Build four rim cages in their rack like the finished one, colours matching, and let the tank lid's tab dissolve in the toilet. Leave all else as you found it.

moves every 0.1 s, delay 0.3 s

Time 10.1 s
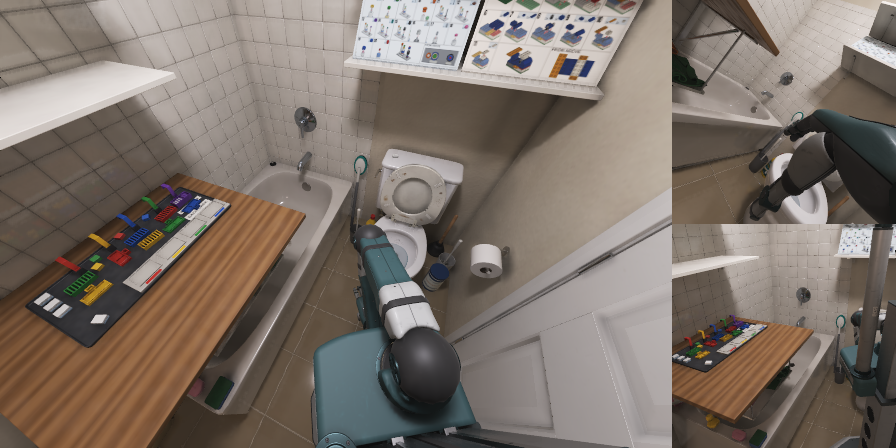C550 R524733336489588546489452587096t515488623i521606624m504606625e526636348 E492550

hold
E507500
E526499
E553497
E584495
E613493
E637492
E654491
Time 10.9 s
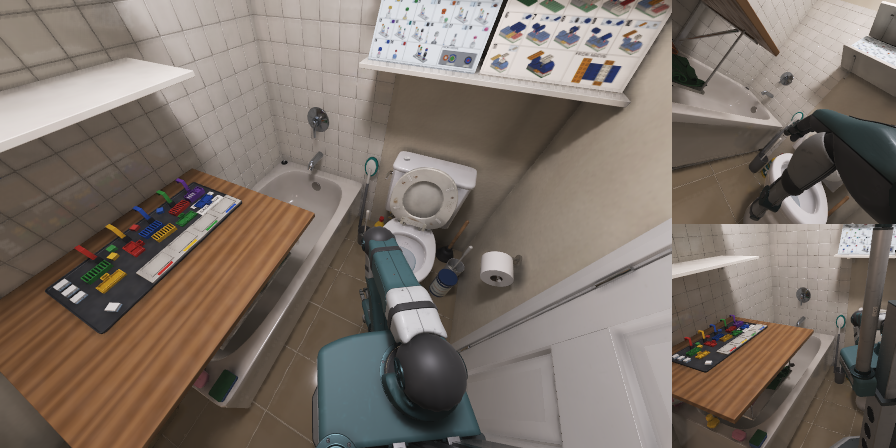C550 R533733333493588547497452588096t515488623i521606624m504606625e536637346 E497550

E664490
E667490
E661491
E647492
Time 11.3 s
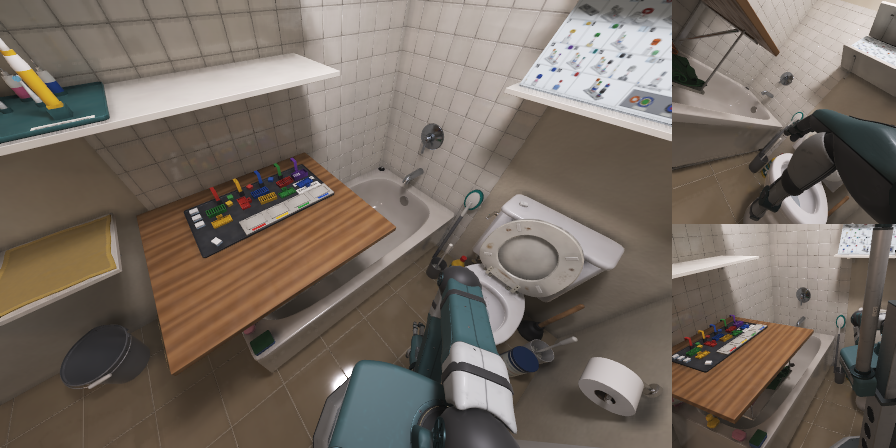C548 R580733303518588544542452577096t515488623i521606624m504606625e589637312 E528548

E625493
E598494
E566496
hold
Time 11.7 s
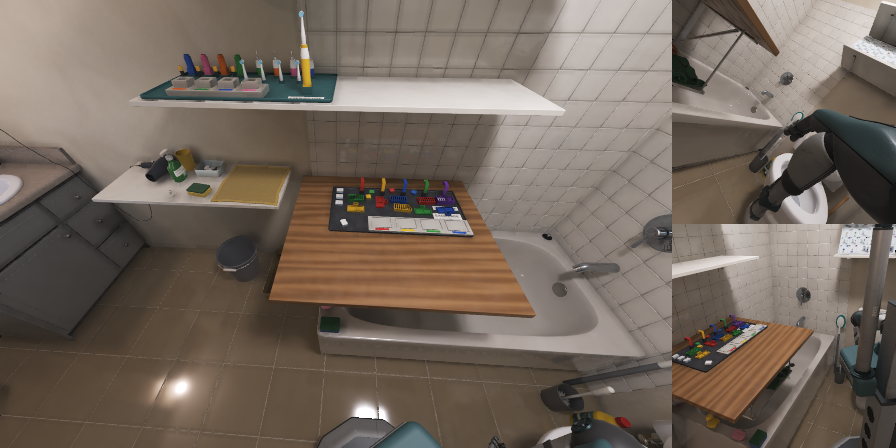C546 R608734235542588523582452533096t515488623i521606624m504606625e620638236 E568546

hold
hold
hold
hold
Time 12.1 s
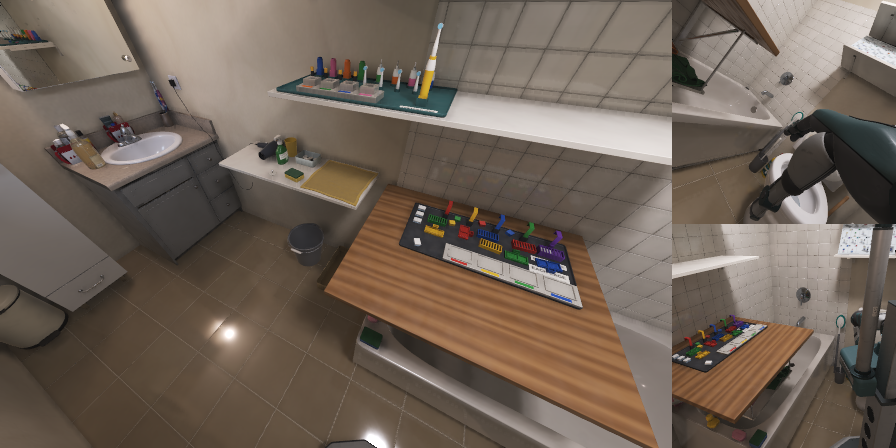C545 R603735198547588507588452503096t515488623i521606624m504606625e615638194 E588545

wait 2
R509488507500497502500t500510501i500490501m500489500
R519474515499494504500t500512501i500488501m500488500
R528462523499492506500t500513501i500487500m500488500
R533455529498491508500t500512500i500489500m500488500
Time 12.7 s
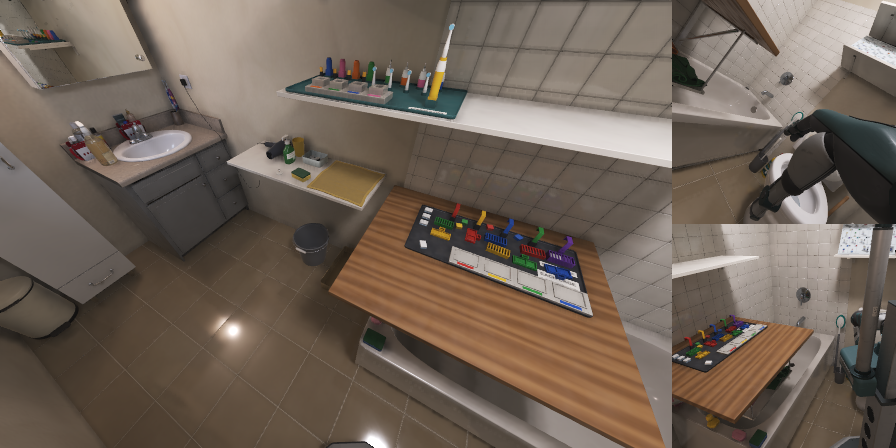C545 R602735196547588506588452501096t515488623i521606624m504606625e615638192 E589545

R534451534497489510500t500505500i500497500m500498500
R532450537496489511500t501522499i500487500m500492499
R528450540495488511500t500504500i500498500m500499500
R525450543495488512500t501522498i500485499m500490499
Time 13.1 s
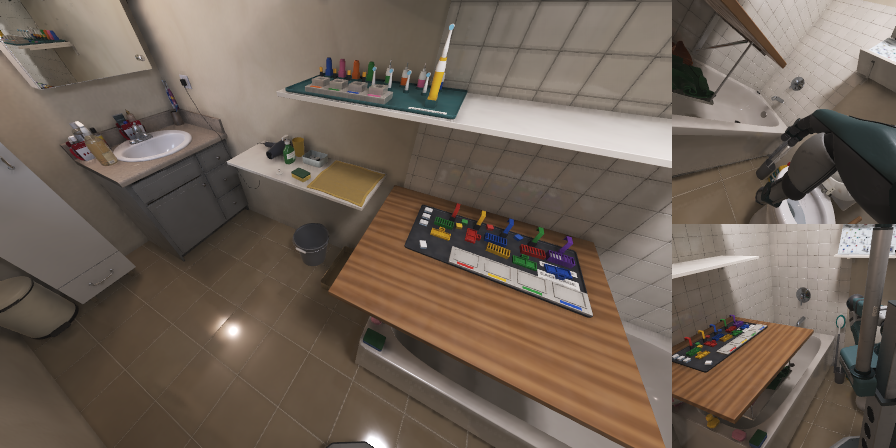C545 R613720205539592509591460512073t515503625i521590625m504592625e616610201 E589545

R521450546495488512500t500494500i500502500m500498500
R517451549494488512500
R512453551494487511500
R507454553495487509500
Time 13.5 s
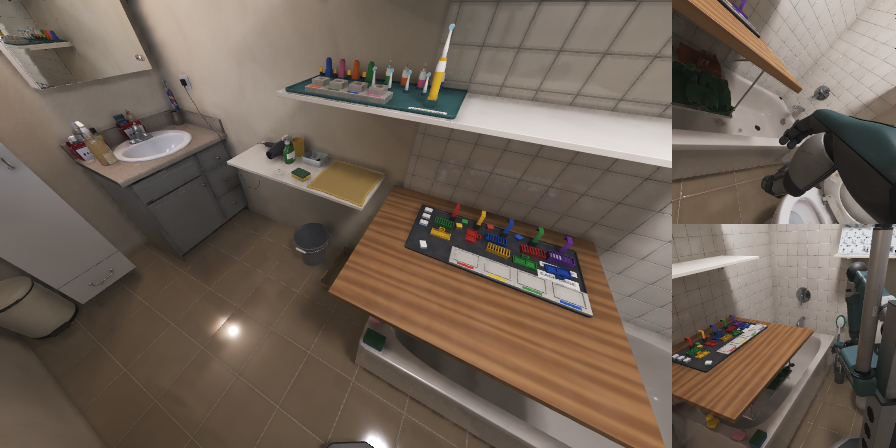C545 R624700221522597507593477530052t516516624i521581625m504586625e598568209 E589545

R502456554496487507500
R497458555497487506500
R491461556498488503500
R485463556500488501500
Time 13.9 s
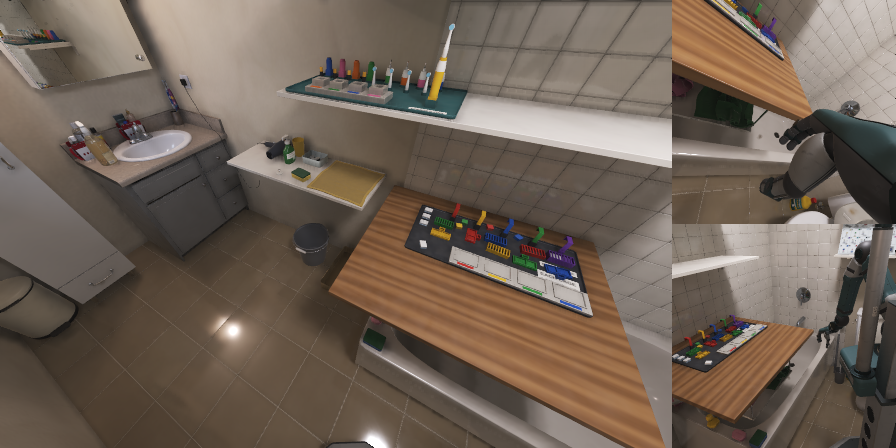C545 R630680242506600501588494548058t515510624i521584626m504584625e574547209 E589545

R479465557500487500500
R475467557500487500500
R470470556500487500500
R464473554501487501500
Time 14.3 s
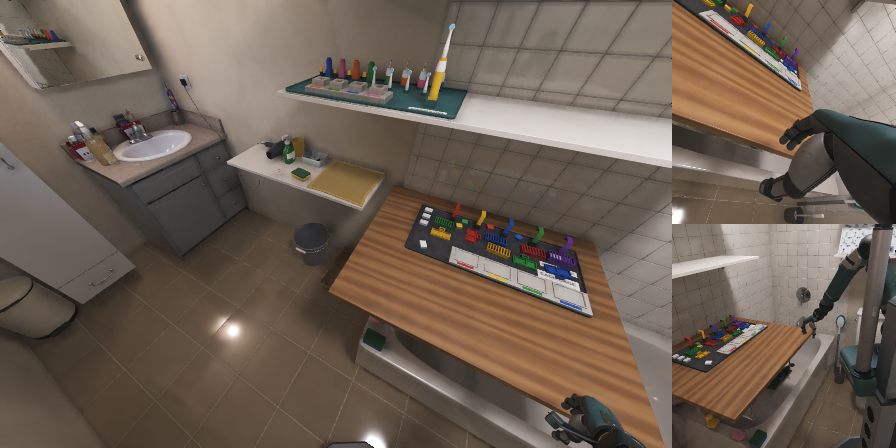C545 R627662265501600498578500563059t515510624i521584626m504585625e562541211 E589545

R459476552501487500500
R455480551501486500500
R452484548500486500500
R450488545500487501500
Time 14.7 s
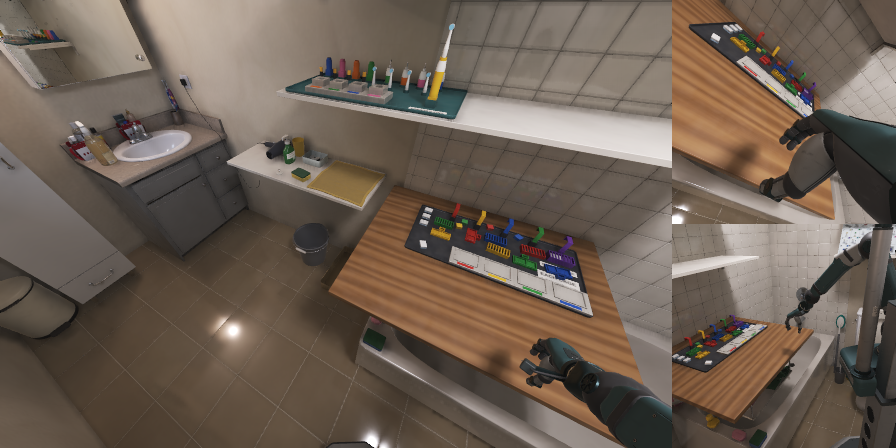C545 R615649288502600498564500577059t515510624i521584626m504585625e554539213 E589545

R452493538500488501500
R456496532501490500500
R464498525501492500500
R471499519500494500500
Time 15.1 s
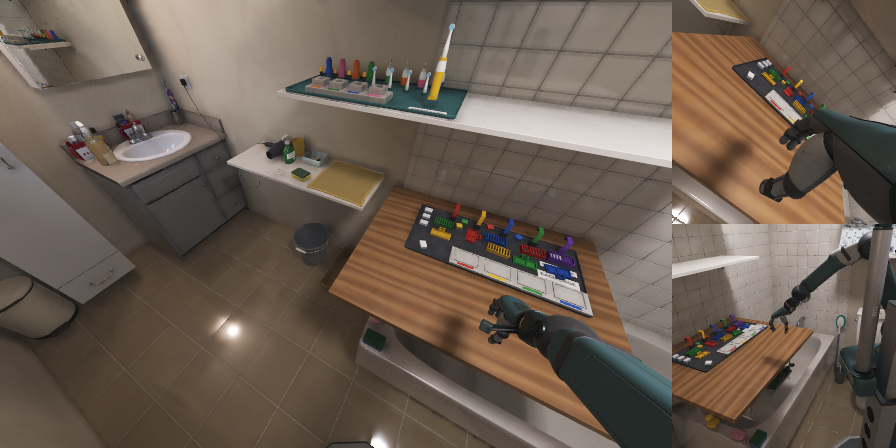C545 R596641307502600499547500588059t515510624i521584626m504585625e549539217 E589545

R482500510500496501500
hold
hold
hold
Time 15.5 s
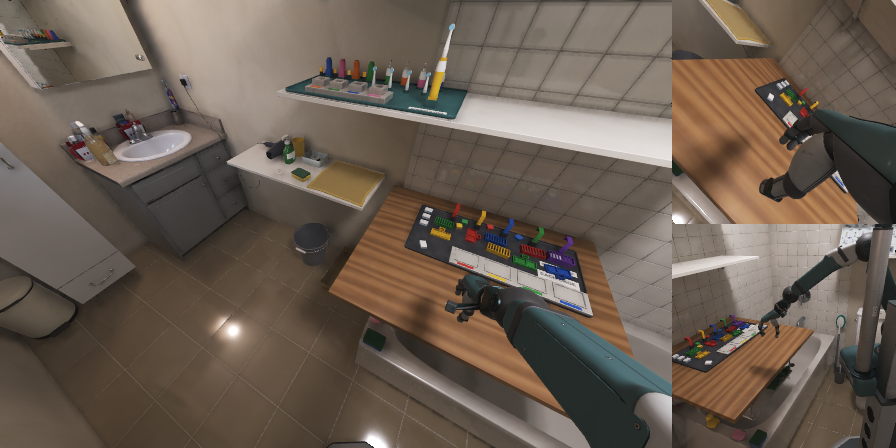C545 R581640318502600499535500594059t515510624i521584626m504585625e546540221 E589545

R500501500500500500500
B507500500
R500500500 B519500500
B534500500
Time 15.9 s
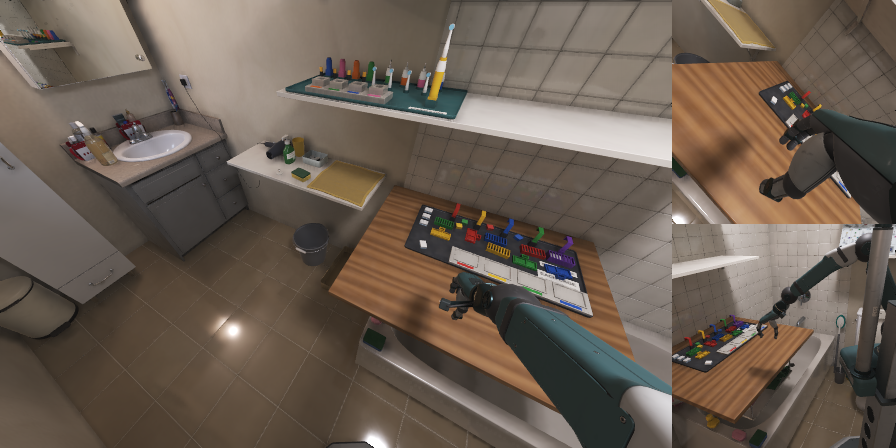C545 R579640319502600499534500594059t515510624i521584626m504585625e545540221 E589545

B546500499
B554500499
B560500499
B563500499
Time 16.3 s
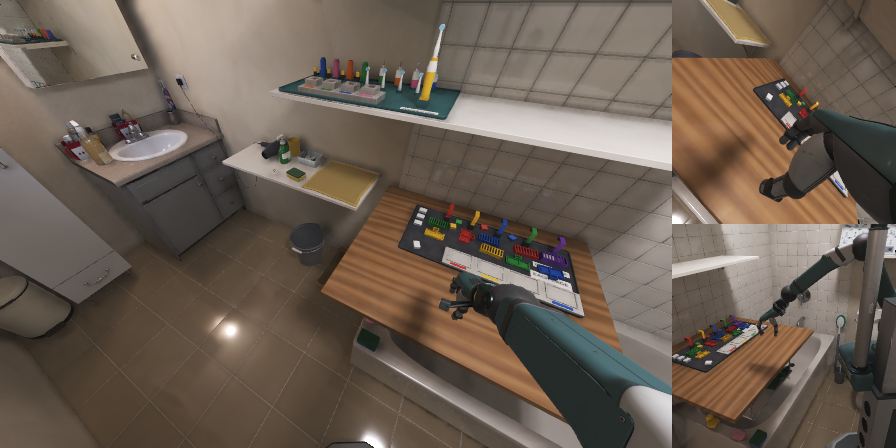C545 R579640319502600499534500594059t515510624i521584626m504585625e543540221 E589545

B562500499
B558500499
B550500500
B540500500
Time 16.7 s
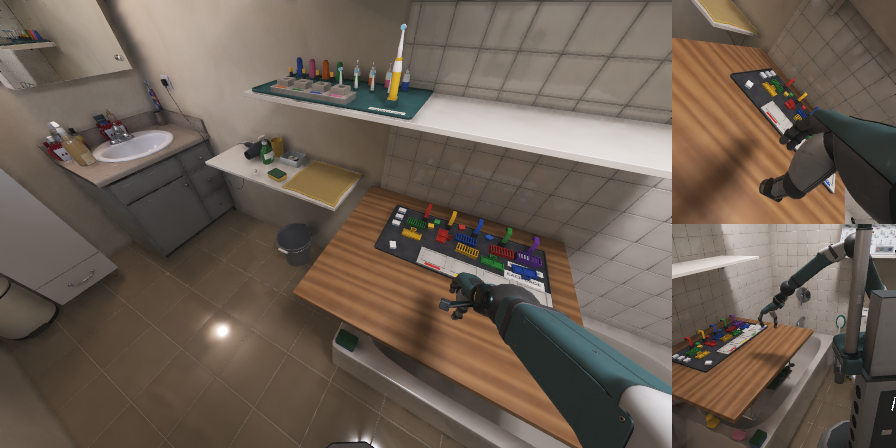C545 R579640319502600499534500594059t515510624i521584626m504585625e541540221 E589545

B527500500
B514500500
B502500495
B495500484
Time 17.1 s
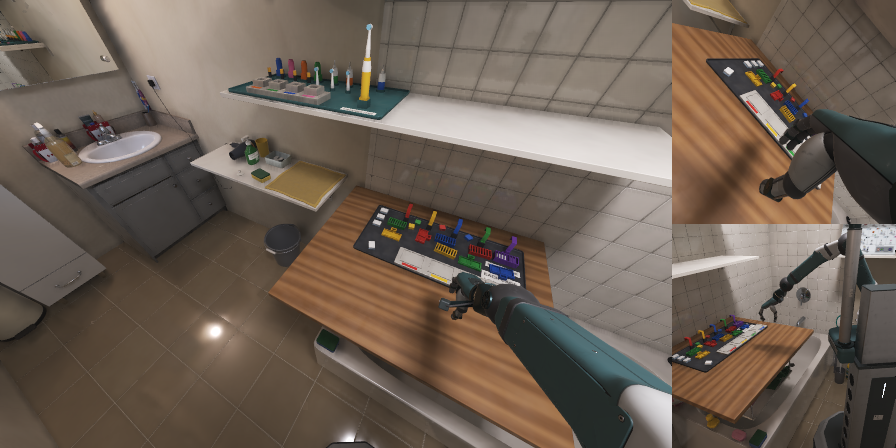C545 R579640319501600499534500594059t515510624i521584626m504585625e543540221 E589545

B491500468
R502500499 B488500454
B485501443
B483501434
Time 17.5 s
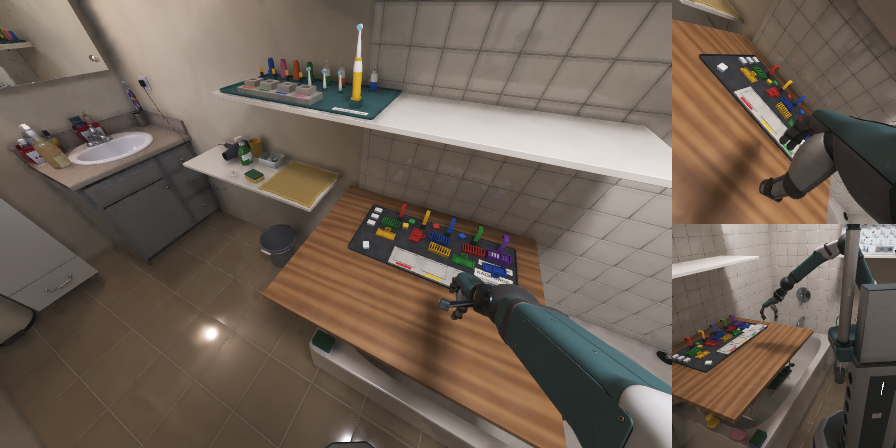C545 R579640319502600499534500594059t515510624i521584626m504585625e546540222 E589545

B482501429
R501500499 B481501426
B481501426
B482501429
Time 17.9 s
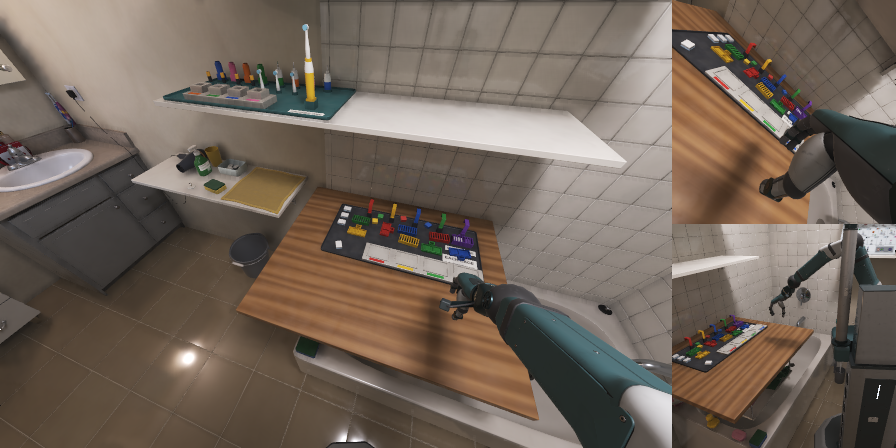C545 R580640319502600499534500594059t515510624i521584626m504585625e545540222 E589545

B484501436
B486501446
R500500500 B489501459
B493500473
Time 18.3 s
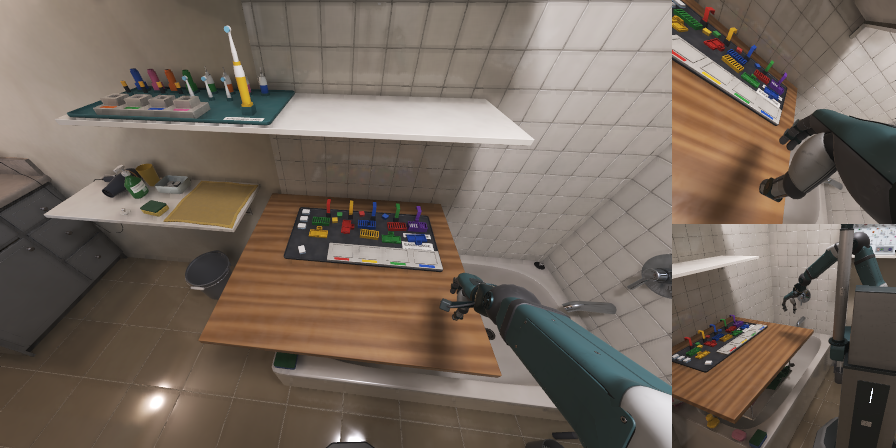C545 R580640319502600499534500594059t515510624i521584626m504585625e545540222 E589545

R500500501 B497500487
R499500501
hold
hold
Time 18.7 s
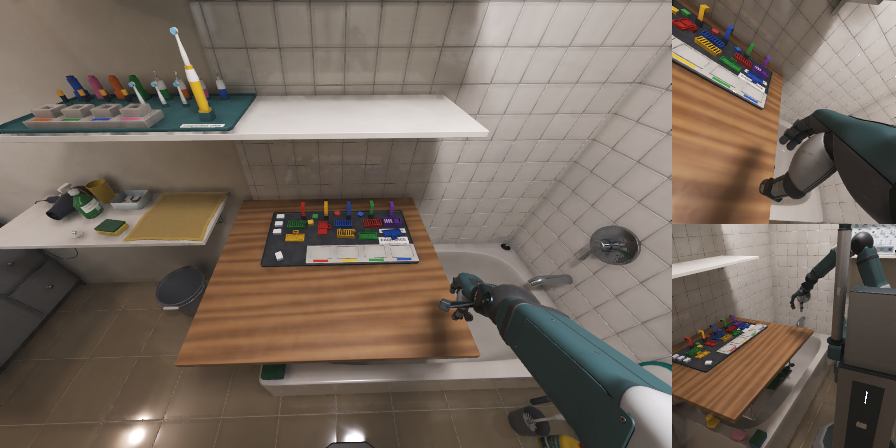C545 R580640319502600499534500594059t515510624i521584626m504585625e545540222 E589545

hold
R488504509500497500500t500504500i500497500m500497500
R474509518500494500500t500505500i500495500m500490500
R464513526500492500500m500494500
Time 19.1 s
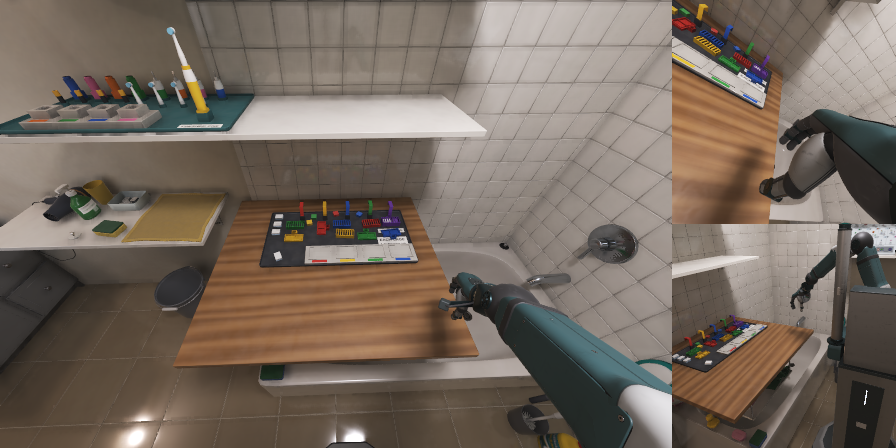C545 R579640319502600499534500594059t515510624i521584626m504585625e545540221 E589545

R459514528500491500500t500504500i500495500m500495500
R457514530500491500500t500504500i500495500m500497500
R456515530501491500500t499504500
R455515530501492501500t499500500i500499500m500500501
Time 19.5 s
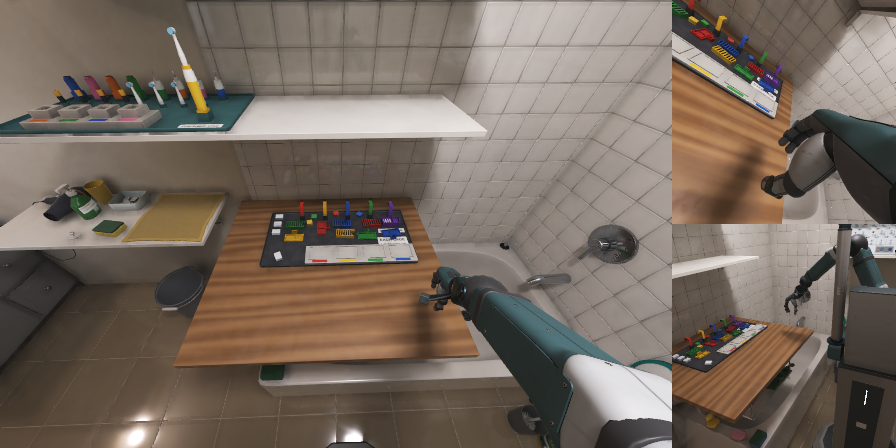C545 R568644327502600499525500597049t516514624i521579626m504577625e544542226 E589545

R455515530501492501500t500511498i500492498m500496499
R455515531500492500500t500501500i500499500m500499500
R456515531500492500500t501512498i500492499m500495499
R456514530501493501500t500497501i500503501m500501501
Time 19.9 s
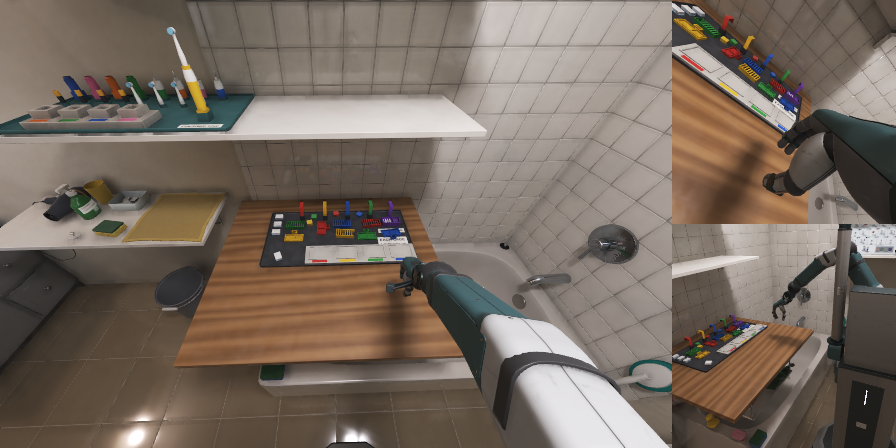C545 R550650340501600499512500599043t515517624i521575626m504576625e540548237 E589545

R456514530501493501500
R458515531501493501500
R460517533501494500500m500501500
R465518537501495501500
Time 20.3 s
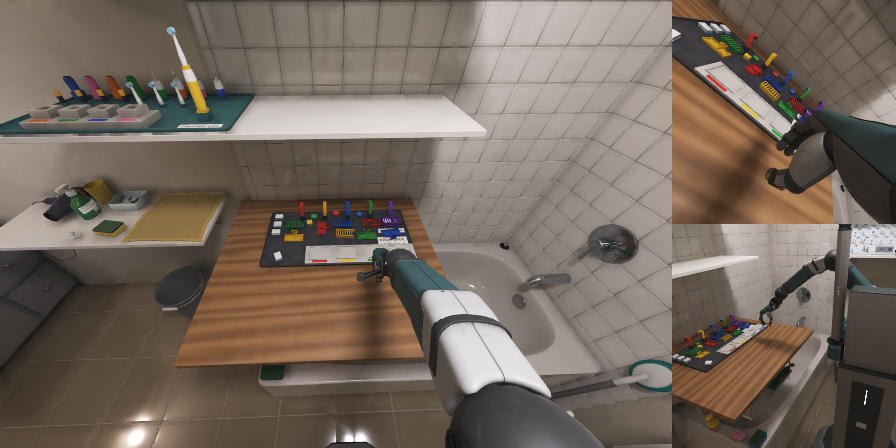C545 R532657353501600499501501600033t515524624i521571625m504573625e534557248 E589545

R472518540501497501500
R480517539501498501500
R488515536
R495512529
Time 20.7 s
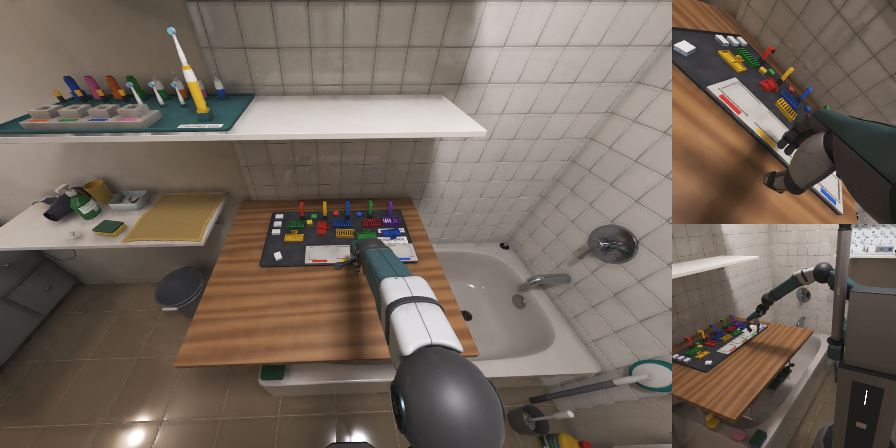C545 R516664368501600499493501600039t515520625i521574626m504574625e528571259 E589545

R498509522
R500505512
hold
hold
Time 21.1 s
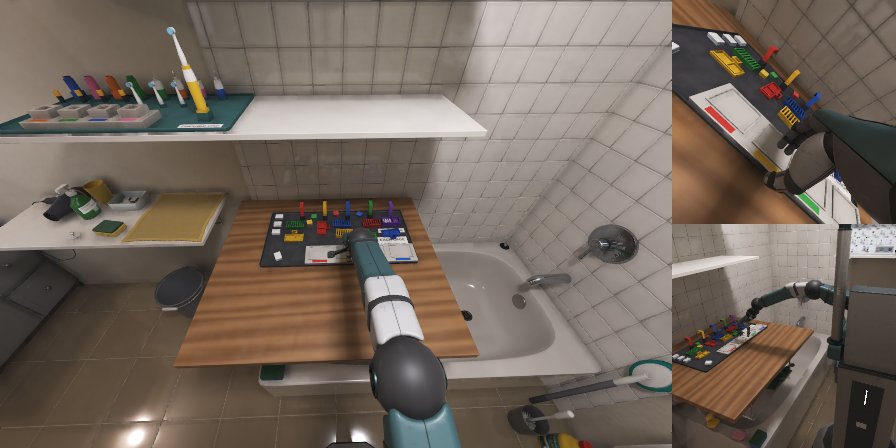C545 R511670382500600500491500600039t515520625i521574626m504574625e525591268 E589545

hold
hold
hold
hold
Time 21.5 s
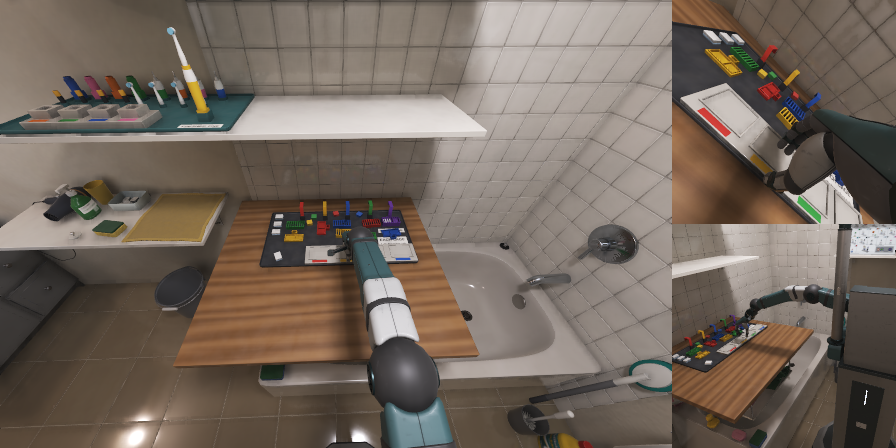C545 R511671384500600500492500600039t515520625i521574626m504574625e525597270 E589545

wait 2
R501510499
R501521499
R500524499
R500519498
R500511492
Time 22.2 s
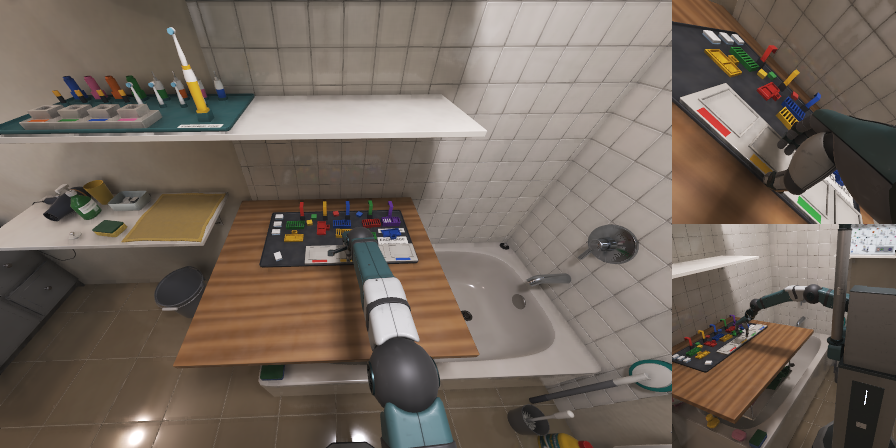C545 R512672384500600500492500600039t515520625i521574626m504574625e525597270 E589545

R501506484
R501507473
R501508464i500493499
R502509455i500492499m500493499
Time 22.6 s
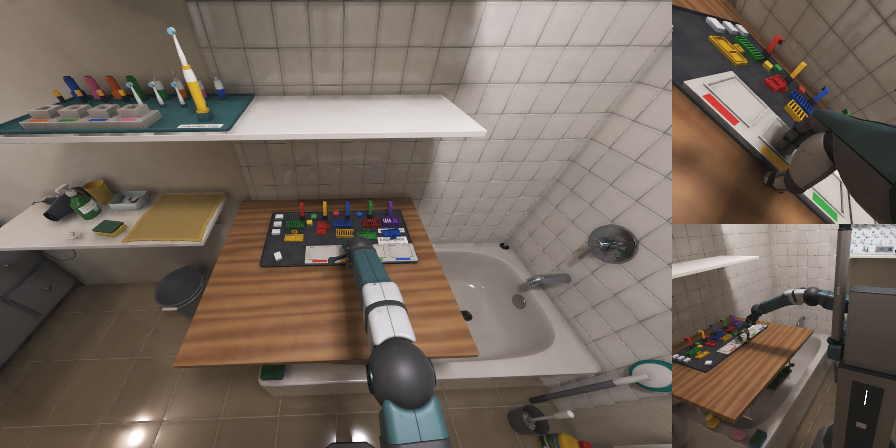C545 R512680383500600501492499600040t515520625i521576626m504574625e525599270 E589545

R502510447496499499500i500484499m500483498
R501509442m501468497
R501506443i500499500m502451497
R502506443495500500500m503446494
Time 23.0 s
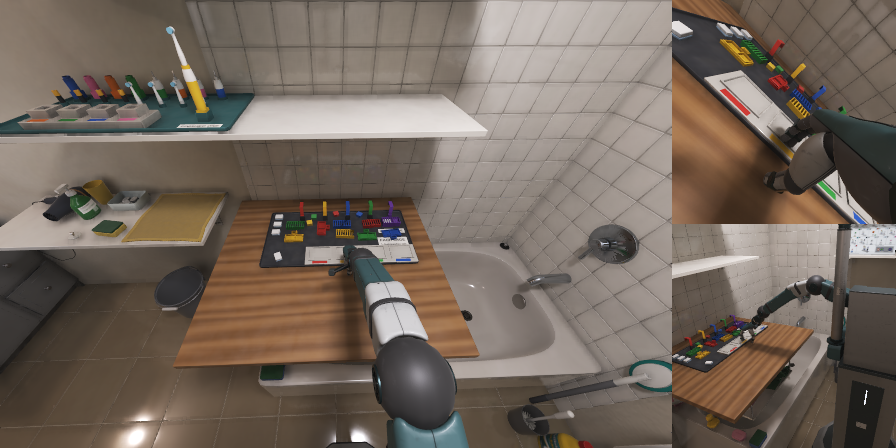C545 R512679372499600504492496600057t515520625i521584626m503600627e525583265 E589545

R502507443i500503500m503444490
R502508442m503443487
R502508442494500500500m502444485
R501509441m501448484
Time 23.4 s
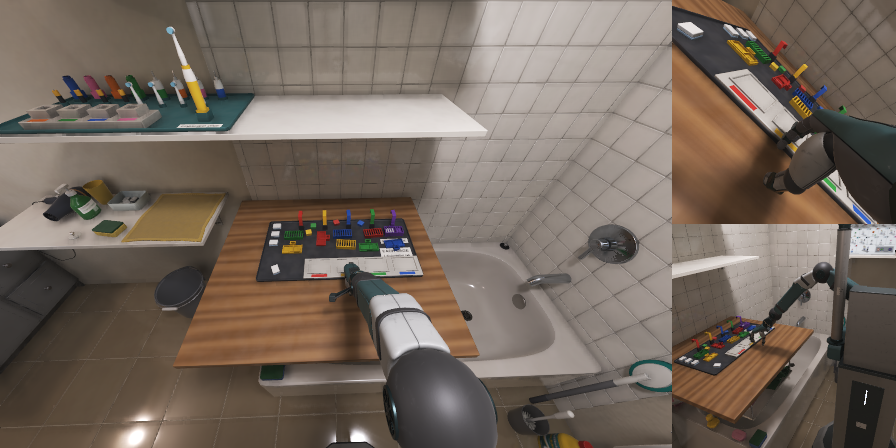C545 R513680352500600505490495599054t515519625i521573625m502606627e526568257 E589545

R501509442
R503509442494500500500
R504508444495500500500m508464485
R504508447495500500500
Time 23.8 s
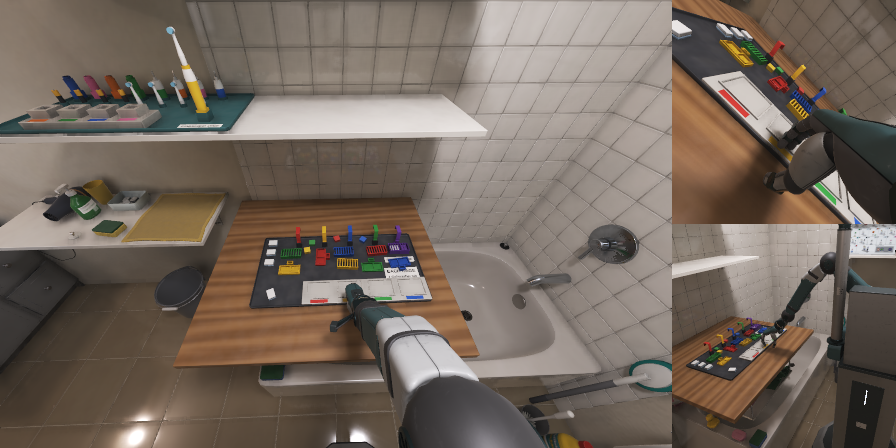C545 R514680332500600505489495599045t515519625i521574625m501585626e526558248 E589545

R503508451i500503501
R502508456i500503501
R502508460i500504501
R501508465495500500500
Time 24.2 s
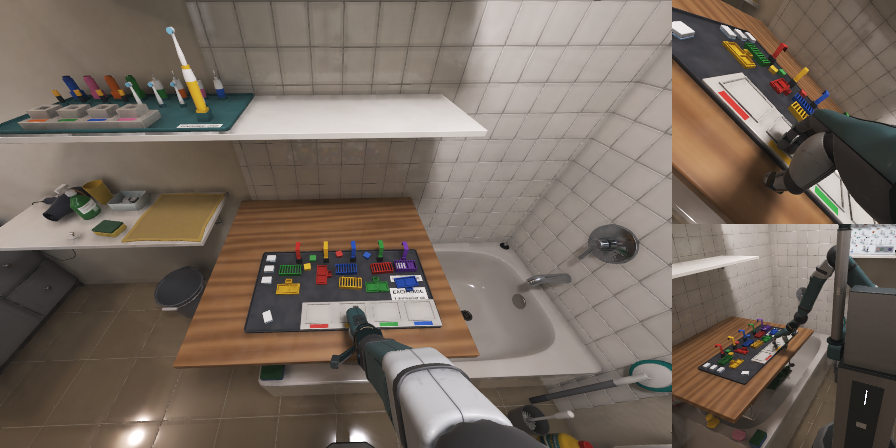C545 R514680313500600505488495599041t515520625i521572625m502580625e526551240 E589545

R501507470i500505501
R500502484
R500495497i500506501
R500486502
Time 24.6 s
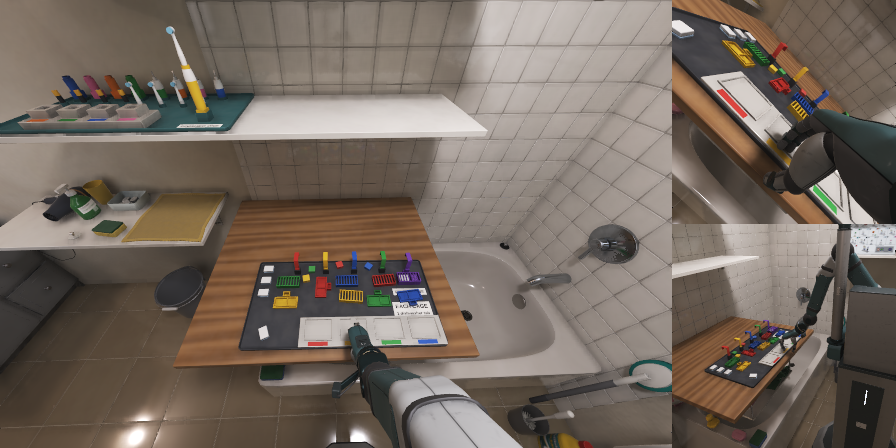C545 R515680301500600505488495599041t515520625i521572625m504580625e526548236 E589545

R500478501i500509501m501474488
R500477504i500500499m500516509
R500483503i500497500m499523513
R500491501i500497500m499523510
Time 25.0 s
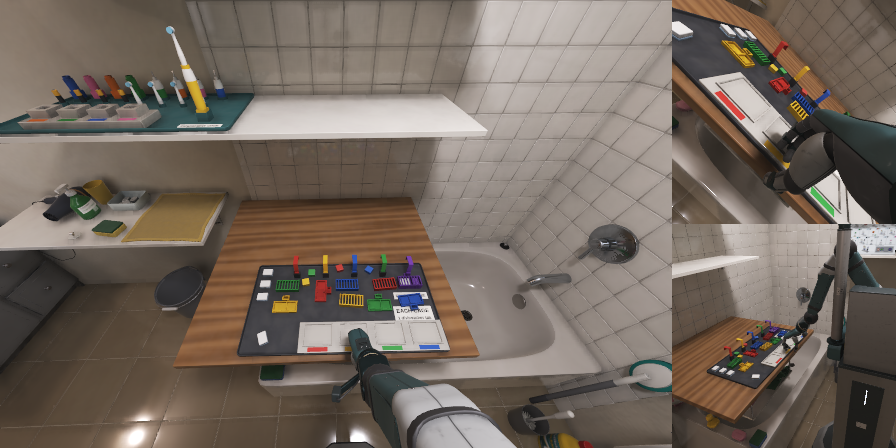C545 R515677299500600501488499599028t515520625i521576626m505550614e527545233 E589545

R500497500i500498500m499513504
hold
hold
hold
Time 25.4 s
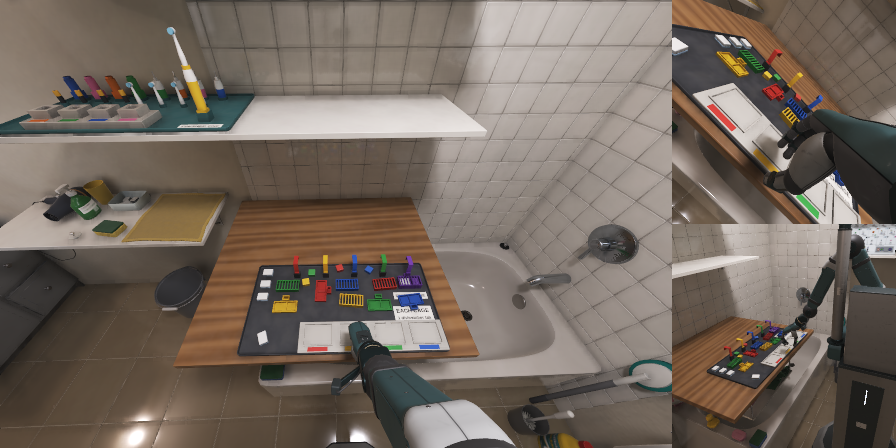C545 R515670301500600500488500599037t515520625i521575626m504568624e527542227 E589545

Rt500496500i500505501m500496498
Rt500487501i498515501m500483487
Rt500476500i496525500m501471467
Rt500473498i495525497m502476458
Rt500480497m502488465
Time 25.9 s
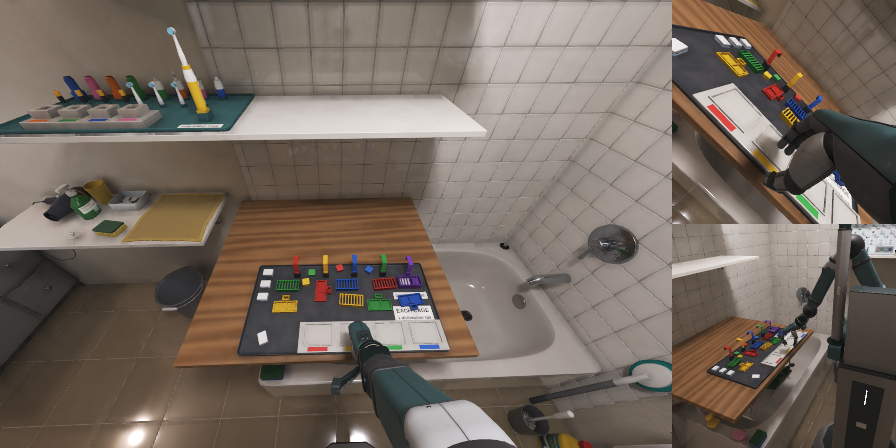C545 R515670301500600500488500599040t515519625i521575626m504573625e527542227 E589545

Ri498506498m501497485
Rt500496499m500498493
Rm500500496
hold
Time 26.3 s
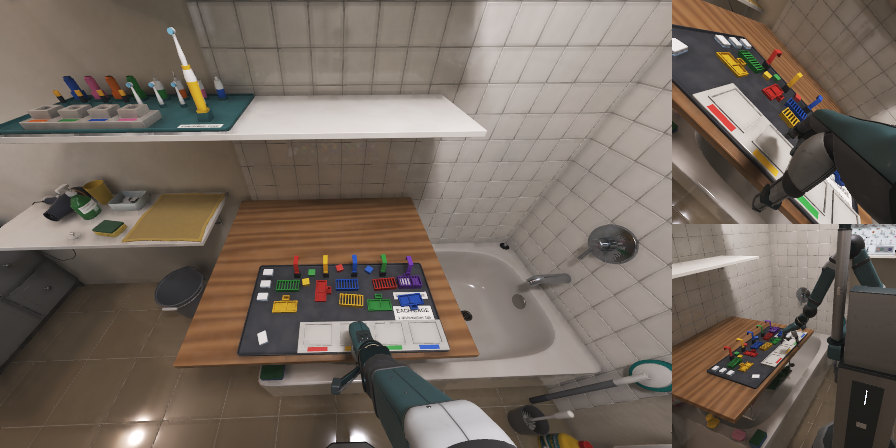C545 R515670301500600500488500599066t515492624i516601625m506544582e527542227 E589545

hold
hold
hold
hold
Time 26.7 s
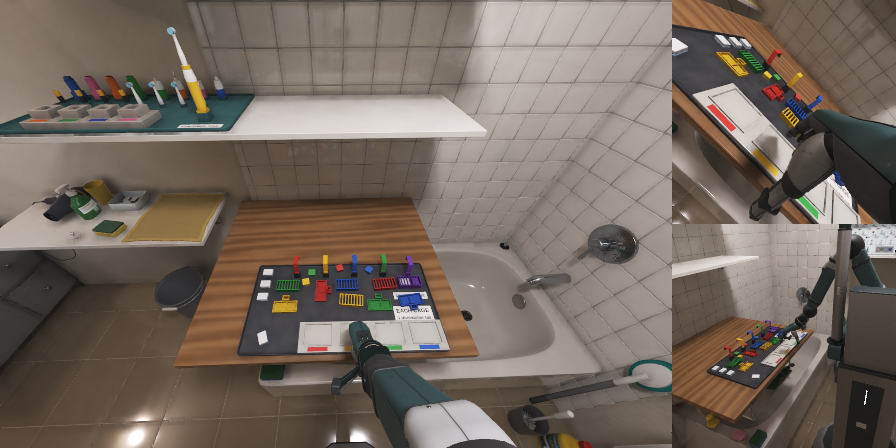C545 R515670301500600500488500599072t515487623i516605624m506544574e527542227 E589545

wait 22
Rt500498500i506498501
Ri506488503
Ri505473505
Ri501473503
Ri500476500
hold
Ri500490498
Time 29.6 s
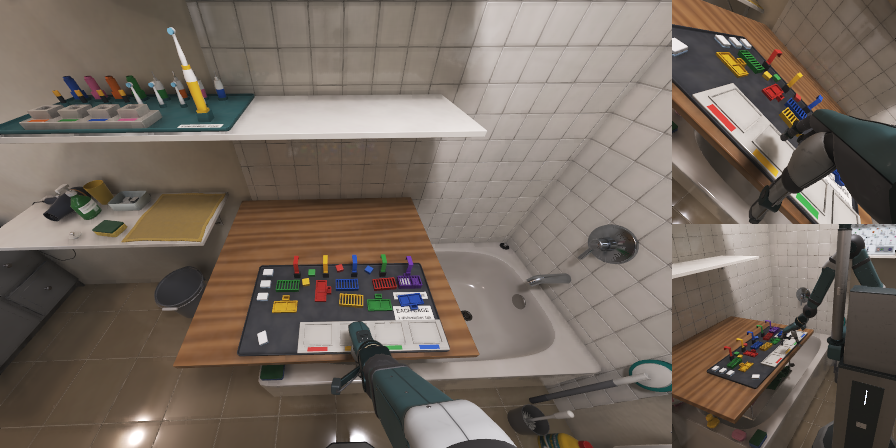C545 R515670301500600500488500599064t515486622i522587628m506544574e527542227 E589545

Rt500499500i500493498
hold
hold
hold
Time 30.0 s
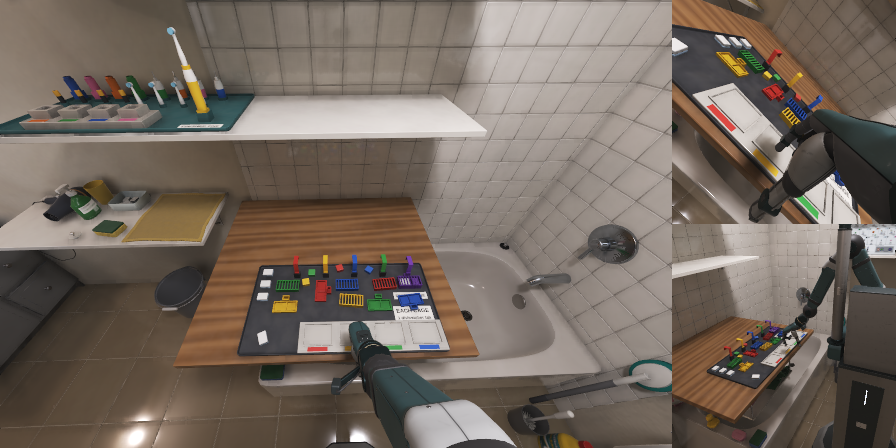C545 R515670301500600500488500599054t515486622i521567627m506544574e527542227 E589545

R506501511500501500500
R511502522501502499500
R516503533501503499500
R520503539502503498500
R522503543503502498500
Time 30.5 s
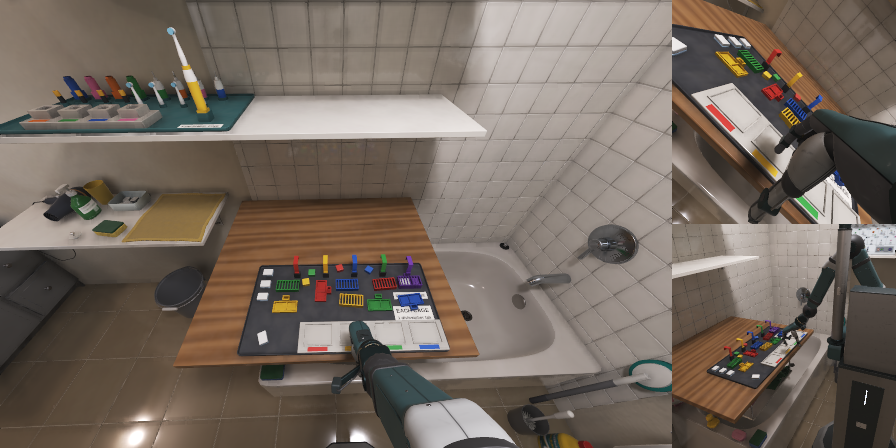C545 R516670303500600500489500599053t515485622i521564626m506544574e528543228 E589545

R523504544503502497500
R523504544503501497500
R523504543503501497500
R522503540503501498500
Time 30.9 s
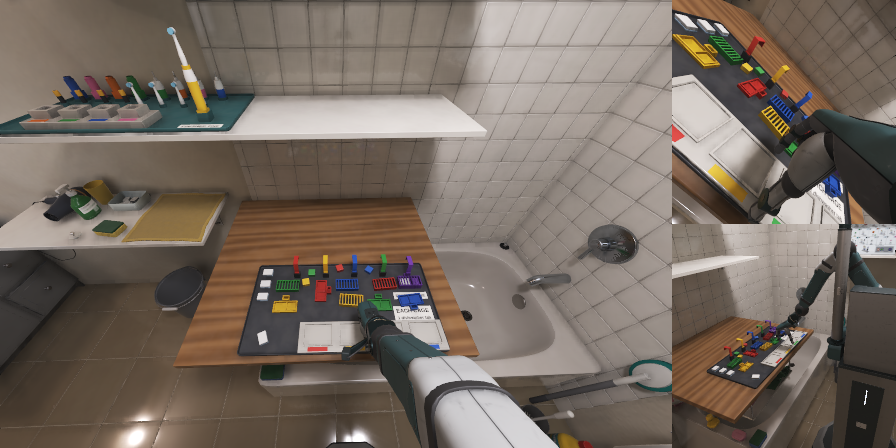C545 R523671318503600503492498600053t515485622i521564626m506544574e530548237 E589545

R519503536502501498500
R516502530502501499500
R513502523501501499500
R507501512
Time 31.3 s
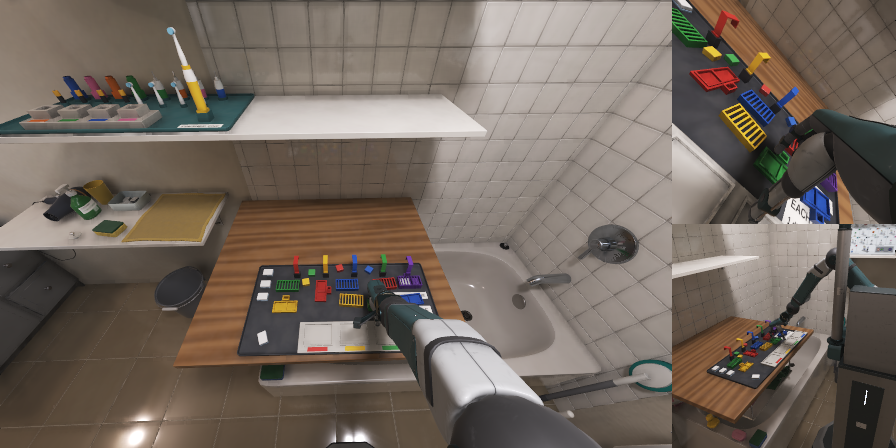C545 R532673337506600506494495600053t515485622i521564626m506544574e533556247 E589545

R503500504
R501499500501500500500
hold
hold
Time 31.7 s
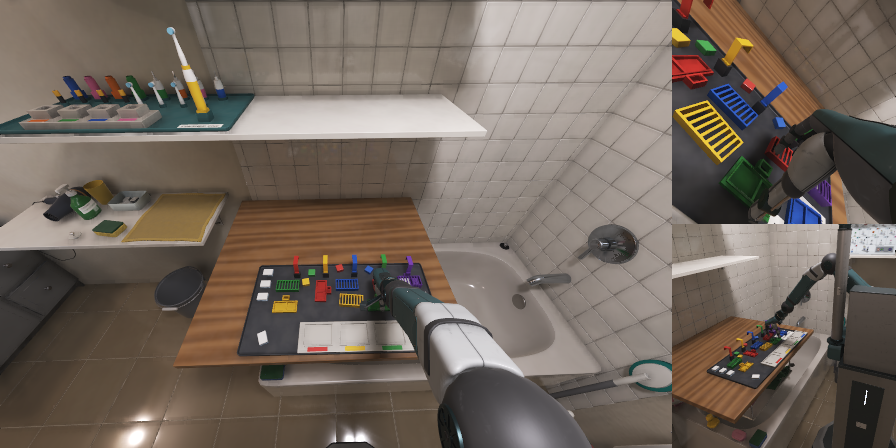C545 R537674347508599506495494600053t515485622i521564626m506544574e535561252 E589545

R500505498500501501500
R500510497500502502500
R501512498
R501509500
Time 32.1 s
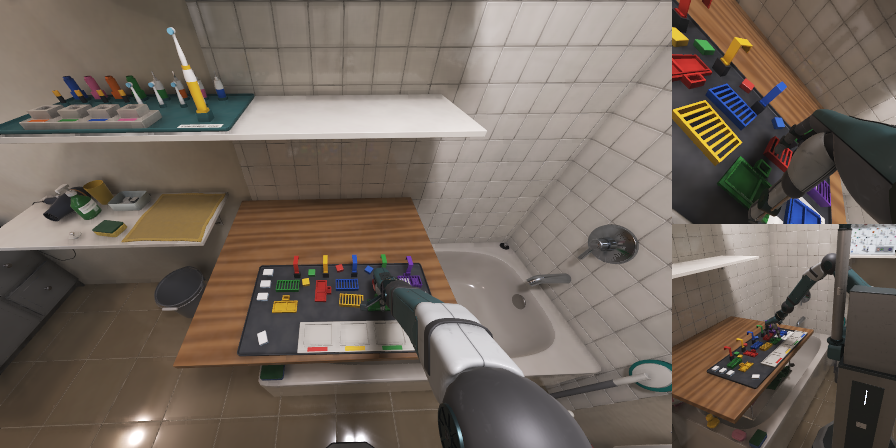C545 R538674347508599507495493600053t515485622i521564626m506544574e535561252 E589545

R500507500
R500507499
R500508499
R500509499
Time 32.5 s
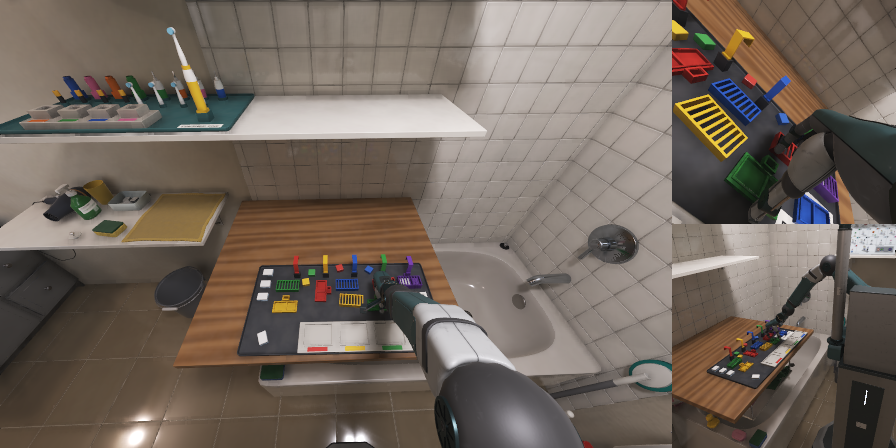C545 R538678346507600507497493600053t515485622i521564626m506544574e536563253 E589545

R500506499
hold
R500501498
R500502498
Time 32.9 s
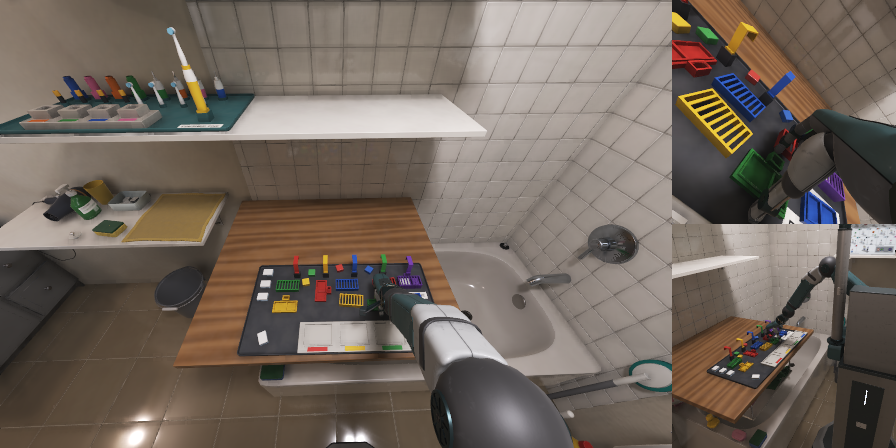C545 R538682346507600507497493600053t515485622i521564626m506544574e536565255 E589545

R500502499
hold
Ri500500499
hold
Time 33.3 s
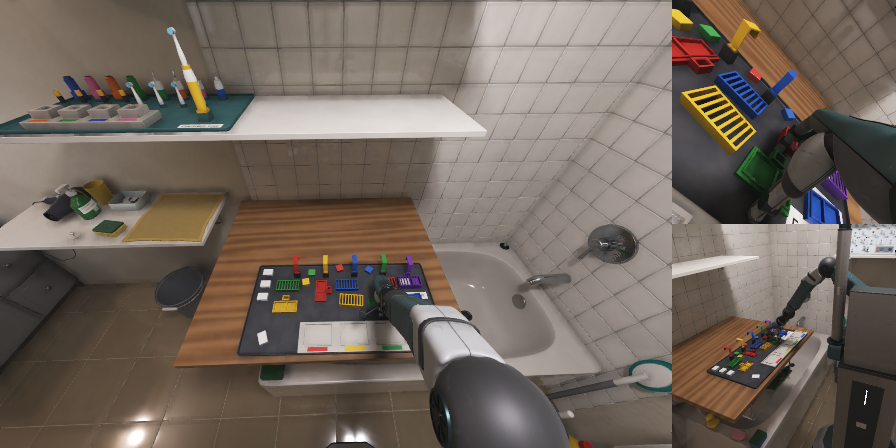C545 R538683345507600507497493600053t515485622i521563626m506544574e536566255 E589545

Rt500508503i496499500
Rt500512502i494500500
Rt500508502
Ri497497500
Rt500508501i499497500
Ri500496500
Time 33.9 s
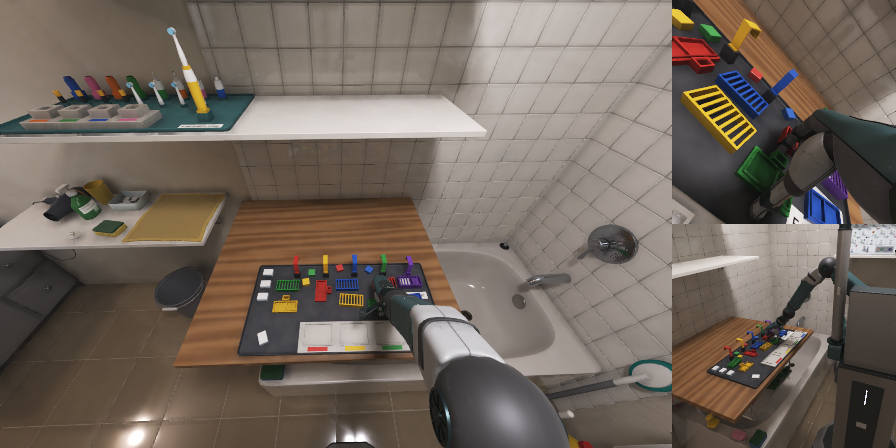C545 R538683345507600507497494600049t515489623i517563625m506544574e536566255 E589545

Rt500510501i501495500
Rt500508501i500500501
Rt501509502i501495498m500500499
Rt501513502i502490496m500500497
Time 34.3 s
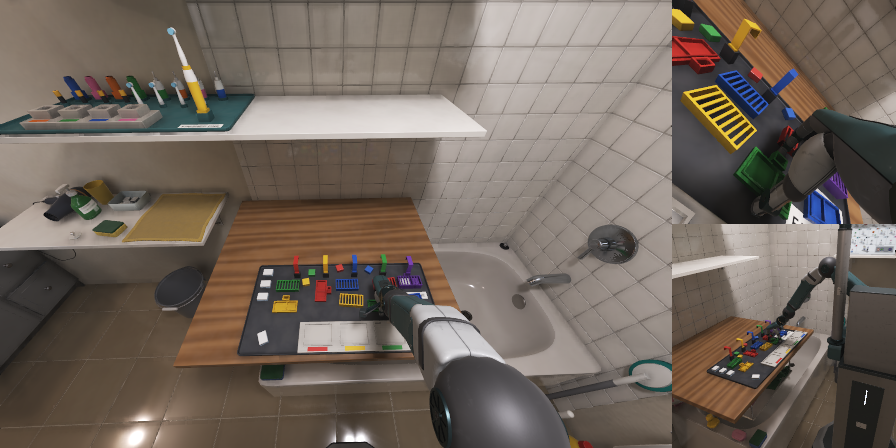C545 R538683345507600506497494600046t515491623i515561625m506544574e536566255 E589545

Rt500517503i502486495
Rt501518503m500500497
Rt501519503m500500497
Rm500500497
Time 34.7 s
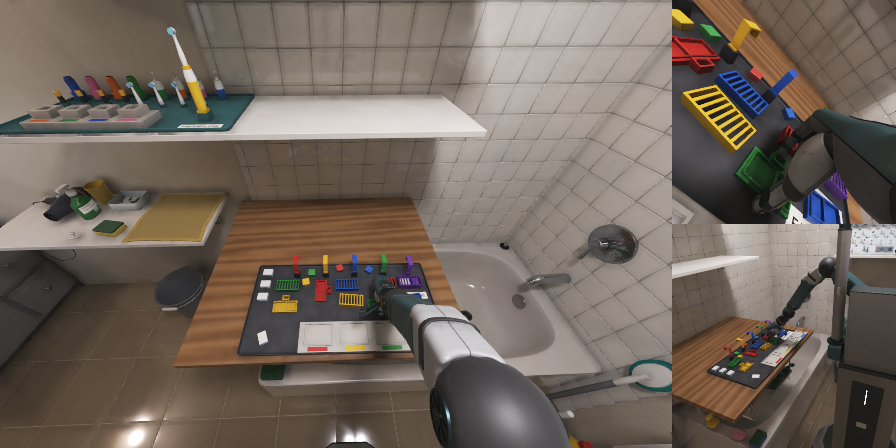C545 R538683345507600506497494600044t515492623i516559625m506544573e536566255 E589545

Rm500500497
R500501501
R500495501t501518502m500500497
R500487499
R502483490501500500500
R504484479501500499500t500516502m500500497
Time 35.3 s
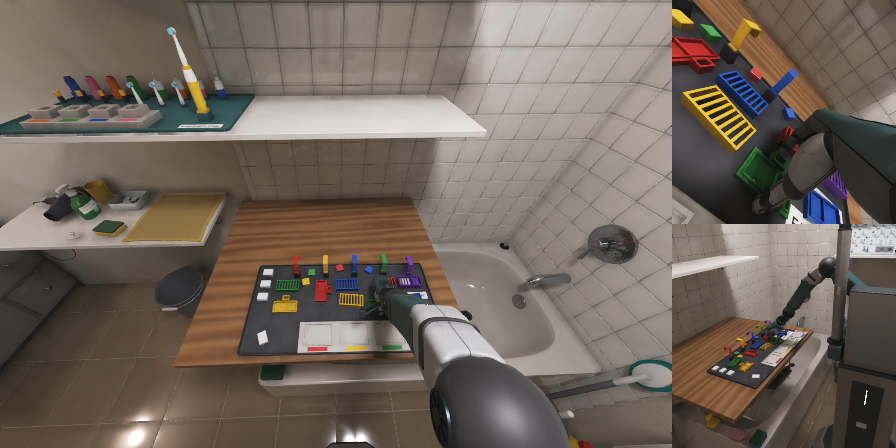C545 R538683345507600506497494600044t515492624i516559625m506544568e536566255 E589545

R505488469
R506493463500500499500
R507495462500500498500
R507496466
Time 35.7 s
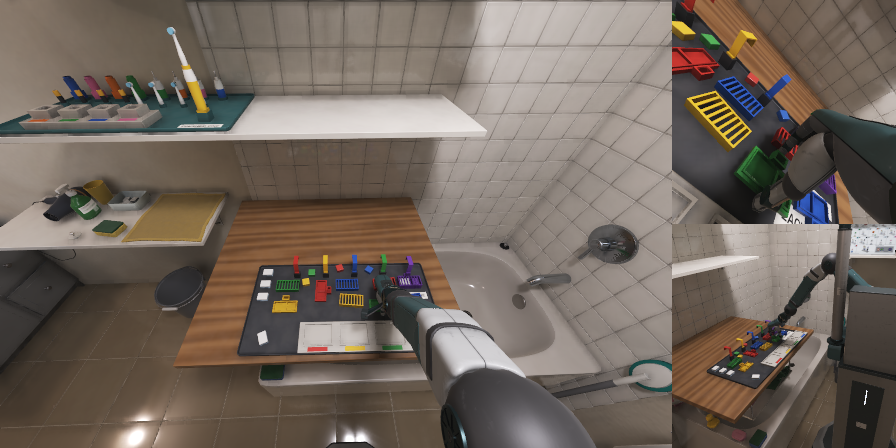C545 R539677341507599507497493600043t515494624i515561626m506544566e536560250 E589545

R505497472499500499500
R504498478
R503499487
hold
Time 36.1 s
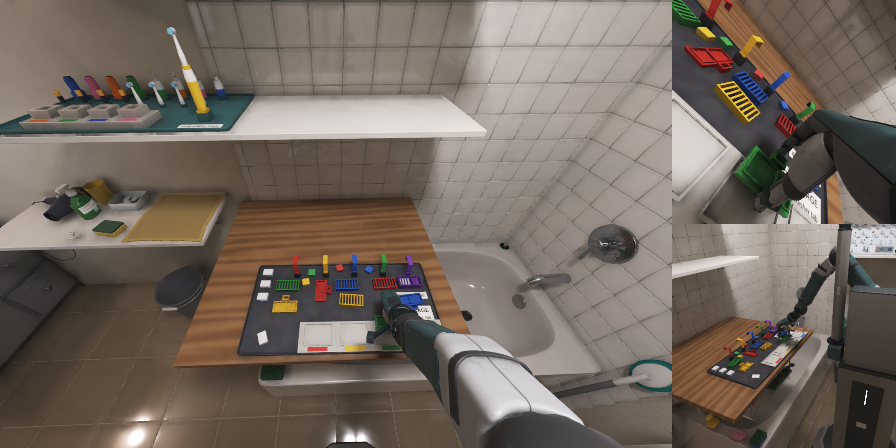C545 R541674326509599508497492600043t515494624i515561626m506544564e537552242 E589545

hold
hold
R500504500499500500500
R499509500499499499500
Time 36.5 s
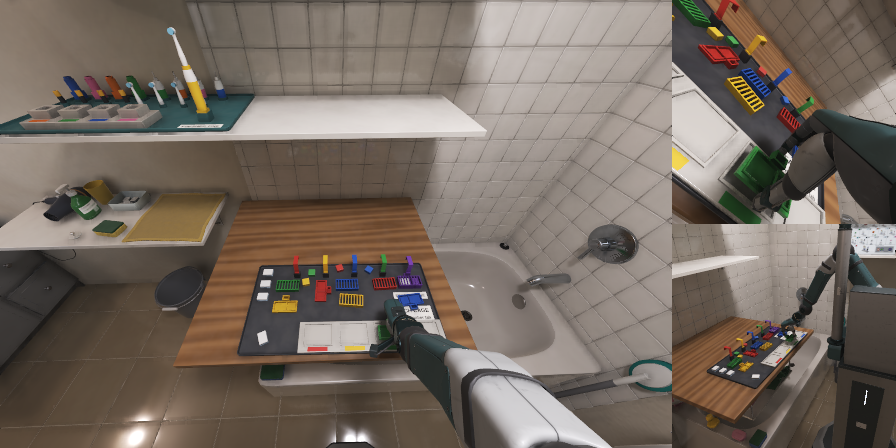C545 R542674320510599507497493600043t515494624i515561626m506544564e537550239 E589545

R499510500
R499508500
R499506500
R500505500
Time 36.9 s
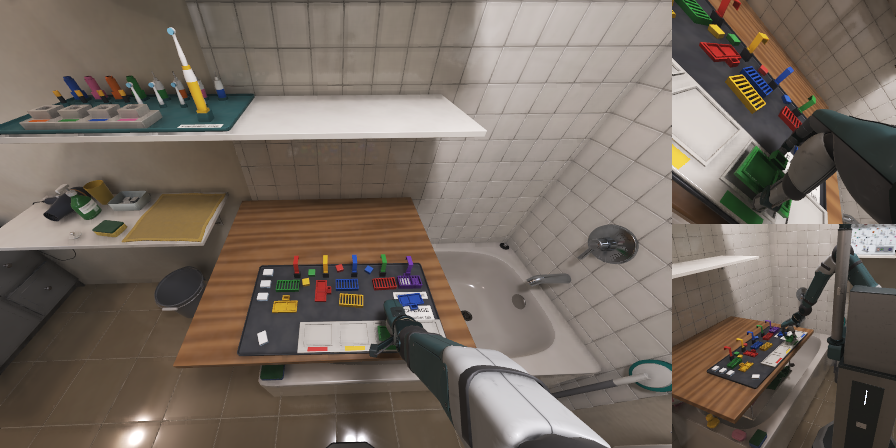C545 R542676320510599506496494600043t515494624i515561626m506544564e537551240 E589545

R500503500500500500500
hold
hold
Rt500508501i501494498
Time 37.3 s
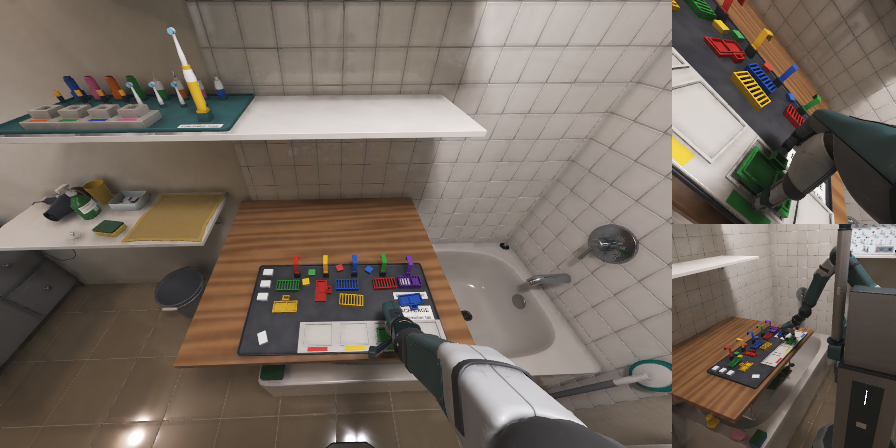C545 R542679320511599506496494600043t515494624i515561626m506544564e537552242 E589545

R500501500t501500500i500499500
Rt500498500i500502500
R500500499t500496500i500504500
R500497499t500494499i500516499m500500502
R500494500t500494499i499538499m500499505
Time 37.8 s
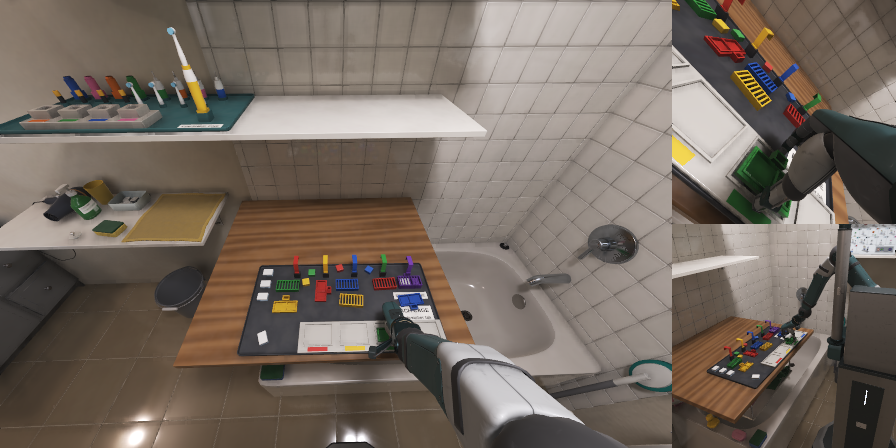C545 R542679320511599506496494600045t515493624i515562626m506544564e537552243 E589545

R500490500t500498499i500537498m500500506
R500488500m500500506
R500492500i501509498m500500506
R500497500
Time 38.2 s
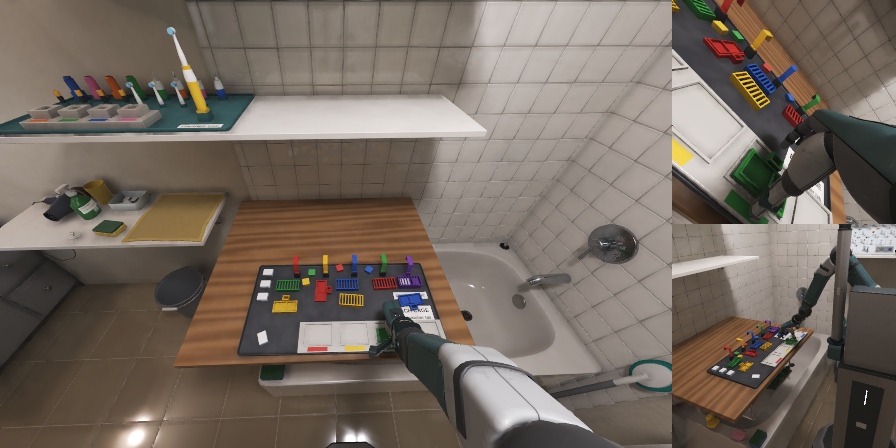C545 R542677320511599506496494600064t515487623i514588627m506544567e537552242 E589545

hold
hold
Ri505496502
Rt501498500i506486503
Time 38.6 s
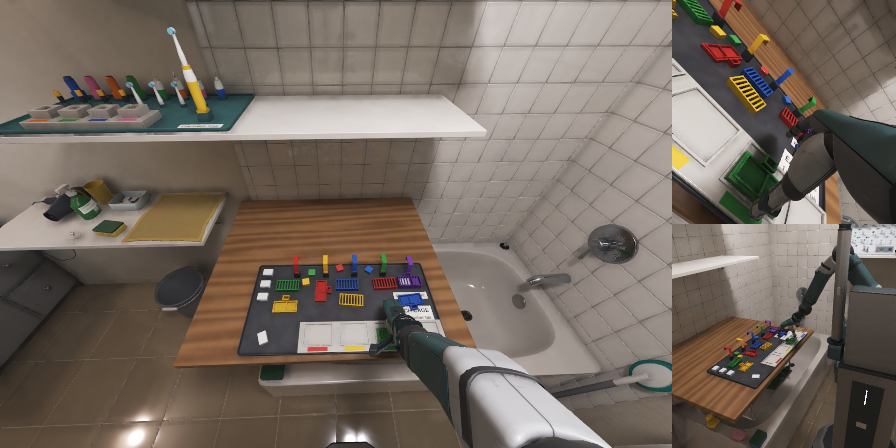C545 R542674320511599506496494600071t515487622i515604624m506543574e537550239 E589545

Ri505474504
Ri502473502
Ri500474499
Ri500483497
Ri500490498
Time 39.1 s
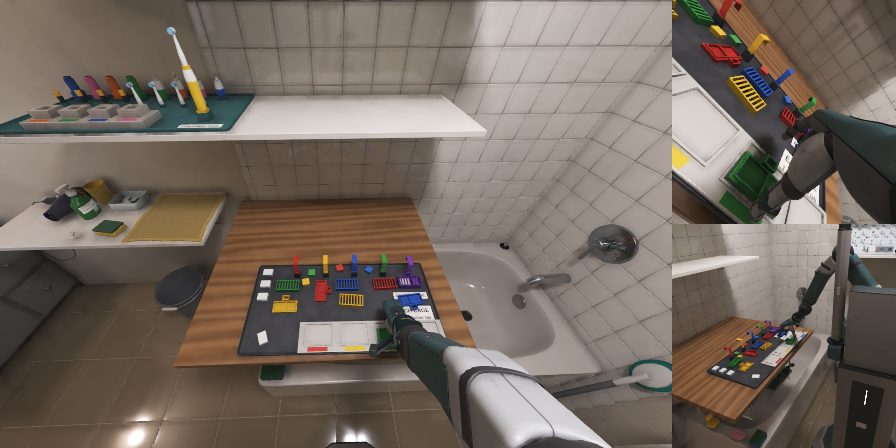C545 R542674320511599506496494600066t515486622i521591627m506544574e537550239 E589545

hold
hold
R493499510500500501500
R486499522500499502500
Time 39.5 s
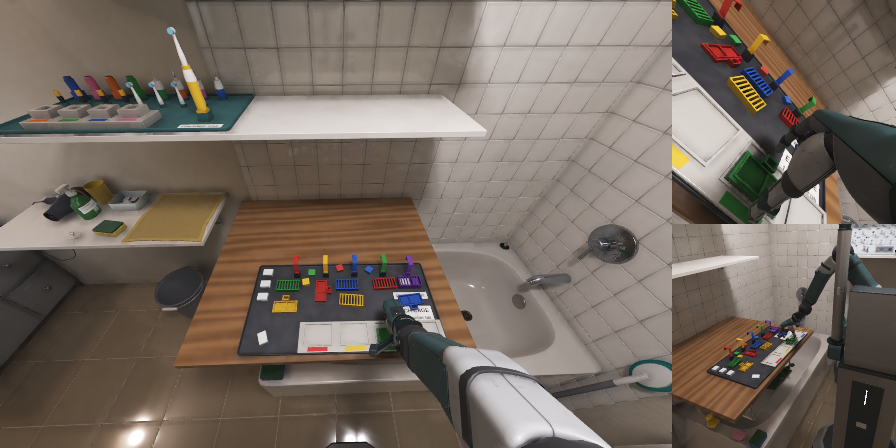C545 R542674320511599506496494600053t516485622i521564626m506544574e537550240 E589545

R479500533500500504500
R475500539501501505500
R475499539501501505500
R476499536501501505500
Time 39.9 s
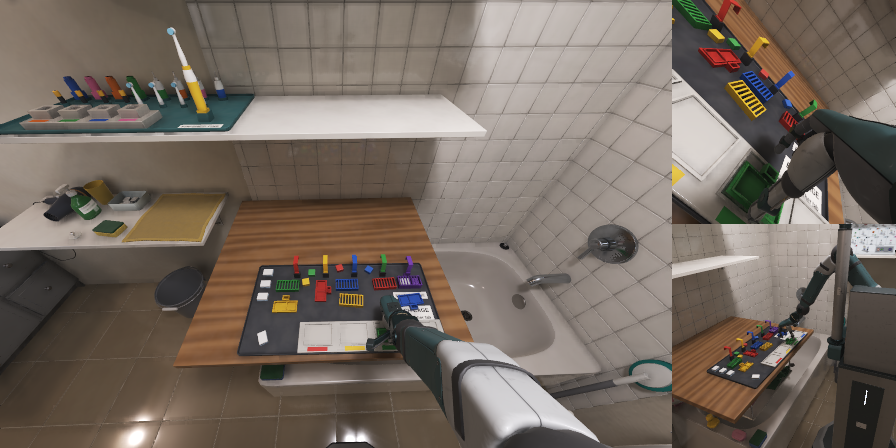C545 R539674324509599506496494600053t516485622i521563626m506544574e536551242 E589545

R480499530
R484499523501500502500
R491499513
hold
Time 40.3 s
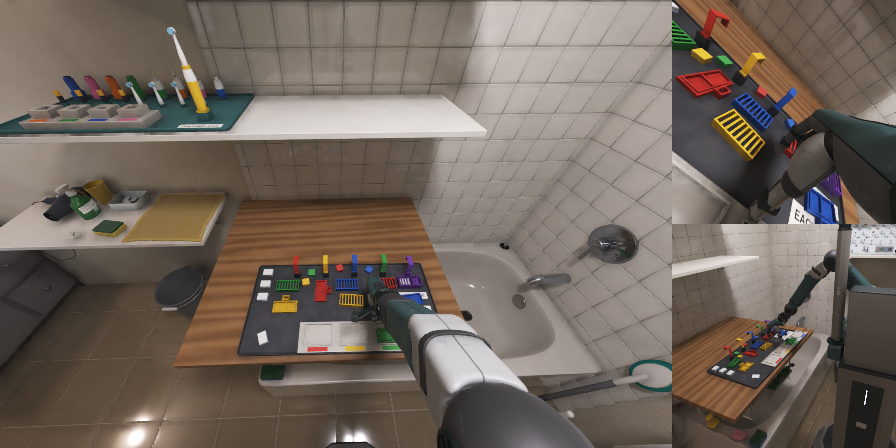C545 R529674340502600506498494600053t516485622i521563626m506544574e532558249 E589545

hold
R499500499500500500500
hold
hold
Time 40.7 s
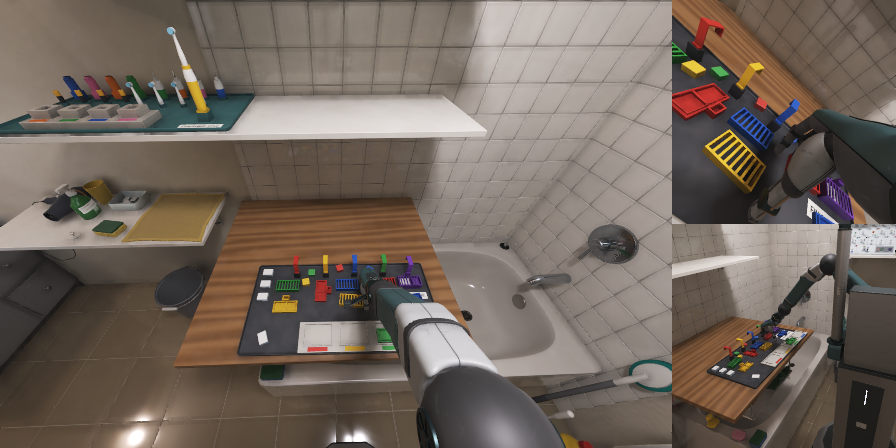C545 R525674347500600507497493600053t516485622i521563626m506544574e531561252 E589545

B494500500
B482500500
B469500500
B458500500
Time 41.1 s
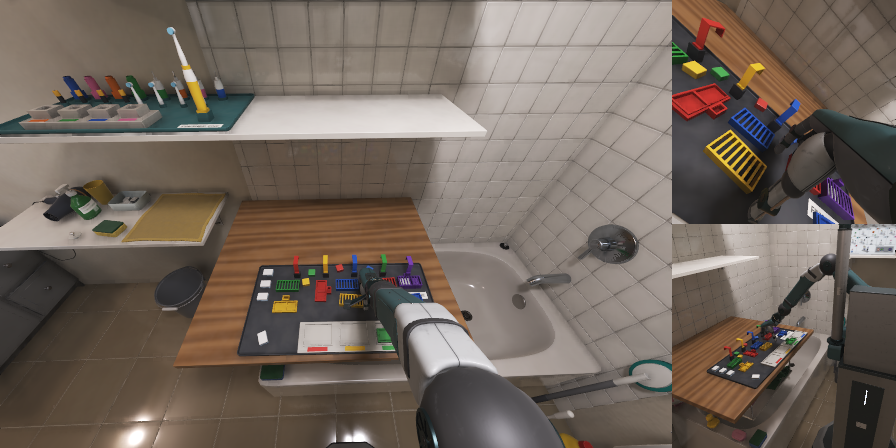C545 R525674347500600507497493600053t516485622i521563626m506544574e531561252 E589545

B449500500
B442500501
B436500501
B434500501
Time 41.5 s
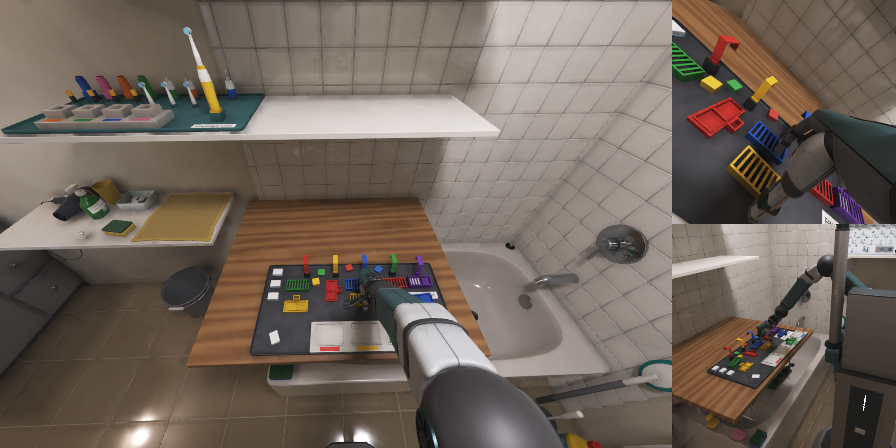C545 R524674347500600507497493600053t516485622i521563626m506544574e530561252 E589545

B435500501
B439500502
B443500502
B452500501
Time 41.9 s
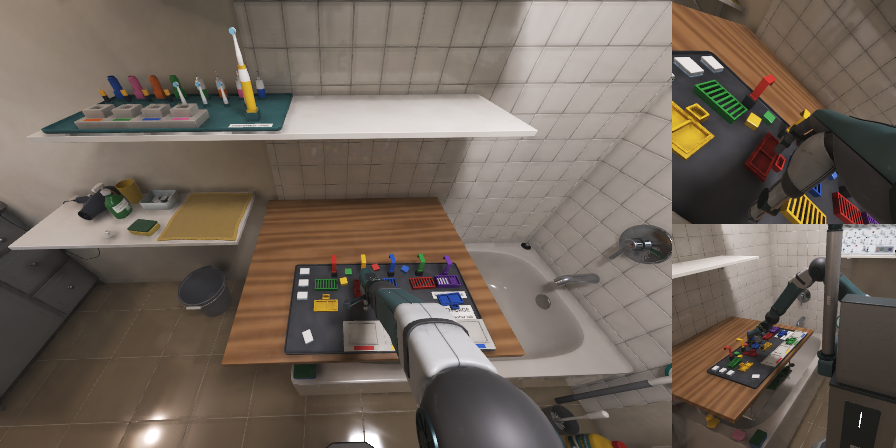C545 R525674347500600507497493600053t516485622i521563626m506544574e530561252 E589545

B462500501
B474500501
B486500500
hold
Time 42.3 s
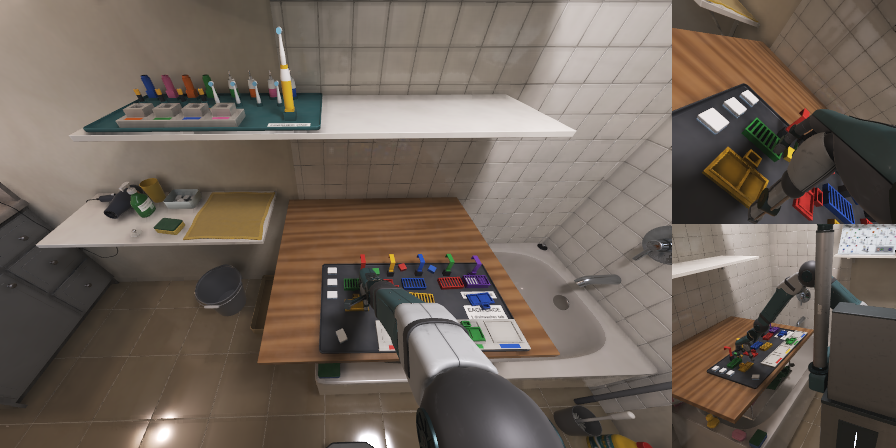C545 R525674347500600507497493600053t516485622i521563626m506544574e531561252 E589545

hold
hold
hold
hold
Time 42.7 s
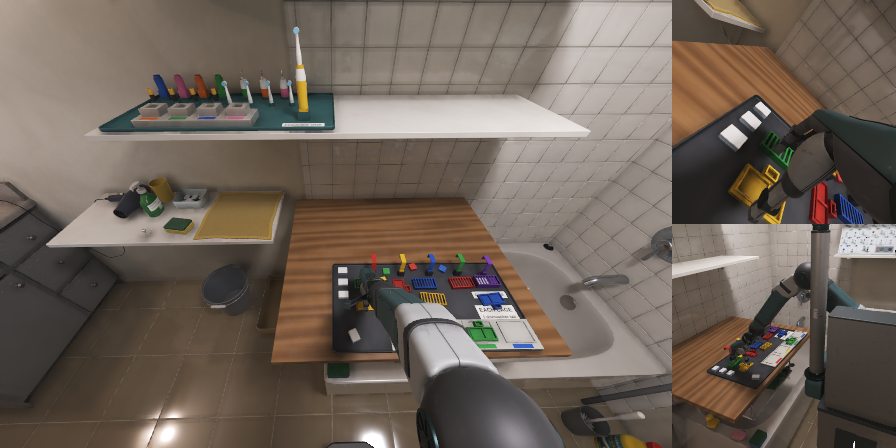C545 R525674347500600507497493600053t516485622i521563626m506544574e531561252 E589545

hold
R504506500
R507511499500501500500
R507513499
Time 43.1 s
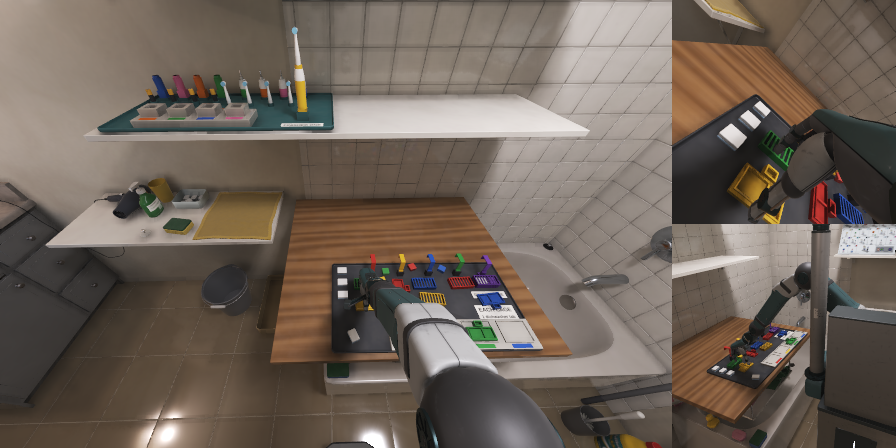C545 R525674347500600507497493600053t516485622i521563626m506544574e531561252 E589545

R506512499500501500500
R504511500
R502510500
R500508500
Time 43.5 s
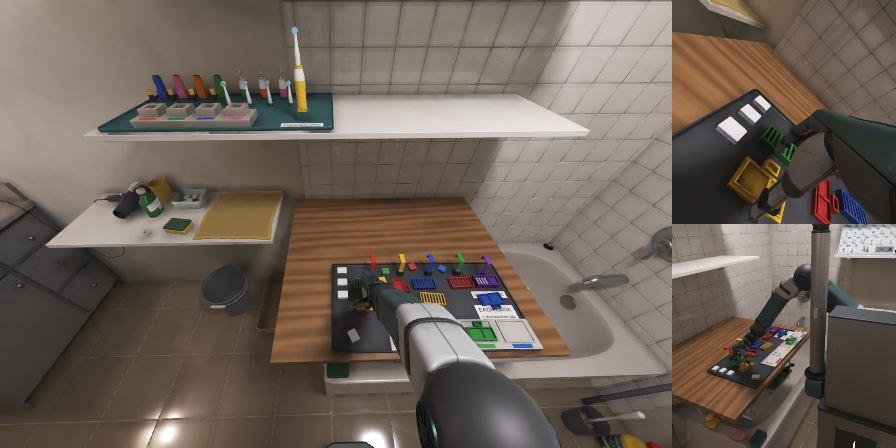C545 R527678346500600507498493600053t516485622i521563626m506544574e531563253 E589545

R500506500
R500503500
hold
Rt499500500
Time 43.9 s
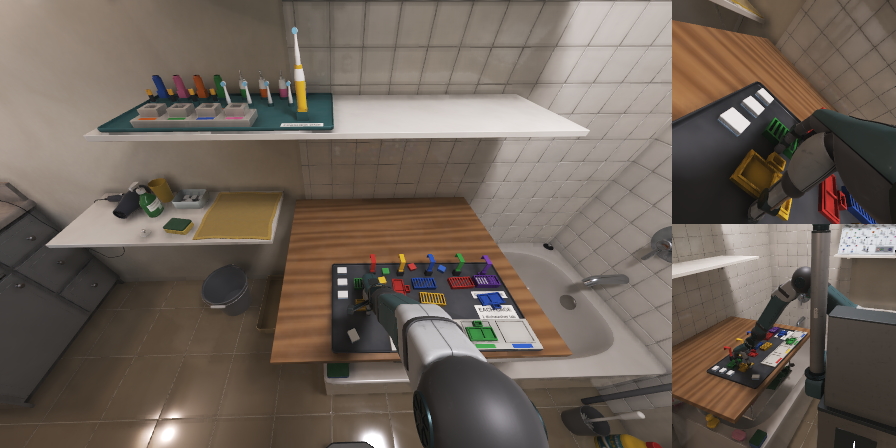C545 R528682346500600507499493600053t516485622i521563626m506544574e532566255 E589545

hold
Rt499508502i496499500
Rt499507502i494498500
Rt500509502i495497500
Rt500510502i498495500
Ri500494500
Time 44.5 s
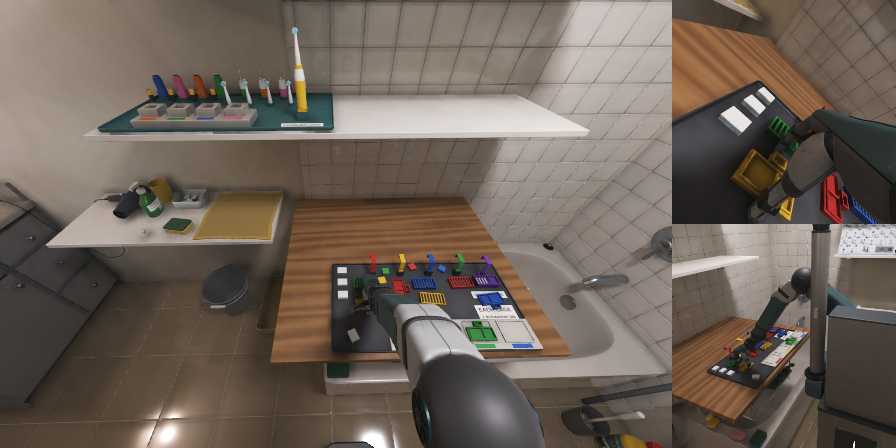C545 R528683347500600507499493600052t516486622i520563626m506544574e532566256 E589545

Rt500509501i501493499
Rt500507502i501495498
Rt500512502i501490496m500500498
Rt500518503i502487495m500500497
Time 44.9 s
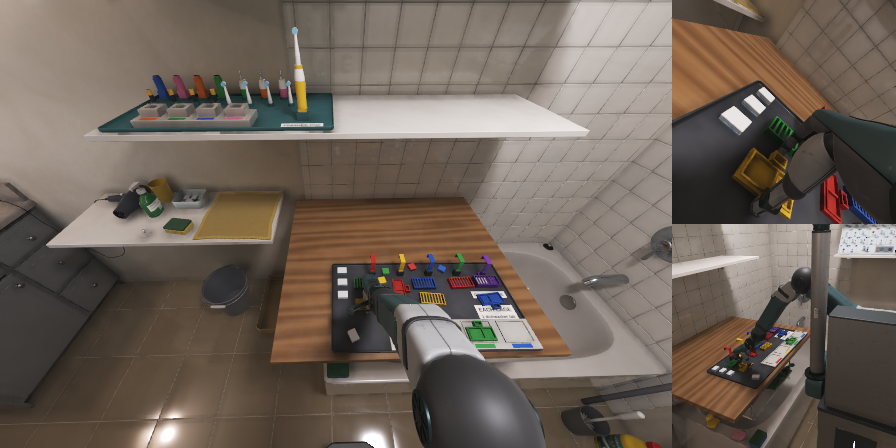C545 R527683347500600506499494600046t515491623i516560626m506544574e532566256 E589545

Rt500519503m500500497
Rm500500497
Rt500518503i502487496m500500497
Rm500500497
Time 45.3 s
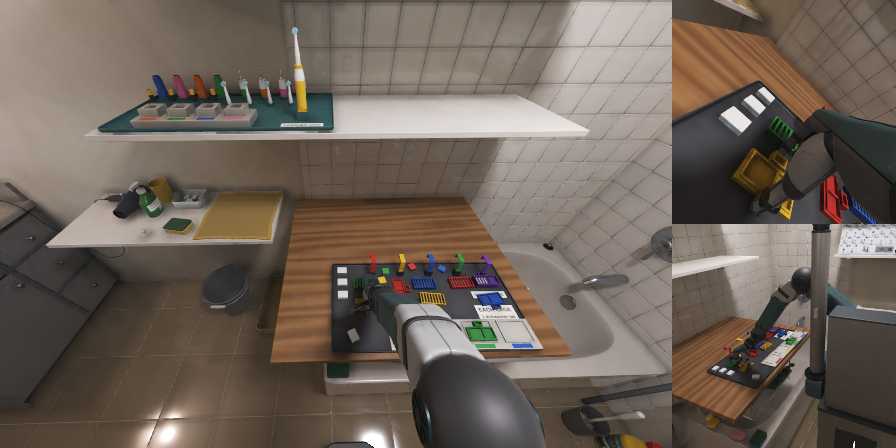C545 R528683347500600506499494600045t515491623i516558625m507544572e532566256 E589545

hold
Ri502487495m500500497
R500500500
R500494500
R501488498m500500497
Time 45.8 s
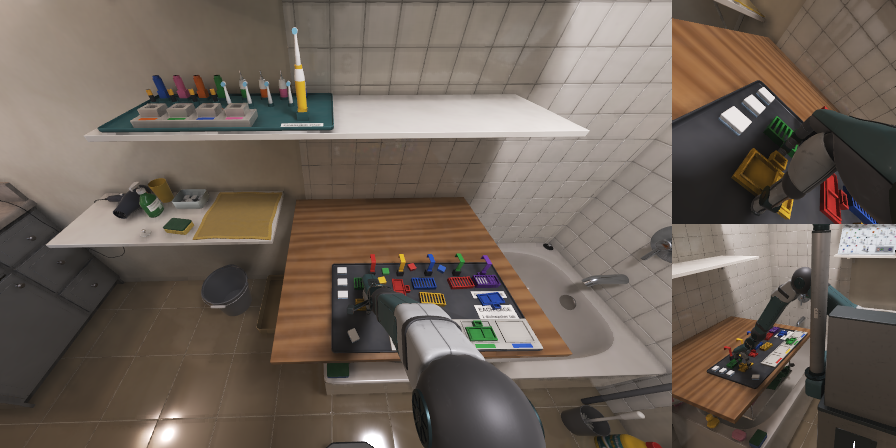C545 R528683346500600506499494600044t515491624i516558626m507544568e532566256 E589545

R505484489501500499500
R510486478
R514489467500500498500t500516502m500501498
R517493461500499497500
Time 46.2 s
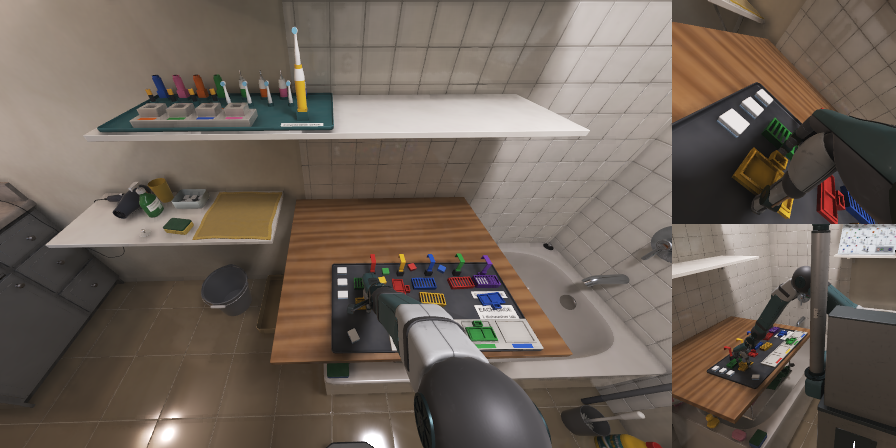C545 R528680346500600507499493600044t515493624i516559626m507544565e532564254 E589545

R517495461500499496500
R516496465499500497500
R513496471
R510497478499501499500
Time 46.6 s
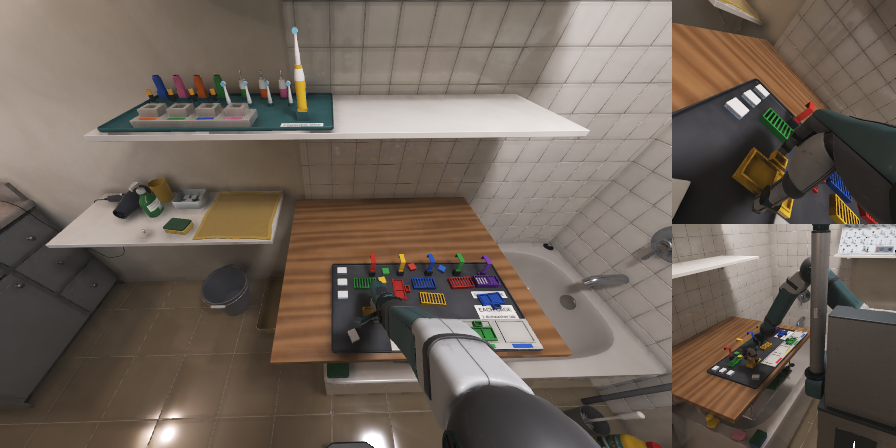C545 R533676334504600508499493600044t515493624i516559626m507545563e534556246 E589545

R506498487
R503499496500500499500
hold
hold
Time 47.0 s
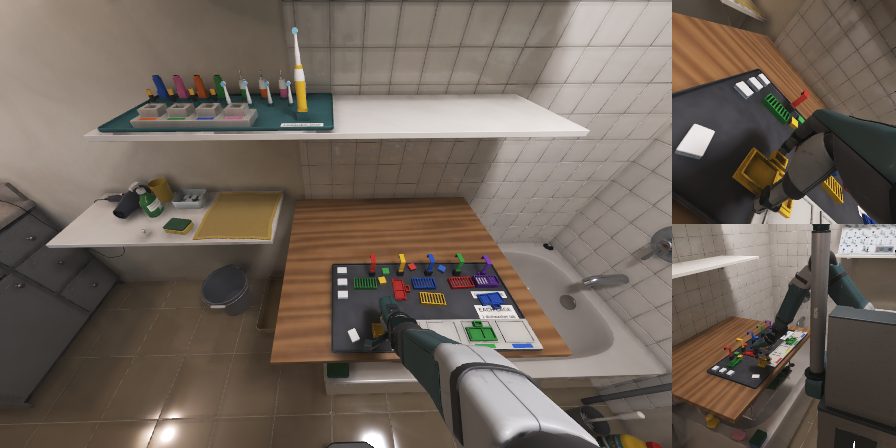C545 R539674321507600507499493600044t515493624i516559626m507545562e536550240 E589545

R500500500 B501500500
B508500500
B521500500
B537500500
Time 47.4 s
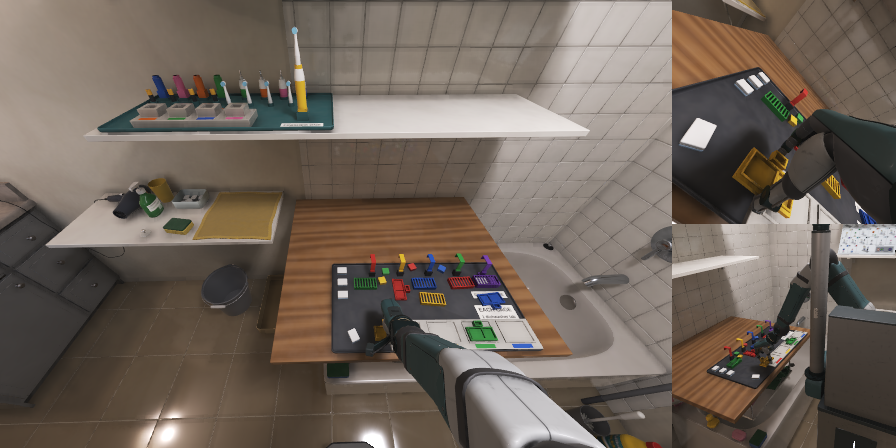C545 R540674320507599507499493600044t515493624i516559626m507545562e536550239 E589545

B549500500
B556500500
B559500500
B558500501
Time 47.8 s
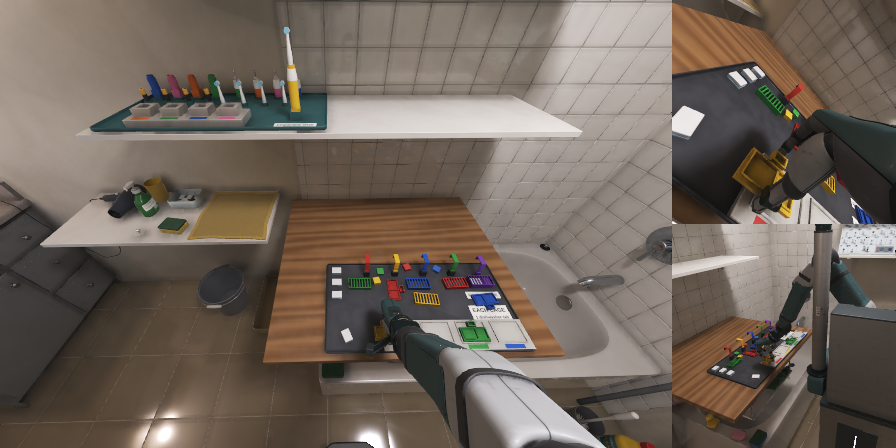C545 R540674320508599507499493600044t515493624i516559626m507545562e537550239 E589545

B551500501
B540500500
B526500500
B512500500
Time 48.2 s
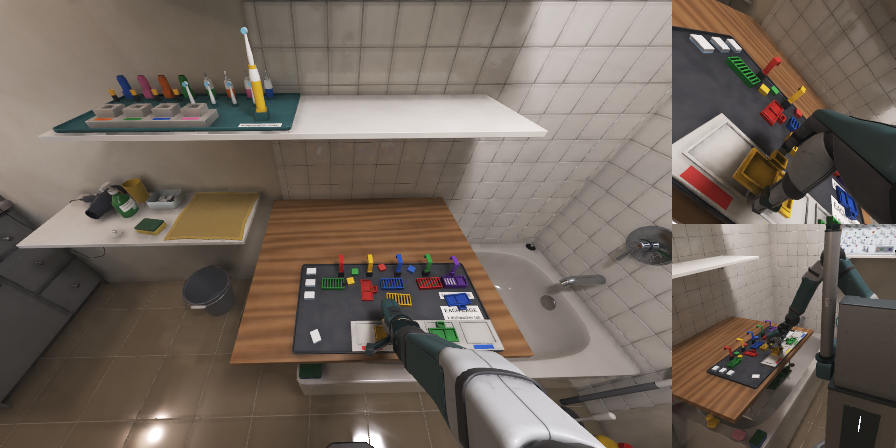C545 R539674320507599507499493600044t515493624i516559626m507545562e536550239 E589545

hold
hold
hold
hold
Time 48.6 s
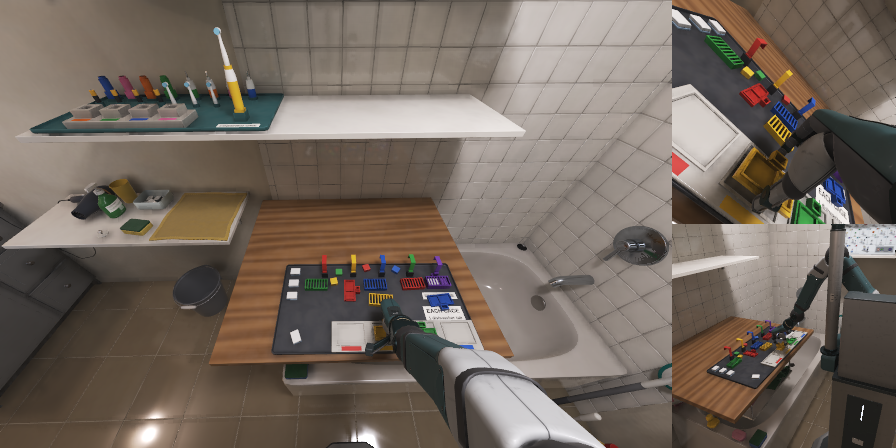C545 R539674320507599507499493600044t515493624i516559626m507545562e535550239 E589545

hold
hold
R501504500
R502508500499500500500
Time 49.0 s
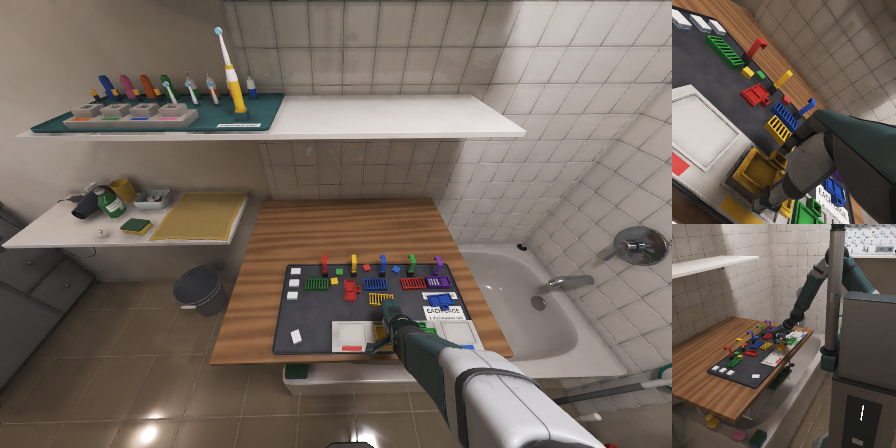C545 R539674320507599507499493600044t515493624i516559626m507545562e536550239 E589545

R502510499
R501508499
R501506499
R500505500
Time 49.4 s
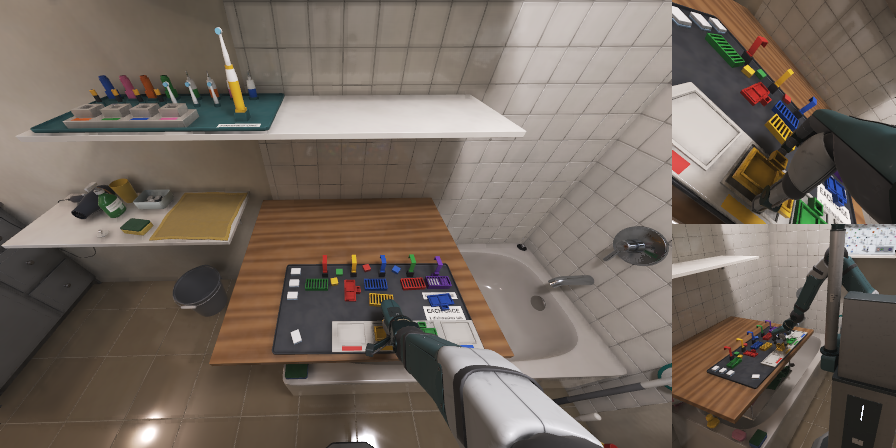C545 R540676320508600506499494600044t515493624i516559626m507545562e536551240 E589545

R500503500t501515502i502487495
hold
hold
R500501500t501507501i501493498
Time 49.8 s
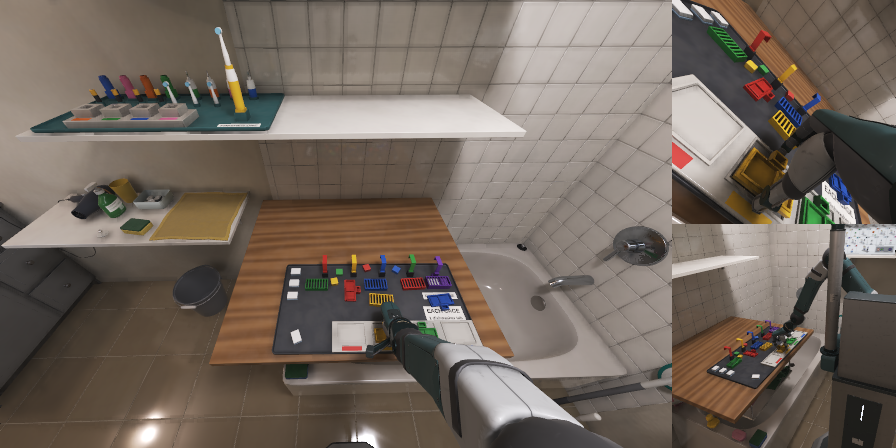C545 R540679320508600506499494600044t515493624i516559626m507545562e537552242 E589545

Rt499500500i500499500
Rt500498500i500502500
R500500500t500496500i500504500
R500497500t501495499i500516499m500500502
R500494500i499538499m500497504
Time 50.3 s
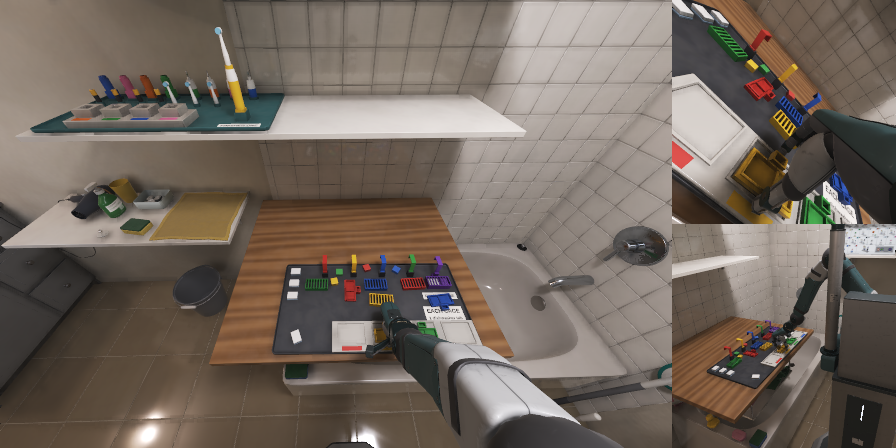C545 R540679320508600506499494600045t515492623i516560626m507545562e537552243 E589545

R500490499t501499500i500539499m500499507
R500488499t500501500
R500491500m499500506
Rm499500505
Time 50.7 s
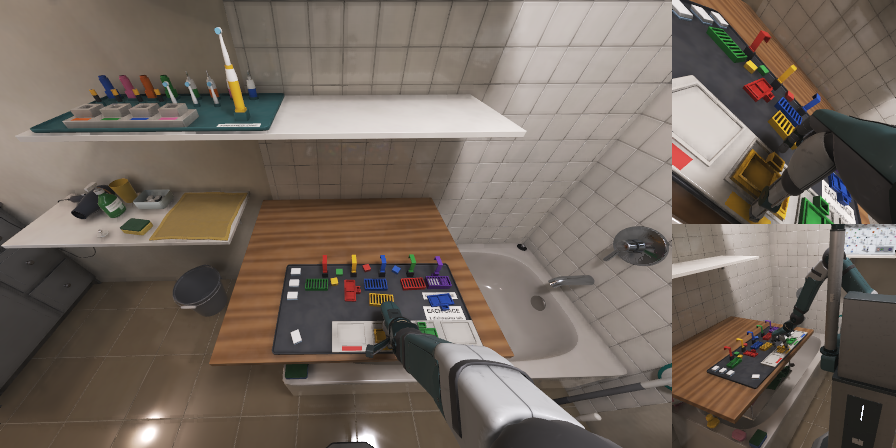C545 R540678320508600506499494600059t515486623i515577626m507544564e536552242 E589545

Rm500500504
hold
Rt500502501m500500501
hold
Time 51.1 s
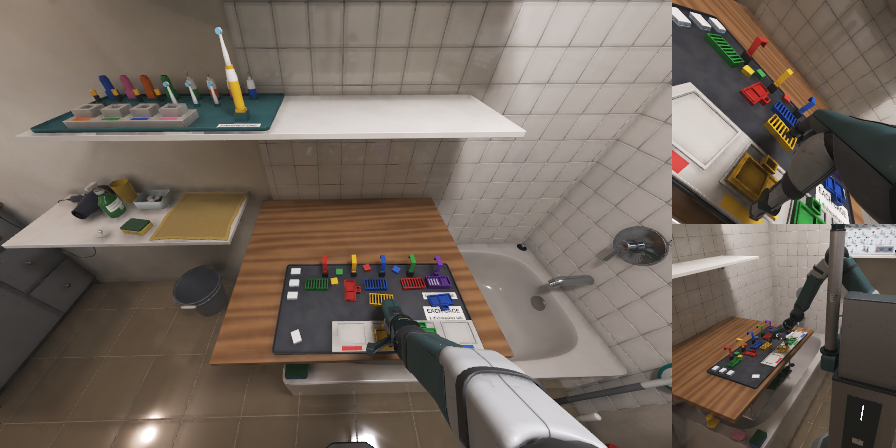C545 R540674320508600506499494600071t515488623i515604624m506543572e536550239 E589545

hold
hold
hold
hold
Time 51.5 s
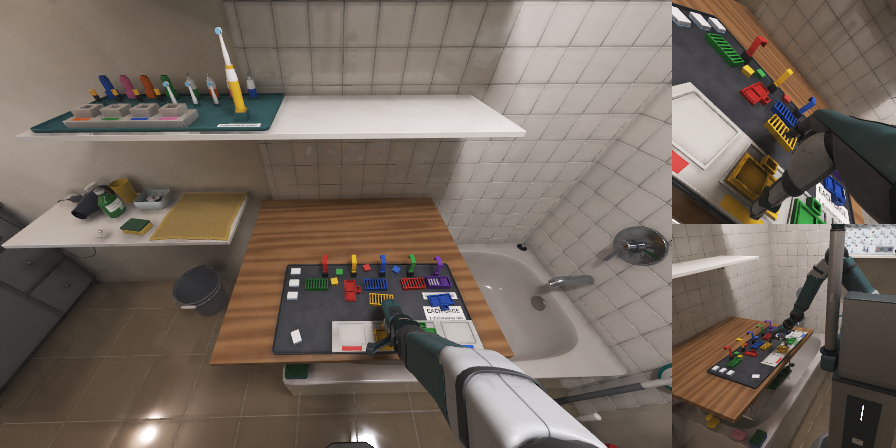C545 R540674320508600506499494600069t515489623i516604624m506543574e536550239 E589545

R490498510500498500500t500511501i500488501
R479495521499496501500t500512501
R469494532498494501500t500512500i500488500
R462493539499493501500t500510499i500490499
R458493542499493501500t500511500i500489500
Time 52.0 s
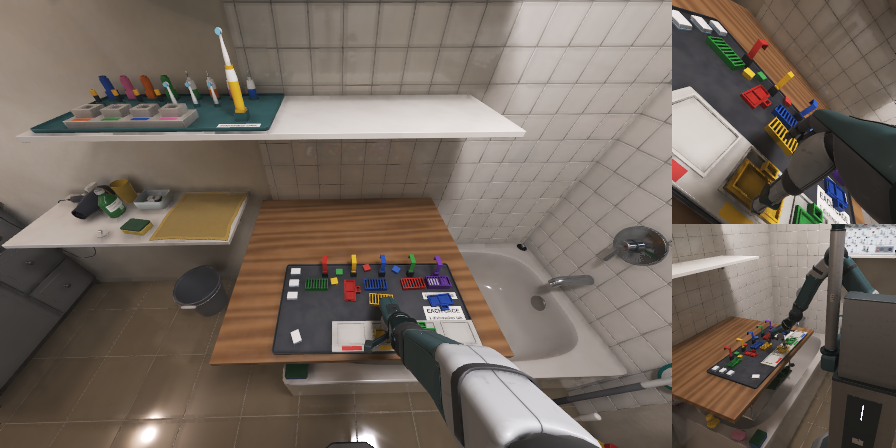C545 R537674323507600506497494600059t515495625i515596626m506543574e536550240 E589545

R457493543498494501500t500513500i500488500
R457493543498494501500t500512500i500488500
R457493543499495501500t500510500i500495500
R460494540499496501500t500503500i500495500
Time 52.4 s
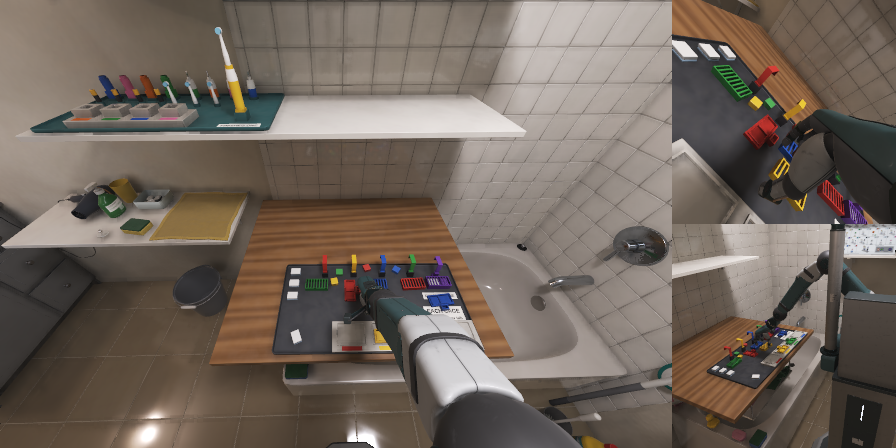C545 R522671339506600504487497599039t515509624i516583625m506543574e530555246 E589545

R465497534499496501500t500502500
R476508522t500503500
R488518511t501511498i501489498m500500499
R496514504t500502500i500499500m500500501
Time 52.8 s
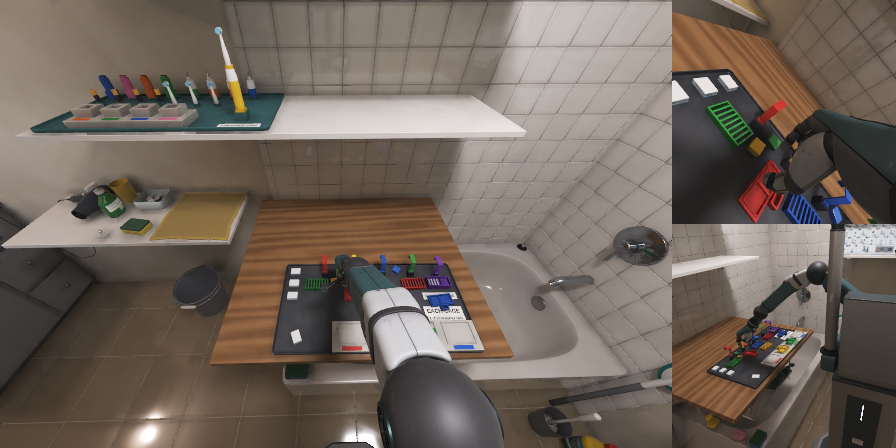C545 R505669357504600501480500598024t515519624i516574625m506543574e523566255 E589545

Rm500500501
R500500499i499505501
R500500499
R500501500
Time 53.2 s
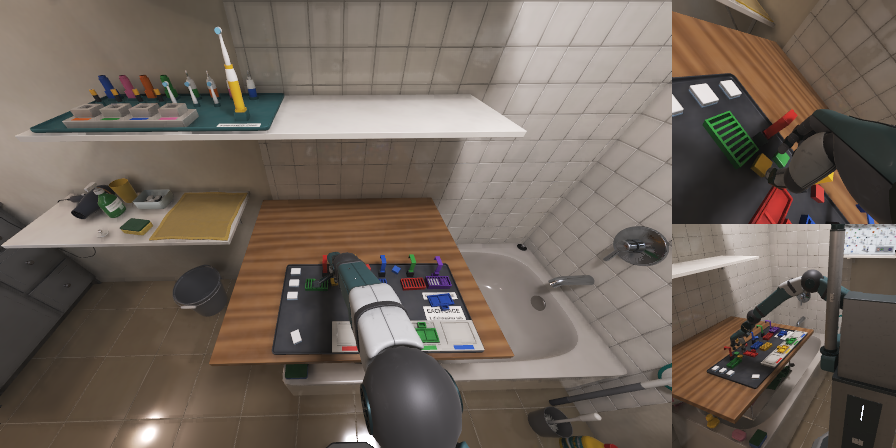C545 R500674361504600500479500598016t516525624i516568625m506543574e520574260 E589545

R500506499
R500511499
R500513499
R500512500500500500500
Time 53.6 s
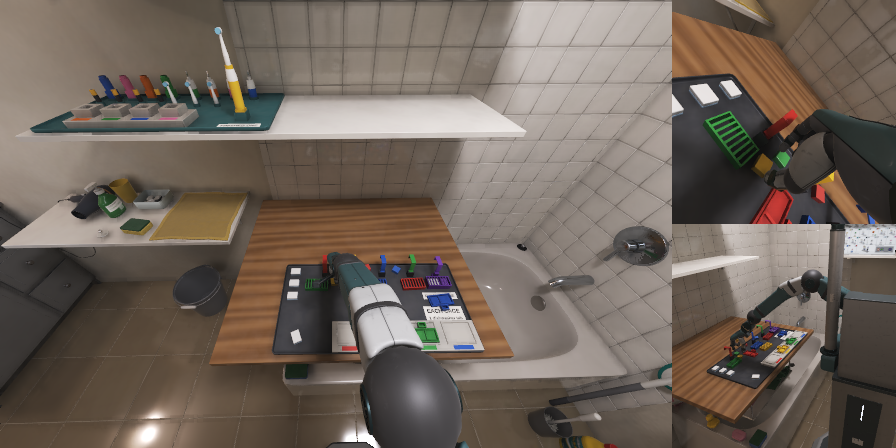C545 R500674361504600501479500598020t515522624i515572626m506543575e520574260 E589545

R500510500
R500509500
R500507500
R500505500
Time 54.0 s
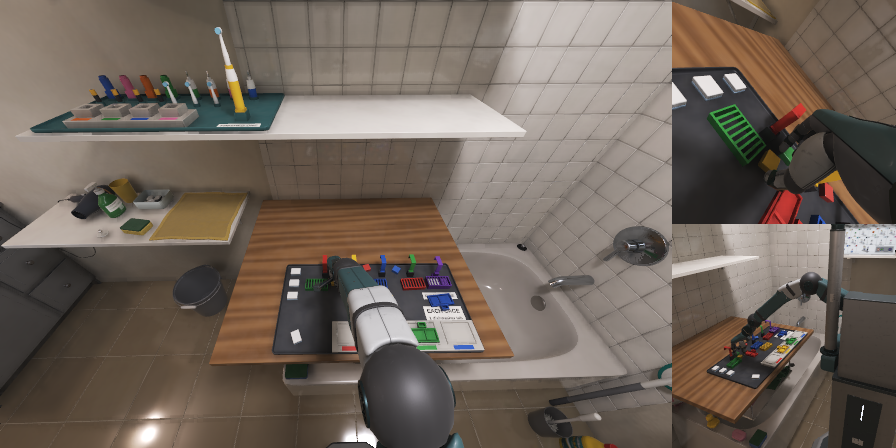C545 R500679361504600501479500598020t515522624i515572626m506543575e520576261 E589545

hold
hold
hold
Rt500506500i500495500
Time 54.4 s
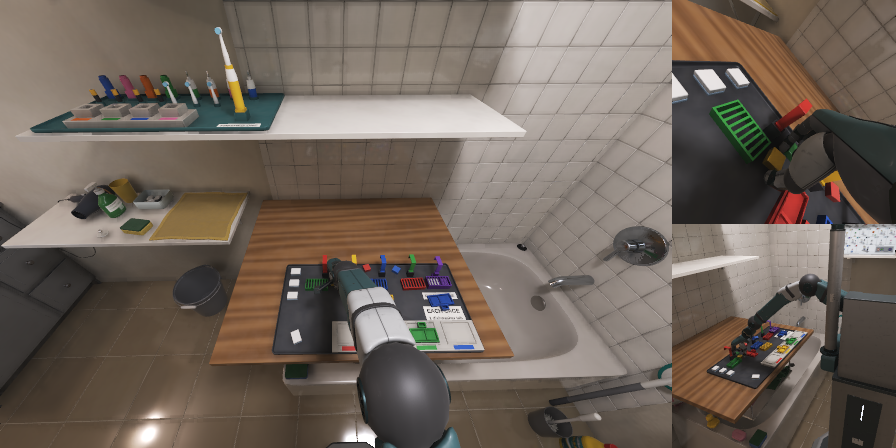C545 R500682361504600501479500598020t515522624i515572626m506543575e519578262 E589545

hold
Rt500506500i500495500
Rt500505500i500494500
Rt500505500i500494500
Rt500502499i500497499
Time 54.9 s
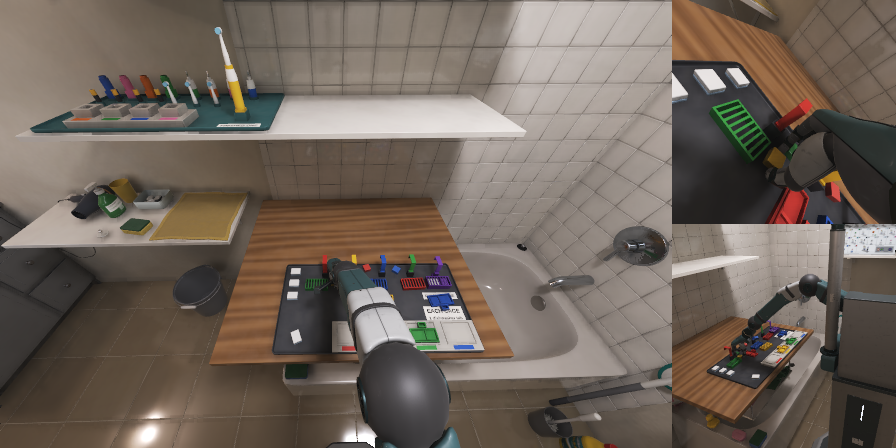C545 R500682361504600501479500598014t516526625i516568626m506543575e519578262 E589545

Rt500505498i501494498m500500498
Rt500509497i501491497m500500497
R500497499t500511497i501490497m500500497
R500491499t501511497m500500497
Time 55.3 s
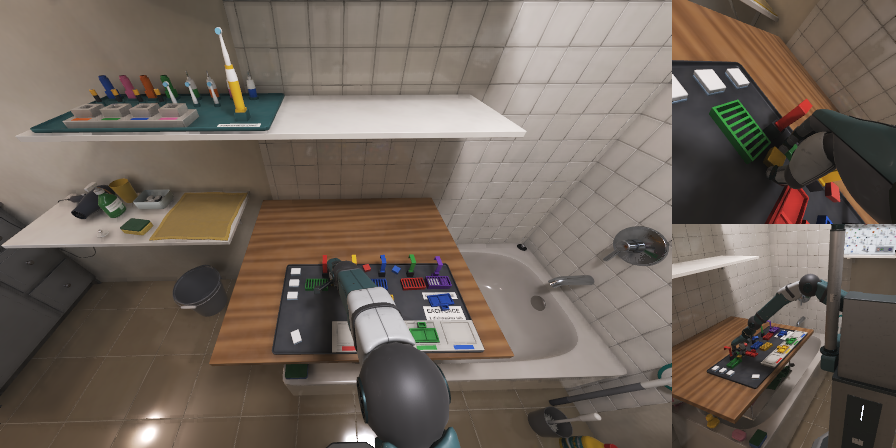C545 R500682361504600501479500598011t515528625i515566626m506543575e519578262 E589545

R502483497m500500497
R506474494m500500497
R516476484500501499500m500500497
R529486470500503499500
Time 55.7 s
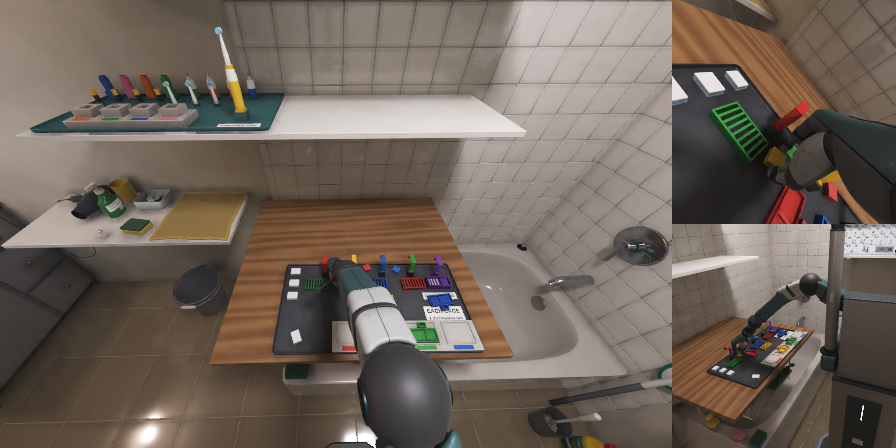C545 R500680361504600501479500598010t515529624i515565625m506544571e520577262 E589545

R537496460500504499500t501510498m500500497
R540499457500504498500
R541499458500504498500m500500497
R541499458499504498500
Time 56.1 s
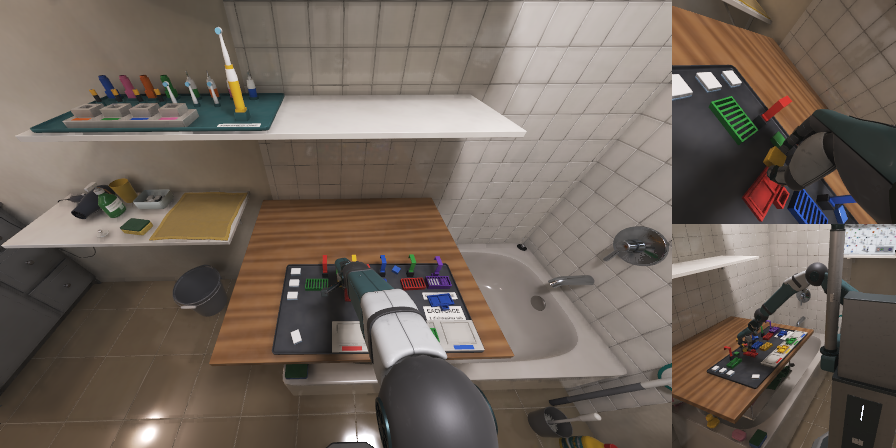C545 R508672352505600501481500598010t515529624i515565625m506544568e523567256 E589545

R541499458499505498500
R541499459500505498500m500501498
R539499461500506498500
R535500465499506499500
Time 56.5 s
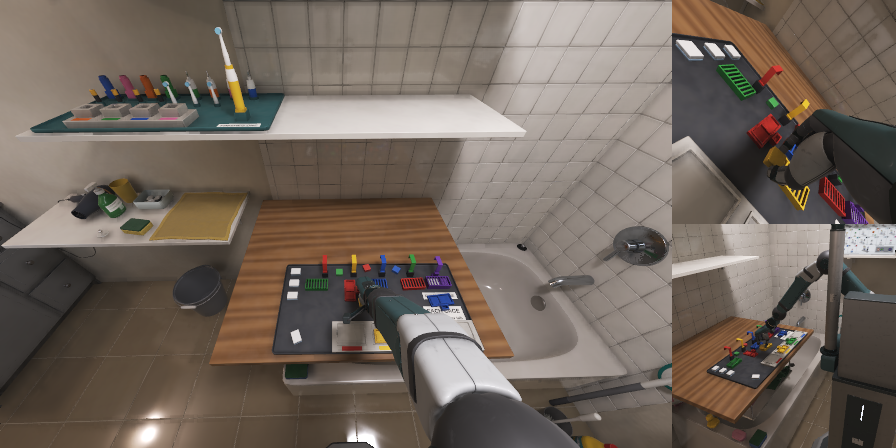C545 R525672334507600501487500599010t515529624i515565625m506544564e530556246 E589545

R530500471499505499500
R525499477499504499500
R517499484499503499500
R508500492
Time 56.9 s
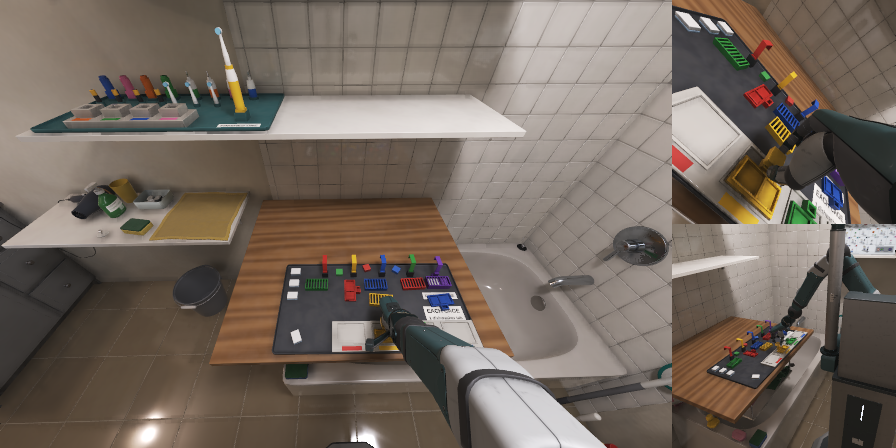C545 R540671318509600501496500600011t515529624i515565625m506545563e535548238 E589545

hold
hold
hold
R501505500500499499500
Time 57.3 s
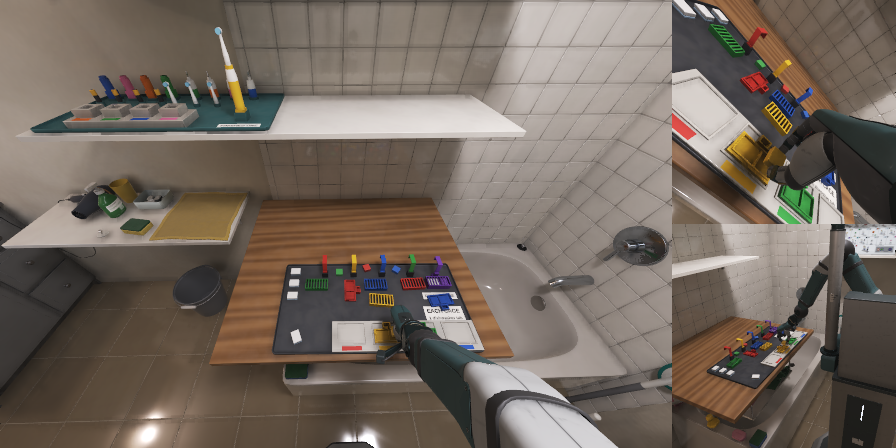C545 R546671313510599500499500600011t515529624i515565625m506545563e538546234 E589545

R502511500
R501512500500499499500
R501510499
R500507499
R500506499
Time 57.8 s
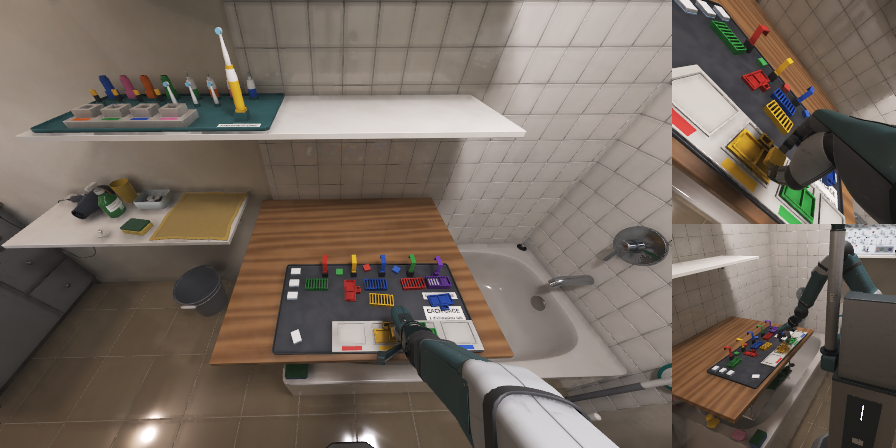C545 R546673313511599500499500600011t515529624i515565625m506545563e538547236 E589545

R500504500
hold
hold
R500501500t500508498i501493498
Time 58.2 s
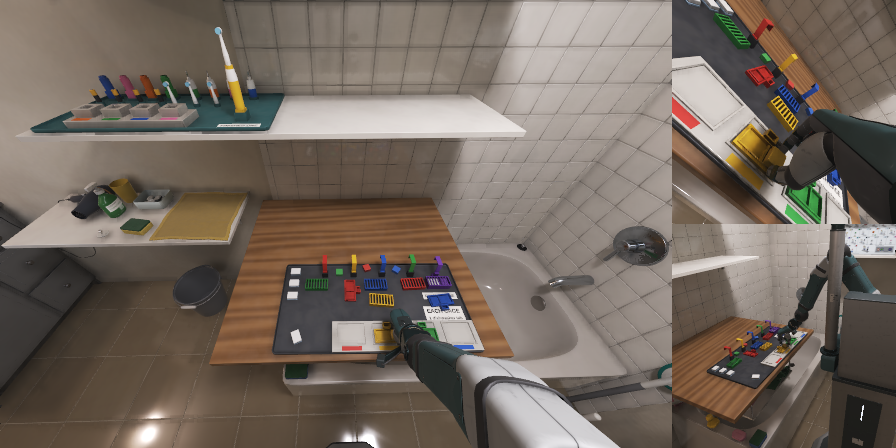C545 R547677312512599500498500600011t515529624i515565625m506545563e539549238 E589545

Rt500503499i500497499
Rt500499500i500501500
R500499500t500497500i500503500
R500491500t500495500i500505500
R499484502t500494500i500506500m500499505
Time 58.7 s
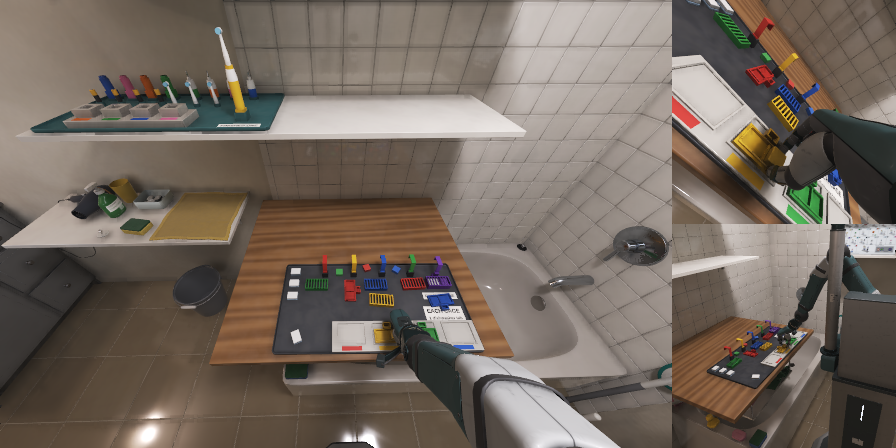C545 R547677313512599500498500600011t515529624i515565625m506545563e539549238 E589545

R491484511500498500500i500504500m500498507
R483488524500497501500t500498500m500498508
R474494537500497503500m500500506
R468498544500498504500m500501504
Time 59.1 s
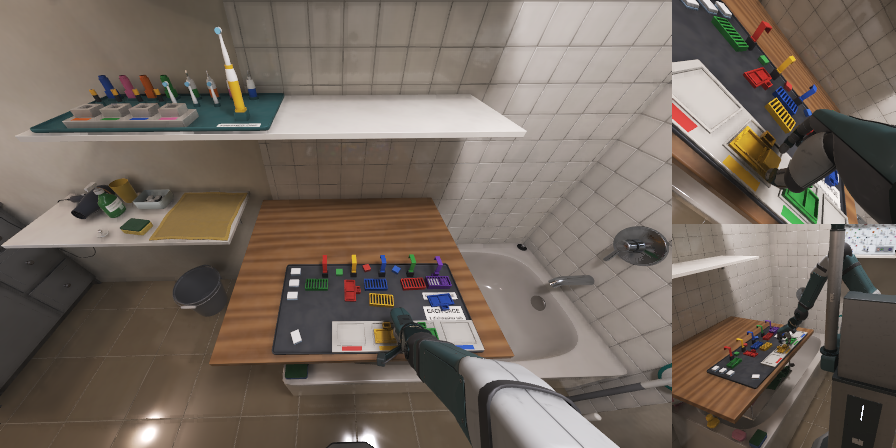C545 R546674313512599500498500600018t515524624i515570625m506544564e538548236 E589545

R466500547500498504500m500500502
R465500548501499504500m500501502
R465500548501500505500
R465500547500501505500
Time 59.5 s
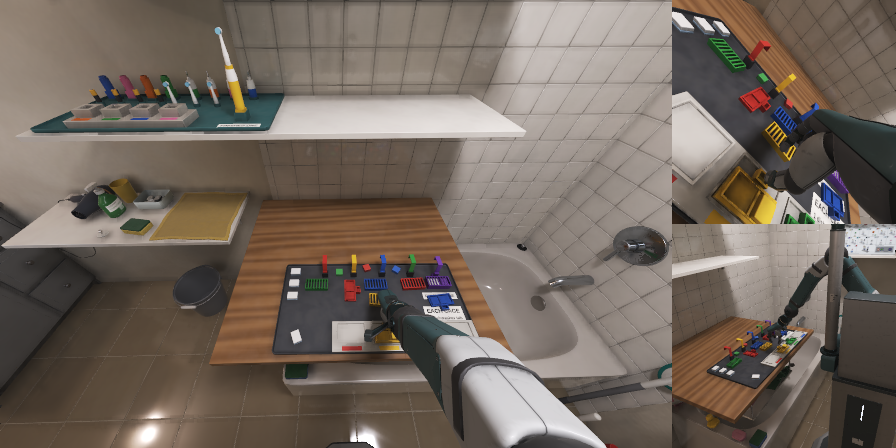C545 R536671327508600500494501600021t515522624i515572625m506543572e535551241 E589545

R465500547500501505500
R466500546501501504500
R469501542501500504500
R473502536
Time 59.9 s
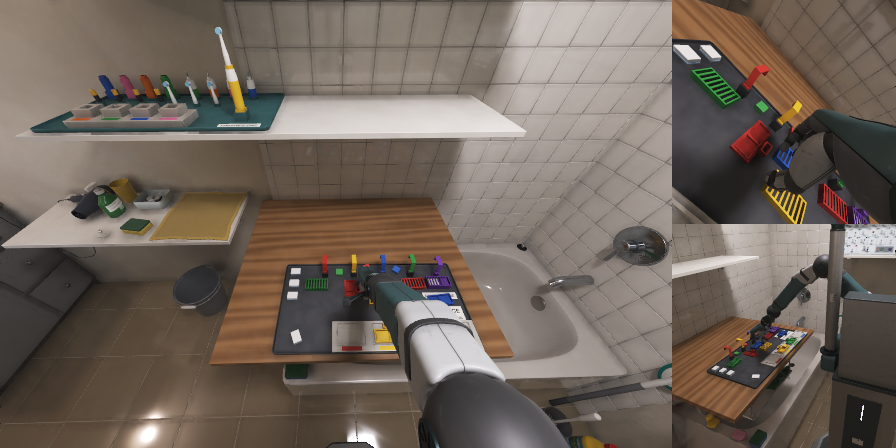C545 R522671347502600499493501600021t515522624i515572625m506544574e529561251 E589545

R478506529501500502500
R484508522501500502500
R491505512
hold
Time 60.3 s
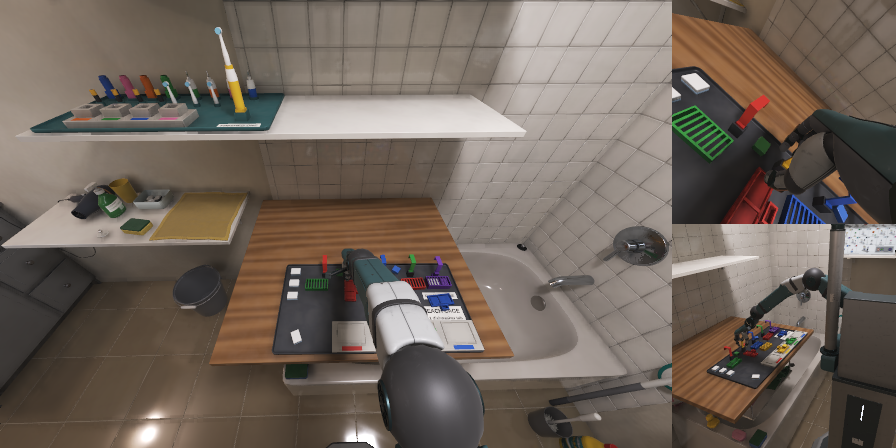C545 R509671365497600499494501600021t515522624i515572625m506544574e524575261 E589545

R499500500
hold
R500501500
R501505500500501500500
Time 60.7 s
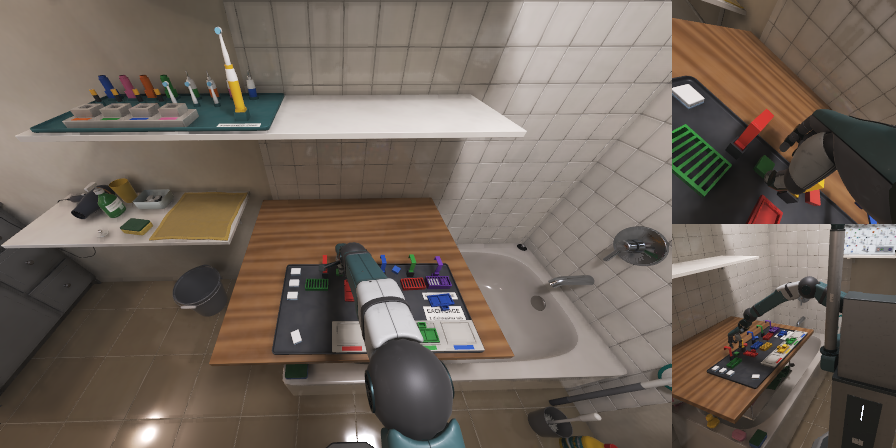C545 R504674371495600499494500600021t515522624i515572625m506544574e522582264 E589545

R501511500500502501500
R500513500
R500512499500501501500
R500510499
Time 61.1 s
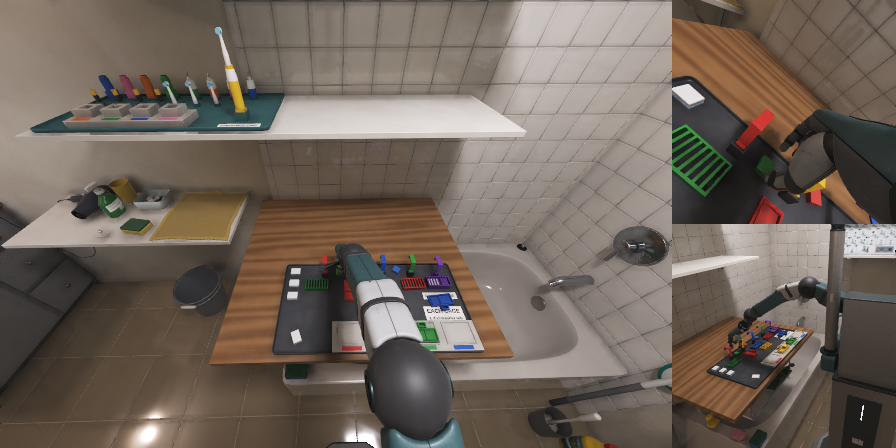C545 R504674371495600500494500600021t515522624i515572625m506544574e522582265 E589545

R500509500
R500507500
R500505500
R500503499
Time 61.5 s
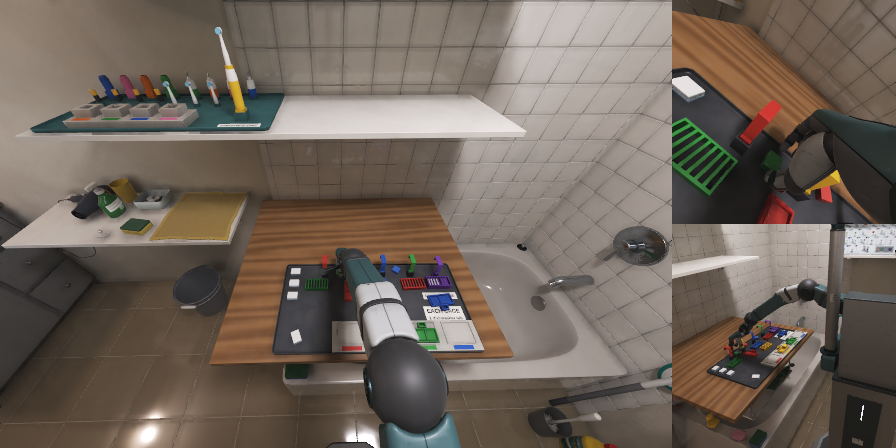C545 R504680371494600500496500600021t515522624i515572625m506544574e522585266 E589545

hold
hold
hold
Rt500505500i500496500
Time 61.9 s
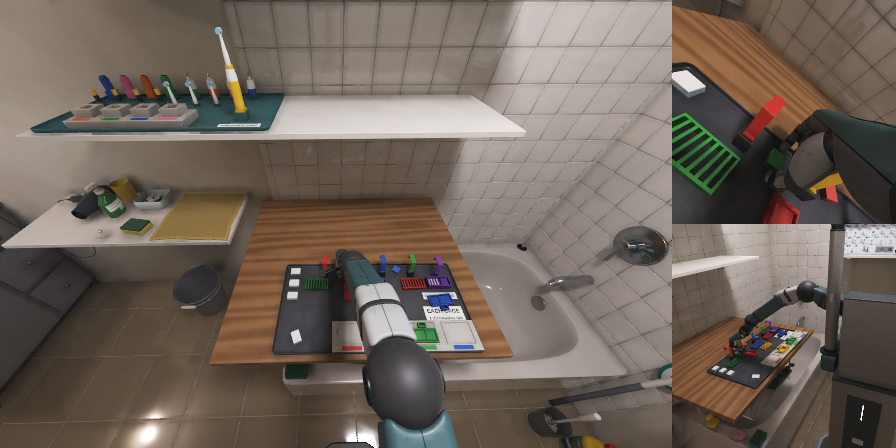C545 R504682371494600500496500600021t515522624i515572625m506544574e522586266 E589545

hold
Ri500496500
Rt500504500i500496500
Rt500504500i500496500
Rt500504500i500496500
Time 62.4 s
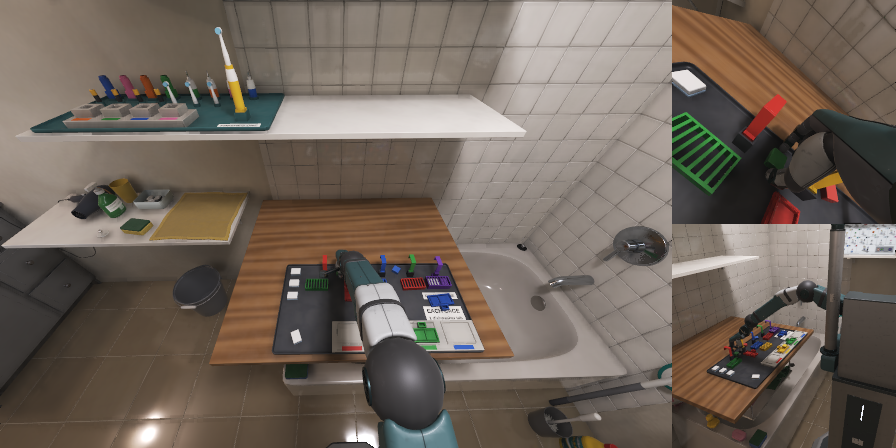C545 R504682371494600500496500600016t515526624i515569625m506544574e522586266 E589545

Rt500500499i500499500
Rt500504499i500496499m500500499
R500500500t500508498i501492498m500500497
Rt501510498i502490498
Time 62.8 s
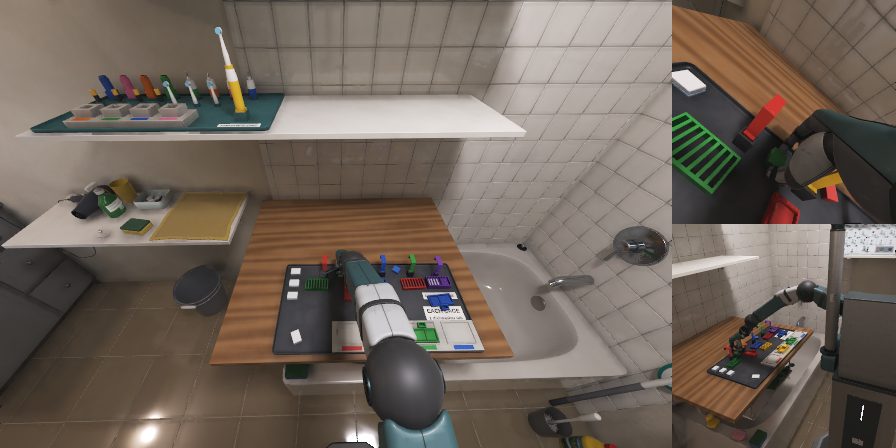C545 R504682371494600500496500600012t515528625i515567626m506544574e522586266 E589545

R500497500m500500497
R500491500t501510498i501490498m500500497
R502487492i501490497m500500497
R506486478m500500497
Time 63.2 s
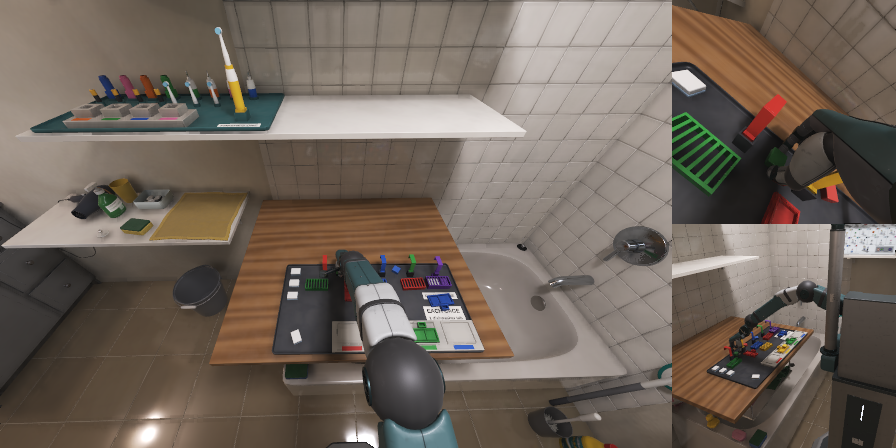C545 R504682371494600500496500600010t515529624i516566625m506544572e522586266 E589545

R510487463
R513490450500500499500m500500497
R514493444
R515494442499501499500m500500497
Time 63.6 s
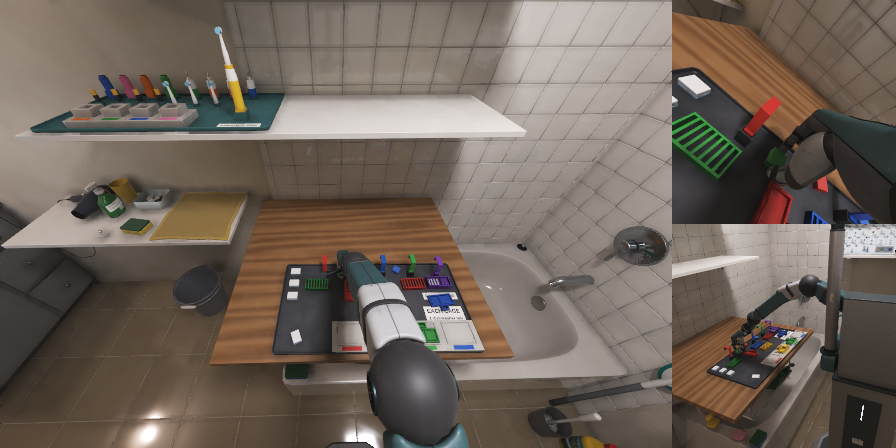C545 R506677365494600500496500600010t515529624i516565625m507544568e523580263 E589545

R515494442
R515494443m500501498
R515494445499501499500
R514495449
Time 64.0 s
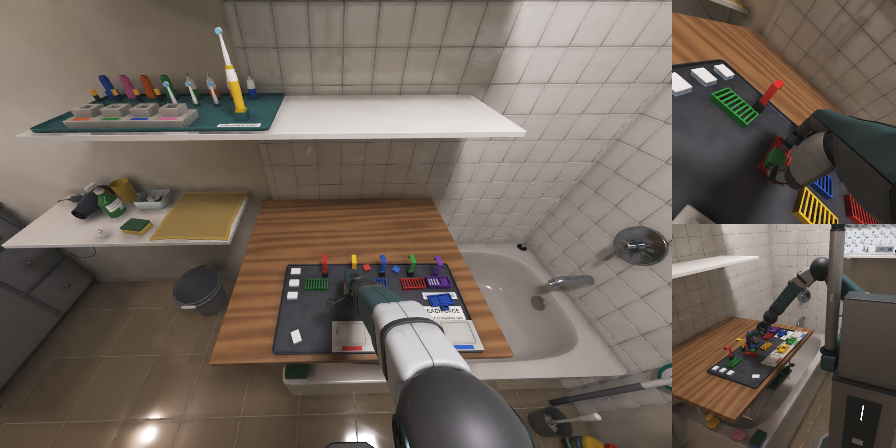C545 R512674342495600501497499600010t515529624i516565625m507544565e525562252 E589545

R511496456499501499500
R509497465
R507498477
R504499490
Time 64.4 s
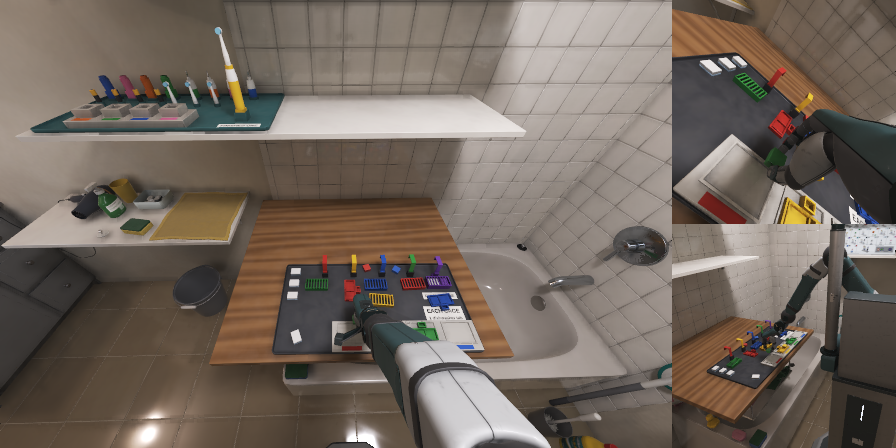C545 R518672319496600501498499600011t515529624i516565625m507545563e528550239 E589545

hold
hold
hold
B503500500
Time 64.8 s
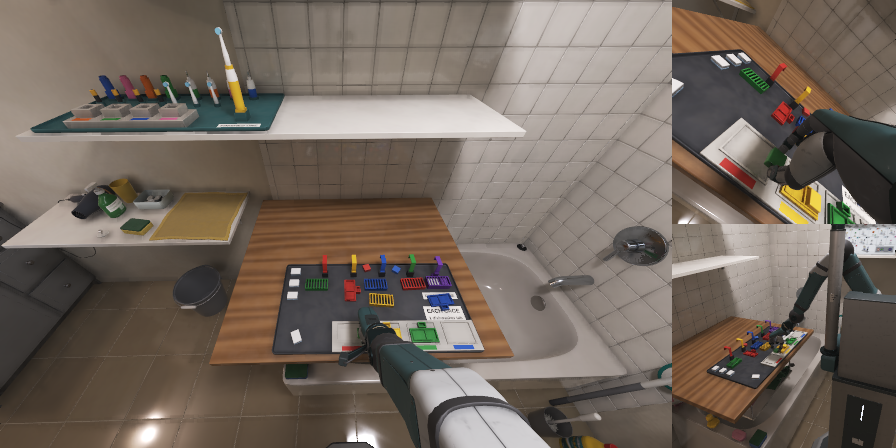C545 R520671311496600500499500600011t515529624i516565625m507545563e529545233 E589545

B513500500
B527500500
B540500500
Rt502511497m500500499 B551500500
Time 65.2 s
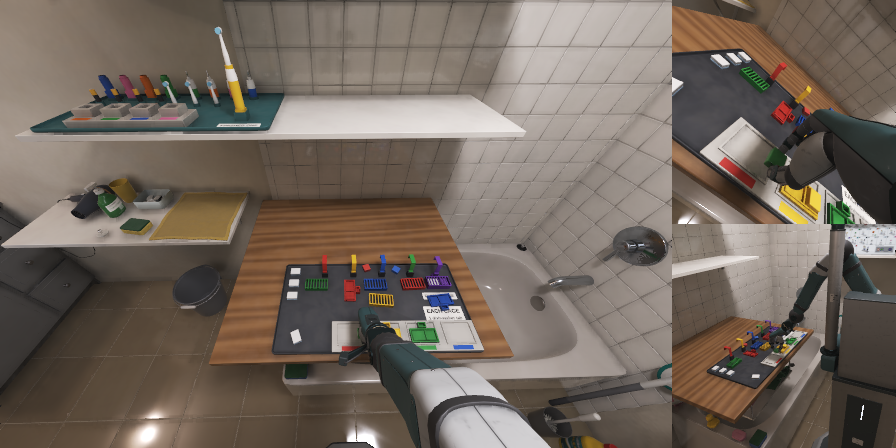C545 R521671311497600500499500600011t515529624i516565625m507545563e529545233 E589545

B559500500
B562500500
B562500500
B558500500
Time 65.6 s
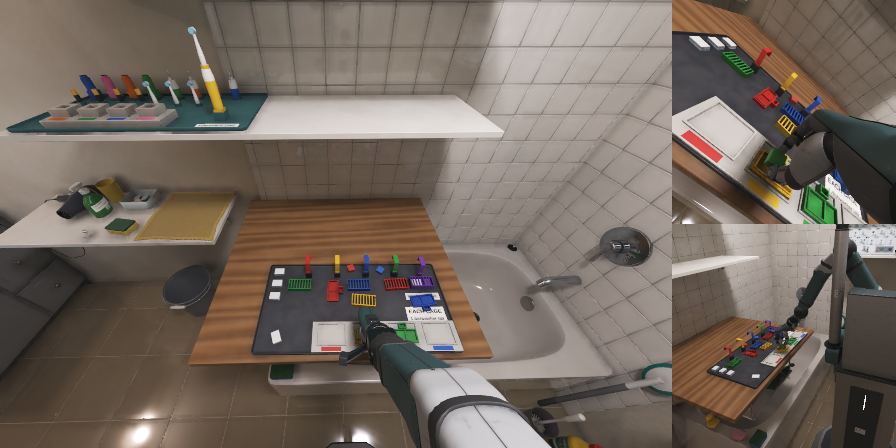C545 R521671311497600500499500600011t515529624i516565625m507545563e527545233 E589545

B552500500
B542500500
B530500500
B515500500
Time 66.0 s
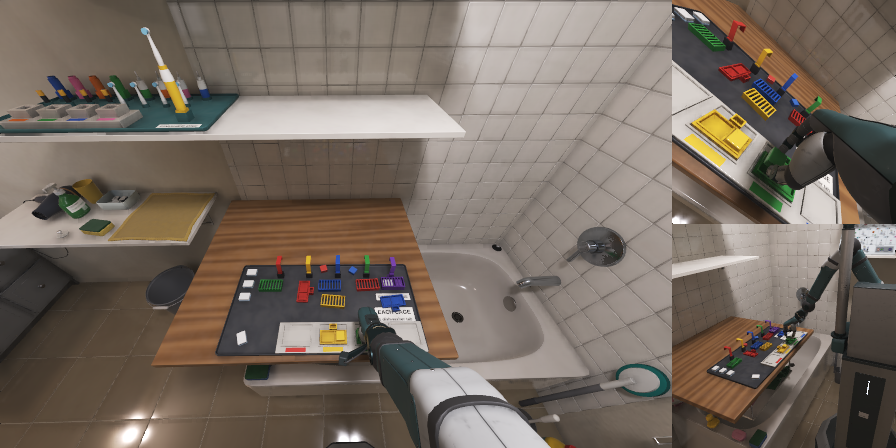C545 R520671311496600500499500600010t516529624i516565625m507545562e526545233 E589545

hold
hold
hold
hold
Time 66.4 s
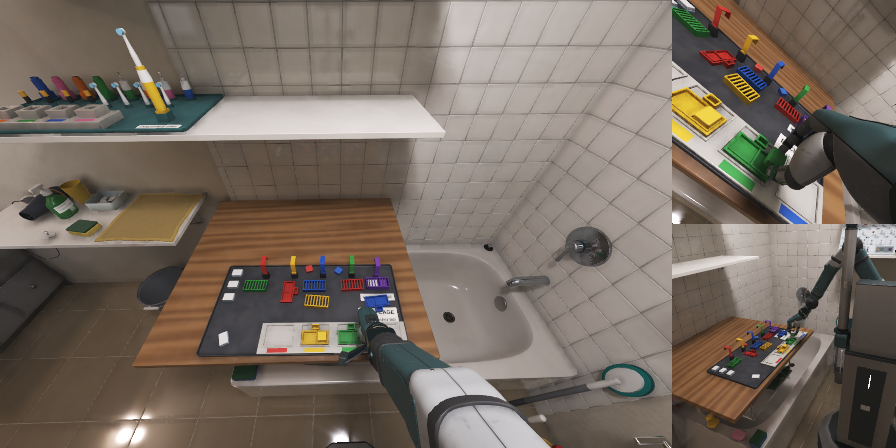C545 R520671311496600500499500600010t516529624i516565625m507545562e529545233 E589545

hold
hold
R498506500
R497511501
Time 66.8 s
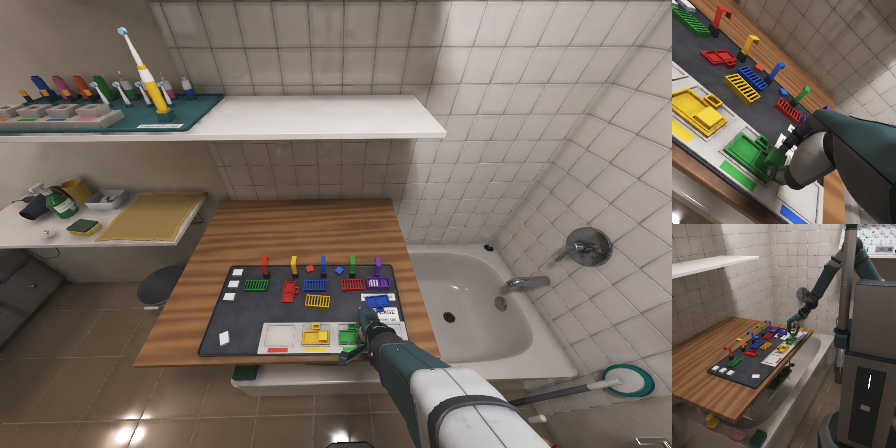C545 R520671311496600500499500600010t516529624i516565625m507545562e529545233 E589545

R497512501
R499510500
R500509500
R500507500
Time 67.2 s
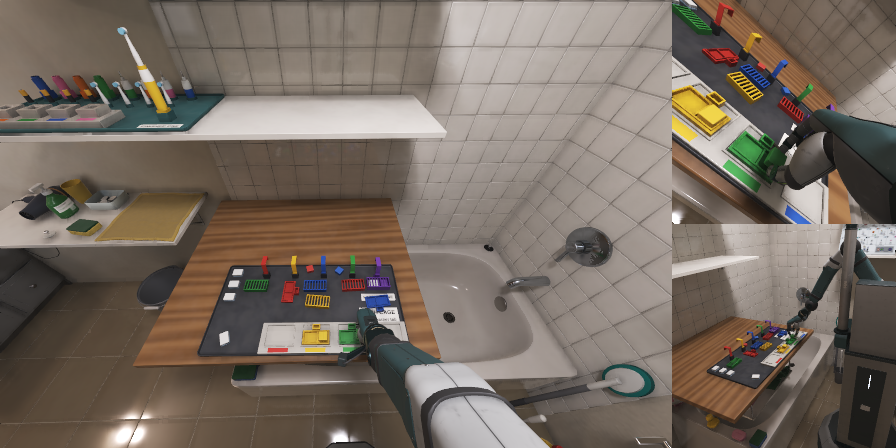C545 R519674311496600500498500600010t516529624i516565625m507545562e529547235 E589545

hold
hold
hold
hold
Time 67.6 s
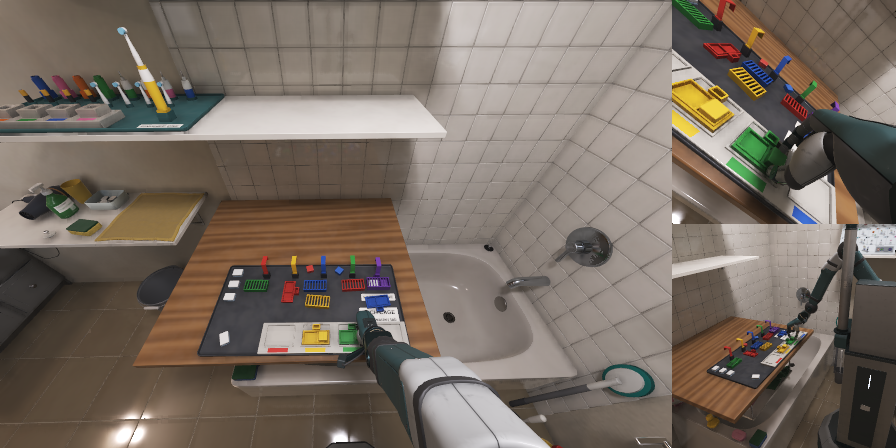C545 R519677311496600500498500600010t516529624i516565625m507545562e529549238 E589545

R500501500t500505499i500495499
Rt500500501i500499500
Rt500498500i500502500
R500499500t500496500i500504500
R500492500t500489499i500511500m500499503
R501484502t500478499i500521500m500499507
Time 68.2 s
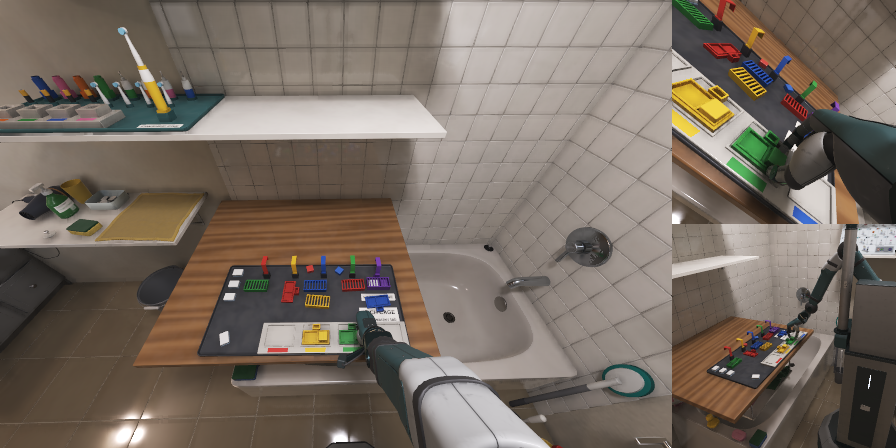C545 R519677312496600500498500600012t516529625i515566625m507545562e529549238 E589545

R507485512500500498500t500483500i500516500m500498507
R515492524500499497500i500508500m500499507
R522500535499497495500i500501500m500500505
R526503541499495493500
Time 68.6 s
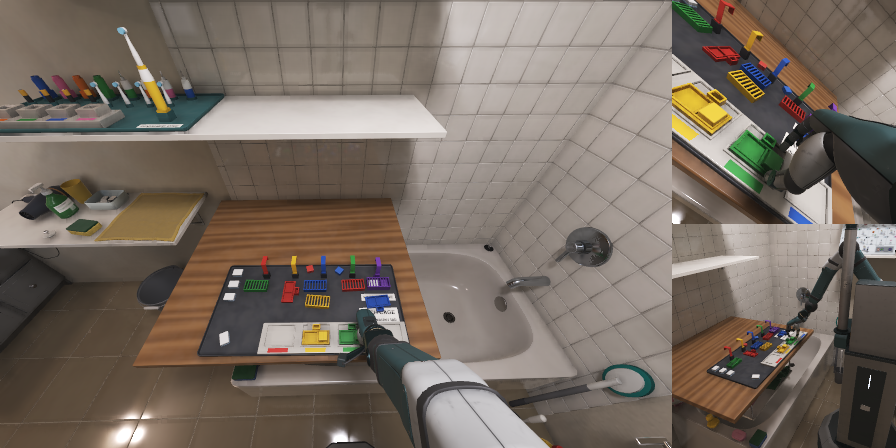C545 R519674312496600500498500600027t516518624i515577626m507544565e529547236 E589545

R526505540499495493500m500501502
R524505537499496494500
R520504531500497495500
R516503523500498497500
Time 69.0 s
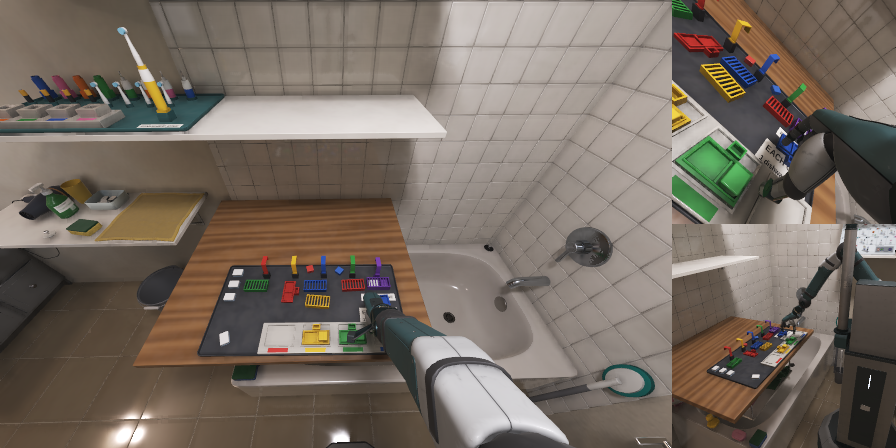C545 R528673325504600499494502600042t516507624i515586626m507543573e532551241 E589545

R509501513
hold
R501499500501500500500
hold
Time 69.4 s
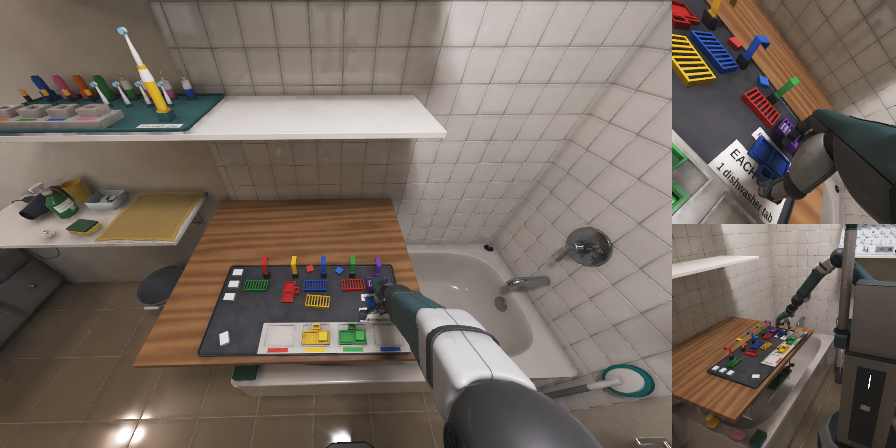C545 R536675339511599497490504599042t516507624i515586626m507544574e535559249 E589545

R500501499
R499506500500499499500
R499512500500498499500
R500513500500498499500
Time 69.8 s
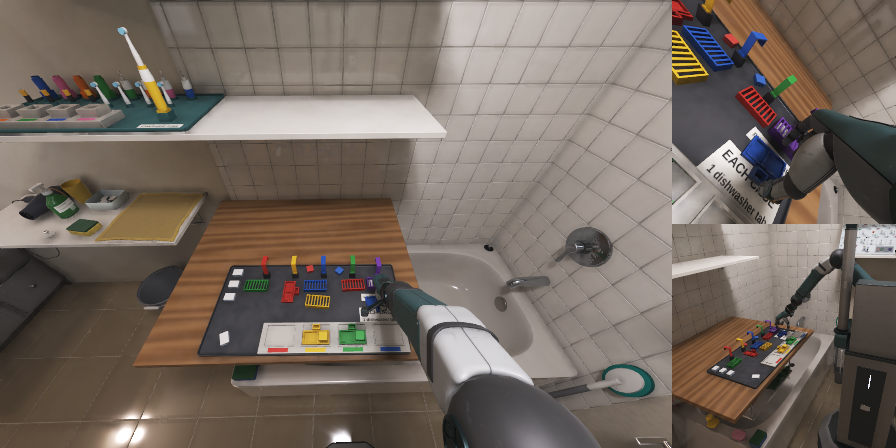C545 R537675340511599498490503599042t516507624i515586626m507544574e535559250 E589545

R500512499
R500510499
R500509500
R500507500
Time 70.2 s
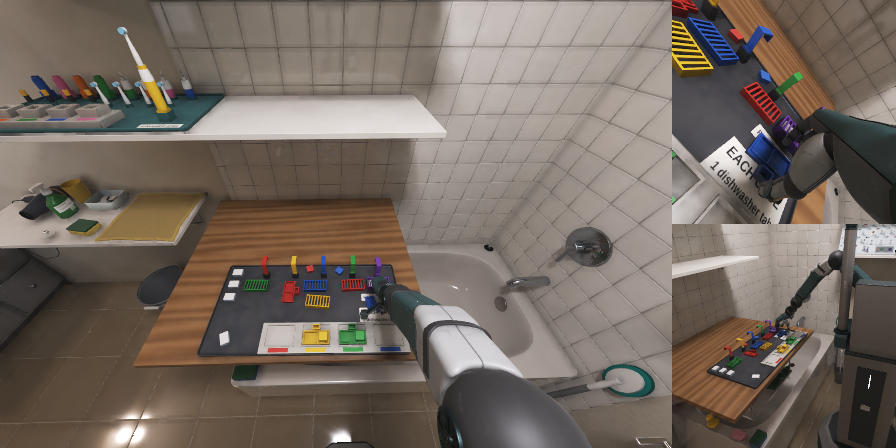C545 R537679340512599498488503599042t516507624i515586626m507544574e535561252 E589545

R500506499
R500504499
hold
hold
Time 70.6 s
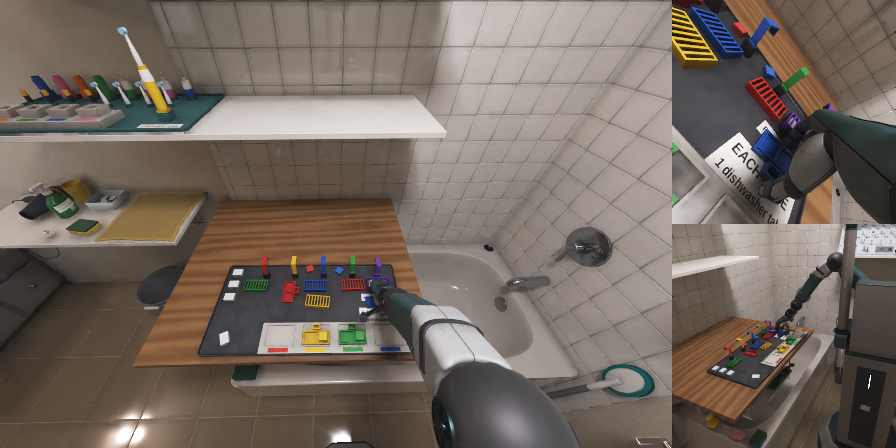C545 R537682340513599498488503599042t516507624i515585626m507544574e535563253 E589545

Rt499504500i500495500
hold
Rt500504500
Rt500504500i501495500
Ri501495500
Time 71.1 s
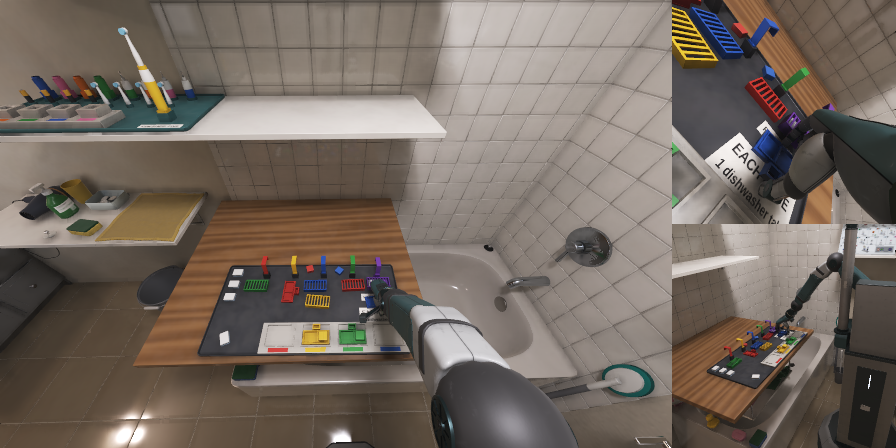C545 R537683340512599499488502599041t515508625i515585625m507544574e535564254 E589545

Rt500503500i501499500
Rt500503500i501500500
Rt500503500
Rt500503500
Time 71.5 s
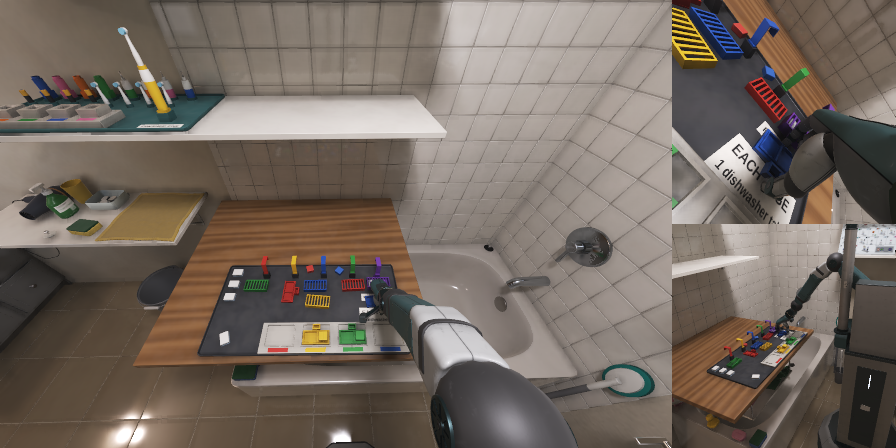C545 R537683340512599499488502599036t515512624i514584625m507544574e535564254 E589545

Rt501500500i501497501
Rt501505499i501492500m500500499
Rt501510499i501487500m500500497
Rt500512498i501485499
Rt500512499i501485499m500500497
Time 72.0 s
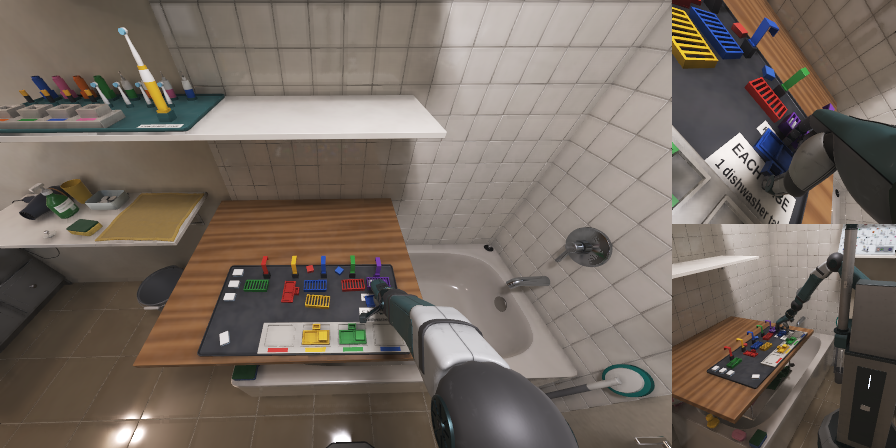C545 R537683340512599499488502599035t515514625i515585625m507544574e535564254 E589545

Rm500500497
Ri502484499m500500497
Rm500500497
R501499498m500500497
R501492498
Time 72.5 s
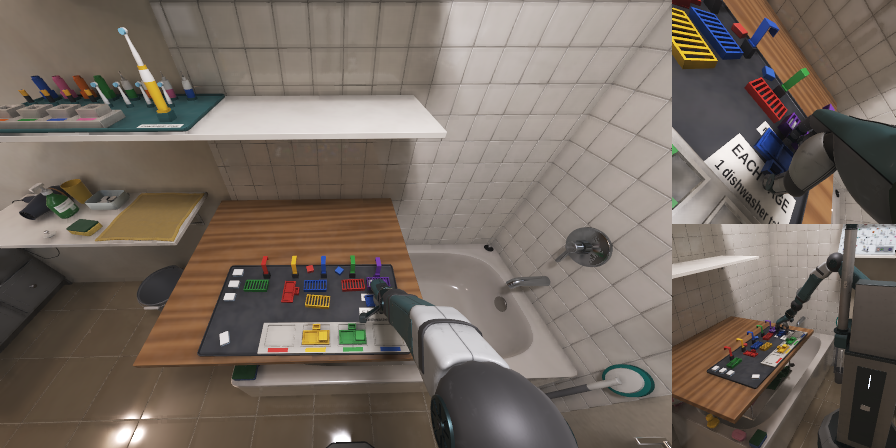C545 R537683340512599499488502599032t515517624i514584625m507544570e535564254 E589545

R501482498499501501500m500500497
R502473498498505503500
R504474497495512507500
R506481495492520512500t501513498m500501498
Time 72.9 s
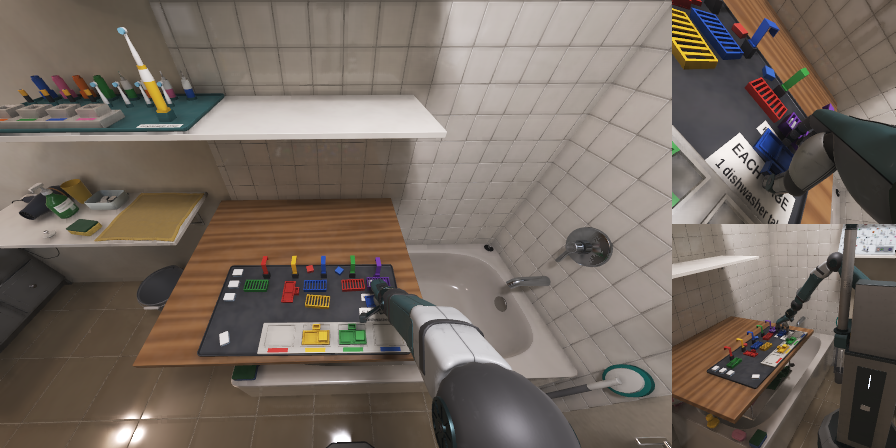C545 R537681340512599499488503599032t515516625i515583625m507544566e535563253 E589545

R508489493490526515500
R508492493489528515500
R508494493489528514500
R508495493490529513500
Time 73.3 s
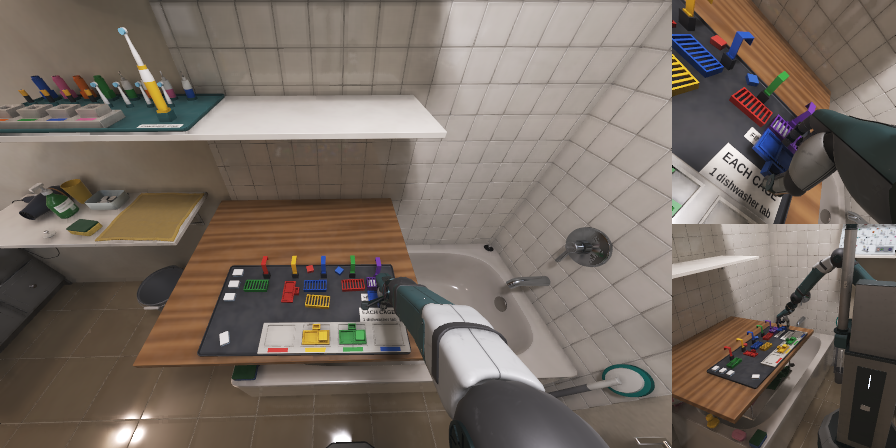C545 R538672338501600491504509599032t515516625i515582626m507544564e536558248 E589545

R508495493490530512500
R507495493490530511500
R507497492489530510500
R507499491489530508500
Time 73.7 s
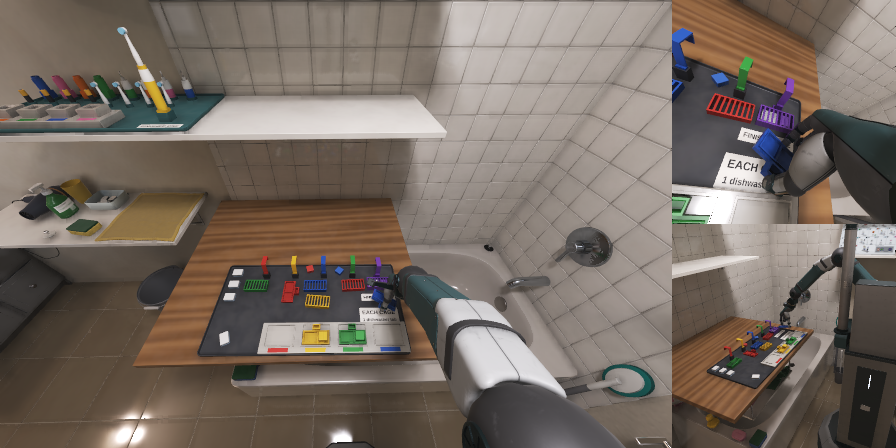C545 R540669335474595481540529587033t515516625i515582626m507545563e538558248 E589545

R507500491489530507500
R506500491489531506500
R506501491489531505500
R505501491489531504500
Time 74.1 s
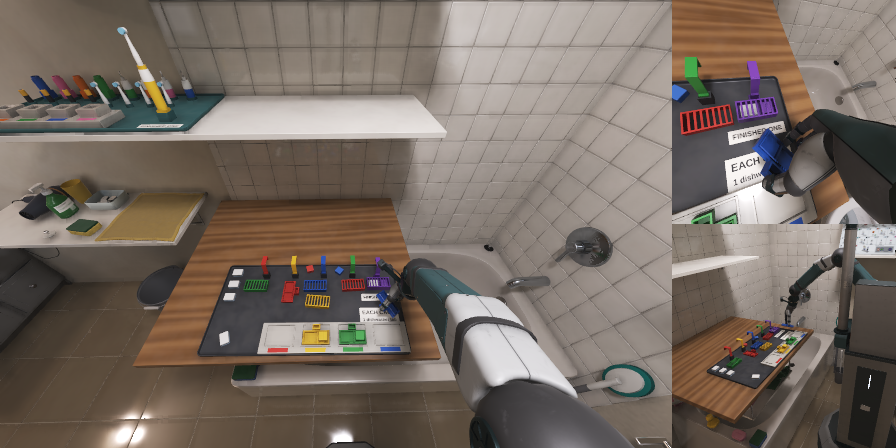C545 R542667331452586483568548556033t515516625i515582626m507545563e540558248 E589545

R505500491488531503500
R505500491487531501500
R504501491488531500500
R503502490488531498500
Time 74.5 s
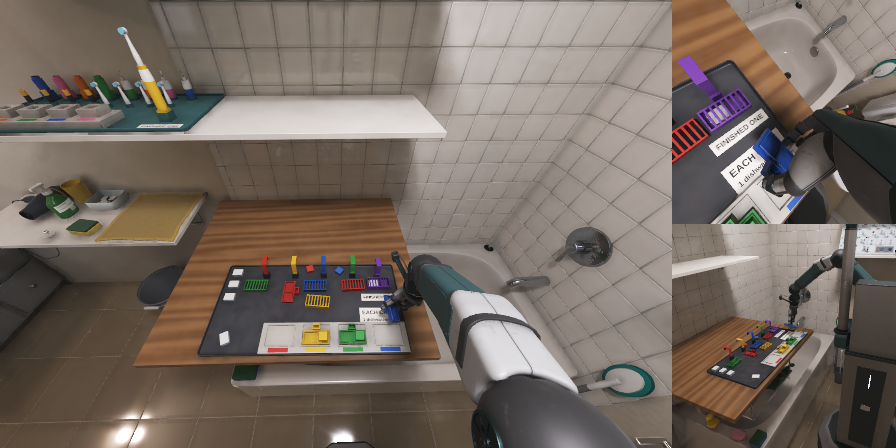C545 R544667328441580495579559513033t515516625i515582626m507545563e541560250 E589545

R503502490487530497500
R503502491486530496500
R503502492486530494500
R503501491486530493500
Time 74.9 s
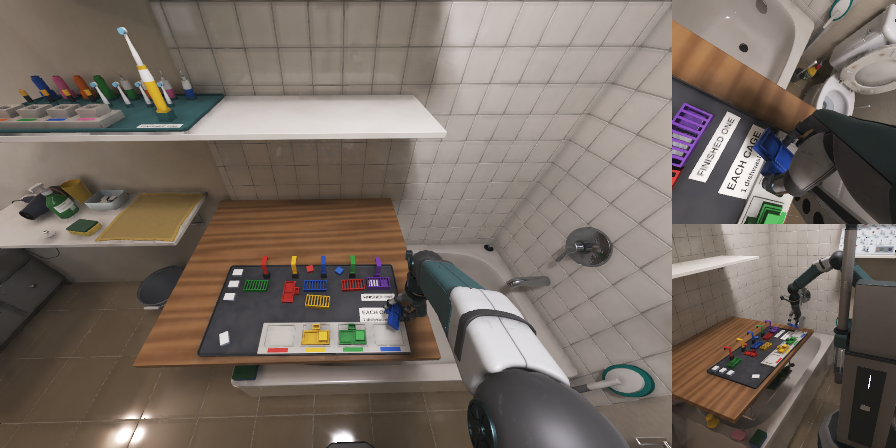C545 R546668325441581508574558465033t515516625i515582626m507545563e542562252 E589545

R503501490486529491500
R503502491486528490500
R502503491485528489500
R503503490485527487500
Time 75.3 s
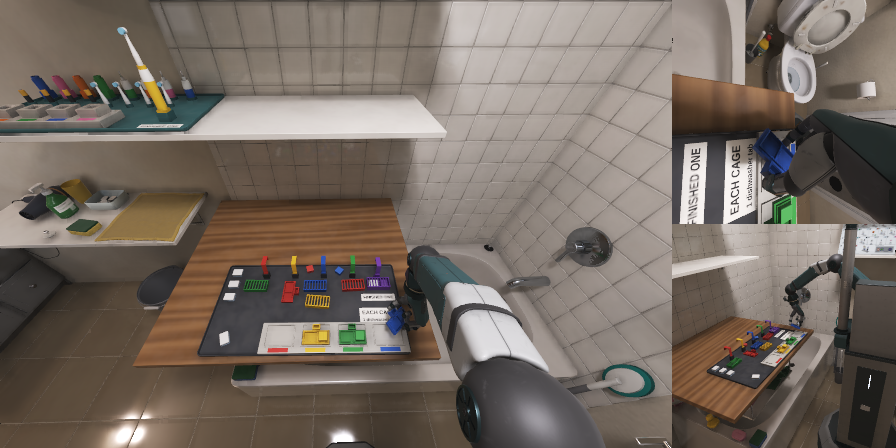C545 R548669321454587515553541426033t515516625i515582626m507545563e542567255 E589545

R503506490486525487500
R503510491488522488500
R502510493492515491500
R501505497496507496500
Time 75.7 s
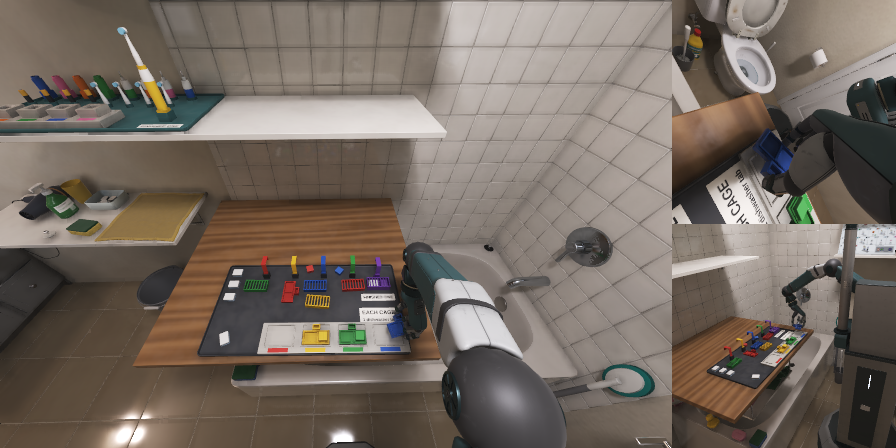C545 R550670317475596510522516404033t515516625i515582626m507545563e542573259 E589545

hold
R500500500500500500500
hold
B496500500
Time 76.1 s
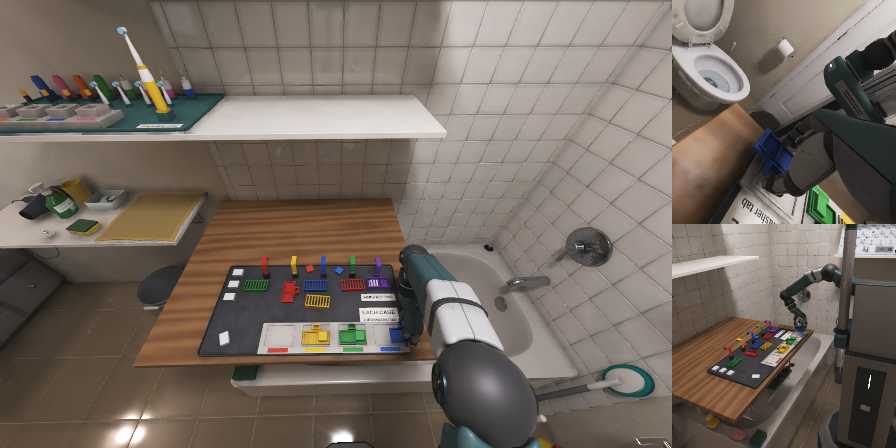C545 R551673314489599502501502400033t515516625i515582626m507545563e542579263 E589545

B485500500
B474500499
B472500499
B482500500
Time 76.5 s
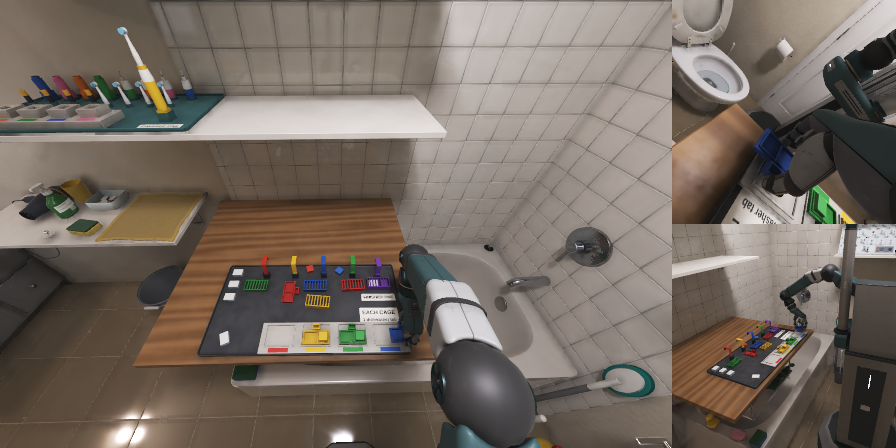C545 R551673314489599502501502400033t515516625i515582626m507545563e542579263 E589545

hold
hold
hold
hold
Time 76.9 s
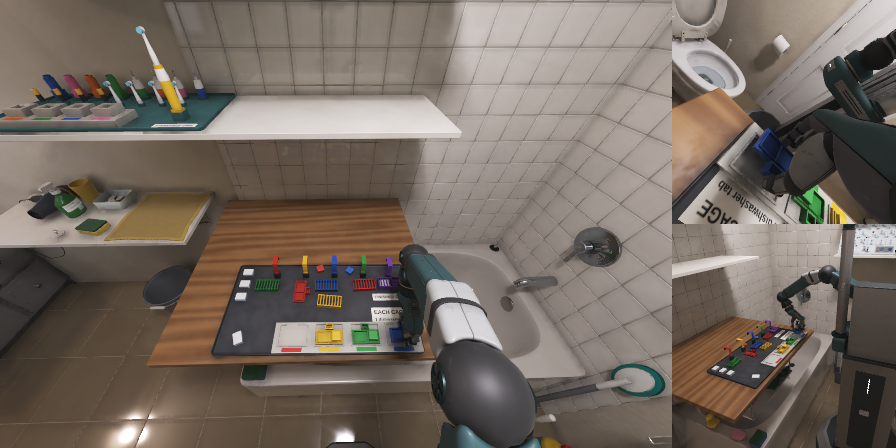C545 R552673314490599502501502400033t515516625i515582626m507545563e543579263 E589545

hold
Rt502513498i500486499
hold
hold
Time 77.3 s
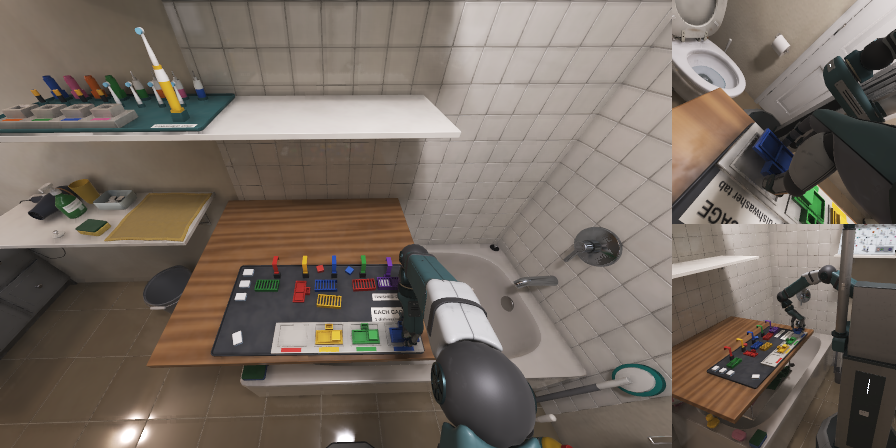C545 R552673314489599502501502400033t515516625i515582626m507545563e542579263 E589545

R500504501
R499509503
R499510503
R499508502
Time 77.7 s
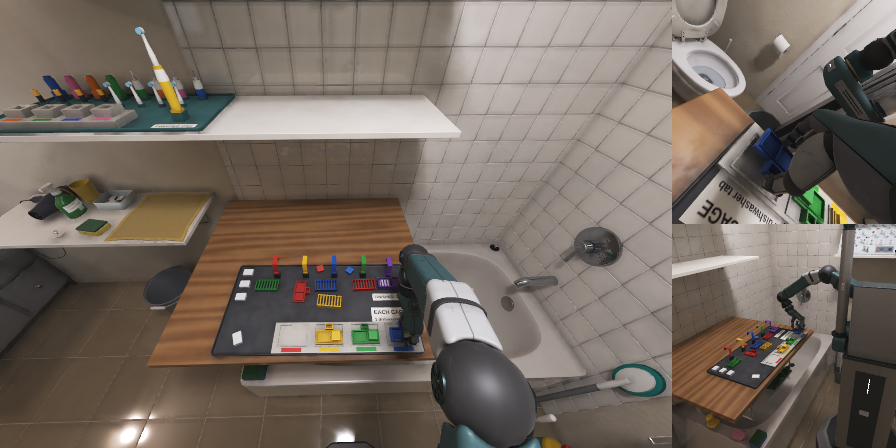C545 R551673314489599502501502400033t516516625i514582626m507545563e542579263 E589545

R500507500
R500505500
R500503500
Rt499513498i502486499
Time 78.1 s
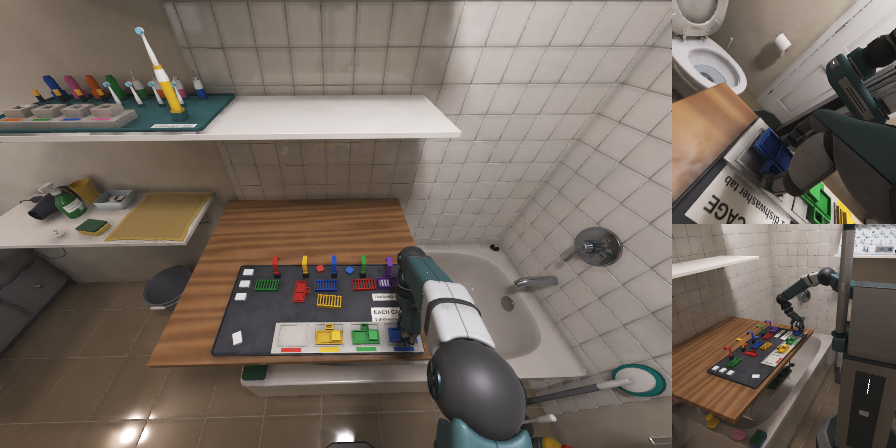C545 R551677315489599502501502400033t516516625i514582625m507545563e542582264 E589545

R500500499
hold
Rt500510499i501490499
R500500500t500503500i500496500
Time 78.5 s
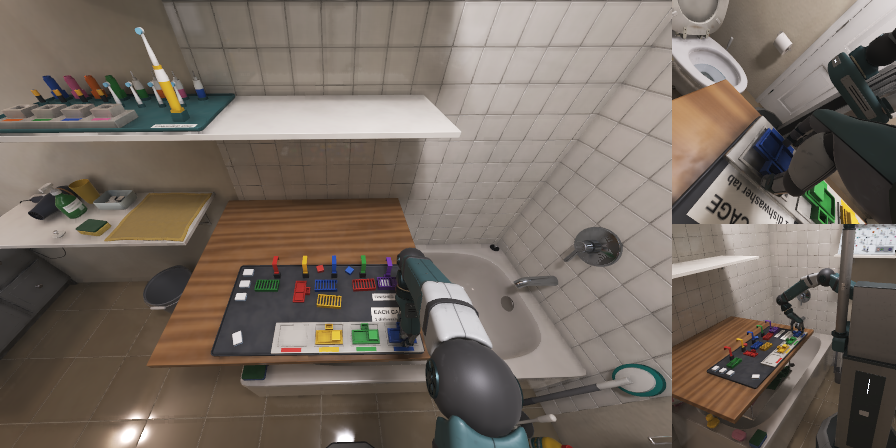C545 R551679315489599502501502400033t516516625i514582626m507545563e542583265 E589545

Rt501499500i500501500
Rt501497500i500503500
R500498500t501495500i500505500
R500491500t500492500i500505500m500499505
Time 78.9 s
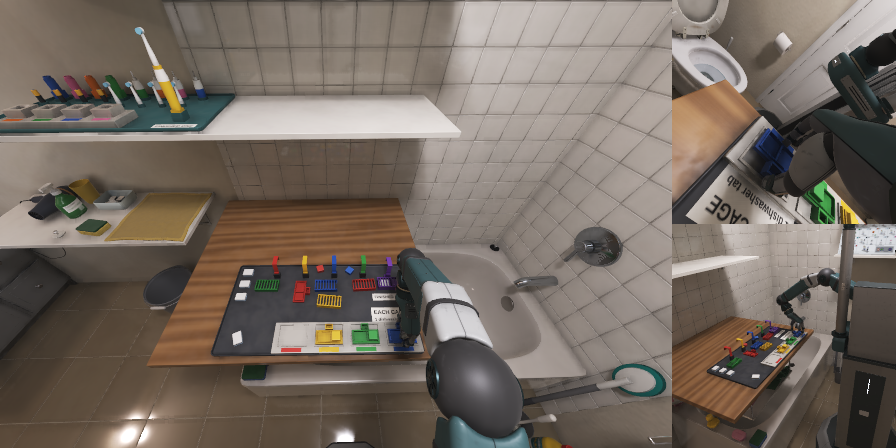C545 R551679315489599502501502400034t515515625i514583626m507545563e542583265 E589545

R499483500500499501500t499494500i500502500m500499506
R497478505503493504500t499497500i500499500m500500506
R494477511508486508500i501498500m500500506
R493482516512480511500m500500505
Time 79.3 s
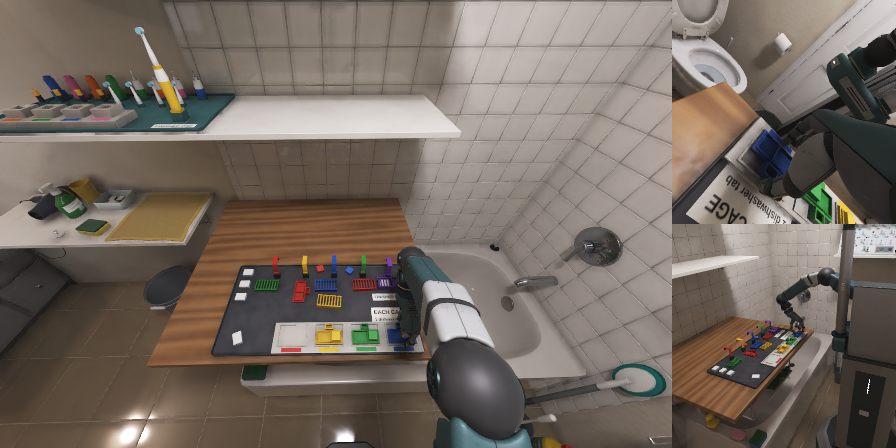C545 R551676315489599502501502400042t516508625i514588626m507544565e542582264 E589545

R492489517514475513500m500499504
R492494517515472513500
R493495516515471511500
R494495515515471510500
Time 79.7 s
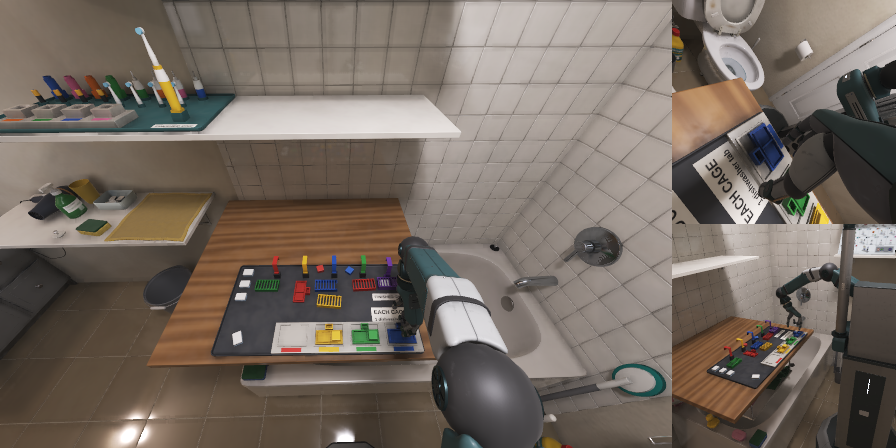C545 R548668321475596511523516404043t515507625i515586626m507544572e541576261 E589545

R494495515515471509500m499500501
R494496515515470507500
R494496515515469506500
R494496514514469504500
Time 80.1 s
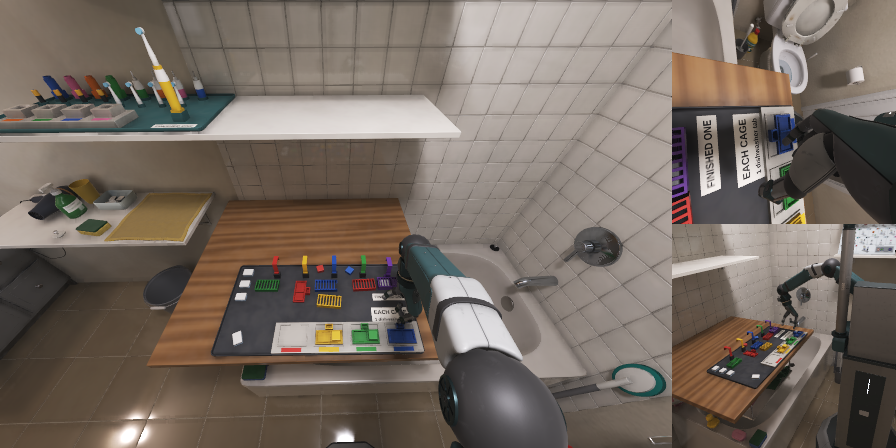C545 R544666328454587515555542428043t515507625i515586626m507543574e540570258 E589545

R493496514514469503500
R493496515514469501500
R493496514513469500500
R493496514513469498500
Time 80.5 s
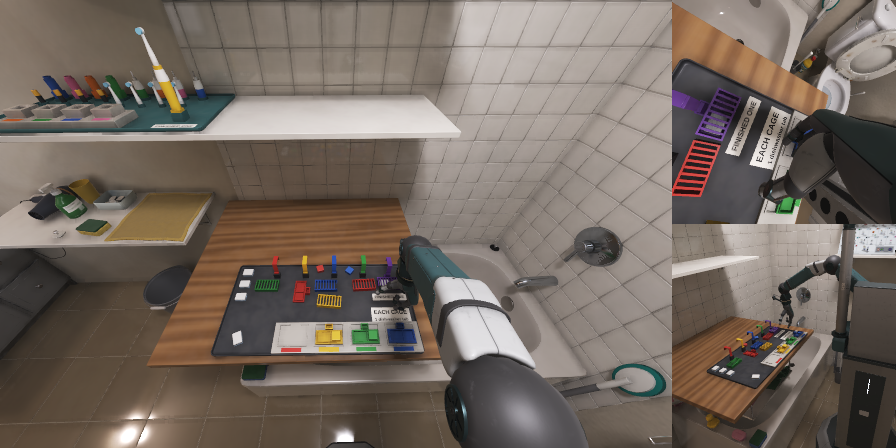C545 R541664334442581508575558469043t515507625i515586626m506543574e540566255 E589545

R492495514513468497500
R491495513513468495500
R491495513513469494500
R491495514513469493500
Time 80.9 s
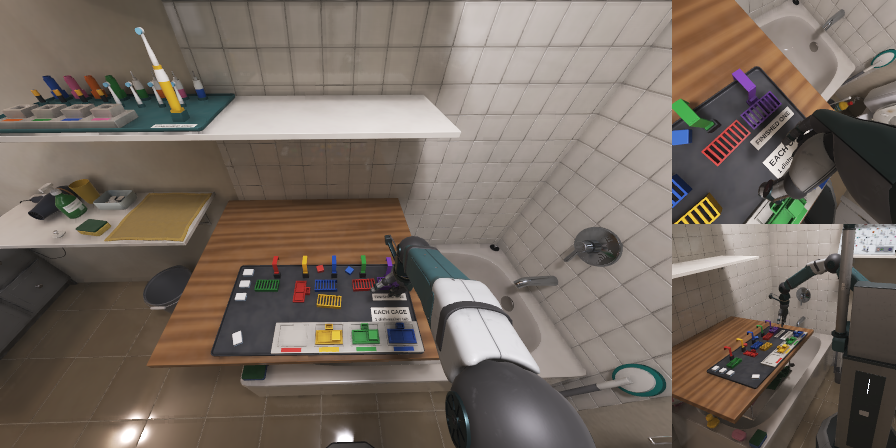C545 R538662340441581496579559517043t515507625i515586626m506543574e539564254 E589545

R491495514513470492500
R490495514512470490500
R489494514512470489500
R489494515512470488500
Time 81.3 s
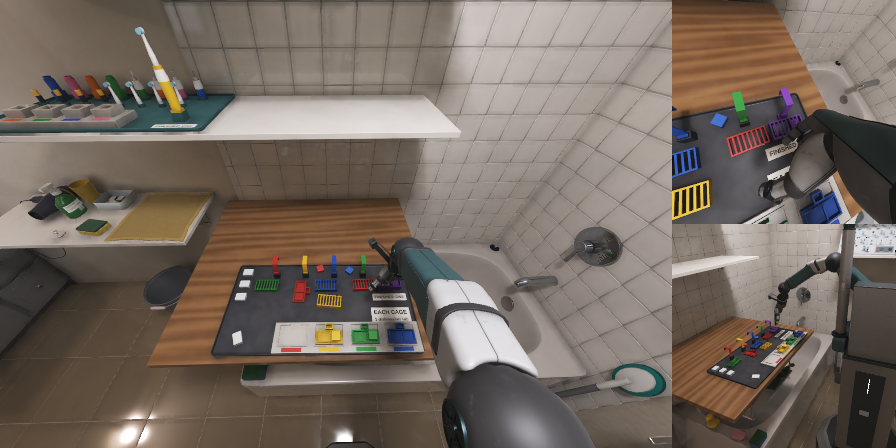C545 R534660345453587487565544561043t515507625i515586626m506543574e537563253 E589545

R488494515513471487500
R487496516513472486500
R486498517512473485500
R487504517510478487500
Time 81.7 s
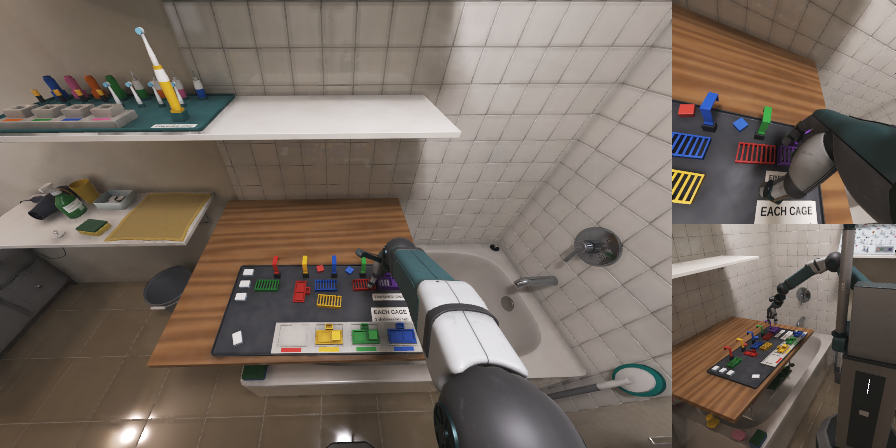C545 R531658351475596487536522591043t515507625i515586626m506543574e535562252 E589545

R488509515507484490500
R493507509504491495500
hold
R500500499
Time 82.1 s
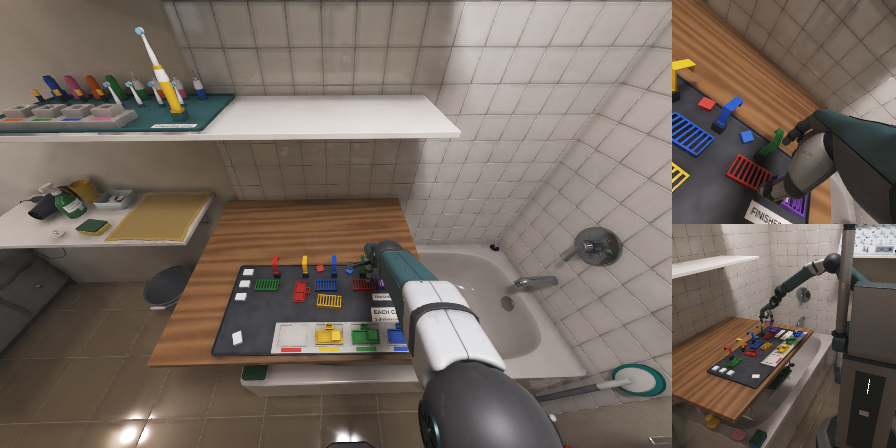C545 R526659359497600498503503600043t515507625i515586626m506543574e532563253 E589545

hold
R500500499500500500500
R500500500 B495500500
B487500500
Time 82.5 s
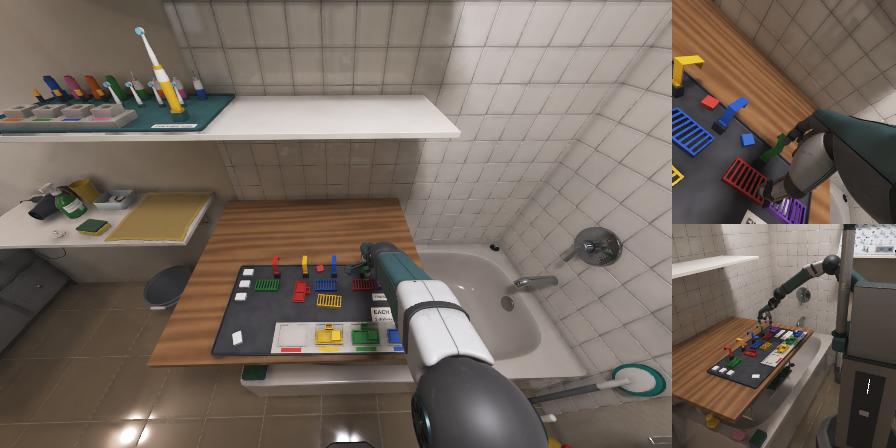C545 R525660361500600500498500600043t515507625i515586626m506543574e531565255 E589545

B477500499
B469500499
B460500499
B453500499
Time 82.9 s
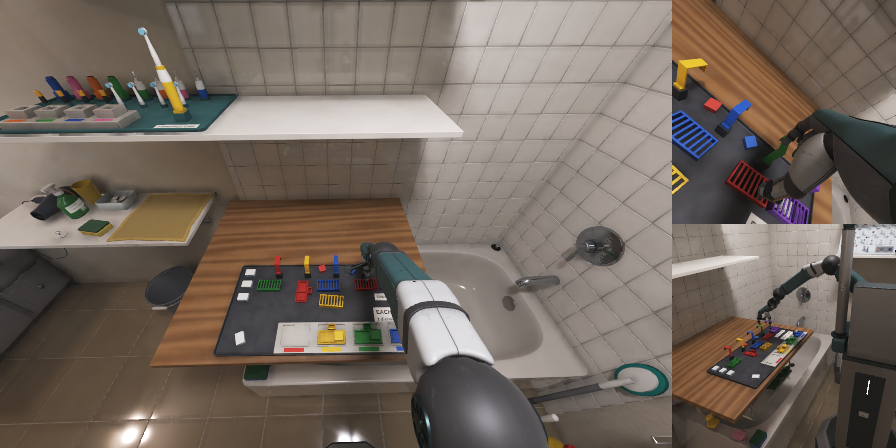C545 R525660361500600500498500600043t515507625i515586626m506543574e532565255 E589545

B446500499
B440500498
B435500498
B432500498
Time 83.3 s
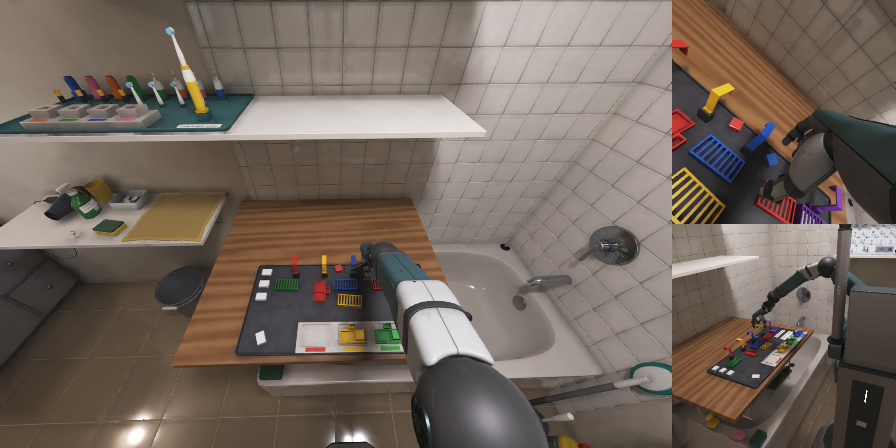C545 R525660361500600500498500600043t515507625i515586626m506543574e534565255 E589545

B430500498
B429500498
B429500498
B432500499
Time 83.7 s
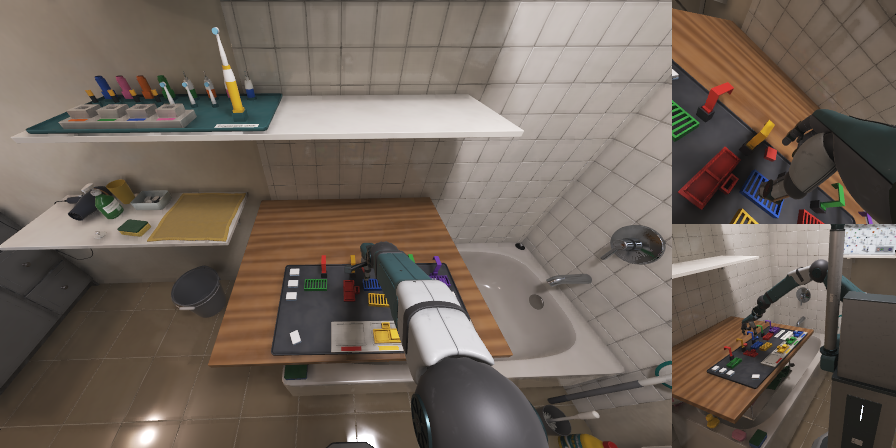C545 R525660361500600500498500600043t515507625i515586626m506543574e535565255 E589545

B435500499
B439500499
B444500498
B451500498
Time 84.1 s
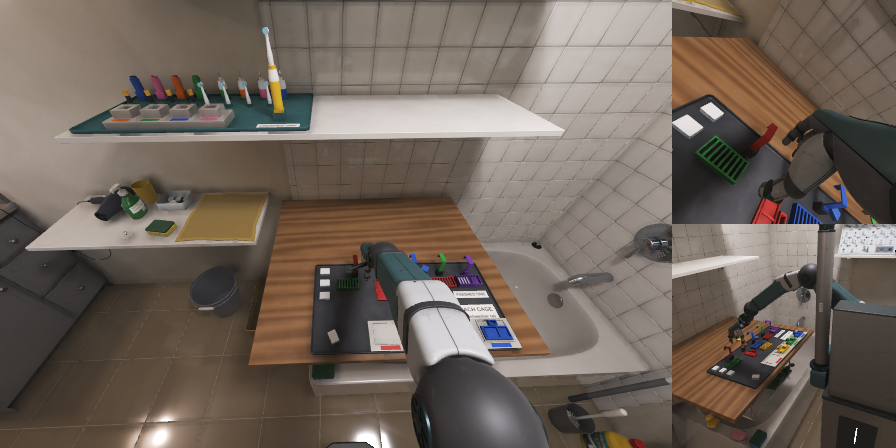C545 R526660361500600500498500600043t515507625i515586626m506543574e535565255 E589545

B458500499
B466500499
B475500500
B485500500
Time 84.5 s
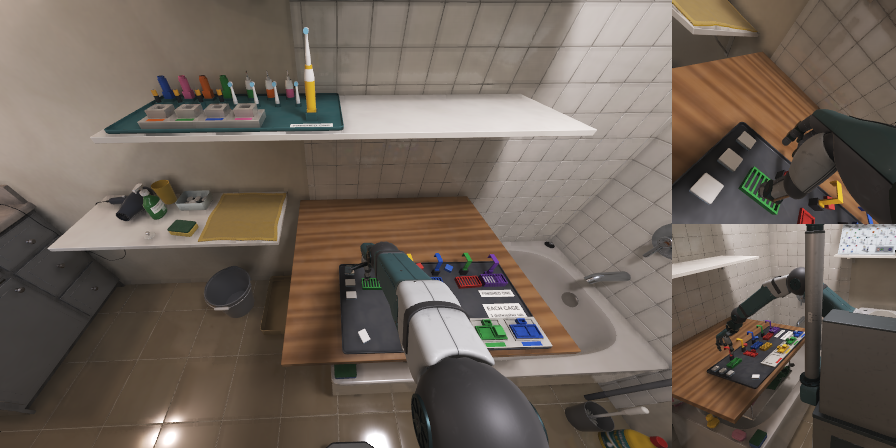C545 R526660361500600500498500600043t515507625i515586626m506543574e534565255 E589545

hold
hold
hold
hold
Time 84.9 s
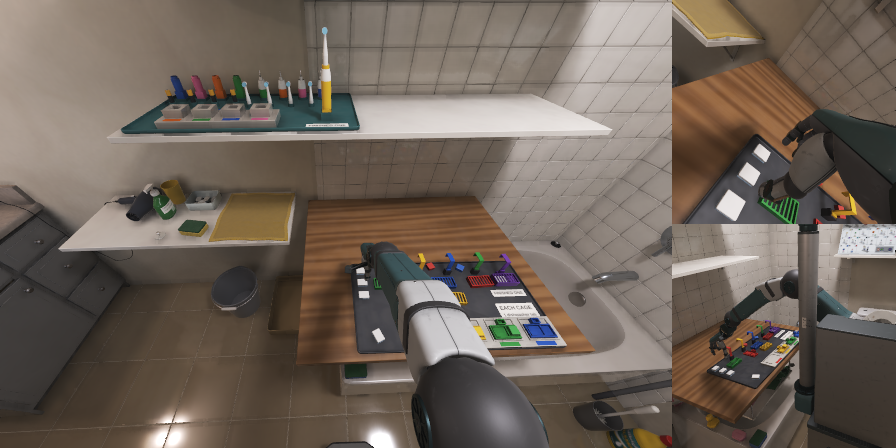C545 R526660361500600500498500600043t515507625i515586626m506543574e532565255 E589545

hold
hold
hold
R499507499t500510500i500489500
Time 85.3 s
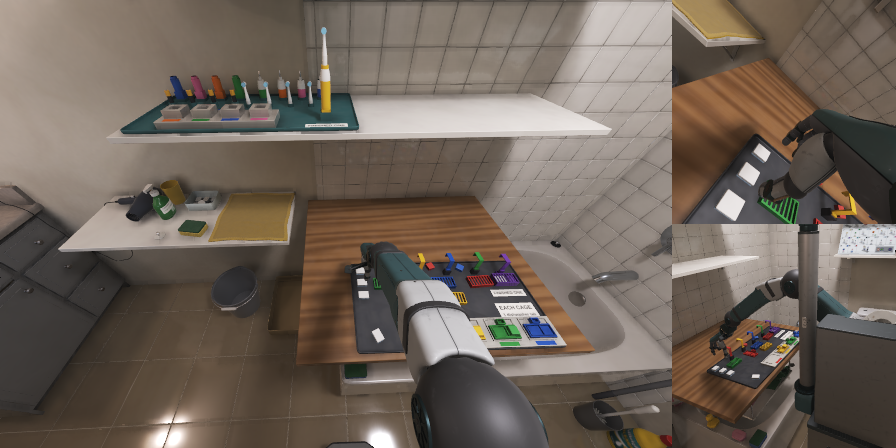C545 R525660361500600500498500600043t515507625i515586626m506543574e531565255 E589545

R499515499
R498519499t500509500i500489500
R498518500t500508500
R498518499t500499500
R498518499t500504499i500492499m501500498
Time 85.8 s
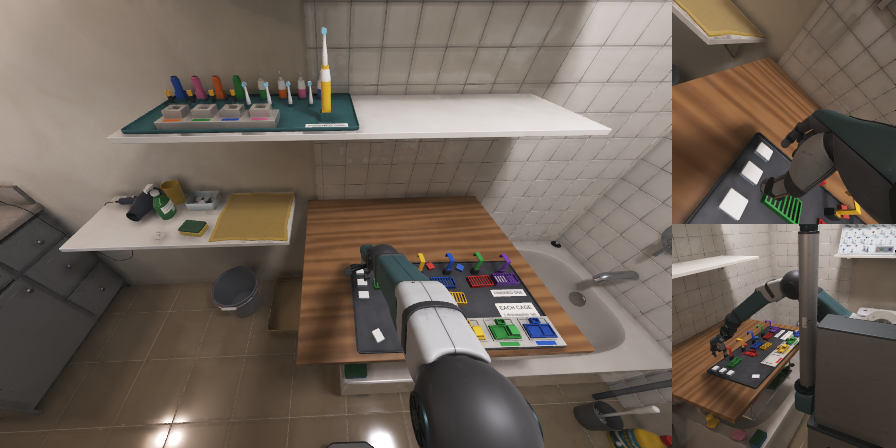C545 R525663360500600500498500600032t515513625i515578626m506543574e531566256 E589545

R498517499t501501499i500498499m501500500
R498517500t500507499i500494499m500500499
R499515500t500502500i500502500m500500501
R499514499t500503500i500497500
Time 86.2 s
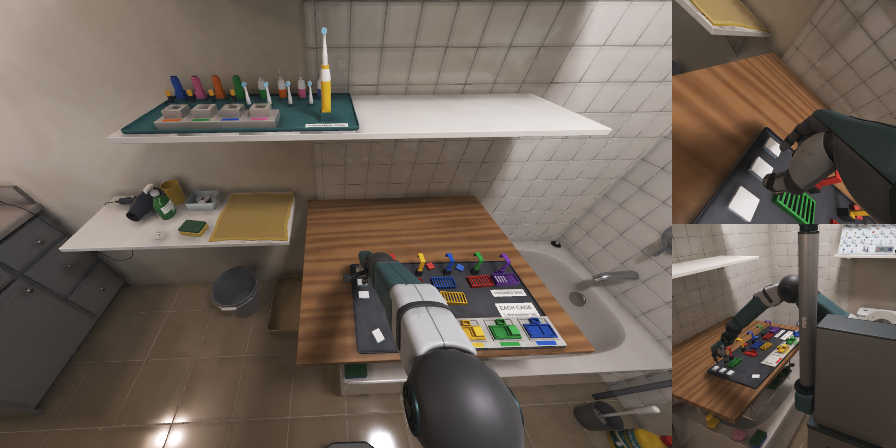C545 R524671360500600500498500600025t515518625i515572626m506543574e530570258 E589545

R499512499t500499501i500503501
R499510499500499500500
R500508500t500499500
R500507500
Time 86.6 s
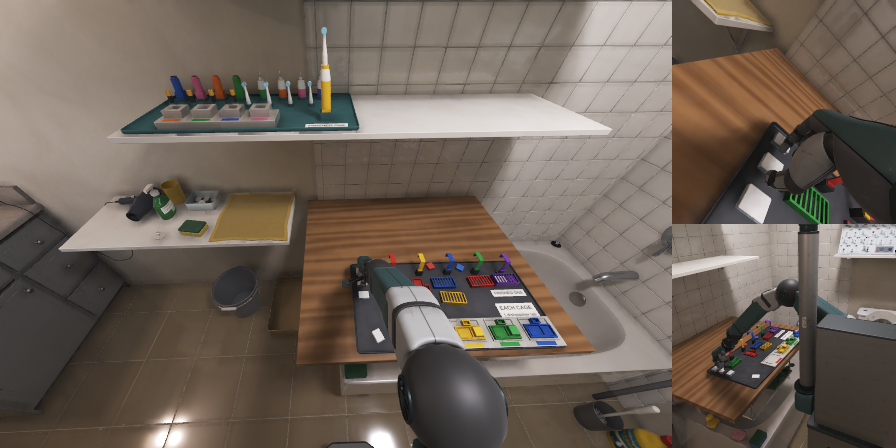C545 R524678360500600500498500600019t515522624i516570625m506543574e530573260 E589545

hold
hold
hold
R501500500500500500500
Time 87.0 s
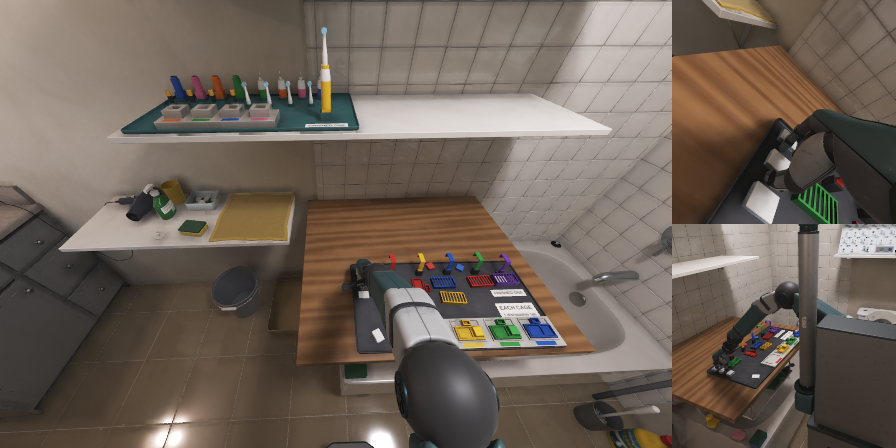C545 R524682360500600500497500600020t515522624i516572626m506543574e530575262 E589545

Rt500505500i499494500
hold
Rt500505500i500493499
Rt500504500i501493499
Rt500504500i501494500
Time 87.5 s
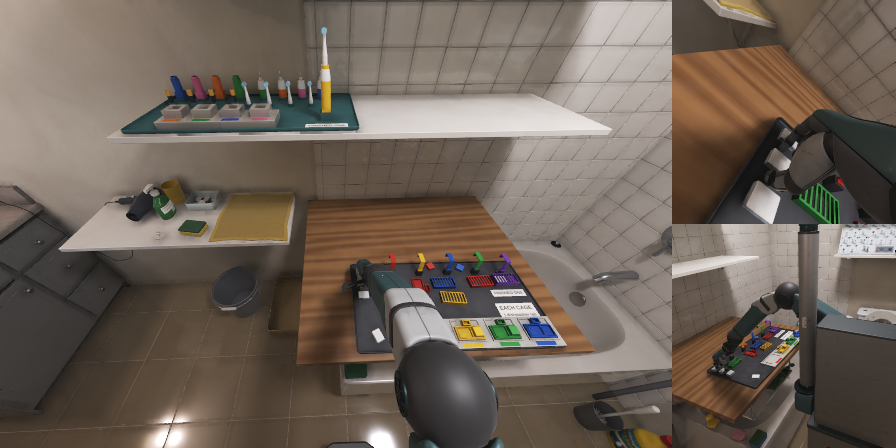C545 R524682360500600500498500600019t515522624i515571626m506543574e530576262 E589545

Rt500502500i500498500
Rt500506498i500494498m500500498
Rt501510497i501491496m500500497
R500499499i502490497m500500497
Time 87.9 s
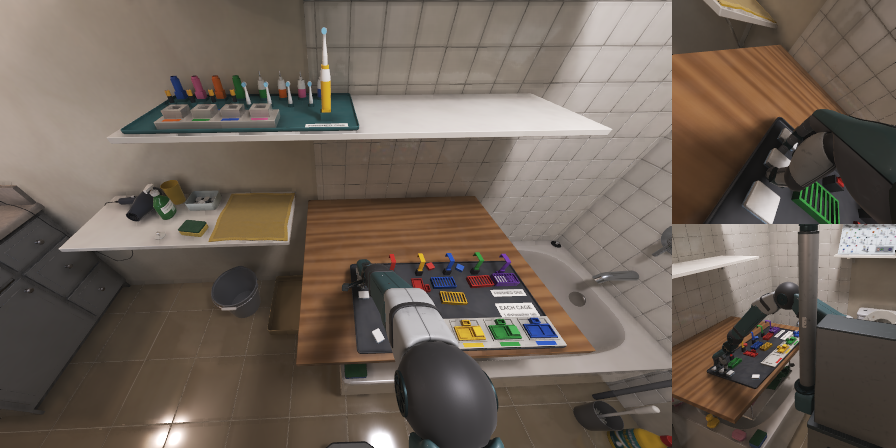C545 R524682360500600500498500600012t515527625i515565626m507543574e530576262 E589545

R500494499t501511498i502490498m500500497
R500488498m500500497
R501484486t501510498i501490497m500500497
R502483471i501489497m500500497
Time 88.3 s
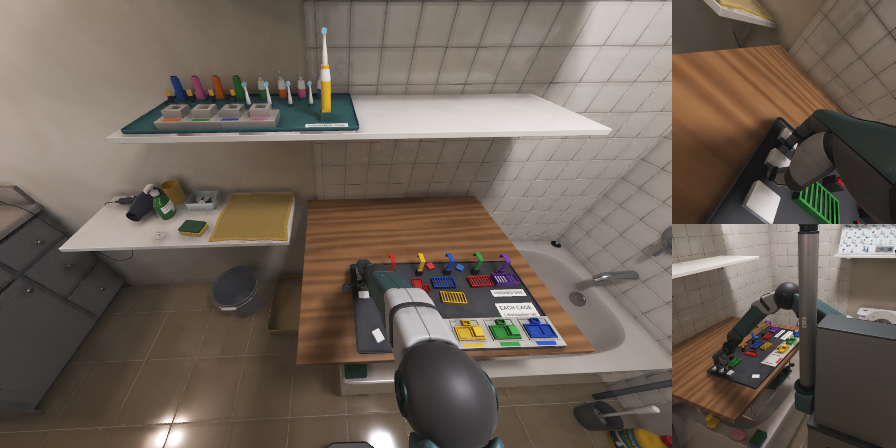C545 R524682360500600500498500600011t515527624i515564625m507543572e530575262 E589545

R503486457
R503491448m500500497
R504493445
R504493445499500499500m500500497
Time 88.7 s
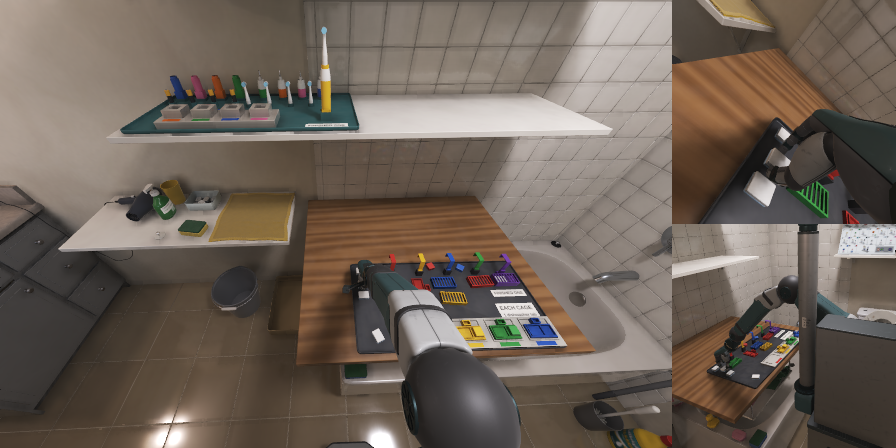C545 R524676354500600500498500600010t515528624i516564625m507543568e530568257 E589545

R504494447
R503495451
R503496459m500501499
R502497469
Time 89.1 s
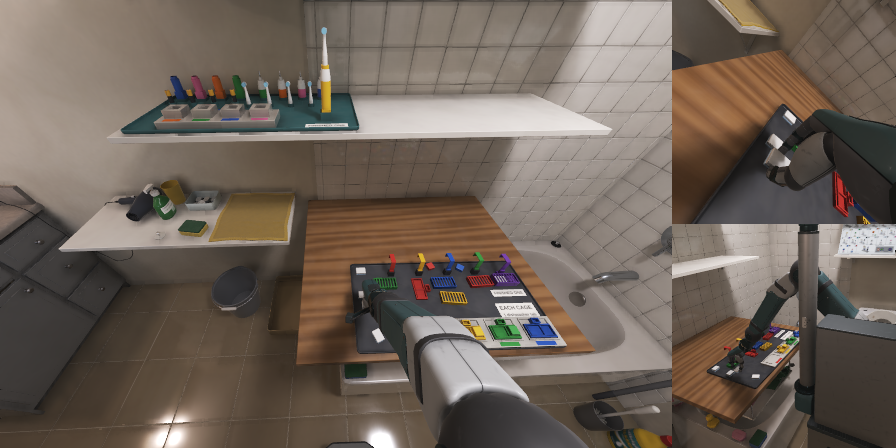C545 R526673332501600500498500600011t515528624i515564626m507544565e531554245 E589545

R501498483
hold
hold
R501500500
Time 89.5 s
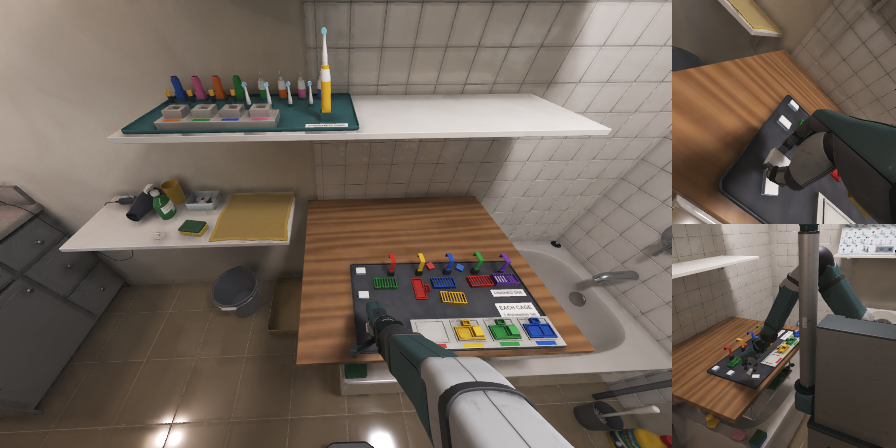C545 R527671314501600500498500600011t515528624i515564626m507544563e532546235 E589545

hold
B506500500
B517500500
B530500500
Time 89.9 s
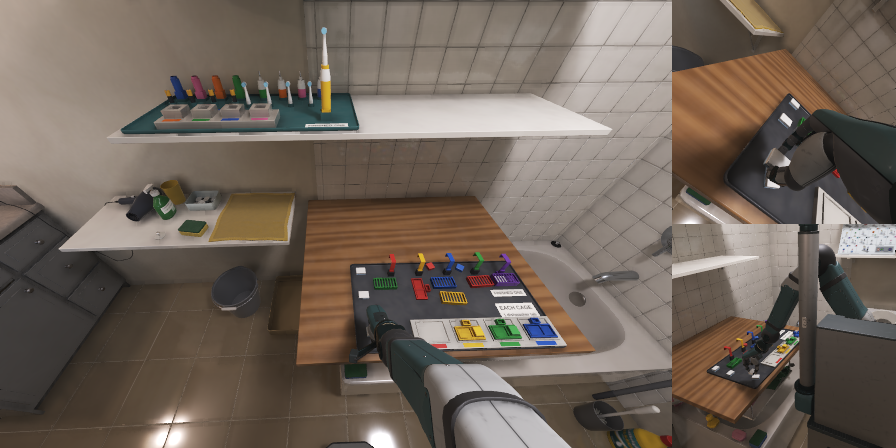C545 R527671313501600500498500600011t515528624i515564626m507544563e532546234 E589545

B542500499
R500500500 B551500499
B558500500
B563500500
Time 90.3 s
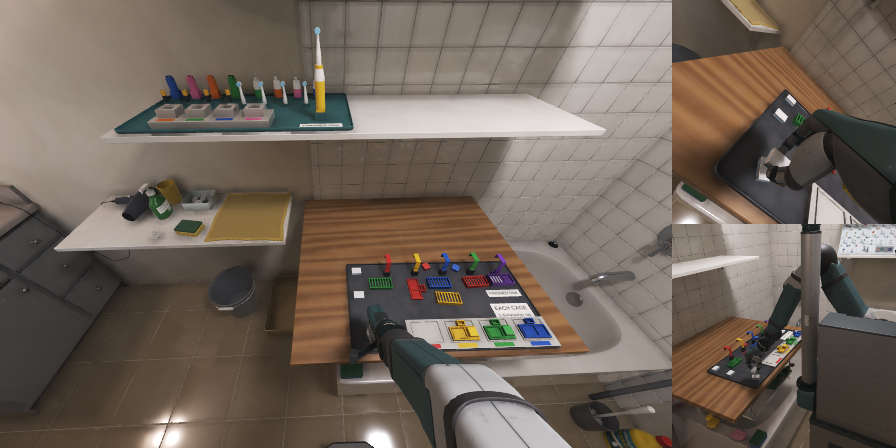C545 R528671312501600500498501600011t515528624i515564626m507544563e532546234 E589545

B566500500
B566500499
B562500499
B557500499
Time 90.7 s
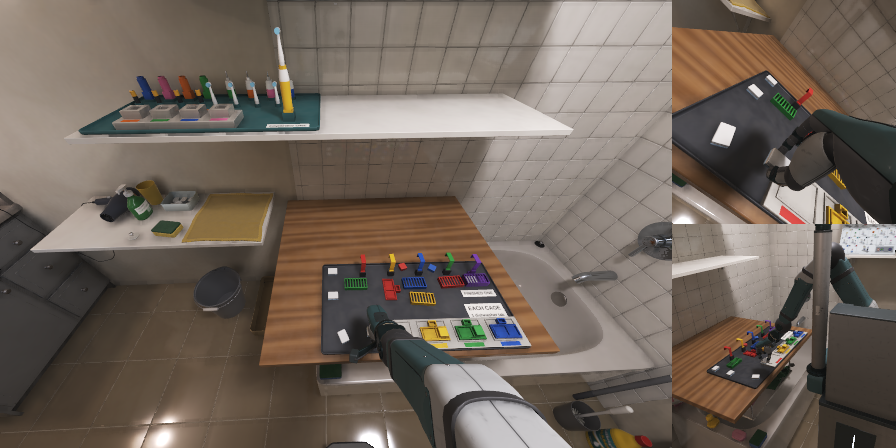C545 R527671313501600499498501600011t515528624i515564626m507544563e532546234 E589545

B550500500
B541500500
B530500500
B517500500
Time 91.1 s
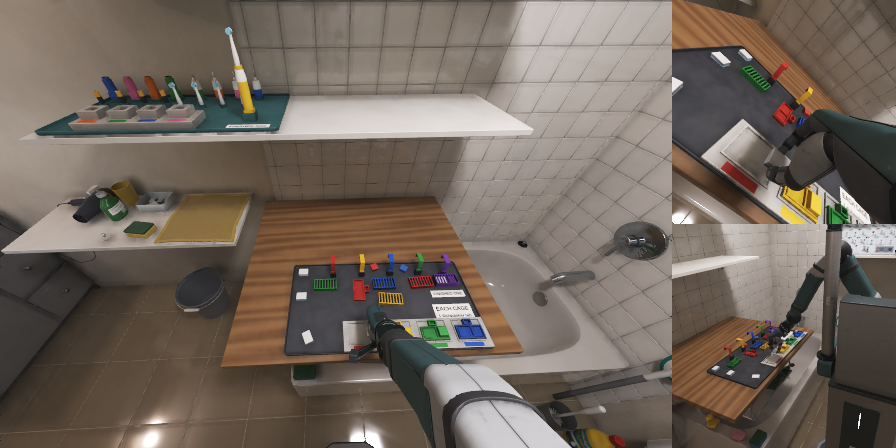C545 R527671313501600499498501600011t515528624i515564626m507544563e531546234 E589545

hold
hold
hold
hold
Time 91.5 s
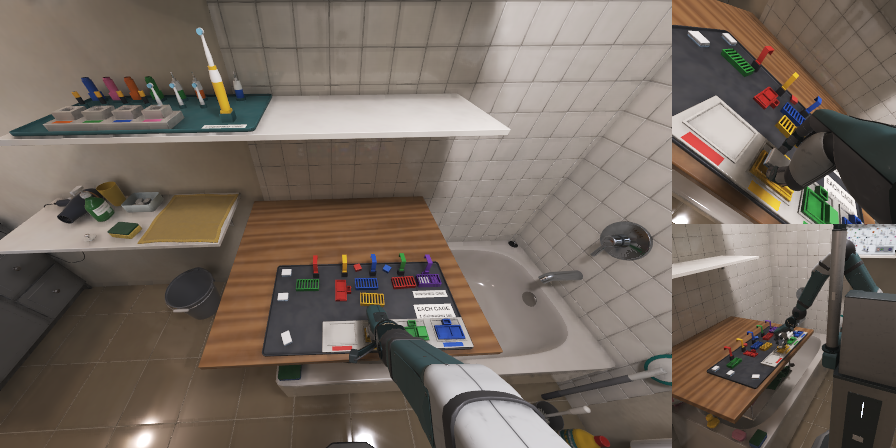C545 R527671313501600499498501600011t515528624i515564626m507544563e531546234 E589545

hold
hold
R501505501500499499500
R502511501
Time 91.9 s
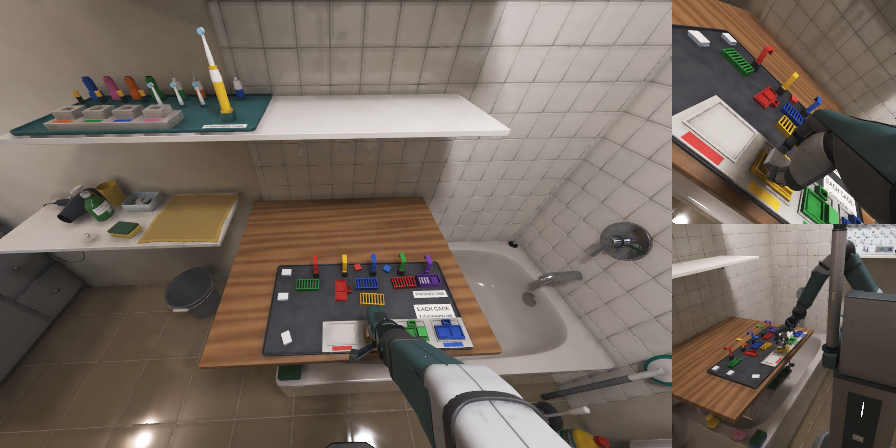C545 R527671313501600499498501600011t515528624i515564626m507544563e531546234 E589545

R502512501500499499500
R502510501
R501508500
R500506500
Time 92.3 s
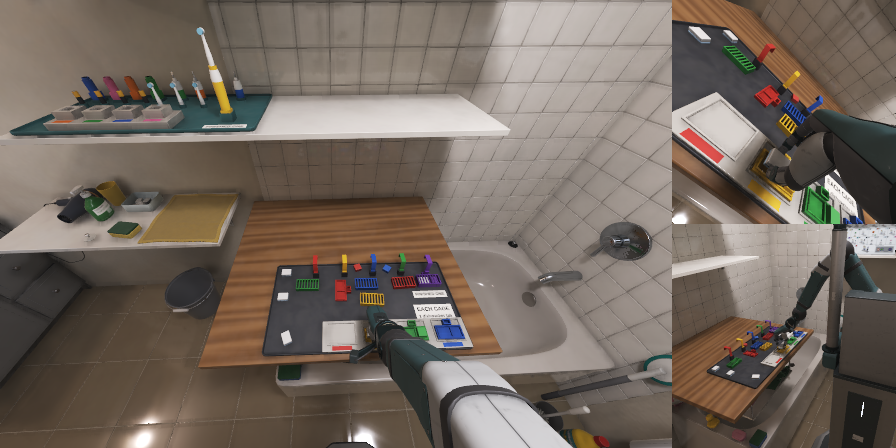C545 R528673313502600499497501600011t515528624i515564626m507544563e532547236 E589545

R500503500
hold
hold
R500501500t501505499i501495499
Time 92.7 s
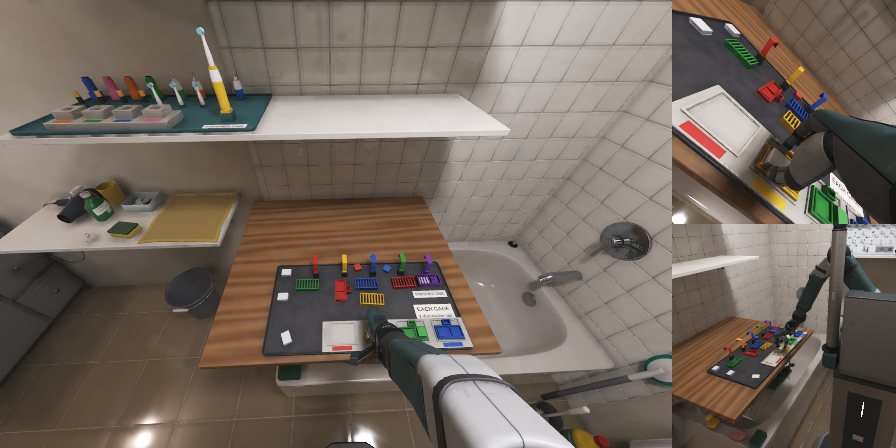C545 R528677313502600499496501600011t515528624i515564626m507544563e532549238 E589545

Rt500501500i500499500
Rt500498500i500502500
R500498499t500496500i500504500
R500491499t500490500i500512500m500500502
R500484502t500487500i500515500m500500506
R502485513500501501500t500491500i500510500
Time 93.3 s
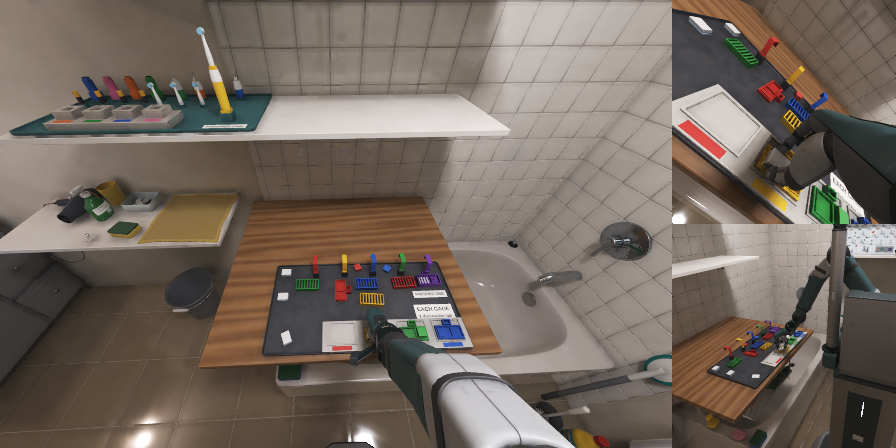C545 R528677313502600500496501600013t515526625i515565626m507544563e532549239 E589545

R504491526500502501500t500496500m499500506
R506498538500504502500m499500505
R506502544501505502500m500499505
R506504544501504502500
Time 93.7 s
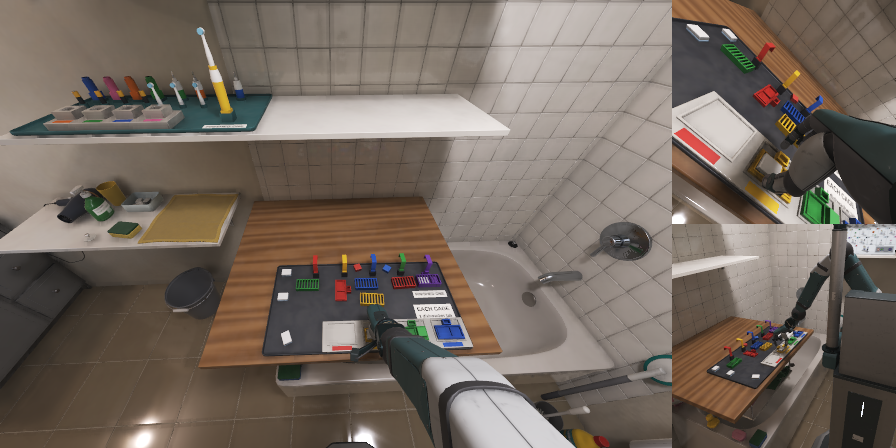C545 R528672315502600500497500600031t515515625i515579626m507544568e532547236 E589545

R505504539501504502500
R505503532501503502500
R504502525501502501500
R502501514
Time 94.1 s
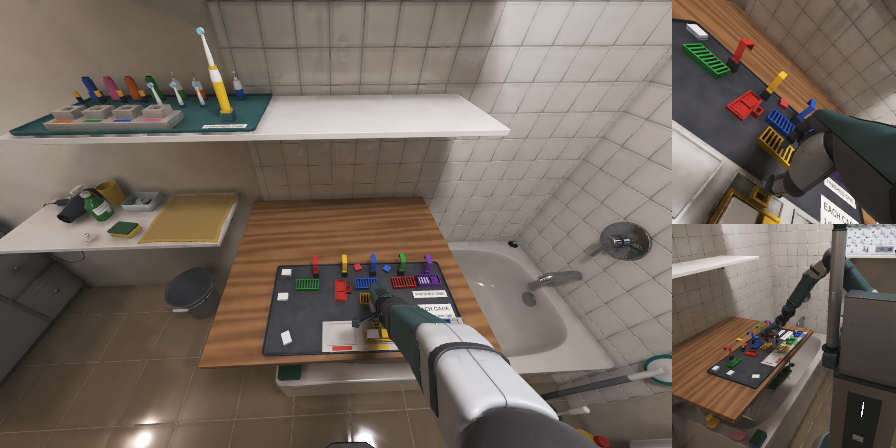C545 R530672332499600499503501600032t515514625i515579626m506543574e533554245 E589545

hold
hold
hold
R501506500
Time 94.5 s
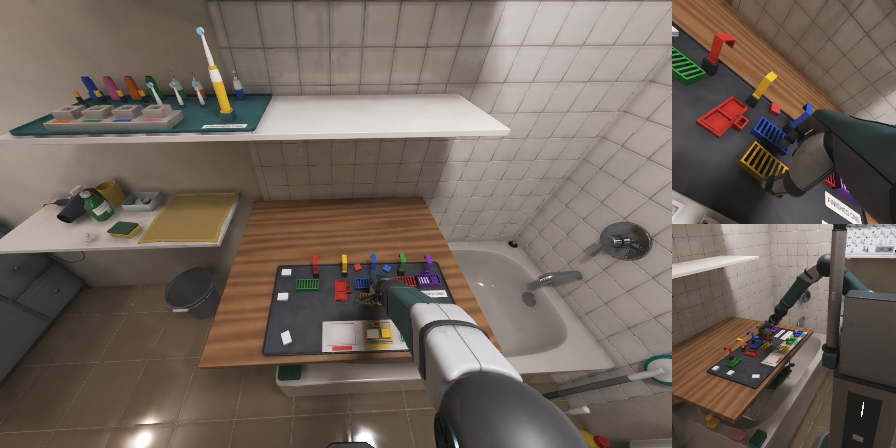C545 R532674343497600500506500600031t515514625i515579626m507543574e534560250 E589545

R500512500
R500513500
R500512500
R500510500
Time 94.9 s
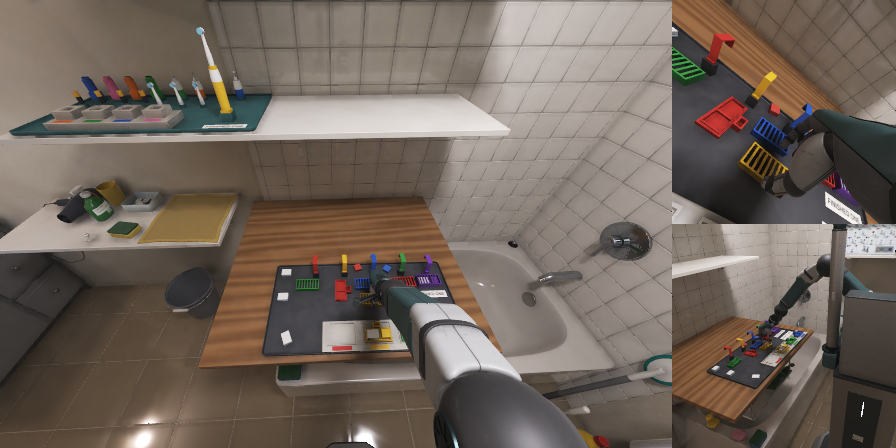C545 R532674343497600500506500600031t515514625i515579626m507543574e534560251 E589545

R500509500
R500507499
R500505499
hold
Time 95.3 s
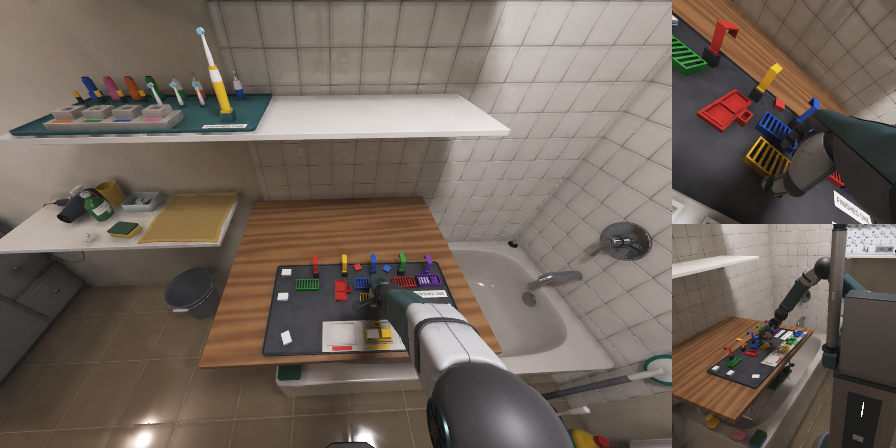C545 R532680343497600500506500600031t515514625i515579626m507543574e534563253 E589545

hold
R500500500
hold
Rt500505500i500495500
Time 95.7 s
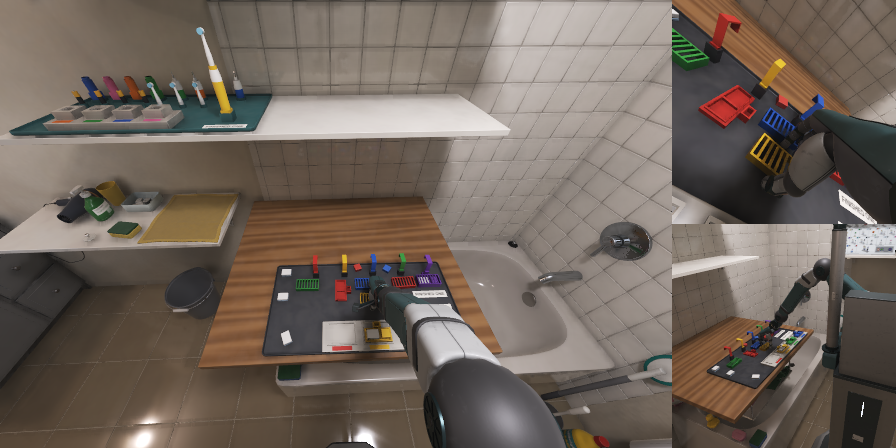C545 R532682343497600500506500600031t515514625i515579626m507543574e534565254 E589545

hold
Rt500505500i500494500
Rt500505500i500493500
Rt500504500i500493500
Rt499500500i500497500
Rt500505499i501494498m500500499
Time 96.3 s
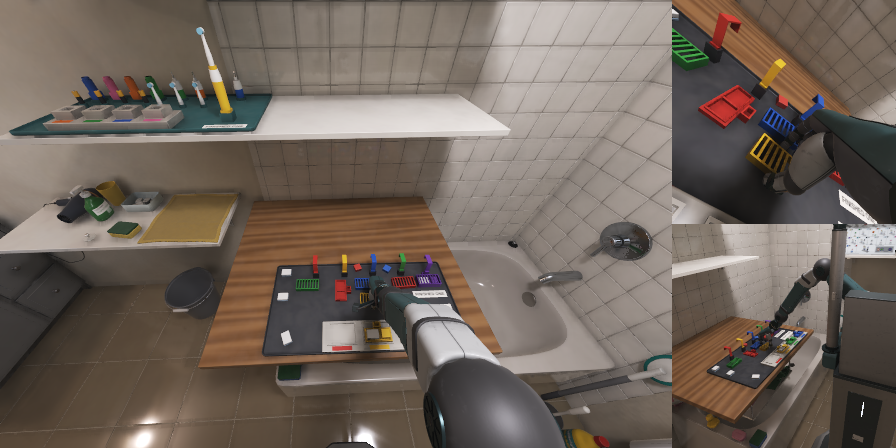C545 R532682343497600500506500600025t515519625i515574626m507543574e534565254 E589545

Rt500510498i501489497m500500497
R500499500t501515497i501486497
R500494500i501487497m500500497
R500488498t501515497m500500497
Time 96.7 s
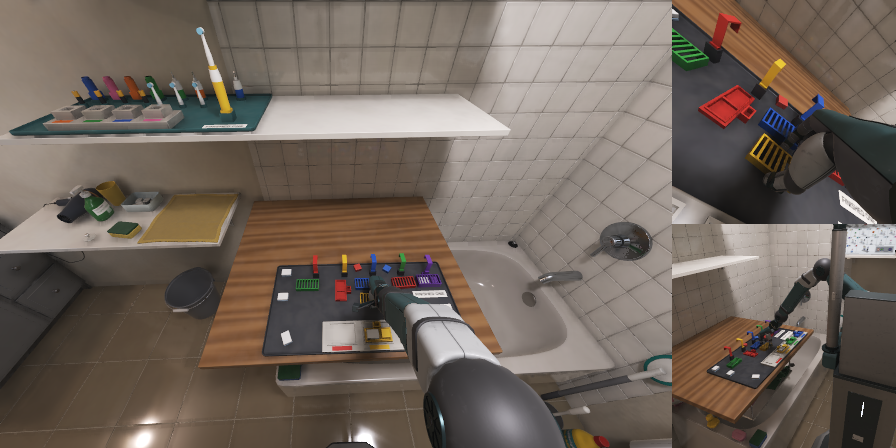C545 R532682343497600500506500600023t515519625i515571626m507543574e534565254 E589545

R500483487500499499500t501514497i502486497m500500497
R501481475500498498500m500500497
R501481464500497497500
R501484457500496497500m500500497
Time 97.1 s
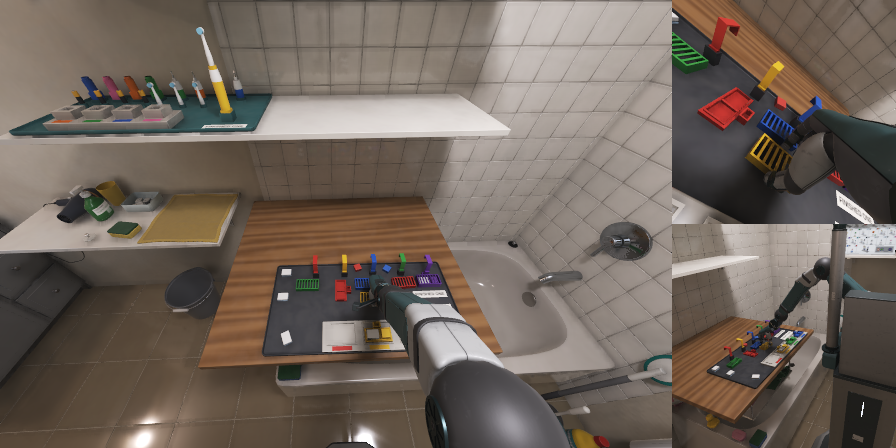C545 R532680343497600500506500600021t515521624i515570625m507543570e534563253 E589545

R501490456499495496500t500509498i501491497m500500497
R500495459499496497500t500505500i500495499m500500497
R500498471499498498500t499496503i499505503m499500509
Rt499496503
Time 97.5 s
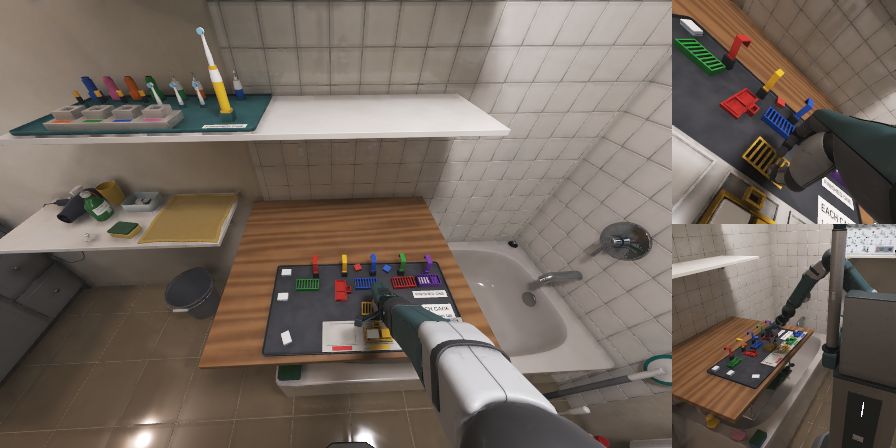C545 R532672329501600501502499600003t516532622i517558623m507543567e534552243 E589545

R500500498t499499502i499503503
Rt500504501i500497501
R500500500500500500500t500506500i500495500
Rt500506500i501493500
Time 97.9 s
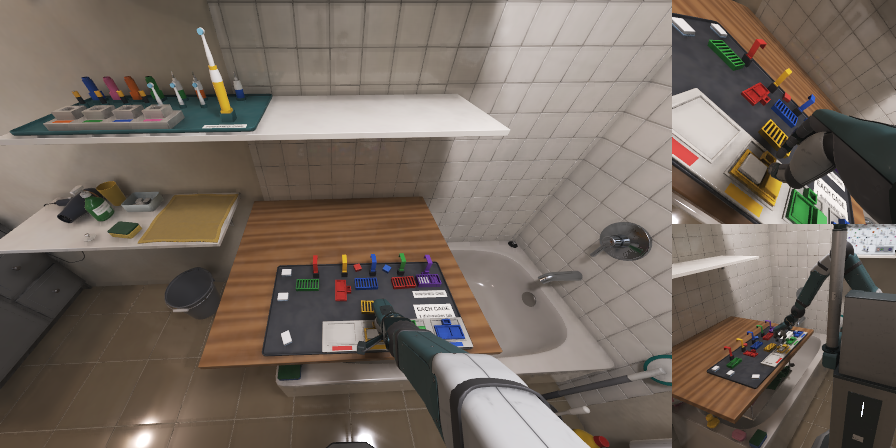C545 R533671317504600501498499600004t515532624i516560625m506543572e533547236 E589545

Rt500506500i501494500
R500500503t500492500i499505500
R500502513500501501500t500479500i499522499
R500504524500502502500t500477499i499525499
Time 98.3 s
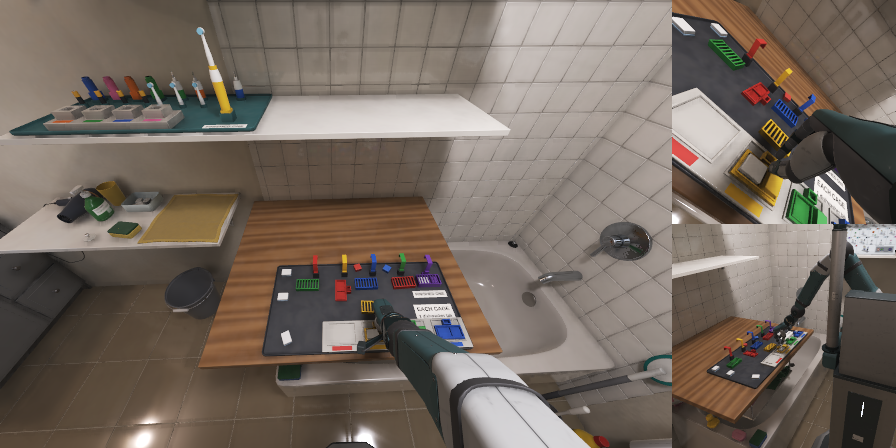C545 R533671317504600500498500600000t515537625i516556626m506543575e533547236 E589545

R500505533500503502500
R500504535500503502500
R500504530500503502500t500497500
R501503522
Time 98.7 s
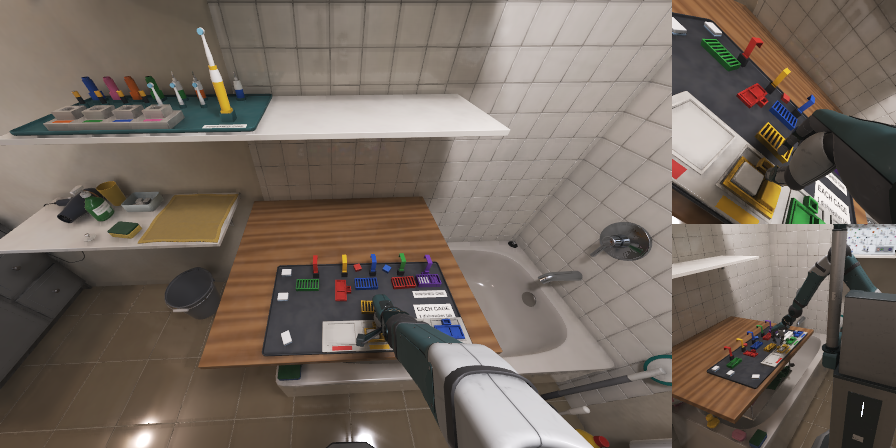C545 R533672323503600500499500600019t515522625i516571626m506543575e534550239 E589545

R501501512
hold
hold
R499506499
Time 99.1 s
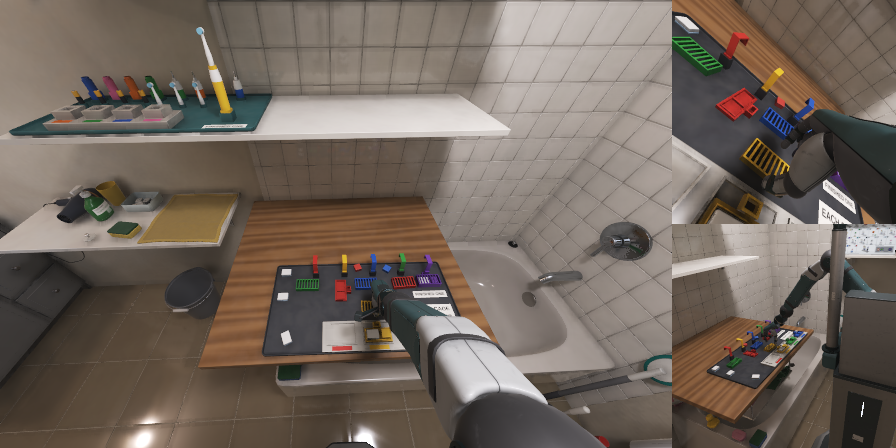C545 R533673335500600499503501600031t515515624i515579625m506543575e534556246 E589545

R499512500
R500514500
R500512500
R500510499
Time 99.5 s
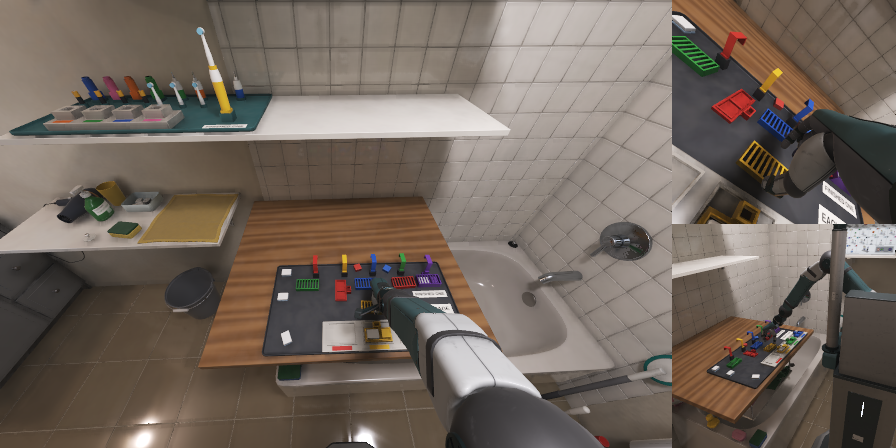C545 R533674336500600500503500600031t515515624i515579625m506543575e534557248 E589545

R500509499
R500507500
R500505500
hold
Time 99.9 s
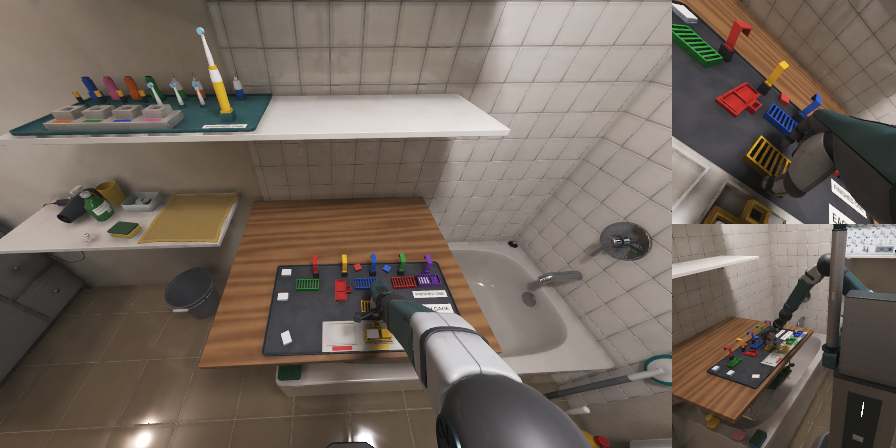C545 R532680336500600500503500600031t515515624i515579625m506543575e534560250 E589545

hold
hold
Rt500506500i500495500
hold
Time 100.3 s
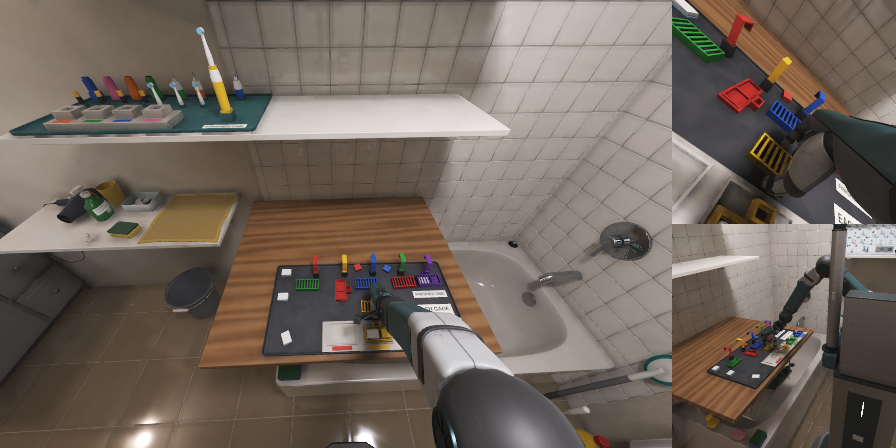C545 R532682336500600500503500600031t515515624i515579625m506543575e534561251 E589545

hold
Rt500504500i500496500
Rt500504500i500496500
Ri500496500
Rt500503499m500500499
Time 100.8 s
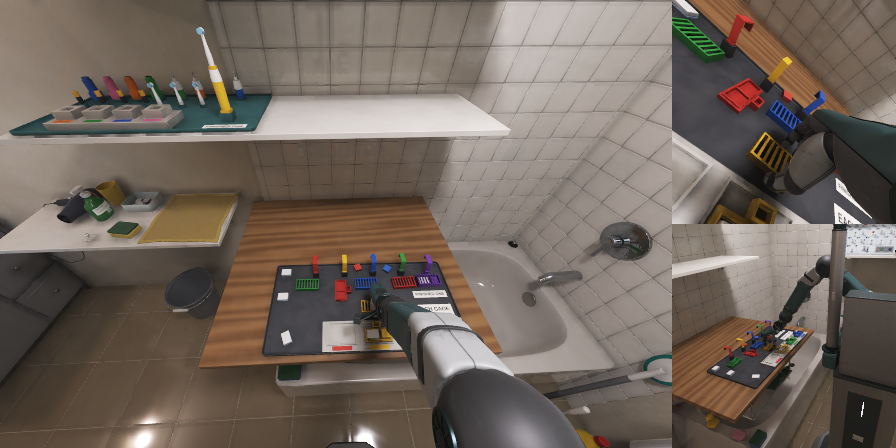C545 R532682336500600500503500600023t515520624i516574625m506543575e534561251 E589545

Rt501508498i501492498m500500497
Rt501512497i501488497
Rm501500497
R500497500t501513498i501488498m501500497
R500491500m500500497
R500483494m500500497
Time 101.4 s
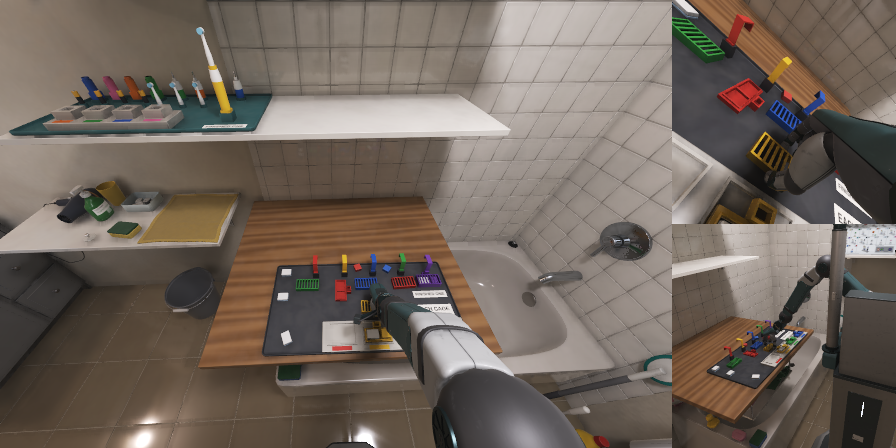C545 R532682336500600500503500600021t515522624i516572625m506543572e534561251 E589545

R500475483500499499500m500500497
R500476470500497498500
R500484458500496497500i501487497m500500497
R501492457500496497500
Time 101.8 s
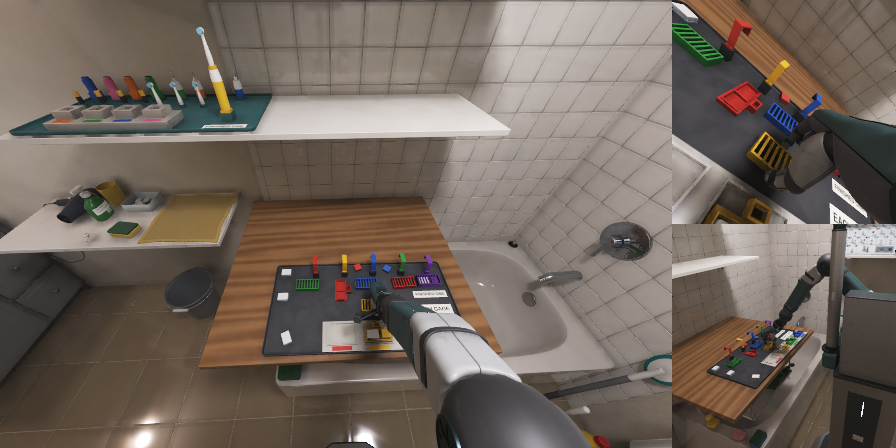C545 R532678335500600500503500600020t515523624i515572625m506543569e534559249 E589545

R501496463499497497500
R500499474499498498500m500501498
R500500488
hold
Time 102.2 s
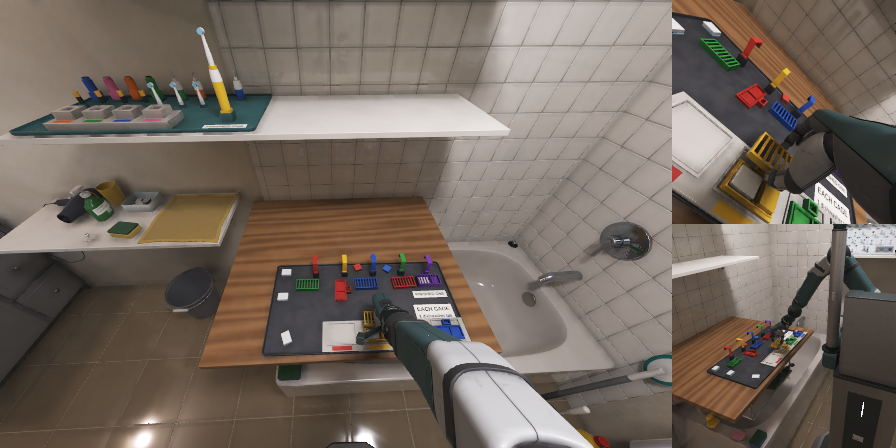C545 R533671320504600501498499600020t515522624i515572625m507544565e534548238 E589545

hold
hold
R500505499500499499500
R500510499499498499500
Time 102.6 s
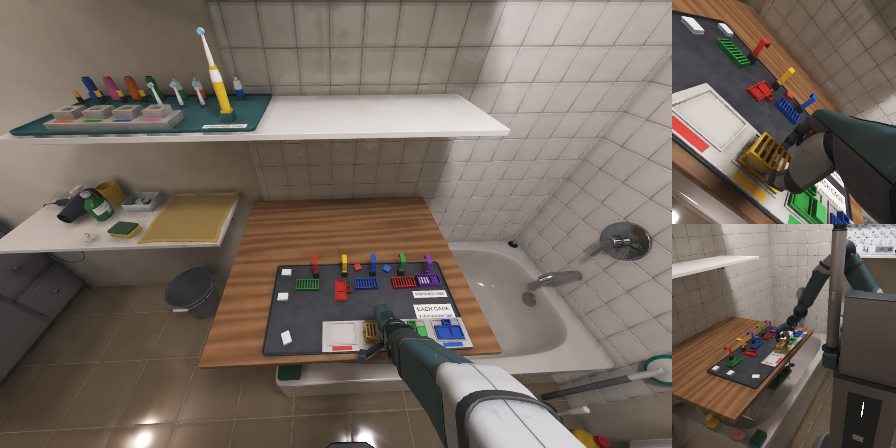C545 R533671313505600500496500600021t515522624i515572625m506544563e534546234 E589545

R500511499
R500509500
R500507500
R500506500
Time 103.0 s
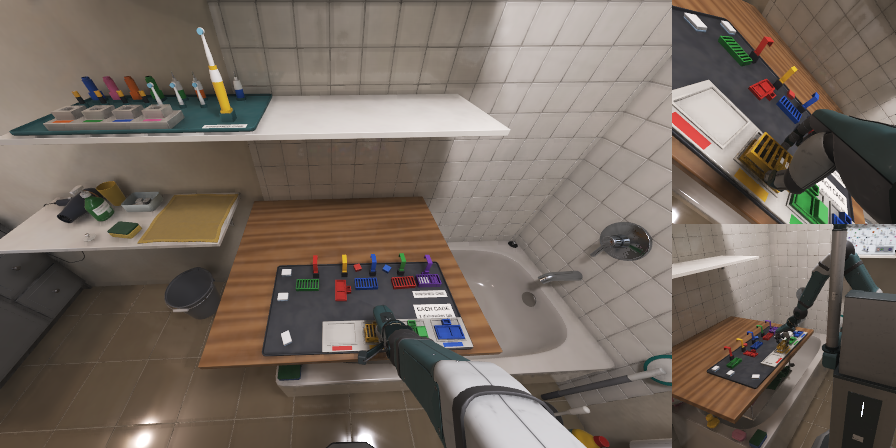C545 R533673313506600500495501600021t515522624i515572625m506544563e534547235 E589545

Rt500512497m500501499
R500501500501500500500
hold
hold
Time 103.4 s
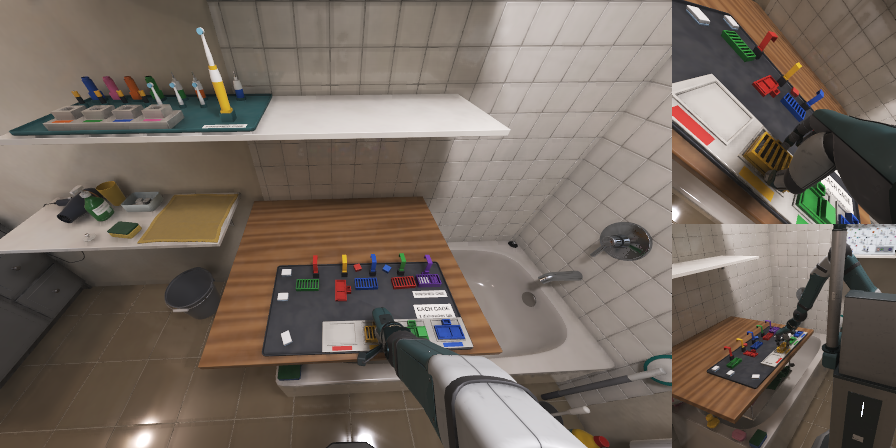C545 R533676313507600499494501600021t515522624i515572625m506544563e534549238 E589545

R500501499t500509498i501491498
Rt500503500i500497500
Rt500499500i500501500
R500498500t500497500i500503500
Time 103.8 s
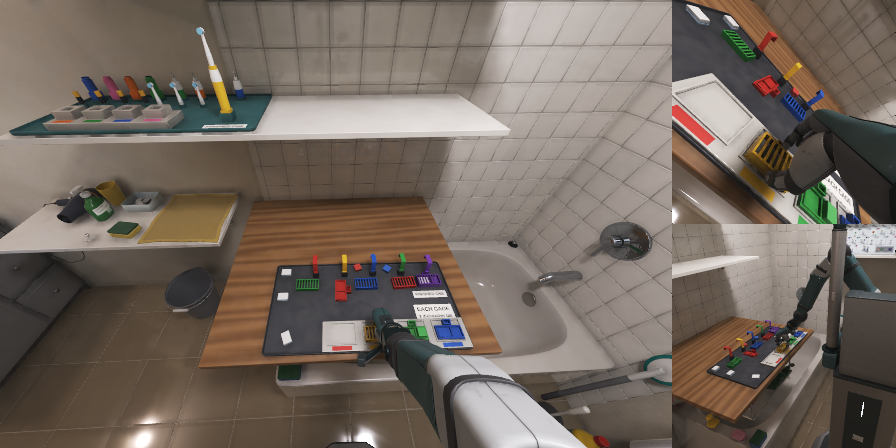C545 R533676313507600500494500600021t515522624i515572625m506545562e534549238 E589545

R501490500t500496500i500504500
R501482503500501501500
R501486511500504503500m500499503
R501494520500507505500m500498507
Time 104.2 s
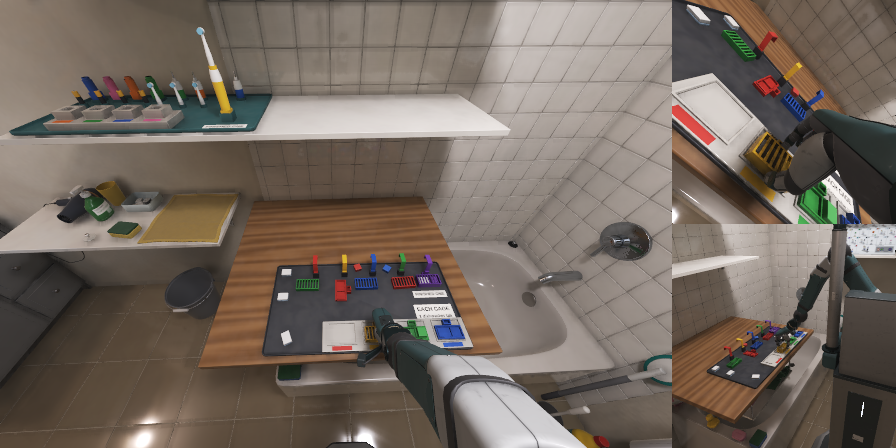C545 R533676313507600500494500600024t515520624i515574625m506545562e534549238 E589545

R501502521500506504500m500498507
R501506516501504503500m500499507
R500508507t501499500m500500505
R500509503
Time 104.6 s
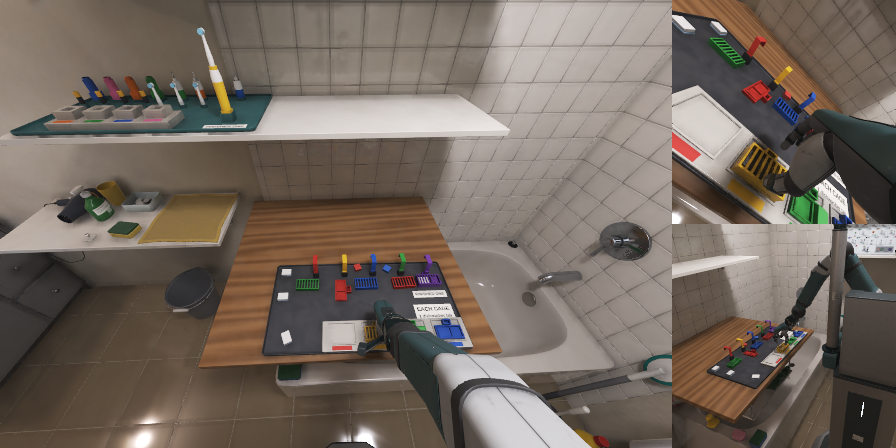C545 R533671317503600500500500600028t515517624i515576625m506544565e534548237 E589545

R500509500500500500500m500500502
R500511499m500500501
R500512499
R500512498
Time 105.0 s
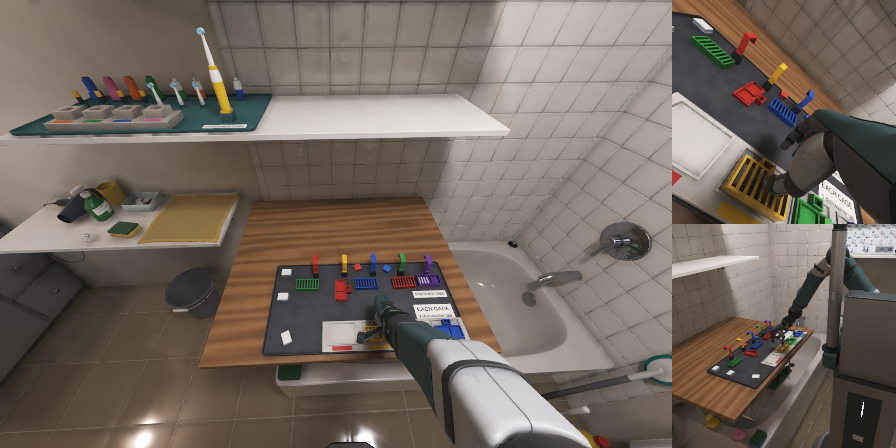C545 R533673322500600500504500600029t514516624i515577625m506543573e534550240 E589545

R500512498t501502501
hold
Rt502502501
hold
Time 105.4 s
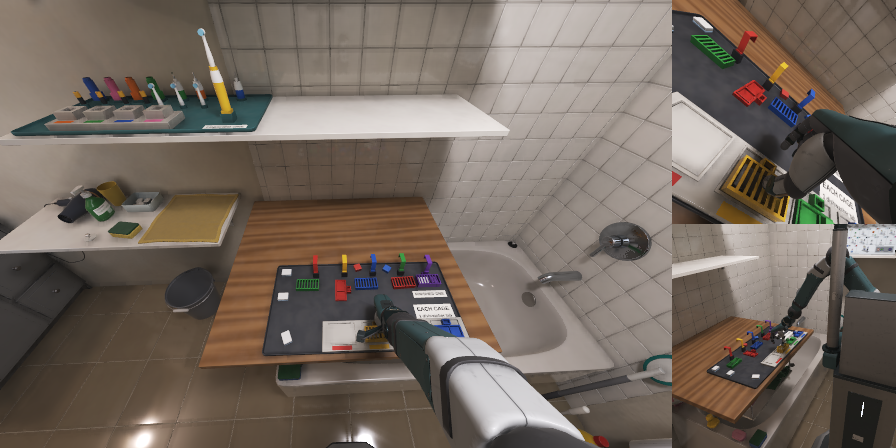C545 R533674323500600499504501600029t514515624i515577625m506543574e534551242 E589545

Rt502501501
hold
Rt502500501i500502500
R500510499t503486501i501514500
R500506499t503474500i500523500
R500498498t503470498
R500490496t503470496
R494483506502499500500t501488497
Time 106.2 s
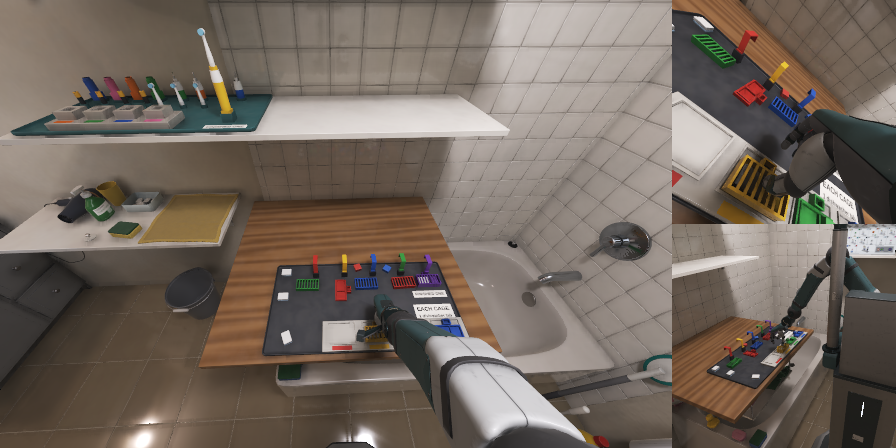C545 R533674323500600498504502600031t514515624i515580625m506543574e534551241 E589545

R483485518501498501500t499503501
R472491530501498502500t498509502
R466497537501498503500t498508502
R463499540501498504500
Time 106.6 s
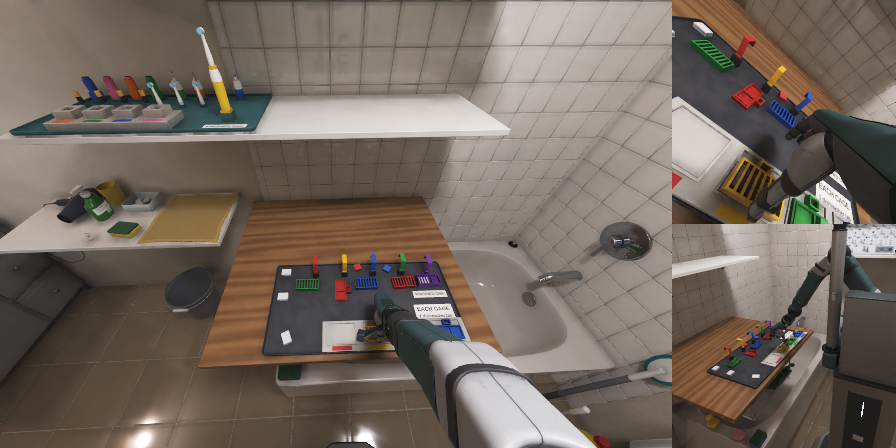C545 R532670323500600500503500600072t517484622i515600625m506543574e533549239 E589545

R461500541501499504500
R462501538501499504500t500501500
R465503535501499503500
R475510526501499503500
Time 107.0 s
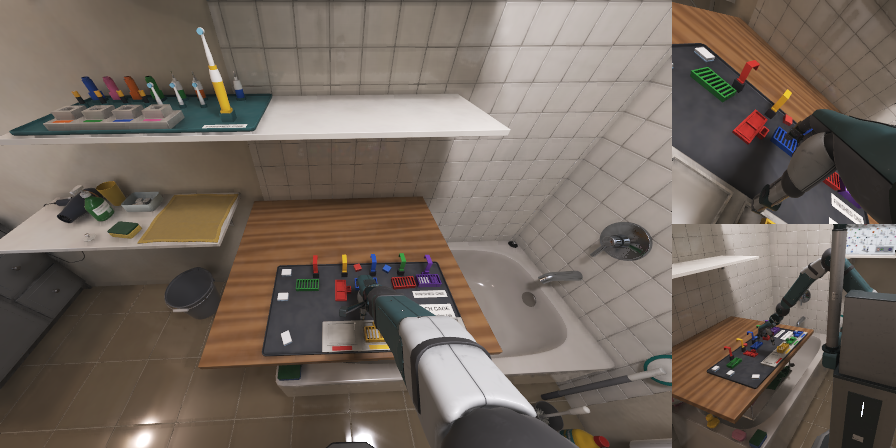C545 R519668337496600500500500600063t515493624i515600625m506543574e529554245 E589545

R487520513501500502500
R496519503
R499510500
hold
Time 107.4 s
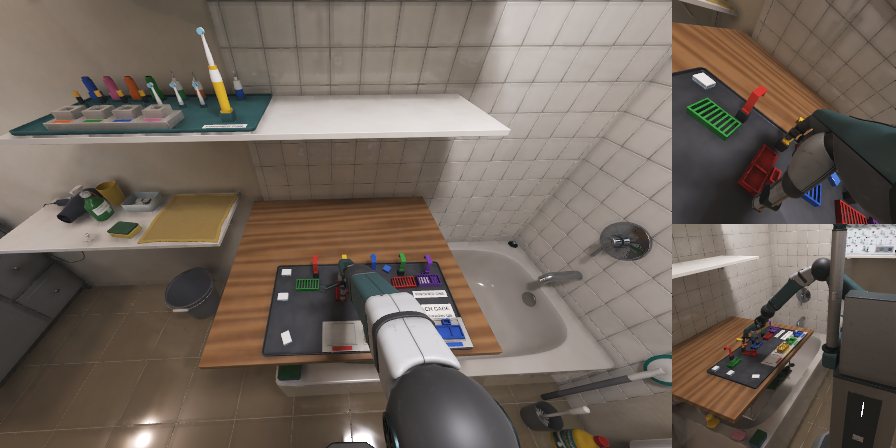C545 R505670352491600500498500600062t515494624i515600625m506543574e523564253 E589545

hold
R500501499
R500506499
R500512500500501501500
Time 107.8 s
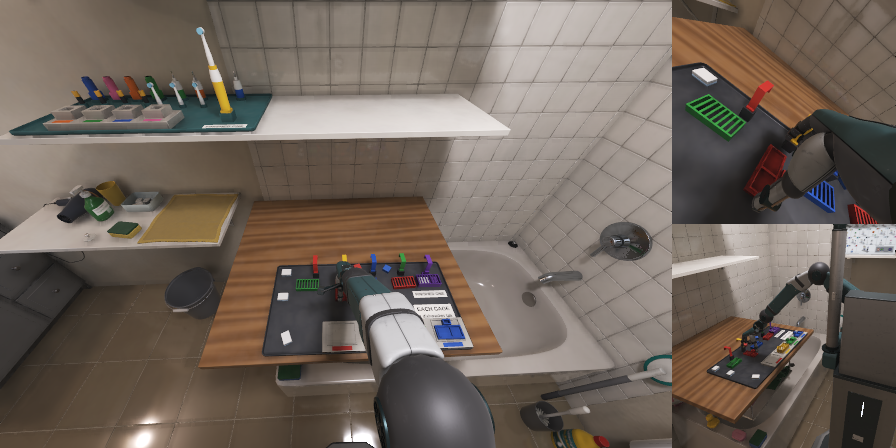C545 R504675353490600501499499600062t515494624i515600625m506543574e522567256 E589545

R500514500
R500512500
R500511499
R500509500
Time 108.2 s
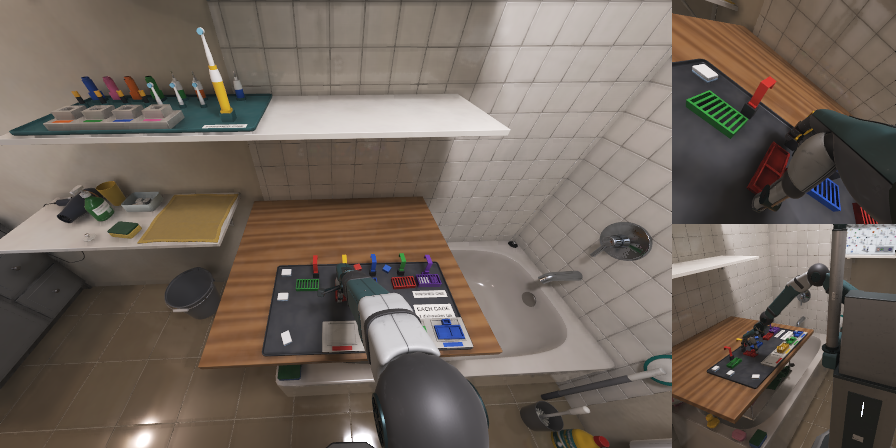C545 R504678353489599501500499600062t515494624i515600625m506543574e522569257 E589545

R500507500
R500505500
R500503500
R500502499
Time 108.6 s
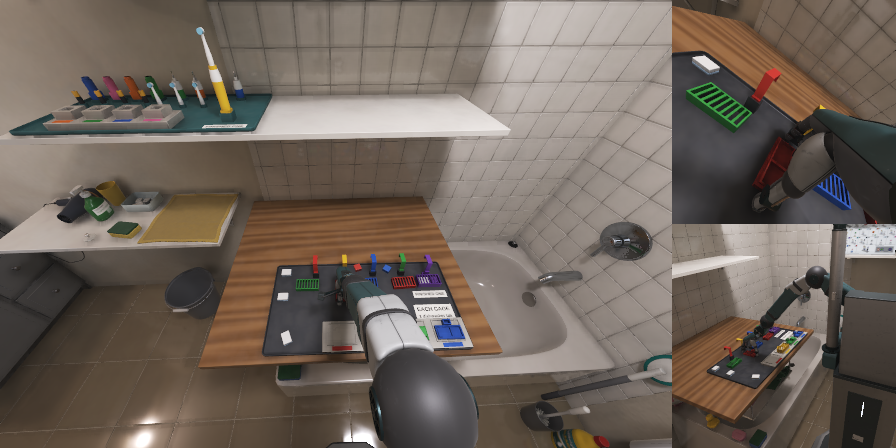C545 R504682353489599501500499600062t515494624i515600625m506543574e522571258 E589545

R500502499
hold
Rt500506500i501494500
hold
Rt500507500
Rt500508501i500494500
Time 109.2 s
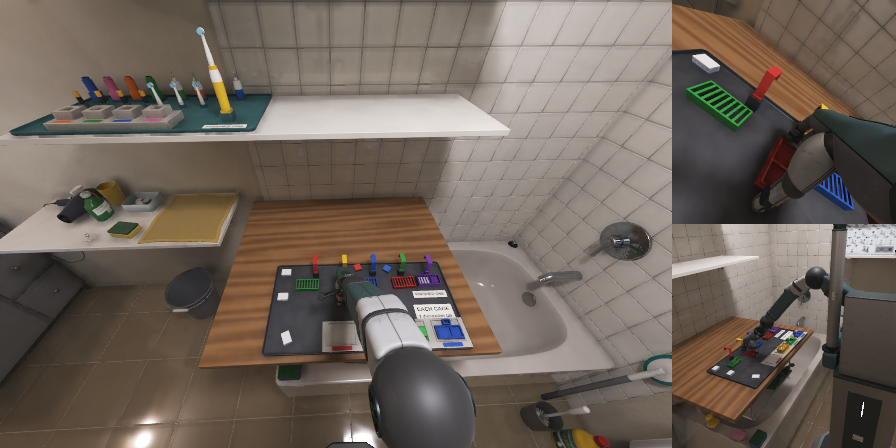C545 R504683353489599501500499600063t515494624i515600625m506543574e522572259 E589545

R500502500501500500500t500508500i500494500
Rt500508500i500494500
Rt500504501i500498501
Rt500508501i500493501
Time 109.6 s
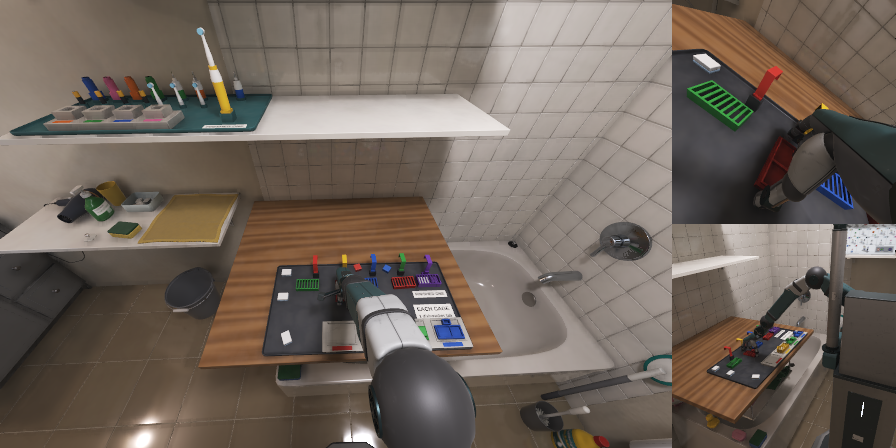C545 R504683353489599501500499600056t515496624i515593625m506543574e522572259 E589545

Rt500513502i500487501m500500497
Rt501518501i501485500
Rm500500497
Rm500500497
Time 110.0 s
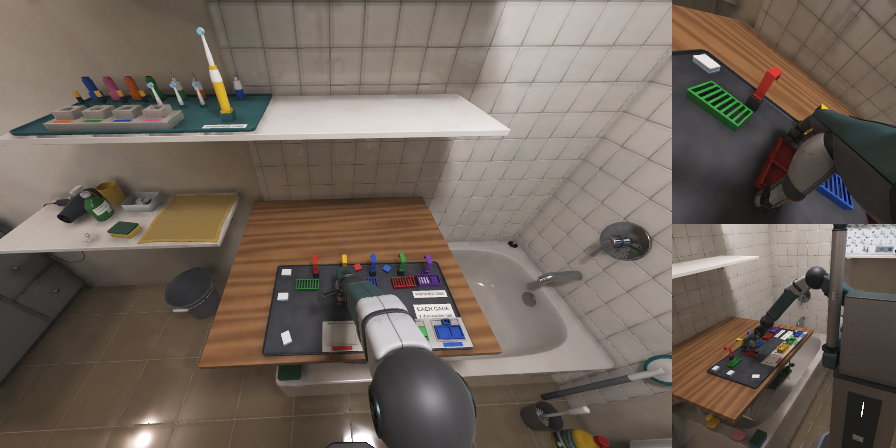C545 R504683353489599501500499600055t515497624i515591626m506543574e522572259 E589545

Rt500517501m500500497
Rm500500497
hold
R500502500m500500497
R500496500
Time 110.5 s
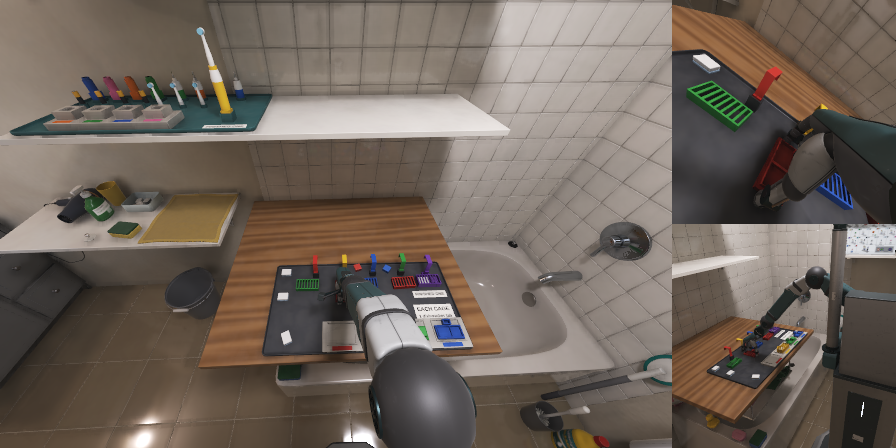C545 R504683353489599501500499600054t515497624i516589626m506543569e522572259 E589545

R500488500
R500473500501498499500m500501498
R499464499501496497500
R494475495501491494500
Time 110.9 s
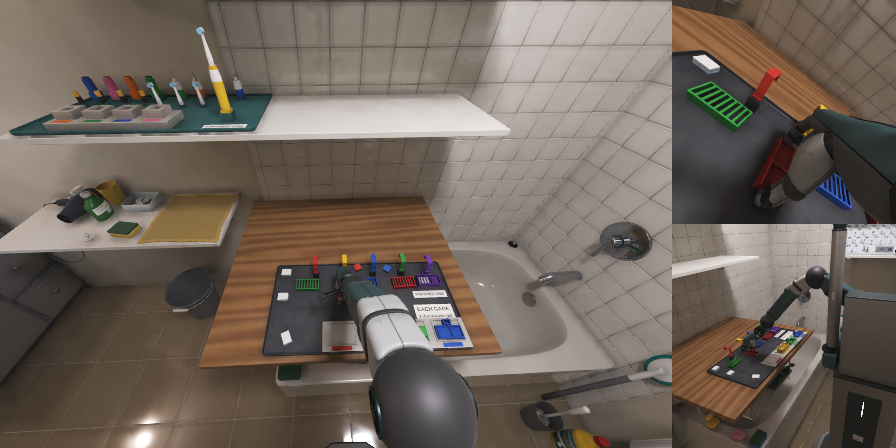C545 R504682352489599501500499600053t515498624i516590626m506543565e522571258 E589545

R490494492501487492500
R490513492501486491500
R493524494501487491500
R496526497500491494500
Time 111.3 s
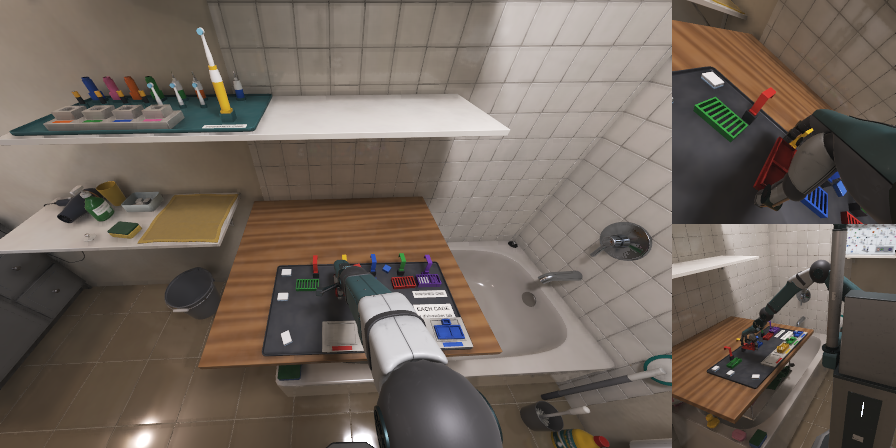C545 R502671352495600502490498600054t515498624i516590625m506544564e522565254 E589545

R497521498500495496500
R498513499
R499507499501498499500
R499503499501495497500t502516501i500486500m500501499
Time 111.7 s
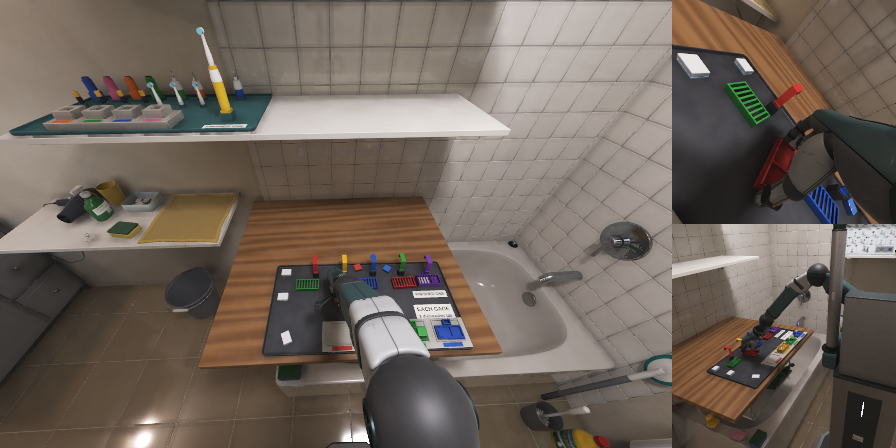C545 R500680349506600503474499597054t515498624i516590625m506544564e520568256 E589545

R499502499502492494500
R499502499503489492500
R499502498504486491500t498516501
R499503497506485490500
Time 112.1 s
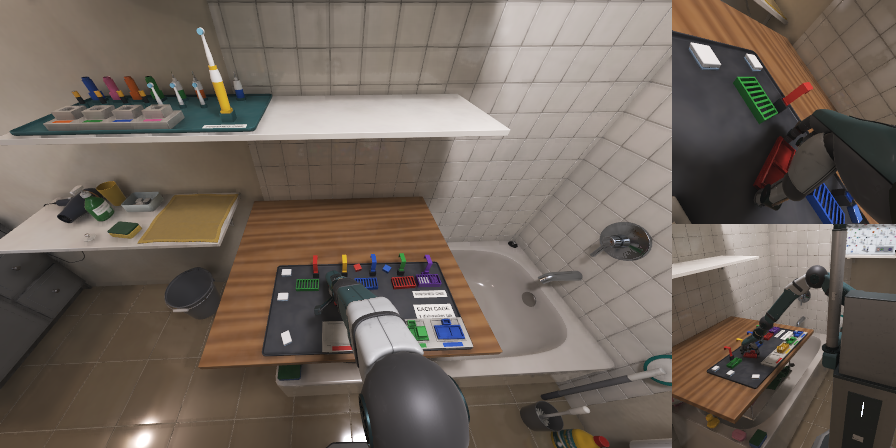C545 R500683349510599504469499595054t516498624i515590625m506545563e519570257 E589545

R499503497506486490500t495516501
R499504497506487491500
R499504498506489492500
R499503498504493495500
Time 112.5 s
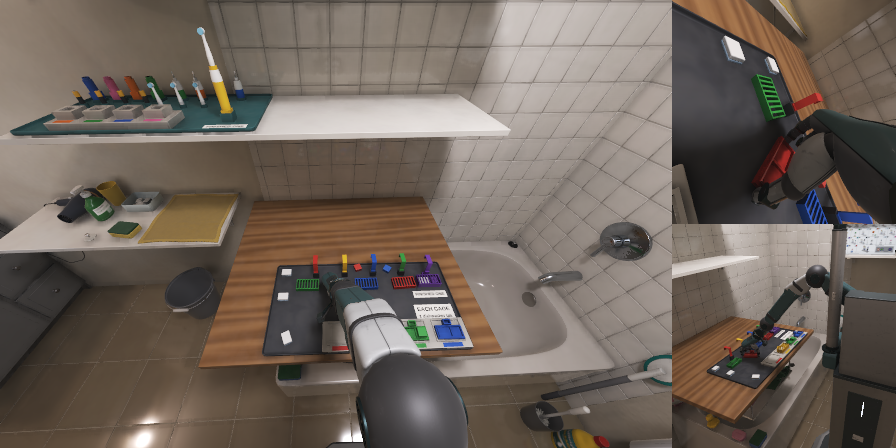C545 R500683349521597513451499587054t519498624i515590625m506545563e519570257 E589545

hold
hold
R499503500t498512501i501489500
Rt499504500i500496500
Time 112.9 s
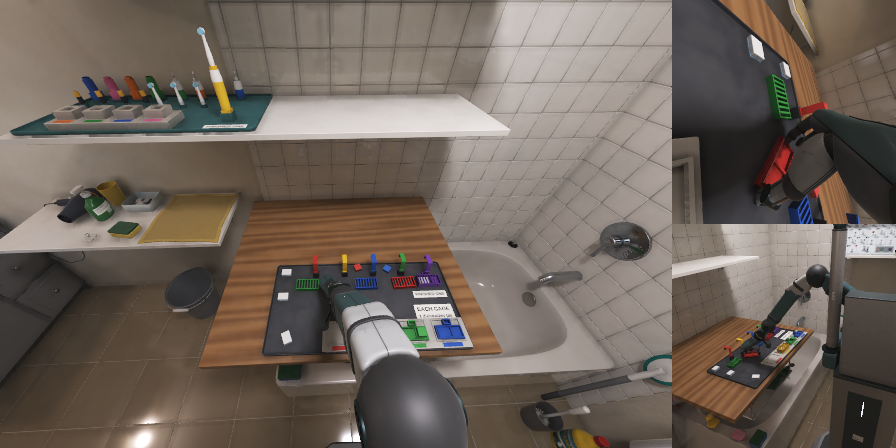C545 R500683349528593522440499580054t516498624i515590625m506545563e518569256 E589545

Rt500499500i500501500
R499502499t500497500i500503500
R499500499t500495500i500505500
R498496499t500490499i500512499m500499505
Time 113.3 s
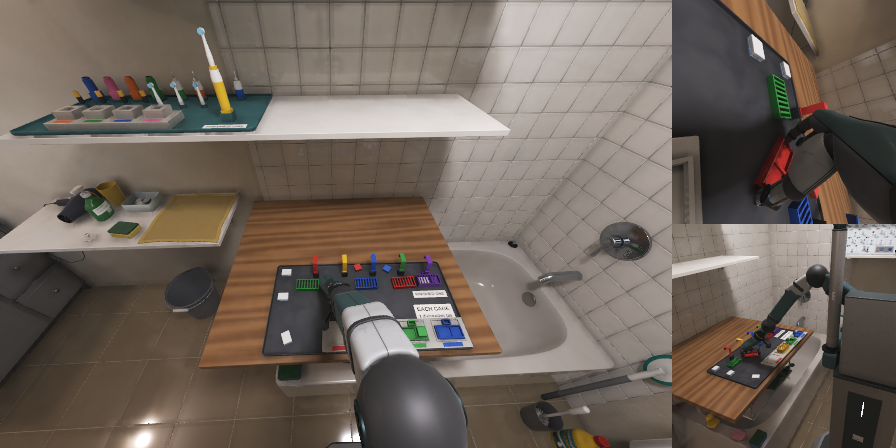C545 R500683349528593522440499580055t516498624i515591625m506545563e518569256 E589545

R498491499t500490498i500510499m500498507
R499487499t500498500m500498507
R500491500i501500500m500500506
R500497500t500503501m500500505
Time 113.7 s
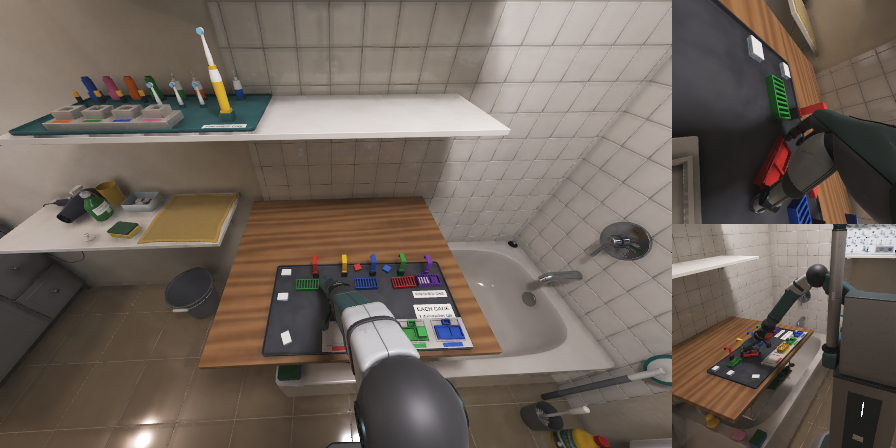C545 R500682348528593522440499580067t516490624i515601625m506545565e518569256 E589545

hold
hold
Rt500495498i506496501
Ri506487502
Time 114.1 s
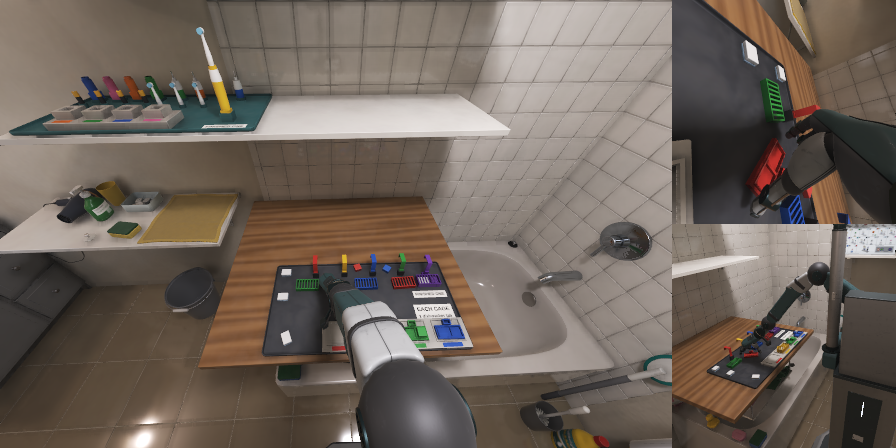C545 R500679348528593523440499580068t516490624i516603625m506543573e518567254 E589545

Ri505473503
Ri502474501
Ri500475499
Ri499477495
Ri498475493
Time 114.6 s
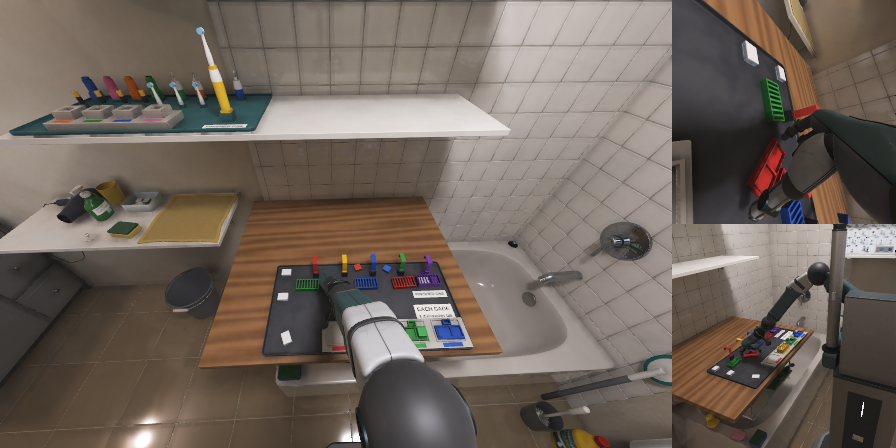C545 R500679348528593523440499580065t516486622i521589627m506543574e518567254 E589545

Ri499489496
Ri500503501
Ri501510503
Ri501509503
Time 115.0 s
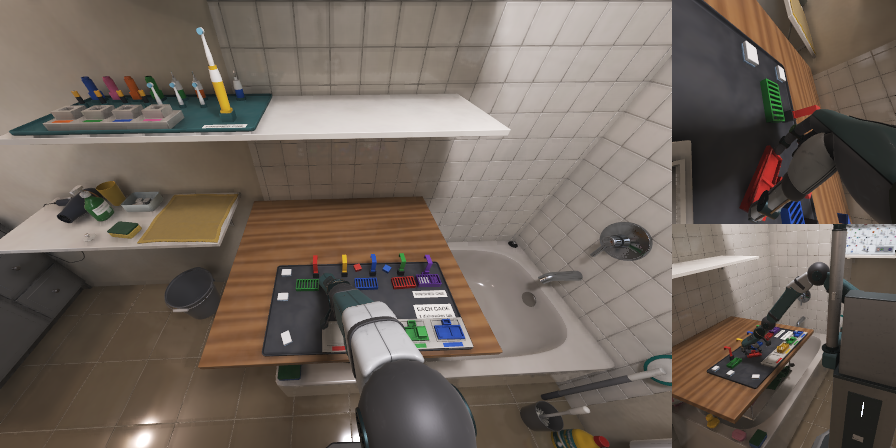C545 R500679348528593523440499580049t516486622i521557623m506543574e518567254 E589545

hold
R501499500i500502501
R509493501500503501500
R520487502500507503500
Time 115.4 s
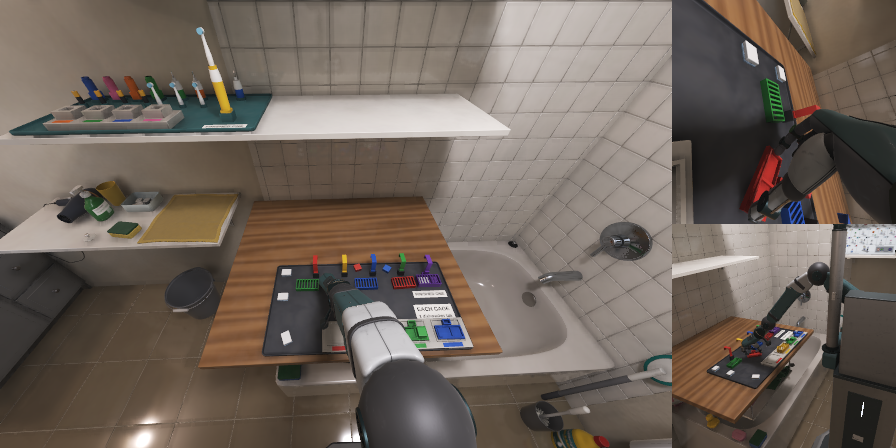C545 R500679348528593523440499580052t515485622i521561624m506543574e518567255 E589545

R538489503500515507500
R554494505500522511500
R562497506501527514500
R563498505501528516500
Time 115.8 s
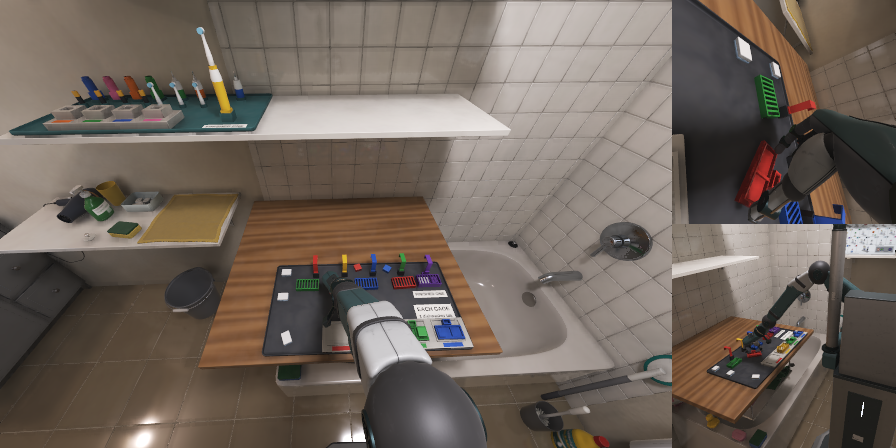C545 R504676349527594521444498583053t516485622i521563625m506543574e520565254 E589545

R562499504502529517500
R560499504503529517500
R559499504504529517500
R559498503504528517500
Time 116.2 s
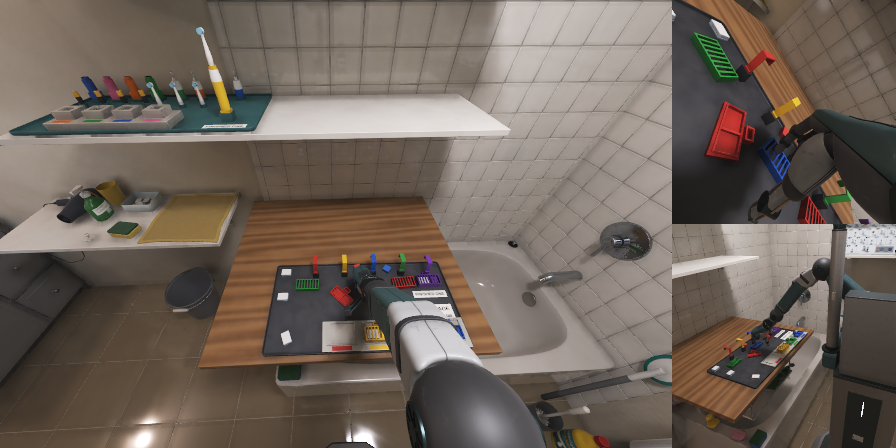C545 R527675351514598514479489597053t516485622i521563625m506543574e531564254 E589545

R560499502505528517500
R560500502506528517500
R562500503507528517500
R563500503507526516500
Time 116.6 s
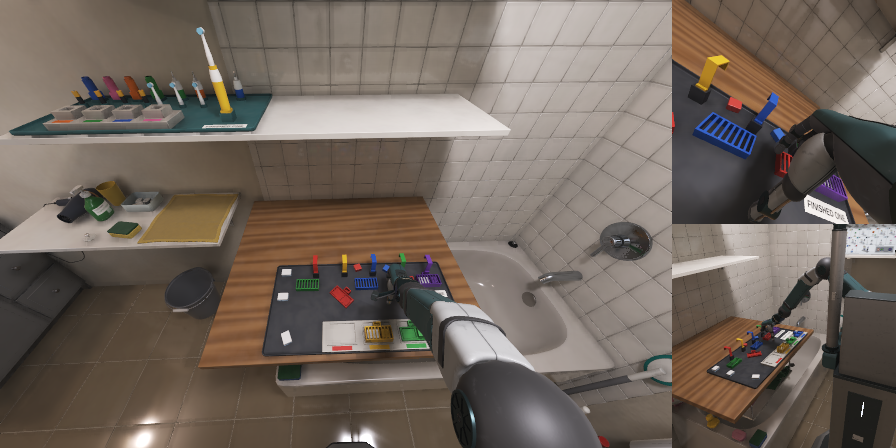C545 R551674353495598517524485596053t516485622i521563625m506543574e541565254 E589545

R558501501506522513500
R550501501505518510500
R541500501504513507500
R532500500503509504500
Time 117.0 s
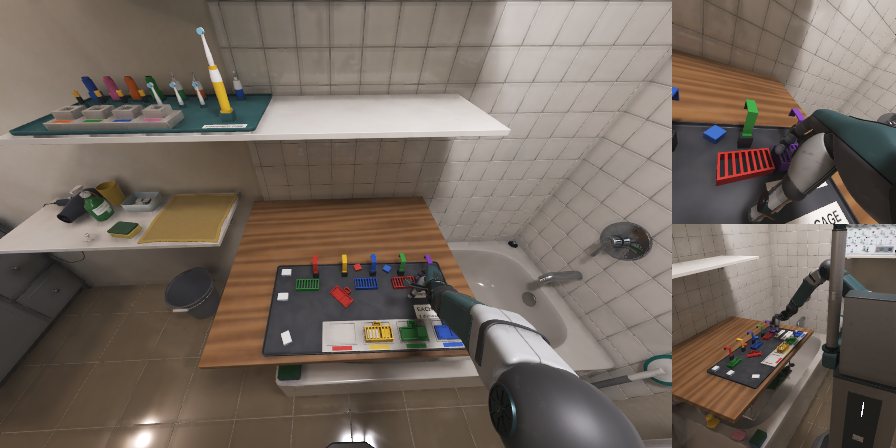C545 R575674355479593531563488577053t516485622i521563625m506543574e552568254 E589545

R519501499501505502500
hold
hold
hold
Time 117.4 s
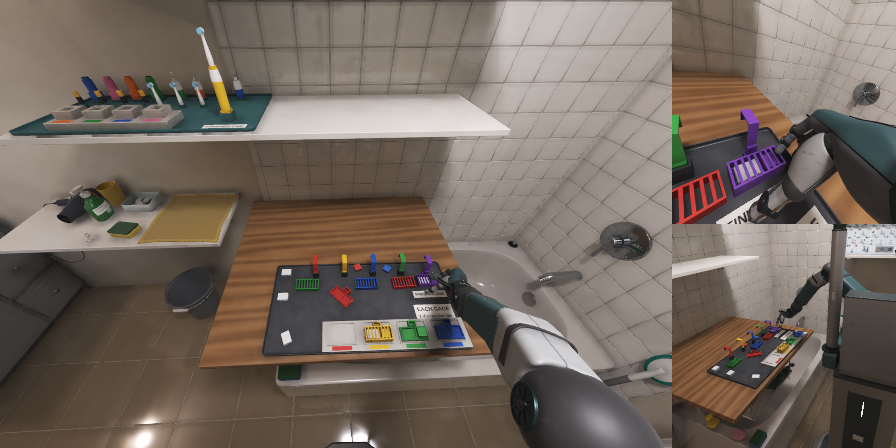C545 R593674356476588541579493561053t516485622i521563625m506543574e559572254 E589545

hold
hold
B494500500
B485500500
B473500500
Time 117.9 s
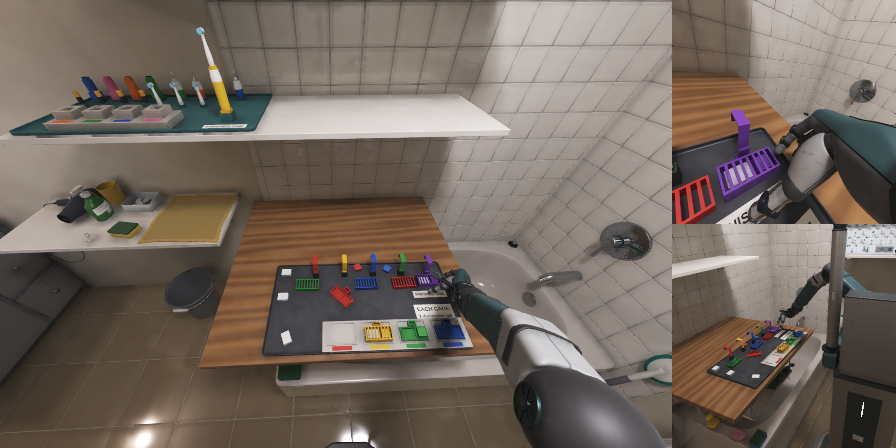C545 R594674356476588541580493560053t516485622i521563625m506543574e560573254 E589545

B463500500
B453500500
B446500500
B439500501
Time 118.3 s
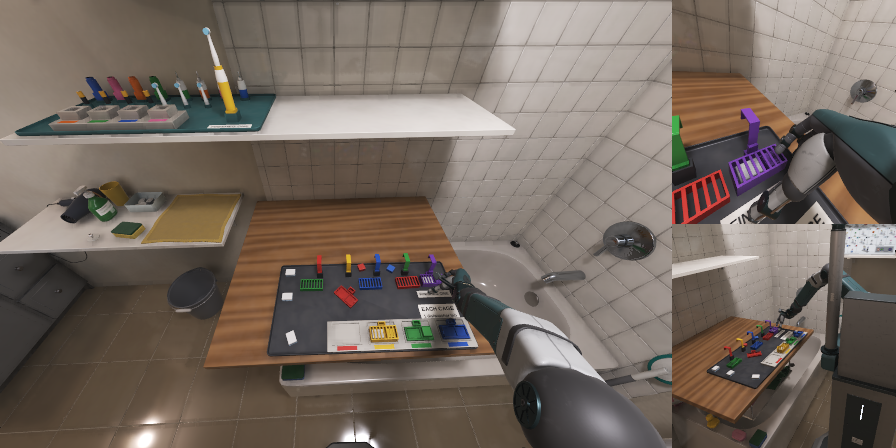C545 R594674356476588541580493560053t516485622i521563625m506543574e560573254 E589545

B435500501
B433500501
B432500500
B433500500
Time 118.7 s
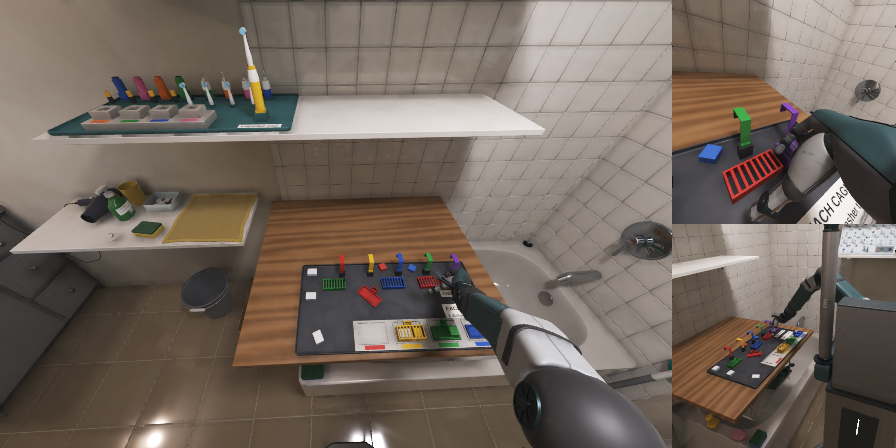C545 R594674356476588541580493560053t516485622i521563625m506543574e560573254 E589545

B437500500
B442500500
B449500500
B458500500
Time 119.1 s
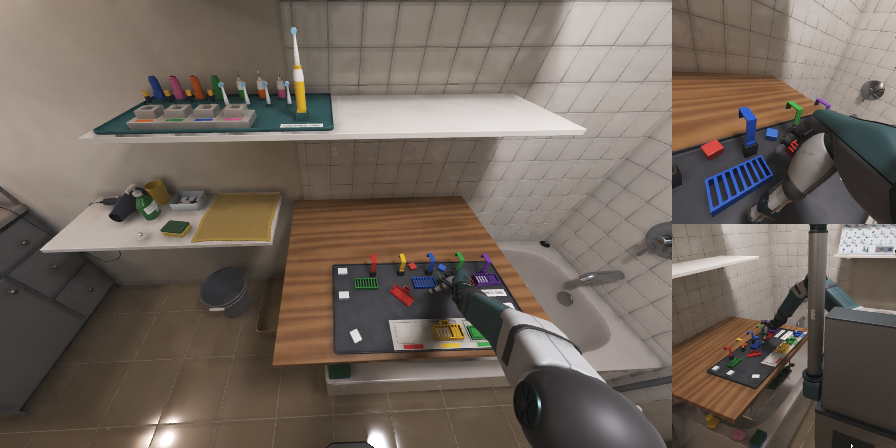C545 R594674356477588541580493560053t516485622i521563625m506543574e561573254 E589545

B468500500
B478500500
B489500500
hold
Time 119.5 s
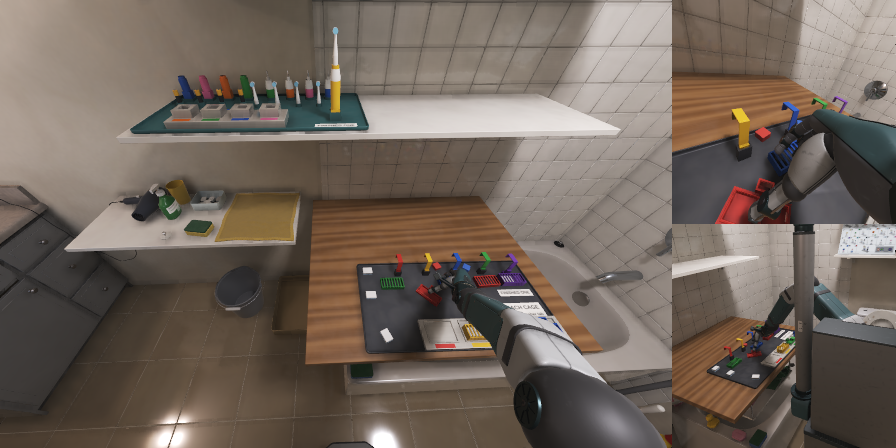C545 R595674356477588541580493560053t516485622i521563625m506543574e561573254 E589545

hold
hold
hold
hold
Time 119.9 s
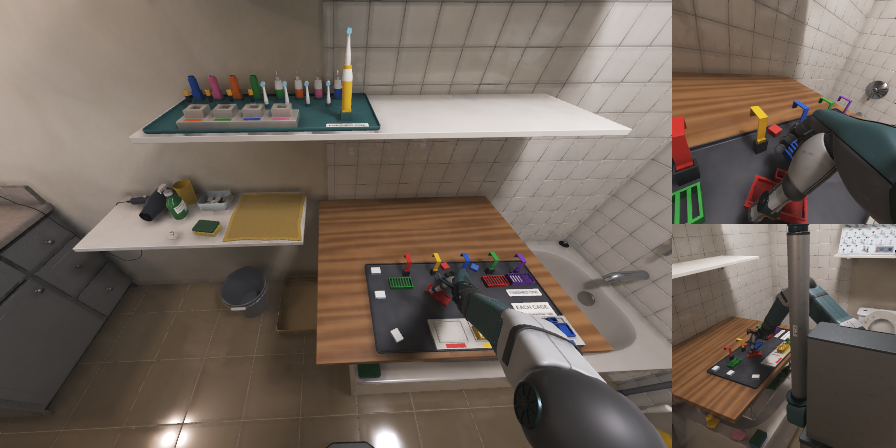C545 R595674356477588541580493560053t516485622i521563625m506543574e561573254 E589545

hold
R502505498496496497500
R505509497493492493500
R506511497492491492500
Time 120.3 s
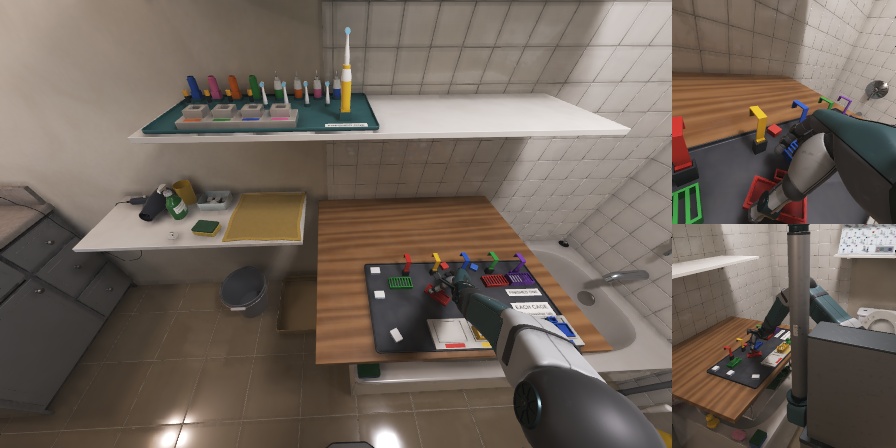C545 R594674356476588541580493560053t516485622i521563625m506543574e560573254 E589545

R505511497492492493500
R503511498495495496500
R502510499
R501508499
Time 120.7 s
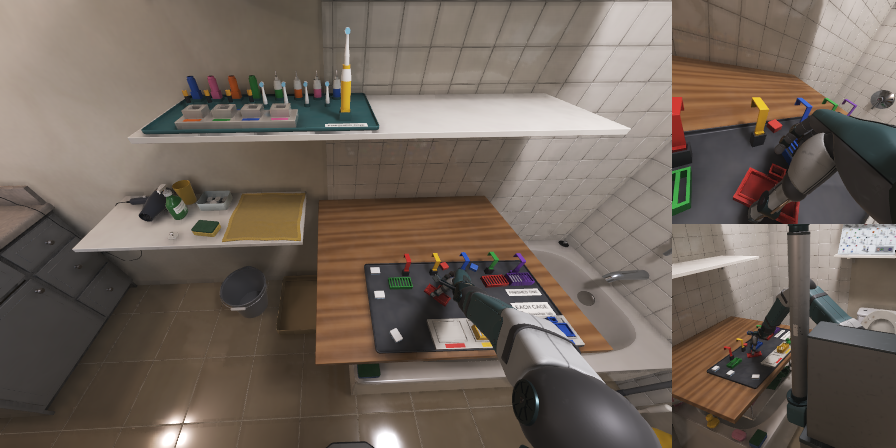C545 R596678355480593532574492567053t516485622i521563625m506543574e561574255 E589545

R500506500
hold
R500501500
Rt500502500
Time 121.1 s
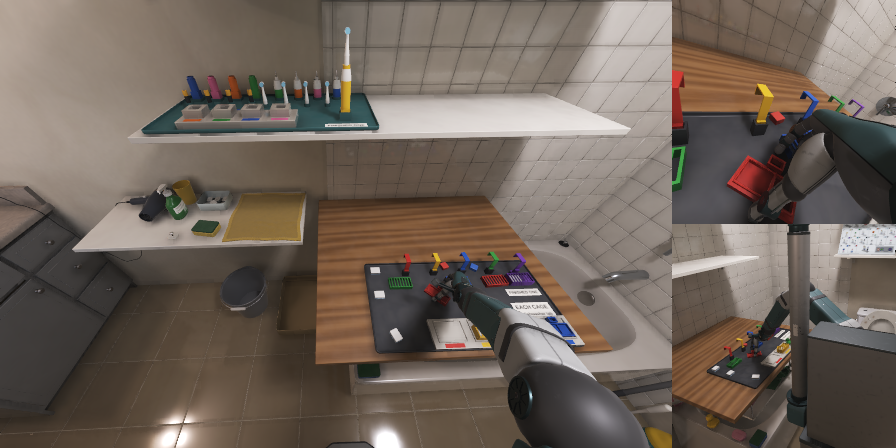C545 R597682354482595527570493571053t516485622i521563625m506543574e562577256 E589545

R500501499t501505501
Rt500510503i496500500
Rt500515503i494499500
Ri495498500
Rt500512502i498496500
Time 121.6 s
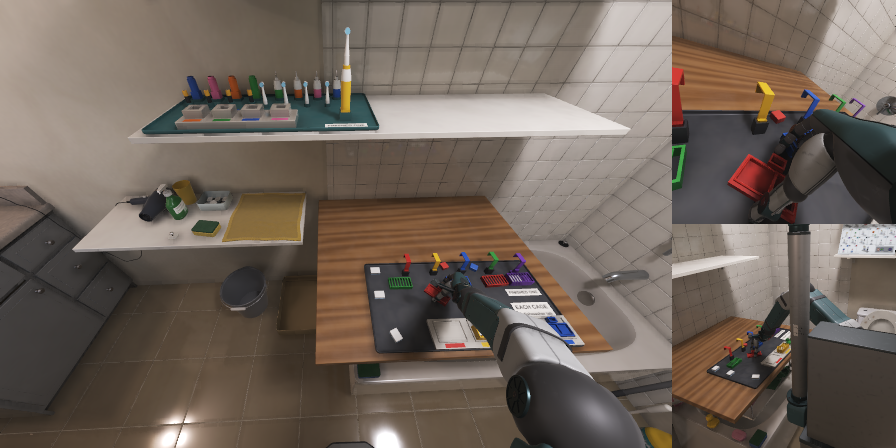C545 R597683354482595527570493571052t515485621i521563625m506543574e562578257 E589545

Rt500511502i500495500
Rt500506502i500499500
Rt500511502i501494498m500500499
Rt500517502i501490496m500500497
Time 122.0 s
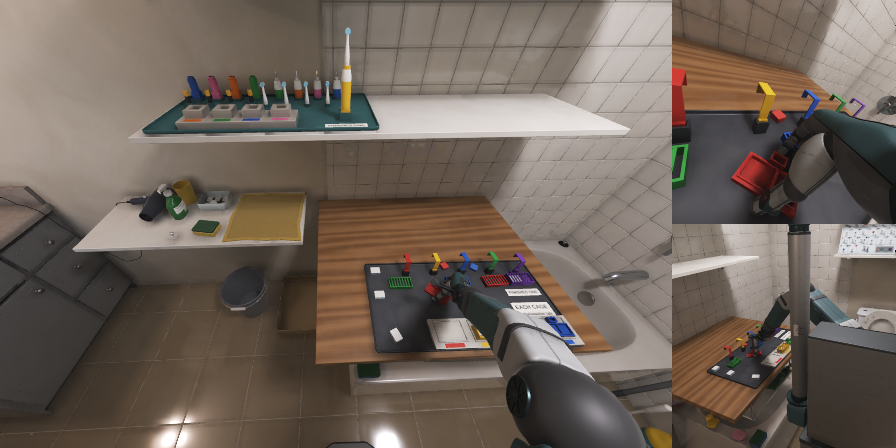C545 R597682354482595526570494571046t515492623i516562626m506543574e562577257 E589545

Rt500520502i502488495
Ri502489496m500500497
Rm500500497
Rm500500497
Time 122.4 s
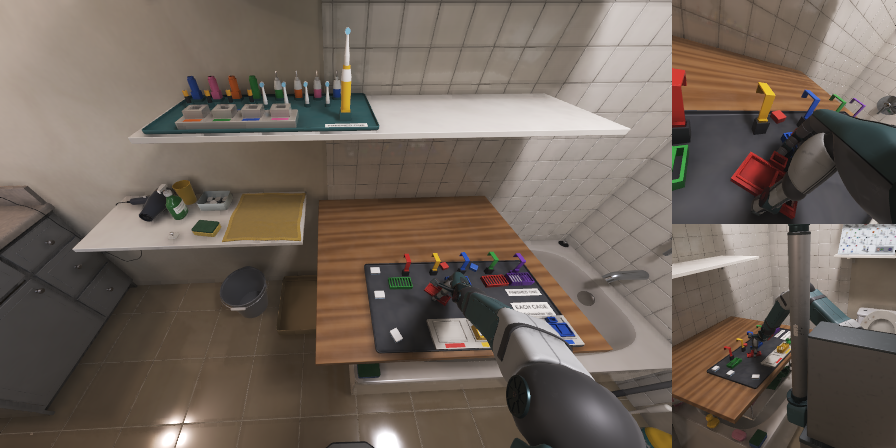C545 R597682354482595526570494571044t515492623i516560625m507543573e562577257 E589545

Rm500500497
hold
R501502499i501490497m500500497
R499502498501499499500
R498502499498496497500
R498502501496492494500i502488496m500500497
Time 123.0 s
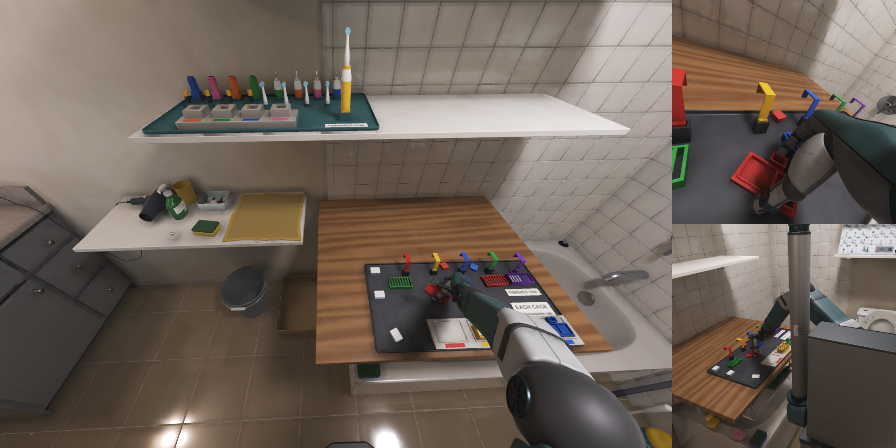C545 R597682354482595526570494571044t515492623i516559625m507544568e562577257 E589545

R499502502494489491500
R498502502493487490500
R497502502494485489500t495516502m500501499
R496502502494484488500
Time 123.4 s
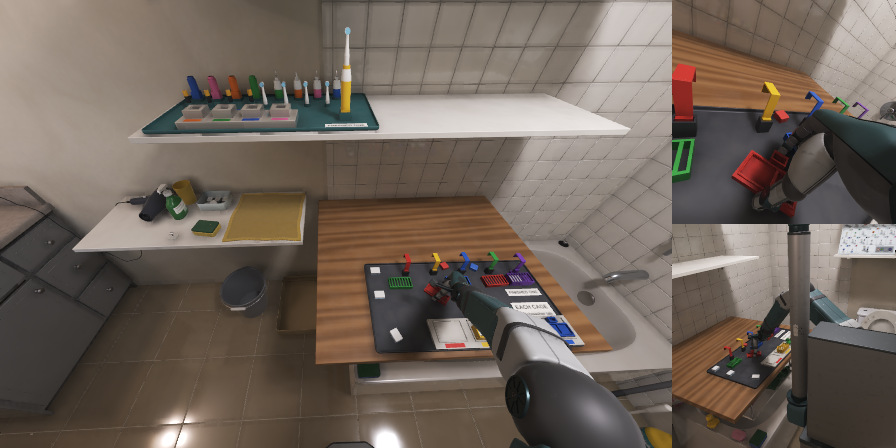C545 R595682354484596522566494575043t517494624i515561626m507544565e562577257 E589545

R496502502494483488500
R495502502495483488500
R494502501496483487500
R494503501496482486500
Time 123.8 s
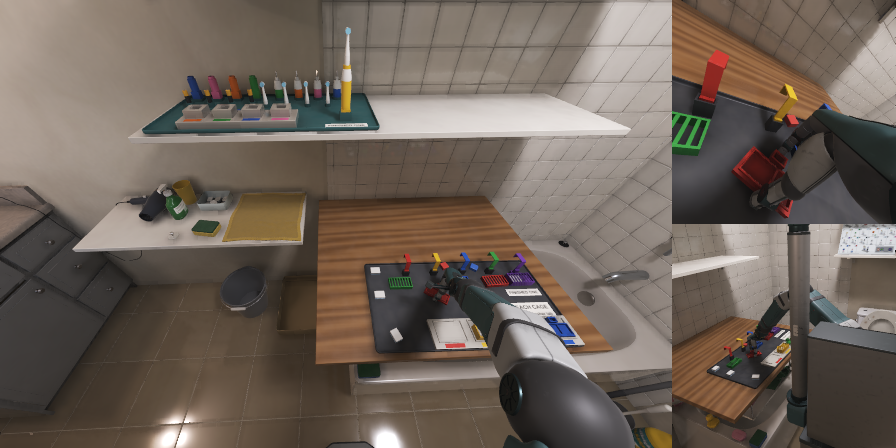C545 R595682354495599510548493588043t519495624i515561626m507545563e561578258 E589545

R495503500497483486500t494516501
R495503500498484487500
R495504500499484487500
R494504500500485487500
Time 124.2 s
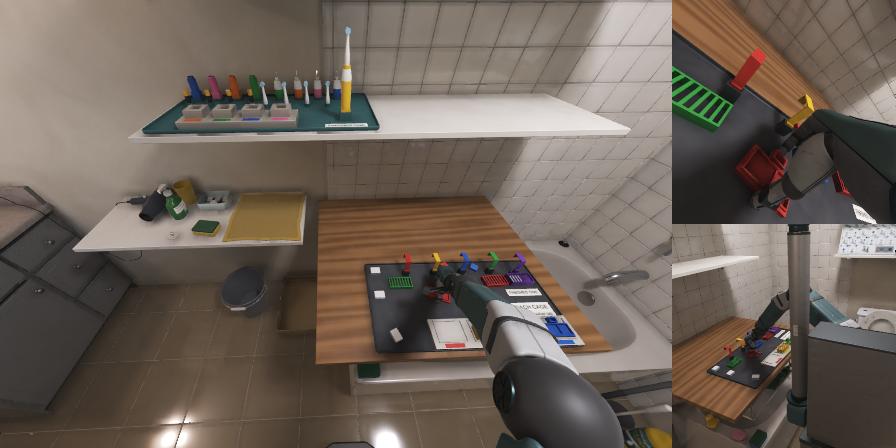C545 R593682355512599504524493597043t518495624i515561626m507545563e559578258 E589545

R495503499501487488500
R496503499501489489500
R497503500501493493500t499515502
hold
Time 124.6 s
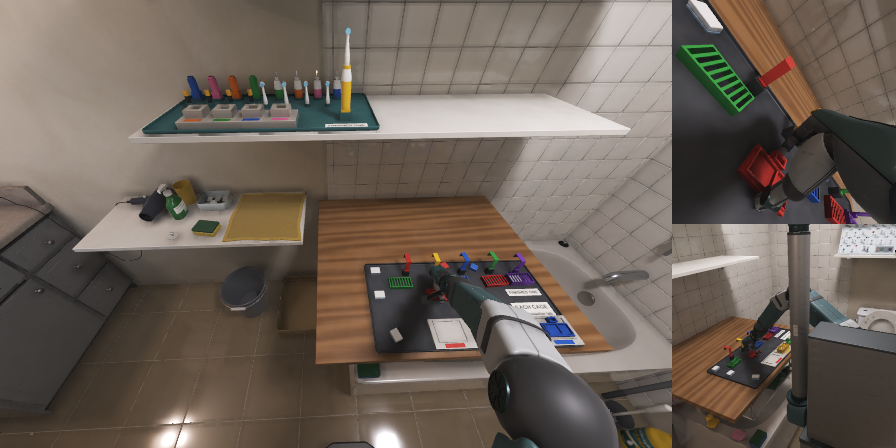C545 R592682355529596506501494600043t515495624i515561626m507545563e558577259 E589545

R498502500
Rt501516502
R499501500
R499495500
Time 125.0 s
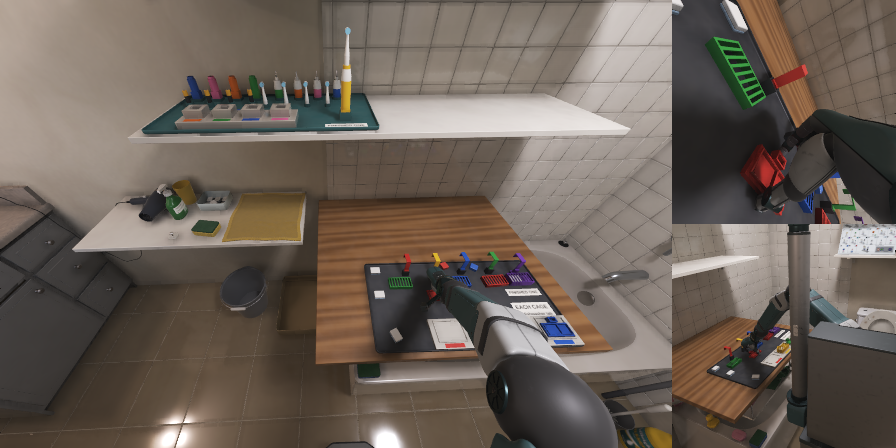C545 R592682355537592510490493599043t513495624i515561626m507545563e557577258 E589545

R499488498t502515502
R498482486
R498482472500502500500
R498485460500503501500
R498490453500503501500
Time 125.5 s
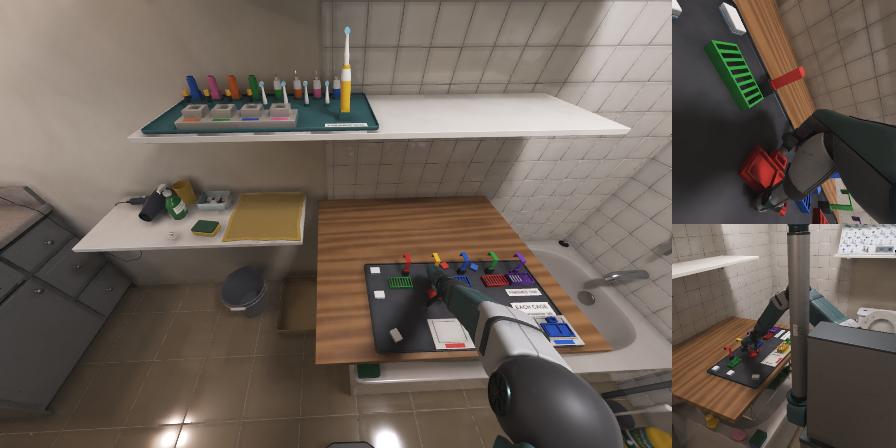C545 R591680354537592510490493599043t513495624i515561626m507545563e556575257 E589545

R498495452499503501500
R498498456499503501500t502515502
R499499463499503501500
R499499471
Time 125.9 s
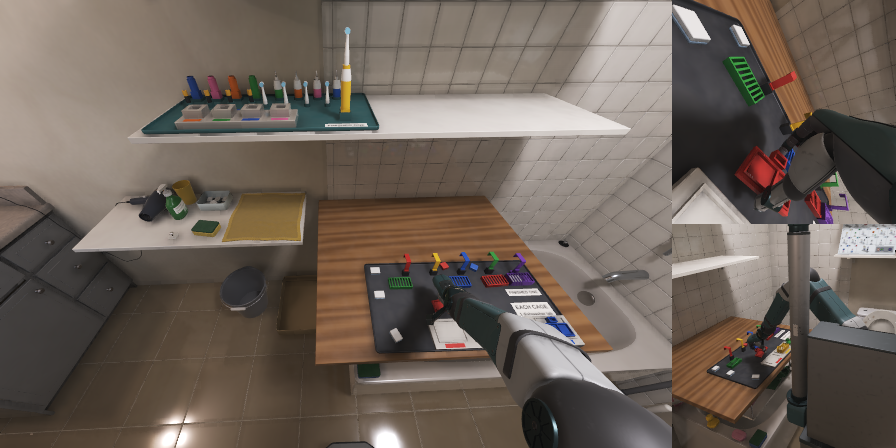C545 R590674339537592510493493599043t514495624i515561626m507545563e555563249 E589545

R500500484
R501500494
R501500499
hold
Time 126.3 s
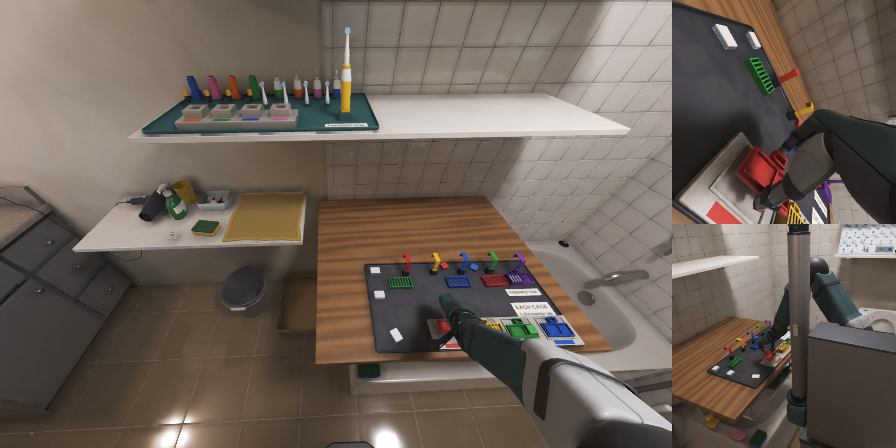C545 R589673323536593508497493600043t515495624i515561626m507545563e554555241 E589545

R500500500500500500500
R500504499
R500509498
R501510498500500499500
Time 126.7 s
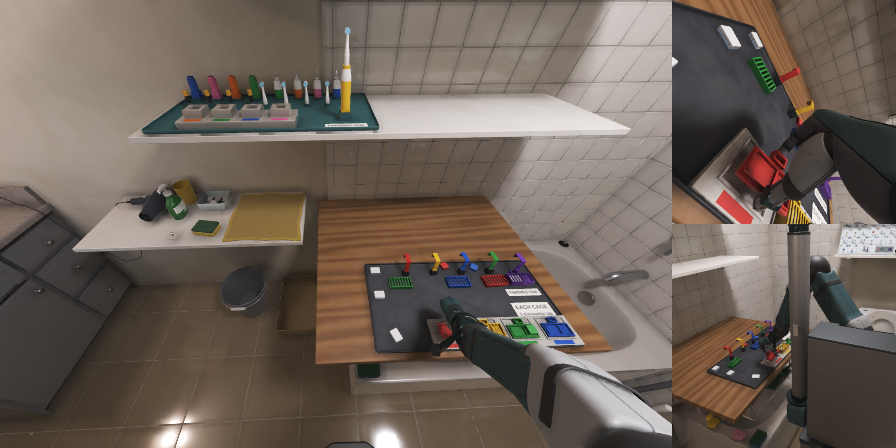C545 R589673322537593507497494600043t515495624i515561626m507545563e554554241 E589545

R501509499
R500507499
R500505500500500500500
R500503500
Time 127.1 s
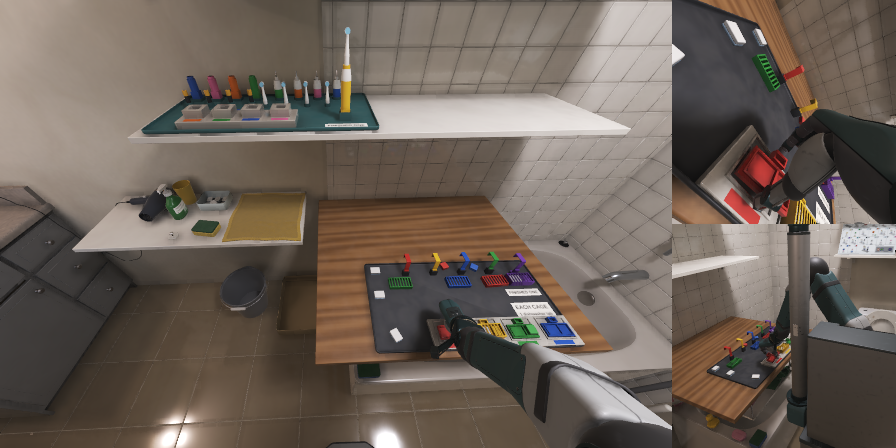C545 R589677321537593507497494600043t515495624i515561626m507545563e555556242 E589545

hold
hold
R500501500t501507501i501494498
Rt500499500i500499500
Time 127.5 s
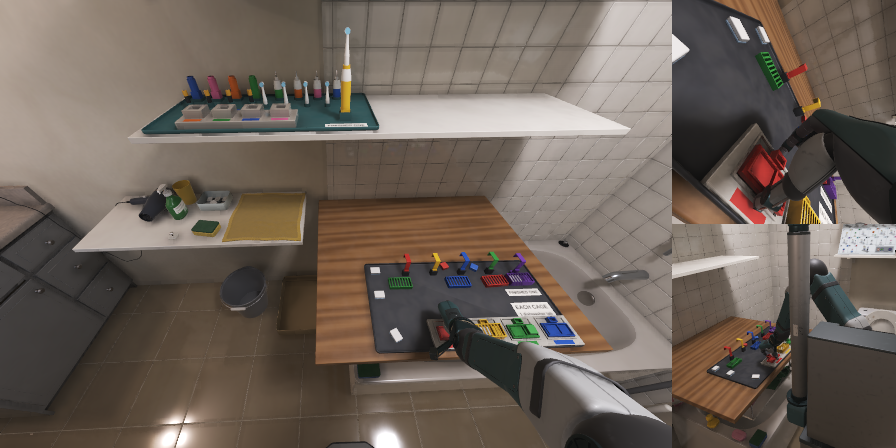C545 R589679321537593507497494600043t515495624i515561626m507545563e555557243 E589545

Rt500498500i500502500
R500499500t500496500i500504500
R500497500t501494499i500517500m500500502
R500494500i499537499m500497504
R499490500i500537498m500498508
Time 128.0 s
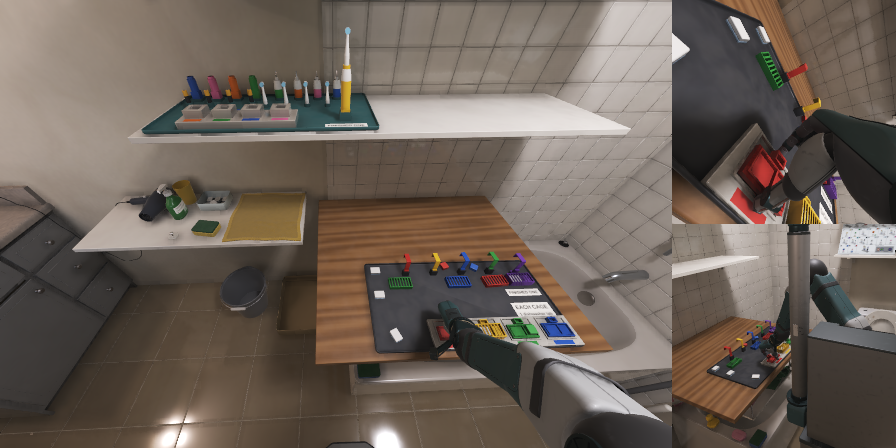C545 R589679321537593507497494600046t514493624i515563626m507545563e555557243 E589545

R499488500t501500500i500524498m500499507
R500491499m499501506
Rt500501500m499501504
hold
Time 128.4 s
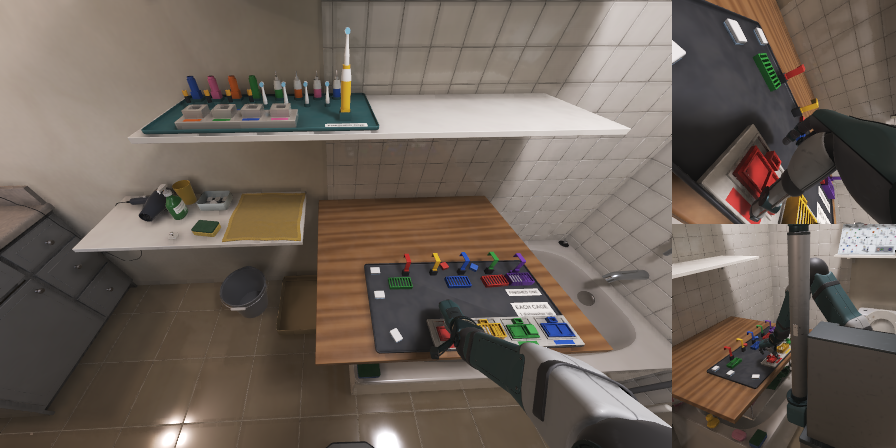C545 R589676321537593507497494600066t515487623i515595626m507542567e555556242 E589545

Rt500501500
R500500500t500501501
R497500503t500513501i500489501
R489499511500499501500t500517501i500485501
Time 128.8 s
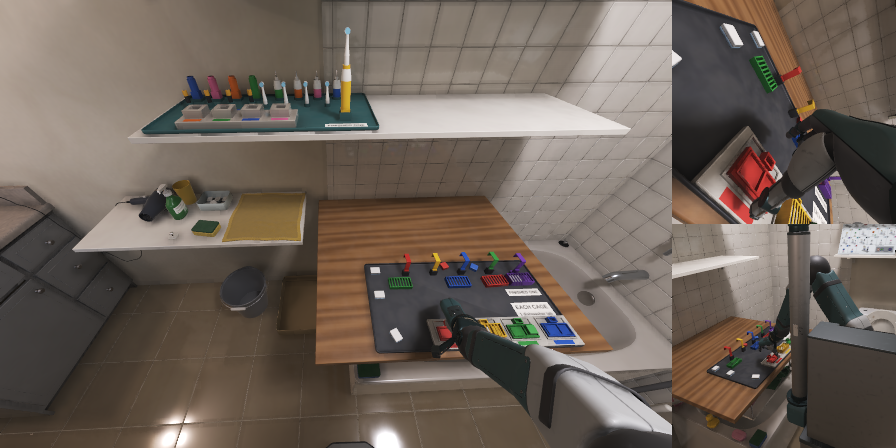C545 R589674321537593507497494600070t515488623i515604624m506543574e554555241 E589545

R480498521500498503500i500487501
R470498531500497505500t499513500i500489500
R462499538499498507500t499514500i500489500
R458499541499499508500t500514500i500490499
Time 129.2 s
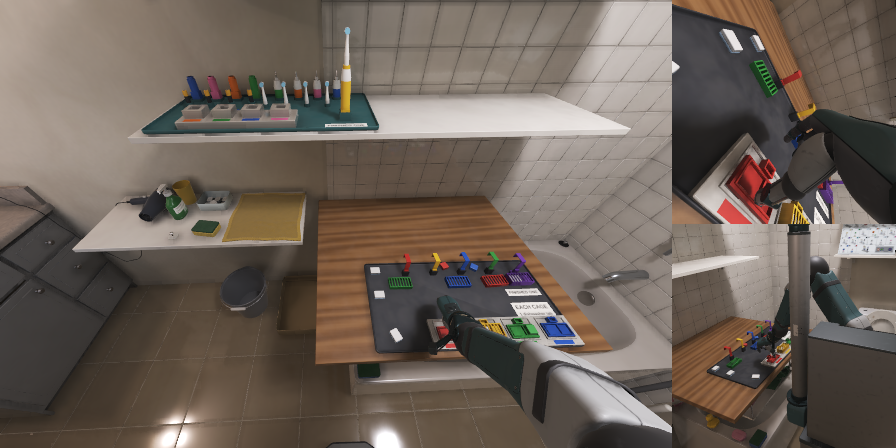C545 R586674324536593508495493600050t516502624i515591626m506543574e554555242 E589545

R457500543499500509500t500511500i500489500
R457500543498501509500t501500500i500498500
R457499543498501509500t501513498i502484498m500500499
R457499543498502509500t500502500i500495500m500500501
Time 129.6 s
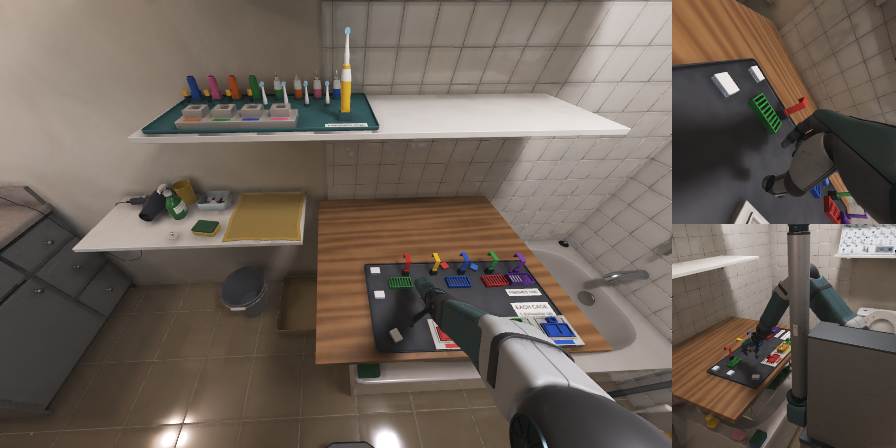C545 R571674340526596507494494600029t515517624i515579625m506543574e548559248 E589545

R458500541498502508500t500503500m500500501
R462500537498501506500t500509498i500491498m501500500
R467499532499500505500t500500501i500501500
R473499526500500503500m500501500
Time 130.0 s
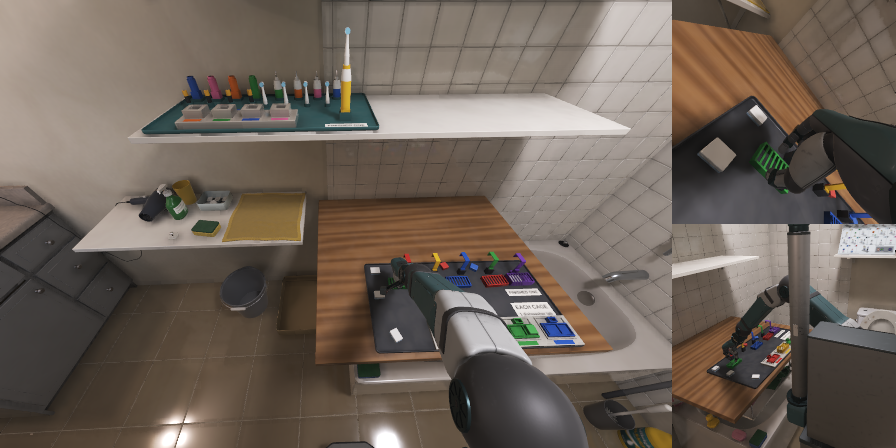C545 R552674358513599502497498600016t515524624i516569625m506543574e542568257 E589545

R480500519500500502500m500500501
R489500509t500498500
hold
R499499500
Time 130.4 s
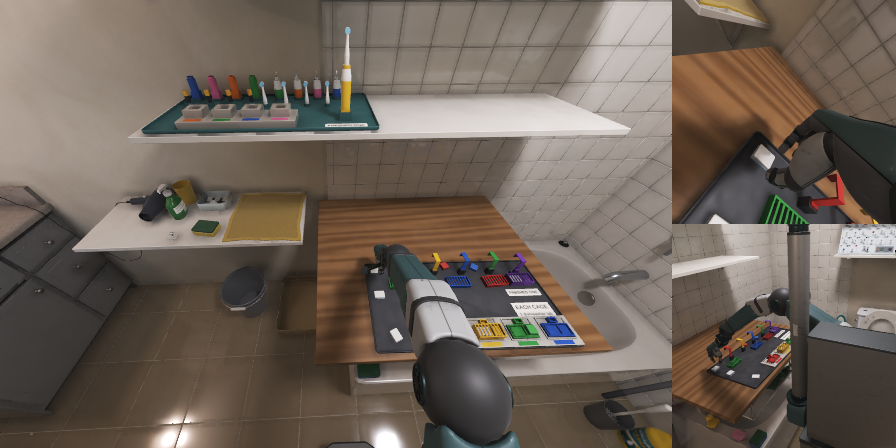C545 R539674371507600500497500600016t515525625i516569625m506544574e537579263 E589545

R499500500500500500500
hold
hold
R500505500
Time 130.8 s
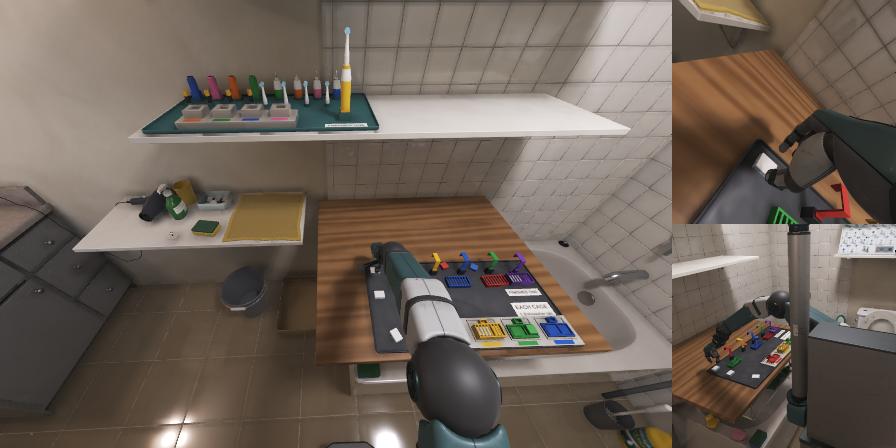C545 R538674373506600500497500600018t515524624i516570625m507543575e536582265 E589545

R500511500
R500514500
R500512500
R499510500
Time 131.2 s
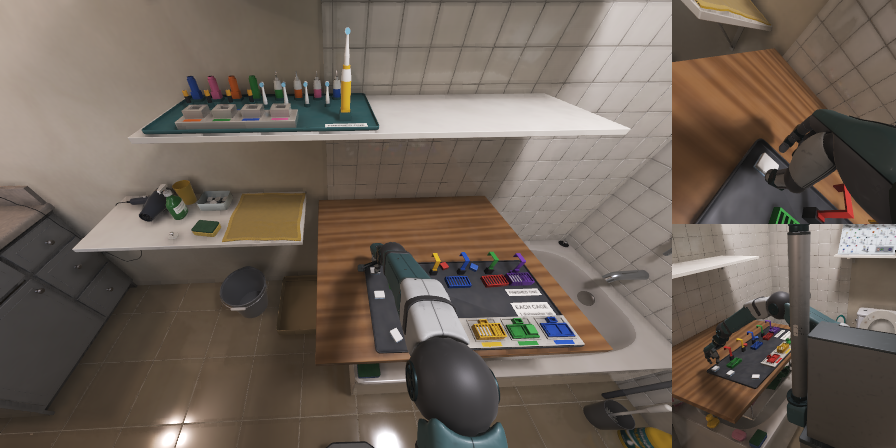C545 R537675373506600500497500600018t515524624i516570625m507543575e536582265 E589545

R499508500
R500507500
R500505500
R500503500
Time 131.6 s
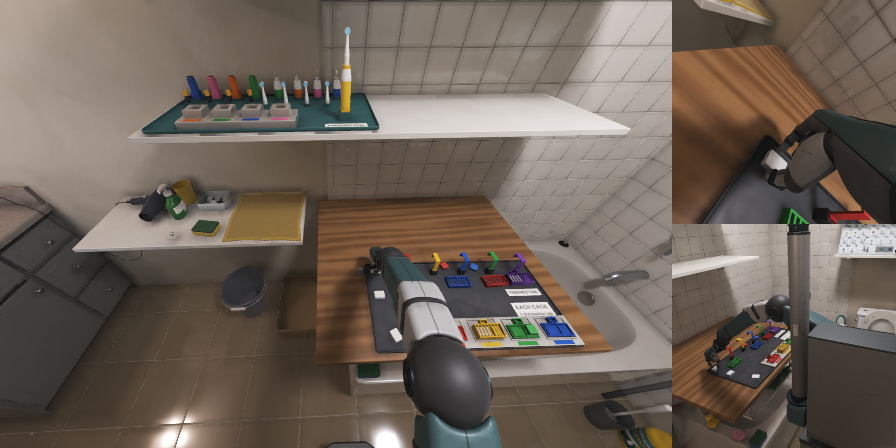C545 R537680373506600500497500600018t515524624i516570625m507543575e535585266 E589545

hold
hold
hold
Rt500505500i500496500
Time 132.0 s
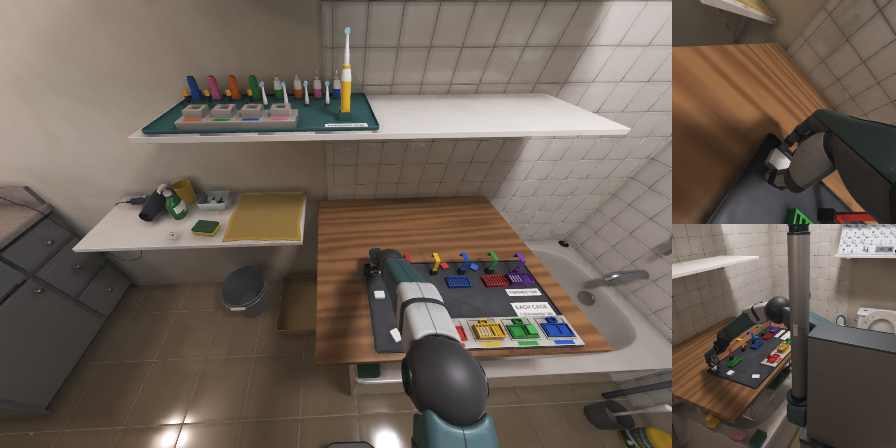C545 R537682373506600500497500600018t515524624i516570625m507543575e535587267 E589545

hold
Rt500505500i500496500
Rt500504500i500496500
Rt500501500i500499500
Rt500504499i500496499m500500499
Rt501508498i501492498m500500497
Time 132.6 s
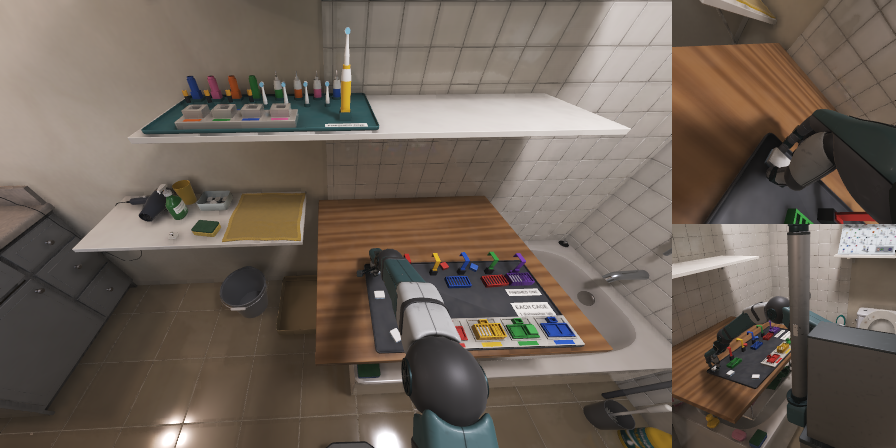C545 R537682373506600500497500600012t515528624i516567625m507543575e536587267 E589545

Rt501510497i501490497
R500497499m500500497
R500491499t500510497i501490497m500500497
R500486491m500500497
R500486477m500500497
R500486462
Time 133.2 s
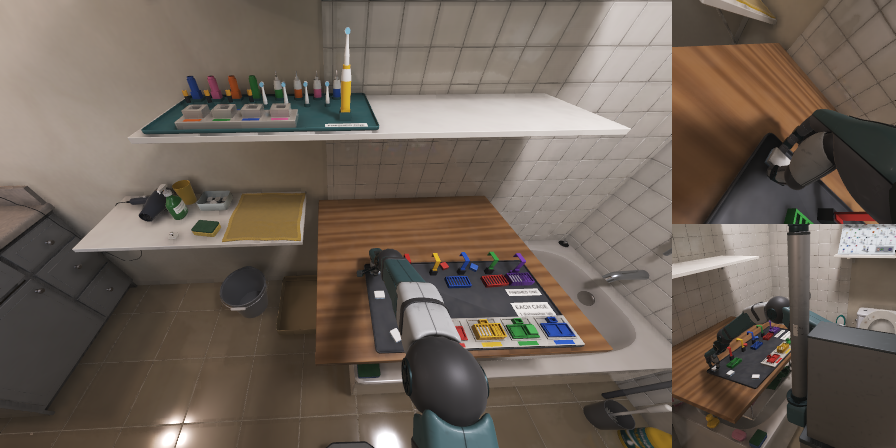C545 R537682373506600500497500600010t515529624i516565625m507543572e535586267 E589545

R500489451t501510498m500500497
R501491445
R501493442m500500497
R500493442499500499500
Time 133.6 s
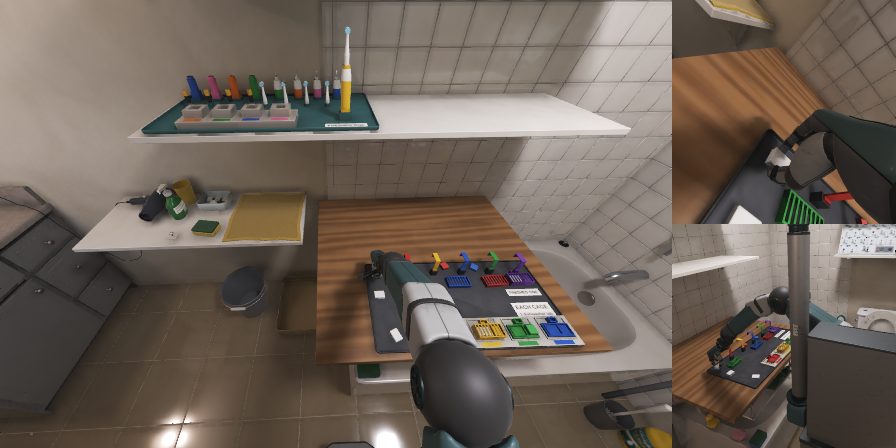C545 R537676364506600500497500600010t515529624i515565625m507544568e535575261 E589545

R500493443m500501497
R501493446
R501493450
R501494457
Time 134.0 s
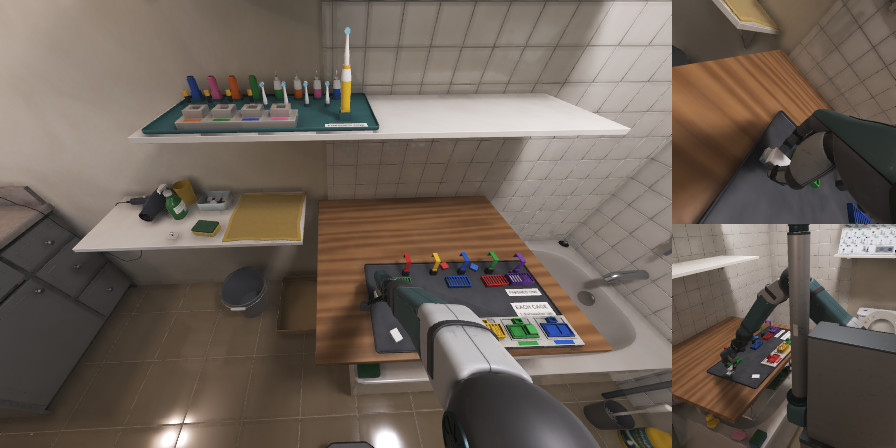C545 R537673340507600501497499600010t515529624i515565625m507544565e535558249 E589545

R500496465
R500498477
R500499490
hold
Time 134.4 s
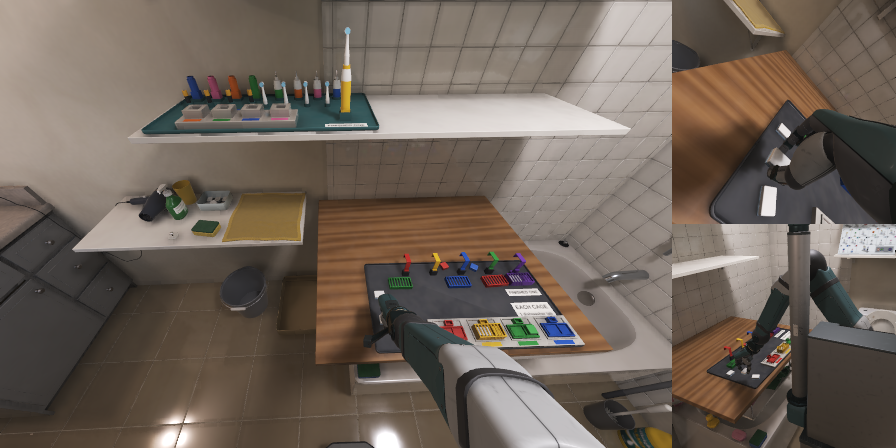C545 R538670319507600501497499600010t515529624i515565625m507545563e535548236 E589545

hold
hold
B502500500
B509500500
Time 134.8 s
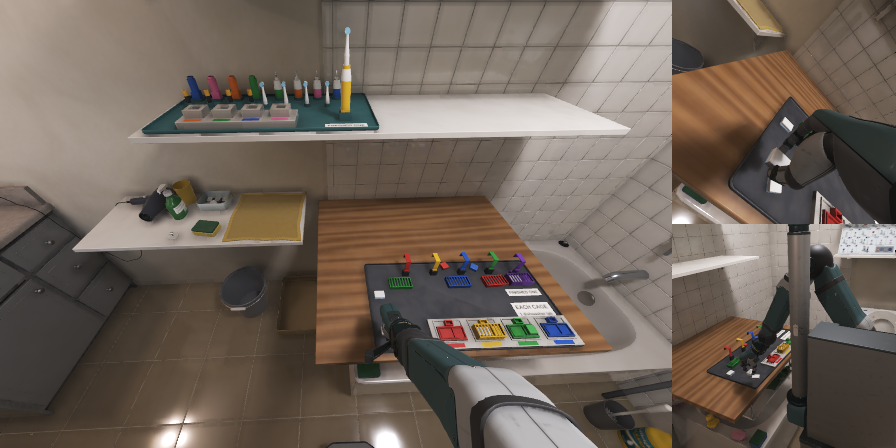C545 R538669313507600500497500600010t515529624i515565625m507545563e535545233 E589545

R501500500 B519500500
B529500500
B538500500
B546500500
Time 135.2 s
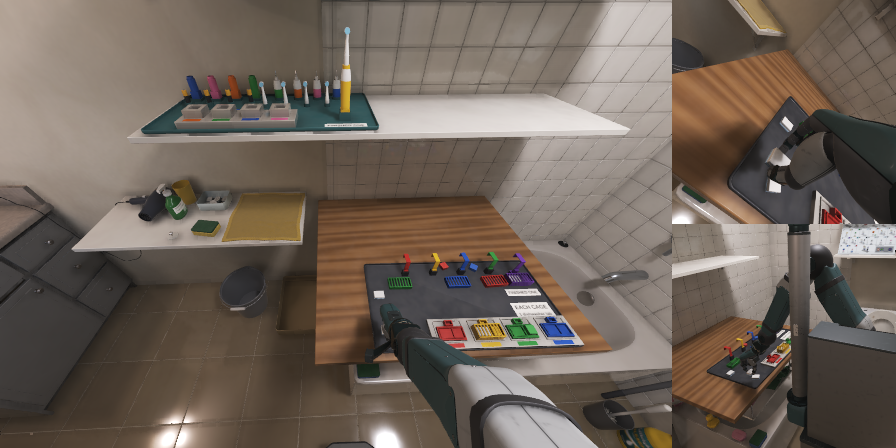C545 R538669313507600500497500600010t515529624i515565625m507545563e536545233 E589545

B554500501
B560500501
B564500501
B567500500
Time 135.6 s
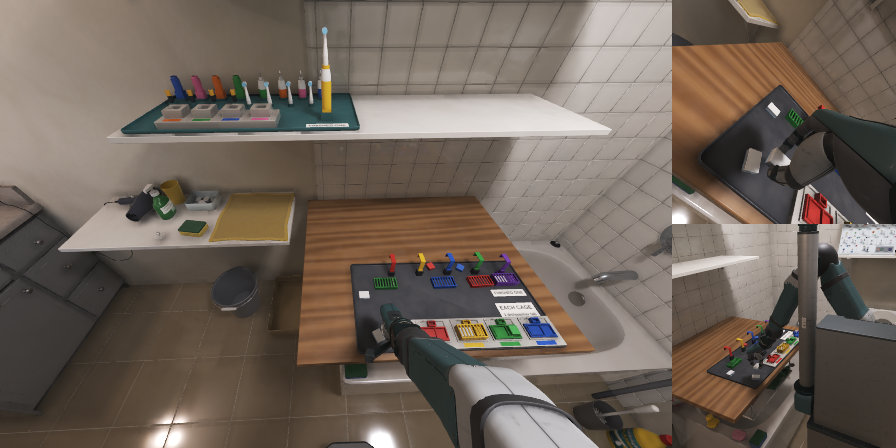C545 R538669313507600500497500600010t515529624i515565625m507545563e536545233 E589545

B569500500
B570500500
B569500501
B567500501
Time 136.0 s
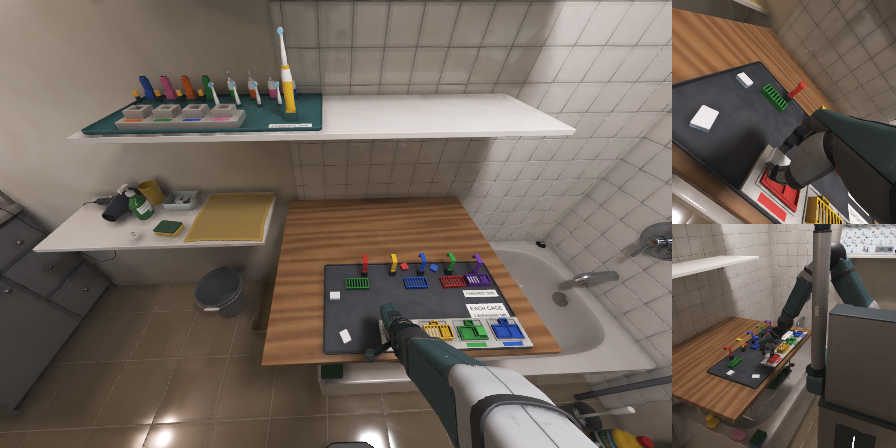C545 R538670313507600500497500600010t515529624i515565625m507545563e535545233 E589545

B563500500
B557500500
B550500500
B542500501
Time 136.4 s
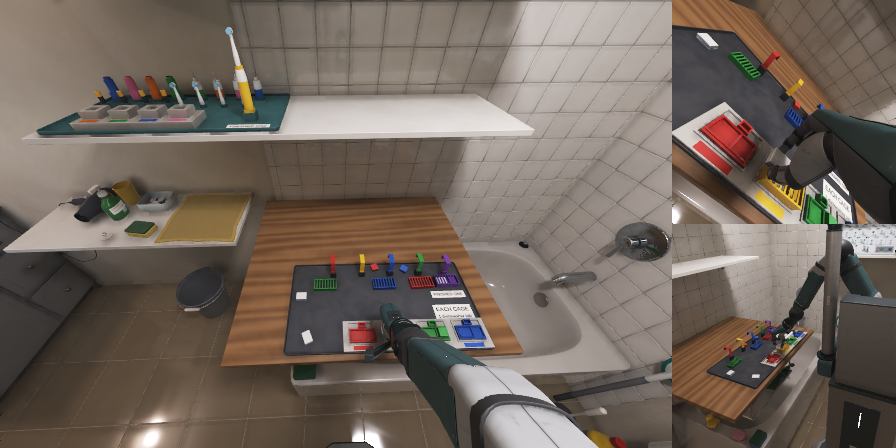C545 R537670313507600500497500600010t515529624i515565625m507545563e535545233 E589545

B534500500
B524500500
B515500500
hold
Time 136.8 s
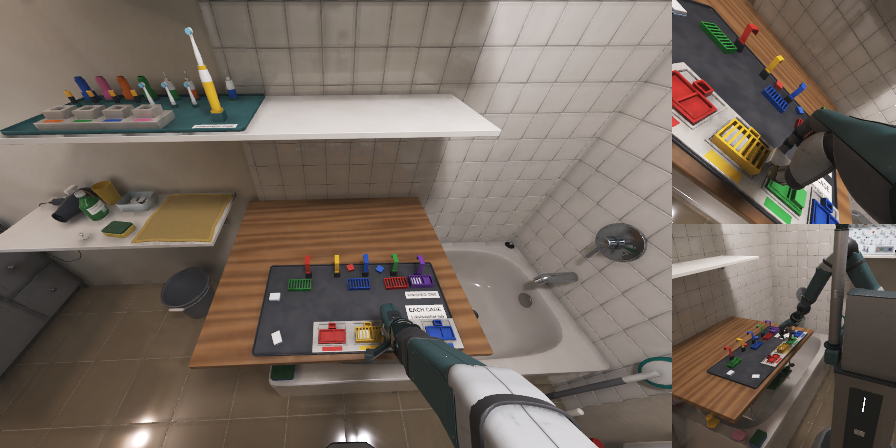C545 R537670313507600500497500600010t515529624i515565625m507545563e535545233 E589545

hold
hold
hold
hold
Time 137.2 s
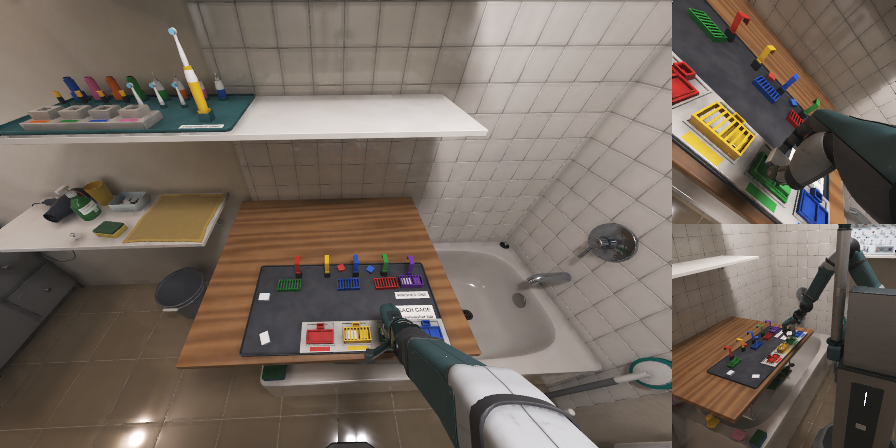C545 R537670313507600500497500600010t515529624i515565625m507545563e535545233 E589545

hold
R502507500500500499500
R505513499
R505514499500500499500
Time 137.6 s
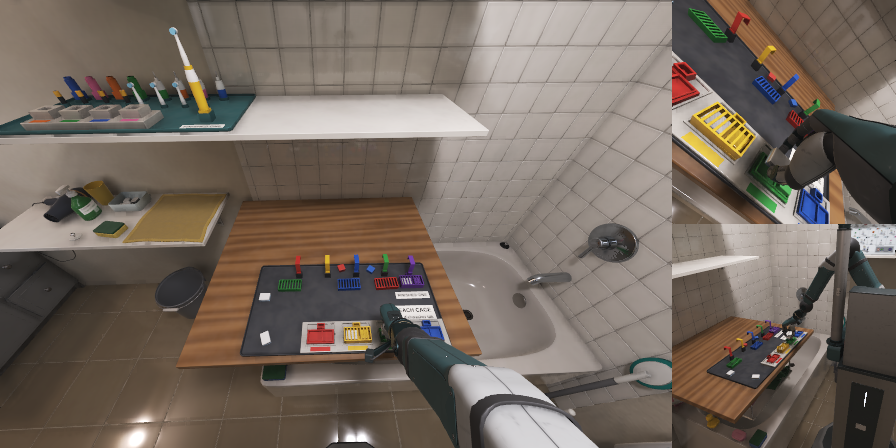C545 R538670313507600500497500600010t515529624i515565625m507545563e535545233 E589545

R503512500
R502510500
R501508500
hold
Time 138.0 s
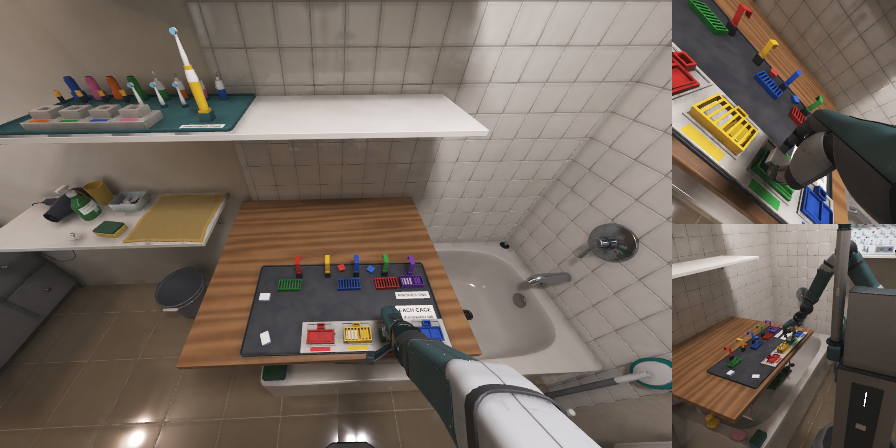C545 R539674313508600500497500600010t515529624i515565625m507545563e536547236 E589545

hold
hold
hold
R500501500t501505499i501495499
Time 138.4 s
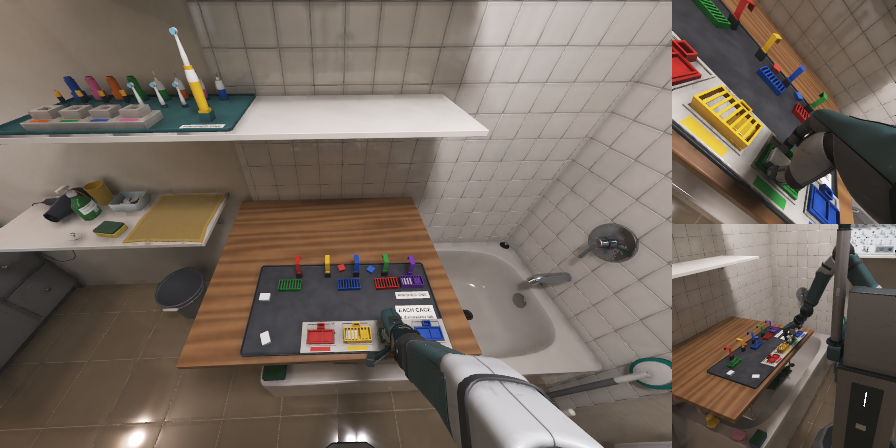C545 R540677313508600500497500600010t515529624i515565625m507545563e536549238 E589545

Rt500501500i500499500
Rt500498500i500502500
R500498500t500496500i500504500
R500491500
R499484502
R493485512500498500500t500498500m500499505
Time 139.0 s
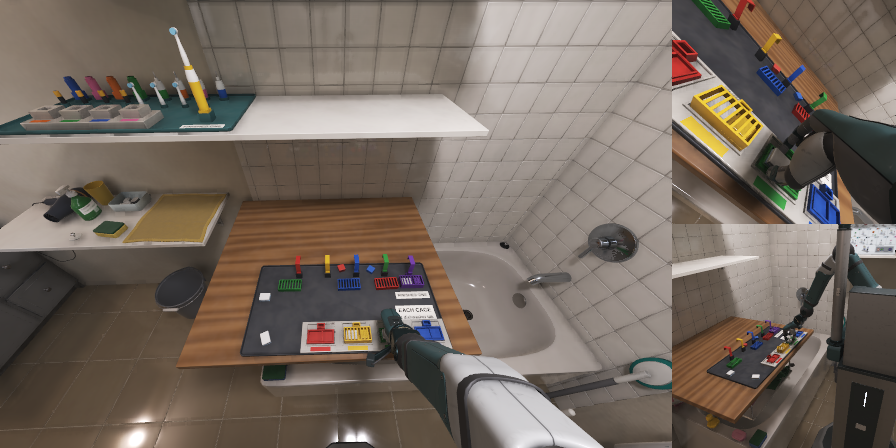C545 R540677313508600500497500600012t515528625i515566625m507545563e536549238 E589545

R486489525500496499500m500499506
R479496539500494499500m499501507
R475500547500493499500m499500506
R472502550501492498500m500500502
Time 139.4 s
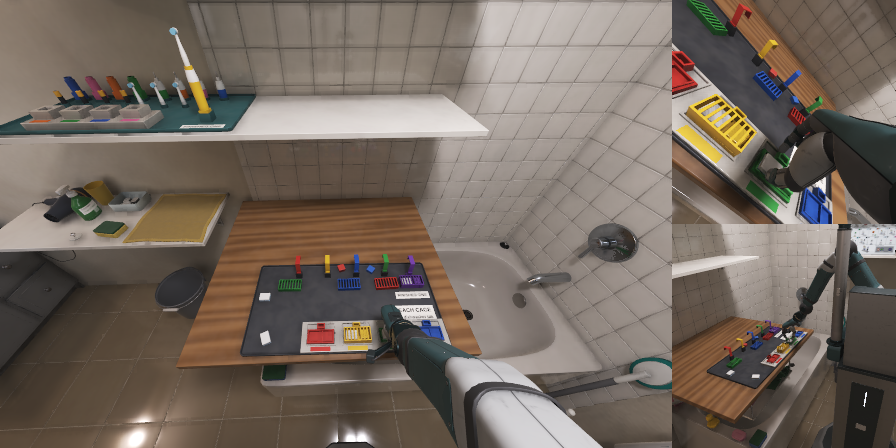C545 R538672315508600500496500600017t515525625i515570625m507544564e535547236 E589545

R472502551501492498500m500500502
R471502550501493498500m500500502
R471502550501493499500
R472503550502493499500m500500502
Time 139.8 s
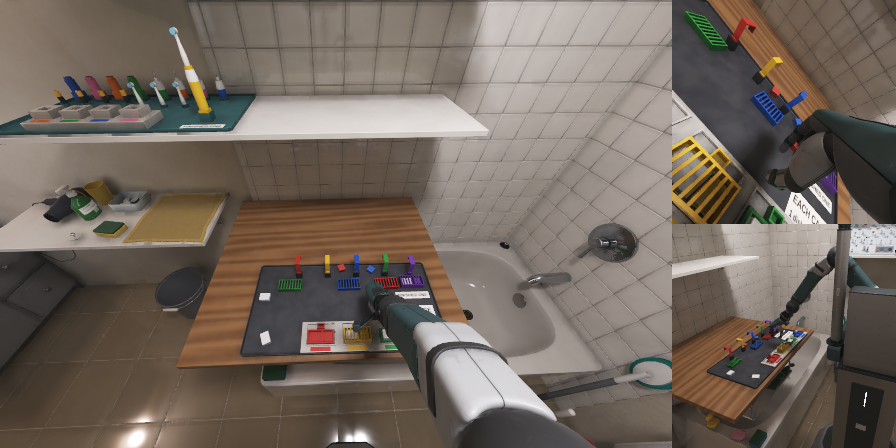C545 R529672333510599501486501599018t515524625i515570625m506544571e532554245 E589545

R472503549502494499500
R475502544501495499500
R478501539501496499500
R482501532501497499500
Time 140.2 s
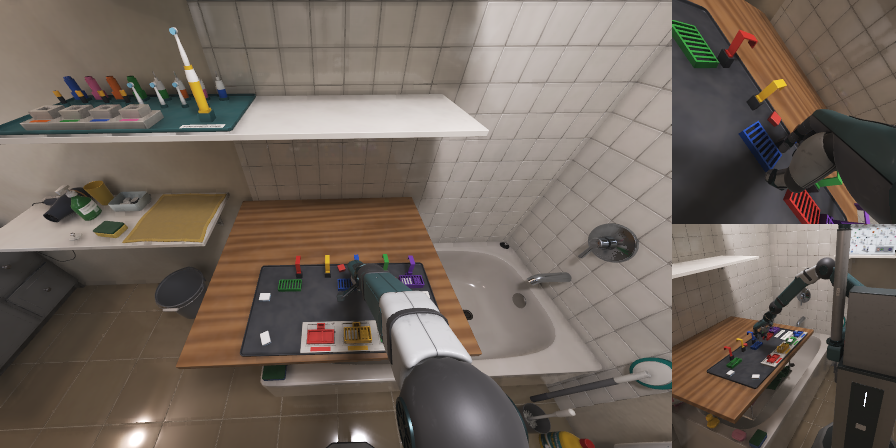C545 R517673355513599502476501597018t515524625i515570625m506544573e527567256 E589545

R486501524501498500500
R492501513
R497500504501499500500
hold
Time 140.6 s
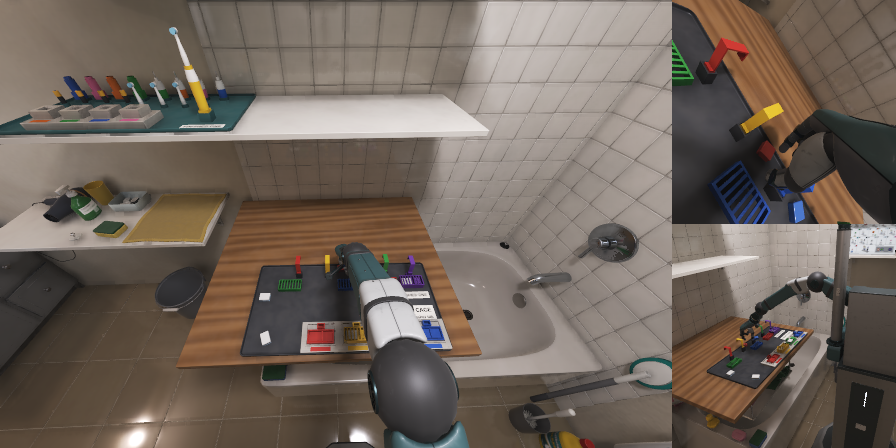C545 R508673372514599503469501595018t515524625i515570625m506544574e523582264 E589545

hold
R500506500
R499512500500501501500
R499514500
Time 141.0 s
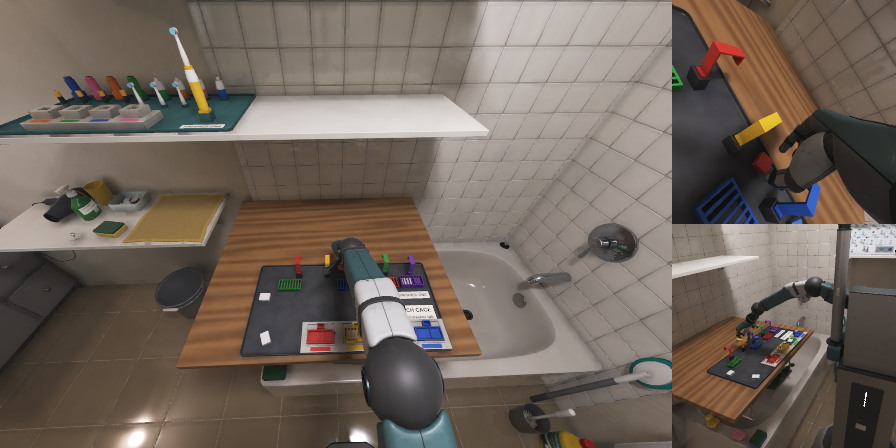C545 R506673375514599504468500595018t515524625i515570625m506544574e522586266 E589545

R499512500
R500509499
R500507499
R501503498
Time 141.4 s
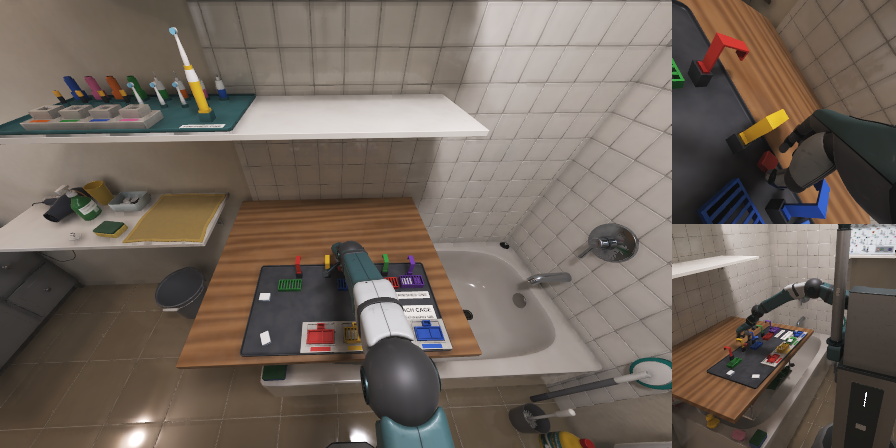C545 R505677375513599504469500595018t515524625i515570625m506544574e522588267 E589545

R501501496
R502500495
R502501495
R501503495
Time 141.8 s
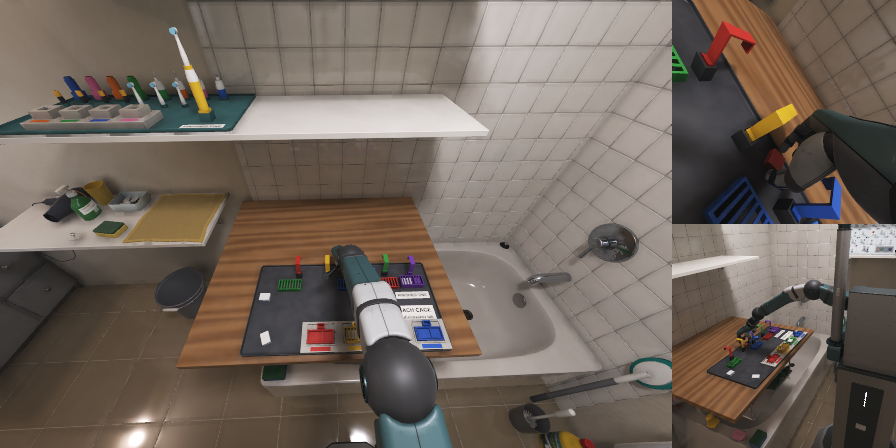C545 R505681375513599504469500595018t515524625i515571625m506544574e521590267 E589545

R501505495
hold
hold
hold
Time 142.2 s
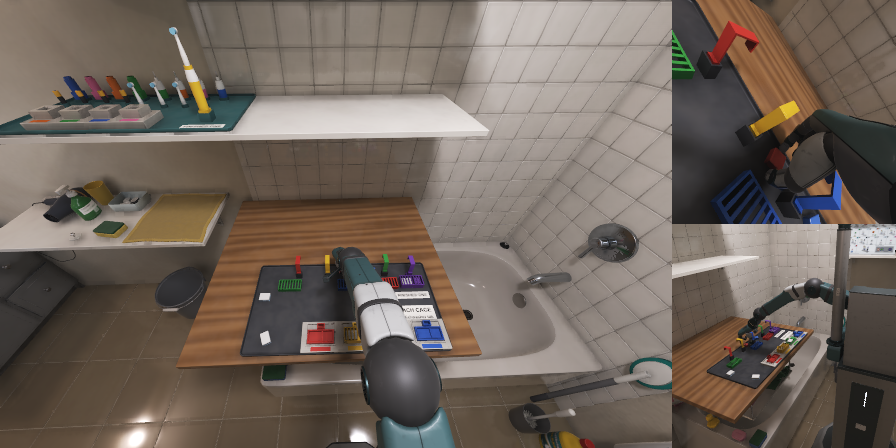C545 R506681373513599504469500595018t515524625i515570625m506544574e522588267 E589545

Rt501506500i500496500
hold
Rt500505500i500496500
Rt500505500i500496500
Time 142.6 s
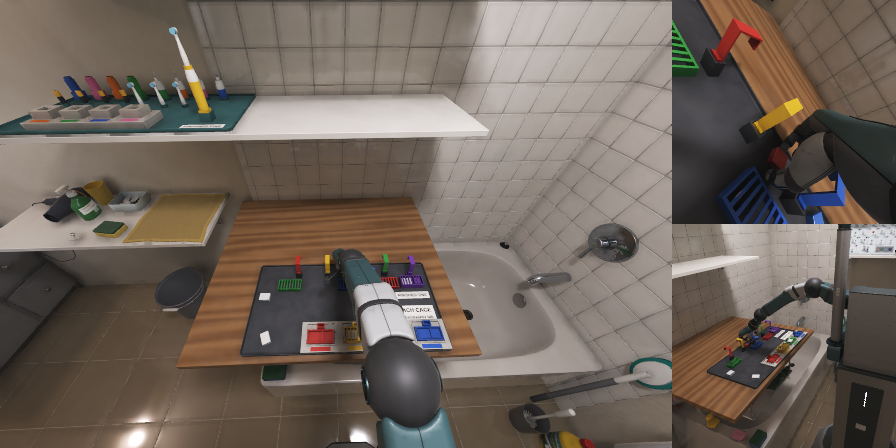C545 R506682372513599504469500595018t515524625i515570625m506544574e522588267 E589545

Rt500503499i500498499
Rt501506498i501494498m500500498
Rt501510497i502490498m500500497
Ri501491498m500500497
R500497500i501491498m500500497
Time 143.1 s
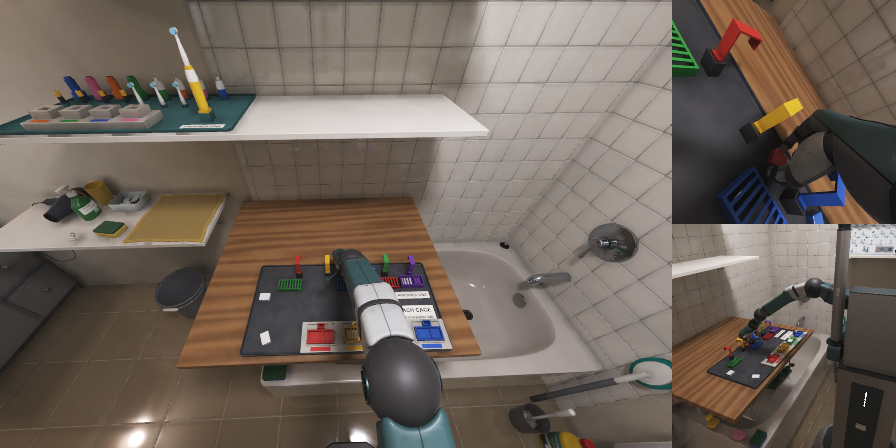C545 R506682372513599504469500595011t515529625i515567625m506544574e522588267 E589545

R500491500m500500497
R502482497i501491498m500500497
R505472493500501500500m500500497
R510463487
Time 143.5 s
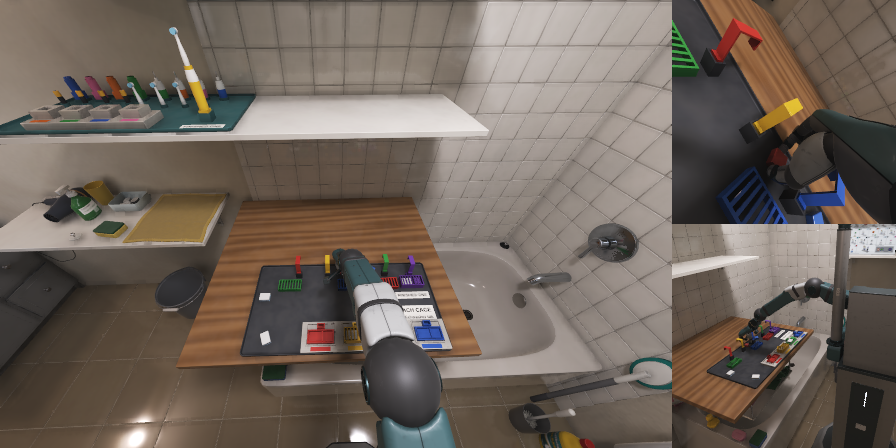C545 R506682372513599504469500595010t516530624i516566625m506544571e522587267 E589545

R515457479500502500500m500500497
R522465470500504500500
R529484460500505500500m500500497
R534500454499506500500
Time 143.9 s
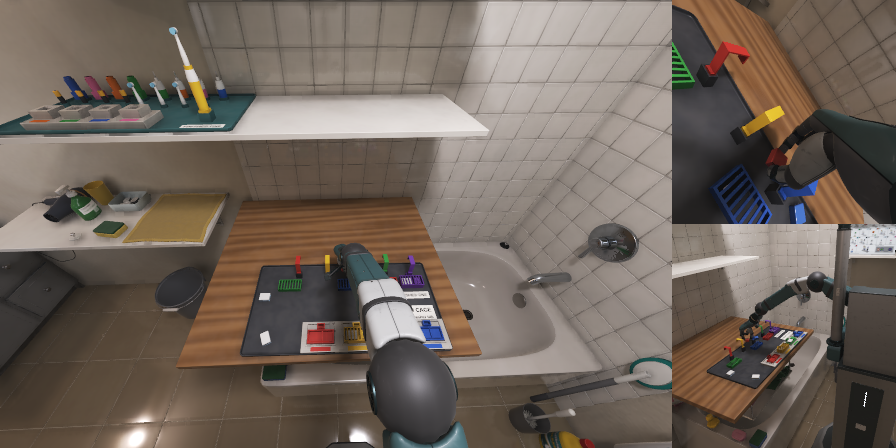C545 R508671369513599504470500595010t515530624i516566625m507544567e523578263 E589545

R536507453499506500500
R536508453499507500500m500501499
R536509452499507500500
R535509453499507500500
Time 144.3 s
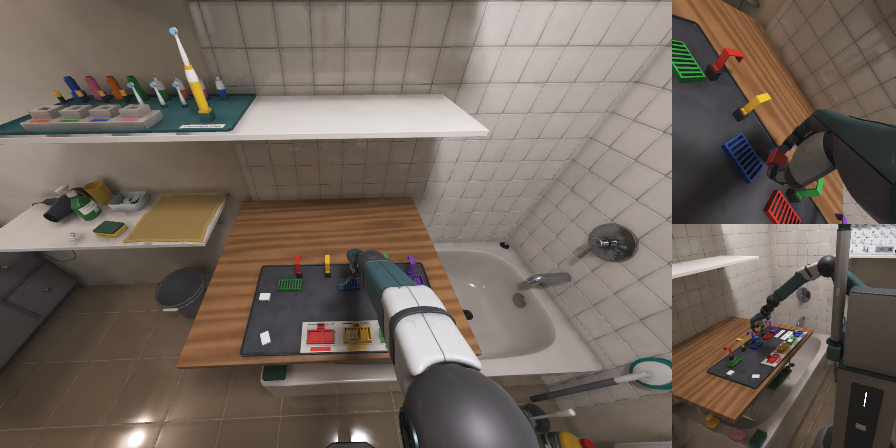C545 R520662354513599504476499597010t515530624i516566625m507544564e528561251 E589545

R535508455499507500500
R533507458499507500500
R529506463499507500500
R524506470499506500500
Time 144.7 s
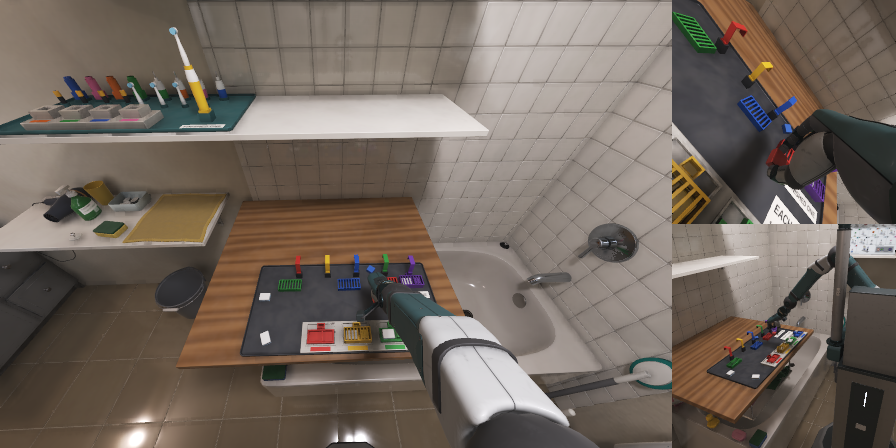C545 R534666334513599503486499599010t515530624i516566625m507545563e534552242 E589545

R520505475500505500500
R514503483500503500500
R507501492
hold
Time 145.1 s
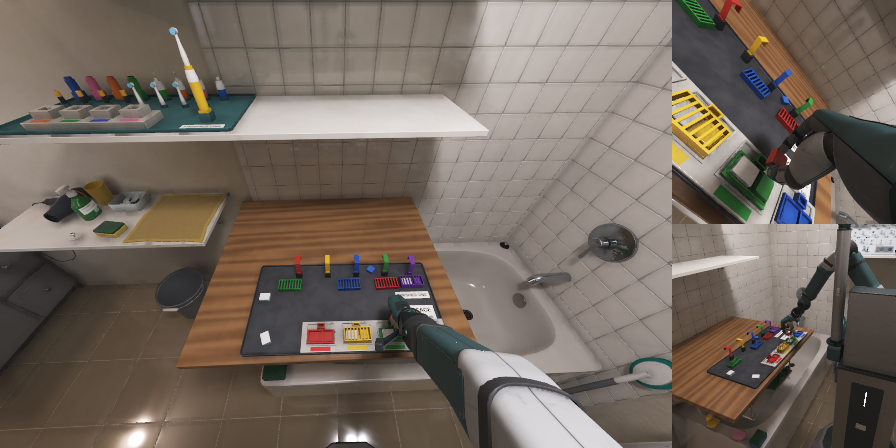C545 R546669318512599501496500600010t515530624i516566625m507545563e538547235 E589545

R502500500499500500500
hold
R500500500500500500500
B497500500
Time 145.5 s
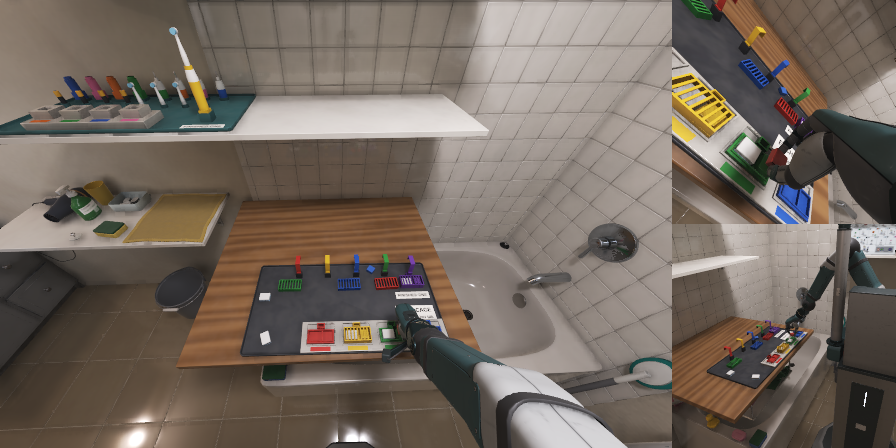C545 R549670313513599501499500600010t515530624i516566625m507545563e539546233 E589545

R500500500 B487500500
B473500500
R498499500 B460500499
B450500499
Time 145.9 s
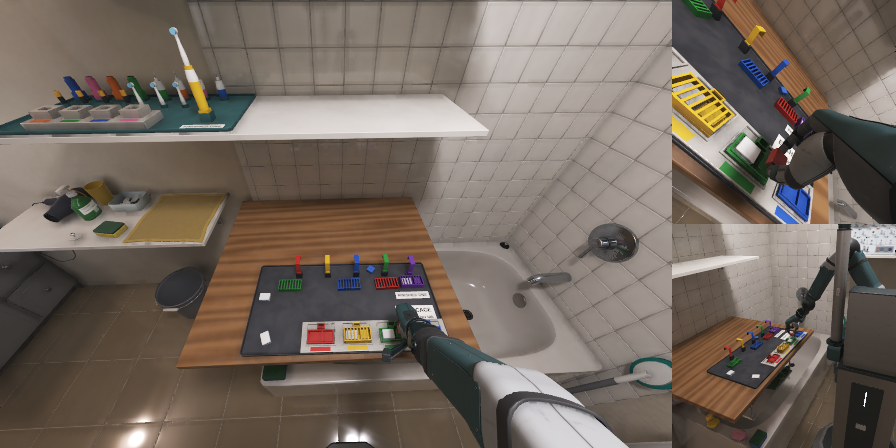C545 R549670313513599500499500600010t515530624i516566625m507545563e539546233 E589545

B442500499
B438500499
B438500499
B441500499
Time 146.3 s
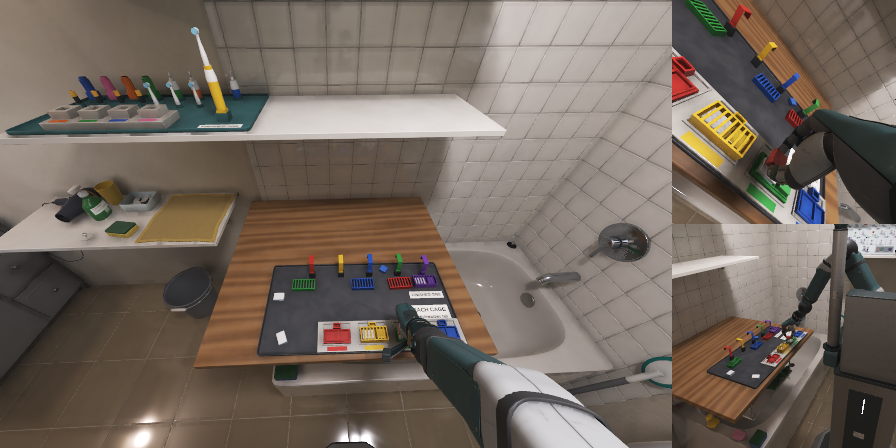C545 R549670314513599500499500600010t515530624i516566625m507545563e539546233 E589545

B448500499
B458500499
B469500500
B483500500
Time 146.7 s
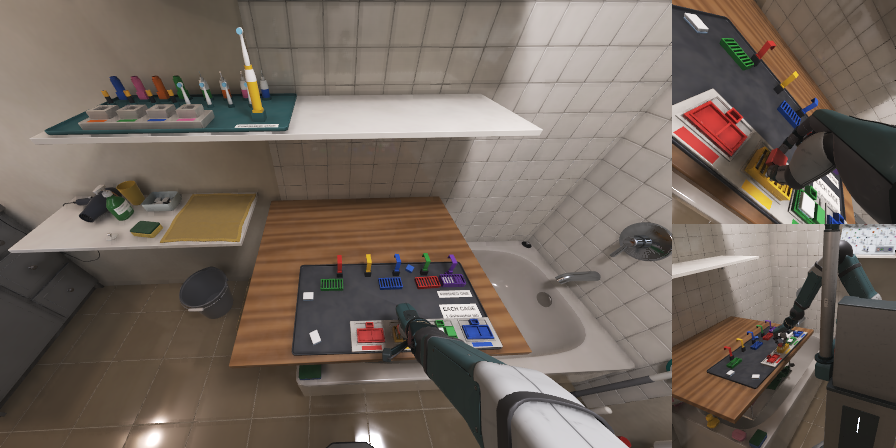C545 R550670313513599500499500600010t515530624i516566625m507545563e539546233 E589545

hold
hold
hold
hold
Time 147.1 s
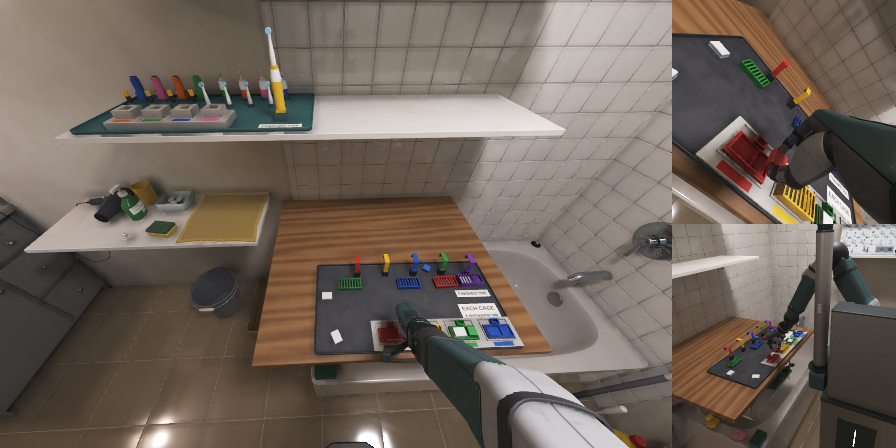C545 R550670313513599500499500600010t515530624i516566625m507545563e540546233 E589545

hold
hold
R499507499
R497513498500499500500
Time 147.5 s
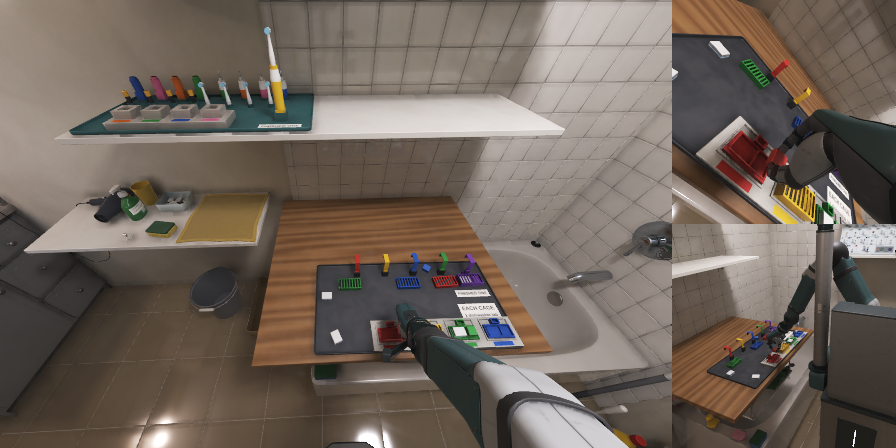C545 R550670313513599500499500600010t515530624i516566625m507545563e539546233 E589545

R498515498
R499512499
R499509500
R499507500
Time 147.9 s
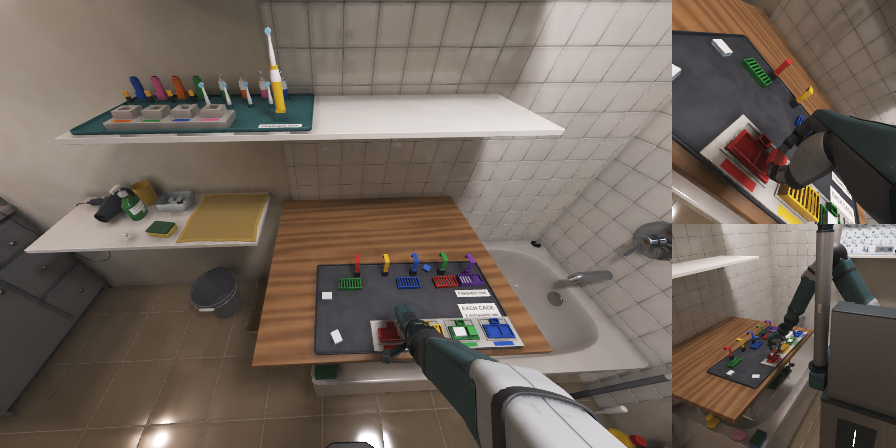C545 R549672313513599500498500600010t515530624i516566625m507545563e539547235 E589545

R500504500
hold
hold
R500501499t501507498i501493498
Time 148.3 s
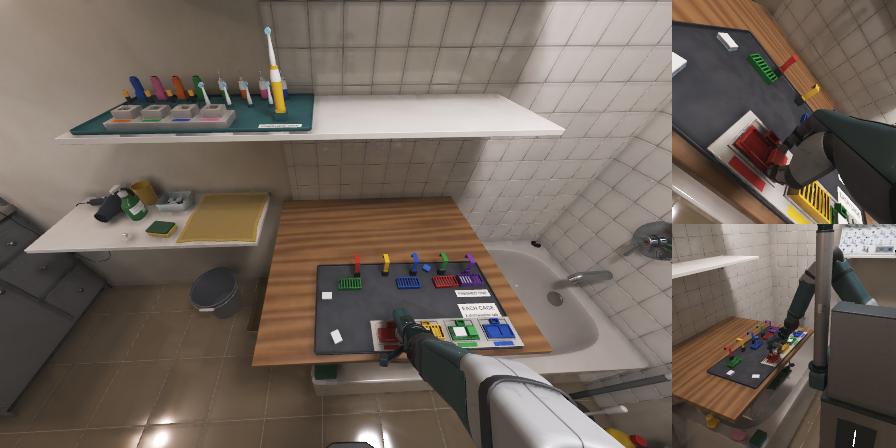C545 R549677313513599500498500600010t515530624i516566625m507545563e540549238 E589545

Rt500502499i500498499
Rt500499500i500501500
R500498500t500497500i500503500
R500491500t500495500i500505500
R499484502t500485500i500513500m500499505
R491485511500499501500t500488500i500510500m500499506
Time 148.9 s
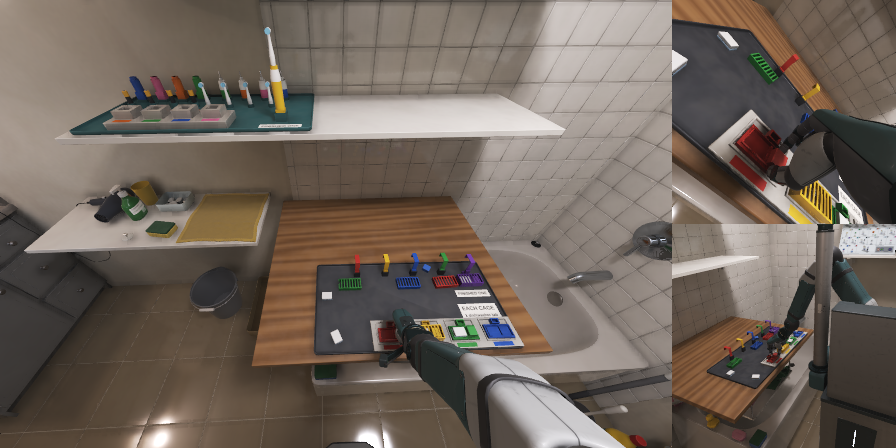C545 R549677313513599500498500600012t515529624i515567625m507545563e540549238 E589545

R482490523500498502500i500506500m500500506
R474496534500498503500m500500506
R469500540500499504500m500500505
R466502542500500505500
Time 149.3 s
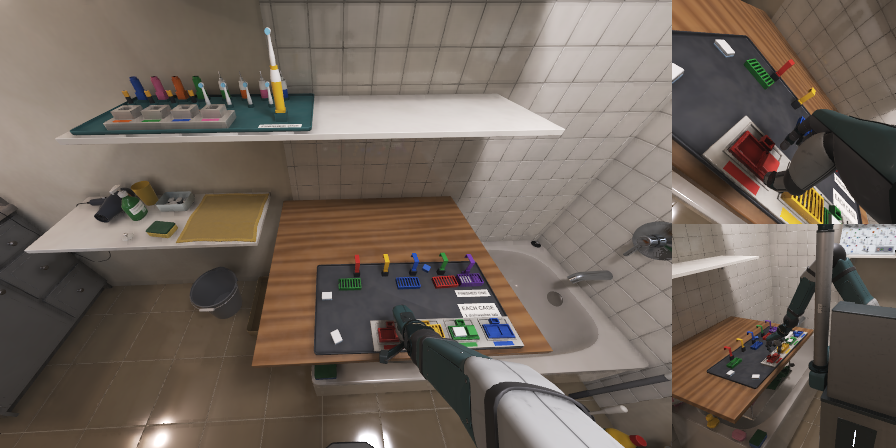C545 R547672315512599500497500600028t515517624i515578625m507544567e539548236 E589545

R466503543500501506500m500500502
R466503543501501506500
R466502542501501505500
R468502539500501505500
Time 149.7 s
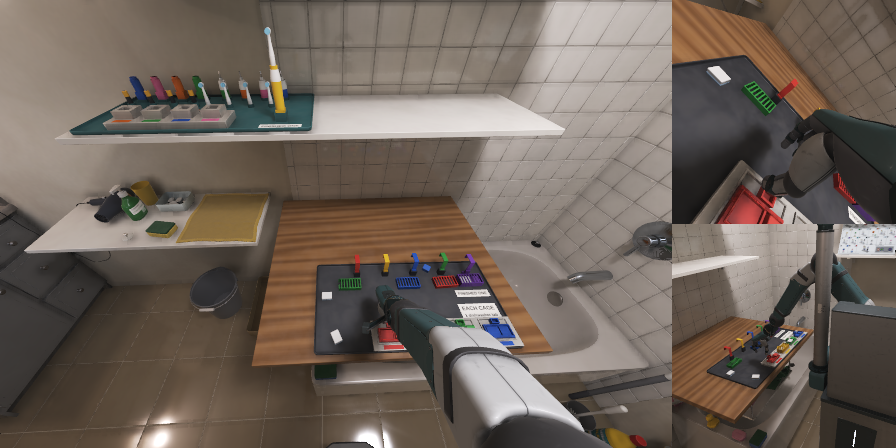C545 R535672331506600500496500600031t515515624i515579625m507544573e534553243 E589545

R472502534500501504500
R477501528501500503500
R482501521501500502500
R490500512
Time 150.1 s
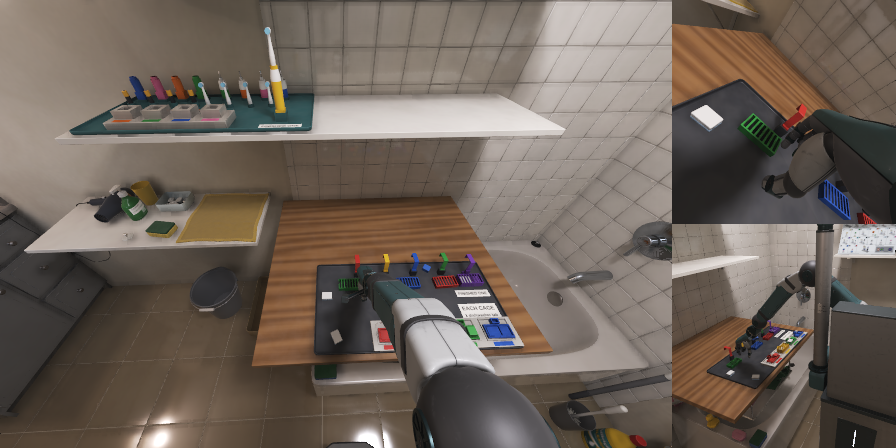C545 R521673348499600499497501600031t515515624i515579625m507544574e529563253 E589545

hold
hold
hold
R499506500
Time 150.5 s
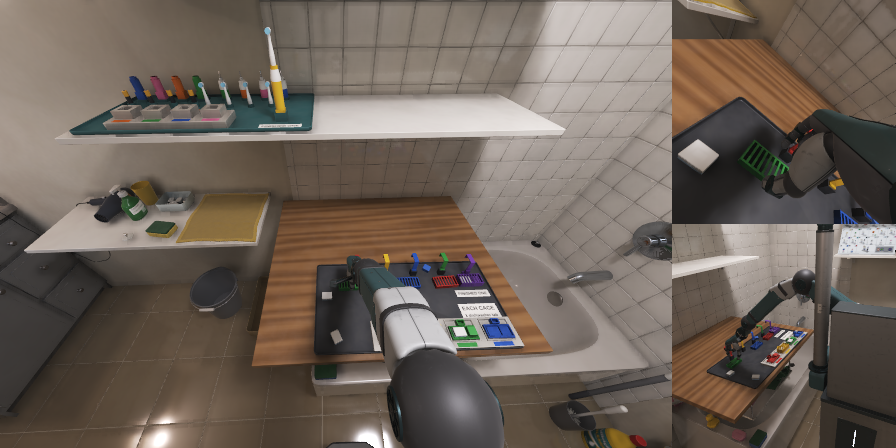C545 R514673358496600499498501600031t515515624i515579625m507544574e526569258 E589545

R499512501
R500514501
R500511500
R500510499
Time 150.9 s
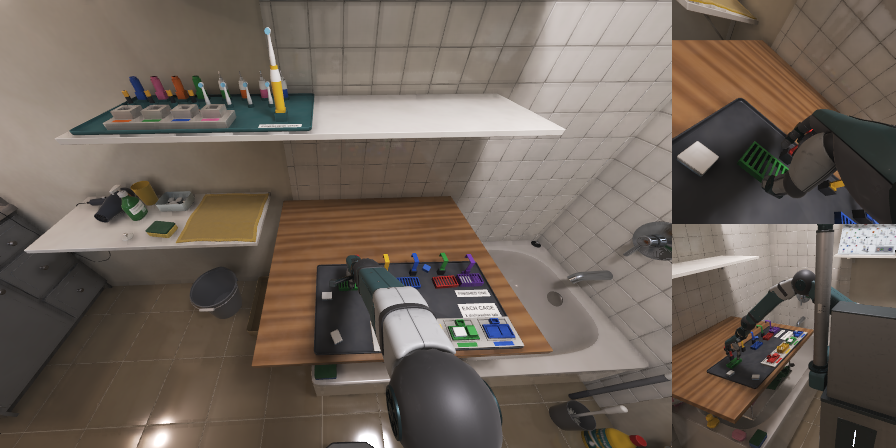C545 R513674358496600500497500600031t515515624i515579625m507544574e526570258 E589545

R500508500
R500507500
R500506500
hold
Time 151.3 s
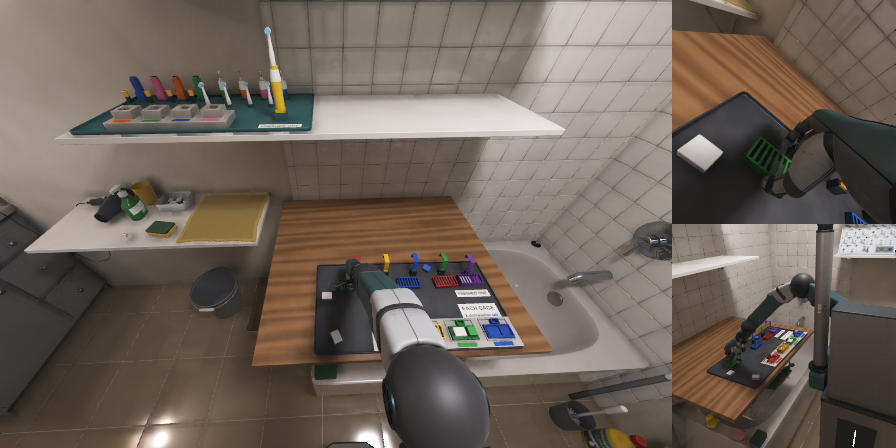C545 R513679358496600500497500600031t515515624i515579625m507544574e526573260 E589545

hold
hold
Rt500505500i500495500
hold
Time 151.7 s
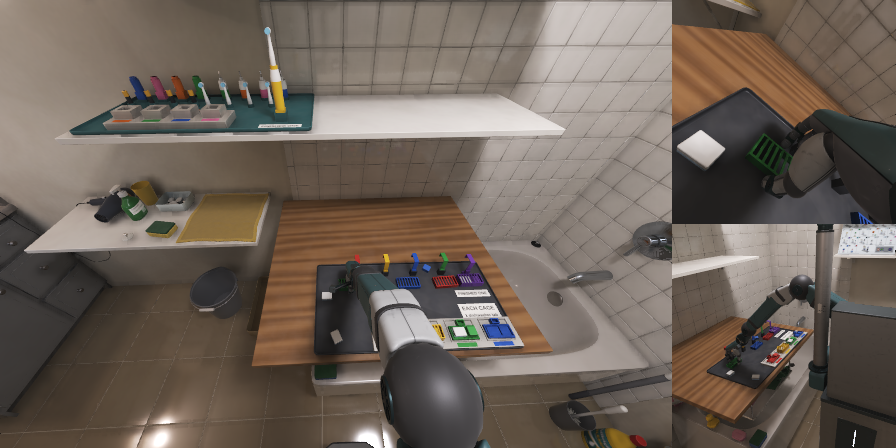C545 R513682358496600500497500600031t515515624i515579625m507544574e526575261 E589545

Rt500505500i500495500
R500500499t500504500i500496500
Ri500496500
Rt500503500i500499500
Ri500497500
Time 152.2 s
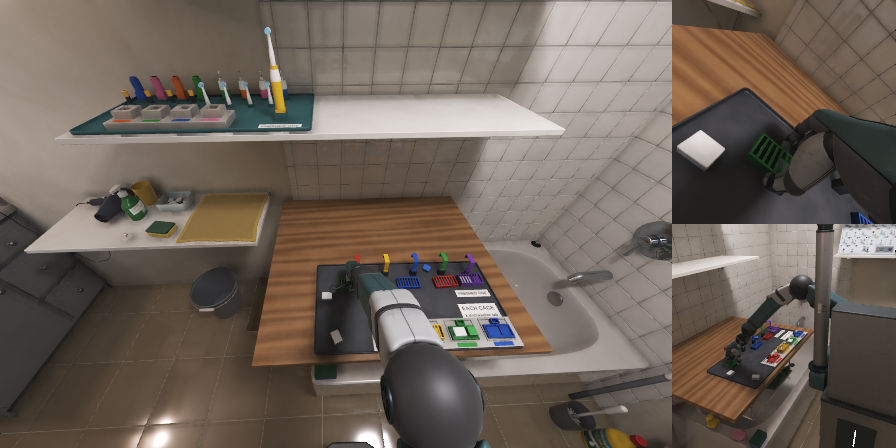C545 R513682358496600500497500600025t515519624i515574625m507544574e526574261 E589545

Rt500508499i501492499m500500497
Rt500512497i501487497
Rm500500497
R500497500t501514497i501487497m500500497
R500491500m500500497
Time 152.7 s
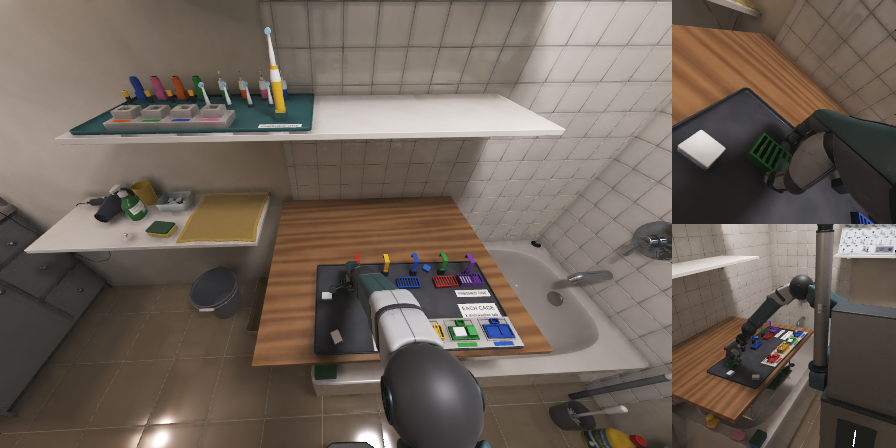C545 R513682358496600500497500600022t515521624i515572625m507544573e526574261 E589545

R501486492m500500497
R502485478m500500497
R504485464
R505488453m500500497
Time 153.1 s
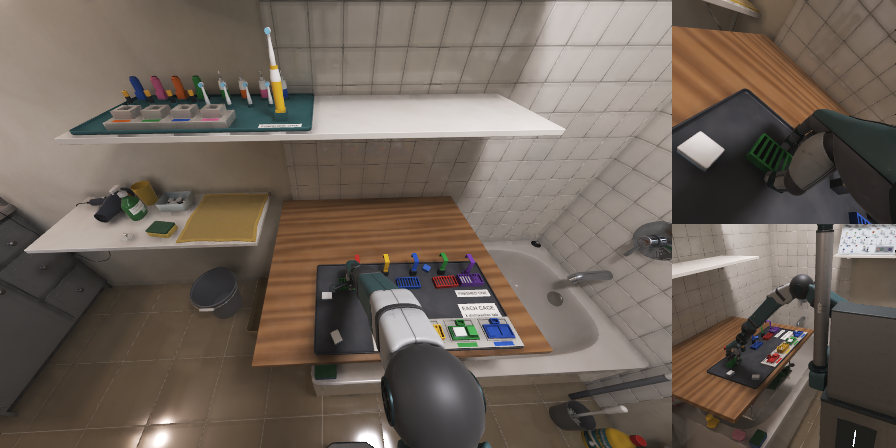C545 R513680358496600500497500600021t515521624i515571625m507544569e526573260 E589545

R506490448
R506491446499499499500
R506491448m500501498
R505492452
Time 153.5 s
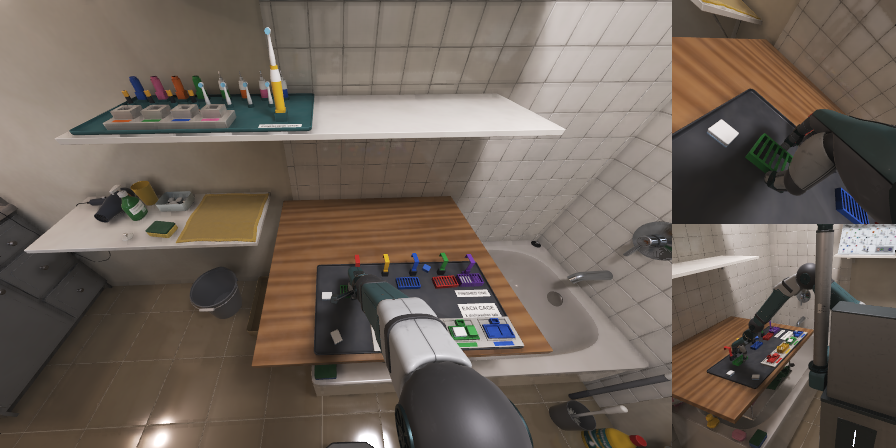C545 R515675345496600500498499600021t515521624i515571625m507544566e527562252 E589545

R504493458
R504494466
R503496477
R501499490
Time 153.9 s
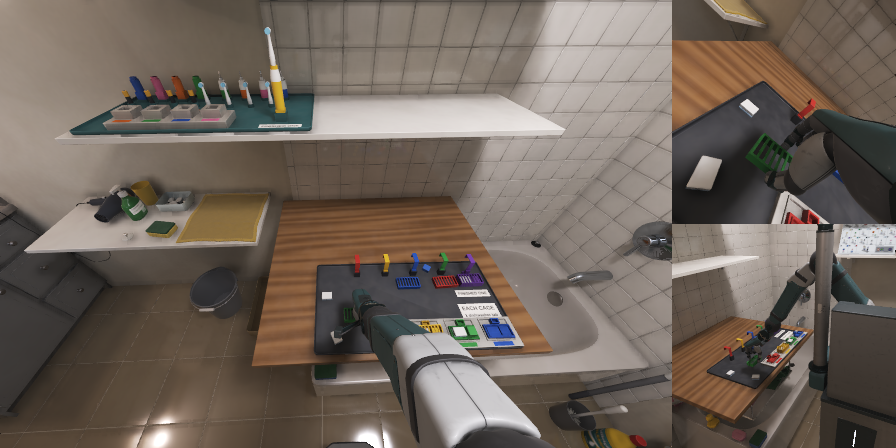C545 R517671323497600500497500600021t515521624i515571625m507545563e528550239 E589545

hold
hold
hold
B503500500
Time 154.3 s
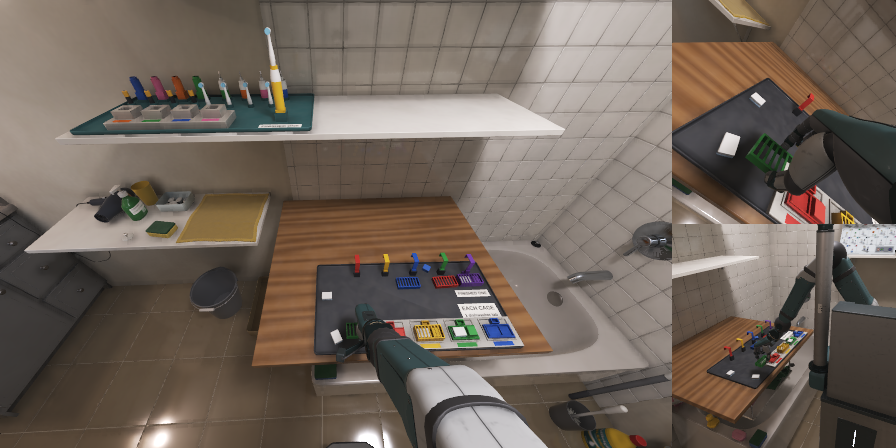C545 R518669313497600500497500600021t515521624i515571625m507545563e529545233 E589545

B510500500
R501500500500500500500 B522500500
B533500500
B544500500
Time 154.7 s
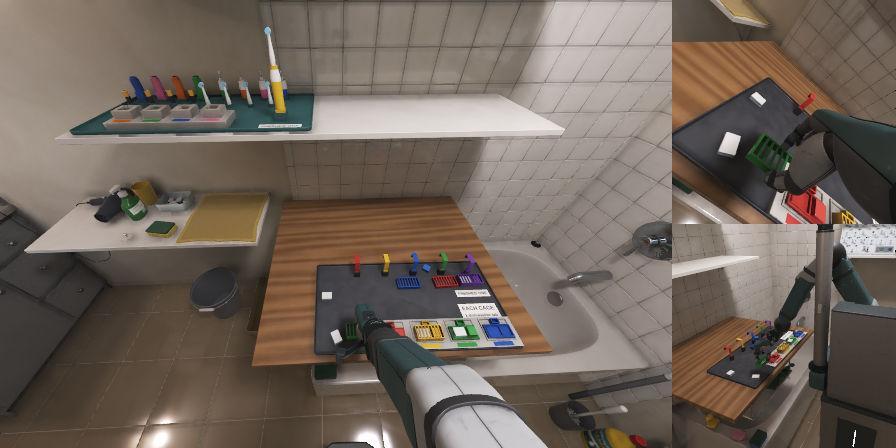C545 R519669313497600500497500600021t515521624i515571625m507545563e529545233 E589545

B552500500
B559500500
B563500499
B566500499
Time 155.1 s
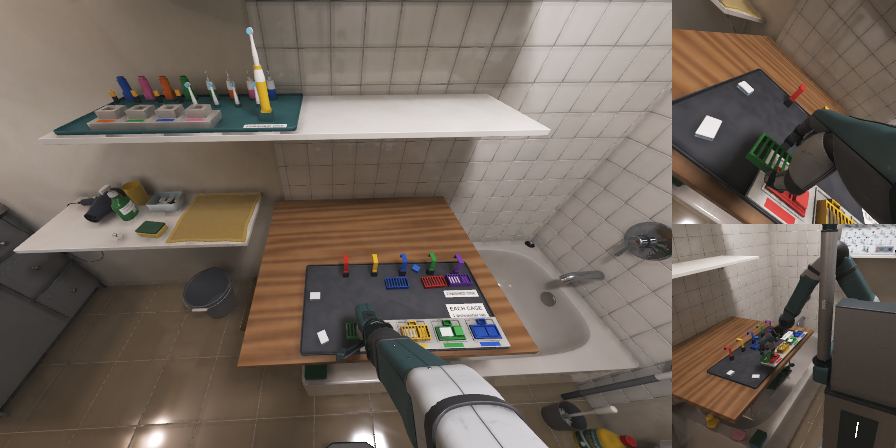C545 R519669313497600500497500600021t515521624i515571625m507545563e529545233 E589545

B567500500
B566500500
B562500500
B557500500
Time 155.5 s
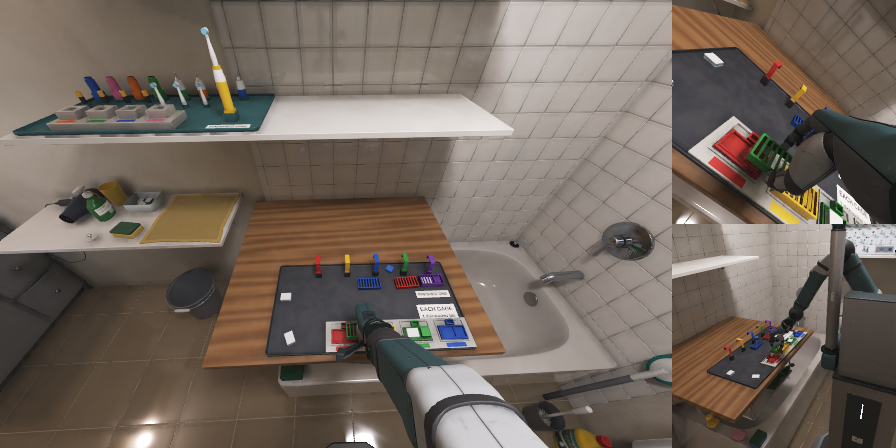C545 R519669313497600500497500600021t515521624i515571625m507545563e529545233 E589545

B549500500
B540500499
B529500499
B518500500
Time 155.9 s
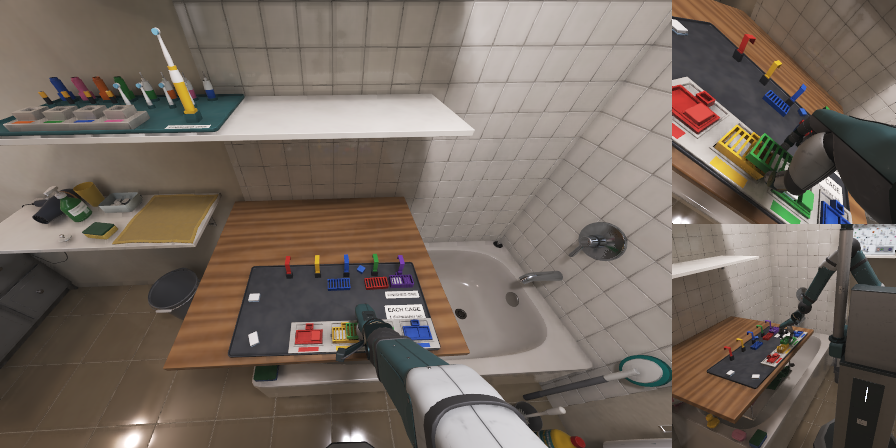C545 R518669313497600500497500600021t515521624i515571625m507545563e528545233 E589545

hold
hold
R499501500 B500500500
R501506500
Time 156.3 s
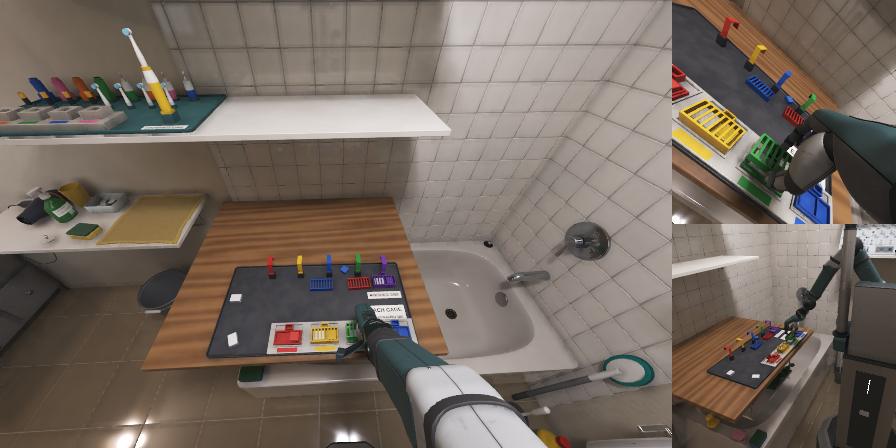C545 R518669313497600500497500600021t515521624i515571625m507545563e528545233 E589545

R503512501499500500500
R502513501
R501511500
R501509500
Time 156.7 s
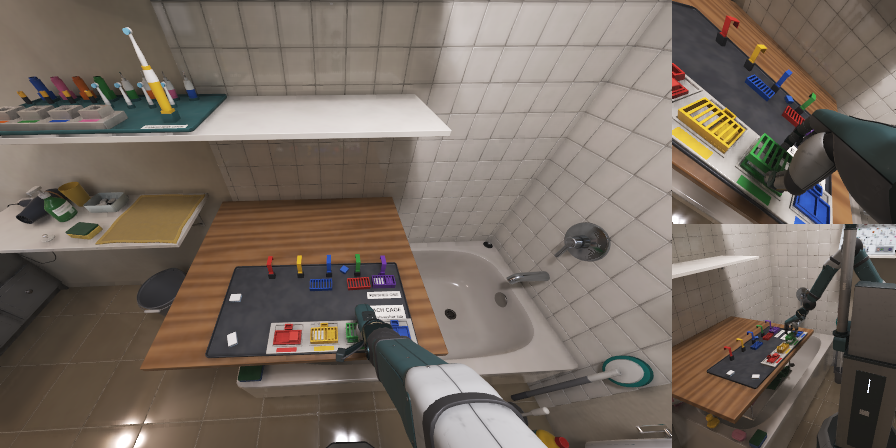C545 R518670313497600500497500600021t515521624i515571625m507545563e528546234 E589545

R501507500
R500504500
hold
hold
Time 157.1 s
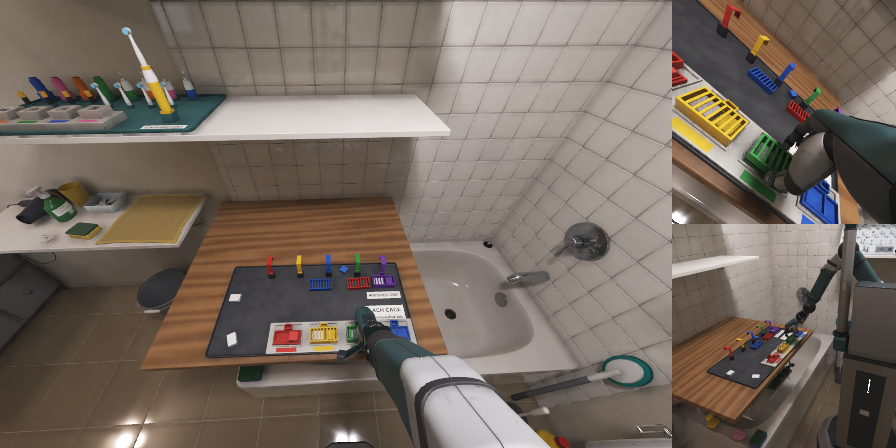C545 R519675313497600499497501600021t515521624i515571625m507545563e528548238 E589545

R500501500500500500500t500507499i501493499
Rt500499500i500499500
Rt500498500i500502500
R500499499t500496500i500504500
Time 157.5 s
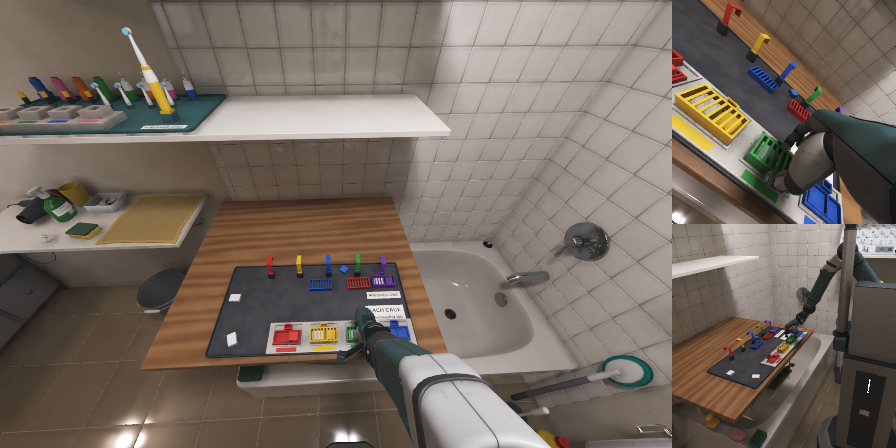C545 R519676313497600499497501600021t515521624i515571625m507545563e528549238 E589545

R500490500
R500482502
R499485511501498499500i500502500m500499503
R498494520501496498500m500499507
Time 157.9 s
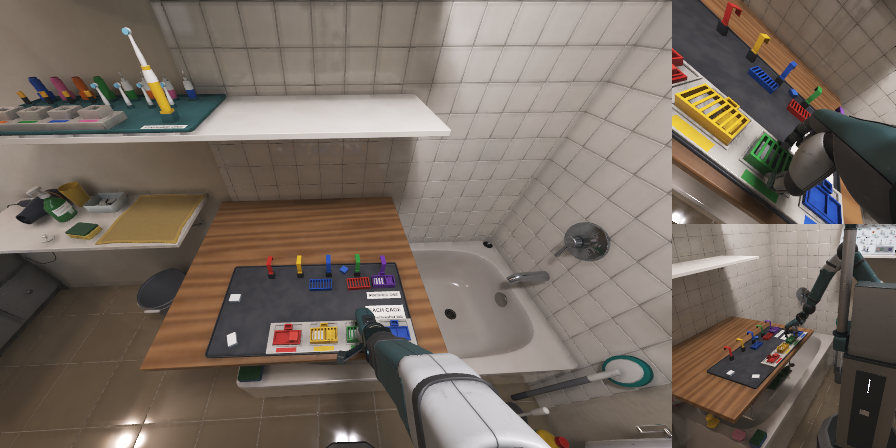C545 R519676313497600499497501600025t515519624i515573625m507545563e528549238 E589545

R498503520500497498500m500498507
R498506515500498499500m500500506
R499508507m500500505
R499509502
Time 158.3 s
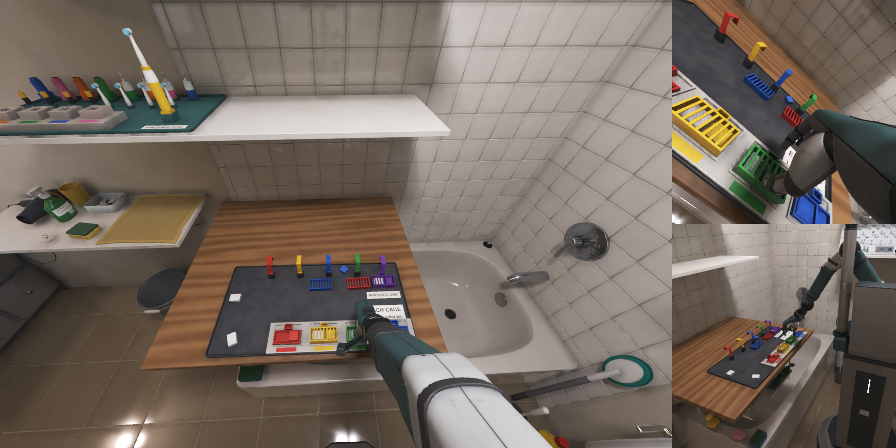C545 R519671317499600500494500600028t515517624i515576625m507544566e528548237 E589545

R500509500
R500511499
R500512499501500500500
R500512499t501501501
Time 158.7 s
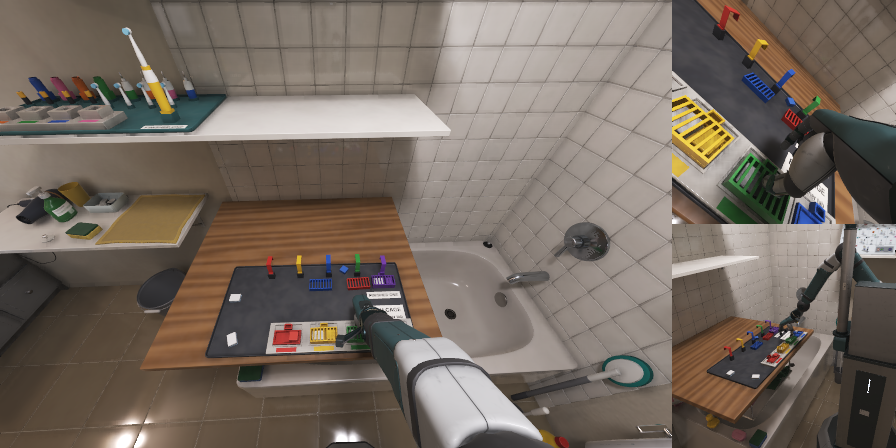C545 R518674322500600499493501600029t514516624i515577625m507543573e528551241 E589545

hold
Rt502501501
Rt502501501
hold
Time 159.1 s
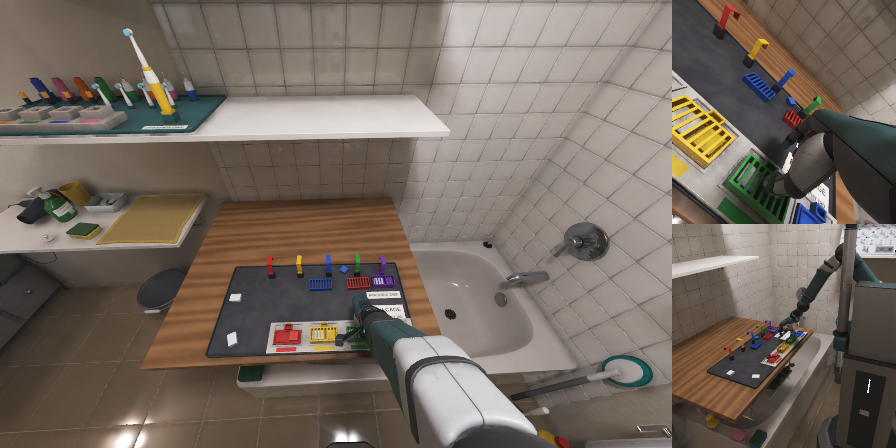C545 R518674322500600499493501600029t514516624i515577625m507543574e528551242 E589545

hold
R501508498t501505501i500495500
R501503498
R500495499t501504500
R500487503t501502500
R502487517t501506499i501494499m500500499
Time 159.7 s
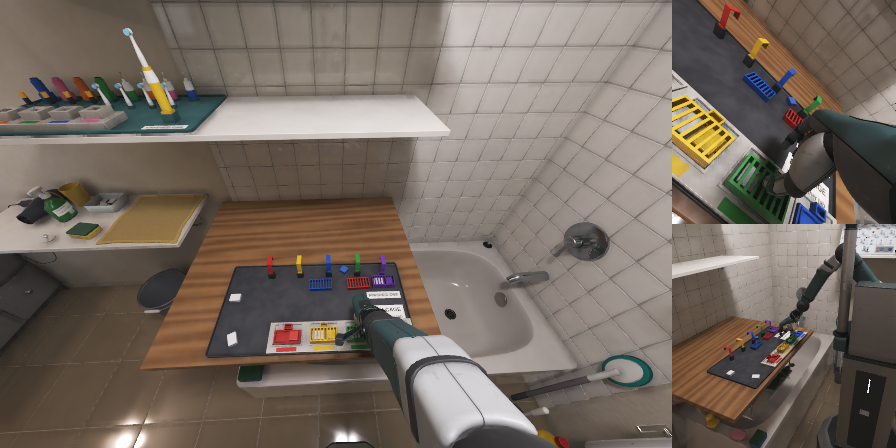C545 R518674322500600498493502600028t514516624i515576625m507543574e528551241 E589545

R505495532501501500500t501510498i502490498m500500497
R507505543500502500500t500502500i500498500m500500501
R507509546500502500500t499498500i499505501
R506509540501502500500t499495501
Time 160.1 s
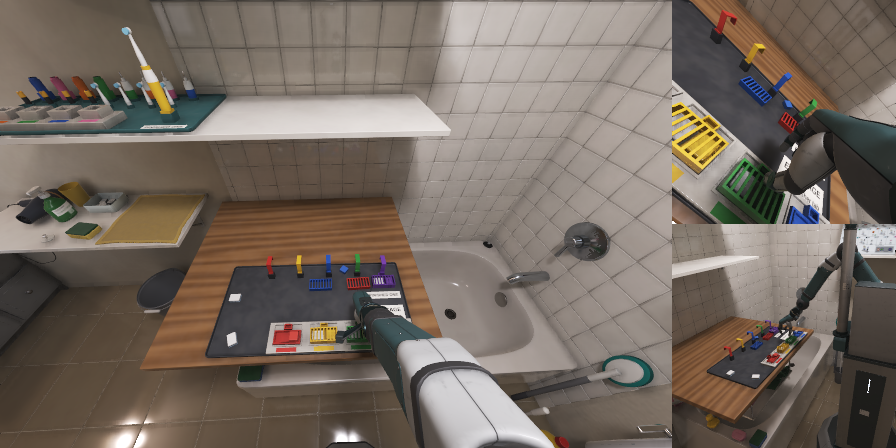C545 R518670325500600500493500600021t515521624i515571625m507543574e528550240 E589545

R504507532
R503504518
hold
hold
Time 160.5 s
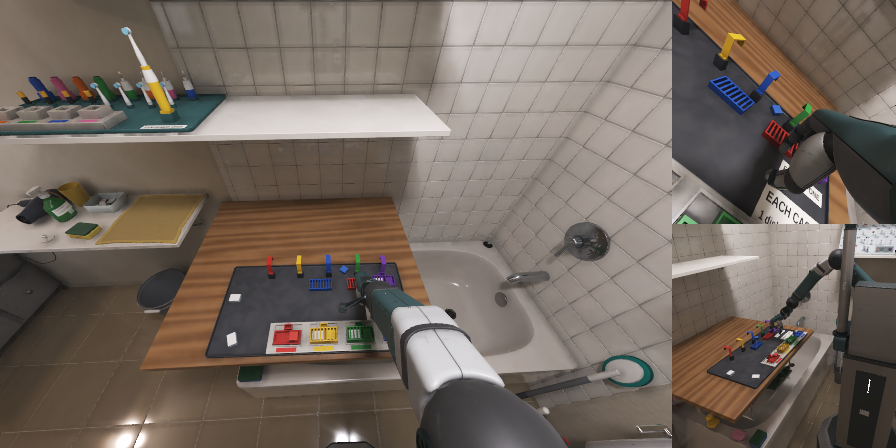C545 R521673342500600499495501600019t515523624i515571625m507543574e529559250 E589545

hold
R500500500
B495500500
B487500500
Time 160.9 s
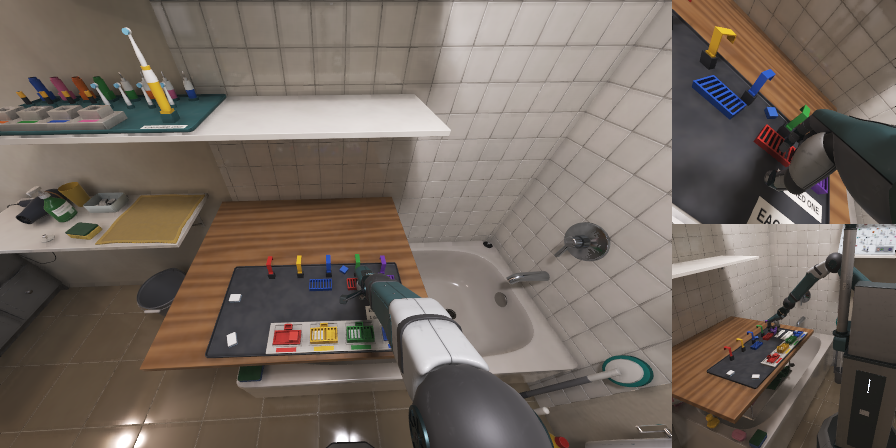C545 R522674347500600500496500600021t515522624i515572625m507543574e529562253 E589545

B478500500
B469500500
B461500500
B453500500
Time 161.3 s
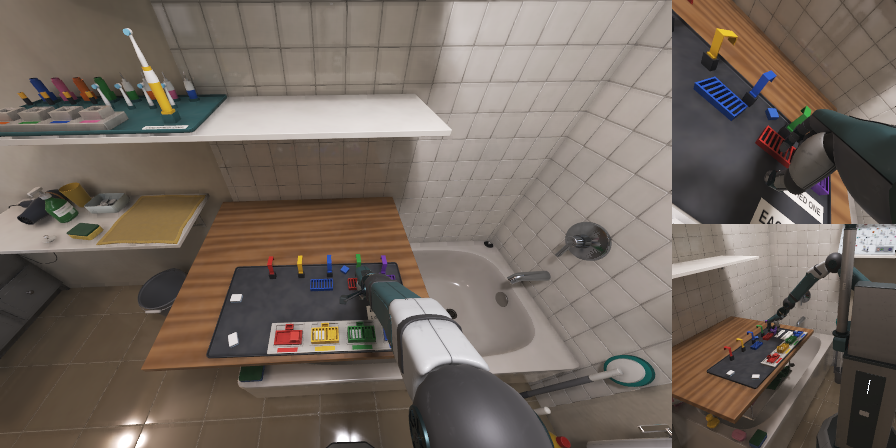C545 R521674347500600500496500600021t515522624i515572625m507543574e529562253 E589545

B446500500
B440500500
B436500500
B432500500
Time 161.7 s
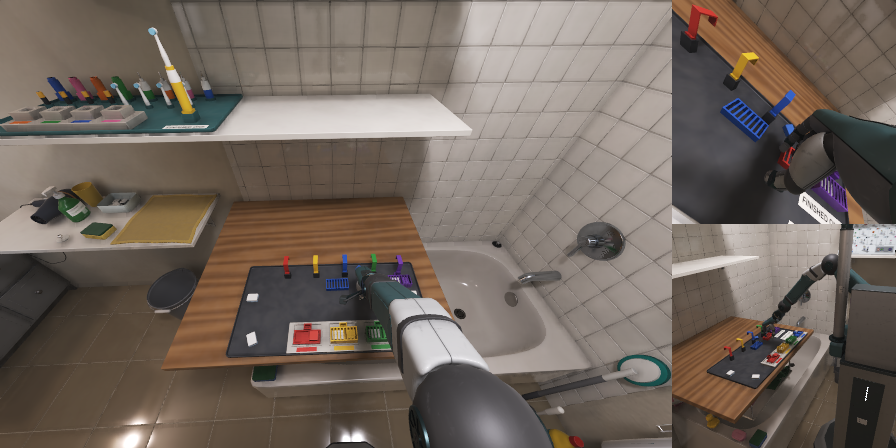C545 R521674347500600500496500600021t515522624i515572625m507543574e529562252 E589545

B430500500
B429500501
B429500501
B431500500
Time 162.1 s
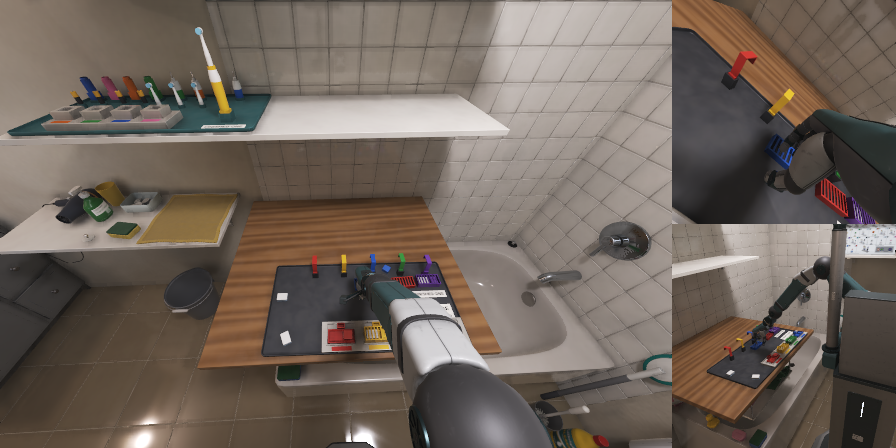C545 R521674347500600500496500600021t515522624i515572625m507543574e529562252 E589545

B434500500
B438500500
B443500500
B449500500
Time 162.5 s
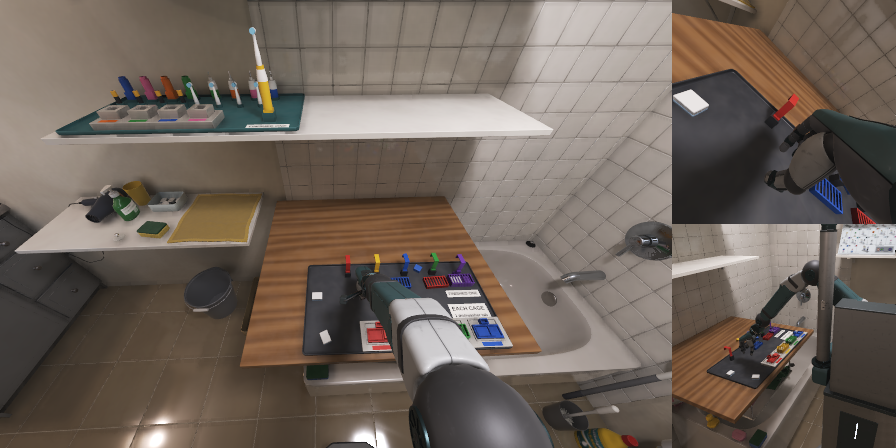C545 R522674347500600500496500600021t515522624i515572625m507543574e530562252 E589545

B456500500
B463500500
B472500500
B481500500
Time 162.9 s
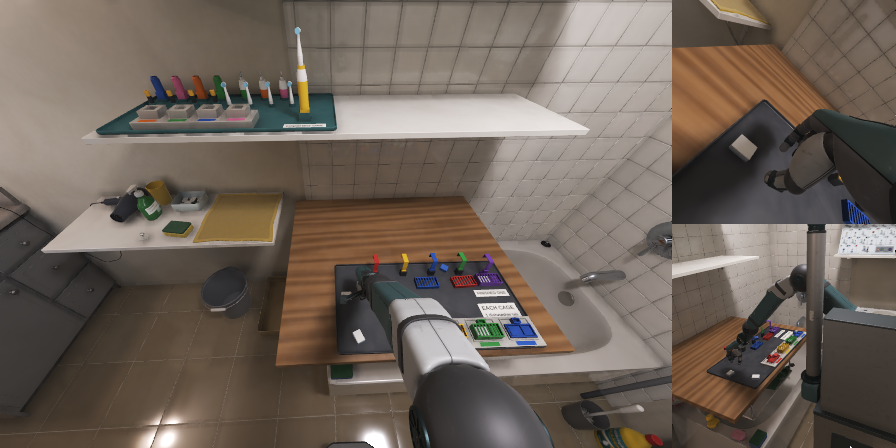C545 R522674347500600500496500600021t515522624i515572625m507543574e530562252 E589545

B491500500
hold
hold
hold
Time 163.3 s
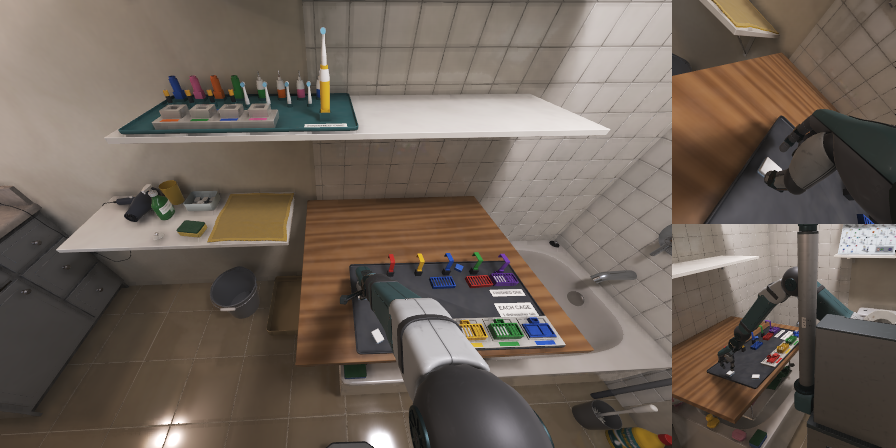C545 R522674347500600500496500600021t515522624i515572625m507543574e530562252 E589545

hold
R503505500
R506511501
R506513501500500499500
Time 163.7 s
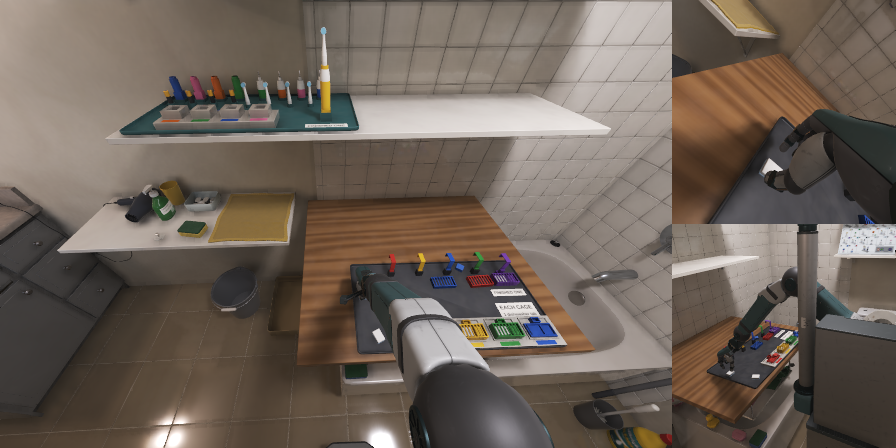C545 R522674347500600500496500600021t515522624i515572625m507543574e529562252 E589545

R505512500
R503510500
R502509500
R501508500
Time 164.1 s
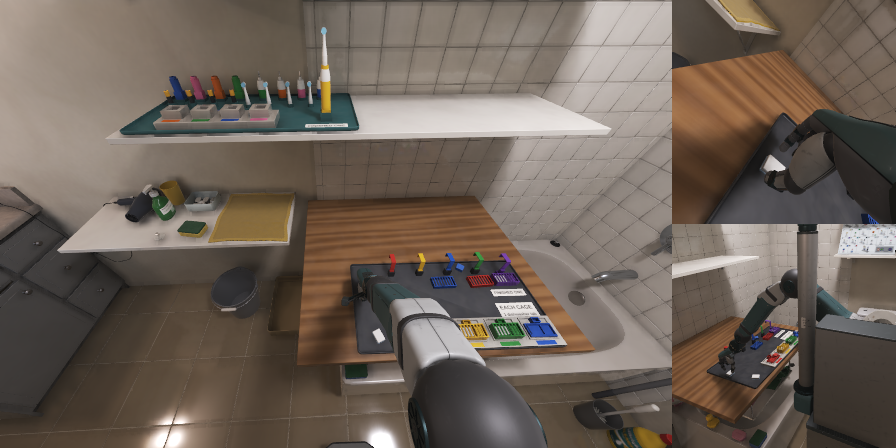C545 R523677347501600500496500600021t515522624i515572625m507543574e530564254 E589545

R500506499
hold
hold
R500500500
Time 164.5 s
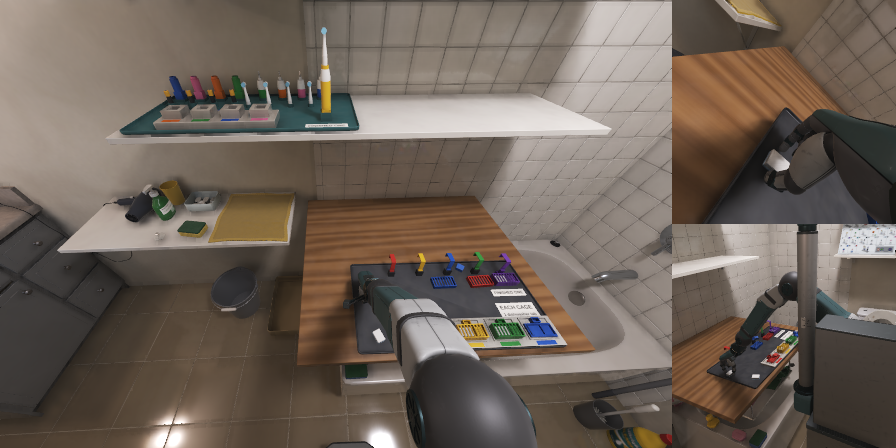C545 R524681347501600500496500600021t515522624i515572625m507543574e530567256 E589545

hold
Rt500506500i500495500
hold
Rt500506500i500495500
Rt500505500i500495500
Rt500504500i500495500
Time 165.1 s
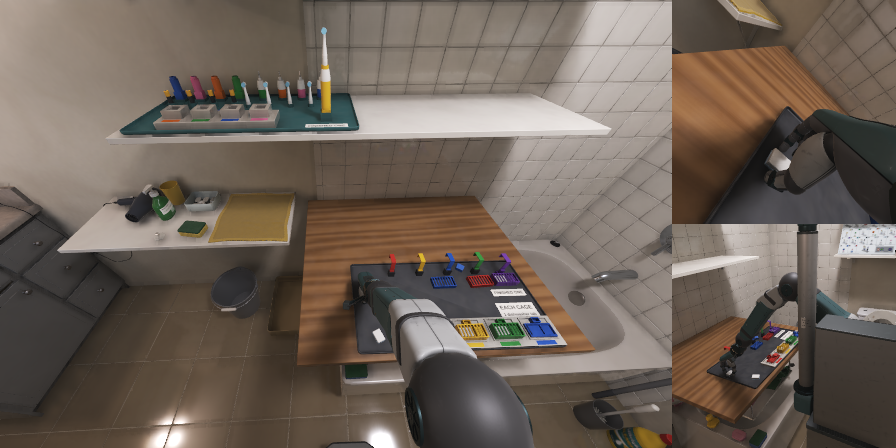C545 R524682347501600500496500600020t515522624i515571625m507543574e530567256 E589545

Rt500501500i500499500
Rt500504499i501495499m500500499
Rt501508497i502492497m500500497
R500499500t501510497i502490497
R500494500m500500497
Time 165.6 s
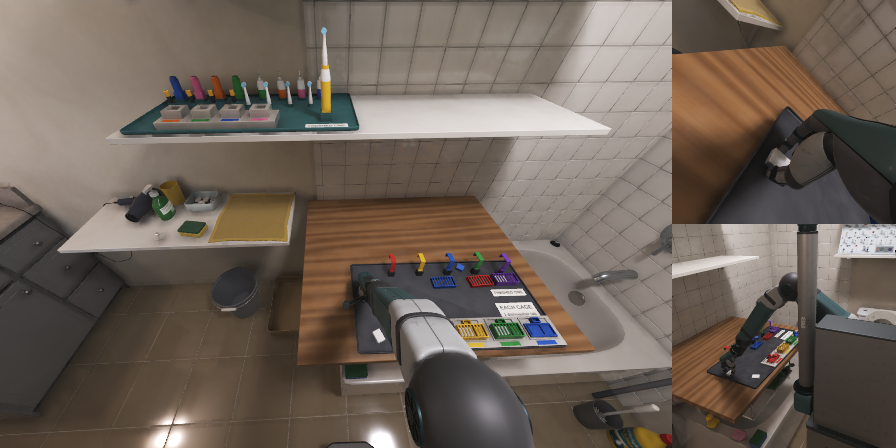C545 R524682347501600500496500600012t515528625i515566626m507543574e530567256 E589545

R500488497t501511498i501490498m500500497
R503484485m500500497
R506482472m500500497
R509484459500500499500
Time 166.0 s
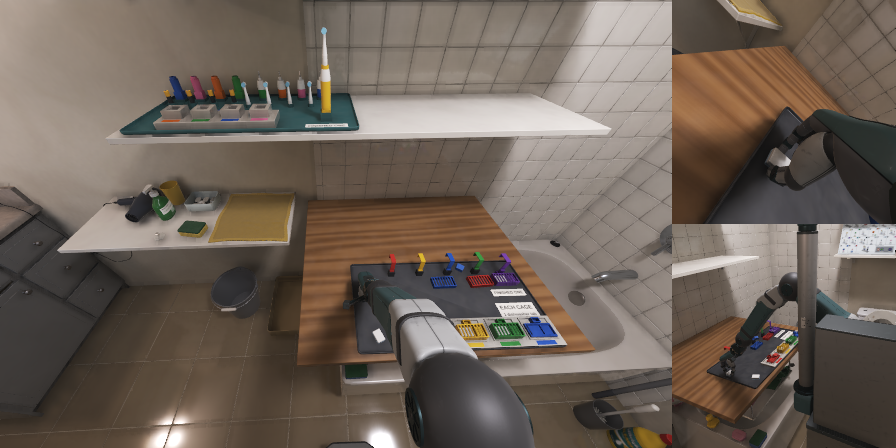C545 R524681347501600500496500600010t515529624i516565625m507544571e530567256 E589545

R510486452t501510497m500500497
R510488452500500499500
R509489456m500500497
R508491463499501499500
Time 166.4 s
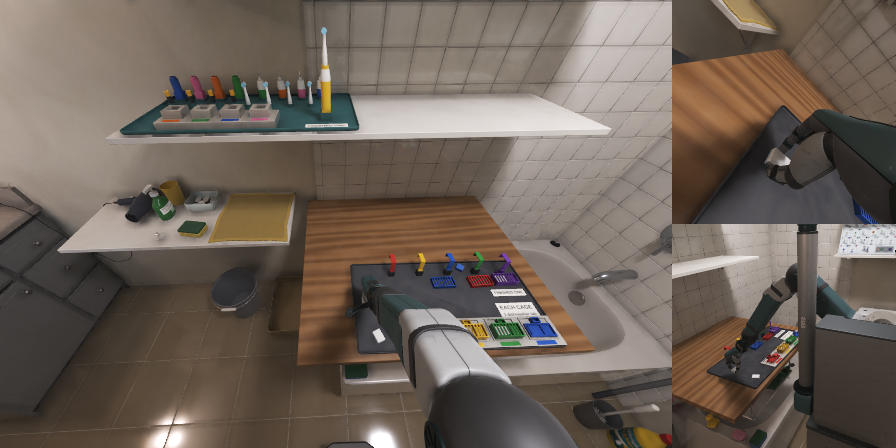C545 R526675337502600501496499600010t515529624i516565626m507544568e531557248 E589545

R506493472m500501498
R504496485
R502499494
hold
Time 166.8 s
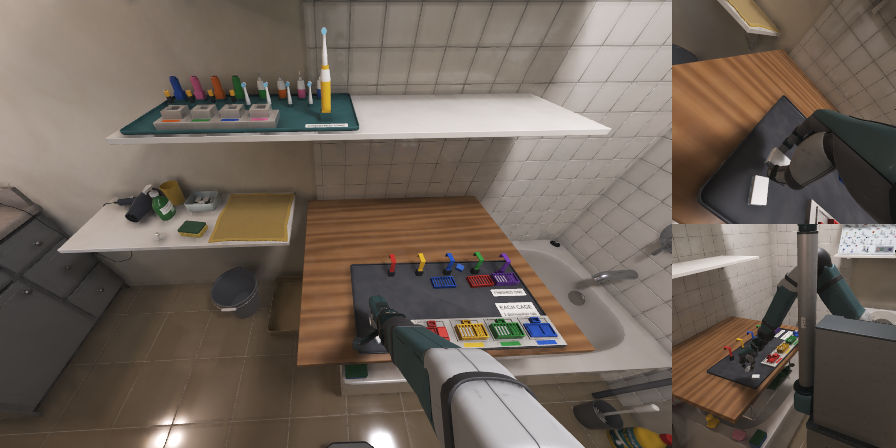C545 R530670318503600501497499600010t515529624i516565626m507544565e533547236 E589545

hold
hold
B504500500
B512500500
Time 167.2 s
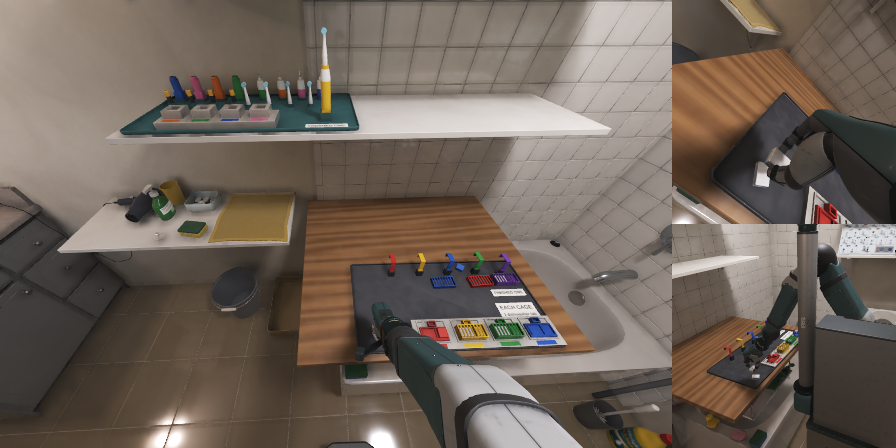C545 R531669314504600500497500600010t515529624i516565626m507545564e533545233 E589545

B521500500
B530500500
B538500499
B544500499
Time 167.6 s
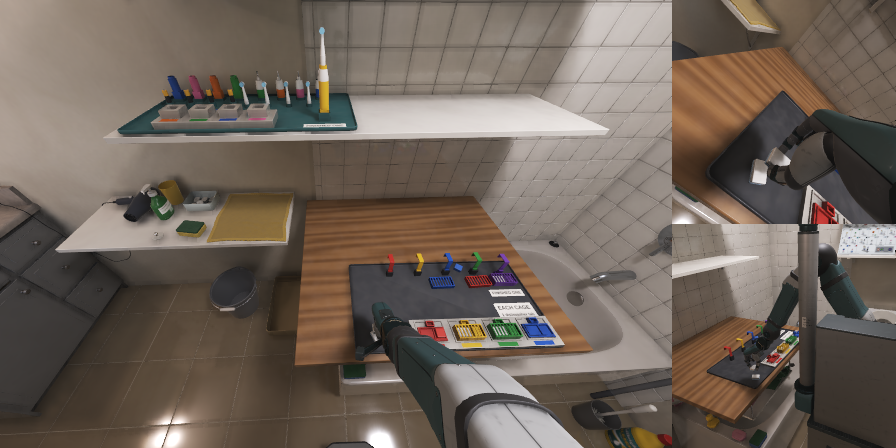C545 R532669314504600500497500600010t515529624i516565626m507545564e532545233 E589545

B551500499
R500500500 B557500500
B563500500
B566500500
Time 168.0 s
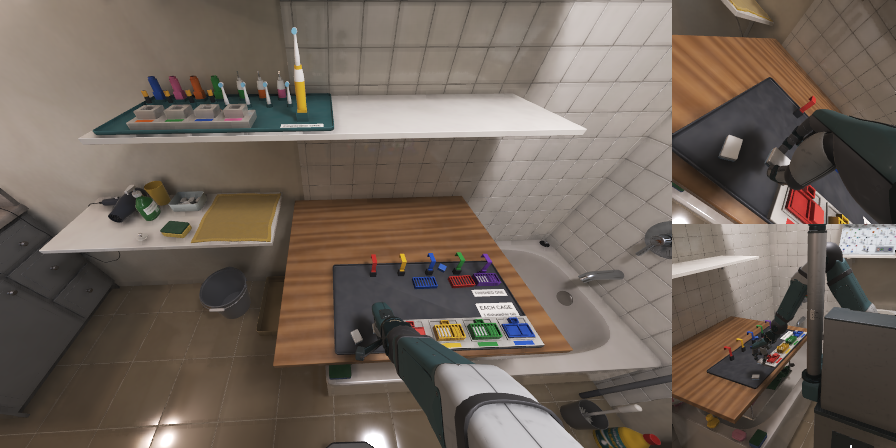C545 R531669314504600500497500600010t515529624i516565626m507545564e530545233 E589545

B569500499
B571500499
B572500499
B571500499
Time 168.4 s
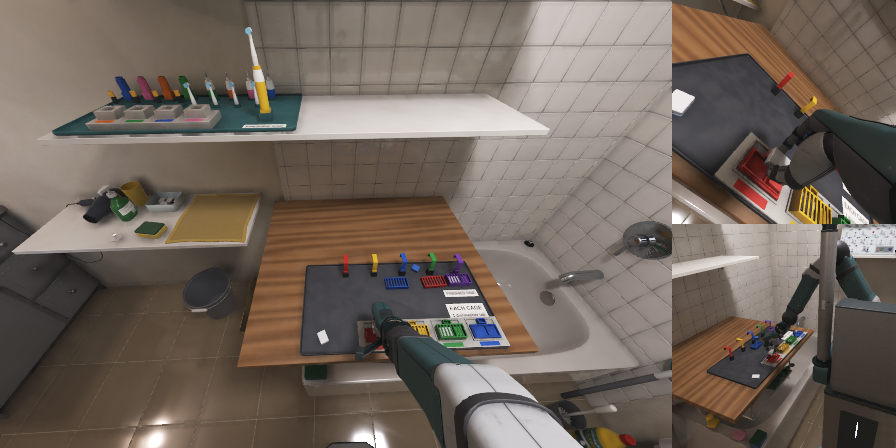C545 R531669314504600500497500600010t515529624i516565626m507545564e529545233 E589545

B571500500
B568500500
B564500499
B559500499
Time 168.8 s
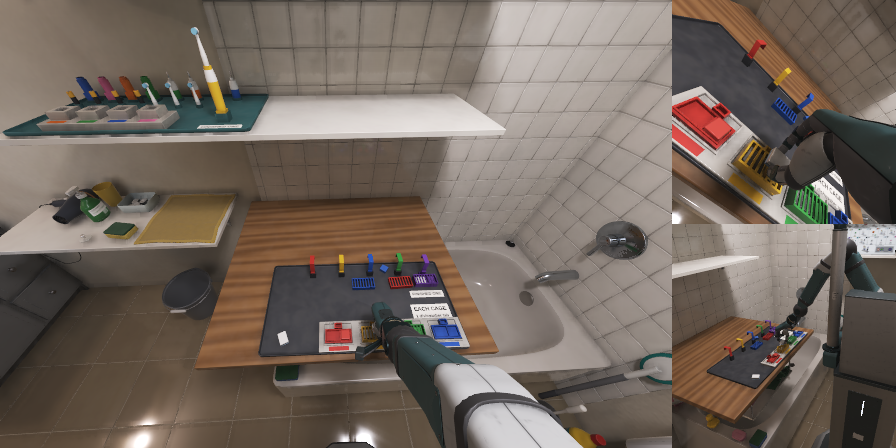C545 R531669314504600500497500600010t515529624i516565626m507545564e529545233 E589545

B555500500
B549500500
B541500499
B533500499
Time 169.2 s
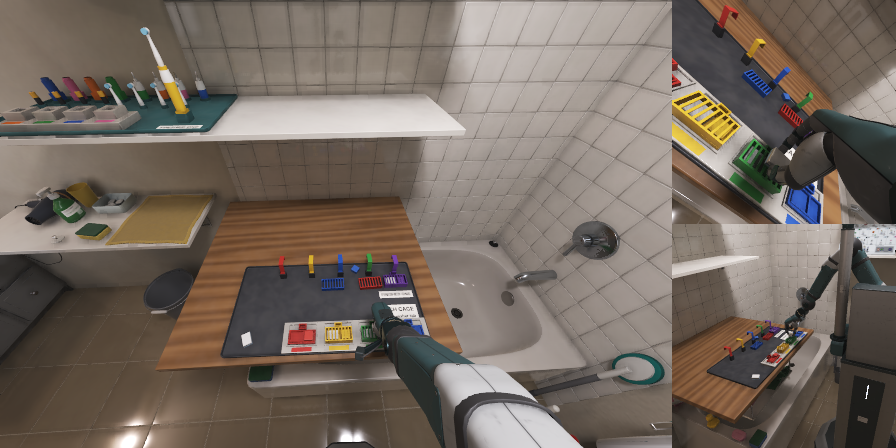C545 R531669314504600500497500600010t515529624i516565626m507545564e530545233 E589545

B525500500
B517500500
B508500500
hold
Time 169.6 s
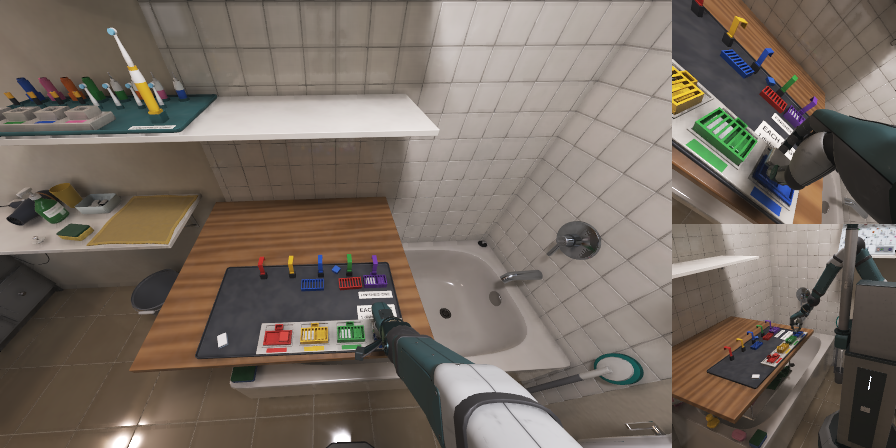C545 R531669314504600500497500600010t515529624i516565626m507545564e531545233 E589545

hold
R498505500
R498511500
R497513501500500501500
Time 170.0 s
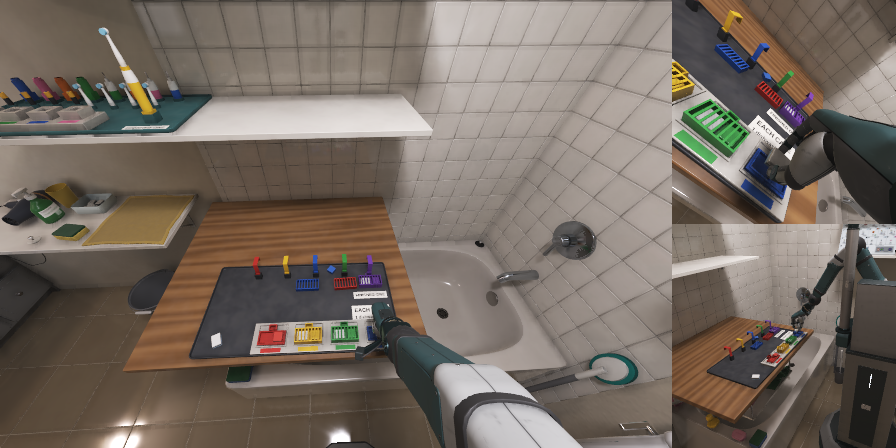C545 R531669314504600500497500600010t515529624i516565626m507545564e533545233 E589545

R497511501
R498509500
R500507500
R500507500
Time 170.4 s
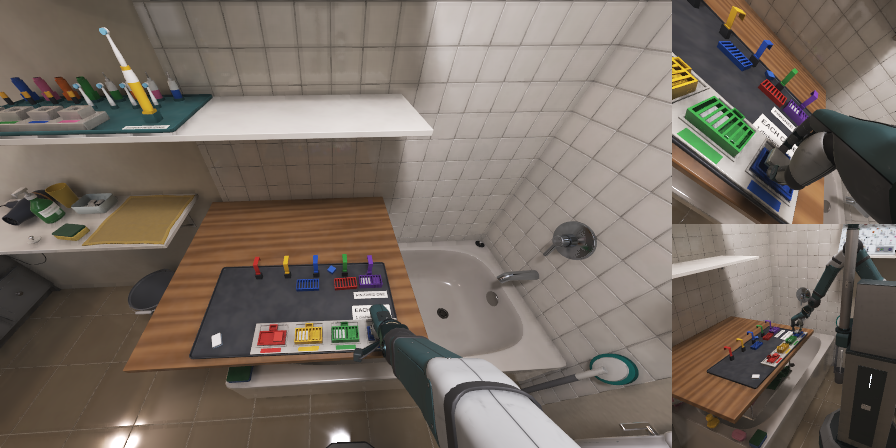C545 R530673314503600500497500600010t515529624i516565626m507545564e533547236 E589545

R500506499
Rt502509498i501489497m500501499
hold
hold
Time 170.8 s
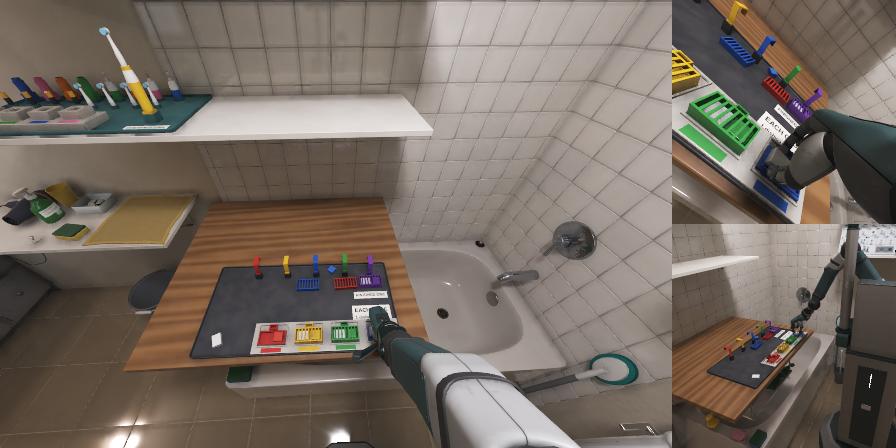C545 R530677314503600500497500600010t515529624i516565626m507545564e532549239 E589545

R500501500t501505499i501495499
Rt499500500i501500500m500499501
Rt499498500i500503500
R500498500t500496500i500504500
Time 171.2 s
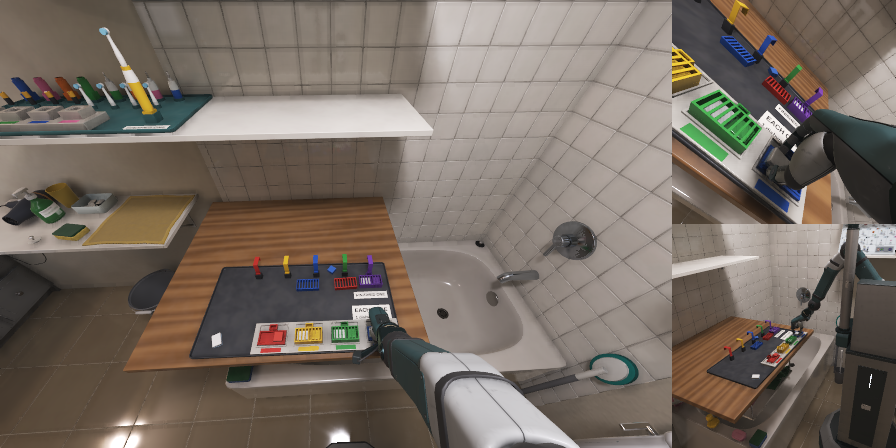C545 R530677314503600500497500600011t516529624i515565625m507546563e532549239 E589545

R500491500i500504500
R500483502t500497500
R502480515500502501500m500499505
R504482531501505503500m500499507
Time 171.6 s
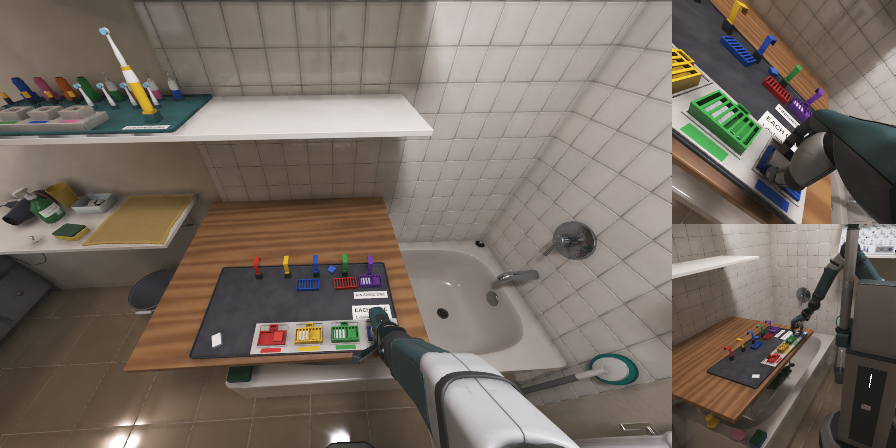C545 R530677314503600500497500600015t516526624i515569625m507545564e532549239 E589545

R505485545501509506500m499499507
R506486553501512508500m499500506
R507487555502514509500
R508488555503515510500
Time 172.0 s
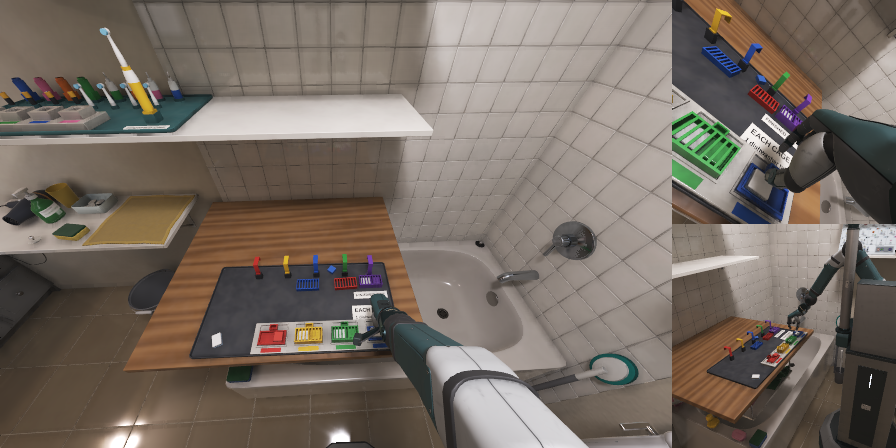C545 R531669323500600501502499600018t516524624i515571626m507543569e533548237 E589545

R507488555503515510500
R507489555503514510500m500500501
R506492552503512509500
R506495547503510507500
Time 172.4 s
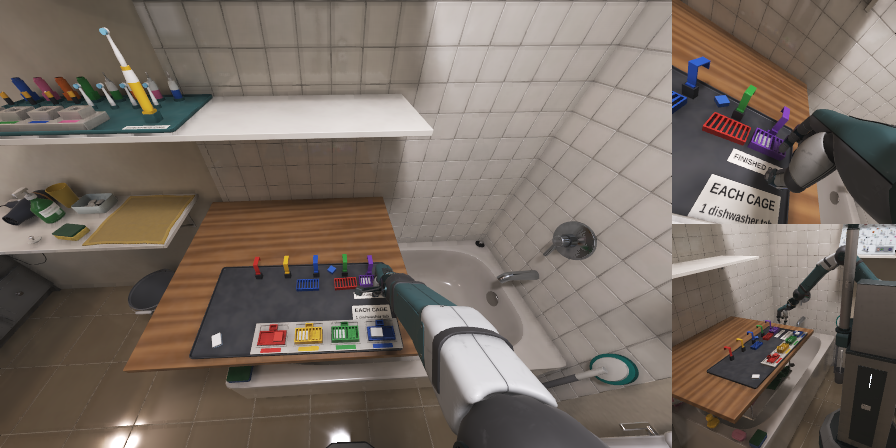C545 R533663347486599504523499597018t516524624i516571626m506543573e534555246 E589545

R505497539502507505500
R504498530502505503500
R503499517
hold
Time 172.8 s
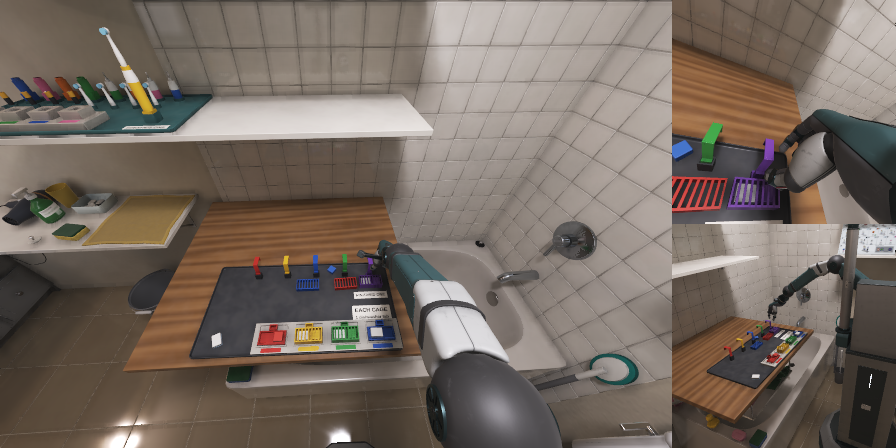C545 R535660368475596510538500592018t516524624i516571626m506543574e536567256 E589545

hold
R500500499500500500500
hold
hold
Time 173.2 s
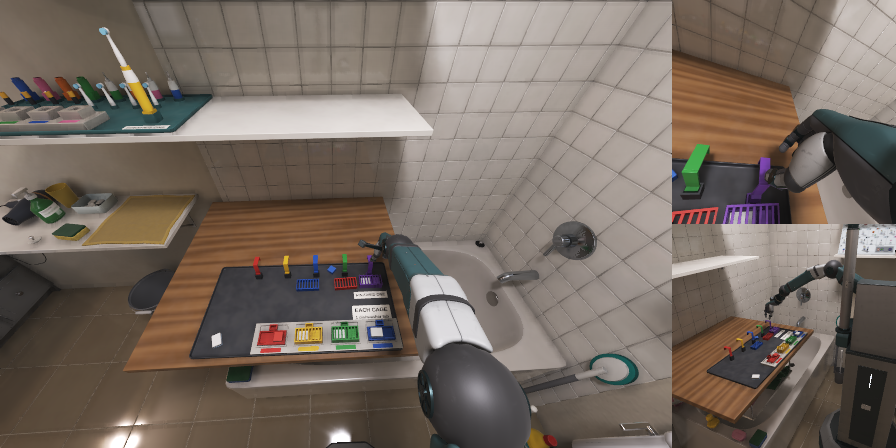C545 R535660374474596512541500591018t516524624i516571626m506543574e536573260 E589545

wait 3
R501499500
hold
hold
R500500500
hold
B498500500
B490500500
B478500500
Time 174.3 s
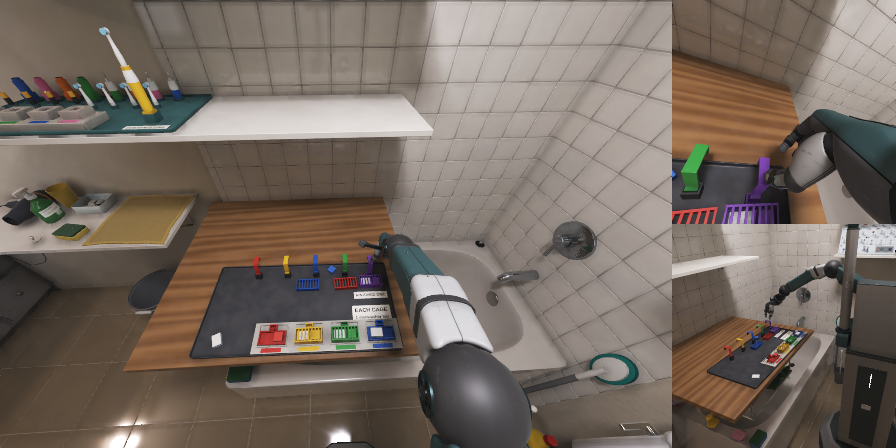C545 R536660374474596512541500591018t516524624i516571626m506543574e536573260 E589545

B466500500
B455500501
B447500501
B440500501
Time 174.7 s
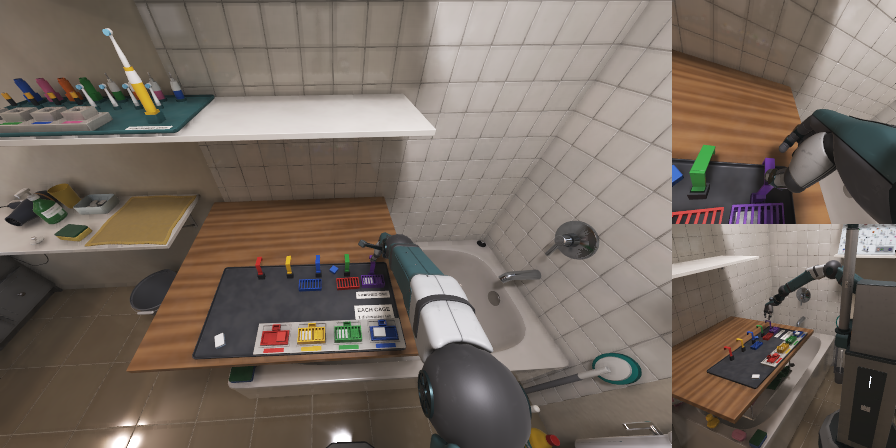C545 R535660374473596512541500591018t516524624i516571626m506543574e535573260 E589545

B436500501
B433500501
B434500501
B436500501
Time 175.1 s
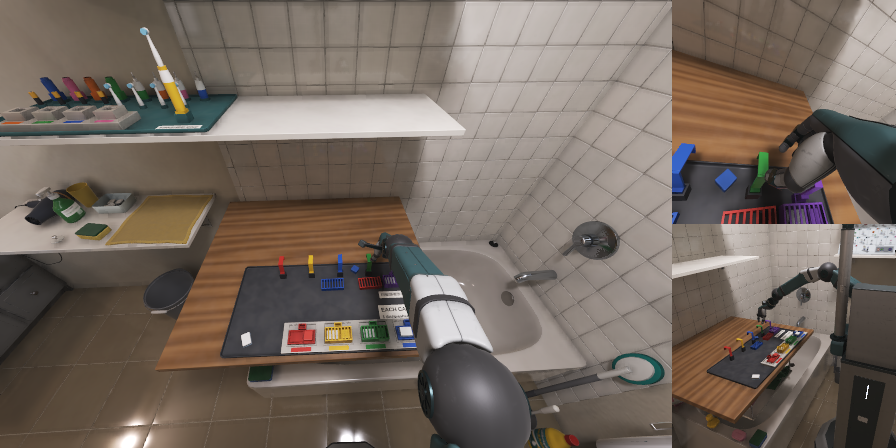C545 R535660374474596512541500591018t516524624i516571626m506543574e536573260 E589545

B441500501
B447500501
B456500500
B466500500
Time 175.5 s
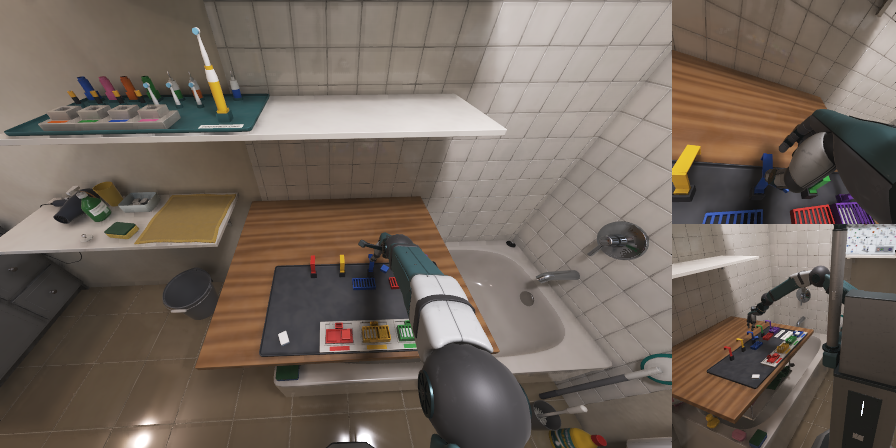C545 R536660374474596512541500591018t516524624i516571626m506543574e536573260 E589545

B478500500
B490500500
hold
hold
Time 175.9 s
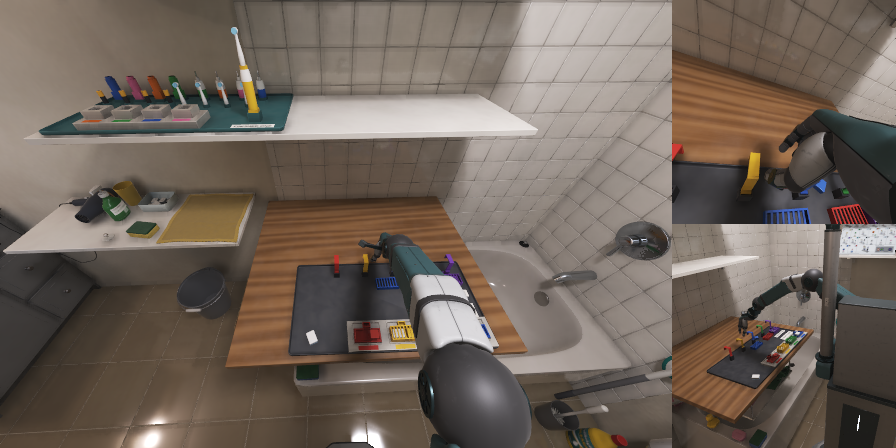C545 R536660374474596512541500591018t516524624i516571626m506543574e537573260 E589545

hold
hold
R513500500500502500500
R529501500500504500500
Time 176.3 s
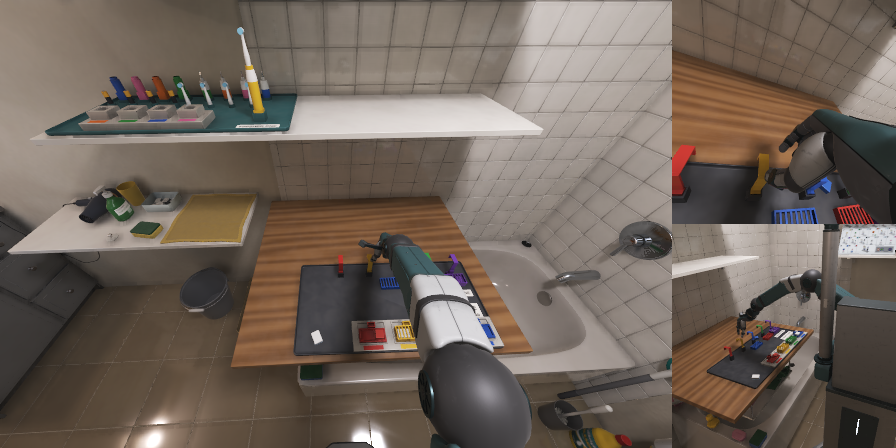C545 R536660374474596512541500591018t516524624i516571626m506543574e536573260 E589545

R541502500500506500500
R549502500500507500500
R553502501500508500500
R553503500500508500500
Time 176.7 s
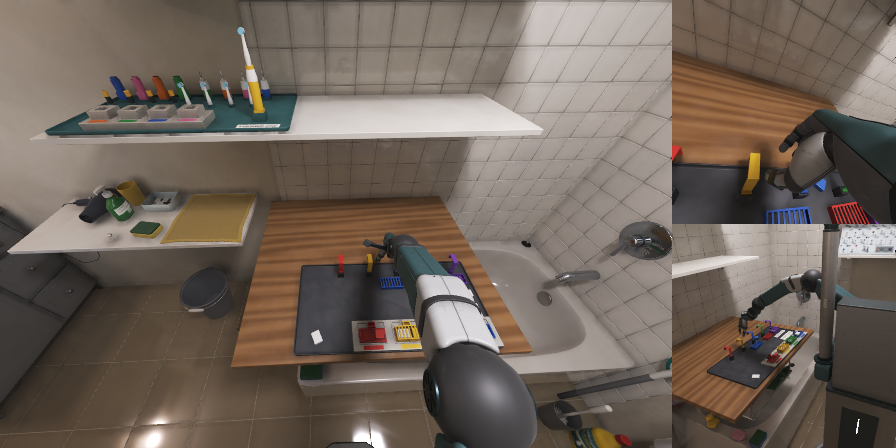C545 R541660375474596512544500590018t516524624i516571626m506543574e538574260 E589545

R547510500500507500500
R538518500500505499500
R525524500500503499500
R513524500
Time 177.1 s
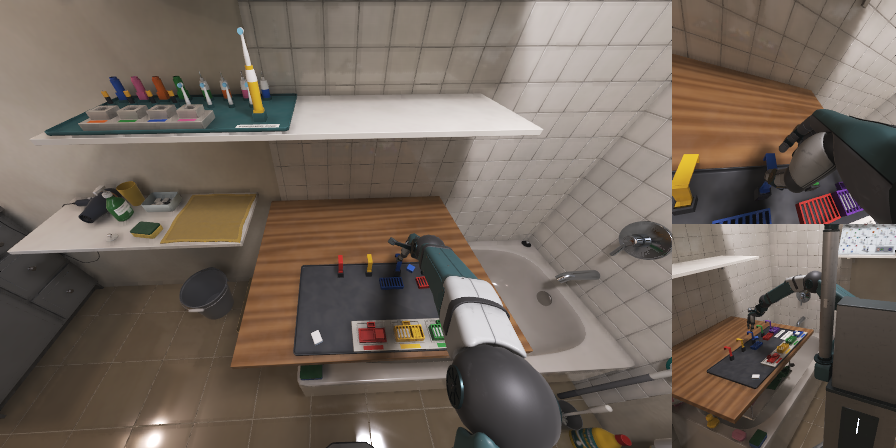C545 R562661375475596515553500585018t516524624i516571626m506543574e547577261 E589545

R505515499501501500500
R502505499
hold
hold
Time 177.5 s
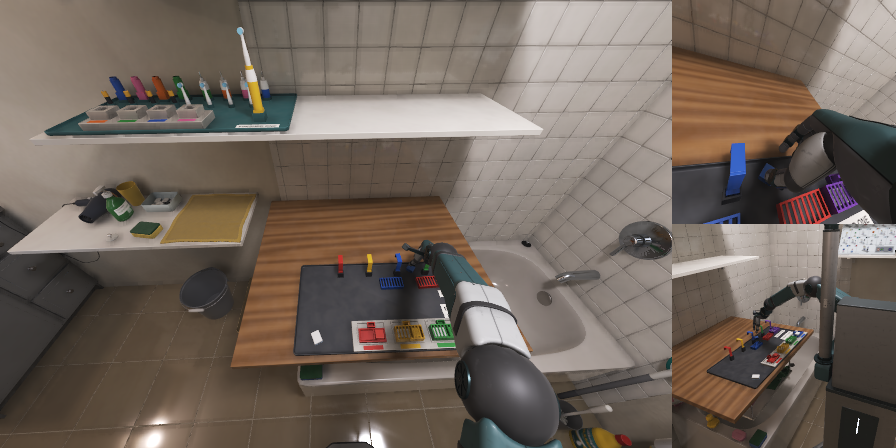C545 R573670375477596516558500582018t516524624i516571626m506543574e552584263 E589545

hold
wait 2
R499499500m500501500
hold
hold
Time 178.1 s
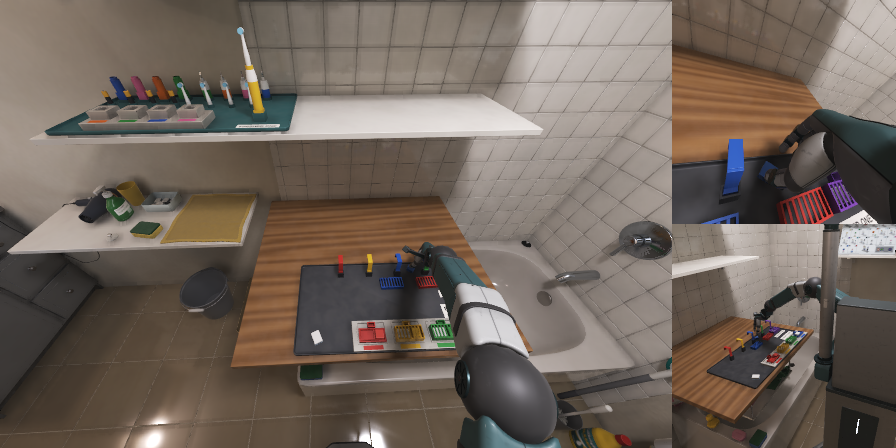C545 R574671375477596517558500581018t516524624i516571626m506543574e552585264 E589545

hold
R499507499
R499514499
R499517499
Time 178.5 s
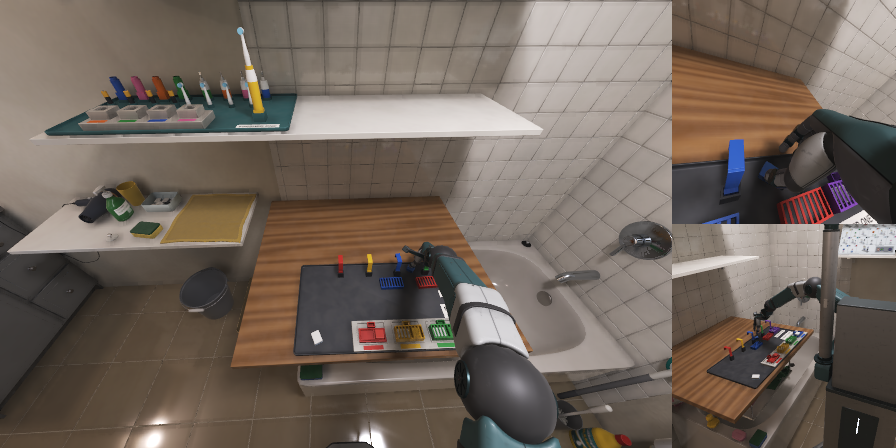C545 R574671375477596517558500581018t516524624i516571626m506544574e552584264 E589545

R500515499m500500501
R501514499499500500500
R501513500
R501512500
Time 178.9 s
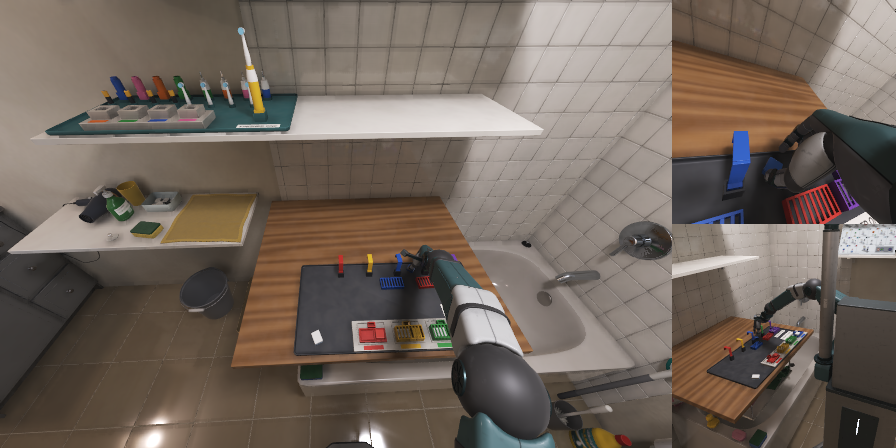C545 R573676375477596517557499582018t516524624i516571626m506544574e552586264 E589545

R501511499
R500509499m501501502
R497507499
R494506499
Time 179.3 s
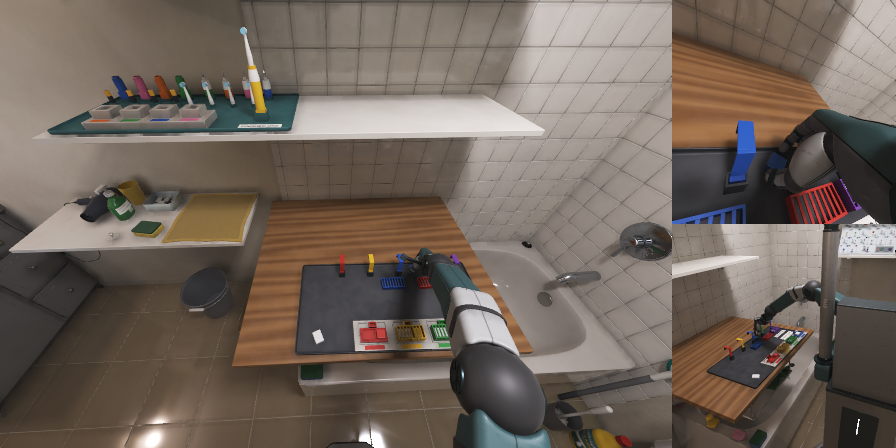C545 R575679375479596516556498583018t516524624i516571626m506543574e553589265 E589545

R493506499i499499500
R493507499m500502501
R491507499
hold
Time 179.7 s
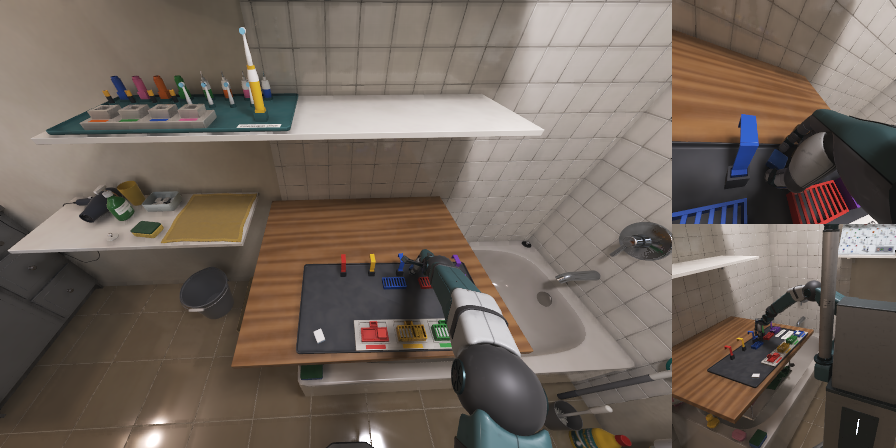C545 R576680374480597516555497583018t516524624i516571626m506543575e554589265 E589545

R493504501500503504500
hold
hold
hold
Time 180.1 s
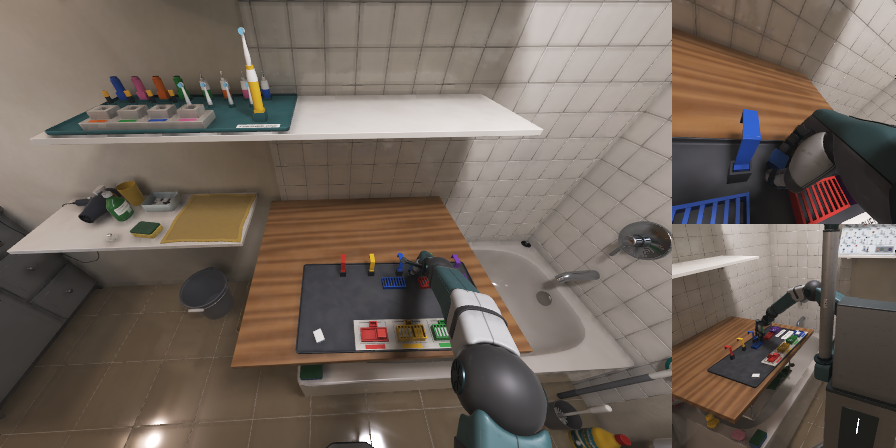C545 R575681373479596516556498583018t516524624i515571626m506544575e553588265 E589545

hold
Rm501500500
R494494502
R494480502m500499500
R493468500499499500500
R489465497498493496500
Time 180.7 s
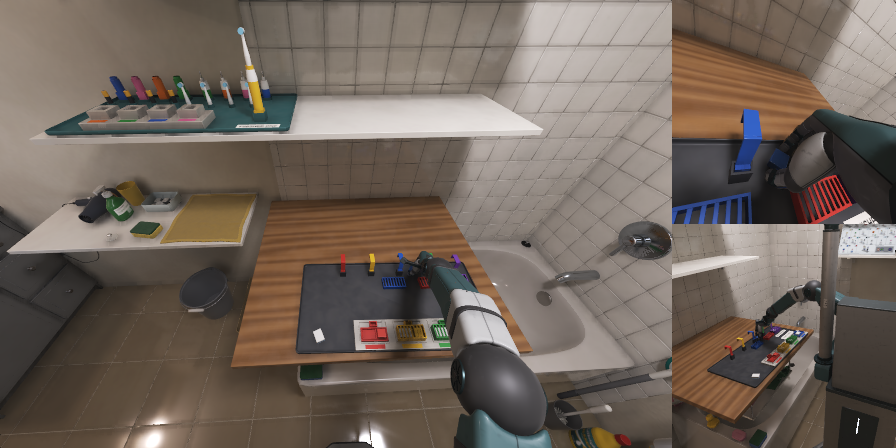C545 R574682373479596516556499583018t516524624i515570626m507544575e553589265 E589545

R487471495497488492500
R487479493496486491500m500500499
R488486491496486490500
R488488491497485490500
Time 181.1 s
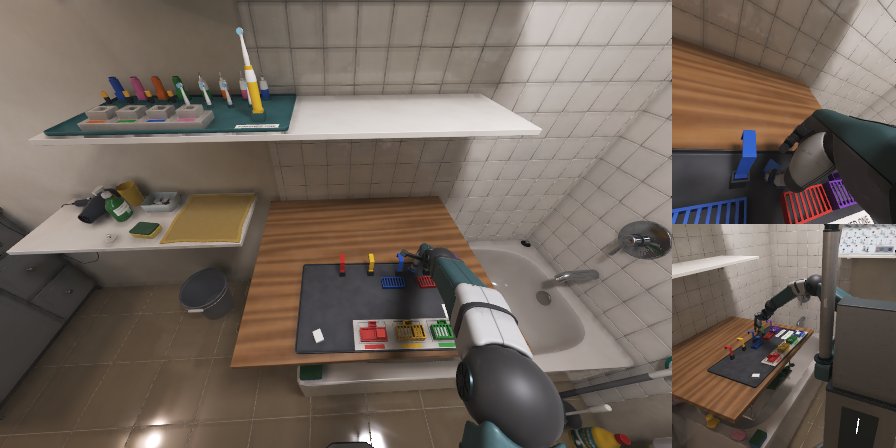C545 R572670373481597513551498586018t516524624i515570626m507543575e551582263 E589545

R488489491497485490500
R489490491497485490500
R489493490496485490500
R487496488496485490500
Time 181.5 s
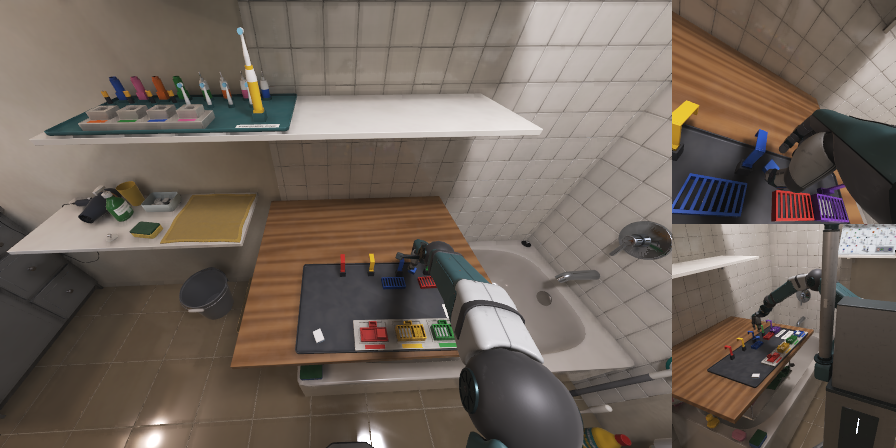C545 R567663369494600506531496595018t516524624i515570626m507543574e548575259 E589545

R486502488497486491500
R487509488498486491500
R490518491498489493500
R495524496
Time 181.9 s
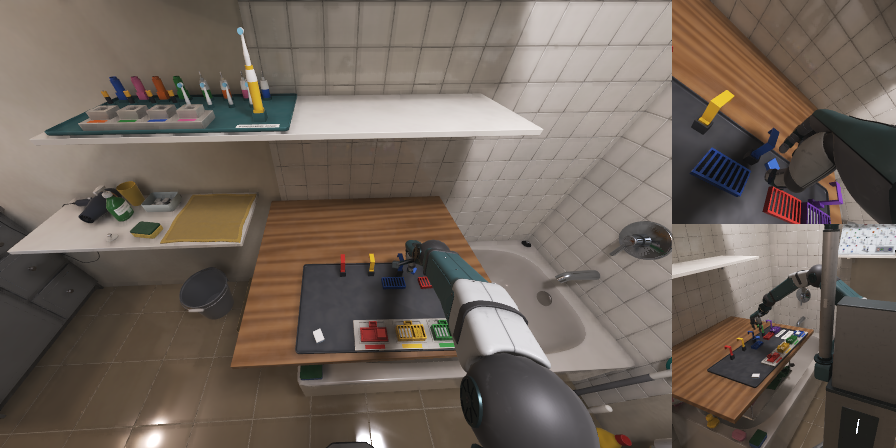C545 R563661364508600501509498600018t516524624i515570626m507543574e546570257 E589545

R498522499
R500512499
hold
hold
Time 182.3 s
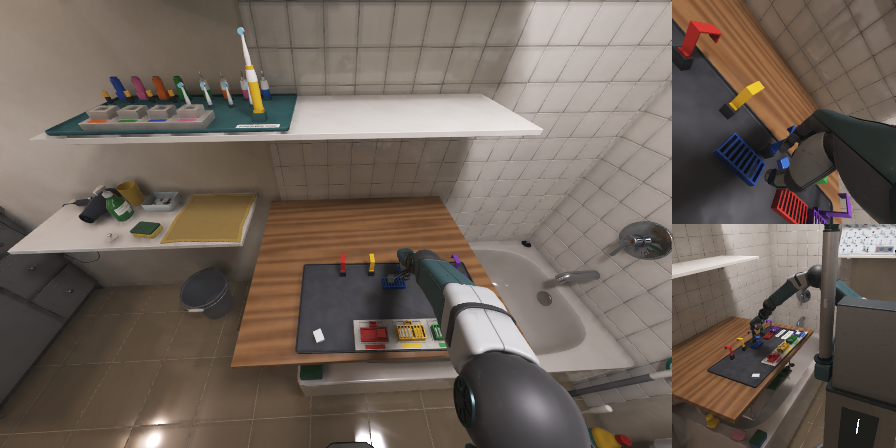C545 R560669361516599501496500600018t516524624i515570626m507543574e544570257 E589545

hold
R500485501t499498500i500502500
R501472501500502501500
R506474504501507505500
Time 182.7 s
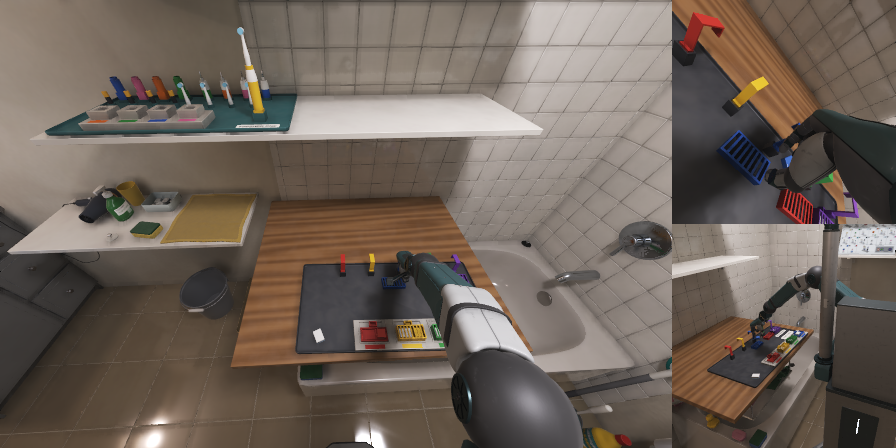C545 R560671361516599501497500600018t516524624i515570626m507543574e544571258 E589545

R512486507502512508500t500499500
R514494510503515510500
R514498509503516510500
R513502507504516510500
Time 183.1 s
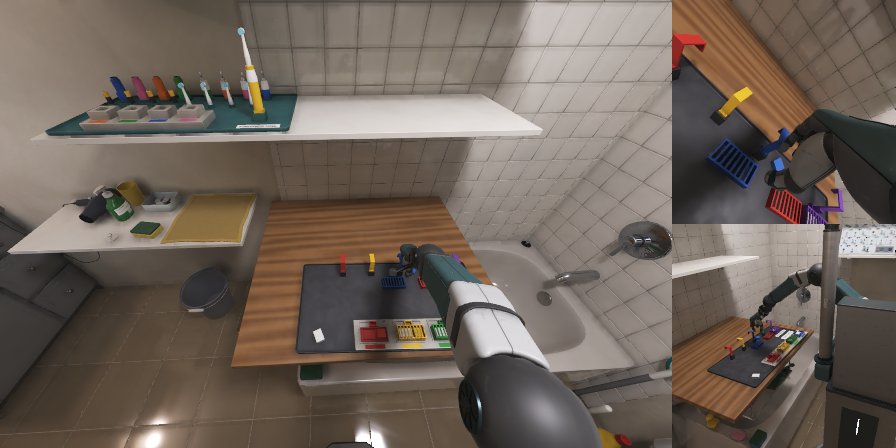C545 R561662362511599501503499600020t515522624i515572626m507543574e544568256 E589545

R512505507504515510500
R511507506504515510500
R510509505503515510500
R510510505504515511500
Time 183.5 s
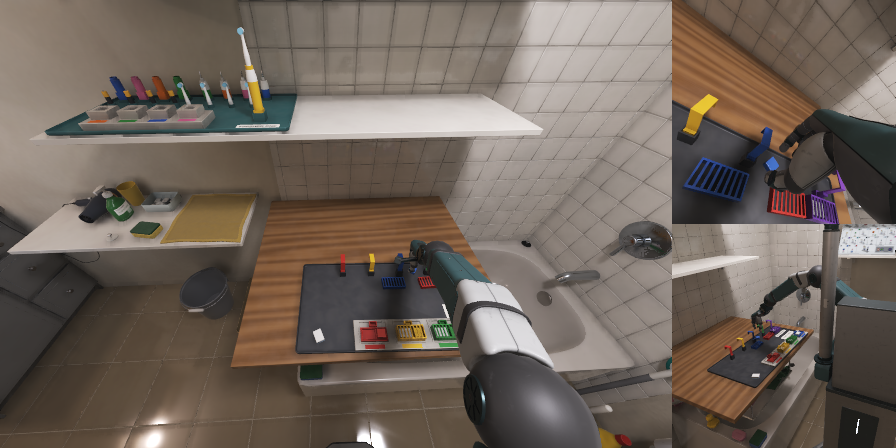C545 R566662366497600505527496596020t515522624i515572626m507543574e547571257 E589545

R511512505504515510500
R511515505504514509500
R510515505503511508500
R507511503502507505500
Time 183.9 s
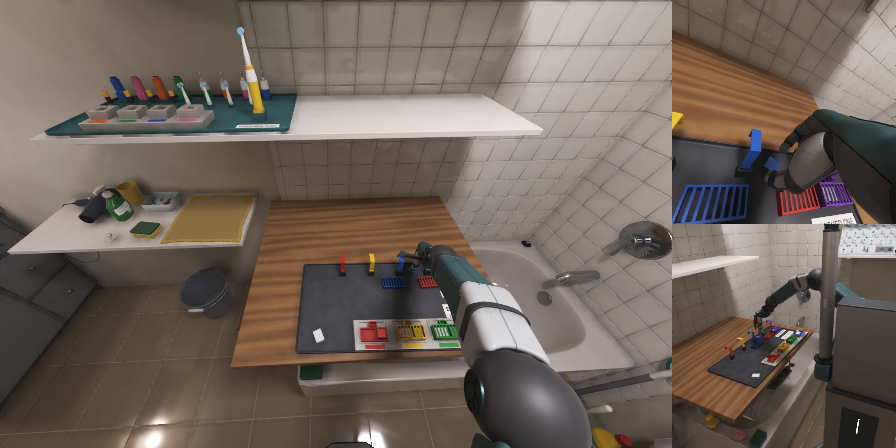C545 R570666369483598512548498588020t515522624i515572626m507543574e549574259 E589545

R503504501
R500500500500500500500
hold
hold
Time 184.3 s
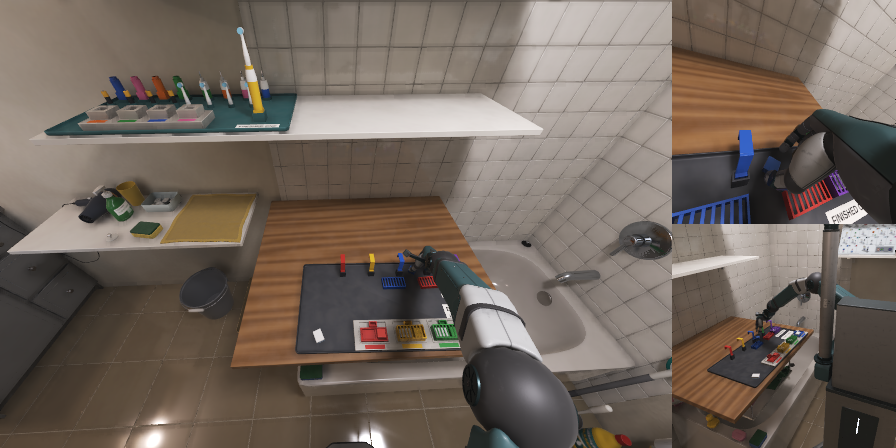C545 R573671371476595518560500580020t515522624i515572626m507543574e551579261 E589545

R500505502499498499500t500502500i500498500
R500511504499497498500t500501500
R500513504t500501500
R500512502500499499500
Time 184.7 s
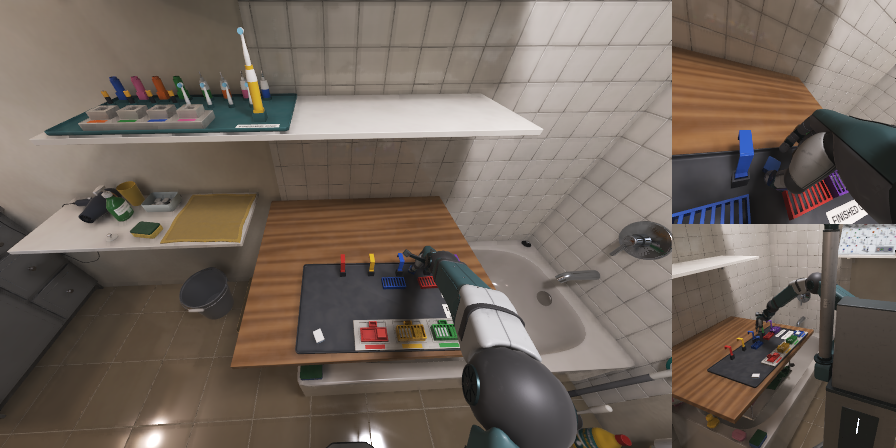C545 R573671371476595518560500580020t515522624i515572626m507543574e551579261 E589545

R500510500
R500509499
R500507500
R500505500
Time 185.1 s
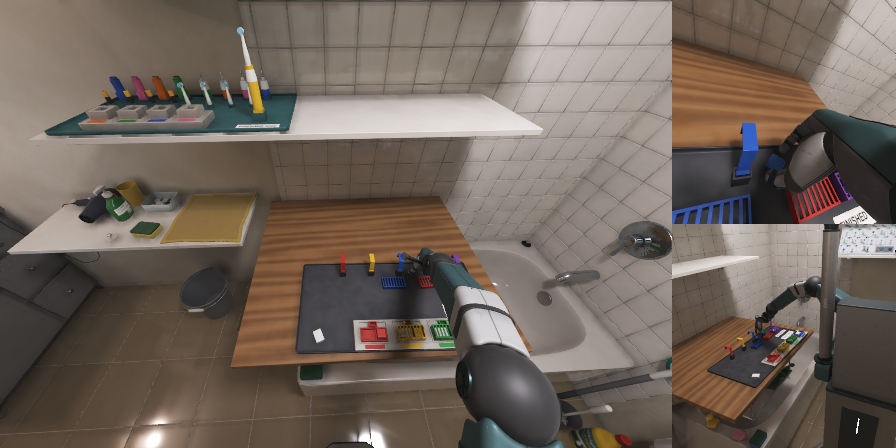C545 R573676372477596516557500582019t515523624i515570626m507543574e552583263 E589545

R500503500
hold
hold
hold
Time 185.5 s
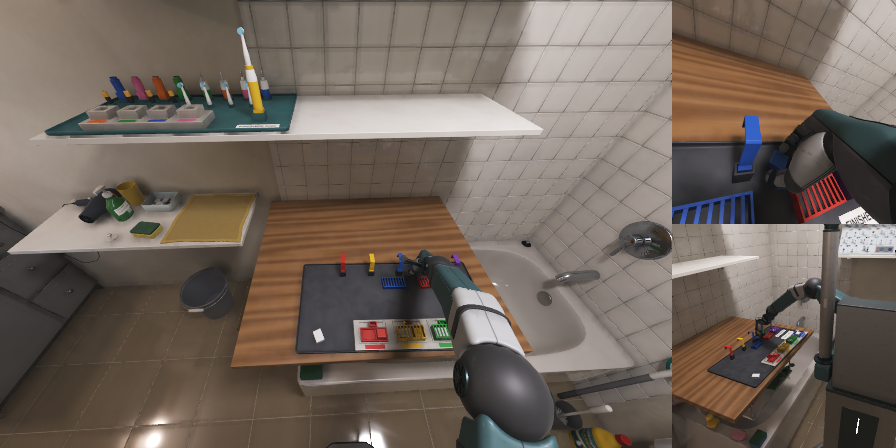C545 R573679372477596516557500582019t515523624i515570626m507543574e552585264 E589545

Rt500505500i500494500
hold
Rt500505500i500493500
Rt500505500i501493500
Rt500504500i501493500
R500500499t500504500i501493500
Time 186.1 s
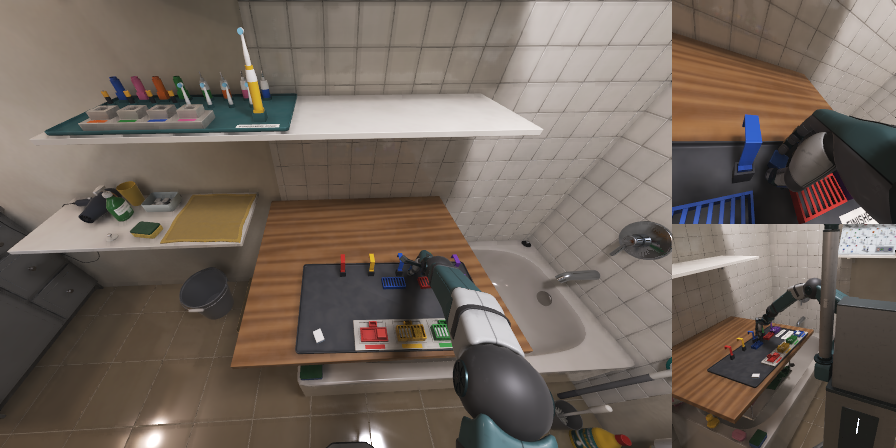C545 R573679372477596516557500582013t515526624i515566626m507543574e552586264 E589545

Rt500505500i501493500
Rt500505500i501493500
Rt500505500i501494499
R500500500t500502499
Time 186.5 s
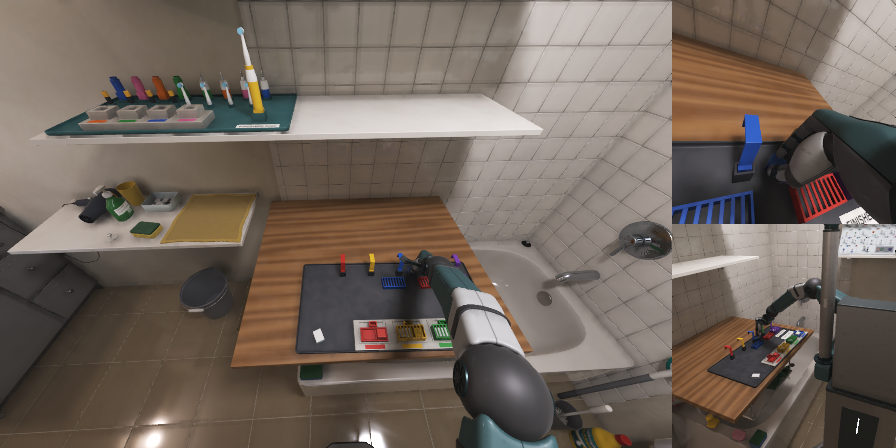C545 R573679372477596516557500582005t515531624i516559626m507543574e552585264 E589545

Rt500506498i501492497m500500499
Rt501510496i502488495m500500497
R500496500t501512496i502488495
R500490500m500500497
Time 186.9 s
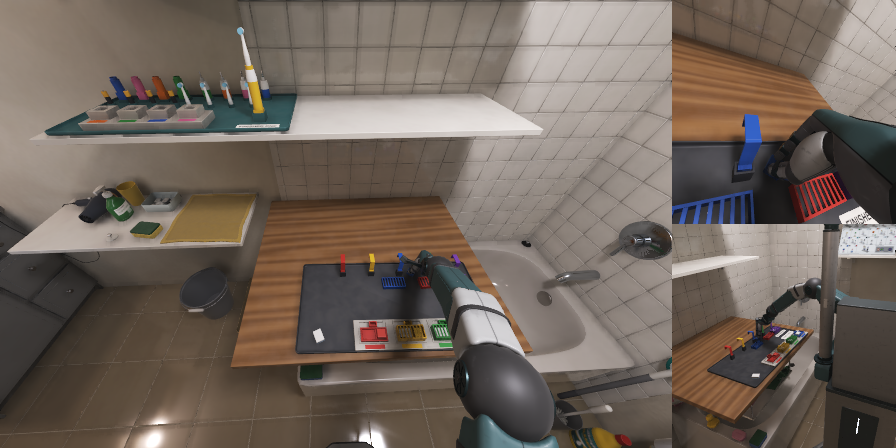C545 R573679372477596516557500582001t515533625i517555626m507543574e552585264 E589545

R498482496499499499500m500500497
R494477490499497498500m500500497
R487482479498494496500
R479495467497490494500m500500497
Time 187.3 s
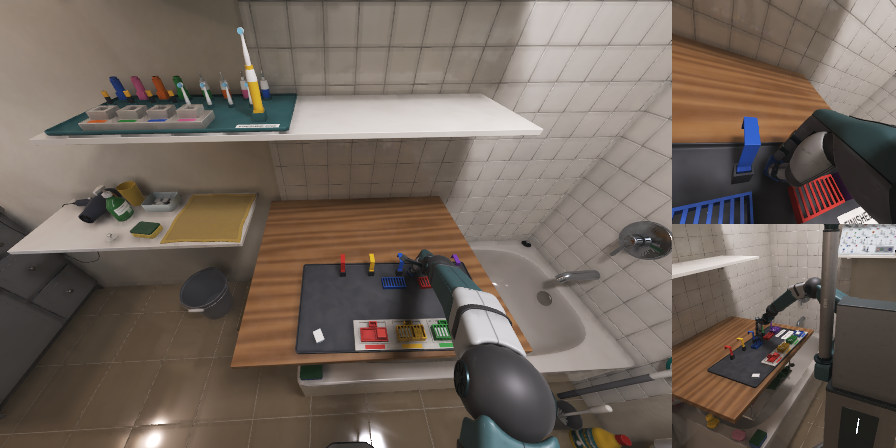C545 R573677372477596516557500582002t515532625i517554626m507543571e552584263 E589545

R475505461496487493500
R474509460495486492500
R476510464496487493500m500500497
R481512470497490495500
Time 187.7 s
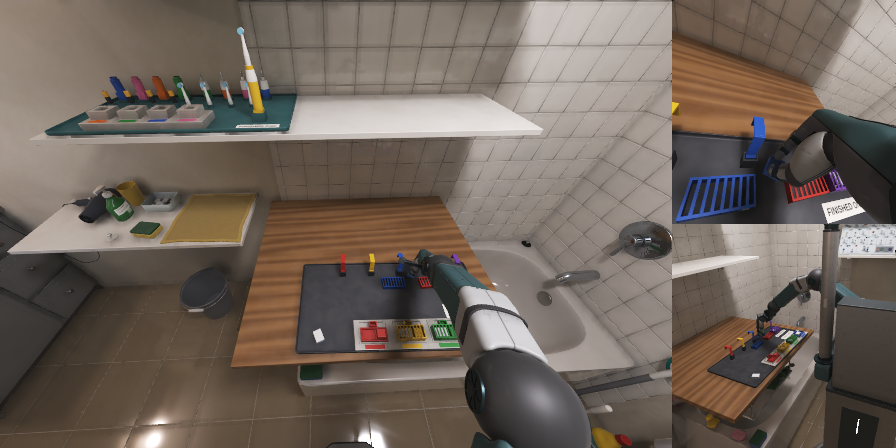C545 R568671364481598512550499587002t514532625i517554626m507544568e549573258 E589545

R487515480497493497500
R493518491m500501499
R497516498
R499510499
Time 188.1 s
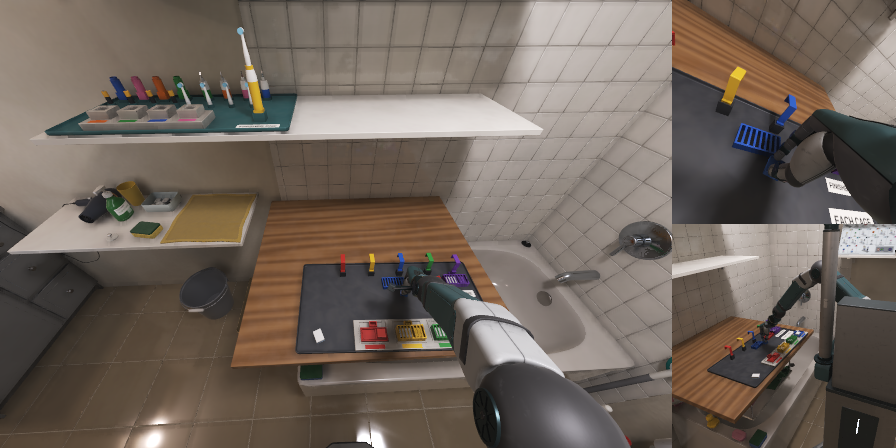C545 R559676348490599505533499594002t514532625i517554626m507544564e545565253 E589545

R498511499499497498500
R498511499498493495500
R498512499497489493500
R497512499497487491500
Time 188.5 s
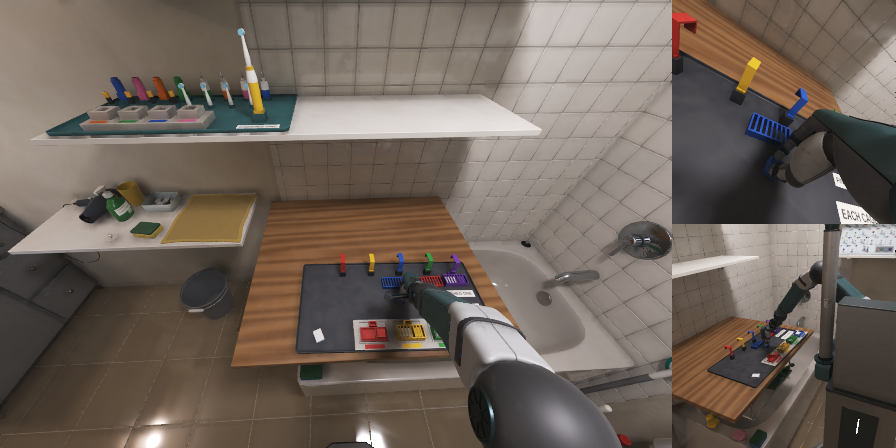C545 R558680346492600504530499595002t514532624i517554626m507544563e545566255 E589545

R497512499497485490500
R497512499497484489500
R497512498498484489500
R497512497499484489500
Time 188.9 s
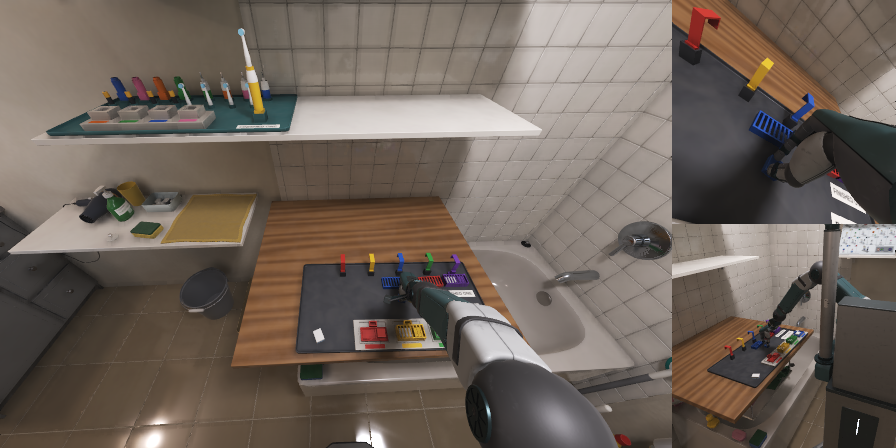C545 R558680346501600501517499599003t516531625i517554626m507545563e544566255 E589545

R497512497500485489500
R498512497500487490500
R498512498499491493500
R499512498499495497500
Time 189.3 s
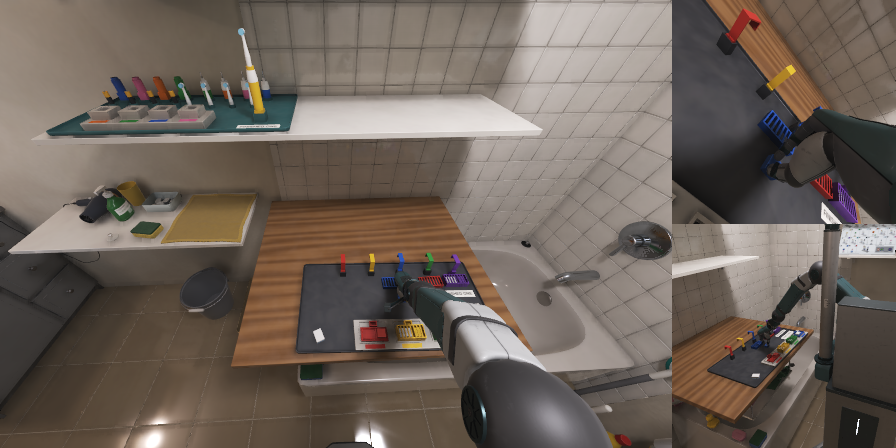C545 R557680346517598502494499600003t516531625i517554626m507545563e543566255 E589545

R500512498499498499500
hold
R500512499
R500506499t498511497i501490496
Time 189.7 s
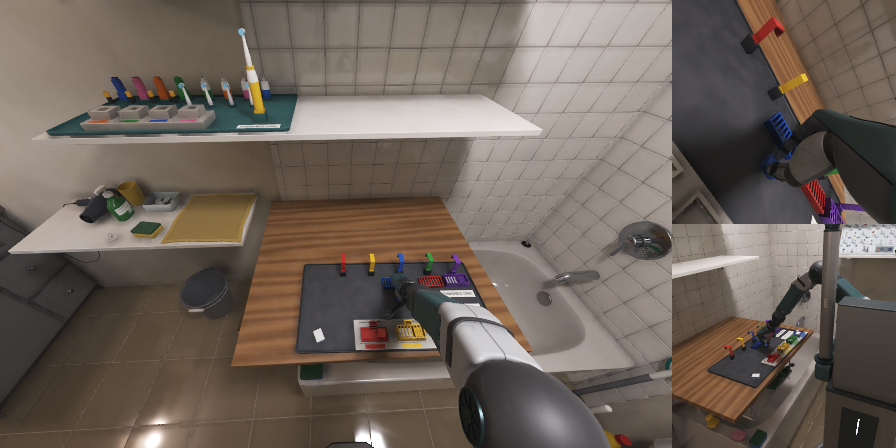C545 R557680346527596506481499598003t518532625i517555626m507545563e543565255 E589545

R500497499t498502499i500501499m500501503
R500488499t499492500i499513500m500499505
R500482499t500488500i499517500m500499509
R500484500
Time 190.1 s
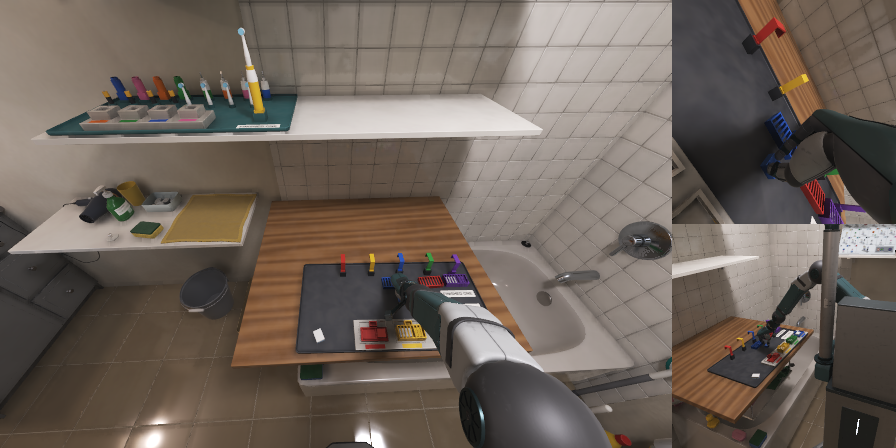C545 R557679345527596506480500598002t516533624i516555626m507545563e542565254 E589545

Rm499500505
R500498501
Rm500500502
Rm500500501
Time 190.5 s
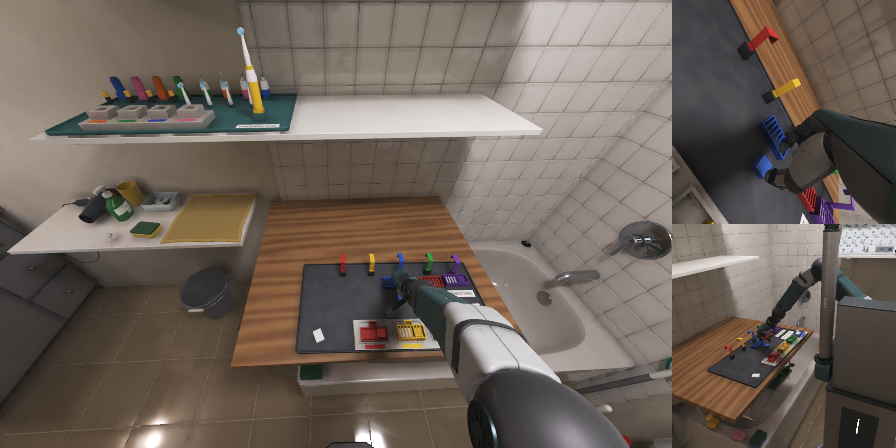C545 R557674345527596505480500598019t515523624i515571625m507544572e542562251 E589545

R502500499500502502500
R506500498500506504500
R506500497499507505500t500501500
R503500498
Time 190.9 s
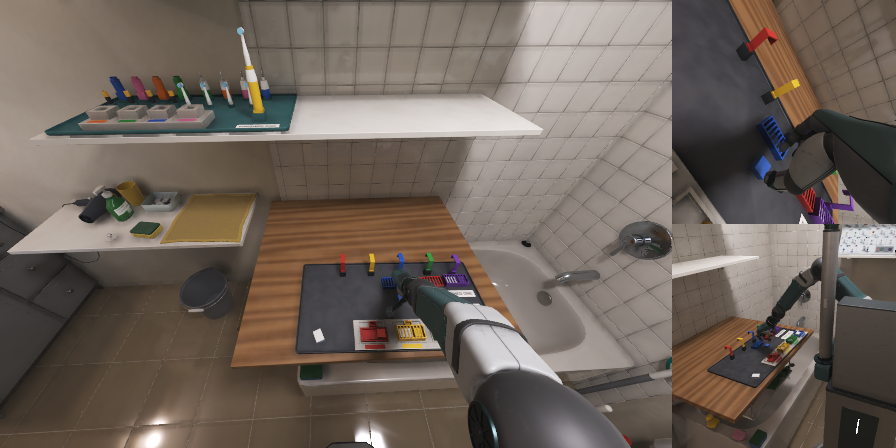C545 R557673345527596505481500598021t515521624i515572625m506544574e542561251 E589545

hold
hold
R501506500
R500512500
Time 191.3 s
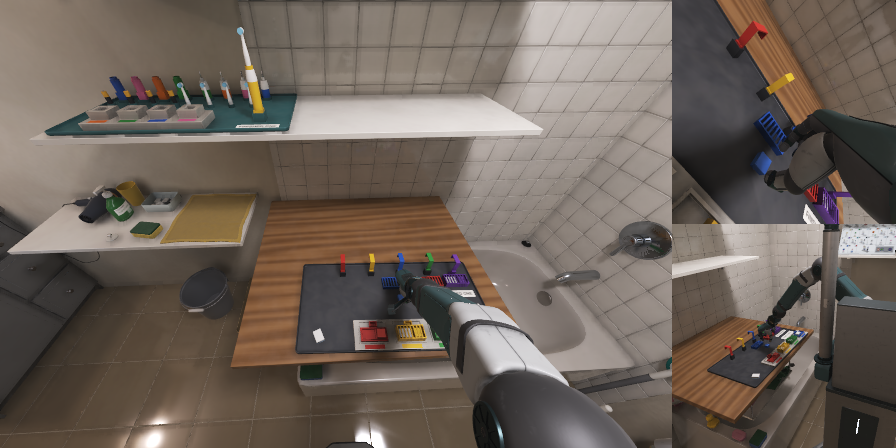C545 R558673344522597502488500599021t515522624i515572625m506544574e543561251 E589545

R500514500
R500513499
R500510499
R500508500
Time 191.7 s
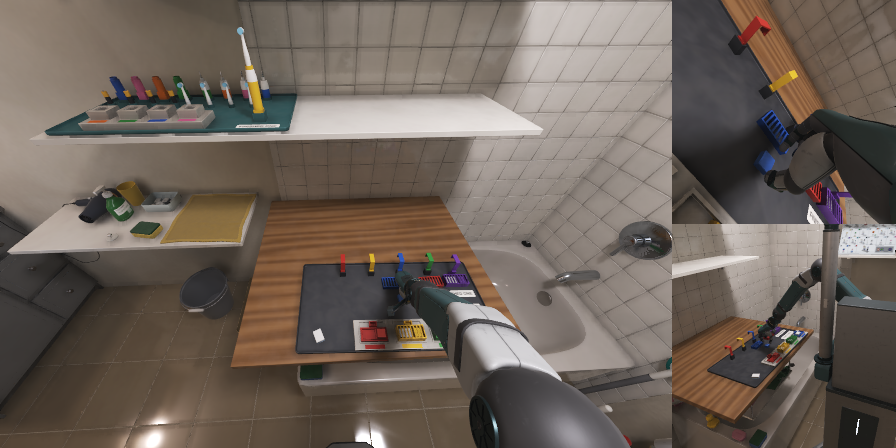C545 R558677344522597502488500599021t515522624i515572625m506544574e543563252 E589545

R500507500
R500506500
R500503500
hold
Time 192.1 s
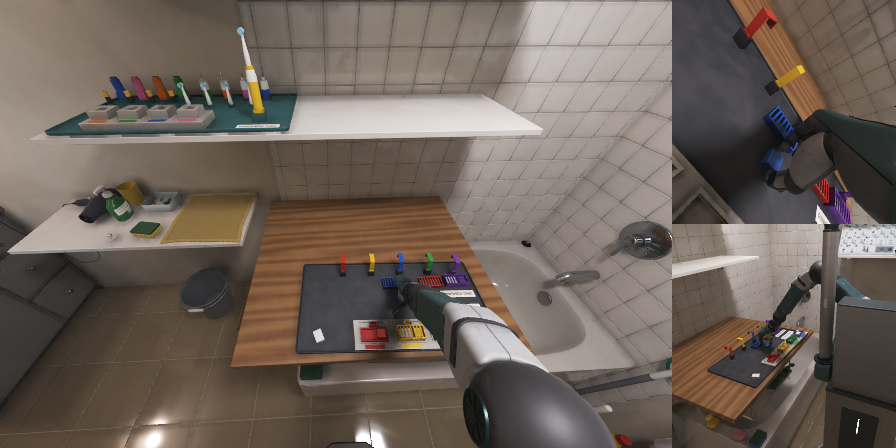C545 R558681344523597502488500599021t515522624i515572625m506544574e543565254 E589545

hold
Rt500504500i500495500
hold
Rt500504500i500495500
Rt500504500i500494500
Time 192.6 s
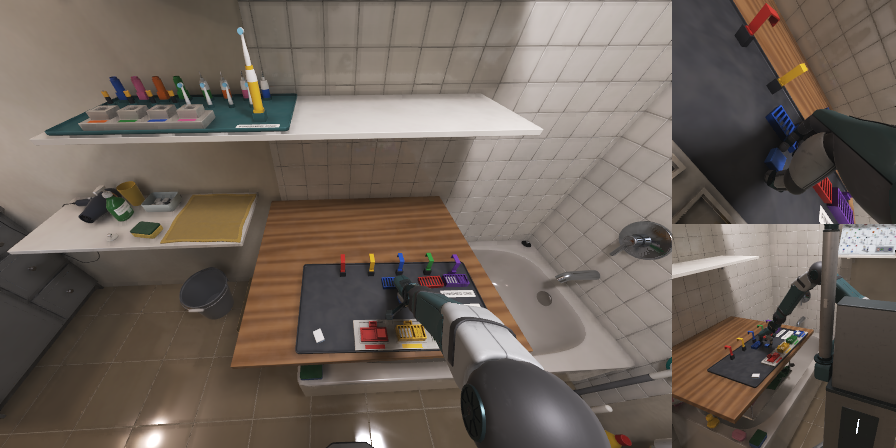C545 R558682344523597502488500599020t515522624i515572625m506544574e543566255 E589545

Ri500495500
Rt500503500i500494500
Rt500502500i500496499
Rt500506499i501493498m500500498
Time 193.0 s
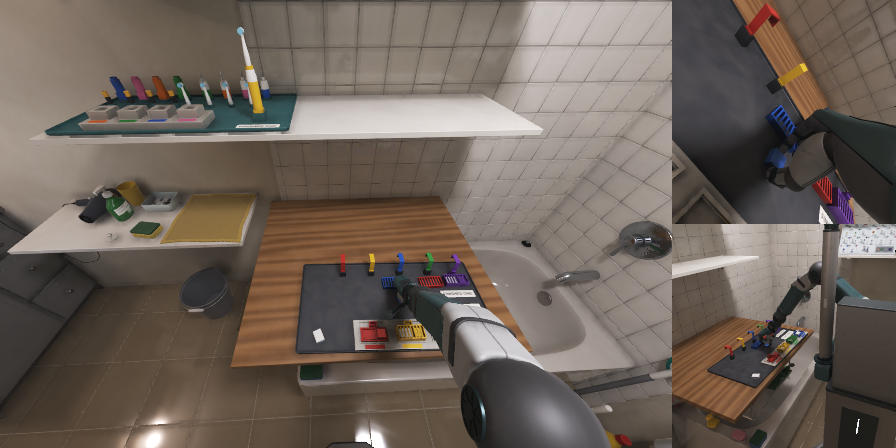C545 R558682344523597502488500599013t516527624i515566626m506544574e543566255 E589545

Rt501510497i502490496m500500497
Rm500500497
R500497499t500512497i501489497m500500497
R500491499m500500497
R501485493m500500497
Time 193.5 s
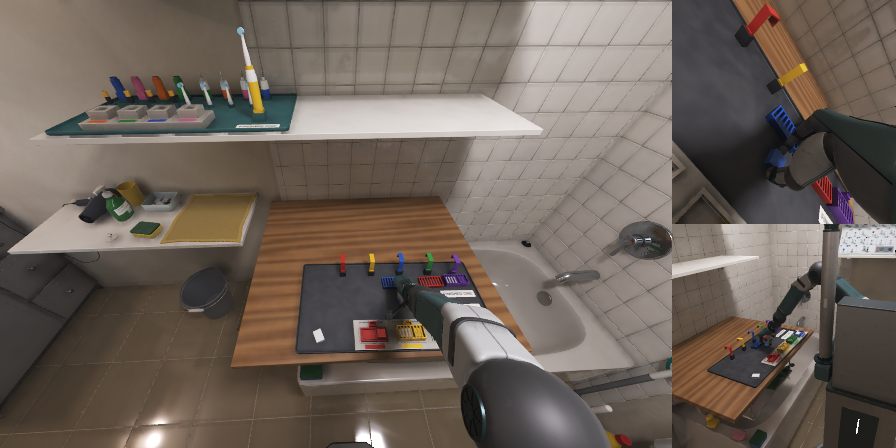C545 R558682344523597502488500599011t515527624i516563625m506544573e543566255 E589545

R504482482500501500500
R507480470500502500500t502511497m500500497
R509481460500502500500
R509485456500503499500
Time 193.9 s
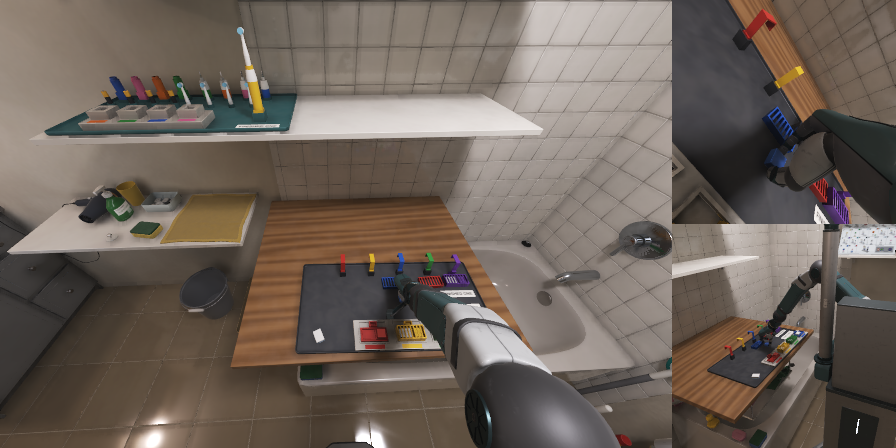C545 R558679343523597502488500599011t515528624i515564625m506544569e543564253 E589545

R509491457t501511498m500500497
R509496462499503500500
R508498469499503500500
R505499480m500501498
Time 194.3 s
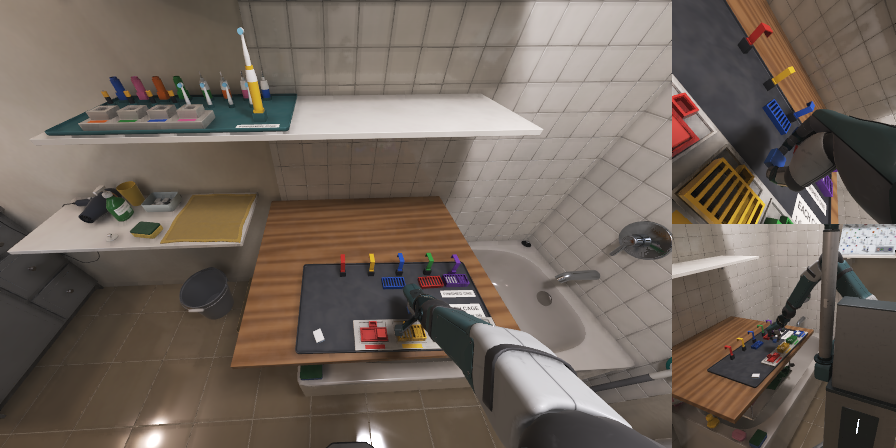C545 R562671328523597503491500600011t516528624i515564625m506544566e544553242 E589545

R503500490
hold
hold
hold
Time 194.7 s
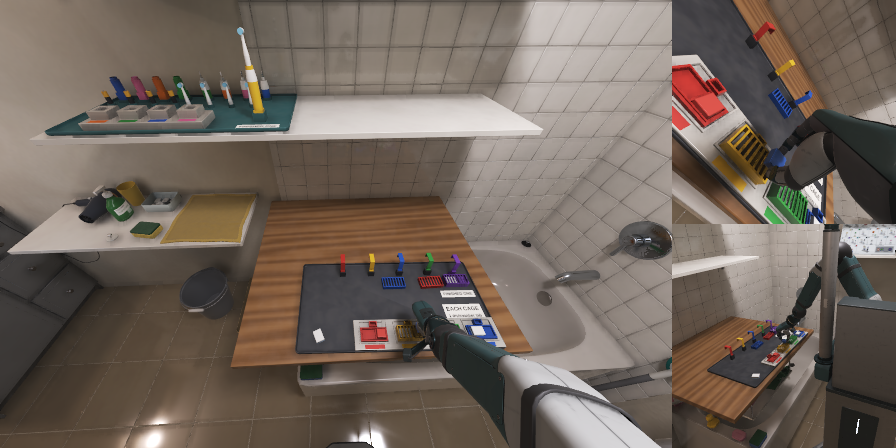C545 R564670315524597501494500600011t516528625i515564625m506544563e544547235 E589545

B503500500
B513500500
B527500500
B540500500
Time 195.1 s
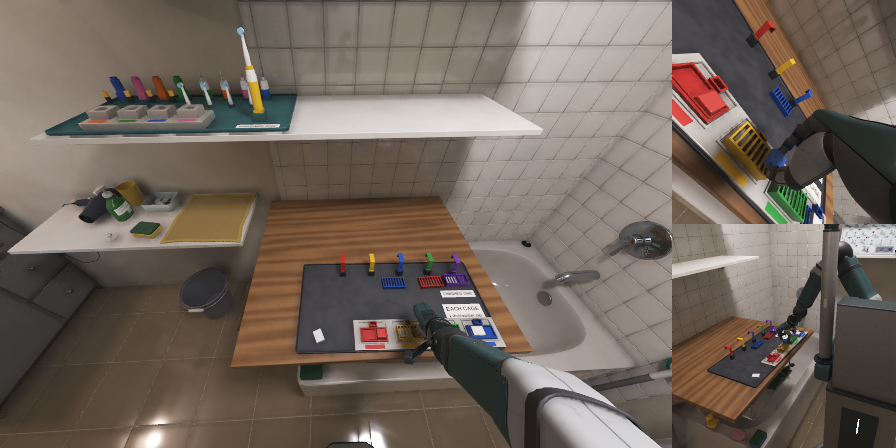C545 R565670314524597501494500600011t516528625i515564625m506545562e544547234 E589545

B551500500
B558500500
B562500499
B562500499
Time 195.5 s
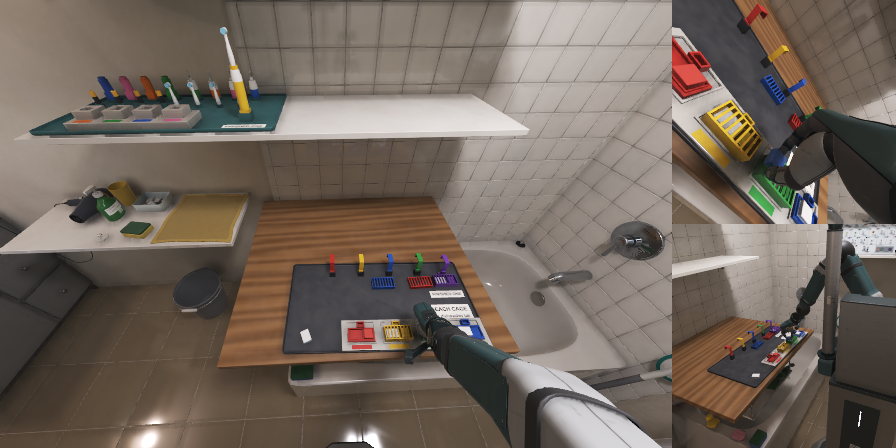C545 R565670314524597501494500600011t516528625i515564625m506545562e542547234 E589545

B559500499
B552500500
Rt500511497 B542500500
B530500500
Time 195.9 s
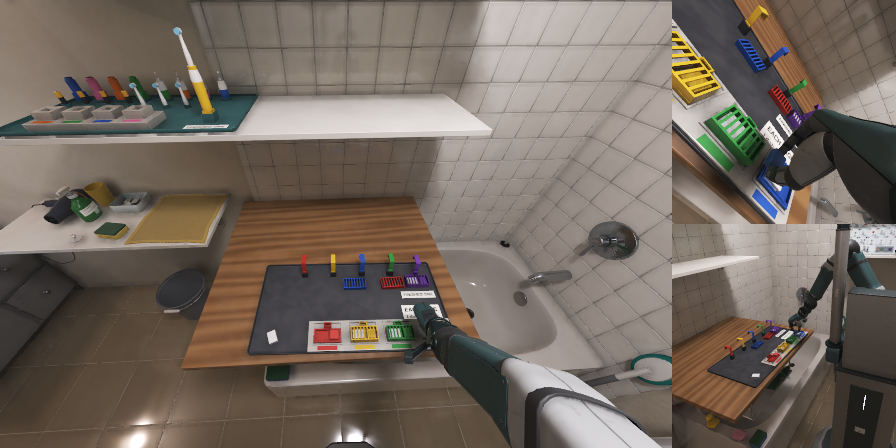C545 R565670314524597501494500600011t516528625i515564625m506545562e541547234 E589545

B515500500
hold
hold
hold
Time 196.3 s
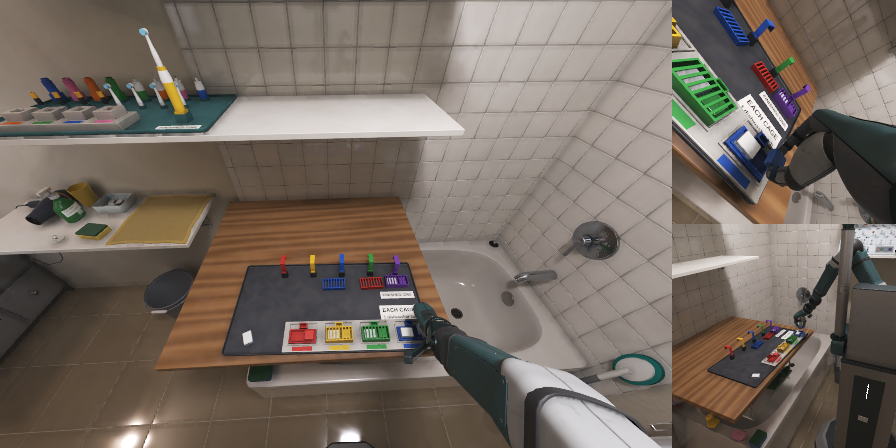C545 R564670314524597501494500600011t515528624i515564625m506545562e543547234 E589545

hold
hold
hold
R498506500
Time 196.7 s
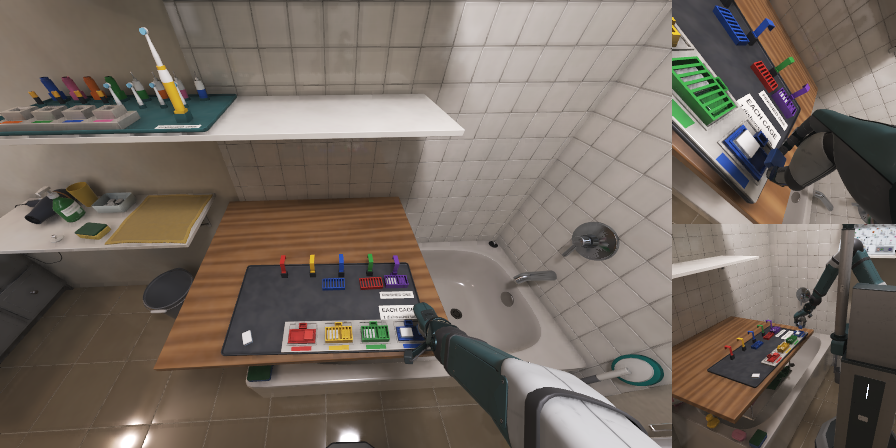C545 R565670314524597501494500600011t515528624i515564625m506545562e544547234 E589545

R497513501
R497515501500499500500
R498512501
R499509500
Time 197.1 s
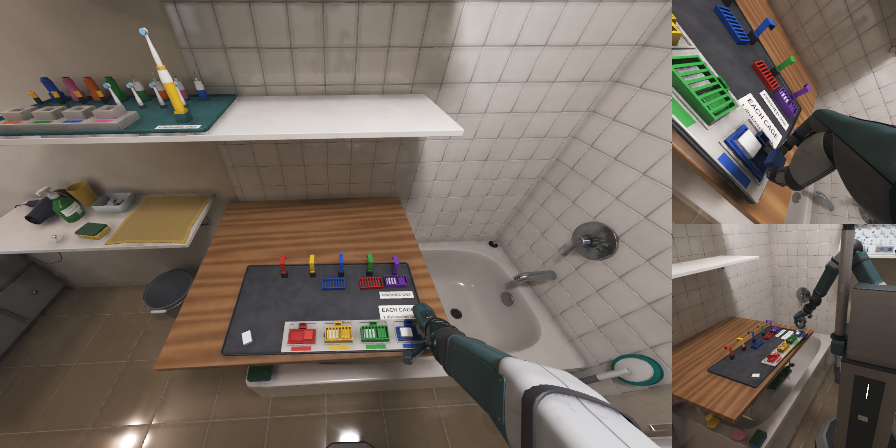C545 R564672314524597501494500600011t515528624i515564625m506545562e544548235 E589545

R500507500
R500504500
hold
R500500499
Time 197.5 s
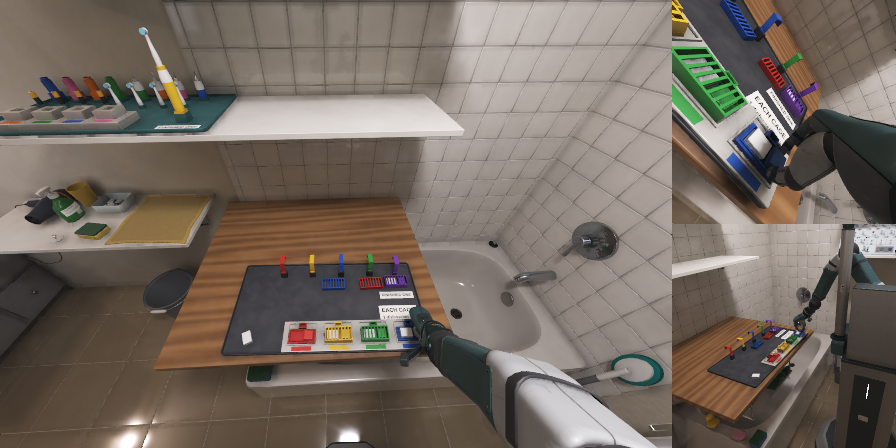C545 R563677315524597501493500600011t515528624i515564625m506545562e545550239 E589545

hold
hold
hold
R500501500t500506499i501495499
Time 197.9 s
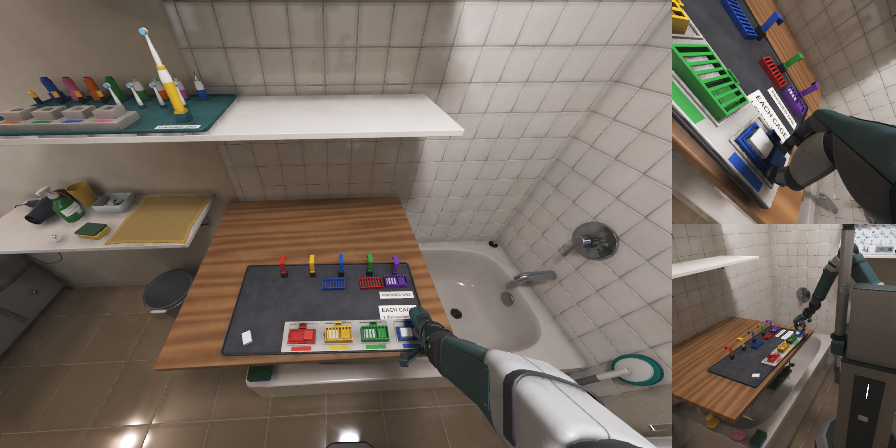C545 R564677315524597501494500600011t515528624i515564625m506545562e545551239 E589545

Rt501500500i500499500
Rt500498500i500502500
R500499500t500496500i500504500
R500491500t500494500i500508500m500500502
R500484500500501501500i500508500m500497504
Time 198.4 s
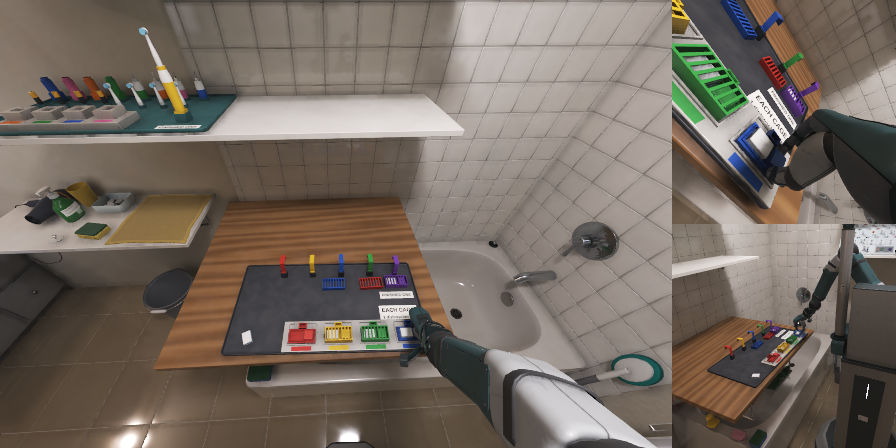C545 R564677315524597501494500600013t515527625i515565626m506545562e545551239 E589545

R499484499501504503500t500498500i500504500m500499508
R498489500502508506500m500498508
R498494501504511509500i500499500m500500506
R499497500504513510500m500501504
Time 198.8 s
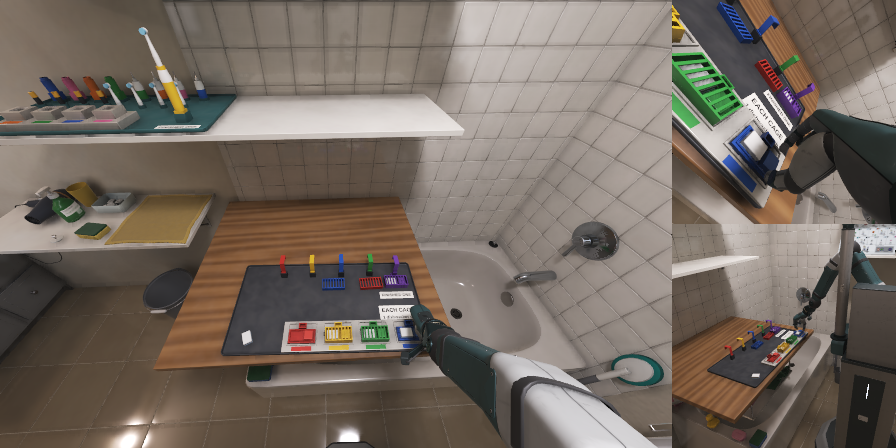C545 R563673315523597501495500600021t515521625i515573626m506543565e544549237 E589545

R499498500504513510500m500501502
R499499500504513510500m500501502
R499499500504513510500
R500499499505513510500
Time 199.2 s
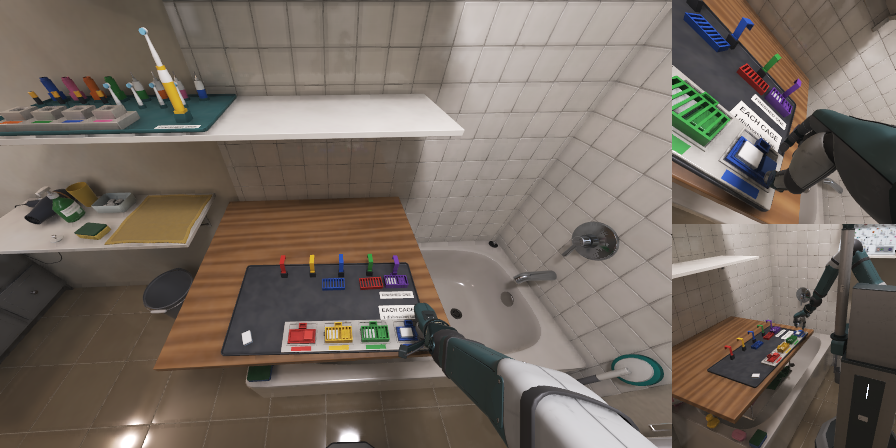C545 R562671315511599503512496599021t515521625i515572626m506543573e544547235 E589545

R500499499505513510500
R499500499504513510500
R499500500504513510500
R499500499504513510500
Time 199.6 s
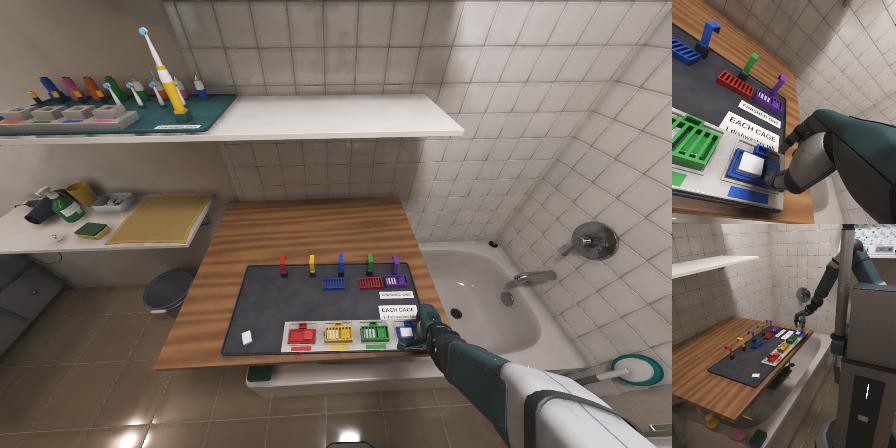C545 R561670315497600509532492594021t515521625i515572626m506544574e544547234 E589545

R499500499505513511500
R499500499505513511500
R499500499504512510500
R499500499504512510500
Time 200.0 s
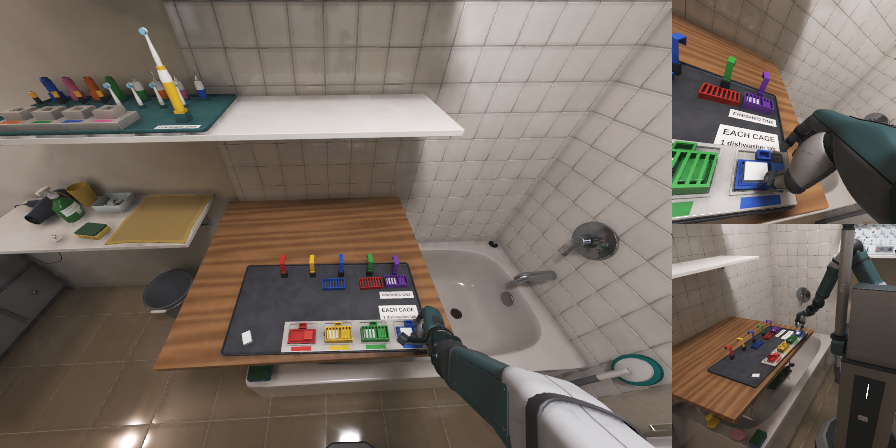C545 R560670315484597517550493586021t515521625i515572626m506544574e545547234 E589545

R498500499505512511500
R498500499505511510500
R499500500503507506500
hold
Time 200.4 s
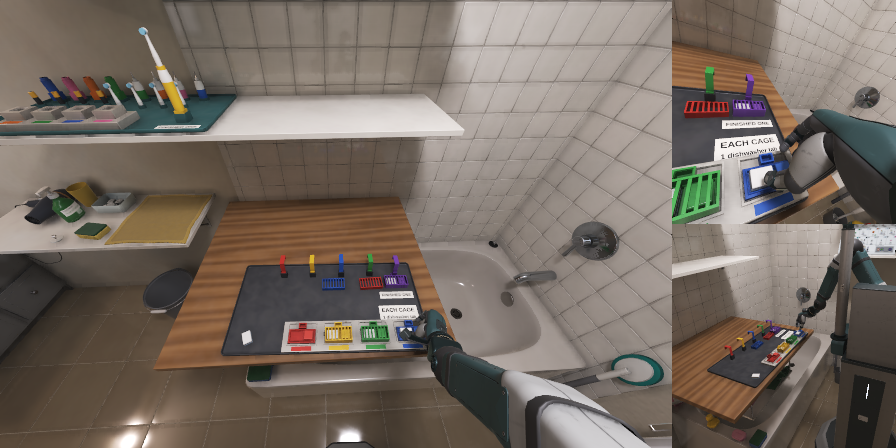C545 R559670315473592527566497575021t515521625i515572626m506544574e545547234 E589545

R500500500
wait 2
B497500500
B491500500
B484500500
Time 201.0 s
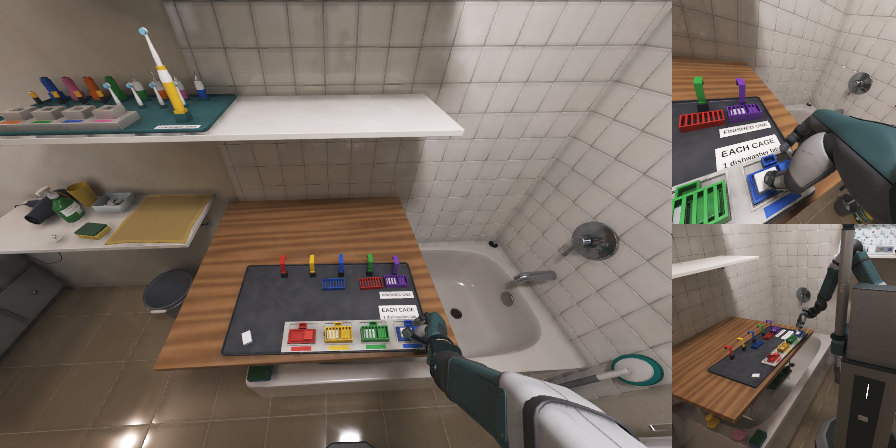C545 R559670315469589533572500569021t515521625i515572626m506544574e545548235 E589545

B477500500
B471500501
B464500501
B459500501
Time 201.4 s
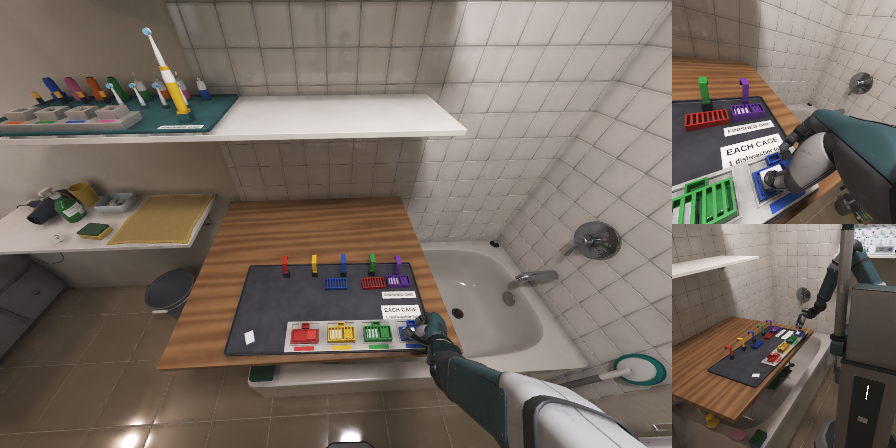C545 R558670315469589533572500569021t515521625i515572626m506544574e545548235 E589545

B453500501
B448500501
B444500501
B440500501
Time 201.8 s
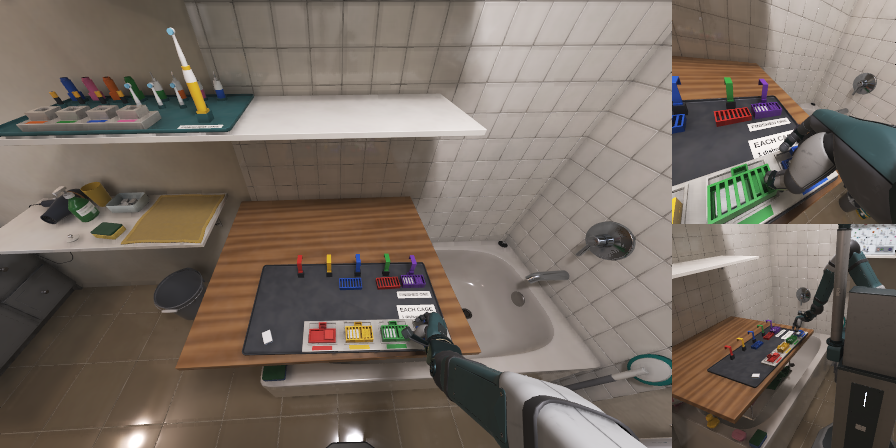C545 R559670315469589533572500569021t515521625i515572626m506544574e545548235 E589545

B436500501
B432500501
B430500501
B428500501
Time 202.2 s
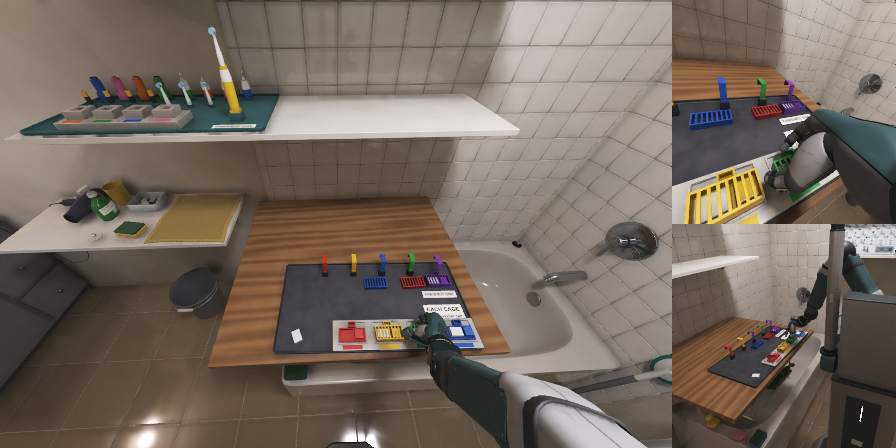C545 R559670315469589533572500569021t515521625i515572626m506544574e545548235 E589545

B427500501
B426500501
B425500502
B425500502
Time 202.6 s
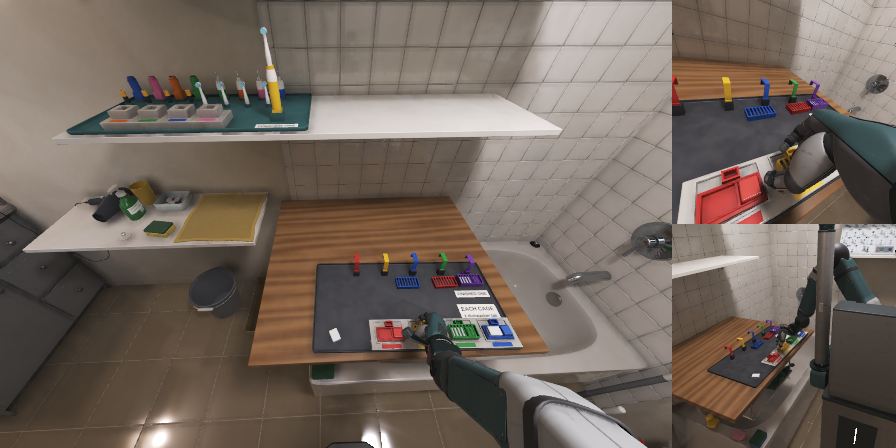C545 R559670315469589533572500569021t515521625i515572626m506544574e545548235 E589545

B426500501
B429500501
B431500501
B434500501
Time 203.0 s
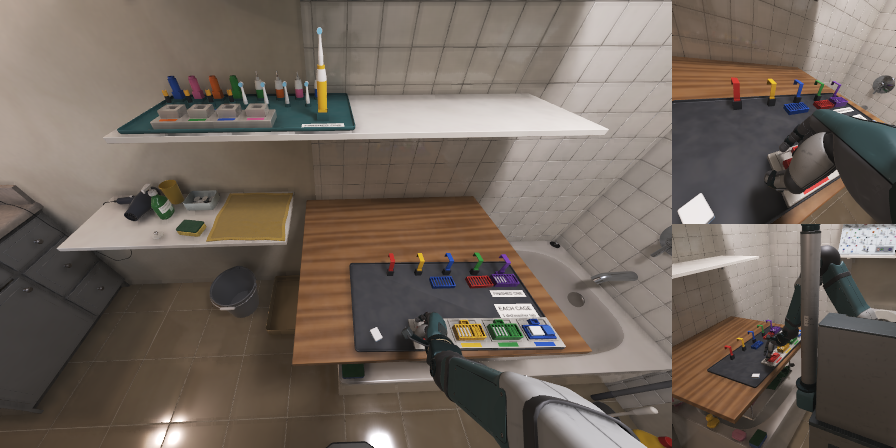C545 R559670315469589533572500569021t515521625i515572626m506544574e545548235 E589545

B436500501
B440500501
B445500501
B450500501
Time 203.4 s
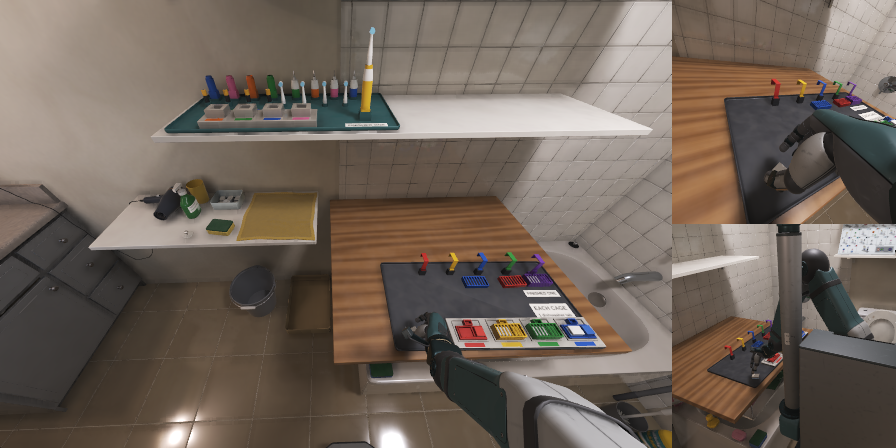C545 R559670315469589533572500569021t515521625i515572626m506544574e545548235 E589545

B455500501
B461500501
B467500501
B473500500
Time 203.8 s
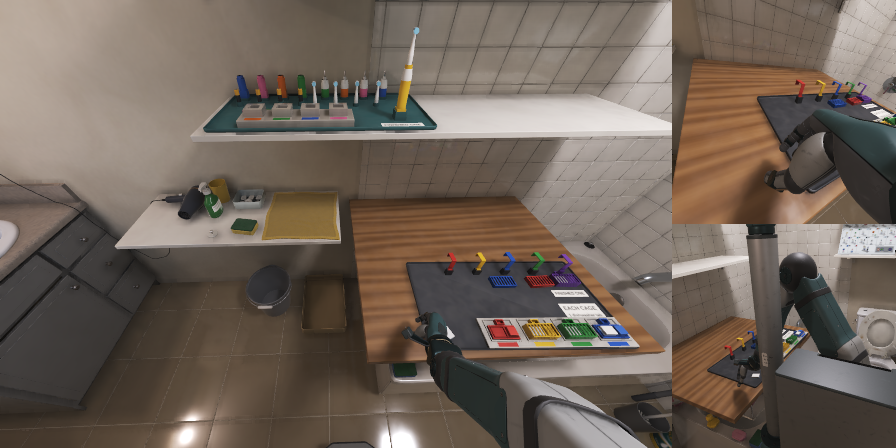C545 R559670315469589533572500569021t515521625i515572626m506544574e545548235 E589545

B479500500
B486500500
B492500500
hold
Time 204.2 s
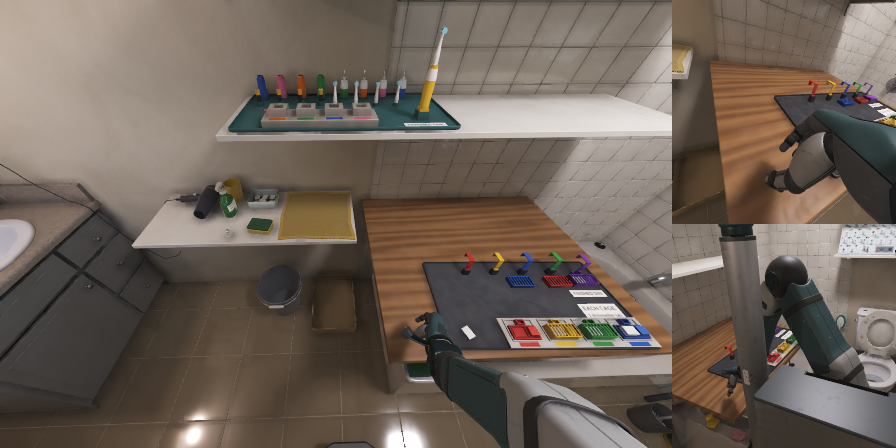C545 R559670315469589533572500569021t515521625i515572626m506544574e545548235 E589545

hold
hold
R513501500500503500500
R526502499500505500500
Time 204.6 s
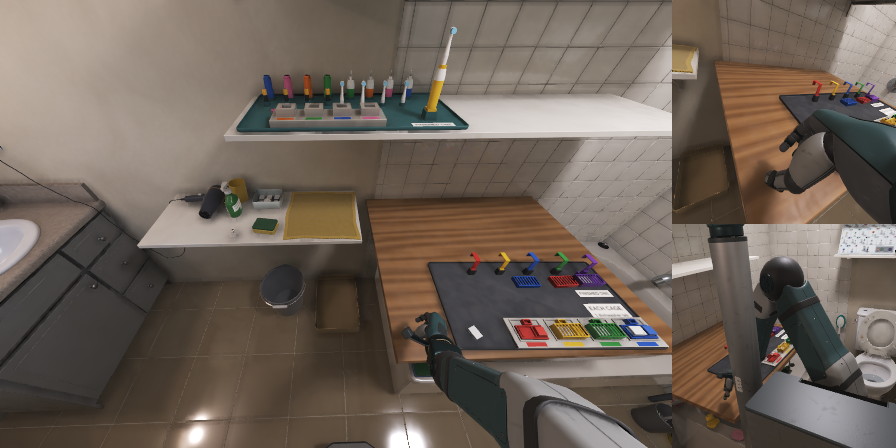C545 R559670315469589533572500569021t515521625i515572626m506544574e545548235 E589545

R539503499500508500500
R547503500500509500500
R551504499499510499500
R553504499499509499500
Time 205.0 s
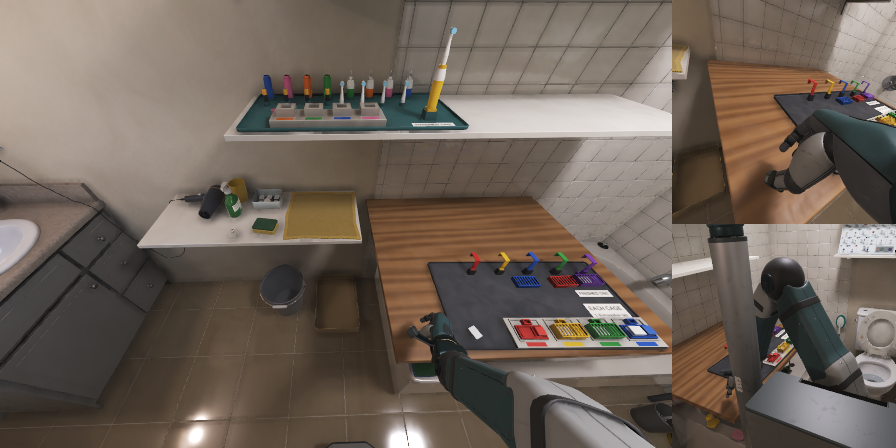C545 R564670315470589534575500566021t515521625i515572626m506544574e547548235 E589545

R554503499500509499500
R553503499500509500500
R550503498500508500500
R545503498500507499500
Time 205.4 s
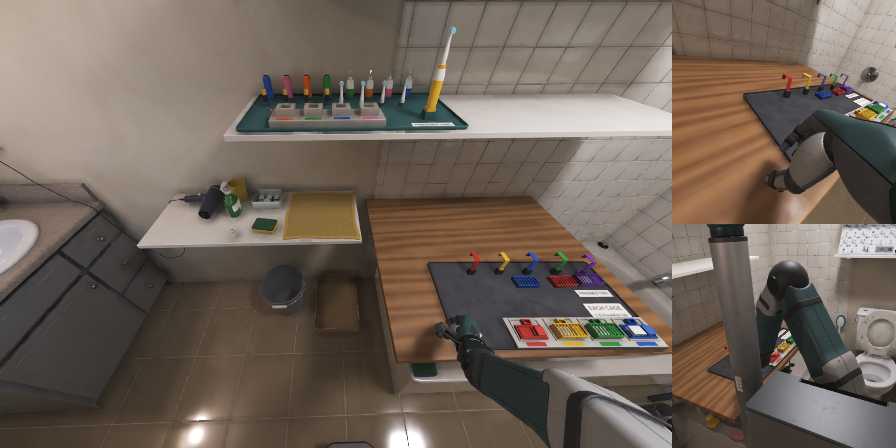C545 R584672316475590537583500556021t515522625i515572626m506544574e555551236 E589545

R538502498500506499500
R529502498500505500500
R517501498
hold
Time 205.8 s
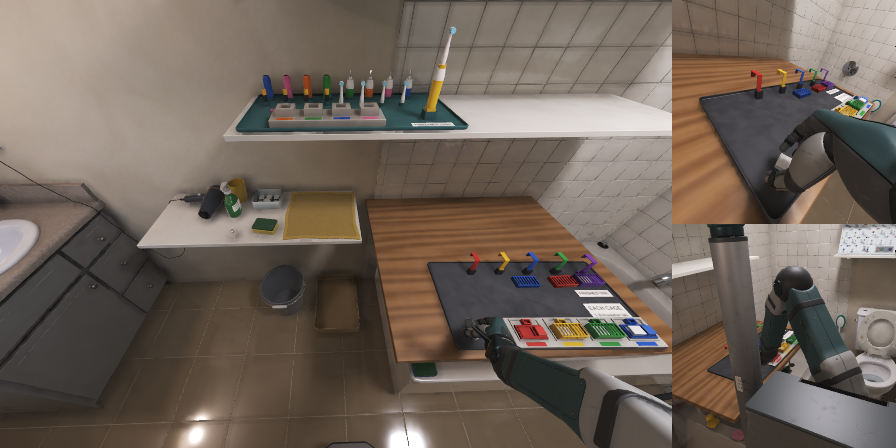C545 R605673316480590539589500545021t515522625i515572626m506544574e564556237 E589545

hold
hold
R497505501501500500500
R493511502
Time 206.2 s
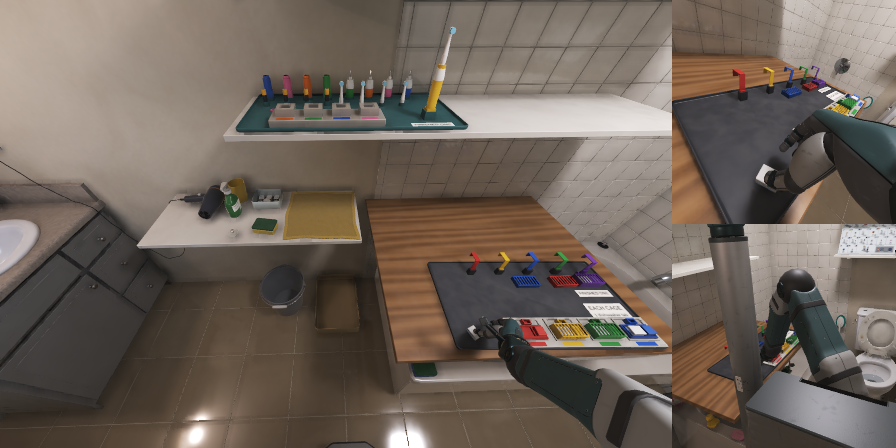C545 R613674316482590540591500541021t515522625i515572626m506544574e567558237 E589545

R492513501501500501500
R494511501
R497510500501500500500
R499509500
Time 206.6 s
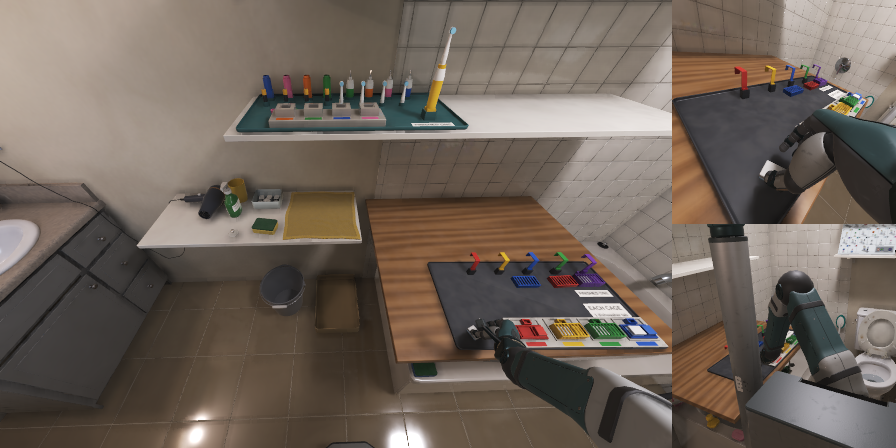C545 R611677316481589541591500541021t515522625i515572626m506544574e567559238 E589545

R500508500
R500506500
R500503500
hold
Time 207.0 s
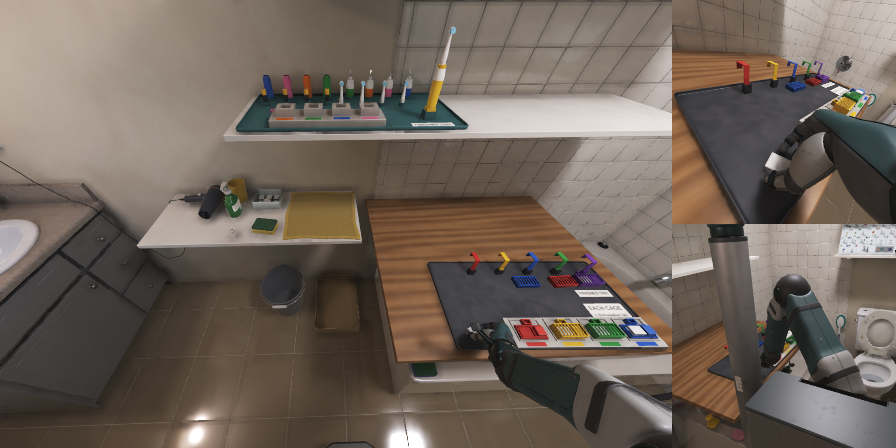C545 R610681316481589542591500541021t515522625i515572626m506544574e568561240 E589545

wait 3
R500500500
hold
hold
Rt500505500i500494500
hold
Rt500505500i500493500
Rt500505500i500493500
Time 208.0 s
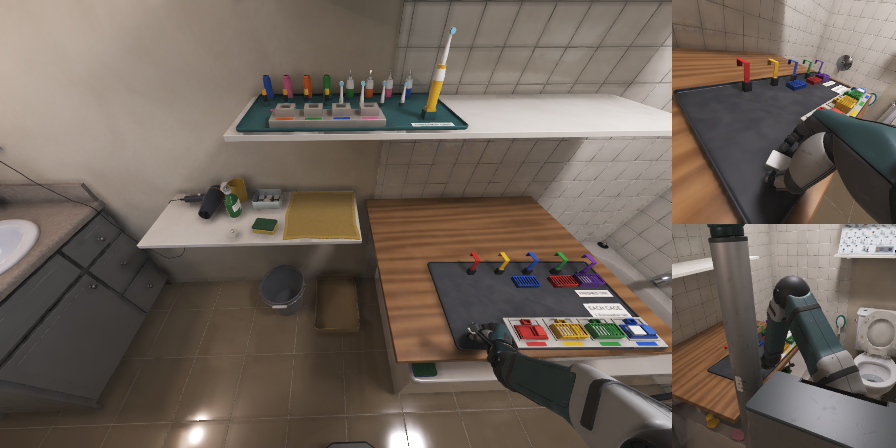C545 R610682316481589542591500541021t515522625i515572626m506544574e569562241 E589545

Rt500505500i501493500
Rt499502499i500497499
Rt500505499i501494498m500500499
R499501500t500509497i501490496m500500497
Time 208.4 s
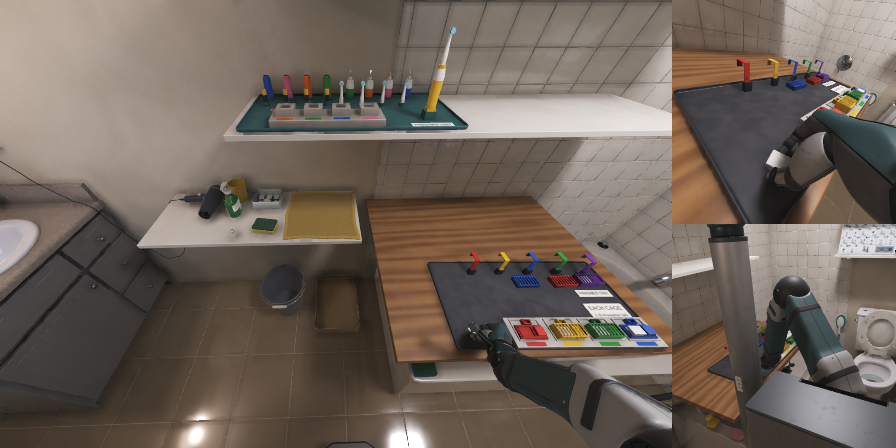C545 R610682316481589542591500541013t515526625i515565626m506544574e569562241 E589545

hold
Rt501511498m500500497
Rt501508498i501492498m500500497
Rt501507499i501493499m500500497
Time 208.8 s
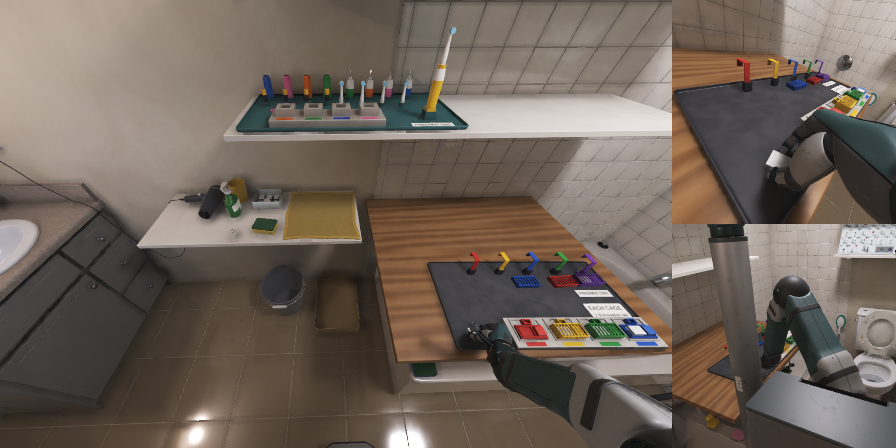C545 R610683316481589542591500541011t515527624i515563625m507544573e569562241 E589545

R501500500498498499500t501506499i501494499m500500497
R501500501494494497500m500500497
R500500502491490495500t500506499i501494499m500500497
R499499502490488494500
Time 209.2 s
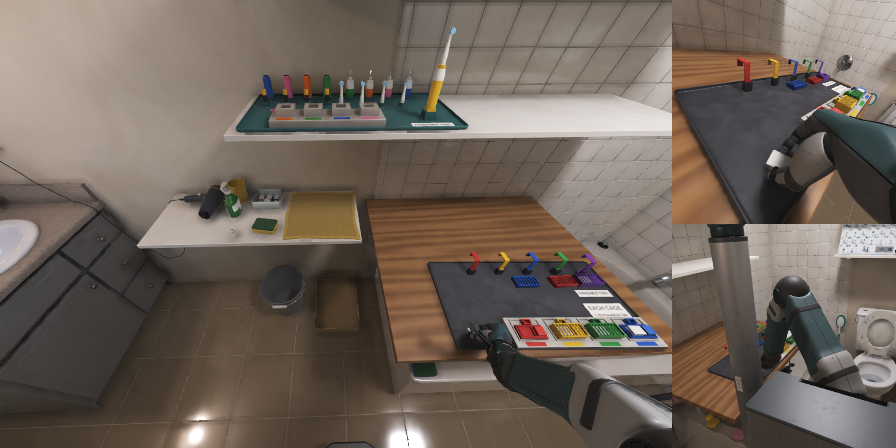C545 R610683316481589541591500542011t515527624i515564626m507544569e569562241 E589545

R499500503489486493500
R499500503489485493500m500500501
R499500502490484492500
R499500502491484491500
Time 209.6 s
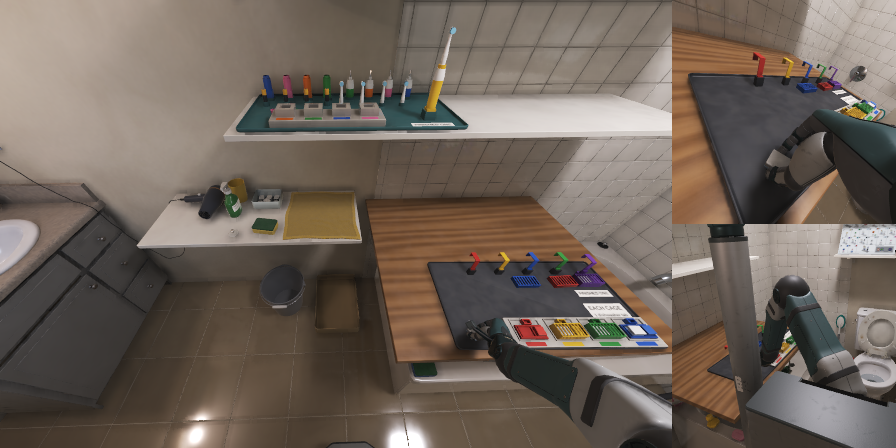C545 R610682317483595527584500555012t516527625i515564626m507544566e568562241 E589545

R498500502491483491500
R497500502492483491500
R497500502493483491500
R498500502493483490500
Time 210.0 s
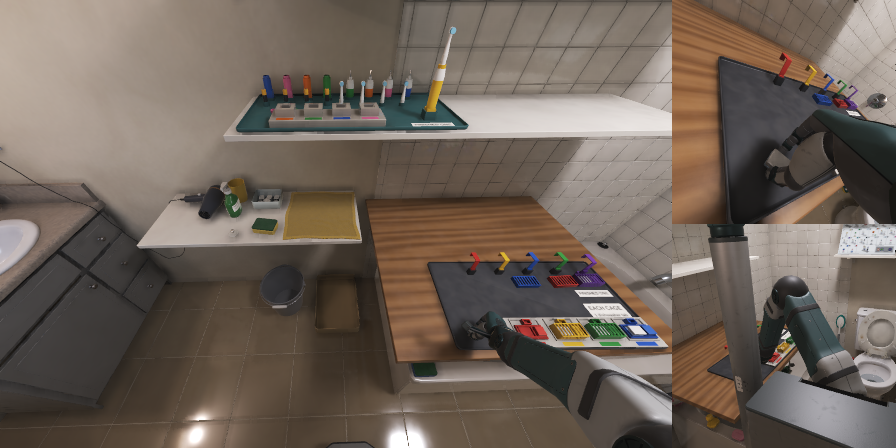C545 R610682317491599509568500573012t516527625i515564626m507544567e568562242 E589545

R498500501494483490500
R497501501495484490500
R497501501496485490500
R497501500496486490500
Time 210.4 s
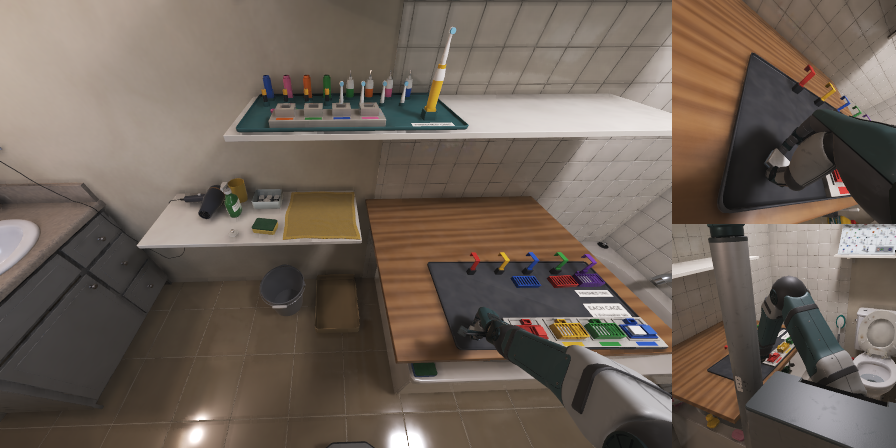C545 R609682317504600498548500588012t516527625i515564626m507544567e567562243 E589545

R497501500497487491500t500507498i501492497m500500499
R498501500498489492500t500508498i501491497m500500498
R498501500498492494500t500509498i502490497
R499500500499496497500t500510498i502489497m500501498
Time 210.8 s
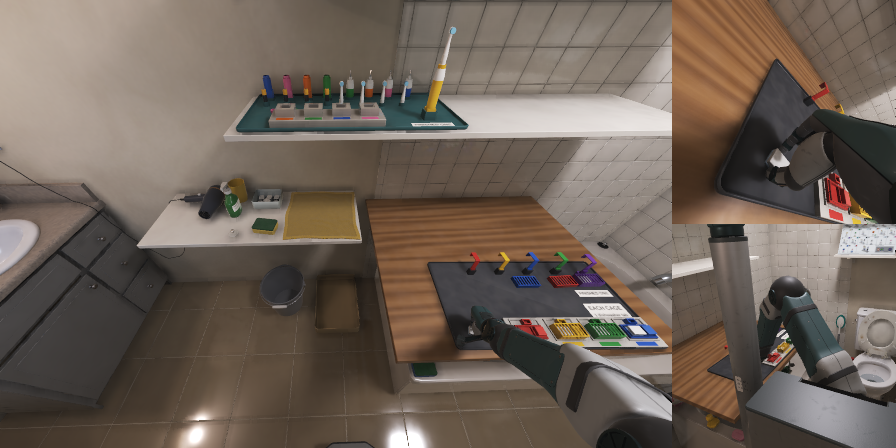C545 R609682317520598495527500596012t516527625i515564626m507544567e566562243 E589545

Rt500509498i502490498m500501498
Rt500508498i501491498
Rt499505499i500494499
R500498500m500499501
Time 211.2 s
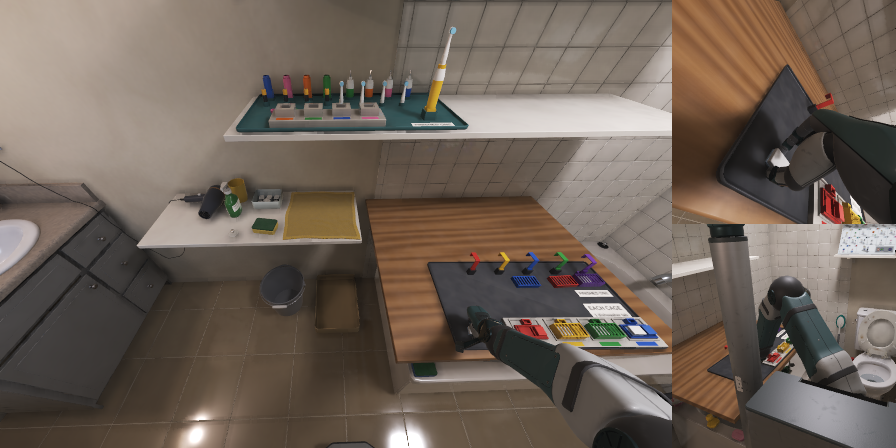C545 R609682317527596495518500598011t516527624i516564626m507545564e565562243 E589545

R500492500i501494498m500499502
R497485499501502501500m500499503
R491481497502505505500t501506499
R487481496502508508500
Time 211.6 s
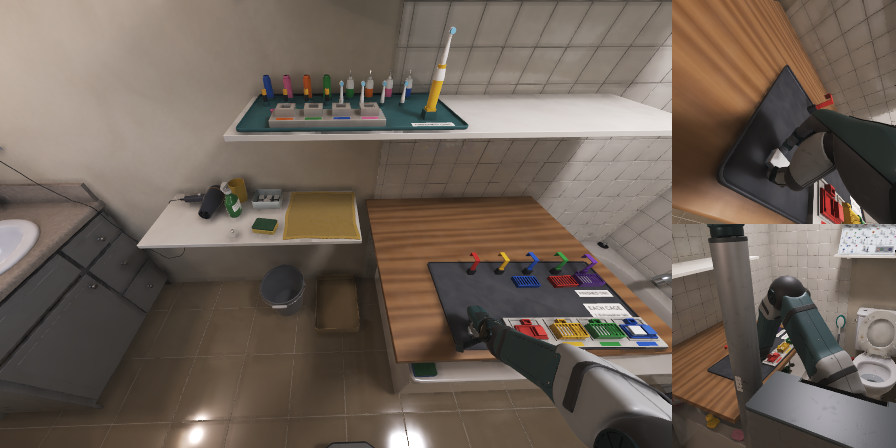C545 R609682317527596495518500598012t515527624i515564626m507545564e565562243 E589545

R485484496502510509500
R484486495502510510500
R483486496502509509500
R487490496502506506500
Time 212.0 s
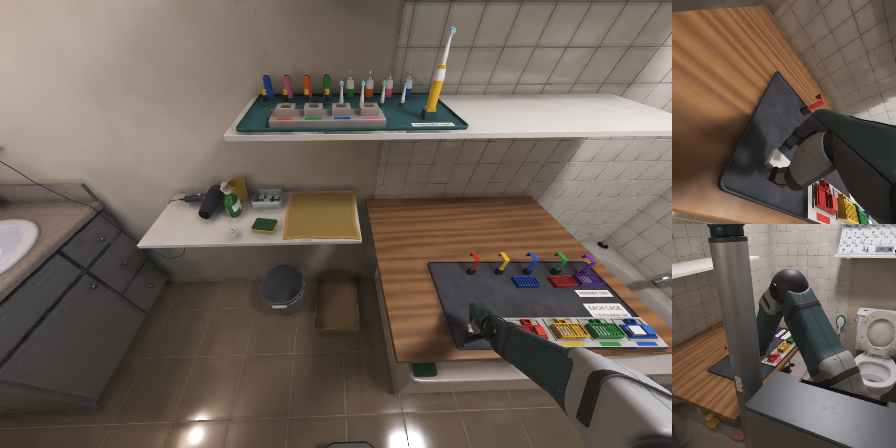C545 R605674316519598495526499596012t515527625i515564625m507544566e562557240 E589545

R494496498501503503500
hold
hold
hold
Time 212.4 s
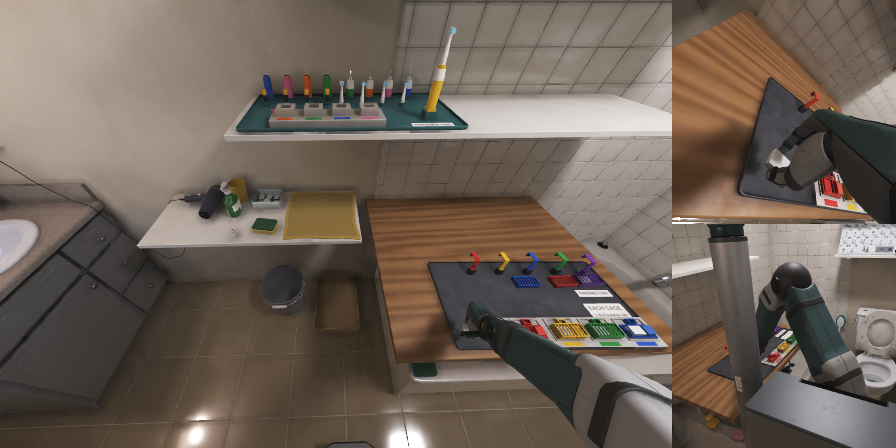C545 R598670314508600497537500593012t515527625i515564625m507544566e558552236 E589545

R500499500 B502500500
B508500501
B518500501
B528500500
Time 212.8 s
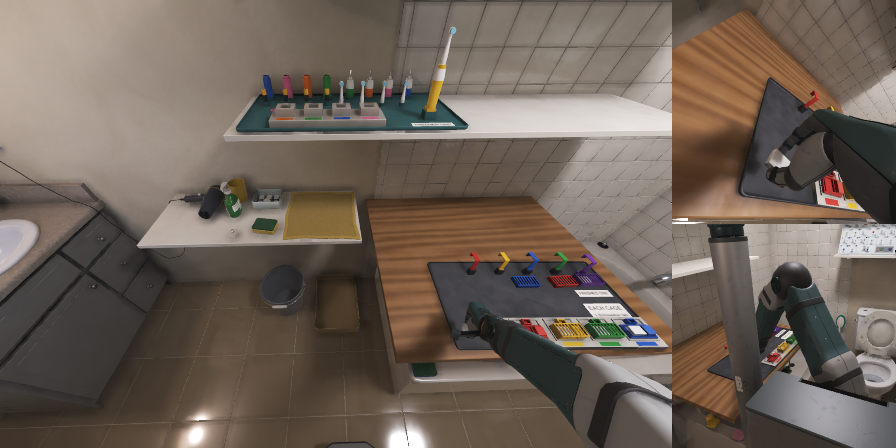C545 R598670314508600496537500593012t515527625i515564625m507544566e558552236 E589545

B538500500
B546500500
B553500500
B559500500
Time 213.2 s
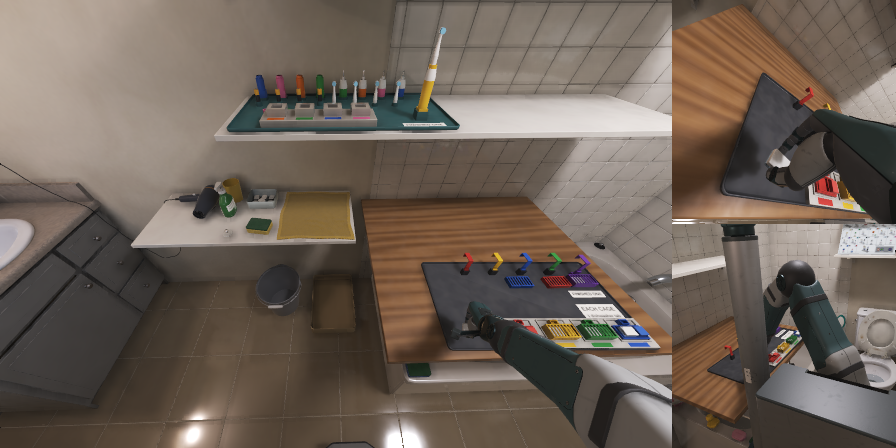C545 R598669314508600496537500593012t515527625i515564625m507544566e556552235 E589545

B564500500
B568500501
B570500501
B570500501
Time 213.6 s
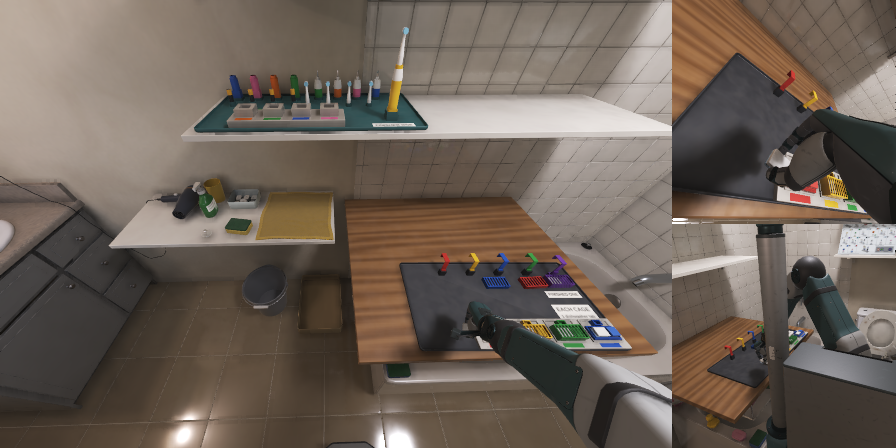C545 R598669315508600496537500593012t515527625i515564625m507544566e555552235 E589545

B570500500
B568500500
B564500500
B558500501
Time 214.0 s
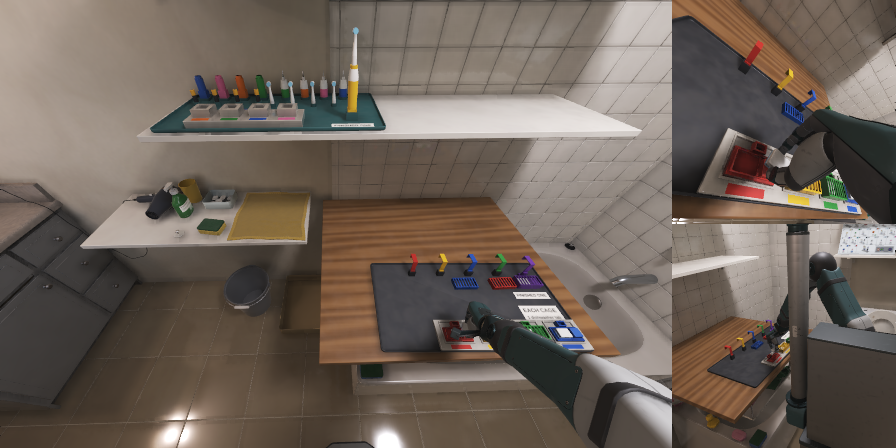C545 R598670315508600496537500593012t515527625i515564625m507544566e554552235 E589545

B552500501
B545500500
B537500500
B528500500
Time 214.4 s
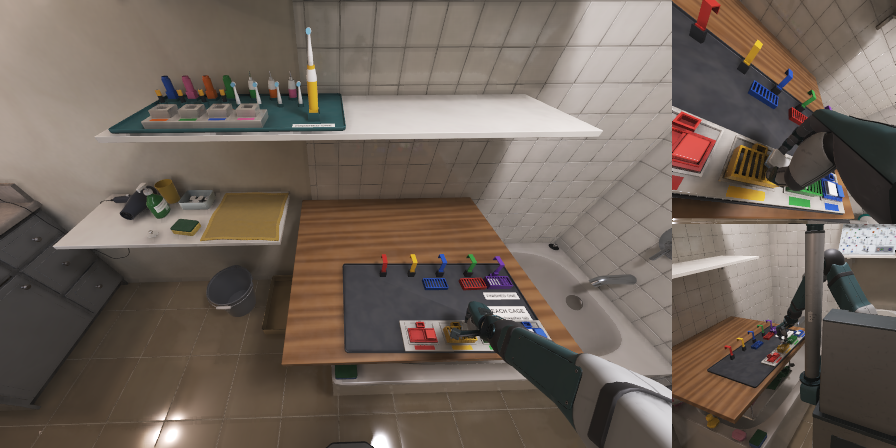C545 R598670315508600496537500593012t515527625i515564625m507544566e555552235 E589545

B519500500
hold
hold
hold
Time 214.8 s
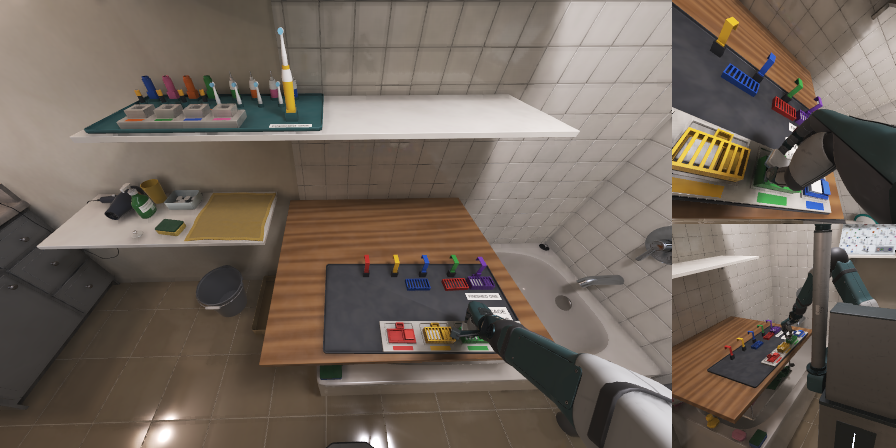C545 R598670315508600496537500593012t515527625i515564625m507544566e557552236 E589545

hold
hold
R487500499500498500500
R473500499500495500500
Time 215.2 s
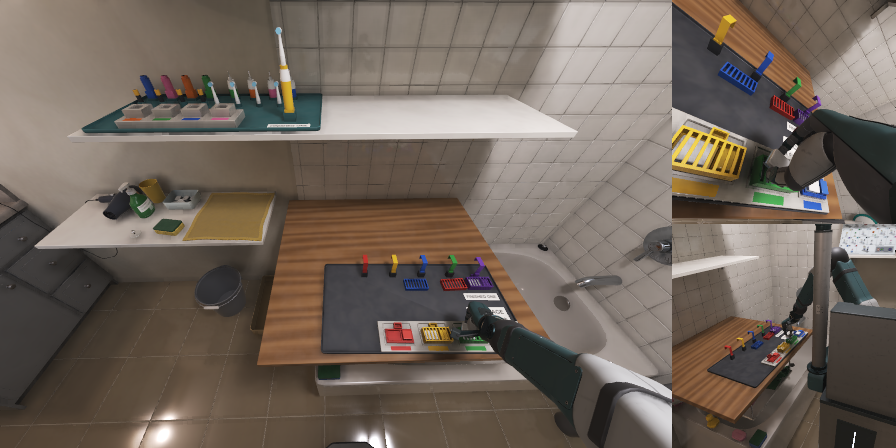C545 R598669315508600496537500593012t515527625i515564625m507544566e558552236 E589545

R461500499500493500500
R453501499500491500500
R447501499500490500500t502506499i500495499
R446501499500490500500t502507499i500494499
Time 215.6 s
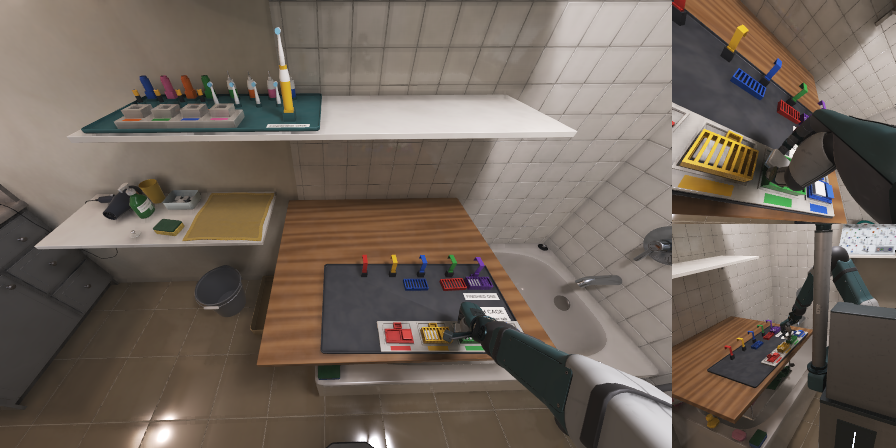C545 R591670314508600497533500594012t515527625i515564625m507544566e556551235 E589545

R446501498500490501500t502508498i501493498m500500499
R446501498500489501500t501509498i501491498m500501498
R449501499500490500500t501510497i502489497
R454502500500491500500t500511497m500501498
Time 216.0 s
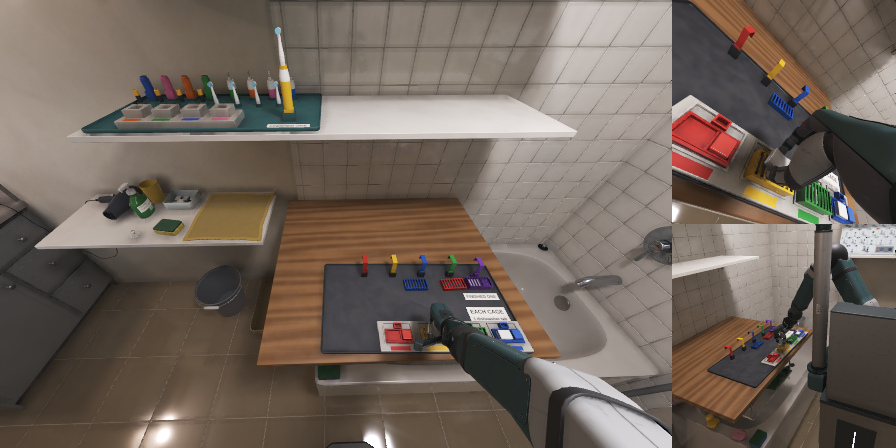C545 R570670314509600498519500598011t516527625i515564626m507544566e548548234 E589545

R462503499500492501500i502488497
R470502499500494500500
R482501500t500509498i501490497m500500499
R493500500500499500500t500506499i501493498
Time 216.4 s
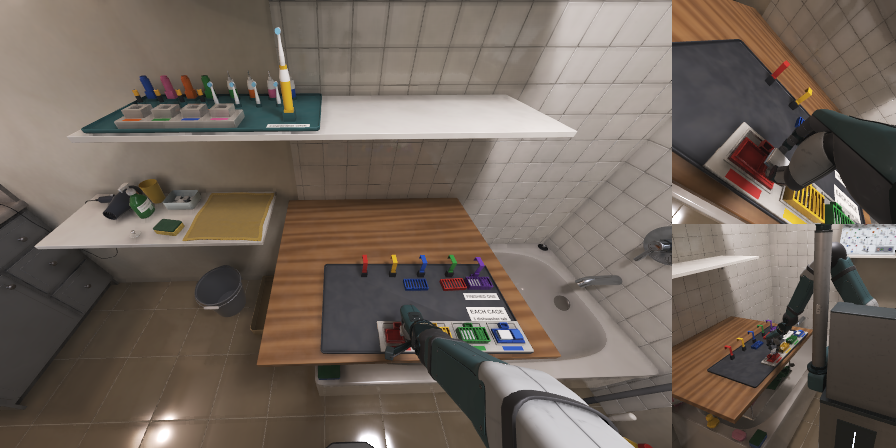C545 R550671313509600499505500600011t517528624i515564626m507545564e540546234 E589545

Rt500505499i501494498m499499501
R499500500m499499502
Rm500499503
R500505500500501501500
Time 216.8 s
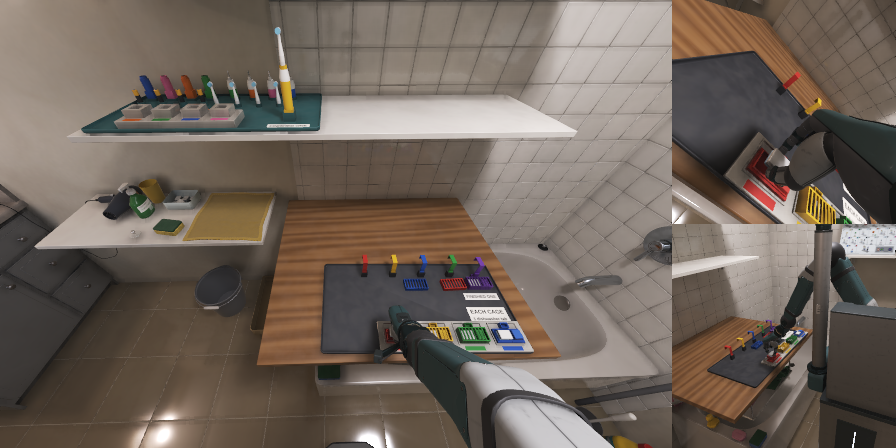C545 R544671313509600500500500600012t516527624i515564626m507545563e537546234 E589545

R500509500
R500511500
R500510500
R500507500
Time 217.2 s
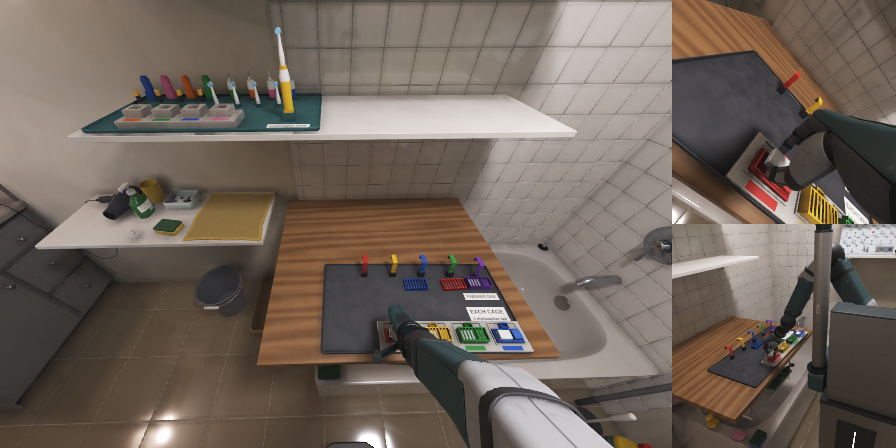C545 R544673313508600500501500600012t516527625i515564625m507544566e537547235 E589545

R500505500
R500503500
hold
hold
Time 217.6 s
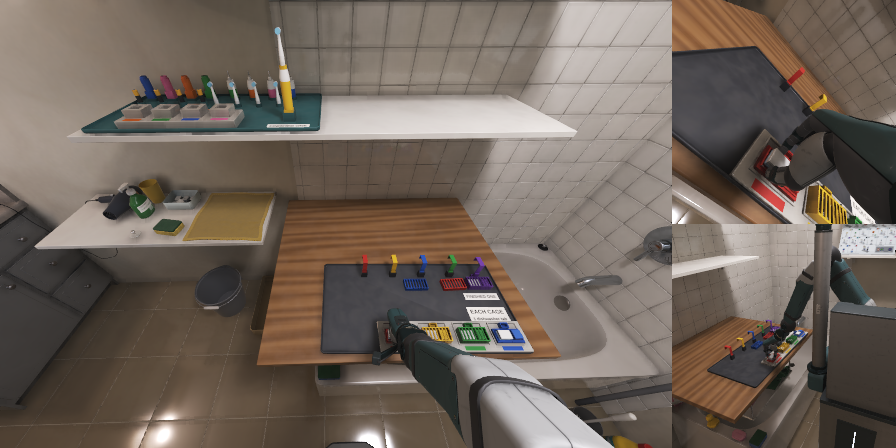C545 R544677313508600500501500600012t516527624i515564625m507544566e538549238 E589545

hold
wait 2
R501500499
hold
hold
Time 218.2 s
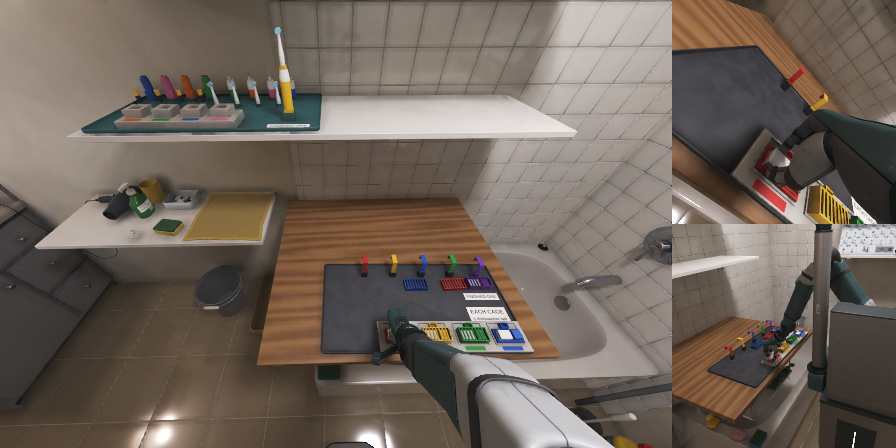C545 R544677313508600500501500600012t516527624i515564625m507544566e538549238 E589545

hold
R500501500t500503499i500497499
Rt501500500i500499500
Rt500498500i500502500
R500498499t500496500i500504500
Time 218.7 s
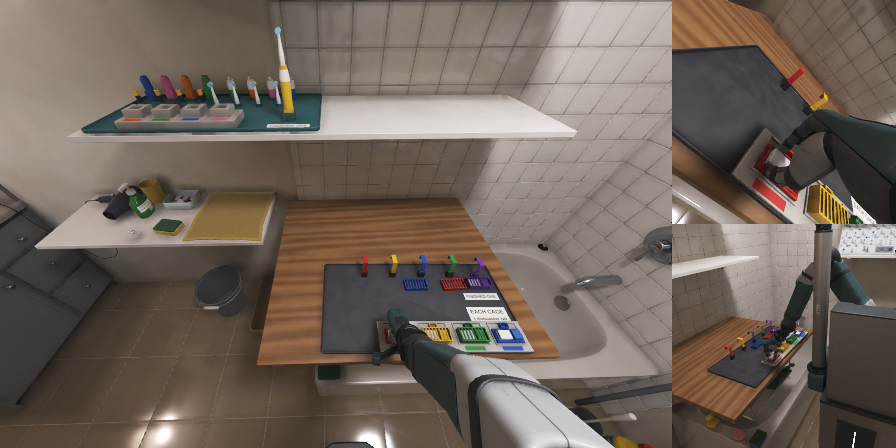C545 R544677313508600500501500600012t516527624i515564625m507544566e538549238 E589545

R500491499t500490500i500512500m500500502
R502484502t500488500i500515500
R508485511500501500500t500492500i500510500m500500506
R515490523500501499500m499500506
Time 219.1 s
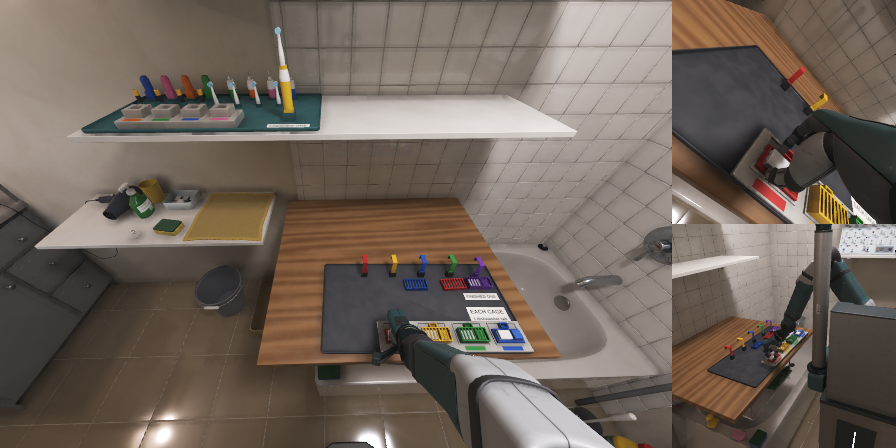C545 R544677312508600500501500600016t516524624i515567625m507544566e538549238 E589545

R522497534500500498500
R526500541500500497500
R528502542500499496500m500500501
R529502543501499496500
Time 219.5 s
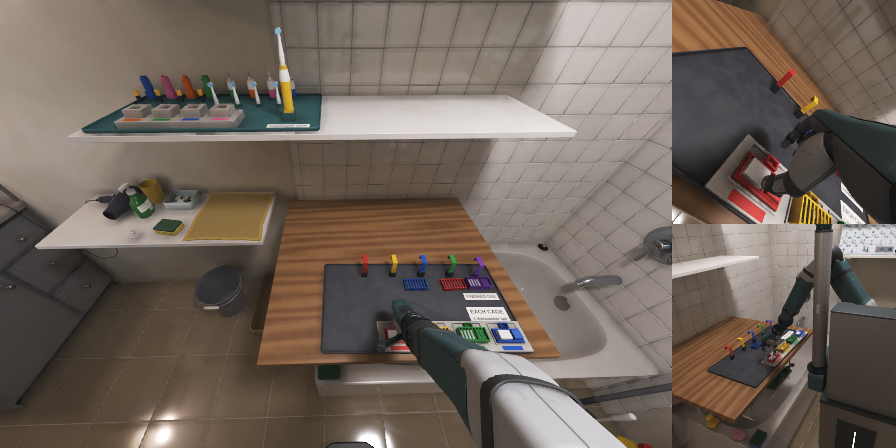C545 R548671319509600500502500600031t516515624i515579626m506544572e539548237 E589545

R529503543501499496500
R529503542501498496500
R526502538501498496500
R523502534
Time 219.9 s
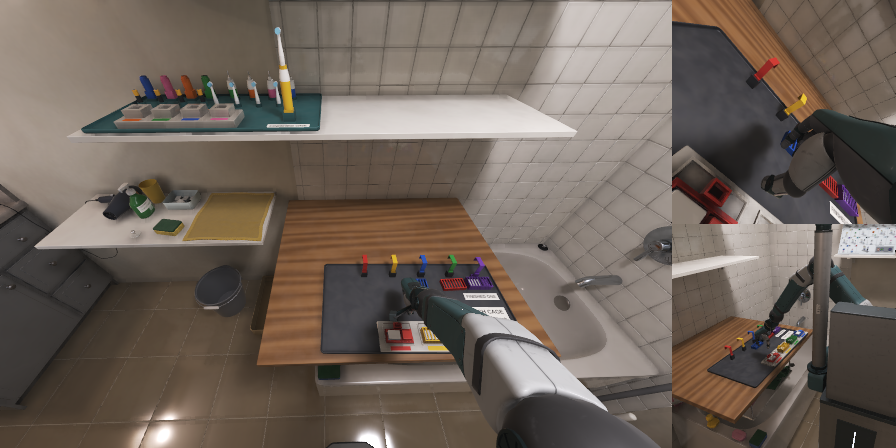C545 R560672338514599500501500600032t516514624i515579626m506544574e543556246 E589545

R519501528501500498500
R515501522
R509500512
R503500504
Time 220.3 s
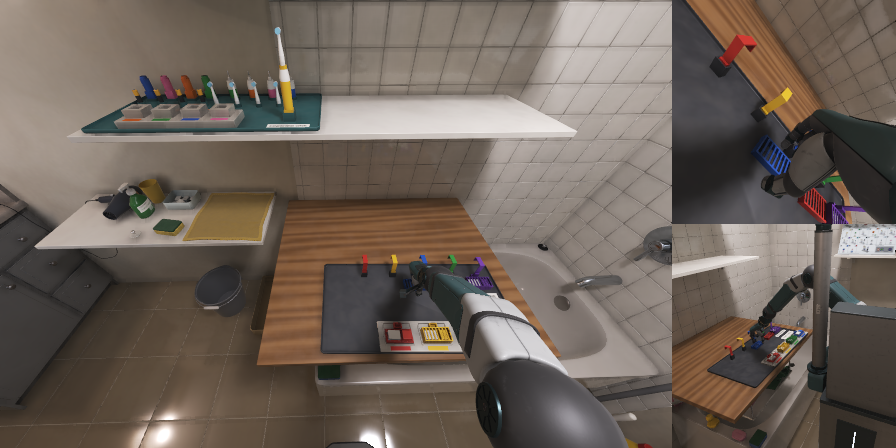C545 R570673353518598500500500600032t516514624i515579626m506544574e548567255 E589545

hold
hold
R500506500
R500511500500499500500
R500513500
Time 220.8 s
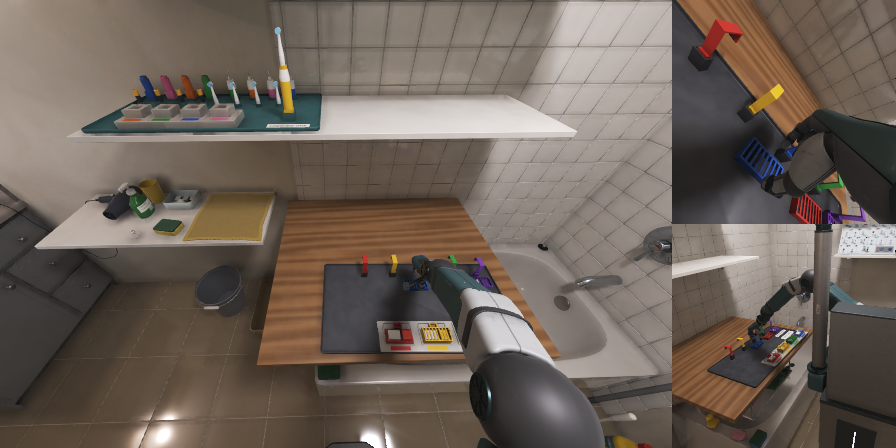C545 R574674358519598500500500600032t516514624i515579626m506544574e550572258 E589545

R499512500
R499510499500500500500
R500508500
R500507500
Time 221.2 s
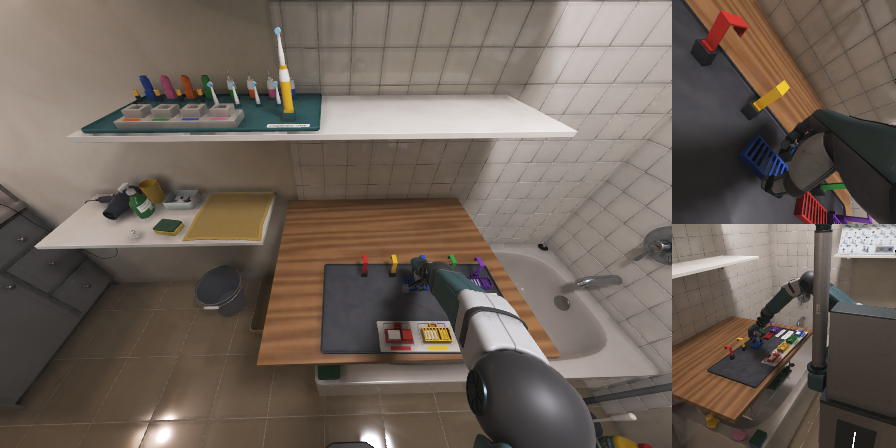C545 R573677358520598500499500600032t516514624i515579626m506544574e550574259 E589545

R500506500
hold
hold
hold
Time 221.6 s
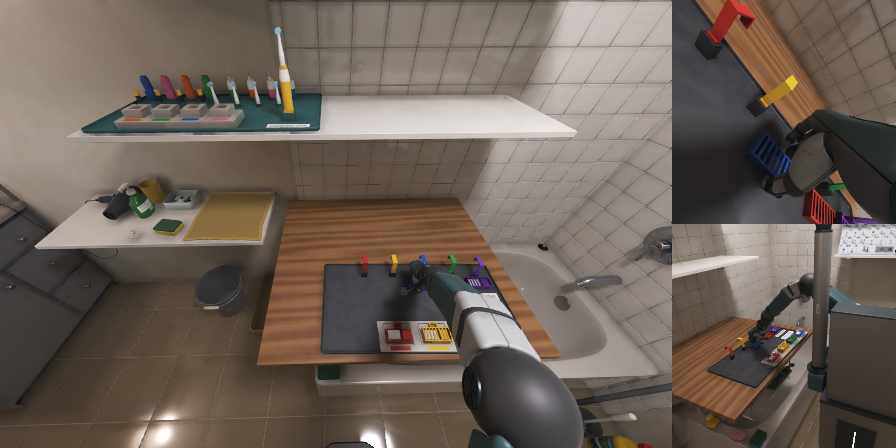C545 R573681358520598500499500600032t516514624i515579626m506544574e550577260 E589545

R500500499
Rt500505500i500495500
hold
Ri500495500
Rt500504500i500494500
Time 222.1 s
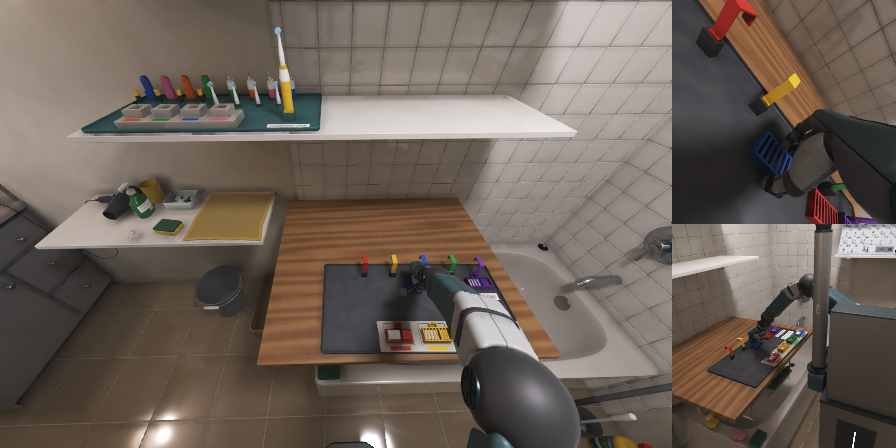C545 R573682358520598500499500600032t516514624i515579626m506544574e550577260 E589545

Rt500504500i500494500
Rt500504500i500494500
Rt499503499i500496499
Rt500508498i501492498m500500498
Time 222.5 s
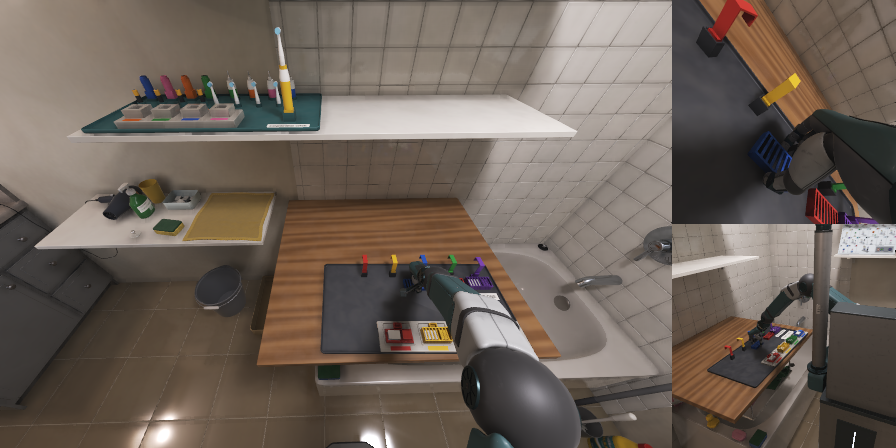C545 R573682358520598500499500600023t516519625i515573626m506544574e550577260 E589545

Rt500513497i501488497m500500497
Ri501487497m500500497
R500499500t501514498i501487497m500500497
R500494500m500500497
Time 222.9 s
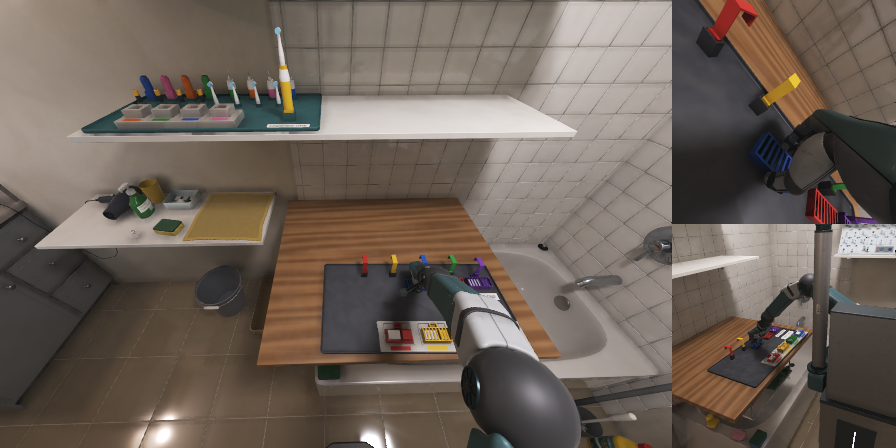C545 R573682358520598500499500600022t515520624i515571625m506544573e550577260 E589545

R500488497m500500497
R498484484m500500497
R495483470
R493484457m500500497
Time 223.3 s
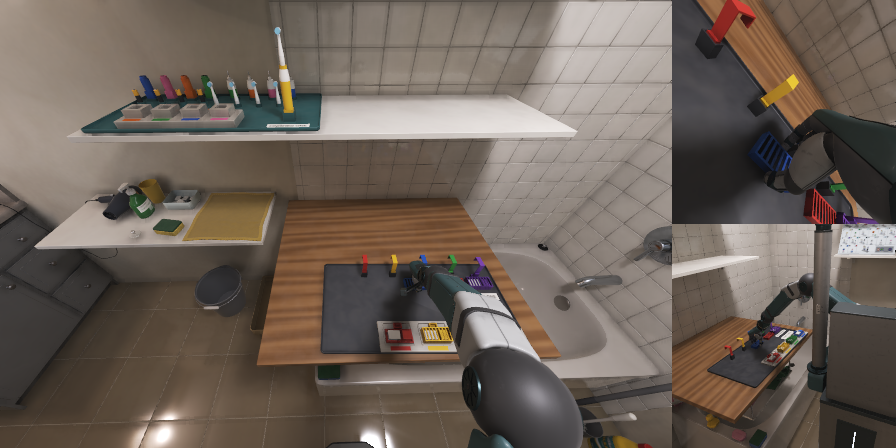C545 R573680358520598500499500600021t515521624i515571625m506544569e550577260 E589545

R492487449
R491489447499500500500m500500497
R491490446
R492492448499500500500
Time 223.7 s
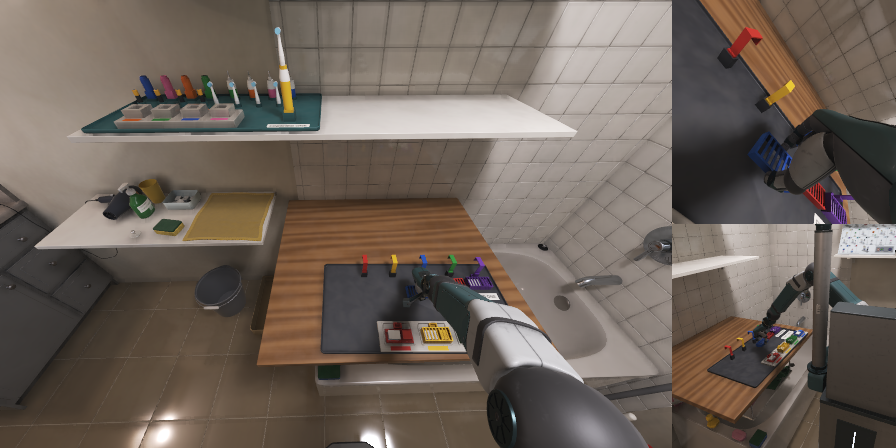C545 R571674344520598501499499600021t515521624i515571625m506544566e549565253 E589545

R492495452500501500500m500501499
R494497461
R495498469
R498499483
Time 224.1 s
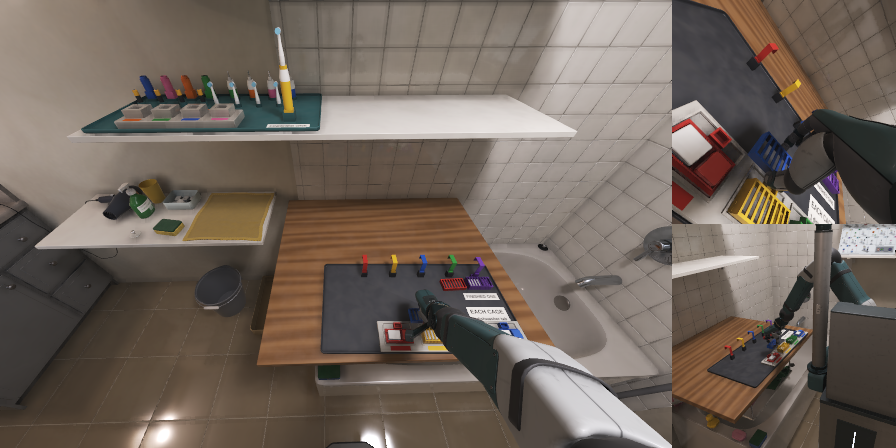C545 R567670322521598501500500600021t515521624i515571625m506544563e546551240 E589545

R500500494499500500500
hold
hold
hold
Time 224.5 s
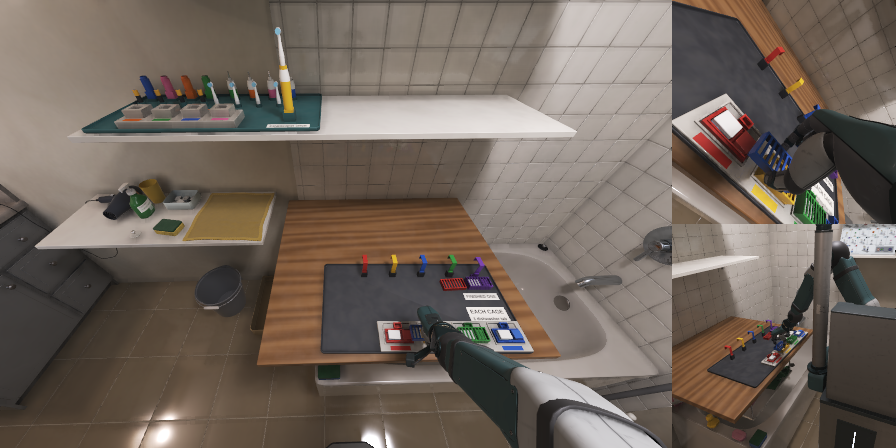C545 R566669311521598501500499600021t515521624i515571625m506545563e544546232 E589545

B506500500
B518500500
B531500500
B542500500
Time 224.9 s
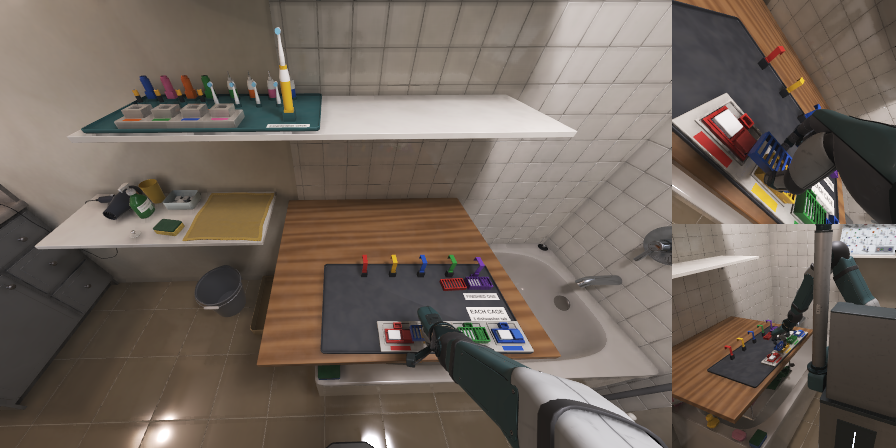C545 R566669311521598500500500600021t515521624i515571625m506545563e545546232 E589545

B552500500
B559500500
B563500500
B565500500
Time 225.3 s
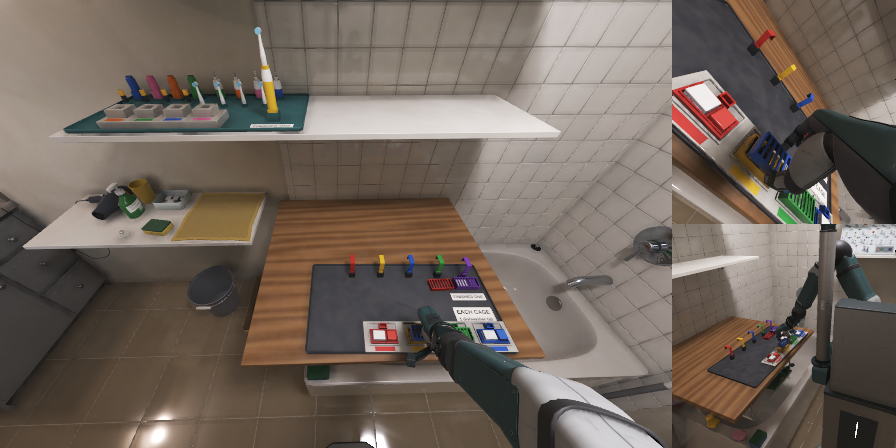C545 R566669311521598500500500600021t515521624i515571625m506545563e542546232 E589545

B564500500
B560500500
B554500500
B546500500
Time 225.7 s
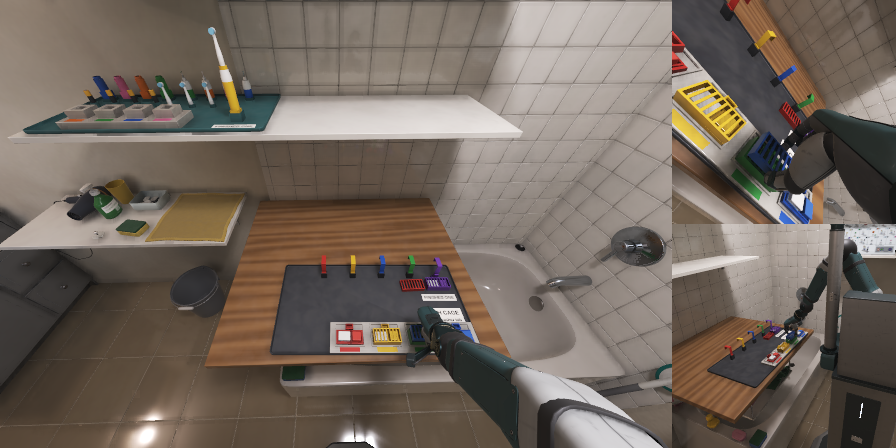C545 R566669311521598500500500600021t515521624i515571625m506545563e541546232 E589545

B535500500
B523500500
B510500500
hold
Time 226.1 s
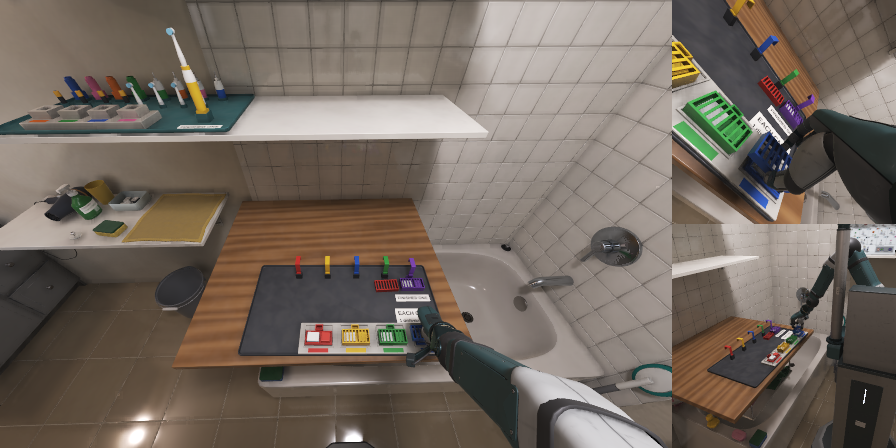C545 R565669311521598500500500600021t515521624i515571625m506545563e542546232 E589545

hold
hold
hold
hold
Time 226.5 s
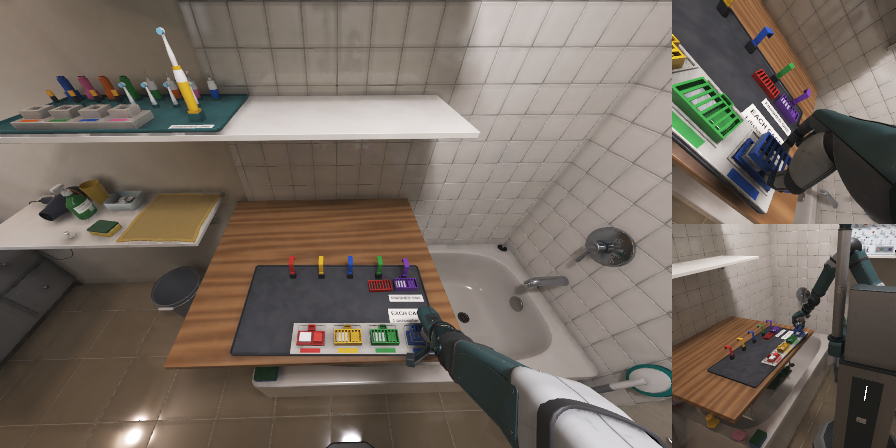C545 R566669311521598500500500600021t515521624i515571625m506545563e545546232 E589545

hold
R499506500
R498512500
R498514500
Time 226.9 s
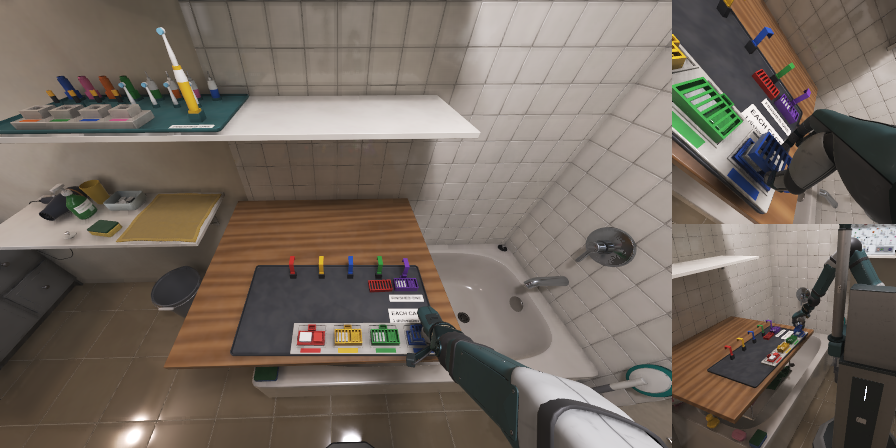C545 R566669311521598500500500600021t515521624i515571625m506545563e545546232 E589545

R499512500
R499509500
R499507500
R500504500
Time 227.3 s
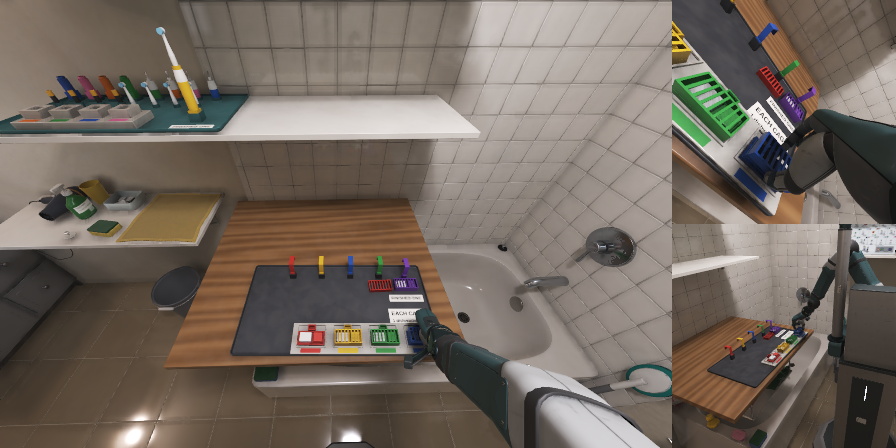C545 R565674311521598500500500600021t515521624i515571625m506545563e545548235 E589545

hold
hold
hold
Rt500507499i501493499
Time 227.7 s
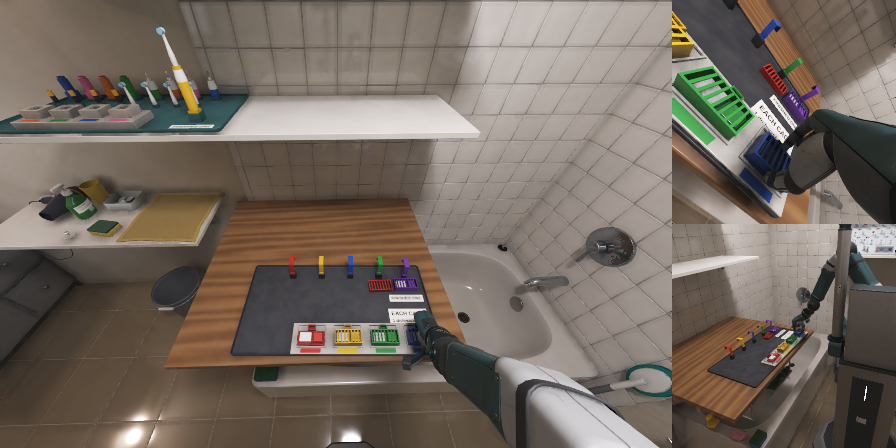C545 R565676311521598500500500600021t515521624i515571625m506545563e546550237 E589545

Rt500501500i500499500
Rt500498500i500502500
R500498500t500496500i500504500
R500490500500501501500t500495500i500506500m500499503
R501482502500503502500m500499507
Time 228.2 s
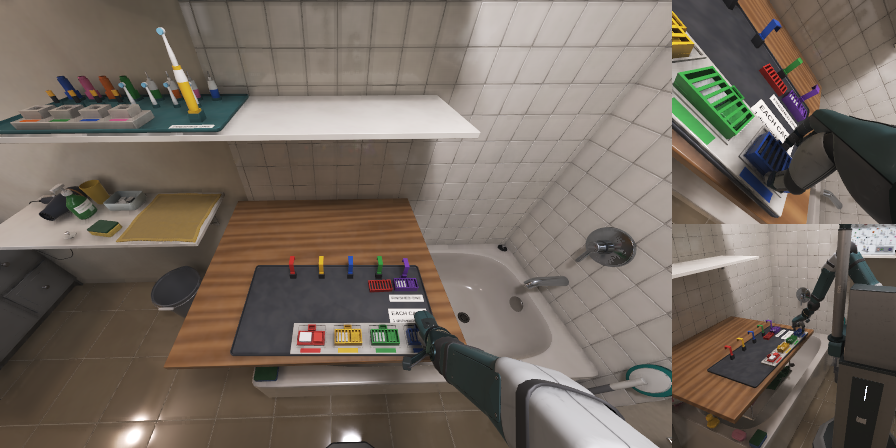C545 R565676311521598500500500600023t515520625i515572626m506545563e546550237 E589545

R503484506501507505500t500499500i500502500m500499508
R506493510501512508500m500499507
R507499512501515510500m500500505
R506501512502515510500
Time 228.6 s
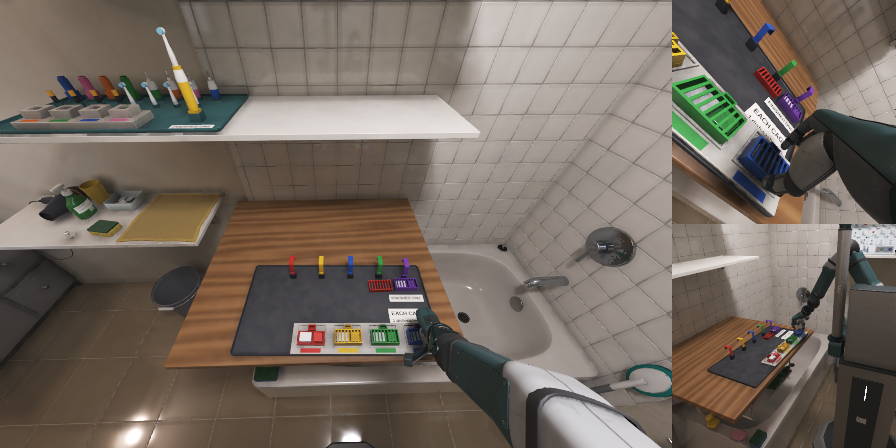C545 R565672312518598500503500600030t515515625i514577626m506544567e545548235 E589545

R506503511502512508500
R505507510501508506500m500500501
R503509507501505503500
R501509502
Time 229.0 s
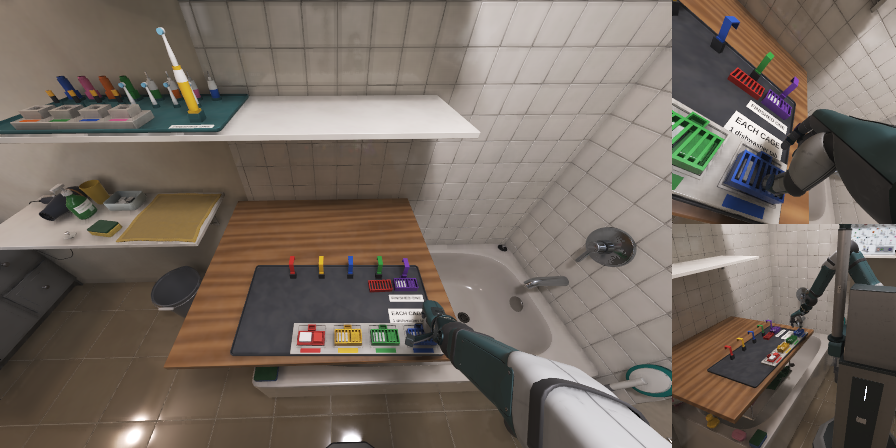C545 R567671317504600500524499597029t515516625i515577626m506543573e546549236 E589545

R500509499500500500500
R500511499
R500512499t501502500
R500512499
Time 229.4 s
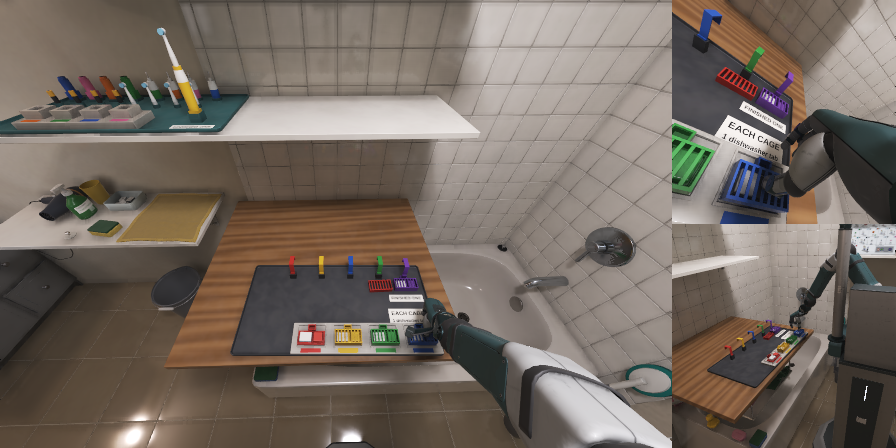C545 R568673320500600500530500595030t515515624i515577626m506543574e548551239 E589545

R500512499
R500512499
Rt501503501
hold
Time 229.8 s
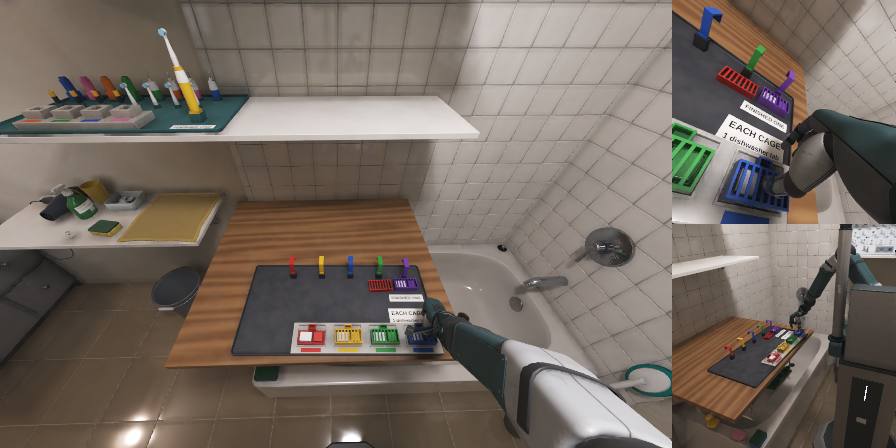C545 R568674320499600499530501596030t515515624i515577626m506543574e548552240 E589545

Rt501504501
hold
Rt501503500i500501500
R500509498
R500505498
R500497499
R500488500t501501500
R492484509502497499500t501499500
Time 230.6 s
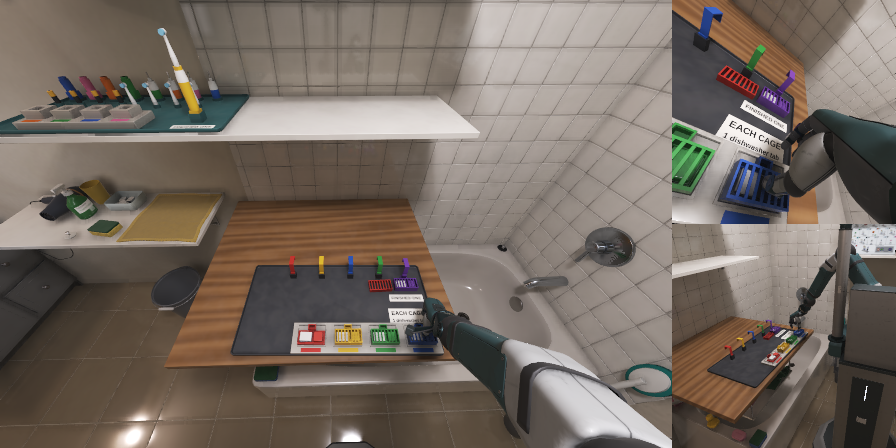C545 R568674320499600498530502595030t515516624i515578626m506543574e548552240 E589545

R481489520501494499500t500498500
R472498532500491498500
R466504539499488498500
R462505542500488497500
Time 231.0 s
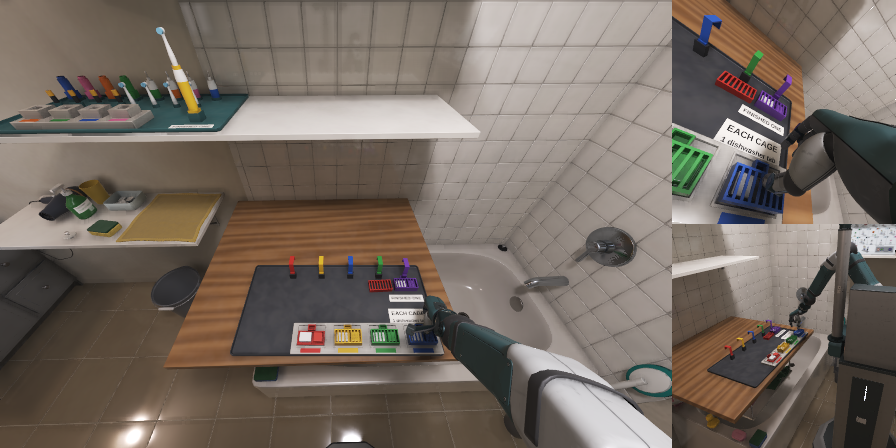C545 R567670321500600500528500596028t516517624i515578625m506543574e546550238 E589545

R461506543501488497500
R463506541501489498500
R465506538500490498500
R469505532500492498500
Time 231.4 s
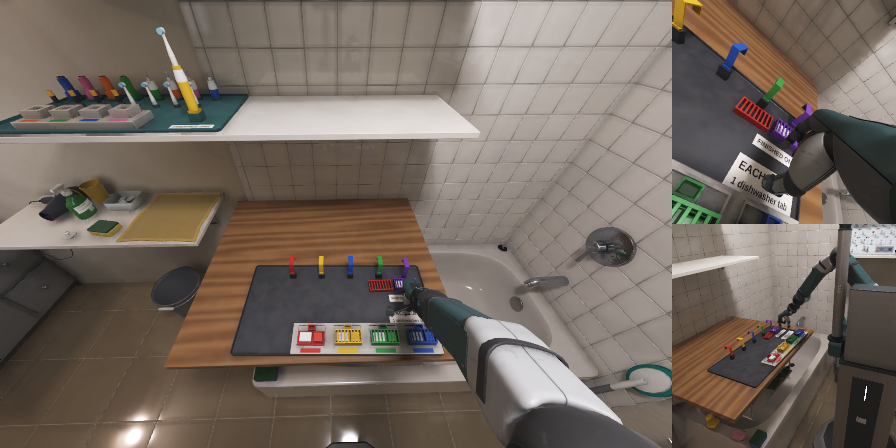C545 R554670336503600499513501599030t516516624i515578625m506543574e542556245 E589545

R475504526501494499500
R484502517501497500500
hold
hold
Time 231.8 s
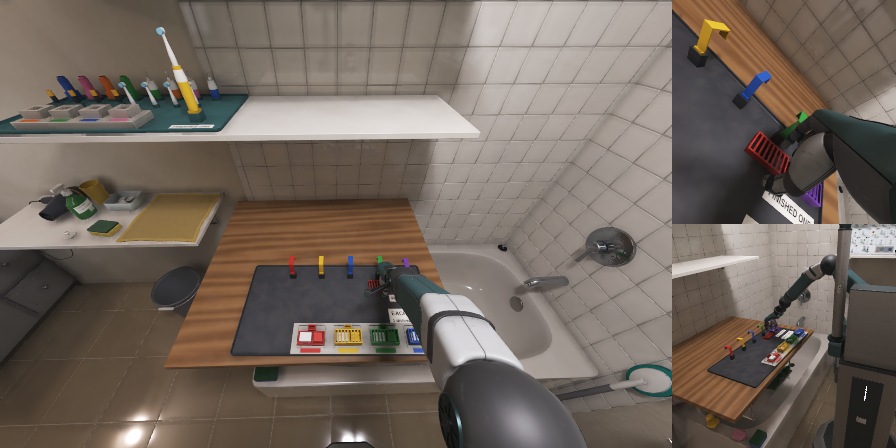C545 R540673352506600499498501600030t516516624i515578625m506543574e536565254 E589545

hold
R499506500
R499512500
R500513500
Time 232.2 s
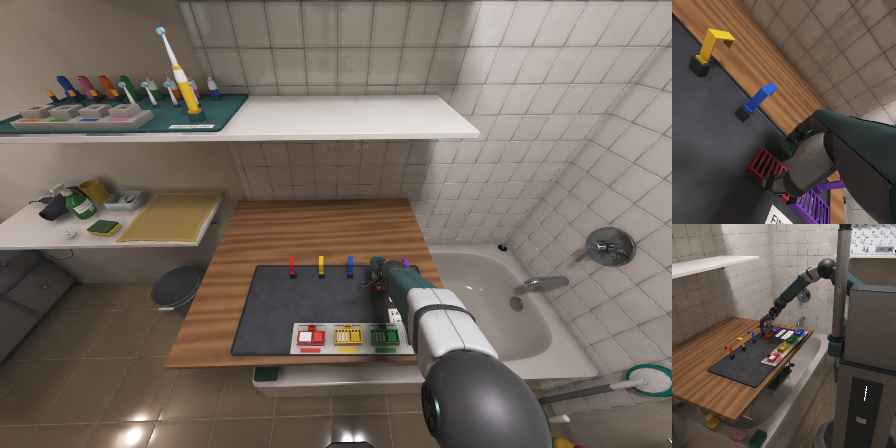C545 R536673356507600500495500600030t516516624i515578625m506543574e535568257 E589545

R500512499
R500510499
R500509500
R500507500
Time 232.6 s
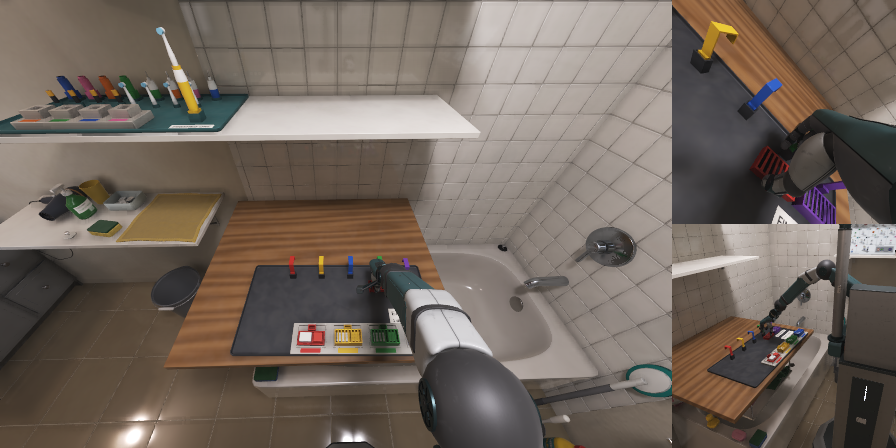C545 R536677356506600500495500600030t516516624i515578625m506543574e535570258 E589545

R500505500
R500503500
hold
hold
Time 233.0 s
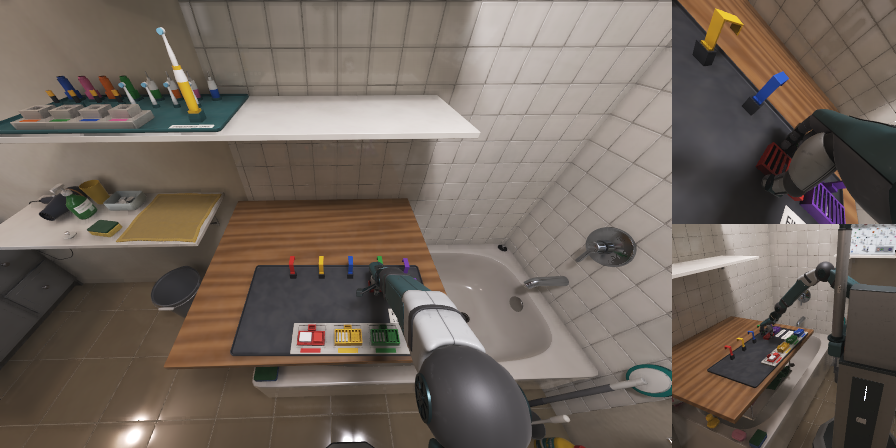C545 R536681356506600500495500600030t516516624i515578625m506543574e535572260 E589545

hold
Rt500505500i501494500
hold
hold
Rt500504500i500494500
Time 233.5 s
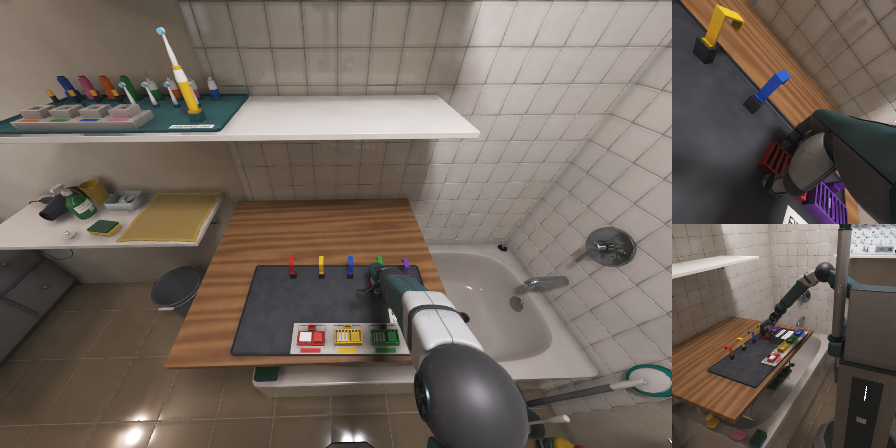C545 R536682356506600500495500600030t516516624i515578625m506543574e535573260 E589545

Rt500499500i500499500
Rt500506499i501493499m500500499
Rt500514497i501487497m500500497
Rt501519496i502482495
R500498499m500500497
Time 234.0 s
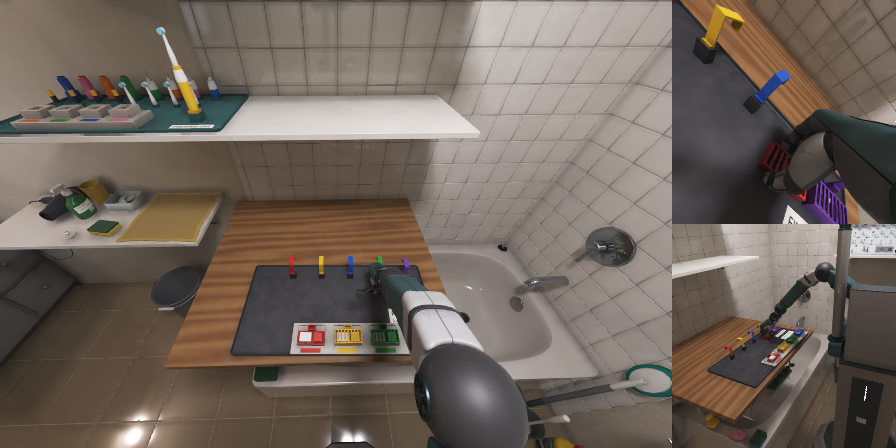C545 R536682356506600500495500600023t516519625i515572626m506543574e535573260 E589545

R500496499t501519496i502482495m500500497
R500493500m500500497
R500490500t502519496m500500497
R500484494
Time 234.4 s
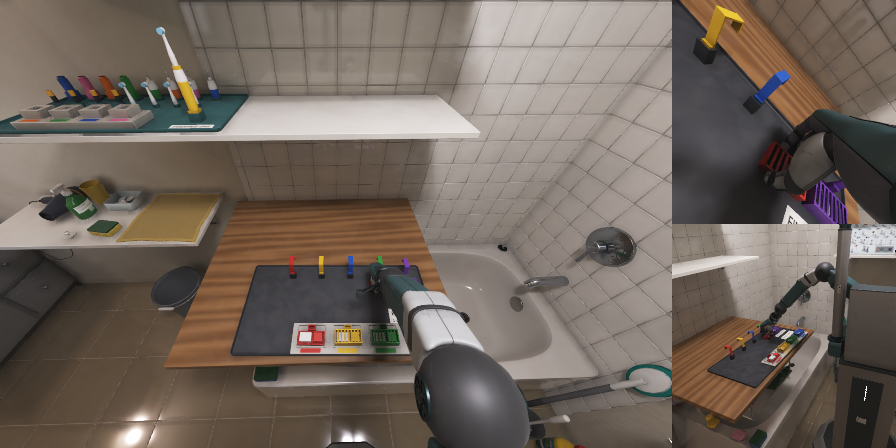C545 R536681356506600500495500600020t515521624i516570625m506543571e535572260 E589545

R501478484m500500497
R503477470500501500500
R504483457m500500497
R504489449499502501500
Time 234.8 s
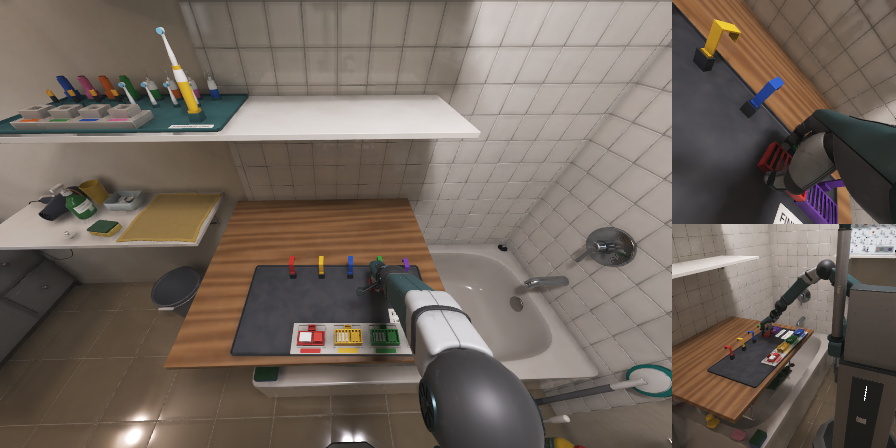C545 R536676354506600500495500600020t515521624i515570625m506543567e535569258 E589545

R505492447499503501500
R505493448499503501500m500501499
R505493451
R504495457500502500500
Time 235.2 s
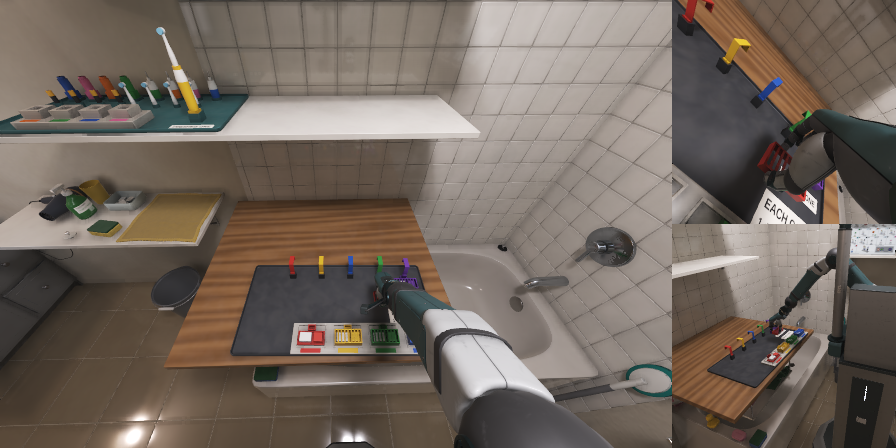C545 R537669336506600501498500600020t516521624i515570625m506543564e535556247 E589545

R504497465
R503498476499501500500
hold
hold
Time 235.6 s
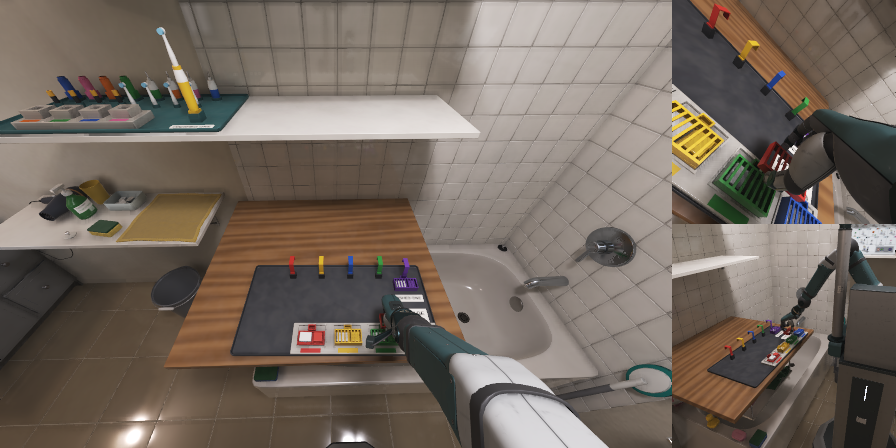C545 R539667317505600501501499600021t516521624i515570625m506544563e535546234 E589545

hold
R500500500
B497500500
B488500500
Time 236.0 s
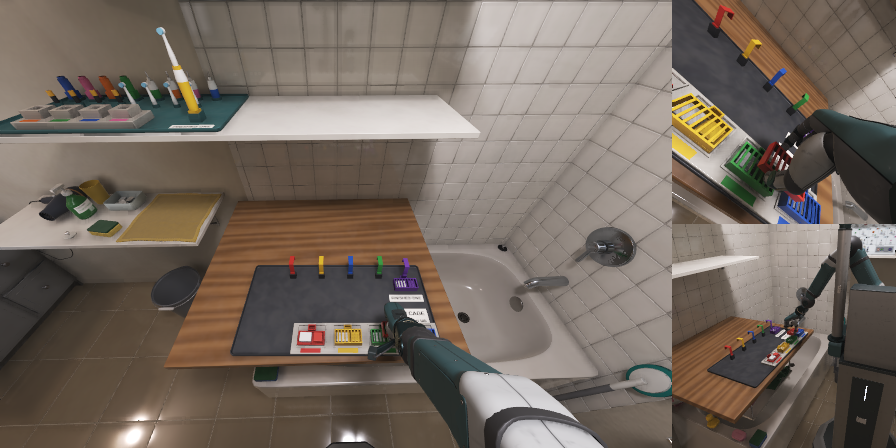C545 R539666313505600500501500600021t516521624i515570625m506544563e536544230 E589545

B475500500
B462500500
B451500500
B443500500
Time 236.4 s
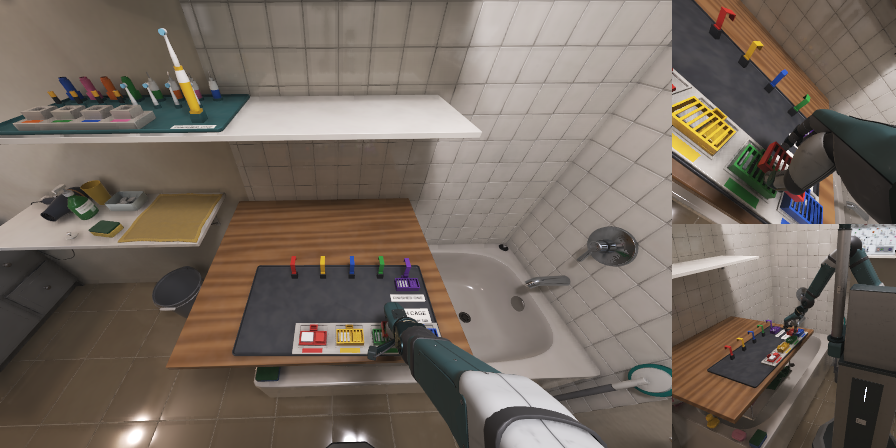C545 R539667313505600500501500600021t516521624i515570625m506544563e536544230 E589545

B438500500
B436500500
B437500499
B441500499
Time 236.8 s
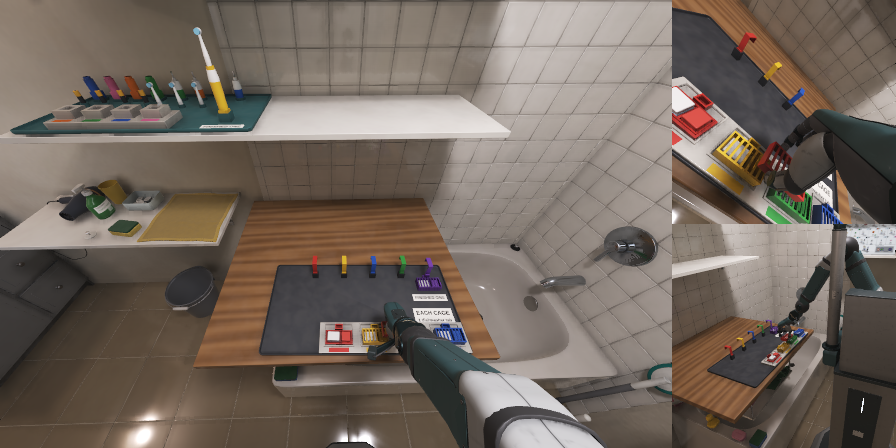C545 R539667313505600500501500600021t516521624i515570625m506544563e539544230 E589545

B449500500
B459500500
B470500500
B483500500
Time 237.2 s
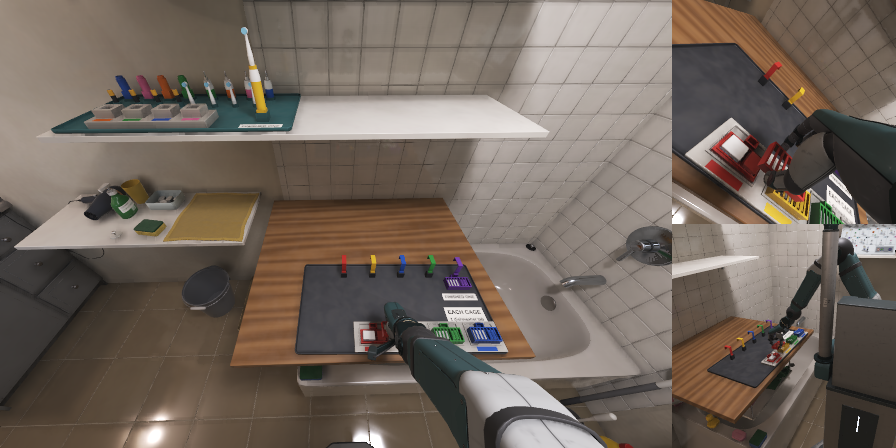C545 R540666313505600500501500600021t516521624i515570625m506544563e539544230 E589545

hold
hold
hold
hold
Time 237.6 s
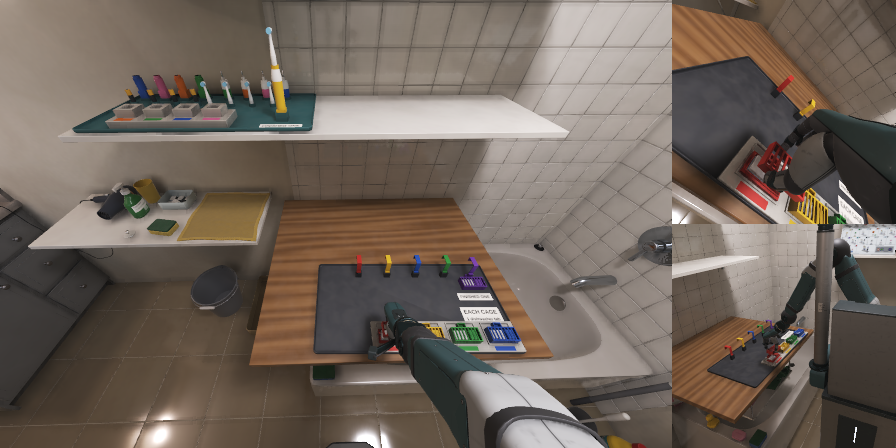C545 R540666313505600500501500600021t516521624i515570625m506544563e536544230 E589545

hold
Rt500519496m500501499
hold
hold
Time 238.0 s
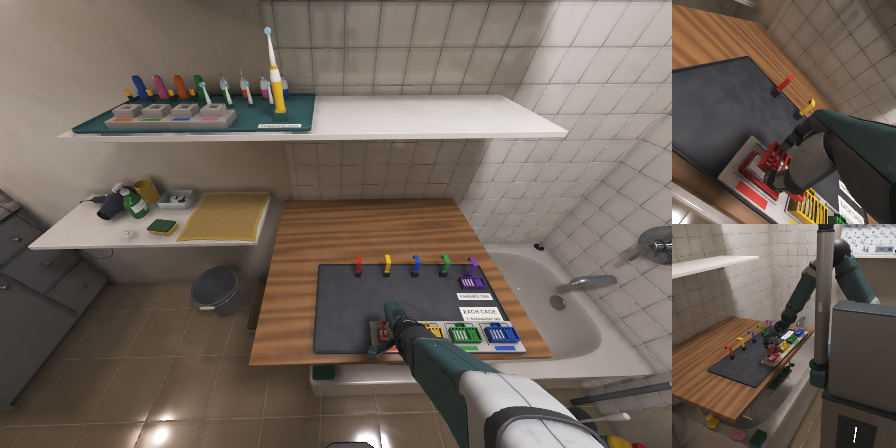C545 R539666313505600500501500600021t516521624i515570625m506544563e536544230 E589545

R497507500
R495513500500499500500
R496515500
R498514499
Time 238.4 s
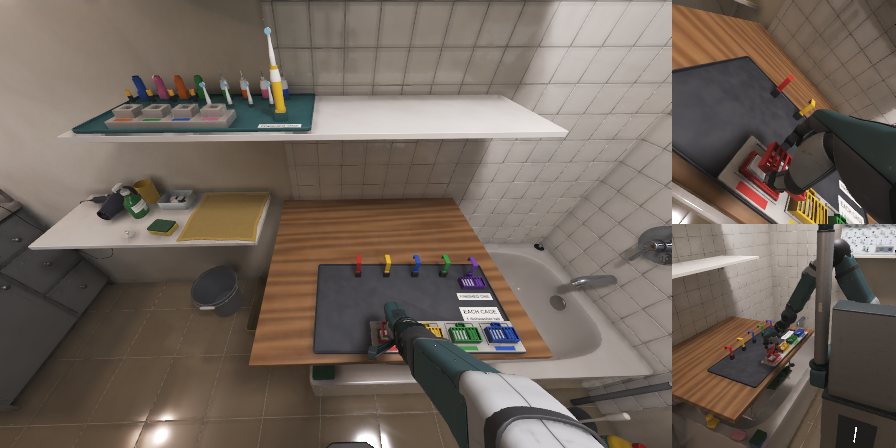C545 R539667313505600500501500600021t515521624i515570625m506545562e536544230 E589545

R499513499
R500511500t502519496
R500508500
R500506500
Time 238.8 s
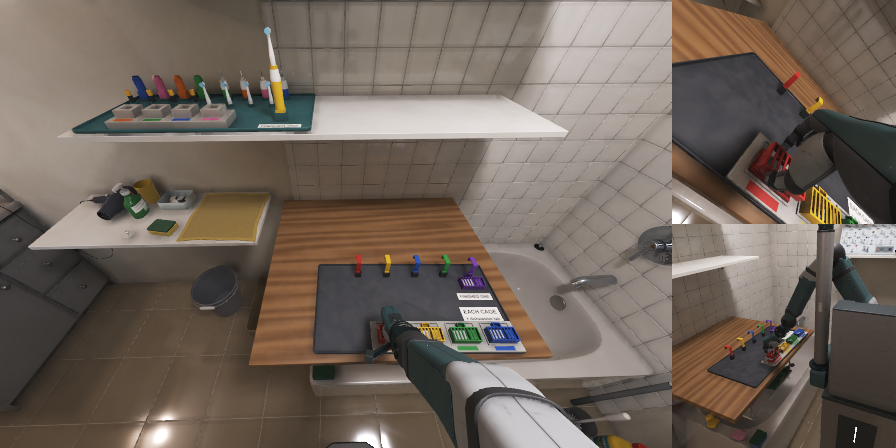C545 R538673313505600500500500600021t514521624i515570625m506545562e535546235 E589545

hold
hold
hold
R500501500t502515497i502487497
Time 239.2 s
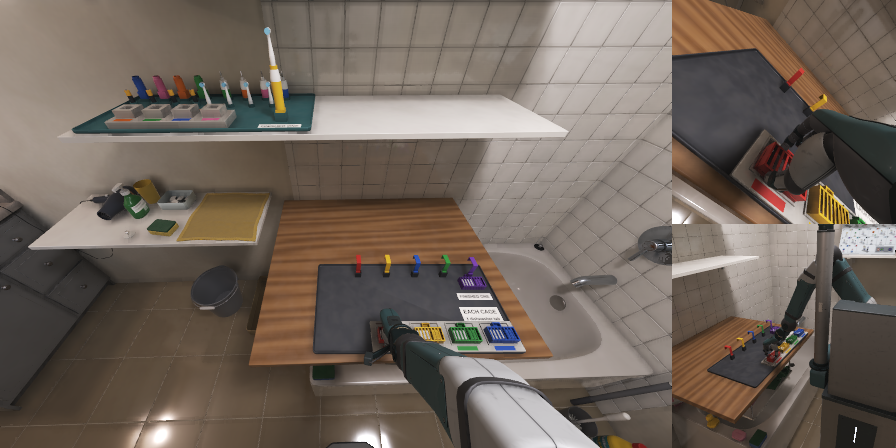C545 R538676313505600500500500600021t515521624i515570625m506545562e536548238 E589545

Rt501505499i501495499
Rt500499500i500501500
R500498500t500497500i500503500
R500490500t500495500i500505500
R502482503500501501500i500505500m500499505
R509485510500505502500m500498507
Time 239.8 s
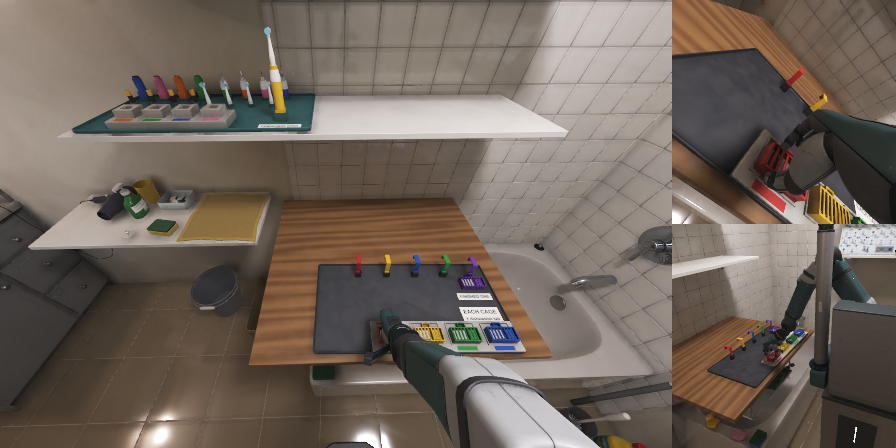C545 R538677313505600500500500600024t515520624i515572625m506545562e536549238 E589545

R515494518500508504500t500499500m500499508
R515503519500508503500t500501500m500500506
R512506514500505502500t500501500m500500505
R506508507501503501500
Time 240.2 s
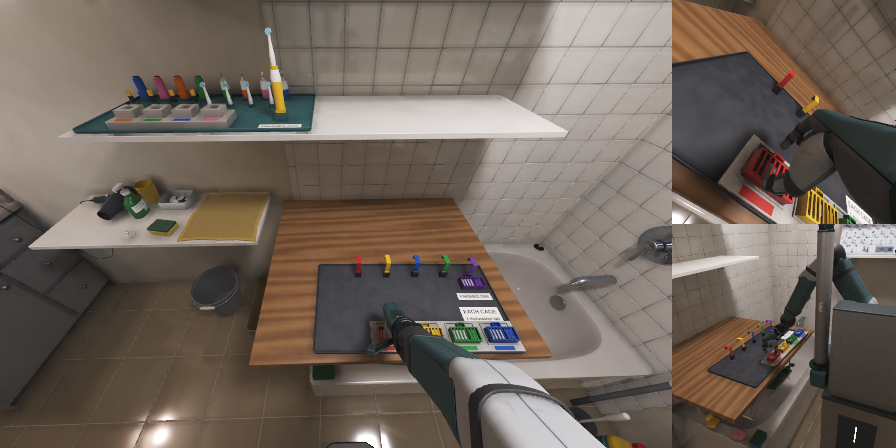C545 R540671316503600500505500600029t515516624i515577625m506544568e536547235 E589545

R503509502
R501509500
R500511499
R500512499
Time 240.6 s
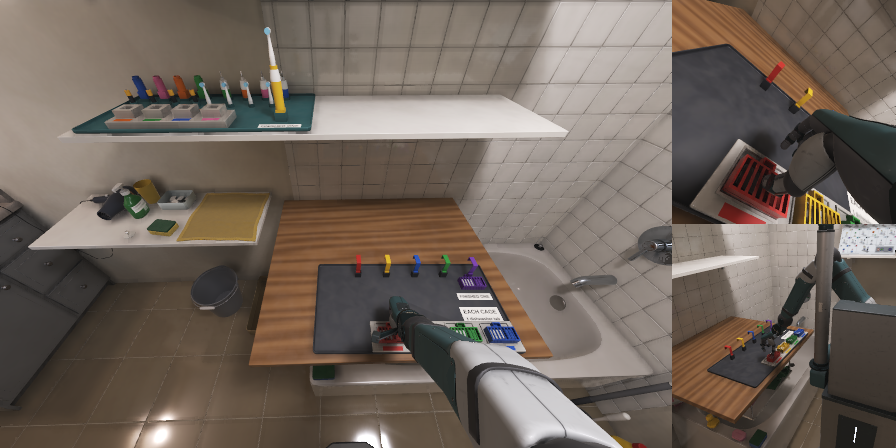C545 R544673321500600500512500599030t515515624i515577625m506543574e538550239 E589545

hold
R501512499t500503500
Rt500503501
R500512499
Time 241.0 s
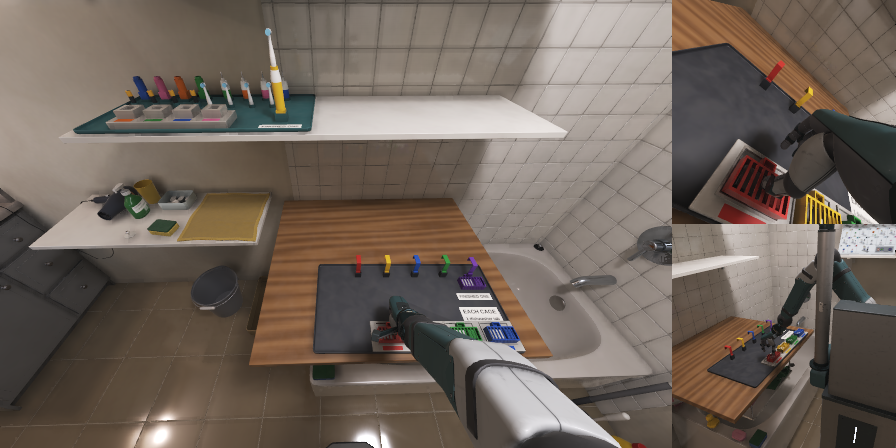C545 R544674322500600499512501599030t515515624i515577625m506543574e538551241 E589545

Rt500504501
hold
Rt500505500
Rt500504500i500501500
R500509499
R500505499
R500496499
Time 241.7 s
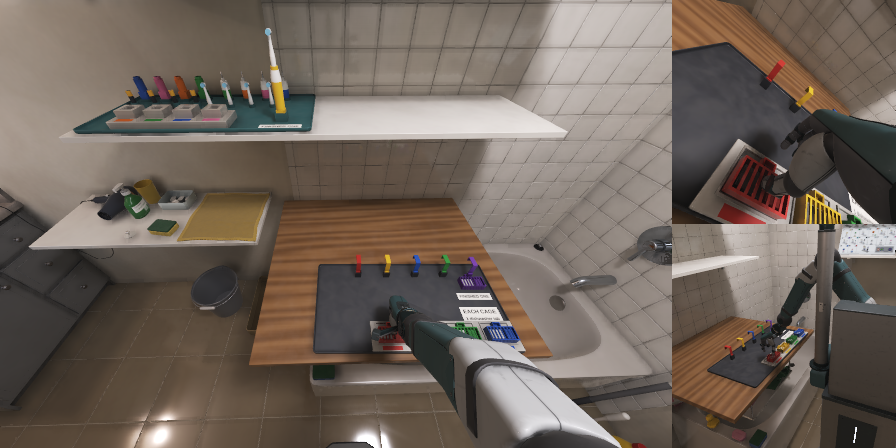C545 R544674322499600498512502599030t515515624i515577625m506543574e538551241 E589545

R500487500t500503501
R496482510502498500500t500500501
R490482523501497500500t500498500
R484487538500496500500
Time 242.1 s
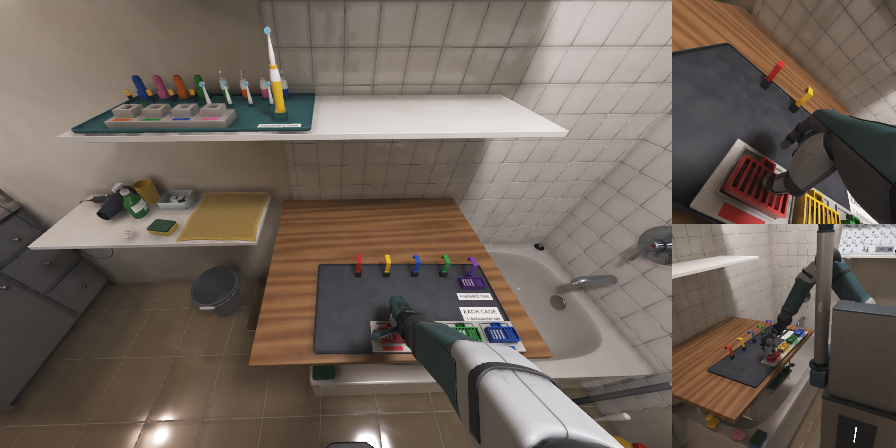C545 R544672321500600499512501599028t515518624i515578625m506543574e538550239 E589545

R480490547500496501500t500498499
R479491550500497501500
R478491550501497501500t500499500
R478492550501497501500
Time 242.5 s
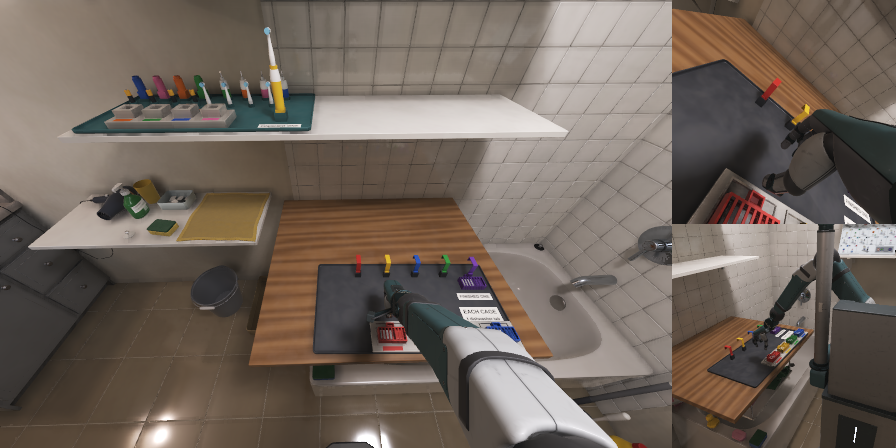C545 R539666333500600500508501600029t515516625i515578625m506543574e536550240 E589545

R477492550501497501500
R479492547501497501500
R481493542
R485494535501498500500
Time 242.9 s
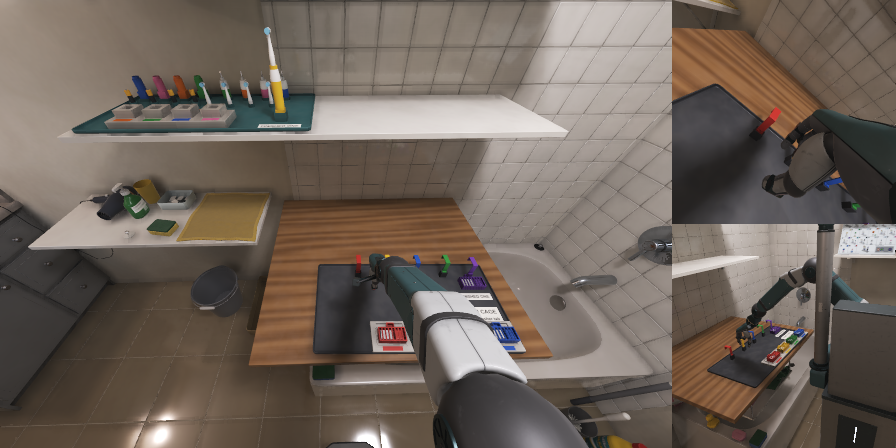C545 R530662354498600499503501600030t515515624i515578625m506543574e533560250 E589545

R488495528
R492497517501499500500
hold
hold
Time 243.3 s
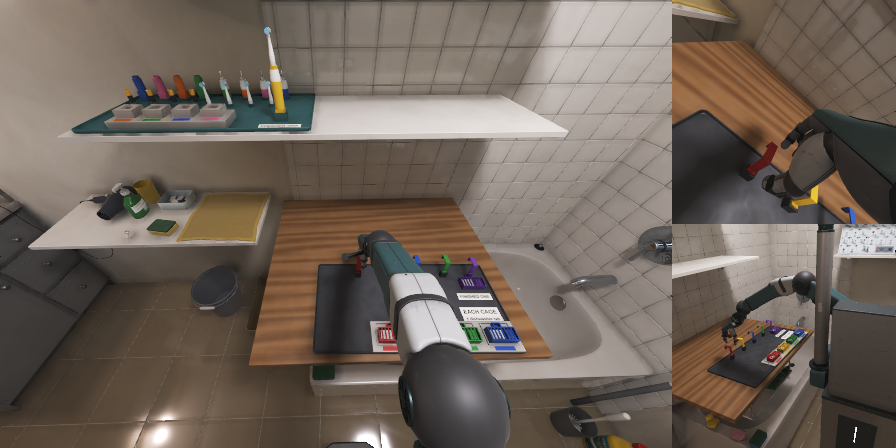C545 R523659371498600499500501600030t515515624i515578625m506543574e530572260 E589545

hold
R500506500
R500512500
R500514500
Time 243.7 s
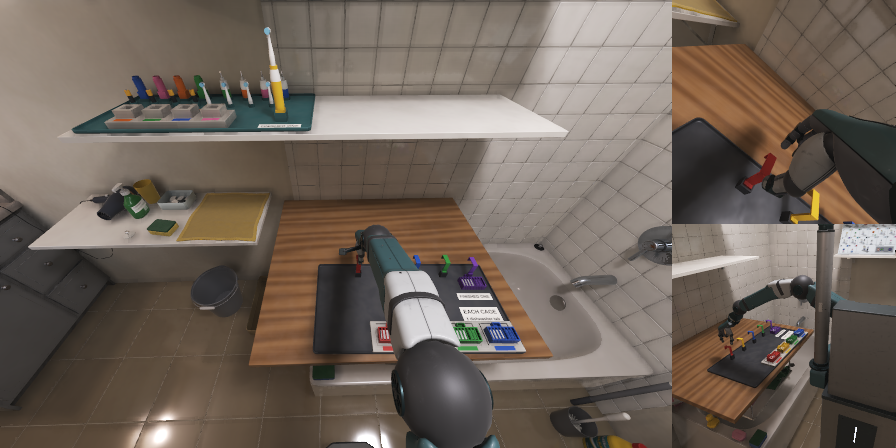C545 R521659374498600500499500600030t515515624i515578625m506543574e529576262 E589545

R500512500
R500509499
R500508499
R500507500
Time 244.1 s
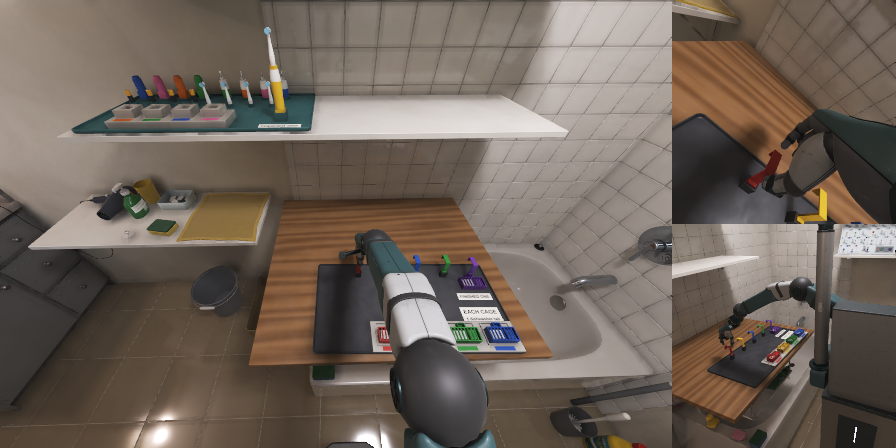C545 R521664374498600500499500600030t515515624i515578625m506543574e529578263 E589545

R500506500
hold
hold
hold
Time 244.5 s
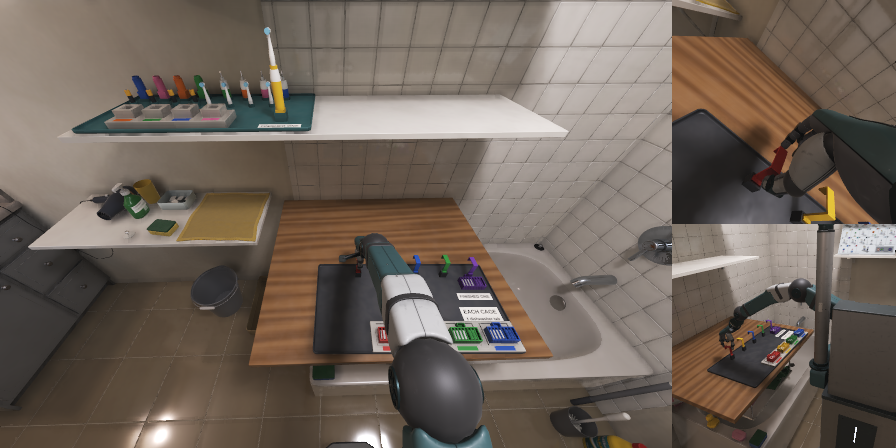C545 R521667374498600500499500600030t515515624i515578625m506543574e529579264 E589545

R500500500t500505500i500495500
hold
Rt500505500
Rt500505500i500496500
Rt500504500i500496500
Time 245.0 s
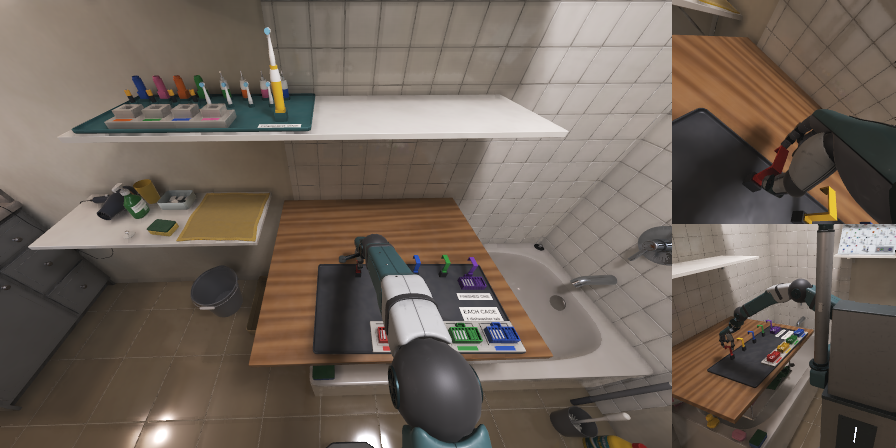C545 R521668374498600500499500600029t515516624i515577625m506543574e529580264 E589545

Rt500504500i500496500
Rt500504499
Rt501509498i501492498m500500497
Rt501513497i502487497
Rm500500497
R500497500t501513497i502487497m500500497
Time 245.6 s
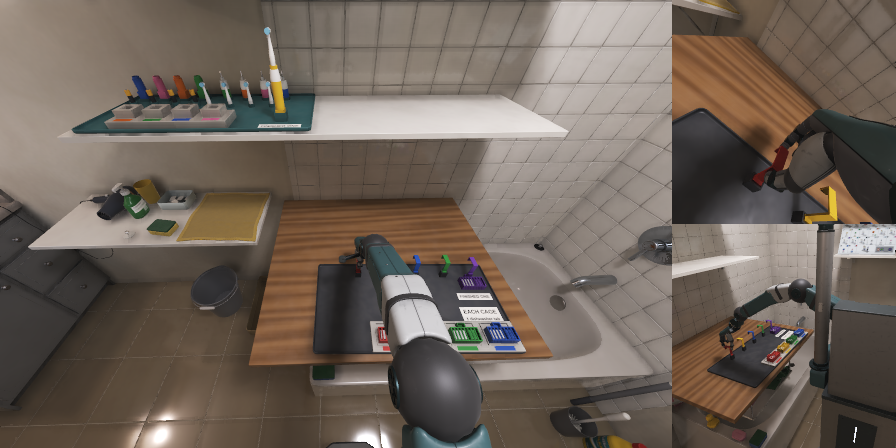C545 R521668374498600500499500600021t515522625i515572626m506543574e529580264 E589545

R500491500i501487497m500500497
R500483500m500500497
R500475499
R501475491m500500497
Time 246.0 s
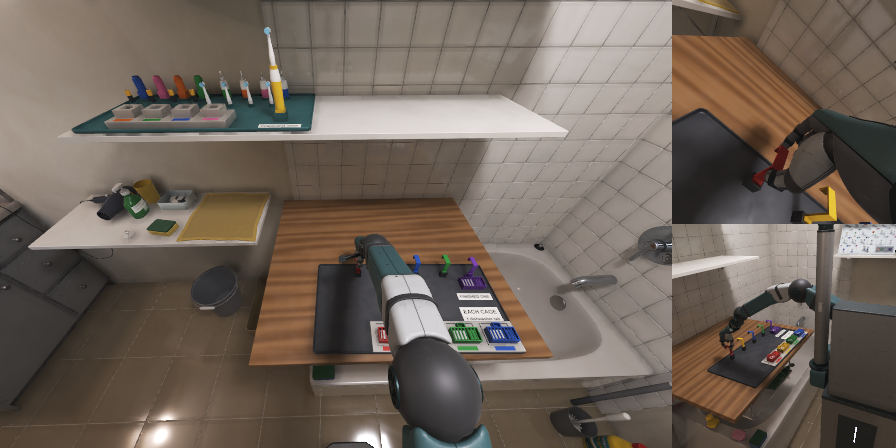C545 R521667374498600500499500600019t515523624i516571625m506544570e529580264 E589545

R502481475
R504488459500501500500
R505493449m500501498
R505496444500501500500
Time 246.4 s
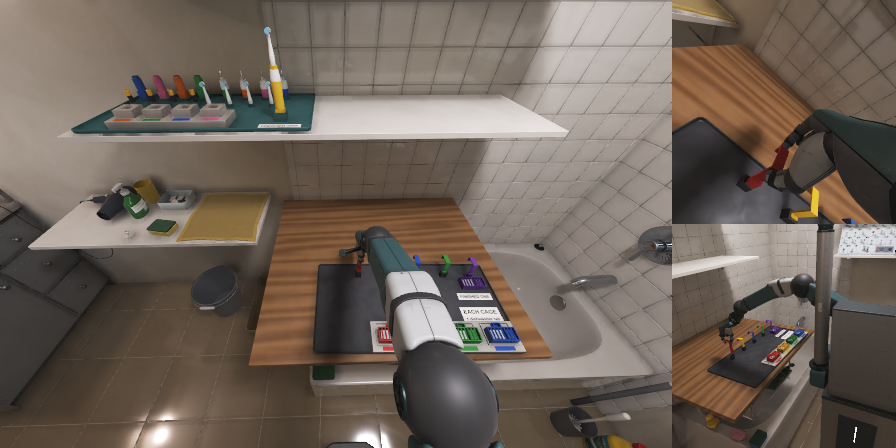C545 R522658371498600500499500600019t515523624i515571625m506544566e529574261 E589545

R505498442
R505498444
R505498447500501500500
R504498454
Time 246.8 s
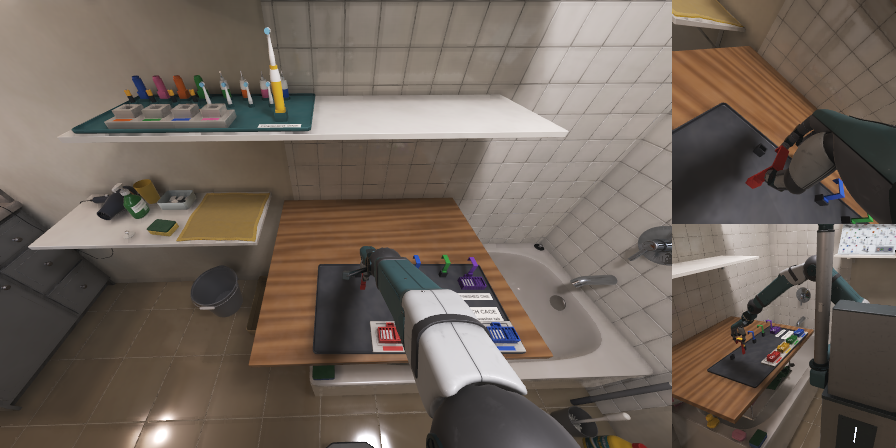C545 R524655350497600501501499600020t515523624i515571625m506544564e530557248 E589545

R504498462
R503499475
R501500489
hold
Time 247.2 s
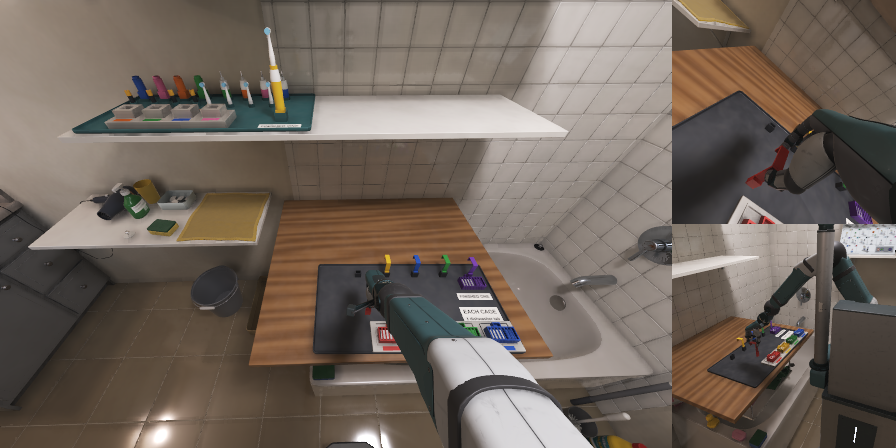C545 R526654329497600503502498600020t515523624i515571625m506545564e531545233 E589545

hold
hold
B505500500
B517500500
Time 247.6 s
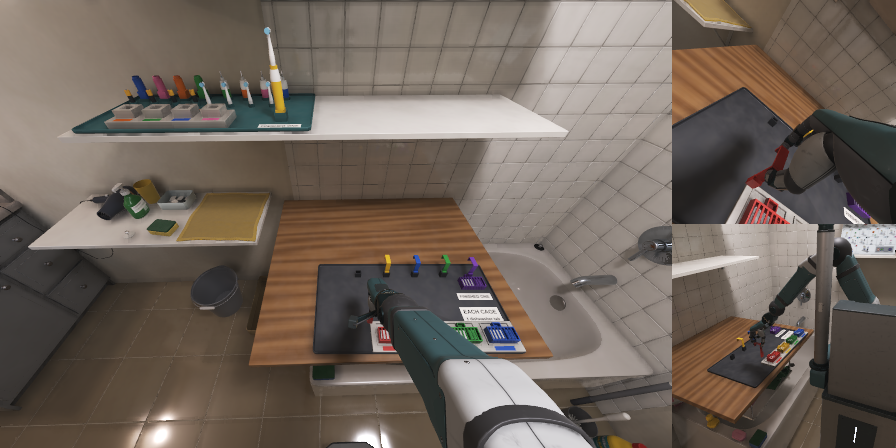C545 R526654324498600502502498600020t515523624i515571625m506545564e531543229 E589545

B532500500
B540500500
B536500500
B523500500
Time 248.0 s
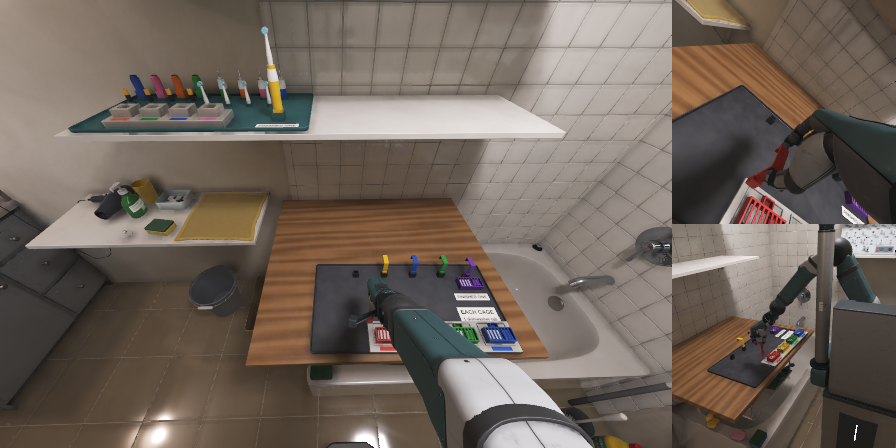C545 R527654324498600502502498600020t515523624i515571625m506545564e531543229 E589545

hold
hold
hold
hold
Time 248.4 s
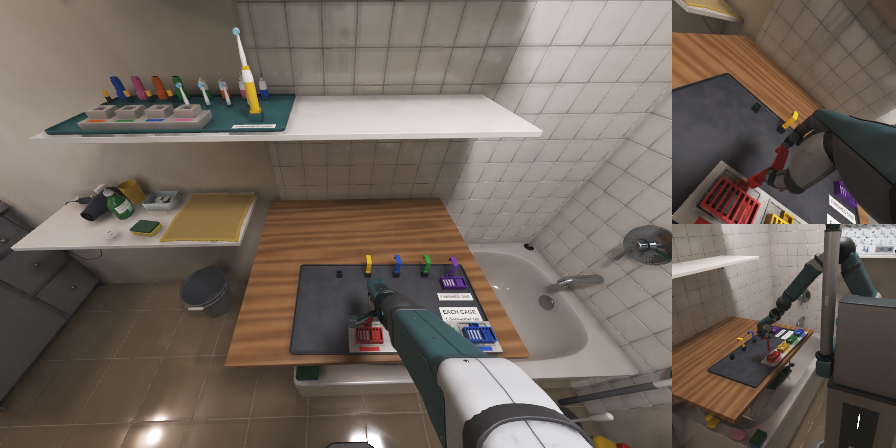C545 R526654324497600502502498600020t515523624i515571625m506545564e530543229 E589545

hold
hold
hold
hold
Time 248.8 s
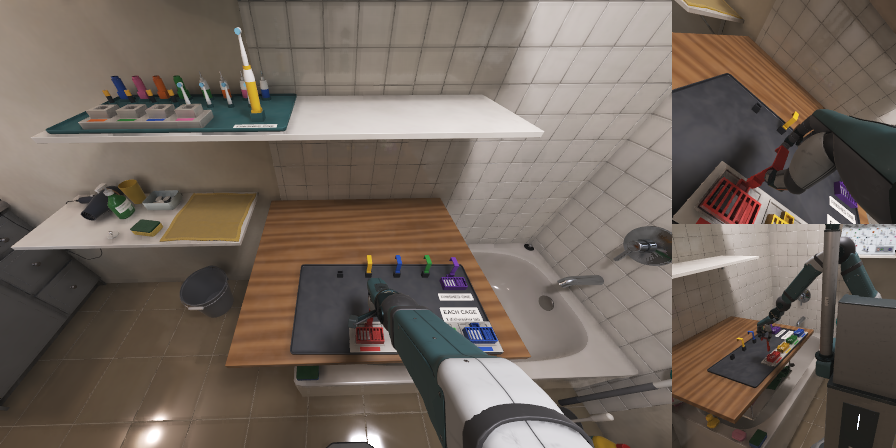C545 R526654324498600502502498600020t515523624i515571625m506545564e531543229 E589545

R500506500
R500513500500499499500
R500515500
R500513500
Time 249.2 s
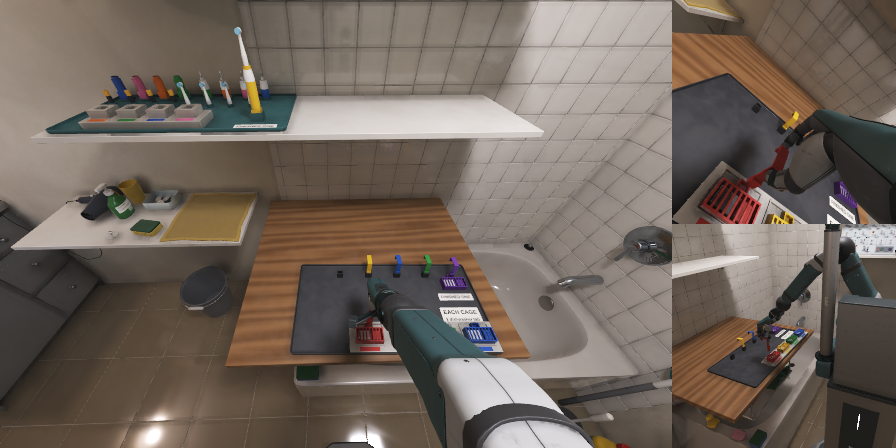C545 R526654324498600502502498600020t515523624i515571625m506545564e531543229 E589545

R500511499
R500510500
R500508500
R500506500
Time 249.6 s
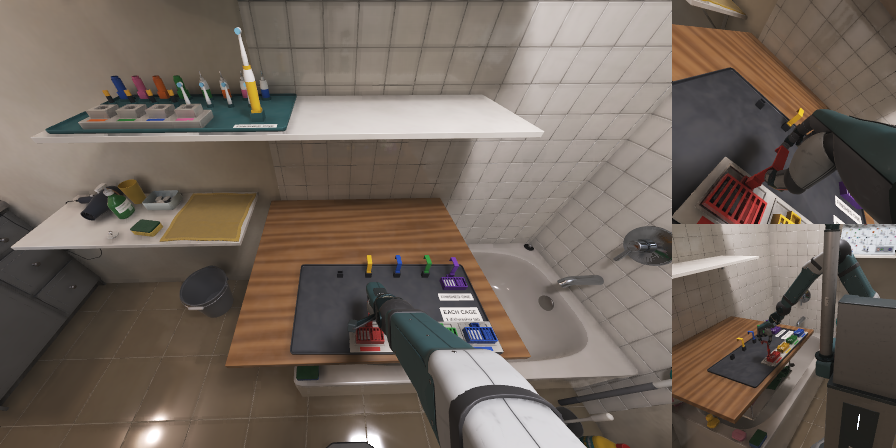C545 R526660324498600501501499600020t515523624i515571625m506545564e531545232 E589545

hold
hold
hold
R500501500t500506499i501493499m500500499
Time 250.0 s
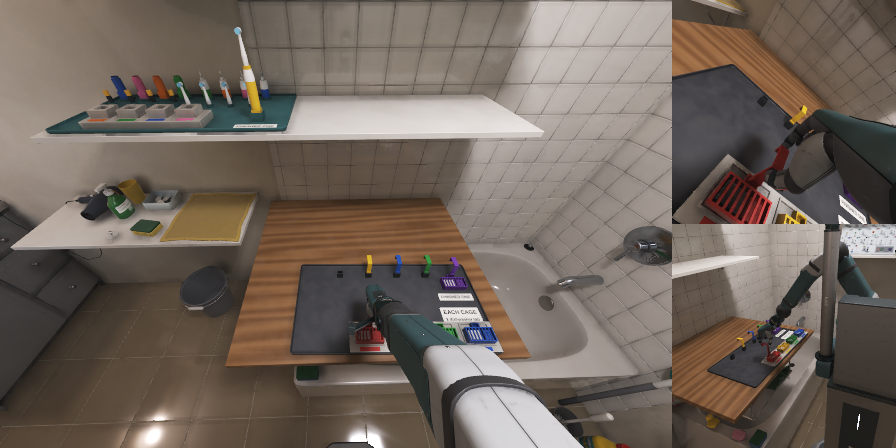C545 R526663324498600502501499600020t515523624i515571625m506545564e531546234 E589545

Rt500501500i500499500m500501500
Rt500498500i500502500m500500501
R500497499t500496500i500504500m500500501
R500490499t500494500i500506500m500499503
R500483501500499499500m500499505
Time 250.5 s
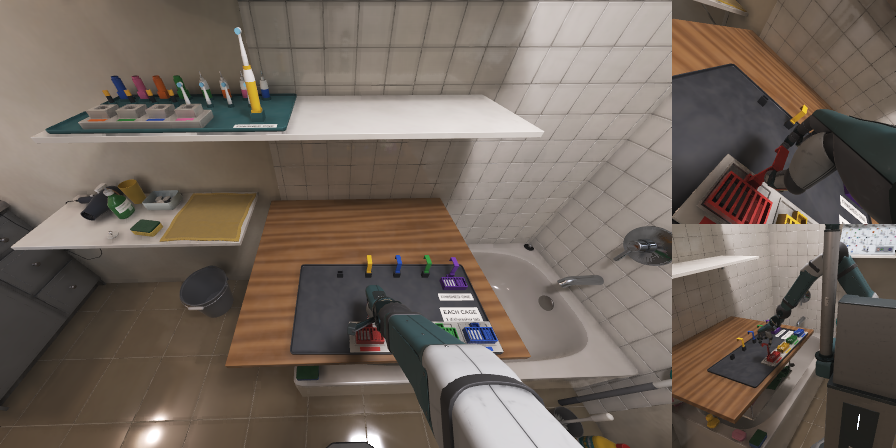C545 R526663324498600502501498600022t515522624i515572625m506545563e531546235 E589545

R501485509i500503500m500499507
R502492516499499499500m500500506
R503500518498499499500m500500505
R503505514
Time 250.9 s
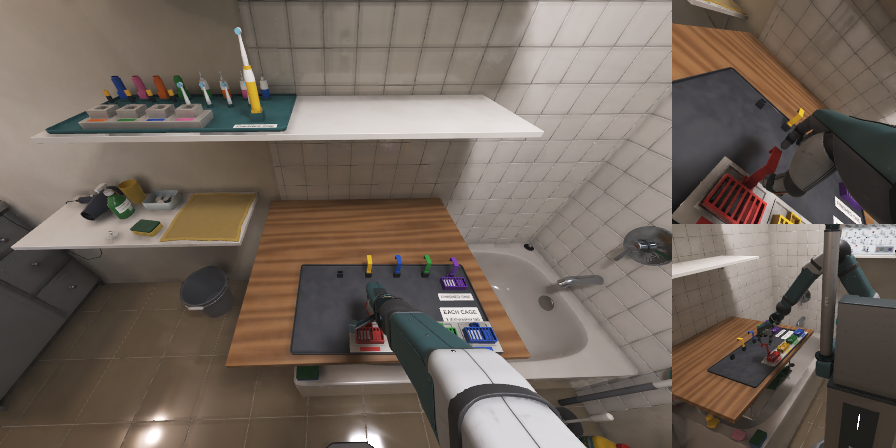C545 R526659325499600502500498600029t515516624i515578625m506544568e531545233 E589545

R502505507
R500504501
R500502498
R500502496
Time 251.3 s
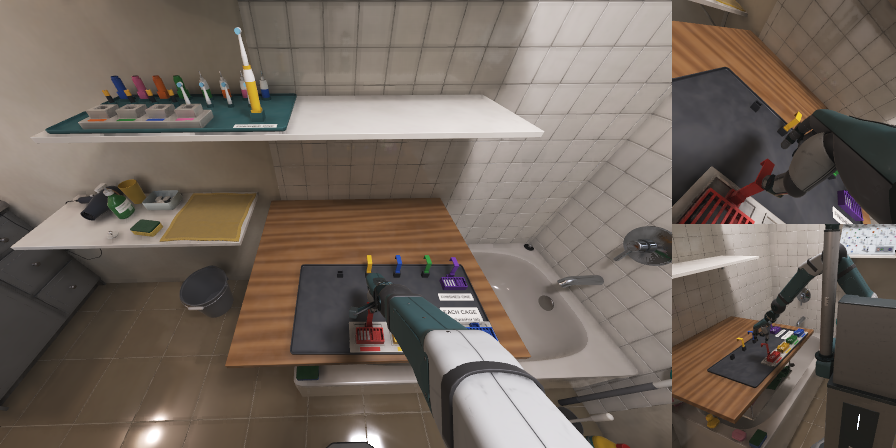C545 R527659331500600500499500600030t515515624i515579625m506544574e532547236 E589545

R500502495
R500503495
R500507496
R500511497
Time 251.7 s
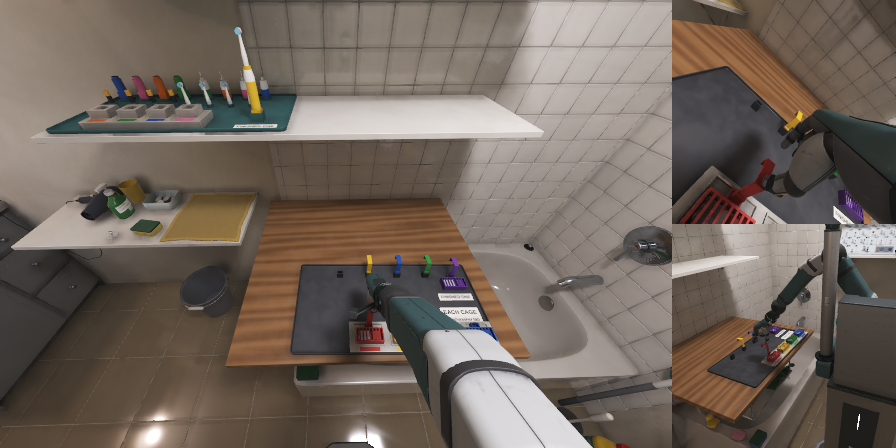C545 R527659331500600500499500600030t515516624i515579625m506544574e532548237 E589545

R501514497
R501516498t500498501
R501516498t501497501
hold
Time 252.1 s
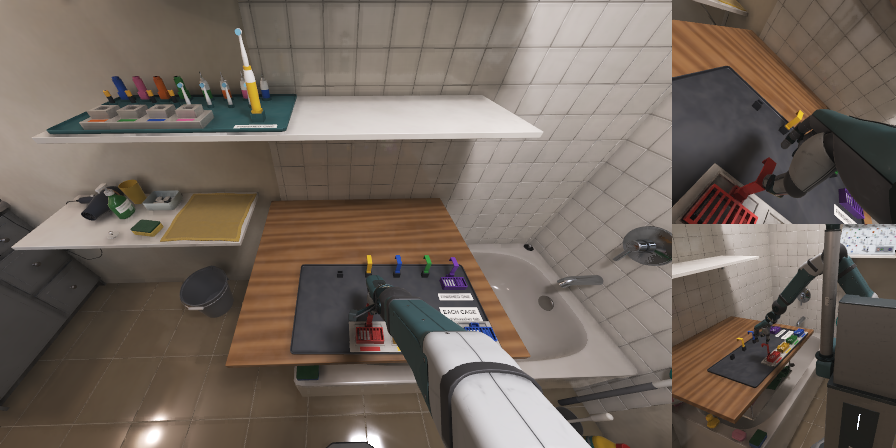C545 R527660330500600500499500600029t515517624i515579625m506544574e532548237 E589545

R501512498
R501507498
R501503499t501496502
R501500500
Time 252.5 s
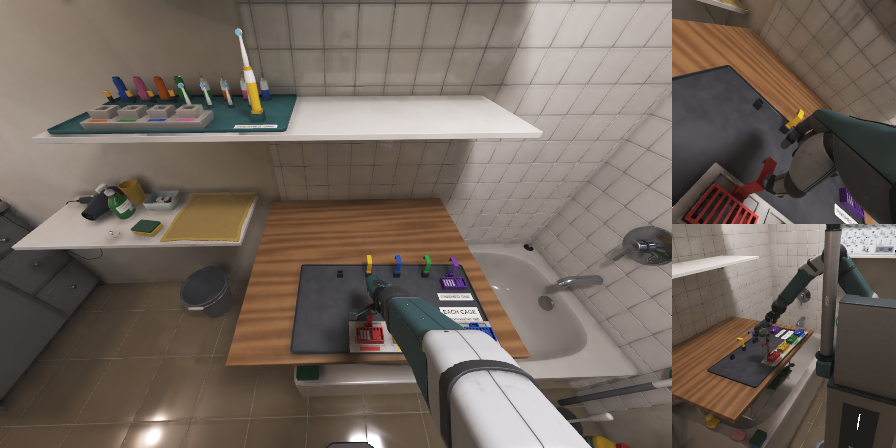C545 R527660330500600499499501600029t515517624i515579625m506544574e532548237 E589545

R501499500
hold
Rt501499500
hold
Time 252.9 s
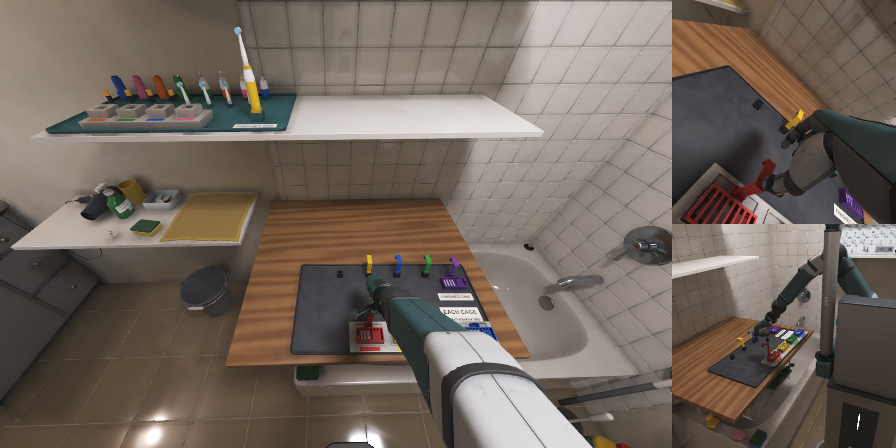C545 R527659330500600499499501600032t515514625i515579625m506544574e532547236 E589545

R500500499t501499499
R500494499
R501489502t500500499
R508488512500500499500
R516492523500501498500t499502500
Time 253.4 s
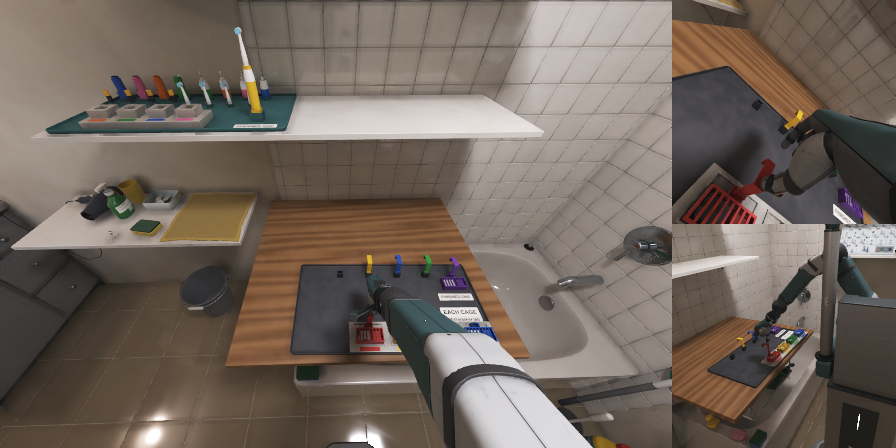C545 R527659329500600500499500600032t516514625i515579625m506544574e532547236 E589545

R523498533500501498500
R527503539500501497500
R530505542501500496500
R531505542501499496500
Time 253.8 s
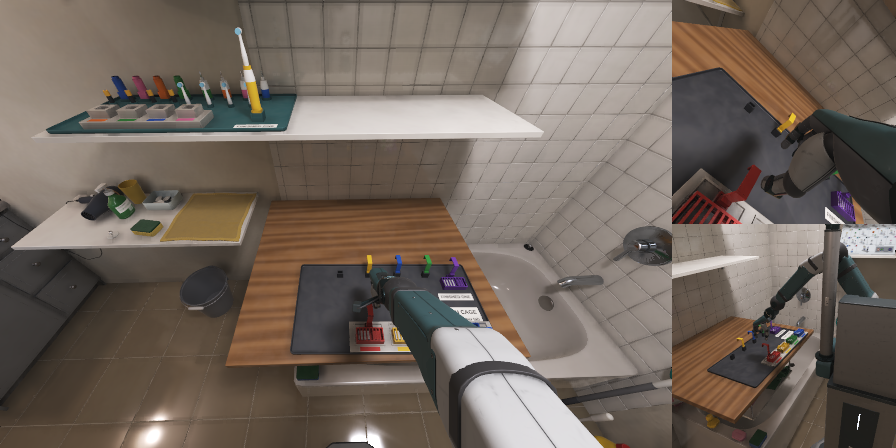C545 R531655334501600500500500600031t516514624i515579625m506544574e533548237 E589545

R531504542501499496500
R529504541501499496500
R528504538501500497500
R525504534501500497500
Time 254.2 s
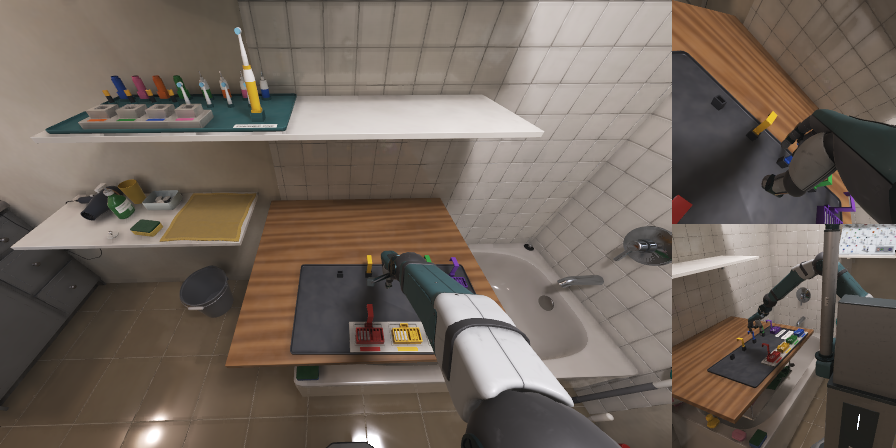C545 R543657351506600499500501600030t515515625i515579625m506544574e537558248 E589545

R521503528
R515502521
R509501511
R504500503500500500500
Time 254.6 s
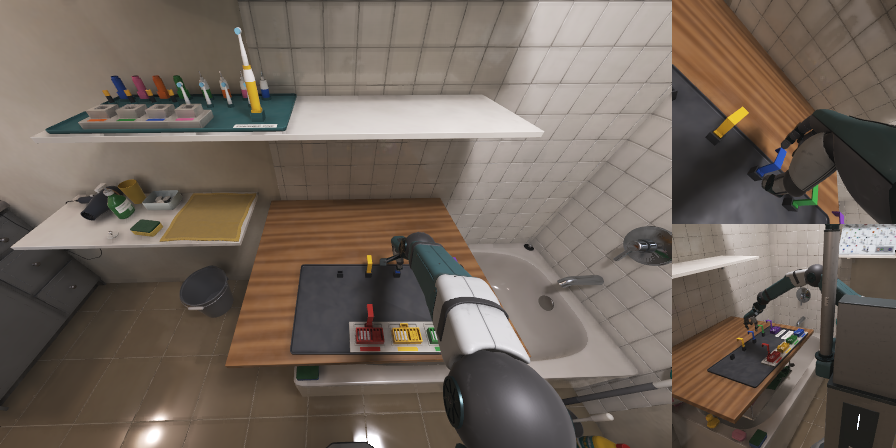C545 R554658368511599500499500600030t515515625i515579625m506544574e542571258 E589545

R501499500
hold
R500501500
R499506500
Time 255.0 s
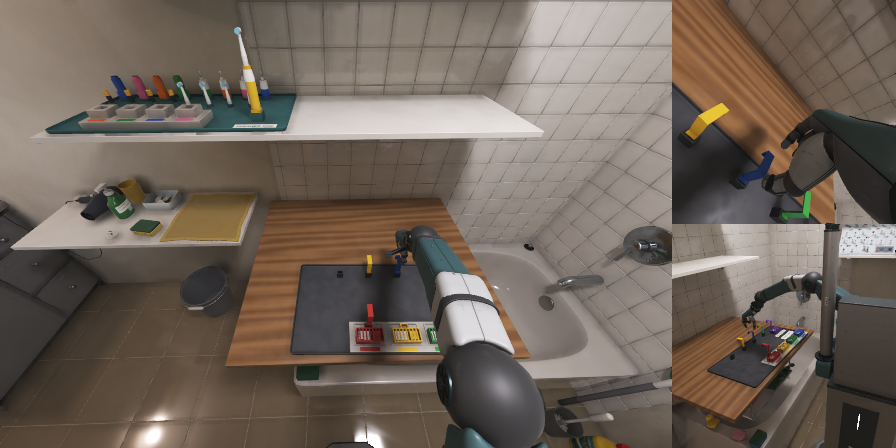C545 R558659374512599500499501600030t515515625i515579625m506544574e543578262 E589545

R498511499500499499500
R498513499
R499512499
R500510500
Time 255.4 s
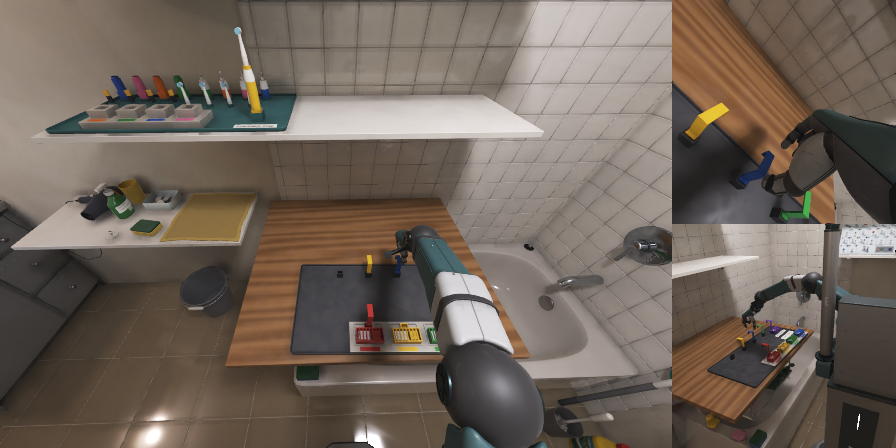C545 R558660374512599500499500600030t515515625i515579625m506544574e543579263 E589545

R500509500
R500507499
R500506499
hold
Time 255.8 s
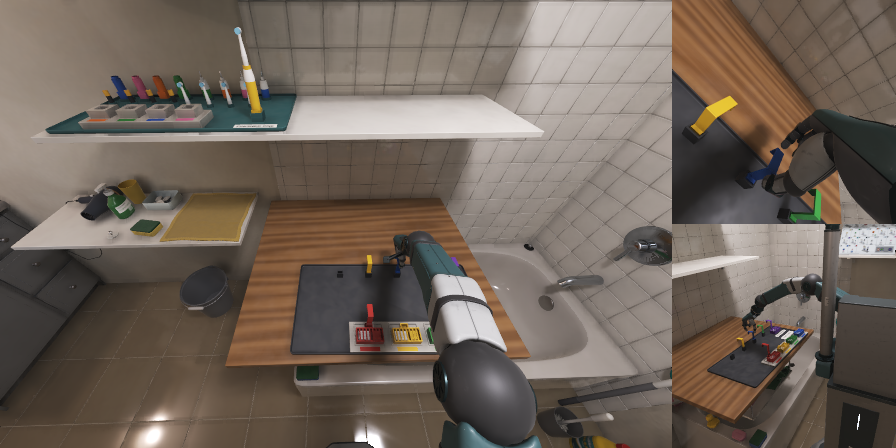C545 R558665374513599500498500600030t515515625i515579625m506544574e543580263 E589545

hold
hold
Rt500505500i500495500
hold
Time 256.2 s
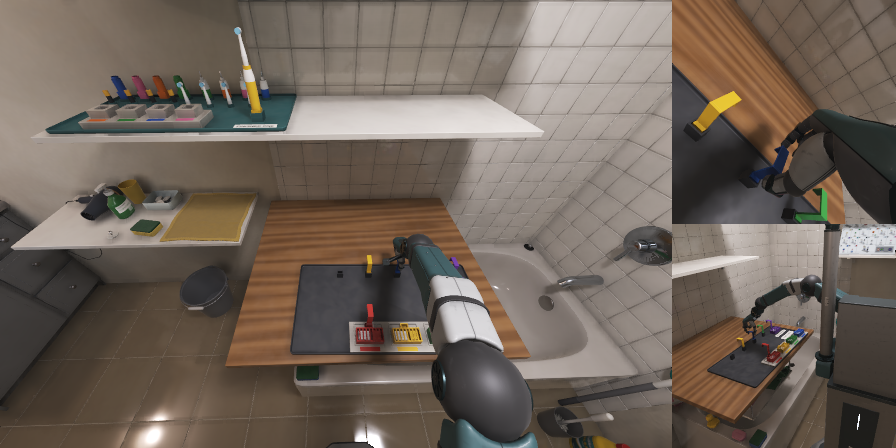C545 R558668374513599500498501600030t515515625i515579625m506544574e543582264 E589545

Ri500495500
Rt500504500i500495500
Rt500504500i500495500
Rt500504500i500495500
Rt500504499
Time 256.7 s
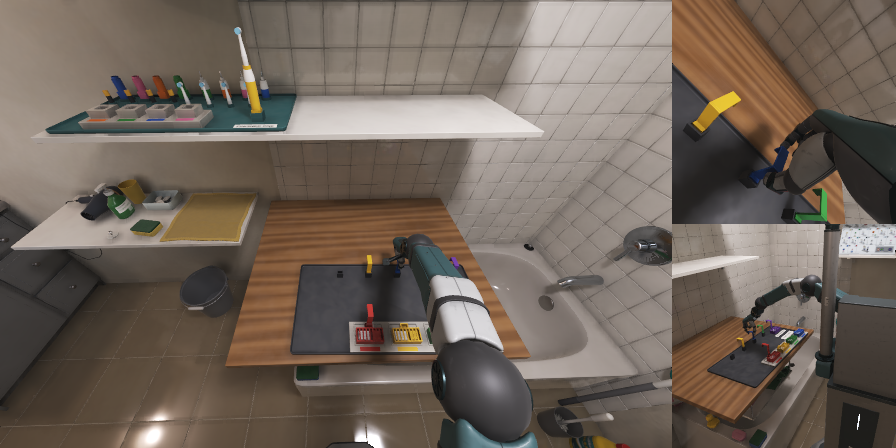C545 R558668374513599500498500600024t515520625i515574625m506544574e543581264 E589545

Rt500509498i501492498m500500497
R500499500t501513497i502487497
R500495500m500500497
R500488500t501514497i502486497m500500497
R500479499m500500497
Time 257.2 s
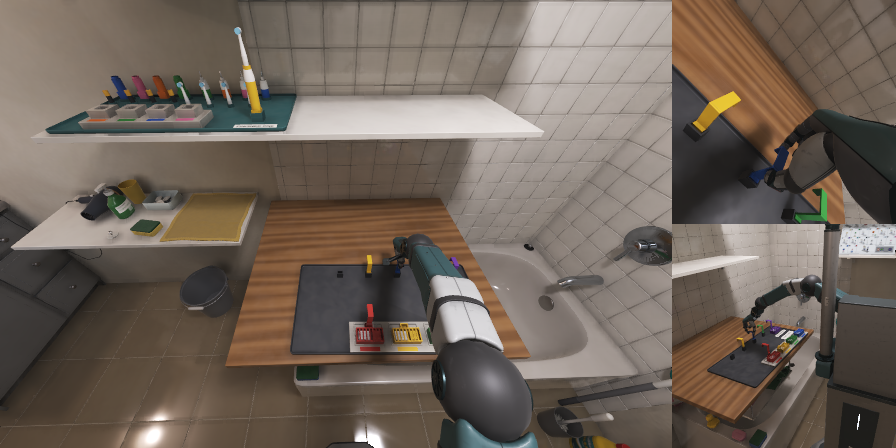C545 R558667374513599500498500600020t515522624i515571625m506544572e543581264 E589545

R499473497m500500497
R498476483
R497485466m500500497
R496491453501501500500
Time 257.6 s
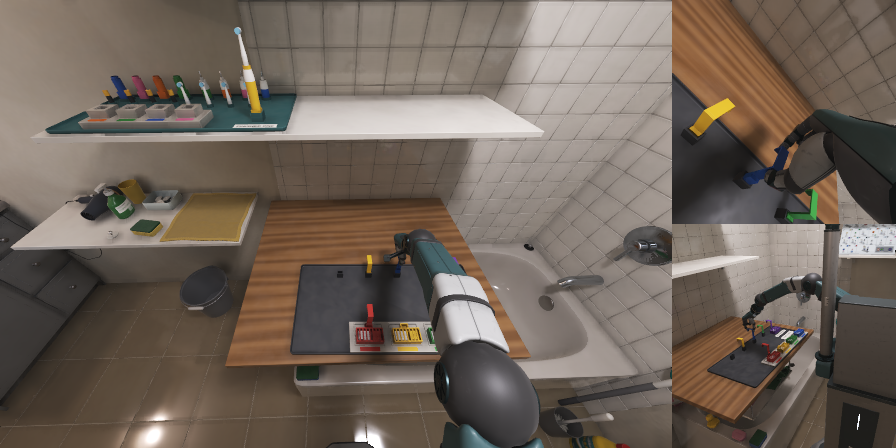C545 R558661373513599500498500600020t515522624i516571625m506544569e543579263 E589545

R495495446
R495497442m500501497
R495498442499501500500
R495498445
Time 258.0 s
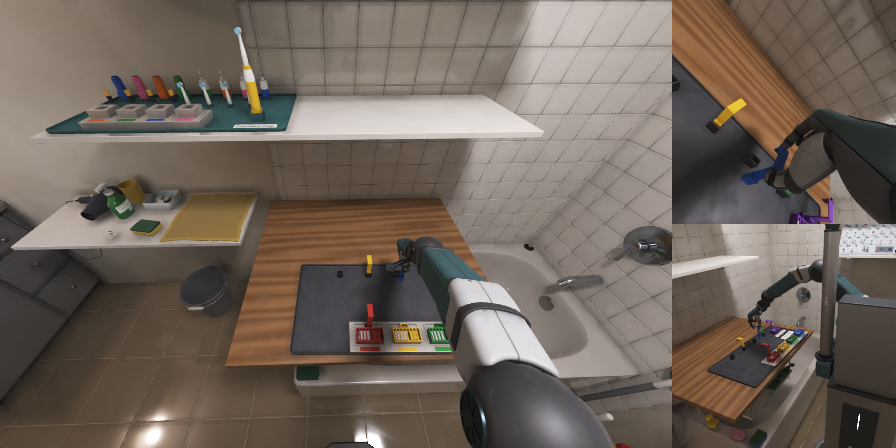C545 R556655359513599501499499600020t515522624i516571625m507544565e542564254 E589545

R495498449499501500500
R496498458
R497498468499501500500
R499500482
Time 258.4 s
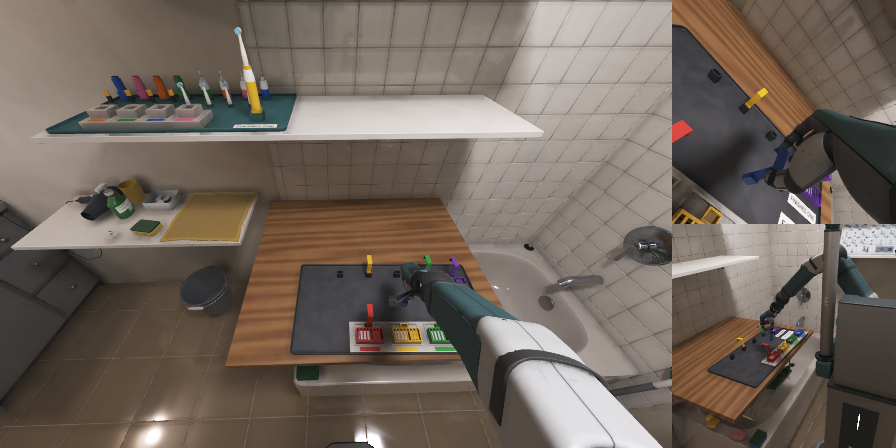C545 R554654335513599501500499600020t515522624i516571625m507545563e540549238 E589545

R500500494
hold
R500500501500500500500
hold
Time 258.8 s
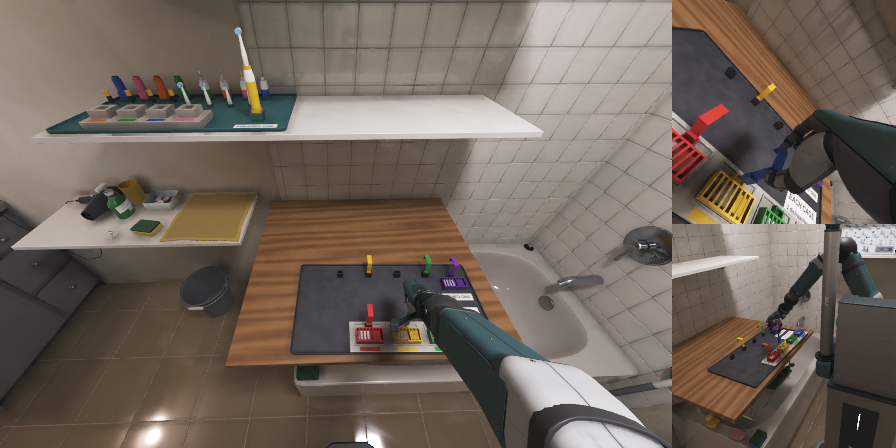C545 R553654323513599501501499600020t515522624i516571625m507545563e539543229 E589545

hold
hold
R500499500 B507500500
B519500500
B534500499
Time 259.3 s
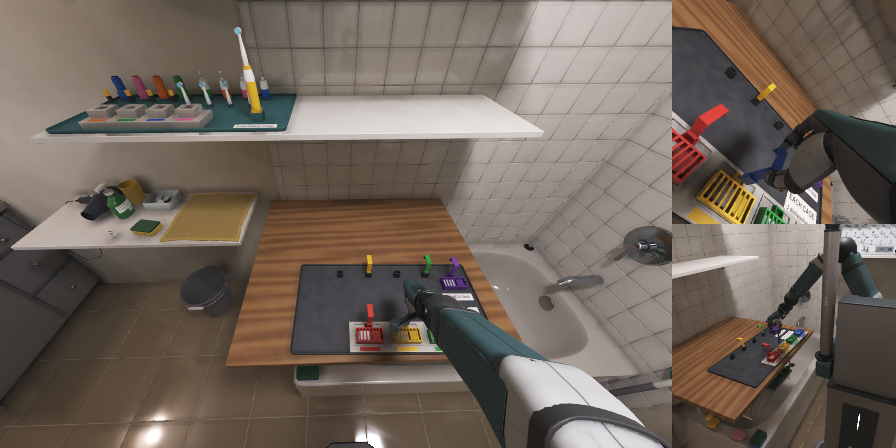C545 R553654323513599501501499600020t515522624i516571625m507545563e539543229 E589545

B545500499
B554500499
B560500499
B563500499
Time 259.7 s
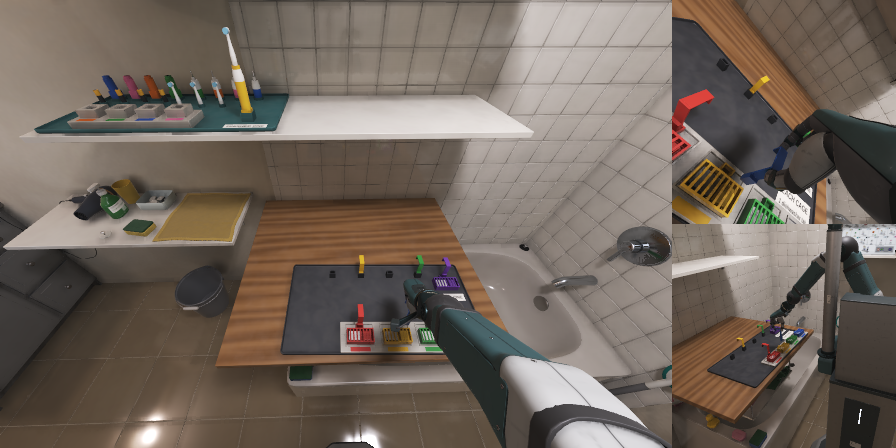C545 R554654323513599501501499600020t515522624i516571625m507545563e537543229 E589545

B563500499
B559500499
B551500499
B541500499
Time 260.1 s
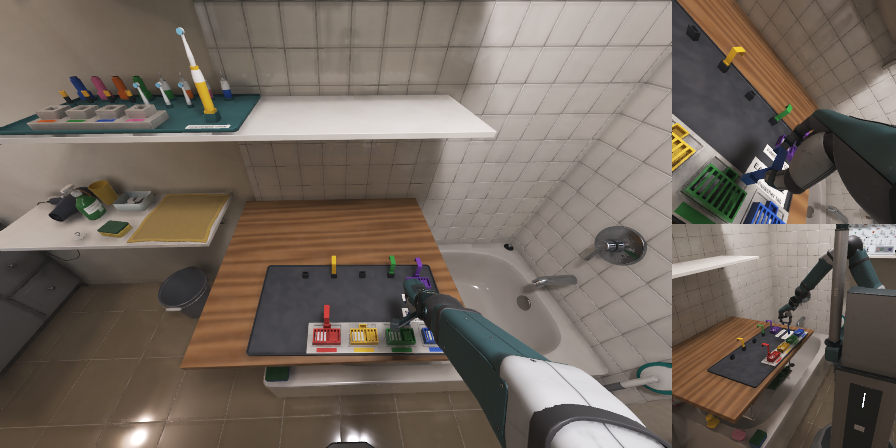C545 R553654323513599501501499600020t515522624i516571625m507545563e536543229 E589545

Rt502513497 B529500499
B515500499
hold
hold
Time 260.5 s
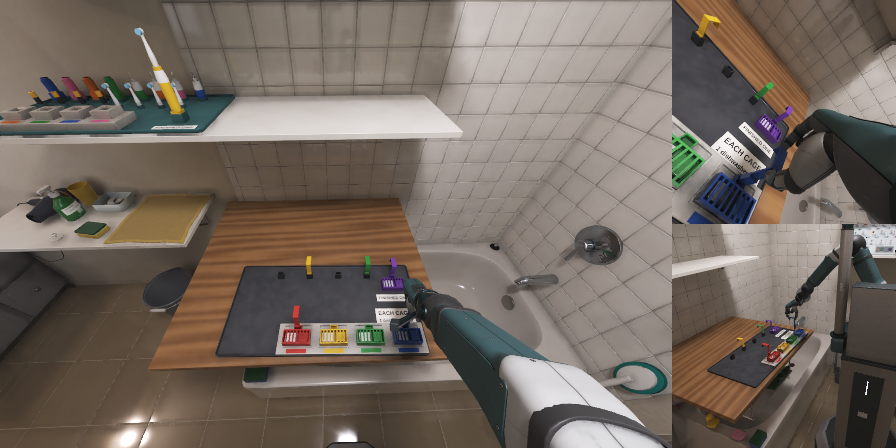C545 R553654323512599501501499600020t515522624i516571625m507545563e537543229 E589545

hold
hold
hold
hold
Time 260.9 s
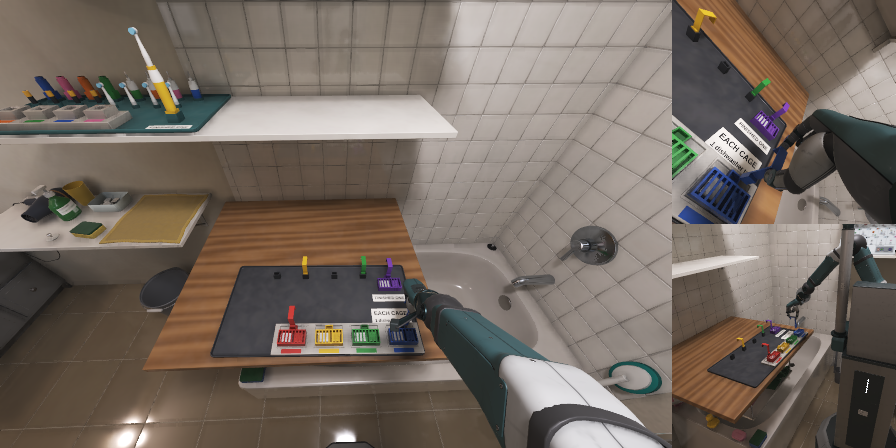C545 R554654323513599501501499600020t516522624i516571625m507545563e540543229 E589545

R498506500
R496512501501500500500
R495514501
R496512500501500500500
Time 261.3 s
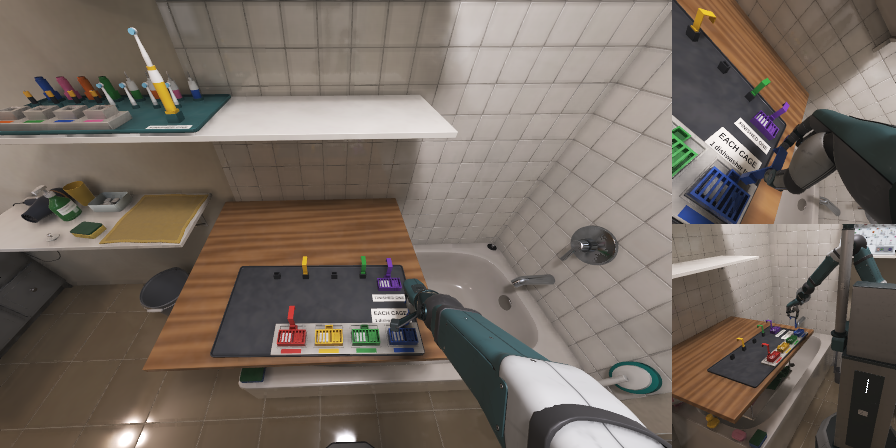C545 R553654323513599501501499600020t516522624i516571625m507545563e539543229 E589545

R498511499501500500500
R499509500
R499508500
R500506500
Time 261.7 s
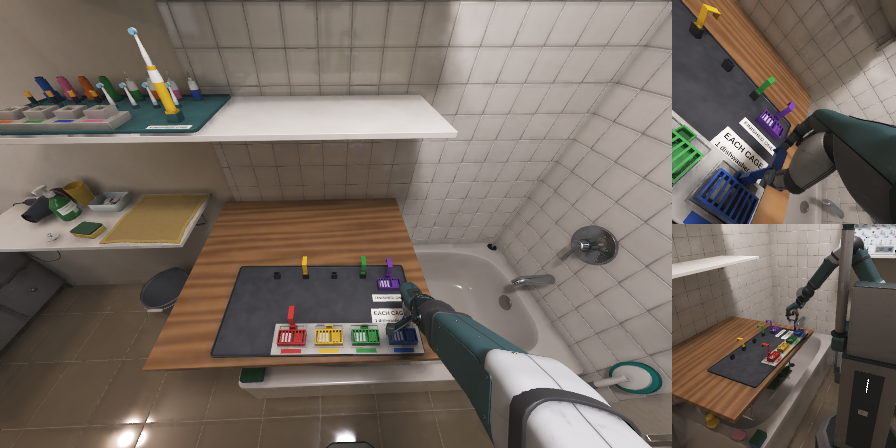C545 R552659324512599502500498600020t516522624i516571625m507545563e539545232 E589545

hold
hold
R500500500
hold
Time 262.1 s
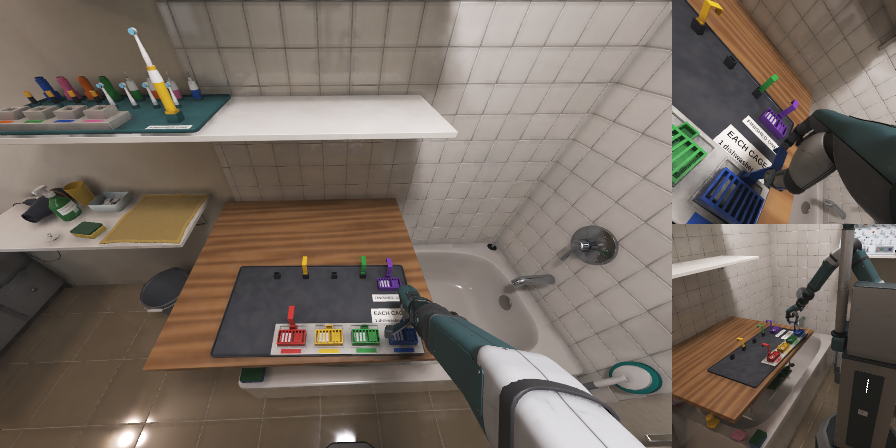C545 R552663324512599503500497600020t516522624i516571625m507545563e539546234 E589545

Rt501510498i501490498
Rt500503500i500497500
R500501500t500499500i500501500
R500500500t500497500i500503500
R500498500t500495500i500505500
R500490500500501501500t500494500i500506500m500499505
R501482501500503502500t499496500i500504500m500498507
R503485508499507505500m500499509
R505494514499511508500
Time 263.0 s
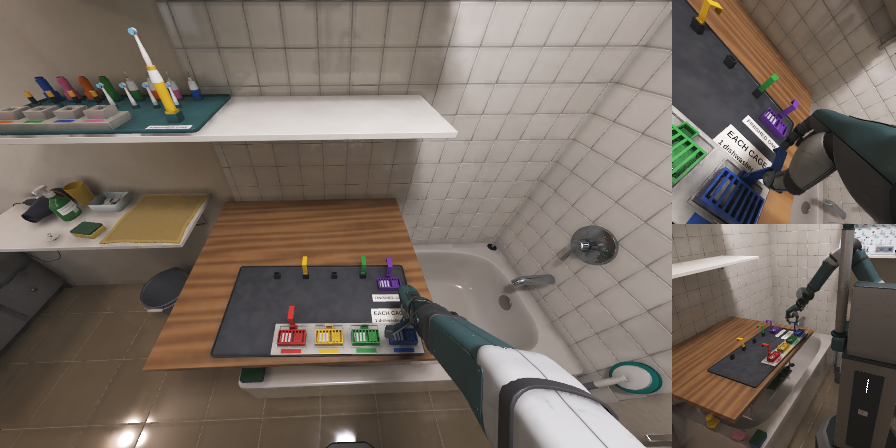C545 R552662324512599503500497600025t516519624i515574626m507545563e539546234 E589545

R506502516499510508500m500501504
R505506513499507505500
R503505507500504503500
R501504502m500500501
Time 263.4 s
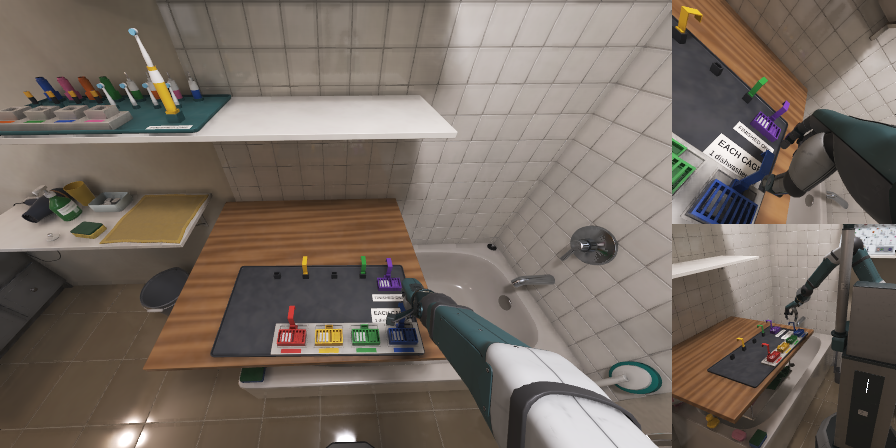C545 R552657327505600501510499599030t515515624i515578626m507543572e540546233 E589545

R500503498
R500502495
R500502495
R501503495
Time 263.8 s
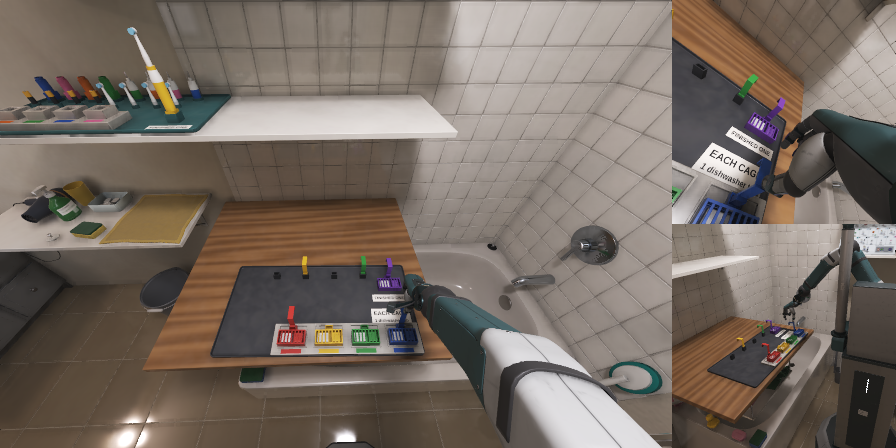C545 R554659331500600500517500598030t515515624i515578626m507544574e541548236 E589545

R501507496
R500510497
R500514498
R500517498t499497501
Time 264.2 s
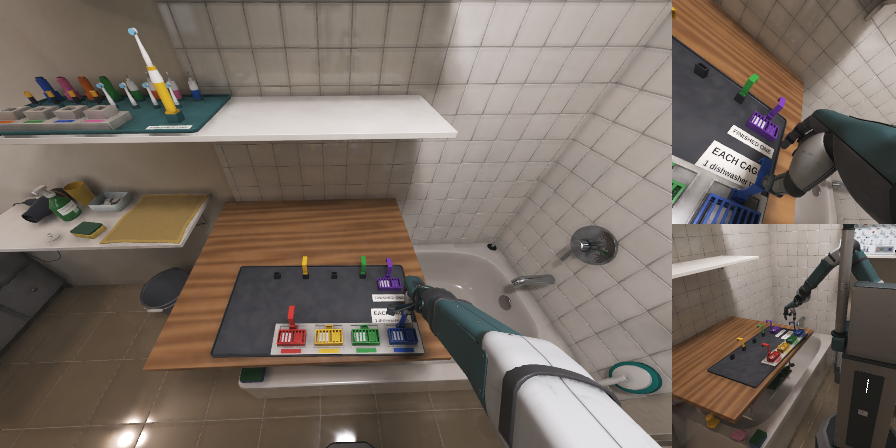C545 R554659329500600500518500598030t515516624i515578626m507544574e541548236 E589545

Rt499494502
Rt498489502
R501510497t498487502
R501506498t498485502
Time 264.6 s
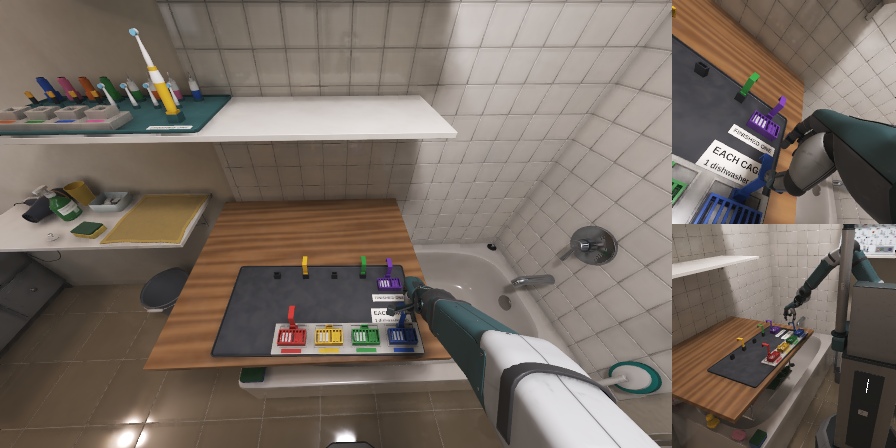C545 R554660330500600500518500598023t516523623i515578626m507544574e541548237 E589545

R501502498t499485502
R501499498t499486501
hold
R501500499t500496500
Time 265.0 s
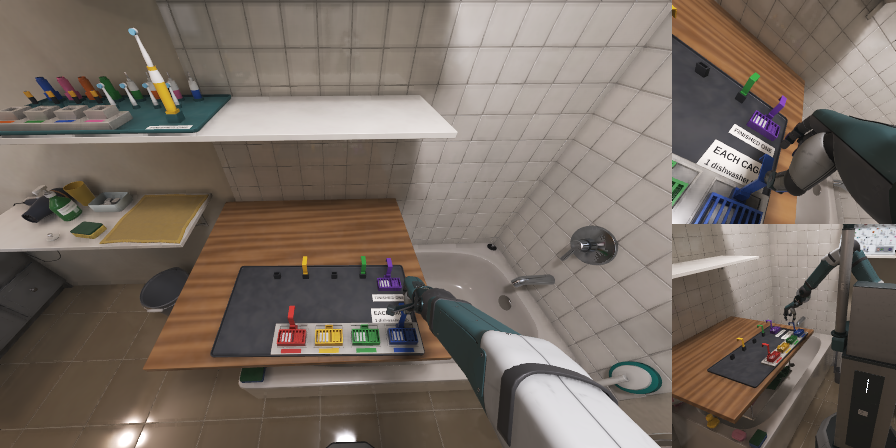C545 R553660329500600499518501598026t515520624i515578626m507544574e541548236 E589545

Rt501505500
Rt501508500
hold
hold
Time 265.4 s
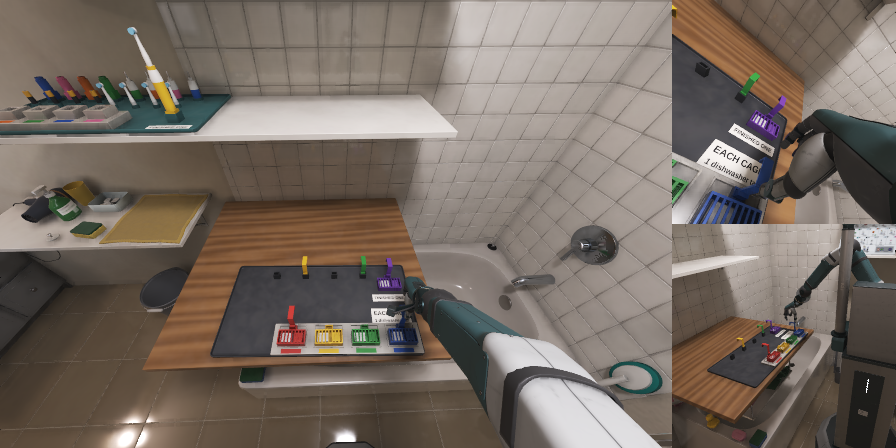C545 R553660328500600500517500598039t514507625i515578626m507544574e541547235 E589545

R500495500t500503499
R500490500
R493488506500499500500
R481490514500497501500
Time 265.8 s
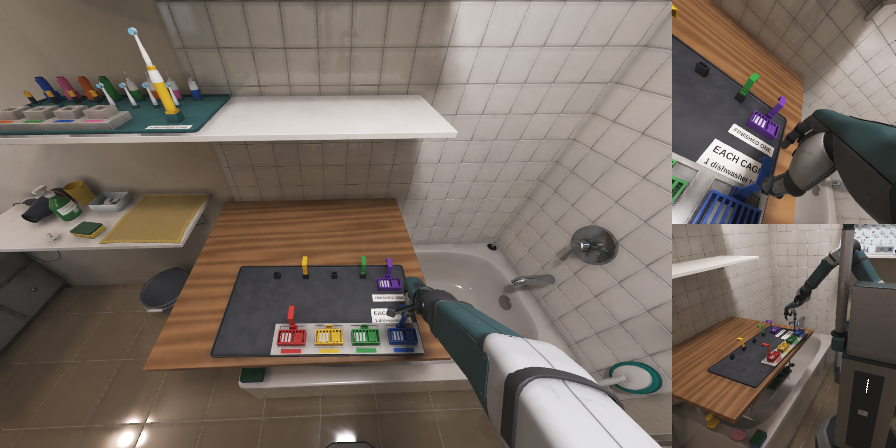C545 R554659328500600500517500598032t515513625i515578626m507544574e541547235 E589545

R467495524500495501500
R458501531500494502500
R453503535501495503500
R451504536501496504500
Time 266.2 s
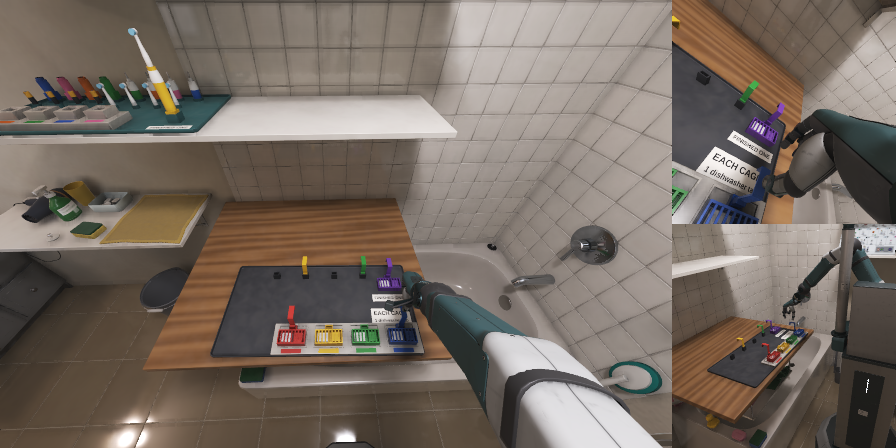C545 R550655331500600500515500599030t515516624i515578626m507544574e539547235 E589545

R450504536501496504500
R450504536501496504500
R450504536501497504500
R451504535501497504500
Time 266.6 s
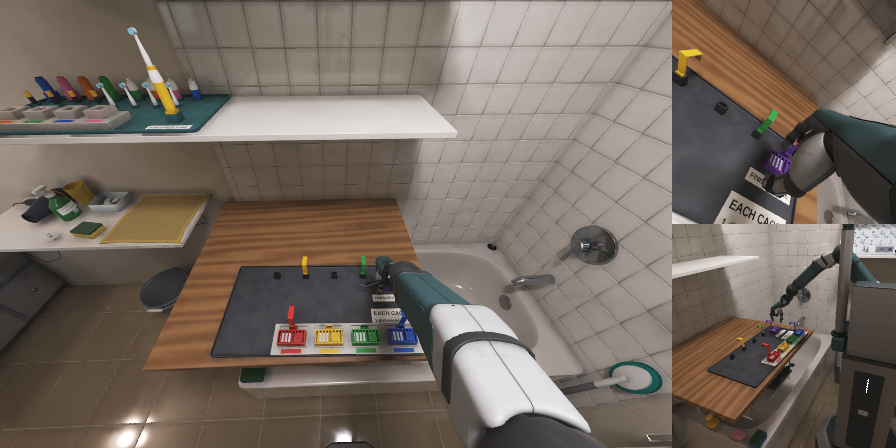C545 R531656345496600500508500600030t515516624i515578626m507544574e533553244 E589545

R454503532501497503500
R459503529501498503500
R466502524501498502500
R472502520501498501500
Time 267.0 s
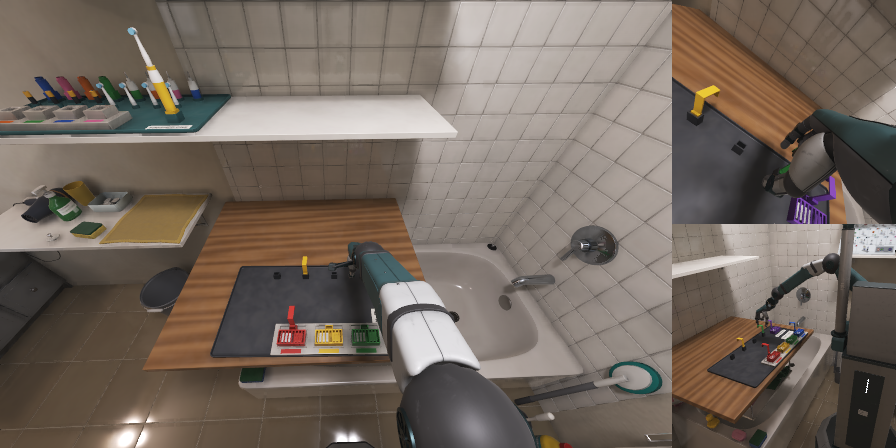C545 R511658361491600500503500600030t515516624i515578626m507544574e526564254 E589545

R482501512
R492501505
hold
R499499499500500500500
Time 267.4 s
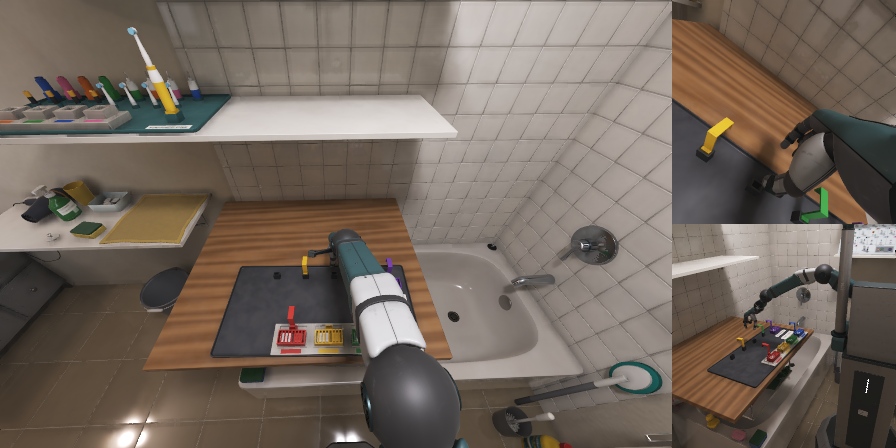C545 R496659371488599500499500600030t515516624i515578626m507544574e520576261 E589545

hold
R500500500
B495500500
B482500500
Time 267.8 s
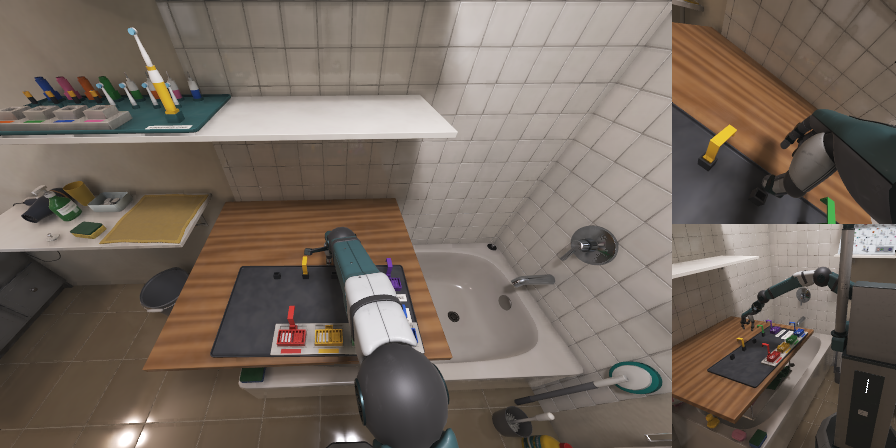C545 R494659373488599500499500600030t515516624i515578626m507544574e519578262 E589545

B466500499
B455500499
B454500500
B463500500
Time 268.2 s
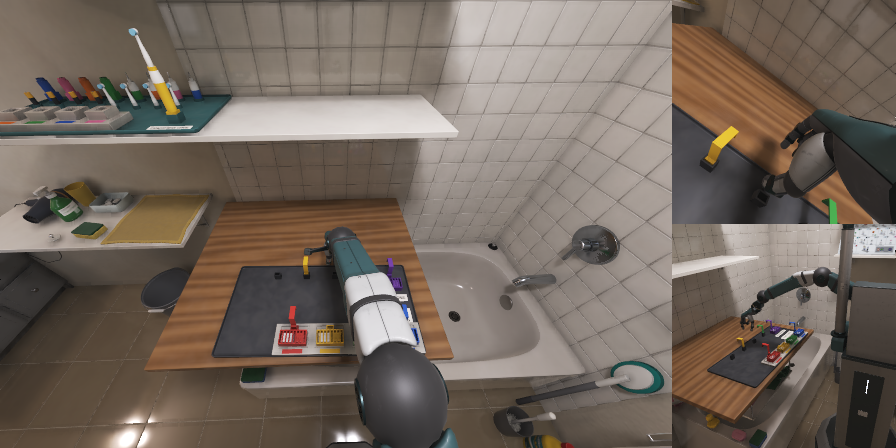C545 R493659373487599500499500600030t515516624i515578626m507544574e517578262 E589545

B478500500
hold
hold
hold
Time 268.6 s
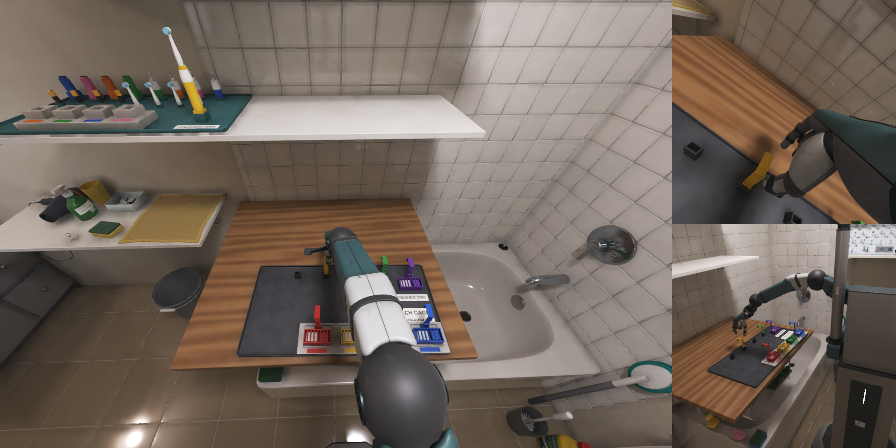C545 R494659373488599500499500600030t515516624i515578626m507544574e520578262 E589545

hold
hold
hold
hold
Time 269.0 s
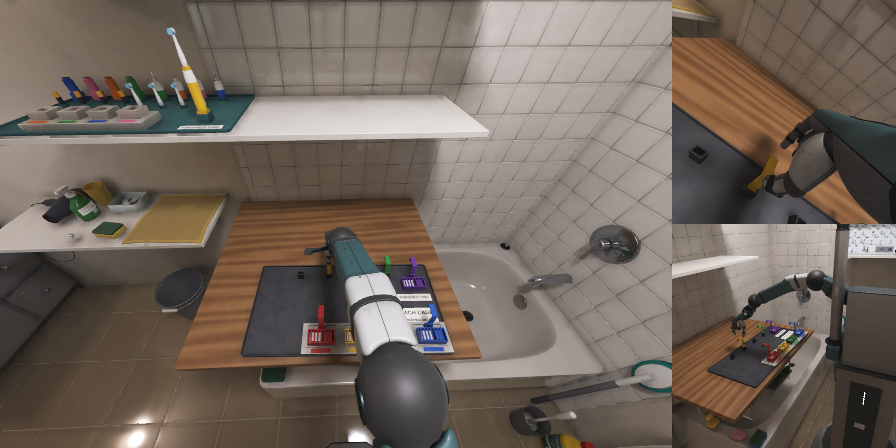C545 R494659373488599500499500600030t515516624i515578626m507544574e519578262 E589545

R501506499
R502512499
R502513500
R501512500
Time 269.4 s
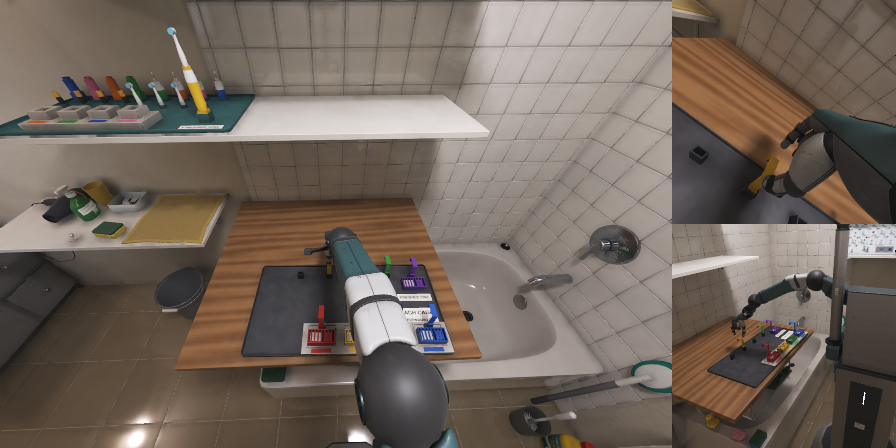C545 R494659373488599500499500600030t515516624i515578626m507544574e519578262 E589545

R500510499
R500508499
R500506500
R501505500
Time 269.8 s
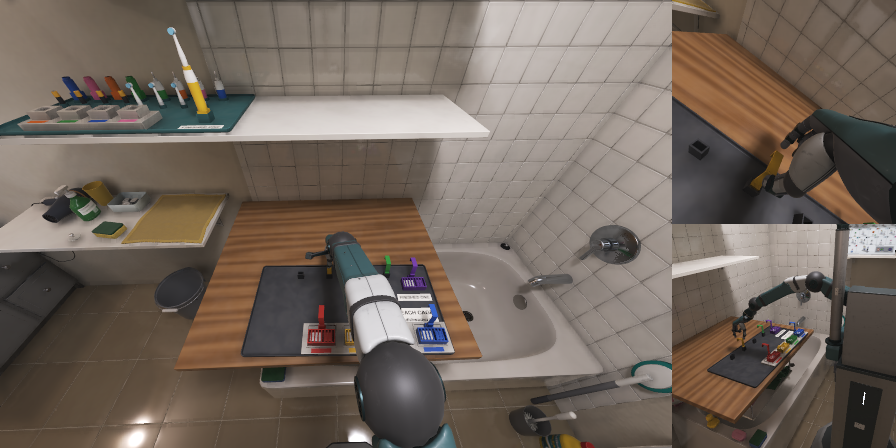C545 R494664373488599500499500600030t515516624i515578626m507544574e519580263 E589545

R501503500
hold
hold
hold
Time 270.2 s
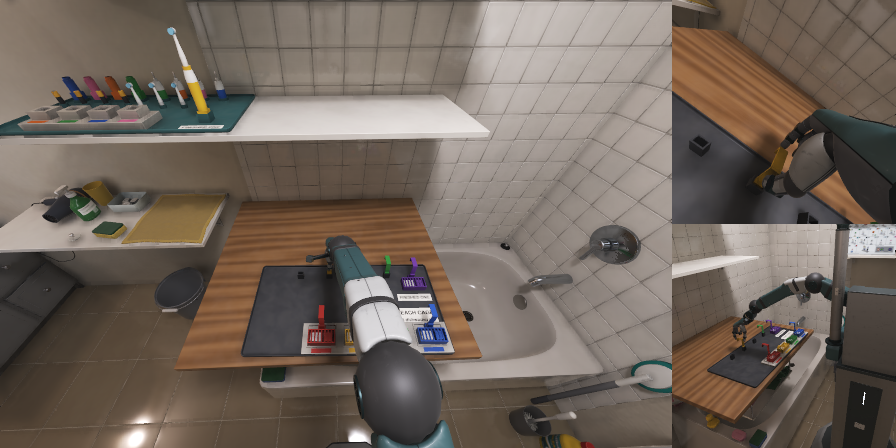C545 R494667372488599500499500600030t515516624i515578626m507544574e519581263 E589545

Rt500504500i500495500
hold
Ri500495500
Rt500504500i500495500
Ri500495500
Rt500503500i500494500
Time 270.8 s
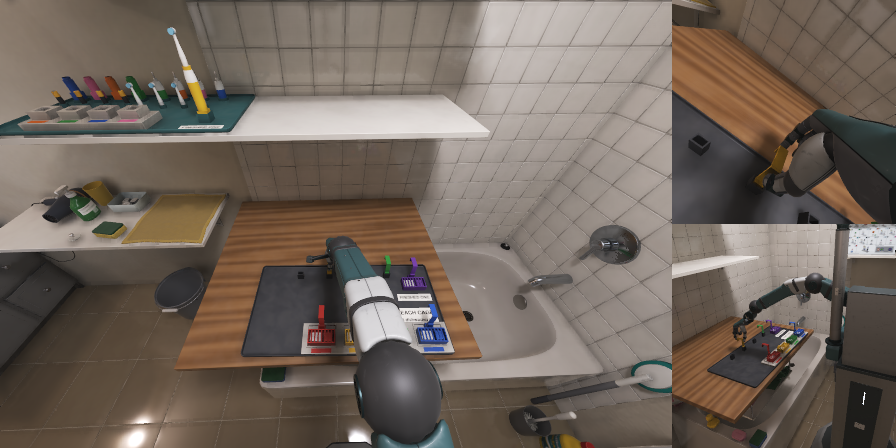C545 R494667373488599500499500600026t515518624i515575626m507544574e519581264 E589545

Rt500502500i500496499
Rt501507499i501492498m500500498
Rt501513498i501488497m500500497
Rm500500497
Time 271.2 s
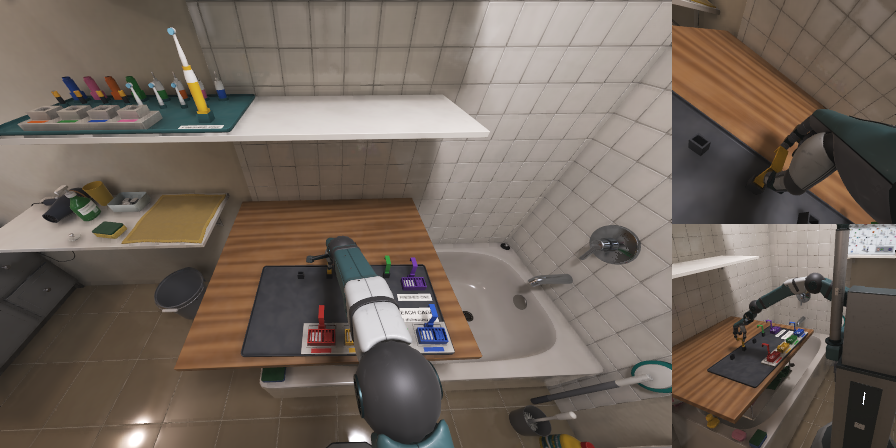C545 R494667373488599500499500600022t515520624i515571626m507544574e519581264 E589545

R500497500t501515497i501487497m500500497
R500492500m500500497
R500483500m500500497
R500475499m500500497
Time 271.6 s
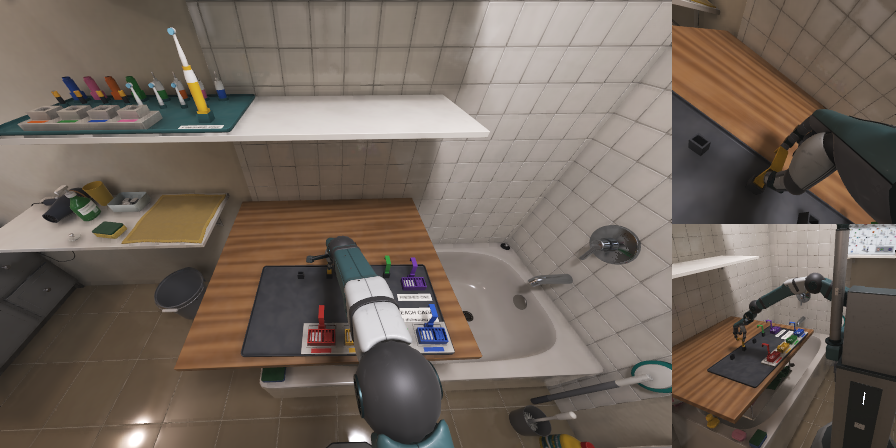C545 R494667373488599500499500600021t515521624i515570625m507544572e519581264 E589545

R501474491
R503481475t500513497m500500497
R506488460
R508493449m500500497
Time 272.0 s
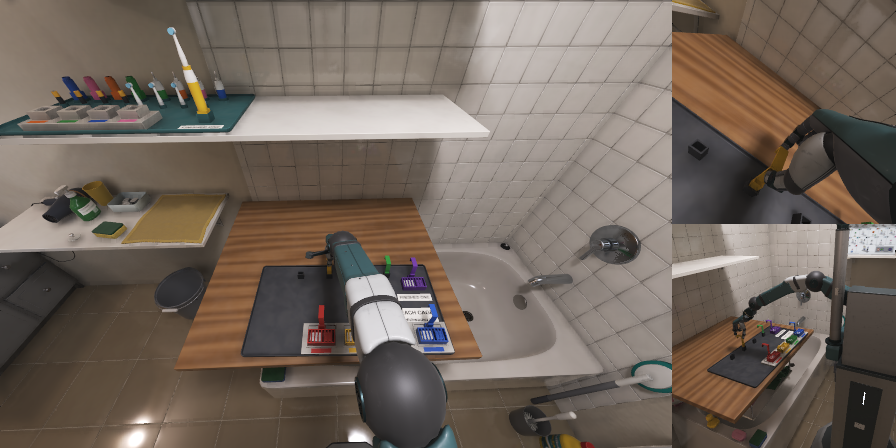C545 R494661372488599500499500600020t515521624i515570625m507544568e519578262 E589545

R509496444500500500500
R509497442500499500500
R508497443500499500500m500501499
R508498447
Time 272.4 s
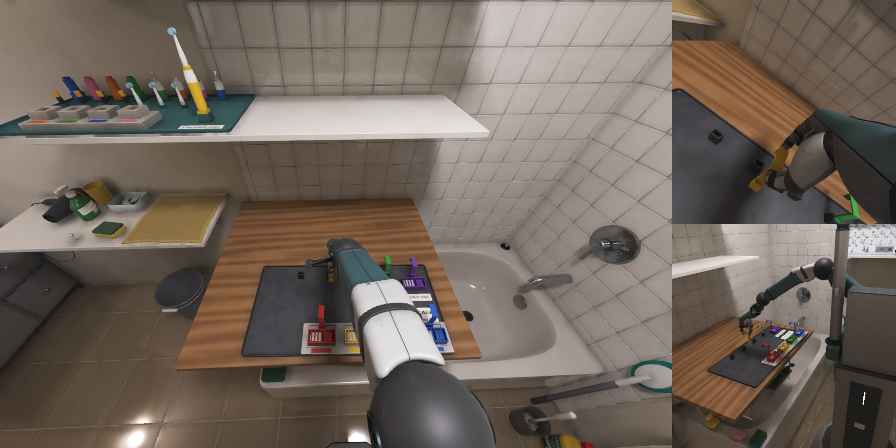C545 R497655358488599500499499600020t515521624i515570625m507544565e521562252 E589545

R507499454
R505499463
R503499475
R501499488
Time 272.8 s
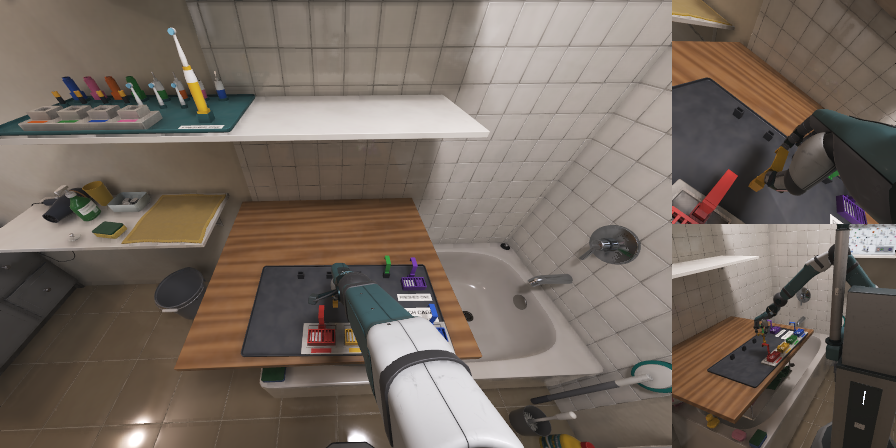C545 R500654334488599502498498600021t515521624i515570625m507545563e523548236 E589545

hold
hold
hold
B505500500
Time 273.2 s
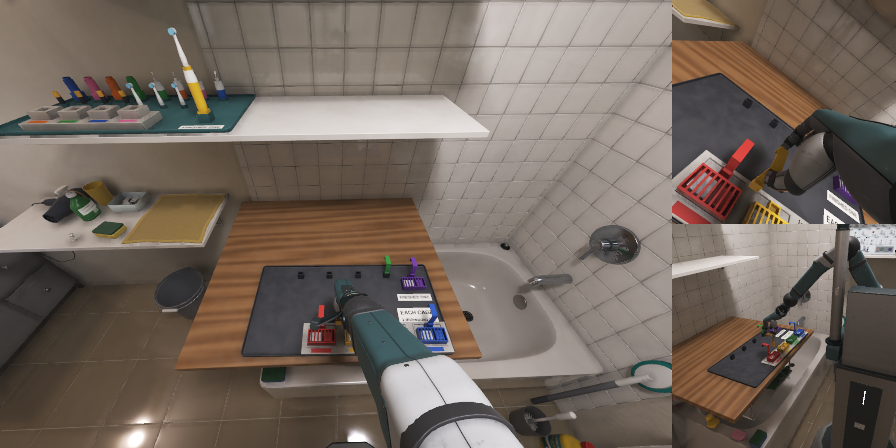C545 R502654323488599501498498600021t515521624i515570625m507545563e524543229 E589545

B517500500
B530500500
R503500500 B537500500
R501500500 B534500500
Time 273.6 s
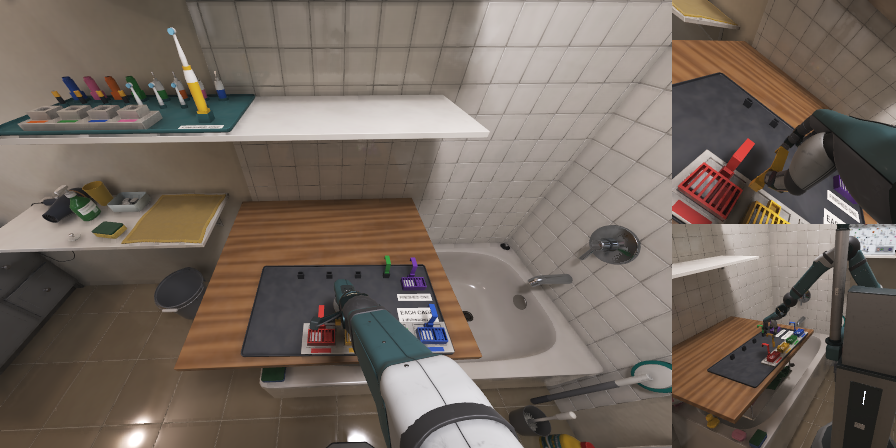C545 R502654323488599501498499600021t515521624i515570625m507545563e525543229 E589545

B520500500
hold
hold
hold
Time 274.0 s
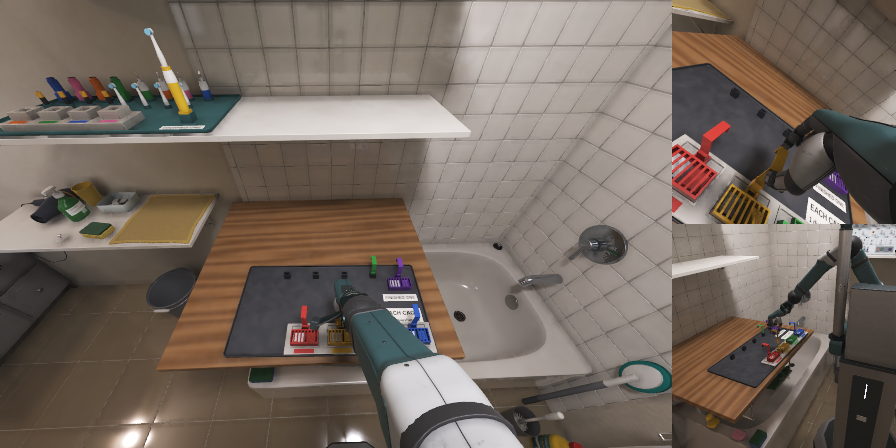C545 R502654323487599501498499600021t515521624i515570625m507545563e524543229 E589545

hold
hold
hold
R500507500
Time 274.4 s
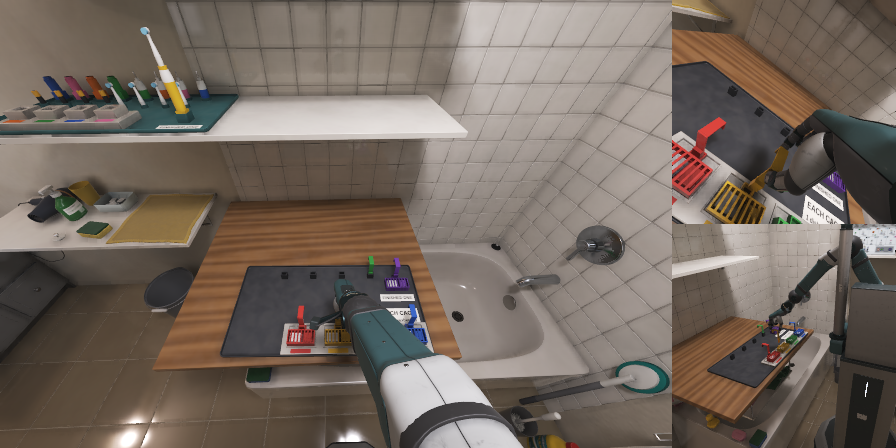C545 R502654323488599501498499600021t515521624i515570625m507545563e525543229 E589545

R500513500
R499515500501500500500
R499513500
R500512500
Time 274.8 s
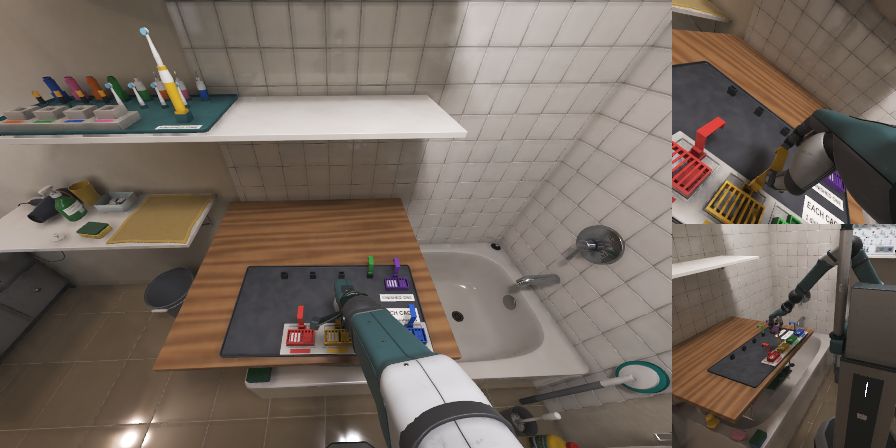C545 R502655323488599501498499600021t515521624i515570625m507545563e524544230 E589545

R500510500
R500508500
R500506499
hold
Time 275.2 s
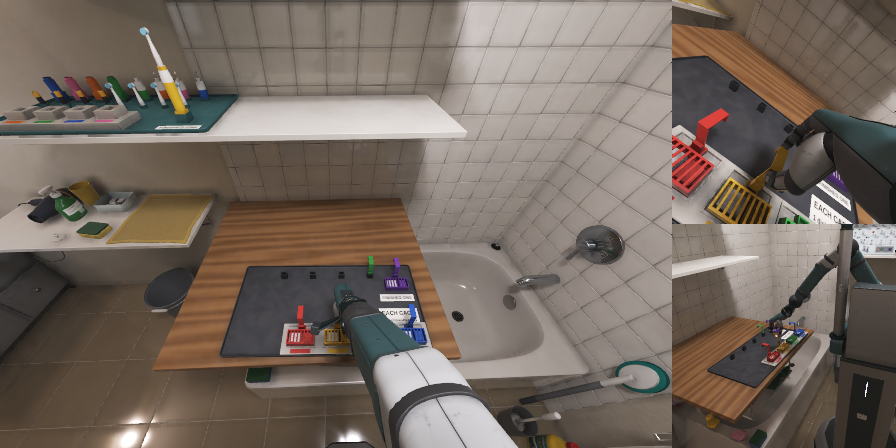C545 R502661323487599502498498600021t515521624i515570625m507545563e524546233 E589545

hold
R500500500
hold
Rt500510498i502490498
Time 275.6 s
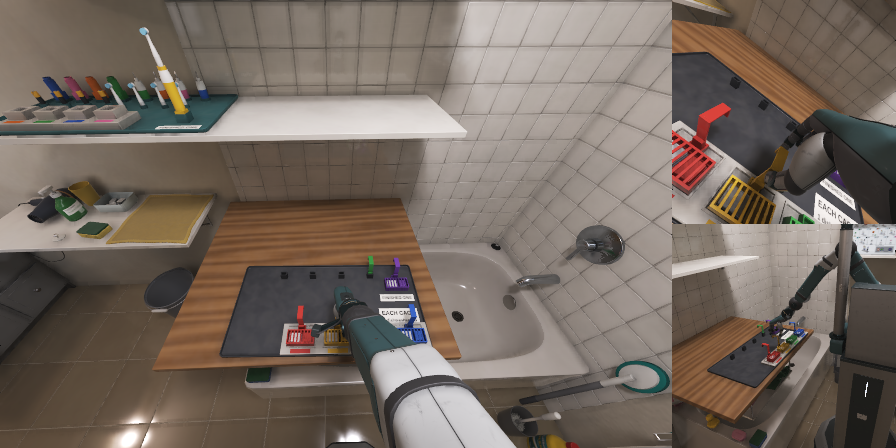C545 R502663323487599502498498600021t515521624i515570625m507545563e523547235 E589545

Rt500503500i501497500
R500501500t500499500i500501500
R500500500t500497500i499503500
R500498499t500495500i499505500
R500489499500499499500t501494500i500507500m500499505
R499482501500497498500t501497500m500498507
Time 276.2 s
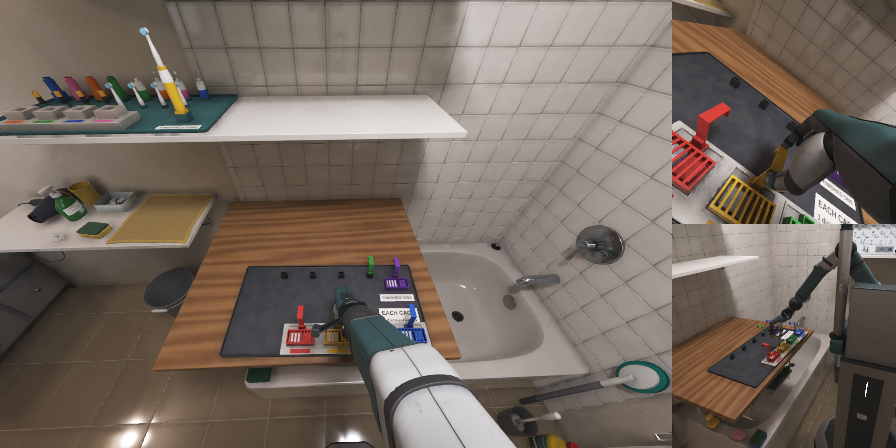C545 R502663323487599502498498600022t514520624i515571626m507545563e523547235 E589545

R498484508500492494500i501503500m500498508
R497493514500488491500m500500506
R497501516499489492500m500501504
R497505514499493494500
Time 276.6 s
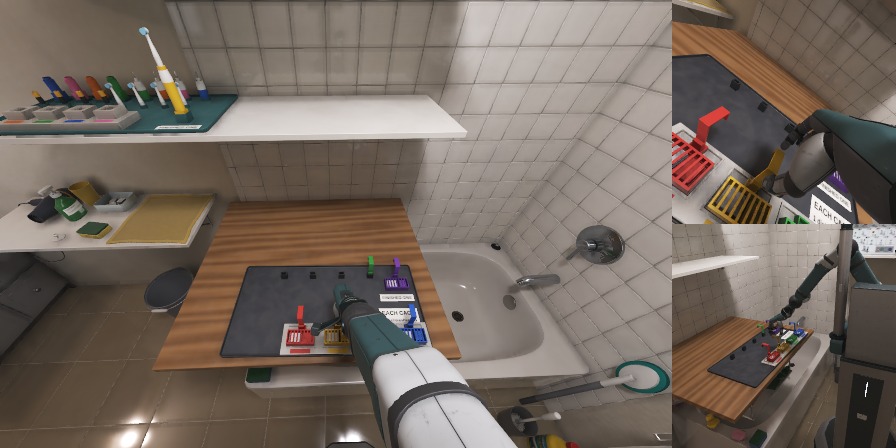C545 R502659323489599502496498600030t515515624i515578626m507543567e524546233 E589545

R499505508500496497500
R500504502
R500502498m500500501
R500502496
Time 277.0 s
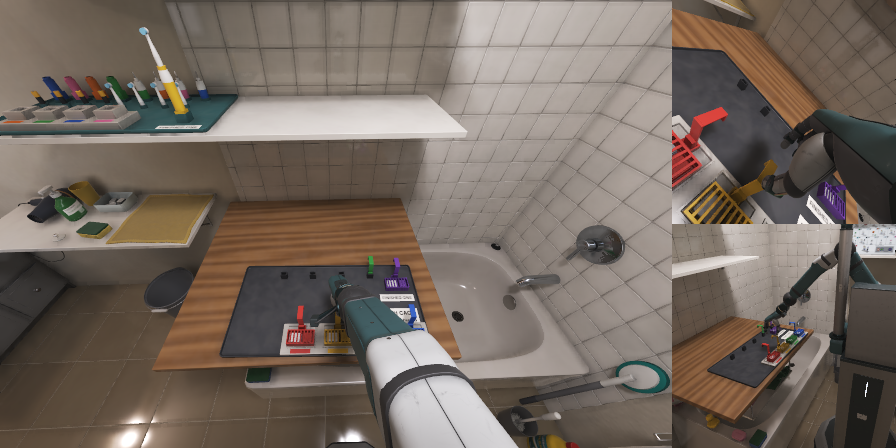C545 R501659329500600500482500598031t515515624i515579626m507544573e523548236 E589545

R500503495
R500503495
R501507496
R501511497
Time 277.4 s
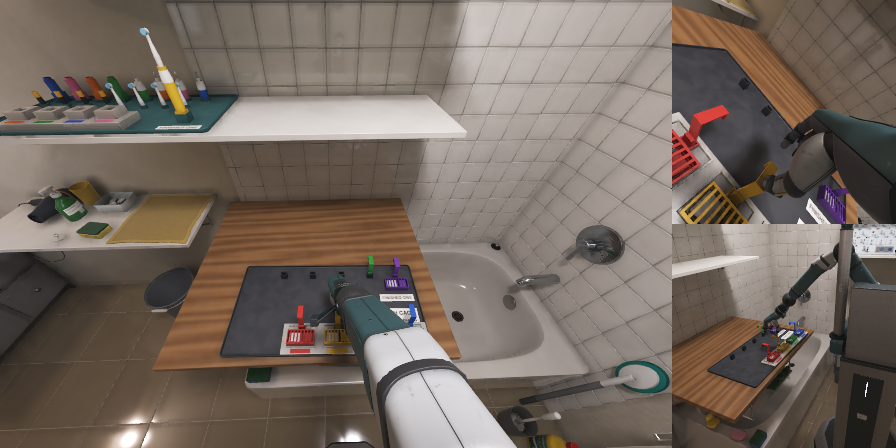C545 R501659329501600500480500598030t515515624i515578626m507544574e522548237 E589545

R501514497t500499501
R501517497
Rt499494502
Rt499490502
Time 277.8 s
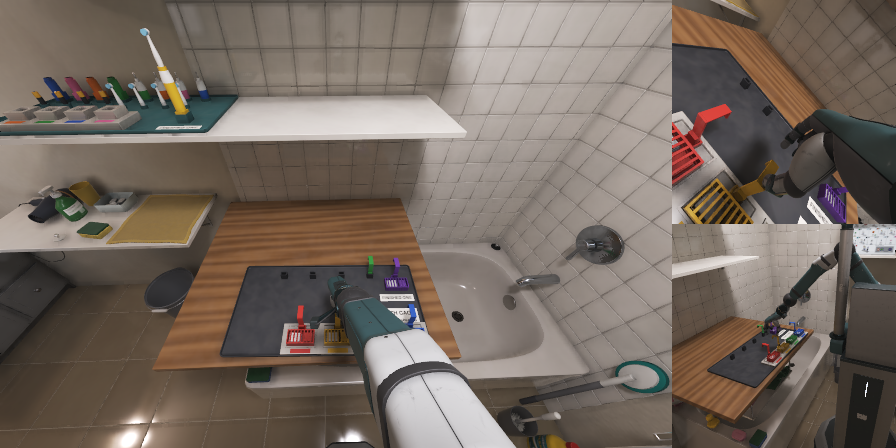C545 R501660329501600500480500598028t515517624i515578626m507544574e522548237 E589545

R501511498t499488502
R502507498t499486502
R502503498t499485502
R502500498t499486501
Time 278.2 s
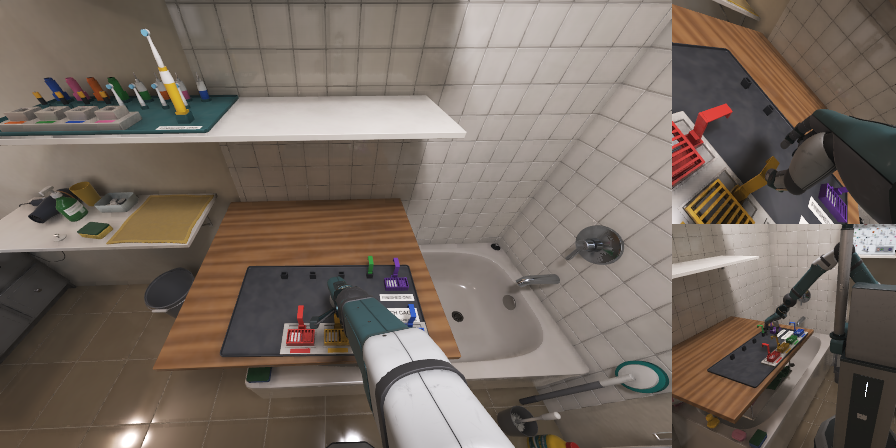C545 R501660329501600500480500598022t516524623i515578626m507544574e522549238 E589545

R501501499t500491501
Rt500496500
Rt501500500
Rt501503500
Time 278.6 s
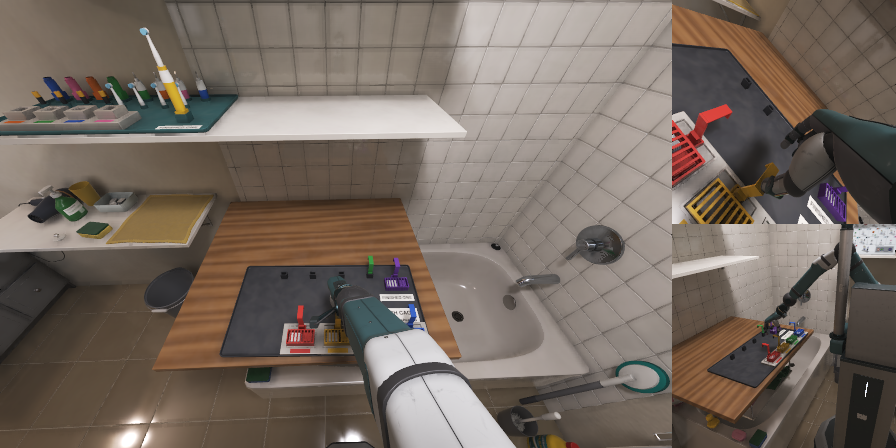C545 R501659328501600499480501598035t514511625i515578626m507544574e522548236 E589545

Rt501504500
Rt501505500
R501499498t501506499
R502497495t501506499
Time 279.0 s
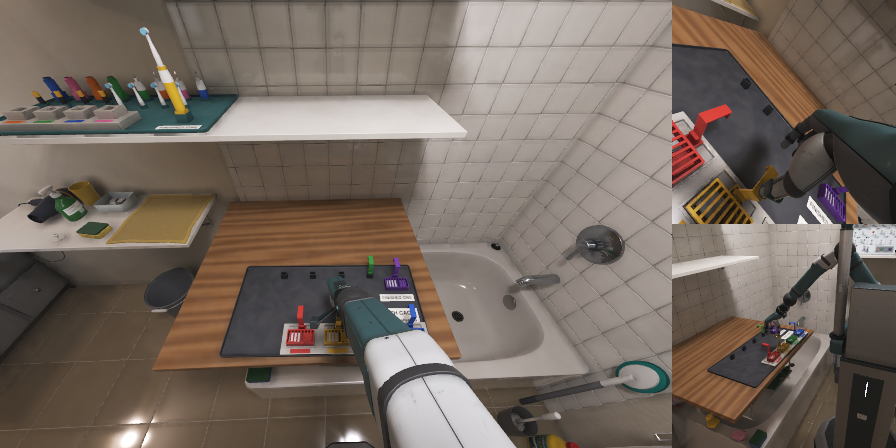C545 R501659328501600500480501598038t514507625i515578626m507544574e523548236 E589545

R502497494t500504499
R502500494
R501504496
R500504499
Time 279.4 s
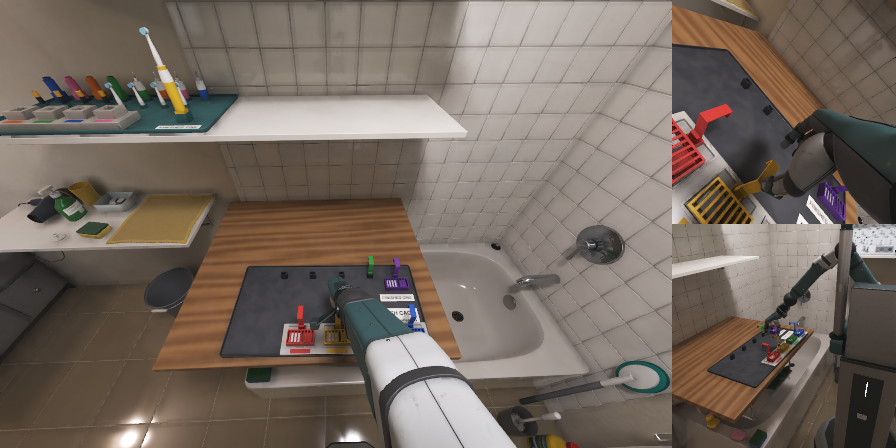C545 R501659327501600500480500598032t515514624i515578626m507544574e523547235 E589545

R499503501
R499502504
R499501505
R499501505
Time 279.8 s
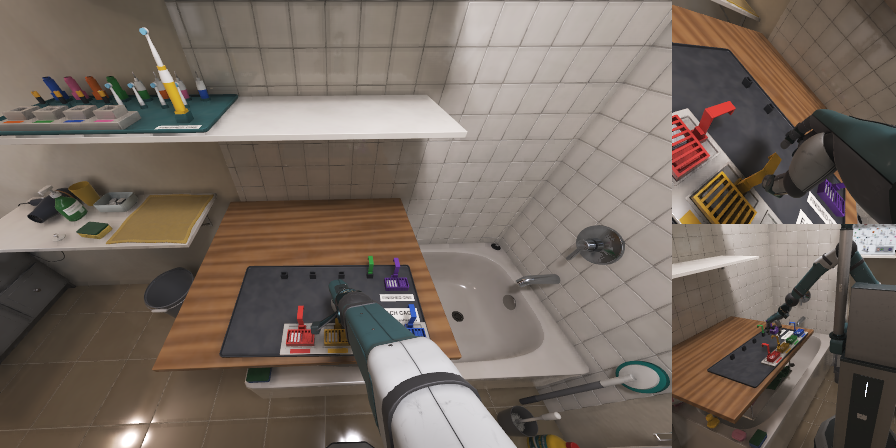C545 R502659326501600500480500598030t515516624i515578626m507544574e523547234 E589545

R499506503
R500511501
R500514499
R500513498t500500501
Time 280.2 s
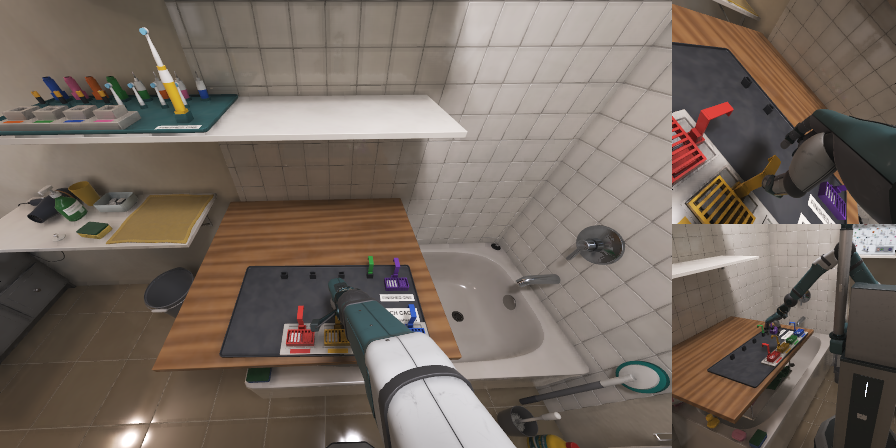C545 R501660327501600500480500598030t515515624i515578626m507544574e523548236 E589545

R500508499
hold
R500495500
R500489501
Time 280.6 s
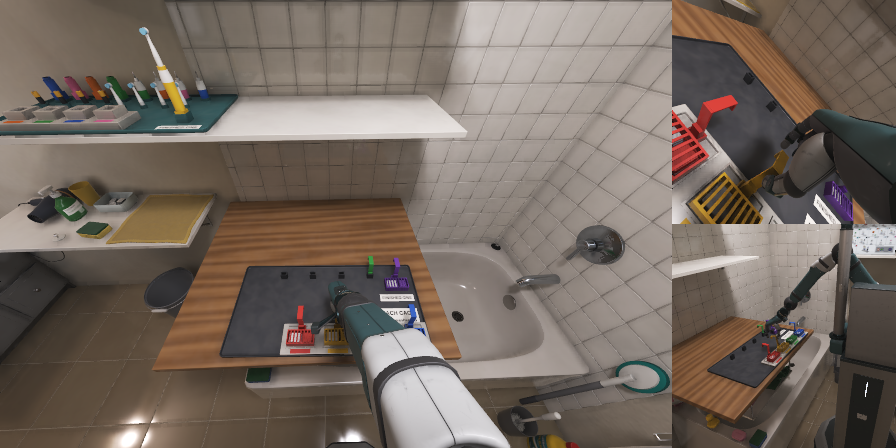C545 R501665327501600500480500598031t515515624i515578626m507544574e522550239 E589545

R500485501
R500485501
R500490501
hold
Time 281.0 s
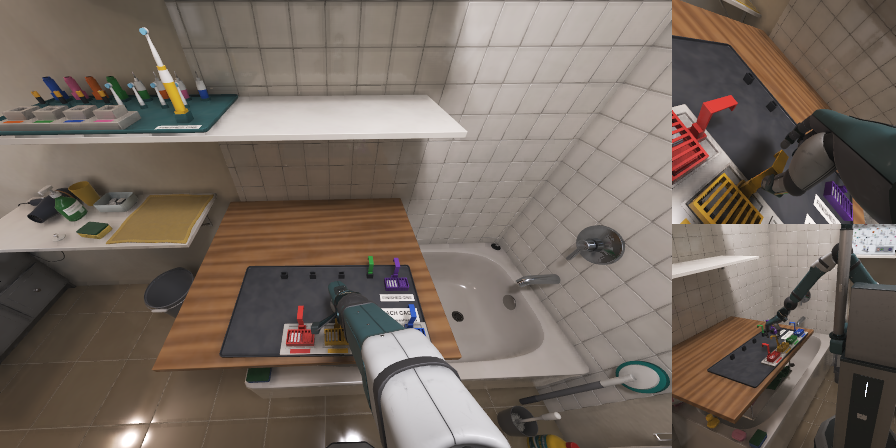C545 R501664327501600500480500598031t515515625i515578626m507544574e522549238 E589545

hold
hold
R499497502
R499495505
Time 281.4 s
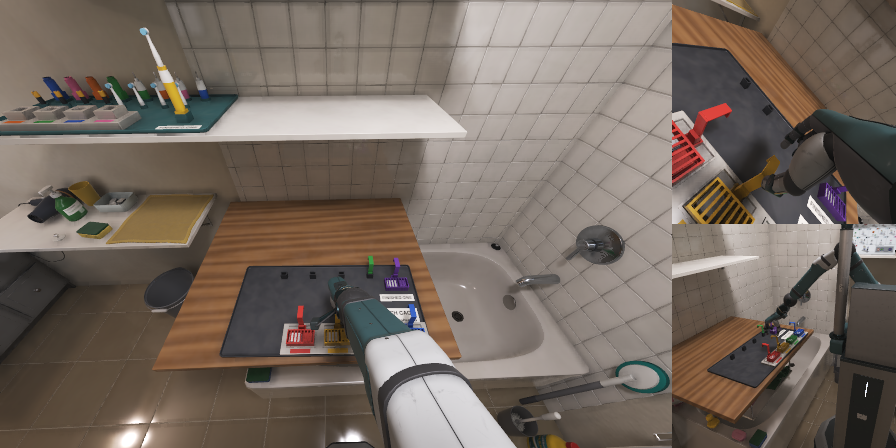C545 R501660328501600500480500598031t515515625i515578626m507544574e523548236 E589545

R499497507
R499502506
R500504504
R500504501
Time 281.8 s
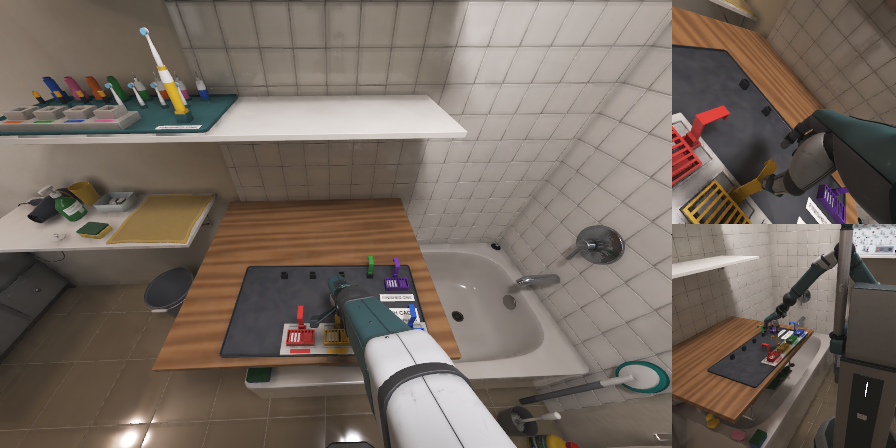C545 R501658329501600500480500598031t515515625i515578626m507544574e523548236 E589545

R500503497
R501503494t500500499
R501503493
R501503493t500498500
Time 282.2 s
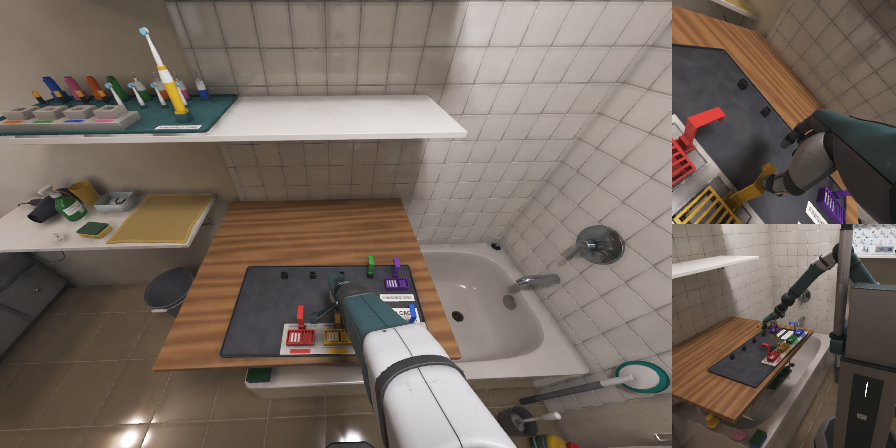C545 R501659331501600500480500598030t515516625i515578626m507544574e522549238 E589545

R501505495
R501506497
Rt500497500
Rt499497500
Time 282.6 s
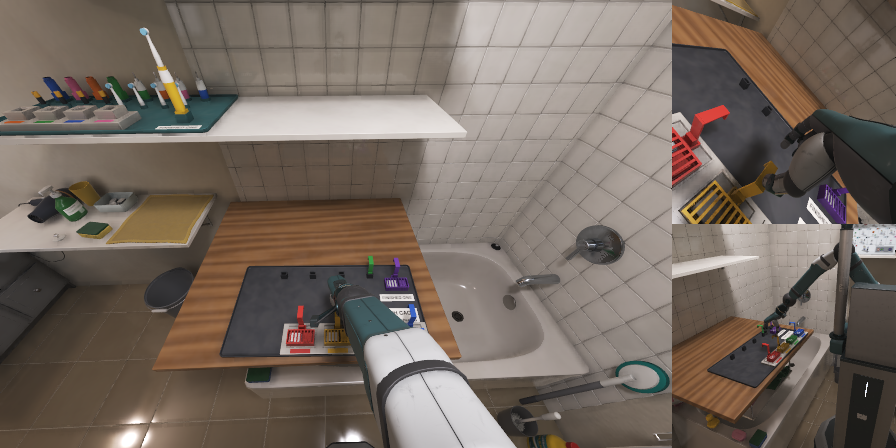C545 R501659329501600500480500598029t515517624i515578626m507544574e522548237 E589545

Rt499497500
hold
R500507499t500497501
R500509499
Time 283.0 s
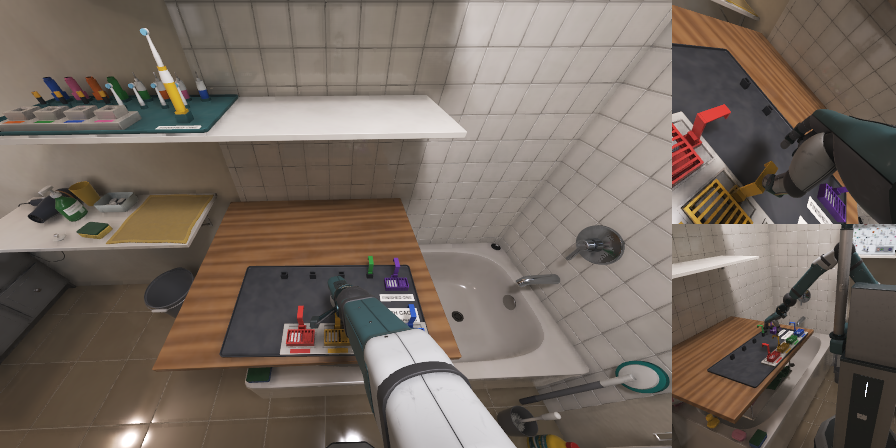C545 R501659329501600500480500598030t515516624i515578626m507544574e522548237 E589545

R501512498
R501515498
R501518498t501496501
Rt501495501
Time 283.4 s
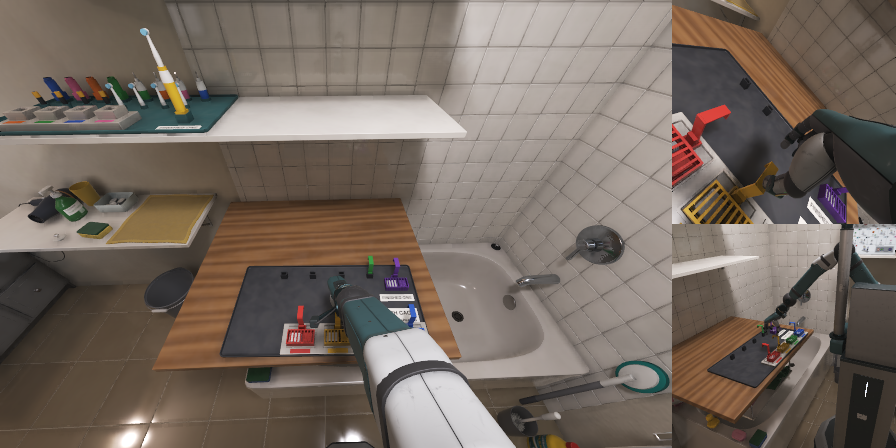C545 R501660329501600500480500598030t514516624i515578626m507544574e522548237 E589545

hold
R501513498t502495501
R501508497
R501504498
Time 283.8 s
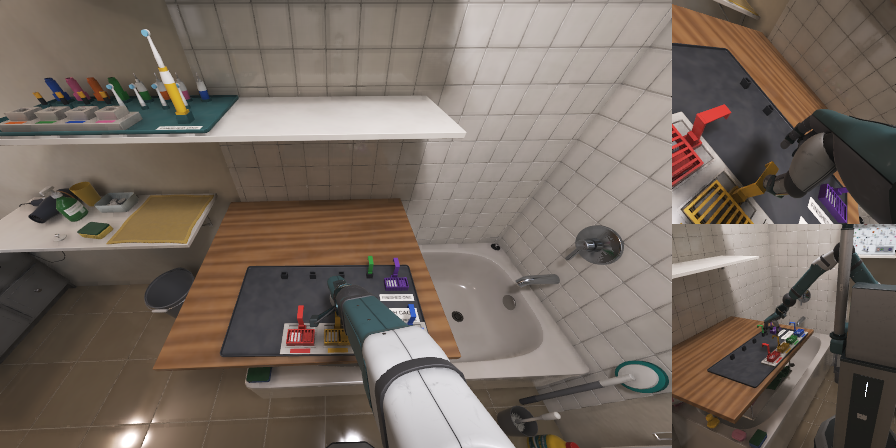C545 R501660329501600499480501598029t514517624i515578626m507544574e522549238 E589545

R501500498
R501499498
R501500499t502497501
Rt501500500
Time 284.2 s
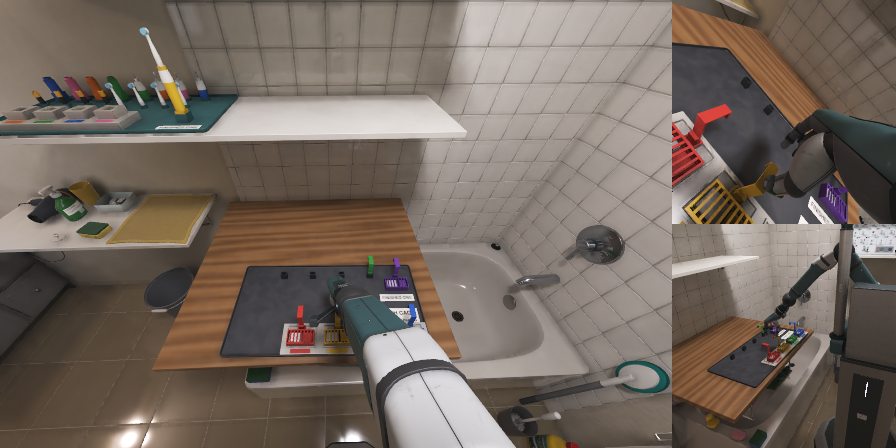C545 R501660329501600499480502598030t514515624i515578626m507544574e522548237 E589545

Rt500503500
Rt499503500
R500497500t499503500
R500491500t499503499
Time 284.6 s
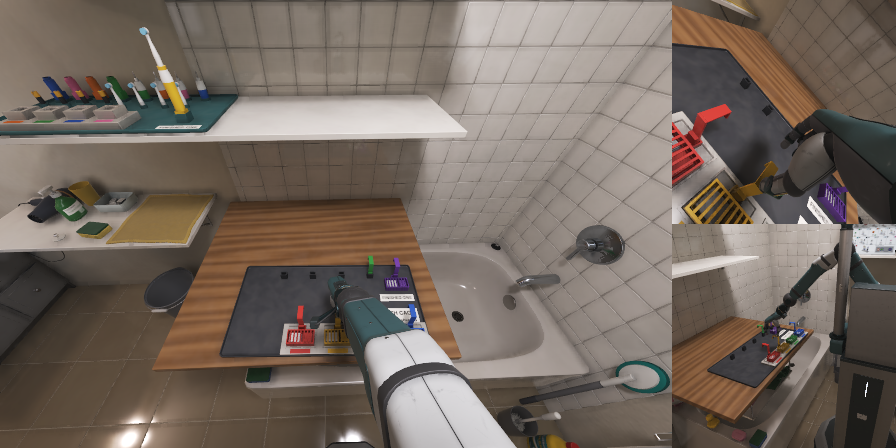C545 R501659328501600500480500598034t516512625i515578626m507544574e523548236 E589545

R504488506500501500500
R512489517500503500500
R520496529500504500500t500499500
R526501538500505500500
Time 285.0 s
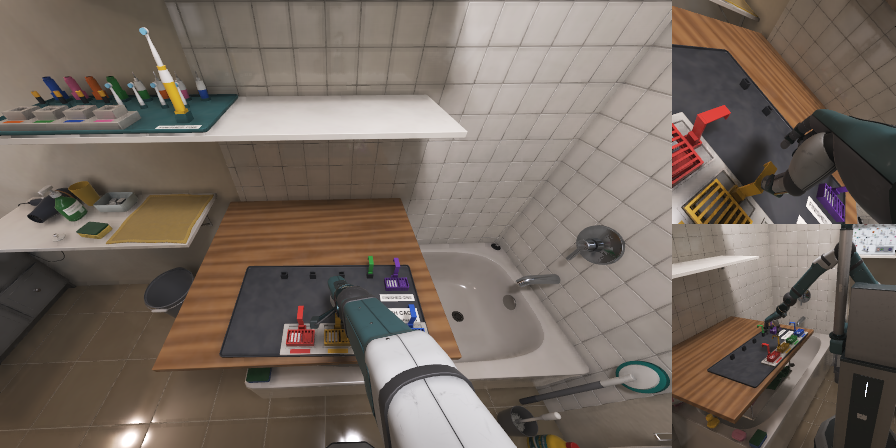C545 R501658328501600500480500598031t515515625i515578626m507544574e523547235 E589545

R530504541501506500500
R531504542501505499500
R531504542501505499500
R531505542501505499500
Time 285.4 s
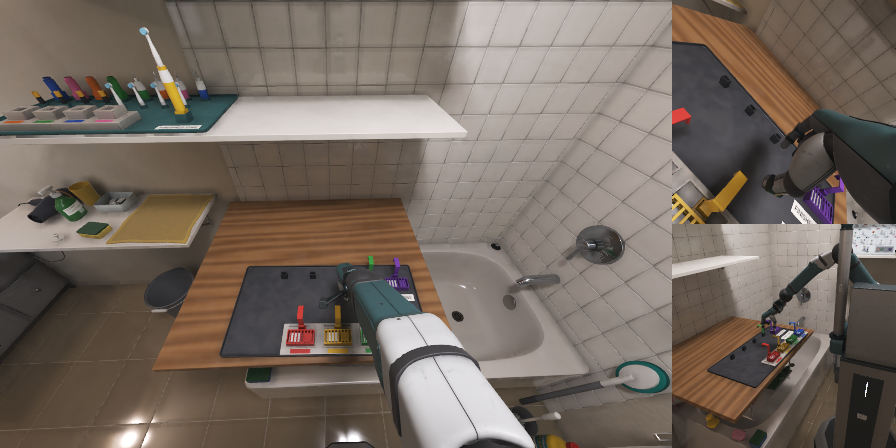C545 R508655339501600500486501599030t515516624i515578626m507544574e525551240 E589545

R530505540500504499500
R527504537500504499500
R523503531501503500500
R519503525501503500500
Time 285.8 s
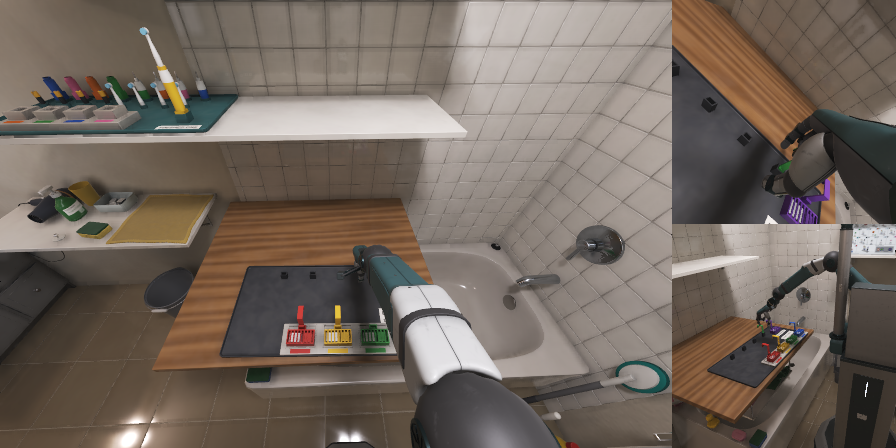C545 R521657357502600500494500600030t515515624i515578626m507544574e529561252 E589545

R513501516
R506500507
hold
R501500500501500500500
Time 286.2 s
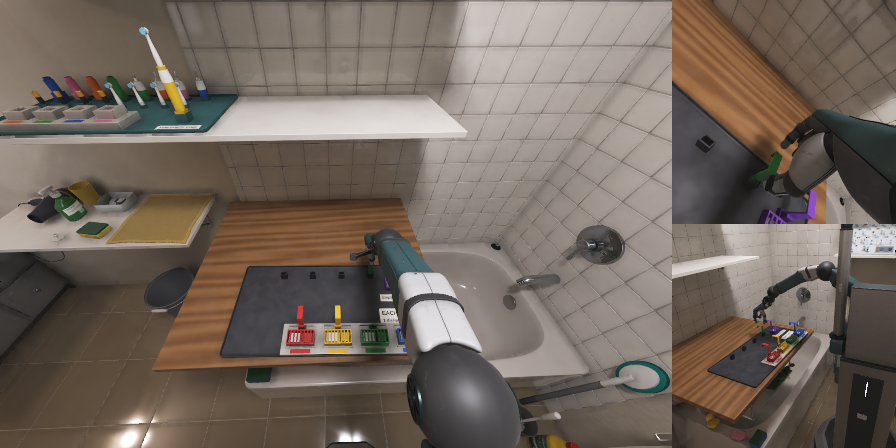C545 R531659371502600499498501600030t515515624i515578626m507544574e533573260 E589545

hold
hold
R500506499
R500511499
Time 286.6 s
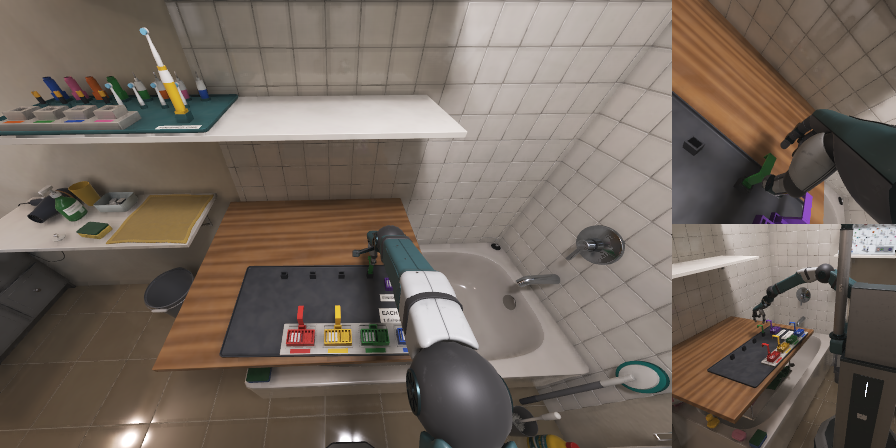C545 R532659373502600500499500600030t515515624i515578626m507544574e533575262 E589545

R500513499
R500512499
R500511499
R500509500
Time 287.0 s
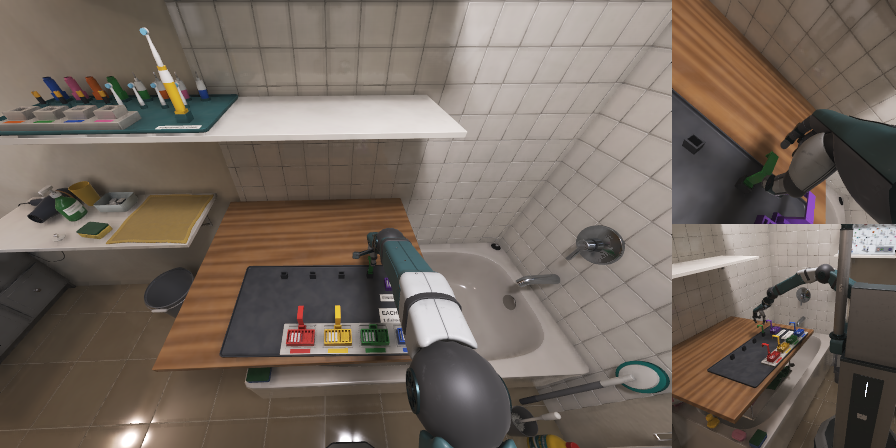C545 R532661373502600500499500600030t515515624i515578626m507544574e534576262 E589545

R500506500
R500505500
hold
hold
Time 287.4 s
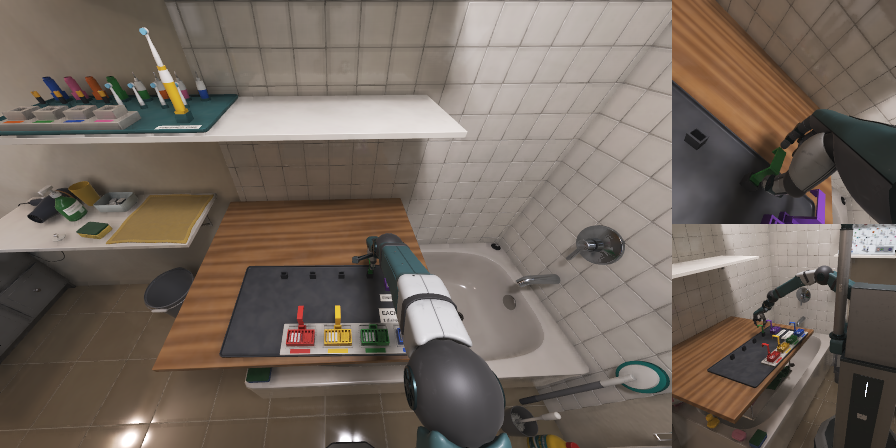C545 R532666373502600500499500600030t515515624i515578626m507544574e534578263 E589545

hold
Rt500505500i500495500
hold
Ri500495500
Rt500504500i500494500
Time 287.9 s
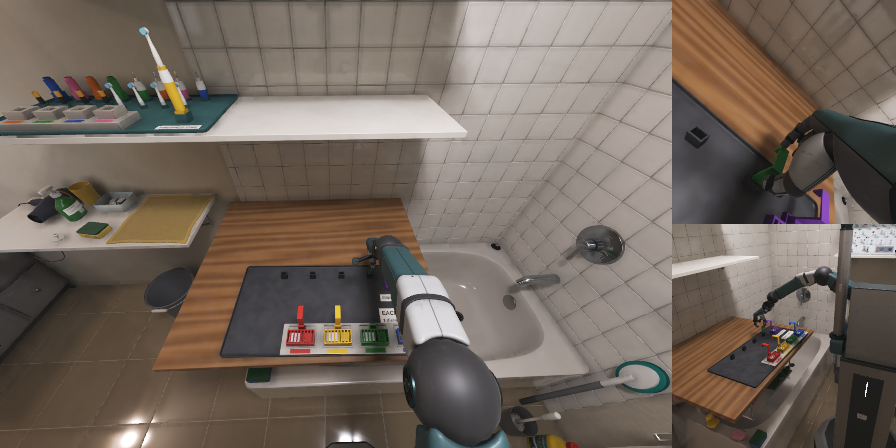C545 R532668373502600500499500600030t515515624i515578626m507544574e534579263 E589545

Rt500504500i500494500
Rt499500500i500497500
Rt500504499i500495499m500500499
Rt501509498i501491497m500500497
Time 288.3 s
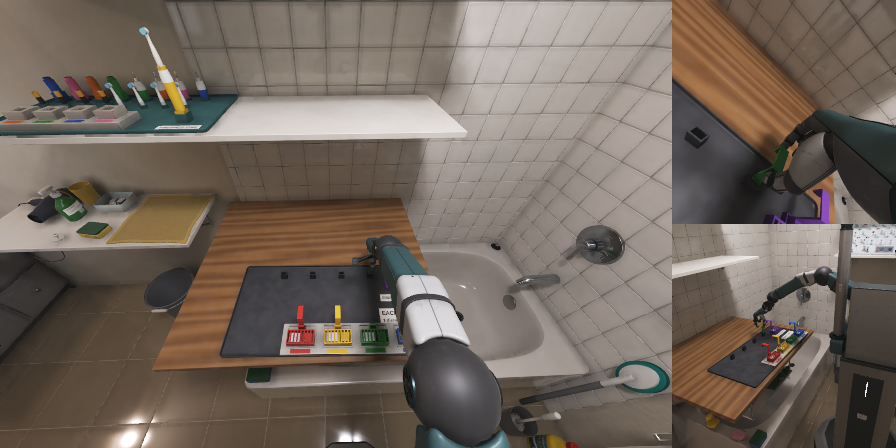C545 R532668373502600500499500600023t515520624i515573626m507544574e534579263 E589545

R500499500t501514498i501487497
R500494500m500500497
R500488500t501514497m500500497
R500479499t501513497i502487497m500500497
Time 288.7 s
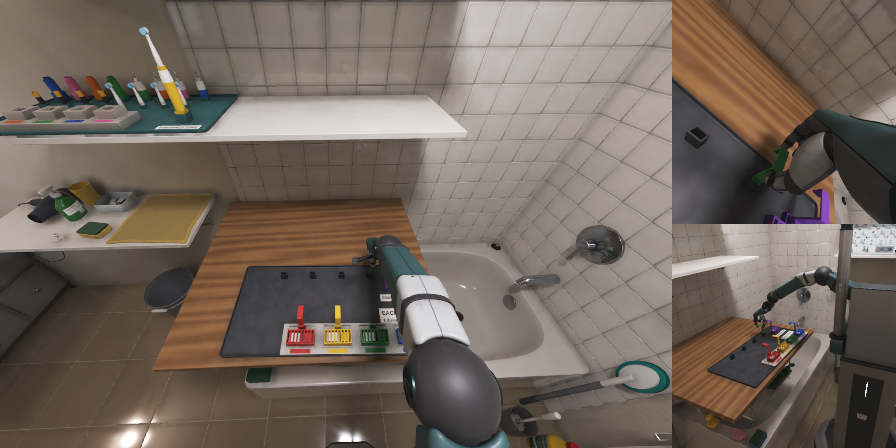C545 R532668373502600500499500600021t515520624i515570625m507544573e534579263 E589545

R500473497m500500497
R499477483
R498485467m500500497
R498491454
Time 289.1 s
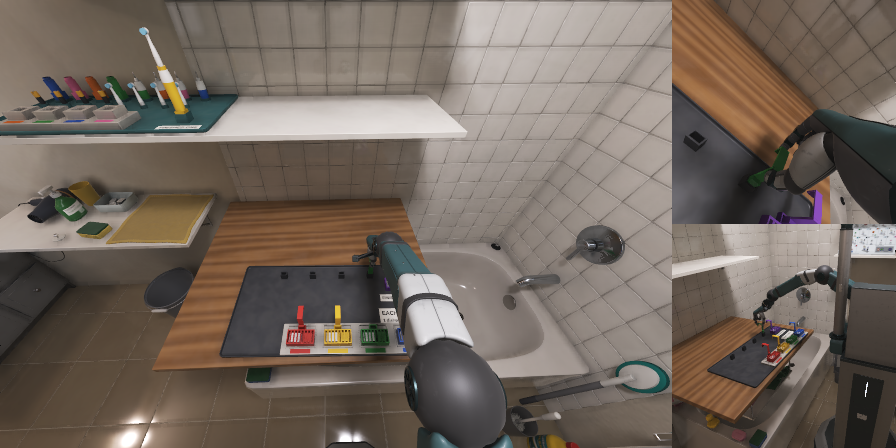C545 R532663373502600500499500600020t515522624i515570625m507544569e533576262 E589545

R497495447m500500497
R497497443500500501500
R497497443m500501498
R497498446500500501500
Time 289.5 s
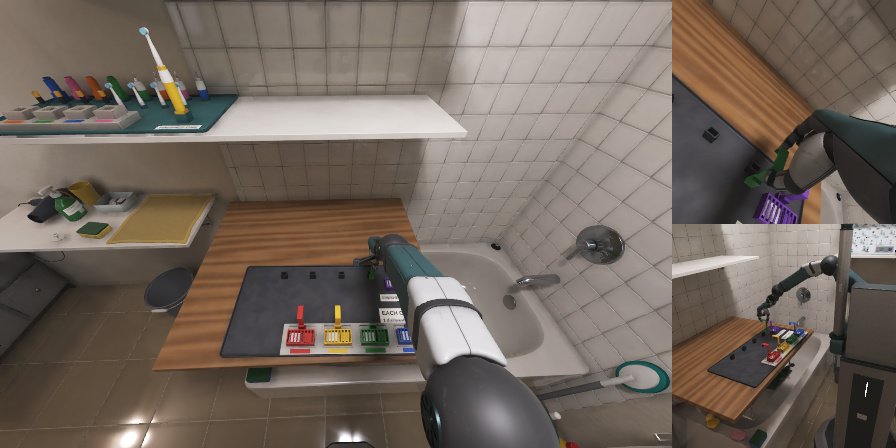C545 R532656361502600501499499600020t515521624i515570625m507544566e533563253 E589545

R497498450
R498499458
R498499468
R499499482
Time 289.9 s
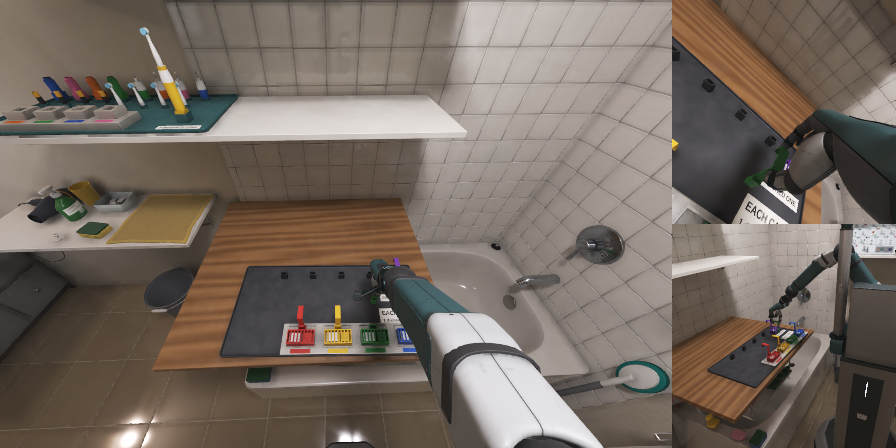C545 R531654337501600502500498600021t515521624i515570625m507545564e533548238 E589545

hold
hold
R500501501500500500500
R500500500
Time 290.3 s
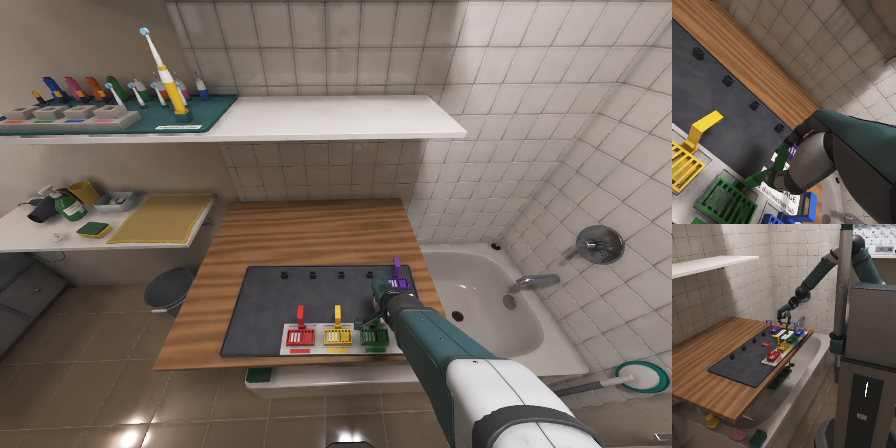C545 R530654324501600502499498600021t515521624i515570625m507545563e532542228 E589545

hold
R500501500
R500507500
R500512500
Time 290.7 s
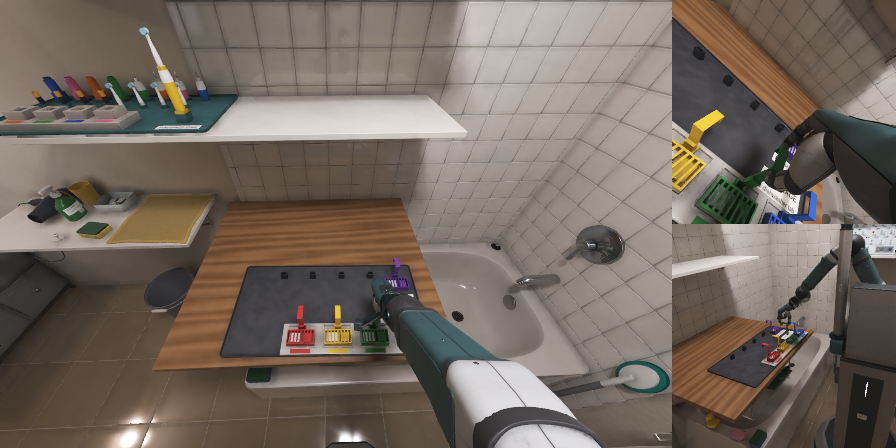C545 R530654323501600502499498600021t515521624i515570625m507545563e532542228 E589545

R499514499
R499513499
R500511499
R500509500
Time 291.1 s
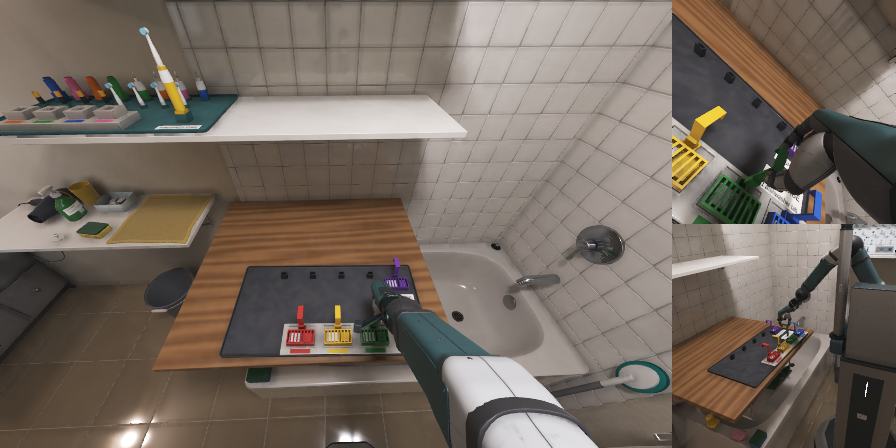C545 R530657323501600502499498600021t515521624i515570625m507545563e532543230 E589545

R500507500
R500506500
hold
R500501500
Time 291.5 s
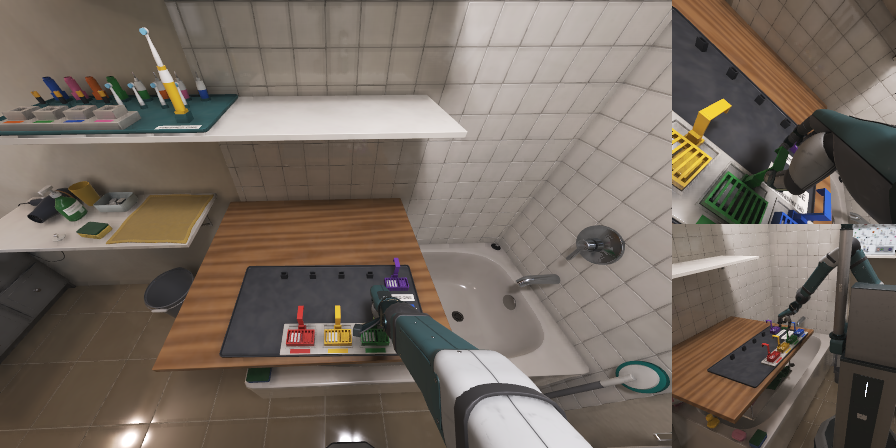C545 R530662323501600502499498600021t515521624i515570625m507545563e532545233 E589545

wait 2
R500500500t500506499i501494499
Rt499500500i500499500
Rt500498500i500502500
R500498500t500496500i500504500
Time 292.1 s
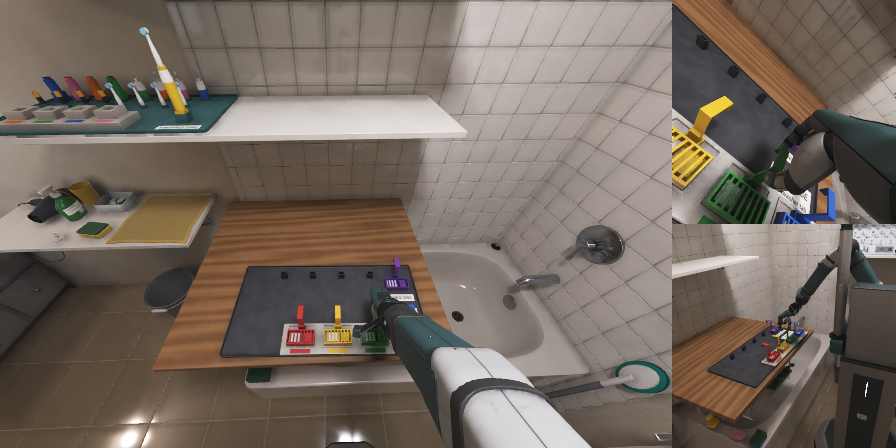C545 R530663323501600502499498600021t515521624i515570625m507545563e532546234 E589545

R500490499t500494500i500507500m500499503
R500483501m500499506
R502486508t500498500m500499507
R503492516499501501500m499500506
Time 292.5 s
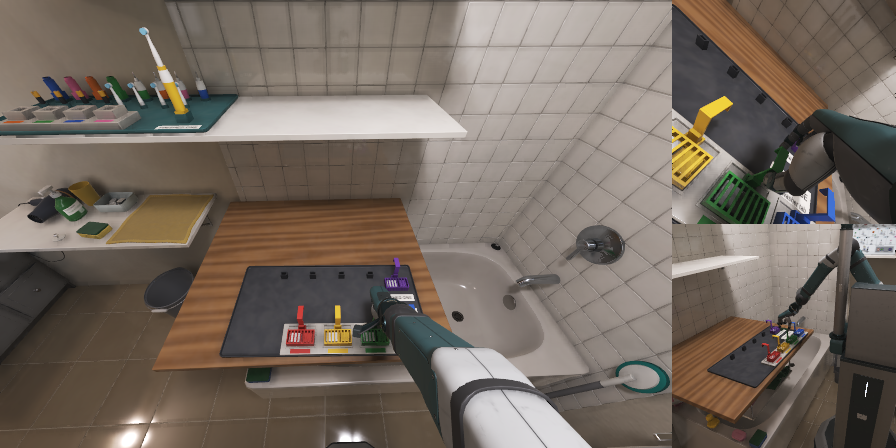C545 R530663323501600502499498600026t515518624i515573625m507545563e532546234 E589545

R503500517498502501500m499500505
R502505513
R501505507m500500502
R501504502
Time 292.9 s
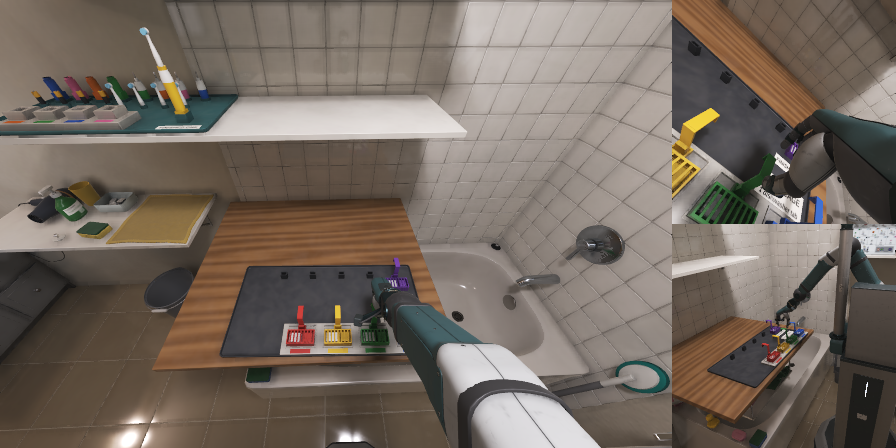C545 R530658328501600501501499600031t515515624i515578626m506544571e533545233 E589545

R500503498
R500502495
R500502494
R500503495
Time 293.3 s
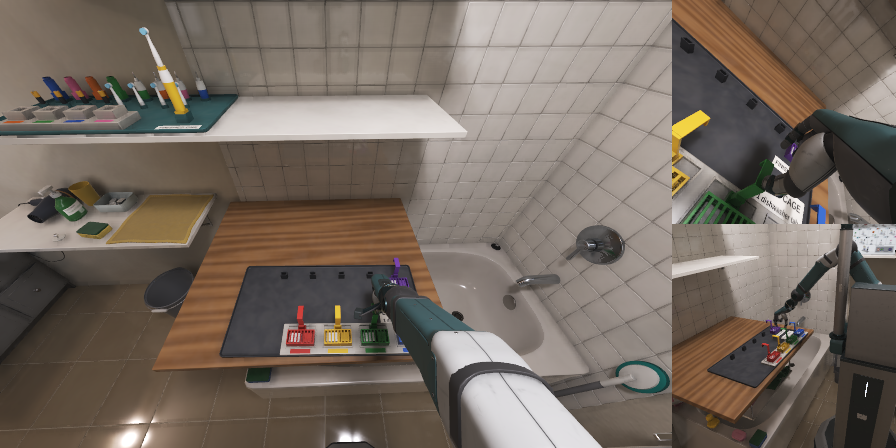C545 R531659330500600500501500600030t515515624i515578626m506544574e533547236 E589545

R500505497
R500506498
hold
hold
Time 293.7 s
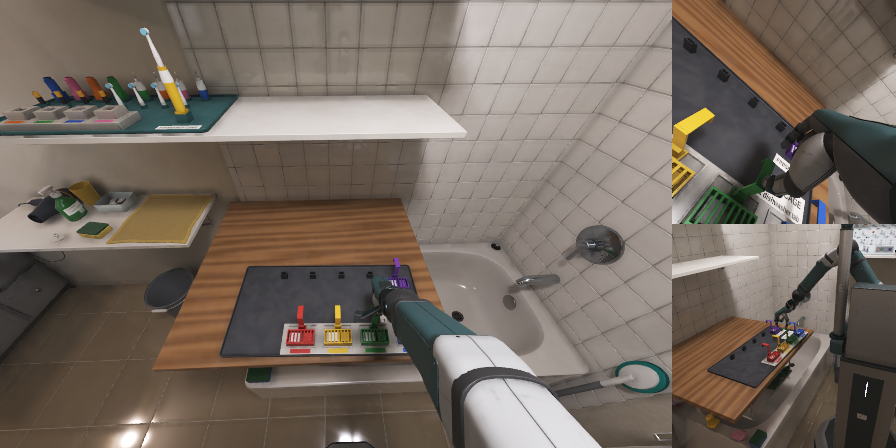C545 R531659329500600500501500600030t515516624i515578626m506544574e533547235 E589545

R501508498
R501511497t501498501
R501514497
R501516498
R501517498t500495502
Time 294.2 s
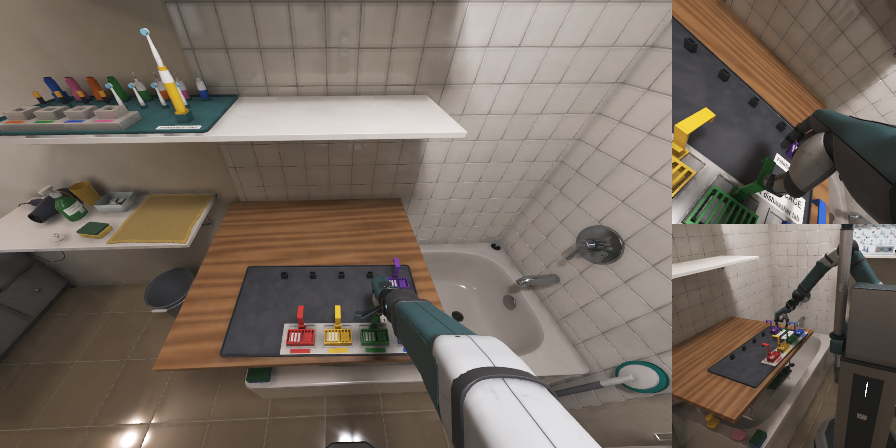C545 R531660329500600500501500600028t515517624i515578626m506544574e533547236 E589545

R501516498
R501512498t500494502
R501508497
R501504497
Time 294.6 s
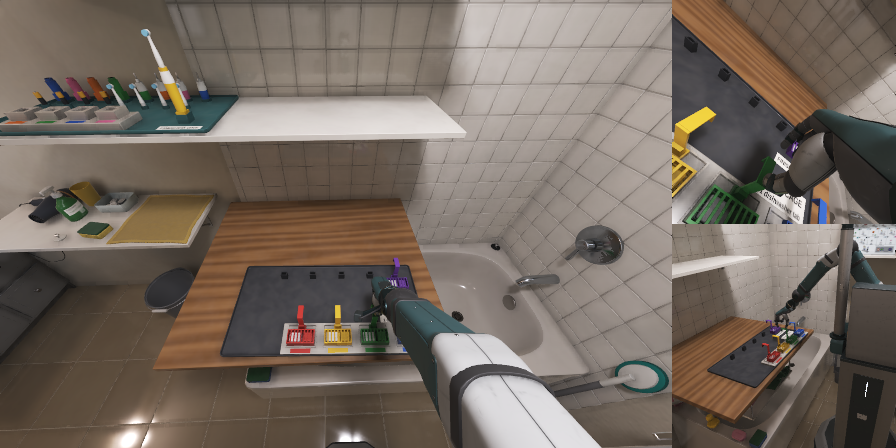C545 R531660329500600499501501600028t515518624i515578626m506544574e533547237 E589545

R502501498t501495500
R501500498
Rt500495499
hold
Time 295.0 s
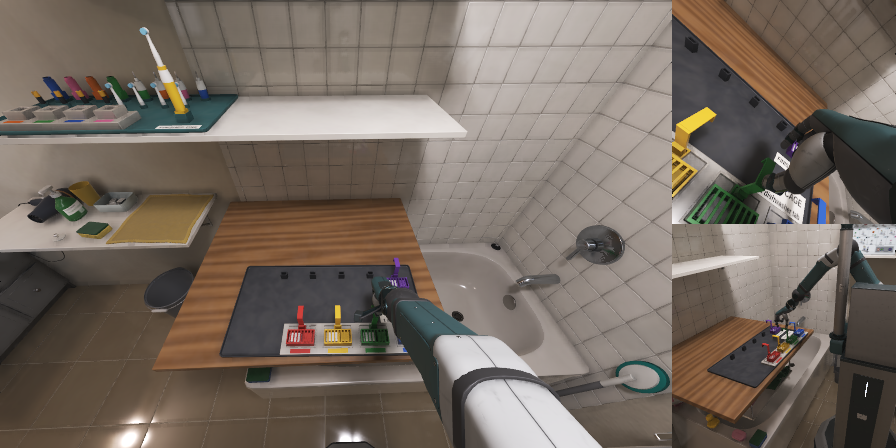C545 R531659328500600499501501600029t515516625i515578626m506544574e533547235 E589545

hold
hold
Rt500497500
R501499499t500504500i500496500
R501494499t500505500
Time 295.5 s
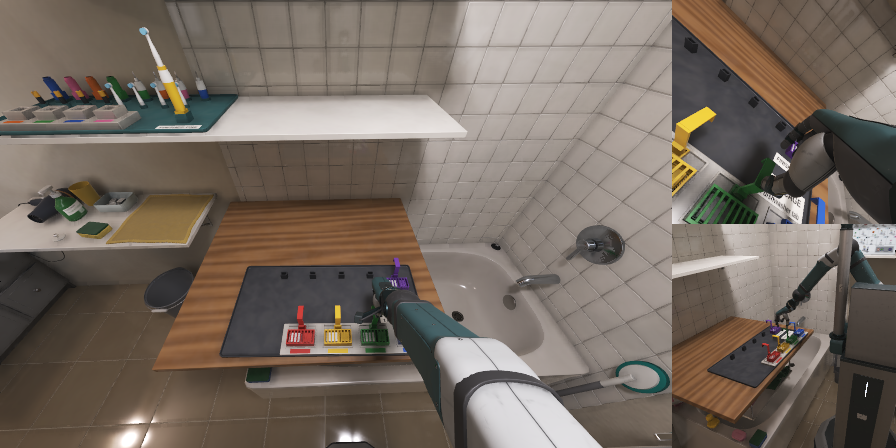C545 R531659328500600500501500600032t515514624i515578626m506544574e533546234 E589545

R497490497
R489493488502498500500t500507499i500493499
R480502478504496500500t499500500i500499500
R473512470507494500500t499500500
R470519466509494501500
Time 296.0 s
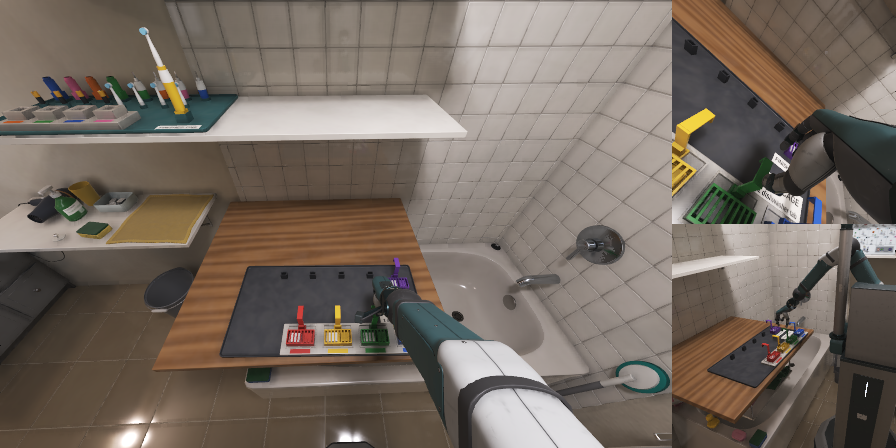C545 R531657327500600500501500600026t516518624i515575626m506544574e533545233 E589545

R469523465510493501500
R470524466510493501500
R472523469508493501500
R475521473506494502500
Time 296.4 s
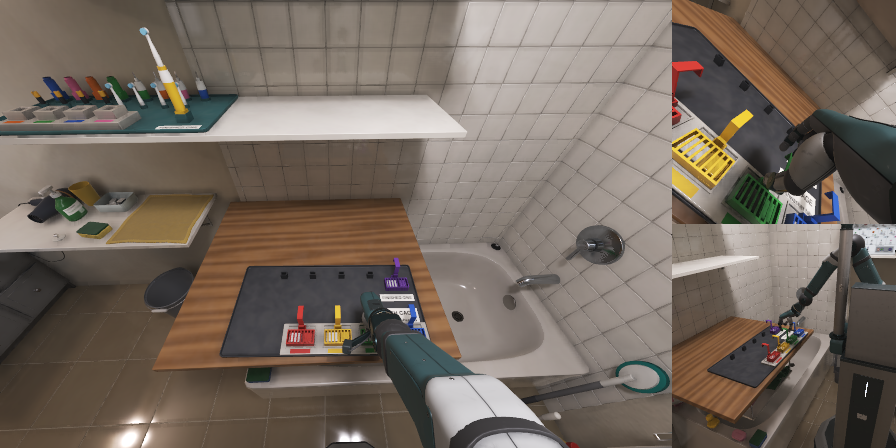C545 R521661316500600510494490599024t515519624i515574626m506544574e530542228 E589545

R480519479505495501500
R486515486503496501500
R492508493
hold
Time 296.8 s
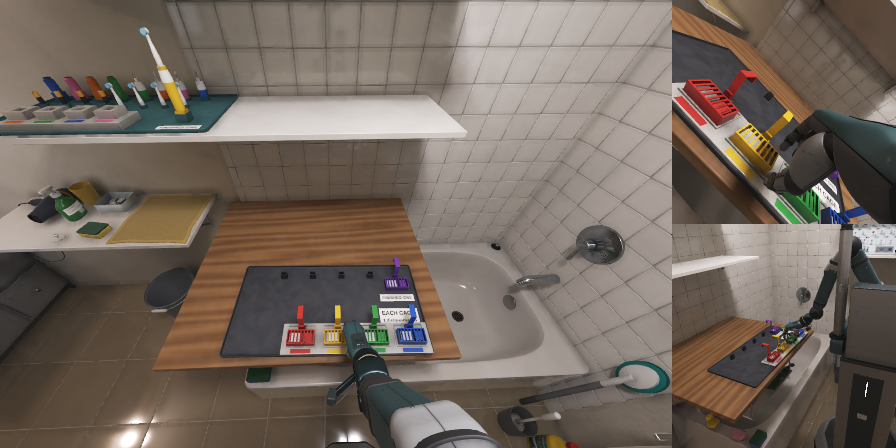C545 R510670303497598522484478596024t515519624i515574626m506544574e525544231 E589545

hold
hold
Rt500503500i505491500m499497490
Ri506480497
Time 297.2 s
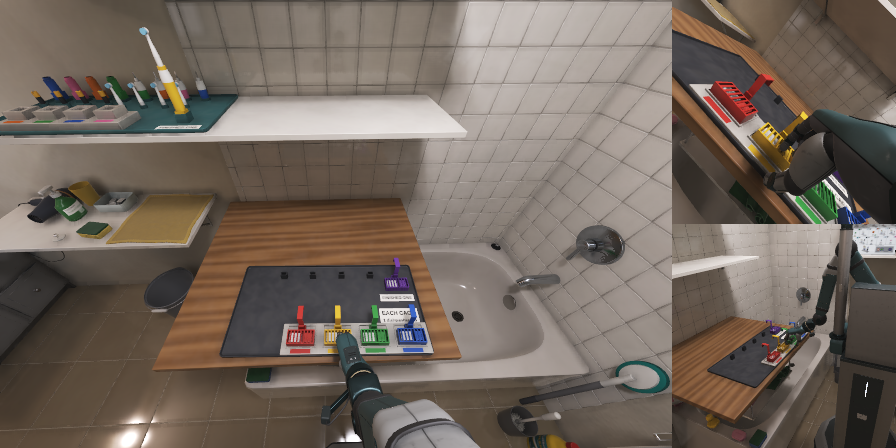C545 R506674300495597524481475595024t515519624i515574626m506544574e523546234 E589545

Ri504476493
Ri500476490
Ri498479488
Ri499485489
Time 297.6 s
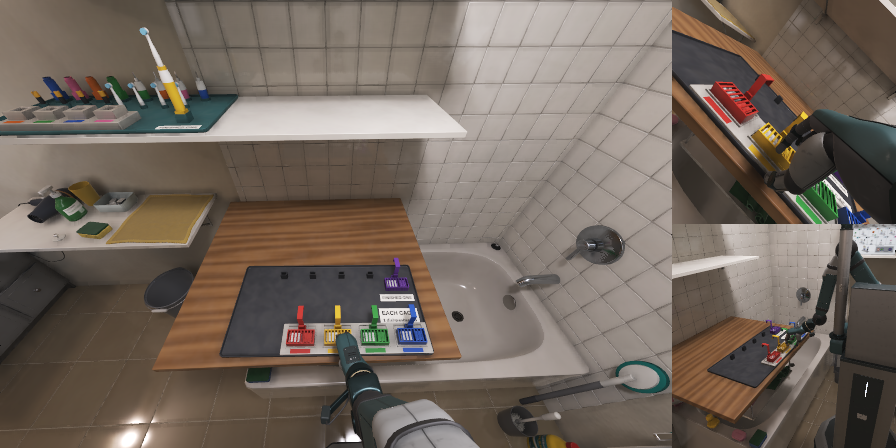C545 R506674300495597524481475595014t515521624i521560624m505541565e523546234 E589545

Ri499491491
Ri499495492
Ri499497493
Ri499497493
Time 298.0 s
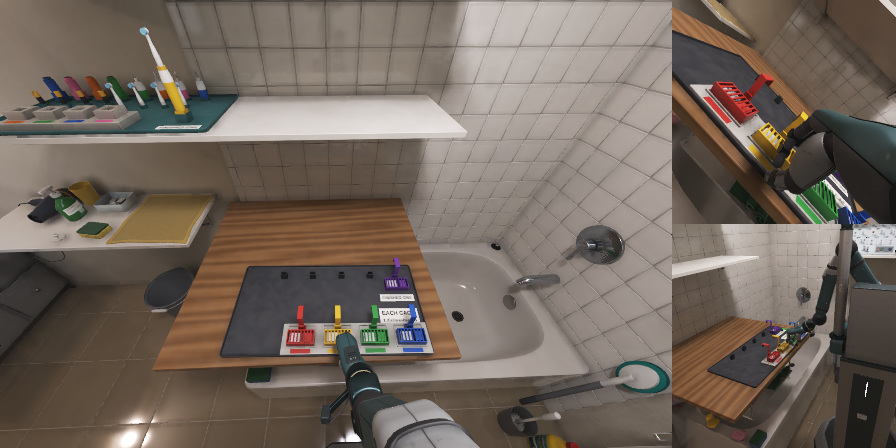C545 R506674300495597524481475595001t515522624i520535610m505541564e523546234 E589545

Ri500498493
Ri500498493
R500501499i500499493
R500506499i500499493
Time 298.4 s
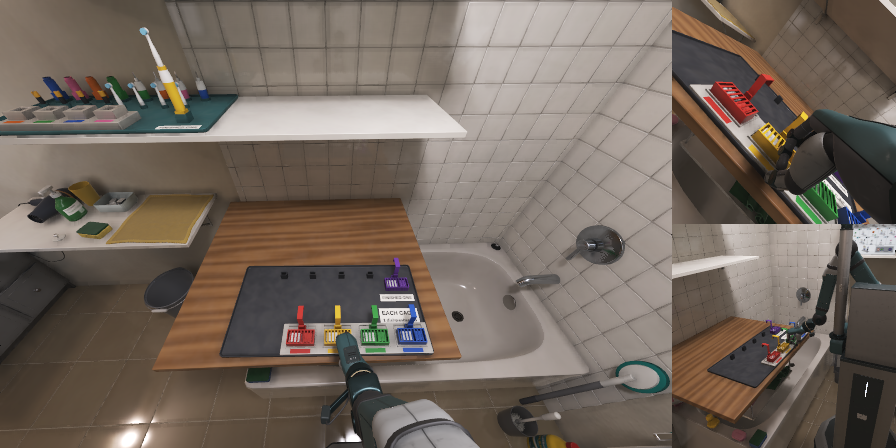C545 R506674300495597524481475595000t515522624i518531601m505541564e523546234 E589545

R500512500i500500493
R501516500i500500493
R501516501i500501493
R501512504i500501493
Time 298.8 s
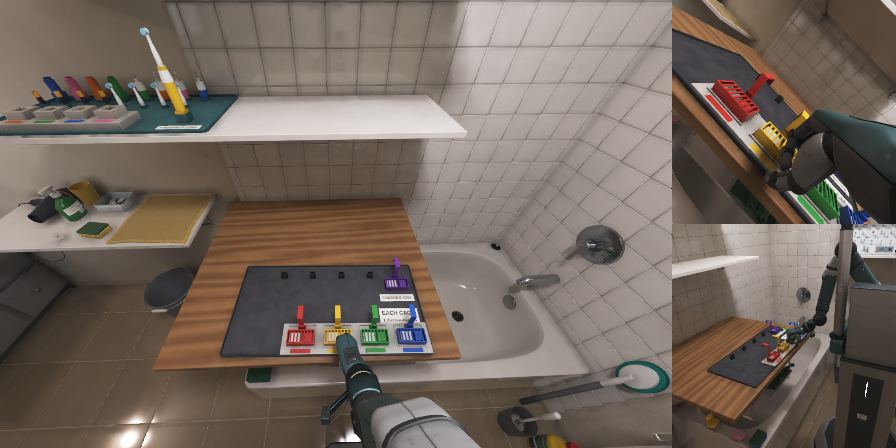C545 R506676300495597524481475595000t515522624i518529592m505541564e522547235 E589545

R500507509i500502493
R500502515500501500500i500502493
R500499521i501502494
R499499530500501500500t500501500i501503494
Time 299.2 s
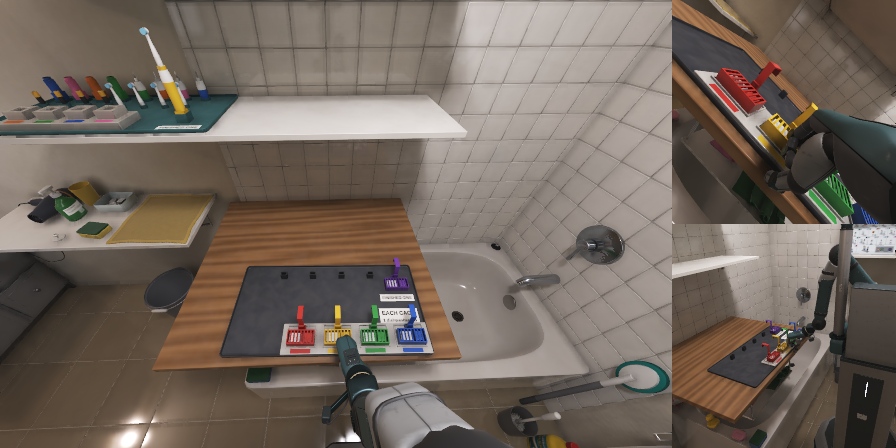C545 R506682301495597524481475595000t515522624i519530582m505541564e521552241 E589545

R499499539501501500500t500508499i501503494
R498501547t503516499i500504494
R497501552502501500500t504527501i500504495
R497501554503501501500t505530501i501504495
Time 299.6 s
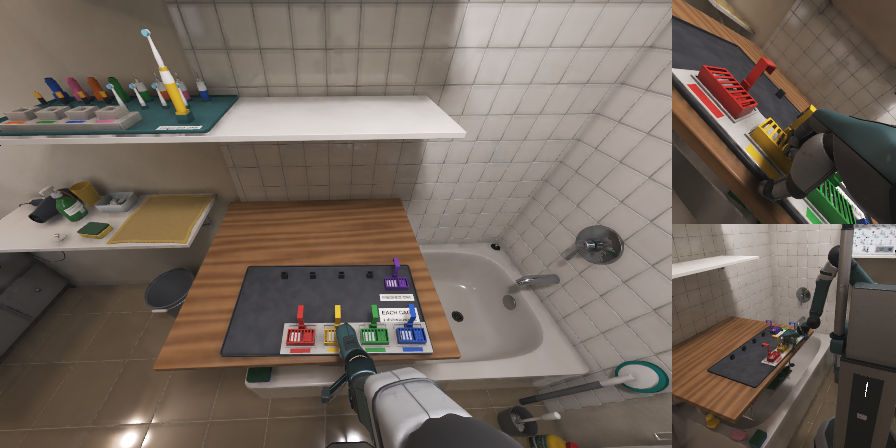C545 R506681310496597523483477596019t518502624i519533574m505541564e522553244 E589545

R497501550i501504495
R498501546503501500500t502531501i501504496
R498501542t499531502
R499501536t495531502
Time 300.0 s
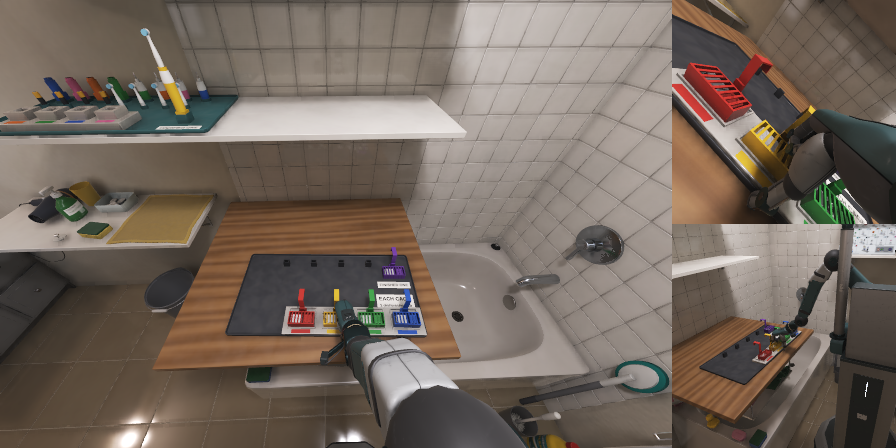C545 R505681328496598522484478596032t523492622i520539567m505541564e522558248 E589545

R500501529t494531502
R501501520t493530501
Rt492530501
hold
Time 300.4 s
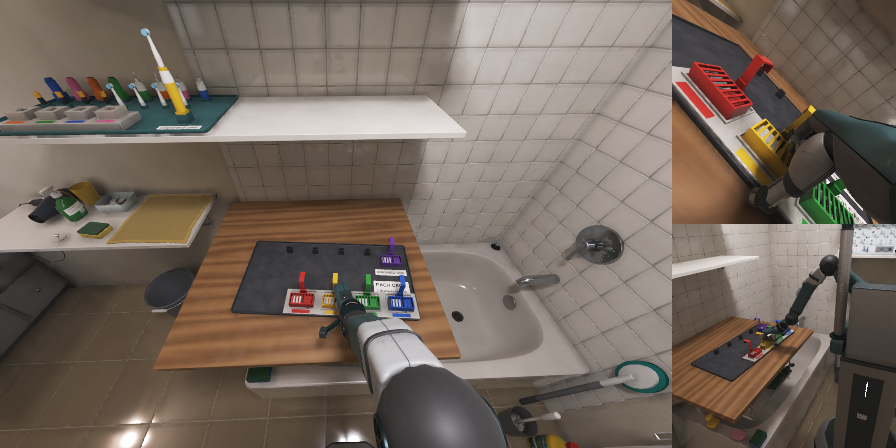C545 R504681341497598521485478596031t523495623i521542564m505541564e522564253 E589545

R500501506
R500501504t495526500
R499502495t497526501
R498503485503499500500
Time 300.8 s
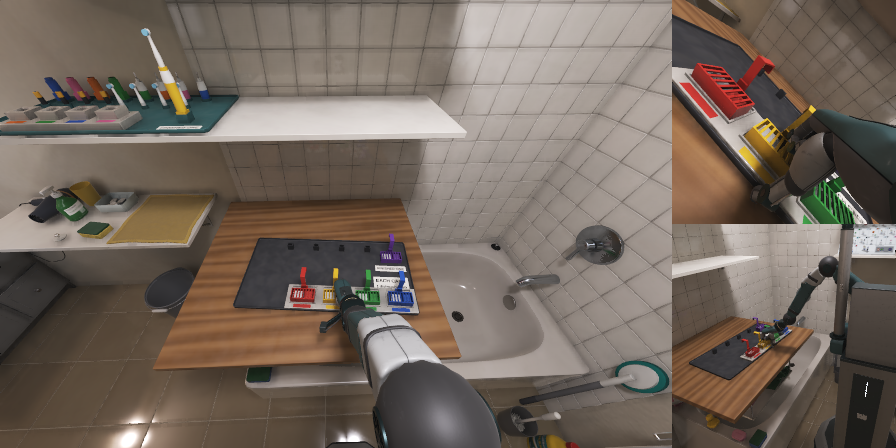C545 R504681344497597522485478596027t521498623i521542564m505541564e522565255 E589545

R501503480t499521500
R507504481502501500500t503513500
R512502489501502500500t505504500
R514500499500503500500t505500500
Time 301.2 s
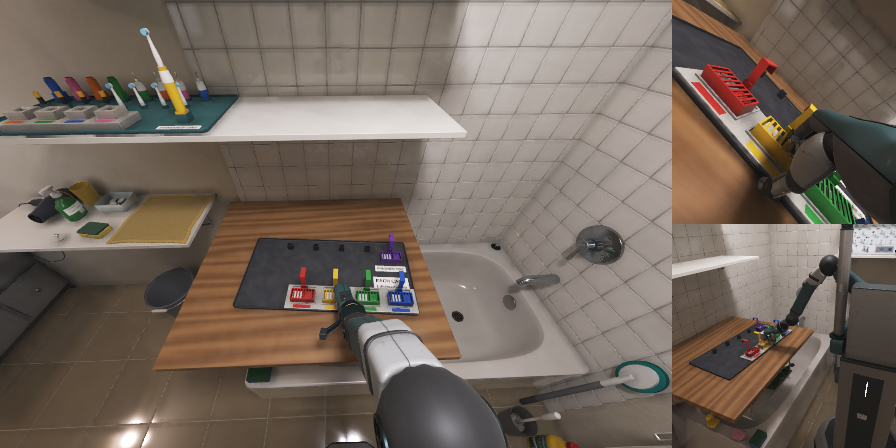C545 R504682339496597524485476596012t519514625i521542564m505541564e522563253 E589545

R509500511t505501500
R503499520t502503500
R500498528t493505499
R500499538501501500500t491512499
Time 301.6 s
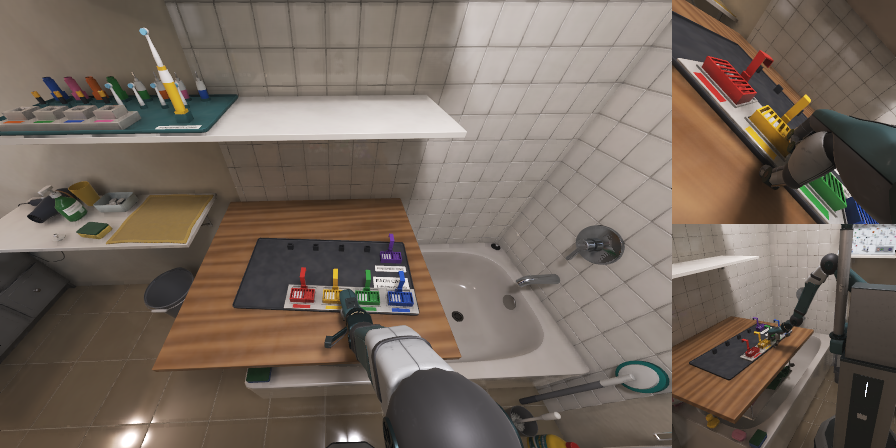C545 R509682336497597524488475596003t525523624i521542564m505541564e523562252 E589545

R501501546
R501502551t492528500
R501502551
R501502549503501500500
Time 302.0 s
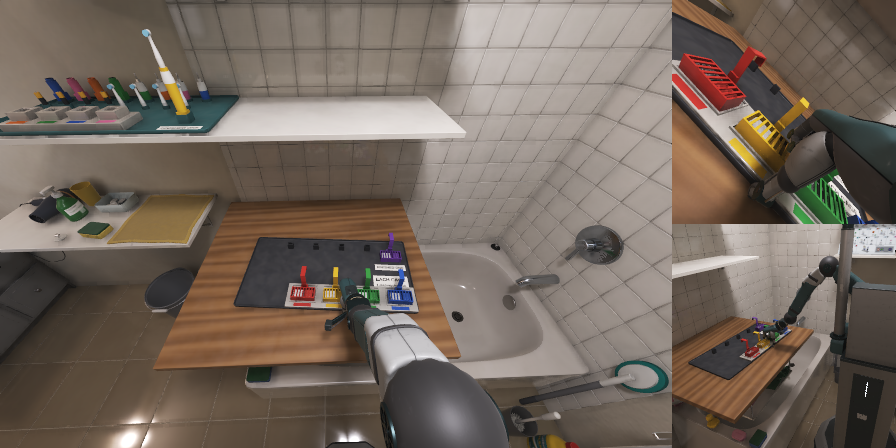C545 R508681347497597522488477597028t525498624i521542564m505541564e524565256 E589545

R500502549
R500502549
R500501548
R500501545
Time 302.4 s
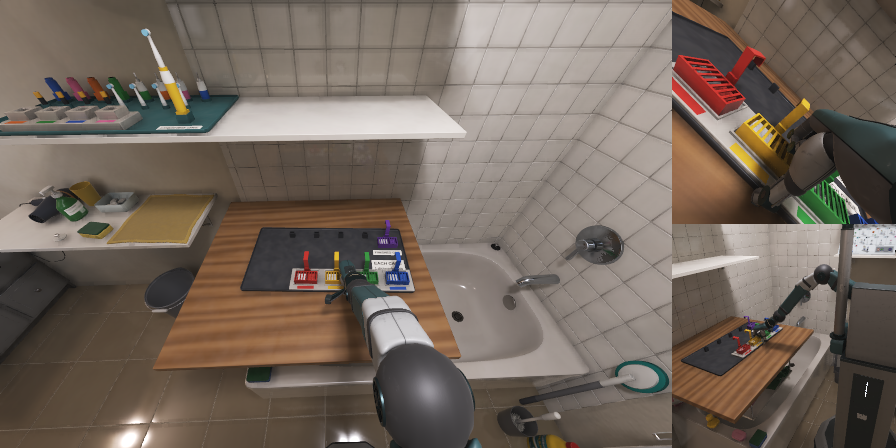C545 R508681365497598522490478597029t519497623i521542564m505541564e524575262 E589545

R500502540
R500502535
R500501529503501501500
R500502521
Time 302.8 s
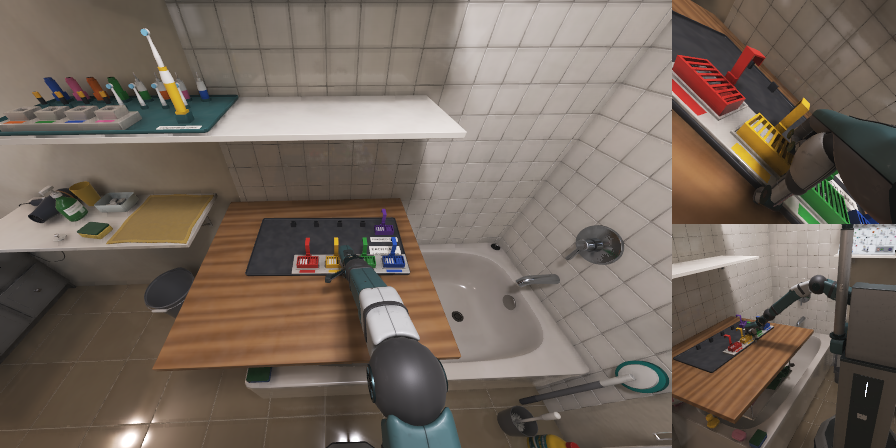C545 R508681381498597522490478597026t518499624i521542564m505541564e524588268 E589545

R500502502503500500500
R500500483
R500492473t500521500
R501482470t501510500
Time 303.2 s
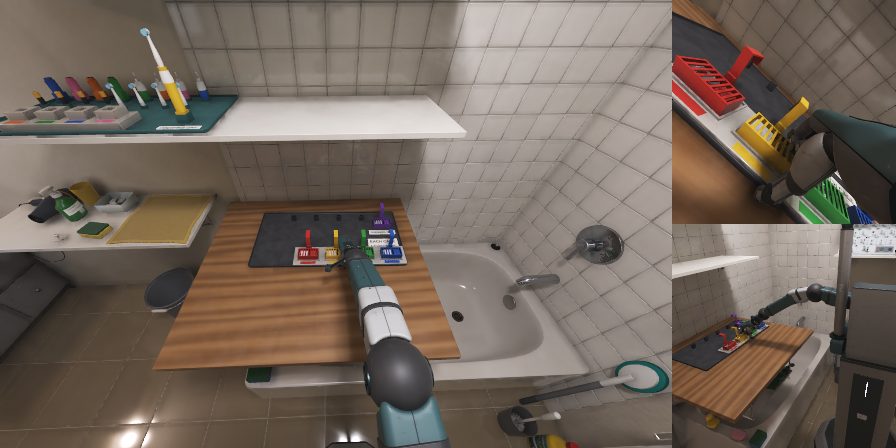C545 R508681389497597523491477597024t517502624i521542564m505541564e524599271 E589545

R501472471
R500468477500500500500
R499470483t500499500
R500477487
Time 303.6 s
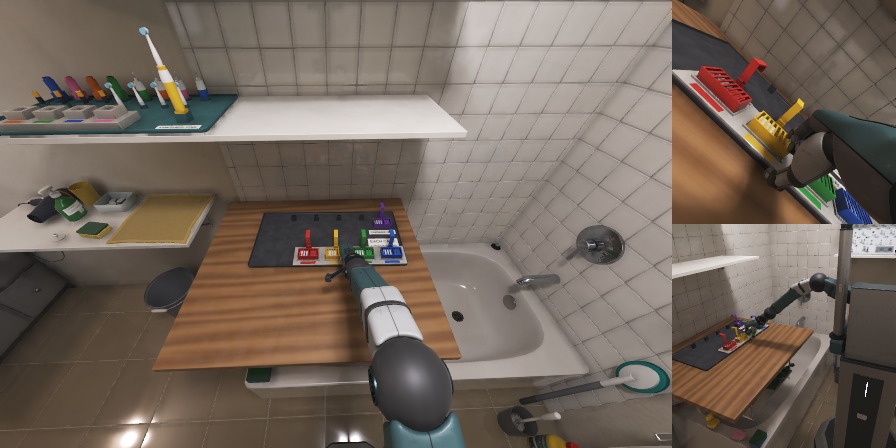C545 R508676378497597525490475596001t517525625i521542564m505541564e524585266 E589545

R500487492
hold
hold
hold
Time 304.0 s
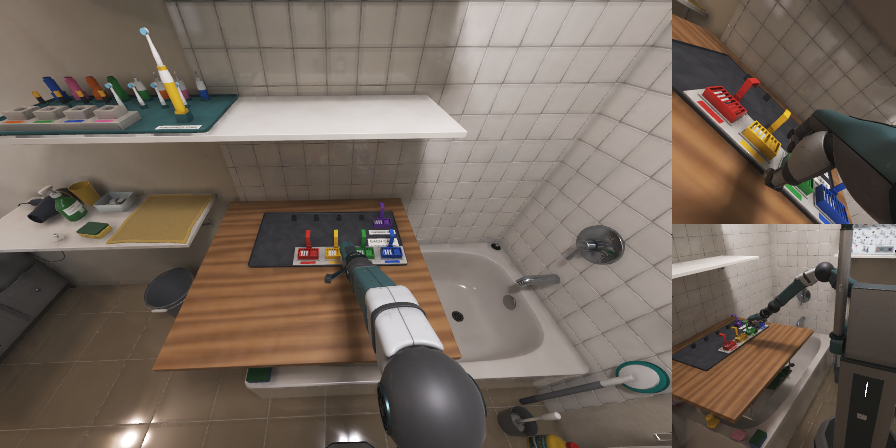C545 R508665371497597525490475596002t517524625i521542564m505541564e524572259 E589545

E499500
E488500
E466500
E437501
E407501
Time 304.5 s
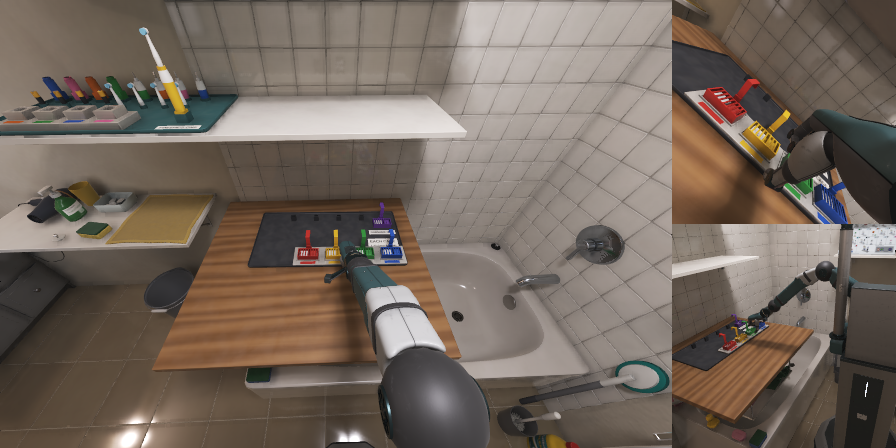C545 R508665371497597525490475596002t517524625i521542564m505541564e524571258 E589545

E379501
E357501
E341502
E332502
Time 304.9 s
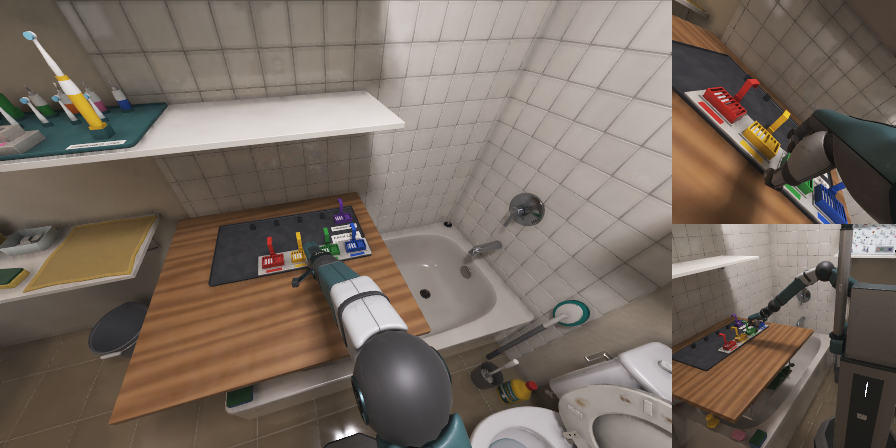C545 R469665367490597523464475590002t518524625i521542564m505541564e516571264 E573545

E331502
E337502
E350502
E370501
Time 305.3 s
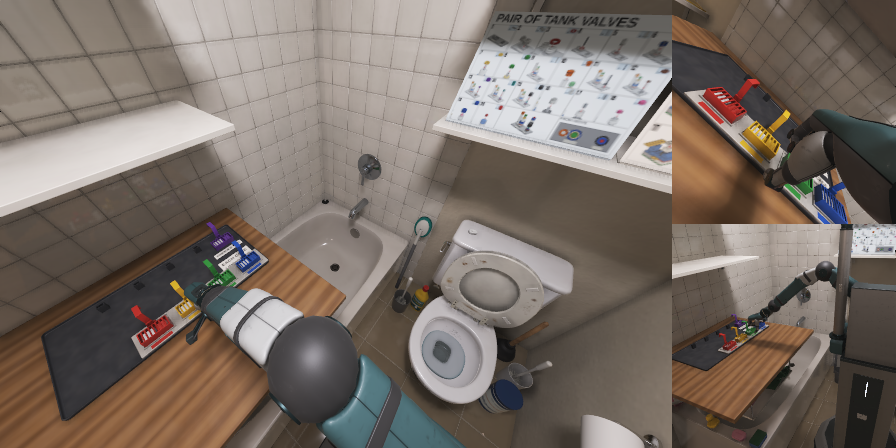C545 R391665318478597512416475548002t517524625i521542564m505541564e491571266 E534545

E395501
E425501
hold
hold
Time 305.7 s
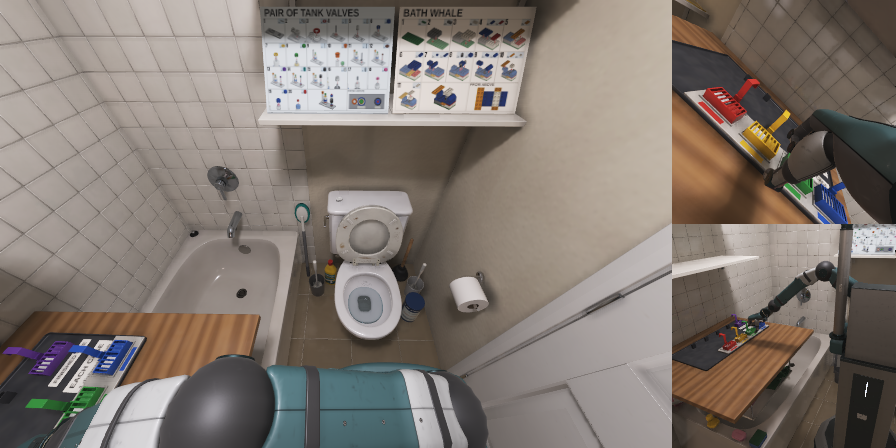C546 R360665236475597497404475489002t517524625i521542564m505541564e472570253 E498546

hold
hold
hold
hold
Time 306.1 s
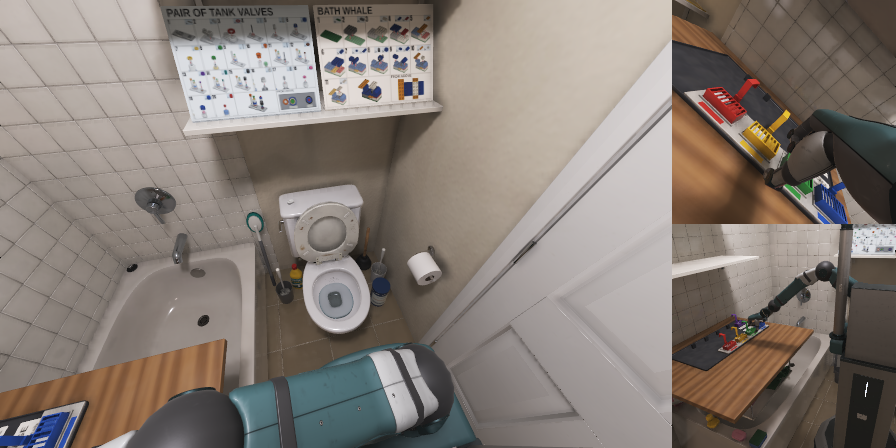C546 R362665208476597492408475470002t518524625i521542564m505541564e468570247 E487546

hold
R505499514500502500500t498482500i500495515m501503510
R511499530501504500500t499497499i500504546m501503508
R517499546501506499500t498491499i494539559m501503508
R520500556500508499500i495544544
R522500562500509499500t499497500
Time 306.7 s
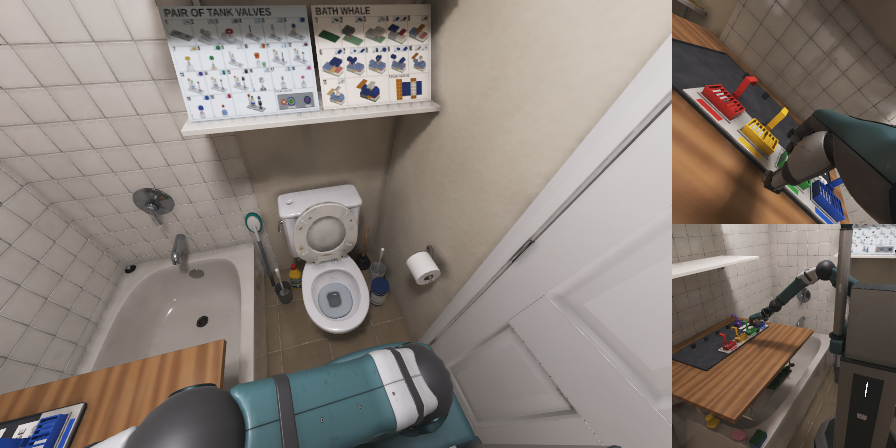C546 R363664212476597492407475472008t517516625i520537572m506542569e469569248 E487546

R523500565501510498500m500500501
R523500565501510498500t500499500i499500500
R523500566500511498500t501512499i502480496m500500499
R522500566500512498500t500501500i500501500m500500501
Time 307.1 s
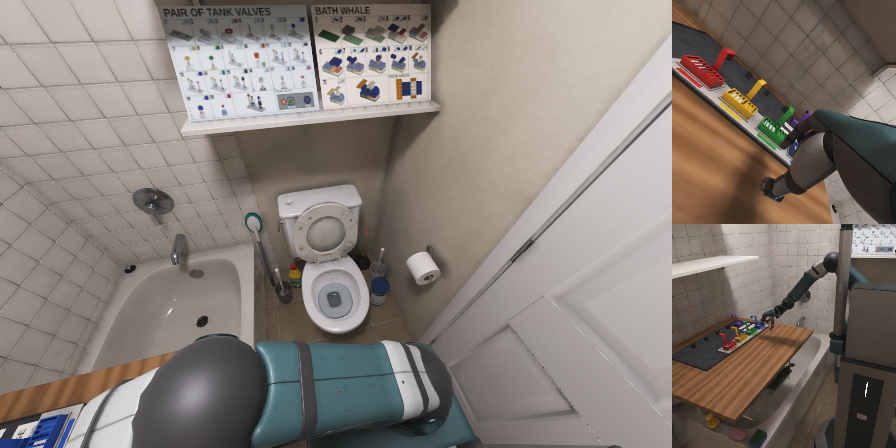C546 R372664235476597495404476483033t515513625i516578626m506544574e473561257 E487546

R522500567500512498500i500505500m500500501
R523500567501512498500m500500501
R523500567501512498500
R523499567500513498500
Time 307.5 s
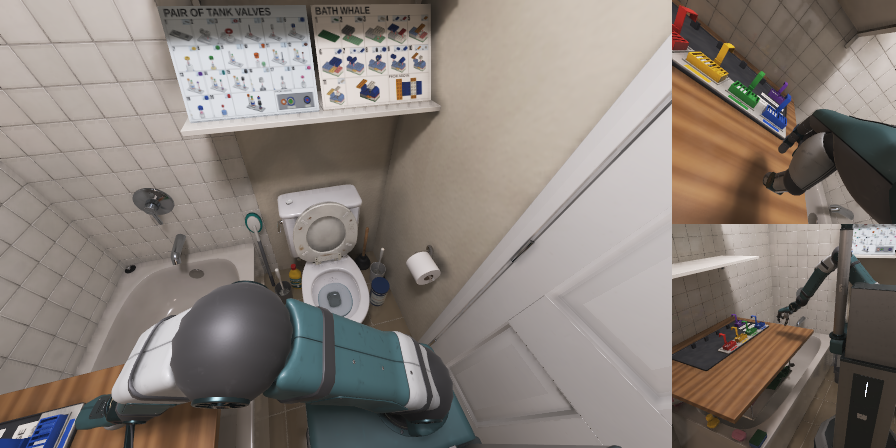C546 R381665262478598499402478499024t516518624i516572625m506544574e478554267 E487546

R523500567500513498500
R523500567500513498500
R523500567500514498500
R523499568500514498500
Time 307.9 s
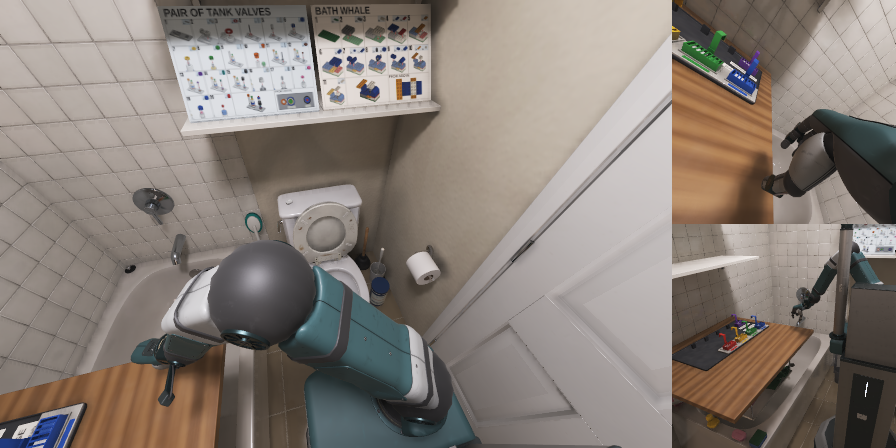C546 R391664290481598503403481517031t515514625i515579625m506544575e483550277 E487546

R523500568500514498500
R523500568500514498500
R523500568500513498500
R524500568500513498500
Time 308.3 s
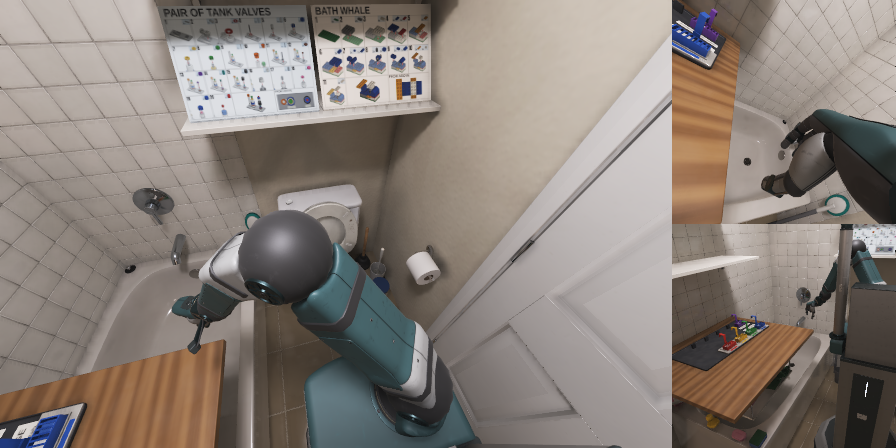C546 R400664317484599505408483536031t515514625i515579625m506544575e488549286 E487546

R524501568499513498500
R524503567499513498500
R524506568500513499500
R525509567500512499500
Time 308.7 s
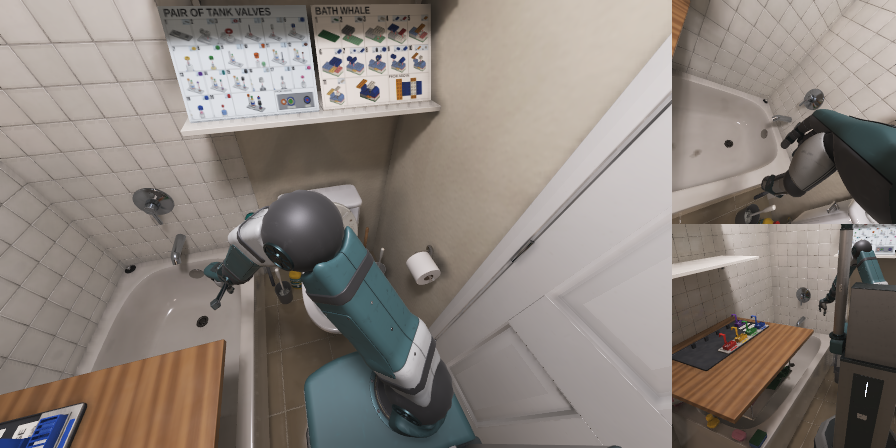C546 R410665345488599507417486553031t515514625i515579625m506544575e491550296 E487546

R524509566499512499500
R524509566499511499500
R524509566500510499500
R525509567500510499500
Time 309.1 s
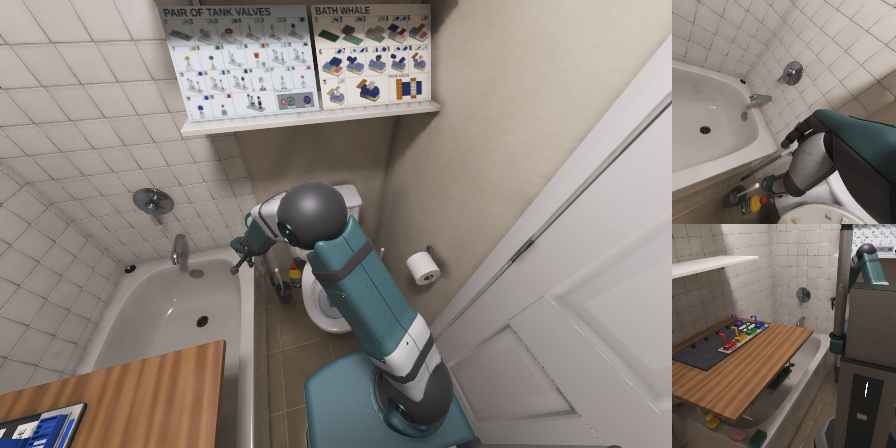C546 R419667372492599507428489568031t515514625i515579625m506544575e492554308 E487546

R525509566499510499500
R524509566499510499500
R524509566500509499500
R524509565500508499500
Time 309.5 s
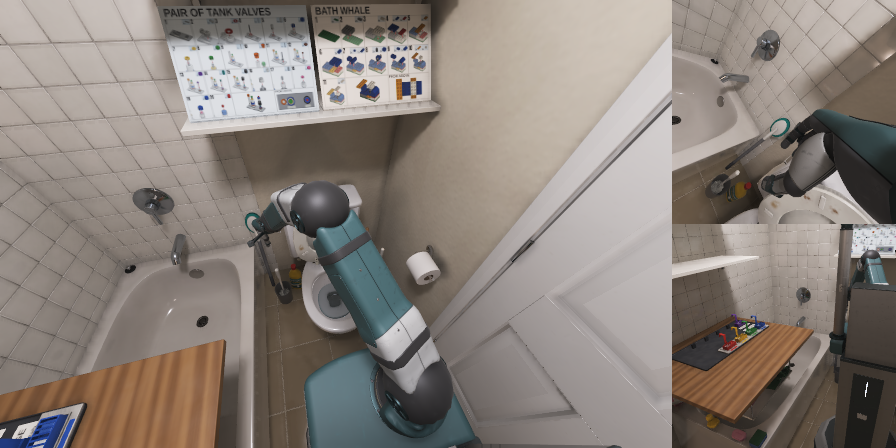C546 R429671399494600507439491579031t515514625i515579625m506544575e494563321 E487546

R523509562500508500500
R520508556500507500500
R518507549500506500500
R515506540501504500500
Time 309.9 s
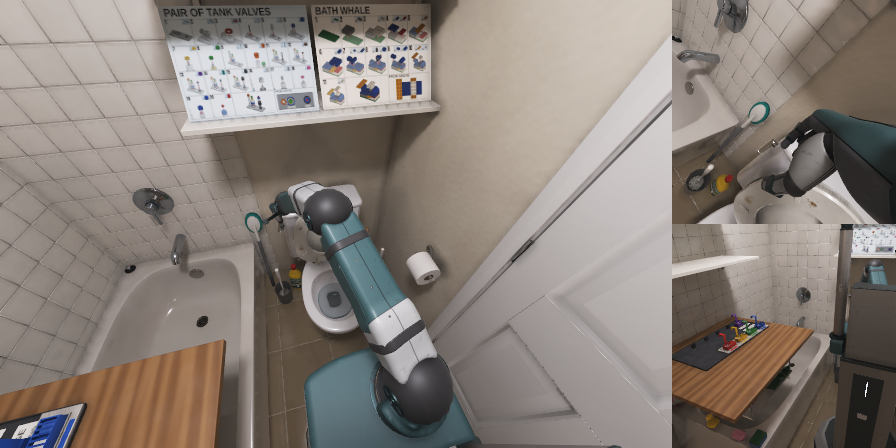C546 R439675426497600505449494586031t515514625i515579625m506544575e497577334 E487546

R511504530501503500500
R506502517
hold
hold
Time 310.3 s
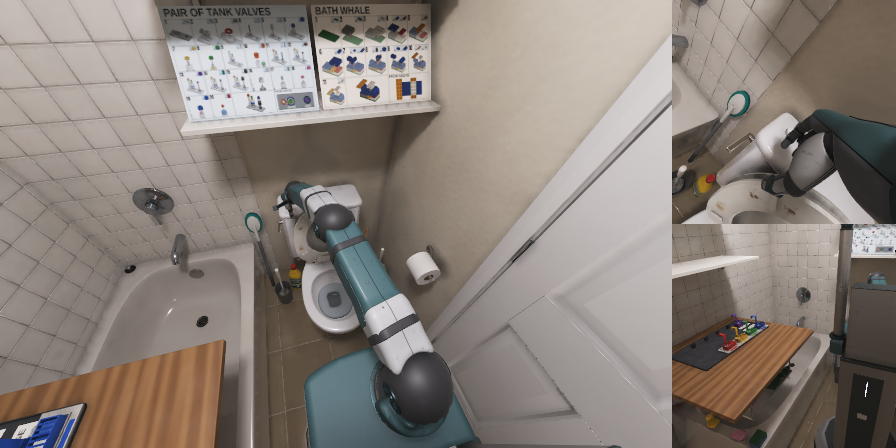C546 R446678446497600505456495590031t515514625i515579625m506544575e499595343 E487546

hold
B501500500
B509500500
B523500500
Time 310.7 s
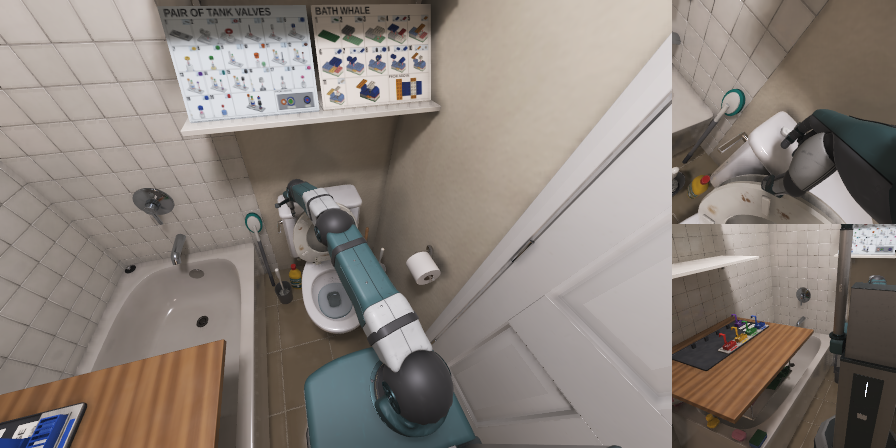C546 R447678448497600505457494590031t515514625i515579625m506544575e500601345 E487546

R500502502 B539500500
B550500500
B554500500
B553500500
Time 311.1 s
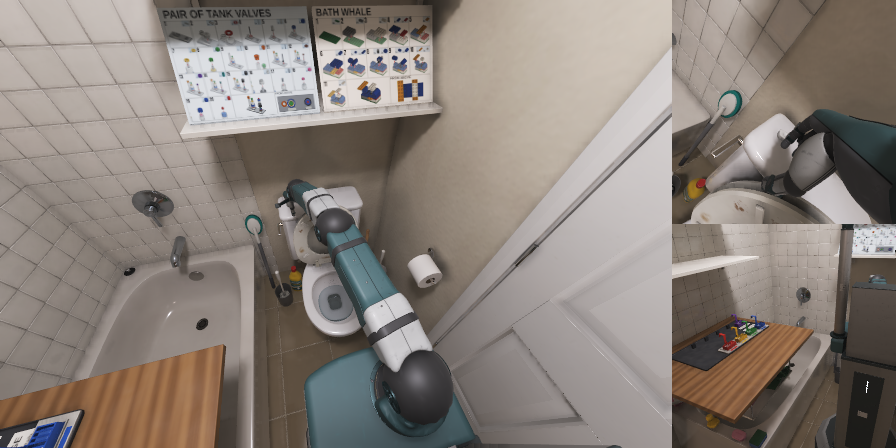C546 R446678449497600506457494590031t515514625i515579625m506544575e500601344 E487546

B546500500
B533500500
B516500500
hold
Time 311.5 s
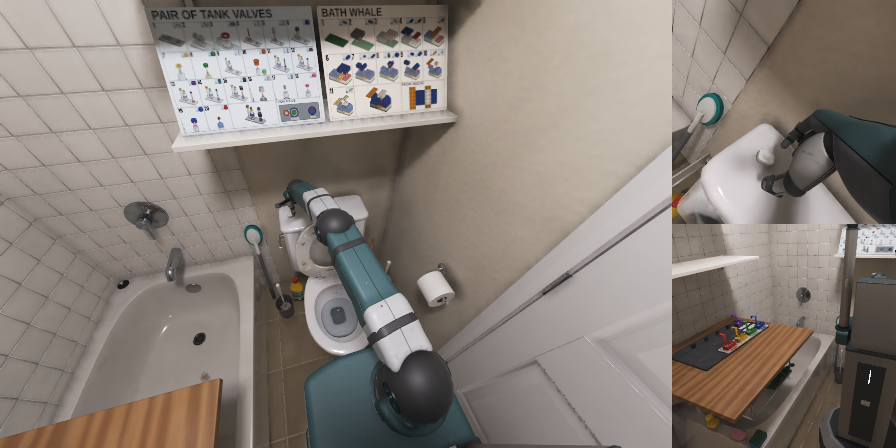C546 R447678448497600505457494590031t515514625i515579625m506544575e501601342 E487546

hold
hold
hold
hold
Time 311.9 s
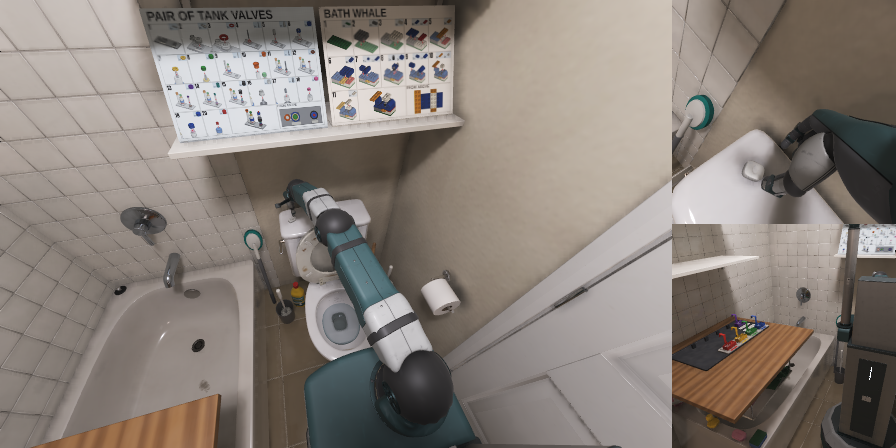C546 R447678449497600505457494590031t515514625i515579625m506544575e500601346 E487546

hold
R498508499502495496500t500504499i500498500
R497516497503490493500t500511498i500491499m500500498
R496519496504487491500t500506499i500495500m500500499
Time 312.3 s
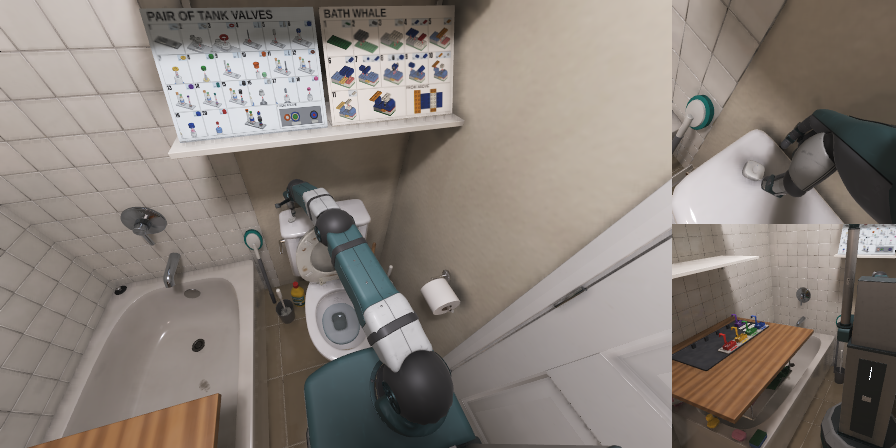C546 R447678448497600505457494590031t515514625i515579625m506544575e500601345 E487546

R496516497504487490500t500498500i500501500
R497516497503489492500t500495501m500500501
R498516498502493495500
R499514499501496498500
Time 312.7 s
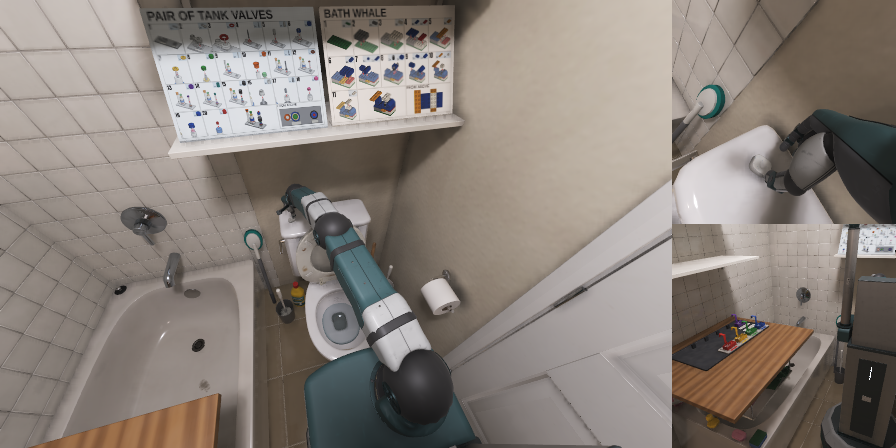C546 R446684448507599510444495583021t515522623i515573625m506544573e499604345 E487546

R500511500
R500509500500500500500
R500507500
R500504500
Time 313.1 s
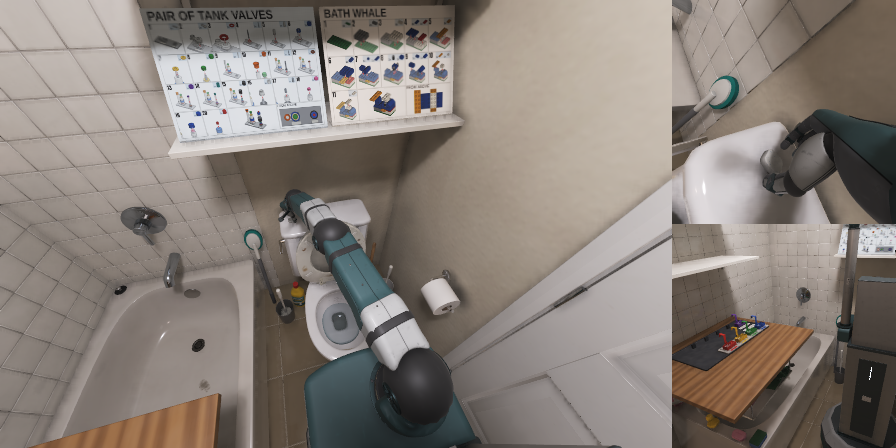C546 R445691447512598514436497577028t515517624i515577625m506544574e498610345 E487546

hold
hold
Rt500506500i499496500
hold
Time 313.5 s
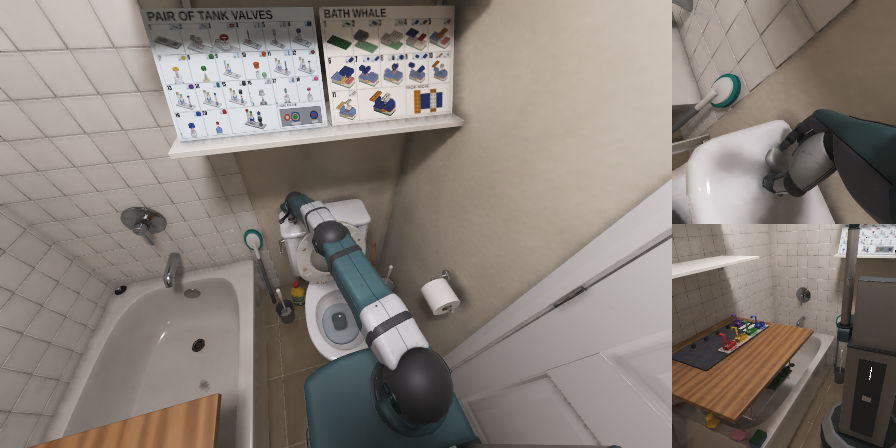C546 R445693447512598514436497577028t515517624i515577625m506544574e498612346 E487546

Ri500496500
Rt500505500i500496500
Rt500505500i500496500
Rt501505500i500496500
Rt501505500i500496500
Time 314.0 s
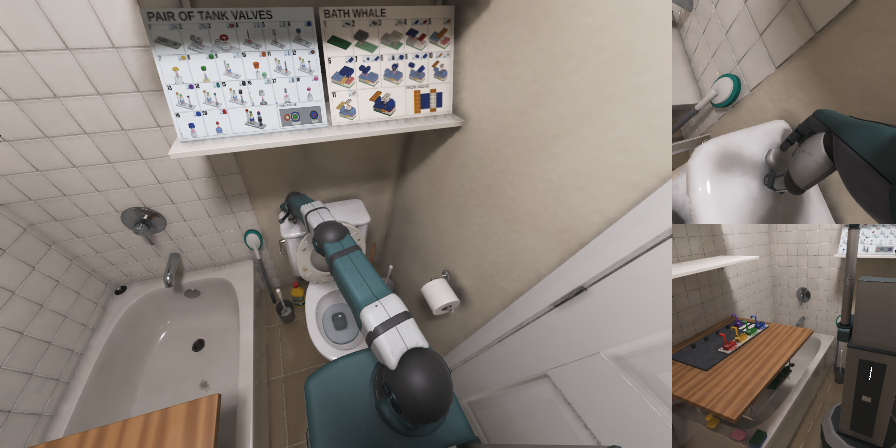C546 R445693447512598513436497577023t515520624i515573625m506544574e498612346 E487546

R500502500t501506500i500496500
Ri500496500
Rt501507499i500496500
Rt501507499i500496500
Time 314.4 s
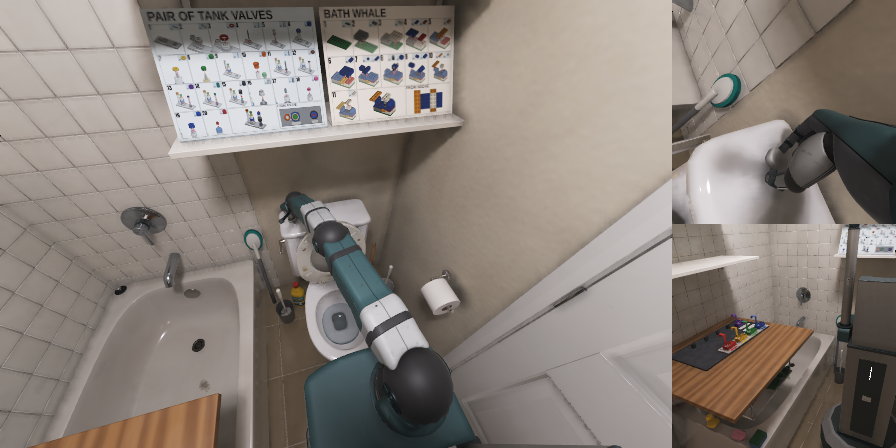C546 R445693447512598513436497577018t514523625i515569625m506544574e498612346 E487546

Ri500496500
Rt501503499i500498499
Rt501507498i501495498m500500498
Rt502511497i502491497m500500497
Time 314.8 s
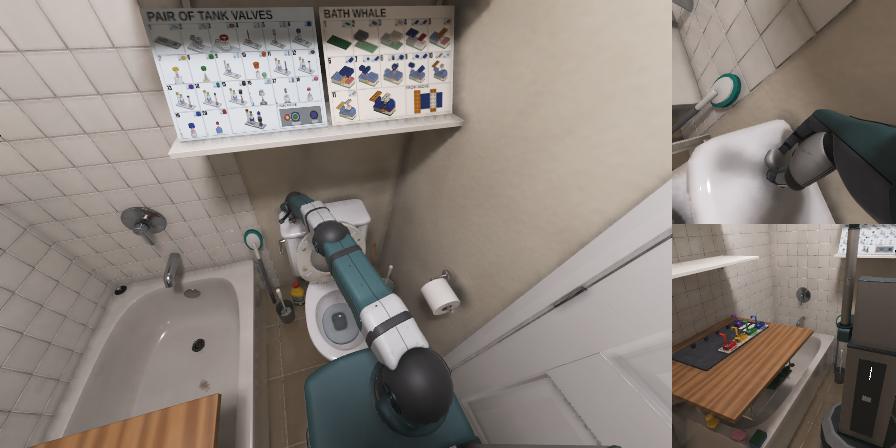C546 R445693447512598514436497577012t514527625i515565626m506544574e498612346 E487546

Rt502512497
R500500500m500500497
R500498500m500500497
R499494500m500500497
R500489500t501507499i500494499m500500497
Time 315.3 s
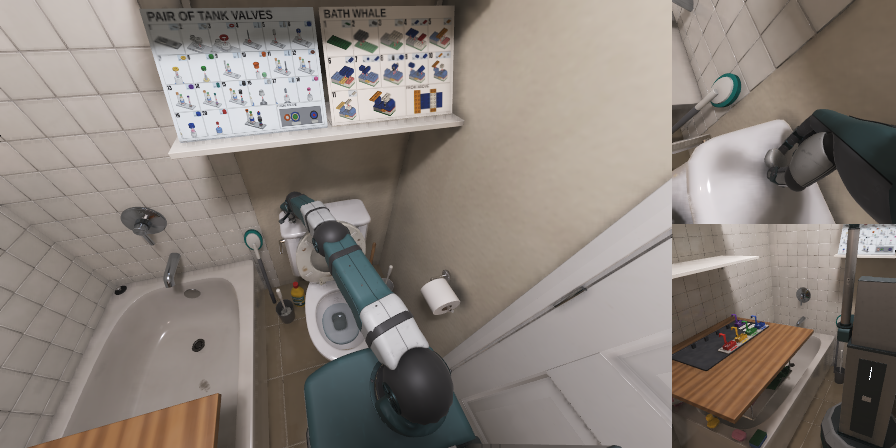C546 R445693447512598514436497577011t514528624i516564625m506544572e498612346 E487546

R500489500t501504499i500497499m500500497
Rm500500497
hold
Rt500504499m500501500
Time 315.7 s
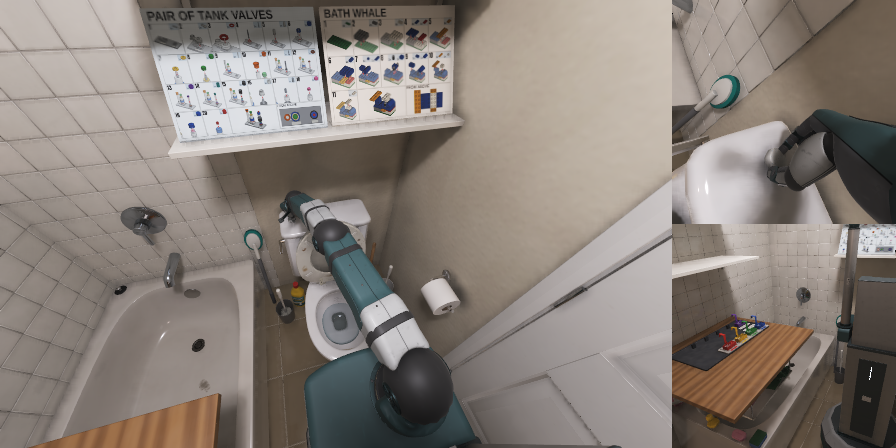C546 R445691447512598514436497577010t515528624i516564625m507544568e498610345 E487546

hold
R500492500
R500478499
R503470490
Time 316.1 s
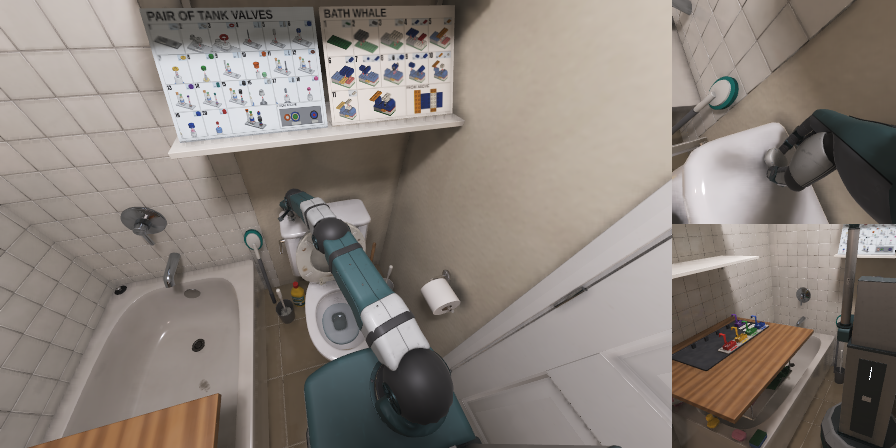C546 R445689447512598514436497577011t515528624i516565625m507544566e498609345 E487546

R507472473499500500500
R511479457498500501500i500495499m500499501
R515488444t500505499i500494499m500499500
R517496437498500501500t500506499i501493499m500500499
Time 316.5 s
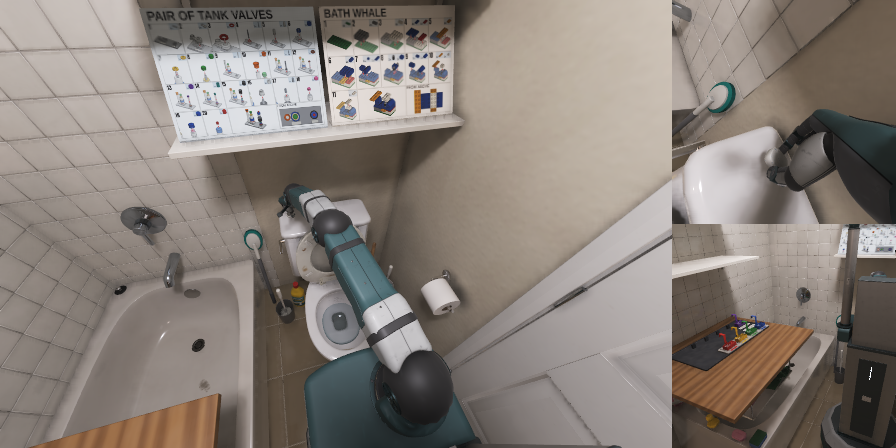C546 R446681444512598514436497577011t515528624i516565625m507545566e498600344 E487546

R518502435497500500500t500508498i501492498m500501498
R521507436497500500500i501491498m500501498
R526514440497501500500t501510498m500500498
R531522445497503500500i502491498m500500498
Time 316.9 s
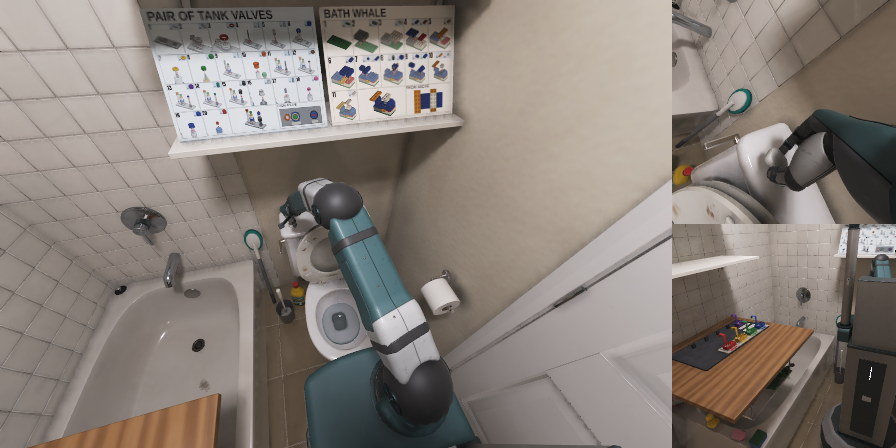C546 R452676420510599512436497577011t515528624i515564625m507544566e501573334 E487546

R534530451496504500500
R537537458496505500500i502490497
R539541465497507501500t501507499i501493498
R540545470497508501500t500503499i500496499
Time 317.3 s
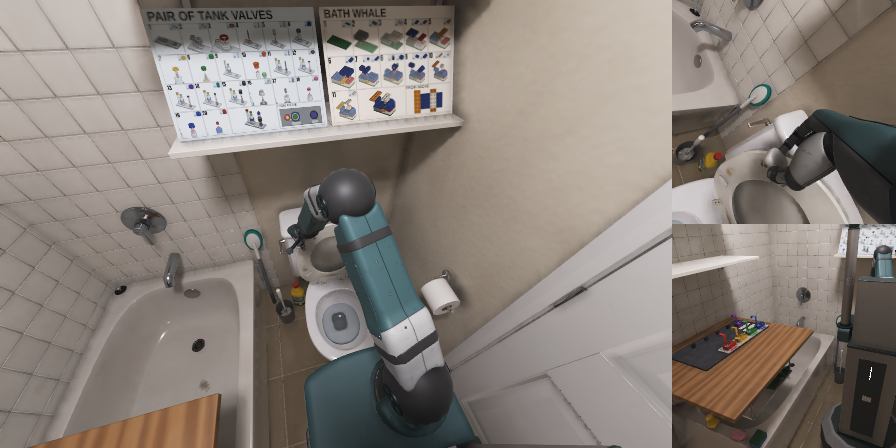C546 R464683396509599508438499578011t515529624i516564625m507545563e505560325 E487546

R540548473497508501500m500500502
R539549476497509500500
R538551479497509501500m500499503
R535555481498509501500
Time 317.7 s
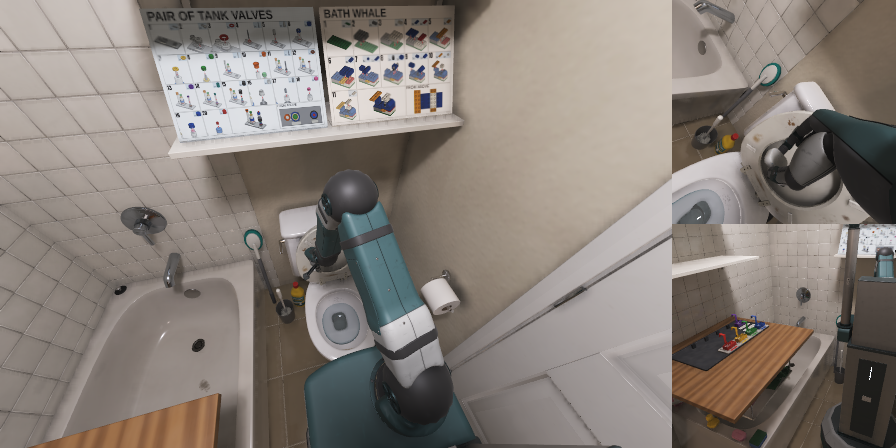C546 R481701380509600503446502584012t515528624i516564625m507545563e507563329 E487546

R531558485498508501500
R527560489498508501500t501505499
R522563493498507501500t501506499i501495499
R517565496498506501500t501507499i501494499m500501499
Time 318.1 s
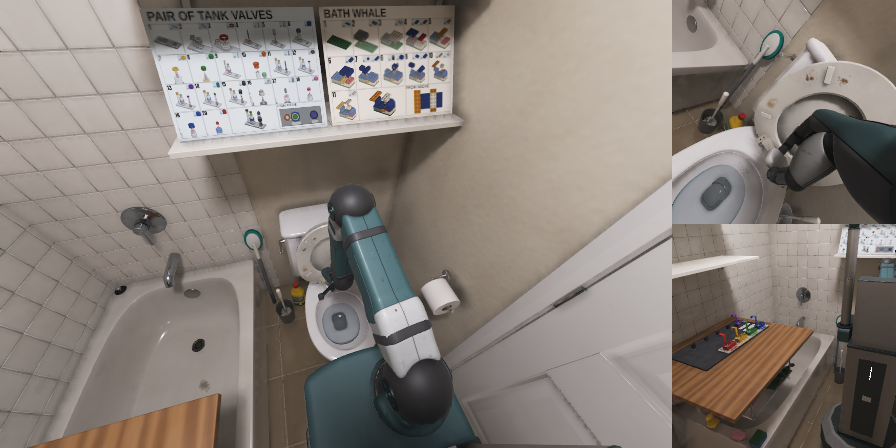C546 R495724371507600498458504591011t515527624i516564625m507544566e509579341 E487546

R513565499498506501500t501508498i501493498m500501498
R511566500499505501500t501509498i501491497
R508566500499504501500t501509498i501490497m500500498
R506566500499504501500
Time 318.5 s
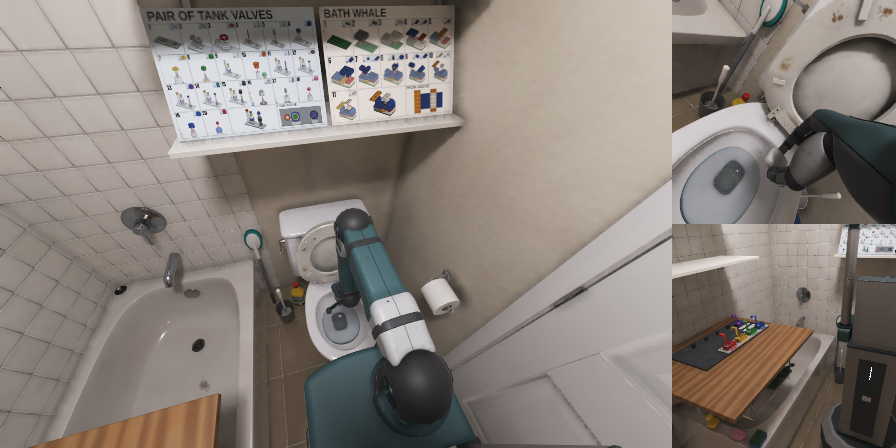C546 R504751368506600494467507594011t515528624i516565625m507544565e512605350 E487546

R504564500499503501500t501510498
R502560501499502501500
R501552501
R501543500500501500500
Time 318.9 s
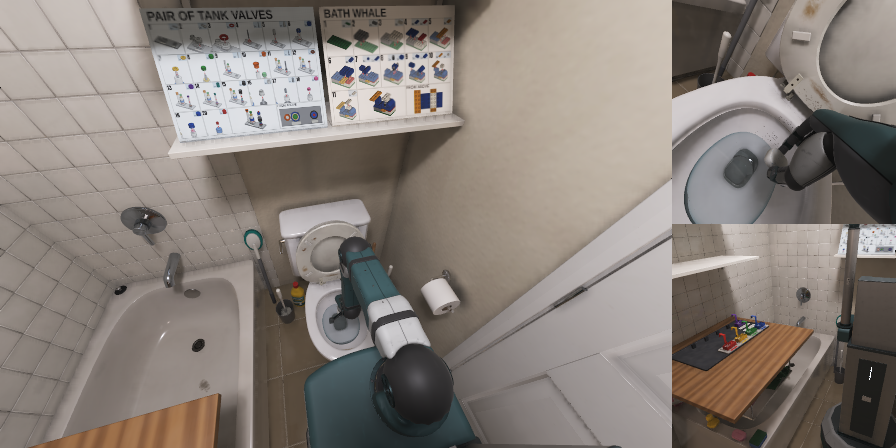C546 R507780368504600492473509596011t515528624i516564625m507544563e515633351 E487546

R501533500
R500523500
R500512500
R500503500500501500500t501507498i501493498m500501499
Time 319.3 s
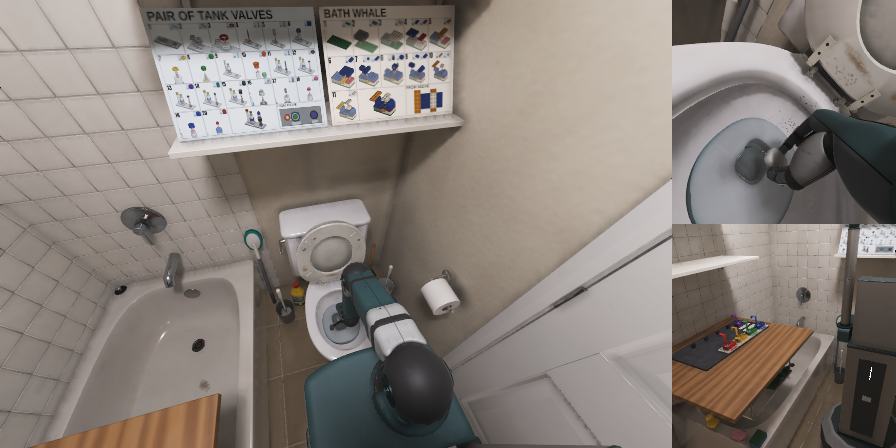C546 R507801368503599490475510596010t515528624i516564625m507544563e517656343 E487546

Rt500504499i500496499m500501500
R500499500500500500500m500500502
R500500500t500503499i500497499m500499502
Rt500501500i500499500m500499500
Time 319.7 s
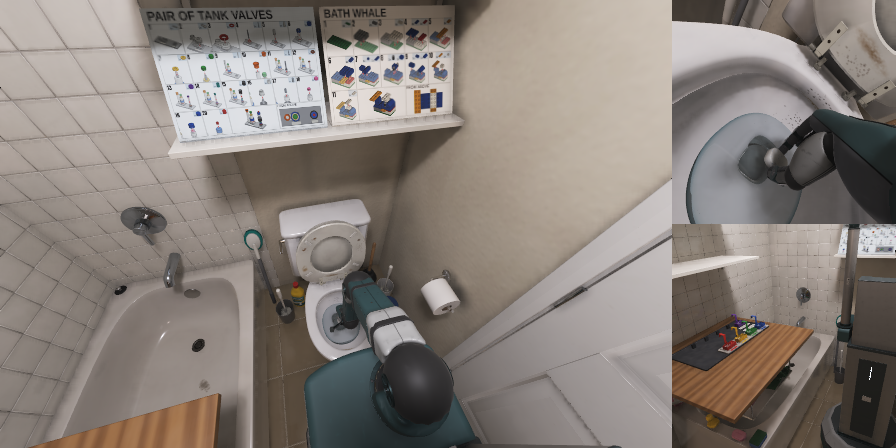C546 R507806368502599490476510596011t515528624i516564625m507545563e518663339 E487546

R500501500t500499500i500501500m500500499
Rt500497500i500503500
R500495500t500493500i500507500
R500481500t500481500i500519500m500499505
R500466500t500482500i500518500m500500506
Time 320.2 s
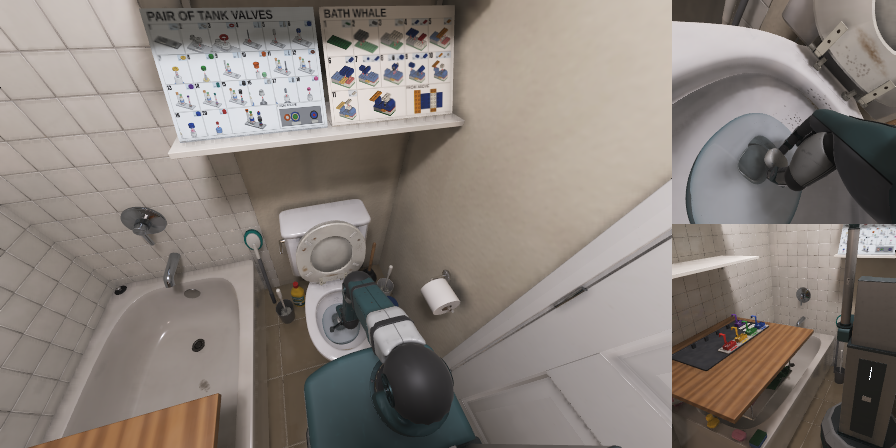C546 R507806368503599490475510596013t515527624i515565625m507544564e518663339 E487546

R500451500i500513500m500500506
R500441500m499500506
R500437498t501498500m499499505
R501435496
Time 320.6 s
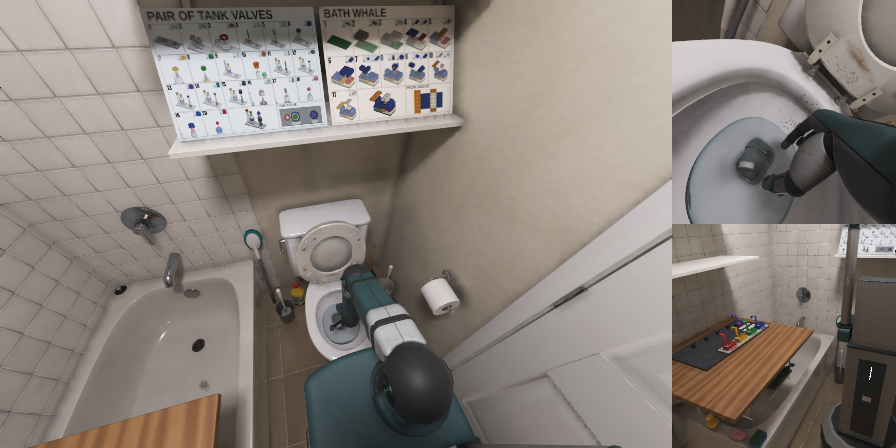C546 R507798368503600491475510596035t514512625i515581625m507544567e517655344 E487546

R501435494
R502436493
R502438492
R502442491
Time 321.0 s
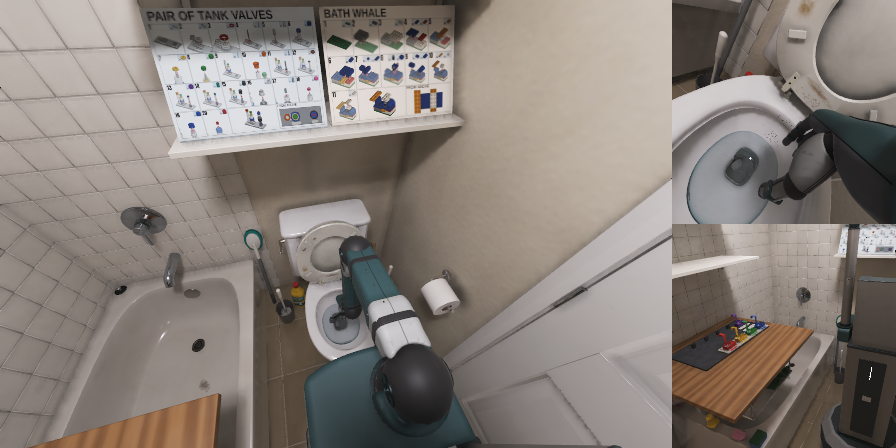C546 R507772367503600491475509596043t515506624i515586625m506543573e515629351 E487546

R502450491
R502458492
R501468494
R501478496
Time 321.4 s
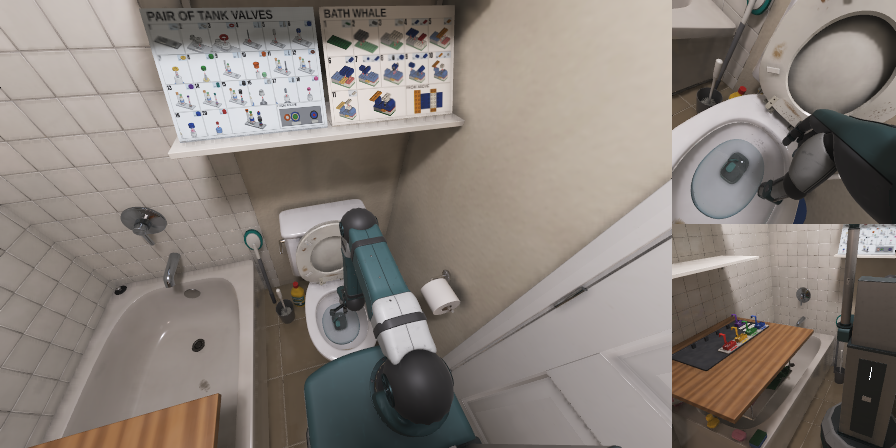C546 R508746364503600491475509596043t515506625i515586625m506543574e515603351 E487546

R500489498
hold
R500500500
hold
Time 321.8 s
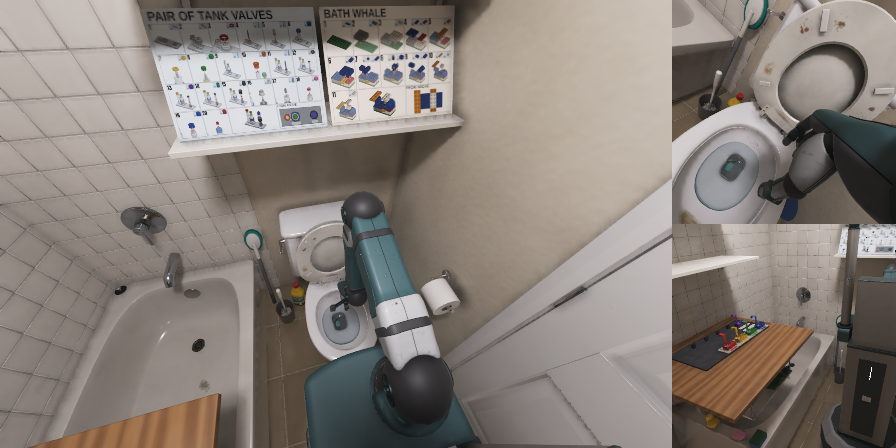C546 R509732361503600491475510596043t515506625i515586625m506543574e516589348 E487546

hold
hold
hold
hold
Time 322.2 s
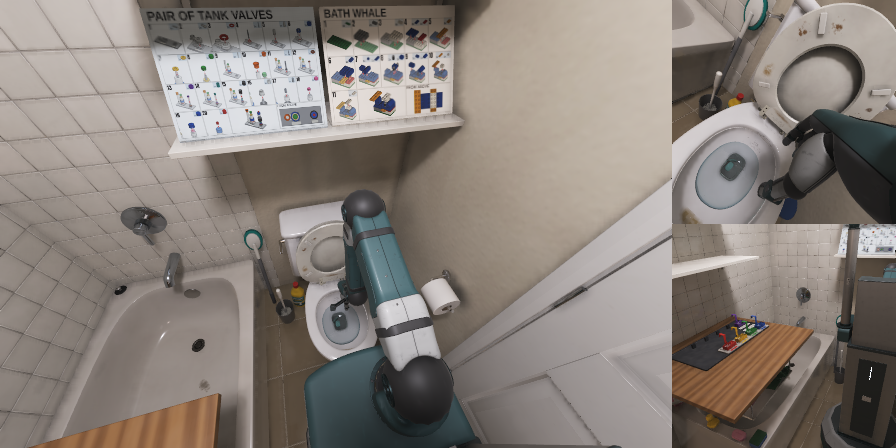C546 R509731361503599490475510596043t515506625i515586625m506543574e516588347 E487546

hold
hold
hold
hold
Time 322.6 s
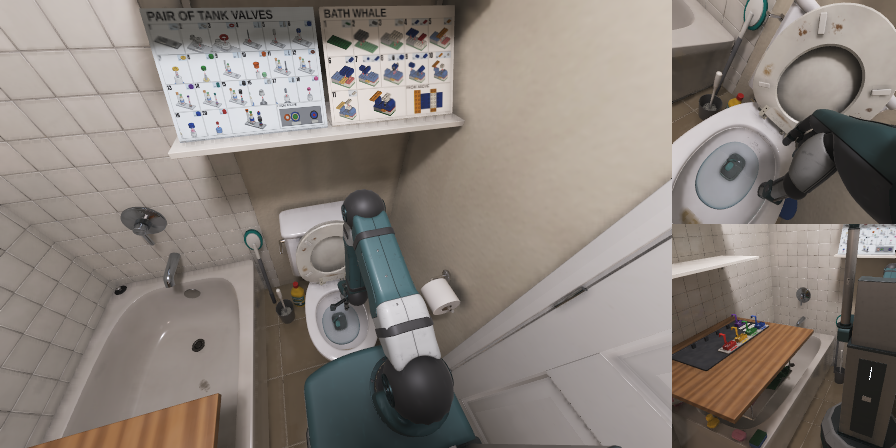C546 R509731361503599490475510596043t515506625i515586625m506543574e516588347 E487546

hold
hold
hold
hold
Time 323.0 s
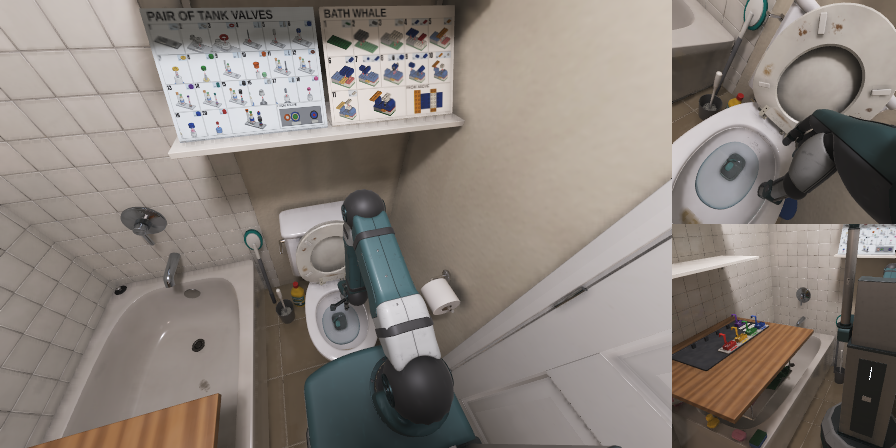C546 R509731361503599490475510596043t515506625i515586625m506543574e516588347 E487546

hold
hold
hold
hold
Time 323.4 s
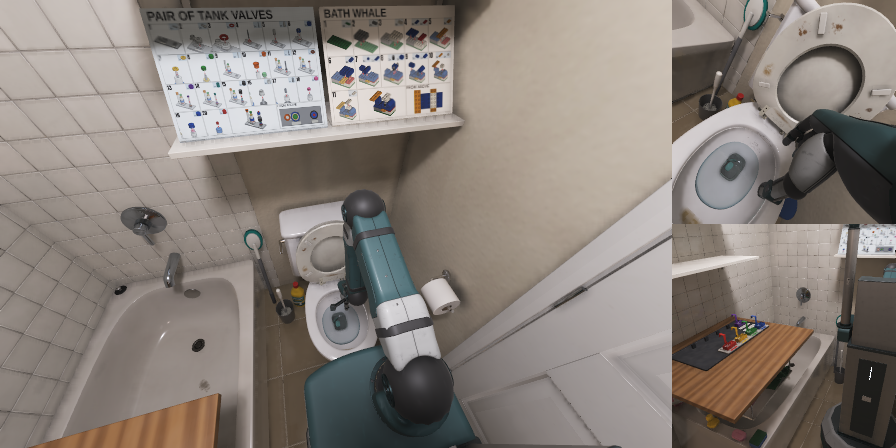C546 R509731361503599490475510596043t515506625i515586625m506543574e516588347 E487546

hold
hold
hold
hold
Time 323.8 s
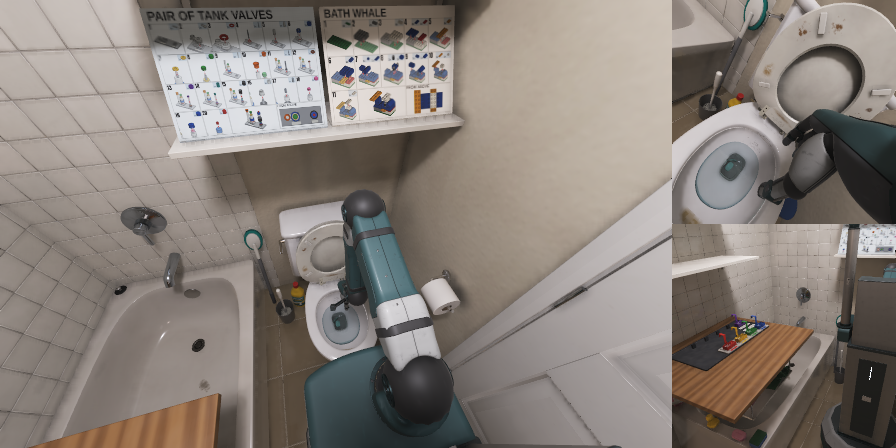C546 R509731361503599490475510596043t515506625i515586625m506543574e516588347 E487546

hold
hold
hold
hold
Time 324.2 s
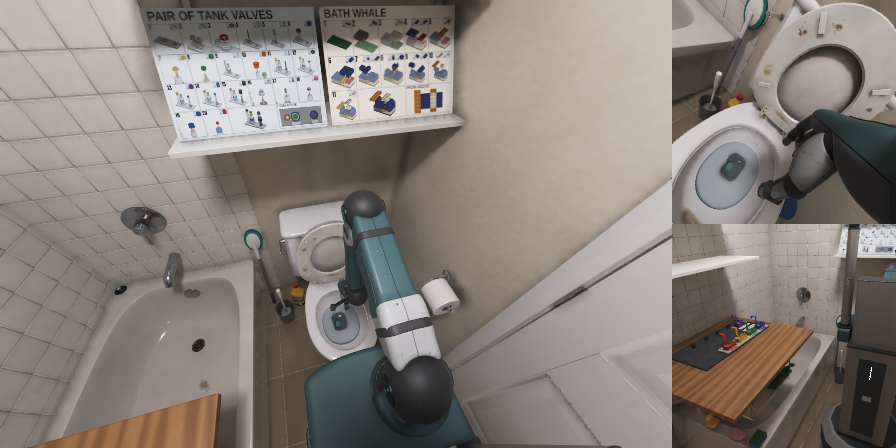C546 R509731361503599490475510596043t515506625i515586625m506543574e516588347 E487546

hold
hold
hold
hold
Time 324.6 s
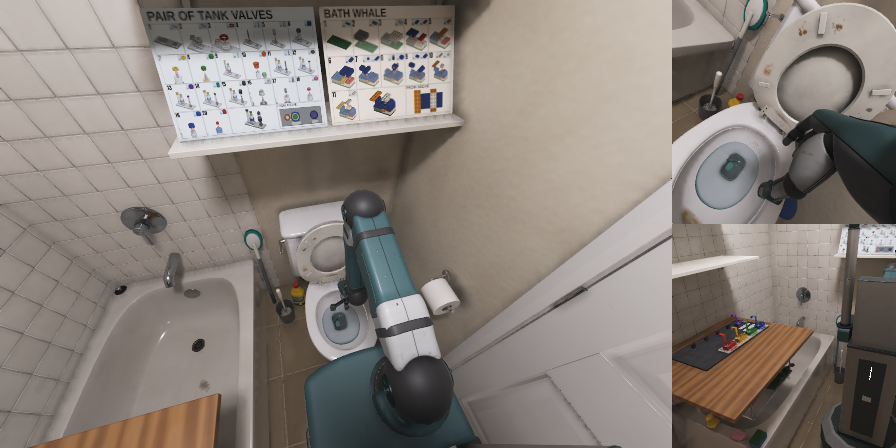C546 R509731361503599490475510596043t515506625i515586625m506543574e516588347 E487546

hold
hold
hold
hold
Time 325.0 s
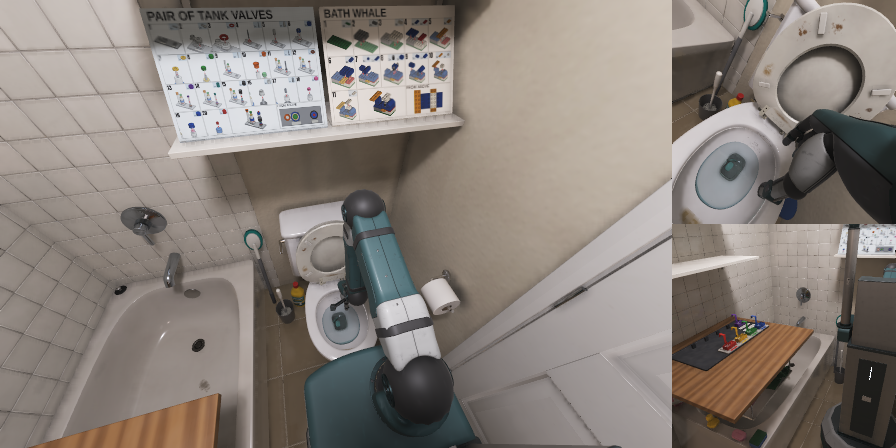C546 R509731361503599490475510596043t515506625i515586625m506543574e516588347 E487546

hold
hold
hold
hold
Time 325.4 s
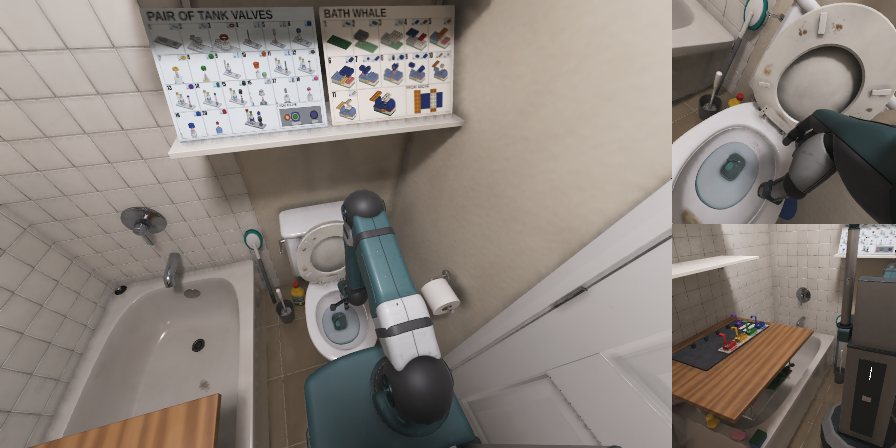C546 R509731361503599490475510596043t515506625i515586625m506543574e516588347 E487546

hold
hold
hold
hold
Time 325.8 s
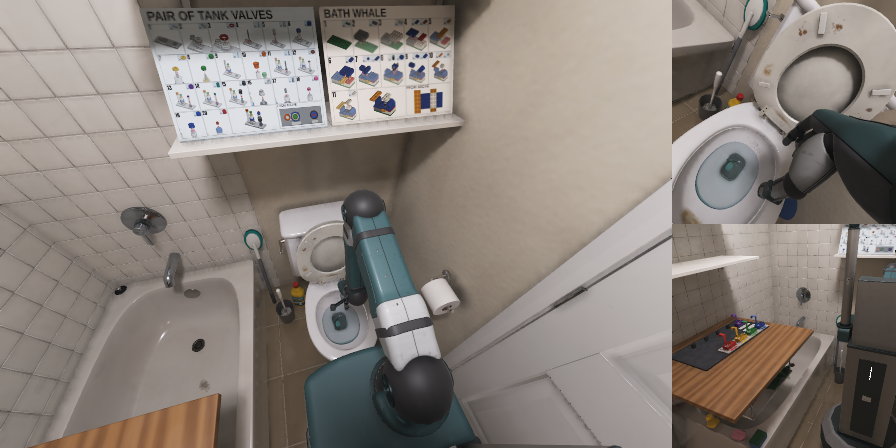C546 R509731361503599490475510596043t515506625i515586625m506543574e516588347 E487546

hold
hold
hold
hold
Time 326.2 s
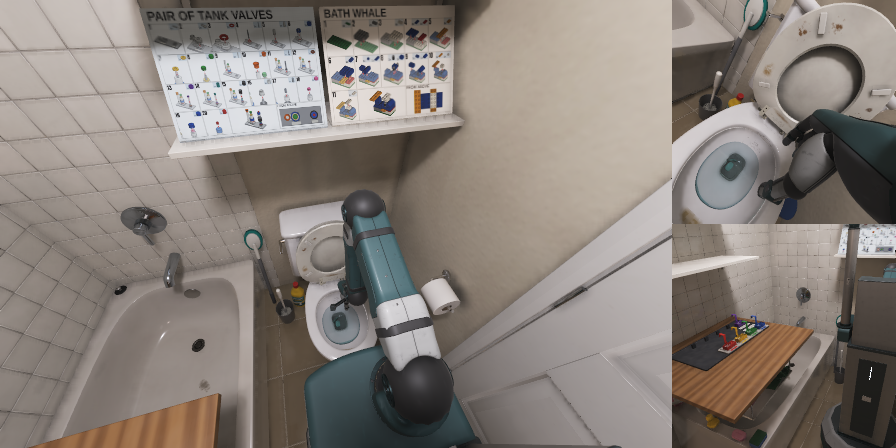C546 R509731361503599490475510596043t515506625i515586625m506543574e516588347 E487546

hold
hold
hold
hold
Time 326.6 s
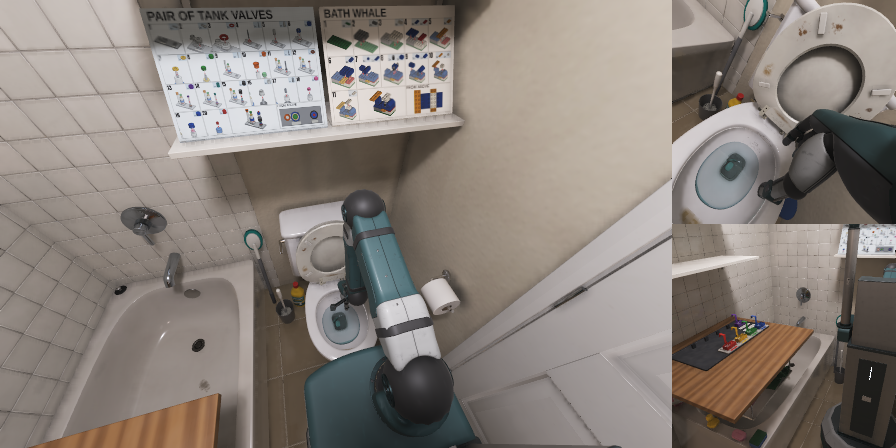C546 R509731361503599490475510596043t515506625i515586625m506543574e516588347 E487546

hold
hold
hold
hold
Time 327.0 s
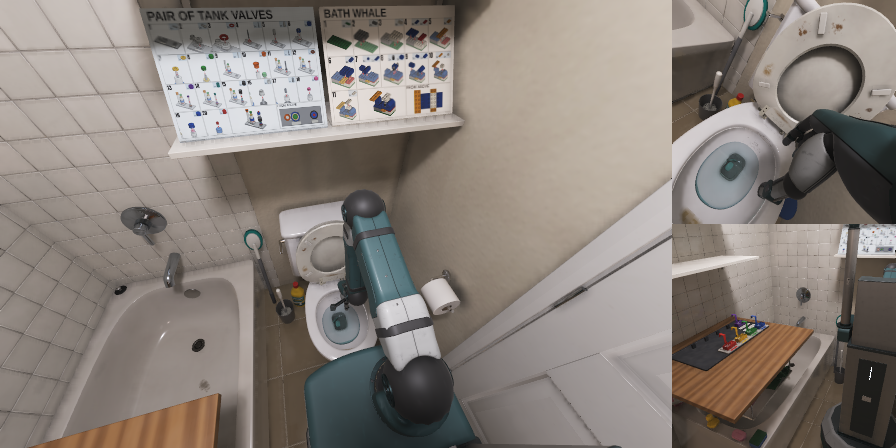C546 R509731361503599490475510596043t515506625i515586625m506543574e516588347 E487546

hold
hold
hold
hold
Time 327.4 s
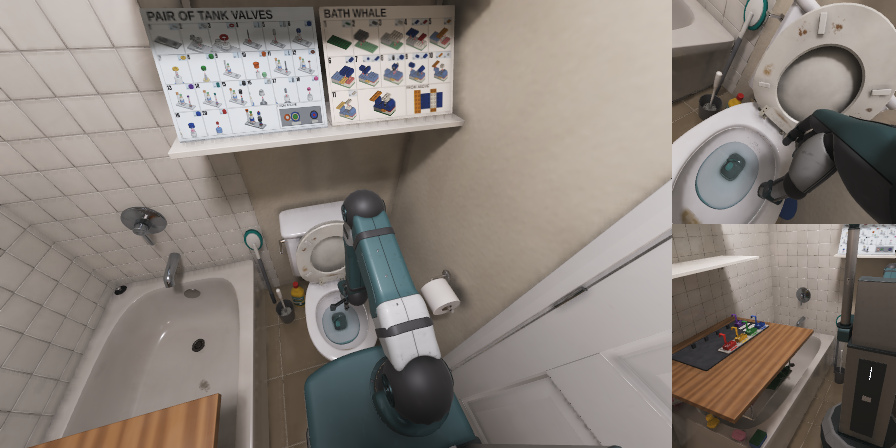C546 R509731361503599490475510596043t515506625i515586625m506543574e516588347 E487546

hold
hold
hold
hold
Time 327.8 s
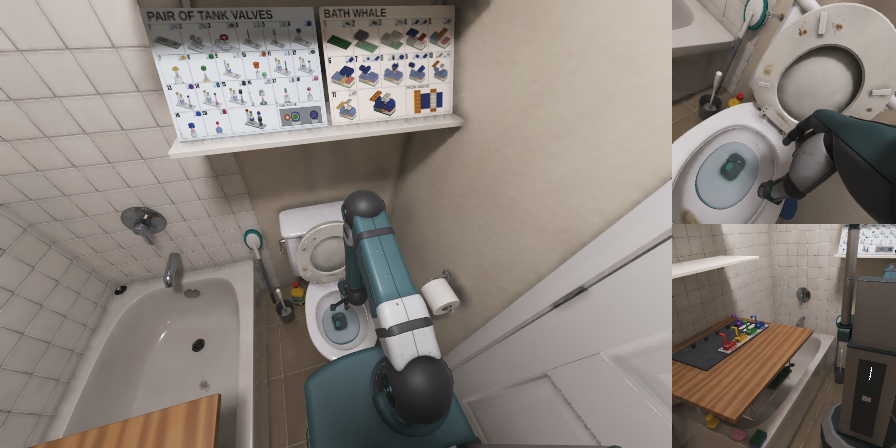C546 R509731361503599490475510596043t515506625i515586625m506543574e516588347 E487546

hold
hold
hold
hold
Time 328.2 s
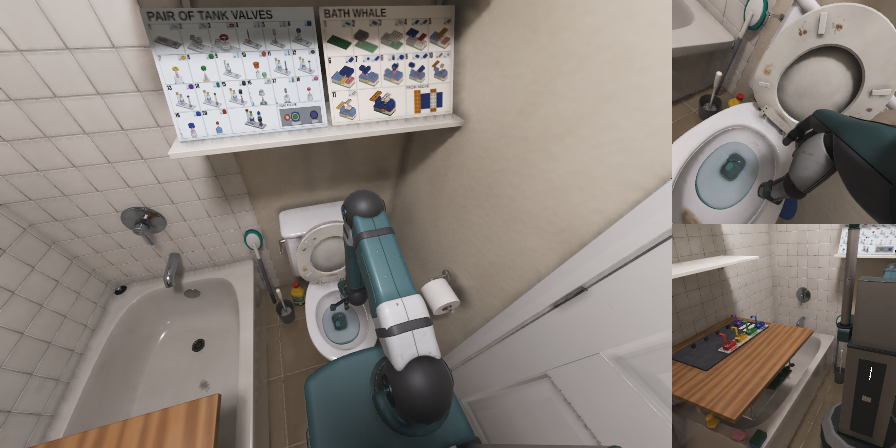C546 R509731361503599490475510596043t515506625i515586625m506543574e516588347 E487546

hold
hold
hold
hold
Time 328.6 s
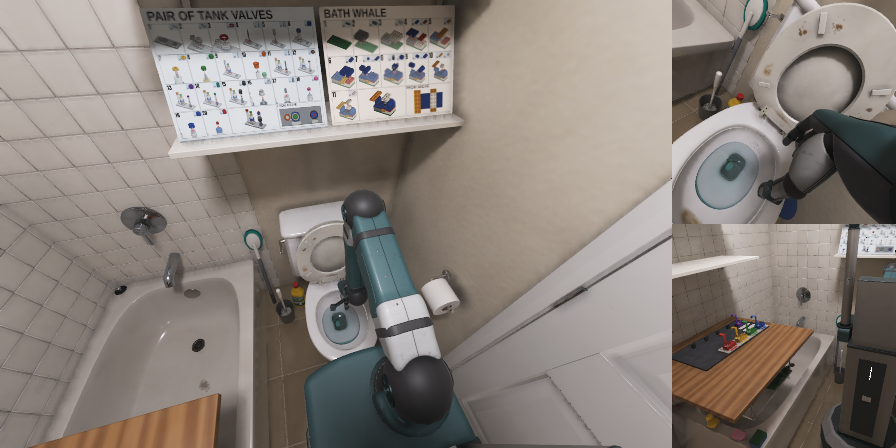C546 R509731361503599490475510596043t515506625i515586625m506543574e516588347 E487546

hold
hold
hold
hold
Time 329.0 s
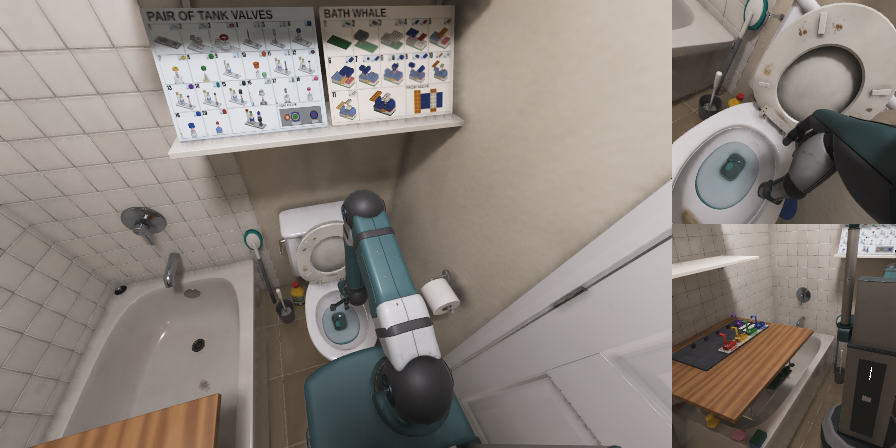C546 R509731361503599490475510596043t515506625i515586625m506543574e516588347 E487546

hold
hold
hold
hold
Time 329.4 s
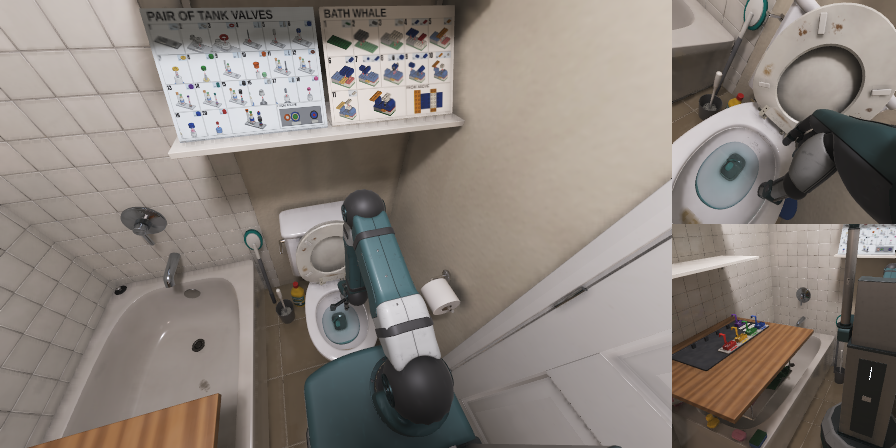C546 R509731361503599490475510596043t515506625i515586625m506543574e516588347 E487546

hold
hold
hold
hold
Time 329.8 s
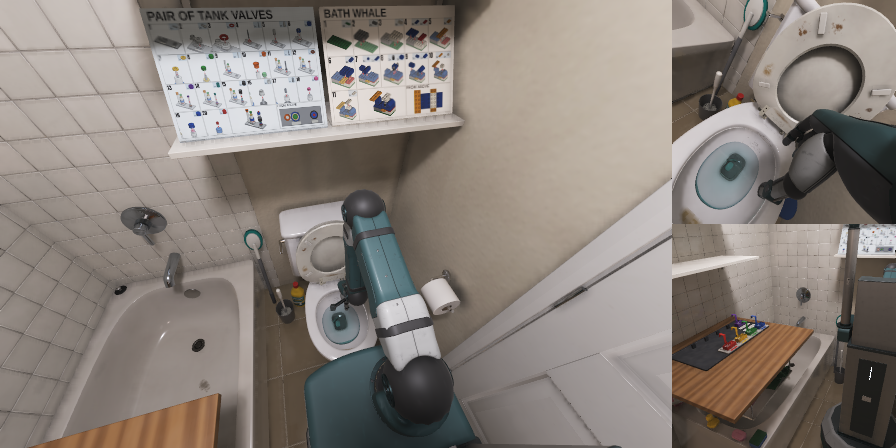C546 R509731361503599490475510596043t515506625i515586625m506543574e516588347 E487546

hold
hold
hold
hold
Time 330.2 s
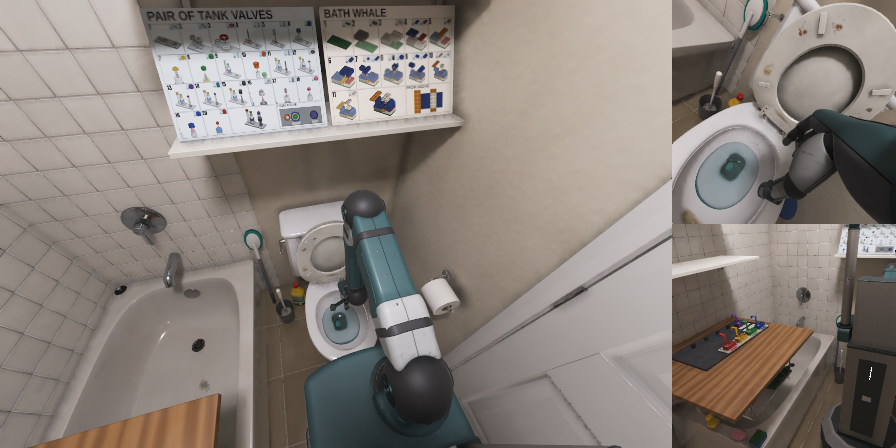C546 R509731361503599490475510596043t515506625i515586625m506543574e516588347 E487546

hold
hold
hold
hold
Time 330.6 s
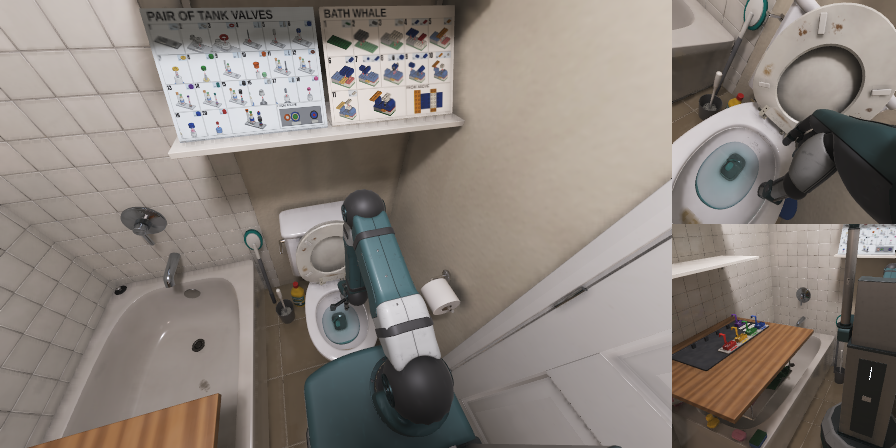C546 R509731361503599490475510596043t515506625i515586625m506543574e516588347 E487546

hold
hold
hold
hold
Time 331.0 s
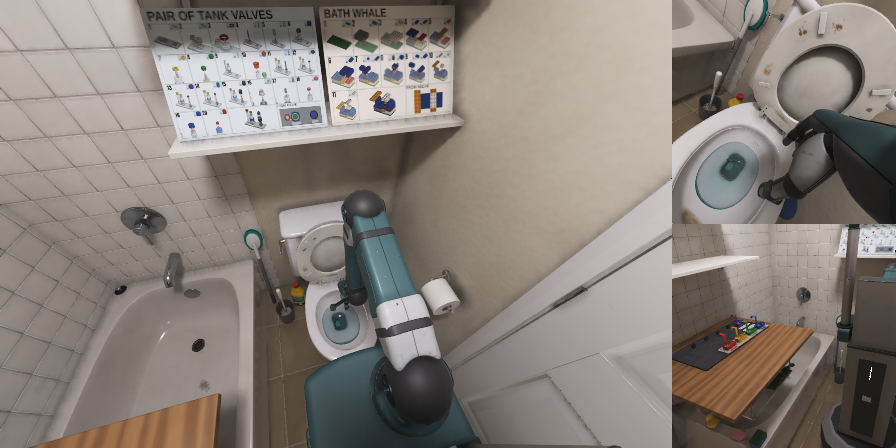C546 R509731361503599490475510596043t515506625i515586625m506543574e516588347 E487546

hold
hold
hold
hold
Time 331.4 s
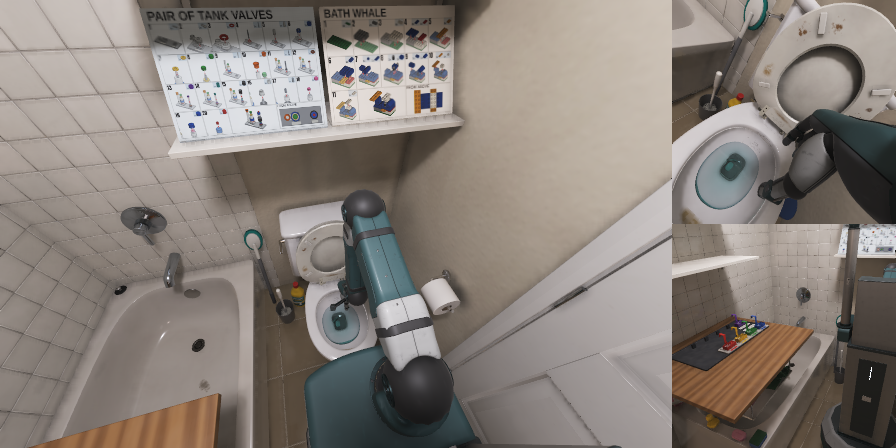C546 R509731361503599490475510596043t515506625i515586625m506543574e516588347 E487546

hold
hold
hold
hold
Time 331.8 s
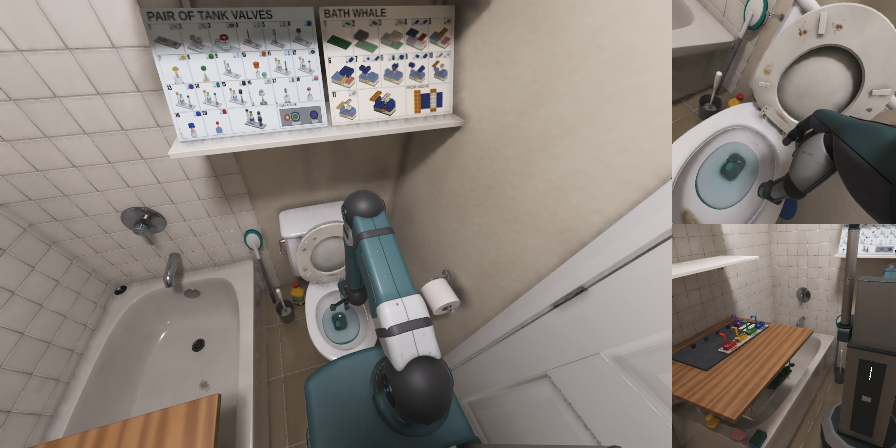C546 R509731361503599490475510596043t515506625i515586625m506543574e516588347 E487546

hold
hold
hold
hold
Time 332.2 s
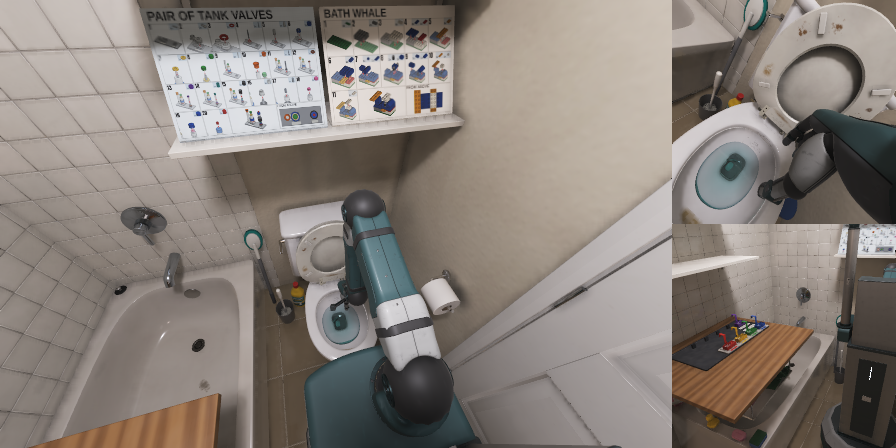C546 R509731361503599490475510596043t515506625i515586625m506543574e516588347 E487546

hold
hold
hold
hold
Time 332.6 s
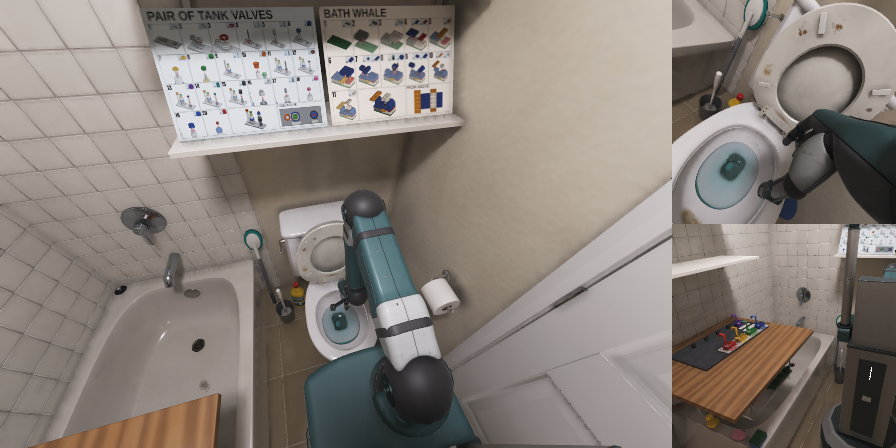C546 R509731361503599490475510596043t515506625i515586625m506543574e516588347 E487546

hold
hold
hold
hold
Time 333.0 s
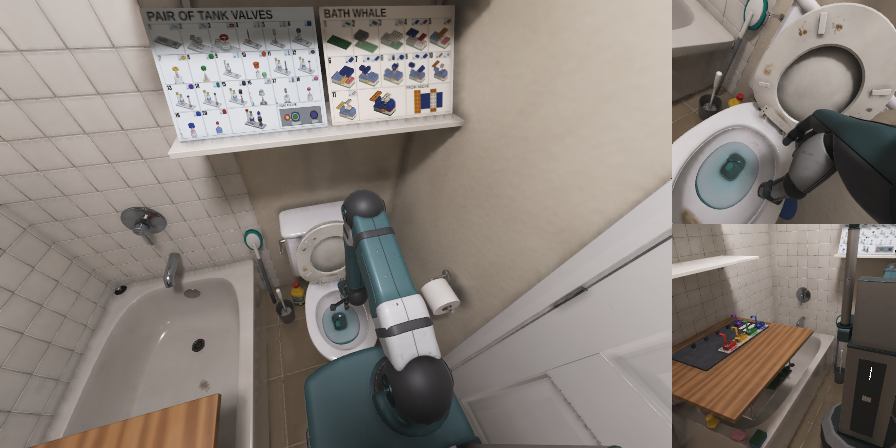C546 R509731361503599490475510596043t515506625i515586625m506543574e516588347 E487546

hold
hold
hold
hold
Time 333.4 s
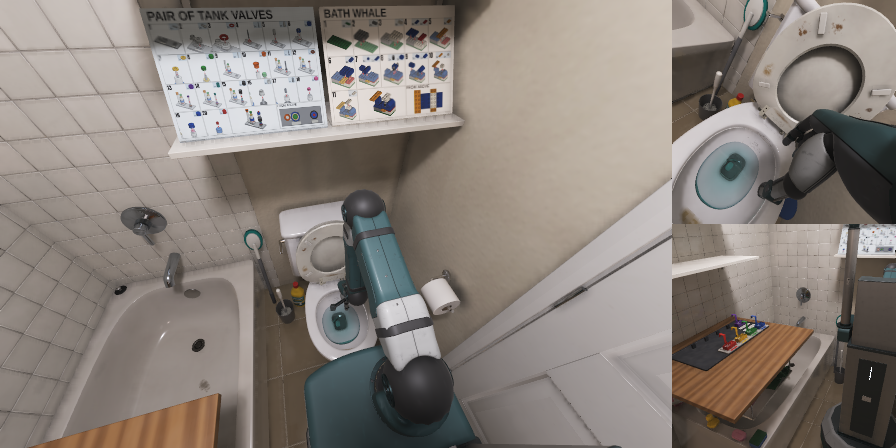C546 R509731361503599490475510596043t515506625i515586625m506543574e516588347 E487546

hold
hold
hold
hold
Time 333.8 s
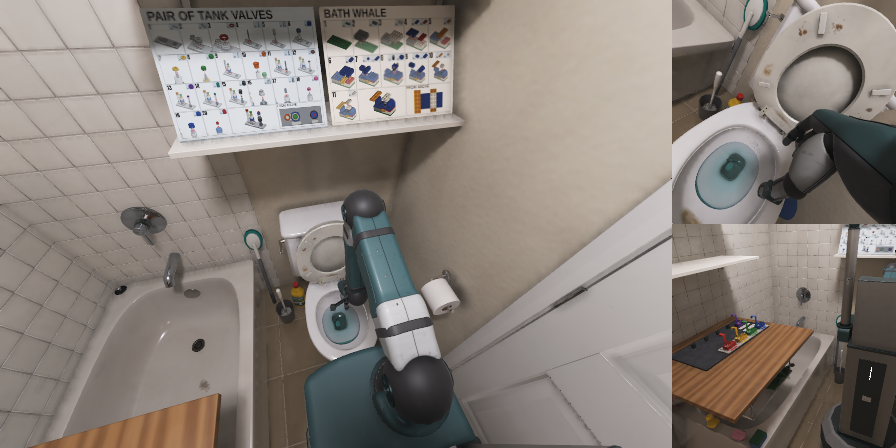C546 R509731361503599490475510596043t515506625i515586625m506543574e516588347 E487546

hold
hold
hold
hold
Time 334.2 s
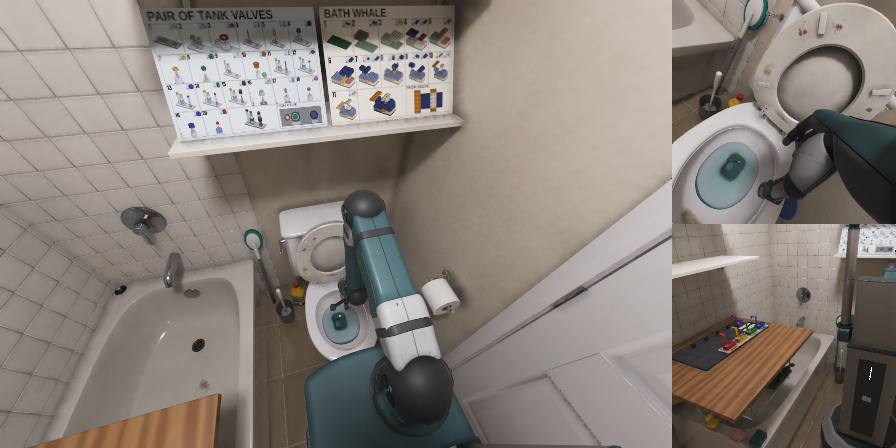C546 R509731361503599490475510596043t515506625i515586625m506543574e516588347 E487546

hold
hold
hold
hold
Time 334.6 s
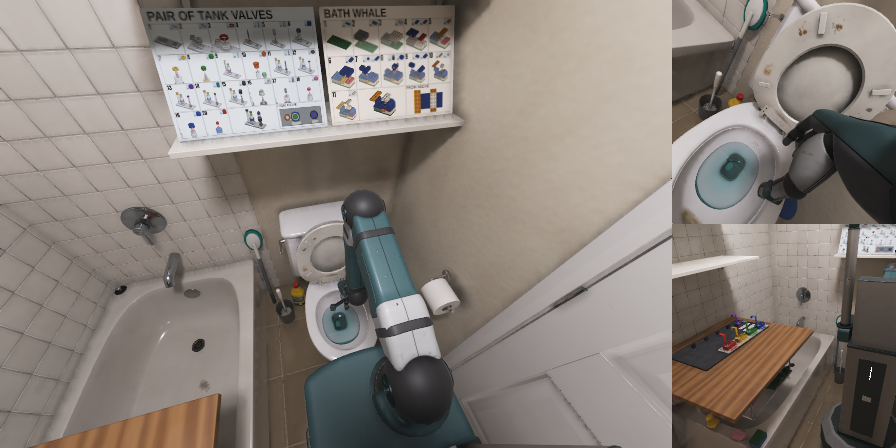C546 R509731361503599490475510596043t515506625i515586625m506543574e516588347 E487546

hold
hold
hold
hold
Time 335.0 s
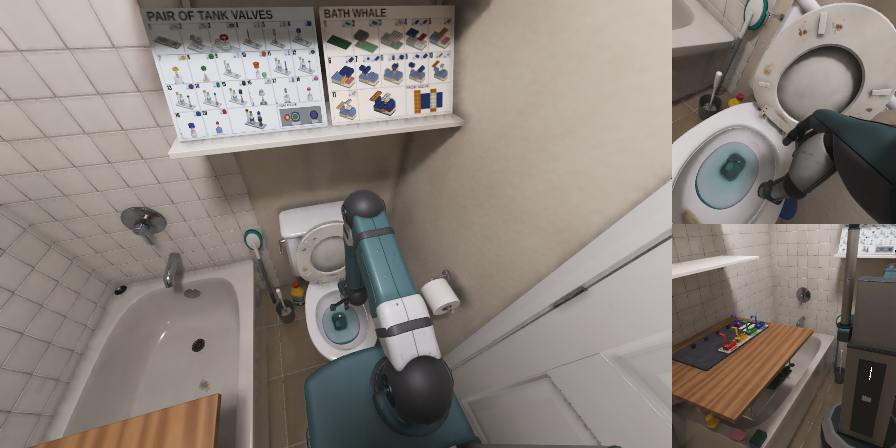C546 R509731361503599490475510596043t515506625i515586625m506543574e516588347 E487546

hold
hold
hold
hold
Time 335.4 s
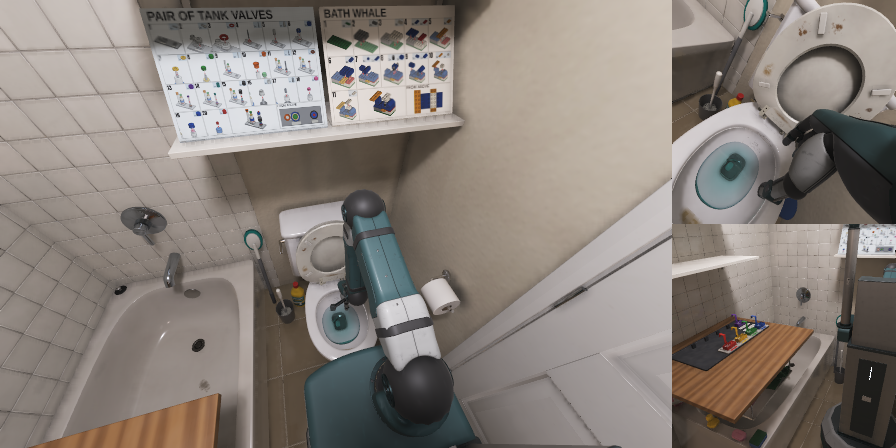C546 R509731361503599490475510596043t515506625i515586625m506543574e516588347 E487546

hold
hold
hold
hold
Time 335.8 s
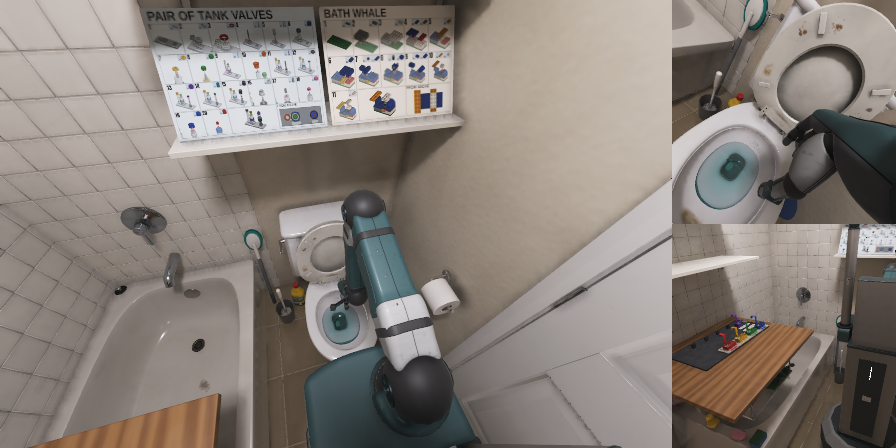C546 R509731361503599490475510596043t515506625i515586625m506543574e516588347 E487546

hold
hold
hold
hold
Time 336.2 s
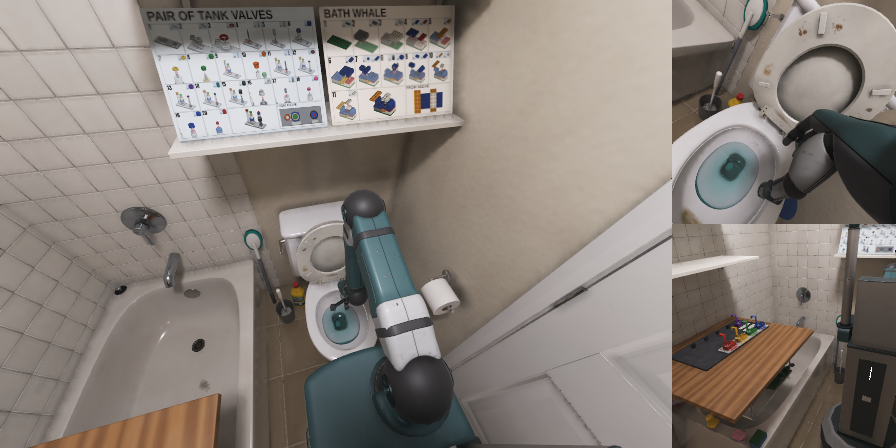C546 R509731361503599490475510596043t515506625i515586625m506543574e516588347 E487546

hold
hold
hold
hold
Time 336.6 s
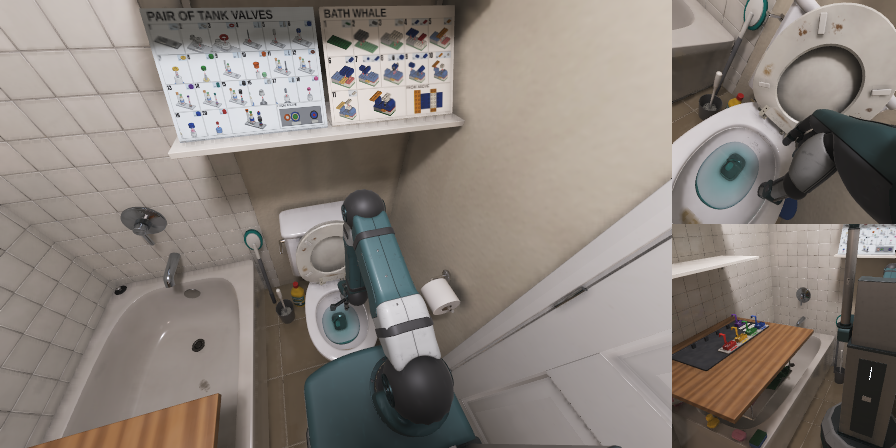C546 R509731361503599490475510596043t515506625i515586625m506543574e516588347 E487546

hold
hold
hold
hold
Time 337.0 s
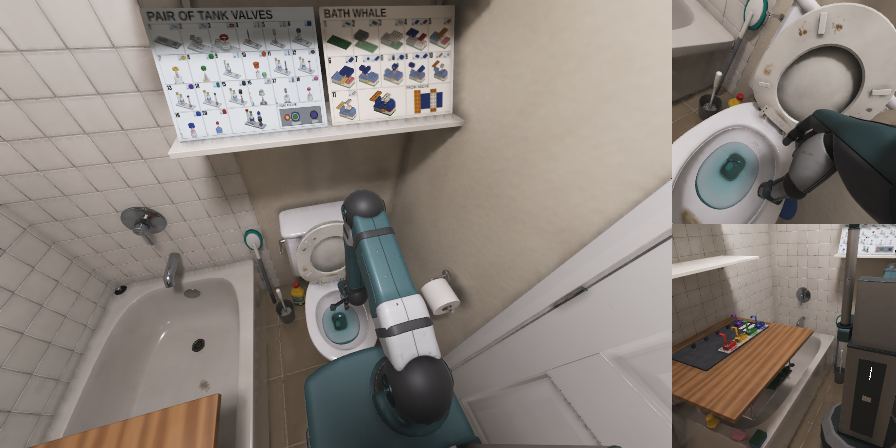C546 R509731361503599490475510596043t515506625i515586625m506543574e516588347 E487546

hold
hold
hold
hold
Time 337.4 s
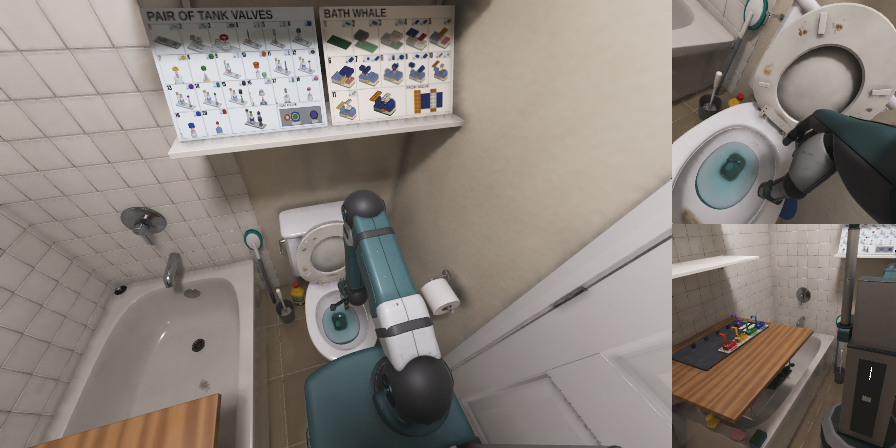C546 R509731361503599490475510596043t515506625i515586625m506543574e516588347 E487546

hold
hold
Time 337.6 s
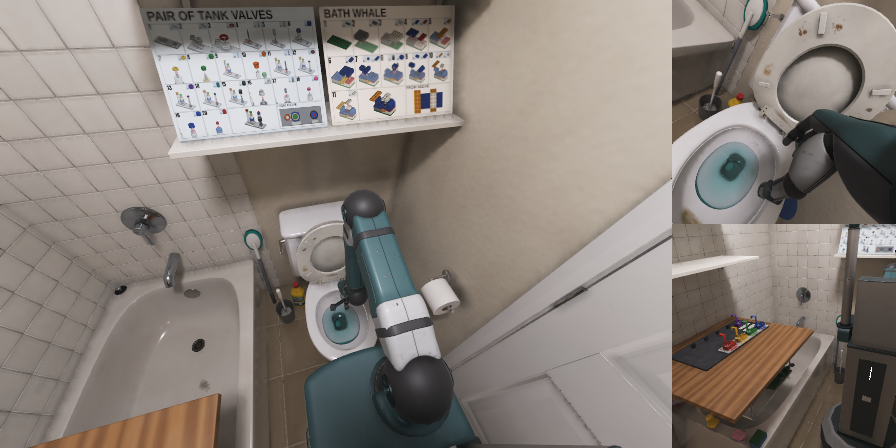C546 R509731361503599490475510596043t515506625i515586625m506543574e516588347 E487546

hold
hold
hold
hold
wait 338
done
